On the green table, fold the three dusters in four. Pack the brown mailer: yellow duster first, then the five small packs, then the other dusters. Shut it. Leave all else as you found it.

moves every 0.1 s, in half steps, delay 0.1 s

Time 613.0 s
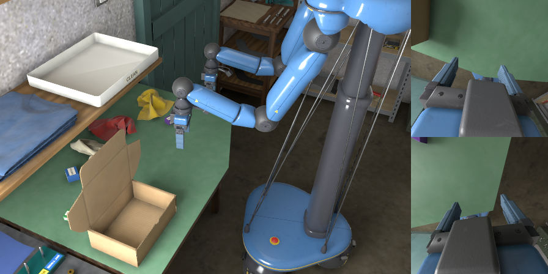C539 R512781671500600500516500599094e590732659 L484761561500600500516500599094e559728553

hold
L490496508502502508500
L476492520504504519500
L467490527507506526500
L465488530509508527500
L465488530508508529500
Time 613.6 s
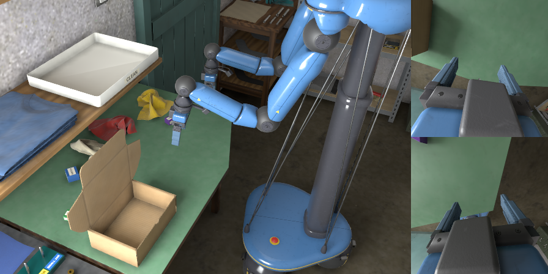C539 R512781671500600500516500599094e590732659 L478760565485599504520499598094e561728553

L465488530508506529500
L465486530508506529500
L466486528508508529500
L466488528506508528500
L465486530508506529500
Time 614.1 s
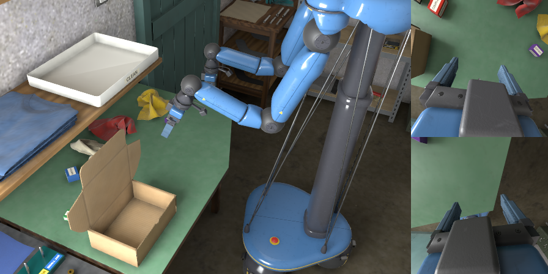C539 R512781671500600500516500599094e590732659 L468756573460591512527499596094e565730554

L467486531508506529500
L468486529508506529500
L476488520506506520500
L490494508
L499498502501500503500
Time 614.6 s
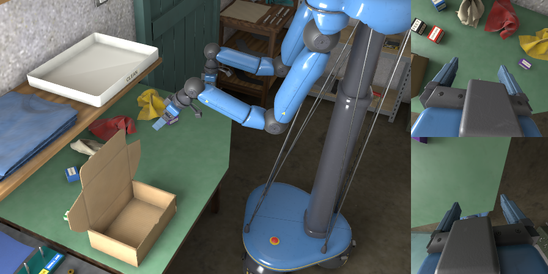C539 R512781671500600500516500599094e590732659 L460753580442579520533500595094e569731554

L500500500
hold
R500498500 L501502498
Re500510500 L500508500e500510500
R500498500e497520501 L500518500e500520500
Re497526501 L500526500e500528500
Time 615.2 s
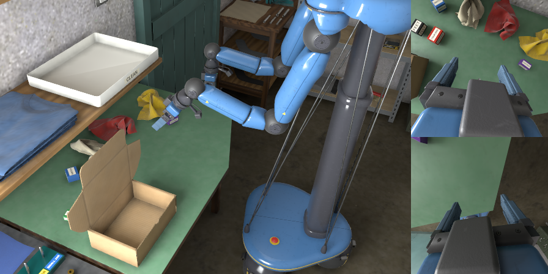C539 R512781671500600500516500599094e590734659 L460754580442579520532500595094e569733554

R500496500e494530501 L500530500e500532500
Re493534500 L502534501e500536500
R500498500e492534502 L502534501e500536500
Re490532501 L500534500e500536500
R500500500e492530502 L501530498e498532499
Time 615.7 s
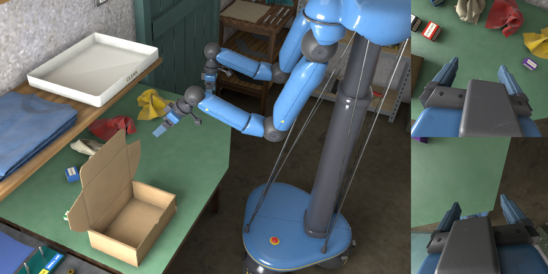C539 R512781671500600500516500599094e589741659 L460763580442579520532500595094e569741554

Re493524500 L501524498e500526500
R500502500 L500516500e500516500
Le500506500
hold
hold
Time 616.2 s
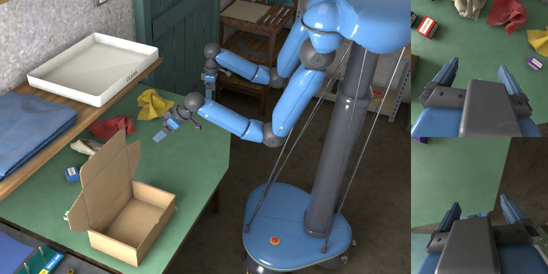C539 R512781671500600500516500599094e587746659 L460768580442579520532500595094e569746554

hold
hold
B503499496
B510498489
B519497481
R496502502 B525496474
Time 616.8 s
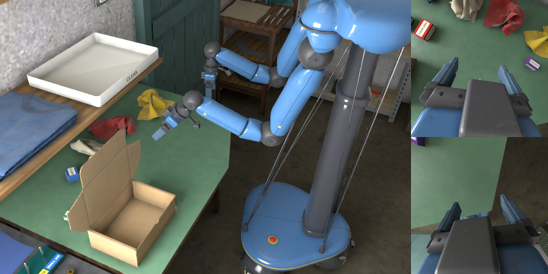C539 R511780674500600500519500598094e586746660 L458768584442578521534500594094e567746555

B529495470
B530494469
B529494470
B524495474
B517497481
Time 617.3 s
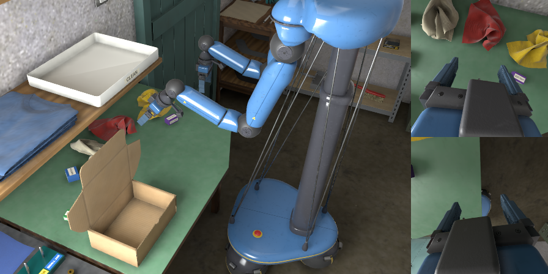C539 R504781692500600500530500596094e579746670 L441769609445579528545500589094e548746567

B509498489
hold
hold
hold
hold
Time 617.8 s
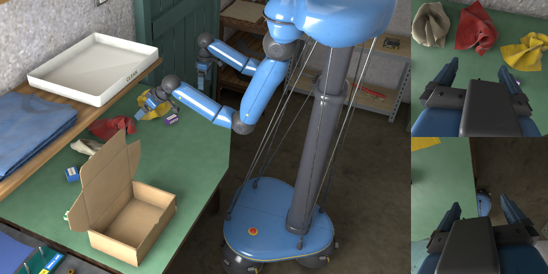C539 R504781696500600500532500595094e577746673 L439768615446579529547500588094e542746572

hold
hold
hold
hold
hold
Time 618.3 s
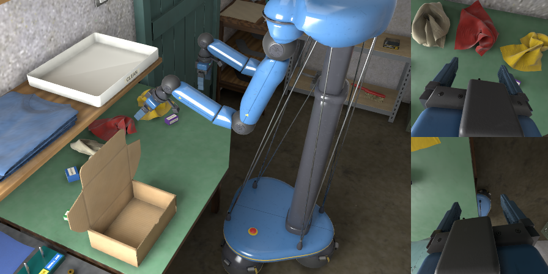C539 R504781697500600500532500595094e577746673 L439768616446579529547500588094e542746572

R498498499500498500500 L502498501
R496500500500496500500 L502500504
R489500498500492500500 L504500509500498500500
R484500495500488500494 L506500513498496499494
R478500493500484500500 L508500517499494497500
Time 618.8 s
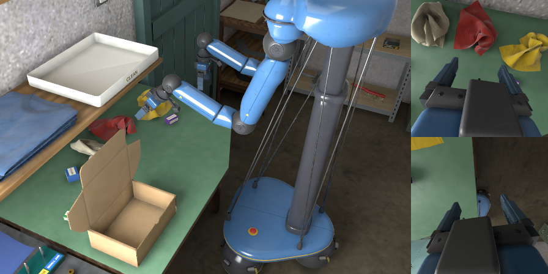C539 R503781696500600500528500596094e576746673 L439768617445579528546500589094e542746572

R473500490500478500490 L510502522499494497490
R469500490500474500500 L507502526499494497500
R468500492500474500496 L508502529499494497487
R468502492500472500500 L508504529499492497500
R466500490499470502496 L506504528499492497496
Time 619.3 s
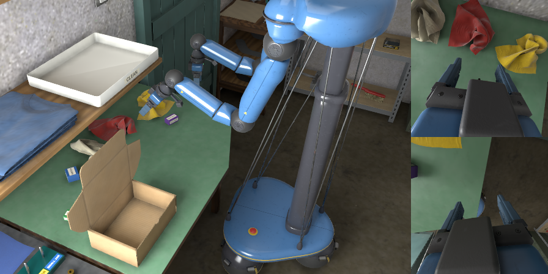C539 R495781694500600500506500600080e570744674 L442769624446580524541500591080e542746575

R469502490499472502500 L505504526499492497500
R469502493500472500496 L504506528499492497496
R469502493500472500500 L504508528499492497500
R469502493500472500496 L502508527499494497496
R472504492500470500500 L500510526499494497500
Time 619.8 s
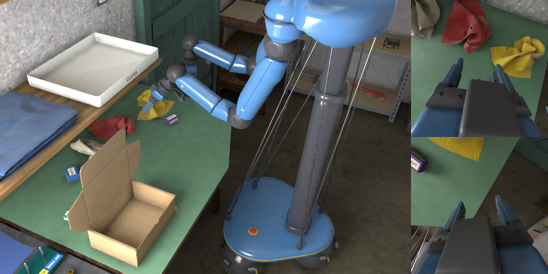C539 R486782691500600500478500598068e562741674 L442771631446582520534499594068e540745579

R474504493502470501496 L499508525500492496496
R473504495501472503500 L499510525500492496500
R473504495499472502496 L496512526498492496496
R475506494500472500500 L494512525498492496500
R474506496500472500496 L495512523499492497496
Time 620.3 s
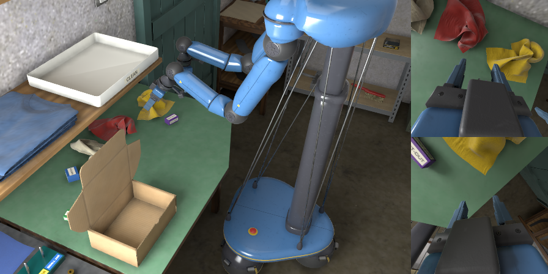C539 R478783689500600500452500588060e556738674 L441774638448584515527499596060e536742584

R476506497500472500500 L493512522499494497500
R476506497500472500496 L492514524499494497496
R479508496500470500500 L492514524499492497500
R479508496500470500496 L492516521499492497496
R479508499500472500500 L489516521499492497500
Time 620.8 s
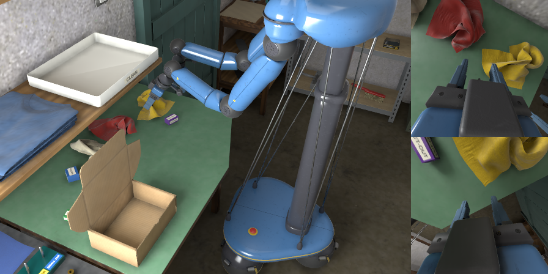C539 R472785688500600500430500571048e550735674 L439778645450586510519499598048e532739589

R479508499500472500496 L489518521499492497496
R479510499499472502500 L490518520499492497500
R481510500499472502496 L488520519499494497495
R483510501502472501500 L487520518499494497500
R484512499502472501496 L487520518499492497497
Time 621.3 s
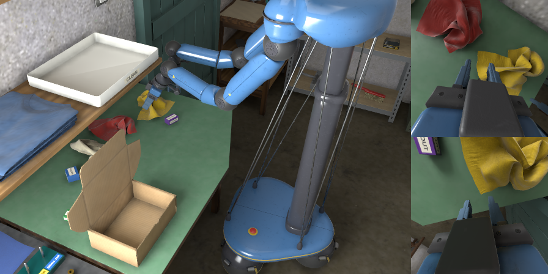C539 R466789688500600500412500547040e544731675 L435784651452587506512500599039e525734596

R483512501500472500500 L488522516499492497500
R485514502500476500500 L489522514499494497500
R487520501500486500500 L487526513
R490526501 L486532515
R490530501 L485536512
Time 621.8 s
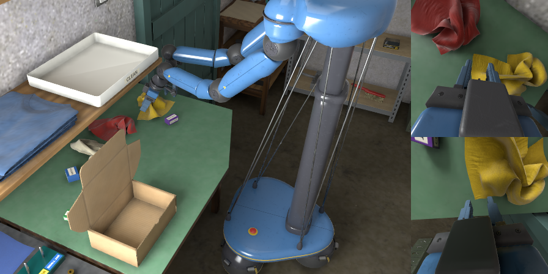C539 R462794688501600500405500531036e540727675 L431792655453588503507500600036e519727602

R493532500 L486536510
R497528501 L489530507
R496520502 L491522506
R497512501 L495512504
L499504502
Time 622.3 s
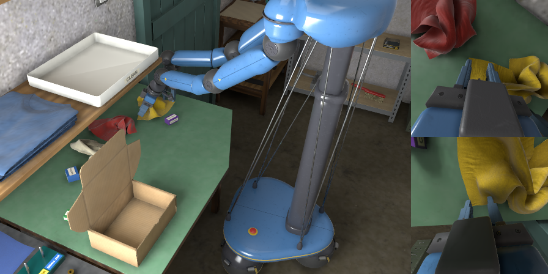C539 R460801688500600500405500531036e537724676 L429799657453588503507500600036e514721606

R500500500 L500500500
hold
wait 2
R500502500 L500502500
R500506500 L500504500
R500506500 L500506500
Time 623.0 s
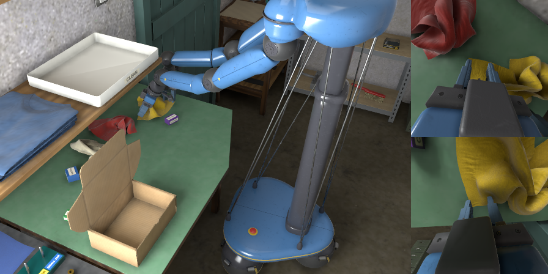C539 R460801688500600500405500531036e537724676 L428800657453588503507500600036e514720606

R501506498 L500508500
R500506500 L500508500
R500506500 L502506501
R500506500 L502504501
L500502500
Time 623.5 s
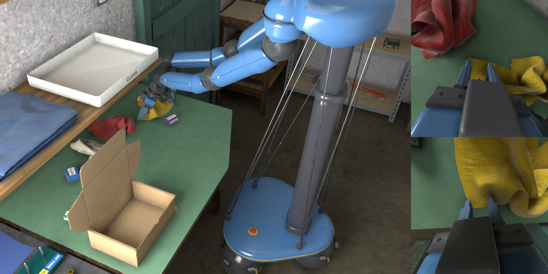C539 R460803688500600500405500531036e536723676 L428802657453588503507500600036e512719607

hold
hold
hold
R503502499 L500502500
R502504501 L500504500
R500504500 L500504500
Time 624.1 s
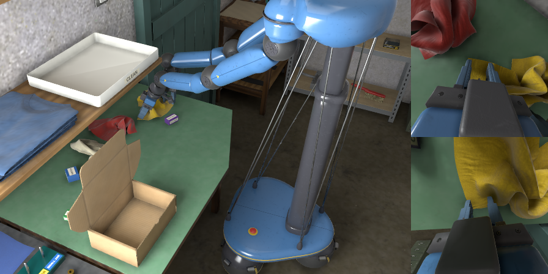C539 R460804688500600500405500531036e536723676 L428802657453588503507500600036e512718608

R500504500
hold
L500504500
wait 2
R500504500500500500492 L500504500500500500492
hold
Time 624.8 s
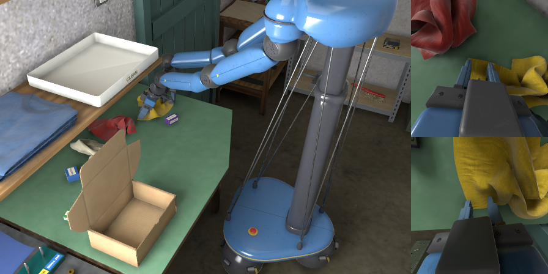C539 R460804688500600500405500531036e535722676 L428803657453588503507500600036e511717608

hold
hold
R500504500500500500503 L501504498501498498490
hold
R501504498500500500497 L500504500500500500505
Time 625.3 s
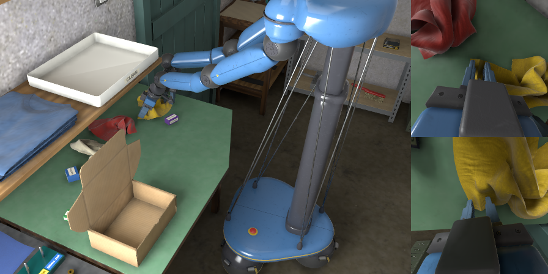C539 R460804688500600500405500531031e535722676 L428803657453588503506500600021e511717608

hold
hold
R502504501498500499492
hold
R500504500500500500500
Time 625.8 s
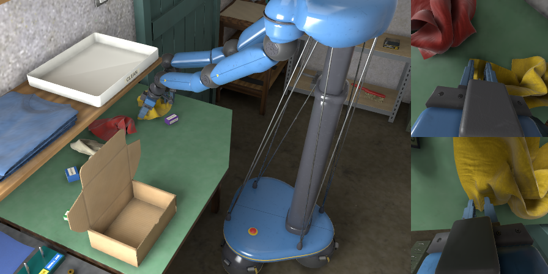C539 R460804688500600500405500531023e536723676 L428803657453588503507500600026e511717608

L501504498
R500504500500500500496 L501504498500500500492
hold
hold
hold
hold
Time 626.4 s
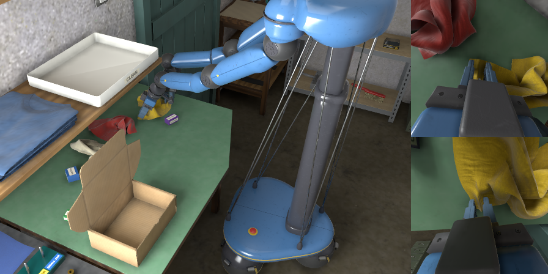C539 R460804688500600500405500531019e536723676 L428803657452588503507500600026e512718608

hold
R500504500500500500494 L500504500499500497496
hold
L501504498500500500500
hold
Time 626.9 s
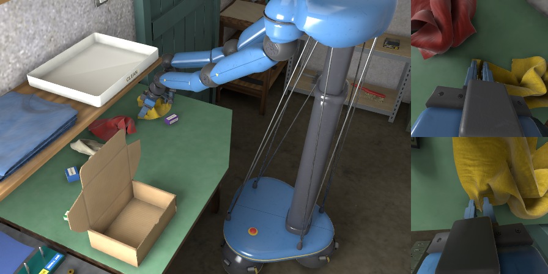C539 R460804688500600500405500531019e536723676 L428803657453588503507500600014e511716609

hold
hold
R503506499500500500496 L500504500500500500495
hold
hold
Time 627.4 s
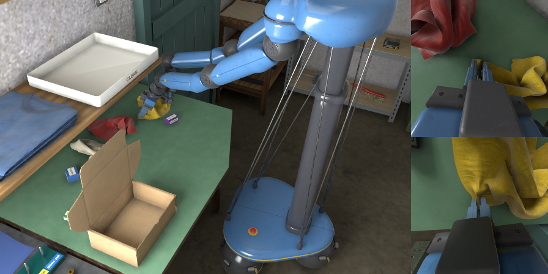C539 R460804688499600500405499531009e536723676 L428803657452588503507500600014e511717608

hold
hold
hold
R500506500501500498497 L501504498501500498497
hold
L500504500498500499505
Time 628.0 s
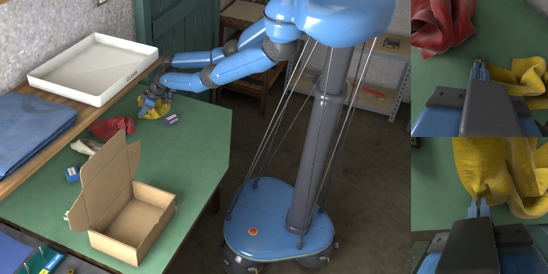C539 R460804688500600500405500531009e535723676 L428803657453588504507500600002e512717608

hold
R503506499498500499505
hold
R502506501500500500495 L501504498500500500495
hold
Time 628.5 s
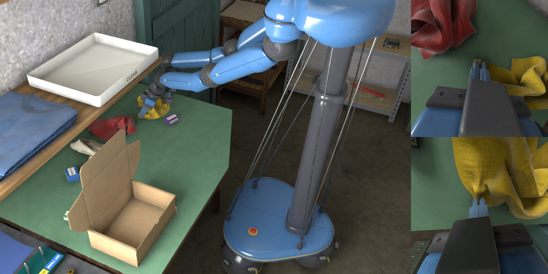C539 R460804688500600500405500531005e535722676 L428803657453588503507500600004e511717609

hold
hold
hold
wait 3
R502504501 L500504500500498500500
R503502502500500500500 L500500500500496500500
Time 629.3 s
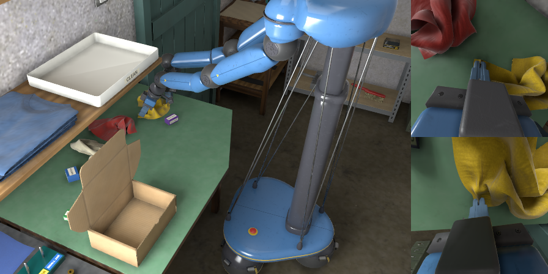C539 R460804688500600500405500531002e536723676 L428803657453588503507500600002e511717609

R504496505501500503500 L502496501502492501500
R503488507502500504500 L503488502503488502500
R504478509503502507500 L505480503505484503500
R506472513504502509500 L506476501504480505500
R508468514504502509500 L506470501506476506500
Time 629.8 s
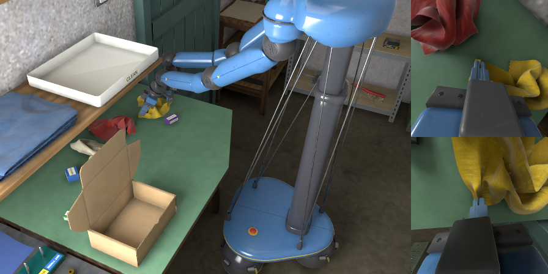C539 R460802690497600501405496532002e540727676 L429801657451587501498498600002e514719608

R508466514504504509500 L508468503506474506500
R508464514504504509500 L508468503506474506500
R508464514505502508500 L508466503506474506500
R508462514506502509500 L511464502506472506500
R506460513505502510500 L512462500505472508500
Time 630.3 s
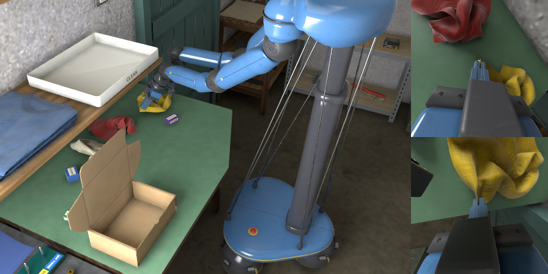C539 R463791694487599506407486534002e550734675 L431791658447584492472491595002e519723609

R507460511504502509500 L510462499507474507500
R506460513504502512500 L510460499507478507500
R507458511504502512500 L511458502510480506500
R509456512504502512500 L512458500514482508500
R509456512506502513500 L512458500514484508500
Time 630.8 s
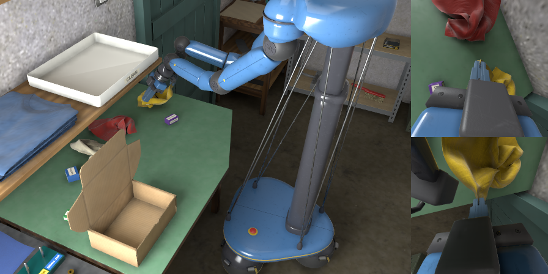C539 R464781697477597509409476535002e555737675 L434781658444582487454483587002e522725609

R508456510507502511500 L512456500514484508500
R508454510505502510500 L514454500514484508500
R508452510504500512500 L514454500514484508500
R510452511506500513500 L514452500514484508500
R510452511506502513500 L515450498514484508500
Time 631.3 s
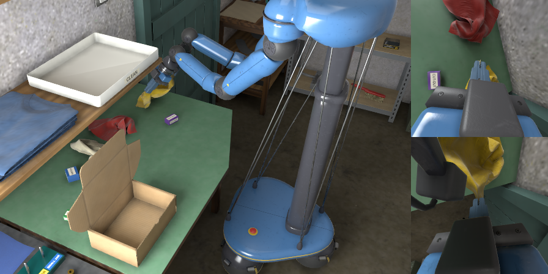C539 R466768701466593514414463534002e560740675 L438769658439579488443467575002e526729606

R511450509504502512500 L517448496513484510500
R511448509504502512500 L518446497513484510500
R509448508506500513500 L518446497514484508500
R511448509506500513500 L517446496514482508500
R512446507506502513500 L519444496514482508500
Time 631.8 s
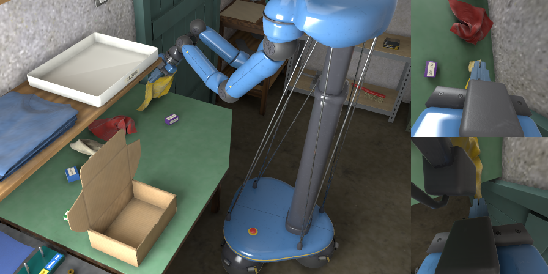C539 R469754703455587519419451533002e563742675 L442754658434574489436453561002e530732605

R512444507504502512500 L519444496514484508500
R512446507504502512500 L520444494512484507500
R510446506505502510500 L520444494512484507500
R511450505505500510500 L518446494512486507500
R510452504505500510500 L516452493510488506500
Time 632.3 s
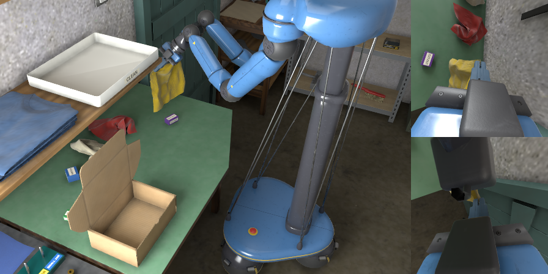C539 R472739705446581524426441532002e564742675 L448739657430571487432441544002e532732607

R510460504504502509500 L515456495508490505500
R505466503502502508500 L512462496508490505500
R505472503503500507500 L509472496507492504500
R504478500 L509480496503494502500
R503488499501500503500 L506486499503496502500
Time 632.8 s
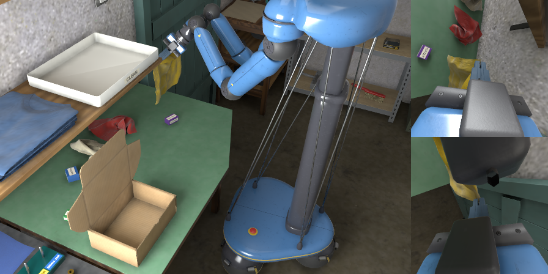C539 R475729706440575527431434531002e564742676 L451728655428568486432434532002e533731608

R502494501 L503492499
L501496498
R500498500
hold
hold
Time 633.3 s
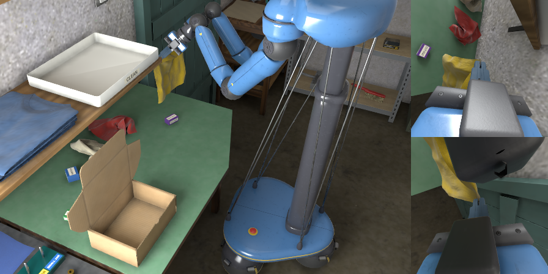C539 R475727707439574527432433530002e564742676 L452726655428568486432433530002e533731609

hold
hold
hold
hold
hold
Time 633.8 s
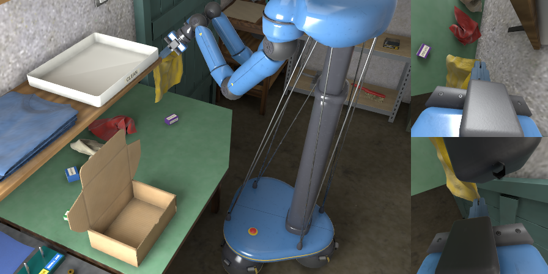C539 R475727707439574527432433530002e563741676 L452726655428568486432433530002e533731609

hold
hold
hold
hold
hold
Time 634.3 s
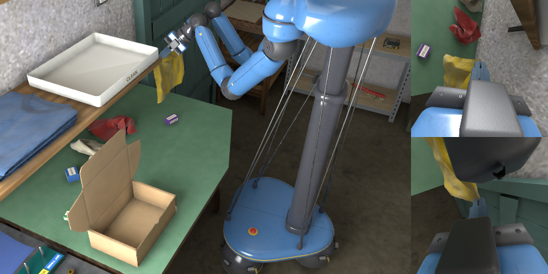C539 R475727707439574527432433530002e563741676 L452726655428568486432433530002e533731609

hold
hold
hold
hold
hold
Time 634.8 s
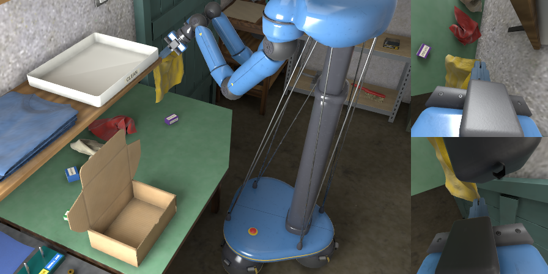C539 R475727707439574527432433530002e564741676 L452726655428568486432433530002e533731609

hold
hold
hold
hold
R504500498 L504498498
R509500494 L507498493
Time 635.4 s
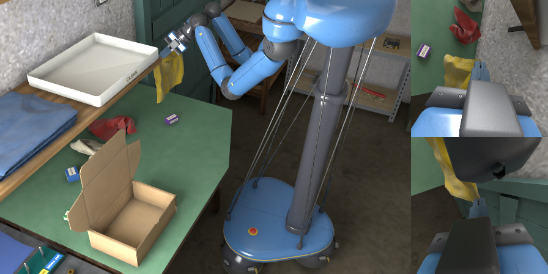C539 R475727707439574527432433530002e564742676 L452726655428568486432433530002e533731609

R516500486 L516500486
R524500480502500501500 L523502479
R530500474 L530502471
R534502472 L533504466499498502500
R535506470 L533506466
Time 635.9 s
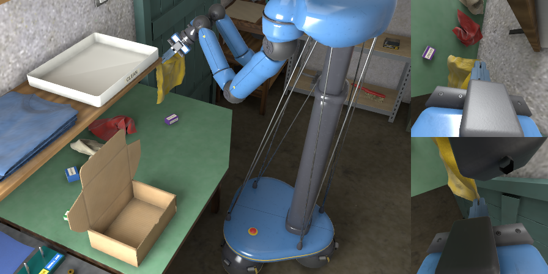C539 R480727702439574527432433530002e568744673 L457726651428568486432433530002e536734606

R532508471 L532508468502500501500
R530510471 L529510469502500501500
R527510472501500503500 L525510468
R523512474 L521510471
R522512476 L520512472
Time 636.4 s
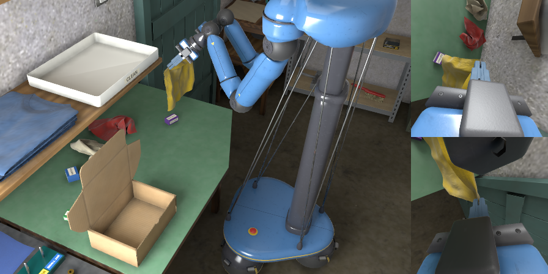C539 R489730695438573528433432530002e577747669 L465728642427567486433432530002e542740598

R519514477498500499500 L519516474
R515518476499500497500 L516520475498500499500
R510528476499500494500 L511526474498500496500
R509534475497500493500 L507532474497500493500
R508540476496500495500 L506538475497500493500
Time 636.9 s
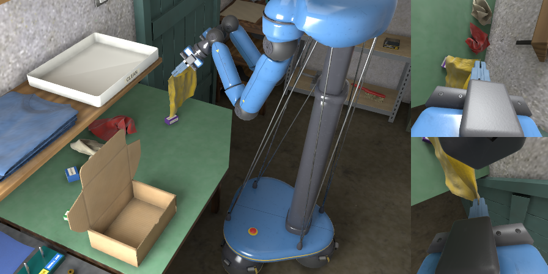C539 R494735688439575527432433530002e585748667 L470734635428567486432433530002e547744591

R509542478498500496500 L507542478499500494500
R512542481499500494500 L512542481499500494500
R515538483497500493500 L515540483497500493500
R518534486496500495500 L518536486497500493500
R522534488497500493500 L522534488497498493500
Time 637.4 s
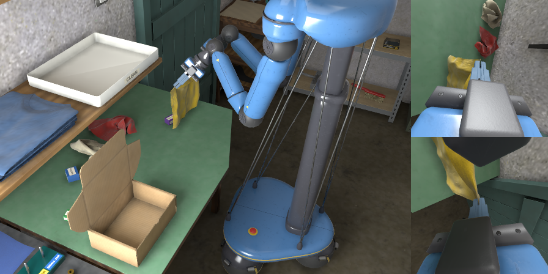C539 R497747682444579525428438532002e595749666 L473746629432572484428439532002e552747582

R526532488497500493500 L526532488497500493500
R529530487497500493500 L529530487497500493500
R530528486497500493500 L532528487497500493500
R532528487495500492500 L533528485495500492500
R533528485495500492500 L531528484497500493500
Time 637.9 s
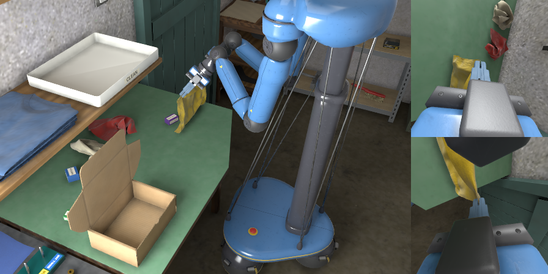C539 R504755679448582523425443534002e602749666 L480754626436575482425444534002e556748577

R533528485497500493500 L533528485497500493500
R533528485497500493500 L533528485497500493500
R533528485497500493500 L534528483496500491500
R533528485497500493500 L534528483496498491500
R531528484495500492500 L531530484497498493500
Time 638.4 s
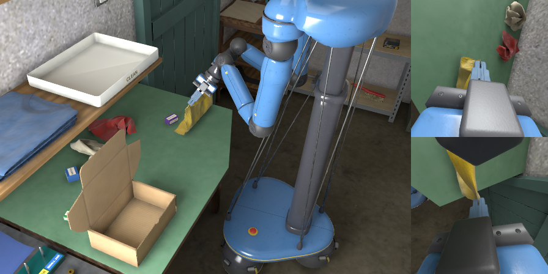C539 R513763675454586521421450535002e611749666 L489761621441578480421450535002e560749571

R531530484495500492500 L530530486497500493500
R530530486497500493500 L530530486497500493500
R530530486497498493500 L530530486497500493500
R531530484495498492500 L530530486496500491500
R533530485496500491500 L530528486496500491500
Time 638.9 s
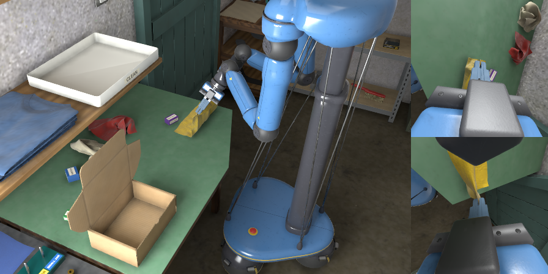C539 R522771671460590518418456536002e620747667 L498770617446581477418456536002e564749564

R530528486498500492500 L530528486497500493500
R530528486497500493500 L530530486497500493500
R530530486495500492500 L530530486497500493500
R530530486495500492500 L532528487498500492500
R530528486497500493500 L530528486496500491500
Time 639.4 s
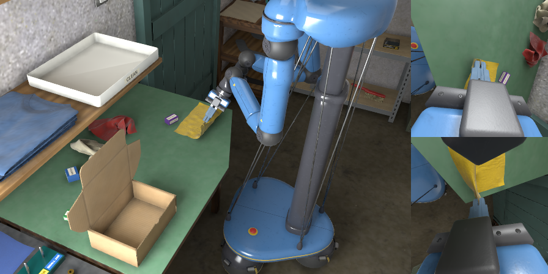C539 R531780667467593514415464538002e628745670 L507779613453584475415464538002e567749557

R529528487497500493500 L527528486495500492500
R526526488497500493500 L526526488497500493500
R521520489496500495500 L522522490499500494500
R517516492498500496500 L517516492
R512510496 L510510495499500497500
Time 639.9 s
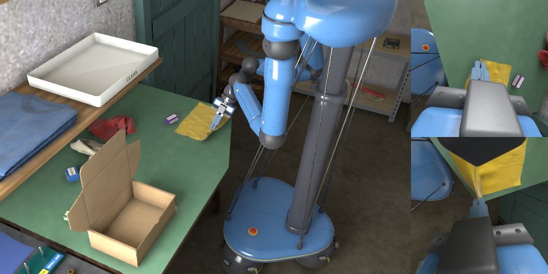C539 R538787664472595512413469539002e632743672 L514785610458586473413470539002e569749554

R507506497499500497500 L506506499
L503502499
hold
hold
R496498502 L496498502
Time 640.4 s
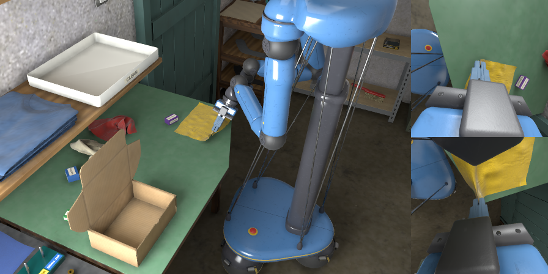C539 R539788663474596512412471539002e633743672 L516787610459587472413471539002e569749553

R493496503 L493496503498500499500
R487494506499500497500 L487494506498500496500
R481492512498500496500 L479492511498500496500
R473492516498500496500 L473492514498500496500
R471492517499500494500 L470492514496500495500
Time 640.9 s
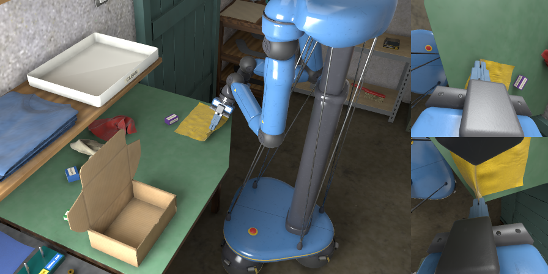C539 R535787666476596510412473539002e627745669 L511785612461587471412474539002e567749558

R468492518497500493500 L467494515497500493500
R468496518497500493500 L466496517497500493500
R469498516498500492500 L469498516497500493500
R470500514496500491500 L469500516496500491500
R469504516493500489500 L469502516496500488500
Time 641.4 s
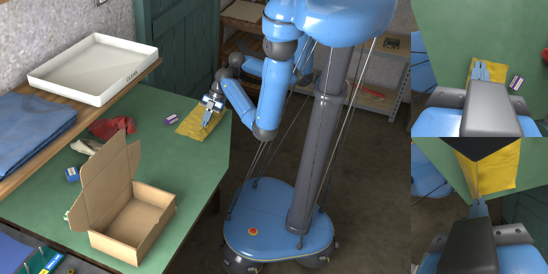C539 R526786670483598508410481540002e614748666 L502785616467589468410481540002e562749568

R469508516492502486500 L470506514494500487500
R471510517493500484500 L472512515492500486500
R471512517495500485500 L472514515492500486500
R472514515494500487500 L472514515493500484500
R473516514492500486500 L473516514493500484500
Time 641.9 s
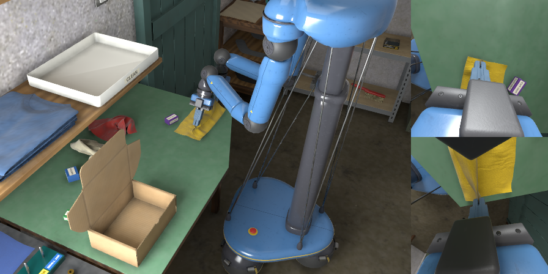C539 R518789674497600502409496541002e597749666 L494788620480590462409497541002e553747579

R473518514492500486500 L474516512494500487500
R475518513493500484500 L474518512494500487500
R476518511495500485500 L474520512494500487500
R478520510494500487500 L476520511494500487500
R478522510494500487500 L478522510494500487500
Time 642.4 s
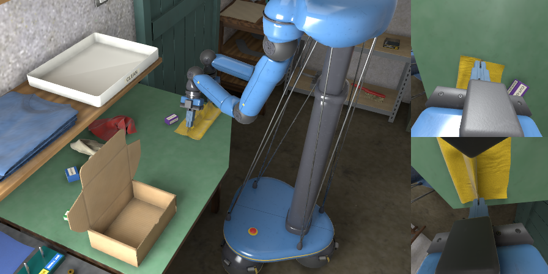C539 R511794677510599496409510540002e585748668 L487793623491590457409510540002e545744586

R480522509494500487500 L479522511494500487500
R483522508495500490500 L482522510496500488500
R486520508495500490500 L483520508496500488500
R490518505495500492500 L487516506496500491500
R491514504497500493500 L492512505497500493500
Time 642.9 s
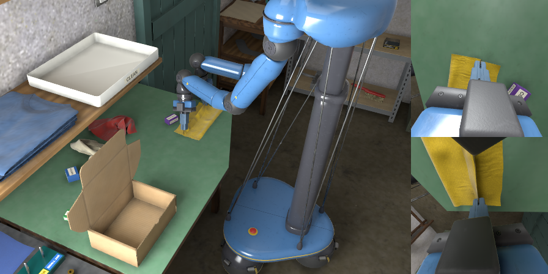C539 R506801680522597490411524539002e572745671 L481799625503588452411524539002e534738596

R494508501 L496508502
R497502501 L497504501
R500500500 L497502501
hold
R500500500498500499500
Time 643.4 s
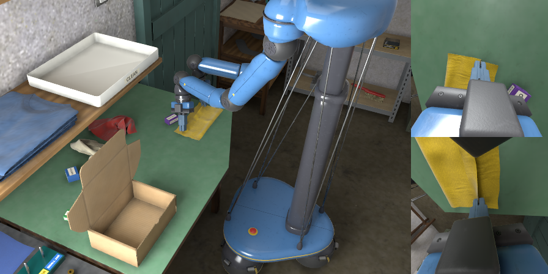C539 R505802680523597490412525539002e570745671 L480801626504587452411525539002e533737597

hold
hold
R499498502500500500510 L499498502499500497510
R496496502500500500518 L496496502499500497518
R493496503 L493496503500500500500
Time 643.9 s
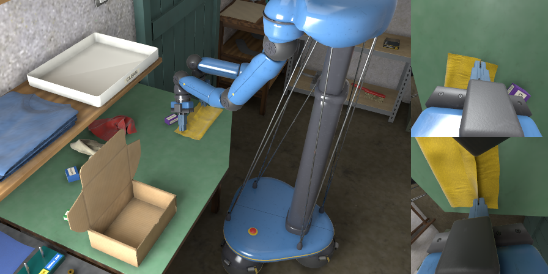C539 R505802680524597489412526539002e570744671 L480800626505587452412526539002e532737597

R493498503500500500525 L493498503500500500528
R493498503 L493498503
R493498503500500500510 L493498503500500500527
R493498503 L493496503
R493496503500500500510 L493496503500500500510
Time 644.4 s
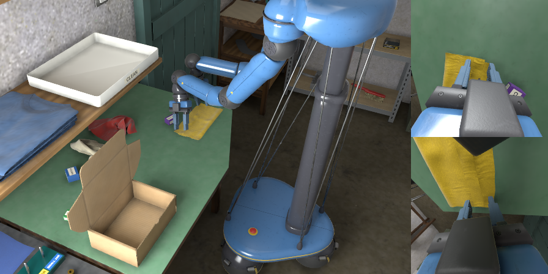C539 R503801681524597489412526539040e567743672 L478800627505587452412526539040e530735599

R493496503 L494498501
R493498503 L494498501
hold
L499498502
hold
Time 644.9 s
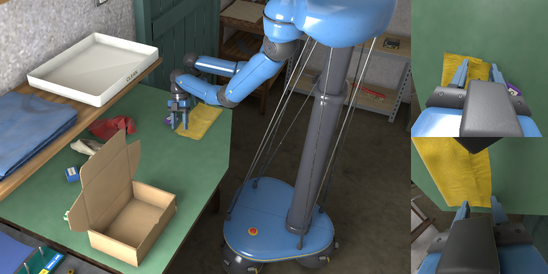C539 R502801682524597489412526539050e566743672 L477799627505587452412527539050e529734600

hold
R502496497501500503497 L504498500503500502497
R503494495504500505489 L507498500511500502489
R506492490505500508500 L512498500518498502500
R507492488504500512490 L515496502524496503490
R510494487506500513500 L518496502526496504500
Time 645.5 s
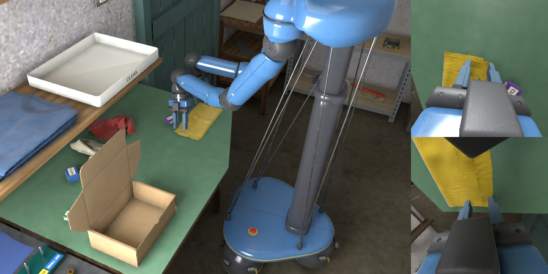C539 R502800681520598491411522539039e569744671 L478799628504591458411522540039e532737596

R510494487506500513492 L516498501526496504492
R510496487506500513500 L515500502527496503500
R510500487506500513494 L515502502527498503493
R511504486506500513500 L516502501526498504500
R513504487506500513496 L517504499525498506496
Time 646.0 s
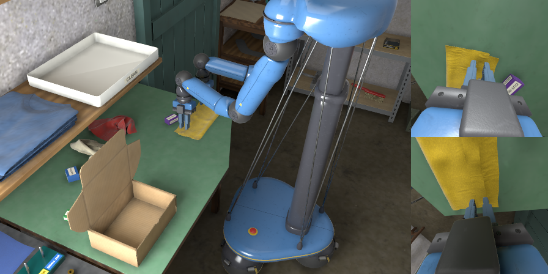C539 R505799677508600496409508540017e580747668 L483799628501598482409508541017e541744585

R512510489506500513500 L517510499523498505500
R510516492507500511500 L512516500518500504500
R505518496503500507500 L506518501511500502500
R501518498 L502518501504500500500
R499514502 L500514500
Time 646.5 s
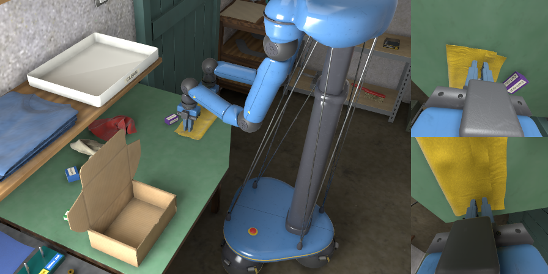C539 R508802675497600501409497540013e589749667 L486802629497600501409497541013e549747577

R499508502 L500508500
R500502500 L500504500
hold
hold
hold
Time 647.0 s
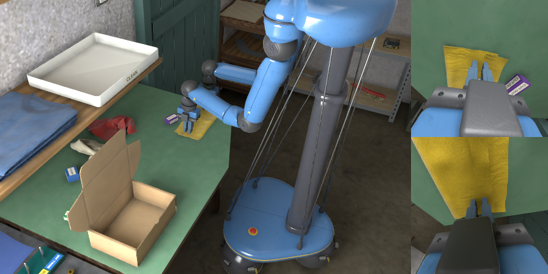C539 R508804675497600501409497540013e589749667 L486804629497600501409497541013e549747577

R500502500 L500502500
R500504500500500500505 L500502500500500500506
R499504502 L498502499
R496504502500500500511 L494502501500500500512
R493504503 L493502503
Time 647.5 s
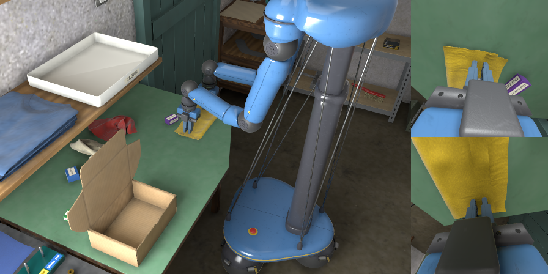C539 R508804675497600501409497540013e589749667 L486804629497600501409497541014e549747577

R492502505500500500516 L493504503498500499509
R495504504 L493502503
R495504504499500497506 L494502501501500498505
R495504504 L492502502
R495504504500500500506 L492502502500500500506
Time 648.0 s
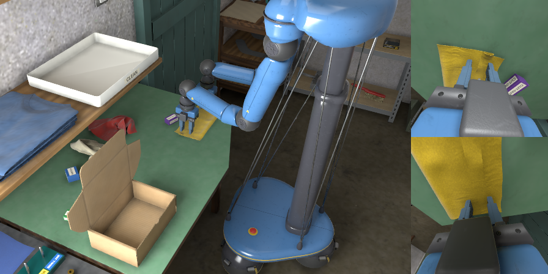C539 R506804676498600501409498540035e586748667 L484804629498600501409498541035e547747578

R493502503 L493502503
R493502503500500500497 L494502501498500499500
hold
L497502501
hold
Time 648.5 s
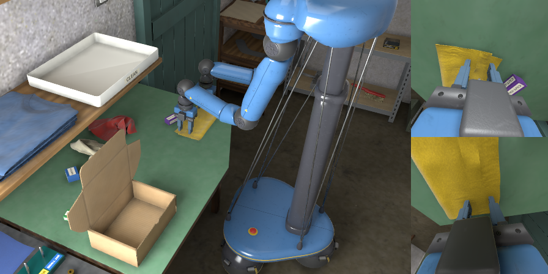C539 R505804676499600501409498540042e585748667 L483804630499600500409499541041e546746579

hold
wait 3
R503498499 L500496500
R504492498500500500503 L503490499
R504486498 L506486499
R507486497 L507486497
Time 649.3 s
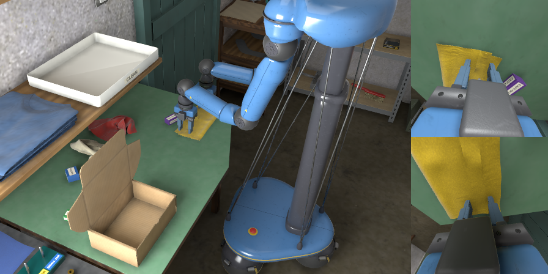C539 R505803676499600501409498540039e585748667 L483803630499600500409499541041e546746579

R513490494498500496500 L513492494498500496500
R517496492495500492500 L519496493496500491500
R518498490495500490500 L520498491496500491500
R518500490495500490500 L519500493496500491500
R511504493497500493500 L513504494497500493500
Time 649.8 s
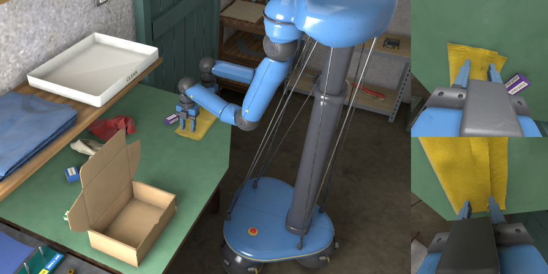C539 R509801674504600498409505540042e586748667 L488801628504600498409505541041e547746578

R507508497 L506506499
R504512498 L503510499
R503516499 L500510500
R500514500 L500510500
R500510500 L500508500
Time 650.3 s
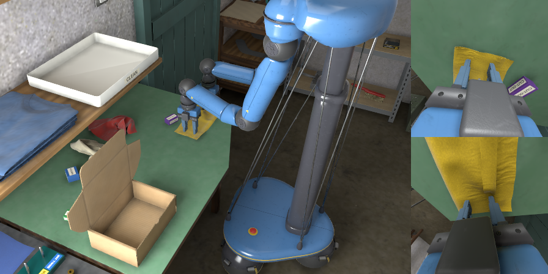C539 R511803674506600497409507540041e586749667 L489803627506600497409507541041e547747578

R499510502 L497506501
R493510503 L493506503
R490510505 L491506504
R489510507 L488506504
R489510507 L488506504
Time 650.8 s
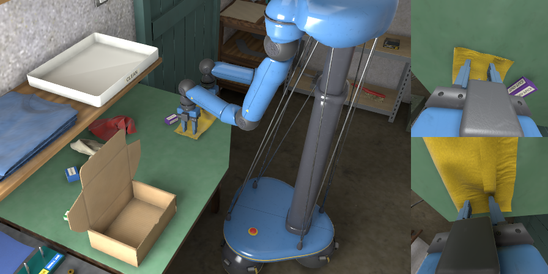C539 R509803674506600497409506540041e585748667 L488804628506600497409506541041e546746579

R490510505 L488506504
R491510506 L488506504
R490510508 L488506504
R489510507 L488506504
R490510505 L489506503
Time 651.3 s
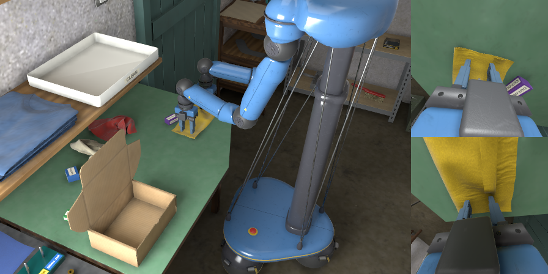C539 R507803675506600497409506540041e582748668 L485804629506600497409506541041e543745581

L492506502
R498510503
hold
hold
R501510503502502501500 L500506500501500503500
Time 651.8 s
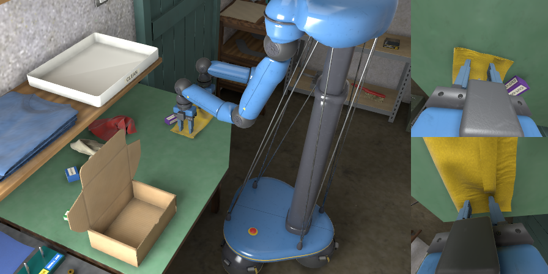C539 R506803676506600497409506540041e581748668 L484804629506600497409506541041e543745581

R501512503504502505500 L500508500503500507500
R502514501505500508500 L500508500505500508500
R502514501505500508504 L500508500503500507504
R504512500502500504500 L503508499
R504512500500500500508 L504508498500500500508
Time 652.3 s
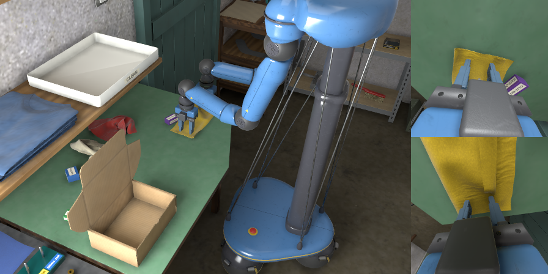C539 R506803676498600501409498541042e586748667 L484804629499600500409499541044e546746579

R506512499 L504508498
R508512498499500497512 L505508496501500498505
R508512498 L508508495
R508512498499500497515 L508508495498500499505
R509512496 L507508497
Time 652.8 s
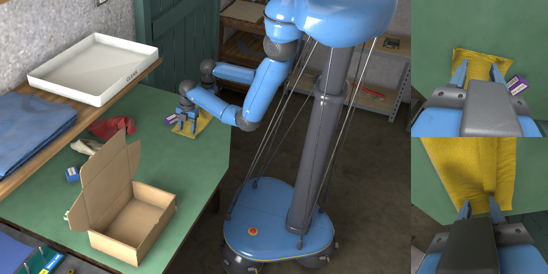C539 R506804675497600501409497541043e587749667 L485804629499600501409499541056e547747578

R508510498498500496513 L507508497500500500505
R507510500 L507508497
R506512499500500496505 L504508498499500497505
R506512499 L505508496
R506510499 L507508497500500500500
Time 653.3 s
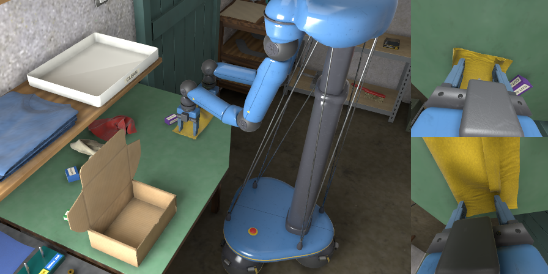C539 R508804675498600501409498540066e589749667 L486804628499600500409499541066e548747577

hold
R504510500498500496497
R504510500498500496509
hold
hold
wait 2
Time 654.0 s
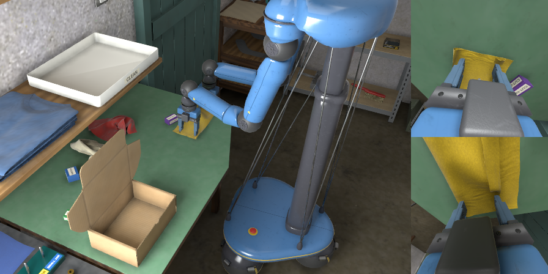C539 R508804675498600501409498540066e589749667 L487804628499600500409499541065e549747577

hold
R504502500498500496508 L501498498500500500497
R504492500498500496504 L502488497501498498495
R504478500499498497500 L504474498501498498494
R503468502501496498490 L505468496498498499500
R508476503501498498493 L507476493498498499500
R512488503498498499485 L512488489500498500481
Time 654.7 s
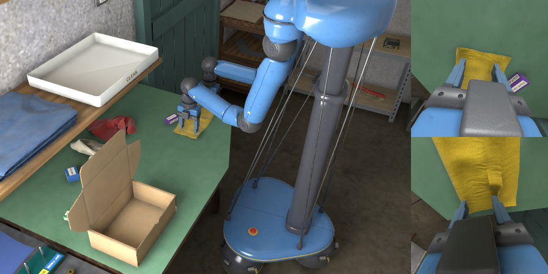C539 R509799675500600500408499539056e589749667 L488799627500600500408500539060e549747576

R520498503 L518498478500498500500
R525502501500500500495 L521502473500500500490
R523508500 L517506477500500500500
R514512500 L511512486
R507522500 L506522494
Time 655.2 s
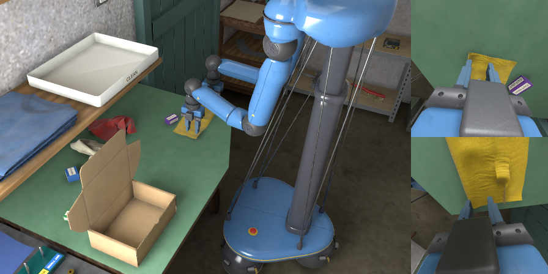C539 R514799675500600500408500538036e593749666 L492799622500600500408500538036e554748572

R504528500 L502530497
R502524501 L501526498
R500516500 L501516498
L500506500
hold
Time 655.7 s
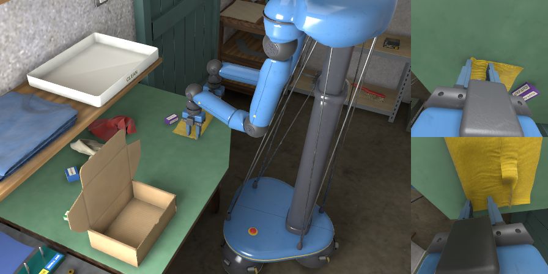C539 R515804676500600500408500538036e595749666 L493804621500600500408500538036e555749571

hold
R500504500
R500504500500500500490 L500504500500500500491
R500504500500500500490
R501504498500500500490
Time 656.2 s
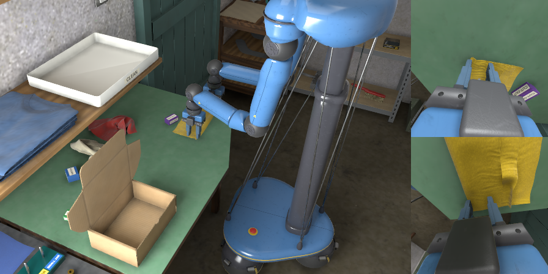C539 R515804676500600500408500538036e595749666 L493804621500600500408500538036e555749571

hold
R500504500498500499504
L500504500500500500503
hold
R500504500500500500490 L500504500500500500496
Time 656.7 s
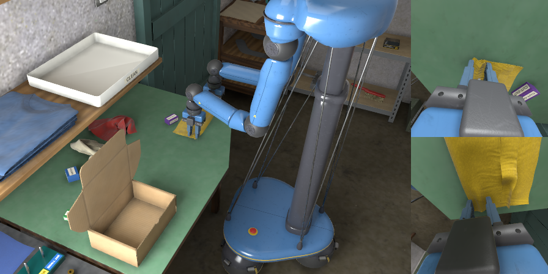C539 R515804675500600500408500539030e595749666 L493804621500600500408500538027e555749571

R500504500500500500490
R500504500500500500490
hold
hold
hold
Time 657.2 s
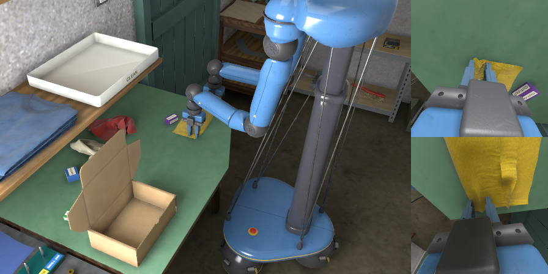C539 R515804675500600500408499539021e595749666 L493804621500600500408500538023e555749571

R500506500498500499496 L500506500500500500492
hold
hold
hold
R500506500500500500492 L500506500501500498495
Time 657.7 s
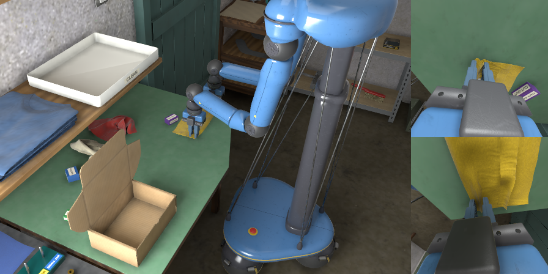C539 R516804675500600500408500539017e595749666 L493804621499600500408500538016e555749571

hold
R498506499500500500497 L497506501500500500496
hold
R497506501500498500504
R499506502500498500495
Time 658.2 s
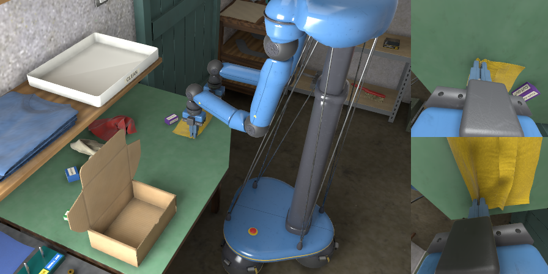C539 R516804675500600500408500539004e595749666 L493804621500600500408500538006e555749571

hold
hold
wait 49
R497506501499500502500
R497506501502500504510
R500506500502500504507
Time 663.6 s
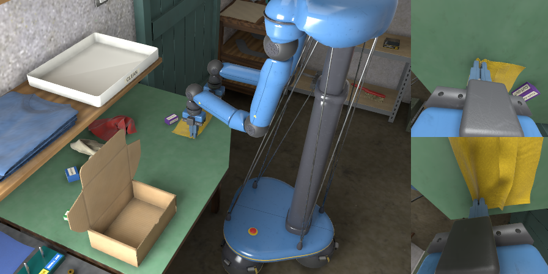C539 R515804675499600500408498538002e596749666 L493804621500600500408500538006e555749571

R500506500
hold
R500506500498500499505
hold
L500506500500500500495
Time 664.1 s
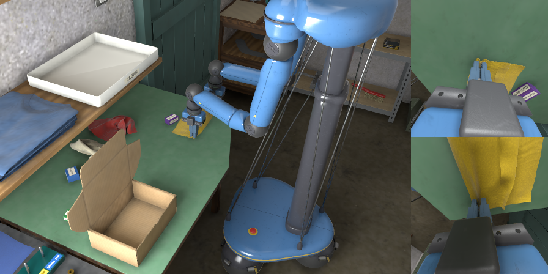C539 R515804675497600501408497538008e596749666 L493804621500600500408500538006e555749571

hold
R502506501500500500508
hold
R503506499500500500508
hold
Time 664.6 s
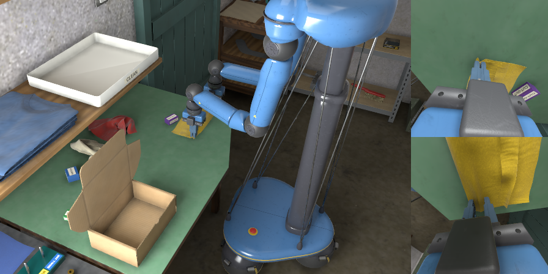C539 R515804676497600501408497538029e596749666 L493804621500600500408500538002e555749571

R500506500499500497507
hold
R502506501500500500500
hold
hold
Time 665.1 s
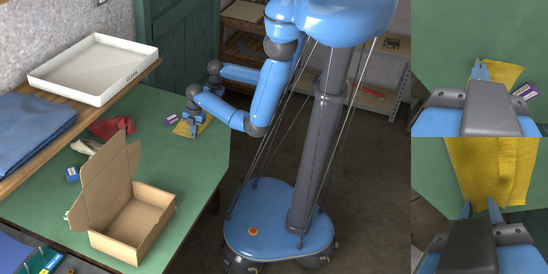C539 R515804676498600501408498538037e595749666 L493804621500600500408500538002e555749571

R503508499499500497500
R503508499498500496500
R503510499498500496500
R503510499498500496493
hold
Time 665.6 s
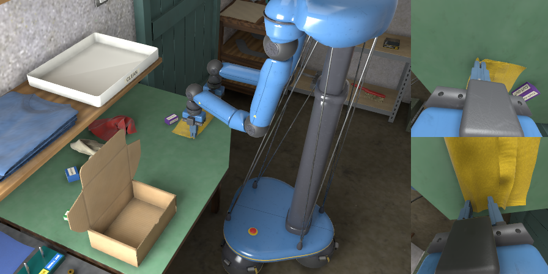C539 R515804676500600500408500538037e594749666 L493804621500600500408500538002e555749571

hold
hold
R503510499499500497495
hold
R503510499498500499493
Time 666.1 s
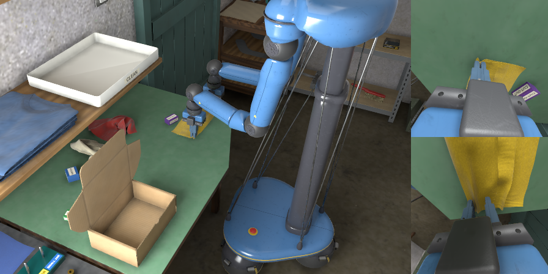C539 R515804676500600500407500538026e594749666 L493804621500600500408500538002e555749571

hold
R503510499498500499494
hold
R502510501499500497495
hold
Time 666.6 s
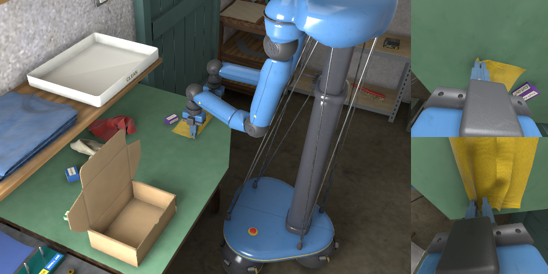C539 R515804675500600500407500538012e594749666 L493804621500600500408500538002e555749571

R500510500500500500494
R500510500500500500494
hold
hold
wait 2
R500500500500502500500 L497494501502500501500
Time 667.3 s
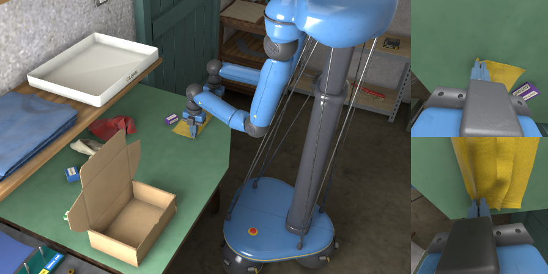C539 R515804675500600500407500538007e594749666 L493804621500600500408500538002e555749571

R499488502501502503500 L497482501502500504500
R496472502503500507500 L494470501503500507500
R496460502504500509500 L496462502502502508500
R497456501504502509500 L496458502502502508500
R497458501504502509500 L496460502505500508500
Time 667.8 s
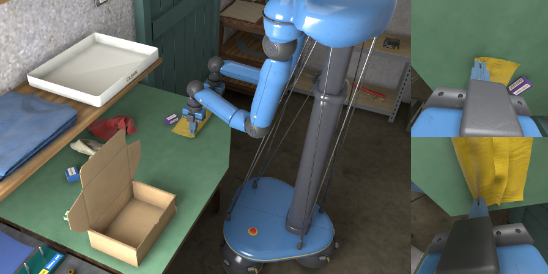C539 R515799676496600502408496539002e596749666 L492798621495600502408495539002e556749570

R496460502505500508500 L496462502505500508500
R496462502505500508500 L496462502503502507500
R494470501503500507500 L496470502503502507500
R497480501502502504500 L497482501
R500490500 L500492500
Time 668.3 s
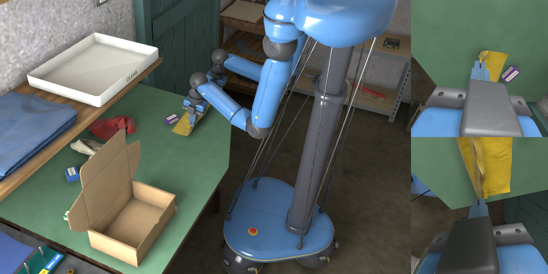C539 R514788676488599505409487539002e598749666 L491788622488599505409487540002e558749569

R500498500500500500500
R500500500
hold
hold
hold
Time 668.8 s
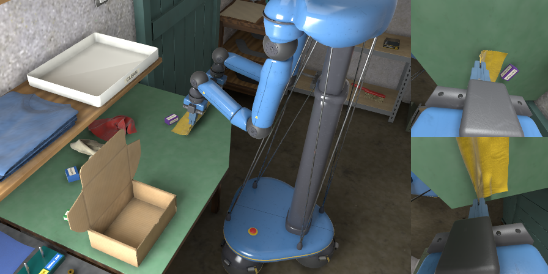C539 R514787676488599506409486539002e598749666 L491787622488599505409487539002e557749569

R502496501 L501496498501500503500
R503490499501500503500 L501490498
R504480498503500507500 L503480499501500506500
R507472497504500509500 L504470498504500509500
R513466494505500510500 L510464495505500510500
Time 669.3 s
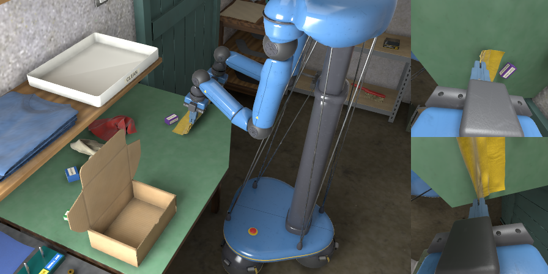C539 R514784676484599507410483539002e599749666 L491784622484599506410483539002e558749569

R516460493505500510500 L514460492507500511500
R519460493506500513500 L515462491506500513500
R520464491506500513500 L517464492506500513500
R524468489506500513500 L520468491506502513500
R525470490506502513500 L524472489506502513500
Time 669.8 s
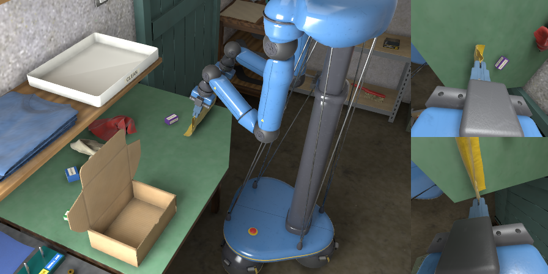C539 R519773674473595512412470538002e607749665 L495773620473595512412470538002e564749564

R526476488506502513500 L525476487506500513500
R526480488506500513500 L526478488506500513500
R533484485505500510500 L530482486504500512500
R534488483504500509500 L533488485504500509500
R524494489499500502500 L524496489502500501500
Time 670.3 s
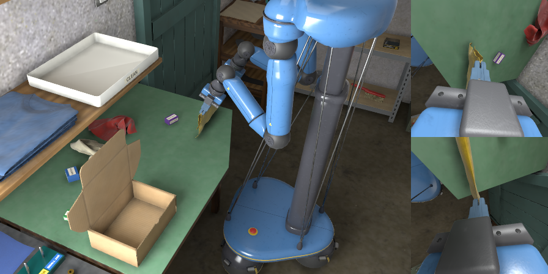C539 R527768671462591517417458537002e621747667 L503767616462591516417458537002e573749554

R508504495497500493500 L509504496497500493500
R491514504496500488500 L492514505494500487500
R480522509493500484500 L480522509493500484500
R473528514492500483500 L471528513493500484500
R470532514492500483500 L468532513492500486500
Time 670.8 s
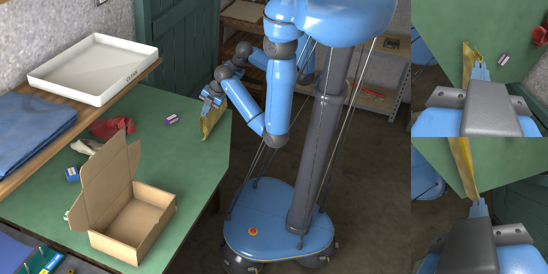C539 R527771671470594514414467538002e619747667 L503771617470594513414467538002e572749556

R467534515492500486500 L467534515492500486500
R466534517492500486500 L466534517493500484500
R467534515493500484500 L469534516493500484500
R470532514493500484500 L470532514492500486500
R473530514493500484500 L473530514492500483500
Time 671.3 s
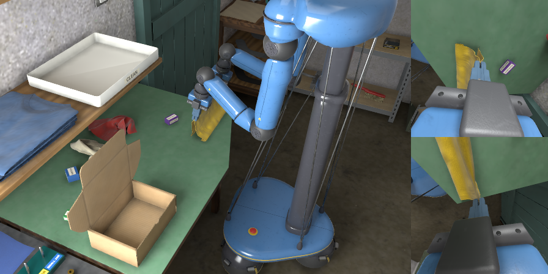C539 R517780675485599507410483540002e603749665 L494780621484599507410483540002e561749567

R475528513493500484500 L475528510492500483500
R476528511493500484500 L476528511493500484500
R478528510491500485500 L476528511493500484500
R476528511491500485500 L476528511493500484500
R476528511493500484500 L476528511493500484500
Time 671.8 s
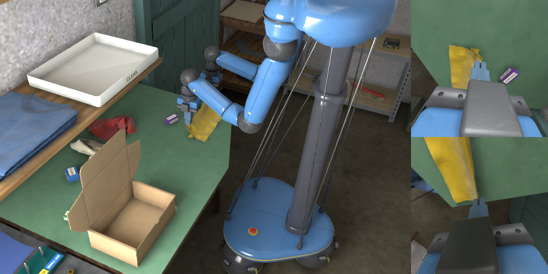C539 R510789678502600499409502541002e586748668 L486789624502600499409502541002e547747577

R475528510493500484500 L476528511491500485500
R476528511493500484500 L476526511491500485500
R478526510493500484500 L476526511493500484500
R478526510492500486500 L478526510495500485500
R479524511492500486500 L480524509494500487500
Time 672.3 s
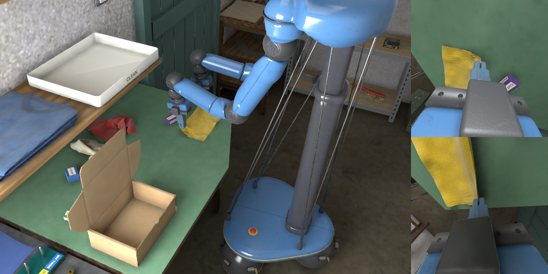C539 R504796681516598493410518540002e574746670 L480796627516598493410518540002e536743584

R482522510494500487500 L483522508494500487500
R486518508496500491500 L484518507495500490500
R488514504497500493500 L487514506497500493500
R492508502498500496500 L493508503498500496500
L497502501
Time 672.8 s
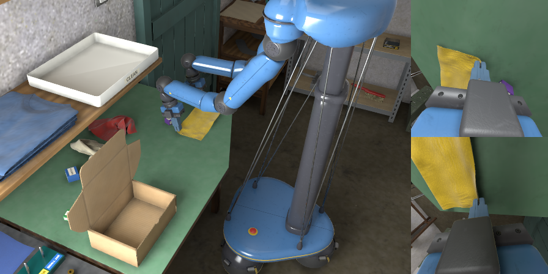C539 R499802683526596488412529539002e563742673 L475802629526596488412529539002e526737590

R500500500500500500500 L500500500
L500500500500500500500
hold
hold
R497500501500500500507 L498498503500500500510
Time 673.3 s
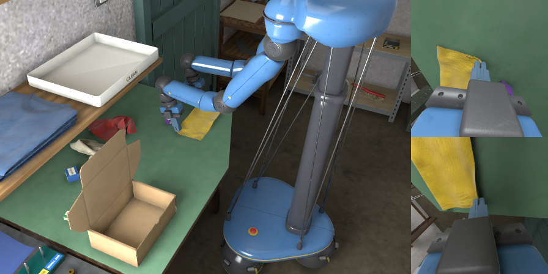C539 R499802683526596488413529539002e562741673 L475802629526596488413529539002e525736591

R493498503500500500517 L495498504500500500517
R492496505 L493498503
R493498503500500500518 L493498503500500500526
R493498503 L493498503
R493498503500500500509 L493496503500500500523
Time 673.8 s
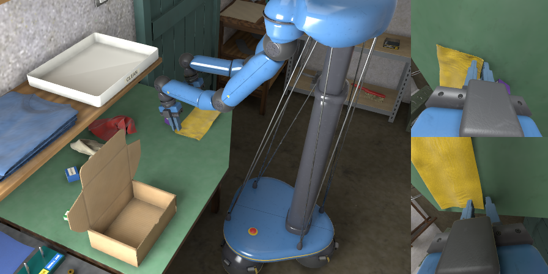C539 R498802684527596488413529539029e560740674 L474802630526596488412529539022e524735592

R493498503 L493496503
R493496503 L493496503
R496488502 L494490501
R500482500 L498482499
R503488499 L501486498
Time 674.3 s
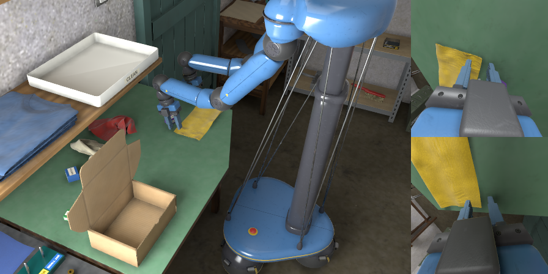C539 R496800684527596488413529539038e558739674 L472800630526596488413529539038e522733593

hold
R500498500
hold
R500500500
hold
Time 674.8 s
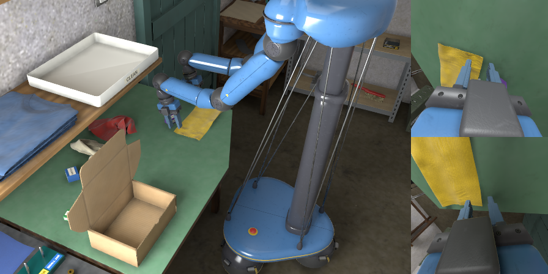C539 R496799684526596488413529539038e559739674 L472799630526596488412529539038e522734592

R506500499501500503500 L504500500501500503500
R513500494504500509500 L511498497504500509500
R518498490508500514500 L519498493508500514500
R522498488511500521500 L524500491509500520500
R521500489510500522500 L521500492511500521500
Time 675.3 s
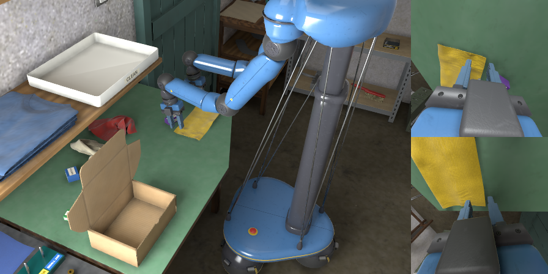C539 R499799683516598493410518540038e569744672 L475799629516598492410518540038e531740587

R516502493509500520500 L516502493510500518500
R509510496508500514500 L509512496507500516500
R507524497507500511500 L506524499506500513500
R506528499505500510500 L504528498505500510500
R503522499502500508500 L501522498503500507500
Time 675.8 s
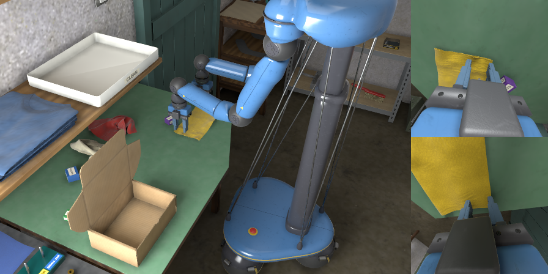C539 R502803682502600500409502541038e580747669 L478803628502600499409502540038e541745581

R500514500 L501514498502500504500
R500506500502500501497 L502506501501500503497
hold
L500508500
R500508500
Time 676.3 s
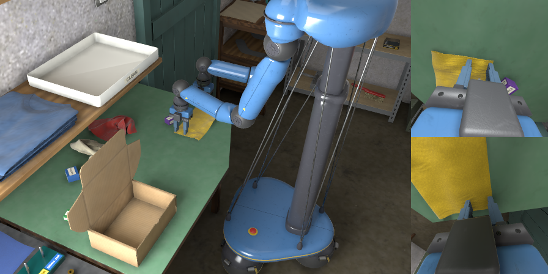C539 R503804681500600501409500541038e581747668 L478804628500600500409500541035e542745580

R500508500500500500496
hold
R497508501499500502503
hold
hold
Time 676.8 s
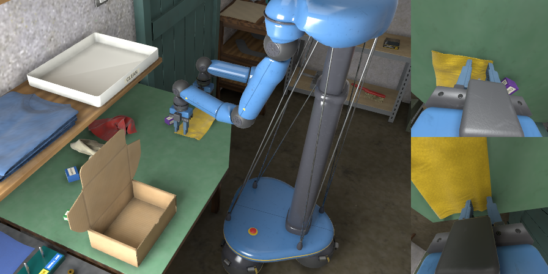C539 R503804681500600500409500541033e581748669 L478804628500600500409500541035e542745580

R499508502500500500495 L498508499500500500493
R500508500500500500490
R500508500500500500490
R500508500500500500490
R500508500500500500496
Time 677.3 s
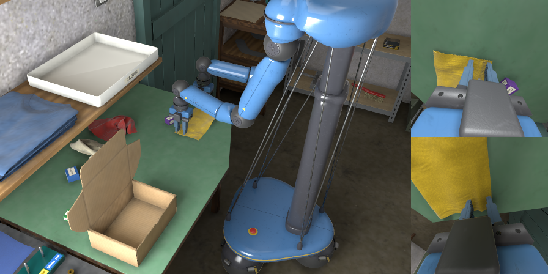C539 R503804681500600500409500541026e581748669 L478804628500600499409500540028e542745580

R499508502500500500504
R500508500500500500494 L497506501500500500494
R500508500500500500490
R500508500500500500490
hold
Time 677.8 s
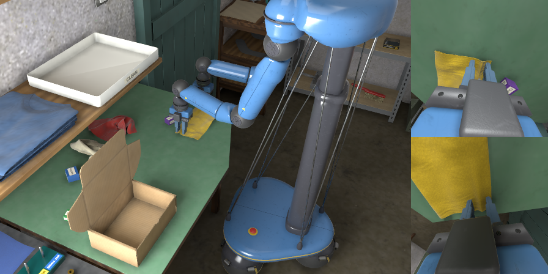C539 R503804681500600500409500541021e581748669 L478804628500600499409500540023e542745580

R500508500499500502503
hold
R499508502500500500496 L500508500500500500493
hold
hold
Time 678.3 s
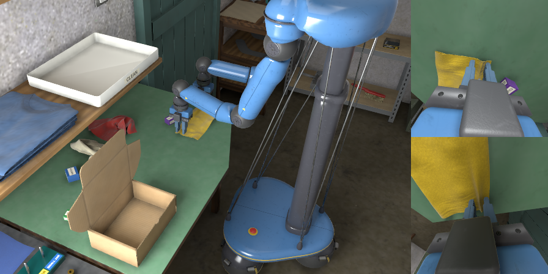C539 R502804681500600500409500541023e581748669 L478804628500600499409500540023e542745580

hold
R500508500500500500493 L498506499500500500494
hold
hold
R499508502500500500496 L498508499500500500497
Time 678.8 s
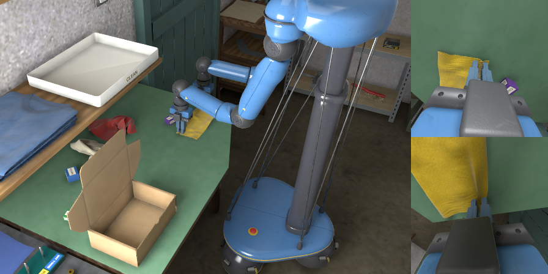C539 R503804681500600500409500541010e581748668 L478804628500600499409500540011e542745580

L498508499500500500497
R499508502500500500503
R500508500498500499495
hold
R499508502500500500500
hold
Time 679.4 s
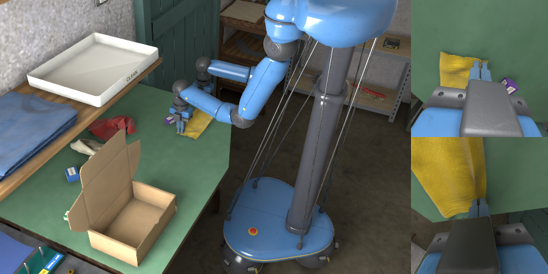C539 R503804681500600500409500541005e581748669 L478804628500600500409500540006e542745580

hold
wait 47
R503502499500500500500 L500502500
R503494499501500503500 L501494498502500501500
R506478499502500504500 L506478494504502505495
R508460495503502507500 L510460492505502508500
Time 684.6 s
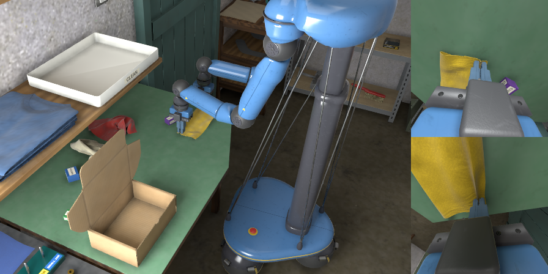C539 R503804681499600501409499541002e582748668 L478804628500600500409500540005e543745580

R510450492504502509500 L512450491504500509500
R511448490505502510500 L510448492504500509500
R510452492505502510500 L505452492505502510500
R508454491504502509500 L500454493505502510500
R505456489505504510500 L498456492505504510500
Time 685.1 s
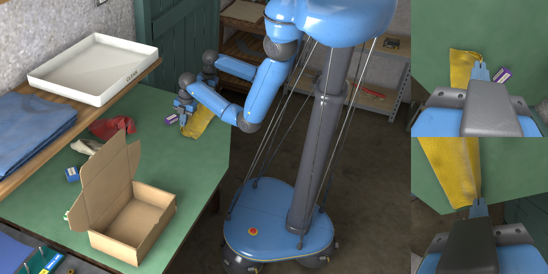C539 R505790679489599505410488542002e590749667 L481790625489599505410488542002e550748575

R504458486507506511500 L494458491507508511500
R504460482507508511500 L490460486507508511500
R500460477507508511500 L486460484507508511500
R496460472509510512500 L484460481507510511500
R494462468509510512500 L483462475506510513500
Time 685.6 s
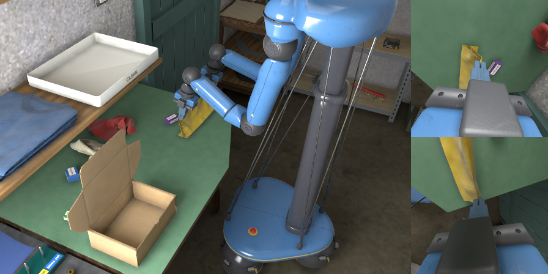C539 R506779675480597511414477546002e593749666 L479779623480597512414477546002e552748572

R493464462507508511500 L480464471508508514500
R492464460507508511500 L477464469509508512500
R490466456507510511500 L472466466507510511500
R487468452507510511500 L469468462507510511500
R487472452507508511500 L468472464507508511500
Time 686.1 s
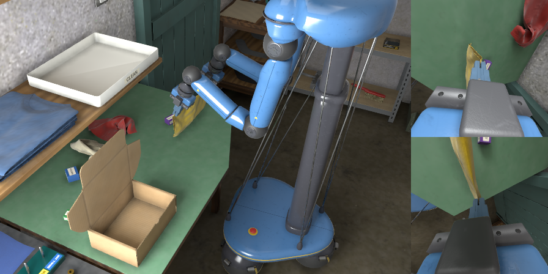C539 R504768663470593522423463552002e592749664 L472768613470593522423463552002e554749568

R486474454505508510500 L469474467507506511500
R488480462505506508500 L473480471505506510500
R491486469505504508500 L479484477503506507500
R494490480 L486490484502504504500
R495496490501502503500 L491496492
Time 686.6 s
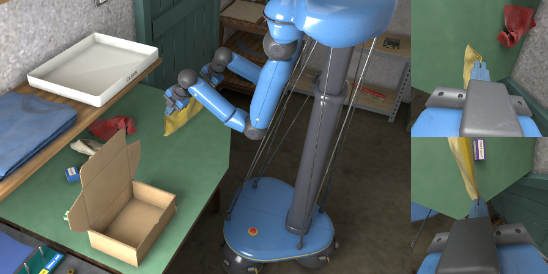C539 R501763653464589528430454554002e588749661 L465762606464589528429454554002e553749567

R498498496 L497500498
hold
hold
hold
hold
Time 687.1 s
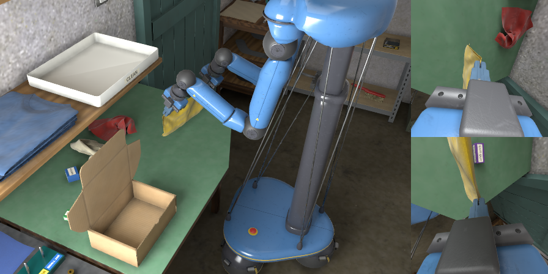C539 R501762651463588528431453555002e587749661 L464762605463589528430454554002e553749567

hold
hold
hold
hold
hold
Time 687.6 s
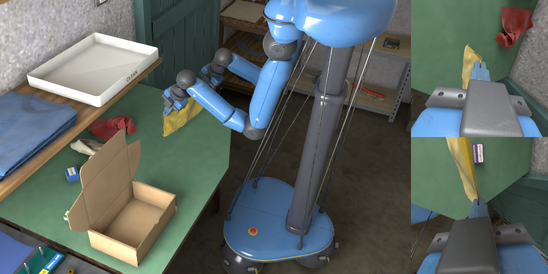C539 R501762651463588528431453555002e588749661 L464762605463589528430454554002e553749567

hold
hold
hold
hold
hold
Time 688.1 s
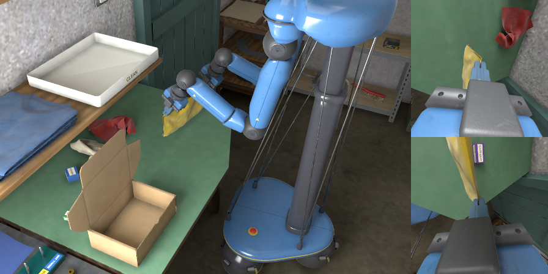C539 R501762651463588528430453555002e588749661 L464762605463589528430454554002e553749567

B499502499
B497508497
B494518494
L500498496502500501500 B490528491
R500498493503500499500 B487536488
B485541486
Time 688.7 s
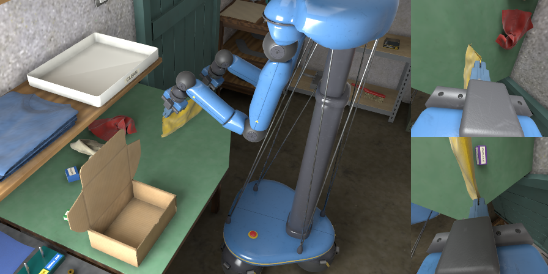C539 R502762647463589529431454556002e589749654 L464762601464589529431454556002e552749561

B485542485
B486540486
B487536487
B489530489
B492522492
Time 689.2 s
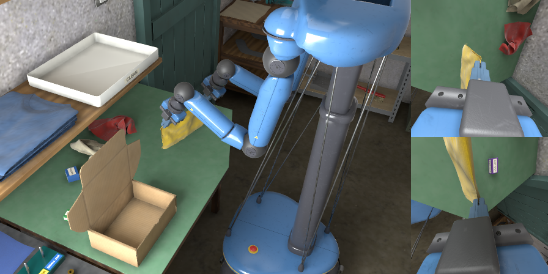C539 R504762626465588532435453559002e591749627 L464762582465588532434453559002e550749537

B496513495
hold
hold
hold
R502500501
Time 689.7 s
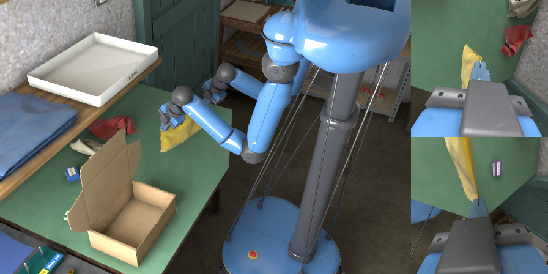C539 R504762622466588532435453560002e591749624 L464762578466588532435453560002e549749534

hold
hold
hold
hold
hold
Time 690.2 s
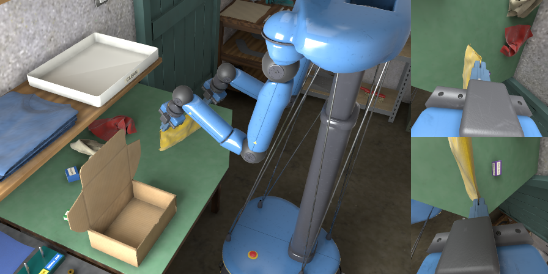C539 R504762622466588532435453560002e591749624 L464762578466588532435453560002e549749534

hold
hold
hold
hold
hold
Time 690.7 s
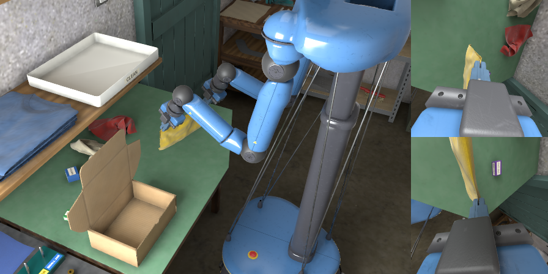C539 R504762622466588532435453560002e591749624 L464762579466588532435453560002e549749534

hold
hold
hold
hold
hold
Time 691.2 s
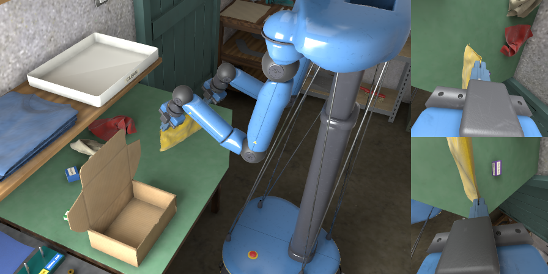C539 R504762622466588532435453560002e591749624 L464762579466588532435453560002e549749534

hold
hold
R500500504 L499500506
R499500513 L498500515
R496500528500502500500 L494498529500502500500
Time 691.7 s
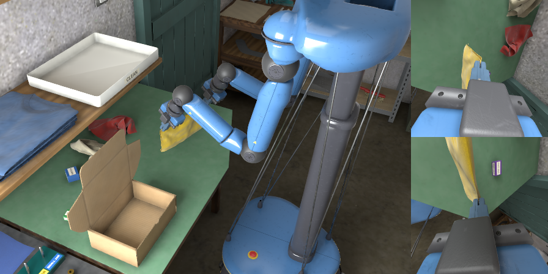C539 R504762623466588532435453560002e591749624 L464762579466588532435453560002e549749534

R495500542 L490498546
R494500551500502500500 L488500561500504500500
R495502558500504500500 L488502565498504499500
R496502559498504499500 L488502565498504499500
R497504554498504499500 L490502562500504500500
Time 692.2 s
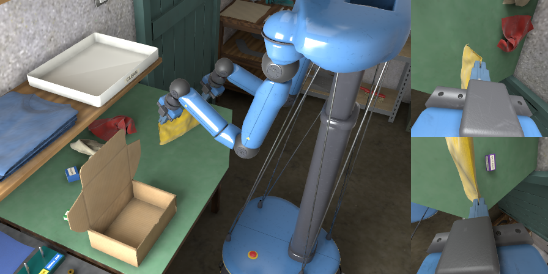C539 R503762634467589532436454562002e592749626 L461762592467589532436454562002e542747539

R498504548500504500500 L491504556
R500504542500504500500 L494506551500504500500
R500506538500504500500 L496506545
R500506533500504500500 L497506538500504500500
R503508530 L497508531498504499500
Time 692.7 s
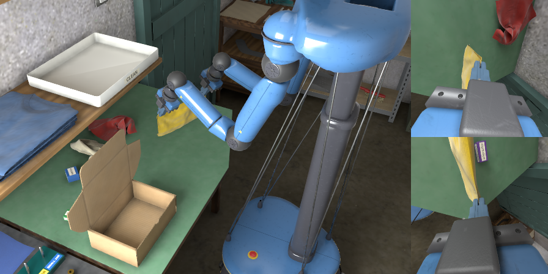C539 R502764647469589532438455564002e591749628 L458764607468589532438455564002e536745546

R504510524500504500500 L497508527498504499500
R503510518500504500500 L499510521500504500500
R501510513499504497500 L502510515500504500500
R502512508499504497500 L503512511500504500500
R502516504 L501514506500504500500
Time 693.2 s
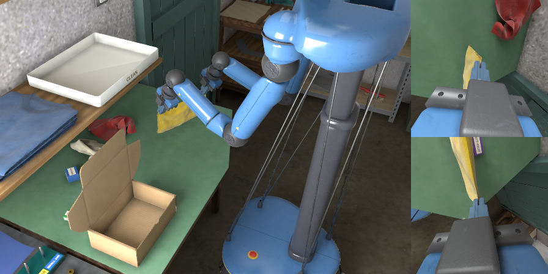C539 R502767653471590533440456567002e591749629 L458767614470590533440456567002e534743549

R507526497498502499500 L504526498499502497500
R508534491 L508536491
R511538486498500499500 L512538484498500499500
R514536481 L516536482
R518534478497500501500 L517532480498500499500
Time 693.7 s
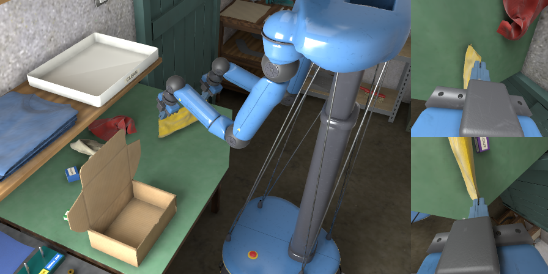C539 R504774652472590533440457568002e595749628 L459774613472590532441457568002e536744547

R519530477497500501500 L519530477
R522528476498500499500 L520528475498500499500
R523528474 L522528472
R524528473 L522528472
R524526470498500499500 L524528473
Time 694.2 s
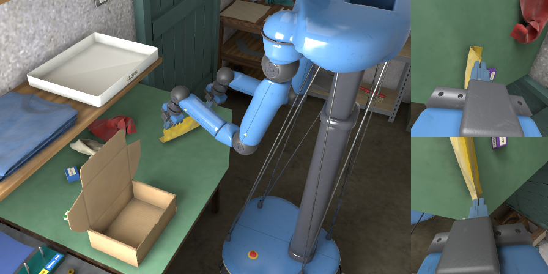C539 R510783646473591531440458569002e603749628 L465783607473591531440459569002e543747542

R522526472 L524526473498500499500
R524528473 L524526473
R523528474 L522528472
R523528474 L521528473
R521526473 L523528474
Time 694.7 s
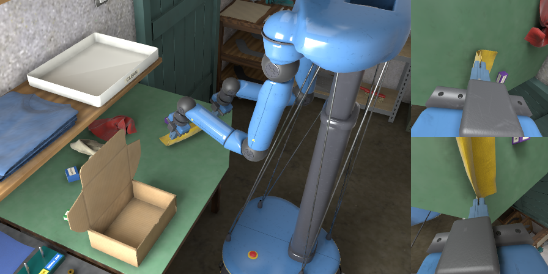C539 R516791638473591531440459569002e611749628 L471791599473591531440459569002e551749535

R521526473 L523528474
R520526475 L520526475
R522526476 L520524475
R519524477 L519524477
R517520480 L517520480
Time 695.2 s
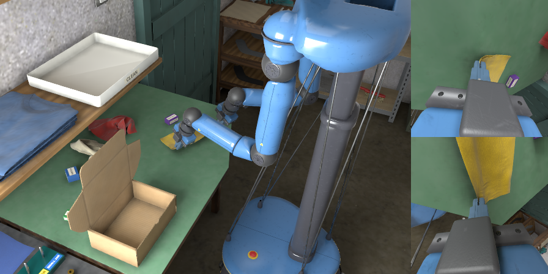C539 R523799631473591531440459569002e617748631 L478799592473591531440459569002e561749529

R515516483 L515516483
R510512487 L510512487
R505508492 L505508492
R503504495 L503504495
hold
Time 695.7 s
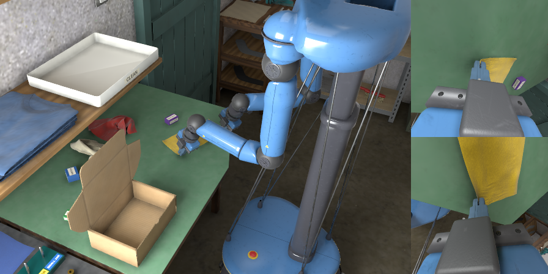C539 R526802627473591531440459569002e618748632 L481802588473591531440459569002e564749527

hold
L500500500
hold
R500500500500500500510 L500500500500500500510
R502498497500500500508 L504500498500500500508
R506498494500500500518 L506498494500500500518
R507498493 L507496493
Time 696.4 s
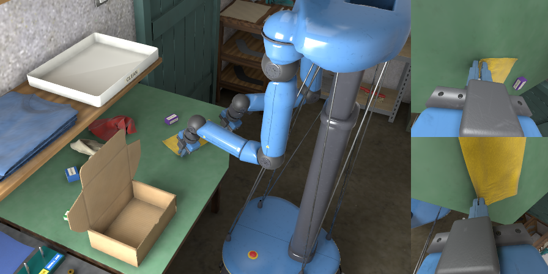C539 R526802627473591531440459569002e618748632 L481803588473591531440459569011e564749526

R508496491500500500525 L508496491500500500520
R507496493 L505496492
R507498493500500500528 L505498492500500500530
R507498493 L507498493
R508500491 L508498491
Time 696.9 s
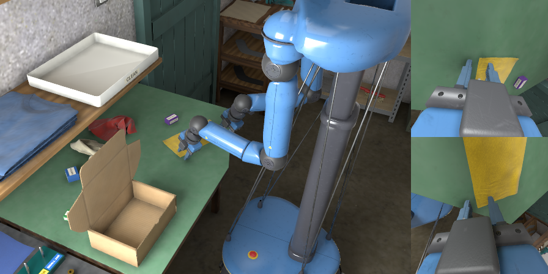C539 R528801625473591531440459569039e619748633 L483801586473591531440459569039e566749525

R509494489 L509492489
R509484489 L508484491
R507476493 L506478494
R505476496 L505476496
R501486498 L502484497
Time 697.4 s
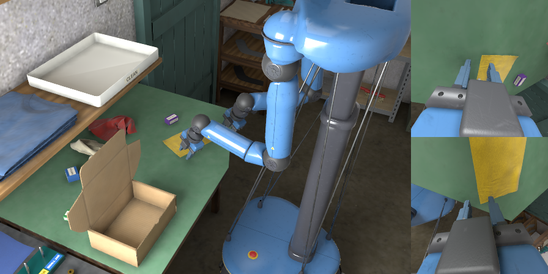C539 R530798622473591531440459569040e620748634 L485798583473591531440459569040e569749524

R500496500
hold
hold
R497498501 L502498501500502500500
R495496504498498499500 L503498499
R490496508497494498500 L504496500497504501500
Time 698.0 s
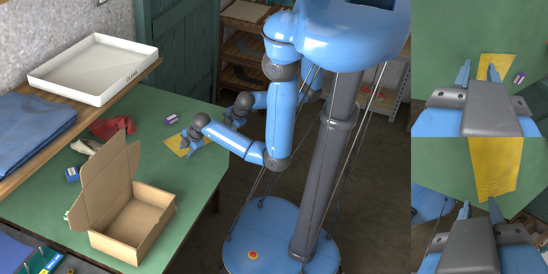C539 R530796622473591530440459569040e620748634 L485796583473591531440459569040e569749524

R485494512497488498503 L507492500496508500504
R479490515496484495500 L512490500494512499500
R474488519494482494506 L513488501491514499507
R467486522493478496500 L515486502491514499500
R465484523492476495508 L518486502491516499500
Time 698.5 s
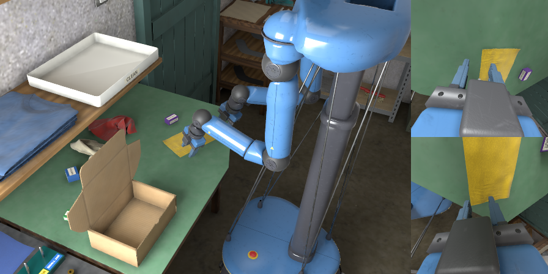C539 R523794627473594521428466560046e617748630 L489794583477593527448465578047e568749524

R465486523493474493500 L518486502489518498500
R465486523493474493503 L517486503489520498505
R464488520493472493500 L516486505489520498500
R465488518493472493503 L516488505488520500503
R469490516491474492500 L516490505488518500500
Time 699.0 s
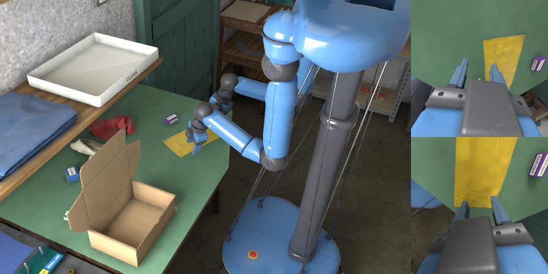C539 R513790633476597507412475541055e605749628 L493790585483596521464474589055e566749525

R472490515491474492503 L516492505489518498503
R473492514493472493500 L515494507489520498500
R474494512493472493500 L511494509489520498503
R478496510493474493500 L510496511489520498500
R479498508493476493504 L509500512490522501500
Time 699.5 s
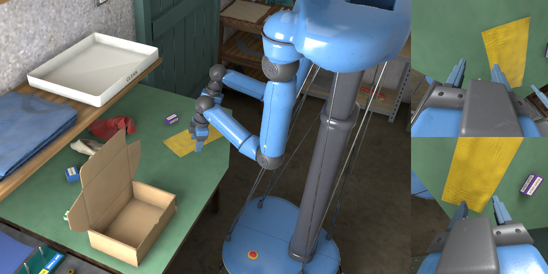C539 R506788636483598495404484521058e595749629 L497788586487598515479483596061e563749526

R481500504494476494500 L508500514495524504500
R480500502496476495500 L508500514497526505503
R478500501498476496500 L510500518497528505500
R478500498498478496503 L510500522499530506500
R479502496498478496500 L509502524500530504500
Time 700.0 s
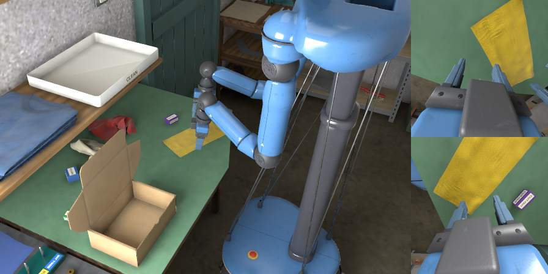C539 R500789637490599488401490499065e584747631 L499788591486598513504487599064e561749528

R478502493496476495500 L507504523498528503503
R476502492496476495500 L509504524497528505500
R475504491498478496503 L510502525499530506500
R479504489499478494500 L510504525499530506500
R480504487499476494500 L510506522499528506503
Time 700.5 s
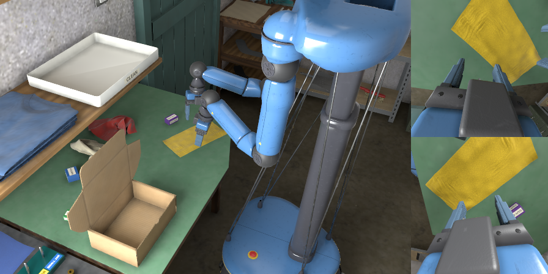C539 R494790635498599483403494477068e574745632 L501789598486598515532490594067e560749529

R479506489498476496500 L508506521499528506500
R481506488496478495504 L507506523497528505500
R484506488496478495500 L507506523497528505500
R486508489498476496500 L508508521500530504503
R487508490498476496500 L506508518500530504500
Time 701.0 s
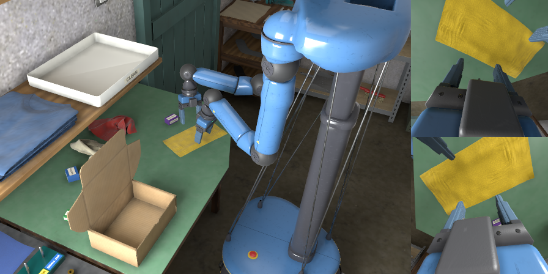C539 R489792631507598481410498456072e565741633 L503791604485597516557495582073e559749531

R489510491498478496503 L505510515497528505500
R491510492498478496500 L503510514497528505500
R495510492498480496500 L503512511500526504500
R499516494498486496500 L500518507500518504500
R500524496498492499500 L500524504499508502503
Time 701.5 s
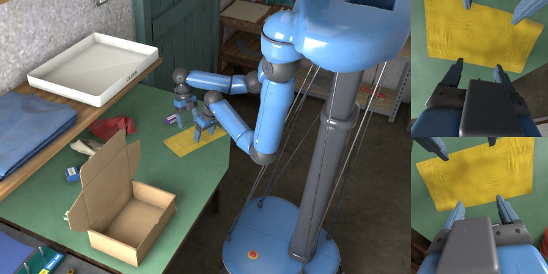C539 R487795629515597481421500439075e558737632 L504795608485597519576499565073e558749532

R502530497 L498530503
R504534498 L498534503
R504530498 L496530502
R504524498 L497522501
R503514499 L499512502
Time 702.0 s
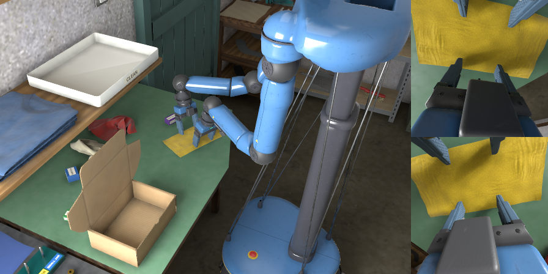C539 R487803628515597481423500437075e557737632 L503803609485597519577500563076e558749532

R503508499 L500506500
L500506500500500500497
L500506500500500500496
L500506500500500500508
hold
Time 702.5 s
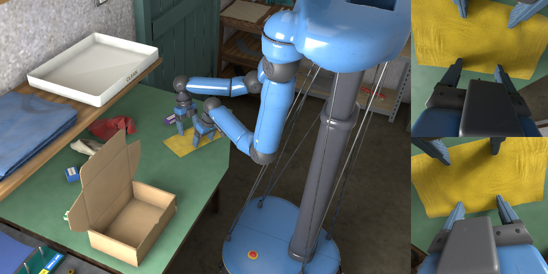C539 R487803628515597482423500437075e557737632 L503803609484597519578500563072e558749533

L500508500500500500503
hold
L501508498498500499500
hold
hold
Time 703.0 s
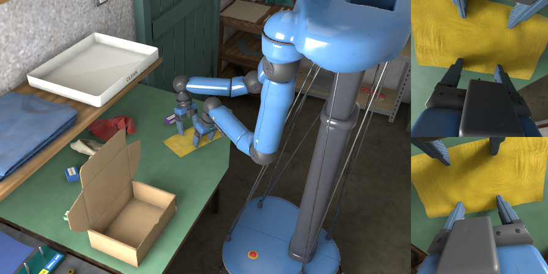C539 R487803628515597482423500437075e558737632 L503803609484597519578500563075e558749533

R503508499498500499490 L499506497500500500490
R503508499498500499490 L499506497500500500490
R503508499498500499490 L501508498498500499490
hold
hold
L500506500500500500503
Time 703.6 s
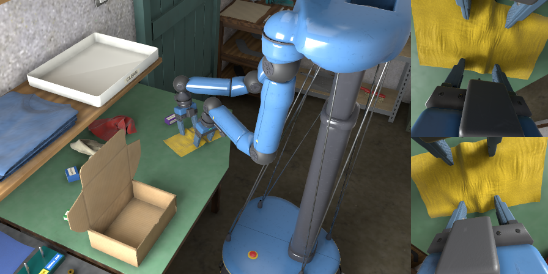C539 R488803628515597481423500436065e557737632 L503803609485597519578500563065e558749533

R500508500500502500492 L500506500500500500493
L499508497500500500490
L499508497498500499490
L498508499498500499490
hold
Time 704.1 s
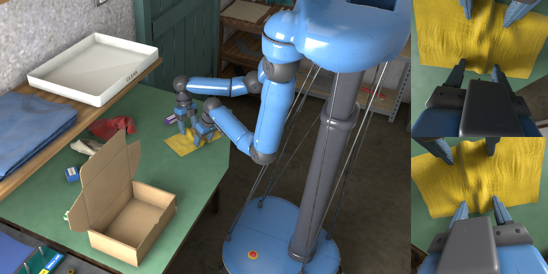C539 R487803628515597482422500437058e558737632 L503803609485597519578500563058e558749533

hold
R502508501498500499492 L500506500500500500492
hold
hold
hold
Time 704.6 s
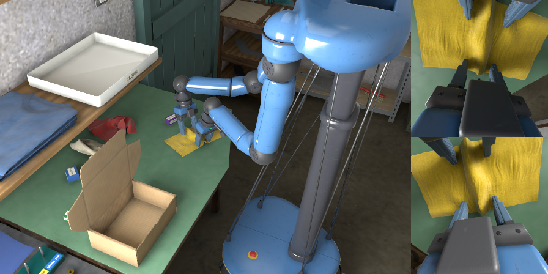C539 R487803628515597481422500437054e557737632 L503803609485597519578500563050e558749532

hold
hold
R501508498500500500492 L498508499500500500492
hold
hold
R502508501498500499503
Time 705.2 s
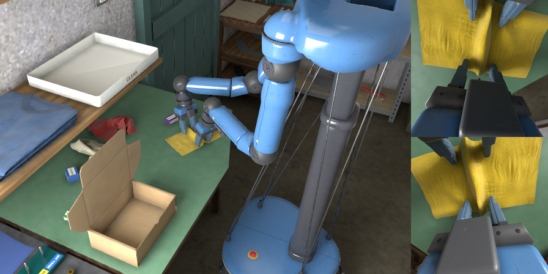C539 R487803628515597482422500437042e558737632 L503803609484597519578500563043e558749532

hold
hold
R500508500500500500493 L501508498498500499493
R500508500500500500490
R502508501500500500490
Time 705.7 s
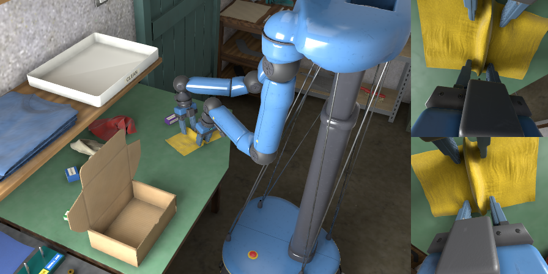C539 R487803628515597481423500437045e557737632 L503803609484597519578500563036e558749532

R502508501498500499490
hold
hold
R501508498500500500491 L498506499500500500492
hold
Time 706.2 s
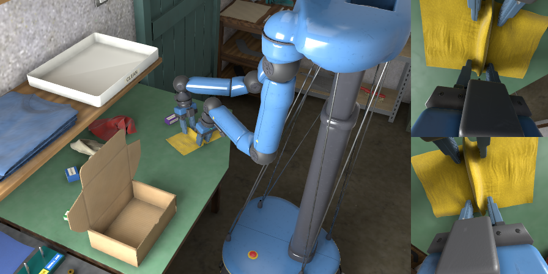C539 R487803628515597481423500437036e557737632 L503803609484597519578500563036e558749533

hold
hold
R502508501498502499503
hold
R502508501501500498493 L501508498498500499492
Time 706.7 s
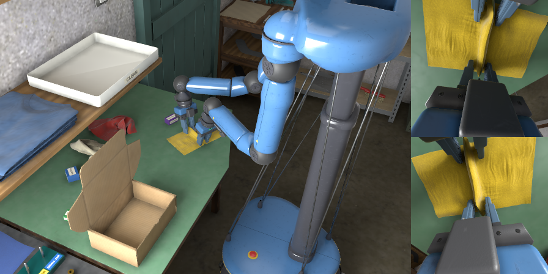C539 R487803628515597481422499437027e558737632 L503803609484597519578500563028e558749532

hold
hold
hold
hold
hold
R502508501498500499492 L500506500500500500492
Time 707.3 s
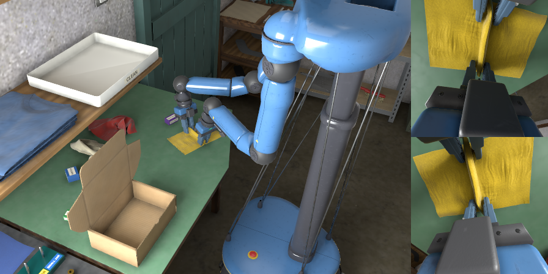C539 R487803628515597482423500437020e557737632 L503803609484597519578500563020e558749533

hold
hold
hold
hold
L499508497
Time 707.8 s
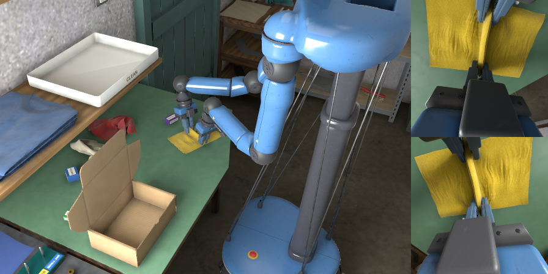C539 R487803628515597481423500437013e557737632 L503803609484597519578500563013e558749532

R501508498500500500494 L499508497498500499495
hold
hold
hold
hold
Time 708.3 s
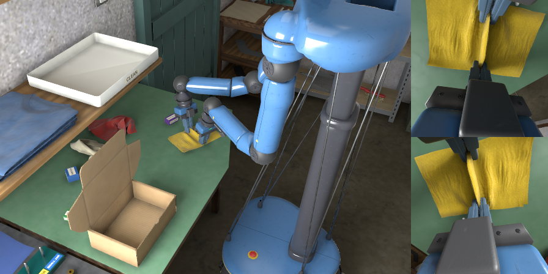C539 R487803628515597481423500437007e558737632 L503803609485597519578500563007e558749533

hold
L498506499500500500505
hold
R497500501500500500505 L499500502
hold
R500502500500500500503 L497502501500500500505
L500500500500500500497
L501500498
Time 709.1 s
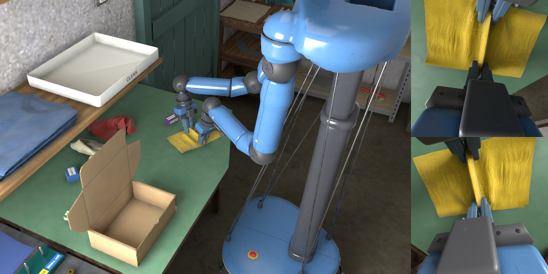C539 R487803628515597482423500436012e558737632 L503803609485597519578500563012e558749533

L500502500500500500496
R500502500500500500495
L500500500500500500495
R500500500
hold
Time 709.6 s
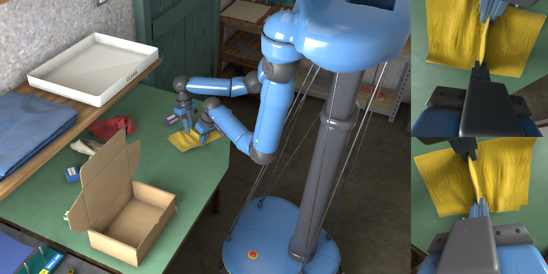C539 R487803628515597482423500436003e558737632 L503803609485597519578500563003e558749533

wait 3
L500498500
R500498500
hold
R500500500
hold
hold
R500494500 L500494500
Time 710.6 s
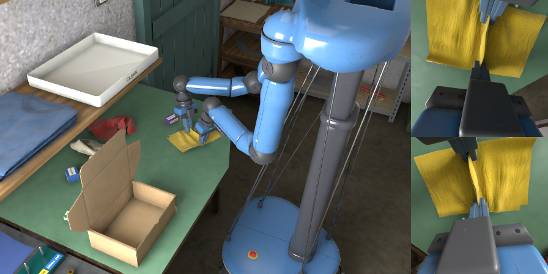C539 R487803628515597482423500436003e558737632 L503803609485597519578500563003e558749533

R500488500 L500488500
R502478501 L501478498
R502466501498502499500 L501466498
R502460501 L500458500500502500500
R502456501501502498500 L500456500
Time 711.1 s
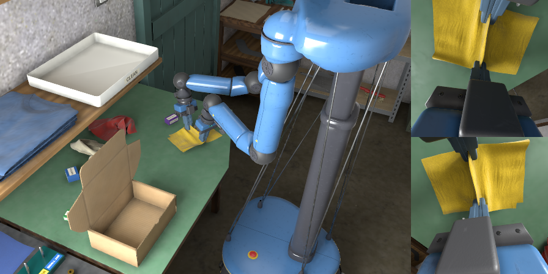C539 R487797628515597481422499437003e558737632 L503797609485597519578500563003e557749533

R501458503501502498500 L500458500
R501460503500504500500 L500460500500502500500
R501464503499508502500 L499464502499508502500
R501468506497514505500 L499468502497514505500
R502470508496518507500 L497470505496518507500
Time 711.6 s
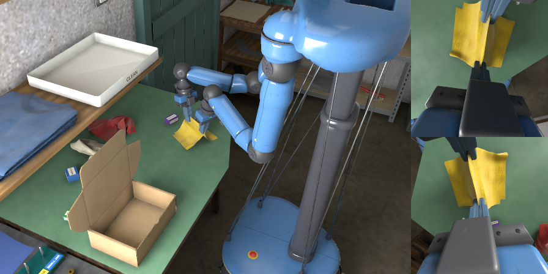C539 R488787629514597481420499440003e559738632 L503787609485597520580500560003e556749534

R503470514496522507500 L496470510496522507500
R504472519497524508500 L496470514497524508500
R508474521497524508500 L494472517497524508500
R510474525497524508500 L493474519496524510500
R511474531497522508500 L491474522496524510500
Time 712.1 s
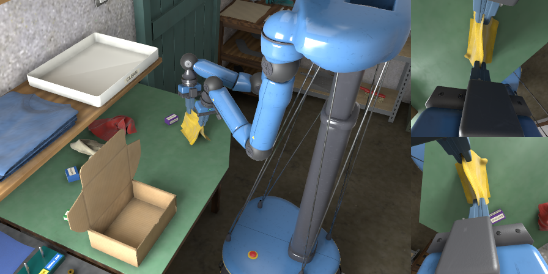C539 R489779633502597476410491458003e564740634 L501779612482596520590508542003e554749538

R514478535497522508500 L490476527497522508500
R513480536496524507500 L490480527497522508500
R513482536496522507500 L490482527497522508500
R514484535497520508500 L490484527497520508500
R513490529499516506500 L492488524499516506500
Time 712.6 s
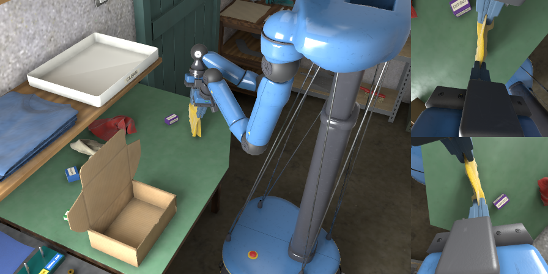C539 R492773642489596473404483479003e571743637 L499773619479595521596517521003e550748544

R510492525500512504500 L493492519500514504500
R506494518499508502500 L494496513498510503500
R502498508499506502500 L497498505499504502500
L499498502
R502500501
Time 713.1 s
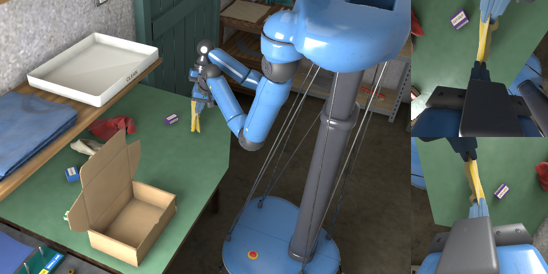C539 R494771648483595473403480490003e574744638 L497771624477595522597521510003e548747548

hold
hold
hold
hold
hold
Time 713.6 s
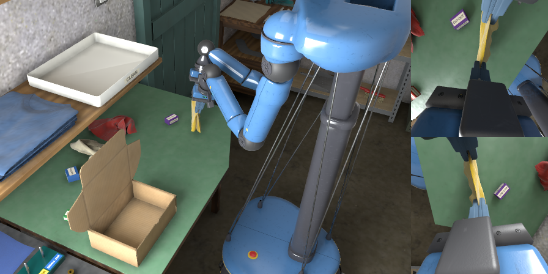C539 R494771648483595474403479490003e575744638 L497771624477595522597521511003e548747548

hold
hold
hold
hold
R500498504 L500500504499502502500
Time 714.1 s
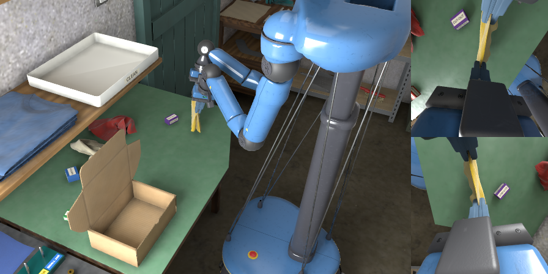C539 R494771648483595474403479490003e575744638 L497771624477595522597521511003e548747548

R499498509501502503500 L497500508499504502500
R499500521501506503500 L494500517501506503500
R498500529501510503500 L491500530501508503500
R496500540501512506500 L487498539501512506500
R496500547500514507500 L486498545500514507500
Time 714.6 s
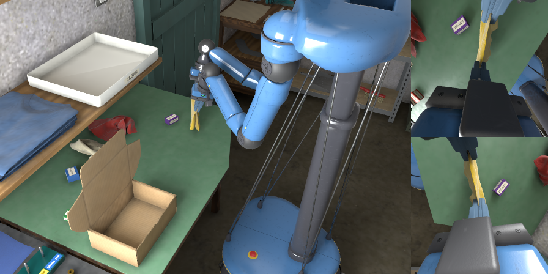C539 R494771652480595474403478494003e575744639 L495771628477594523597522506003e547746551

R496500547500514507500 L485500547500514507500
R496500547503514507500 L484500549501514506500
R495500546503516507500 L482500548503516507500
R493500545500516507500 L481500545502516508500
R492502542500516507500 L481500542500516507500
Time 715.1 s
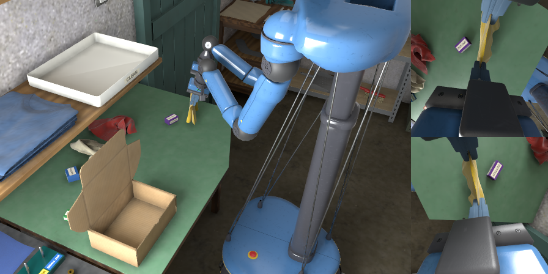C539 R492771665471593479404472507003e576744642 L490771641474593527596528493003e543743559

R494502543502516508500 L480500544500516507500
R493502541503514507500 L480502544502514508500
R492502540501514506500 L481502542502514508500
R492502540500516507500 L479502541501516506500
R493504538502516508500 L479504541501516506500
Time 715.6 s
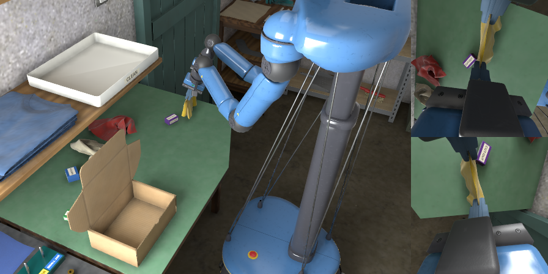C539 R490772678461591484409465521003e576743646 L484772654472591532591536479003e538738568

R490508539502516508500 L475508543502516508500
R489514540503516507500 L472514544504516509500
R489520536505516508500 L476520539505516508500
R492526528505516508500 L481526531505514508500
R499526513503512507500 L492526516503510507500
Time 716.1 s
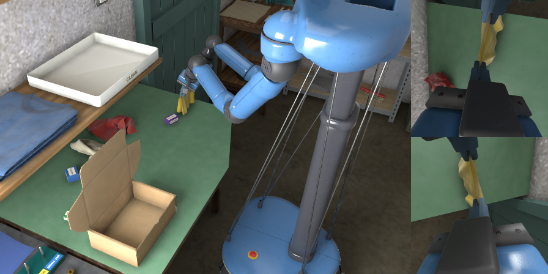C539 R487775687454588492415459533003e577743647 L478775664471588537585541467003e534734574

R507526500503506507500 L504526500503506507500
R520528491503502507500 L518528490503502507500
R529528487503500507500 L528530485503500507500
R537530483503500507500 L537530483503500507500
R540530480503500507500 L540532480503500507500
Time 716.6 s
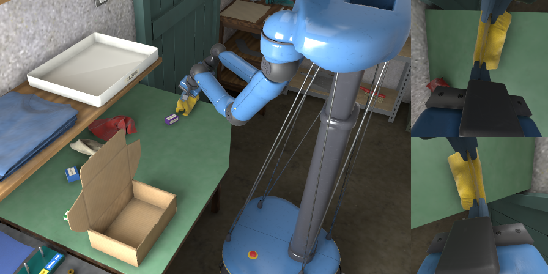C539 R490783688448585497420453536003e584746642 L480783665468585541580547464003e537736571

R542530479503500507500 L542530479503500507500
R543530480503500507500 L543530480501500506500
R540528480 L539528482501500506500
R537526483501500506500 L537524483503500507500
R537524483503500507500 L537524483504500505500
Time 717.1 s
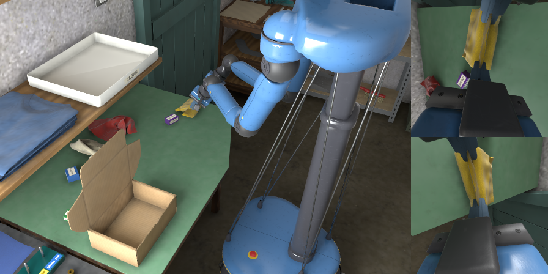C539 R501792682443582499422447535003e597749633 L492792660463582543578553465003e546742562

R537524483503500507500 L537524483504500505500
R537522483503500507500 L537522483503500507500
R537520483503500507500 L537520483503500507500
R534518483503500507500 L534518483503500507500
R530516486504500505500 L530516486501500506500
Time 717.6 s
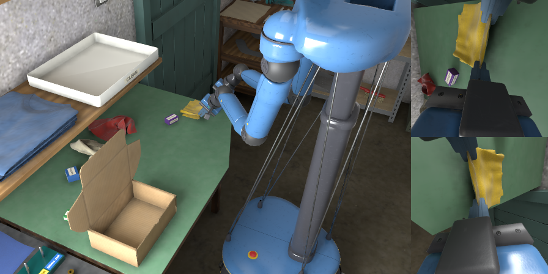C539 R513799677438578501426441533003e609749623 L503799655458578546574559468003e553746552

R524512489502500504500 L525514487
R519510493501500503500 L518510490501500503500
R513506494 L512506496
R508504495 L507504497
R503504499500500500500
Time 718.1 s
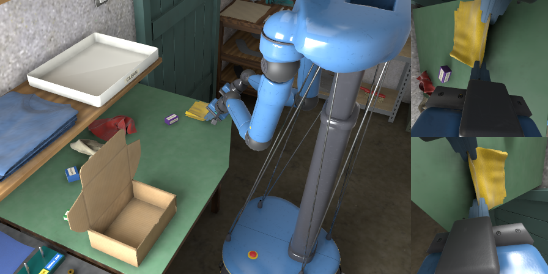C539 R518801675436577502428439532003e613749619 L508801653455577546572561468003e555747549

hold
hold
R504500498500500500510 L505498496502500501510
R509498496500500500509 L510496495502500501509
R512496496 L512494496
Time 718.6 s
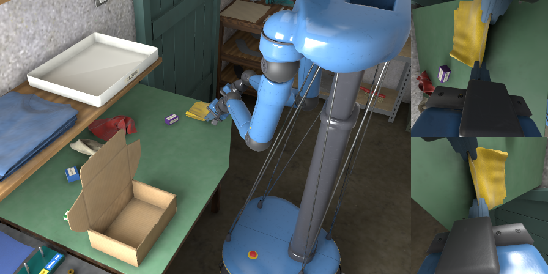C539 R518801675435576502428438532003e613748618 L509801652455576547572561468003e555747548

R512496496500500500515 L510494495500500500515
R510496495 L510496495
R510494495500500500512 L510496495500500500511
R510494495 L510496495
R510496495500500500506 L510496495500500500517
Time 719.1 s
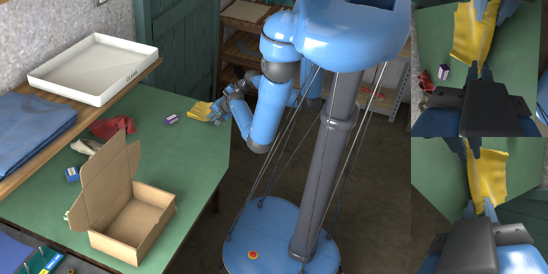C539 R522800673435576502428438532024e615748616 L512800651455576547572562469013e556748546

R510496495 L512496496
R510494495 L512494496
R510488495 L510488495
R510480495 L509480494
R508472495 L508472495
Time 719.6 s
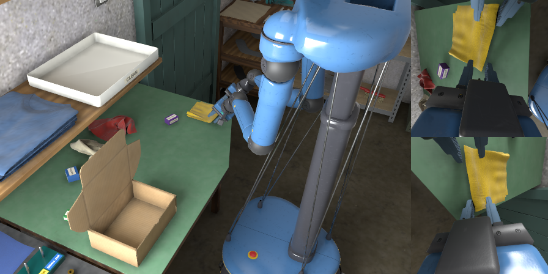C539 R525798672435576502428438532030e617747613 L515798650455576547572562469030e557748544

R506470499 L507470497
R503482499 L504480500
R501494498
hold
hold
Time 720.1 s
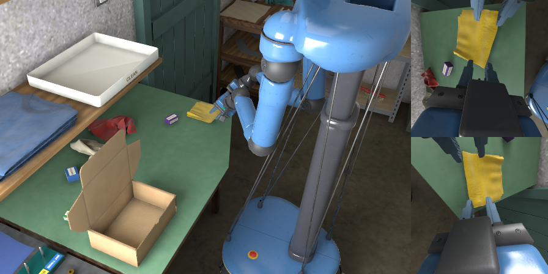C539 R526793671435576502428438532030e618747612 L516793649455576547572562469030e557748543

hold
R500498500 L500498500
Re499512502 Le499512502
Re499522502 Le499522502
Re499528502 Le499528502
Re499532502 Le499530502
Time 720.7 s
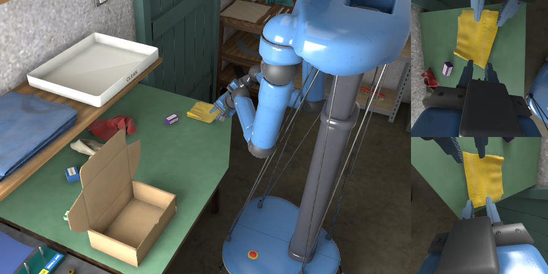C539 R526793671435576502428438532030e618751612 L516793649455576547572562468030e557752543

R500498500e498536503 Le500534504
Re498540503 Le499538506
Re497540505 Le499538506
Re496540507 Le499538506
Re494538506 Le497534508
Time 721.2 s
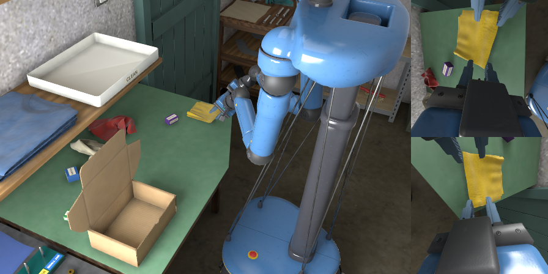C539 R526793671435576502428438532030e618761613 L516793649455576547572562469030e557762544

Re494534506 Le497532508
R500500500e496528507 L500500500e499526506
Re497522505 Le499520506
R500502500
hold
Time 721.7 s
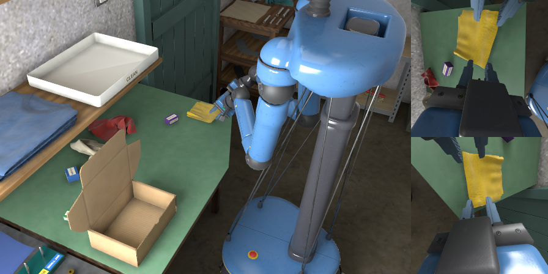C539 R526793671435576502428438532030e617768614 L516793649455576547572562469030e557769546

R500500500
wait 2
B501504497
B505515488
B510530476
B514542466
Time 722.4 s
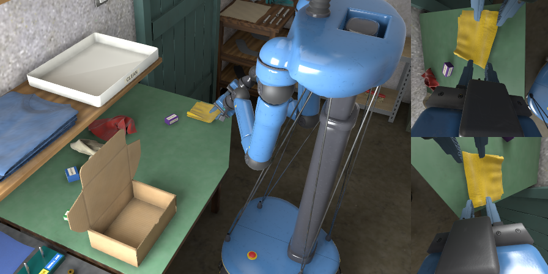C539 R526793671435576502429438533030e616768611 L516793649456576547571562467030e555768544

B516549460
L496500495 B517549460
B515543465
B510530474
B505515486
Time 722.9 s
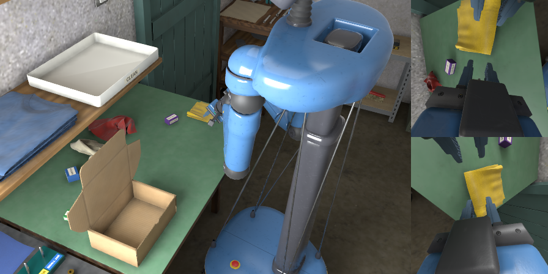C539 R522793661437576512434438542030e603768590 L508793640463576553567562458030e533769532

hold
hold
hold
hold
hold
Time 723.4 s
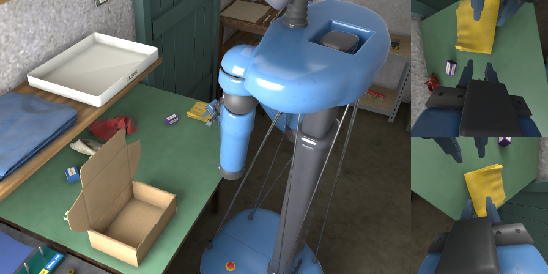C539 R522793661437576513435438544030e601768587 L509793640464576554565562456030e530769531

hold
hold
hold
hold
hold
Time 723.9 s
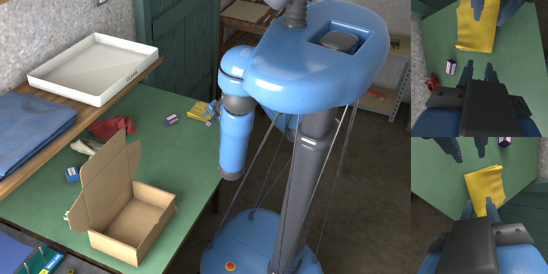C539 R522793660437576513435438544030e601768587 L508793640464576554565562456030e530769531

R499498497 L497498498
R498498496498502499500 L494498494498498499500
R494494491 L487498487497496498500
R491492488497504498500 L478496482495496497500
R487490483492506497500 L469496474493494493500
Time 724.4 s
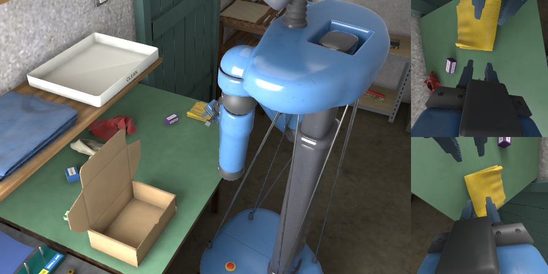C539 R521792659437577513435439545030e601768587 L507793638464577553566561456030e530769530

R482486479492506497500 L462494467491492492503
R477484476492508495500 L454494464488490493500
R474484477492510495503 L451494462488490493500
R472484478490510496500 L446494462487488490500
R470486476489508495500 L444494461487488490500
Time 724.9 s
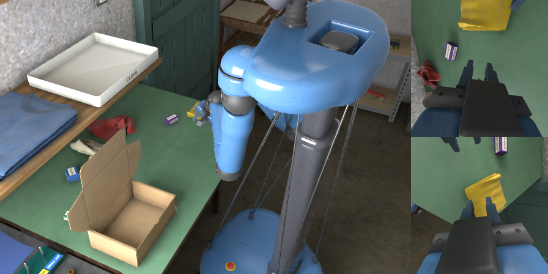C539 R516789654441580512436445554030e602769591 L496791629466584543574552457030e527769530

R467486477489508495500 L445494463486488492500
R464486478489510495500 L446496466486488492500
R463488479489510495500 L445498468487488490500
R465490481489510495500 L444498470487488490500
R465492481490508494500 L444496470486488492503
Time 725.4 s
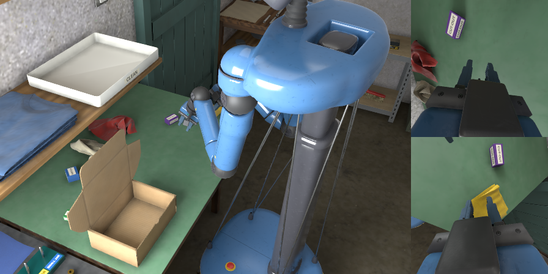C539 R507785647446584509440454565033e597770599 L481790619471591529583539460033e523768533

R462492481490508494503 L443496471486490492500
R461494483489510495500 L443498474487490490500
R460496485489510495500 L444500477487488490500
R460496485489510495500 L445500478486488492500
R460498485489510495500 L444500479488490493500
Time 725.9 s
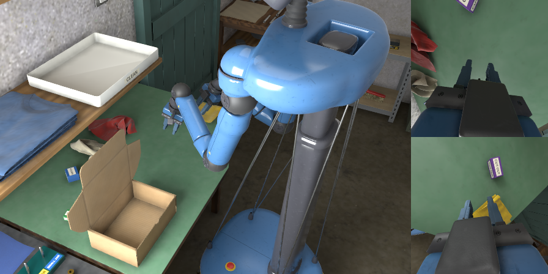C539 R495783642452588505445466576036e585770606 L463790611479597513591525466036e513764541

R459500486488510497500 L443500481491494492500
R454500490486512500500 L440500484494496491500
R450500493485512502500 L437502484495496492500
R448500493485512502500 L433504487498498492500
R444502496486514500500 L432504488498498492500
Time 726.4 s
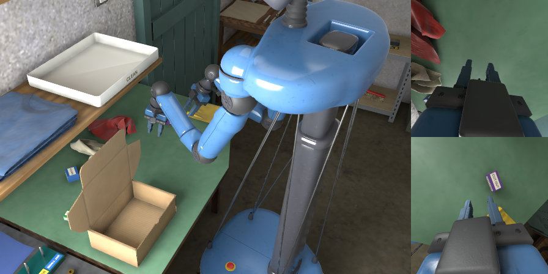C539 R483784638453588498453477585036e574768611 L447790605487599506594515470036e502760545

R443504497484514499500 L434504489495498492500
R440504498484512499500 L434504492495498492500
R439502500486512500500 L435506495497498493500
R440502498485512502500 L437506499497498493500
R441504496485512502500 L442506502497498493500
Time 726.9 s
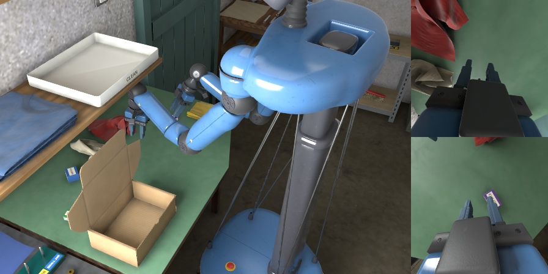C539 R468785638453588492463489592036e563765615 L430792603494600503595507471036e491753549

R441506496486512500500 L447506505497498493500
R442506495488510500500 L454506509497498493500
R446508492493506500500 L459506512
R451512491 L464506513
R456514491 L469506511
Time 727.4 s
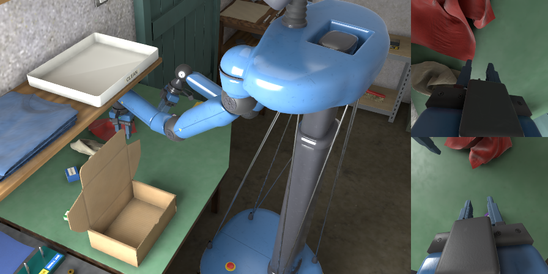C539 R450787636452587486472501596036e549759618 L415794605500600500596500472036e477740556

R459514491 L473506509
R464514494 L478508510
R469512493 L481506507
R477510495 L487504506
R483508497 L491502504
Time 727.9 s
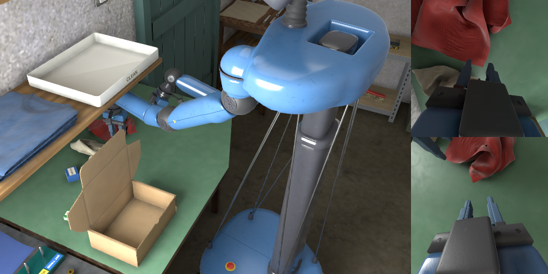C539 R440791633452587486472501596036e543755618 L408796607500600500596500472036e472733559

R490504496 L495500504
R494500499 L499500502
hold
L500500500
hold
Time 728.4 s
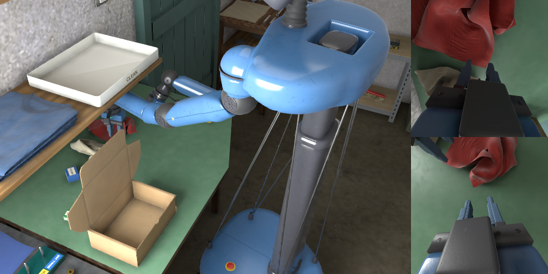C539 R438792633452587486472500596036e541754618 L407797608500600500596500472036e471732559

hold
L500506500
L500514500500502500500
L500520500500504500500
L498522499500504500500
L498522499500504500500
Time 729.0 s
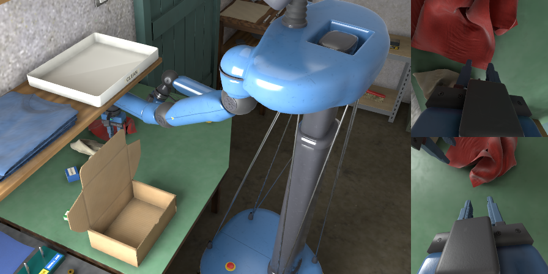C539 R438792633452587486472500596036e541754618 L407800608500600500596500471036e470731560

L500520500500504500500
L500516500
L500512500500502500500
L500506500
hold
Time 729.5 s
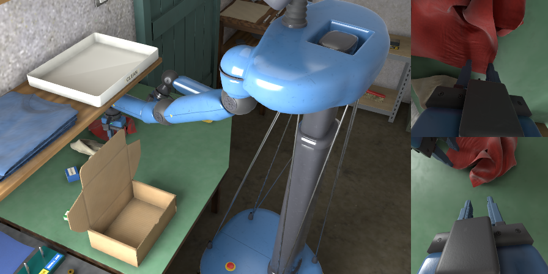C539 R438792633452587486472500596036e541754618 L407804608500600500595500468036e469728561

hold
L501506498500500500490
R500500500 L501506498500500500490
L501506498500500500490
hold
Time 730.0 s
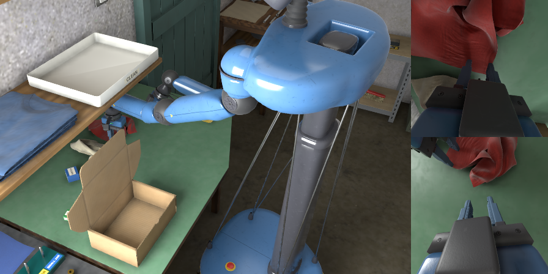C539 R438792633452587486472500596036e541754618 L407804608500600500595500468036e469728560

hold
L500506500500500500504
L500506500500500500497
hold
hold
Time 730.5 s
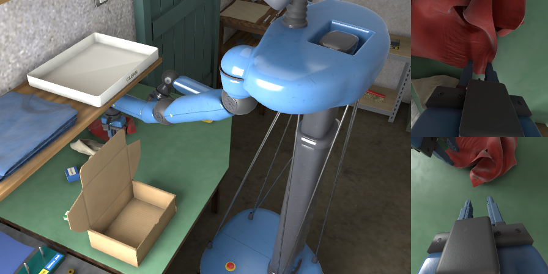C539 R438792633452587486472500596036e541754618 L407804608500600500595500468030e469728560

hold
L501506498500500500492
hold
hold
hold
L501506498500500500495
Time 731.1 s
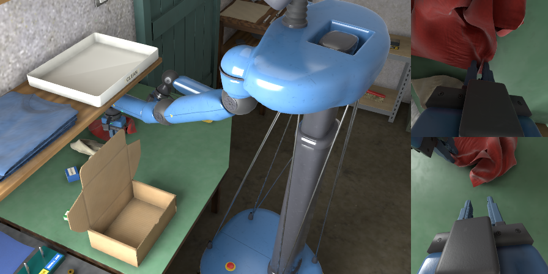C539 R438792633452587486472500596036e541754618 L407804608500600500595500468016e469728560

hold
hold
L501506498498500499496
hold
L501506498500500500503
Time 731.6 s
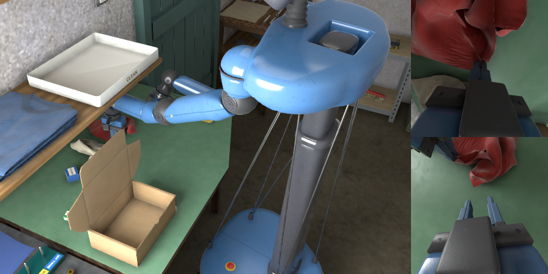C539 R438792633452587486472500596036e541754618 L407804608500600500595500468005e469728561

hold
hold
hold
L501506498500500500495
hold
hold
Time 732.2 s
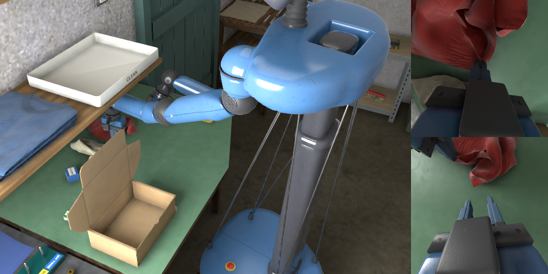C539 R438792633452587486472500596036e541754618 L407804608499600500595501468005e469729560

hold
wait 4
R502498501 L503504499
R508496503 L504500498
R517494506499498502500 L506490499
R529490511501496503503 L507480500501500503500
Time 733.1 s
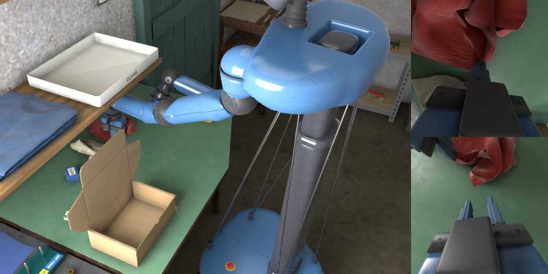C539 R439792633452587486472500596036e542755618 L407804608499600500595501468002e470729560

R538484514501494503500 L513470499502500504500
R544482516499494502500 L517466496502500504500
R549482516499494502500 L519468496502500504500
R550484517499492502500 L522470495501500506500
R550488517499492502500 L525474494503502507500
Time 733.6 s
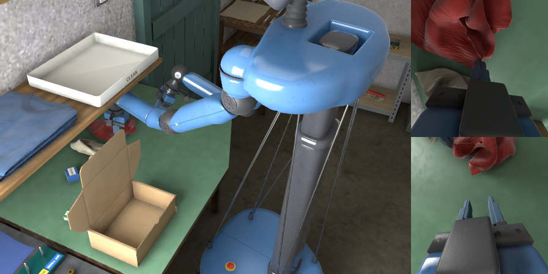C539 R449787637451585483467500595039e550759619 L411797607496600502595504468002e476738557

R552488516498492503504 L528480494503502507500
R554490515498490503500 L536486492504502509500
R559492515499488502500 L541486490504504512500
R559492515499488502500 L548488487504506512500
R557492514498488503504 L552490488504506512500
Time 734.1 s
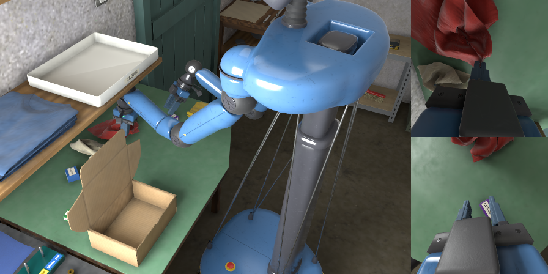C539 R464785642450584477459500591043e559763620 L419791605488599505593514466002e486750551

R556494512498486503500 L556492486504504512500
R555494511498486503500 L557490484504504512500
R550494510498488503500 L557490484504504512500
R544494509498488503504 L557490484504504512500
R539494505499488502500 L553488483504504512500
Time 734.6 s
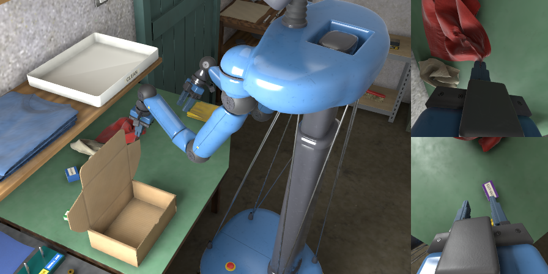C539 R479783646451582470448500586047e568766620 L435788602476596510589526463002e501761543

R533494504499488502500 L550484484505502510500
R529494502498488503500 L547482485505502510500
R528496501496488502505 L547480485506500513500
R527496503496488502500 L547478485506500513500
R525494501498488503500 L546478484505500510500
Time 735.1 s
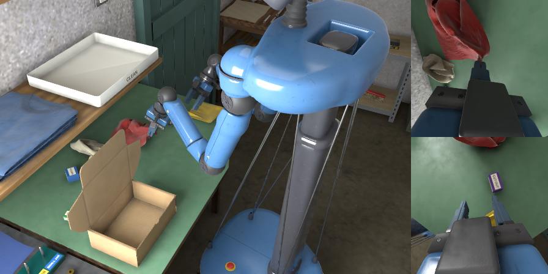C539 R488781647452580463439500579056e571766620 L449784598465592516584539463002e514767533

R521494501498490503500 L543478484505500510500
R517496499499490502503 L540476485505500510500
R513496499499490502500 L535478486504500509500
R510496499499492502500 L531482489504500509500
R507498500497494501500 L524484491503500507500
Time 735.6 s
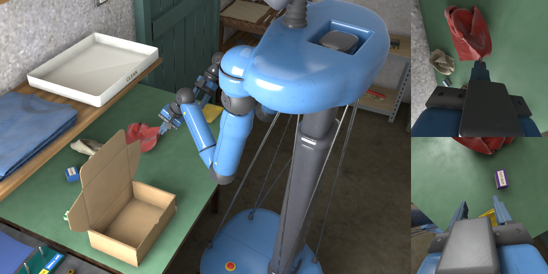C539 R494780647454578456431500572059e572766621 L460777593455587520580549465002e523769525

R504498498497496501500 L518488494502500504500
R501498498499498502500 L511492497501500503500
R500500500500498500500 L507496497501500503500
hold
hold
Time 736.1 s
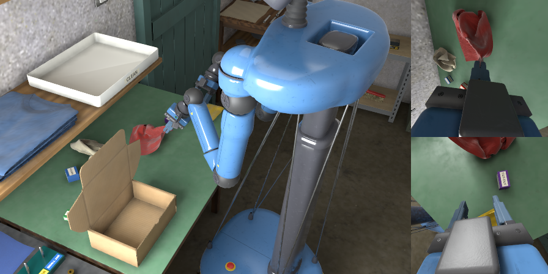C539 R495780647455577454428500570059e572766622 L465775592452585521578553466002e526770522

hold
hold
R501496498 L500496500
R501486498e501486498 L500486500e500486500
R500472500e501470498 L500472500e501470498
R502458501e500460500 L500458500e500460500
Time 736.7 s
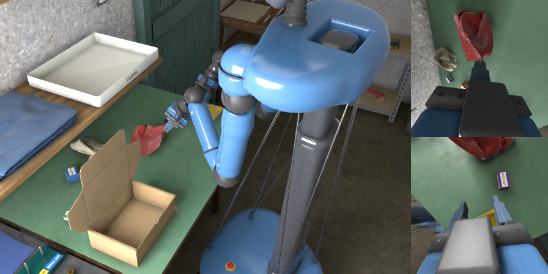C539 R495777647456577454428500569059e572765622 L465772592452585522578553466002e526769522

R502448501e499458502 L501450498e497458505
R500450500e499458502 L500450500e497458505
R500454500e500458500 L500454500e498458503
R500458500e500460500 L500458500e500458500
R500460500e501460498 L500460500e501460498
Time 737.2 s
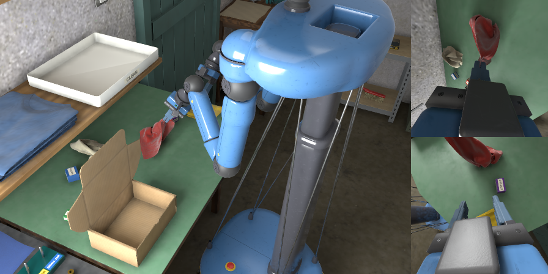C539 R495763647456577454428500570059e572751622 L465758592452585521578553466002e525755523

R500460500e501460498 L500460500e501460498
R501460498e501460498 L500460500e501460498
R500460500e501460498 L500460500e501460498
R500460500e501460498 L500460500e501460498
R500466500e502460497 L500466500e503460495
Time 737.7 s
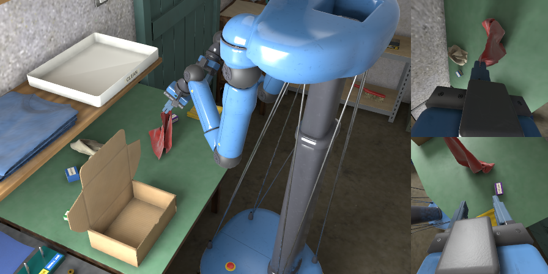C539 R495753647456577454428500569059e572742622 L465748592452585522578553466002e525746523

R500480500e505470496 L501480498e504468493
hold
hold
L499498502
hold
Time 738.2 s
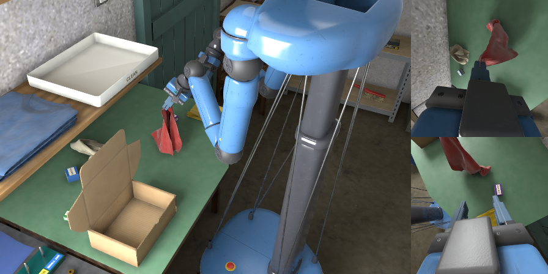C539 R495750647456577454428500569059e572736622 L465745592452585522578553466002e526740521

hold
R501498498
hold
hold
hold
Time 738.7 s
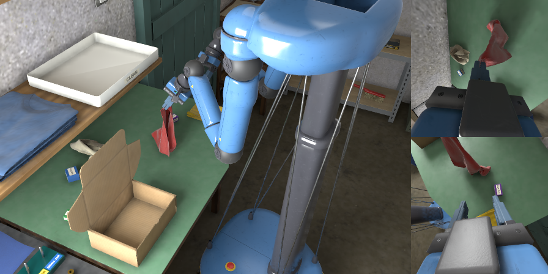C539 R495750647456577454428500569059e572736622 L465745592452585522578553466002e526740522

B499500503
B492500514
B481501532
B472501546
B469500551
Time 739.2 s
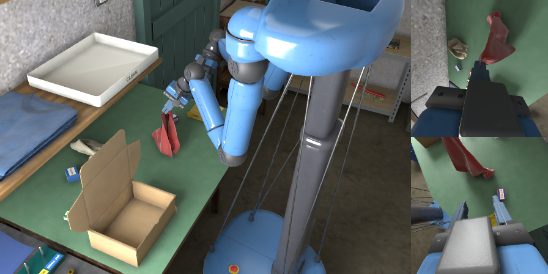C539 R492750637460577450422501563059e571736617 L466745579450585517580553472002e534740514

B473500544
B482500530
hold
hold
hold
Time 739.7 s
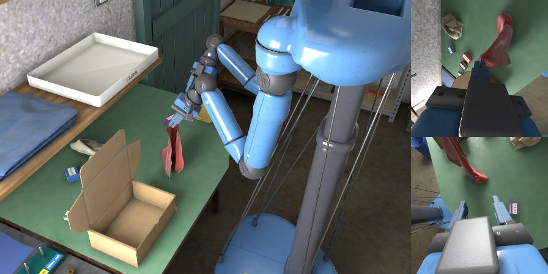C539 R493749622464577447417500556059e572736612 L473744563448584513582554480002e545740505

hold
hold
hold
hold
hold
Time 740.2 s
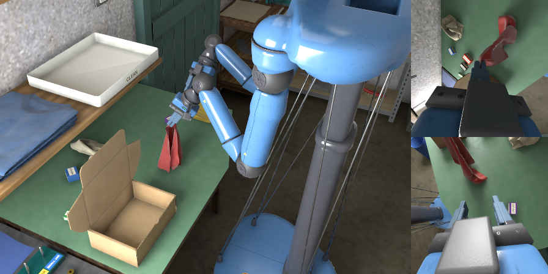C539 R492749623465577447417500556059e572736612 L472744563448585513582553480002e544740505

hold
hold
hold
hold
hold
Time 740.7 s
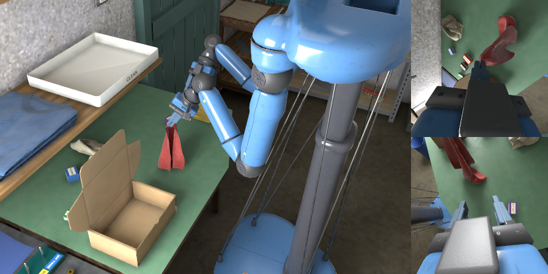C539 R491750623465577446417500556059e572736612 L471745564448585513582553480002e544740505

hold
hold
hold
hold
hold
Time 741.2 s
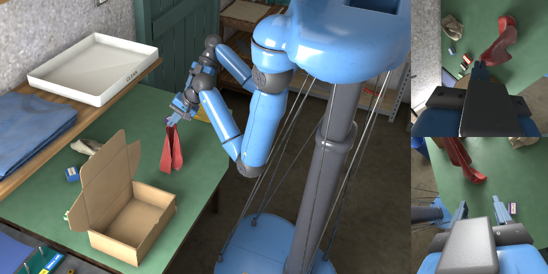C539 R491750623465577446417500556059e572736612 L471745564448585513582553480002e544740505

hold
R500502500499502502500 L497490501498500503500
R498506499496502502504 L492478505499500506500
R498512499495504504500 L488466509496498510500
R498514499494506506505 L483454508495498516500
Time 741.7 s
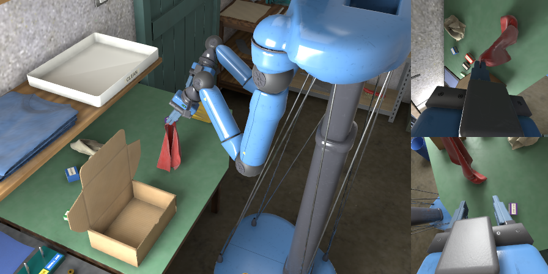C539 R491751623462575445418500557059e573737611 L470740565445583511580556479002e542739508

R496516500493508507500 L482448510494498517500
R497516498491508506500 L482448510494498517500
R497514498491506506500 L482450510495498516500
R496516500493506507504 L482450510495500516500
R497516498494506506500 L482448510492500516500
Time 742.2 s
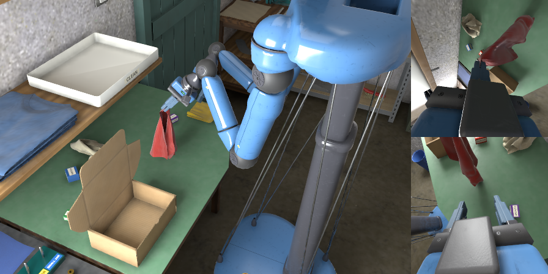C539 R490755623455569443421500562068e577738610 L465728567434575506572566477002e538738514

R498516499492506505500 L482448510492498516500
R497514501493506507500 L483452508495498516500
R498512499494506506500 L486456508496500514500
R498510499495506504500 L490468505496500510500
R498506499496504502503 L493482503499500506500
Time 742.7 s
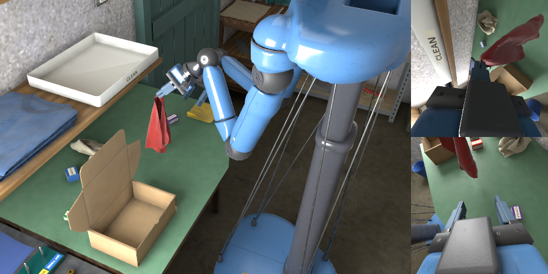C539 R489759622448562441425500566068e580739608 L461715569424565501563573473002e534736522

L496492502500500504500
hold
hold
hold
hold
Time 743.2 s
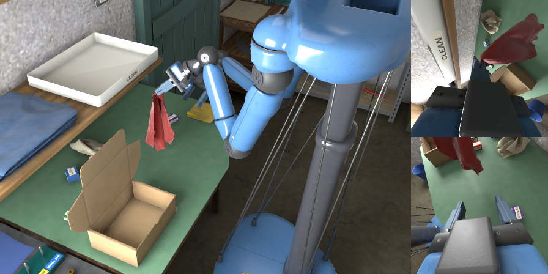C539 R489760622447561441426500567071e581739607 L460713570423563501561575473002e534735524

L501500498
hold
hold
hold
hold
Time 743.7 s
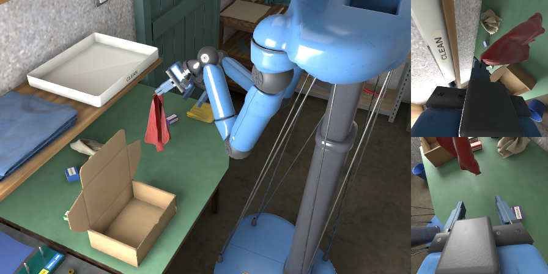C539 R489760622447561441426500567071e581739607 L460713570423563501561575473002e534735523

hold
hold
hold
hold
hold
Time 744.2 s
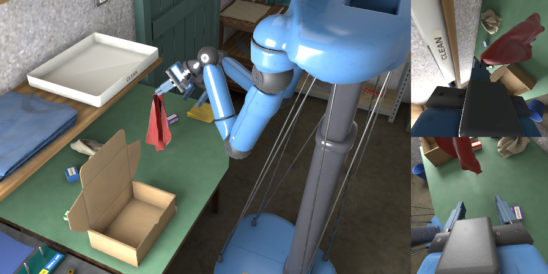C539 R489760622447561441426500567071e581739607 L460713570423563501561575473002e534735523

hold
hold
hold
hold
hold
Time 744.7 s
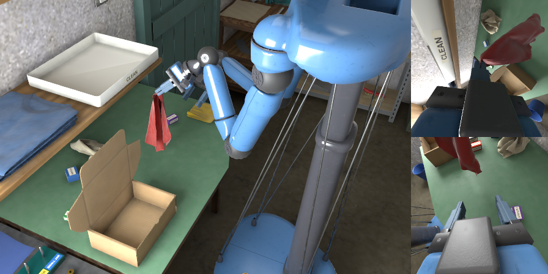C539 R489760622447561441426500567071e581739607 L460713570423563501561575473002e534735523

hold
hold
hold
hold
hold
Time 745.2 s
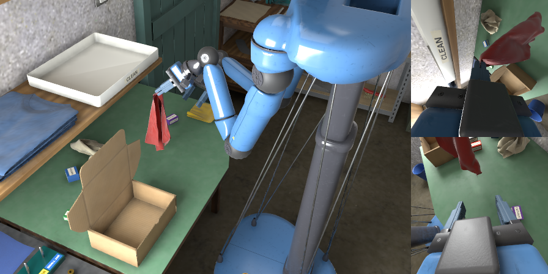C539 R489760622447561441426500567071e581739607 L460713570423563501561575473002e534735523

hold
hold
hold
hold
hold
hold
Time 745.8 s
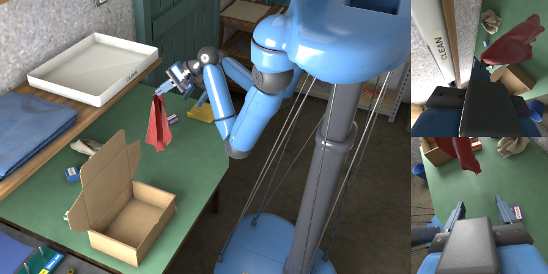C539 R489760622447561441426500567071e581739607 L460713570423563501561575473002e534735523

hold
hold
hold
hold
R502498501 L501498503
R503498502499504502497 L501498503500498500500
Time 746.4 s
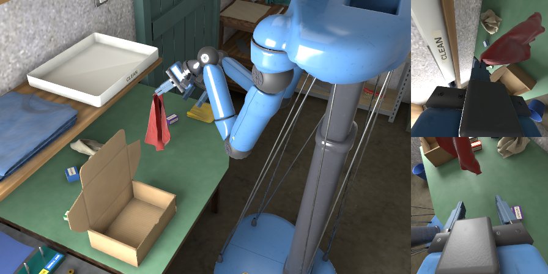C539 R489760622447561441426500567071e581739607 L460713570423563501561575473002e534735524

R507500507501508503500 L502498508
R511500509500514504500 L503496514500498500500
R514498511497518505500 L504492517500496500500
R518498513497522505500 L505492522500494500500
R519498514499526506495 L506492528500494500500
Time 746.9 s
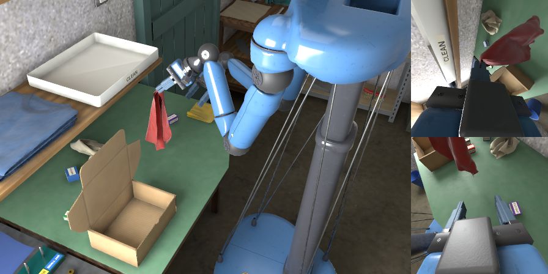C539 R492759625437558449436499577068e587740602 L461712574423564498562574475002e533734528

R518498513497528508493 L505492529500494500500
R516498512497528508500 L505492529500494500500
R514498511496528507497 L505492529500494500500
R513498510496528507500 L506494532500494500500
R511498509497528508500 L507494535500494500500
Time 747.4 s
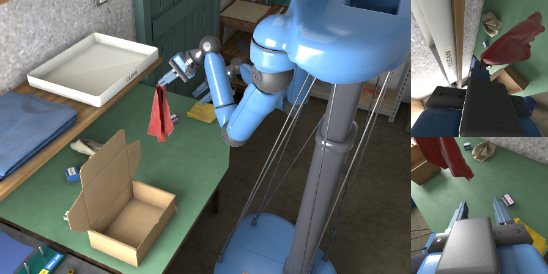C539 R496759629422552466459498591058e598740592 L462710582423564493564574479002e531730536

R510498506497528508500 L506492536500494500500
R510498506497528508495 L507494535500494500500
R507498507497528508500 L507496535502494501500
R504500505497526508497 L507494538502494501500
R501498506497526508500 L507494538500494500500
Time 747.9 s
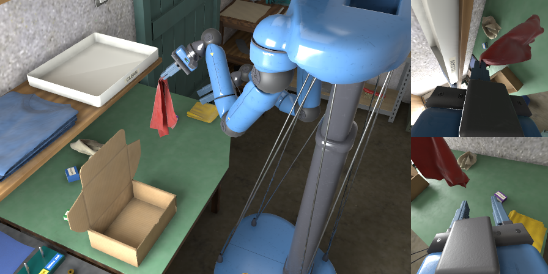C539 R499759631413546485482498598050e606738584 L463709591424564489564574482002e531726543

R501498506497528508500 L506496539500494500500
R501500506499528509500 L508496540500492500500
R500498504501528510497 L508496540500492500500
R497496501504528509500 L507498542500494500500
R497498498504528509500 L507498542500494500500
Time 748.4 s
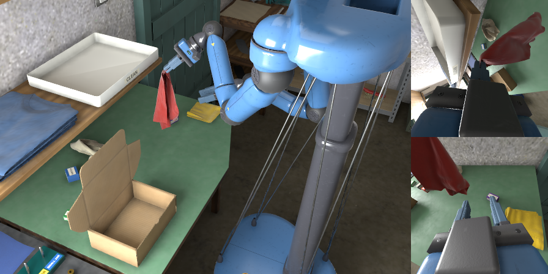C539 R498758632408538511511499599047e618735580 L465708604425564483566574487002e530719554

R495498497504526509500 L507496542502494501500
R494498494504524509497 L507496542502494501500
R495498492503520507500 L506498536500494500500
R495498492501516506500 L505498529501496498500
R493498493501514506500 L504498524501496498500
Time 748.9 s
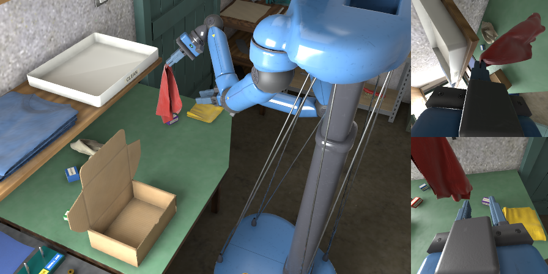C539 R497758630410531531532498595044e625734586 L467708614426564479566574491002e530712561

R494498491501514506500 L504498524500496500500
R494500491501516506500 L505498526500496500500
R494498491501516506500 L505498529502496501500
R491496492503518507497 L506500532502496501500
R490496489503520507500 L506500536500496500500
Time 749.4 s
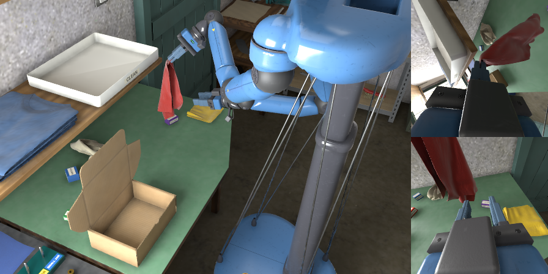C539 R495758628414526544545498589044e625734594 L468707622427563476566575494002e530706567

R490494486504522509500 L506498539500496500500
R488498485502520508500 L506498539500496500500
R487496487503518507500 L507500535500496500500
R490496489501514506500 L504498528501496498500
R494498491501510506500 L503498521
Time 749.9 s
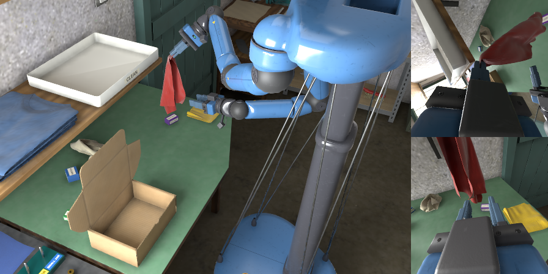C539 R492757624421519559560500580041e617737600 L469707632428564472567574497002e530695575

R497500493501508503500 L503498514500498500500
R498500496 L503500507
R498498499 L501498503
hold
L500500500
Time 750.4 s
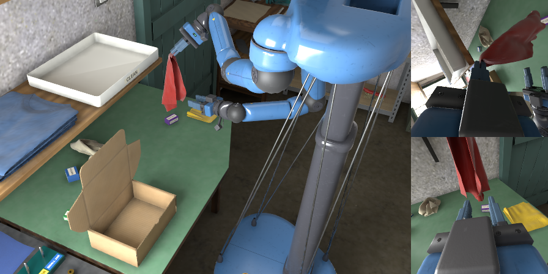C539 R491757623423518562563500578041e614738601 L470707634428564472567574497002e530692576

hold
hold
hold
hold
hold
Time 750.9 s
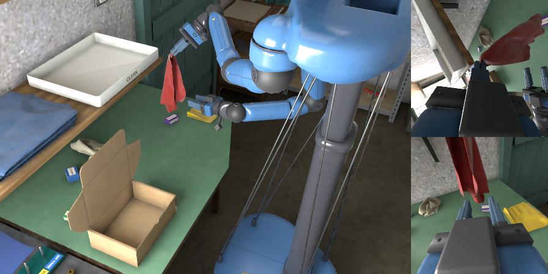C539 R491757623423518562563500578041e615738601 L470707634428564471567574497002e530692576

hold
hold
hold
hold
hold
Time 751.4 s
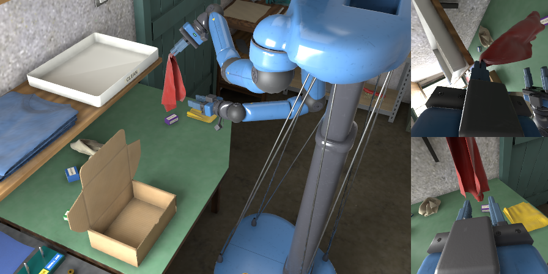C539 R491757623423518562563500578041e615738601 L469707634428564471567574497002e530692576

hold
hold
hold
hold
hold
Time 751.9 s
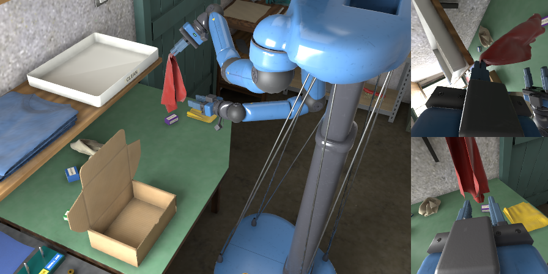C539 R491757623423518562563500578041e615738601 L469707634428564471567574497002e530692576

hold
hold
hold
hold
hold
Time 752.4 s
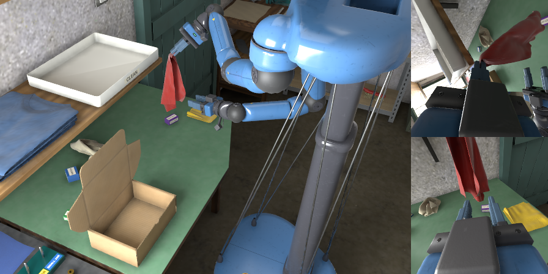C539 R491757623423518562563500578041e615738601 L469707634428564471567574497002e530692576

hold
hold
hold
hold
hold
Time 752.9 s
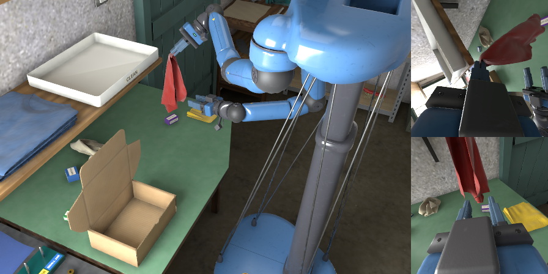C539 R491757623423518562563500578041e615738601 L469707634428564471567574497002e530692576

hold
hold
hold
hold
hold
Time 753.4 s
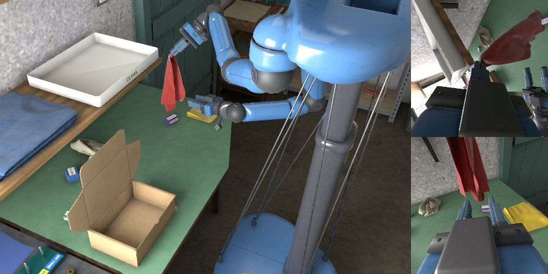C539 R491757623423518562563500578041e615738601 L469707634428564471567574497002e530692576

hold
hold
hold
hold
hold
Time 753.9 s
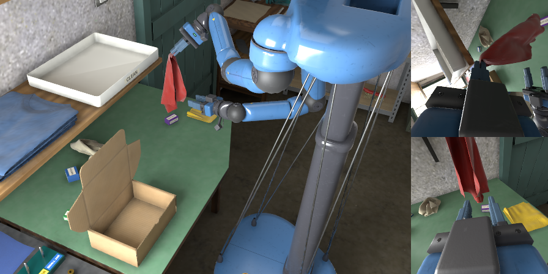C539 R491757623423518562563500578041e615738601 L469707634428564471567574497002e530692576

R491500504
R480502509
R473502514
R469504516
R468504518
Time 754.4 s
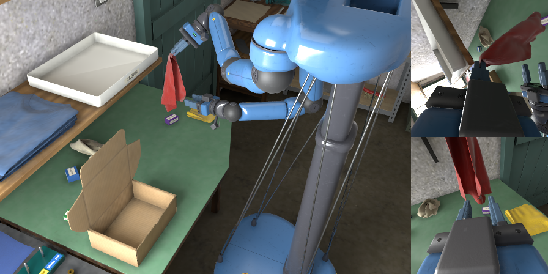C539 R487757625423518562563500578041e611738600 L470707634428564471567574497002e530692576

R468504520
R469504523
R474504524
R479502518
R488502511
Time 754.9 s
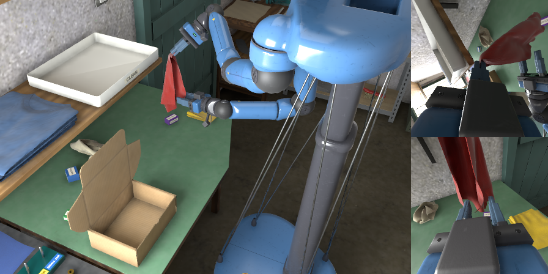C539 R478758631423518562563500578041e603740597 L469707634428564472567574497002e530692576

R494500506
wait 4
R501500498
hold
hold
hold
R500500500502500501490
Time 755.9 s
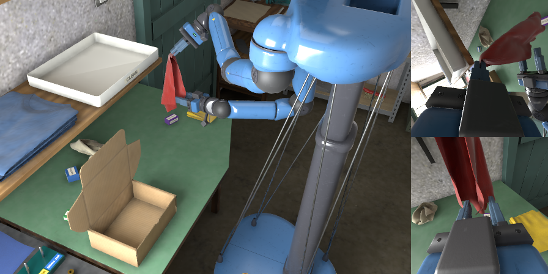C539 R477759632423518562563500578041e602740597 L469707634428564471567574497002e530692576

hold
R501498498500500500500
hold
hold
R500500500
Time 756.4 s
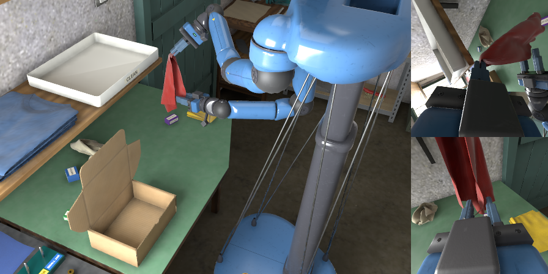C539 R477759632423517562563500578031e602740597 L469707634428564471567574497002e530692576

R500500500500500500490
hold
hold
hold
R500500500500500500490
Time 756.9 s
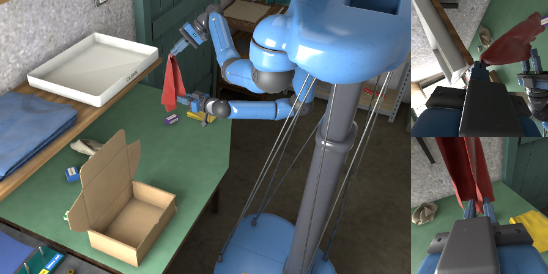C539 R477759632423517562563500578021e602740597 L469707634428564471567574497002e530692576

hold
R500498500500500500497
hold
R500500500500500500504
hold
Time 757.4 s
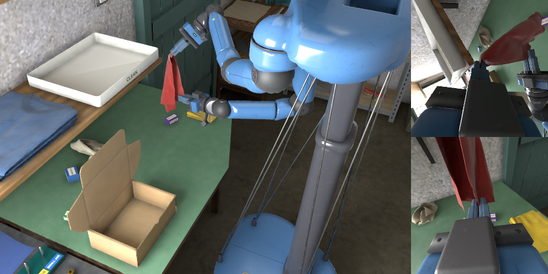C539 R477759632423517562563500578006e602740597 L469707634428564471567574497002e530692576

hold
hold
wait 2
R501498498500500500495
R501498498500500500495
R500500500500500500495
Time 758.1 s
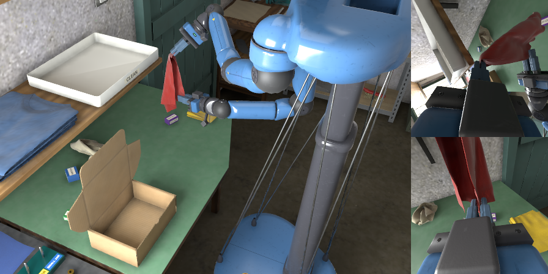C539 R477759632423517562563500578010e602740597 L469707634428564471567574497002e530692576

hold
hold
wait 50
R500498500
R500496500
hold
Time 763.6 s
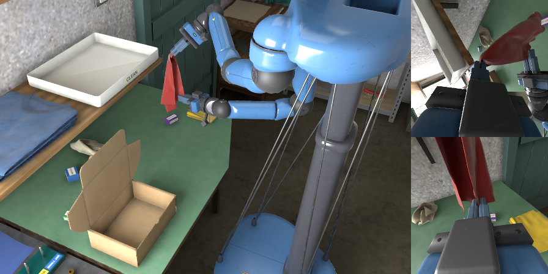C539 R477758632423517562563500578006e602740597 L469707634428564471567574497002e530692576

hold
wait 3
R510498504498494496500 L499500487500502500500
R517494506497486493500 L500502474500506500500
R521488508496482495500 L500502467502508501500
R524488508496480495500 L500502462502508501500
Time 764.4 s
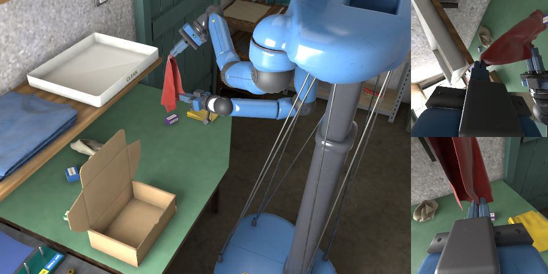C539 R479758633421520557559500581006e605739597 L469708631428564473567574496002e530697574

R525490509497480493500 L498502461500508500500
R524490510497480493500 L497502463497510501500
R518492509496484495500 L496502472499508502500
R513494506498488496500 L498502480500504500500
R506494501 L500500488500502500500
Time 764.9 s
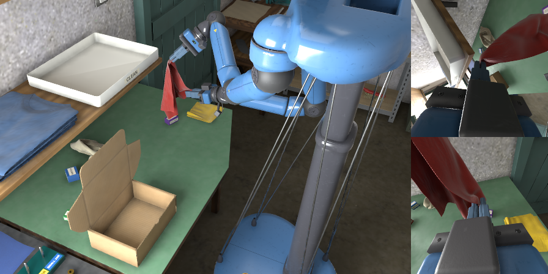C539 R485755636413527542543500590006e614738592 L469708622425563480566574490002e531708565

R503498499
hold
hold
hold
hold
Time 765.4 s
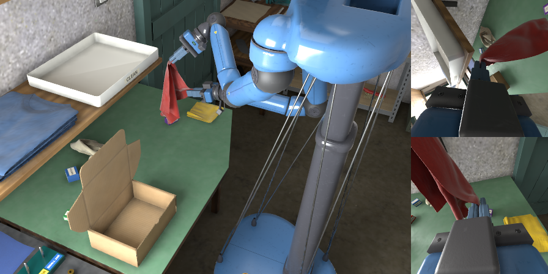C539 R486755636412527539541500591006e614737591 L469708620425564480566574490002e531710564

hold
hold
hold
hold
hold
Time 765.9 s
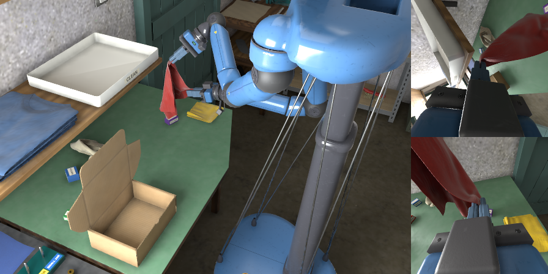C539 R486755636412527539541500591006e614737591 L469708620425564480566574490002e531709564

hold
hold
hold
hold
hold
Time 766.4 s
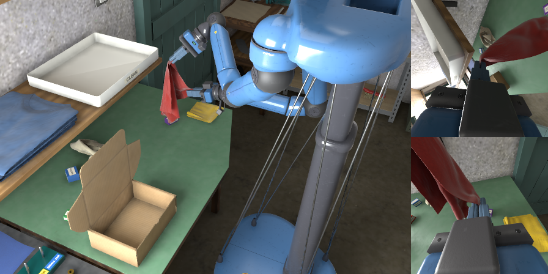C539 R486755636412527539541500591006e614737591 L469708620425564480566574490002e531709564

hold
hold
hold
hold
hold
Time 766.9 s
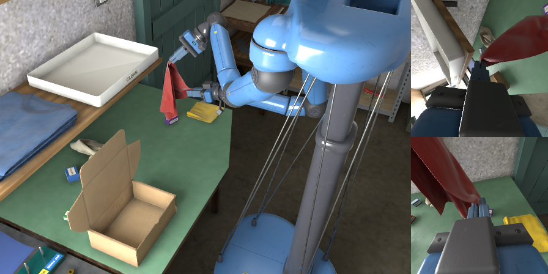C539 R486755636412527539541500591006e614737591 L469708620425564480566574490002e531709564

hold
hold
hold
hold
hold
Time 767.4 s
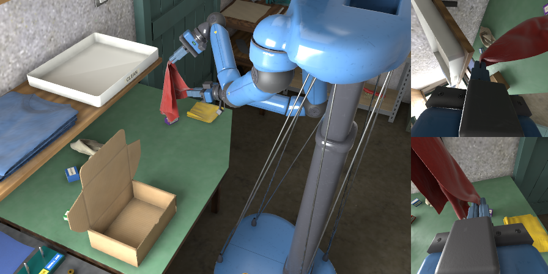C539 R486755636412527539541500591006e614737591 L469708620425564480566574490002e531709564

hold
hold
hold
hold
hold
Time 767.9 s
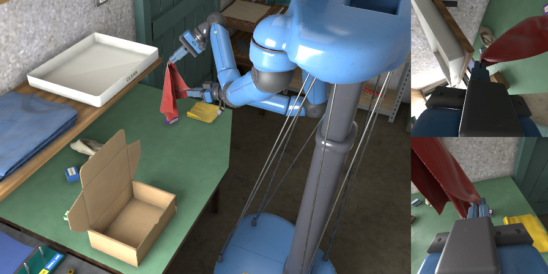C539 R486755636412527539541500591006e614737591 L469708620425564480566574490002e531709564

hold
hold
hold
hold
hold
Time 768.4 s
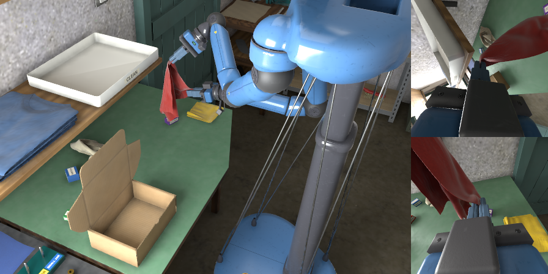C539 R486755636412527539541500591006e614737591 L469708620425564480566574490002e531709564

hold
hold
hold
hold
hold
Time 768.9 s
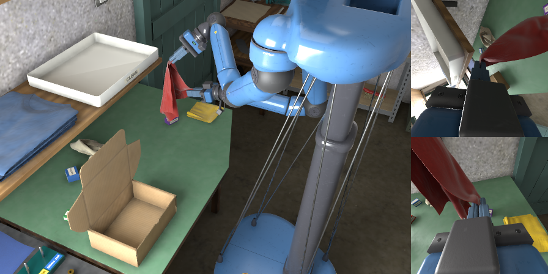C539 R486755636412527539541500591006e614737591 L469708620425564480566574490002e531709564

hold
hold
hold
hold
hold
hold
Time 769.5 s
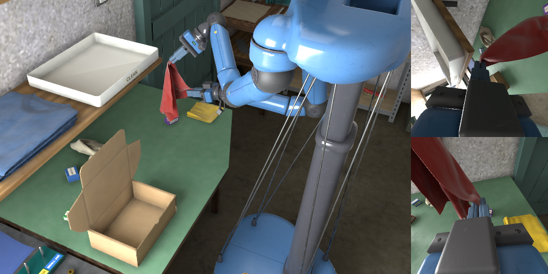C539 R486755636412527539541500591006e614737591 L469708620425564480566574490002e531709564

hold
hold
hold
hold
hold
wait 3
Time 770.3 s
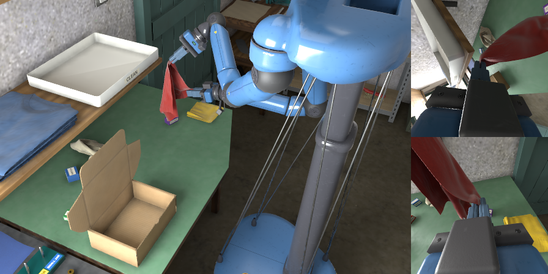C539 R486755636412527539541500591006e614737591 L469708620425564480566574490002e531709564

hold
hold
hold
hold
hold
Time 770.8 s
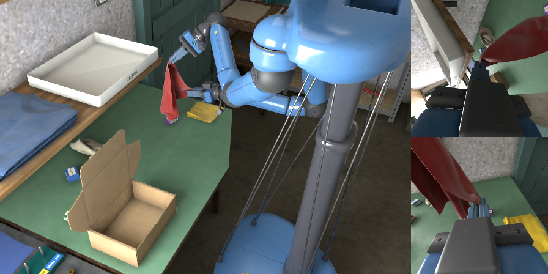C539 R486755636412527539541500591006e614737591 L469708620425564480566574490002e531709564

hold
hold
hold
hold
hold
hold
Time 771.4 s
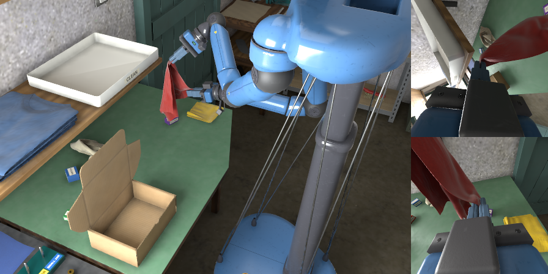C539 R486755636412527539541500591006e614737591 L469708620425564480566574490002e531709564

hold
hold
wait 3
R500498500501498498500 L499500497
R499496497 L499500494500502500500
R497492493505496496500 L496502488501504498500
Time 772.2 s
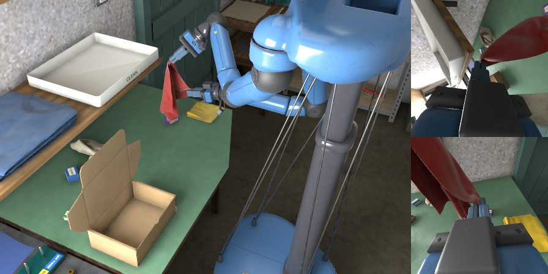C539 R486755636412528539540499591006e614737591 L469708620425564480566574490002e531710564

R496490491509492494500 L494502480501504498500
R496488488512490489500 L492504471503506499500
R495484485513488487500 L492506467503506499500
R492480483516488486500 L491508461502508497500
R492480483517486485500 L489508460502510497500
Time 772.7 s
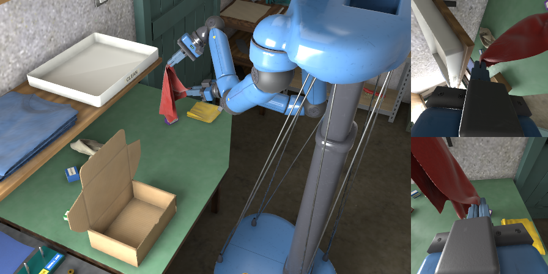C539 R485752633412531535533489594006e614738591 L467710614425565485566574488002e531715559

R492480483518486483500 L488508459504510498500
R492480483518486483500 L489510460504508498500
R492482483518486483500 L488510462503508499500
R492482486518484483500 L490510463501510498500
R494482487518484483500 L488510462502510497500
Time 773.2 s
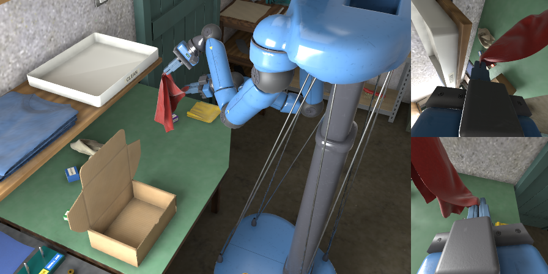C539 R483747629413540530517468593006e610738593 L465712603426567494567573484002e530723548

R494482487518486483500 L490512463504510498500
R492482486517486485500 L489512465504510498500
R494484487517486485500 L491512466502510497500
R496484488518486483500 L491512466502508497500
R495484490518486483500 L490512468504508498500
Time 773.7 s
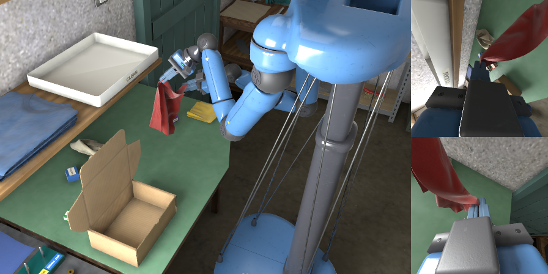C539 R481742625416548525498452588006e604739595 L462715593428569504567571479002e530729538

R495486490518486483500 L489512469504508498500
R495484490518484483500 L489512469502508497500
R495484492517484485500 L490514468502508497500
R495486492517486485500 L491514469504506498500
R495486492518486483500 L490516470504506498500
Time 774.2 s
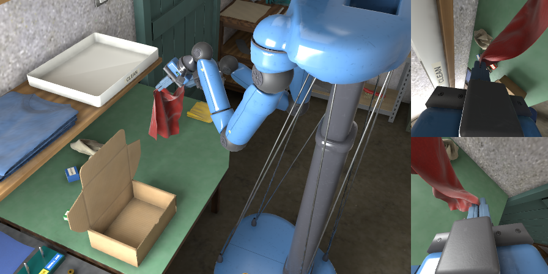C539 R480738622421557522478439576006e596740596 L459719584430571511567570476002e530733529

R495486492518486483500 L492516471502508497500
R495486492518486483500 L492516471502508497500
R495486492519486484500 L489518472502506497500
R495486492518486483500 L491518473502506497500
R494488494517486485500 L493518474504506498500
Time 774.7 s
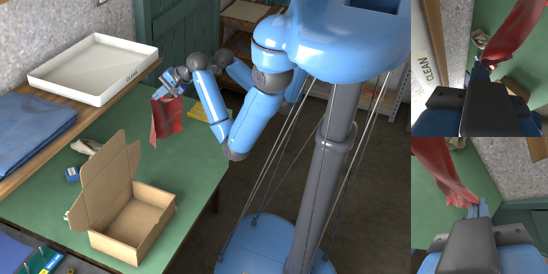C539 R478734620427565523458432560006e587740598 L456724576433573518568569474002e532736520

R496488495517486485500 L491518476504506498500
R496490495517486485500 L491518476502506497500
R496490495516488486500 L493516477502506497500
R497490498513488487500 L494514480501506498500
R498492499512490489500 L495514485501504498500
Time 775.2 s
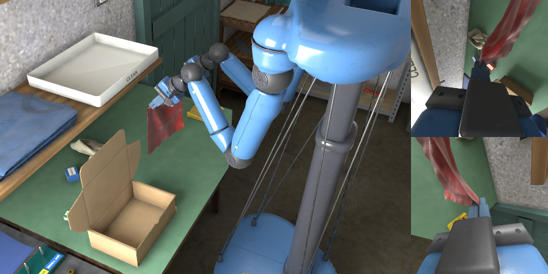C539 R477731618435571525440431541006e577739598 L454729569437574524568567471002e535738512

R498492499511492490500 L496512488503504499500
R498494499508494491500 L496508491
R498496499506496494500 L496506491501502498500
R500498500504496498500
L499502497
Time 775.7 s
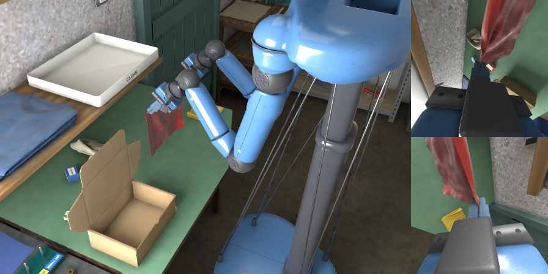C539 R476729618439574527433433532006e573738598 L453732566439574527568567470002e536738510

R502500501501500498500
L500500500
hold
hold
R500498500500500500490
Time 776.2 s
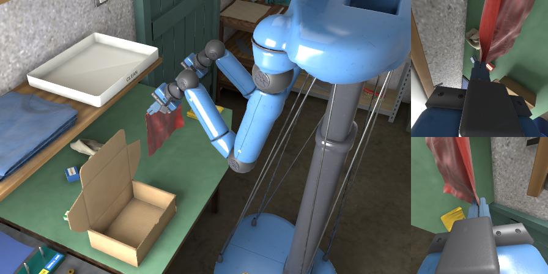C539 R477729618439574527432433530006e573738598 L453732566439574527568567470002e536739510

hold
hold
R500500500
hold
hold
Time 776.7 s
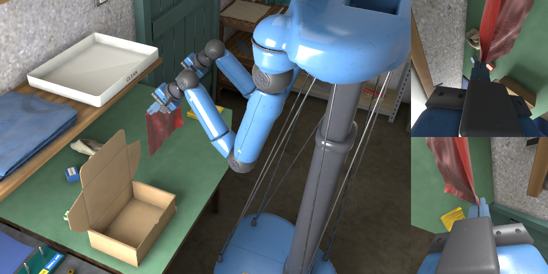C539 R476729618439574527432433530006e572738598 L453732566439574527568567470002e536739510

hold
hold
hold
hold
hold
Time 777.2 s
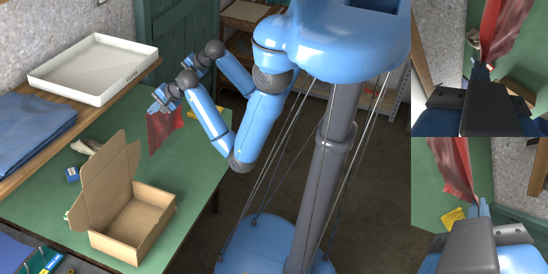C539 R476729618439575527432433530006e573738598 L453732566439574527568567470002e536739510

hold
hold
hold
hold
hold
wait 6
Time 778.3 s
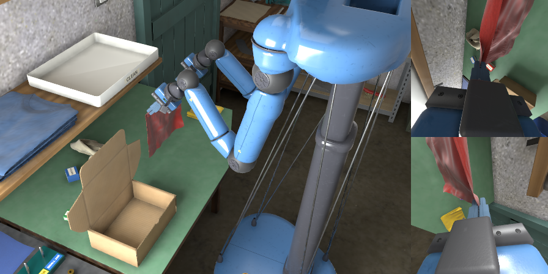C539 R476729618439575527432433530006e572738598 L453732566439574527568567470002e536739510

hold
hold
hold
hold
hold
hold
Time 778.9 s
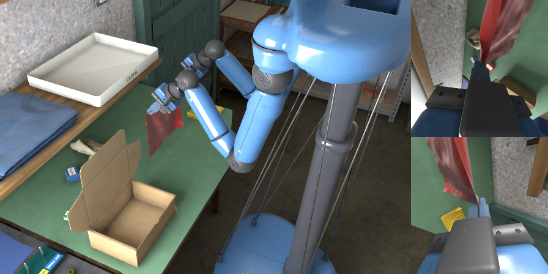C539 R476729618439575527432433530006e573738598 L453732566439574527568567470002e536739510

hold
hold
hold
hold
hold
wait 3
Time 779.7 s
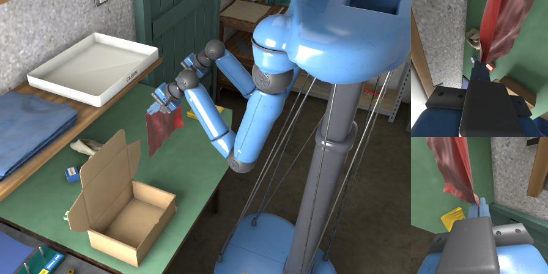C539 R476729618439575527432433530006e573738598 L453732566439574527568567470002e536739510

hold
hold
hold
hold
hold
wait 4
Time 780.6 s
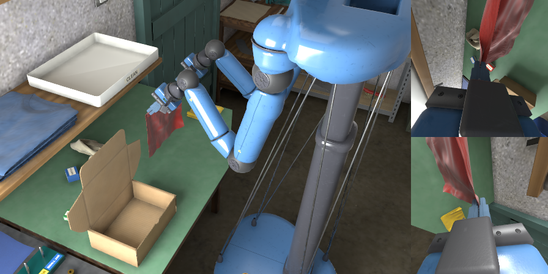C539 R476729618439575527432433530006e572738598 L453732566439574527568567470002e536739510

hold
hold
hold
hold
hold
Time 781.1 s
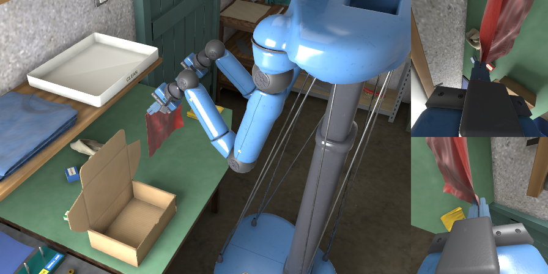C539 R476729618439575527432433530006e572738598 L453732566439574527568567470002e536739510

hold
hold
hold
hold
hold
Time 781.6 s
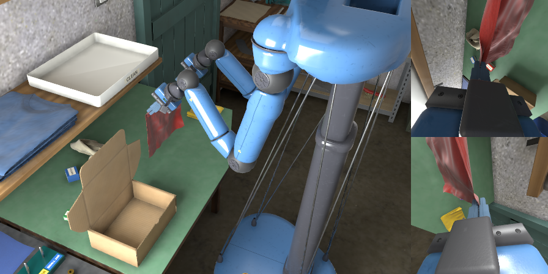C539 R476729618439575527432433530006e572738598 L453732566439574527568567470002e536739510

hold
hold
hold
hold
hold
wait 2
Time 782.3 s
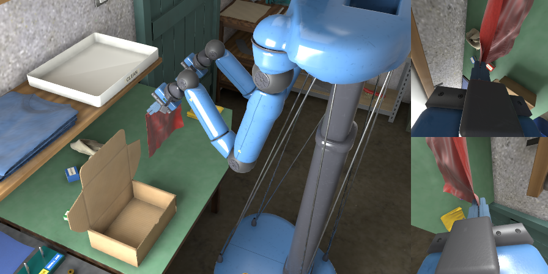C539 R476729618439575527432433530006e572738598 L453732566439574527568567470002e536739510

hold
hold
hold
hold
hold
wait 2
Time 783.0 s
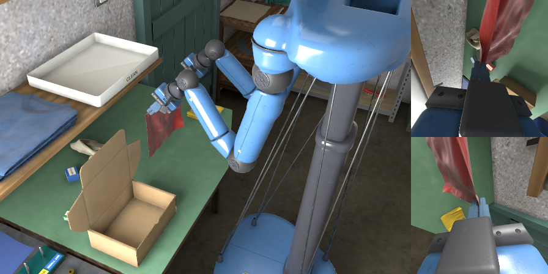C539 R476729618439575527432433530006e572738598 L453732566439574527568567470002e536739510

hold
hold
hold
hold
hold
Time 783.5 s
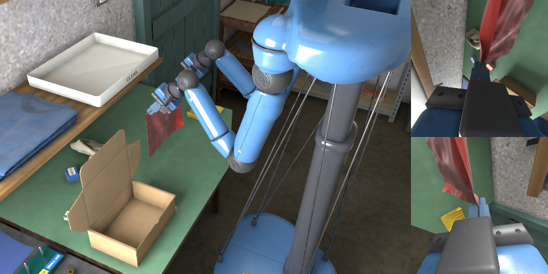C539 R476729618439575527432433530006e572738598 L453732566439574527568567470002e536739510

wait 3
R496500502 L496500502
R491502504 L491502504
R480504509499500502500 L479506508
R470508514501500503500 L469510511
R463516517 L463516514501502503500
R463522517 L462522516
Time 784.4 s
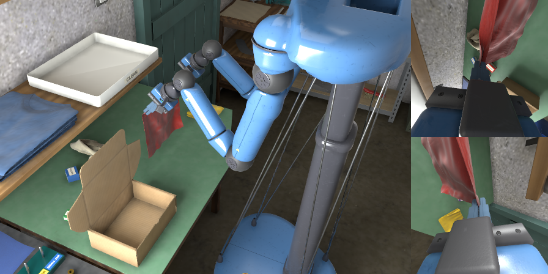C539 R471731621438574527433433530006e569737599 L448734568439574527568567470002e533738512

R467526515 L465526514
R471530513 L472528511
R476538511 L478536510
R482544510 L482544510500500500500
R491544506499500497500 L490546505499500497500
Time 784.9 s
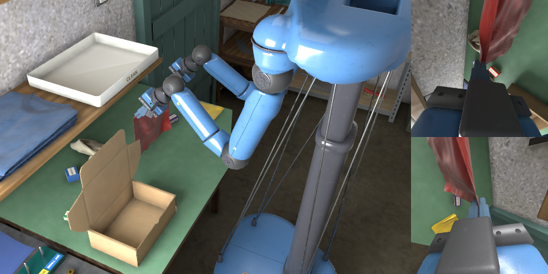C539 R463740624438574527432433530006e568737600 L439743571438574528567568470002e531737512

R500542500498500496500 L498542499499500494500
R508538495497500493500 L508536495497500493500
R516536493497500493500 L516534493495500492500
R524536489497500493500 L522534490495500492500
R530534486497500493500 L527534486495500492500
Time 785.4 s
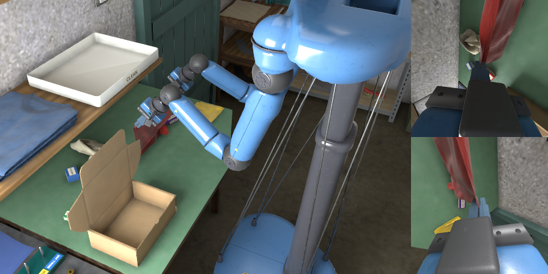C539 R464751624442577526429437531006e572738600 L440754571443578526571563468002e534738510

R533532485495500492500 L531532484496500491500
R537534483495500492500 L536530484496500491500
R540532480497500493500 L537530483495500492500
R543532480497500493500 L539528482495500492500
R544532478495500492500 L543528480495500492500
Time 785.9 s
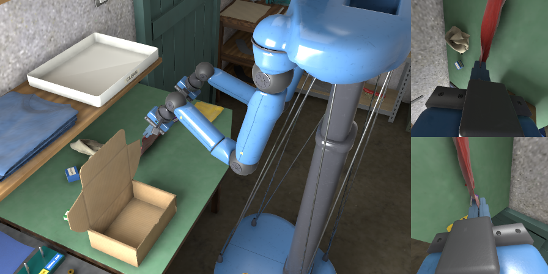C539 R473760620447581524426442533006e579739598 L448762567448583523575557466002e538739507

R544530478495500492500 L544530478496500491500
R546530479498500492500 L543530480498500492500
R546530479498500492500 L542528482497500493500
R544532478497500493500 L540528480495500492500
R543532480495500492500 L540528480496500491500
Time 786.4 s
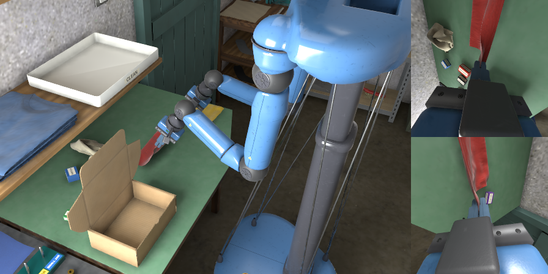C539 R486768614453586521422448535006e590740597 L460770562455587520579550465002e547740501

R540532480495498492500 L539530482496500491500
R538532481497498493500 L537532483496500491500
R537532483499500494500 L534530483495500490500
R536530484498500496500 L534530483495500490500
R536530484498500496500 L536530484495500490500
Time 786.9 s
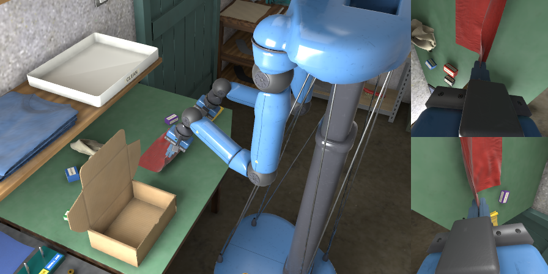C539 R498778609459589519419455536006e602740597 L472779557463592516584540463002e553740495

R537532483498500496500 L536530484495500490500
R537532483498500496500 L534530483495500490500
R536532484498500496500 L534530483495500490500
R536532484497500493500 L534530483495500490500
R537530483 L534530483495500490500
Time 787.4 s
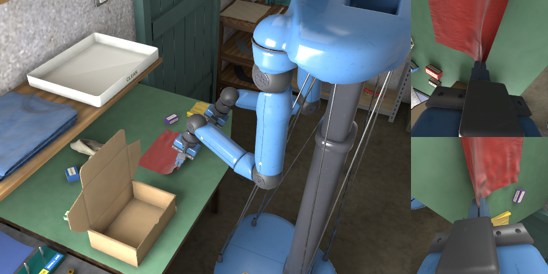C539 R508787605462591517417458537006e610738598 L482788553472595512587530461002e557740491

R535530482498500496500 L534530483496500488500
R535532482498500496500 L536530484496500488500
R536530484496500495500 L534528483495500490500
R536528484499500494500 L533528485495500490500
R533528485499500494500 L530526486496500491500
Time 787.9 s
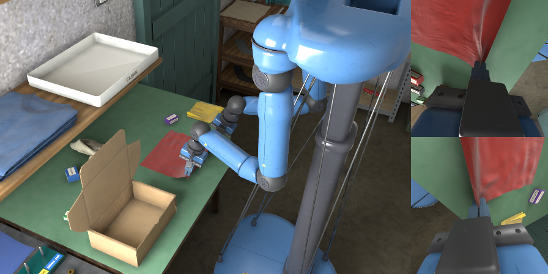C539 R517795600465593515415462538006e616737599 L490795549481598508589520460002e559739489

R527526486498500496500 L526522488497500493500
R522518490 L522518490497500493500
R517512492498500499500 L517514492497500493500
R510510495 L510508495
R507506497 L505504496
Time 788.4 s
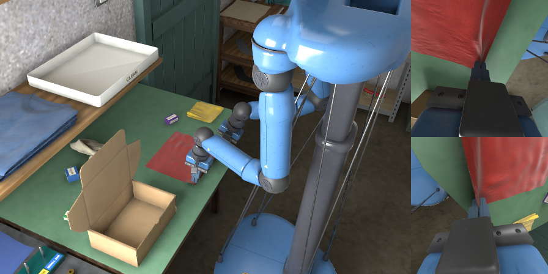C539 R524801597468594514414465538006e621736601 L497801546489599505591512460002e561739487

hold
hold
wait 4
R499498502
hold
hold
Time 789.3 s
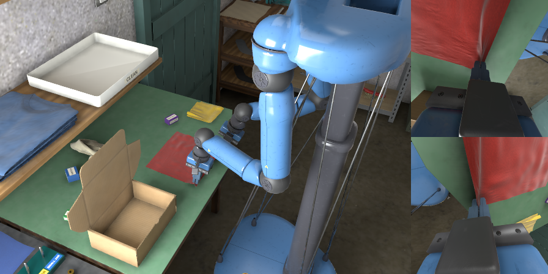C539 R524802597468594514414465538006e621736602 L498802545489599505591512460002e561739487

hold
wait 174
R501502498499500497500 L503506499498500496500
R501502498497500493500 L503512499496500491500
R501502498497500493500 L503514499495500490500
R503502499497500493510 L503512499496500491510
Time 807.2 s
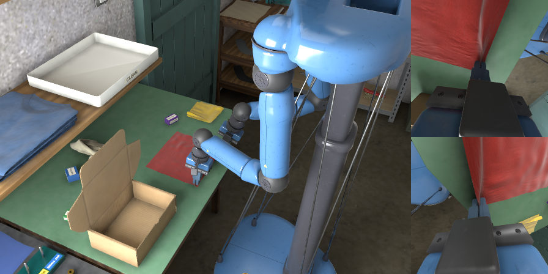C539 R525802597471595512413468539006e620736601 L498803545493600503591508460002e560739488

R506502499 L504508498499500494506
R509500496499500497506 L508506495498500499510
R510498495 L510506495
R510496495500500500500 L510506495500500500509
R509498496 L508506495
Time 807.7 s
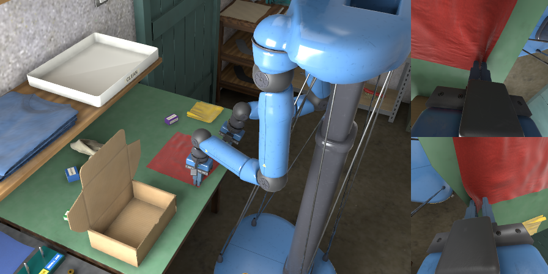C539 R527802596474596512412471539016e620736601 L499804545496600502591505459006e559739489

R508498495500500500509 L509506494500500500518
R508498495 L510506495
R509498496500500500518 L510506495498500499507
R510498495 L510506495
R510498495500500500506 L509506494500500500506
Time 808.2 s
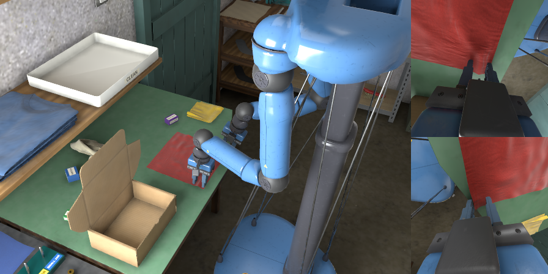C539 R529802595474596512413471539030e622735602 L501804544496600502591504460030e561739488

R509498496 L509506494
R508498495 L509506494
R509498494 L508506495
R510496495 L505504496
R509490496 L504496498
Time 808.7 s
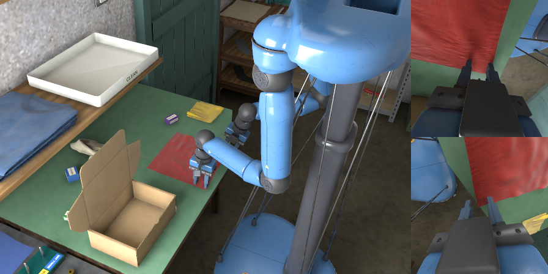C539 R532801594473596512413471539036e625734604 L503804543496600502591504460036e562739486

R509484496 L504486498
R507478497 L501474498
R501474498 L500468500
R500482500 L500478500
R500494500 L500492500
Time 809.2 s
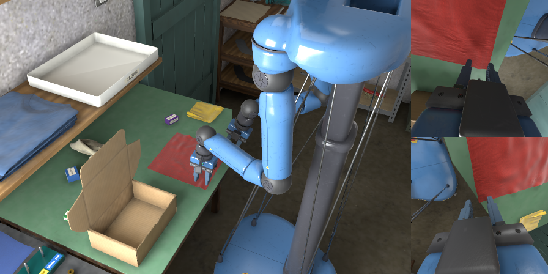C539 R533796593473596512413471539036e626733605 L503798543496600502591505460036e562738486

hold
hold
R488500504499500497500 L492498505
R474500512499500494500 L482498510
R456500522495500490500 L466498517499500497500
R443502528492500486500 L456498522
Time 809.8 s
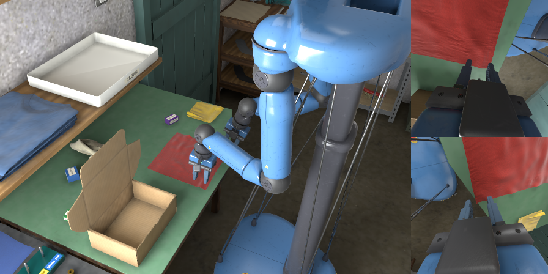C539 R530796595477597511412474539036e620736601 L501798544496600502591504459036e559739489

R438502532493500484500 L453498523499500497500
R440500531493500484500 L453500523
R445500527493500484500 L456500522498500499500
R449502525493500484500 L458498521497500498500
R450502523493500484500 L460498520
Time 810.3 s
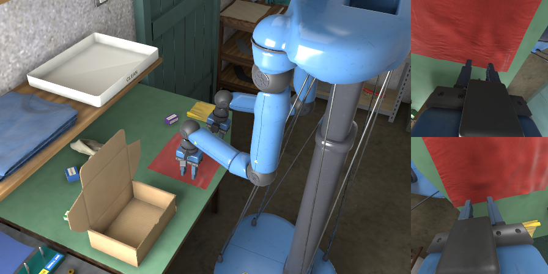C539 R515796602490599504409489540036e601740597 L489798550498600501591502459036e551740497

R453504523492500486500 L460500520499500497500
R457516520495500492500 L463512517
R463530517 L469524516
R480534509 L482528510
R493528503 L494526501
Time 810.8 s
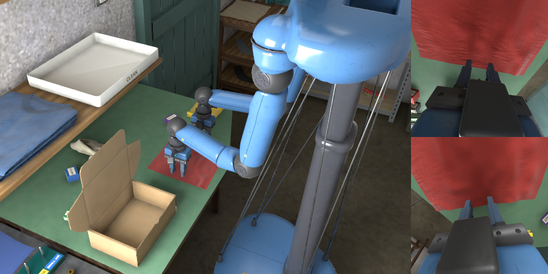C539 R502800607500600500409500540036e582739598 L478801554501600500591499459036e541740505

R500520500 L501518498
R501510498 L503510499
R501506498 L502508501
R500506500500500500503
R502506501500500500503
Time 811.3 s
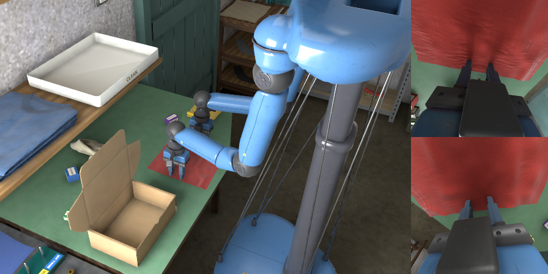C539 R501804608500600500409500540036e581739599 L478804555500600500591500459036e540739506

R501506498500500500503
R501506498498500499503
R500506500498500499503
R502506501500500500503
hold
hold
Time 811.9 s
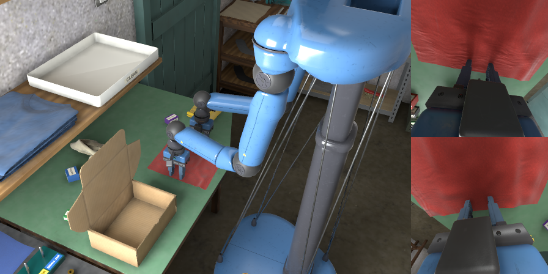C539 R501804608500600500408500540038e580739598 L478804555500600500591500459036e540739506

R500506500500500500497
hold
hold
R502506501500500500509
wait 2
R500506500500500500496 L500506500500500500495
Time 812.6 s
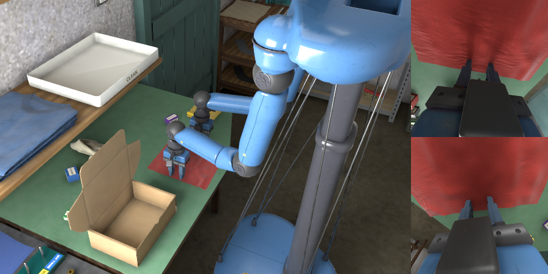C539 R501804608500600500408500540035e580739598 L478804555500600500591500459036e540739506

hold
hold
R502506501500500500494
hold
hold
R500506500500502500495 L503506499500500500494
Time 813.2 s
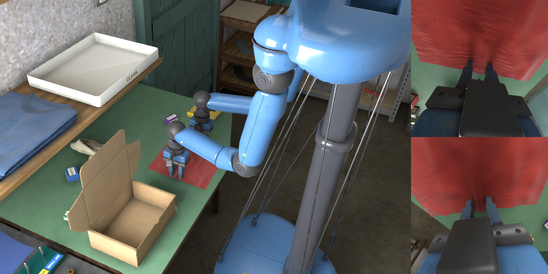C539 R501804608500600500408500540031e580739598 L478804555500600500591500459031e540739506

hold
hold
hold
R500506500500500500494 L500506500501500498495
hold
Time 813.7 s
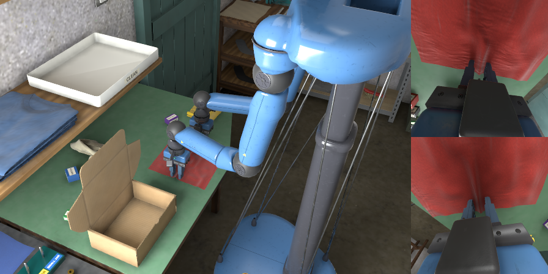C539 R501804608500600500409500541021e580739598 L478804555500600500591500459021e540739506

hold
hold
R502506501498500499494 L500506500500500500494
hold
R500506500500500500500
hold
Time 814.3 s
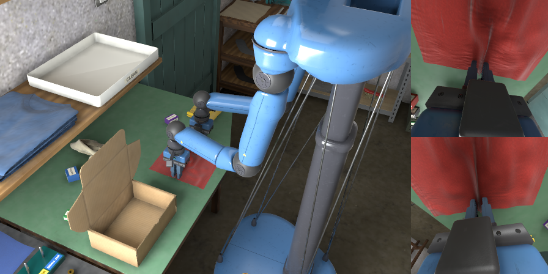C539 R501804608500600500409500541014e580739599 L478804555500600500591500459015e540739506

R503506499500500500495 L501508498500500500495
hold
hold
R500506500
R500506500500500500497 L501506498498500499497
hold
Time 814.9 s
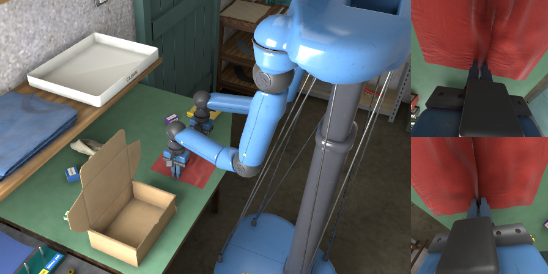C539 R501804608500600500409500541009e580739598 L478804555500600500591501459010e540739506

R500506500500500500505 L500506500500500500504
hold
R500506500498500499495 L500506500501500498495
hold
hold
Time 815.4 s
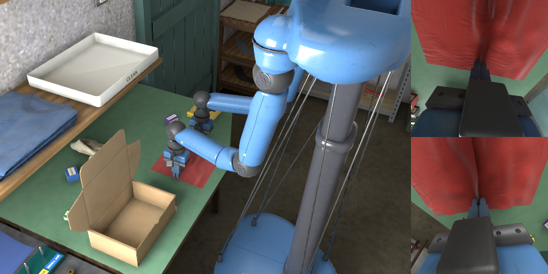C539 R501804608500600500409500541006e580739599 L478804555500600500591500459006e540739506

hold
hold
hold
R503506499500500500500
hold
hold
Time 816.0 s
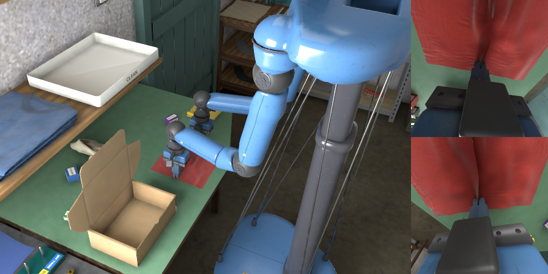C539 R501804608500600500409500541002e580739598 L478804555500600500591500459002e540739506

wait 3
R500502500500500500500 L500502500500500500500
R500494500 L501494498
R500476500501500503500 L501476498501500503500
R502458501501500506500 L501458498501500506500
R503446499503500507500 L500446500503500507500
R500438500505500508500 L500438500505500508500
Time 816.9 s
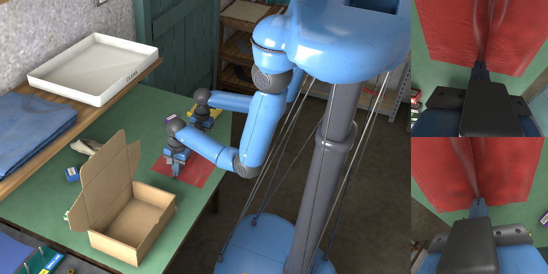C539 R501799608498600501409498541002e582740598 L478799555498600501591502459002e542740504

R499432502505502510500 L496432502505502510500
R500430504506504513500 L494430506506504513500
R499430506508506514500 L492430509507504516500
R500434507508506514500 L491434511507504516500
R502446508508506514500 L488446511508506514500
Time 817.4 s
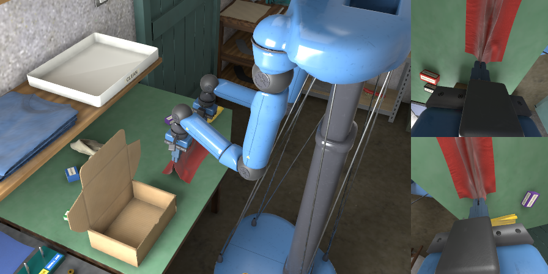C539 R501781609487599506411485543002e587740598 L476781556487599506589515458002e545740502

R499458509508506514500 L486458515509508512500
R497468512507512511500 L483468520507512511500
R496476514506516509500 L480476525506516509500
R494480517507518507500 L474480531506518509500
R492482521507518507500 L468482536506518509500
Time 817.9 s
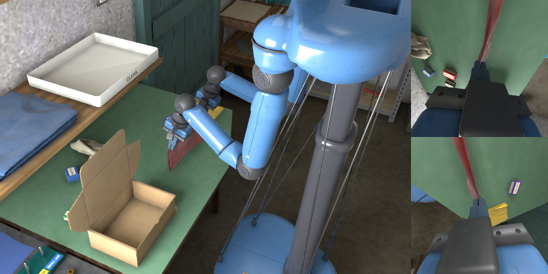C539 R501769612476596515419471551002e589740597 L472769561476596516582528450002e542740504

R490482524506518509500 L464482543507518507500
R488484528506518509500 L458484549507518507500
R484488530507518507500 L454486554506518509500
R483490532507518507500 L452488558506518509500
R483490532505516508500 L452492558507516507500
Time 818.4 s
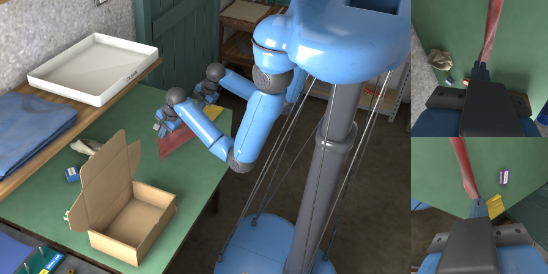C539 R498765619473593525430463561002e587740597 L461765573473593525571537439002e535738510

R485494528505514508500 L454494554506514506500
R487496525506512506500 L461496547504512505500
R490496520505508503500 L471496536504508505500
R494498513502506501500 L481498523502506504500
R497500508 L490498513
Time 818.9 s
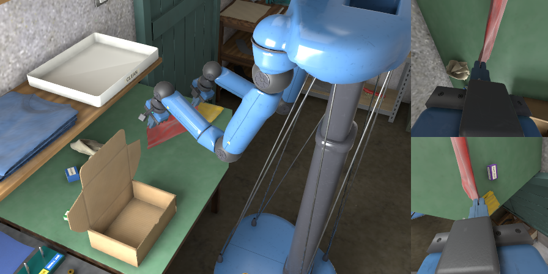C539 R493763626471590532440457567002e584740598 L449764586472590532561543433002e525734519

R499500502
R500500500501500503500
L500500500
R501498498500500500500
hold
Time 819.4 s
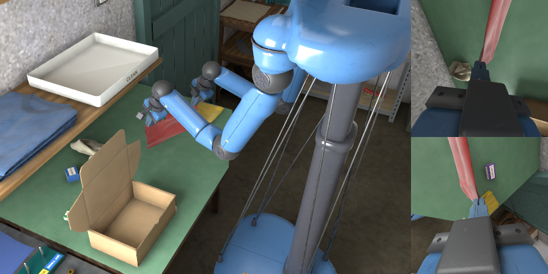C539 R493763627471590533441456568002e584740598 L448763588471590533559543432002e524734520

R500500500
hold
hold
L501498498
R502500501
hold
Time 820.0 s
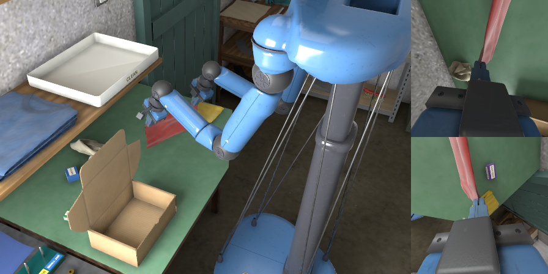C539 R493763627471590533441456568002e584740598 L448763588471590533559543432002e524734520

hold
hold
hold
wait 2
R501504498 L502504501
R501510498 L503510499
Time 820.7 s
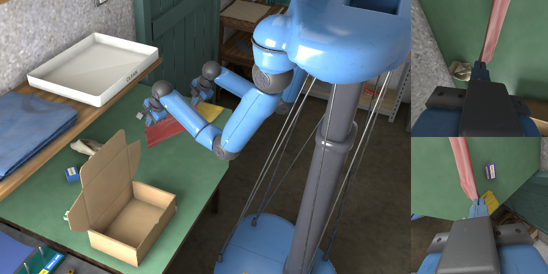C539 R493763627471590533441456568002e584740598 L448763588471590533559543432002e524734520

R501520498 L502520497
R504528498498500499500 L503528495
R506536494 L506536494498500499500
R508542491 L508542491
R510540487498500499500 L509542489
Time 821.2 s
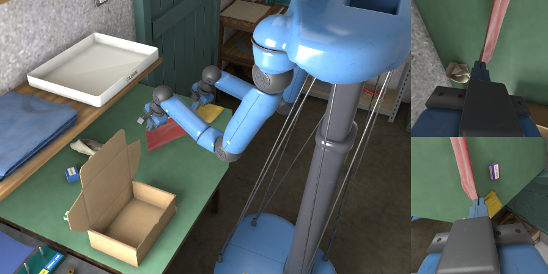C539 R494770626472590532441457568002e586740598 L449770587472590532560543432002e525735518

R512538484 L511538486
R514534481 L517534480498500499500
R519532477 L520532475
R524530473498500499500 L524530473
R526530469 L525528471
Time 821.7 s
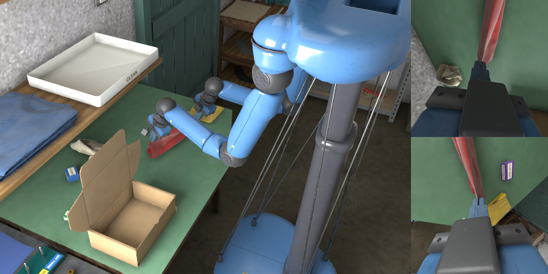C539 R498781621472591532440458568002e594740597 L453781581473591531560542432002e532737512

R526528469 L526528469498500499500
R527528468 L527530468
R526530469498500499500 L525530468
R525530471 L524528470
R524530473 L524528473
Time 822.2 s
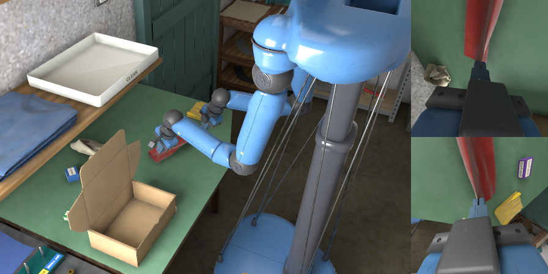C539 R505789613473591531440459569002e601740597 L460789574473591531560541431002e539739507

R524530473 L524530473
R521528473 L522528472
R521526473 L521526473
R520524475 L520526475
R519522477 L519524477
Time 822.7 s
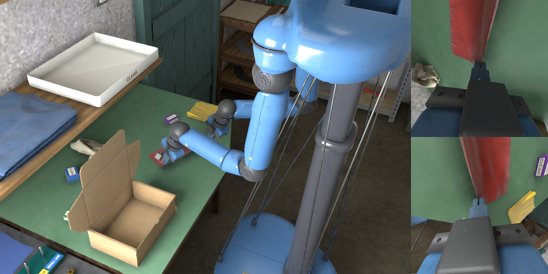C539 R511797606473591531440459569002e606739599 L467796566473591531560541431002e546740501

R517520480 L516520482
R515518483 L515516483
R510514487 L510512487
R508508491 L508510491
R506506494 L506508494
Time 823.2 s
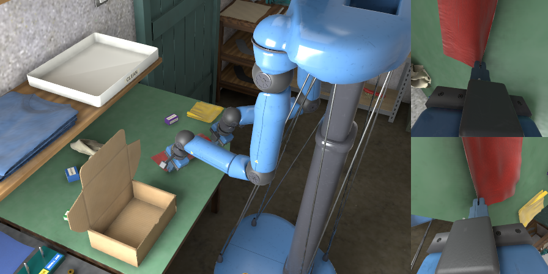C539 R516802601473591531440459569002e609739601 L471802562473591531560541431002e551740497

L502504497
R501500498 L501500498
R501500498
hold
hold
hold
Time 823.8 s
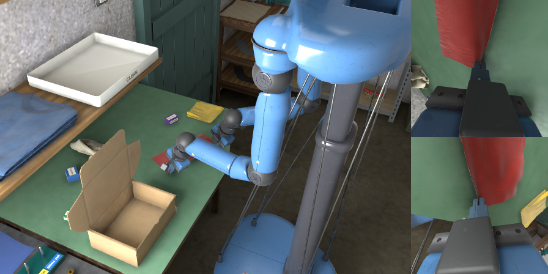C539 R517803600473591531440459569002e609739601 L472803561473591531560541431002e552740496

R502498497500500500510 L502498497500500500510
R506498494500500500518 L506498494500500500518
R507496493 L507498493
R507496493500502500528 L507496493500500500528
R505496492 L508496491
R505496492500500500521 L506498490500500500515
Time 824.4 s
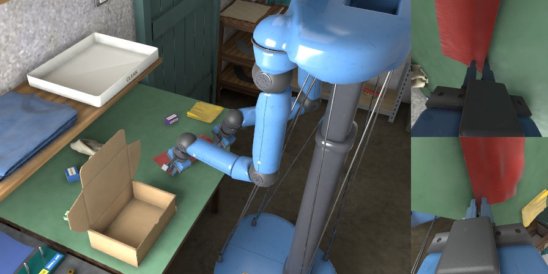C539 R518802598474591531440459569025e610738602 L473802559473591531560541431030e554740495

R508498491 L505498492
R511500490 L509500489
R509494489 L509492489
R508486491 L508484491
R506478494 L507478493
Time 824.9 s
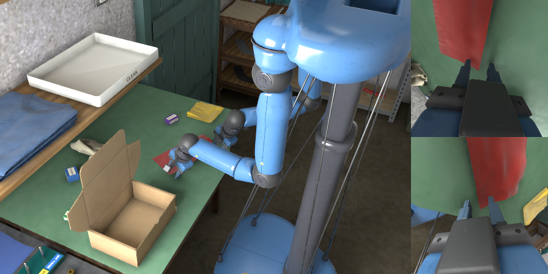C539 R520801596474591531440459569040e611738603 L475801557473591531560541431040e556740494

R505476496 L503476495
R502484497 L502484497
hold
hold
hold
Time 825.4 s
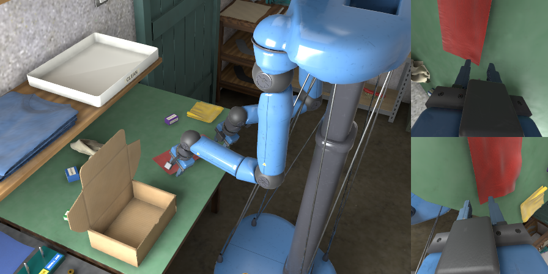C539 R521797595474591531440460569040e612738604 L476797556473591531560541431040e558740493

hold
R499500502500498500500
R495498504500496500503 L502500501499498497503
R490498508498492499500 L506498501499494497500
R483498513496488500504 L509496501500490496505
R478496517494484499500 L512496500501484494500
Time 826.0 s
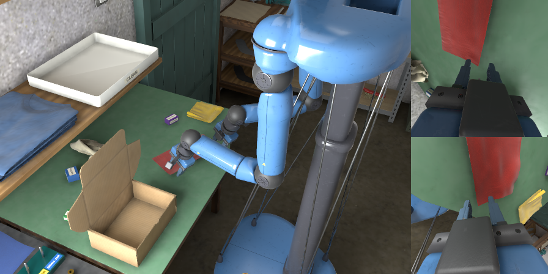C539 R519797596473592529437461567040e612738603 L477796556474592530563540433042e558740493

R471494520495480497507 L513496501500480493503
R466494521493476496500 L517496503500478493500
R464494520492474495503 L517494503500478493503
R466496521492472497500 L517494503499476490500
R466496521492472497503 L517496506499476490503
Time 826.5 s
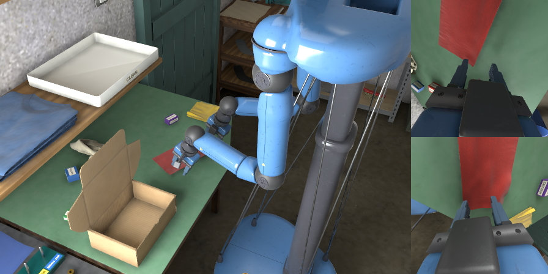C539 R510795601471594516422467554051e608739598 L481795556475594525577535447051e558739491

R467496519493472496500 L516496508501476491500
R465494514492472495503 L516496508501476491503
R469496511492472495500 L516498508499476490500
R471498513492472497503 L514498508499476490503
R474500512492472497500 L511498512499476490500
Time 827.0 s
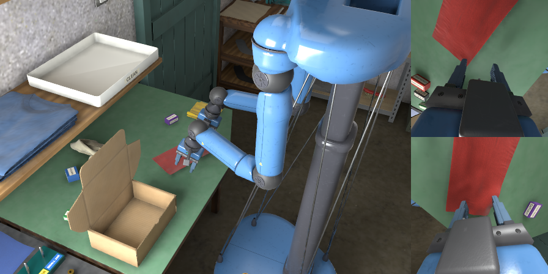C539 R501794606473596501409474533060e598740597 L485794559478596519590527467060e556740492

R473498509493472496500 L510498514501474491500
R474498507494472494500 L511500516503474492500
R475500506495472492504 L508500517504474493504
R476500504498472492500 L507500519506474494500
R475500503498472492500 L509500520506474494500
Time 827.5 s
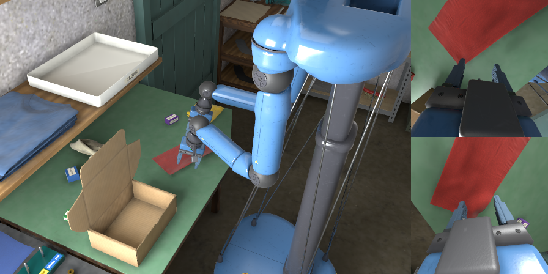C539 R493794608481597488402481506064e583740599 L488794563481597516598520494064e553740494

R472500499497474493500 L511500521506472494500
R472500499497474493504 L511502524506472494504
R473500497497472493500 L510502522506474494500
R473500495497472493500 L510500522506474494500
R475502491496472491500 L509500524507474493500
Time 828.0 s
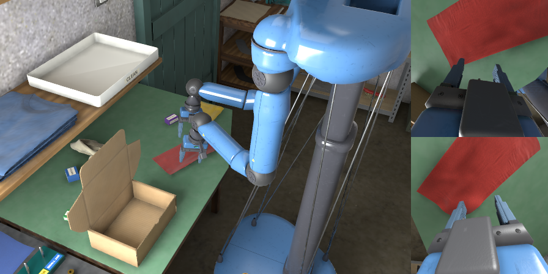C539 R486795607490598482402487483068e572738601 L491795569482597517597515518068e551740496

R478502491496472491504 L510502525507474493504
R479502489497472493500 L510504522506472494500
R481502488497472493500 L510502522504472493500
R484502488497472493500 L510502522504474493500
R487502487497474493503 L506504520505476496503
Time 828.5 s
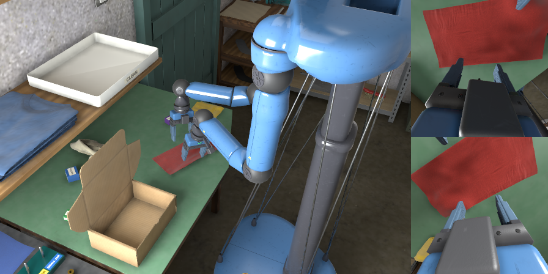C539 R480795604503598478410494457072e558733603 L493795576483597517590508544072e549740499

R490504486499476494500 L506504518505478496500
R491506488499478494500 L507504516506478494500
R497512486500480496500 L505512515505480496500
R500520486503482495500 L501522513503482495500
R501524491502486497500 L501526510502488497500
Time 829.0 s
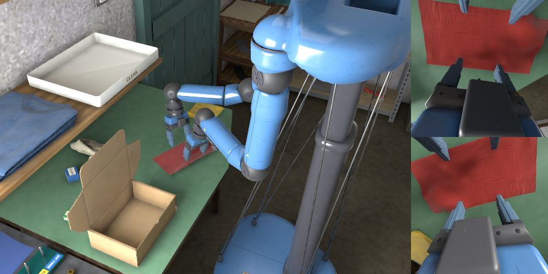C539 R478798601513597480421498439075e549729603 L494798580483597518579502561075e547740502

R500524496501492498500 L500524504501492498500
R500522500 L501520503501496498500
R500518500 L500516500
R500512500 L501512498
R503510499 L501508498
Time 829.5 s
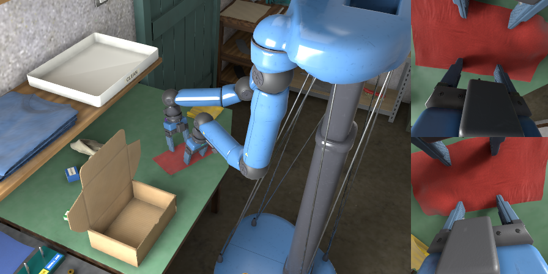C539 R478803600516597482424500435075e546727602 L494803581484597518575500566075e546740503

hold
hold
R501510498500500500490 L500508500500500500490
R501510498500500500490 L501508498500500500490
R503510499498500499490 L501508498498500499490
hold
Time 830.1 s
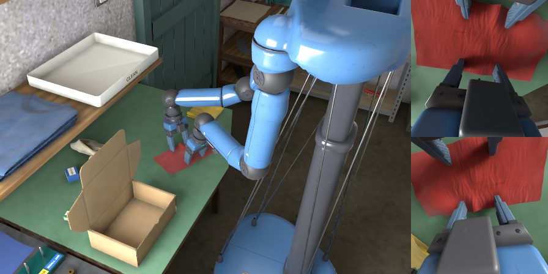C539 R478803600515597482425500434065e546727602 L494803581484597519575500566065e546740503

hold
hold
R503510499500500500492 L498508499500500500492
hold
L499508497500500500503
hold
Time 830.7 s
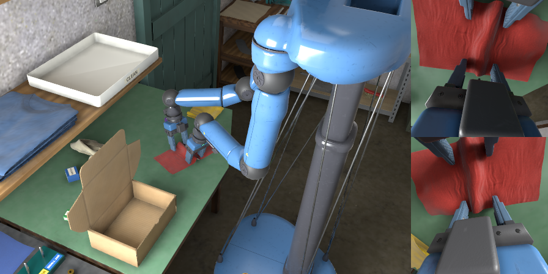C539 R478803600515597482425500434057e546727602 L494803581484597518575500566057e546740503

R503510499498500499492 L500508500498502499493
L500508500498502499490
L500508500500500500490
L499508497500500500490
hold
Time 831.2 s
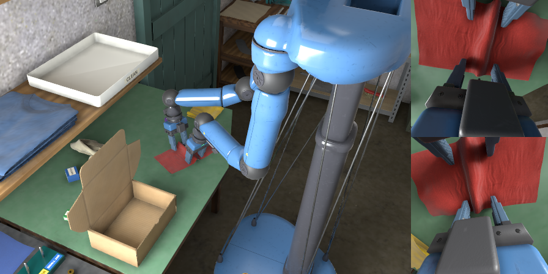C539 R478803600515597482425500434050e546727602 L494803581484597519575500566060e546740503

hold
R503510499499500497493 L500508500498500499492
hold
R503510499498500499493
hold
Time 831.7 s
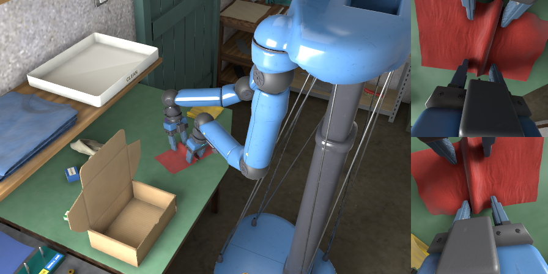C539 R478803600516597482425500434050e545727602 L494803581484597518575500566050e546740504

hold
hold
R503510499500500500490 L499508497500500500492
R503510499500500500490
R503510499499500497504
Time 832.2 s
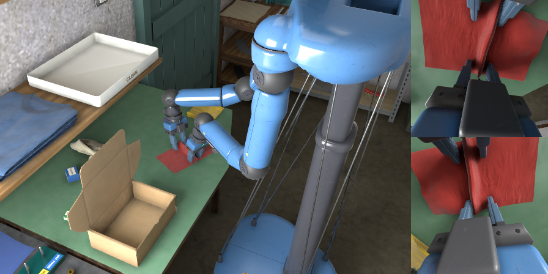C539 R478803600515597482425500434034e546727602 L494803581484597518575500566035e546740503

L501508498498500499503
R503510499498502499494 L501508498498500499493
hold
R504510500500500500490
L499508497500500500504
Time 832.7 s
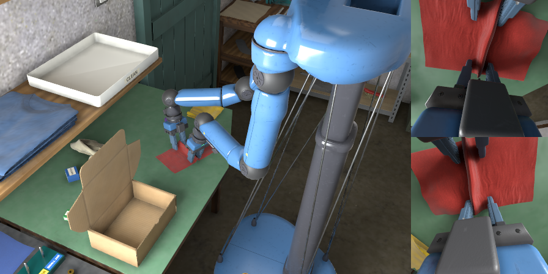C539 R478803600515597482424500435029e546727602 L494803581484597518575500566035e546740503

R503510499
R503510499499500497500
R503510499499500497492 L500508500498500499492
L500508500498502499490
L499508497500502500490
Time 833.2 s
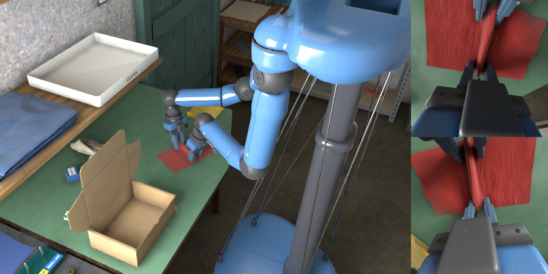C539 R478803600516597482425500434020e546727602 L494803581484597518575500566029e546740503

L499508497500500500500
hold
L500508500498500499503
R503510499498500499493 L500508500498500499494
L500508500500500500490
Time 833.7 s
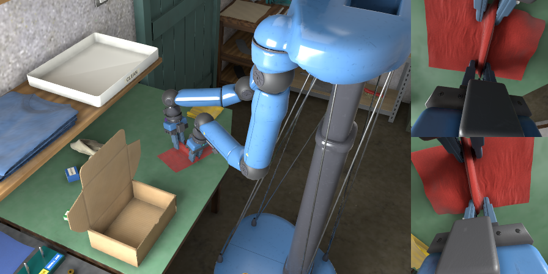C539 R478803600515597482425500434020e546727602 L494803581484597518575500566022e546740503

L500508500500500500490
hold
hold
hold
R503510499501500498493 L499508497498500499495
R503510499501500498493
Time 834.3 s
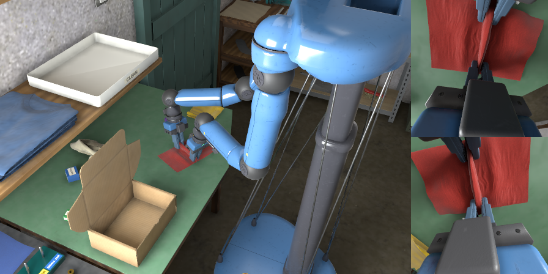C539 R478803600515597482425500434014e546727602 L494803581484597518575500566013e546740503

R504510500 L501508498500502500495
hold
hold
hold
hold
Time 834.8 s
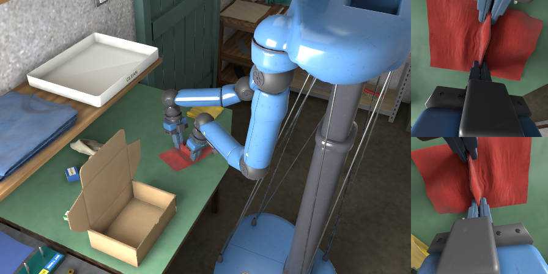C539 R478803600515597482425500434008e546727602 L494803581484597519576500566007e546740503

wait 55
R504506500 L498504499
R504500500 L498498499
R504486500 L500484500498500499495
R503470499 L501466498
R500454500 L501452498
R500442500499502502495 L501444498
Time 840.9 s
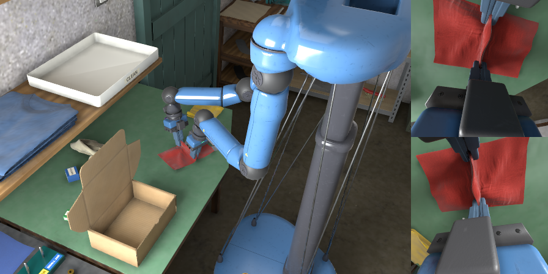C539 R478797600516597482425500434004e548728602 L494797581484597518576500565005e546740503

R501434503498508503500 L499436502499506502500
R502432508496514502500 L497432505498514503500
R504432517495516504500 L495432511497516505500
R506434525495518504500 L493434515496518507500
R506450528497518505500 L490450515496520507500
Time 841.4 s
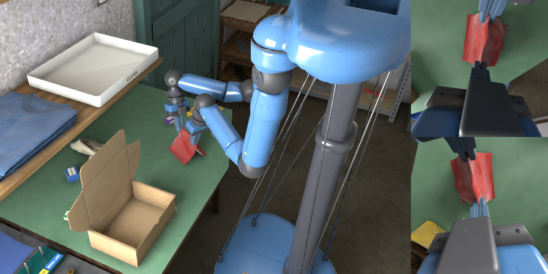C539 R479780602510597478418496442003e551730603 L493780583483597518581504558003e545740505

R506466528496520507500 L489466517496520507500
R507478530496524510500 L489478521495522508500
R507484535496526510500 L489484526496526510500
R509490539496526510500 L488488530498528511500
R507490542498528511500 L486490534498528511500
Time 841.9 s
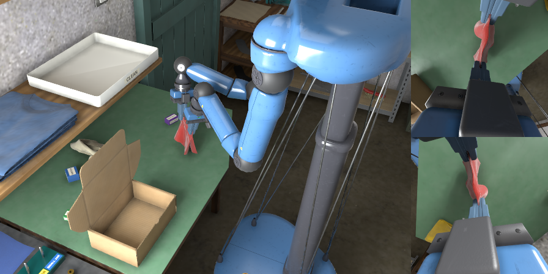C539 R481772612496596473408486464003e558733607 L490772590479596519592513536003e541739512

R507492545498528511500 L486492538498526511500
R506492546498526511500 L484490542498526511500
R508494547498526511500 L482492543497528512500
R508494547498528511500 L482494543497528512500
R506496546498528511500 L484496544498526511500
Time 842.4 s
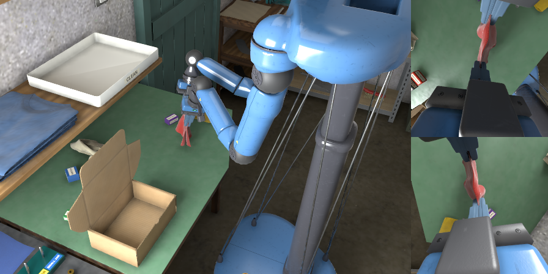C539 R482770624481595474404477487003e564735609 L485770600474594522596523513003e538737519

R504496547498526511500 L483496546498526511500
R504498547500526512500 L481498545501528510500
R502500546503528511500 L479500546503528511500
R500502545503528511500 L478502547503526511500
R500504545503526511500 L479502548503526511500
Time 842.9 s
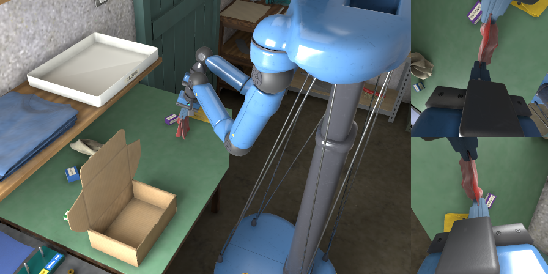C539 R483770637465592481406467512003e570736610 L480770612472592528594533488003e534734526

R499506544504524509500 L479504548504524509500
R498506541504524509500 L479506546504522509500
R498506537502522508500 L479504541502520508500
R497506531502518508500 L482504536502518508500
R497504524501514506500 L488504528503514507500
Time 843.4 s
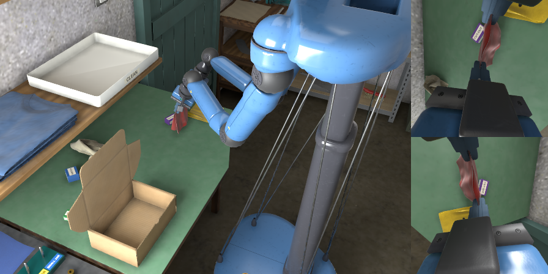C539 R482771648454588491414459531003e574737610 L474771625471589536586541469003e530731534

R498502518502510504500 L492504521502510504500
R500502512501506503500 L494502513501506503500
R500502507 L496500507
R501500503500502500500 L498498503500502500500
L500500500
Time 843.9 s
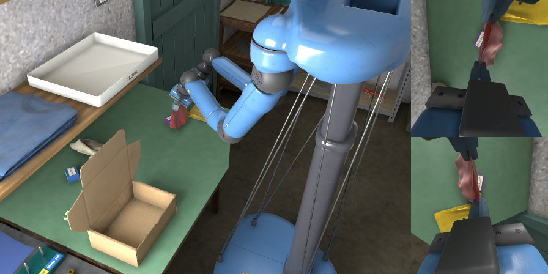C539 R482772652451587495418456537003e575737610 L472772629471587539582544464003e528729537

hold
hold
hold
hold
hold
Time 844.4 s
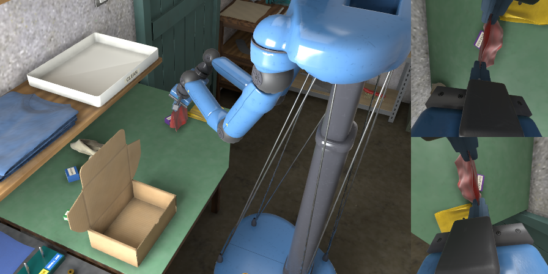C539 R482772652451587495418456537003e575737610 L472772629471587539582544464003e528729537

hold
hold
R501502498 L501502498
R504508498 L504508498
R510518495 L510516495
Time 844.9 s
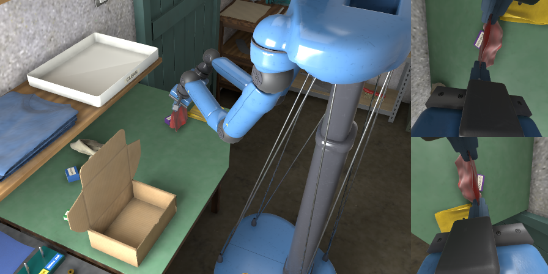C539 R482773652451587495418456537003e575737610 L472773629471587539582543464003e528729537

R516524493 L517522492
R522526490501500503500 L524526489501500503500
R529526487502500504500 L529528487501500506500
R533524485504500505500 L531524484503500507500
R534522483503500507500 L534522483504500505500
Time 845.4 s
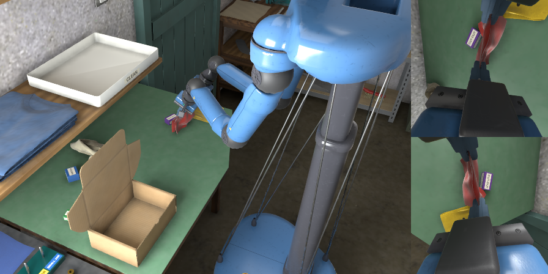C539 R488780649450586496419455536003e581739606 L478779627469586540581546464003e532732533

R534522483501500506500 L534524483502502504500
R533524485501500506500 L533526485501500506500
R530528486503500507500 L530528486503500507500
R530530486504500505500 L530528486503500507500
R530528486504502505500 L530528486
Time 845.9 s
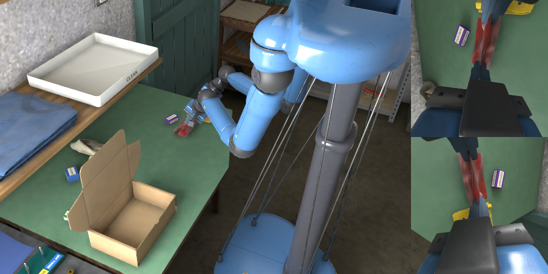C539 R497787645445584498421449535003e591740598 L487787623465583542579551465003e538736525

R530528486501500506500 L530528486502500504500
R533526485501500506500 L531528484503500507500
R533526485503500507500 L531524484503500507500
R533524485503500507500 L533524485503502507500
R533522485503500507500 L534524483
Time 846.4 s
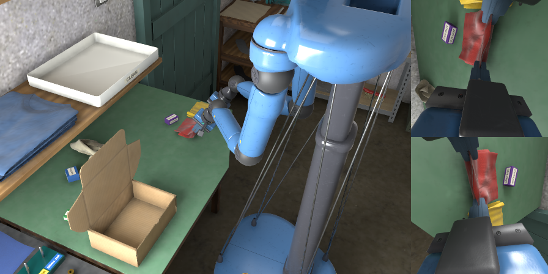C539 R506794641441581500424444534003e600740591 L495794619460581544576556466003e543738518

R533522485504500505500 L533522485502500504500
R531520484502500504500 L530520486503500507500
R527518486502500504500 L527516486
R525514490502500504500 L526514488502500504500
R522512490501502503500 L520510491502500504500
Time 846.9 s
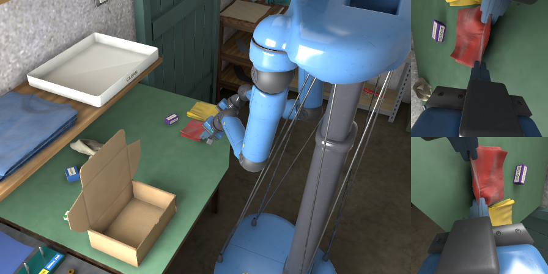C539 R514800637437578501427440532003e607738584 L504799615457578546573560467003e546739512

R516508493501502503500 L517508492501500503500
R510504495501500503500 L510506495
R505502496 L505504496
R501502498
L500500500
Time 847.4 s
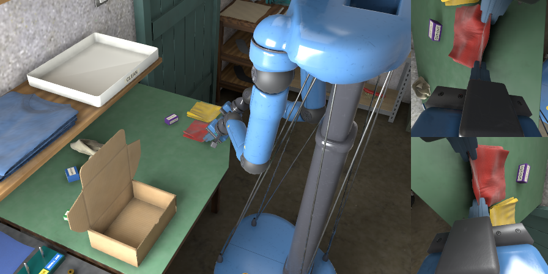C539 R517801636435576502428438532003e610737580 L507801613456577546572561468003e547739509

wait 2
R506500499498500496510 L506498499499500497510
R512498496497500493500 L509496496497500493500
R512498496498500492500 L511496493495500492500
R510496495496500491515 L511496493497500493515
R510496495495500492500 L512496496497500493500
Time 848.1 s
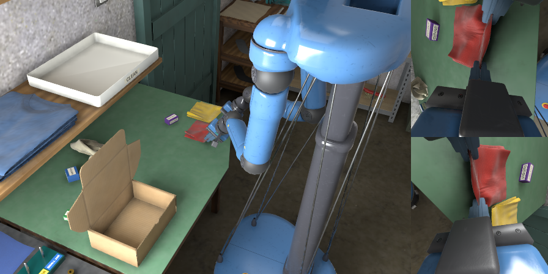C539 R519801635439579501426442533003e610737580 L509801613458579545575558467012e547740509

R510496495497500493507 L512496496495500492506
R513496494497500493500 L512496496495500492500
R513496494495500492506 L510496495497500493506
R510496495495500492500 L510496495497500493500
R510494495497500493500 L511494493496500491500
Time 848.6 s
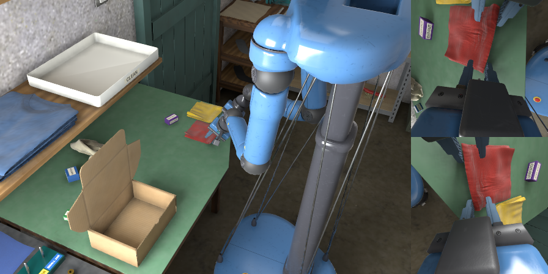C539 R523800634445583498421449535030e611737579 L512800611464583542579551465030e548740508

R510488495496500488500 L511488493496500488500
R511480493493500484500 L510480495492500486500
R509470496492500483500 L509472496492500483500
R507468497492500486500 L508466498493500484500
R503478499496500491500 L504478500496500491500
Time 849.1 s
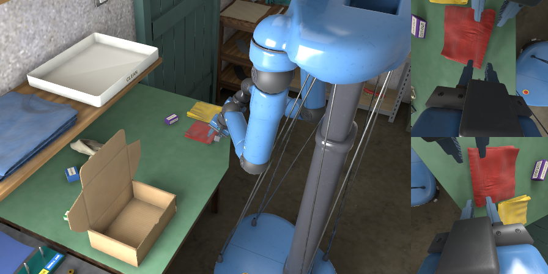C539 R525796632455589494416460538030e610737581 L515795610474589538584540463030e547739509

L502492501
hold
hold
R500498500 L497500498
R498496499 L493498496500498500500
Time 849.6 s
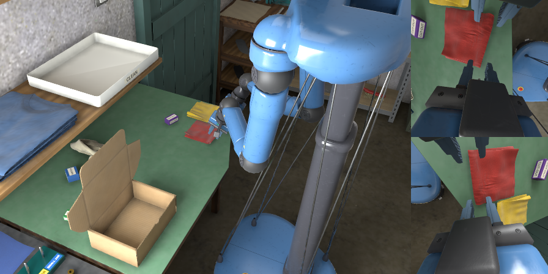C539 R526793632458591493415464538030e609738582 L516792610478590537585536462030e547739511

R496492500501504503500 L488492493501492503500
R494488499502506504500 L480488490502488504500
R494484499504508505500 L472482488503484502500
R491482499507510504500 L463478484505480503500
R491478499507512504500 L458474481504476505500
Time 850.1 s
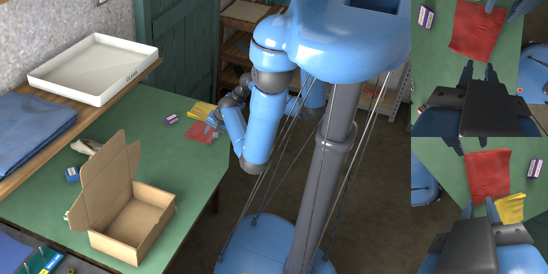C539 R524789632455589498419460542030e611737581 L509789607471589536589539474030e547740509

R488476500506514506500 L453474480504474505500
R488476500507516507500 L452474479507472504500
R489476498507516507500 L452474479507472504500
R489476498507514507500 L450474478506472506500
R488478500507514507500 L449476480506472506497
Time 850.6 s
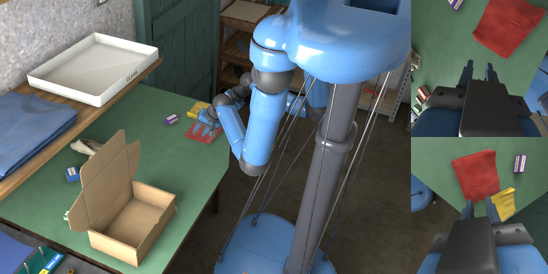C539 R521783632451587509427453550030e616736581 L497782601460586532590543497030e546740507

R488478500507516507500 L449480480506472506500
R488478500507516507500 L449482480506472506500
R487478499505512508500 L449486480507472504500
R489482495497510508500 L450488483510474504500
R488482493486506510500 L450488485512478503500
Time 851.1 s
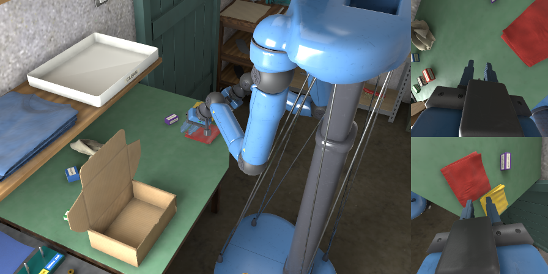C539 R518777631447582520438446557030e620735583 L482777595448582525585546526027e545740508

R486482492478502512500 L450488485516482501500
R486482492474500515500 L450490485519484500500
R486482492474500515500 L449492487518484502500
R486480492474500515500 L449492487518484502500
R486482492474500515500 L449490487519484500500
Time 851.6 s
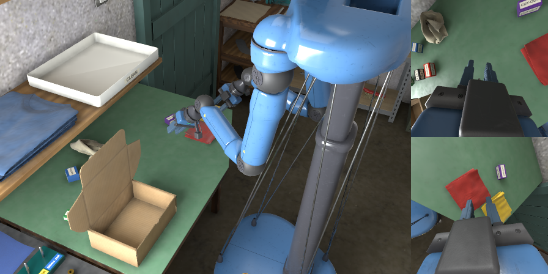C539 R514772629438578504445452568030e617736581 L469775591443577528579541545027e544740507

R486482492474500515500 L449490487519484500500
R487482490474500515500 L449492487519484500500
R486480492474500515500 L447492486518482502500
R486482492474498515503 L446492488518482502500
R486482492474498515500 L448492489519484500500
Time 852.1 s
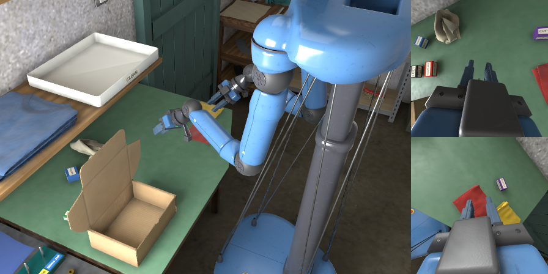C539 R511767626428568486451464579030e611737580 L455773587438572532570532564027e542739507

R486482492474500515500 L448494489519484500500
R486482492474500512500 L448494489516484501500
R488484493474500512500 L447494491516484501500
R488484493474500515500 L447494491519482500500
R487484494474500515500 L448494489519484500500
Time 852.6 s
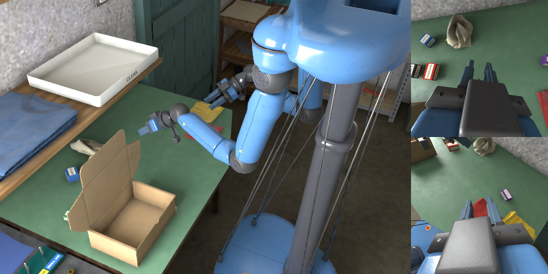C539 R507763624420553470454479586033e607738581 L440771584433566534559520578027e538739509

R487484494477500514500 L450494490516484501500
R490486494478500512500 L451496491516484501500
R492488495479500511500 L457496494516486501500
R493490496482500510500 L461496495513488501500
R493490496485500509500 L466498493510490499500
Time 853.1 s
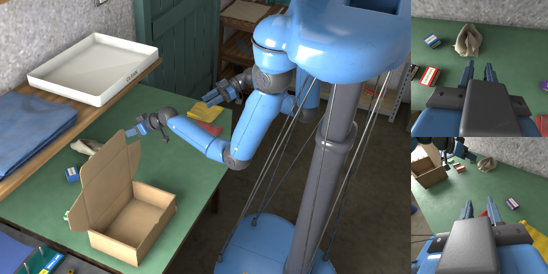C539 R504759622415534460456494589033e604738583 L426770582427560534546506589027e532737512

R492492497486500508500 L473498495509492501500
R494494499490500505500 L479498496507494500500
R498496499492500505500 L485498498504496500500
R499496497 L489498498504496500500
R498498499497500501500 L496500500
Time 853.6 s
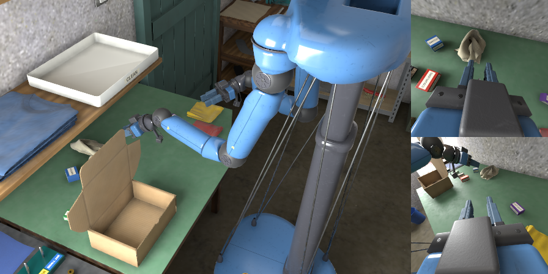C539 R503757622413526457456500590033e603739584 L421770581425558533541501591027e529737513

hold
hold
hold
R501504498 L500504500
R501516498e501518498 L500516500e500518500
R500534500e501536498 L500532500e500536500
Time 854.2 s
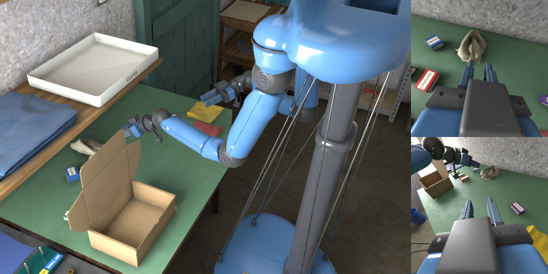C539 R503759622413526457456500590033e603740584 L420771581425557533540500591027e529738514

R500546500e500544500 L500546500e500544500
R499548502e500542500 L500550500e500542500
R500546500e500540500 L500546500e500540500
R502536501e501540498 L500536500e500540500
R503520499e501534498 L500520500e500534500
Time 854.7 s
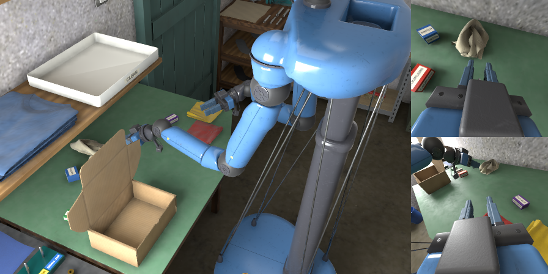C539 R503771622413526457456500590033e603749584 L420783581425557533540500591027e529747514

R500506500
hold
hold
hold
hold
L496506502
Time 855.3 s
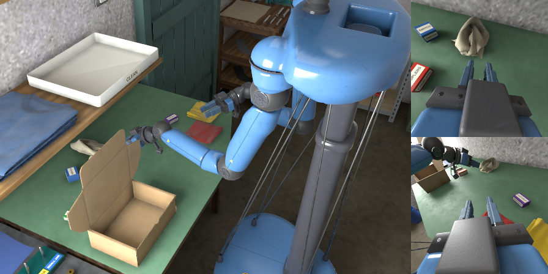C539 R503772622413526457456500590033e603754584 L420785581425557533540500591027e529751514

L491512504500500500497
L483522508
L475530513
L471530517501500503500
L471528517
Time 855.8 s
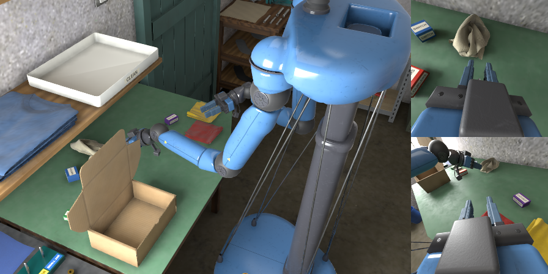C539 R503772622413526457456500590033e603754584 L416789582425557533540500591027e525750516

L469526516
L467524515
L467522515
L467520515
L470516514
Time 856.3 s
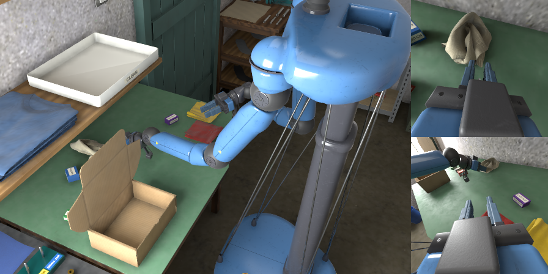C539 R503772622413526457456500590033e603754584 L407797587424556533540500591024e515745522

L473512514
L475510510
L480508509
L489504507
L495502504
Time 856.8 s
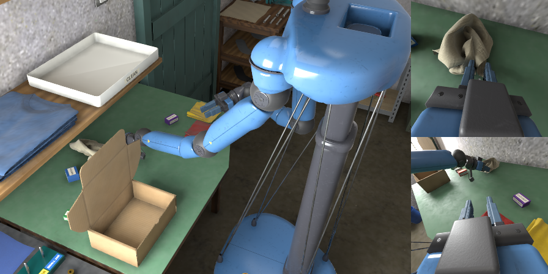C539 R503772622413526457456500590033e603754584 L400800590424556533540500591024e505738529

hold
hold
hold
L502498501499500502494
L502498504499500502489
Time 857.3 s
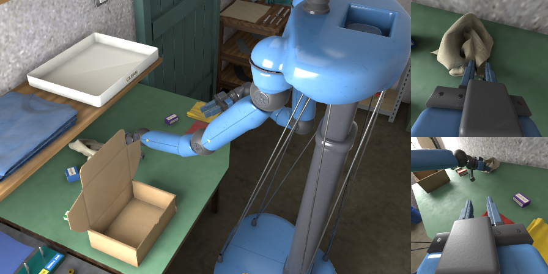C539 R503772622413526457456500590033e603754584 L399800591424556533540500591024e505737529

L503500507
L500500507
L496500507
L493502507
L491500506
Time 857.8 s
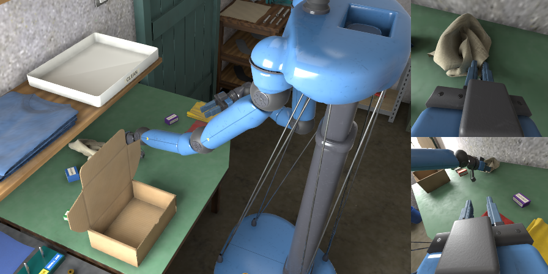C539 R503772622413526457456500590033e603754584 L399801592424556533540501591013e504736530

L493500503
L497500501
hold
hold
L500500500500500500495
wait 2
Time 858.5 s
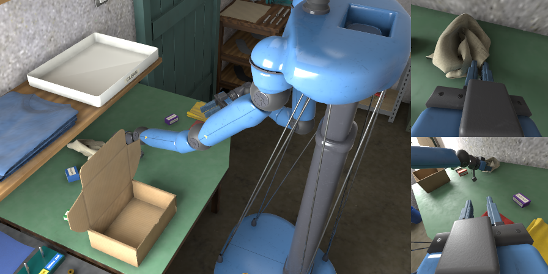C539 R503772622413526457456500590033e603754584 L398801593424556533540501591012e502734532

hold
hold
hold
L500500500500500500495
hold
hold
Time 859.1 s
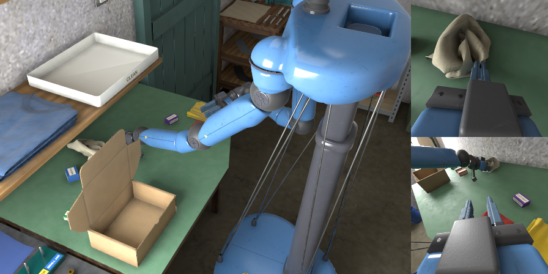C539 R503772622413526457456500590033e603754584 L398801593424556533540501591002e502734532

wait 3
L503498499
L508494498500502500500
L517490496497502501500
L523484493494504501500
L533478492494504501500
L541472490493506500500
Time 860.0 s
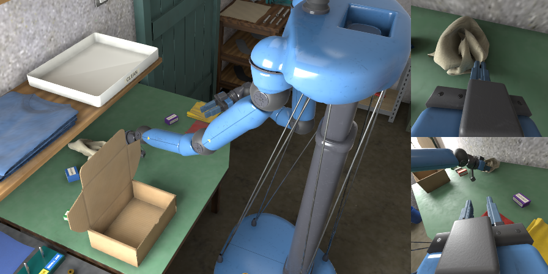C539 R503772622413526457456500590033e603754584 L401799592425557533542503591002e507738529

L549468490490506501500
L551466490489508503500
L551464490488510504500
L551462490485512505500
L552462492480514506500
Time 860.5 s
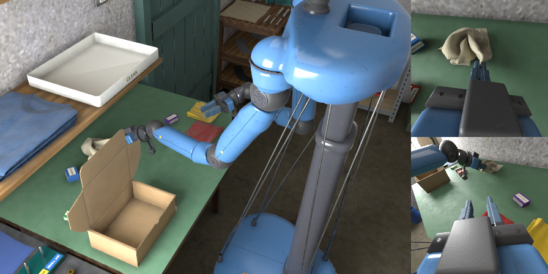C539 R503772622413526457456500590033e603754584 L414790590426559533548512587002e520747521

L552462492479516508500
L551462494479518508500
L551462494477518507500
L551462494477518507500
L550462496478518505500
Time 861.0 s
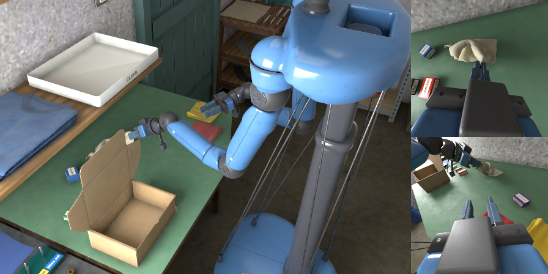C539 R503772622413526457456500590033e603754584 L430778588428561532561533572002e532752515

L547460496480518506500
L547460496479518508500
L545460495477518507500
L543458496477518507500
L539458498479518508500
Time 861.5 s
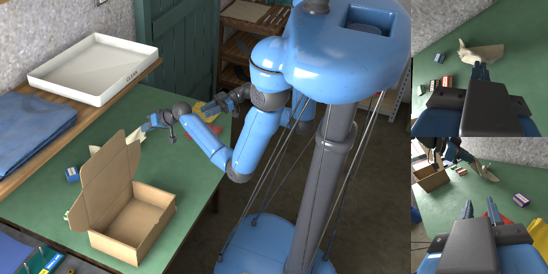C539 R503772622413526457456500590033e603754584 L442769587430564531568549554002e536753512

L539460498479520508500
L539460498480520506500
L536460499480518506500
L534458498479518508500
L533456500479520508500
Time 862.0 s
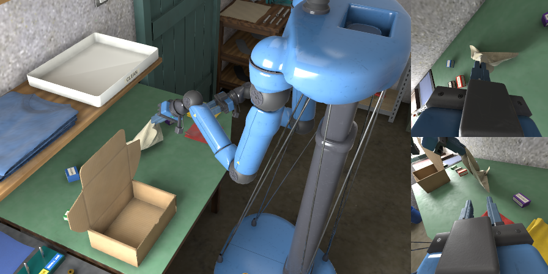C539 R503772622413526457456500590033e603754584 L453757586431565531572562530002e539754512

L533456500480520506500
L532456498480518506500
L531456500480518506500
L528452501480520506500
L525452501480518506500
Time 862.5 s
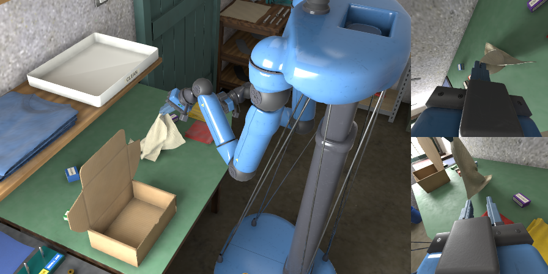C539 R503772622413526457456500590033e603754584 L462745586432567530571570503002e538753515

L523452500481516504500
L521452501483514504500
L518454502486514503500
L514460500489512503500
L512464500490510501500
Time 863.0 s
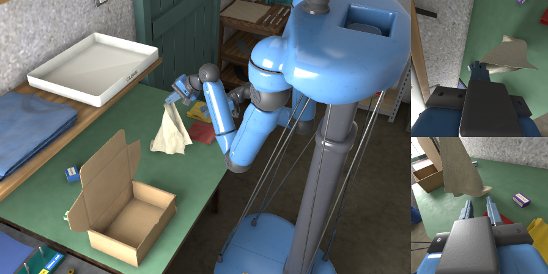C539 R503772622413526457456500590033e603754584 L469732587434569529567572480002e535750523

L509472501492506502500
L506478501494504501500
L503486499497504501500
L501494498
L500496500
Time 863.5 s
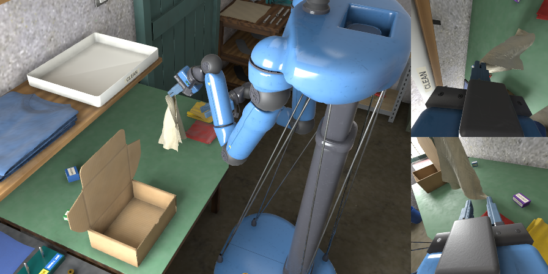C539 R503772622413526457456500590033e603754584 L471725587435571529565571471002e532748529

L500498500
hold
hold
hold
hold
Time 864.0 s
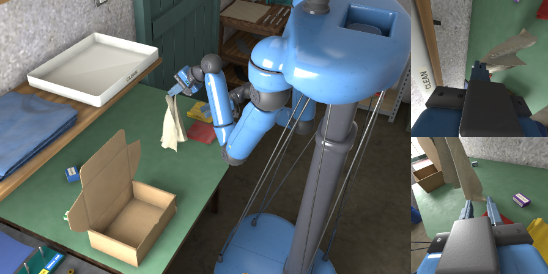C539 R503772622413526457456500590033e603754584 L471725587435571529565571472002e532748529

hold
hold
L500498500
R500490500e501490498 L500490500e499490502
R500474500e501474498 L500474500e500476500
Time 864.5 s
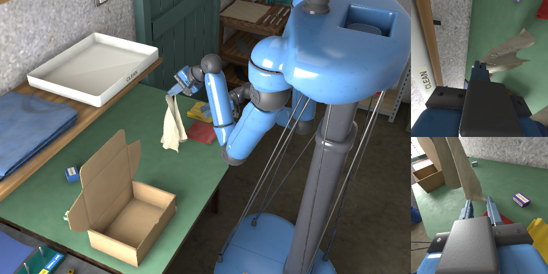C539 R503772622413526457456500590033e603753584 L471724587435571529565571472002e532747529

R501460498e501462498 L500460500e499462502
R501452498e501458498 L503452499e497456505
R500450500e501458498 L501450498e497456508
R500456500e500460500 L500456500e498458503
R500468500e500460500 L500468500e503464495
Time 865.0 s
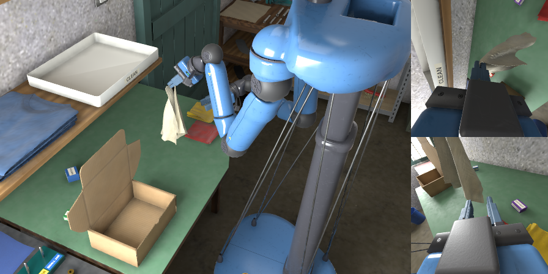C539 R503760622413526457456500590033e603742584 L471712587435571529565571472002e531736530

R500486500e500472500 Le506476490
hold
hold
hold
hold
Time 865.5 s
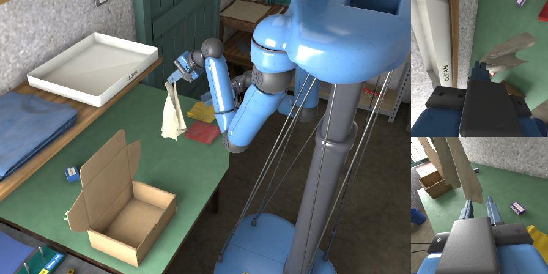C539 R503757622413526457456500590033e603739584 L471710587435571529565571472002e532733529

hold
hold
hold
R503498492500502500500
R503496483500506500500
R503494464501510498500
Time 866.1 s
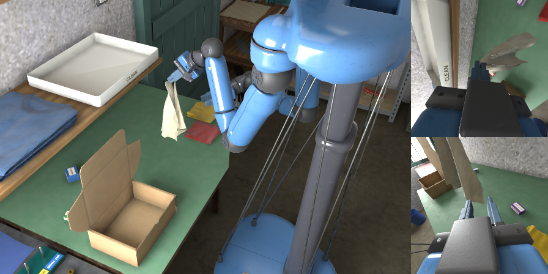C539 R503757621413526458457500590033e604739584 L471710587435571529565571472002e532733529

R503490450501514498500
R501490442501516498500
R498490442501516498497
R494492445502516497500
R492494445500518496496
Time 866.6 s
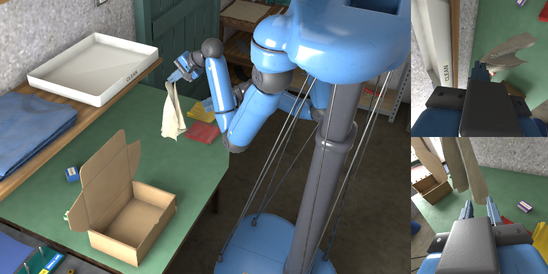C539 R503755607409528471470500595033e619734576 L471710586435571529565571472002e532733529

R488496448499518497500
R486496451501518498500
R485496460501514498500
R486496470500510500500
R485498474501510498500
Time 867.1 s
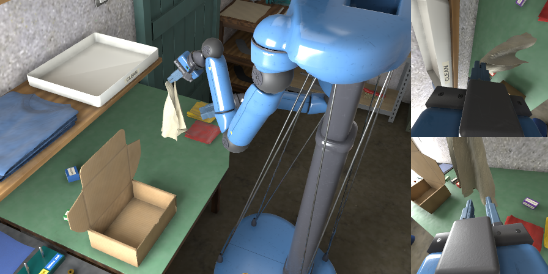C539 R500754594406531485484500599029e634730590 L471710587435571529565571472002e532733529

R485500474501510498500
R483500475499510497497
R483500475499512497500
R482498477499512497500
R479500477499512497500
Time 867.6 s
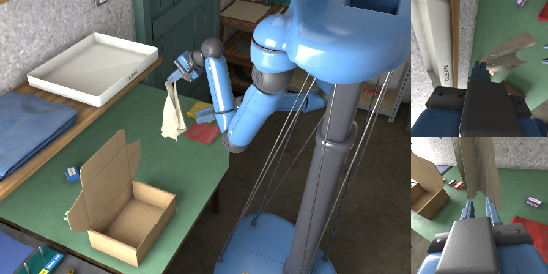C539 R495754586406533495495500600026e629733604 L471710587435571529565571472002e532733529

R475500475501514498500
R476500478501514498500
R477502483
R483502489
R490502496
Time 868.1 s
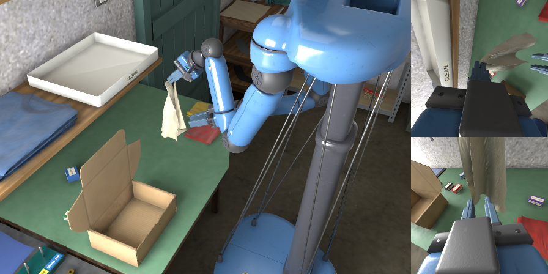C539 R489754581406534504504499600026e620736607 L471710587435571529565571472002e532733529

R497502498
hold
hold
R499500502
R493502500
R484506499
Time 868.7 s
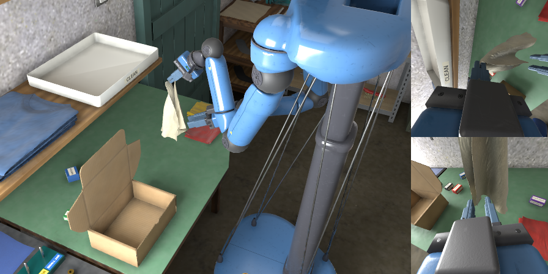C539 R488755580406534503503499600026e618736607 L471710587435571529565571472002e532733529

R478508501
R476508501
R476508501
R477508500
R482506498
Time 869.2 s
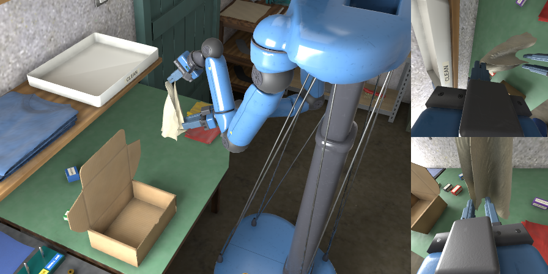C539 R482757580406534503503499600026e612738603 L471710587435571529565571472002e532733529

R488504500
hold
hold
R500500500500500500488
hold
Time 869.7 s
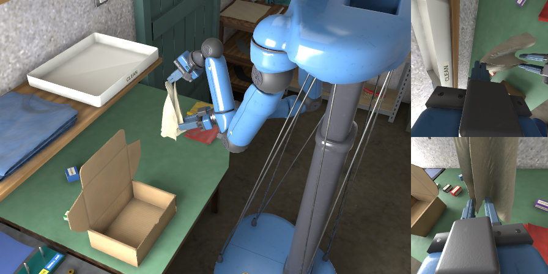C539 R480758580406534503503499600026e611738603 L471710587435571529565571472002e532733529

hold
hold
hold
hold
R501498498500500500486
hold
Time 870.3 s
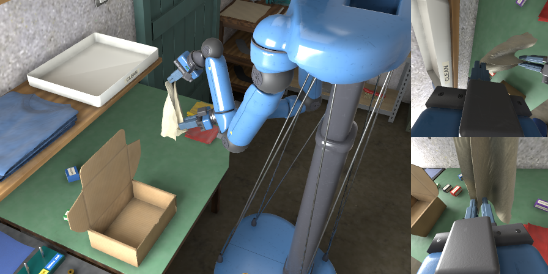C539 R479758580406534503503499600014e611738603 L471710587435571529565571472002e532733529

R502500501
hold
hold
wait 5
R499498502503500499500 L498500496
R497498508508498495500 L494500494
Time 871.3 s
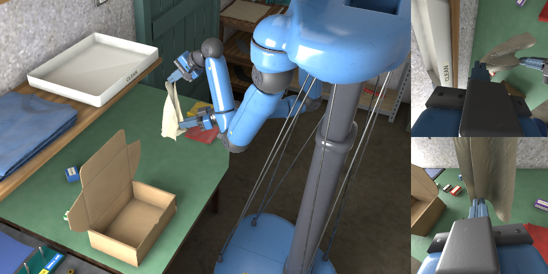C539 R480758580406534503503499600002e611738603 L471710587435571529565571472002e532733529

R499498513511494493500 L494502491
R498496515515492491500 L490504489
R497494520520492491500 L488504485
R496492521521490489500 L486506484
R495492523522490488500 L485508486
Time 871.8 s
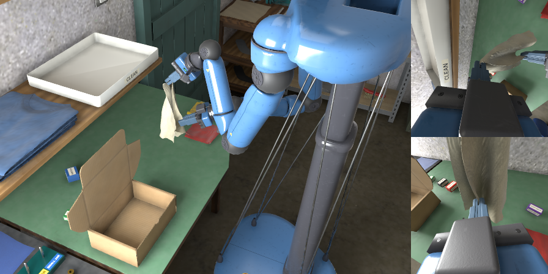C539 R479757584408540503498487599002e610738601 L469710584435571529565571472002e531734527

R494490525525490487500 L483508485
R494490525525490487500 L483508485
R494490525524490489500 L485510486499500502500
R494488525524490489500 L483512485
R494486525523490486500 L482512487
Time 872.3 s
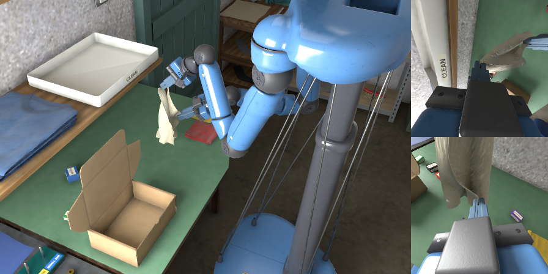C539 R477755591413549504485467593002e607739599 L464713580435570529564571471002e531735523

R493486526523490486500 L481512488
R491488525524490489500 L482512487
R491486525524490489500 L482512487
R491484525523492486500 L483514489
R491484525523492486500 L483514489
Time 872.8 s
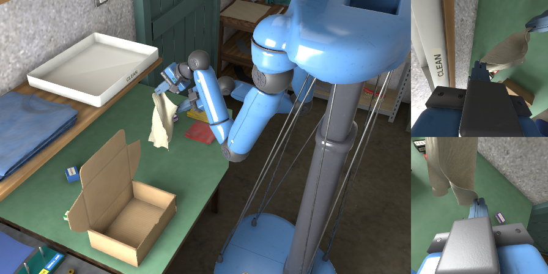C539 R475751598418557508472449582002e600740597 L459717576435570529564571471002e531736520

R490484527524490489500 L481514488
R490482527524490489500 L481514488
R489480526522490488500 L480516490
R489480526522490488500 L479518492
R488478528523490486500 L478520491
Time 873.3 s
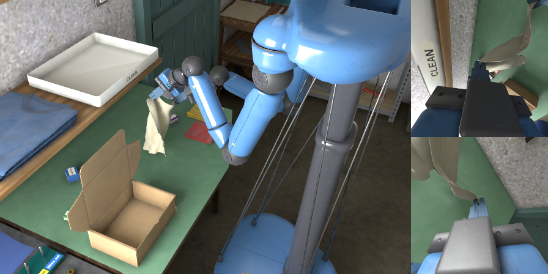C539 R472746605425565514457436564002e588740597 L453722573435570529564571471002e532737516

R486476527525490487500 L479522492
R486474527524490489500 L479522492
R486474527522490488500 L479522492
R486474527521492489500 L479522492
R487476525520492491500 L480520495
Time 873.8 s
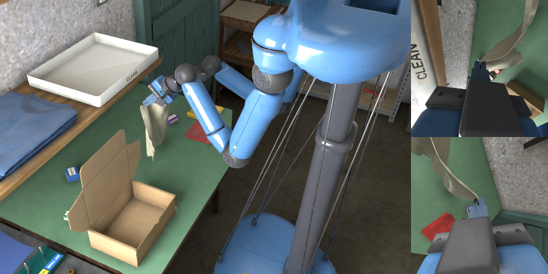C539 R468739613431569522444430544002e576739598 L447728571435570529564571471002e532737513

R489478521518492490500 L482520496
R489480517515494491500 L486516496
R492484514511496493500 L489512498
R494488510508496495500 L492508497
R496492507506496499500 L494506499
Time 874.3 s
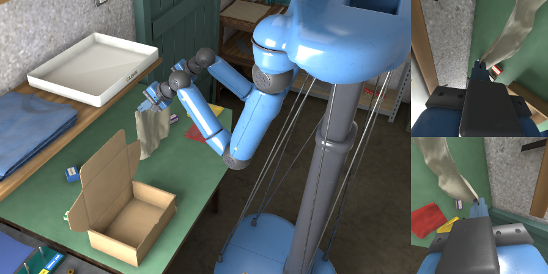C539 R465734618435571528437429531002e570737598 L443732570435570529564571471002e532737512

R498496503503498499500
hold
hold
hold
hold
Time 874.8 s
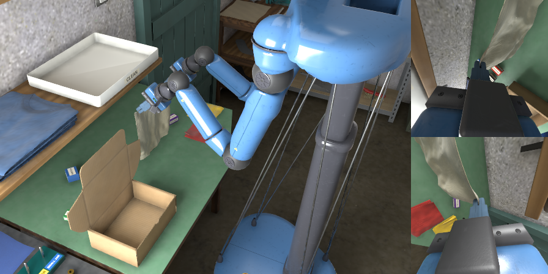C539 R464733619435570529436429529002e569737598 L443733569435570529564571471002e532737512

hold
hold
hold
hold
hold
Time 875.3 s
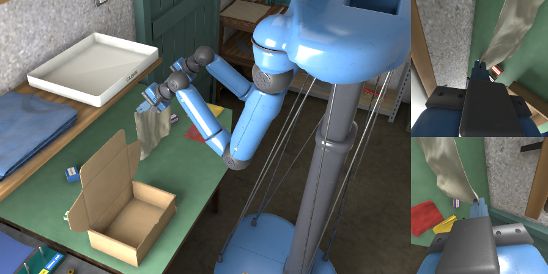C539 R464733619435570529436429529002e569737598 L443733569435570529564571471002e532737512

hold
hold
hold
hold
hold
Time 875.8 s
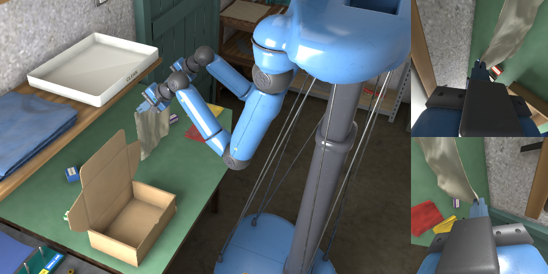C539 R464733619435570529436429529002e569737598 L443733569435570529564571471002e532737512

hold
hold
hold
hold
hold
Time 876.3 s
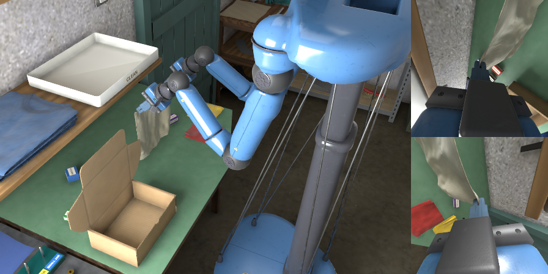C539 R464733619435570529436429529002e569737598 L443733569435570529564571471002e532737512

hold
hold
hold
R502502501 L501504498498502499500
R502506501 L501508498
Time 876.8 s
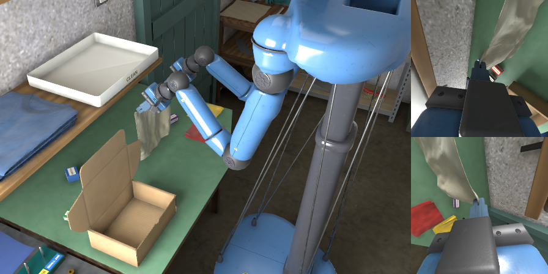C539 R464733619435570529436429529002e569737598 L443733569435571529564571471002e532738512

R502516501501500498500 L501516498
R502526501499500497500 L503524495499500497500
R503534499 L509532494
R507538497499500497500 L514538492499500497500
R519538493499500494500 L524540489498500496500
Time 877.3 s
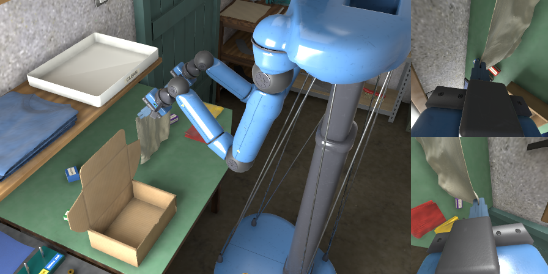C539 R465740619436572528435430529002e571737598 L444740568437572528566569470002e535738510

R532538487497500493500 L533538485496500495500
R542538479497500493500 L540536480497500493500
R547536477497498493500 L544536478497500493500
R546536479497498493500 L543538480497500493500
R543538480497500493500 L542538482495500492500
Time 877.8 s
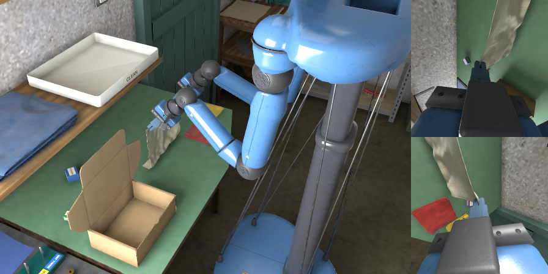C539 R476752614441576526430435530002e584740597 L455752563441576526570565469002e546740502

R539538482495500492500 L539538482495500492500
R538540481496500491500 L537540483496500491500
R538540481496500491500 L537540483496500491500
R539540482496500491500 L539540482496500491500
R538540481496500491500 L539540482496500491500
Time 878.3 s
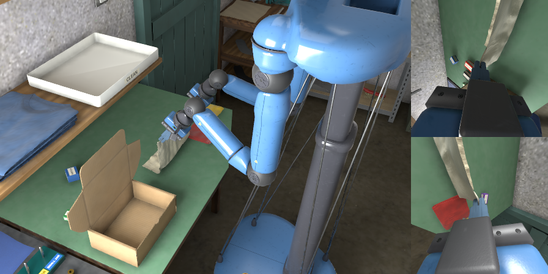C539 R487763609447582524425442533002e594740597 L466763559447582523575558466002e554740495

R538542481495500492500 L539540482496500491500
R538540484494500491500 L538540481495500492500
R538540484495500490500 L537540483495500492500
R537540483496500491500 L537542483496500491500
R537542483496500491500 L537542483496500491500
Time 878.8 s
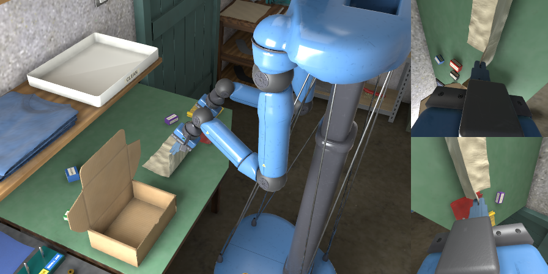C539 R497774604454587520421450535002e602740598 L476774554454587520579550465002e560739488

R537542483496500491500 L537542483496502491500
R537542483496500491500 L537542483495502490500
R537542483495500492500 L537542483495500490500
R537542483494500491500 L537542483496500491500
R537542483495500490500 L537542483496500491500
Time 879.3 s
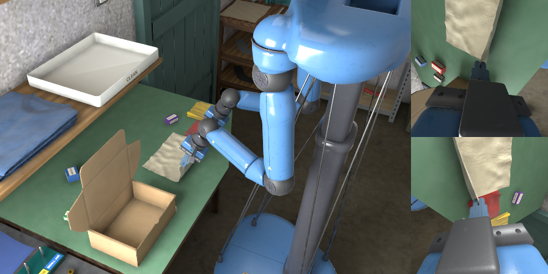C539 R507785600461590518418457537002e608739599 L485785550461591517583542463002e564738484

R537542483496498491500 L537542483496500491500
R537538483496498491500 L537538483495500492500
R537534483495500492500 L537536483495500492500
R534532483495500492500 L536532484495500492500
R531528484497500493500 L533526485497500493500
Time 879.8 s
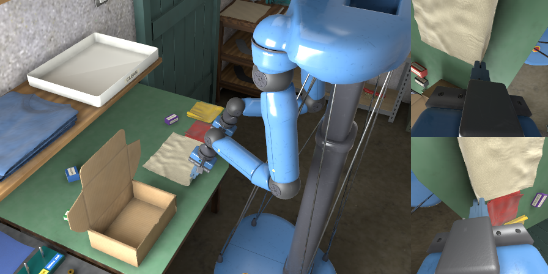C539 R518796595469594514414466538002e615737601 L497796545469594513586534461002e568736478

R529524487497500493500 L528522485499500494500
R526520488 L524520489499500494500
R520514491498500496500 L520516491498500496500
R514510492 L516510493
R509506496 L509506496499500497500
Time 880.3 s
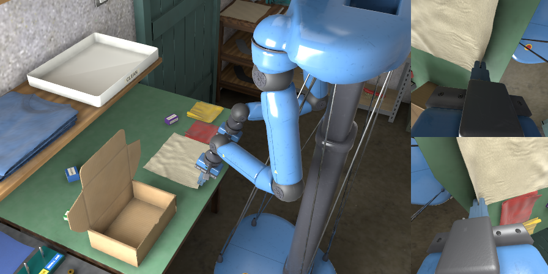C539 R524801592473595512413470538002e618737602 L503801542472595512587530461002e570734474

R506504499 L504502498
hold
L500500500
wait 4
R498498499
hold
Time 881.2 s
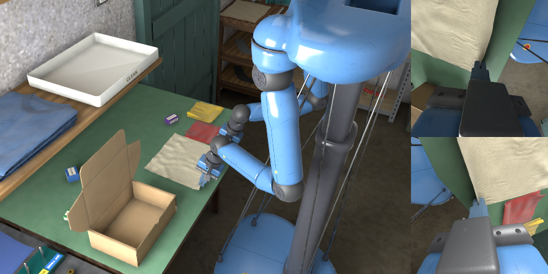C539 R525802592473595512413470538002e618736603 L503802542474596512587529461002e570734474

hold
hold
R504500498500500500510 L504500498500500500510
R509498496 L508498495
R509498496 L509498496
R509498496500500500516 L509498496500500500516
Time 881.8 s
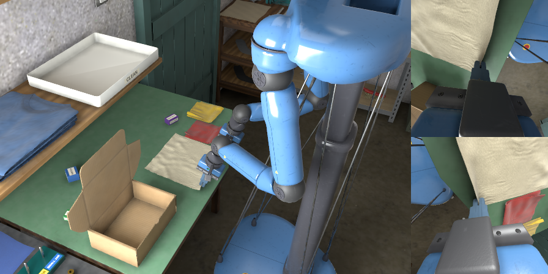C539 R526801592472595512413470538002e619736603 L505801541473596512587529461012e570734473

R509498496 L509498496
R508500495500500500521 L509498496500500500505
R508500495 L508500495
R509498496499500497514 L508500495500500500506
R509498496 L509498496
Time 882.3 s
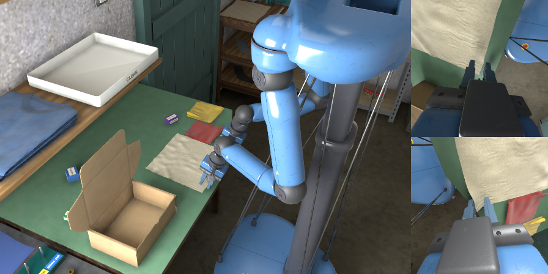C539 R528801591473595512413470538028e620736604 L507801540473596512587529461028e571733471

R508498495500500500506 L509498496500500500505
R508498495 L509498496
R509498496 L508498495
R509498496 L508498495
R509498496498500499500 L509496496498500499500
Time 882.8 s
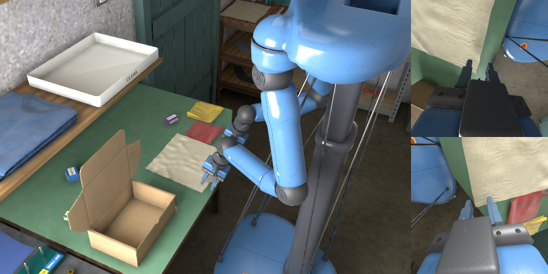C539 R530801590473596512413470538034e622735606 L509801539473596512587529461034e571732468

R507492497499500497500 L509492496
R507486497499500497500 L507486497499500497503
R502476497499500497500 L503478499499500494500
R503474499498500496500 L500474500
R500482500 L500482500
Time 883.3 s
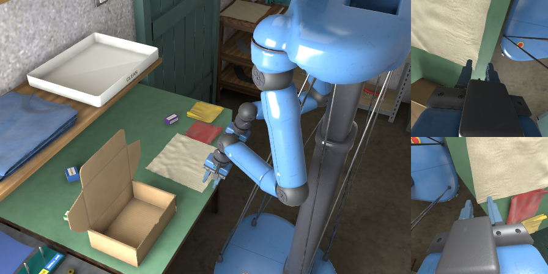C539 R532797589475596511412473539034e623735606 L511797539476596511588526460034e572732468

hold
hold
hold
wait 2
R492500505499500497500 L491500504499500497500
R482500510498502496503 L478500510498500496500
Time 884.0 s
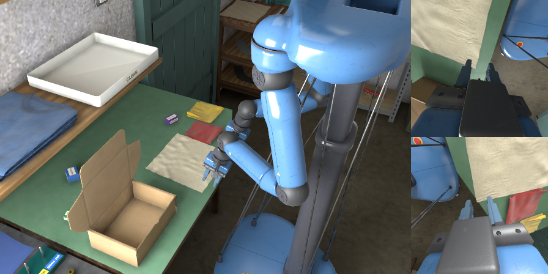C539 R531795589477597510411474539034e622735605 L510795539477597511588526460037e572732469

R467500519497502493500 L459500517495502492500
R455500526496502491500 L446500523495502490500
R451500529495502490500 L440500524495502490500
R451502529493502489500 L440502524495502490500
R453502527496502488500 L443502523495502490500
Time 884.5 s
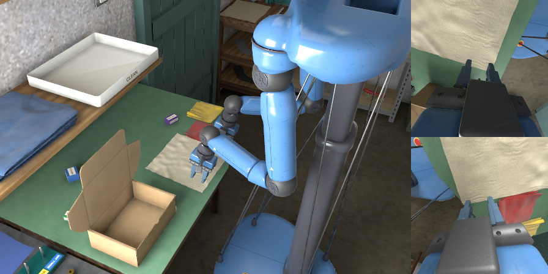C539 R521796595484598507411483541037e612738599 L498796544484599507589517458037e566737482

R456502525496502488500 L447502524493502489500
R457502523495502490500 L450502523493502489500
R457502523495502490500 L451502521495502490500
R458504521495502490500 L454504521495502490500
R460508520496502491500 L458508518496502491500
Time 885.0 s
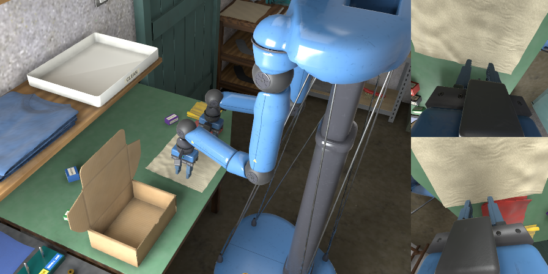C539 R509797601495600502410495544037e593740597 L483797550496600502590505456037e550740498

R466518517497500493500 L467518515497500493500
R474528512498500496500 L476528511
R487530506 L487530506
R497524501 L496526502500500500500
R501516498 L500516500
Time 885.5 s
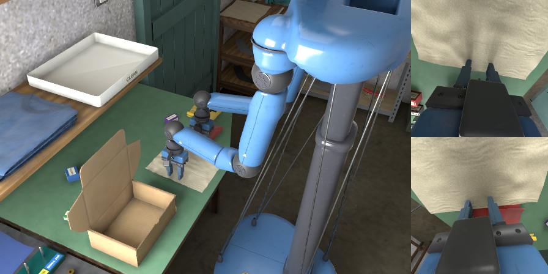C539 R502804605500600500410500544037e581739598 L476804553500600500590500455037e540739505

R501510498 L500508500
hold
hold
R500504500500500500493 L500504500500500500494
hold
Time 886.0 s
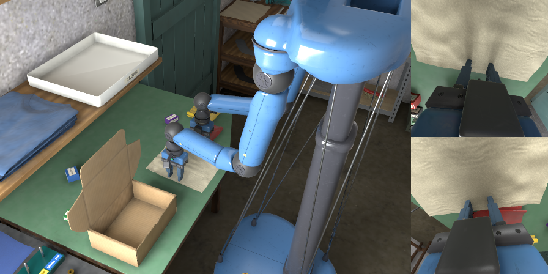C539 R502804605500600500410500544037e581739598 L476804553500600500590500455037e540739505

hold
R500504500500500500504
hold
hold
R500504500500500500495 L500504500500500500494
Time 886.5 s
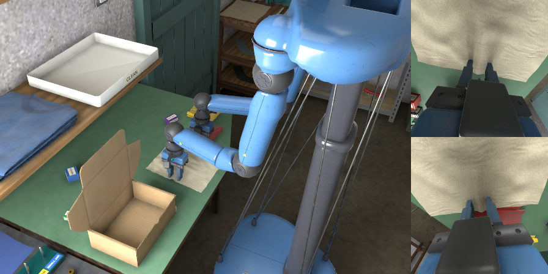C539 R502804605500600500410500544030e581739598 L476804553500600500590500455031e540739505

hold
R500504500500500500494
hold
R502504501500500500494 L501504498500500500495
hold
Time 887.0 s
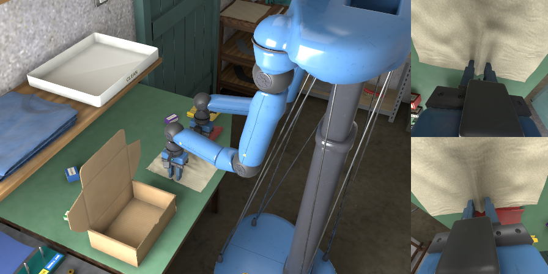C539 R502804605500600500410499544020e581739598 L476804553500600500590500455021e540739505

hold
hold
R501504498500500500495 L500504500500500500494
hold
hold
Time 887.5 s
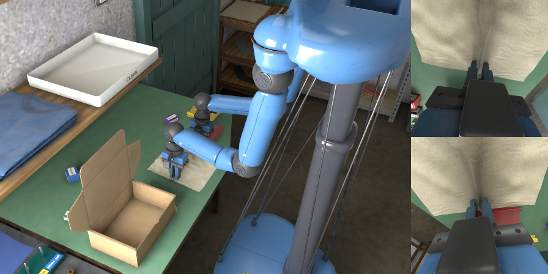C539 R502804605500600501410499544015e581739598 L476804553500600500590500455015e540739505

R500504500498500499495 L500504500500500500495
hold
hold
R502504501500500500497 L501504498500500500497
hold
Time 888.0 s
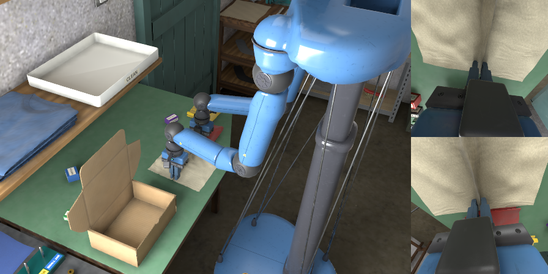C539 R502804605500600500410500544004e581739598 L476804553499600500590500455004e540739505

R503504499500500500504 L503504499501500498504
R501504498500500500495 L503504499501500498495
hold
hold
hold
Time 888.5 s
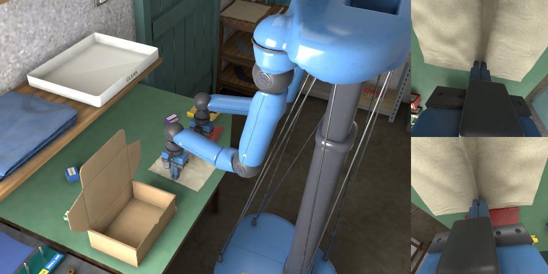C539 R502804605500600500410500544005e581739598 L476804553500600500589500455004e540739505

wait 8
R498500499499500502500 L498500499500500500500
R496492500501498503500 L496492500501500503500
R487478501503498507500 L488476500503500507500
R479464499504498509500 L482464498504498509500
R474454500505498510500 L478456498505496510500
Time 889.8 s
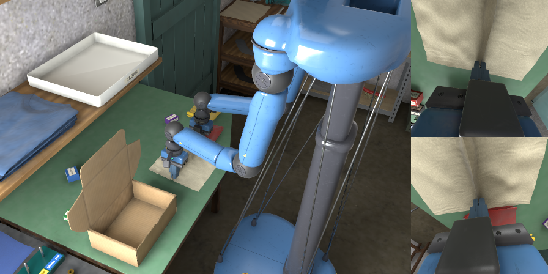C539 R500801605496600501410496543002e582739598 L474801553497600502590504456002e541740504

R468452502508496514500 L476452497506496513500
R463454503508494514500 L472454496507496516500
R460456503507494516500 L471456498508494517500
R459456505508494517500 L471456498508492517500
R457456504508492517500 L473456497507492516500
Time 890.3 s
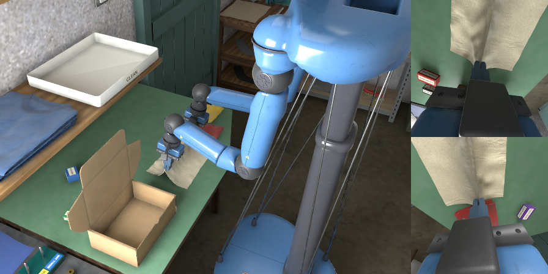C539 R490788605482598507410481539002e579739598 L467788552483598508590519461002e543740503

R457456504505490515500 L475456494505490515500
R457456504504488512500 L476456492504488512500
R456456503504486512500 L479458492504486512500
R454458502505486515500 L481460493504486512500
R455462500504486512500 L485462490504486512500
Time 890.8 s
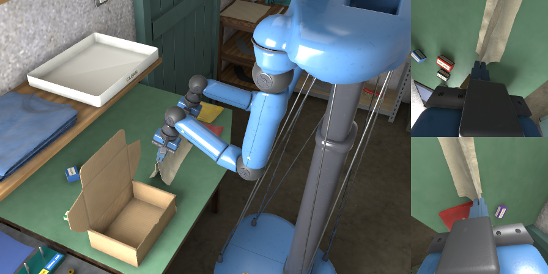C539 R479777606470595509409469529002e575738598 L461777550470595509590531470002e543740502

R454464498503484511500 L487464487503484511500
R453466496502480508500 L491468485501480510500
R452468494502478508500 L493470484500478507500
R453474492500478507500 L495474485501478506500
R456478491501480506500 L497476486501478506500
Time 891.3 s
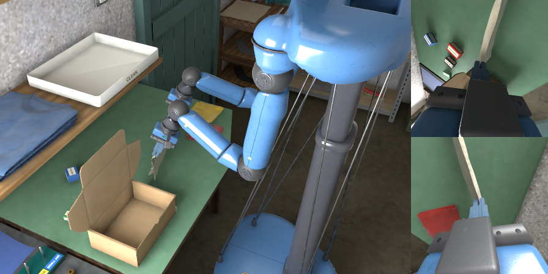C539 R466768605460591505409459512002e566736598 L458768546460592505591540487002e544740502

R460480492501484506500 L499482487500482504500
R470486491500486504500 L501486491501488503500
R483492494501490503500 L501492494501492503500
R489496498 L502496497
R496498500500498500500 L501498498500498500500
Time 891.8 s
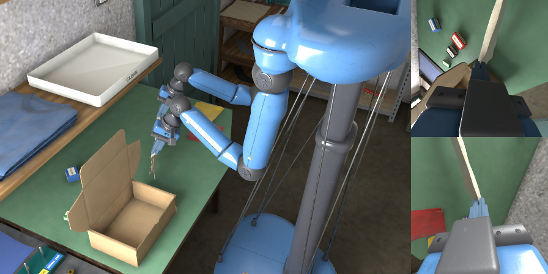C539 R457763602456590500410456499002e559734599 L457763544456590500590544500002e544740502

L500500500500498500500
hold
hold
hold
hold
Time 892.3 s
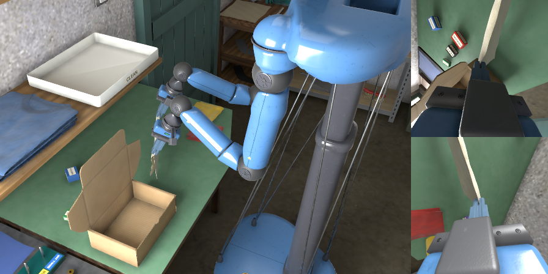C539 R456763602456590499410456498002e559733599 L457763543456590499590544501002e544740502

hold
hold
hold
hold
hold
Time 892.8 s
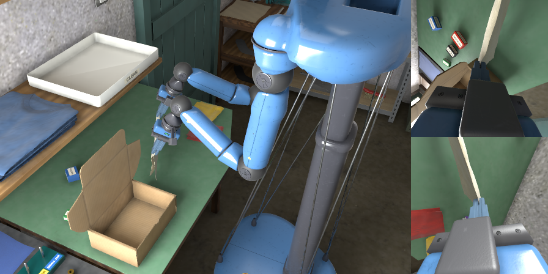C539 R456763602456590499410456498002e559733599 L457763543456590499590544501002e544740502

hold
hold
hold
hold
hold
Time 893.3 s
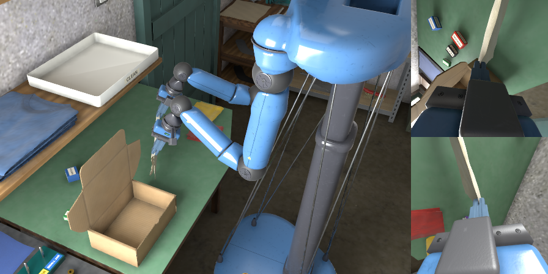C539 R456763602456590499410456498002e559733599 L457763543456590499590544501002e544740502

hold
hold
hold
R501502498 L500502500
R503508499 L503508499
R504520500 L506518499
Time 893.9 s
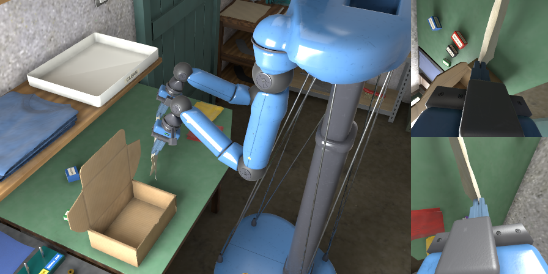C539 R456763602456590499410456498002e559733599 L457763543456590499590544501002e544740502

R509528501 L508528498
R513534501499500497500 L512534500501500498500
R516538501 L516538501
R519538500 L520540498499500497500
R523536500501500498500 L524536499
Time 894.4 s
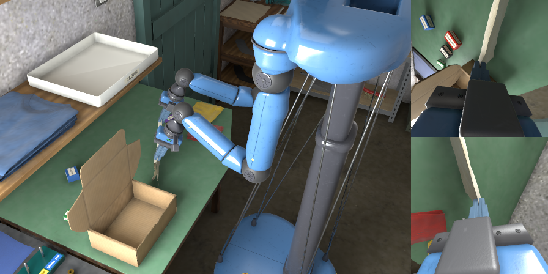C539 R459771602457590499410457498002e562735599 L460771543457590499590543501002e548740499

R528534501 L529534499
R533532500 L531532500
R536530499 L535530501501500498500
R538530500 L538528500
R538530500499500497500 L539528498
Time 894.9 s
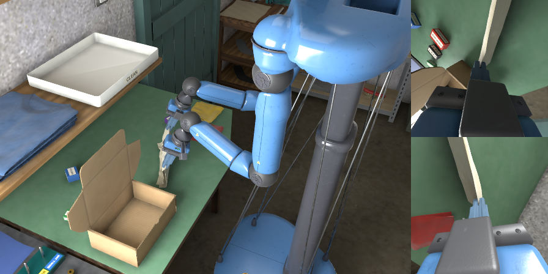C539 R467781603458591499409458498002e571737598 L468781543458591499591542501002e554740495

R538528500 L540530499
R538528500 L538530500501500498500
R538530500 L535530501
R536530499 L535530501
R533530500 L535530501
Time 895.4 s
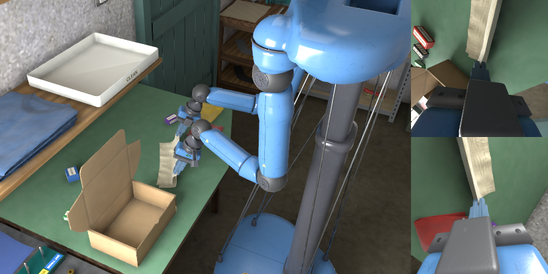C539 R478790603459591499409459498002e583740598 L479790544459591499591541501002e561739487

R533530500 L533530500
R533530500 L533530500
R531526500 L531526500
R526524500 L529524499
R523522500 L523520500
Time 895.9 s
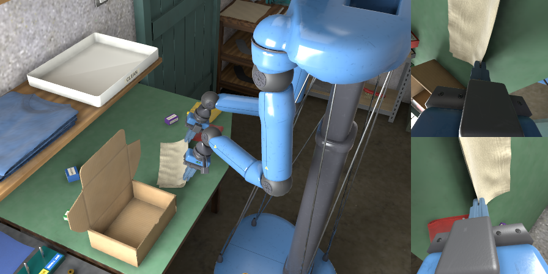C539 R486797603459591499409459498002e590740597 L488797544459591499591541501002e562738483

R521518501 L519518500
R517514499 L516514501
R512510500 L513510499
R507504500 L507506500
R504502500 L504502500
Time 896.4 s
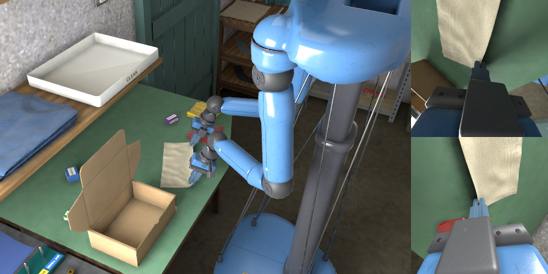C539 R491802603459591499409459498002e595740597 L493802544459591499591541501002e563737480

hold
hold
hold
R504498500500500500510 L503498499500500500510
R510498499500500500518 L507498500500500500518
R510498499 L512498500
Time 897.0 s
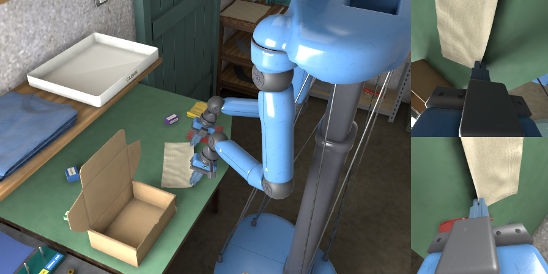C539 R492802603459591499409459498002e596740597 L493802544459591500591541501002e563737479

R510498499500500500528 L512498500500500500523
R510496499 L510496499
R509496501500500500525 L510498499500500500510
R511496502 L512498500
R512498500 L512498500
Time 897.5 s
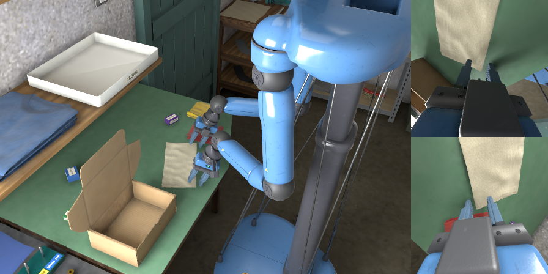C539 R495801603459591499409459498039e599740596 L496801544459591500591541501040e563737477

R512492500 L512492500
R512484500 L512484500
R510478499 L510478499
R507476500 L507476500
R503484499 L504484500
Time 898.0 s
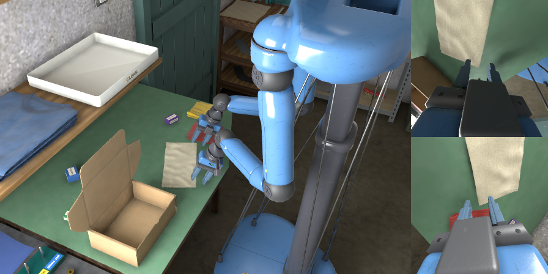C539 R498798603459591499409459498039e602740596 L499798544459591500591541501040e563736475

hold
hold
hold
hold
L497500501
R501498498500502500503 L494498501498502499500
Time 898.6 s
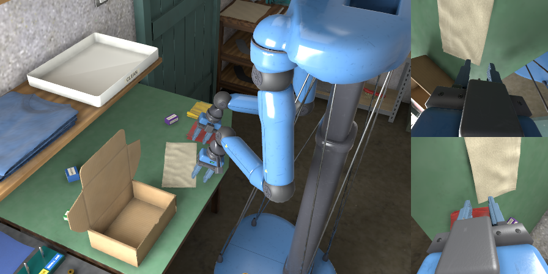C539 R498796603459591499409459498039e602740596 L500796544459591500591541501040e563736475

R504498498498506499500 L489498503499508497500
R505498496497510498504 L482498506502512497504
R507496493496514495500 L474496507502516497500
R508494491496518495507 L469494511501518494507
R507494488495520497500 L465494514501522491500
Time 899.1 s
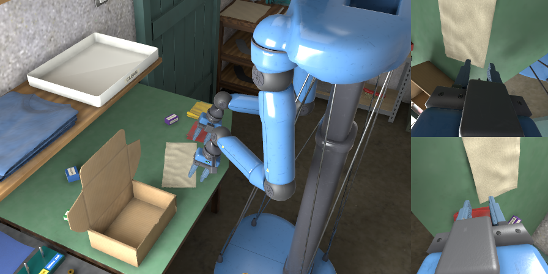C539 R500796602461592500408461506043e602740596 L496796545462592503592539493040e564737478

R507496488493522496503 L463496514501524491510
R508496486493522493500 L463496514503526492500
R507496485493522493503 L464494516503526492500
R507496485494524494500 L466494517503526492500
R507496485494524494503 L468496518503528492506
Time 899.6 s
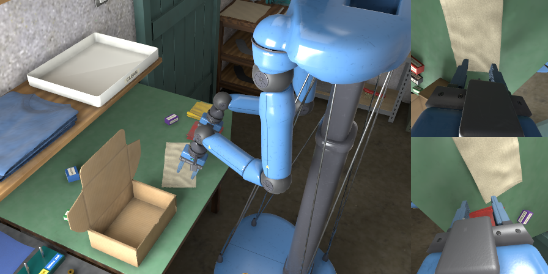C539 R502795598466594503410467529052e601740597 L485794549472595514591531471050e560739489

R504496486492524495500 L469496516503528492500
R502498485492524495503 L472498515501526491503
R500498486493522493500 L474498515501526491500
R500498486494522494503 L477498514501526491500
R497500486493524496500 L477498514500526493500
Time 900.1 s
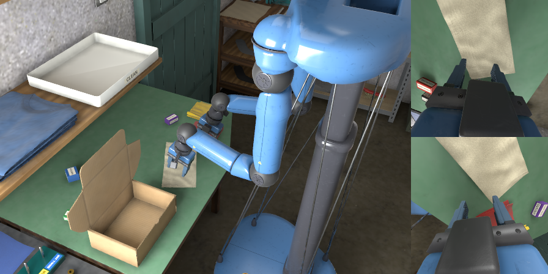C539 R503794595472596503417474549058e599740597 L477794553484596521583525451059e553740496

R495500485492526497500 L480498513500526493504
R493500484491526499500 L482500514497528493500
R492500483493524500503 L481500516497528493500
R491500480493526500500 L481500519497526493500
R491500480493526500500 L483500520497526493503
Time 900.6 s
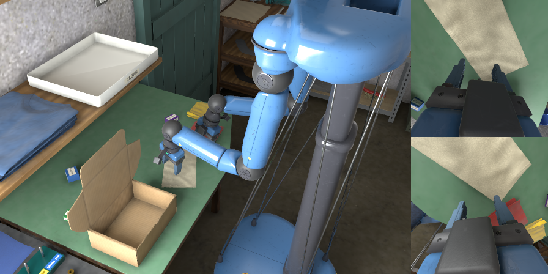C539 R501794590475597503430480569064e596740597 L472794557496597522569519430063e542740503

R489502479493526500500 L486500522497528493500
R489502479493526500504 L486500522497528493500
R489500476492526502500 L488502523494526494500
R488500478492526502500 L491502522494526494504
R488502478493524500500 L492502524497526493500
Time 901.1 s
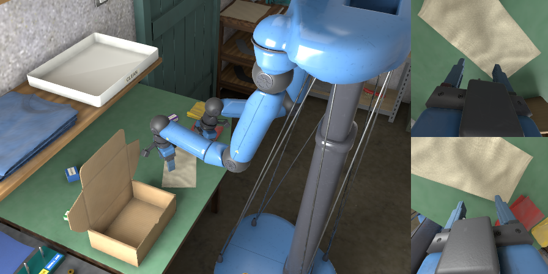C539 R498794584475597503451485586068e592740597 L467794563508598518550512414066e531737510

R488502478491524499504 L493502522497526493500
R489502479491526499500 L496502521497528493500
R491504480493526500500 L497502520497526493504
R488502481494524501500 L500502519497524493500
R490502482493524500500 L503502518496524495500
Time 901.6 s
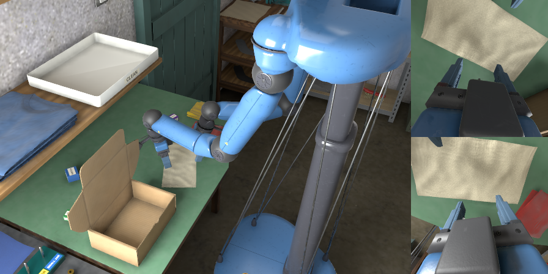C539 R495795578476597502475492597072e587740595 L466795570519598511525506403074e520733519

R491504485493522500500 L505504515496524495500
R491508488494520501503 L507506511498522496500
R492514490494518501500 L508514510497518498500
R492522490493516500500 L509522508496516500500
R494524494496510500500 L506524506496510500500
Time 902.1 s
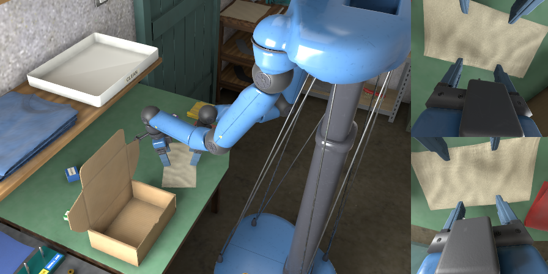C539 R493797575475597501493497600072e584740595 L467797573524597504506502400074e516730523

R498522499497506501500 L503522502497506501500
R500520500 L500520500
R503518499 L500516500
R501510498 L500510500
R500506500 L500506500
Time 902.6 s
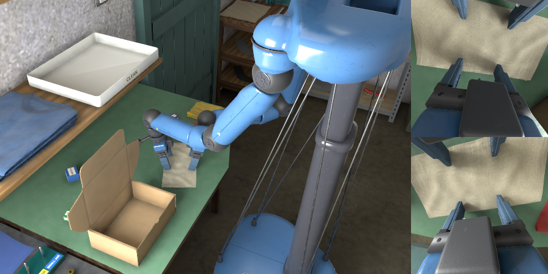C539 R492803574475597500499500600075e583740594 L468803574524597500500500400074e515729525

hold
R500506500501500498500
R500506500501500498497
R500506500500500500490
R500506500500500500490 L501506498
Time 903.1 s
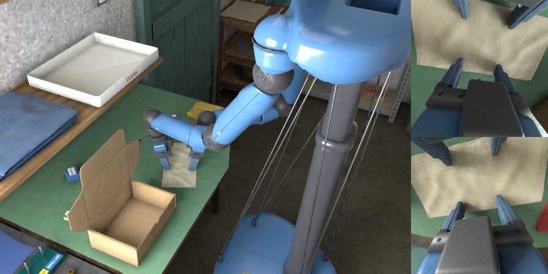C539 R492803574475597500499500600075e583740594 L468803574524597500500500400074e515729526

R500506500501500498490
hold
R501506503500500500509
R501506503
hold
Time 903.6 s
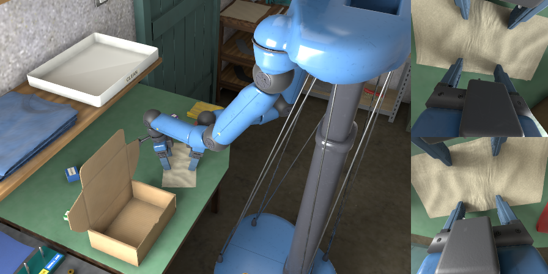C539 R492803574475597500499500600075e583740594 L468803574524597500500500400074e515729526

hold
R502506501501500498490 L501506498500500500490
R502506501501500498490 L501506498500500500490
R500506500500500500490 L501506498501500498490
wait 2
L500506500500500500503
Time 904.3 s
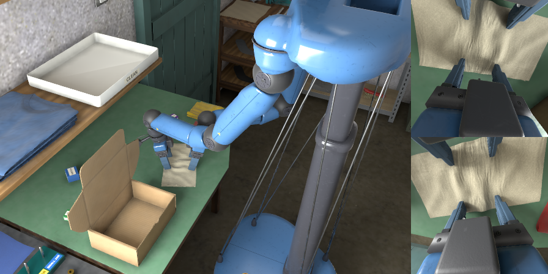C539 R492803574475597500500500600065e583740594 L468803574524597500500500400065e515729525

R502506501501500498492 L500506500500500500493
hold
hold
L501506498501500498504
L503506499
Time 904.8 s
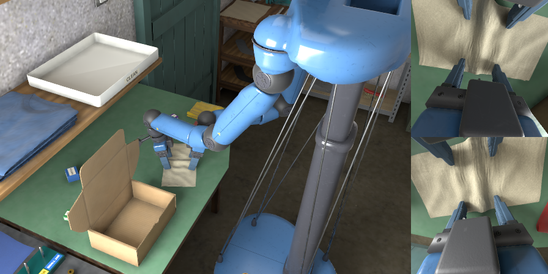C539 R492803574475597500500500600061e583740594 L468803574523597500500500400058e515729525

R501506503500498500503
R501506503500498500493 L503506499498500499492
R501506503501500498500 L503506499500500500490
L501506498501500498490
R502506501500500500490 L501506498
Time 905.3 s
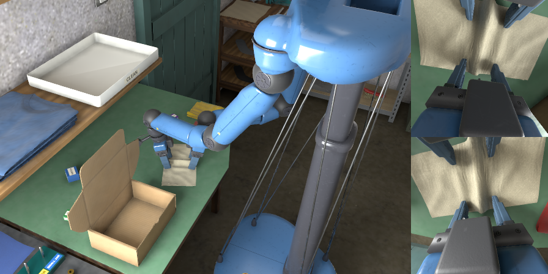C539 R492803574475597500499500600058e583740594 L468803574523597500500500400058e515729525

L500506500500500500504
R502506501501500498504
hold
hold
hold
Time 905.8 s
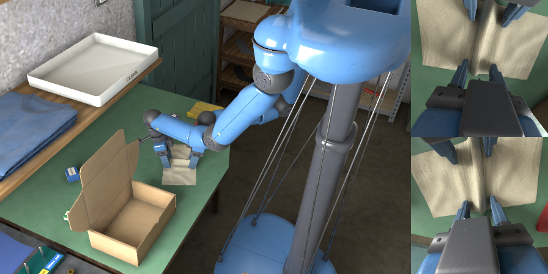C539 R492803574476597500500500600048e583740594 L468803574523597500500500400053e515729526

hold
R500506500500500500490 L501506498499500497490
R500506500500500500490 L501506498499500497490
R502506501500498500490 L501506498500500500490
hold
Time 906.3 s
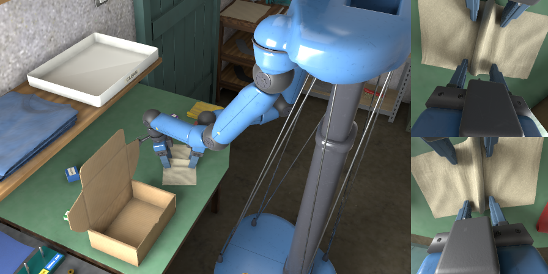C539 R492803574475597500499500600043e583740594 L468803574524597500500500400053e514729526

R502506501501500498500
hold
hold
R501506503500500500492 L503506499501498498492
hold
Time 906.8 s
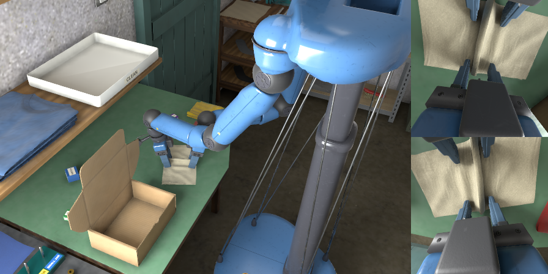C539 R492803574475597500499500600042e583740594 L468803574524597500500500400037e515729526

hold
L501506498498500499500
hold
R500506500501500498503
R500506500501500498493 L501506498501500498492
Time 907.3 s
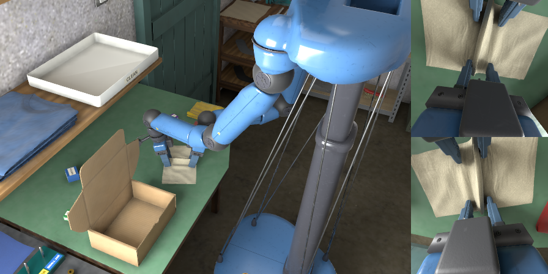C539 R492803574475597500499500600035e583740594 L468803574524597500500500400035e515729526

hold
hold
R502506501500500500504
L503506499
hold
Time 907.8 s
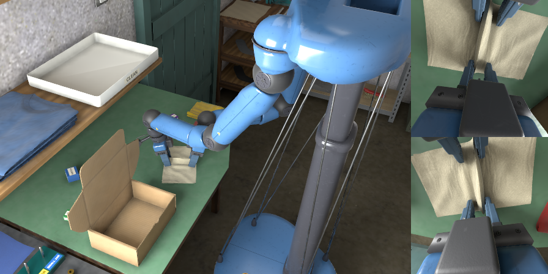C539 R492803574475597500500500600028e583740594 L468803574524597501500500400027e515729526

hold
R502506501501498498490 L503506499500500500493
R502506501501498498490
R502506501500500500490 L501506498
hold
hold
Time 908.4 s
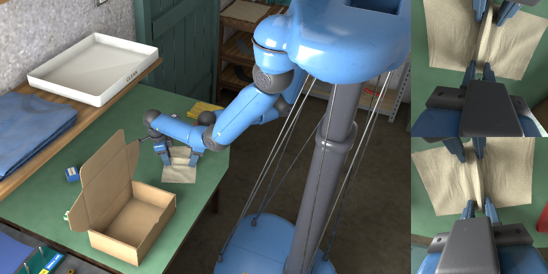C539 R492803574475597500499500600021e583740594 L468803574524597501500501400021e515729525

R499506502501500498504
R501506503501500498494 L501506498498500499491
R502506501500500500490
R500506500500500500490
R500506500501500498490
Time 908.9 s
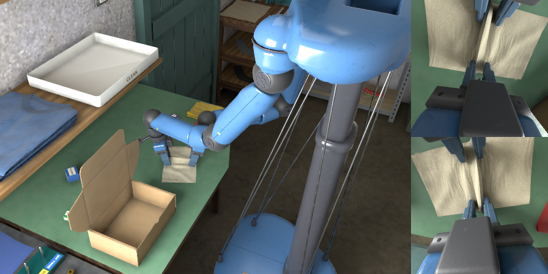C539 R492803574475597500499500600013e583740594 L468803574524597500500500400015e515729526

L501506498501500498492
L501506498501500498503
hold
hold
R501506503500500500503
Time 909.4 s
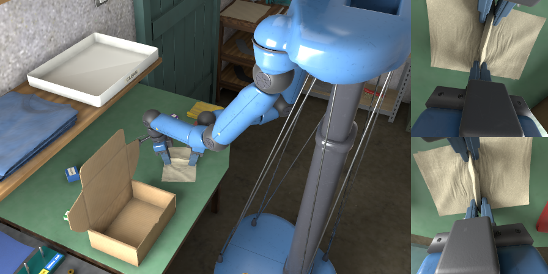C539 R492803574476597500500499600013e583740594 L468803574524597501500501400006e515729526

hold
hold
R502506501500498500494 L503506499500500500492
R502506501500498500492 L503506499498500499492
R502506501501500498492 L501506498498500499492
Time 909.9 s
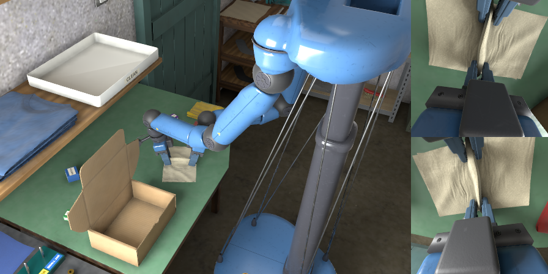C539 R492803574475597500499500600016e583740594 L468803574524597501500501400015e515729525

hold
R500506500500500500503 L501506498500500500503
hold
L501506498500500500497
hold
hold
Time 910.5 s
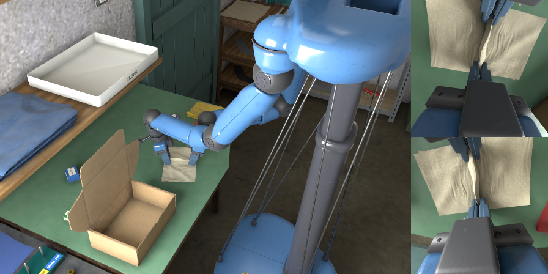C539 R492803574475597500499500600006e583740594 L468803574523597500500500400008e515729526

L502506497499498497509
hold
L501506498
R502506501501500498495 L501506498500500500495
hold
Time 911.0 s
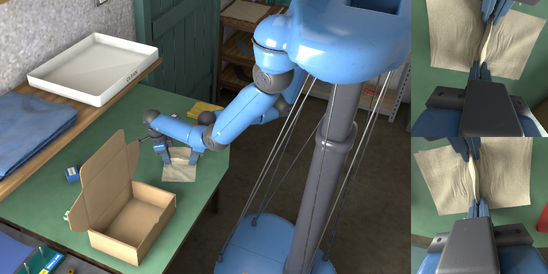C539 R492803574475597500499500600006e583740594 L468803574524597501500501400007e515729526

hold
hold
hold
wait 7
R500502500 L501502498
R500496500 L501496498
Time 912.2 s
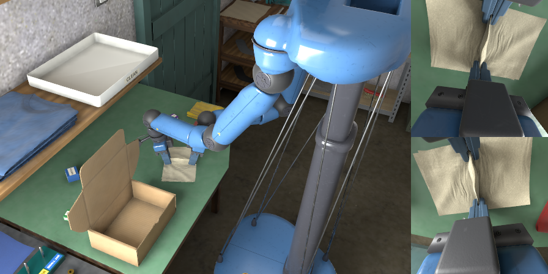C539 R492803574476597501499499600003e583740594 L468803574524597501500501400006e515729525

R500482500 L501482498
R502466501 L500466500
R502452501 L502454501
R502444501500498500500 L503444499
R500436504502492501500 L503436499503494499500
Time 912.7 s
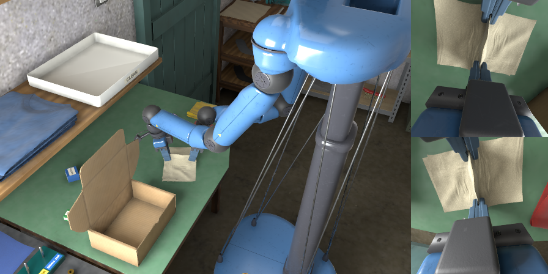C539 R492797574476597500499499600003e584740594 L468797574524597501500501400006e516730524

R501430510504486500500 L502432501506486499500
R502432515507484500500 L502432504506482499500
R502438523509482501500 L504436505507482500500
R501452524509480501500 L504452505509480501500
R500470523511478502500 L501470506508478503500
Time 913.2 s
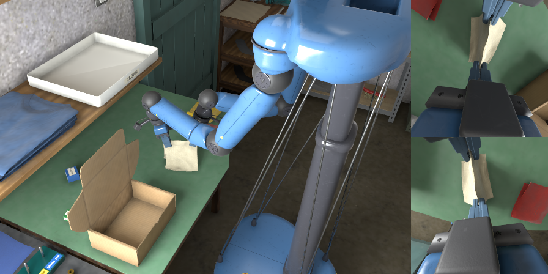C539 R493777578475597502485494599003e583740595 L468777575523597510514507401006e519732521

R494482525510476504500 L499482506508474503500
R490488527510474504500 L497488508510474504500
R488488528510472504500 L495490508510474504500
R485490531510472506500 L492490509510472504500
R483492532510474506500 L492492509508472505500
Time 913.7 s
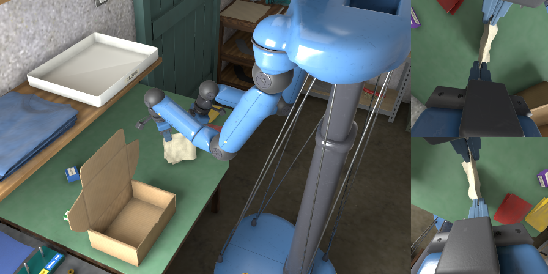C539 R491773584471596504464486592003e583740595 L468773576516596521535514407006e522733518

R480492532511474505500 L489492510510474506500
R475492532510474504500 L489494510511474505500
R475494532508474505500 L489496510510472504500
R475496532510472506500 L488496511508472505500
R475498529510472506500 L488496511508474505500
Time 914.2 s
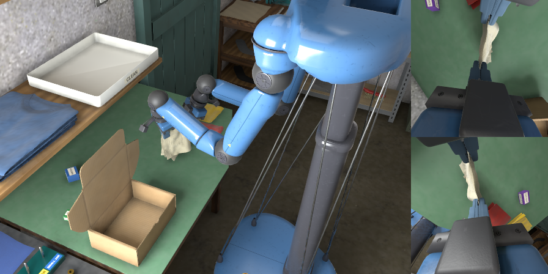C539 R484771594465594504441474577003e581739596 L464771579503594534559525423006e526736515

R471498527508474505500 L486498510508474505500
R468498529507474507500 L484500511509474508500
R464500527506474509500 L483502513508474510500
R463502526506474509500 L480502513506474509500
R463502526506476509500 L477500514505476508500
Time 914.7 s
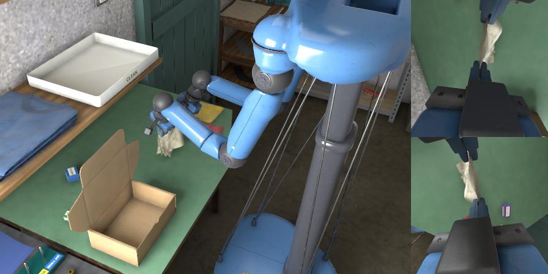C539 R476771601459591501427466559003e577739598 L461771582489591539573534440006e529737513

R463502526506478509500 L477502514505476508500
R465502523505480508500 L480502513505480508500
R469502519505482508500 L484504511505484508500
R477502514504486505500 L488502509504486505500
R482500510502490504500 L490502505503488502500
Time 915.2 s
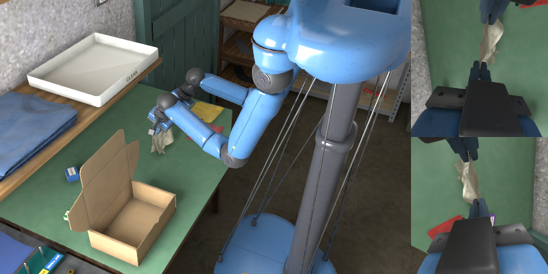C539 R466772607452588497419458541003e571737600 L455772586475588540580542457005e531737514

R489500507 L492500505
R495502504502498501500 L496500502501498503500
hold
R500498500500498500500
hold
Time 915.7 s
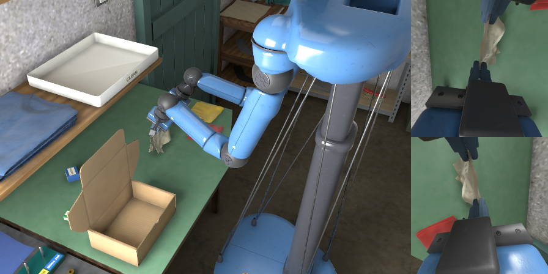C539 R463772609451587496418456537003e569737600 L453772587471587539582544463005e531737514

hold
hold
hold
hold
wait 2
R501504498 L503504499
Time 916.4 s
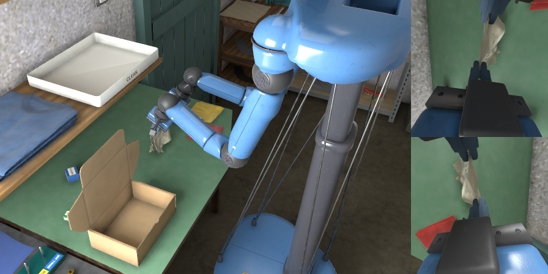C539 R463772609451587495418456536003e569737601 L453772587471587539582544463005e531737514

R505510496 L506510499
R513520494 L512518496
R520526491 L518526490
R526528488502500501500 L527528486
R531526484502500504500 L533526485501500503500
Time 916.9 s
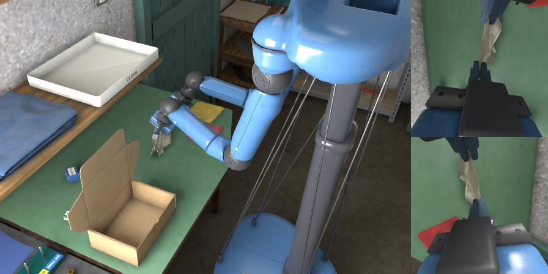C539 R467777607451587495418456536003e574738600 L457777585471587539582544463005e535738511

R537526483502500504500 L534526483502498504500
R538526484502500504500 L537526483502500504500
R537526483501500506500 L537526483502500504500
R534528483 L534528483502500504500
R533530485502500504500 L533530485502500504500
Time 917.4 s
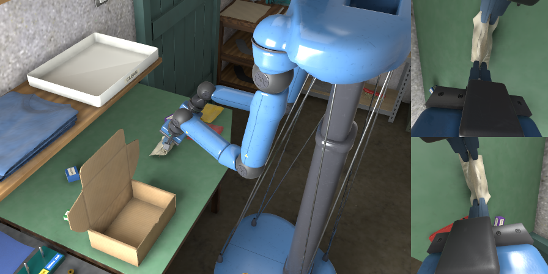C539 R476784603447585497420452536003e585740598 L466784581468585541580548464005e543740504

R533530485502500504500 L533532485502500504500
R531530484502500504500 L533530485502500504500
R531530484501500506500 L533528485501500506500
R533528485501500506500 L534526483501500506500
R536526484502498504500 L534526483502500504500
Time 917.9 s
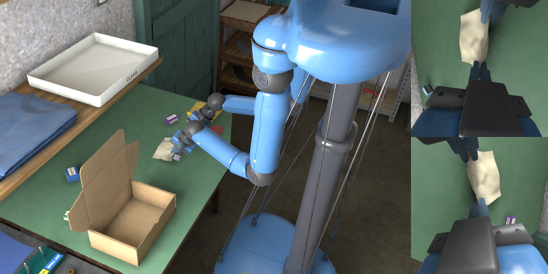C539 R485793599444583498422448535003e596740597 L475792577464583542578552465005e552740496

R536524484504498505500 L534526483504500505500
R534522483503500507500 L534524483504500505500
R531520484501500506500 L533520485502500504500
R529518487501500503500 L529518487502500504500
R524516489501500503500 L522514490
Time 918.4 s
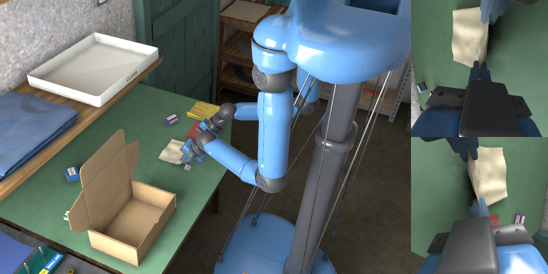C539 R494799595440580500424444533003e607739597 L484799573460580544576556466005e559739488

R517510492 L517510492501500503500
R512506496502500501500 L510506495
R507502497 L507504497
hold
hold
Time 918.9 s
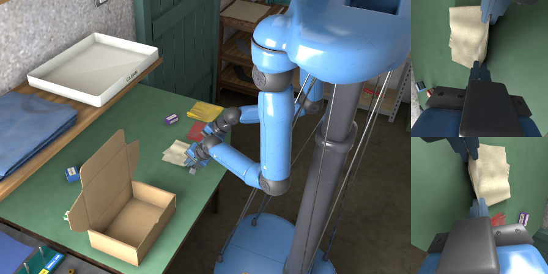C539 R498801594439579501425442533003e612738598 L488801571459580545575557466005e561738484

hold
R504500498499500497510 L504498498499500497510
R509498496496500495500 L509496496498500496507
R511496493497500493500 L513496494497500493500
R513496494497500493516 L513496494497500493513
R512496496497500493500 L510496495497500493500
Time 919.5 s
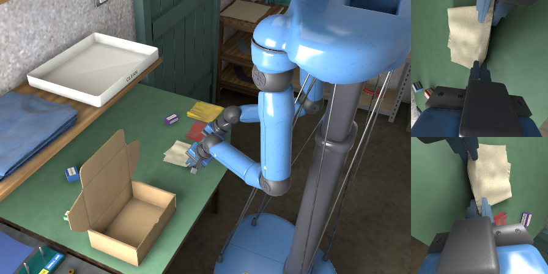C539 R500800593442582499423446534018e612738598 L490800570462582543577554465012e561738484

R512496496497500493505 L510496495495500492509
R510496495497500493500 L510496495497500493500
R510496495497500493506 L512496496497500493506
R510496495497500493500 L513496494497500493500
R511494493497500493500 L510494495497500493500
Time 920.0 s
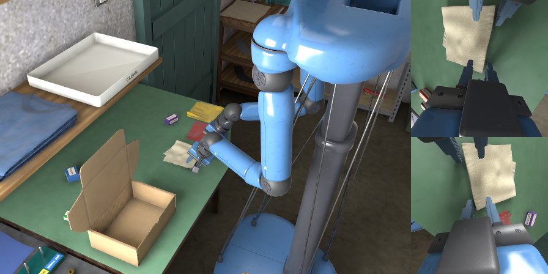C539 R503799591447585497420452536030e613738598 L493799569467585541580548464030e562738483

R513488494496500491500 L510488495496500491500
R512480496494500487500 L510480495494500487500
R508470495492500486500 L509470496492500486500
R507468497492500486500 L508466498492500486500
R504478498496500491500 L504478498496500491500
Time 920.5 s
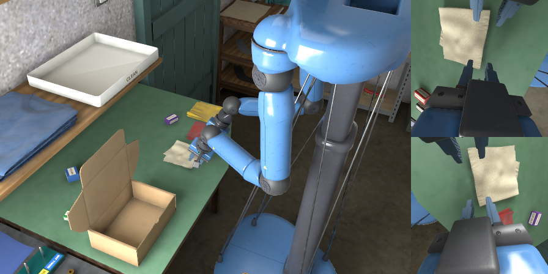C539 R506794590457590493415462538030e611738598 L496794568477590537585537462030e561738484

hold
hold
hold
L495498504498500499500
L487498506497500498500
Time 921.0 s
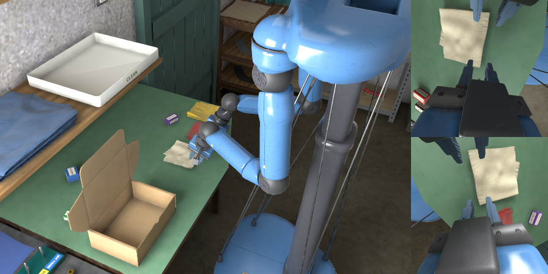C539 R506792590459591492414465538030e610739598 L496792567480591536586534462030e560739486

L475496513494500499500
L464494520492498497500
L457494523492498495500
L455494526490498494500
L453494530489498495500
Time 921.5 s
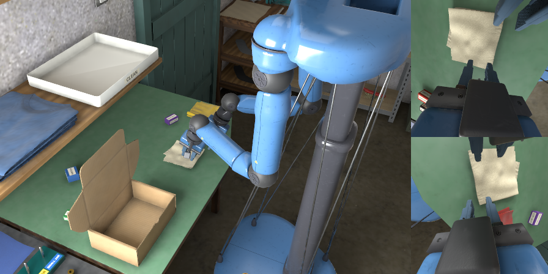C539 R506792590459591492414465538030e610739598 L487791572483594530587529460030e553740494

L453496530489498495500
L456498529489498495500
L458498530489498495500
L458500530490498494500
L457502532490498494500
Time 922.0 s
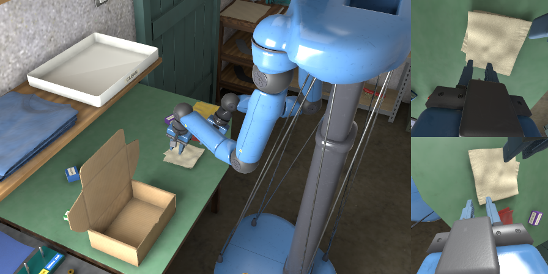C539 R506792590459591492414465538030e610739598 L475791580487597519589520459030e539739510

L456506536489498495500
L456510541488498497500
L457516542487500494500
L462520538489500495500
L475524525490498496500
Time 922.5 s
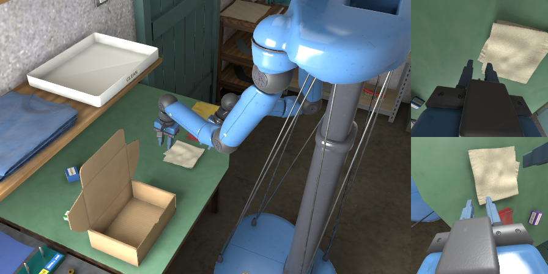C539 R506792590459591492414465538030e610739598 L462794590493599508591510459030e523732526

L487526513490498496500
L494526506
L499528502
L501526498
L501522498
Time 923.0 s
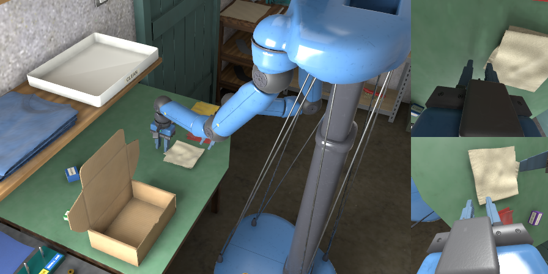C539 R506792590459591492414465538030e610739598 L460802593495600502591506459030e516726534

L500514500
L500508500
hold
hold
hold
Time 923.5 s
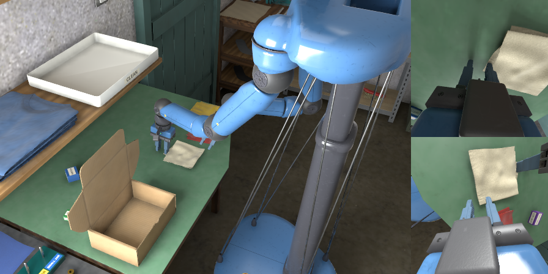C539 R506792590459591492414465538030e610739598 L460804593495600502591506459030e515725535

L498504496
L496504491
L493504484
L493504481
L491504480
L491504480
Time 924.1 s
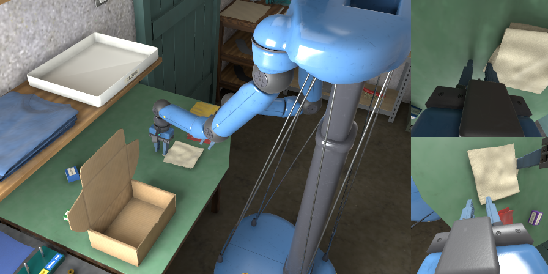C539 R506792590459591492414465538030e610739598 L458804591495600503591506459030e515726533

L491504480
L492504483
L493504484
L496502488
L498492492
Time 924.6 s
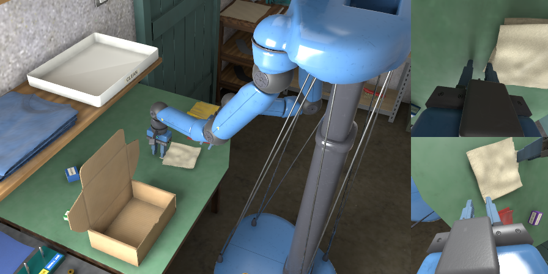C539 R506792590459591492414465538030e610739598 L456804587495600503591506459030e515727531

L499480497
L500462500
L500452500
L500466500
hold
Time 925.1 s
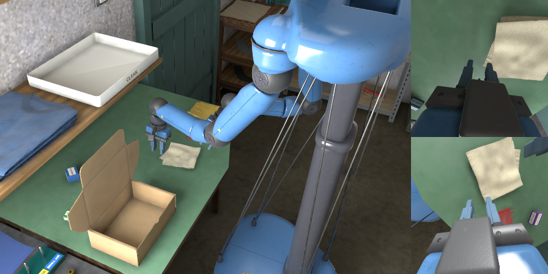C539 R506792590459591492414465538030e610739598 L456797586494600503591506459030e517728529

hold
hold
hold
hold
R492500502
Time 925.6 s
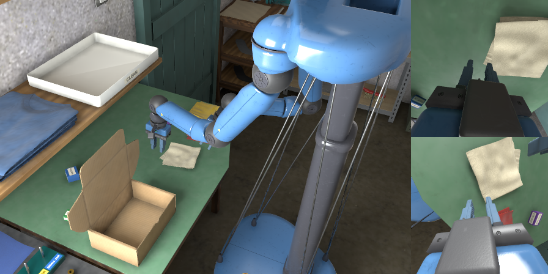C539 R506792590459591492414465538030e610739598 L456795586494600503591506459030e517728529

R480498506 L500500500503500499500
R462498512499500502500 L500500500507502497500
R448498515 L501500498507502497500
R443498516499498502500 L502500501508500495500
R441498515498498503500 L502500501509500496500
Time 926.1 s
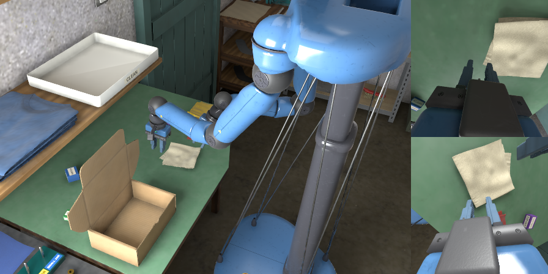C539 R497792592459591491415465538030e603740597 L456795586496600507591506459030e517729528

R443498516 L502500501509500496500
R444498517501500503500 L502500501509500496500
R444498514500500504500 L502500501509502496500
R444500514 L502502501508502495500
R443506516 L502510501
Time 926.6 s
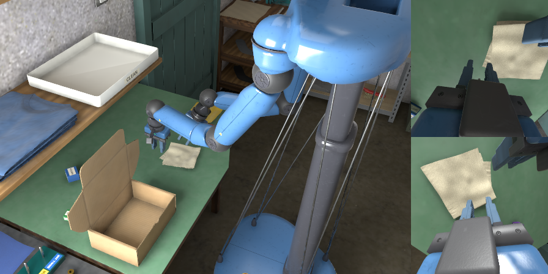C539 R481792596456589490415463538030e588740597 L456795586500599516591507459030e517730526

R442514518 L500516500
R457522513 L500522500
R477526507 L502526501
R492528502 L502524501
R500528500 L502520501
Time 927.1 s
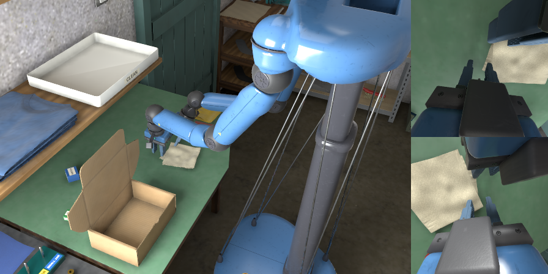C539 R469797599456589490415463538030e575738599 L457801586501599516591506459030e517729526

R500520500 L500514500
R500510500 L500508500
hold
hold
R500504500
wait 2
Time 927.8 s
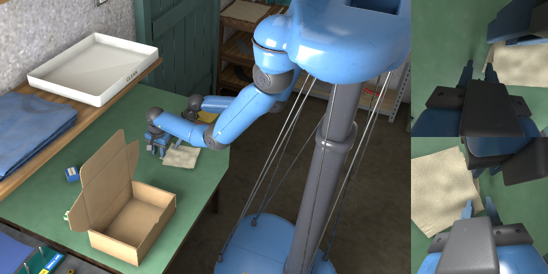C539 R469801599456589490415462538029e574738599 L457803586501599516591506459030e516729527

L499504497
L499504494
L496504491
L494504487
L494504487
L495504485
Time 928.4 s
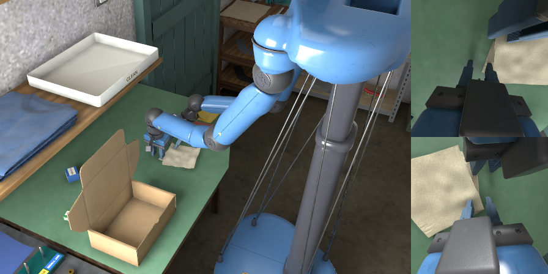C539 R469801599456589490415462538030e574738599 L456803585501599517591506459030e516729526

L495504485
L495504485
L496504488
L497504489
L498504492
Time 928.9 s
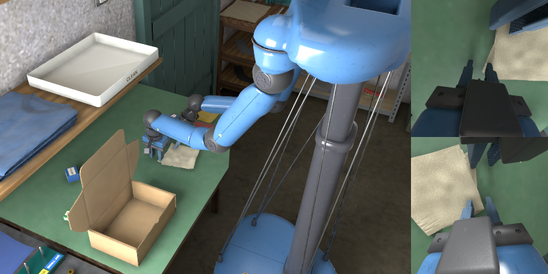C539 R469801599456589490415462538029e574738599 L455803582501599517591506459030e516730524

hold
hold
R500494500 L499496497
R502484501 L499484497
R500468500 L500466500
R503456502500500500503 L503452502
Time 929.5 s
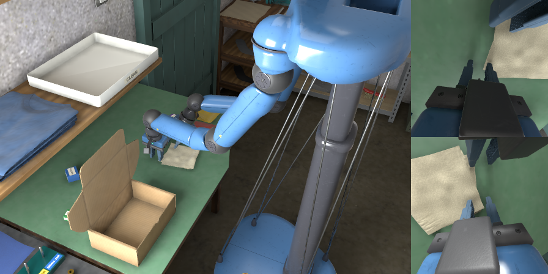C539 R469799599456589490415463538030e575738599 L454801581501599516591506459030e517731523

R517458515 L517454511
R531466533 L531462522500500500503
R545476549 L544472535
R552482561 L555478544500500500504
R553490559499500497500 L557486545
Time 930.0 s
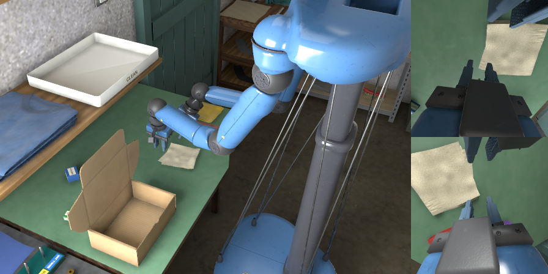C539 R477789608456589490415462538033e582740599 L462791587501599516591506459034e522732524

R549496550500502493500 L553494543
R547502546499504487500 L551500539500502500500
R547504546499504483503 L550500541500504500500
R545502545499504483500 L551500543
R546502543499504483504 L552500544503504499503
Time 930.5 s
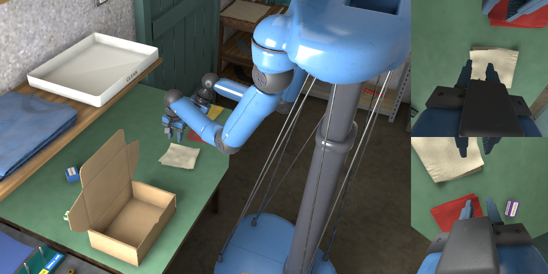C539 R490788622465593490413472540033e585740600 L477789599500599516590507457034e527732528

R547504541499504483500 L552502544
R547504541499504483500 L552502544500502500500
R545504537499504483500 L552502544500504500500
R543506534499504483500 L551502543
R536506529500504486500 L542502538
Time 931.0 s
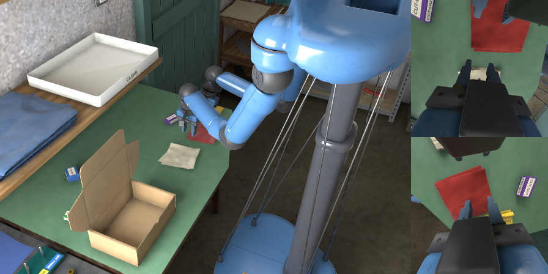C539 R501789632478597489411484544037e585740601 L489790610501599517589507455037e530732532

R527504524499502490500 L534502528500502500500
R518502516500502493500 L522502518
R510502506 L513500510
R503500502 L504500505
L502500501
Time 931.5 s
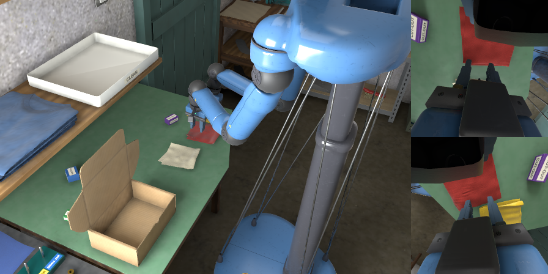C539 R508791638486598489411493546037e584740603 L497791618501599517588507454037e532730536

hold
hold
hold
B500493500
B500482500
B500469500
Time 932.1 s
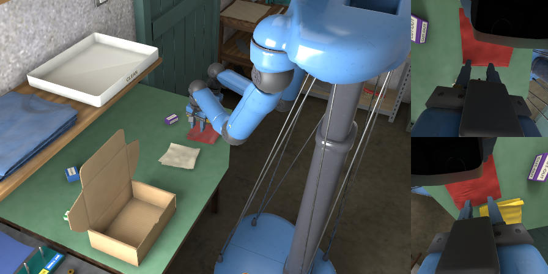C539 R508790639486599490411492546037e585740606 L498790619501598517588507454037e533730539

B500460500
B500454501
B500452501
B500454500
B500461500
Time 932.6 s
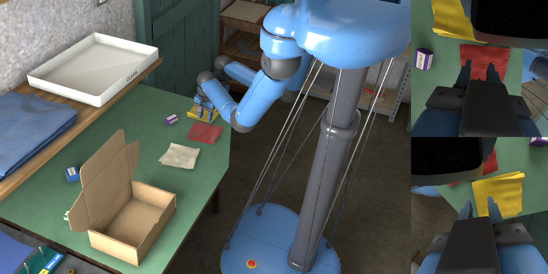C539 R517791659486598489411492546037e593740623 L507791639501599517588507454037e541730556

B500470501
B500482501
B500493500
hold
hold
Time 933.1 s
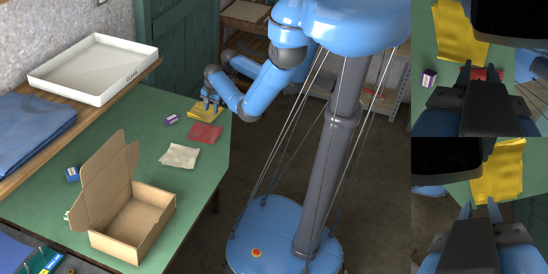C539 R523791673486598489411492545037e599740637 L513791652501599516588507454037e547730570

hold
hold
hold
R504514505 L504514505 B500500500
R505528503 L504528505
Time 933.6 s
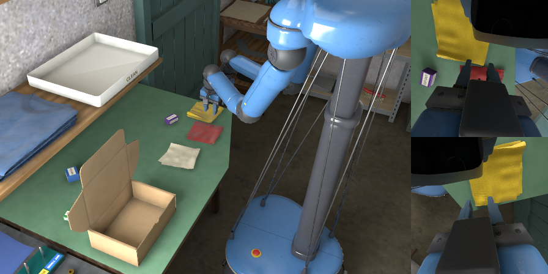C539 R522791672486598489411492545037e599740636 L512791651501599517588507454037e546730569

R505536503 L503534502
R503538502 L502538501
R503540502498500499500 L502540501
R503538502 L502536501
R501526503 L502526501
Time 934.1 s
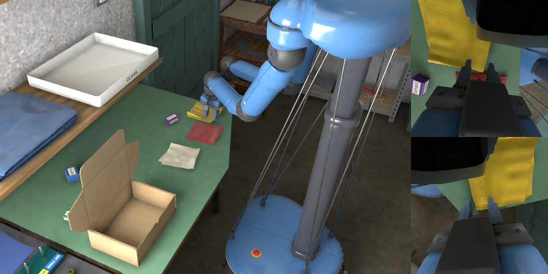C539 R523800672487598489411493545037e599740636 L513800652501599517589507454037e546729571

R500514500 L500514500
hold
R499506497 L500506500
hold
hold
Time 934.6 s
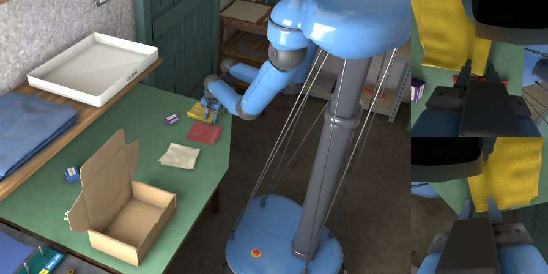C539 R524804673487599489411493545037e598739636 L513804652501599517588507454037e546729572

R498506499500500500496 L497506501500498500496
R496506500500500500491 L496504502500498500491
R494506501 L494504501
R492506502499500502486 L493504503502500501486
R494506501 L492504505
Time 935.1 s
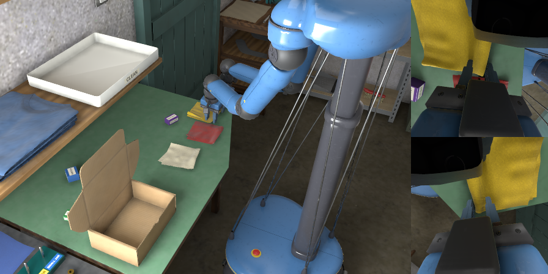C539 R523804673487599490411493545023e598739637 L513804652501599517589507454024e545728572

R496504502498500499493 L492504505500500500492
R496506502 L492504505
R496506502500500500496 L493504503500500500497
R497506501 L494504501
R497506501498500499496 L494504501500500500495
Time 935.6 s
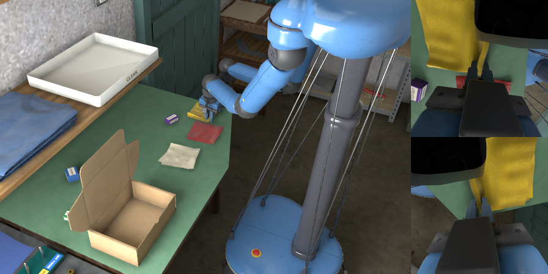C539 R522803674486599490411492545013e597739637 L511804653501599517589507454014e544728573

R494506501 L494504501
R494506501498502499495 L494504501500500500494
R496506502 L494504501500500500494
R496506502 L494504501
hold
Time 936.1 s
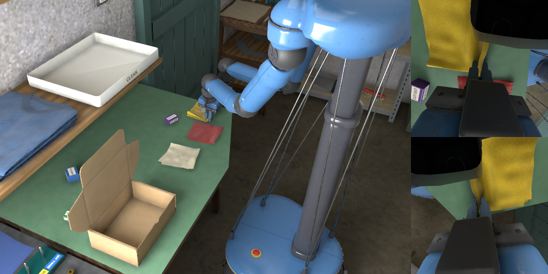C539 R521803674487599489411493546009e596739638 L510804654501599517589507454010e544727574

L497504501
hold
hold
R499506502
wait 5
R500504500 L498502499
R500502500 L498500499
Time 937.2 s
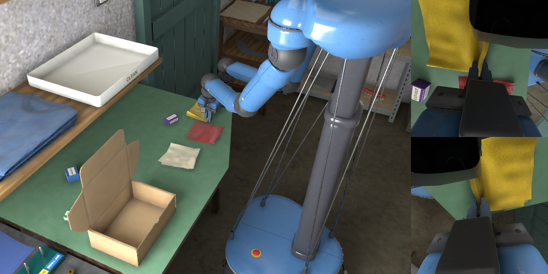C539 R520803674487599489411493546009e595739638 L510804654501599517589507454010e543727574

R498496499 L498496499
R498490499 L498490499
R500486500 L498482499
R500482500501498503500 L498480499501500503500
R498480499 L498480499
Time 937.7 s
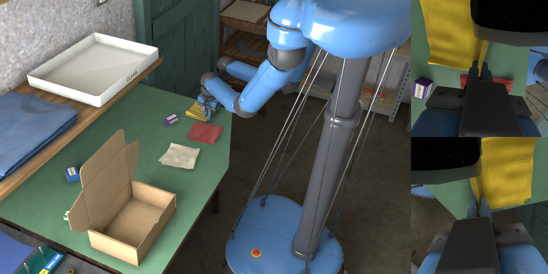C539 R520801674487598489411493546009e595739638 L509801654501599517589507454010e544727573

R497480501502500501500 L497480501
R496480502502500501500 L496480502502500501500
R496480502501500503500 L495480504
R496482502 L496482502501500503500
R496484502502500501500 L496484502
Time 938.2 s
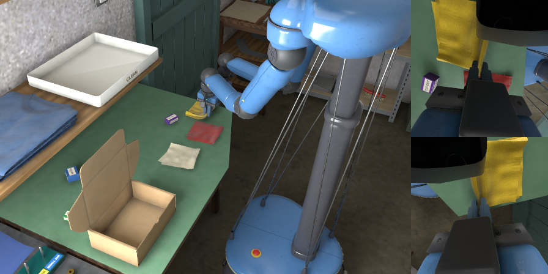C539 R519796675484598490411490545008e596739638 L508796654499598518588509454010e544728572

R496488502 L497490501
R497492501 L497492501
L499496502502500501500
hold
hold
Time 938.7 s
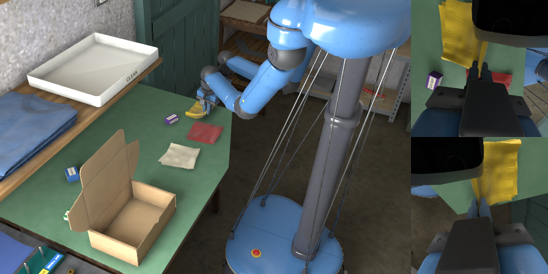C539 R518793675484598491411490545008e595739638 L508793654498598518588511454010e544728572

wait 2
R496490502501500503500 L494490501
R491478504 L491478504501500503500
R486462508502500504500 L486462508501500506500
R483448508503500507500 L483448508503500507500
R487440506505500508500 L485440505505500508500
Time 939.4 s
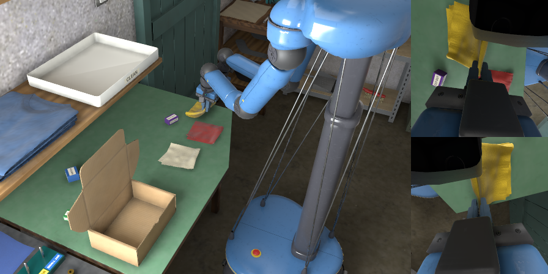C539 R516787676481598492412487545003e594739639 L505787656495598519588513454010e544728573

R493440500505500508495 L493440500505500508500
R501436494504502509500 L500438496505500508500
R507436488504502509500 L506436490504502509500
R513452482505502508500 L513450482505502508500
R519470477504502505500 L518468478503502507500
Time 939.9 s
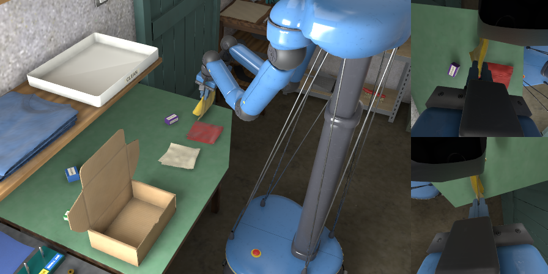C539 R515772675474596496414478545003e596739638 L504772655488597523586522455010e546729570

R526480469502504504500 L524482470501504503500
R533486462 L531488465502504501500
R538492458500502500500 L536492461502504501500
R537496459500502500500 L537496459
R529498469499502502500 L528498470499502502500
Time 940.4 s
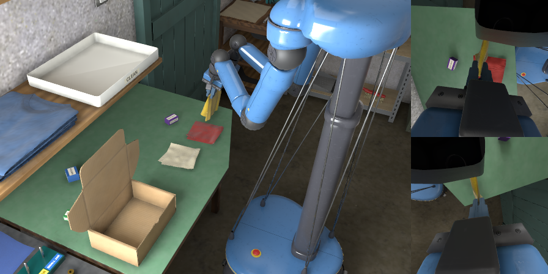C539 R523766667471596499416475547002e605740632 L512766647486595526584526453010e551734562

R518500483 L516500482
R507500493500500500500
L500500500
hold
L500500500
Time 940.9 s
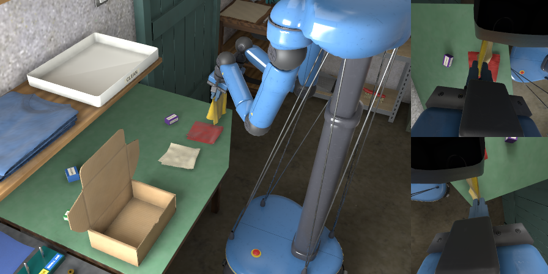C539 R528766662470595499416474548002e611740629 L516766642485595526584526452010e554736557

hold
hold
hold
hold
hold
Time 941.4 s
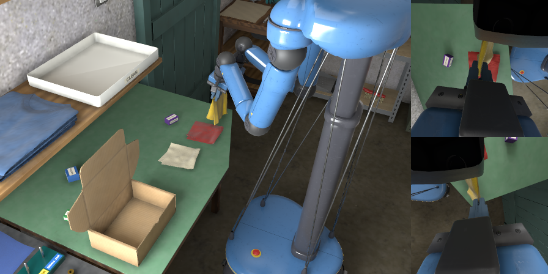C539 R528766662470595499416474548002e611740629 L516766642485595526584526452010e554736557

hold
hold
hold
hold
hold
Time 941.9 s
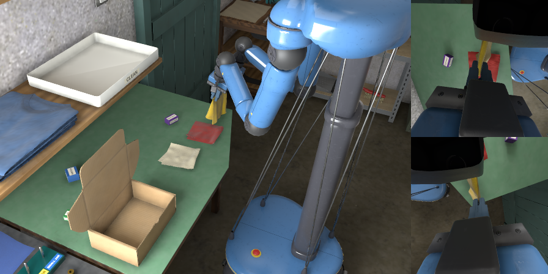C539 R528766662470595499416474548002e611740629 L516766642485595526584526452010e554736557

hold
B500503501
B499509502
B498516503
B498524504
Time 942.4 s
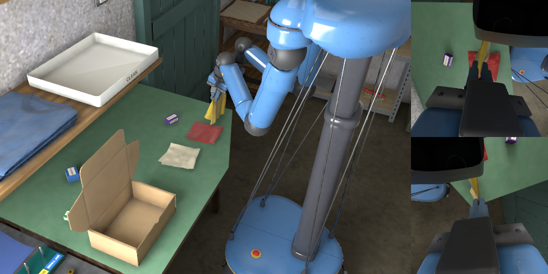C539 R527766660470595498416474548002e609740625 L515766640485596525584526452010e553736554

B497531505
B496537506
B496542507
B495547508
B495551509
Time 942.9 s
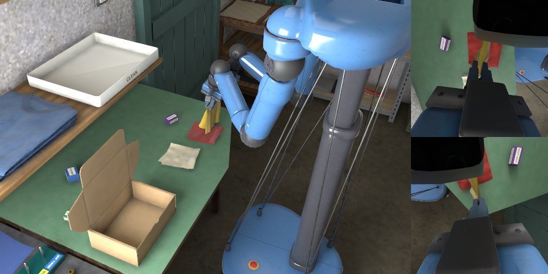C539 R520766642470595498415474546002e603740610 L508766622485596525585526454010e548736538

B494554510
B494557511
B494559511
B494560511
B494560510
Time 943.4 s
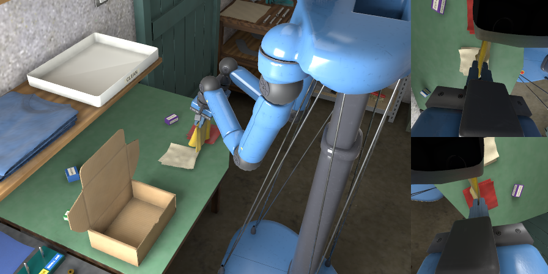C539 R508766609470595497413474543002e593740581 L498766589484595525586526457010e540736506

B494558510
B494557510
B494554510
B494551509
B495546509
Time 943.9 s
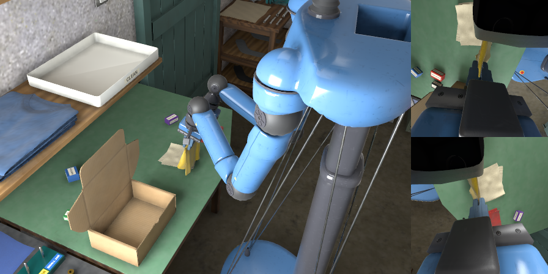C539 R497766574470595496412474539002e583740550 L488766553483595524588526460010e534736473

B496541508
B497535507
B497530505
B497523504
B498516503
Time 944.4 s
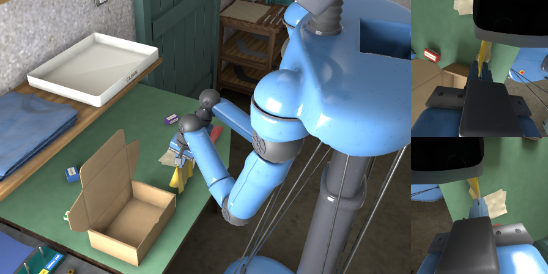C539 R490766550471595495411474537002e577740528 L481766529482595524589526463010e530736450

L503498502500500500500 B499508502
L502500504
hold
hold
hold
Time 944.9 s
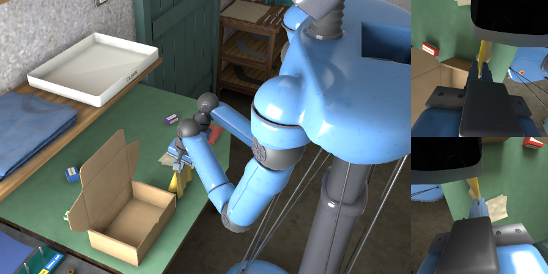C539 R489766546471595495410474536002e576740524 L481766524482595524589526463010e530736445

hold
hold
hold
hold
hold
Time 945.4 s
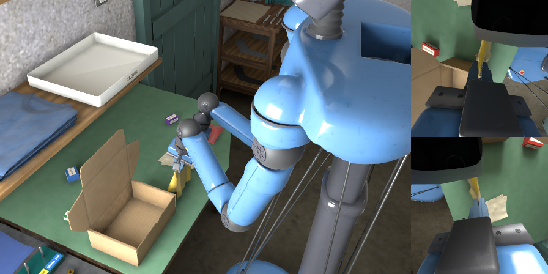C539 R489766546471595495410474536002e576740524 L481766524482595524589526463010e529736445

hold
hold
hold
hold
hold
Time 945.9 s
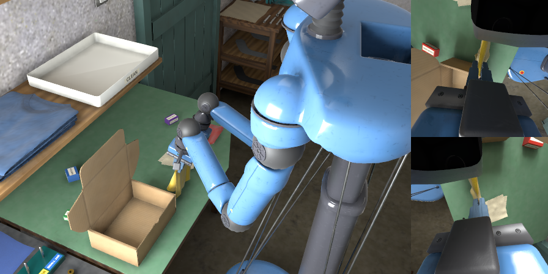C539 R489766546471595495410474536002e576740524 L481766524482595524589526463010e530736445

hold
hold
hold
hold
hold
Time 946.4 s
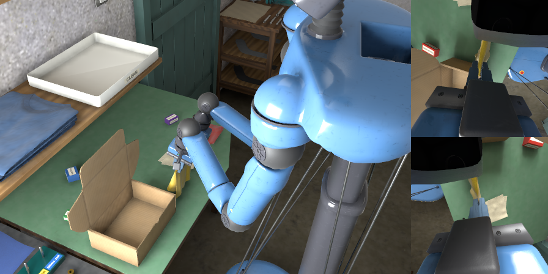C539 R489766546471595495410474536002e576740524 L481766524482595524589526463010e529736445

R505498496 L505498496
R508498491 L508498491
R517494480 L517496480
R526492469 L525494468
R529490457501500503500 L529492457501500503500
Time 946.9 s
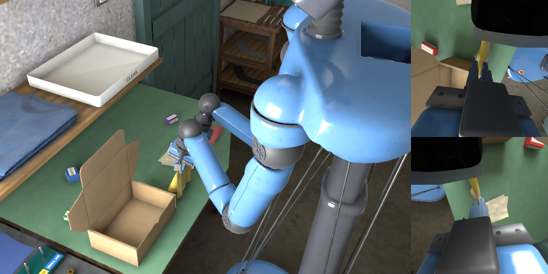C539 R491765544471595495410474536002e579740523 L483766522482595524589526463010e531737443

R529490450 L529492450
R518492448498500503500 L520490449499500502500
R506494449495500504500 L506490449495500504500
R493498446492500505500 L493490446491500506500
R486498444490500508500 L487486442490500508500
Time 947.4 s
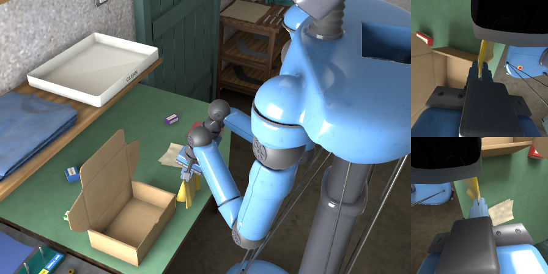C539 R497763531468595494411472537002e589739523 L489763509479595523589528463010e537739432

R481498439486500510500 L481484439488500509500
R480498433486500510500 L479486435488500509500
R477498434488500509500 L477486434488500509500
R476498436488500509500 L476486436486500510500
R474498436486500510500 L475488442486500510500
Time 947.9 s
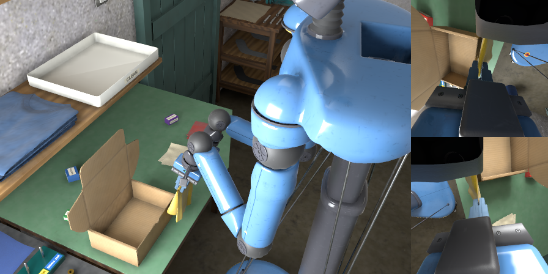C539 R493763513461591484414470540002e590739526 L484759492472595513586531460010e540740426

R473498441486500510500 L476490445485500509500
R474498444484500511500 L477490446484500511500
R474500444480500513500 L478490449480502513500
R474502444477502514500 L477492450477502514500
R476506445477502514500 L479494451477500514500
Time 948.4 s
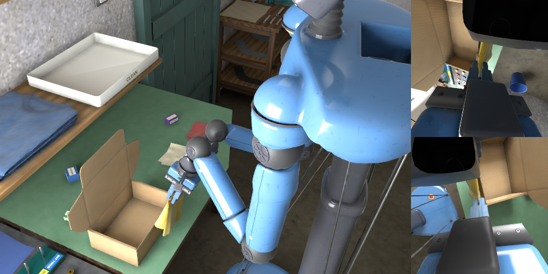C539 R486763497452583471417468545002e588739528 L478756476463593499583533454010e543740422

R475510446477500514500 L479494454478500512500
R476512447477500514500 L478492456478502512500
R477512450478502512500 L480492457478502512500
R477514453481502512500 L482494461478500512500
R480512457481500512500 L483496466481500512500
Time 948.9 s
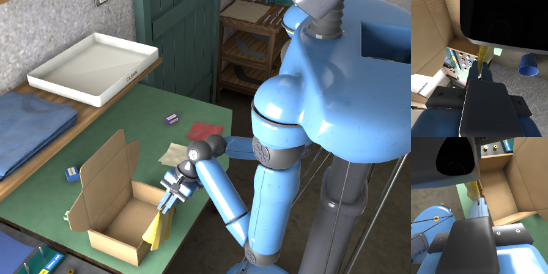C539 R479765482443569455421469553002e588739530 L472754464452586480578531446010e545740420

R483512463484500511500 L486496473485502509500
R486510473488502509500 L490496478488500509500
R489506479490502505500 L492496483490500505500
R494504487493500503500 L495498490493500503500
R497502493 L496500495
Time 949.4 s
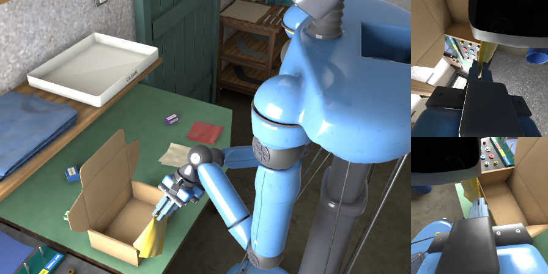C539 R475769472437557447424471558002e587739530 L469753456446578469576529441010e547740418

R499500497499500502500 L498500499499500502500
hold
hold
hold
hold
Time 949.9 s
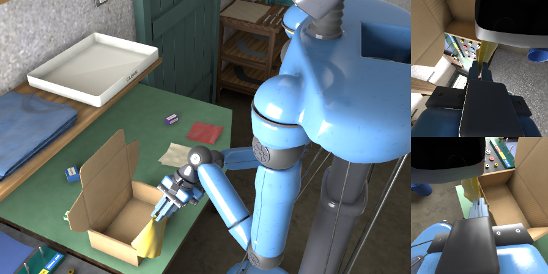C539 R474769471436556446425470559002e587739530 L468753455445577468575529441010e547740417

hold
hold
hold
hold
hold
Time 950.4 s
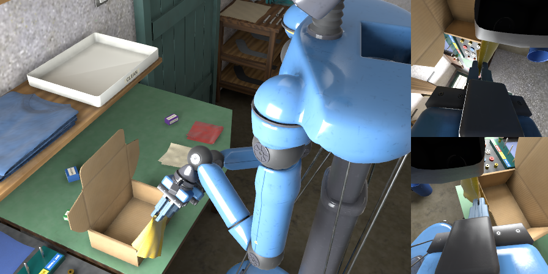C539 R474769471437556446425470559002e587739530 L468753455445577468575529441010e547740417

hold
R500500500500500500510
R500500500500500500507
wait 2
R500500500500500500504
hold
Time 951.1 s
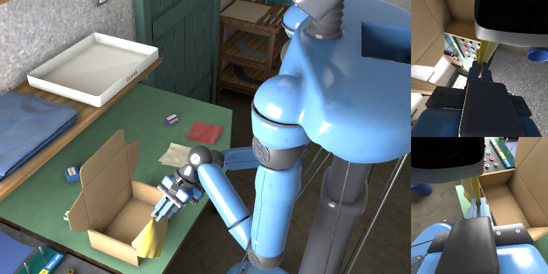C539 R474769471437556446425470559008e587739530 L468753456445577468575529441010e547740417

hold
hold
hold
hold
R500498500500500500508
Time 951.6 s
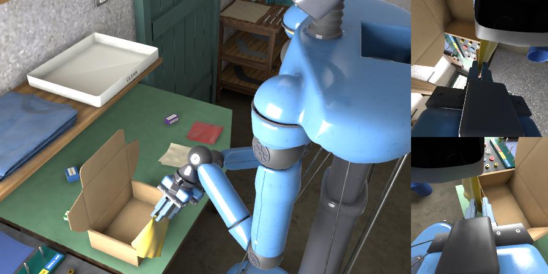C539 R474769471437556446425470559016e587739530 L468753456445577468575529441010e547740417

hold
hold
hold
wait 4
R498504496
R494508491
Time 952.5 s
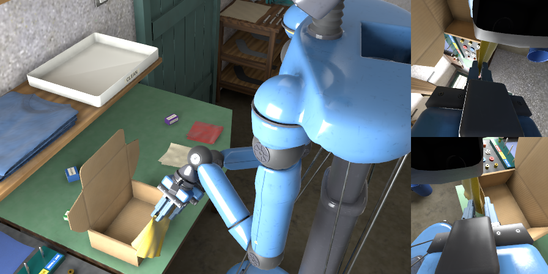C539 R474769471437556446425471559024e587739530 L468753456445577468575529441010e547740417

R490510489
R489510491
R491508492
R493506493
hold
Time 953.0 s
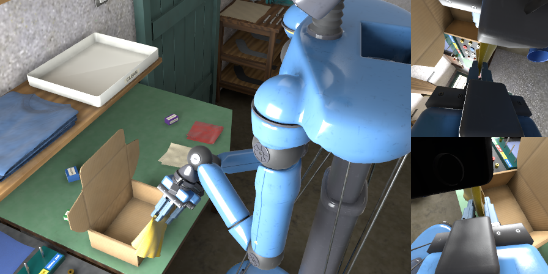C539 R472772469437556446425471559024e584739529 L468753455445577468575529441010e547740417

R498500499
R500500500500500500488
hold
hold
hold
R500500500500500500497
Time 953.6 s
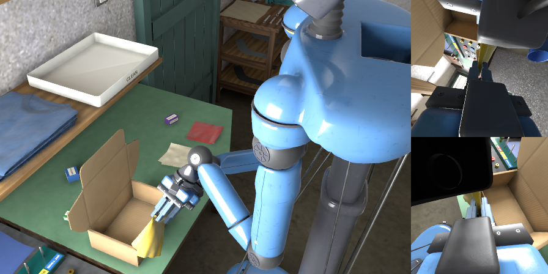C539 R471772468437556446425470559012e583740529 L468753456445577468575529441010e547740417

R500500500500500500494
R500500500500500500495
hold
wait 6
R502498501 L501500498
R502498501503500499500 L501502498503500499500
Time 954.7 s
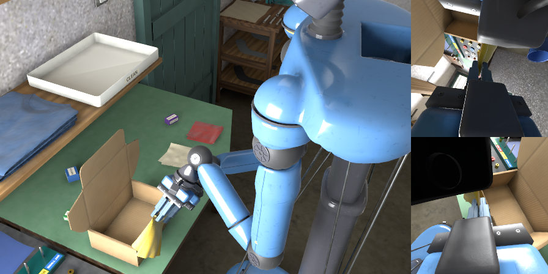C539 R471772468437556446425470559006e583740529 L468753455445577468575529441010e547740417

R502498504505500496500 L500504500507500497500
R502494504509500494500 L500506500509500494500
R502492508512500491500 L499508497512500491500
R504494509515500491500 L499512497515500491500
R505492510519500488500 L500514500517500487500
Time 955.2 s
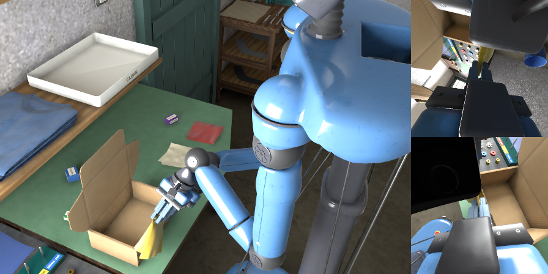C539 R472771470440563451423470556006e582740529 L468755455449582474577530444010e548740417

R507492511520500487500 L500514500520500487500
R506494513521500485500 L498514499523500486500
R507496511522500483500 L500516500523500486500
R507494511524500484500 L500516500523500486500
R506494513523500486500 L500514500522500483500
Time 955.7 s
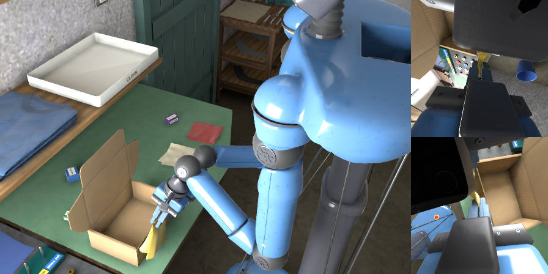C539 R474769473449579466419469550006e576740526 L468760455460591492581531450010e550740417

R505496510524500484500 L499512502522500483500
R505498510522498483500 L501512503523500486500
R505500510522498483500 L501512503523498486500
R505500508524500484500 L500510504524498484500
R505500508524500484500 L499508506524500484500
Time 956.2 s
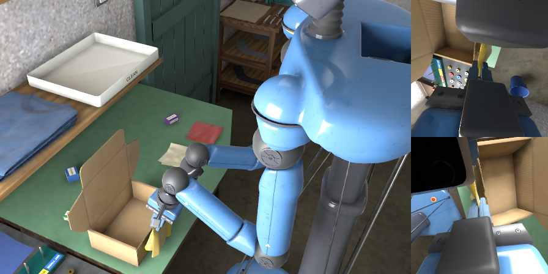C539 R475769476461591484414471543006e566740522 L468763456473595513585530457010e550740418

R502500508521500485500 L499508506521500485500
R495500508514500490500 L490508508511500490500
R484502511504500493500 L478506512501500494500
R469504516499500494500 L463506517
R460506520498500496500 L453506523498500496500
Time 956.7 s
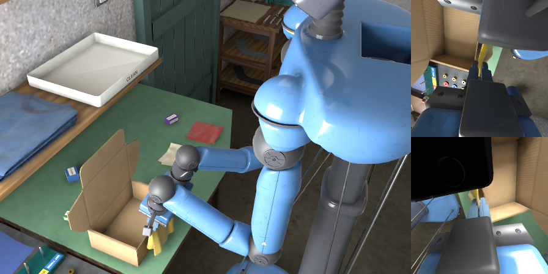C539 R472769479471596496412475539006e556738516 L463766459483595525588526461010e543740422

R456508522498500496500 L449506525498500496500
R457510520498500496500 L450506523498500496500
R463512517498500496500 L455512519498500496500
R471514513498500496500 L463518517498500496500
R475518513498500496500 L467524515498500496500
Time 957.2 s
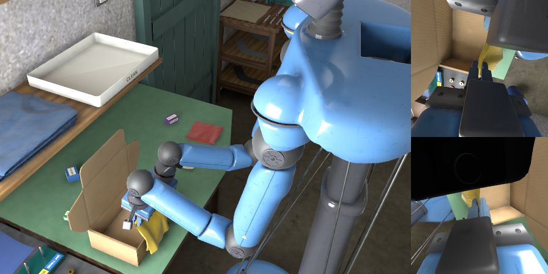C539 R462772484475597494411479540006e549736516 L451768464487597523589521460010e531739426

R478522512498500496500 L468530513498498496500
R479526511499500494500 L471536513498498496500
R479530511499500494500 L472540511498500496500
R479532511498500496500 L475540510498500496500
R482534510 L478540510
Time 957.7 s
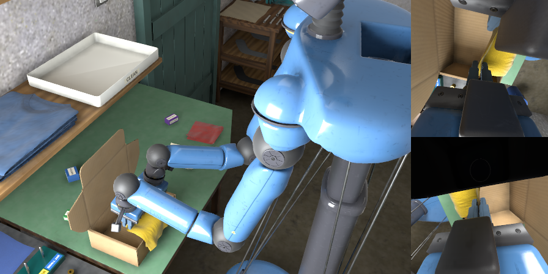C539 R455779486479598492410484540006e543735515 L443778468492597521590516460010e522737429

R485536509 L481542507
R485538509 L482542506
R485540509 L482542506
R485542509 L480544506
R481540512503500507500 L476542509503500507500
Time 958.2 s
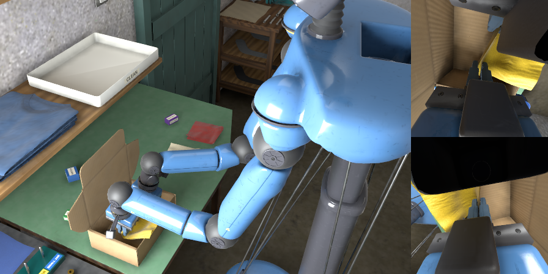C539 R450790489480598492410485540006e539733515 L438790470493598520590515460010e518736431

R475534513505500510500 L473536509504500512500
R474528515506500513500 L473528509505498515500
R474522515508500514500 L472522511507498516500
R477518514508500514500 L473516509508500514500
R478512512505500515500 L474512507506500513500
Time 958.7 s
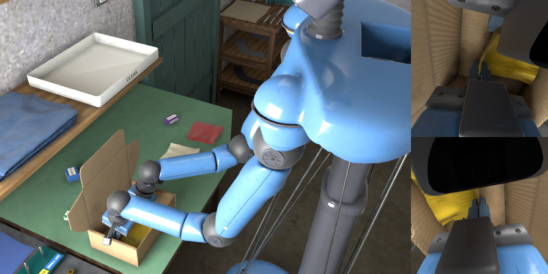C539 R443798492470595497412474539006e537732515 L431798474483595525588527461010e516735432

R482508510504500512500 L480508506504500512500
R488504509505500510500 L483504504504498512500
R494500506 L489502503
R500500504
R501500503 L497500498501500503500
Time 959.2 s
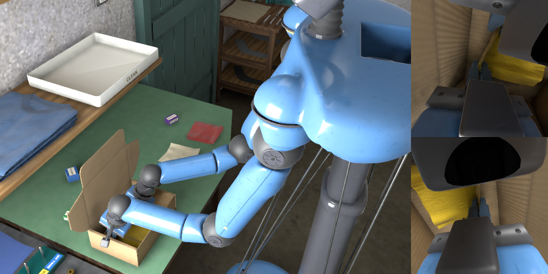C539 R439800494462593500415465538006e537732515 L426800476475592529586535462010e516735432

hold
hold
hold
R503498502502500501509 L499498497500500500510
L499498497500500500505
hold
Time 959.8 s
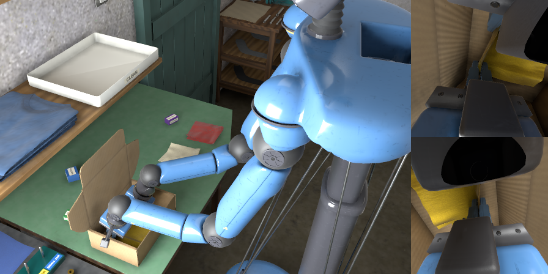C539 R438800494462592500415464538006e537732515 L426800476474592529585536462011e516735431

hold
R501498498
hold
hold
hold
R500498500500498500509 L500498500500500500509
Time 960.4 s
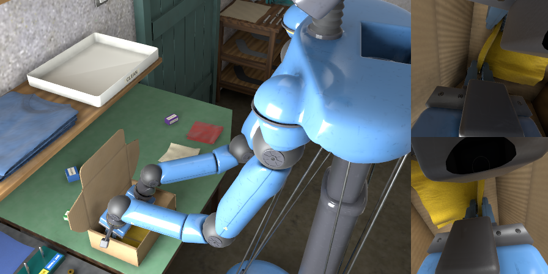C539 R439800494462592500415464538015e537732515 L426800475474592529585536462015e516735431

R499496502 L499496502
R497492501500500500511 L497492501500500500511
R497488501 L497488501
R499480502 L499480502
R503472499 L503472499
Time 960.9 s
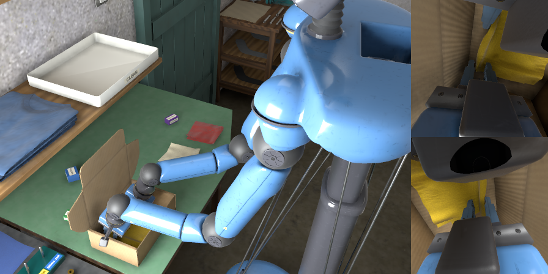C539 R438798494462592500414464538026e537732515 L426798475474592529585536462026e516735432

R510462495 L510462495498500499500
R518450490498500499500 L520450491
R525436487498500496500 L526436488499500497500
R530426486 L530426486
R533428485 L533428485
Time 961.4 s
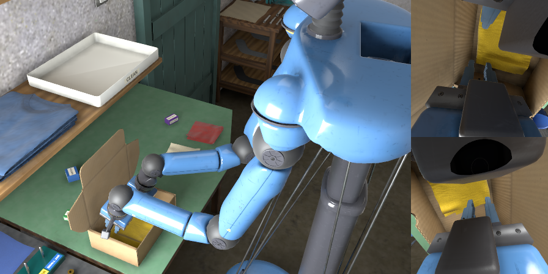C539 R442786493463593499414466538026e540734516 L429786474475593528586535462026e519736430

R530436486 L530436486
R524450489 L524450489
R516466493500500500500 L513466494
R507482497 L507482497
R501494498 L503492499
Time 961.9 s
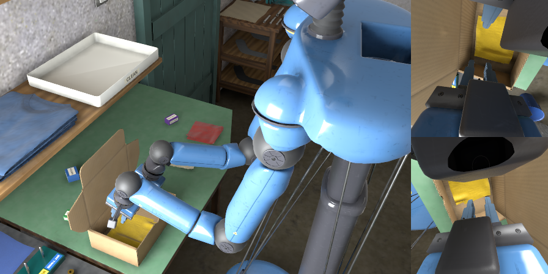C539 R449770489463593499414466538026e544735515 L436770471475593528586535462026e523738429

hold
R500498500
hold
hold
hold
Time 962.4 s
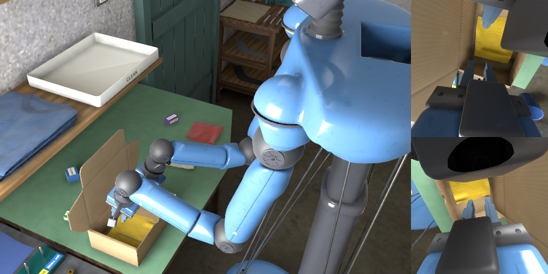C539 R449770489463593499414466538026e544735515 L437770470476593528586534462026e523738429

L499500502
hold
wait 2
R505498503500502500500 L502498497
R513498510500504500503 L506496494
R527498521498508499500 L511494490499498502500
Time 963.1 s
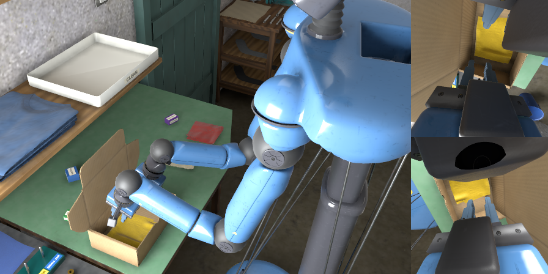C539 R450769490463593499414466539026e545735515 L437770470476593528586534462026e523738429

R541496533498512496505 L517490485499496502503
R554496546496516495500 L523486479
R563496551496520495500 L525484475497496501504
R565496555497520493500 L523486474497496501500
R566498557497522493505 L523486474499496502500
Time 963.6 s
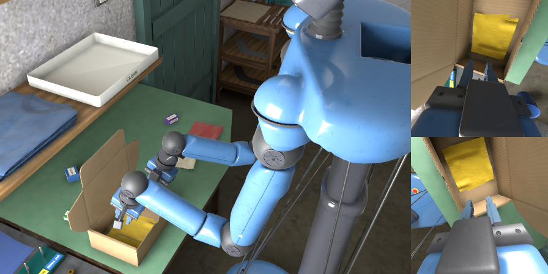C539 R461769500466594501419470550031e555738520 L441767466474593527586535464030e528739427

R562502560497524493500 L519490477499496502500
R558502558495526492503 L515492479
R555504555494526494500 L513492480500498500500
R553508554495528492500 L509492482500496500500
R552512553495528492500 L509494482497496501500
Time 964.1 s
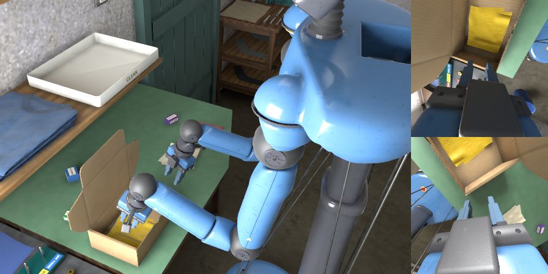C539 R478769516472596504431477569039e568740525 L446764460472593525587536466030e534740424

R551514555495528492505 L509494482
R549514554495528492500 L508494484499498502500
R547514553495528492500 L507494485499496502500
R547516553495528492500 L507494485
R549518554495528492505 L508496484500498500500
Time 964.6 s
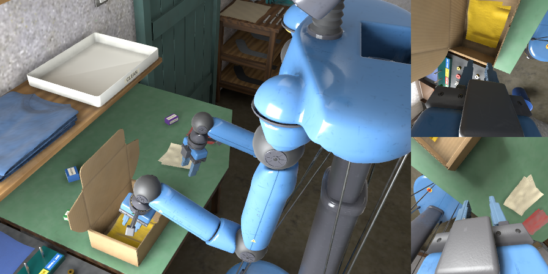C539 R491772531480598506451485586044e579740525 L449762455470593523588536468030e537740423

R549516554495528492500 L508496484500496500500
R551516555495528492500 L508494486499496502500
R551514558495528492500 L508494486
R553514559497528493503 L510496485499498502500
R555512560497528493500 L512498484499496502500
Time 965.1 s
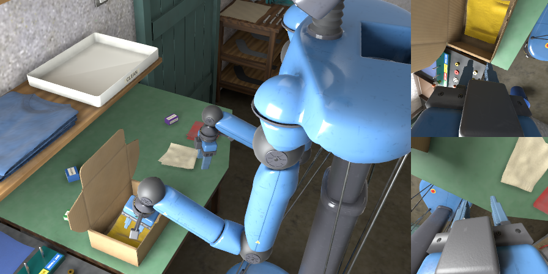C539 R506777548489599504477494597052e586739520 L451761451469592522588537471030e541740422

R553512562495528492500 L511496486499496502500
R552510561495526492500 L511496486497496501500
R548510558497524493500 L512498489498496499500
R543510553497522493500 L511498490
R537508547497520493503 L508498491499498502500
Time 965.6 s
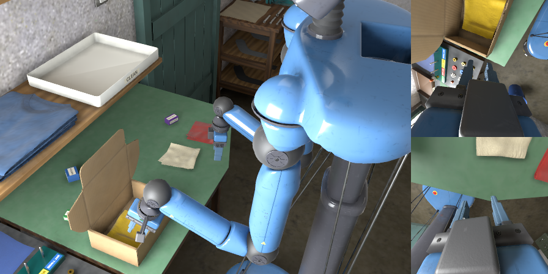C539 R520781565496600501502499600052e584739516 L455760447467593520589537473030e545740421

R531506538499516494500 L507498493499498502500
R524504526499510497500 L506498494
R514502518499506497500 L505498496
R508500510501504498500
R502500504
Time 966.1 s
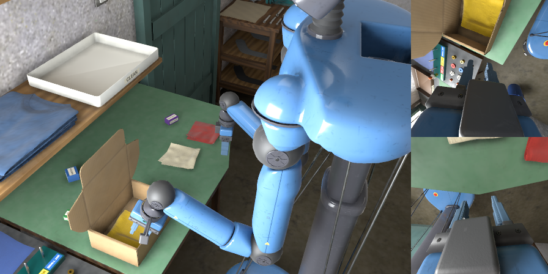C539 R527782573500600499513501599055e581739517 L456760445467592519589538474030e547740421

L500500500500498500500
hold
hold
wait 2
B500499502
B499495506
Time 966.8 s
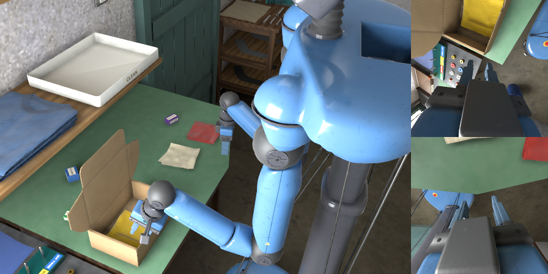C539 R527782573500600500514500599055e581739517 L456760445466592519589537475030e547740421

B497490512
B496485518
B495480524
B494474530
B494470536
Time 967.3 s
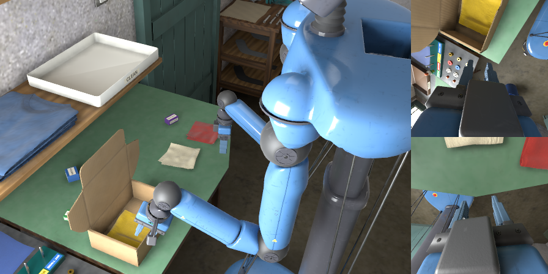C539 R524782576500600500507500600055e582739525 L462760444465592516591537481030e555740427

B493466541
B492462545
B491458549
B491456553
B491453557
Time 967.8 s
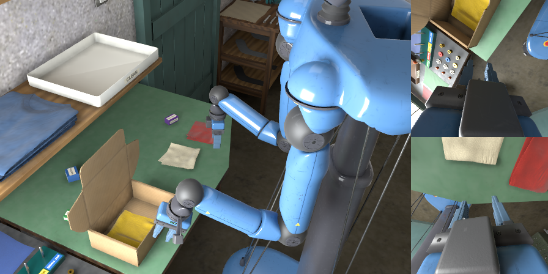C539 R516782584500600500492500600055e582739540 L475760444463592511593537495030e568740440

B491451559
B490449561
B490448563
B490447564
B490447563
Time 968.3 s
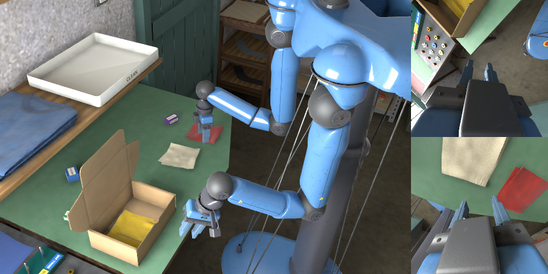C539 R501782593500600500467500594055e574739570 L496760447462592501591538518030e589740470

B490447563
B490448562
B490449561
B491452558
B491454555
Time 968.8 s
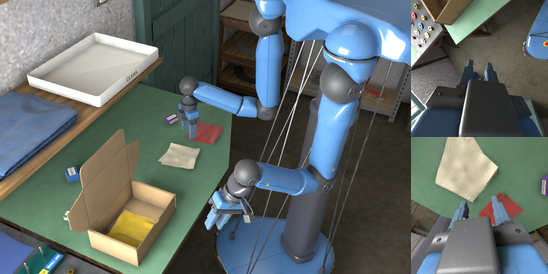C539 R485782599500600500446500584055e561739593 L515760456462592492584538539030e600740499

B491457551
B492460548
B493464544
B493468539
B493473533
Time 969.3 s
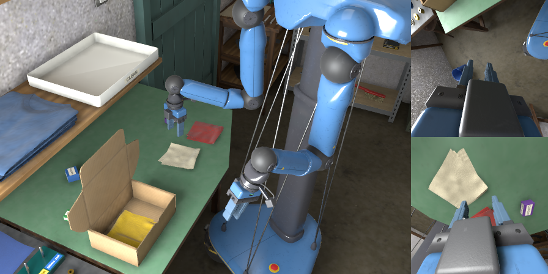C539 R473782600500600500432500573055e551739606 L527759464464592486576538553030e603740518

B495478527
B496482521
B497487516
B498492510
hold
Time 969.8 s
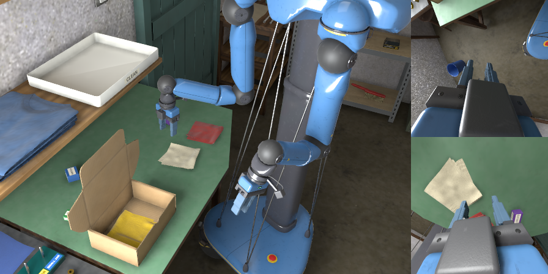C539 R466782599500600500425500566055e543739613 L533759470466592482570538560030e603740531

hold
hold
hold
hold
hold
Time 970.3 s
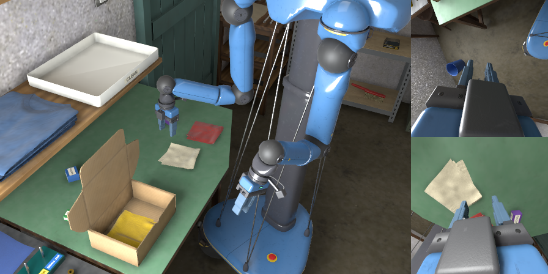C539 R465782599500600500425500566055e542739613 L533760470466592482570537561030e603740532

R494506506
R489514514498502499500
R480526528498504496500
R473534540496504495500
R474532550496504495500
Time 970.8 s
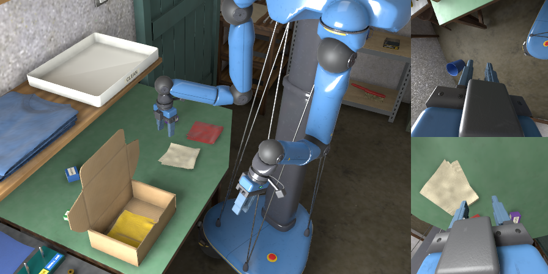C539 R463785602501600499426502567055e540740612 L533760470466592482570537561030e603740532

R479526556498504496500
R485516561497504498500
R494508567
R499504573499502497500
R503504578
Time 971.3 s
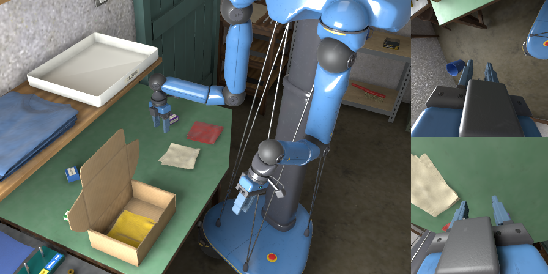C539 R457792620505600495428507569055e533740611 L533760470466592482570537561030e603740532

R511506577
R517506574498502499497
R524506574
R532508574
R531514557
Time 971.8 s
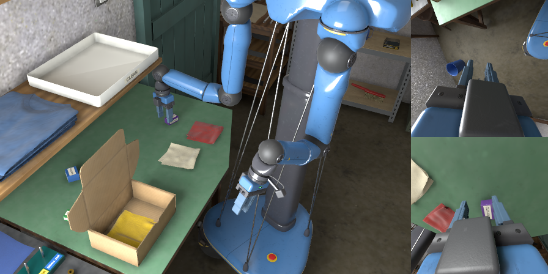C539 R460793639506600493429509570055e530740612 L533760470466592482570537561030e603740532

R522520537
R513530517
R507536504
R503530499
R501518498
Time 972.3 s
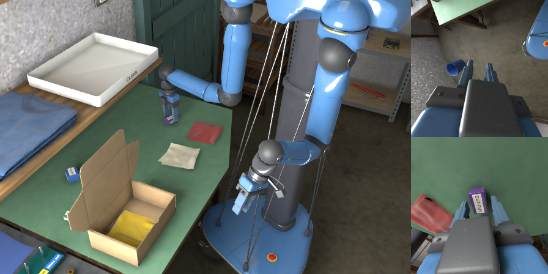C539 R465800649506600493429509570052e531740611 L533760470466592482570537561030e603740532

hold
R502502501
hold
R500500500
hold
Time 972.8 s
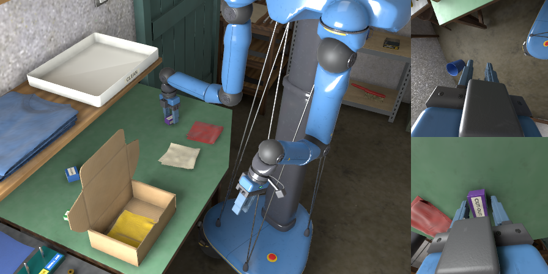C539 R466803648506600494429509570052e531740611 L533760470466592482570537561030e603740532

hold
R500498500500500500497
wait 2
R500500500
R500500500500500500497
hold
R500500500500500500497
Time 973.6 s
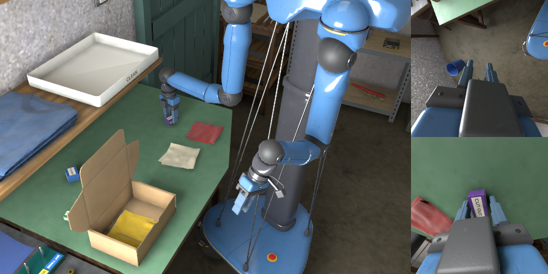C539 R466803648506600494429509570046e531740611 L533760470466592482570537561030e603740532

hold
R500500500500500500497
hold
R500498500500500500497
hold
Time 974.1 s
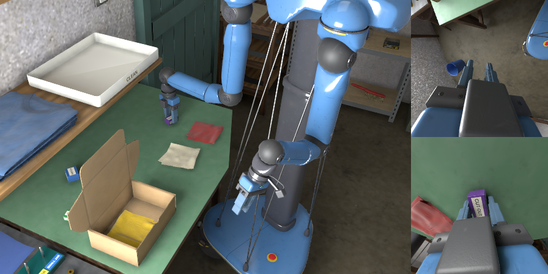C539 R466803648506600494429509570040e531740611 L533760470466592482570537561030e603740532

R500500500500500500497
hold
R500500500500500500497
hold
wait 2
R500496500
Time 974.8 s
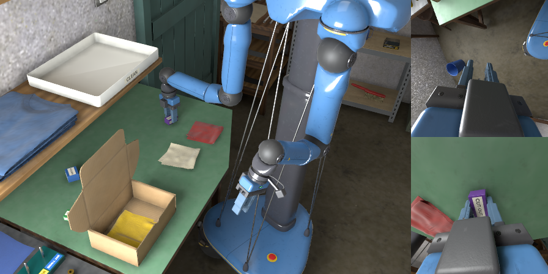C539 R466803648506600494429509570034e531740611 L533760470466592482570537561030e603740532

R500490500
R497476498
R493464496
R492464490
R492472483
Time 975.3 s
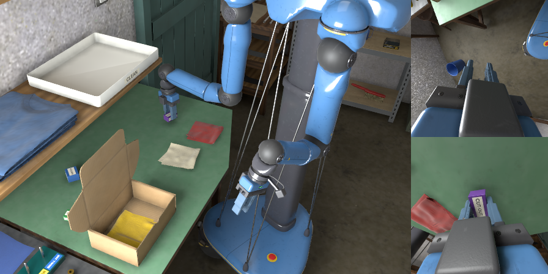C539 R465797648506600494429509570034e530740611 L533760470466592482570537561030e603740532

R491480466
R487488449499498502500
R486492432498498503500
R484494419496498502500
R485494411
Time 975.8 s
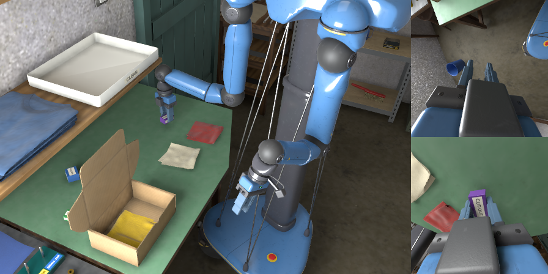C539 R462793634505600493428508569034e533740610 L533760470466592482570537561030e603740532

R485494406496500502500
R487494407
R490494411496498502500
R494490416494496506500
R496488420492494509500
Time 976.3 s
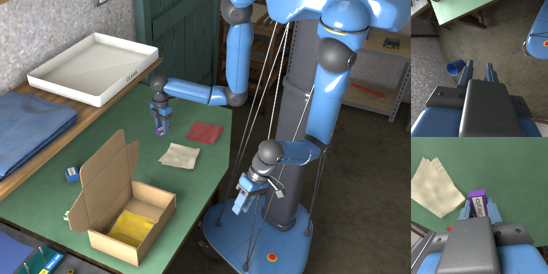C539 R459791609503600491427508568034e536740611 L533760470466592482570537561030e603740532

R501486423489494510500
R504484422489494510500
R509482421489492510500
R511480422490492513500
R511478422488492511500
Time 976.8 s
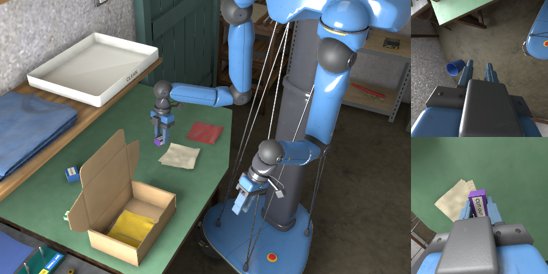C539 R461786585493598482422506562034e542739614 L533760470466592482570537561030e603740532

R512480420489494510500
R510480419489494510500
R509478421489492510500
R506480422489492510500
R504482422491494511500
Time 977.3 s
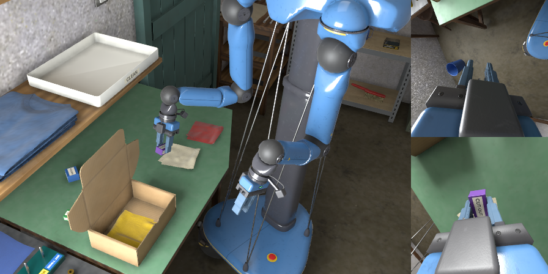C539 R464781566487595473418505557034e542739617 L533760470466592482570537561030e603740532

R502482421493496507500
R499482422494496506500
R499482422494496506500
R499482422494496506500
R498482423495496504500
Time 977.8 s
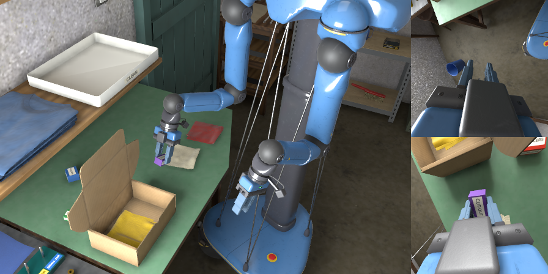C539 R464776544482592467415502553034e535740615 L533760470466592482570537561030e603740532

R497484425495496504500
R496484427494496506500
R496486431495496504500
R496486439495498504500
R496486446495498504500
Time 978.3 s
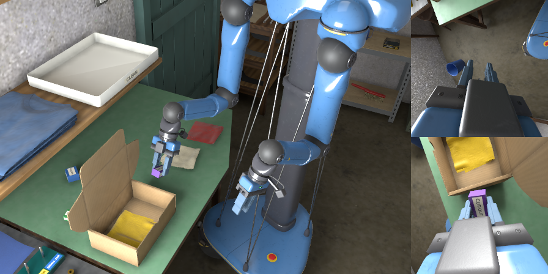C539 R464772524479590462413501550034e526740606 L533760470466592482570537561030e603740532

R496490453496498502500
R497492460496498502500
R496492469
R498494477499498502500
R500496486
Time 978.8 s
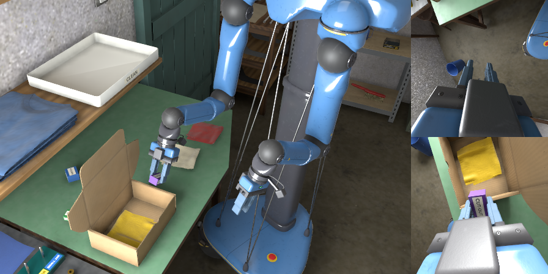C539 R463770513477589459413500549034e522739599 L533760470466592482570537561030e603740532

R500498493
hold
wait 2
R500498500 L500502500
Re498508499 L500506500e500508500
Re498514496 L500512500e500514500
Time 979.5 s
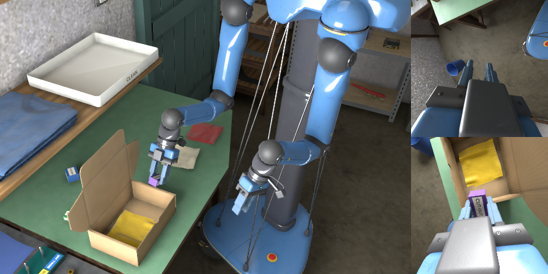C539 R463769511477588459412500548034e521739598 L533760470466592482570537561030e603740532

Re498518496 L500516500e500518500
Re496520495 L500520500e500522500
R500498500e494526494 L500526500e500528500
Re494530491 L500530500e500532500
Re492532490 L500532500e500534500
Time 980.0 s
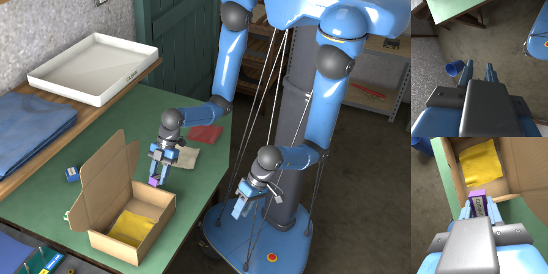C539 R463770511477588459413500548034e520744597 L533766470466592482570537561030e603746532

R500498500e492534490 L500534500e500536500
Re491536488 L500538500e500538500
Re490536486 L500540500e500540500
Re490536486 L502542501e502540501
Re488536485 L502542501e502540501
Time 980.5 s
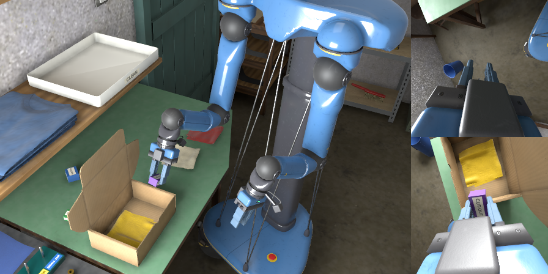C539 R463769511477588459413500548034e517755593 L533778470466592482570537561030e603758532

Re487536483 L500542500e500540500
Re487534483 L500542500e500540500
Re487534483 L500540500e500540500
Re487534483 L500538500e500540500
Re486532482 L500536500e498540499
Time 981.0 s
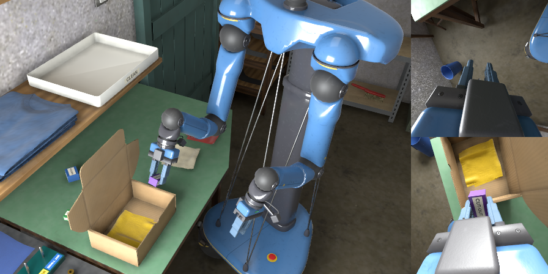C539 R463769511477588459413500548034e515763589 L533789470466592482570537561030e604767532

R500500500e486532482 L500534500e498540499
Re486528482 L500530500e498538499
R500500500e488524485 L500526500e498530499
Re491518488 L500522500e500522500
Re494514491 L500518500e500518500
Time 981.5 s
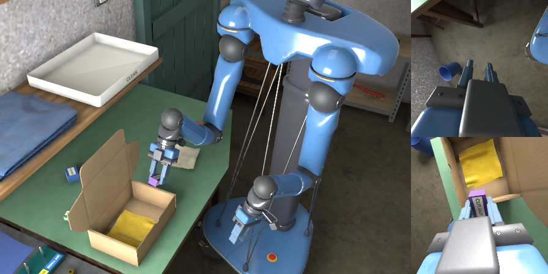C539 R463769511477588459413500548034e510771583 L533798470466592482570537561030e603778532

L502512501e500512500
R500502500 L502508501e500508500
hold
R500500500
hold
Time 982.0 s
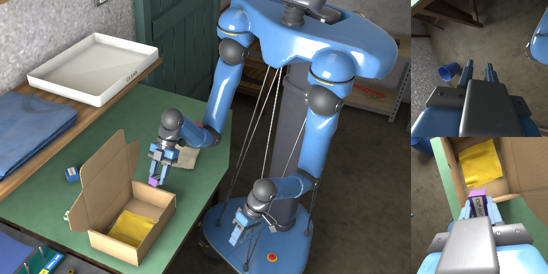C539 R463770511477588459413500548034e510773582 L533800470466592482570537561030e603780532

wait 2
R499500494
R494500487501498498500
R489502472502498497500
R485504460503496495500
R482506449504496493500
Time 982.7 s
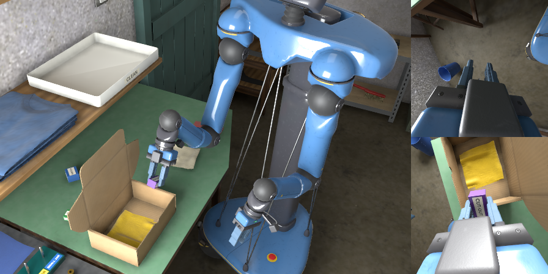C539 R461770507479589460412501547034e507770578 L533800470466592482570537561030e603780532

R480508445506496494500
R480510445506494494500
R481510448504494493500
R481512448504496493500
R482514449505496492500
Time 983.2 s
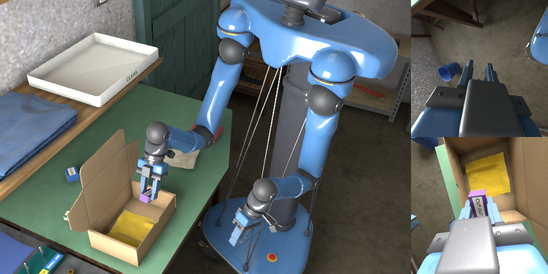C539 R456773492487592464410504543034e500762566 L533800470466592482570537561030e603780532

R483520452508496491500
R483526452508498491500
R483534452509498489500
R485538455509496489500
R489542460509496489500
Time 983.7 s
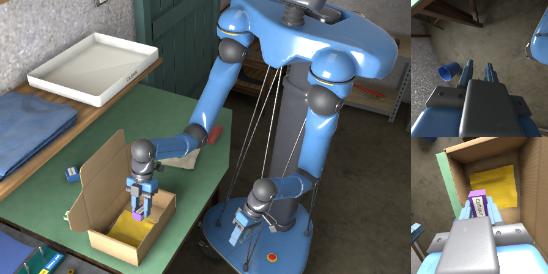C539 R452779479496596471409509541034e495754558 L533800470466592482570537561030e603780532

R491544469509498489500
R495542478509500494500
R498542485507500497500
R500540488
R500534493503498499500
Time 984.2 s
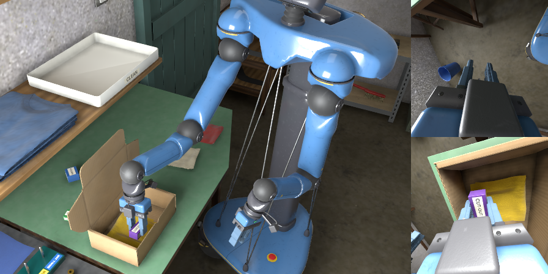C539 R450791471504598480409512541034e491743550 L533800470466592482570537561030e603780532

R500530496
R499522497503500499500
R500514500
R500506500
hold
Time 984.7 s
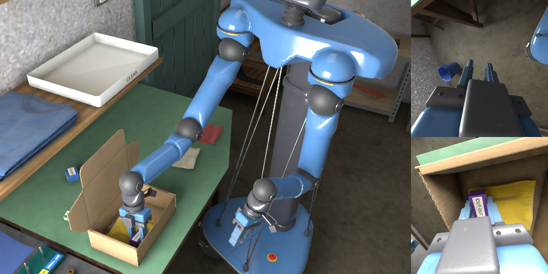C539 R450799470505598482409512540034e490740547 L533800470466592482570537561030e603780532

hold
R500498500500500500510
hold
hold
hold
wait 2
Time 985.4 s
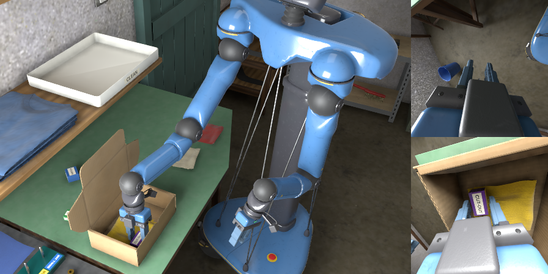C539 R450799470505598482409512540044e490740547 L533800470466592482570537561030e603780532

hold
R501492503
R500480504
R499470506
R499466506
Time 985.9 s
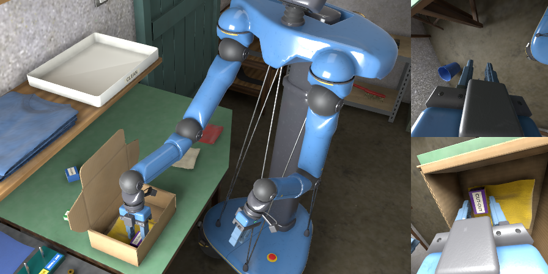C539 R450797470505598482409512540044e490740548 L533800470466592482570537561030e603780532

R500476504
hold
hold
hold
R502496501
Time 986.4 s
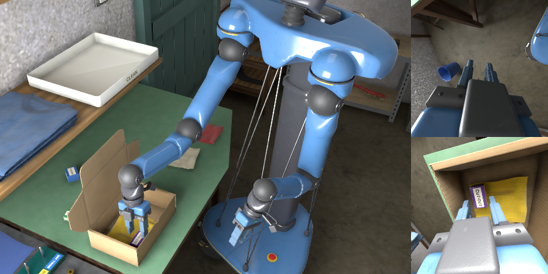C539 R450792471505598482409512540044e490741548 L533800470466592482570537561030e603780532

R502490504497500501500
R502480508495502504500
R501468513494502506503
R504456519493502507500
R505446526491504511505
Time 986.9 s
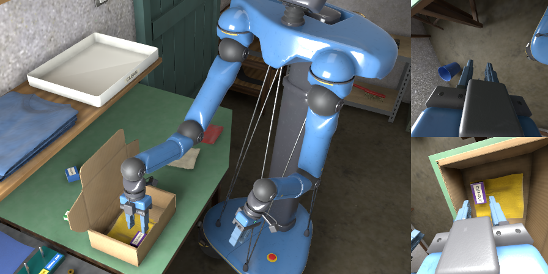C539 R450785474501597478409510541047e492747552 L533800470466592482570537561030e603780532

R507444535487504513500
R511448542484504514500
R515462552484506514500
R517478560487506513505
R520488569487506513500
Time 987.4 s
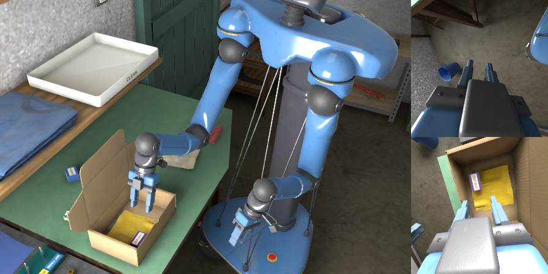C539 R453774485488593466410505544054e497757561 L533800470466592482570537561030e603780532

R524492574485504512500
R527494581486504510500
R529494586486504510505
R529496586486506510500
R524498586486506510500
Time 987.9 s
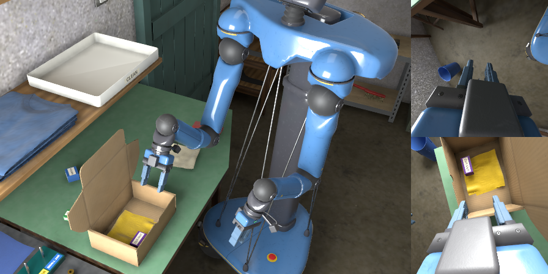C539 R460771509476585453412501548059e511774585 L533800470466592482570537561030e603780532

R523500585489506510500
R520502588490508508503
R516506595490512508500
R512512602493514507500
R505516602494514506500
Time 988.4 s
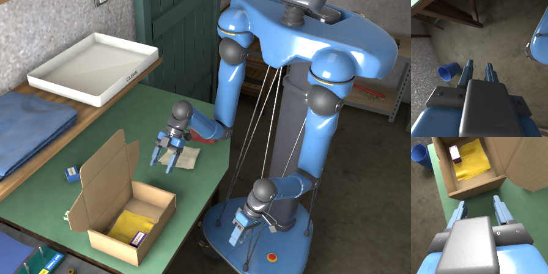C539 R465772532465578448416500555062e523780603 L533800470466592482570537561030e603780532

R498518598492514505503
R488520584492516505500
R475520570494516506500
R460518553498516503500
R445518539501516498500
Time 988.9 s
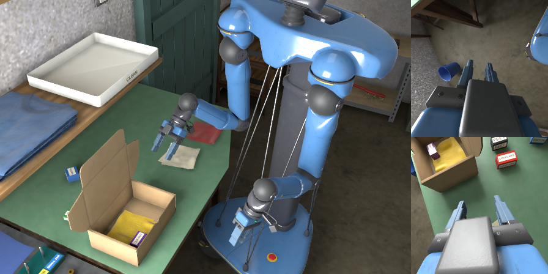C539 R461777555455573448425500566065e543779619 L533800470466592482570538561030e603780532

R431516535503518495500
R421516540506518494504
R413516545506518494500
R413516545506518494500
R417514542506518494500
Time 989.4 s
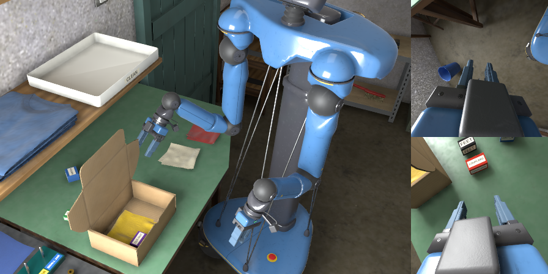C539 R437782567450577460438501578069e530780611 L533800470466592482570537561030e603780532

R422512538506518494500
R423512525507514493500
R424512509506510490500
R422510494507508488500
R417510481507508488500
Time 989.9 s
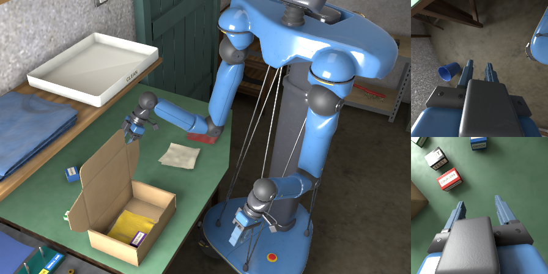C539 R415786572453583471448501585069e509778606 L533800470466592482570538561030e603780532

R415510470507508488500
R416508464506506490500
R422508463506506490500
R426508463506506490500
R434508466505506492500
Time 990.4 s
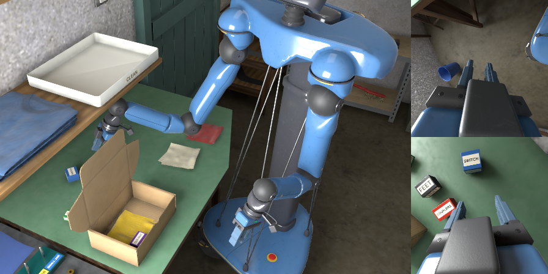C539 R393789562461590479453500589069e486767597 L533800470466592482570537561030e603780532

R441508470504504493500
R450508474504502493500
R457508475504500493500
R464506478503500495500
R469504481502500497500
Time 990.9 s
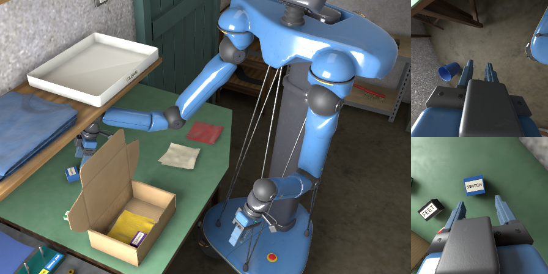C539 R380791555467593484455500589069e474758591 L533800470466592482570537561030e603780532

R479504485500500496500
R484502488
R490500494
R495500497
hold
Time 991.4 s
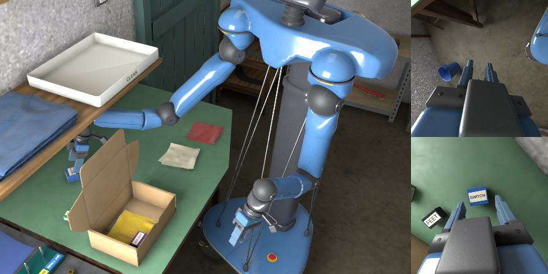C539 R376792552469594484455500589069e468751588 L533800470466592482570537561030e603780532

hold
hold
R496514495500500500497
R490530489
R489538488
R489536491
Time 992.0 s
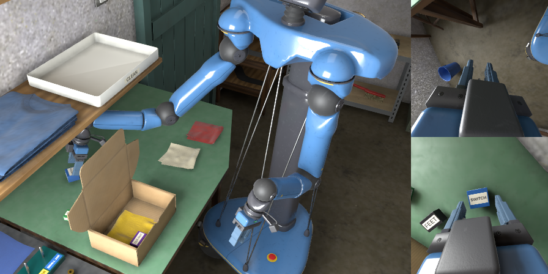C539 R374795551469594484455500589069e467750588 L533800470466592482570538561030e603780532

R492528495
R495518497
R497508498
hold
hold
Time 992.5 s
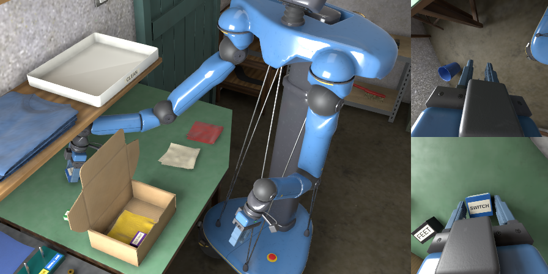C539 R372802549469594484455500589066e465747587 L533800470466592482570537561030e603780532

R502500501
R502500501500500500497
hold
hold
R500500500500500500497
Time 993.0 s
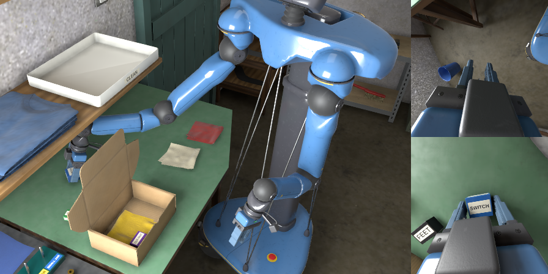C539 R372802549469594484455500589063e465748587 L533800470466592482570537561030e603780532

hold
R500498500500500500497
hold
R500498500500500500497
hold
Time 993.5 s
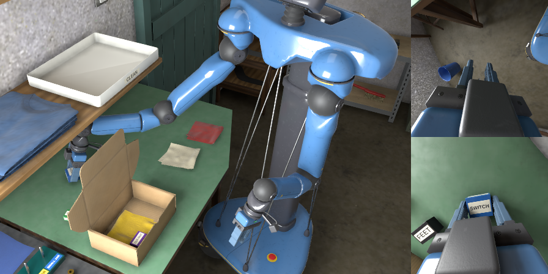C539 R372802549469594484455500589055e465748587 L533800470466592482570537561030e603780532

R500500500500500500497
hold
R500500500500500500497
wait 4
R502494501
R502488501
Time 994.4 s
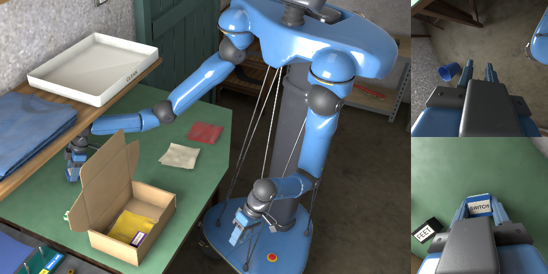C539 R372802549469594484455500589053e465747587 L533800470466592482570537561030e603780532

R503474502
R507464504
R517464511
R531470519500500504500
R552476530499500506500
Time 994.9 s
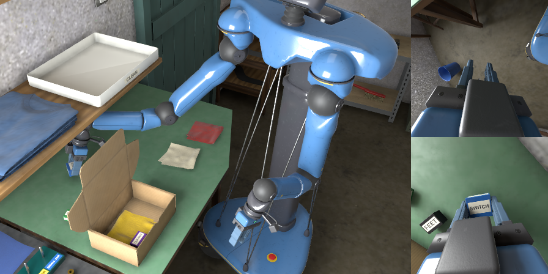C539 R375794551469594484455500589053e467750587 L533800470466592482570537561030e603780532

R571478542497500505500
R579482547497498505500
R582488546496498507500
R584492543496496507500
R583494540496496507500
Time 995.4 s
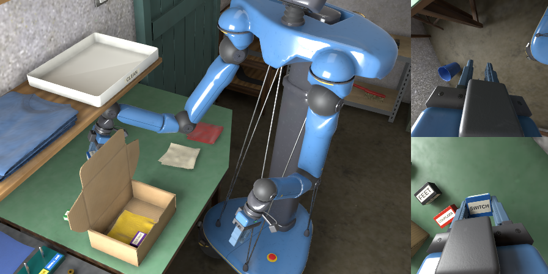C539 R395789563463591481454500589053e484766596 L533800470466592482570537561030e603780532

R583496540496494507500
R587498538496494507500
R587498531497494508500
R583496521497494508500
R580496505496494507500
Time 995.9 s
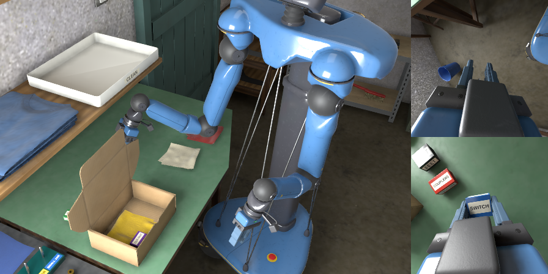C539 R420788573457586475449500586053e512778606 L533800470466592482570537561030e603780532

R576494488494494506500
R575494474493494503500
R577492463491494499500
R581490456490494496500
R583488453490494496500
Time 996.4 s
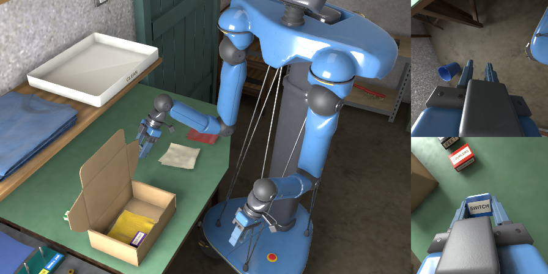C539 R440786567456584467445504583053e527780610 L533800470466592482570537561030e603780532

R581486454490494496500
R575486455490496496500
R562484456490500494500
R550480454488506493500
R537472441486514489500
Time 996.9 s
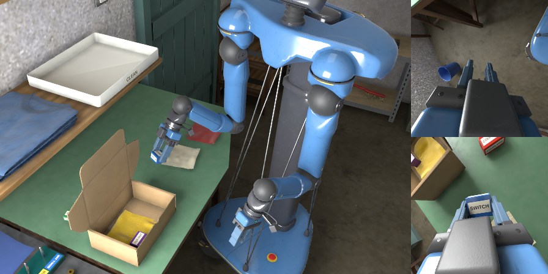C539 R460782555460582459444513582053e537780616 L533800470466592482570537561030e603780532

R526468429485518486500
R515464415486518484500
R506462407485518483500
R500466406485520483500
R495474410486520484500
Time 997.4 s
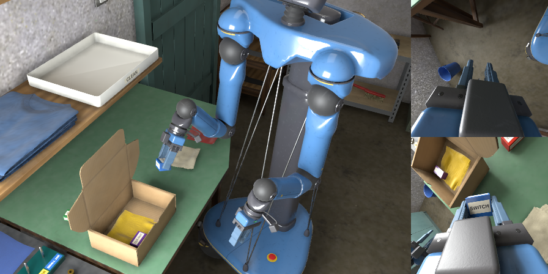C539 R466772531464582454464533587053e523780602 L533800470466592482570537561030e603780532

R491484419491520488500
R490494433496522488500
R489502439501524487500
R486506439506524487500
R486508439507524488500
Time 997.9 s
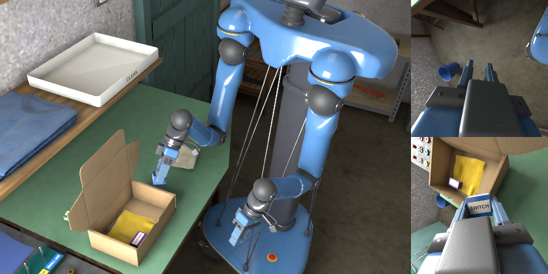C539 R463770513465585460486538591053e516776588 L533800470466592482570538561030e603780532

R487508442509524489500
R486510447510524487500
R486512451508524486500
R485514455507524488500
R488516459507524488500
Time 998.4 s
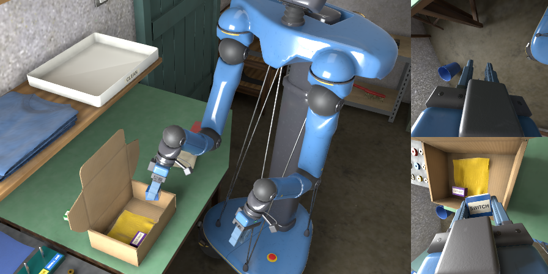C539 R459774497468592477515528595053e508766568 L533800470466592482570537561030e603780532

R490520463510522487500
R491526469515518488500
R493534474516516489500
R492542479516516489500
R495546485515514488500
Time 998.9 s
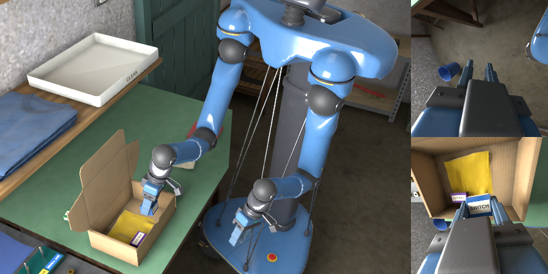C539 R457782489475597494533514593053e504759558 L533800470466592482570537561030e603780532

R498548492514512490500
R499548494510508492500
R500546496506502494500
R501540498
R500532500501500498500
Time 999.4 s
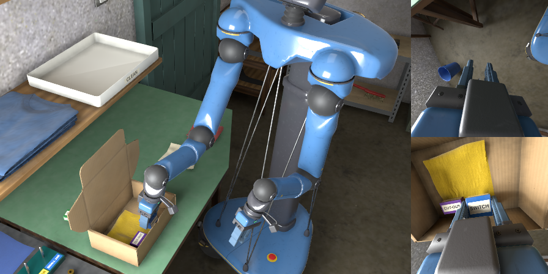C539 R457796486483598506540501591053e502753553 L533800470466592482570537561030e603780532

R502522501501500498500
R500510500501500498500
R500504500
hold
hold
R500498500500500500509
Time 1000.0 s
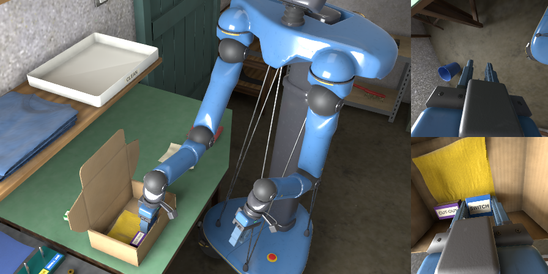C539 R457799486484599507541500591053e501753553 L533800470466592482570537561030e603780532

hold
hold
hold
hold
hold
R502494501
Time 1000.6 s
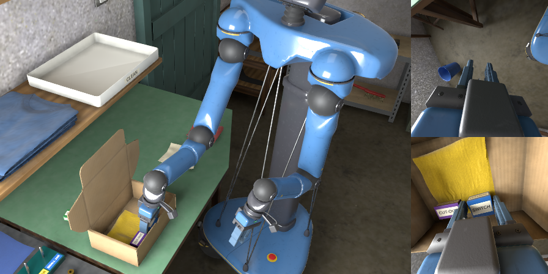C539 R457799486484599507541500591062e501753553 L533800470466592482570537561030e603780532

R502482501
R500480500
hold
hold
hold
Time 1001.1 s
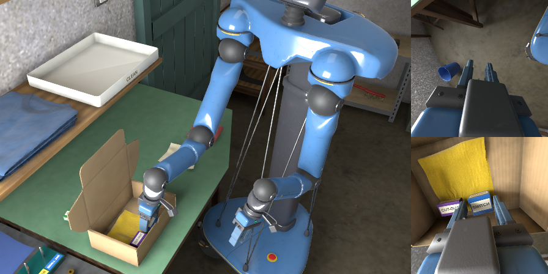C539 R457796486484599507541500591062e501752553 L533800470466592482570537561030e603780532

R500490500499500502500
R500478500498500503500
R501462503495500504500
R501448506492500505500
R502448508487508506500
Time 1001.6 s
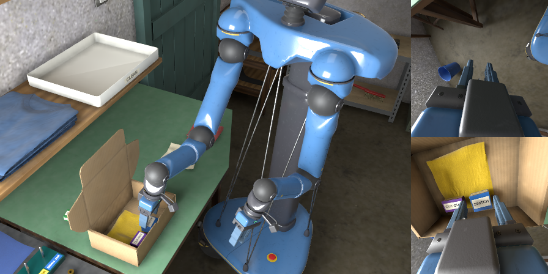C539 R457788487481598503540505591062e502754554 L533800470466592482570537561030e603780532

R503454511482516506503
R504460517481518504500
R504464519480518506504
R505470522480520506500
R505474522480520506500
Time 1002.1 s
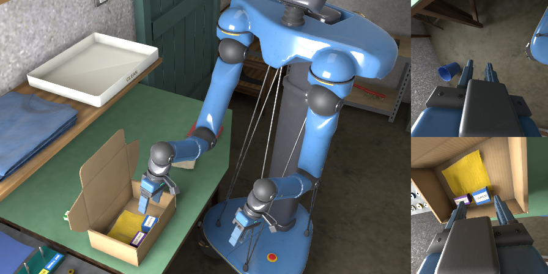C539 R458778491476597490553522582066e504759559 L533800470466592482570537561030e603780532

R506480525480520506500
R506484525481520504503
R506490525481520500500
R507492526482520496500
R506494528483522494500
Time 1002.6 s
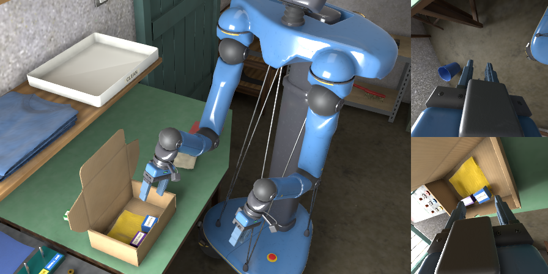C539 R459774498470593477566538565069e507766567 L533800470466592482570537561030e603780532

R506496528483522494500
R508498529484522492500
R510496530484522492503
R507496530484522492500
R507496530482522491504
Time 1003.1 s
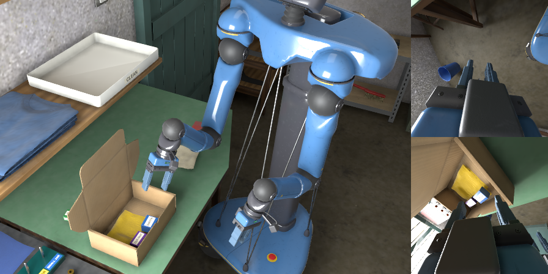C539 R461772506471590467582541540072e510771578 L533800470466592482570537561030e603780532

R509496531482520491500
R508498533483520494500
R507498535483522494500
R508498536484522492500
R507498538484522492500
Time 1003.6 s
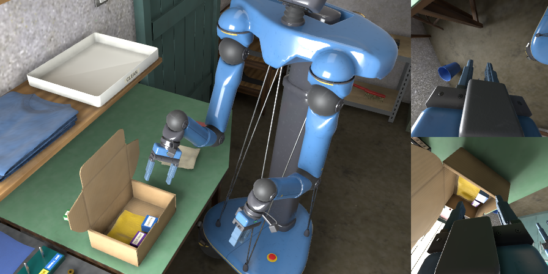C539 R463772515470586458590540518073e513775586 L533800470466592482570537561030e603780532

R506498539484522492503
R506500544485522490500
R507504549487524490505
R506508558490526489500
R506510565492526490500
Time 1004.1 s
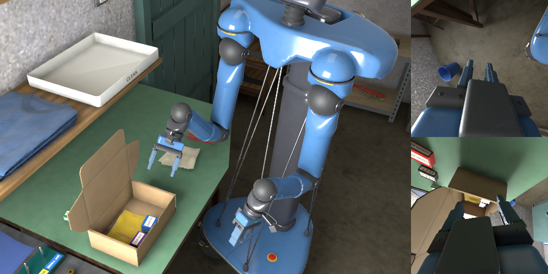C539 R465772527468583454594532492078e519779598 L533800470466592482570537561030e603780532

R506514570492524490500
R503518570490524489500
R499520570490526489500
R495520565491526488504
R487520558491524488500
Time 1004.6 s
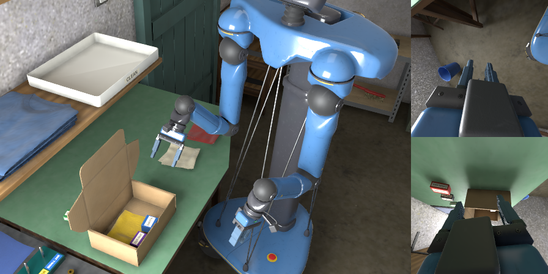C539 R465777546465582454592520467078e530780611 L533800470466592482570537561030e603780532

R480520551492524490505
R468520539492522490500
R455518531492520490500
R433518531493518493500
R417518535494514494503
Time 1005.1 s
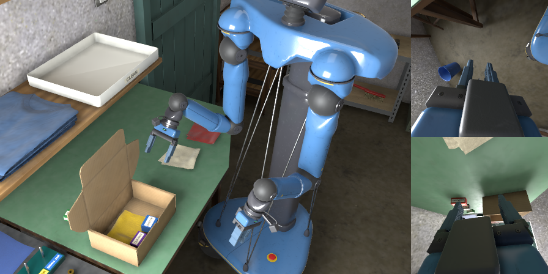C539 R456782558465582455584507447083e535780614 L533800470466592482570538561030e603780532

R414516536494512494500
R419516532493512496500
R430516518494508499500
R442516499
R445514478497502501500
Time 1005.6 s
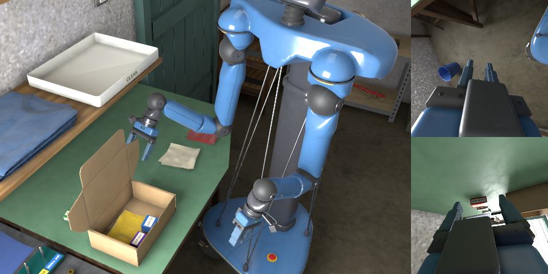C539 R432787564464581453579500439086e521780609 L533800470466592482570538561030e603780532

R445514463499500502500
R449512454499500502500
R455510451499500502500
R461508452499500502500
R469508455
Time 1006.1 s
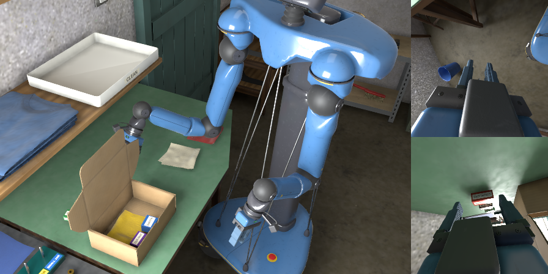C539 R420791553463580452579500439086e511778605 L533800470466592482570537561030e603780532

R478506463499500502500
R485504474
R492500483
R496500491
R498500496
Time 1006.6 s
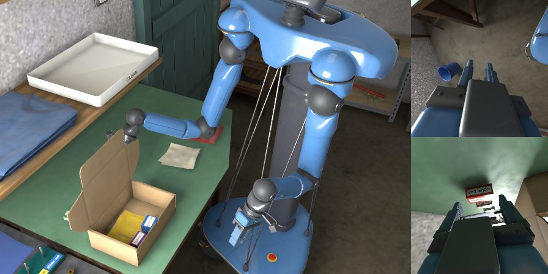C539 R415792545463579452579500439086e506776601 L533800470466592482570537561030e603780532

hold
hold
R494514491
R486528482
R483534478
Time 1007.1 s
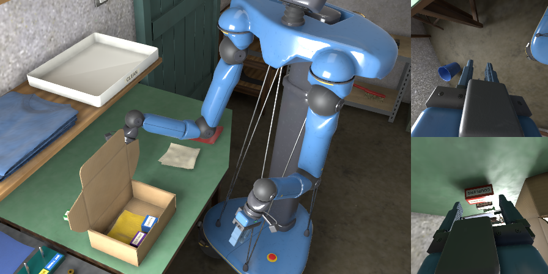C539 R414795543463579452579500439086e505776600 L533800470466592482570538561030e603780532

R483532478
R487526483
R492518490
R496508495499500502500
hold
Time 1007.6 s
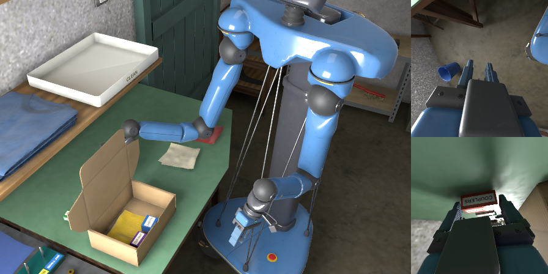C539 R411801539463579452579500439086e503775599 L533800470466592482570537561030e603780532

hold
R500500500500500500497
R500500500
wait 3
R500498500500500500497
hold
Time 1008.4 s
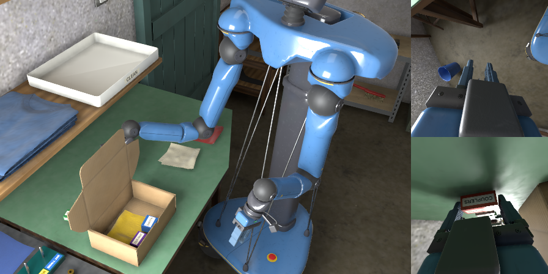C539 R411802539462579451579500439083e503775599 L533800470466592482570537561030e603780532

R500500500500500500497
hold
R500500500500500500497
hold
R500500500500500500497
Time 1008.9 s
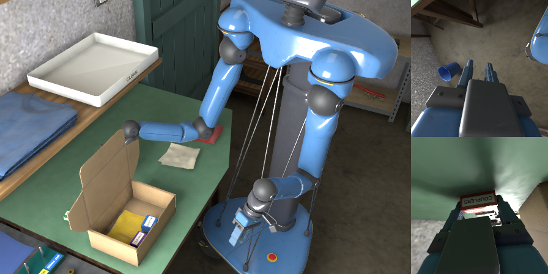C539 R411802539462579451579500439074e503775599 L533800470466592482570537561030e603780532

hold
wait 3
R503494502
R504486505
R507472511
R516462519
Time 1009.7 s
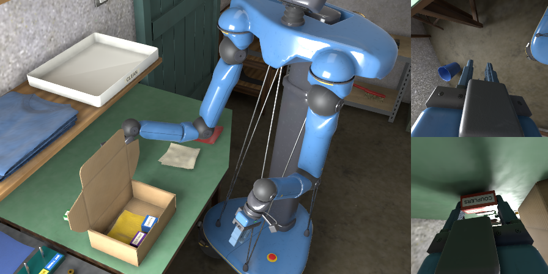C539 R411800539462579451579500439073e503775599 L533800470466592482570537561030e603780532

R527460533
R535466546501500498500
R547472560
R559478572501500498500
R567482575
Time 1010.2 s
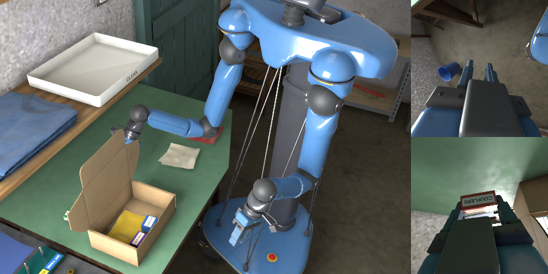C539 R421790552463579452579500439073e509777603 L533800470466592482570537561030e603780532

R568484568504500498500
R564486549
R559486527502500497500
R562484503502498497500
R567484483501496498500
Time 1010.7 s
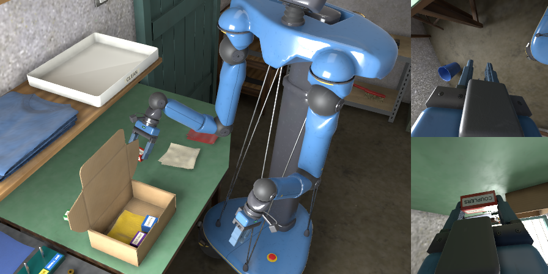C539 R440785565464581454579500439073e526780610 L533800470466592482570537561030e603780532

R578484469501494498500
R586484464501492498500
R578482466500492500500
R563480466500492500500
R546476453501492503500
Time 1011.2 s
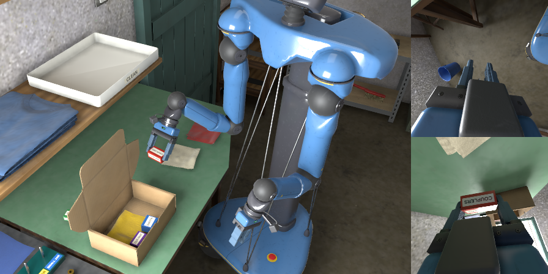C539 R459781558467582452583501444073e536780614 L533800470466592482570537561030e603780532

R530470436500492504500
R516466421498492503500
R505466409498492503500
R494470404497492505500
R485476406497492505500
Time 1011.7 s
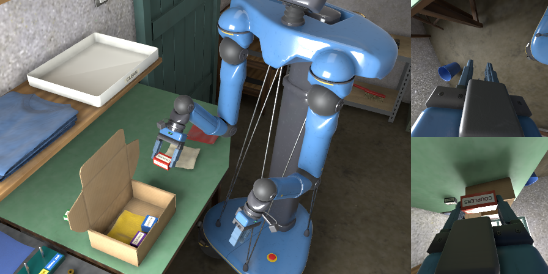C539 R465773537467580450586504450073e528780609 L533800470466592482570537561030e603780532

R475486416500492504500
R469496424502494504500
R466502427506496501500
R461504426506496501500
R459506425506496501500
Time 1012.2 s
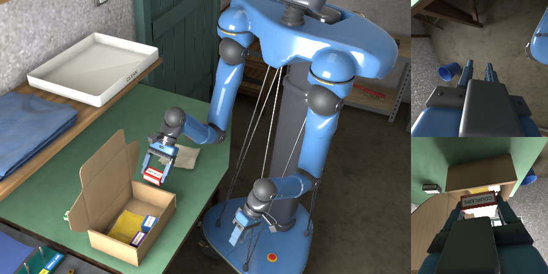C539 R458771515468580450589508455073e515777593 L533800470466592482570538561030e603780532

R459508425506496501500
R460510428506496501500
R460512428506496501500
R460514432506496501500
R460518435505498503500
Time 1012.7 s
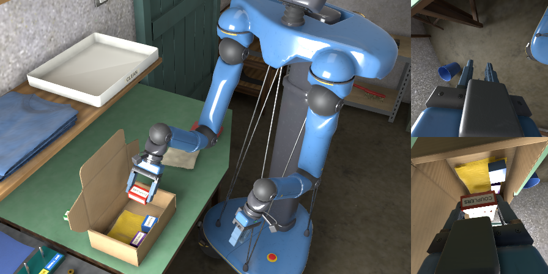C539 R447774494469583454590511459073e505770577 L533800470466592482570537561030e603780532

R459528437505500503500
R457540440504500500500
R459550449504500500500
R463558461506502501500
R472558473
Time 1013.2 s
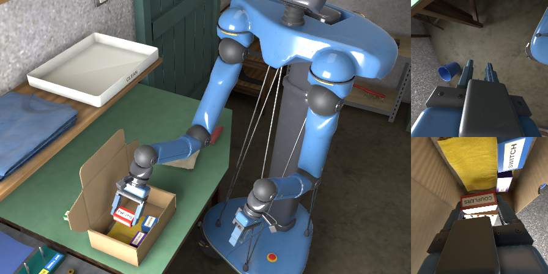C539 R437784477468585459591515460073e499761565 L533800470466592482570537561030e603780532

R481552486
R487546494
R489538498
R494524499
R497514501
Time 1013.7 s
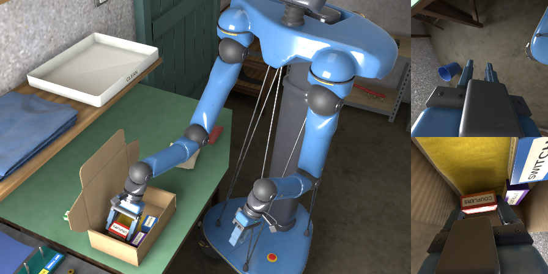C539 R432797473467586460590515460073e497758562 L533800470466592482570537561030e603780532

hold
hold
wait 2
R500500500502500501508
hold
hold
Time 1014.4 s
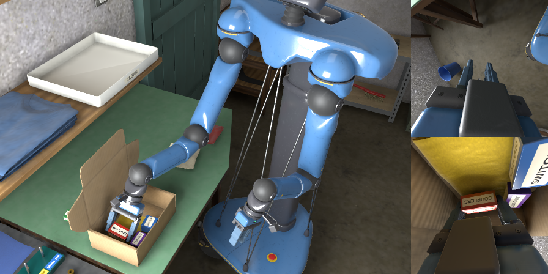C539 R432798473467586460590516460073e497758562 L533800470466592482570537561030e603780532

hold
hold
hold
R502492504
R507482507
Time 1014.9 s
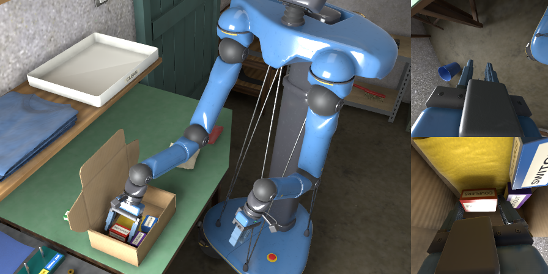C539 R432798473467586460590516460081e497758562 L533800470466592482570537561030e603780532

R507482507
R504492505
hold
hold
hold
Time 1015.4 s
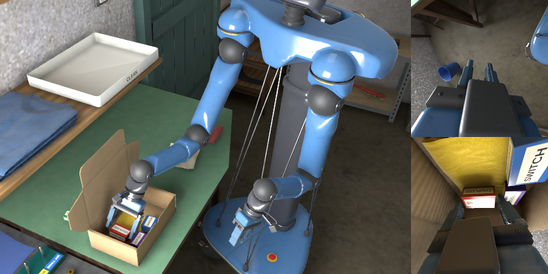C539 R433795475467586460590516460081e497759563 L533800470466592482570537561030e603780532

R502488501
R505474503
R511456509498500499500
R520442517
R531438533496498500500
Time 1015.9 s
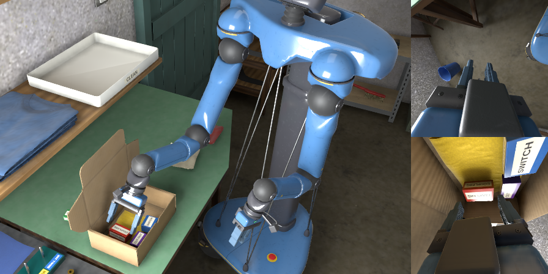C539 R435788476467585460590515460081e498759563 L533800470466592482570537561030e603780532

R542444550494498499497
R547454565494500499500
R547464572494500499500
R545476575494500499500
R543486574494502499500
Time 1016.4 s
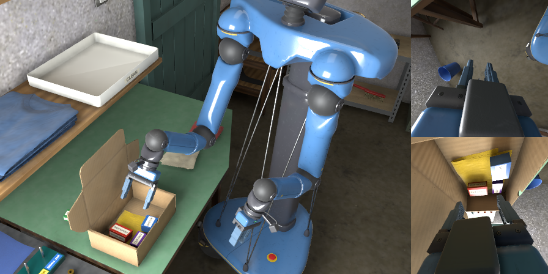C539 R446775492468583454591513459078e504767573 L533800470466592482570537561030e603780532

R542492576494504499500
R540494579492504497500
R542494580492504497500
R542496580492506497500
R538498578495506497500
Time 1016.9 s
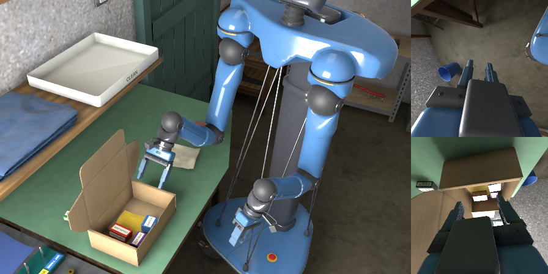C539 R457772514467580449589508455078e514776590 L533800470466592482570537561030e603780532

R536500579495504497500
R529508586498506496500
R522516594501508494500
R510522598501508494500
R497528599501508494500
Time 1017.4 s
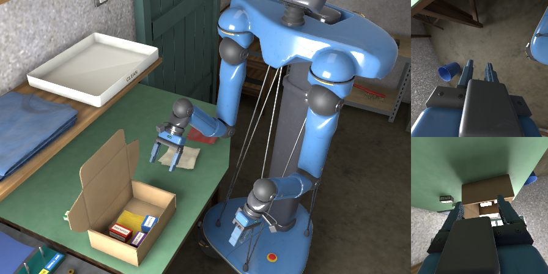C539 R465774538467580449587503450078e526780607 L533800470466592482570537561030e603780532

R485530588501510494500
R472530572501508494500
R451526552501506498500
R434520534499504502500
R417516528495502504500
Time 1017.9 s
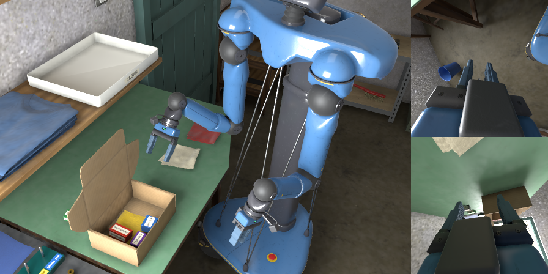C539 R456782558467581451583500444078e536780614 L533800470466592482570538561030e603780532

R408516527492500505500
R411516522494500506500
R417514512494500506500
R424512493494500506500
R431510471492500505500
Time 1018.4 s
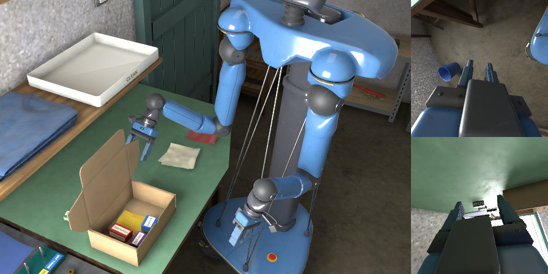C539 R430787562464576446583500445078e520780609 L533800470466592482570538561030e603780532

R431510448491498506500
R431510433491498506500
R437512428493500507500
R446512428494500506500
R455510432
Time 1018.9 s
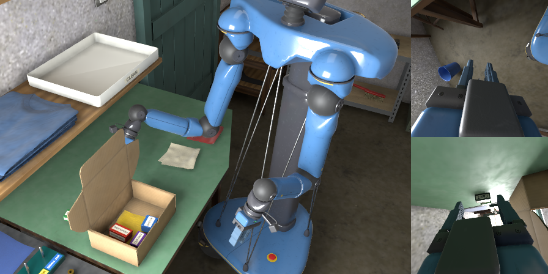C539 R413790544461570440584500446078e507777603 L533800470466592482570537561030e603780532

R461510438
R467510444
R474508451
R482506461
R486504470
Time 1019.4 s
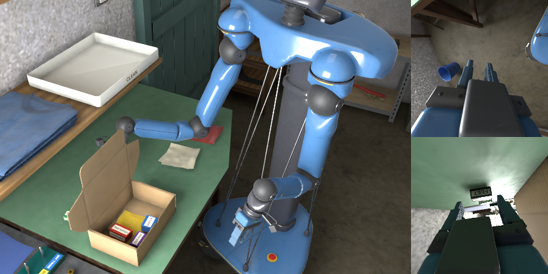C539 R404793530461570440584500446078e498773597 L533800470466592482570537561030e603780532

R490502482
R496502491
hold
hold
R500498500
hold
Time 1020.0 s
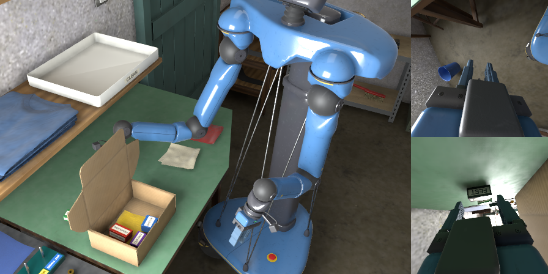C539 R403793527461569440584500446078e496772595 L533800470466592482570537561030e603780532

R499502497500500500497
R493512489500502500500
R487522480
R483528475500504500500
R484530473500504500500
R487524480
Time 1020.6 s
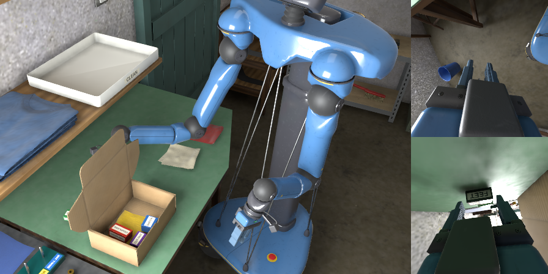C539 R400798523460570440583500444075e494771593 L533800470466592482570537561030e603780532

R491516488500502500500
hold
hold
R500498500
hold
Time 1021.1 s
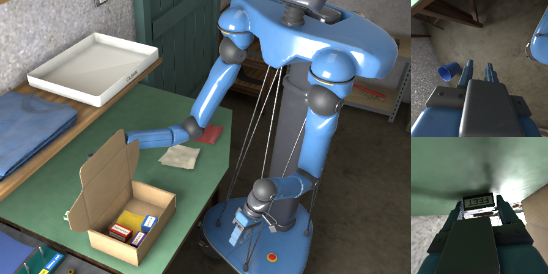C539 R398801520459570441582500443075e493770592 L533800470466592482570537561030e603780532

R500500500500500500497
hold
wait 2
R500498500500500500497
hold
R500500500500500500497
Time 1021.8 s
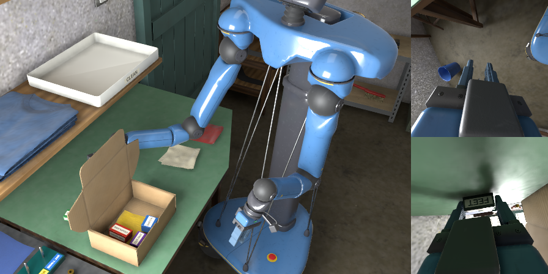C539 R398801520459570441582500443069e493770592 L533800470466592482570537561030e603780532

R500500500
R500500500500500500497
hold
R500498500500500500497
hold
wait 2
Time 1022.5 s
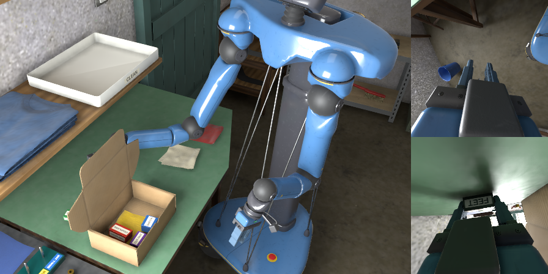C539 R398801520459570441582500443063e493770592 L533800470466592482570537561030e603780532

R503494502
R506488506
R511476516
R519466526
R528468539
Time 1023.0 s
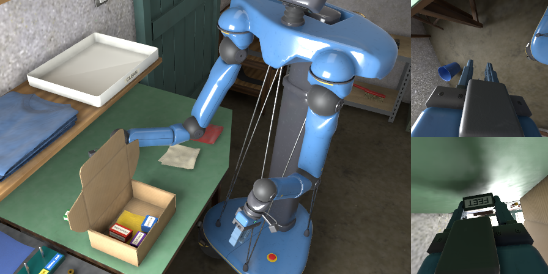C539 R400798522459570441582500443063e494770592 L533800470466592482570537561030e603780532

R534474552
R541480563
R545482571
R548486575
R551486574
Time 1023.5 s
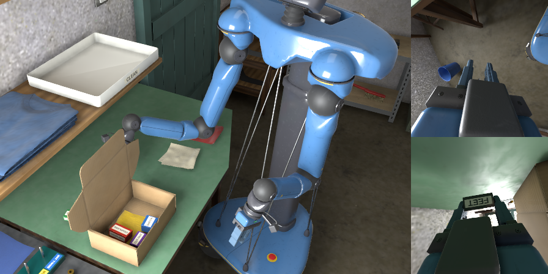C539 R411791539459570441582500443063e504776600 L533800470466592482570537561030e603780532

R554488572504500498500
R560488570508502495500
R566488567510502492500
R571488563512502491500
R571488544512500491500
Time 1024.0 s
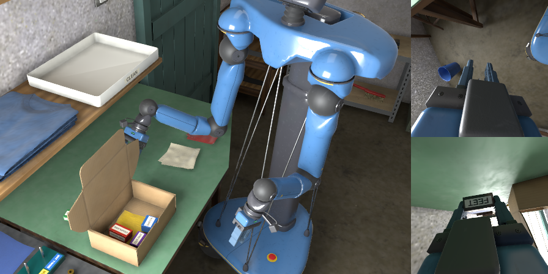C539 R429787560461575447581500442063e520780609 L533800470466592482570537561030e603780532

R570486525510500492500
R574486502509498494500
R582486485506498494500
R589484475505496496500
R587482470504496498500
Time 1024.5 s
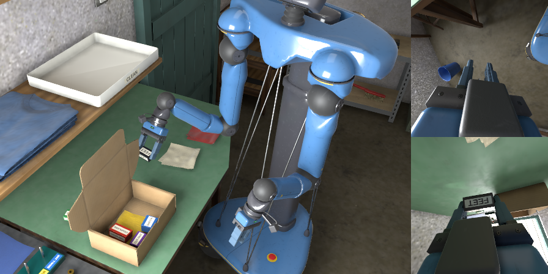C539 R448784561465580452582500442063e530780611 L533800470466592482570537561030e603780532

R574480468501496498500
R557478462500494500500
R537472445501492503500
R522468427501492503500
R508466411498492503500
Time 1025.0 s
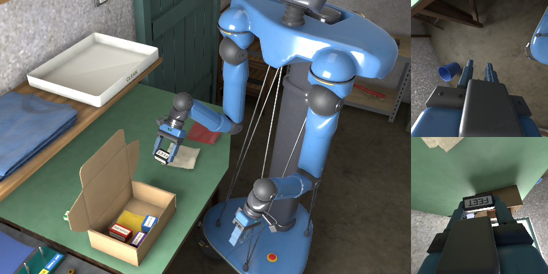C539 R465776548467581451585503447063e533780613 L533800470466592482570538561030e603780532

R499468403497492505500
R488474403499490506500
R479480409499490506500
R469492417500494504500
R462502425502494504500
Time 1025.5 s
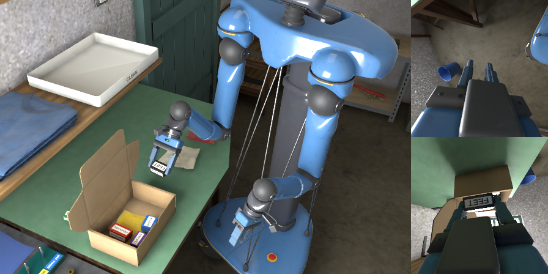C539 R462770524467579448588506453063e521779600 L533800470466592482570537561030e603780532

R457510426506494506500
R454514426506494506500
R453520428506494506500
R452524433506496506500
R455530436505498503500
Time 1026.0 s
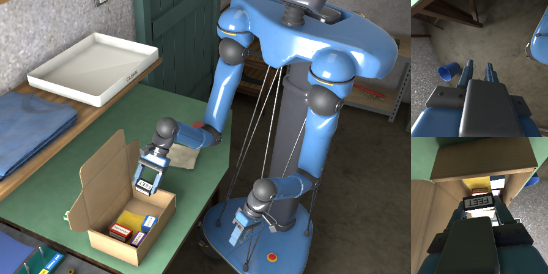C539 R451774503466580451590513459063e511774585 L533800470466592482570537561030e603780532

R456538442503498502500
R458550450502498504500
R463560458502500504500
R471562470502500504500
R477556481
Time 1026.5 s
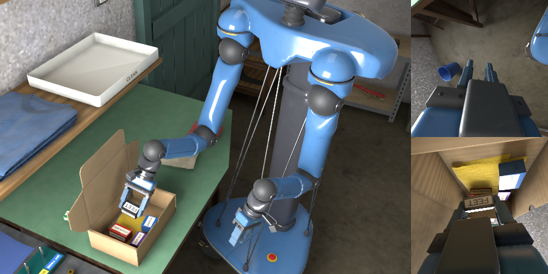C539 R440787488465581453590517460063e505769576 L533800470466592482570537561030e603780532

R484548492
R489538498
R493526500
R497514501
hold
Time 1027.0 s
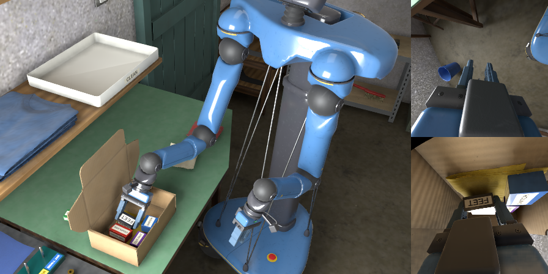C539 R437798486464581453590517460063e504769576 L533800470466592482570537561030e603780532

hold
hold
R500500500500500500508
hold
hold
hold
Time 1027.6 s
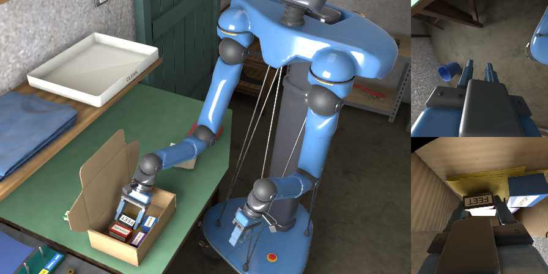C539 R437798486464581453590517460071e504769576 L533800470466592482570537561030e603780532

R502494504
R506484509
R508482510
hold
hold
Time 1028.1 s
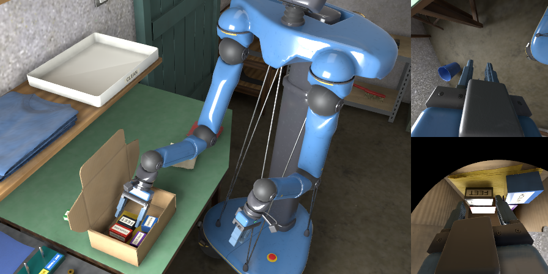C539 R438795487464581453590517460071e505770577 L533800470466592482570537561030e603780532

hold
hold
R501496503
R504492505
R508486510
R510478514
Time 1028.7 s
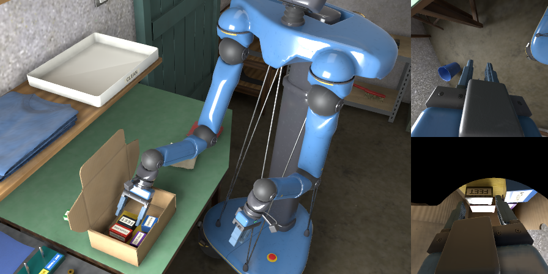C539 R438794488464581453590517460071e505770577 L533800470466592482570537561030e603780532

R514466518
R521456523501502498500
R528442522500502496500
R534432521501500494503
R535440527501500491500
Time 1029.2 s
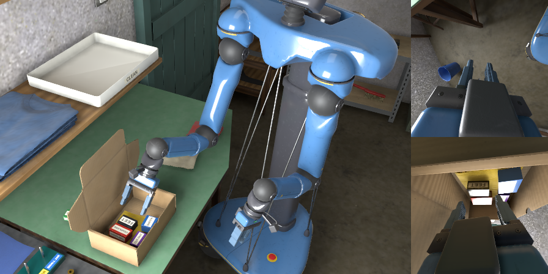C539 R443784493465581453590516460071e507771579 L533800470466592482570537561030e603780532

R534456536498502492500
R537474551496504495500
R539486567493504496500
R540492576492504497500
R541494582492506497500
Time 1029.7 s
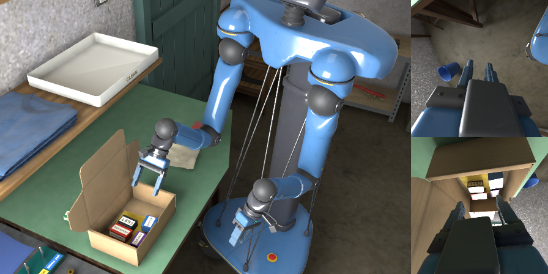C539 R454773508468581451590509457074e512775588 L533800470466592482570537561030e603780532

R541496582492506497500
R541498582492504497503
R531506586495506497500
R524514590499508494504
R512520597501508494500
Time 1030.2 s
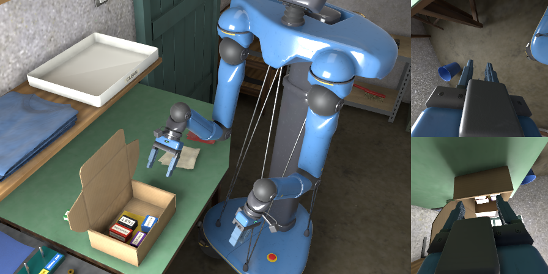C539 R463773529467579448588505452074e523780603 L533800470466592482570537561030e603780532

R501526600503508495505
R489530590503508495500
R476530577501508494500
R459526555500506496500
R442522537498502499500
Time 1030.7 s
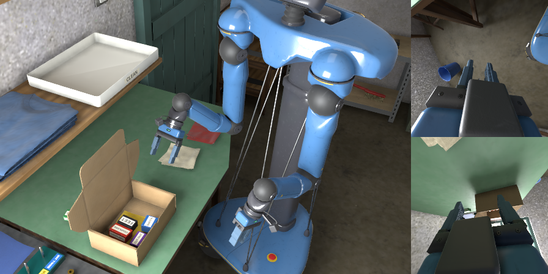C539 R461780555468581451584500445079e536780614 L533800470466592482570538561030e603780532

R425518529496500502500
R415516527495498504500
R410514524494498506500
R411512518494498506500
R420512504492494505500
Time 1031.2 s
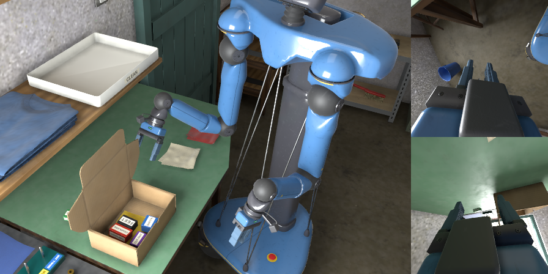C539 R439785562467578447585500447079e523780610 L533800470466592482570537561030e603780532

R429510489491490506500
R429508470490488508500
R428506453489486507500
R427506440490484505500
R431506433490484505500
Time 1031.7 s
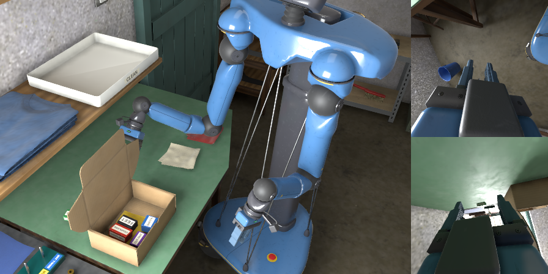C539 R418788554470571436590499457079e506777606 L533800470466592482570538561030e603780532

R437504430490486505500
R444504432490486505500
R446502431490484505500
R449502431491484504500
R456502430491486504500
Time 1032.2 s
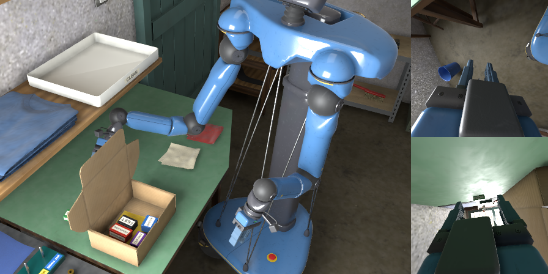C539 R403789537477564427595500469079e492771601 L533800470466592482570538561030e603780532

R462504432491488504500
R469504433
R475506437499498502500
R478506444
R480506452
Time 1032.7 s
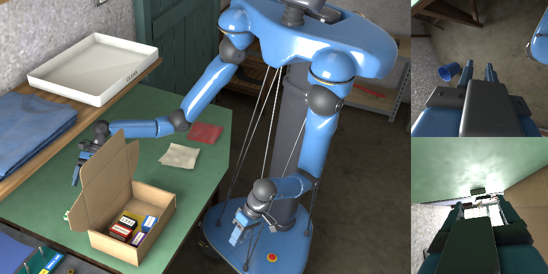C539 R393790519482559421598500478079e479762593 L533800470466592482570537561030e603780532

R483506459
R488506467
R491502473
R494502480
R496502488
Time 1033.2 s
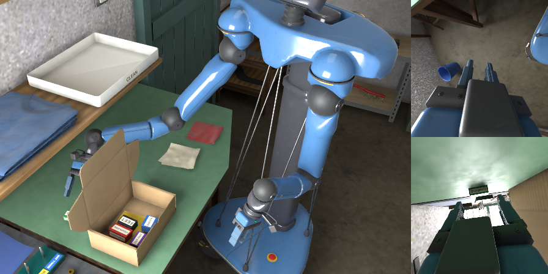C539 R389792508482559421598500478079e473755586 L533800470466592482570537561030e603780532

hold
R498498499
hold
hold
hold
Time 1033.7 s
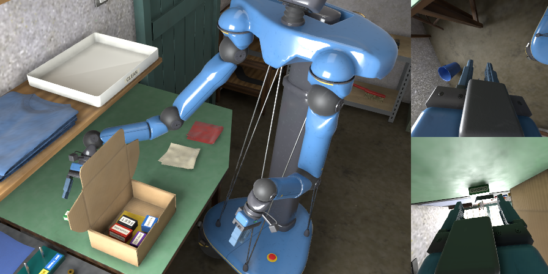C539 R388792506482559421597500478079e472754585 L533800470466592482570537561030e603780532

R497508489
R495516478503500499497
R495520471506500499500
R492522467
R492524467503500499500
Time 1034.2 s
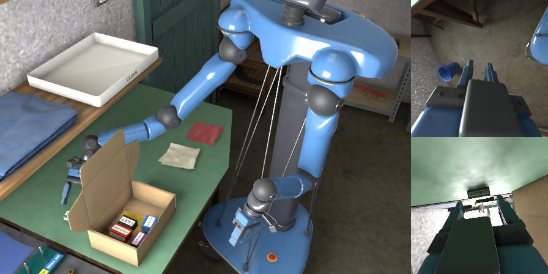C539 R387796501482561423598500478076e470750582 L533800470466592482570537561030e603780532

R491522469504500498500
R493518474
R496512483503500499500
R500506493503500499497
R499500497502500501497
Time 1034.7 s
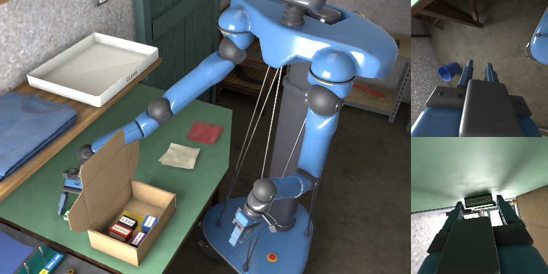C539 R386801494483563424598500478076e462737575 L533800470466592482570537561030e603780532

R500500500502500501497
R500500500500500500500
hold
hold
hold
R502498501500500500497
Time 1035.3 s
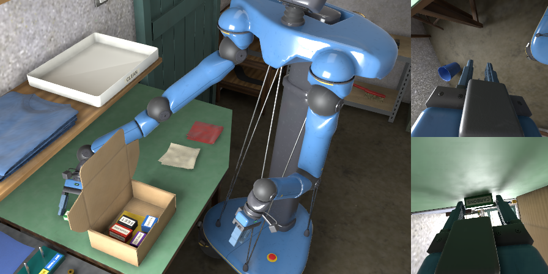C539 R386801494483563424598500478073e461735574 L533800470466592482570537561030e603780532

hold
R500500500500500500497
hold
R500498500500500500497
hold
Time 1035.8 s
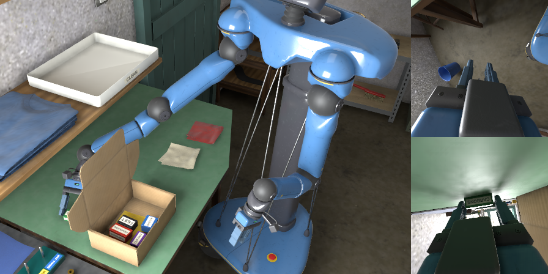C539 R386801494483563424598500478067e461735574 L533800470466592482570537561030e603780532

R500500500500500500497
hold
R500498500500500500497
hold
R502500501500500500497
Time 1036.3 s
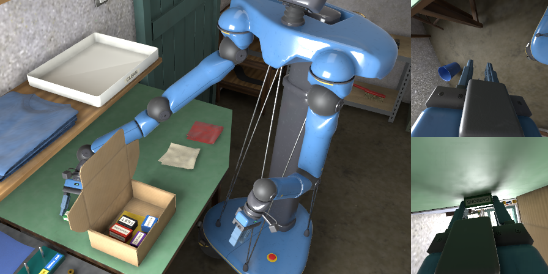C539 R386801494483563424598500478058e461735574 L533800470466592482570537561030e603780532

hold
R500500500500500500497
hold
hold
hold
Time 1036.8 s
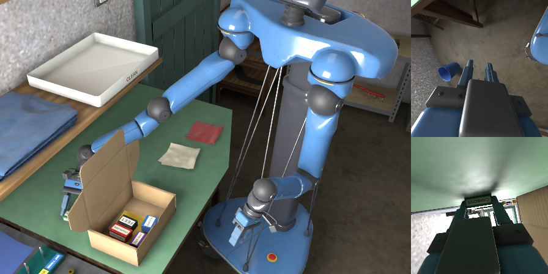C539 R386801494483563424598500478054e461735574 L533800470466592482570537561030e603780532

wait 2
R501496503
R501494506
R503490514
R503484521
R507478530
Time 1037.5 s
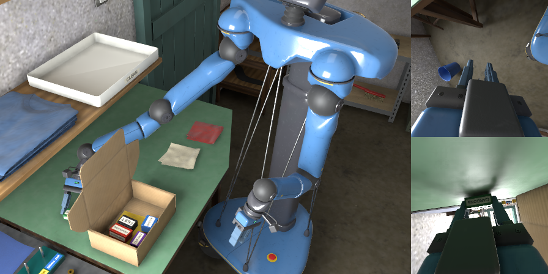C539 R386800496483563424598500478054e464740576 L533800470466592482570537561030e603780532

R511474540
R518474551
R523476557
R528476565
R531478571
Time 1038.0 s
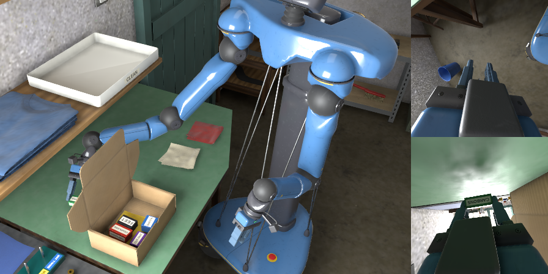C539 R390793510483563425597500478054e475757587 L533800470466592482570537561030e603780532

R533482575
R537484577500500500500
R540490576503506499500
R542494573504510498500
R545496571504514498500
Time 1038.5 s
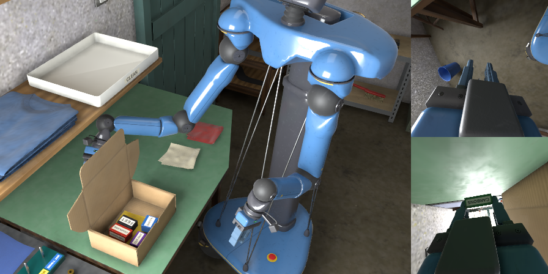C539 R400789531480565426597500474054e488769598 L533800470466592482570537561030e603780532

R551498569506516499500
R556498565507516497500
R559498565508516495500
R562496567509516496500
R566494565510518495500
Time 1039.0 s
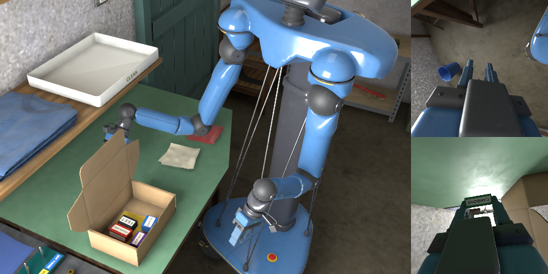C539 R415788550471569434592500460054e506777606 L533800470466592482570537561030e603780532

R569494559509518494500
R573492550509518494500
R570490532510516495500
R570488513510512495500
R577488494508506495500
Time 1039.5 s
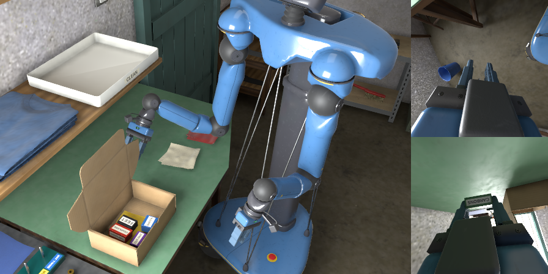C539 R434786563464576446584500445054e524780610 L533800470466592482570537561030e603780532

R584486482506502494500
R589482475506500494500
R587480474506498494500
R573480470505496496500
R557478465506496499500
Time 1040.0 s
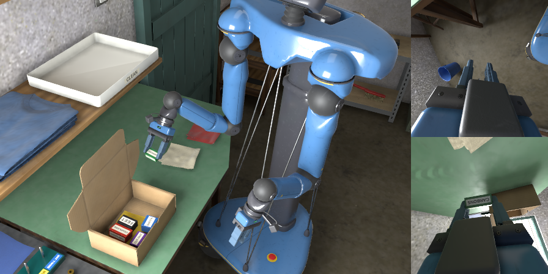C539 R457781559467581452583500444054e536780614 L533800470466592482570537561030e603780532

R540472447504494500500
R526468429502492501500
R512468413502492501500
R501468404503492502500
R488474405503490502500
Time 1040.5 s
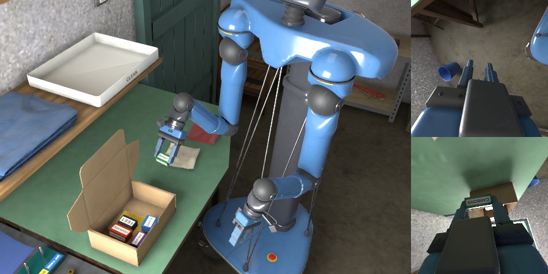C539 R465774543469582453586503448054e528780609 L533800470466592482570538561030e603780532

R478484411503490502500
R467494416506494501500
R461502419509494501500
R454508422511494502500
R452512425511494502500
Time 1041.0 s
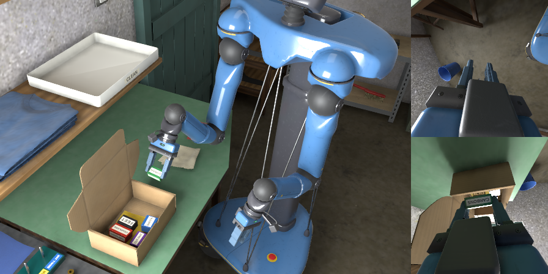C539 R459771518471585456589507455054e513776589 L533800470466592482570538561030e603780532

R458514436511494502500
R461520450509496501500
R466534464508498503500
R472550478506500501500
R476560485506500501500
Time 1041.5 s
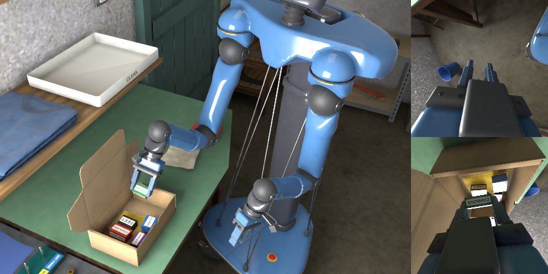C539 R448778501471589464591513460054e505769576 L533800470466592482570537561030e603780532

R476564490
R480558490503500502500
R486548489
R489536488
R489530491
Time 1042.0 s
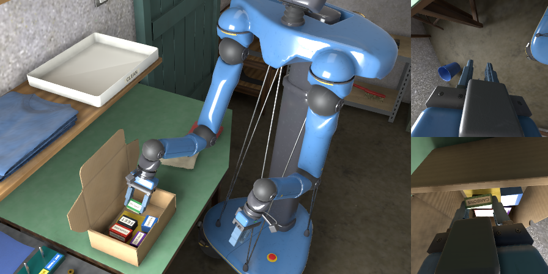C539 R443792498470590467590516460054e505769577 L533800470466592482570537561030e603780532

R493522493
R494516494
R498508496
R498504499
hold
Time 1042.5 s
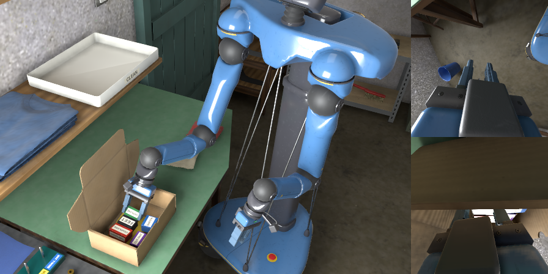C539 R441798496470589467590516460054e504769576 L533800470466592482570537561030e603780532

hold
hold
R500500500500500500506
hold
hold
hold
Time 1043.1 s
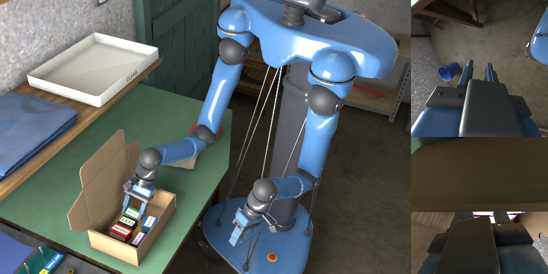C539 R441798496470589467590516460054e504769576 L533800470466592482570537561030e603780532

hold
hold
R502498501500500500505
hold
R500500500
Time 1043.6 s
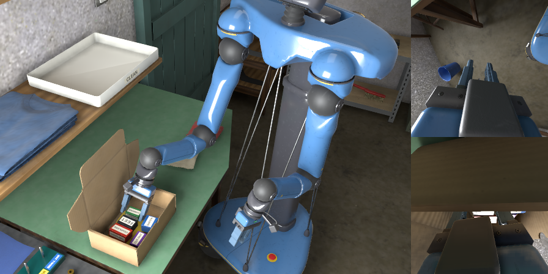C539 R441798496470589467590516460065e504769576 L533800470466592482570537561030e603780532

hold
R500498500
R502492504
R504488505
R507486504
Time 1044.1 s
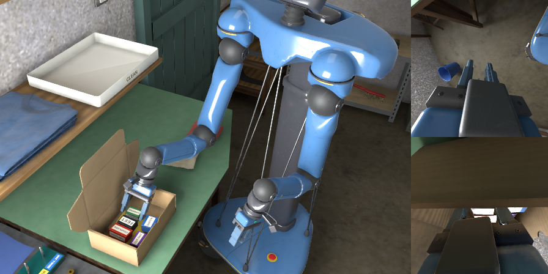C539 R441797496470589467590516460065e504769576 L533800470466592482570537561030e603780532

R505486503
R503494502
hold
hold
hold
R500496500 L500496500
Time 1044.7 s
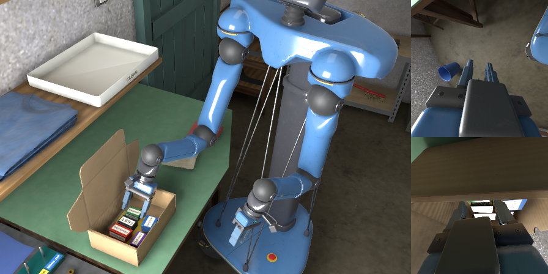C539 R442795497470589467590516460065e505769577 L533800470466592482570537561030e603780532

R500486500e499484497 L500486500e500486500
R500472500e500470500 L500472500e500470500
R500458500e499460497 L500460500e500460500
R502450501e498458496 L500450500e497460498
R500450500e498458496 L500450500e498460496
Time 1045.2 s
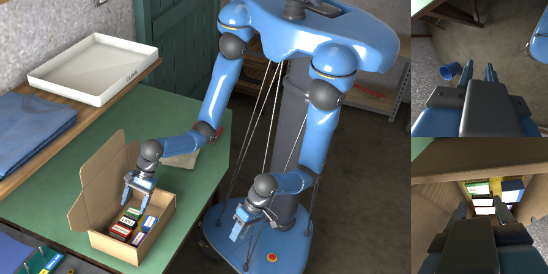C539 R442786497470589467590516460065e504762576 L533791470466592482570538561030e603773532

R500458500e499460497 L500458500e500460500
R500458500e498458499 L500458500e500460500
R500458500e500458500 L500458500e500458500
R500460500e500458500 L501460503e502458501
R502460501e500458500 L501460503e502458501
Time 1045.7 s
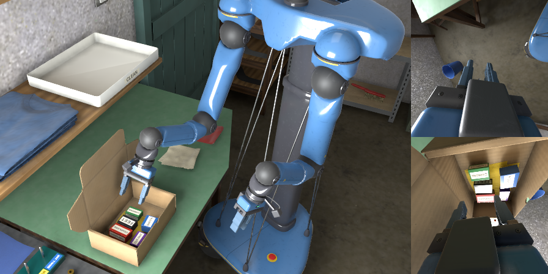C539 R442776497470589467590516460065e504752576 L533780470466592482570538561030e603764531

R502460501e500458500 L500460500e500458500
R500458500e500458500 L500458500e500458500
R500458500e498458499 L500458500e500458500
R500464500e500460500 L500466500e503458502
R500478500e503468502 L500478500e504466505
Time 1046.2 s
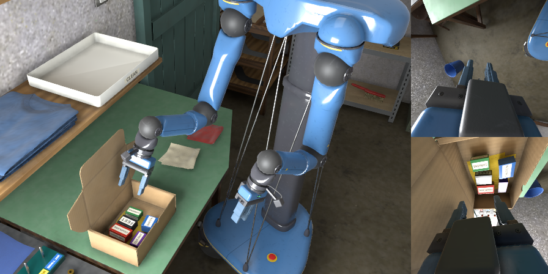C539 R442764497470589467590516460065e504739576 L533768470466592482570538561030e603750532

hold
hold
hold
hold
hold
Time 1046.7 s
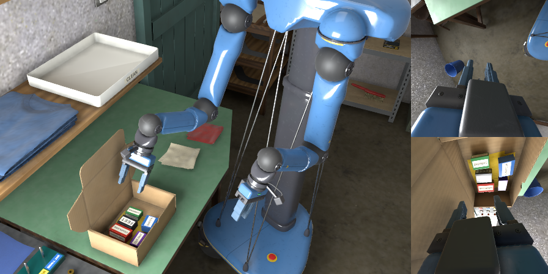C539 R442763497470589467590516460065e505737577 L533767470466592482570537561030e603748532

R503498507501502498500
R510498514
R519500526499504497500
R531502538499506494500
R540504553500506493500
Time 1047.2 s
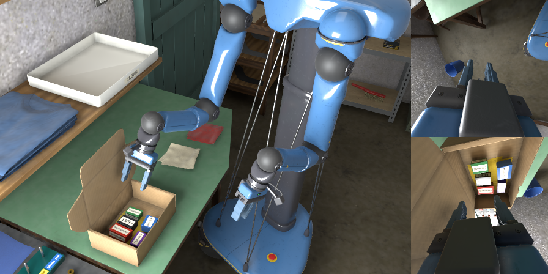C539 R445763501471590468590514458065e506738579 L533767470466592482570537561030e603748532

R548504563501508491497
R548504567499510490500
R543506567499508490500
R536506563504496493500
R531506557508484498500
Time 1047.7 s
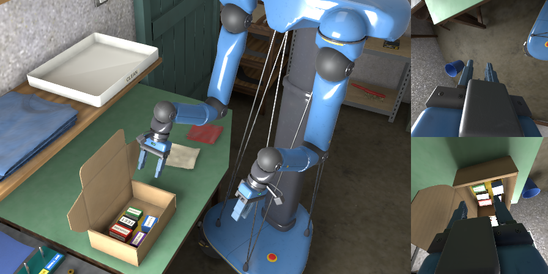C539 R457764518476592469588507452062e515744592 L533767470466592482570537561030e603748532

R527508555508476503500
R525508554510470504497
R524506553510468504500
R521506553510470504500
R521506553510470504500
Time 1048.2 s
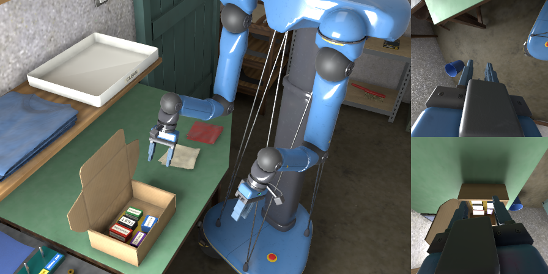C539 R463766534481594471596512477059e522747602 L533767470466592482570537561030e603748532

R521506553508470505500
R518506551508470505500
R516508550510470504497
R515508547510470504500
R513506548510470504500
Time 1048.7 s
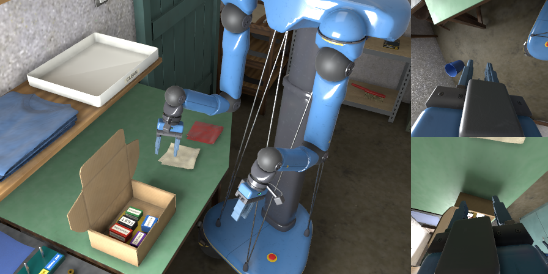C539 R468768548485595474598517507059e530748610 L533767470466592482570537561030e603748532

R511508547510470504500
R507508545508470505497
R504508543508470505500
R501508540511470505500
R497508538511470505500
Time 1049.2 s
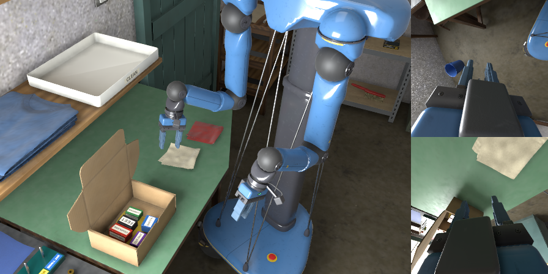C539 R470770560488597478591520536054e536748615 L533767470466592482570537561030e603748532

R494508536508470505500
R492508535508470505500
R490508531510470504497
R486508527510472504500
R482506522507476504500
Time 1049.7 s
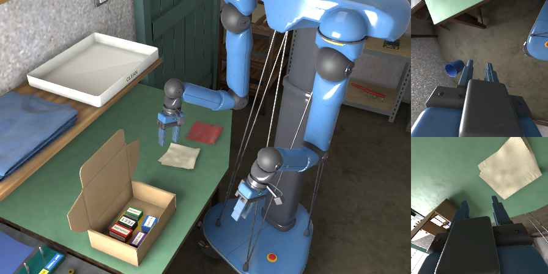C539 R468773570489598483576519562054e538747616 L533767470466592482570538561030e603748532

R482506517505478503500
R484506514506482501500
R489504510505486503500
R491502506503490502500
R492500505502494501500
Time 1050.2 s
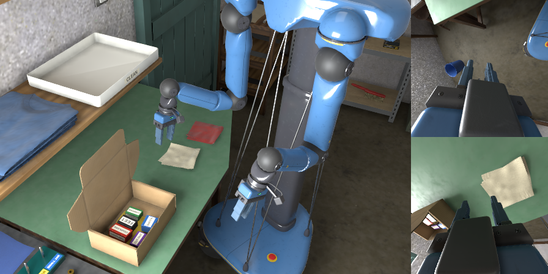C539 R464774574489598486563518576051e537748614 L533767470466592482570537561030e603748532

R496500502502496501500
R499500502
hold
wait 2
B501502498
B502507493
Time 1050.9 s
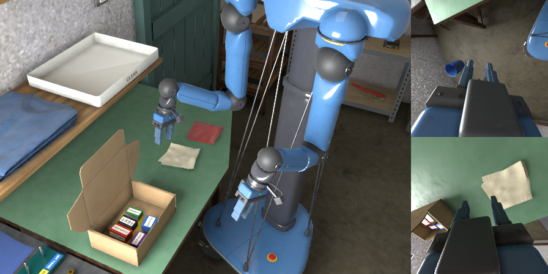C539 R463774574489598487561518577051e536748614 L533767470466592482570537561030e603748532

B504514485
B507521476
B510527468
B512533461
B514539454
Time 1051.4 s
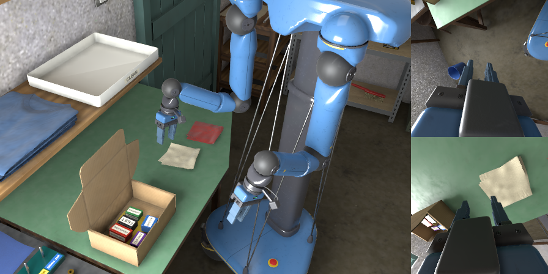C539 R466774574488598487566518573051e541748608 L529767466465592484574538556030e603748522

B516545448
B518549442
B520553437
R499500497 B522557432
B523560428
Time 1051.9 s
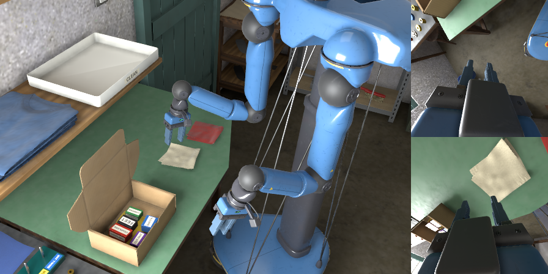C539 R475774573485598490580518557051e556748590 L514767453462592492584538539030e598748493

B524563425
B525565423
B526565422
B526565421
B525565422
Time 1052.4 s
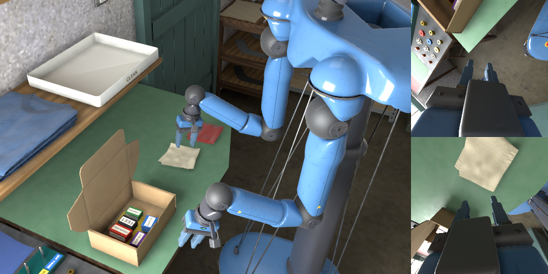C539 R486774567483598495593518532051e569748561 L489767442462592503592538513030e581748456

B525564423
B524562426
B523560429
B522557432
B520553436
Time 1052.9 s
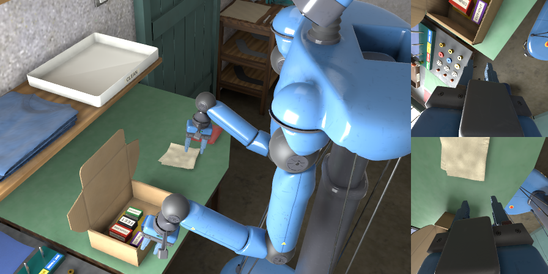C539 R495774559482598500598518504051e573748530 L462767438464592514592537486030e554748425

B518549442
B516544448
B514538455
B511533461
B508527469
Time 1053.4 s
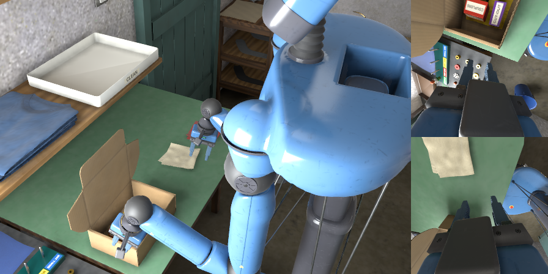C539 R500774551483598504597517481051e569748503 L440767440469592522586537466030e526748406

B506520476
B504513485
B502506493
hold
hold
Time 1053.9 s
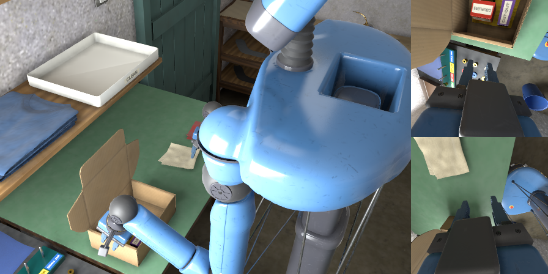C539 R501774548483598505595517475051e567748498 L434767442470592524584537460030e519748403

hold
hold
hold
R494502513
R490504531499500497500
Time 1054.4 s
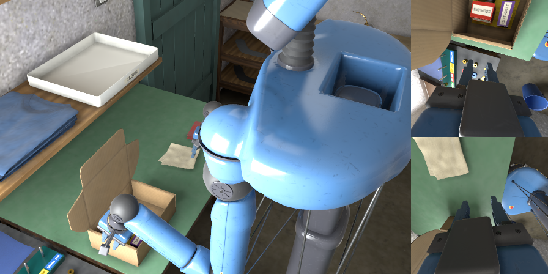C539 R502774549483598505595518475051e567748498 L434767442470592524584537460030e519748403

R485512554499500494500
R480520574499500494500
R479524579499500494500
R481528573497498493500
R481534564498498492500
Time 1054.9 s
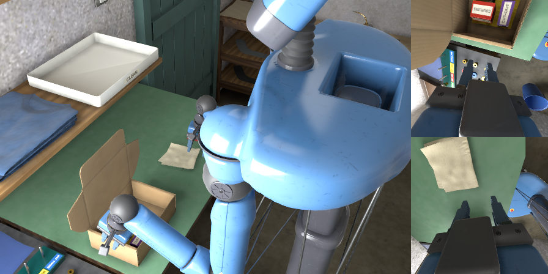C539 R497779564487599504596513475051e557747508 L434767442470592524584537460030e519748403

R484538556500500493500
R488542546499500494500
R492544535499500494500
R494546525500500493500
R495546516499500494500
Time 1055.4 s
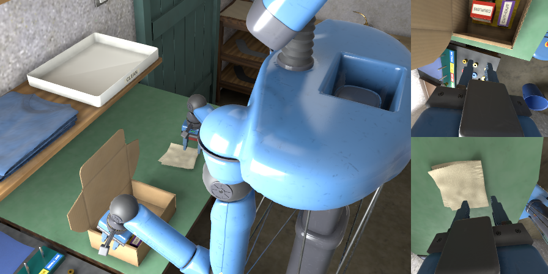C539 R492790578494600501597506476051e548745518 L434767442470592524584537460030e519748403

R499542506499500497500
R501540503501500498500
R500536500
R500528500
R500518500
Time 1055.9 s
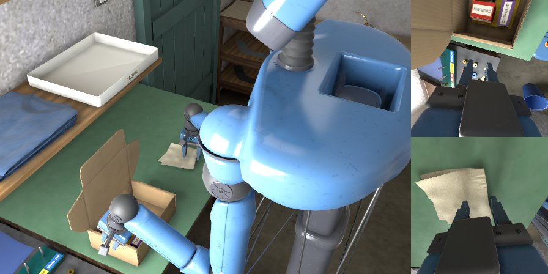C539 R492802581498600501597502476051e546744520 L434767442470592524584537460030e519748403

R500510500
R501504498
hold
hold
R499502502500500500495
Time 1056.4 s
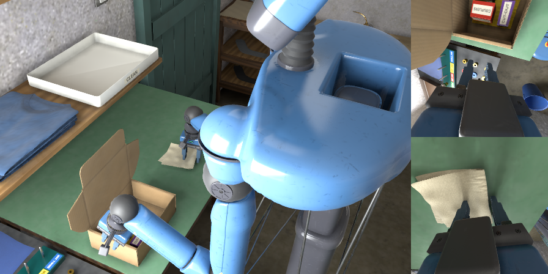C539 R492804581497600501597503476051e546744520 L434767442470592524584538460030e519748403

R497502501498500499489
R494502501
R493502500500500500484
R494502501
R496502500500500500490
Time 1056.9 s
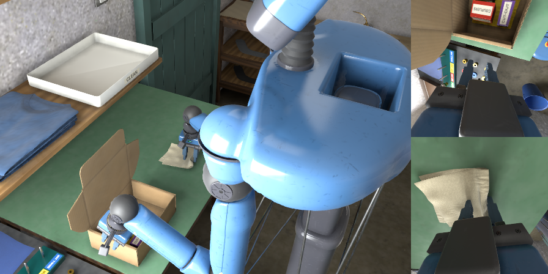C539 R490804581497600501597503476035e545744521 L434767442470592524584537460030e519748403

R494502501500500500490
R494502501499500497496
R494502501
R494502501500500500493
R493502500
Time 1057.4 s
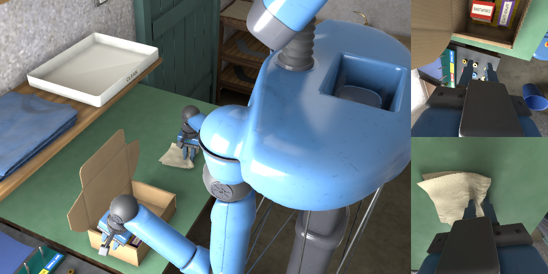C539 R489804581498600501597502476016e544744522 L434767442470592524584538460030e519748403

R493502500500500500495
R493502500
R494504501500500500495
R493504503
R494504501500500500503
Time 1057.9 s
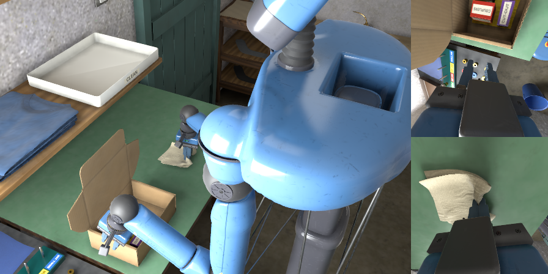C539 R487804582497600501597503476004e543743523 L434767442470592524584538460030e519748403

R496502500
hold
hold
R500502500498500499495
hold
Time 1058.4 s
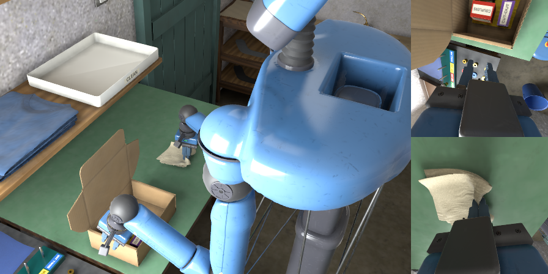C539 R487804582498600501597502476005e542743523 L434767442470592524584538460030e519748403

hold
hold
hold
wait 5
R497492501501500503500
R494480501
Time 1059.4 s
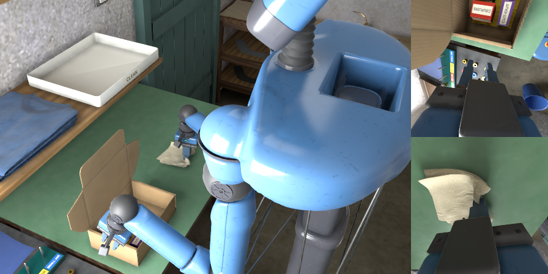C539 R486804582498600501597502476002e542743523 L434767442470592524584538460030e519748403

R492470502501500503500
R492466502501500503500
R492466502501500503500
R492466502501500503500
R493472500501500503500
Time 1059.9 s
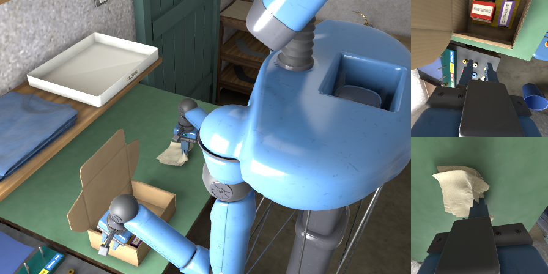C539 R484796582495600502597505476002e542743523 L434767442470592524584537460030e519748403

R496480500501500503500
hold
hold
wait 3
R501500503
hold
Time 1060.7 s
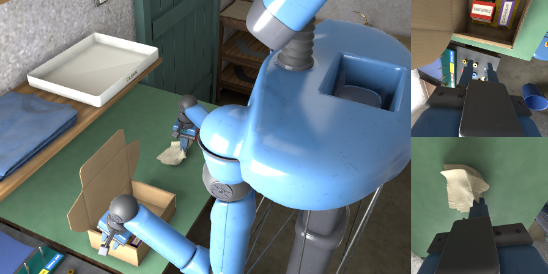C539 R484792583493600502597507476002e542743524 L434767442470592524584537460030e519748403

hold
hold
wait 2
R497484501501500503500
R497470501
R497466501502500504500
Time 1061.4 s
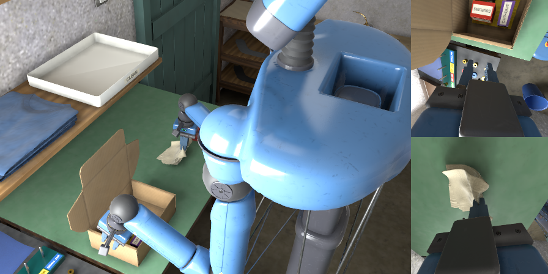C539 R483789583492600502597508476002e542743524 L434767442470592524584537460030e519748403

R494468501501500506500
R494470501500500504500
R496474502501500503500
R500486500
hold
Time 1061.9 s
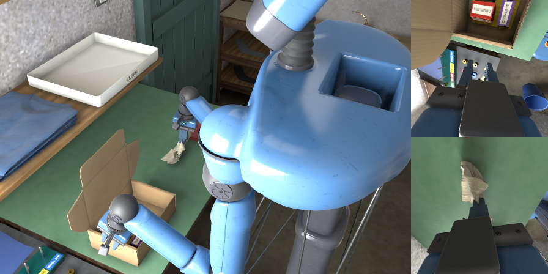C539 R482782583489599503596512476002e542742524 L434767442470592524584537460030e519748403

hold
hold
hold
hold
R498496499501500503500
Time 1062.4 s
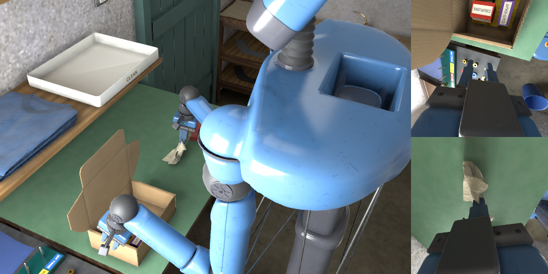C539 R482782583489599503596512476002e542742524 L434767442470592524584537460030e519748403

R498492499
R501484498501498506500
R500476496502496508500
R500466493503496511500
R497458489503496514500
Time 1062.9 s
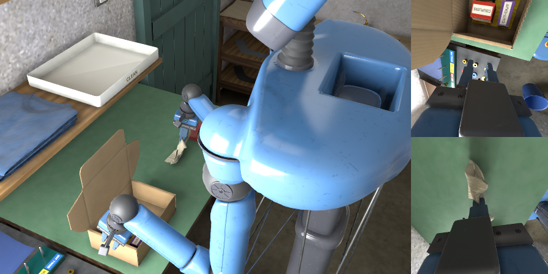C539 R482778582483599504596517478002e543743523 L434767442470592524584537460030e519748403

R497454486504496517500
R496452481504494519500
R494452475503492521500
R492456471503488521500
R491460466503484518500
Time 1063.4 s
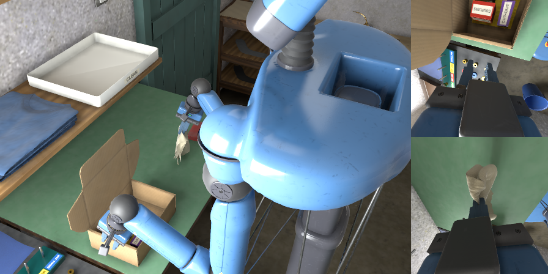C539 R481765577466594506593534484002e547745520 L434767442470592524584537460030e519748403

R490466456499482516500
R487468449498480515500
R486472444500478514500
R483474440500478514500
R483476437499480516500
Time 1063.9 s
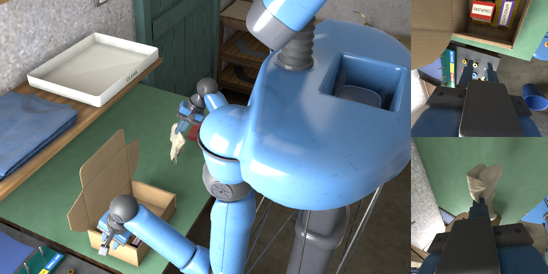C539 R477756562451587498587549503002e552746513 L434767442470592524584537460030e519748403

R480480438499480516500
R480484438499478513500
R479488440499476509500
R480492441499476506500
R479492440497476505500
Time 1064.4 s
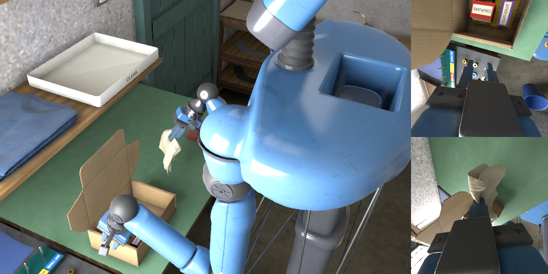C539 R472751545444581486579558520002e555747509 L434767442470592524584537460030e519748403

R480492438497476505500
R480492438497474505500
R478494437498474503500
R476494436498474503500
R478496437498476503500
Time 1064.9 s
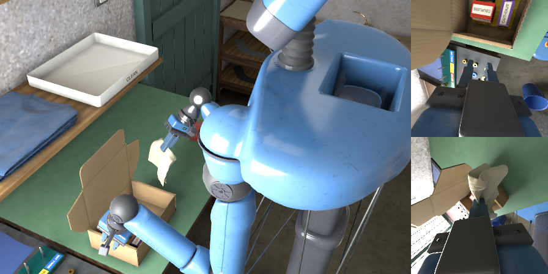C539 R467750529446579472571561535002e554747508 L434767442470592524584537460030e519748403

R477496439497476505500
R475496437499474506500
R475496437500474504500
R474498439500476500500
R473502441501476498500
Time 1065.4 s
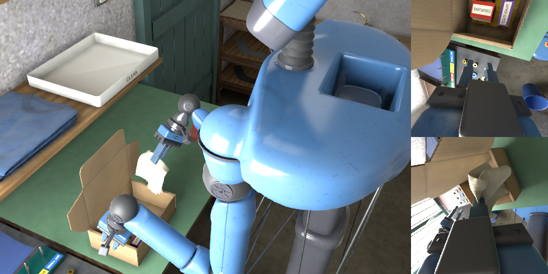C539 R461749512451577459559564550002e551747507 L434767442470592524584537460030e519748403

R469502443501476498500
R467502444501476498500
R466502446503476499500
R468504449503478499500
R470504450501480498500
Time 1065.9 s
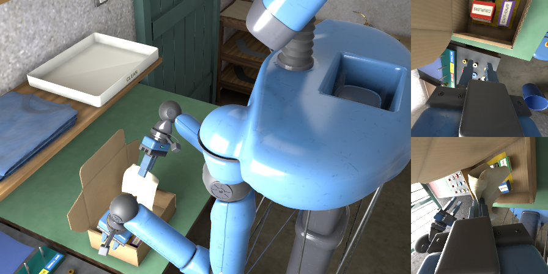C539 R452750496463579451547562564002e541745508 L434767442470592524584537460030e519748403

R470506453501480498500
R473506457504480498500
R477508462506484499500
R480512464506486499500
R482514468504488498500
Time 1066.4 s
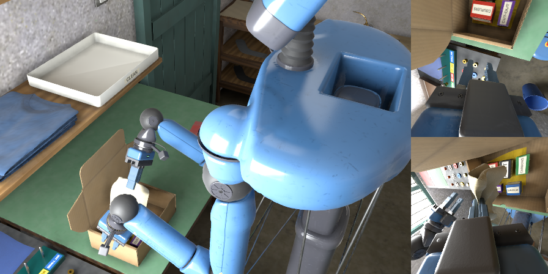C539 R444753483474582448535558574002e530742505 L434767442470592524584537460030e519748403

R482514472504490498500
R484516476506490499500
R487514480506490499500
R490512482504492498500
R492510486
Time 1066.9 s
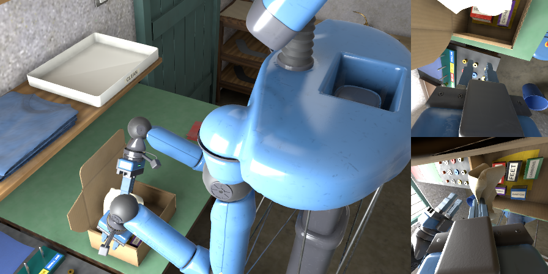C539 R440757476481584449529554579002e525739503 L434767442470592524584537460030e519748403

R493506489502496501500
R495504492502496501500
R498504496
R499502497
hold
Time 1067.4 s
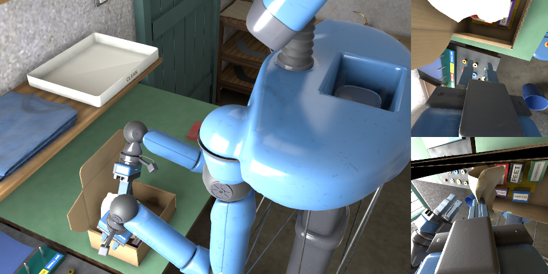C539 R439758474482585450528553580002e524739502 L434767442470592524584537460030e519748403

hold
hold
hold
R500500500501498498500
hold
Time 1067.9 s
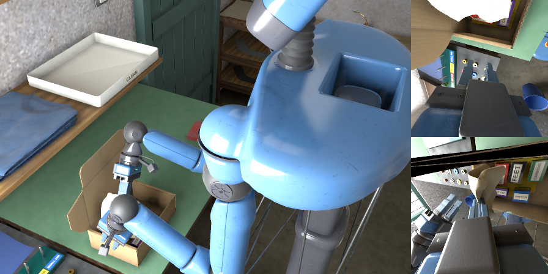C539 R439758474482585450528553580002e524739502 L434767442470592524584537460030e519748403

R500498500500500500500
hold
hold
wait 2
R498506496
R496512491
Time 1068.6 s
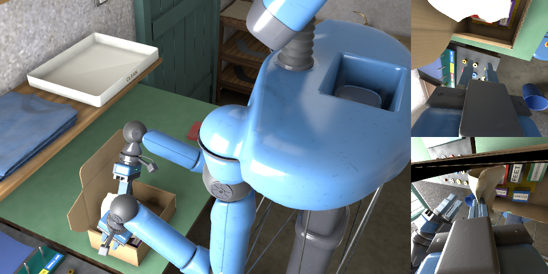C539 R439759474483585450528553580002e523739502 L434767442470592524584537460030e519748403

R494522487
R492530486
R495532492
R500532500503500499500
R505530510
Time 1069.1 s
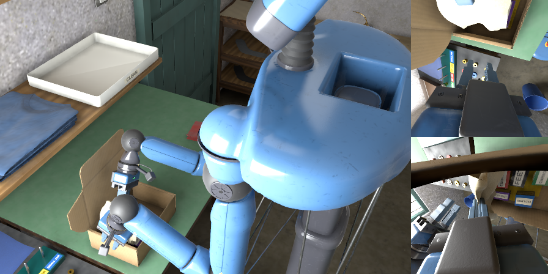C539 R437767471483585450528552581002e524739501 L434767442470592524584537460030e519748403

R508530517503500499500
R510530522506500499500
R511530524506500499500
R513528525506500499500
R513526525506500499500
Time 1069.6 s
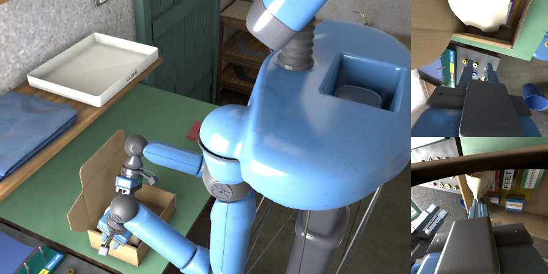C539 R440774476484587453528549582002e527740502 L434767442470592524584537460030e519748403

R511522524506500499500
R511518521504500498500
R508512514504500498500
R504508509
hold
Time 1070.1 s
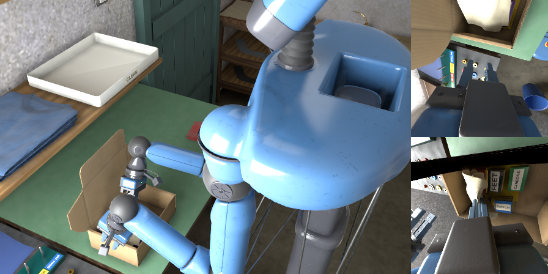C539 R442780482485589457529545584002e530742503 L434767442470592524584537460030e519748403

hold
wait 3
R501504506
R505510510
R508514517
R511518521503500499500
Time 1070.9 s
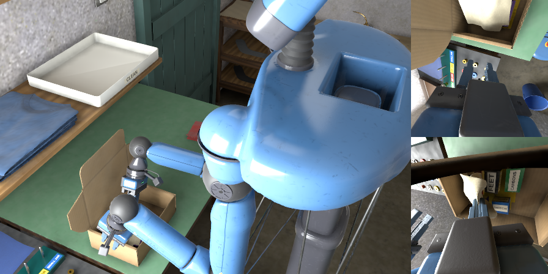C539 R443781484485589457529545584002e530742504 L434767442470592524584537460030e519748403

R512522522
R511522524503500499500
R510522522
R509522520
R508522517
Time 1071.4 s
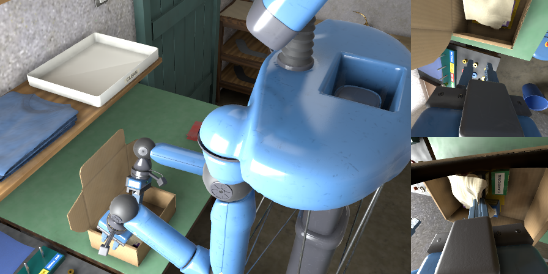C539 R446787490486590459529544585002e533743505 L434767442470592524584537460030e519748403

R508520514
R506514509
R504506505
R501502503
hold
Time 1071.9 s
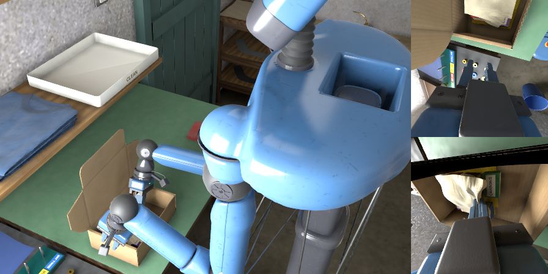C539 R447791493486590459529544585002e535743506 L434767442470592524584537460030e519748403

R500500500
hold
R502500501500500500510
R502498504500500500507
R505498508500500500526
R506496513
R508492517500500500533
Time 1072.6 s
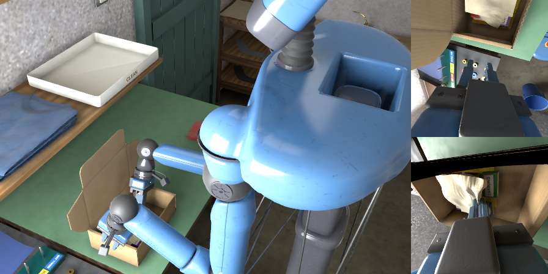C539 R448791495486590459529544585009e535743506 L434767442470592524584537460030e519748403

R509484520
R511480521500500500530
R511474521500502500500
R509468520500504500507
R508466517500506500500
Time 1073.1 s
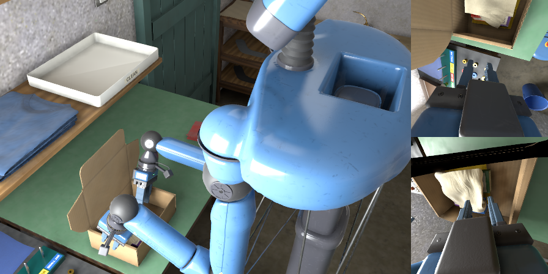C539 R450786500485590459530544585040e536744507 L434767442470592524584537460030e519748403

R508466517500508500500
R509466515500508500500
R510464511500508500500
R509464508500510500500
R509466508501510498503
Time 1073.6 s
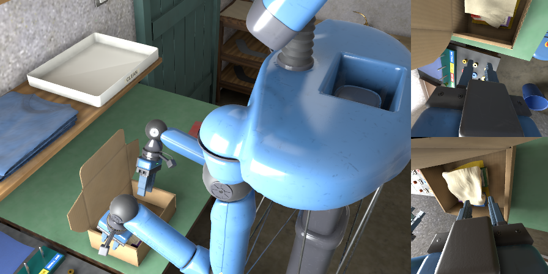C539 R452776504481590460536544582040e538744508 L434767442470592524584537460030e519748403

R507478504
hold
hold
hold
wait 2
R503498507500504500500
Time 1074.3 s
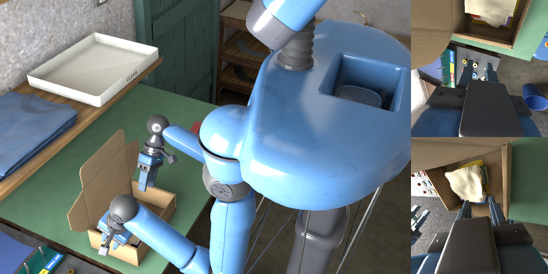C539 R453772504481590461539543581043e538744508 L434767442470592524584537460030e519748403

R509496515500508500503
R520494529501516498500
R528492541502524497507
R535492550504528498500
R536492556504528498510
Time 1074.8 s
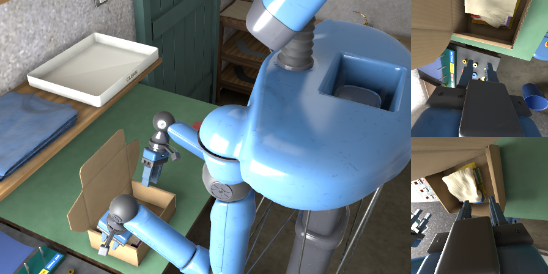C539 R457771511478591464549542576043e542745508 L434767442470592524584537460030e519748403

R537494558504528498500
R536496560504528498503
R536500560503530495500
R536500563503530495500
R540502565504528493500
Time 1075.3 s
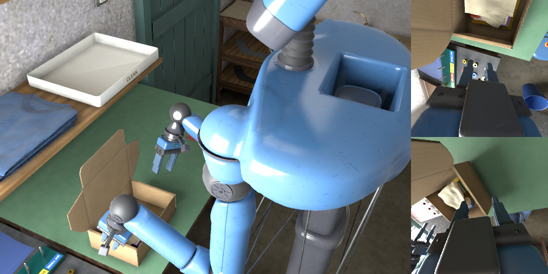C539 R467770527471592474569539561056e549747508 L434767442470592524584537460030e519748403

R540504568504528490500
R539506569504528490500
R540510572504528490500
R542514573504528490500
R543514574504528490500
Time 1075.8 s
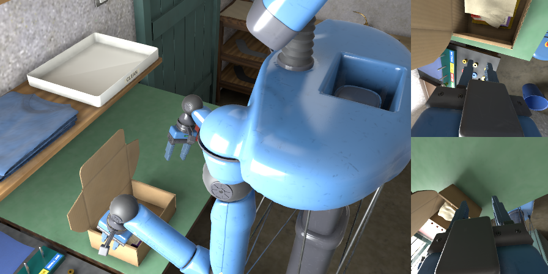C539 R478771546473595485586531540056e552747510 L434767442470592524584537460030e519748403

R542516576504528490500
R542518576502528489500
R544520577502528489500
R543520579504528490500
R541522578504528490500
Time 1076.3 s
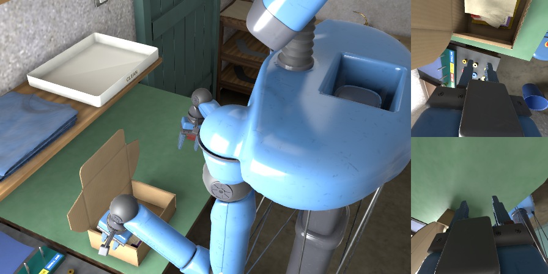C539 R489776567479597493596522516056e551746515 L434767442470592524584537460030e519748403

R541522578504528490500
R541522578504528490500
R540522576504526490500
R540522576503522492500
R540520579500520493500
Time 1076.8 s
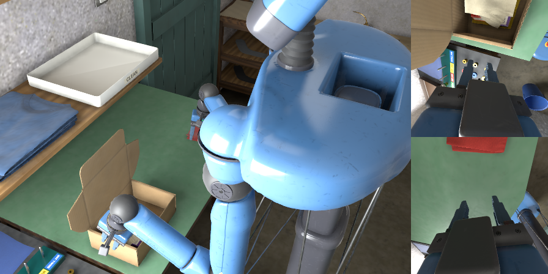C539 R501783591487599501599513489056e549743526 L434767442470592524584537460030e519748403

R543522586500518493500
R545522590500514493500
R543524586500514493500
R538526578500514493500
R532528562499512494500
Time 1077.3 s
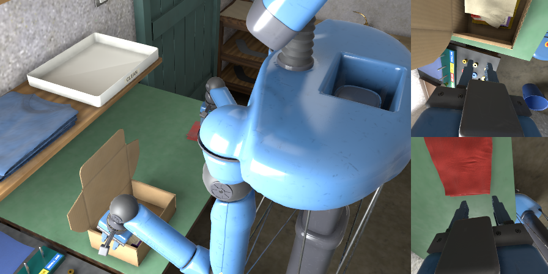C539 R511789613493600501597507475056e547738539 L434767442470592524584537460030e519748403

R523528547500512496500
R513528529500510496500
R508528514500508496500
R504532505
R502532501
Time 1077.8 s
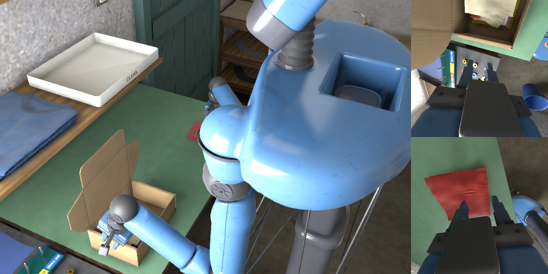C539 R517797624498600500594502465056e545732549 L434767442470592524584537460030e519748403

R500528500
R500524500
R500516500
R500508500
hold
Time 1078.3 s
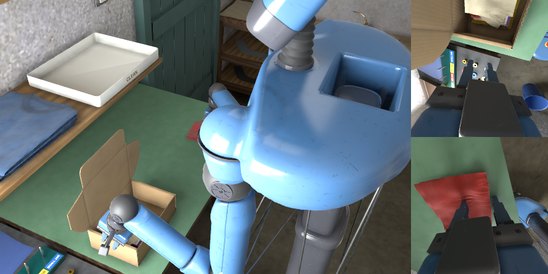C539 R517804625498600501593502465056e545732550 L434767442470592524584538460030e519748403

hold
hold
R498504499498500499494
R496504500498500499489
R494504501
R494504501500500500483
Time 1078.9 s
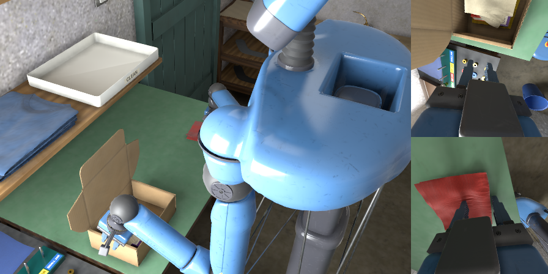C539 R516804625498600501593502465056e545731550 L434767442470592524584538460030e519748403

R494504501
R496504500499500497490
R494504501
R494506501498500499497
R493506500
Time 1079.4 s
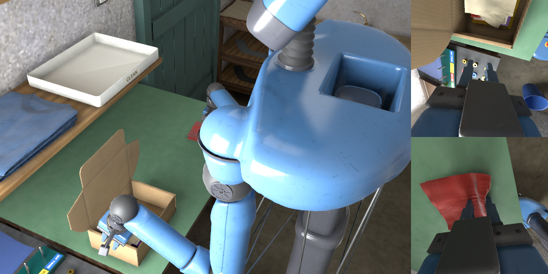C539 R515804626498600501593502464027e544730552 L434767442470592524584538460030e519748403

R493504500500500500492
R493504500
R494504501498500499496
R494504501
R494504501500500500494
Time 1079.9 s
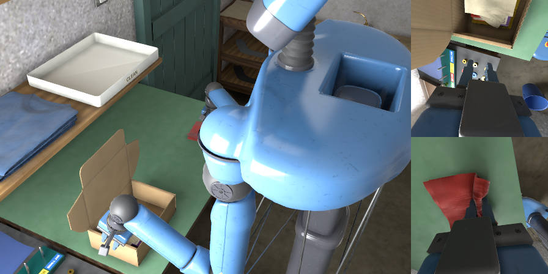C539 R513804626498600501593502464016e543729553 L434767442470592524584538460030e519748403

R493504500
R493506500500500500495
R493506500
R494504501
hold
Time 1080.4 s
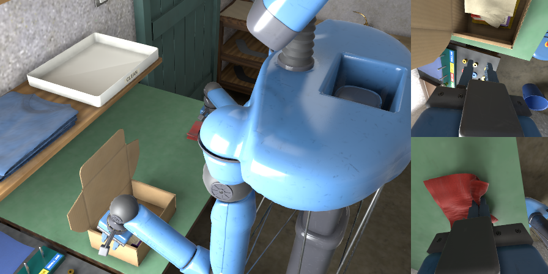C539 R512804626498600501593502464006e542729553 L434767442470592524584538460030e519748403

R497506501
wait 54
R498504499
R498502499
R497496501500500500490
R497490501
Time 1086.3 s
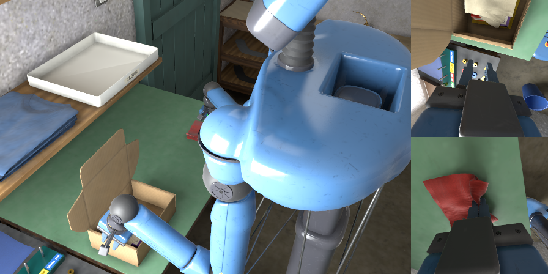C539 R511804627498600501593502464005e542728554 L434767442470592524584537460030e519748403

R494484501501500503500
R494478501
R494470501501500503500
R492464502501500506500
R491460504501500506500
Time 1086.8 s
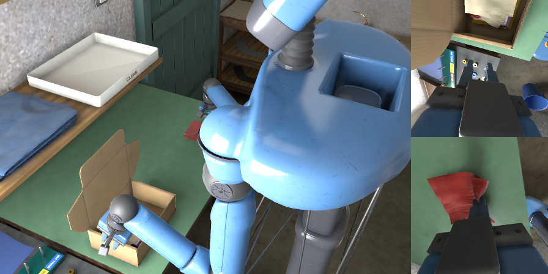C539 R510798627496600502593504464003e542729552 L434767442470592524584537460030e519748403

R491456504501498506500
R488448500503498507500
R484442495505498510500
R481440488504496512500
R482440484504496512500
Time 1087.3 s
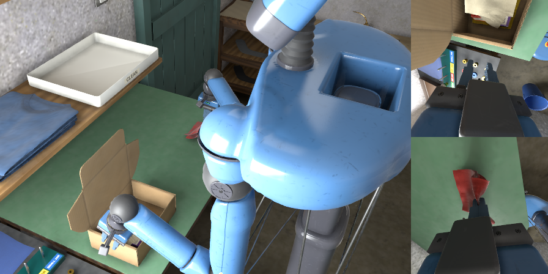C539 R506786627489599505593512465003e543731550 L434767442470592524584537460030e519748403

R482446477503496514500
R480454471503494514500
R480460464503492511500
R478466456503490511500
R475470446503490511500
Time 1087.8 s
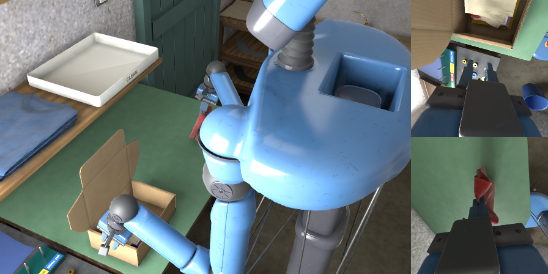C539 R501771620477597507593524471003e545735545 L434767442470592524584537460030e519748403

R470470442503490511500
R471472437503490511500
R471476433503492511500
R471480430501492513500
R469480429500490512500
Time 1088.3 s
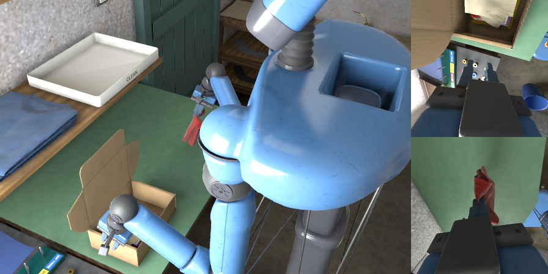C539 R494764603467594508592534480003e547740533 L434767442470592524584537460030e519748403

R470482432501490510500
R470484434503488511500
R472486435501486510500
R475486435499484509500
R476488433499482509500
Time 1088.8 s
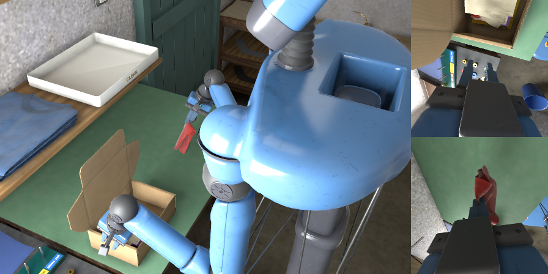C539 R486759584457590505590543490003e549744522 L434767442470592524584537460030e519748403

R474490432499482509500
R475490435499484509500
R476490433499484509500
R474490432499482509500
R476490436499484509500
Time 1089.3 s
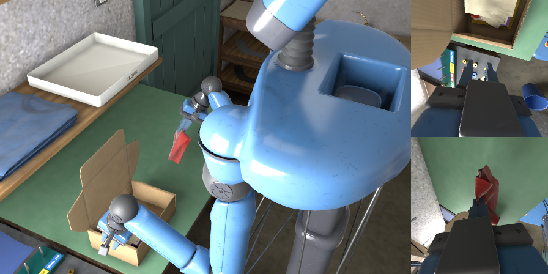C539 R480756566450586497586550504003e553746514 L434767442470592524584537460030e519748403

R487494461499490506500
hold
hold
hold
hold
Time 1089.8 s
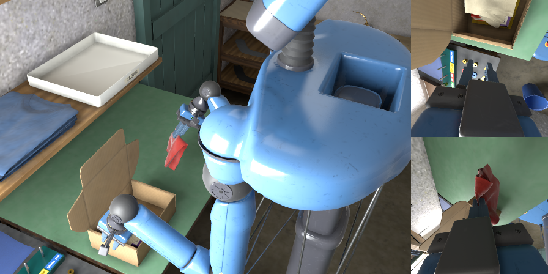C539 R477755557446584492583554510003e554747511 L434767442470592524584537460030e519748403

hold
hold
hold
R487496471501492503500
R477494443500484507500
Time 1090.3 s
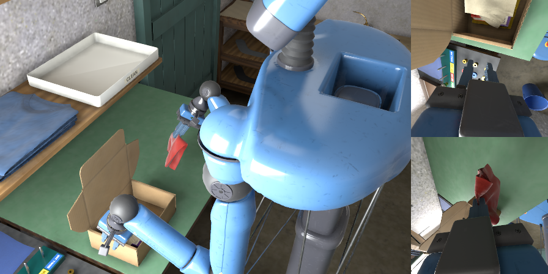C539 R477755557446584492583554510003e554747511 L434767442470592524584537460030e519748403

R474494432500480507500
R474494432499478506500
R474494432499476506500
R476496433497476505500
R476496433498476503500
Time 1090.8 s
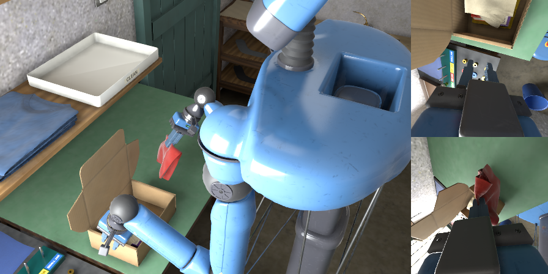C539 R470753539444581482577558525003e556747507 L434767442470592524584537460030e519748403

R475496435498474503500
R475494435498474503500
R473496434498474503500
R473498434498476503500
R474498436498476503500
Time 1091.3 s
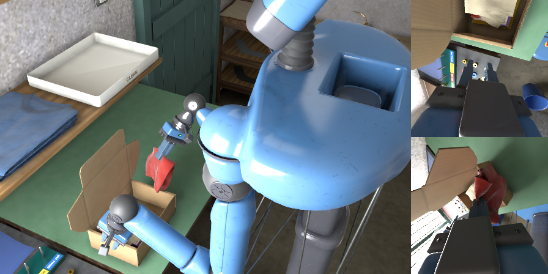C539 R463752519449579466566561543003e553747507 L434767442470592524584537460030e519748403

R473498438501474503500
R473500438502474501500
R469502440501476498500
R466502446501478498500
R466504448501478498500
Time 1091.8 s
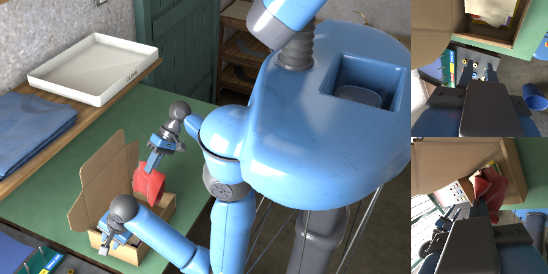C539 R455753502457579456554561557003e545746507 L434767442470592524584537460030e519748403

R467506451501478498500
R468504454503480499500
R470504458503480499500
R475508461504482498500
R477510465504486498500
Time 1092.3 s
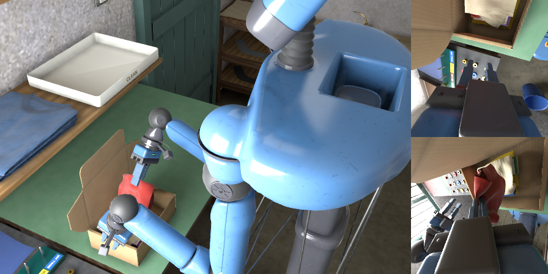C539 R446754489468581450543559568003e534743506 L434767442470592524584537460030e519748403

R478514467504490498500
R480516471504490498500
R484518476504492498500
R486518477503492499500
R488518481503494499500
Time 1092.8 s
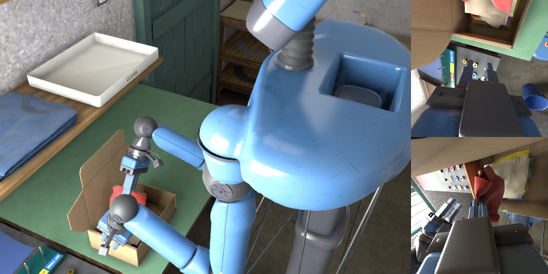C539 R441759481475583451537555574003e528741504 L434767442470592524584537460030e519748403

R489516484503494499500
R491514488503496499500
R493512489503496499500
R496508491
R497504493500498500500
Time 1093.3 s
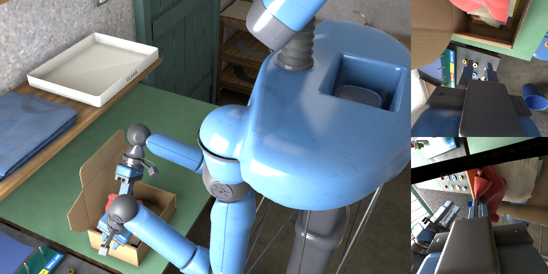C539 R438763477478585451534553577003e527740503 L434767442470592524584537460030e519748403

R498504496
hold
hold
hold
hold
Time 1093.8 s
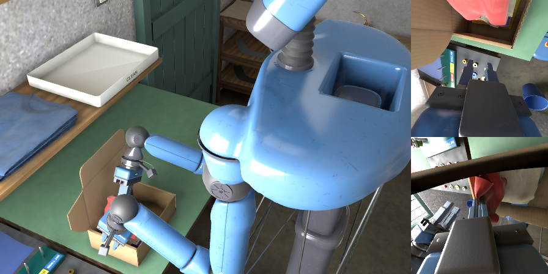C539 R438764476478585451534553578003e526740502 L434767442470592524584537460030e519748403

hold
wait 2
R498500496
R496502491
R492504483
R489506476
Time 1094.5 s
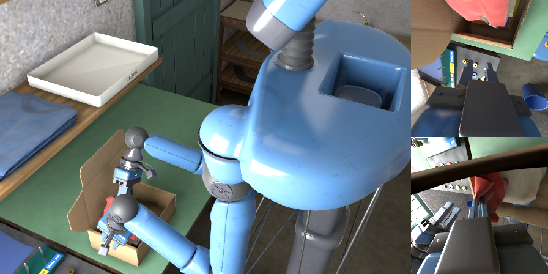C539 R437764474479585451534553578003e526740502 L434767442470592524584537460030e519748403

R491510480499500502500
R496514491
R504522505
R508528517501500498500
R511528524504500498500
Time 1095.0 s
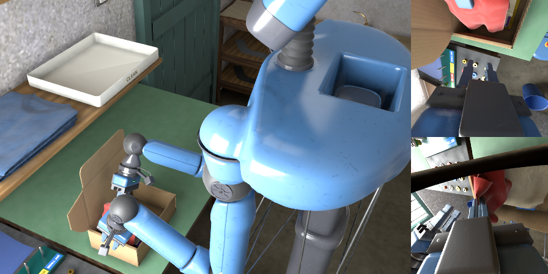C539 R437770473479584451534554577003e526740502 L434767442470592524584537460030e519748403

R511524524
R511522524504500498500
R512520526506500499500
R514518527506500499500
R514518527504500498500
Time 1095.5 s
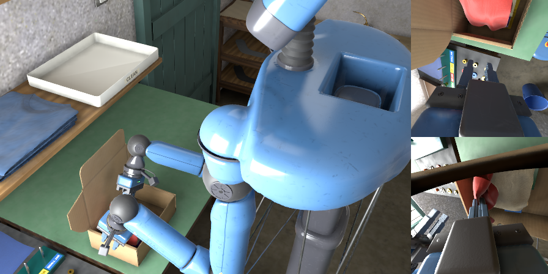C539 R439775479479586454535550579003e529741503 L434767442470592524584537460030e519748403

R512520526504498498500
R512520526504500498500
R512520526506500499500
R513520525506500499500
R513522525
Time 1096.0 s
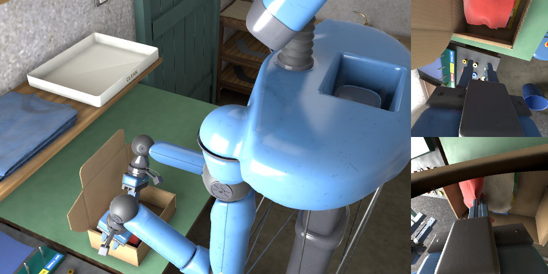C539 R442781486481589458535546581003e532742504 L434767442470592524584537460030e519748403

R511522524503500499500
R511520521503500499500
R509518520
R508516514501500498500
R505512510
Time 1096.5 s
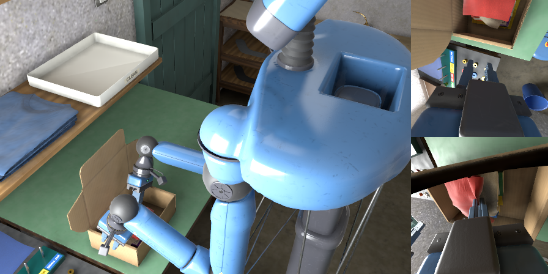C539 R445786492482589459536545582003e534743505 L434767442470592524584537460030e519748403

R503508507
R502504504
hold
hold
hold
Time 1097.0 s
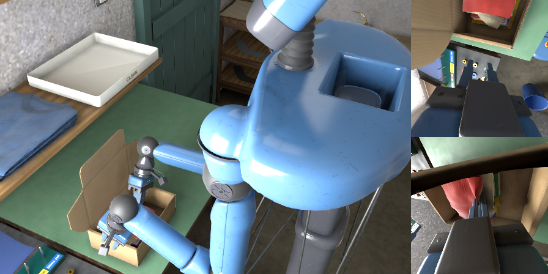C539 R446788494482590459536544582003e535743506 L434767442470592524584537460030e519748403

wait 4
R500496500
R498490499
R498478496
R499468494497500501500
R498462492496500502500
R496458488496500502500
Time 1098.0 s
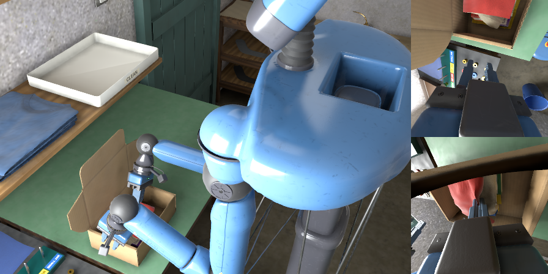C539 R445784493482589459536545582003e534743506 L434767442470592524584537460030e519748403

R493458484493500503500
R491458480493498503500
R488458478493498503500
R487460475493500503500
R488464474493500503500
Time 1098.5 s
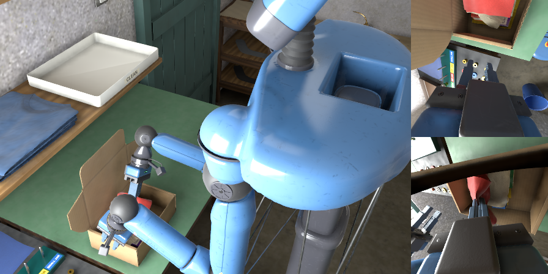C539 R443772488480586454534550579003e532742506 L434767442470592524584537460030e519748403

R487468471493500503500
R485468467494500501500
R483470463494500501500
R482478461495500504500
R482486458495500504500
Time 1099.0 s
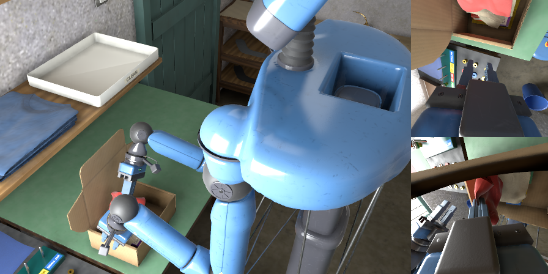C539 R440763480478583449534555576003e528741504 L434767442470592524584537460030e519748403

R480494457494500501500
R481502455494500501500
R482506461496500502500
R484510469496500502500
R489516479
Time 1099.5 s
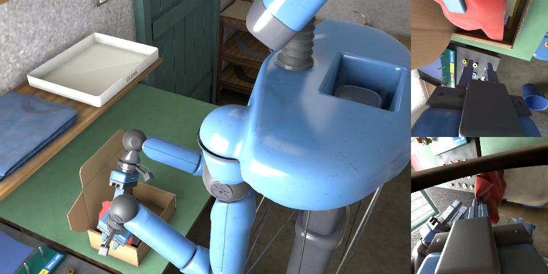C539 R434762468477581446533559574003e524739501 L434767442470592524584537460030e519748403

R496522491
R499524497
R501522498
R500514500
R500508500
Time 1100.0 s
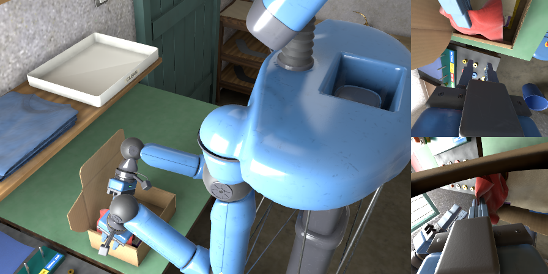C539 R433768465476580445532560573003e525740500 L434767442470592524584537460030e519748403

hold
R500500500
hold
hold
R502500504
R505500510502500501500
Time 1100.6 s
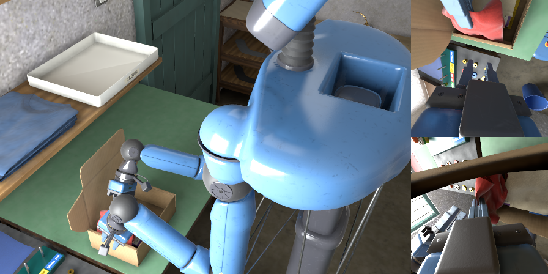C539 R433769465476580445532560573003e525740500 L434767442470592524584537460030e519748403

R511502521503500499500
R515504528
R516504531503498499500
R513504532504498498500
R514506530505500496500
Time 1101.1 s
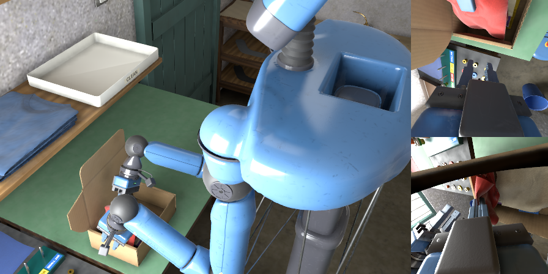C539 R436770473477582447532558575003e528741502 L434767442470592524584537460030e519748403

R514508530506500499500
R514510530506500499500
R514512530507500497500
R514514530507500497500
R514516527506500499500
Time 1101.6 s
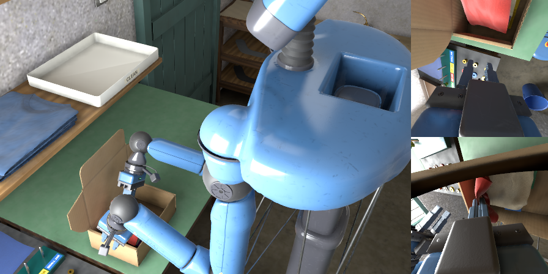C539 R440773481479585451534553578003e530742504 L434767442470592524584537460030e519748403

R511516524506500499500
R511516521504500498500
R508514514504500498500
R503508507
R502502501
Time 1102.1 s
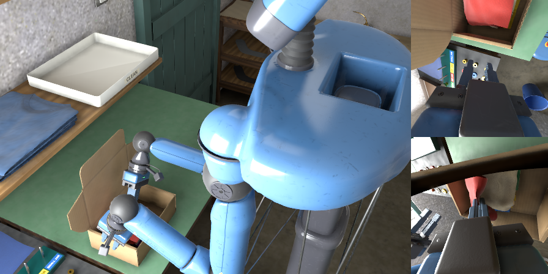C539 R442777486480587454535550579003e532742505 L434767442470592524584537460030e519748403

hold
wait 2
R503506507
R506512513503500499500
R507518516504500498500
R508520517504500498500
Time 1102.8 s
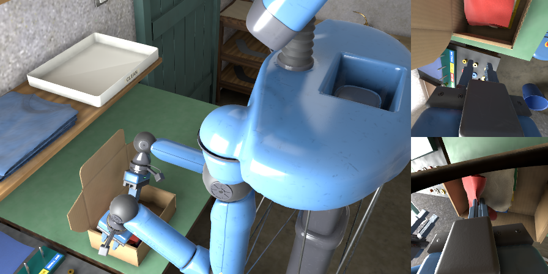C539 R443779487480587455535549580003e533743505 L434767442470592524584537460030e519748403

R508524517504500498500
R508526517506500499500
R508524514506500499500
R506522513504500498500
R504518509
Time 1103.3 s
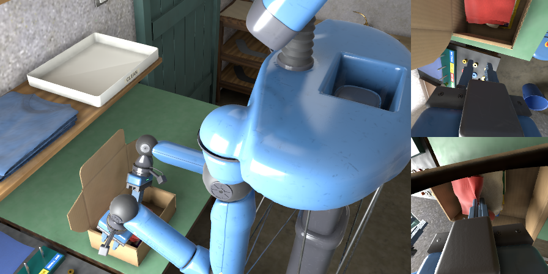C539 R445785492482589459536545582003e534743505 L434767442470592524584537460030e519748403

R502512504503500499500
hold
hold
hold
hold
R502498504500500500510
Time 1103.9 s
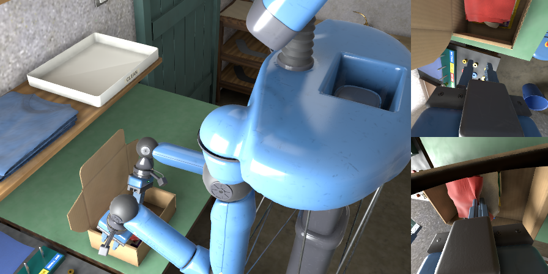C539 R445788493482590460536544582003e535743505 L434767442470592524584537460030e519748403

R505498508500500500524
R506498513
R507496516500500500534
R508492517
R509490520500498500535
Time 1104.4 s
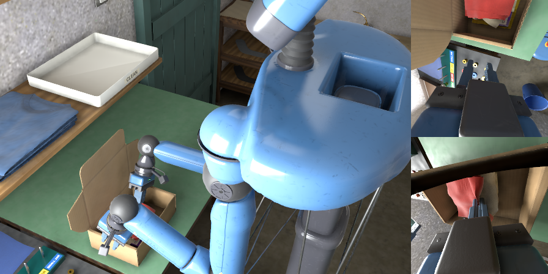C539 R447787495482590460536544582003e535743506 L434767442470592524584537460030e519748403

R510484522
R510478522500500500500
R512476519
R511476516
R509478512
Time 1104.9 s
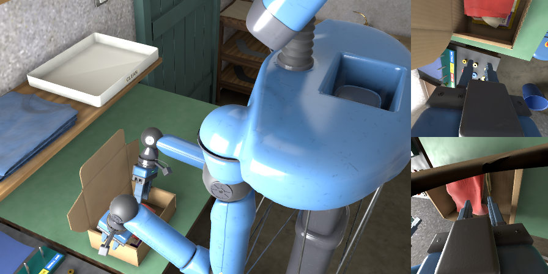C539 R449783501482590460536544582038e536744507 L434767442470592524584537460030e519748403

R505484508
R503492502
hold
hold
R500498500
R500490500e500492500 L500492500e500492500
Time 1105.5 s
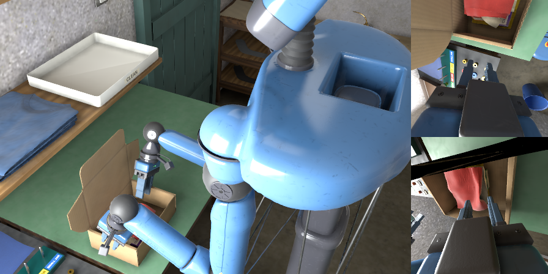C539 R451779503483590460536544583038e537744508 L434767442470592524584537460030e519748403

R500478500e500478500 L500478500e500478500
R500464500e500464500 L500462500e500464500
R500452500e500458500 L500452500e497458501
R500446500e497456501 L501448498e496458502
R500452500e499458502 L503452499e497460501
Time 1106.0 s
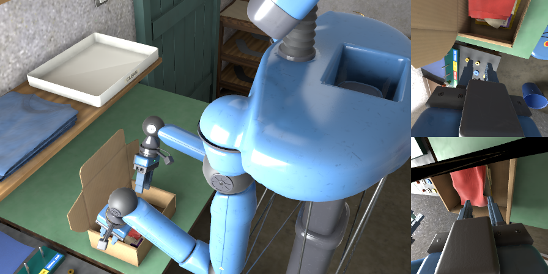C539 R450771503482590460536544583038e536737508 L434759442470592524584538460030e519741403

R500458500e500460500 L500458500e500460500
R500462500e502460501 L500462500e500460500
R500462500e502460501 L500462500e500460500
R500460500e500460500 L500460500e500460500
R502462501e502460501 L500460500e500460500
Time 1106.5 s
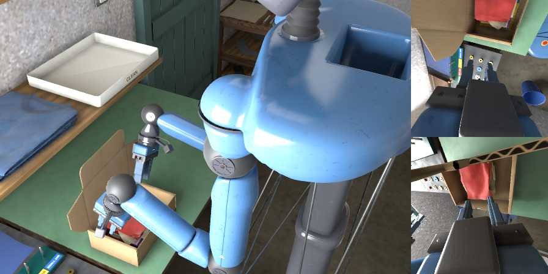C539 R450758503482590460536544583038e536723508 L434746442470592524584537460030e518728403

R500464500e503460499 L500464500e503460499
R500474500e503462499 L502474501e507460497
R500488500
L500498500
hold
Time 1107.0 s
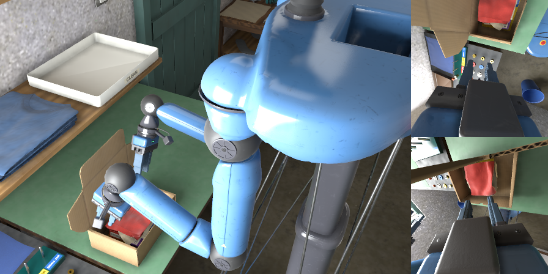C539 R450752503483590460536544583038e536716508 L435740442470592524584537460030e520720403

hold
R500498500
hold
R503498502 L501498498
R505496508501496503500 L499498497501500498500
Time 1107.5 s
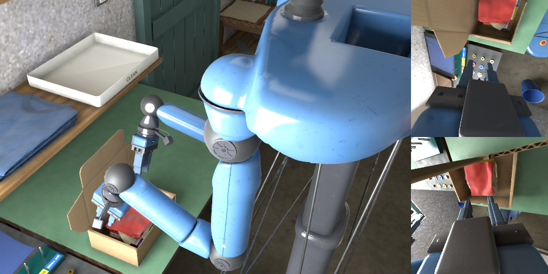C539 R450752503483590460536544583038e536716508 L434740442470592524584537460030e519720403

R507492516503492507500 L495500497504500498500
R510488525504488509500 L492500495505500496500
R515484533504482512500 L488500493506500494500
R518482539505478515500 L485500490507498493500
R517480544504476517500 L482500491509498494500
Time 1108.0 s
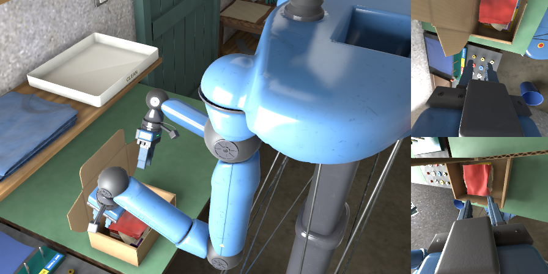C539 R453749510479589460522544587038e538717509 L432740441473592528585536462030e517720404

R517480544504476517497 L481498493509500494503
R514482542506474518500 L480500495507500493500
R513482539507474519500 L479498496509498494500
R512484538506476518500 L478500498509498494500
R509486534506476518500 L478500498509500494500
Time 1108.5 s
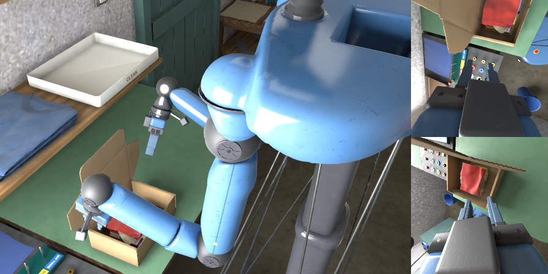C539 R457743522473587458490541591035e541717513 L426740439479591536588533466033e509720405

R509486531506476518500 L478500501510500492500
R507488530506476518500 L477498502510498492500
R505490526506476518500 L477498502507498493500
R504492524506476518500 L476500504507500493500
R501492522506474518500 L477500507509500494500
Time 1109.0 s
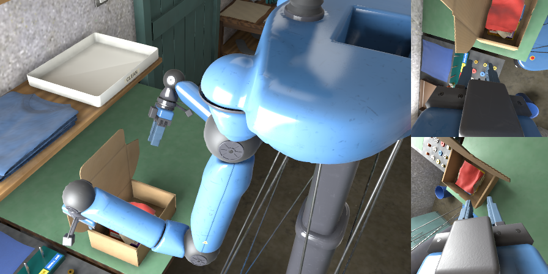C539 R459740530469584456463532587035e541717515 L419740440486589543591529469033e501719406

R500494519507474516500 L478500510509500494500
R498496515506476518500 L479500511509498489500
R493498515506476518500 L479500511510498487500
R486498515506476518500 L477498514511498483500
R479498518506476518500 L476498516510498480500
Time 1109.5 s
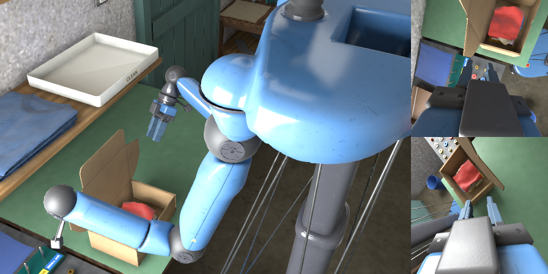C539 R458739535466581452441521578035e540716518 L414740442493586551593523473033e494718406

R474500519505478515500 L477498514510500480500
R471500520505480515500 L477500514510500480500
R471500517505480515500 L477500514509498482500
R472500515503482514500 L480498513508498484500
R474500515504486512500 L482498510506498487500
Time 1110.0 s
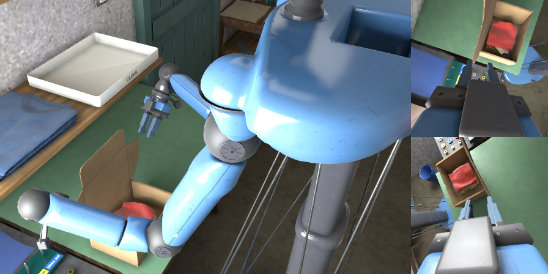C539 R450740539465578448424508564035e534713523 L407740446508580559597508475033e481713407

R478500512504488509500 L485498509505500489500
R483500508503490507500 L488498509505500492500
R488500504501492506500 L491500506504500493500
R492500502 L493500503
R496500502502498501500
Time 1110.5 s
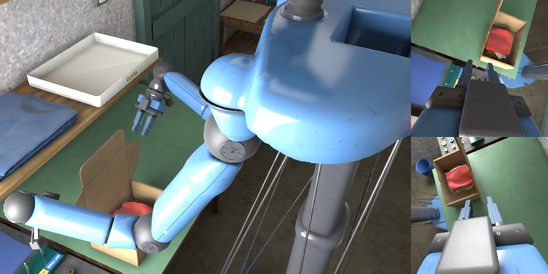C539 R445740542464576446417501556035e529710526 L404740448515577562597500476033e473710407

L500498500500498500500
hold
hold
hold
R495510492500496500496 L504510509500506500500
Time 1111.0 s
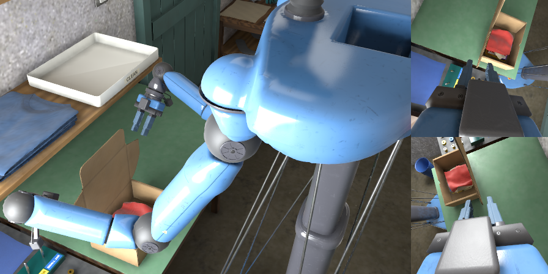C539 R445740542464577447417500556035e529710527 L403740448515577563597500476033e473710407

R491520485500492500493 L508520517500510500495
R489524479500490500500 L511526521500512500500
R488528478499488502486 L510528522500512500488
R489530476500486500500 L511528524500512500500
R490528478500488500497 L512528522500512500485
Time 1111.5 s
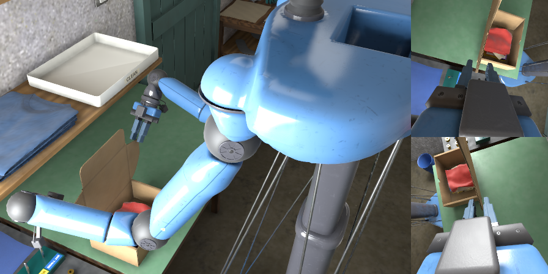C539 R442747537470576443412500547021e526709526 L406747454522576561594500466022e472709409

R494520482500492500500 L509522515500510500500
R496512488500494500500 L505514510500506500500
hold
R501502498
hold
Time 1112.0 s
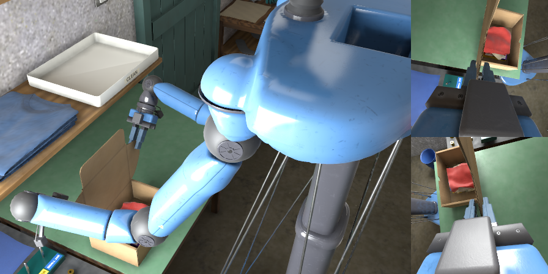C539 R441750534473576441409501542018e524708526 L407750457525576559592500461018e472708411

hold
R500498500500500500497 L500500500500500500497
R500498500500500500496 L500500500500500500496
hold
hold
R500500500500500500497
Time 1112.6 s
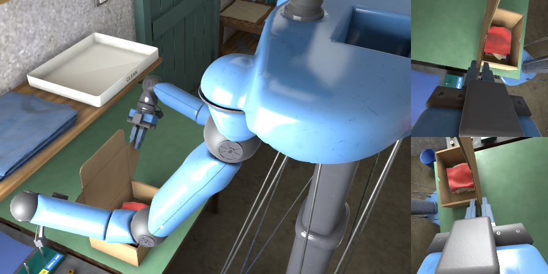C539 R441750534473576441409500542014e524708526 L407750457525576559592500461014e471708411

L503500499500500500497
R500500500500500500497
L500498500500500500497
hold
hold
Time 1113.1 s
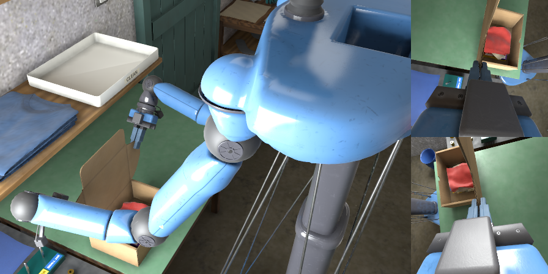C539 R441750534473576441409500542007e524708526 L407750457525576559592500461007e472709411

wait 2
R502498501500500500497
hold
L501500498500498500500
R503500499502504501500 L503500499500496500500
R504500498502508501508 L504498498500492500500
R507498497500514500500 L507498497500488500500
R508498495500518500500 L509498496500482500500
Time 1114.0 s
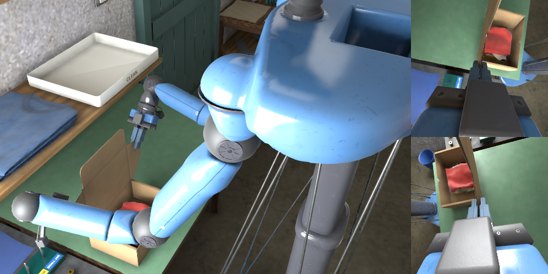C539 R441750534470577443411500546007e527710524 L407750457522576561594500465007e474710410

R508498495500522500500 L509498496500478500500
R509500494500528500500 L511498497500474500500
R511500493500530500500 L514500497500470500500
R511500490500532500500 L515500498500468500500
R509498489498532499500 L514498500500468500500
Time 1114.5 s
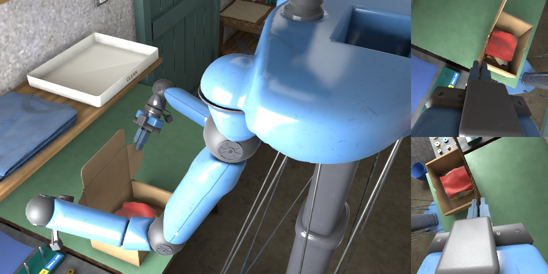C539 R443750532457577452425500566007e537715517 L410750456507577564599500489007e487715408

R510498487498532499500 L513498501500468500500
R507500488500532500500 L515500502500468500500
R506500487500532500500 L514500504500468500500
R507500485500532500500 L514500504500468500500
R507500485499532502500 L514500504502468501500
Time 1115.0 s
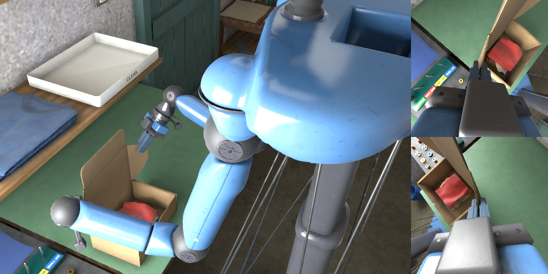C539 R446750530446577465446500584007e546718511 L413750456489577563599500517007e498719407

R505500484499532502500 L515500507502468501500
R504500486500532500500 L515500507500468500500
R502500485500532500500 L512500507500468500500
R502500485500532500500 L512500507500468500500
R502500485500532500500 L514500508500468500500
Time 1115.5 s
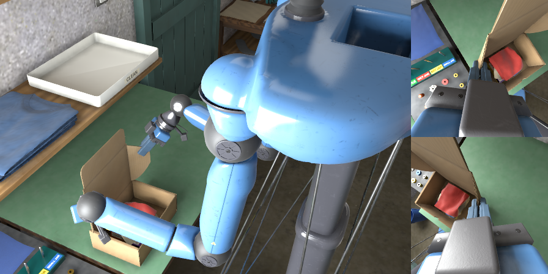C539 R447750526437576485477500597007e557720504 L417750457468577556587501549007e513720405

R501500484500532500500 L513500510500468500500
R500500486500532500500 L510500511500468500500
R500502486500532500500 L510502511500468500500
R498502485500532500500 L510502511500468500500
R497502486500532500500 L510502511501468498500
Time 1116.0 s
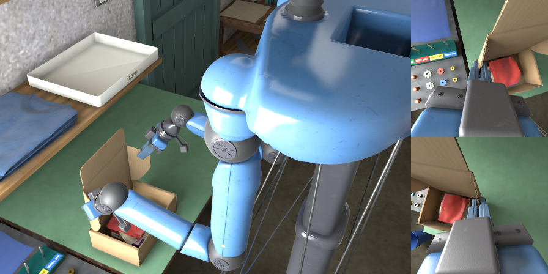C539 R448750523436576503505500600007e562720502 L420750459454577545571501571007e520720403

R497502486500532500500 L507500511501468498500
R494500487500532500500 L507500511500468500500
R494500487500530500500 L506500513499468502500
R495500490500528500500 L504500512500472500500
R496500491498524499500 L504500509500476500500
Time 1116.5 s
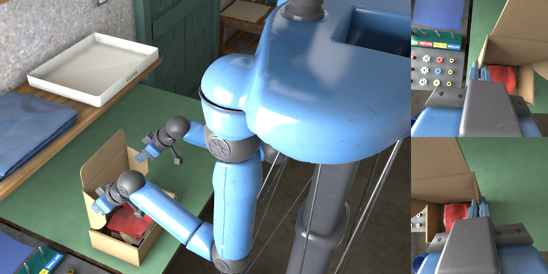C539 R447750519440576525538500593007e560720502 L422750462442576527543501590007e521720401

R495500492497520501500 L502500508500480500500
R497500493500516500500 L503500507500484500500
R498500496500510500500 L502500504500490500500
R497500498500504500500
R498500499 L499500502501498498500
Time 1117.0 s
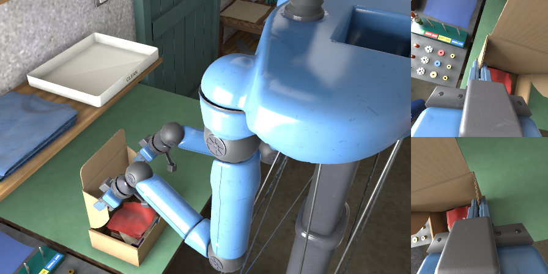C539 R446750517444576533551500586007e557720501 L423750464438576519530501595007e519720402

hold
hold
hold
R501502498 L500500500
R503502499501500503500 L501502498501500503500
R504502498502500504500 L504502498501500506500
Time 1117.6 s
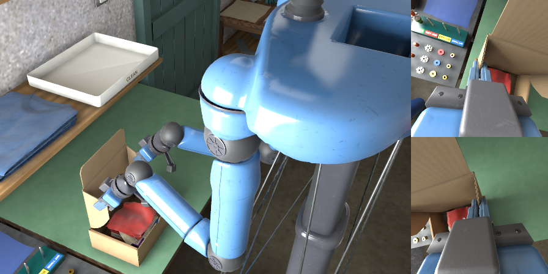C539 R446750517444576533551500586007e558720501 L423750464438576519529500596007e519720402

R507504497503500507500 L507502497503500507500
R508504495504500509500 L509504496505500508500
R511506493505500510500 L512506496505500510500
R513508494504500512500 L513508494506502513500
R516510493506500513500 L514508492506502513500
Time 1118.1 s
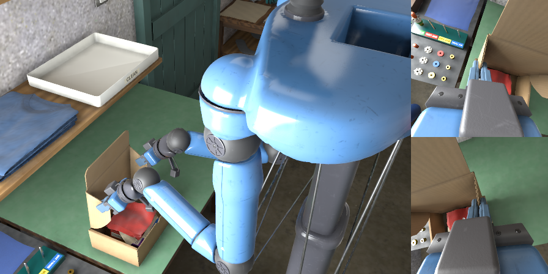C539 R449752516438569536551502586007e565720502 L426752463431569522530499596007e525720396

R514510492508500514500 L514510492506500513500
R513510494508498514500 L513510494508500514500
R513512494506498513500 L513510494508500514500
R513512494506500513500 L513510494505500515500
R513514494508500514500 L513512494505500515500
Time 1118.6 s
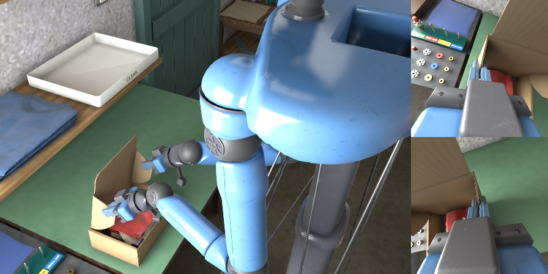C539 R453754515430559539550503586007e572720503 L429754461424559526530497595007e531718390

R513514494508500514500 L513512494506500513500
R512514496507500516500 L511512493508500514500
R510516495505498515500 L510514495508502514500
R510516495506498513500 L510514495506500513500
R510516495508500514500 L510514495506500513500
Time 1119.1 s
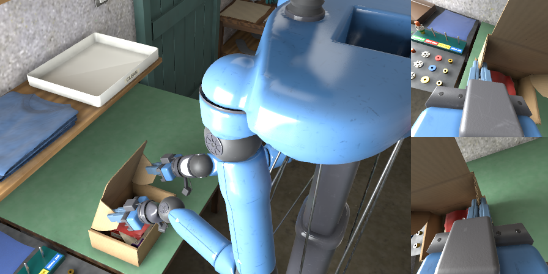C539 R457757513422547542549505587007e579719505 L433757459416546529531496595007e535716384

R509516496508500514500 L510514495507500516500
R509516496508500514500 L510514495507500516500
R509516496508500514500 L510514495506500513500
R510516495506500513500 L510514495506500513500
R509518496506500513500 L509514496506500513500
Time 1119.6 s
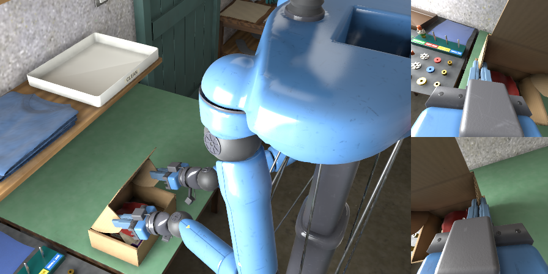C539 R460760512417532545549505587007e582718507 L436761457411533532532495595007e536715380

R509518496508498514500 L509514496508502514500
R509518496508498514500 L508514495508500514500
R509516496506500513500 L508514495506500513500
R507516497506500513500 L507512497506500513500
R505514496505500510500 L506512499504500512500
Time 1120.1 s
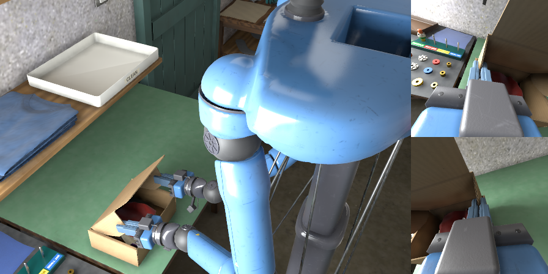C539 R462765511413518546547506588007e581718508 L439765456408519534533494594007e534715380

R505512496504500509500 L506510499504500509500
R504508498505500508500 L506506499505500508500
R501506498 L503504499
R500504500501500503500
L500500500500500500500
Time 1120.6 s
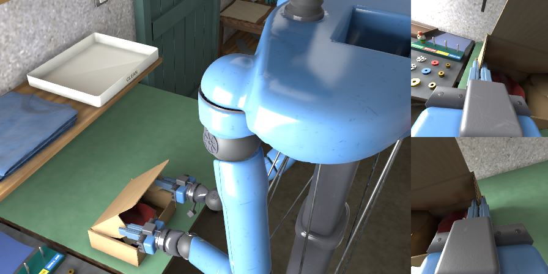C539 R463767510412511546547506588007e579719508 L440767456407511534534493594007e532716381

hold
hold
L500498500502500508500
R500502500500500500510 L500496500507500516500
L499496502509498520500
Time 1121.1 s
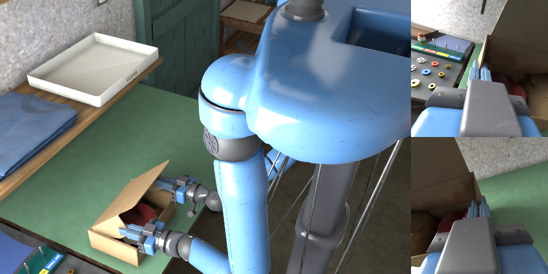C539 R464767510412510546547507588007e579719508 L440767456406506534534494594007e532716382

L499496502508498521500
L500496500508498521500
L500496500507500519500
hold
L499500502501500503500
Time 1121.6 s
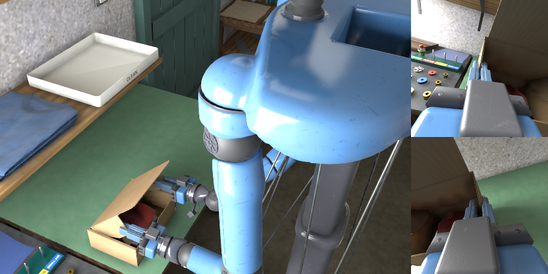C539 R464767510412510546547507588017e578719508 L440766456407487533535493594007e527718388

R504498498
R511498493
R525498487
R534498483
R538496481
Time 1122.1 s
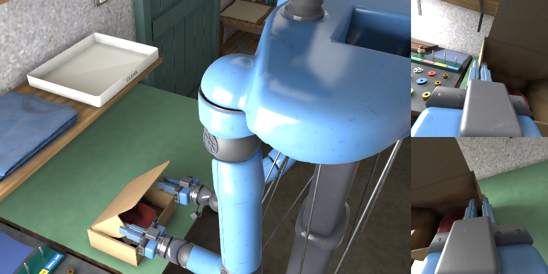C539 R467767508412510546547507588017e580718509 L440766456407486533534494594007e527718388

R536492484499498497500
R533488504499496487500
R531484526497494479500
R531478538495492474500
R528472539495492474500
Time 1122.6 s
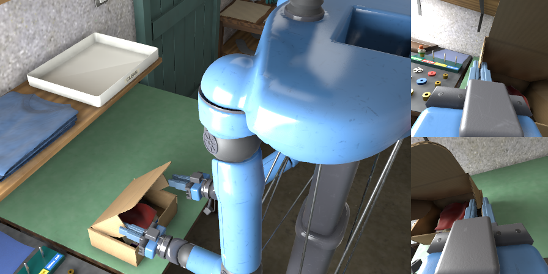C539 R477764510412521542544503590017e590715516 L440766456407486533534494594007e527718388

R518464528493494477500
R509456512490496478500
R504446505489500476500
R502440504490500475500
R502440504490500475500
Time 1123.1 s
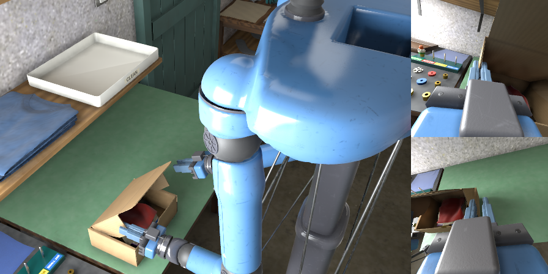C539 R480752515418545537541501591017e604710512 L440766456407486533534494594007e527718388

R503442502490500475500
R503448499489500476500
R497456498490498478500
R483462494491498480500
R465466488492500486500
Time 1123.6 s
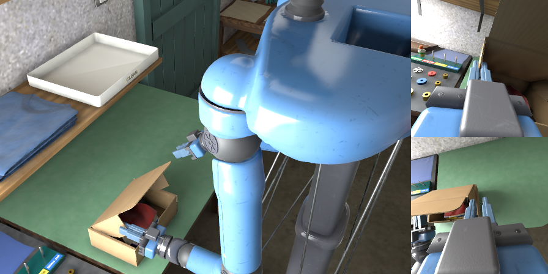C539 R480737515430565531540500592017e601712506 L440766456407486533534494594007e527718388

R450472478494500487500
R444476470494500487500
R451484462496500488500
R463494458495500490500
R474500455 L500500500
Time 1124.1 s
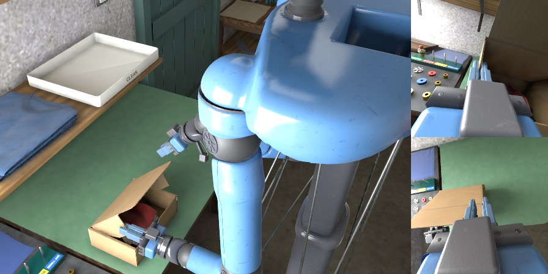C539 R467731505439575527540500592017e574720504 L440766456407486533534493594007e527718388

R481506455499500497500
R486510458 L500500500
R489512460498500499500
R492512467
R495510474
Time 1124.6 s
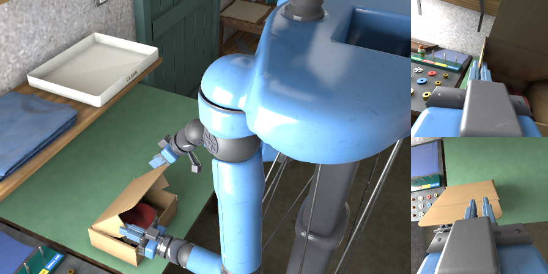C539 R464733495441576526540500591017e568720503 L440766456407486533534494594007e527718388

R499508483
R501504491
hold
hold
hold
R505502496500504500500
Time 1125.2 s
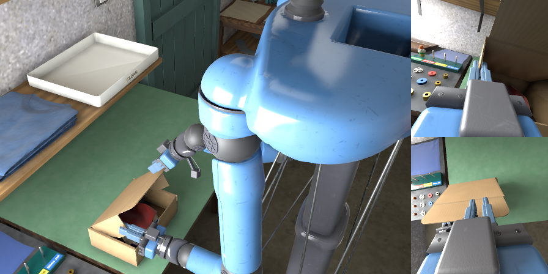C539 R463735492441576526540500592017e567720503 L440766456407486533534494594007e527718388

R510506492500508500500
R510508492
R508508495
R509510496
R512512496
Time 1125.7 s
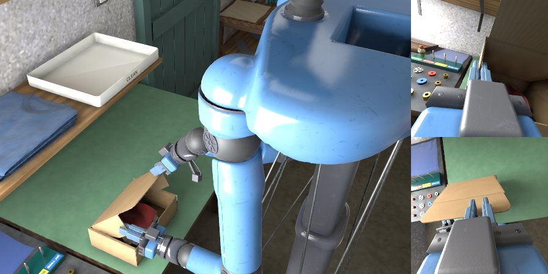C539 R465736490442576528543500590017e568720504 L440766456407486533534494594007e527718388

R510514495502500501500
R510516495
R510518495
R510518495501500503500
R509518496
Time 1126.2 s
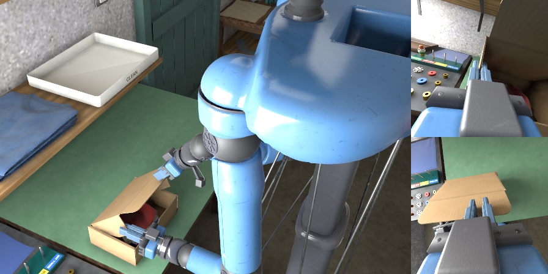C539 R468740489441575529544500590017e571720506 L440766456407486534535494594007e527718388

R509520496
R507522497500500500500
R504522498502500501500
R504522498502500501500
R504522498
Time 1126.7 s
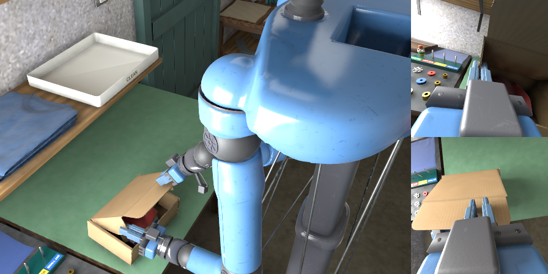C539 R470745488439574530544500590017e574720508 L440766456407486534535493593008e527718388

R503522499500500500500
R500522500
R499524502502500501500
R499524502
R497522501502498501500
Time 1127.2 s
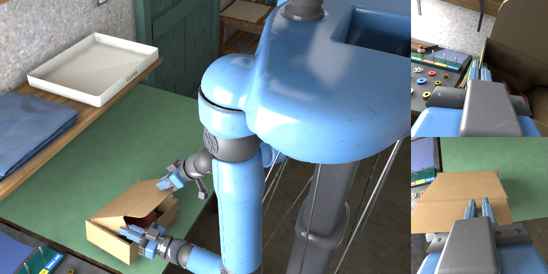C539 R470750488438572530544500590017e575719508 L440766456407486534535494594008e527718388

R494520501
R495520504500500500500
R493518503
R493516503500500500500
R496514502
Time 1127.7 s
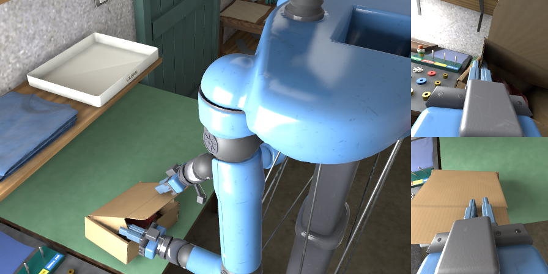C539 R468755489437571531544500590017e576719508 L440766456407486534535494594008e527718388

R497512501
R500510500
R500510500501500498500
hold
hold
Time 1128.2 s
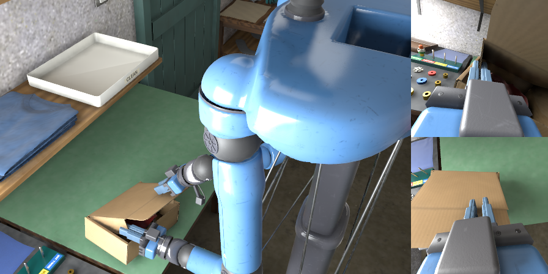C539 R467756489436570531544501590017e575719508 L440766456407487534535494594008e527718388

hold
R500506500
R503504499
R504500498
R507496497499500497500
R507490497
R507486497499498497500
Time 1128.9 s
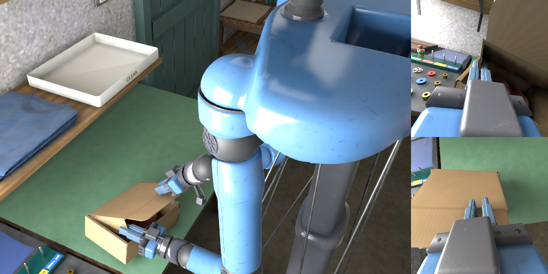C539 R468755489437571531544500590017e575719508 L440766456407486534535493593008e527718388

R508484498
R508484498499500497500 L498500499500498500496
R505482496
R502482497498500496500
R502482497 L500498500502498501508
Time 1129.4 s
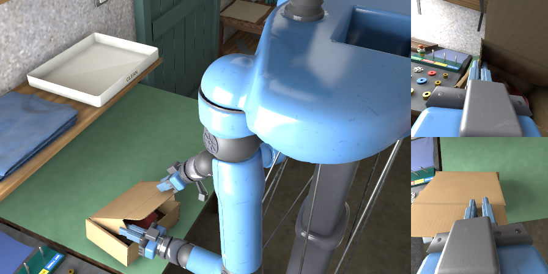C539 R470750488438573530544500590017e575719509 L440766456407487534535493594007e527718388

R503482499 L500498500
R502482501 L500498500499498502508
R499482502499500497500
R499482502
R497482501498500499500
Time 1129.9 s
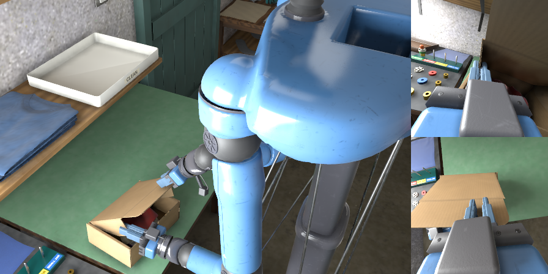C539 R470746488439574529544500590017e575719508 L440766456406487533534493594006e527718388

R497484501498500499500
R496484502499500497500
R496484502
R493484503
R492484505498500499500
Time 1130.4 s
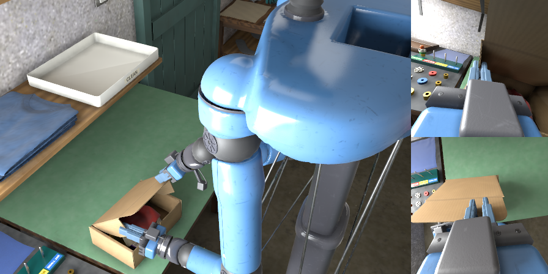C539 R469741488440575529544500590017e572720506 L440766456406486533534493594007e527718388

R492484505
R491484504499500497500
R491486504
R491488506
R491490506
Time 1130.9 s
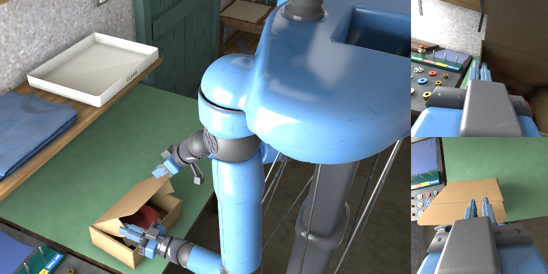C539 R466737490442576528543500590017e569720505 L440766456406486533534494594007e527718388

R492490505498500499500
R493492503
R494496501
R497498501
hold
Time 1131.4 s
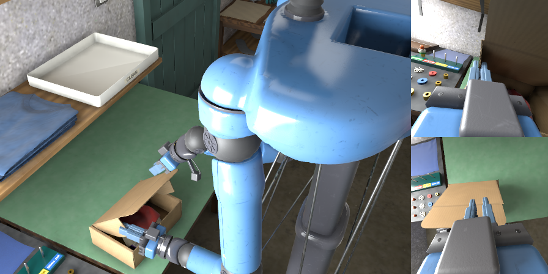C539 R464736490442577528544500590017e567720503 L440766456406486533534494594007e527718388

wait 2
R502498501503500499500
R504498500504496500500
R509496496507492500500
R517494496510488499503
R521490497513484499500
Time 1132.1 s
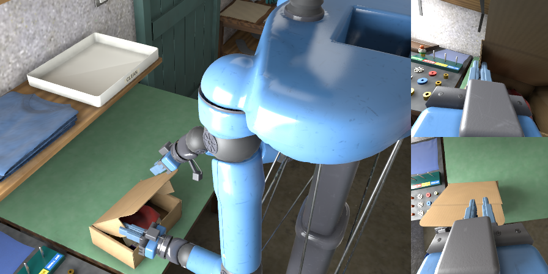C539 R465735490441576528541497591017e568720504 L440766456406486533534494594007e527718388

R522490495515480498500
R525492494518478497500
R525490494520476498500
R523492493520474498500
R523494493520476498503
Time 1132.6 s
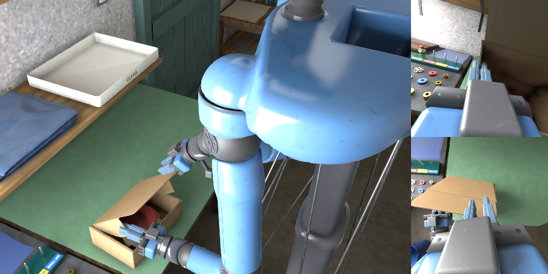C539 R472733489437572528522482596020e574719508 L440766456406486533534494594007e527718388

R522494495520476498500
R519494496520476498500
R516496493520476498500
R515498495520476498500
R512498496520476498500
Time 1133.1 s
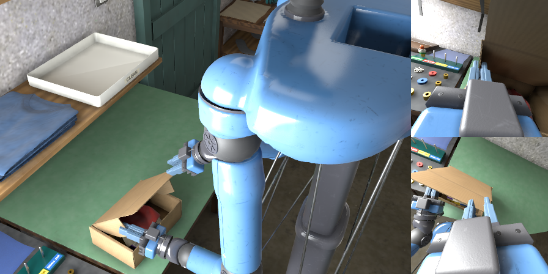C539 R478731487431568526500463593023e581718514 L440766456406486533534494594007e527718388

R511498497520476498504
R508498498520476498500
R507500497520476498500
R507500497520474498500
R506502499520476498505
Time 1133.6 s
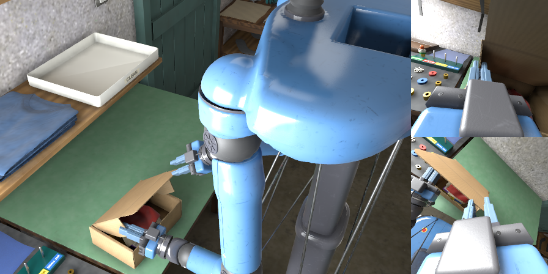C539 R481731486426564522476445580027e587715519 L440766456406486533534494594007e527718388

R504504498520476498500
R504506498520476498500
R504506498520476498500
R504508498518478497500
R503510499518478497500
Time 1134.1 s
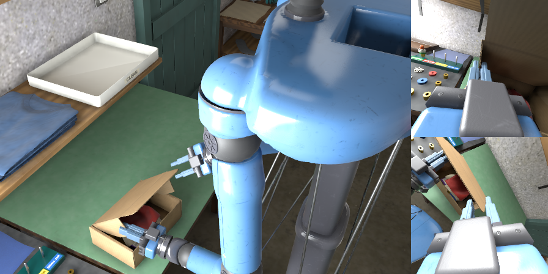C539 R482732486422561516459432560029e591714522 L440766456406486533534494594007e527718388

R501510498517480499503
R501508498514482500500
R501508498513484499500
R500508500511486497500
R500506500510488499500
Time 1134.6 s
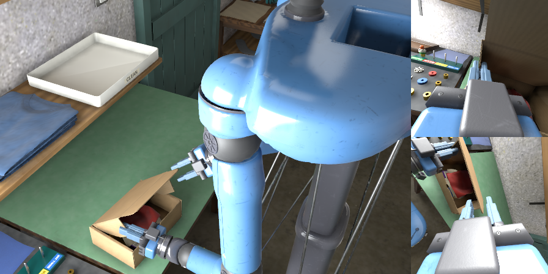C539 R482735485421560511449425542032e594712523 L440766456406486533534494594007e527718388

R503504499507490500500
R501504498504494500500
R500502500503496499500
hold
hold
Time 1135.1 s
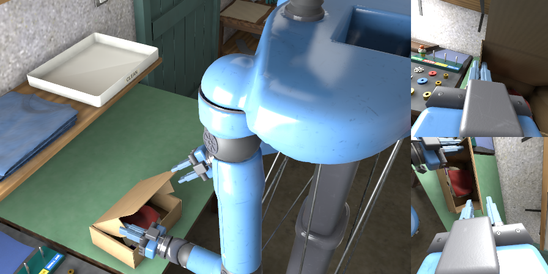C539 R482736485420560509446423534032e595712523 L440766456406486533534494594007e527718388

hold
R490508501500500500497
R479514503
R474520505
R469524504
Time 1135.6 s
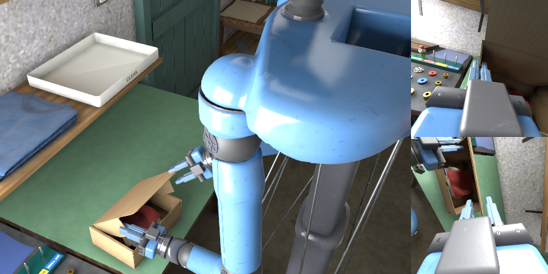C539 R479738485420560509446423534029e595712521 L440766456406486533534494594007e527718388

R466524505500500500495
R466524505
R469522504500500500495
R472522504
R479516503500500500495
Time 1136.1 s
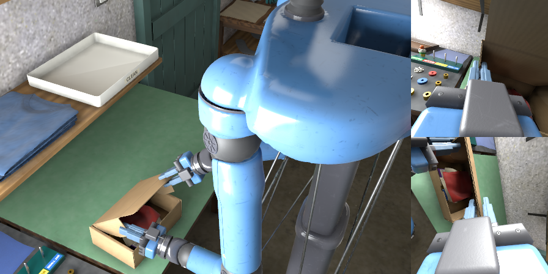C539 R470745486420560509446423534019e590715514 L440766456407486533534494594007e527718388

R489508503
R496502500500500500496
hold
R500500500
hold
L499500502500500500510
hold
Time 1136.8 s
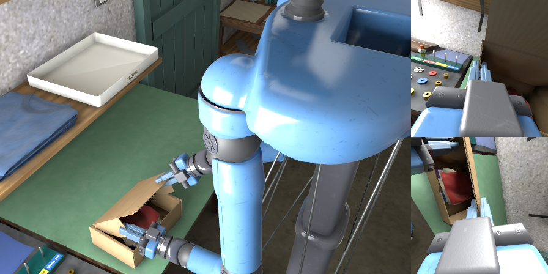C539 R468746487420560509446423534010e588716512 L440766456407486533534494594007e527718388

hold
hold
L500500500
L504500498
L508502498
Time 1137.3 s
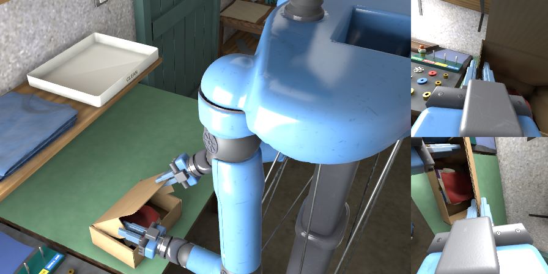C539 R468746487420560509446423534010e588716512 L440766456406486533534494594017e527718388

L518504494
L530504490
L539504487
L541506483
L529504483499498497500
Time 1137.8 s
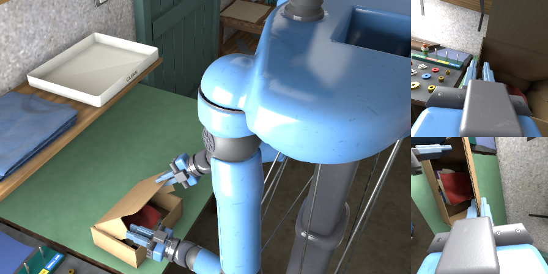C539 R468746487420560509446423534010e588716512 L449767453406487533534494594017e525717383

L514502485497494493503
L496498472492488486500
L481494455491482480506
L470488442490480478500
L467484435489480476508
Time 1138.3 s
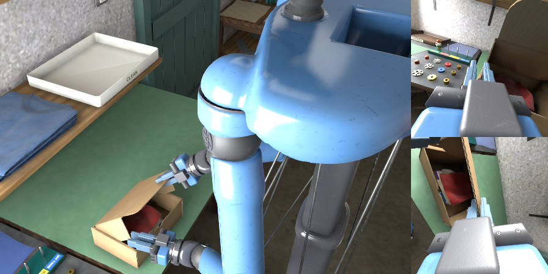C539 R468746487420560509446423534010e588716512 L447767445403500523523495597023e527715376

L472482440488480478500
L476482452490482478504
L480484468493490474500
L480484483493500470504
L478480493495504471500
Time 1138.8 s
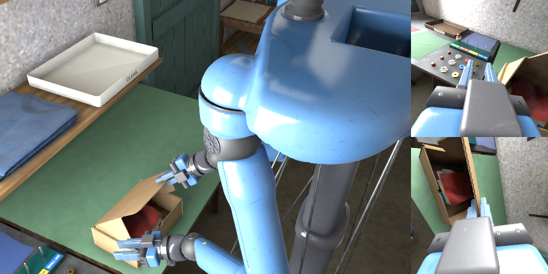C539 R468746487420560509446423534010e588716512 L441762432404525509509500600033e541711372

L478476498496504472504
L474476500495504474500
L472478504495504474500
L470480507496504472503
L468482510496504469500
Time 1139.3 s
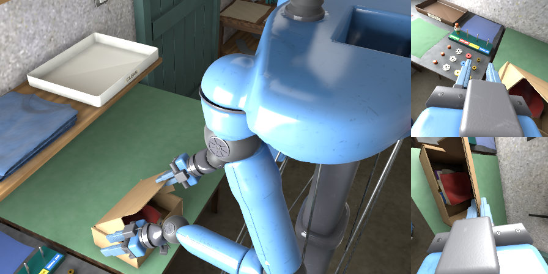C539 R468746487420560509446423534010e588716512 L433755431415552511513500599040e549712384

L467486512494506468504
L468492513494506468500
L471496517494506468503
L472502523493510470500
L473506528492512471503
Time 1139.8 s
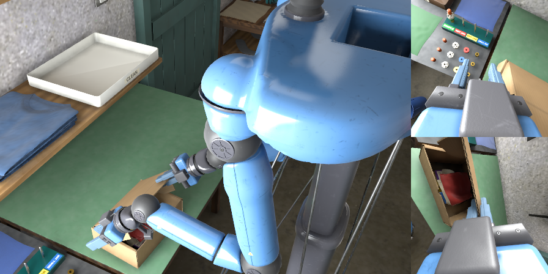C539 R468746487420560509446423534010e588716512 L425753435433573512518501598047e539717394

L472510534491512473500
L472508541491512473503
L473508547489514472500
L475510551489514472503
L481512554491512473500
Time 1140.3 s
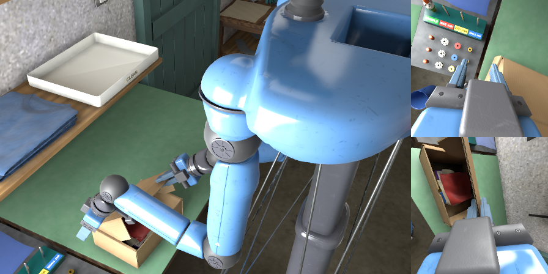C539 R468746487420560509446423534010e588716512 L416756447458590512532503595056e511720407

L485510554491512473500
L491510553491514473500
L498512553491512473504
L503512552490510478500
L508512555493510484500
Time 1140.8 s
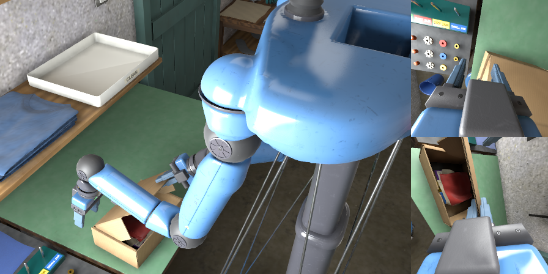C539 R468746487420560509446423534010e588716512 L414760462483598507543502590060e492716418

L515512563496508488500
L519514571496506491500
L524516574496506491500
L524520571496506491500
L523522566495506492500
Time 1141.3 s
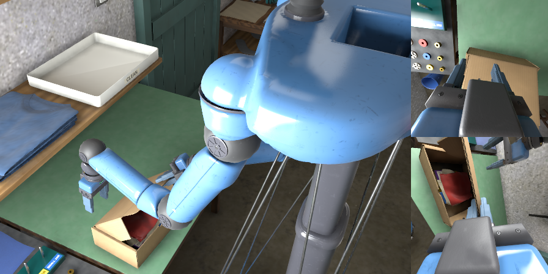C539 R468746487420560509446423534010e588716512 L418764479492600504549501587060e486712427

L522522556495504492500
R500500500 L517522544497504493500
L513522532499504494500
L509522520499504494500
L507522511
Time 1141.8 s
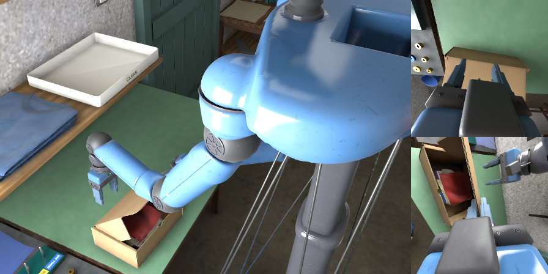C539 R468746487420560509446423534010e588716512 L423770492499600500552501585060e482707437

L505524508
L504524505
L503520502
L503514499
hold
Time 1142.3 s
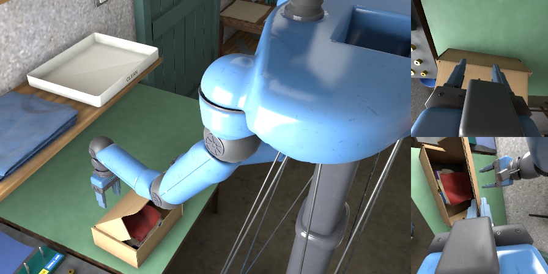C539 R468746487420560509446423534010e588716512 L424776494500600500553500585060e481706439

L500502500
L500502500
hold
hold
hold
L507506497500498500500
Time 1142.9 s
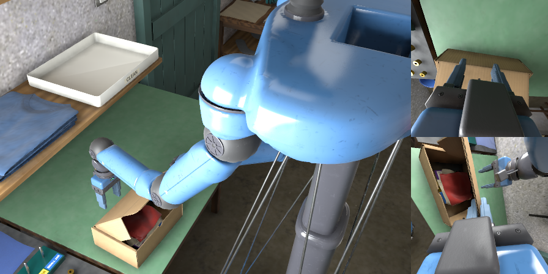C539 R468746487420560509446423534010e588716512 L424777494500600500553500585060e481706439

L510512495500494500500
L507516497
L503516499
L502514501
L500512500
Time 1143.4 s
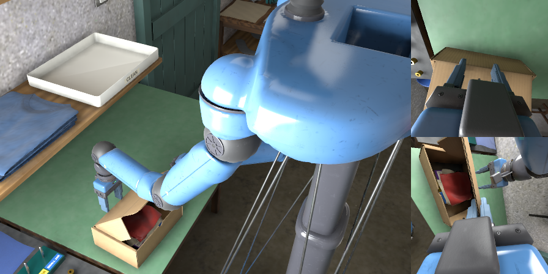C539 R468746487420560509446423534010e588716512 L425780493500600500551500586060e482706438

hold
hold
hold
R500500500503500502500
R500502500507498504500
R500504500510498511500
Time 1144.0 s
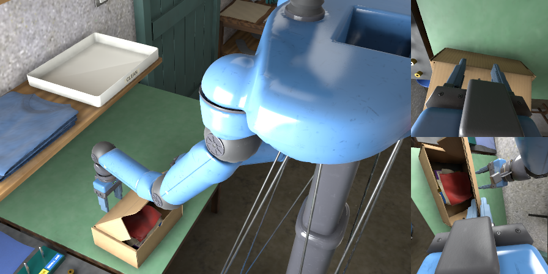C539 R468746487420559510446422533010e588716513 L425781493500600500551500586060e481706438

R503504499511500516500
R503504499513500520500
R501504498514500523497
R501506498514500523507
R500506500514500523500
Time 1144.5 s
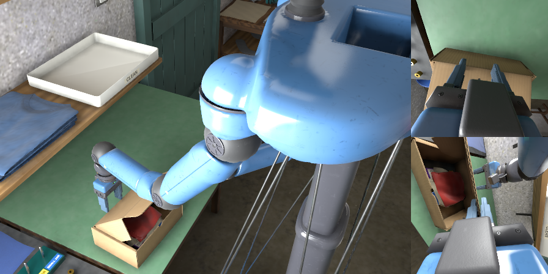C539 R469748486412545515459412524011e590715517 L425781493500600500551500586060e481706438

R500506500514500523500
R497508501516500524500
R497506501514500523500
R496506502512500522500
R494504501509500515500
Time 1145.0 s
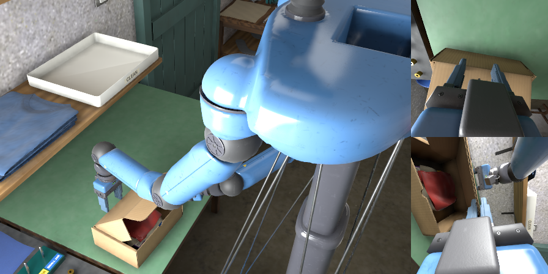C539 R470749486405523519479403512010e588715520 L425781493499600500551500586060e481706438

R494502501505500510500
hold
R494500501
hold
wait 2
R493500503502500504500
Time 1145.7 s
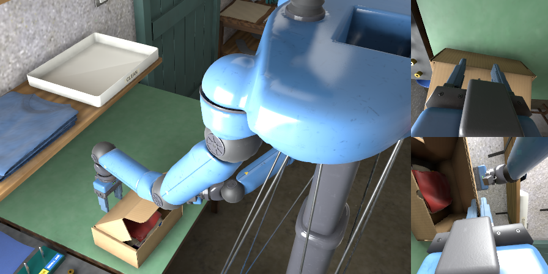C539 R470750486403514519487401508009e587715520 L425781493499600500550500586060e481706438

R493500503505502508500
R492498505505502510500
R491498504509502512500
R491498504509500515500
R491498504509500515500
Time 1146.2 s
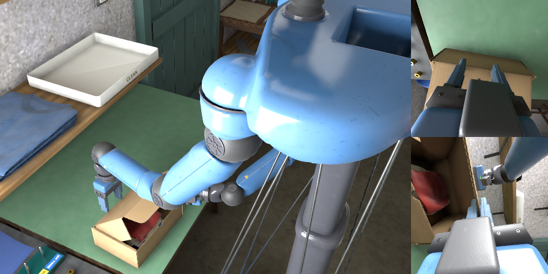C539 R470750486402506520495400503010e585716519 L425781493499600501550500586060e481706438

R491498504511500516500
R490498505510500518500
R490498505510502518500
R490500505512502519500
R492504505513502520500
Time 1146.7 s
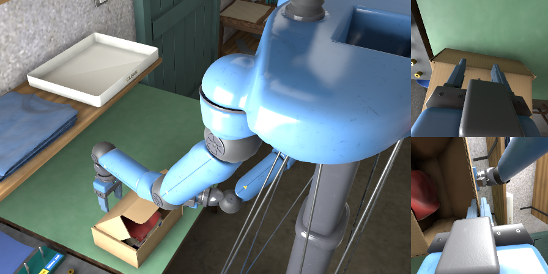C539 R468749487403488520511401494009e582717515 L425781493499600501550500586060e481706438

R492506505513502520500
R493506503512502522490
R493504503512502522500
R493504503513500520500
R492504505513500520500
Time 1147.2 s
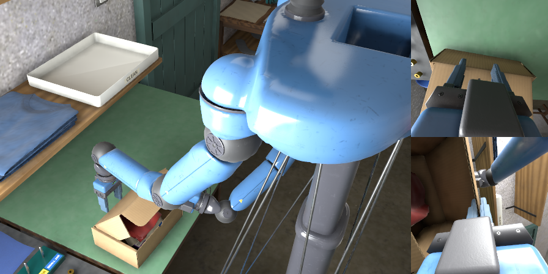C539 R468751487406469518528405484009e576719510 L425781493499600501550500586060e481706438

R494504506512502522510
R495502504510502518500
R495500504505502510503
hold
R498500503500502500495
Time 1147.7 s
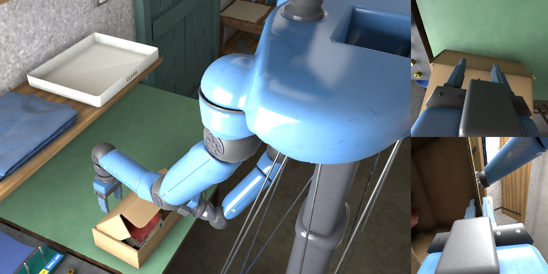C539 R467752487413453513543413476019e566720503 L425781493499600501550500586060e481706438

R500500500500500500500 L500500500500500500500
hold
R499500502500500500496
hold
R499500502500500500496
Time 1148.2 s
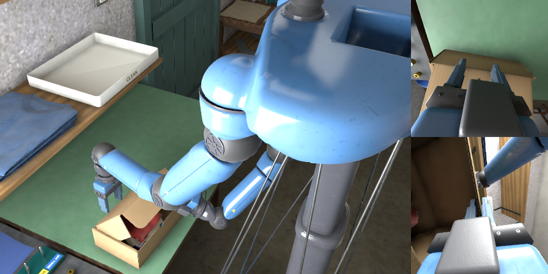C539 R467752487412453513543413476014e567720503 L425781493499600501550500587060e481706438

R499500502500500500510
R499500502500500500511
hold
hold
hold
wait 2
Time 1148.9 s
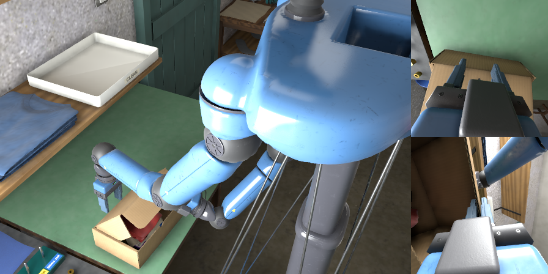C539 R467752487412454513543413476022e567720504 L425781493499600501550500586060e481706438

hold
R500500500500500500508
hold
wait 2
R499498502500500500508
hold
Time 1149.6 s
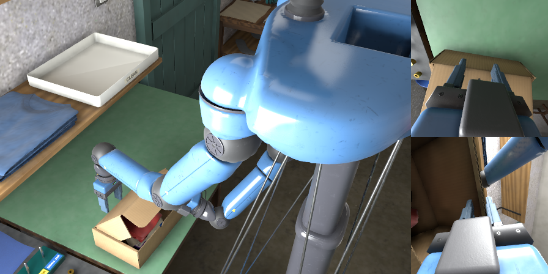C539 R467752487412454513542413476030e567720504 L425781493499600501550500586060e481706438

R500500500499500502507
hold
hold
hold
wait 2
L500496507498500499503
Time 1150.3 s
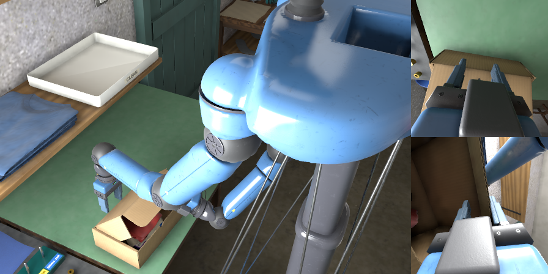C539 R467752487413453513543413476046e567720503 L425781493499600501550500586060e481706438

L502492515498500496507
L506494528498500496500
L514498535496500495511
L516502536
L517504534498500496500
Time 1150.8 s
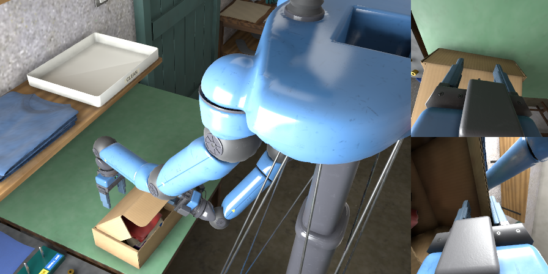C539 R467752487413453513543413476046e567720503 L427780500503600498550500587071e479702443

L515512528498500496500
L512520522499500497500
L511522512499500497500
L508516505499500497500
L504508500
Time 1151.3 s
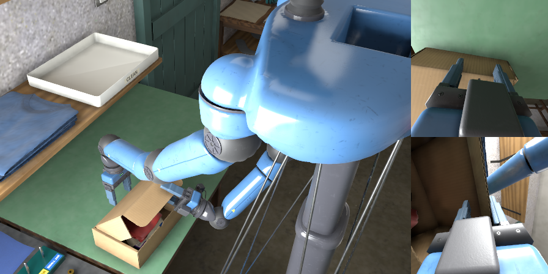C539 R467752487413453513543413476046e567720503 L431785506506600496550500587071e475695452

L503504499
hold
L501500498
hold
hold
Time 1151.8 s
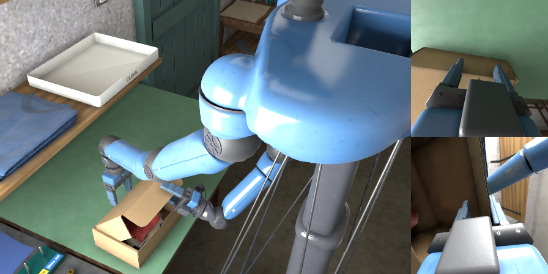C539 R467752487413453513543413476046e567720503 L431786506506600497550500587071e475695452

hold
hold
R500500500502500501512
hold
hold
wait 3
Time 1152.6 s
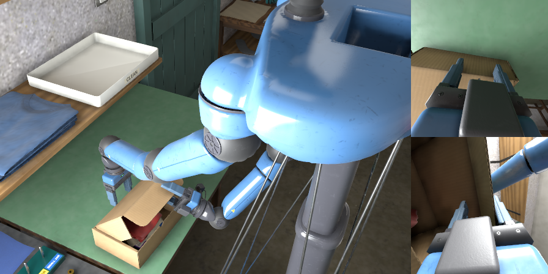C539 R467752487413453513543413476058e566720503 L431786505506600497550500587071e475695452

R500500500500500500512
hold
hold
hold
R500498500500500500512
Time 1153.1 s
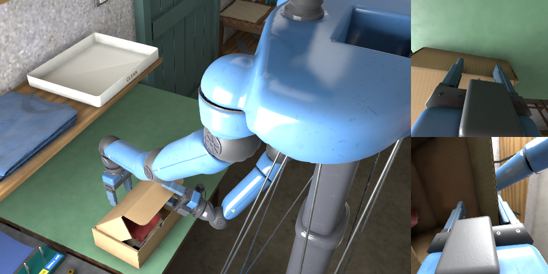C539 R467752487413453513543413476070e566720503 L431786505506600497550500587071e475695452

hold
hold
hold
R500500500500500500506
hold
hold
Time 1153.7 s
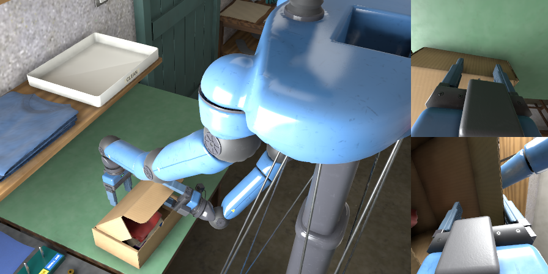C539 R467752487413453513543413476088e566720503 L431786505506600497550500587071e475695452

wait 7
R499500497
hold
hold
hold
R500498500499500497500
R500498500496500495500
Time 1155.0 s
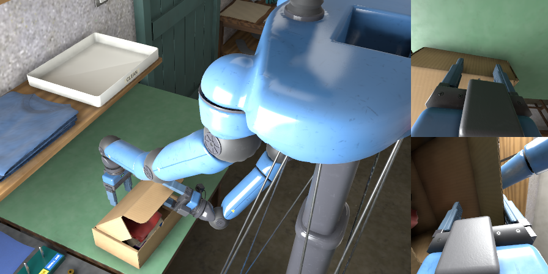C539 R467752487412453513543413476088e566720503 L431786505506600497550500587071e475695452

R502498501495500490500
R502500501492500486500
R502498501490498482500
R503498499488498478500
R504496500486498477500
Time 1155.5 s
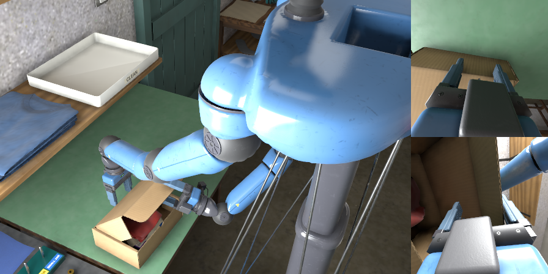C539 R467752487407466515531407482088e573720507 L431786505506600497550500587071e475695452

R504496498488498478500
R504496498488498478500
R504496498486498477500
R506496499488498478500
R506496499488498478500
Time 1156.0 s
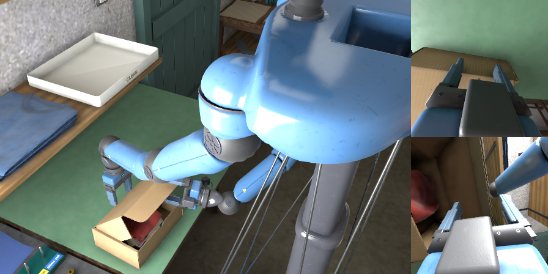C539 R468751487402492516508400496088e584717516 L431786505506600497550500587071e475695452

R507494497489500476500
R507494497488502478500
R507494497486502477500
R508494495486502477500
R509492494488502478500
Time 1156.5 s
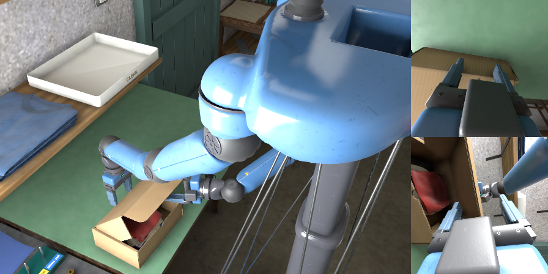C539 R470749486403516516486401508088e589715520 L431786505506600497550500587071e475695452

R509492494488502478500
R510492495486502477500
R510494495486502477500
R509494494489502479500
R509492494490502482500
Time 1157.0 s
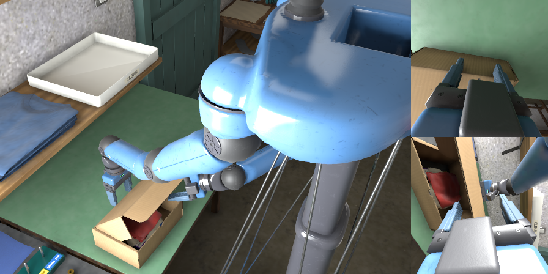C539 R473747484409538515465408519088e591714522 L431786505506600497550500587071e475695452

R506492494491502485500
R505494496493502489500
R504496498495500492500
hold
R501498498
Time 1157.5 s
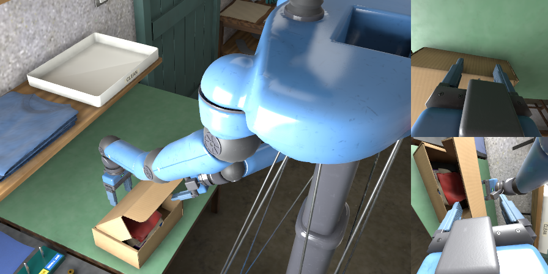C539 R474746483413547513457413525088e591714521 L431786505506600497550500587071e475695452

hold
hold
R500500500
R500500500501500498497
R503500499499500497500
R504500498498502496500
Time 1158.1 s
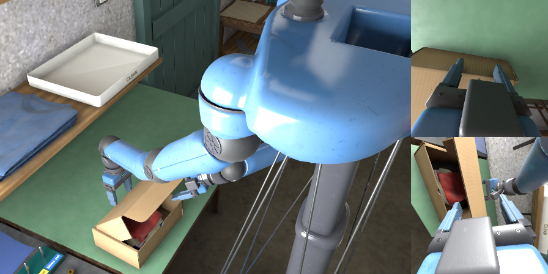C539 R474746483413548513456413524088e591714521 L431786505506600497550500587071e475695452

R506502499494502491500
R508504495491500488500
R509504494491498485482
R510504492490500482472
R510504492488500481500
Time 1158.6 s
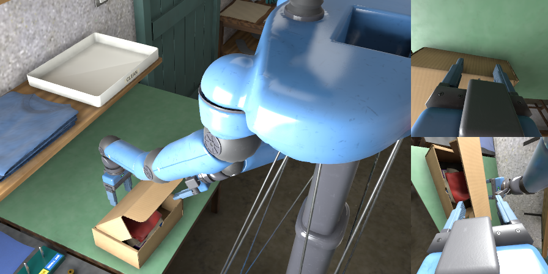C539 R476747482419558510447421530064e591714520 L431786505506600497550500587071e475695452

R509504496488500481489
R508504498490500482500
R508506495490500482490
R505508496490500482500
R504512498491500485496
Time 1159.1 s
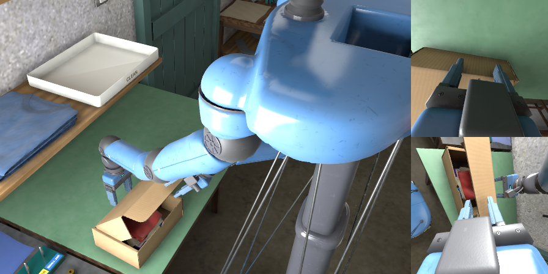C539 R478749481432573503433436538037e589716515 L431786505506600497550500587071e475695452

R504520498495500490500
R504528498497500493500
R507530497
R508530495
R504528498501500503500
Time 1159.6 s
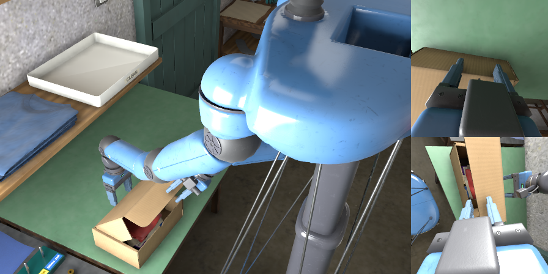C539 R480755480436577501430441540033e589716514 L431786505506600497550500587071e475695452

R500528500503500507500
R500528500505500508500
R499524502505500508500
R499520502505500508500
R499516502504500505500
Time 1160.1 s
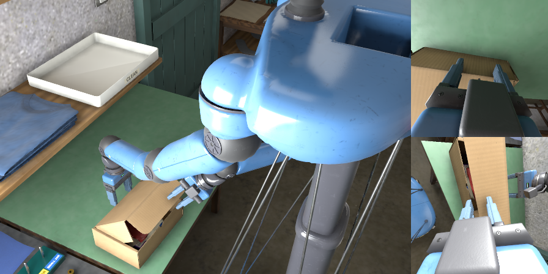C539 R480762480431572503434435538033e590715516 L431786505506600497550500587071e475695452

R497510501502500504500
R497506501
hold
hold
hold
R497502501502500501500
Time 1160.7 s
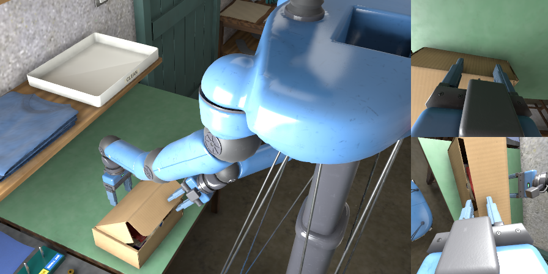C539 R480764480429570504436433537033e590715518 L431786505506600497550500587071e475695452

R496506502
R495510504502500504500
R492512505505502508500
R492514505506502509500
R492514505505500508500
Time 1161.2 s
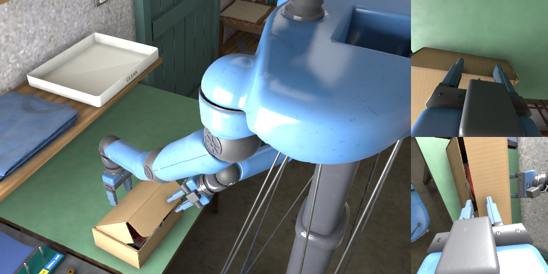C539 R479766480427568506438430535032e590715518 L431786505506600497550500587071e475695452

R492514505505500508500
R492514505505500508500
R492514505505500508500
R491514504505500508494
R490512505503500507500
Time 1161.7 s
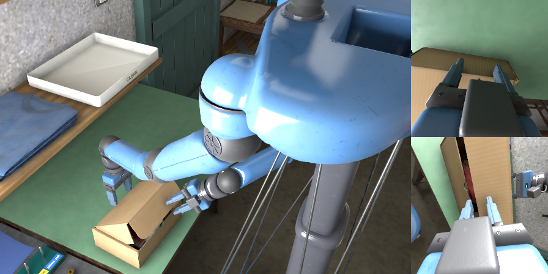C539 R478769481422561509444424532033e589715519 L431786505506600497550500587071e475695452

R489508507501500506481
R486506508502500504500
R485504509503502502484
R488504509503502502500
R491506506501500503495
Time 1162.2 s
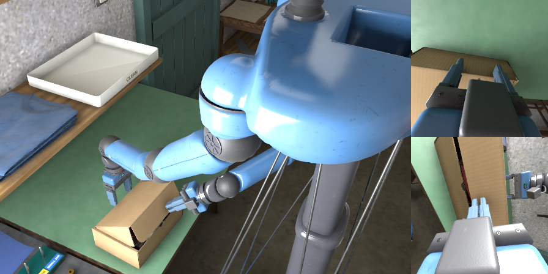C539 R475771483418557511448420530003e588716517 L431786506506600497550500587071e475695452

R492504505
hold
hold
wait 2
R495502504
R493506503
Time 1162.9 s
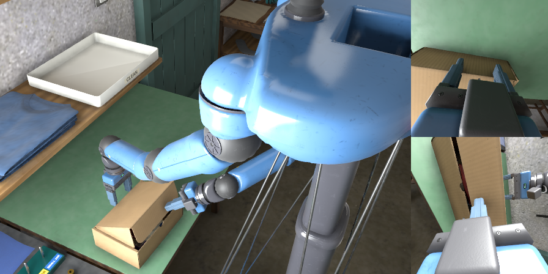C539 R474772483418556511449419529000e588716517 L431786505506600497550500587071e475695452

R495508504
R496510502
R499512502
R500512500
R500512500
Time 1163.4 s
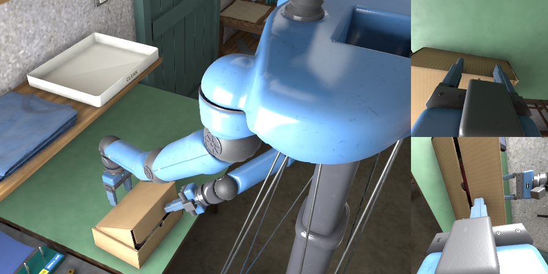C539 R474774483418556511449419529000e587716516 L431786505506600497550500587071e475695452

R500510500
R501510498
R501510498
R500506500
hold
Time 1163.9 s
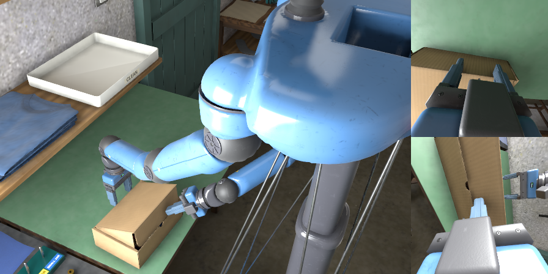C539 R474777483418556511449419529000e586716516 L431786505506600497550500587071e475695452

R499502502
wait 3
R500500500
R501500498
R504502498
R505500496
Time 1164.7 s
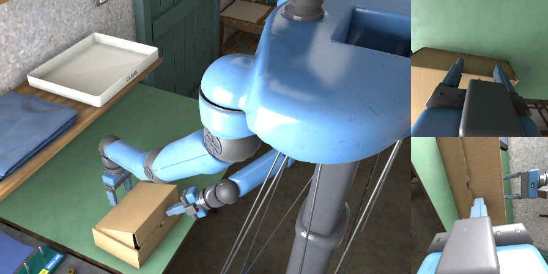C539 R475777483418556511449419529000e586716517 L431786506506600497550500587071e475695452

R507500497
R508496495
R506486494498500496500
R503476495496502491500
R502468497496502488500
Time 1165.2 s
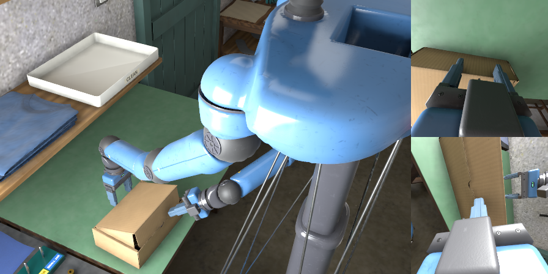C539 R477776482419558510447421530000e587716518 L431786505506600497550500587071e475695452

R502464497495502485500
R501462498493504484500
R498460499493504484500
R494458499493504484500
R492458502494502482500
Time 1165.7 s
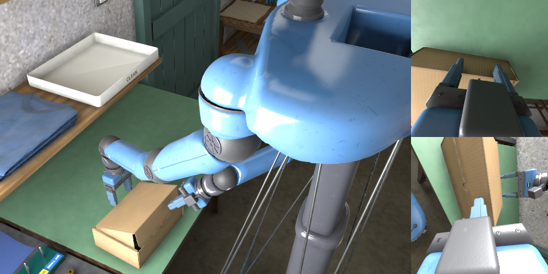C539 R477767481428568509438430535000e587716516 L431786505506600497550500587071e475695452

R488464504494502482500
R485474505494504482500
R480488509493502484500
R478498512494500487500
R476504516493500489500
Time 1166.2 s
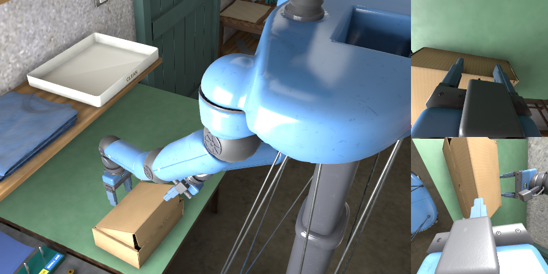C539 R473759482440580506429443540000e582718510 L431786505506600497550500587071e475695452

R472506518493502489500
R473506516495502492500
R478506512497500493500
R488504509
R492502505499500497500
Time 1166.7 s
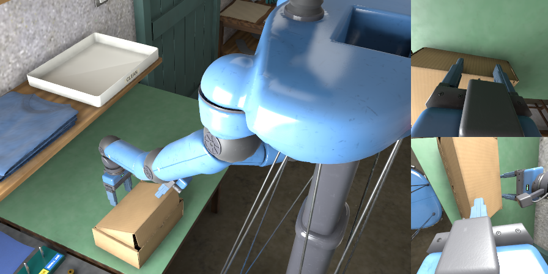C539 R466760486448585502424452543000e574720504 L431786505506600497550500587071e475695452

hold
R499500502
hold
R500498500
hold
R500502500
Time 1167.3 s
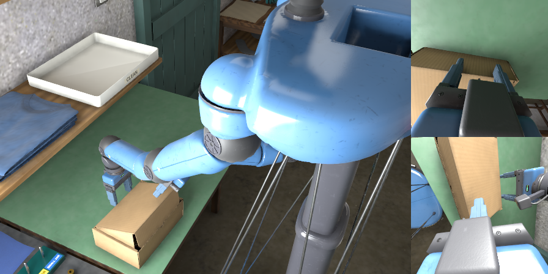C539 R465760487449586502423453543000e573720504 L431786505506600497550500587071e475695452

R500506500
R499510502
R499516502
R500520500
R500522500498500499500
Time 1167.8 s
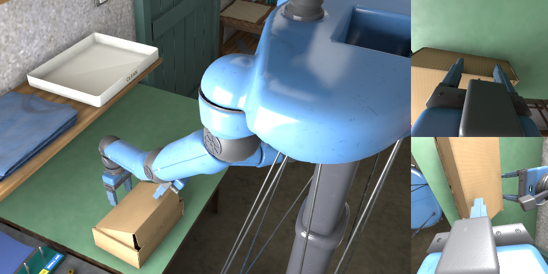C539 R465763487449586502423453543000e573720504 L431786505506600497550500587071e475695452

R504520498
R507522497
R509524496499500497500
R508522495498500496500
R507524497498500496500
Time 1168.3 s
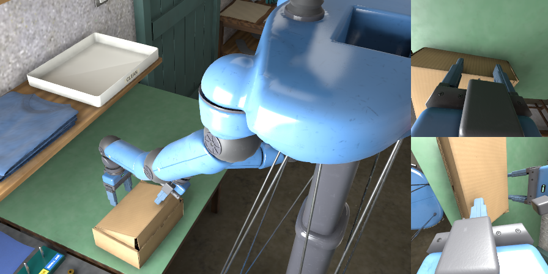C539 R466769487450586501423454544000e574720504 L431786505506600497550500587071e475695452

R507524497498500496500
R504522498498500496500
R504522498498500496500
R501520498
R501520498499500497500
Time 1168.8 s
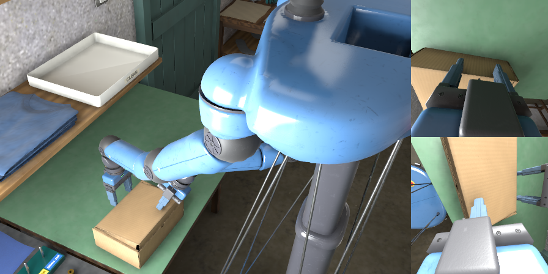C539 R467776486453588499421458545000e573720504 L431786505506600497550500587071e475695452

R501518498
R501516498
R500512500498500499500
R500508500
R500506500
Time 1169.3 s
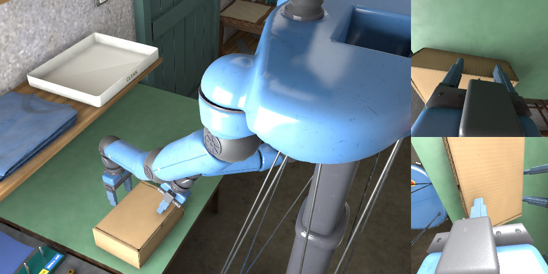C539 R468780486454589499421459545000e573720504 L431786505506600497550500587071e475695452

hold
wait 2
R500502500
R500504500
R500506500
R500506500
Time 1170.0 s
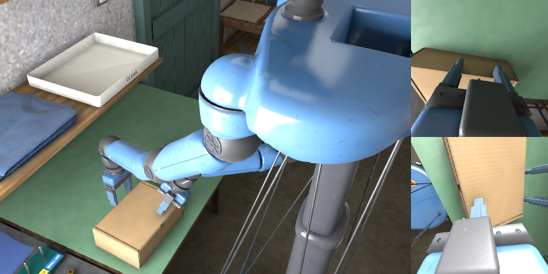C539 R468781486454589499421459545000e572720504 L431786505506600497550500587071e475695452

R500506500
hold
hold
R500502500
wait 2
R500498500 L500494500
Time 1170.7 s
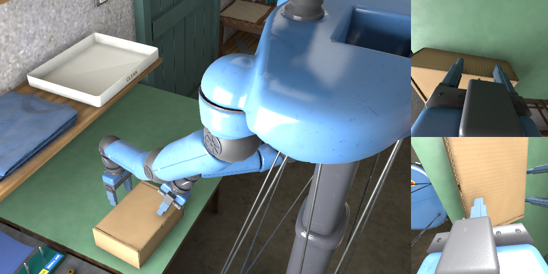C539 R468782486454589499421459545000e572720504 L431786505506600497550500587071e475695452

R500492500 L500486500
R500482500 L498472499501500503500
R501476498500500500510 L496458495501500506500
R501474498500500500507 L497456486503498507500
R501478498500500500509 L495460478505498508503
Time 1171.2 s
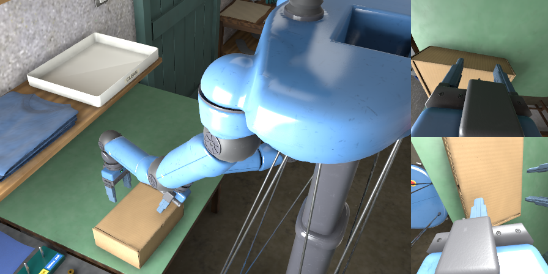C539 R468777486454589499421459545000e573720504 L430777504503600498550500587071e480702446

R503482499 L491464461505498508500
R503484499 L489468446503498507500
R503486499500500500504 L490474433503498507500
R504490498500500500506 L492476426505498508500
R504490498 L493480425504498509500
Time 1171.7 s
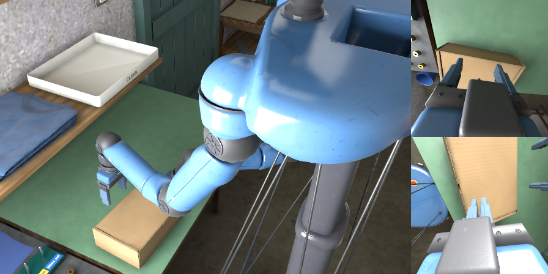C539 R468773486454589499421459545014e573720504 L428770491496600502548500588074e486710435

R504492498 L494482426504498509500
R504494498 L500482432505498508500
R503494499500500500505 L503484438503498507504
R503494499 L508486441502498508500
R501494498 L513486442504498509505
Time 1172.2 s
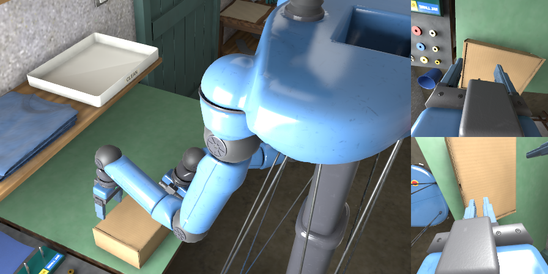C539 R469771485454589499421459545019e574720504 L428764472488599506547501589074e496717421

R501494498 L514484440505496508500
R503494499500500500504 L516484440505496508500
R503496499 L521486440504498509500
R501496498 L525488440502498508503
R501496498 L530488441503496507500
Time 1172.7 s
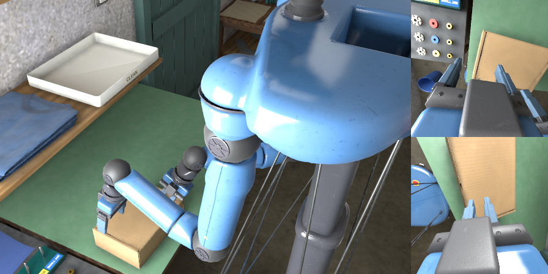C539 R470770485454589498421459545023e575720504 L434760456480597509544501590082e509720409

R503496499500500500504 L531490439505498508500
L533492440505498508500
R503498499 L535492444503498507500
L533494450503498507500
R501498498500500500503 L531496458503498507503
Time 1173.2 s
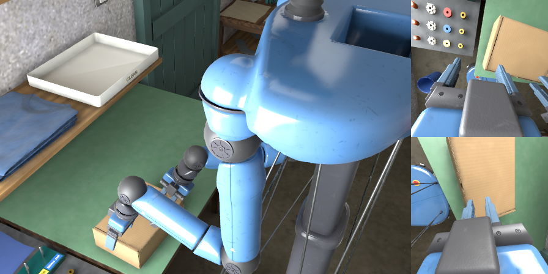C539 R470769485454589498421459545027e575720505 L444758439472595513542500591082e530719397

L526498466501498506500
L520498475501498503500
L512500484501498503500
L505500492
hold
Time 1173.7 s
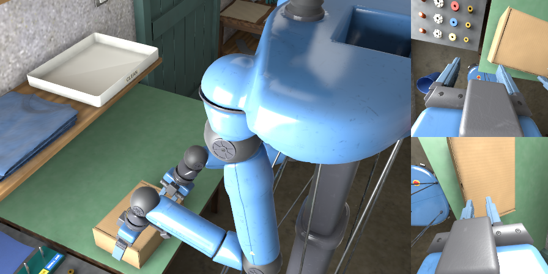C539 R470769484454589498421459545030e575720505 L449757433469594514541500591085e539717395

hold
hold
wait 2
R505494508500500500504
R508486517500500500516
R514478530
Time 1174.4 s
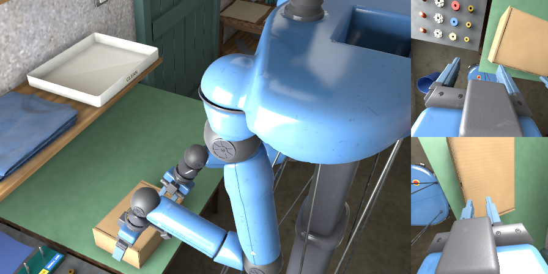C539 R471768486454589498421460545030e576719505 L449757432469594513541500591085e540717395

R520470543500502500527
R525470551500504500500
R525472554501506498515
R524476555499514497500
R526480556497520493507
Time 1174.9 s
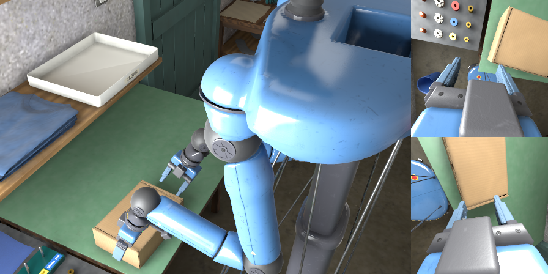C539 R477760500455589501423461550063e583718502 L449757432469594513541500591085e540717395

R528482557497524493500
R530484558497524493507
R530486558497524493500
R530486558497524493507
R531488560497522493500
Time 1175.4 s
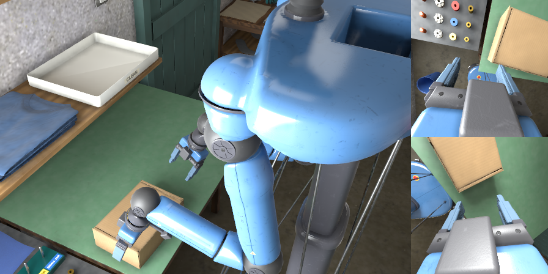C539 R484756515461592506433467566083e585718498 L449757432469594513541500591085e540717395

R531490560499522494504
R527494555499522494500
R524498545499518494500
R516498531500512496500
R508498517499506497500
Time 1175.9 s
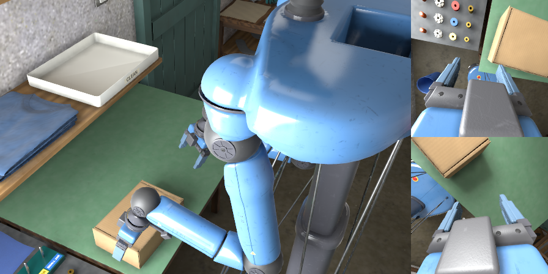C539 R492754530467594511445472579088e583718493 L449757432469594513541500591085e540717395

R502500508
R501500503
hold
hold
hold
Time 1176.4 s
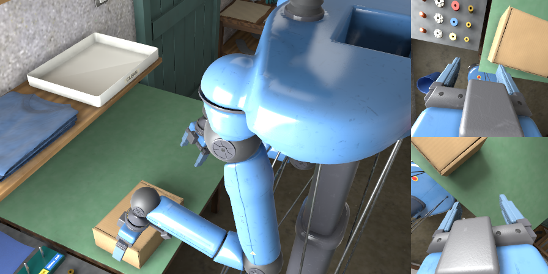C539 R492754531468594511446472579088e582718493 L449757432469594513541500591085e540717395

hold
hold
hold
hold
hold
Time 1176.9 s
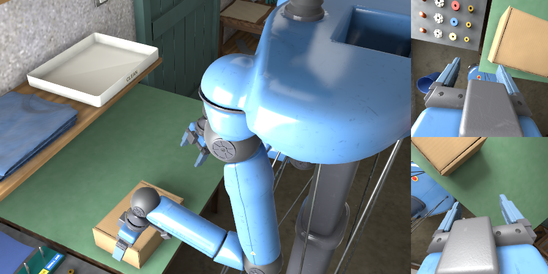C539 R492754531468594511446472579088e582718493 L449757432469594513541500591085e540717395

done
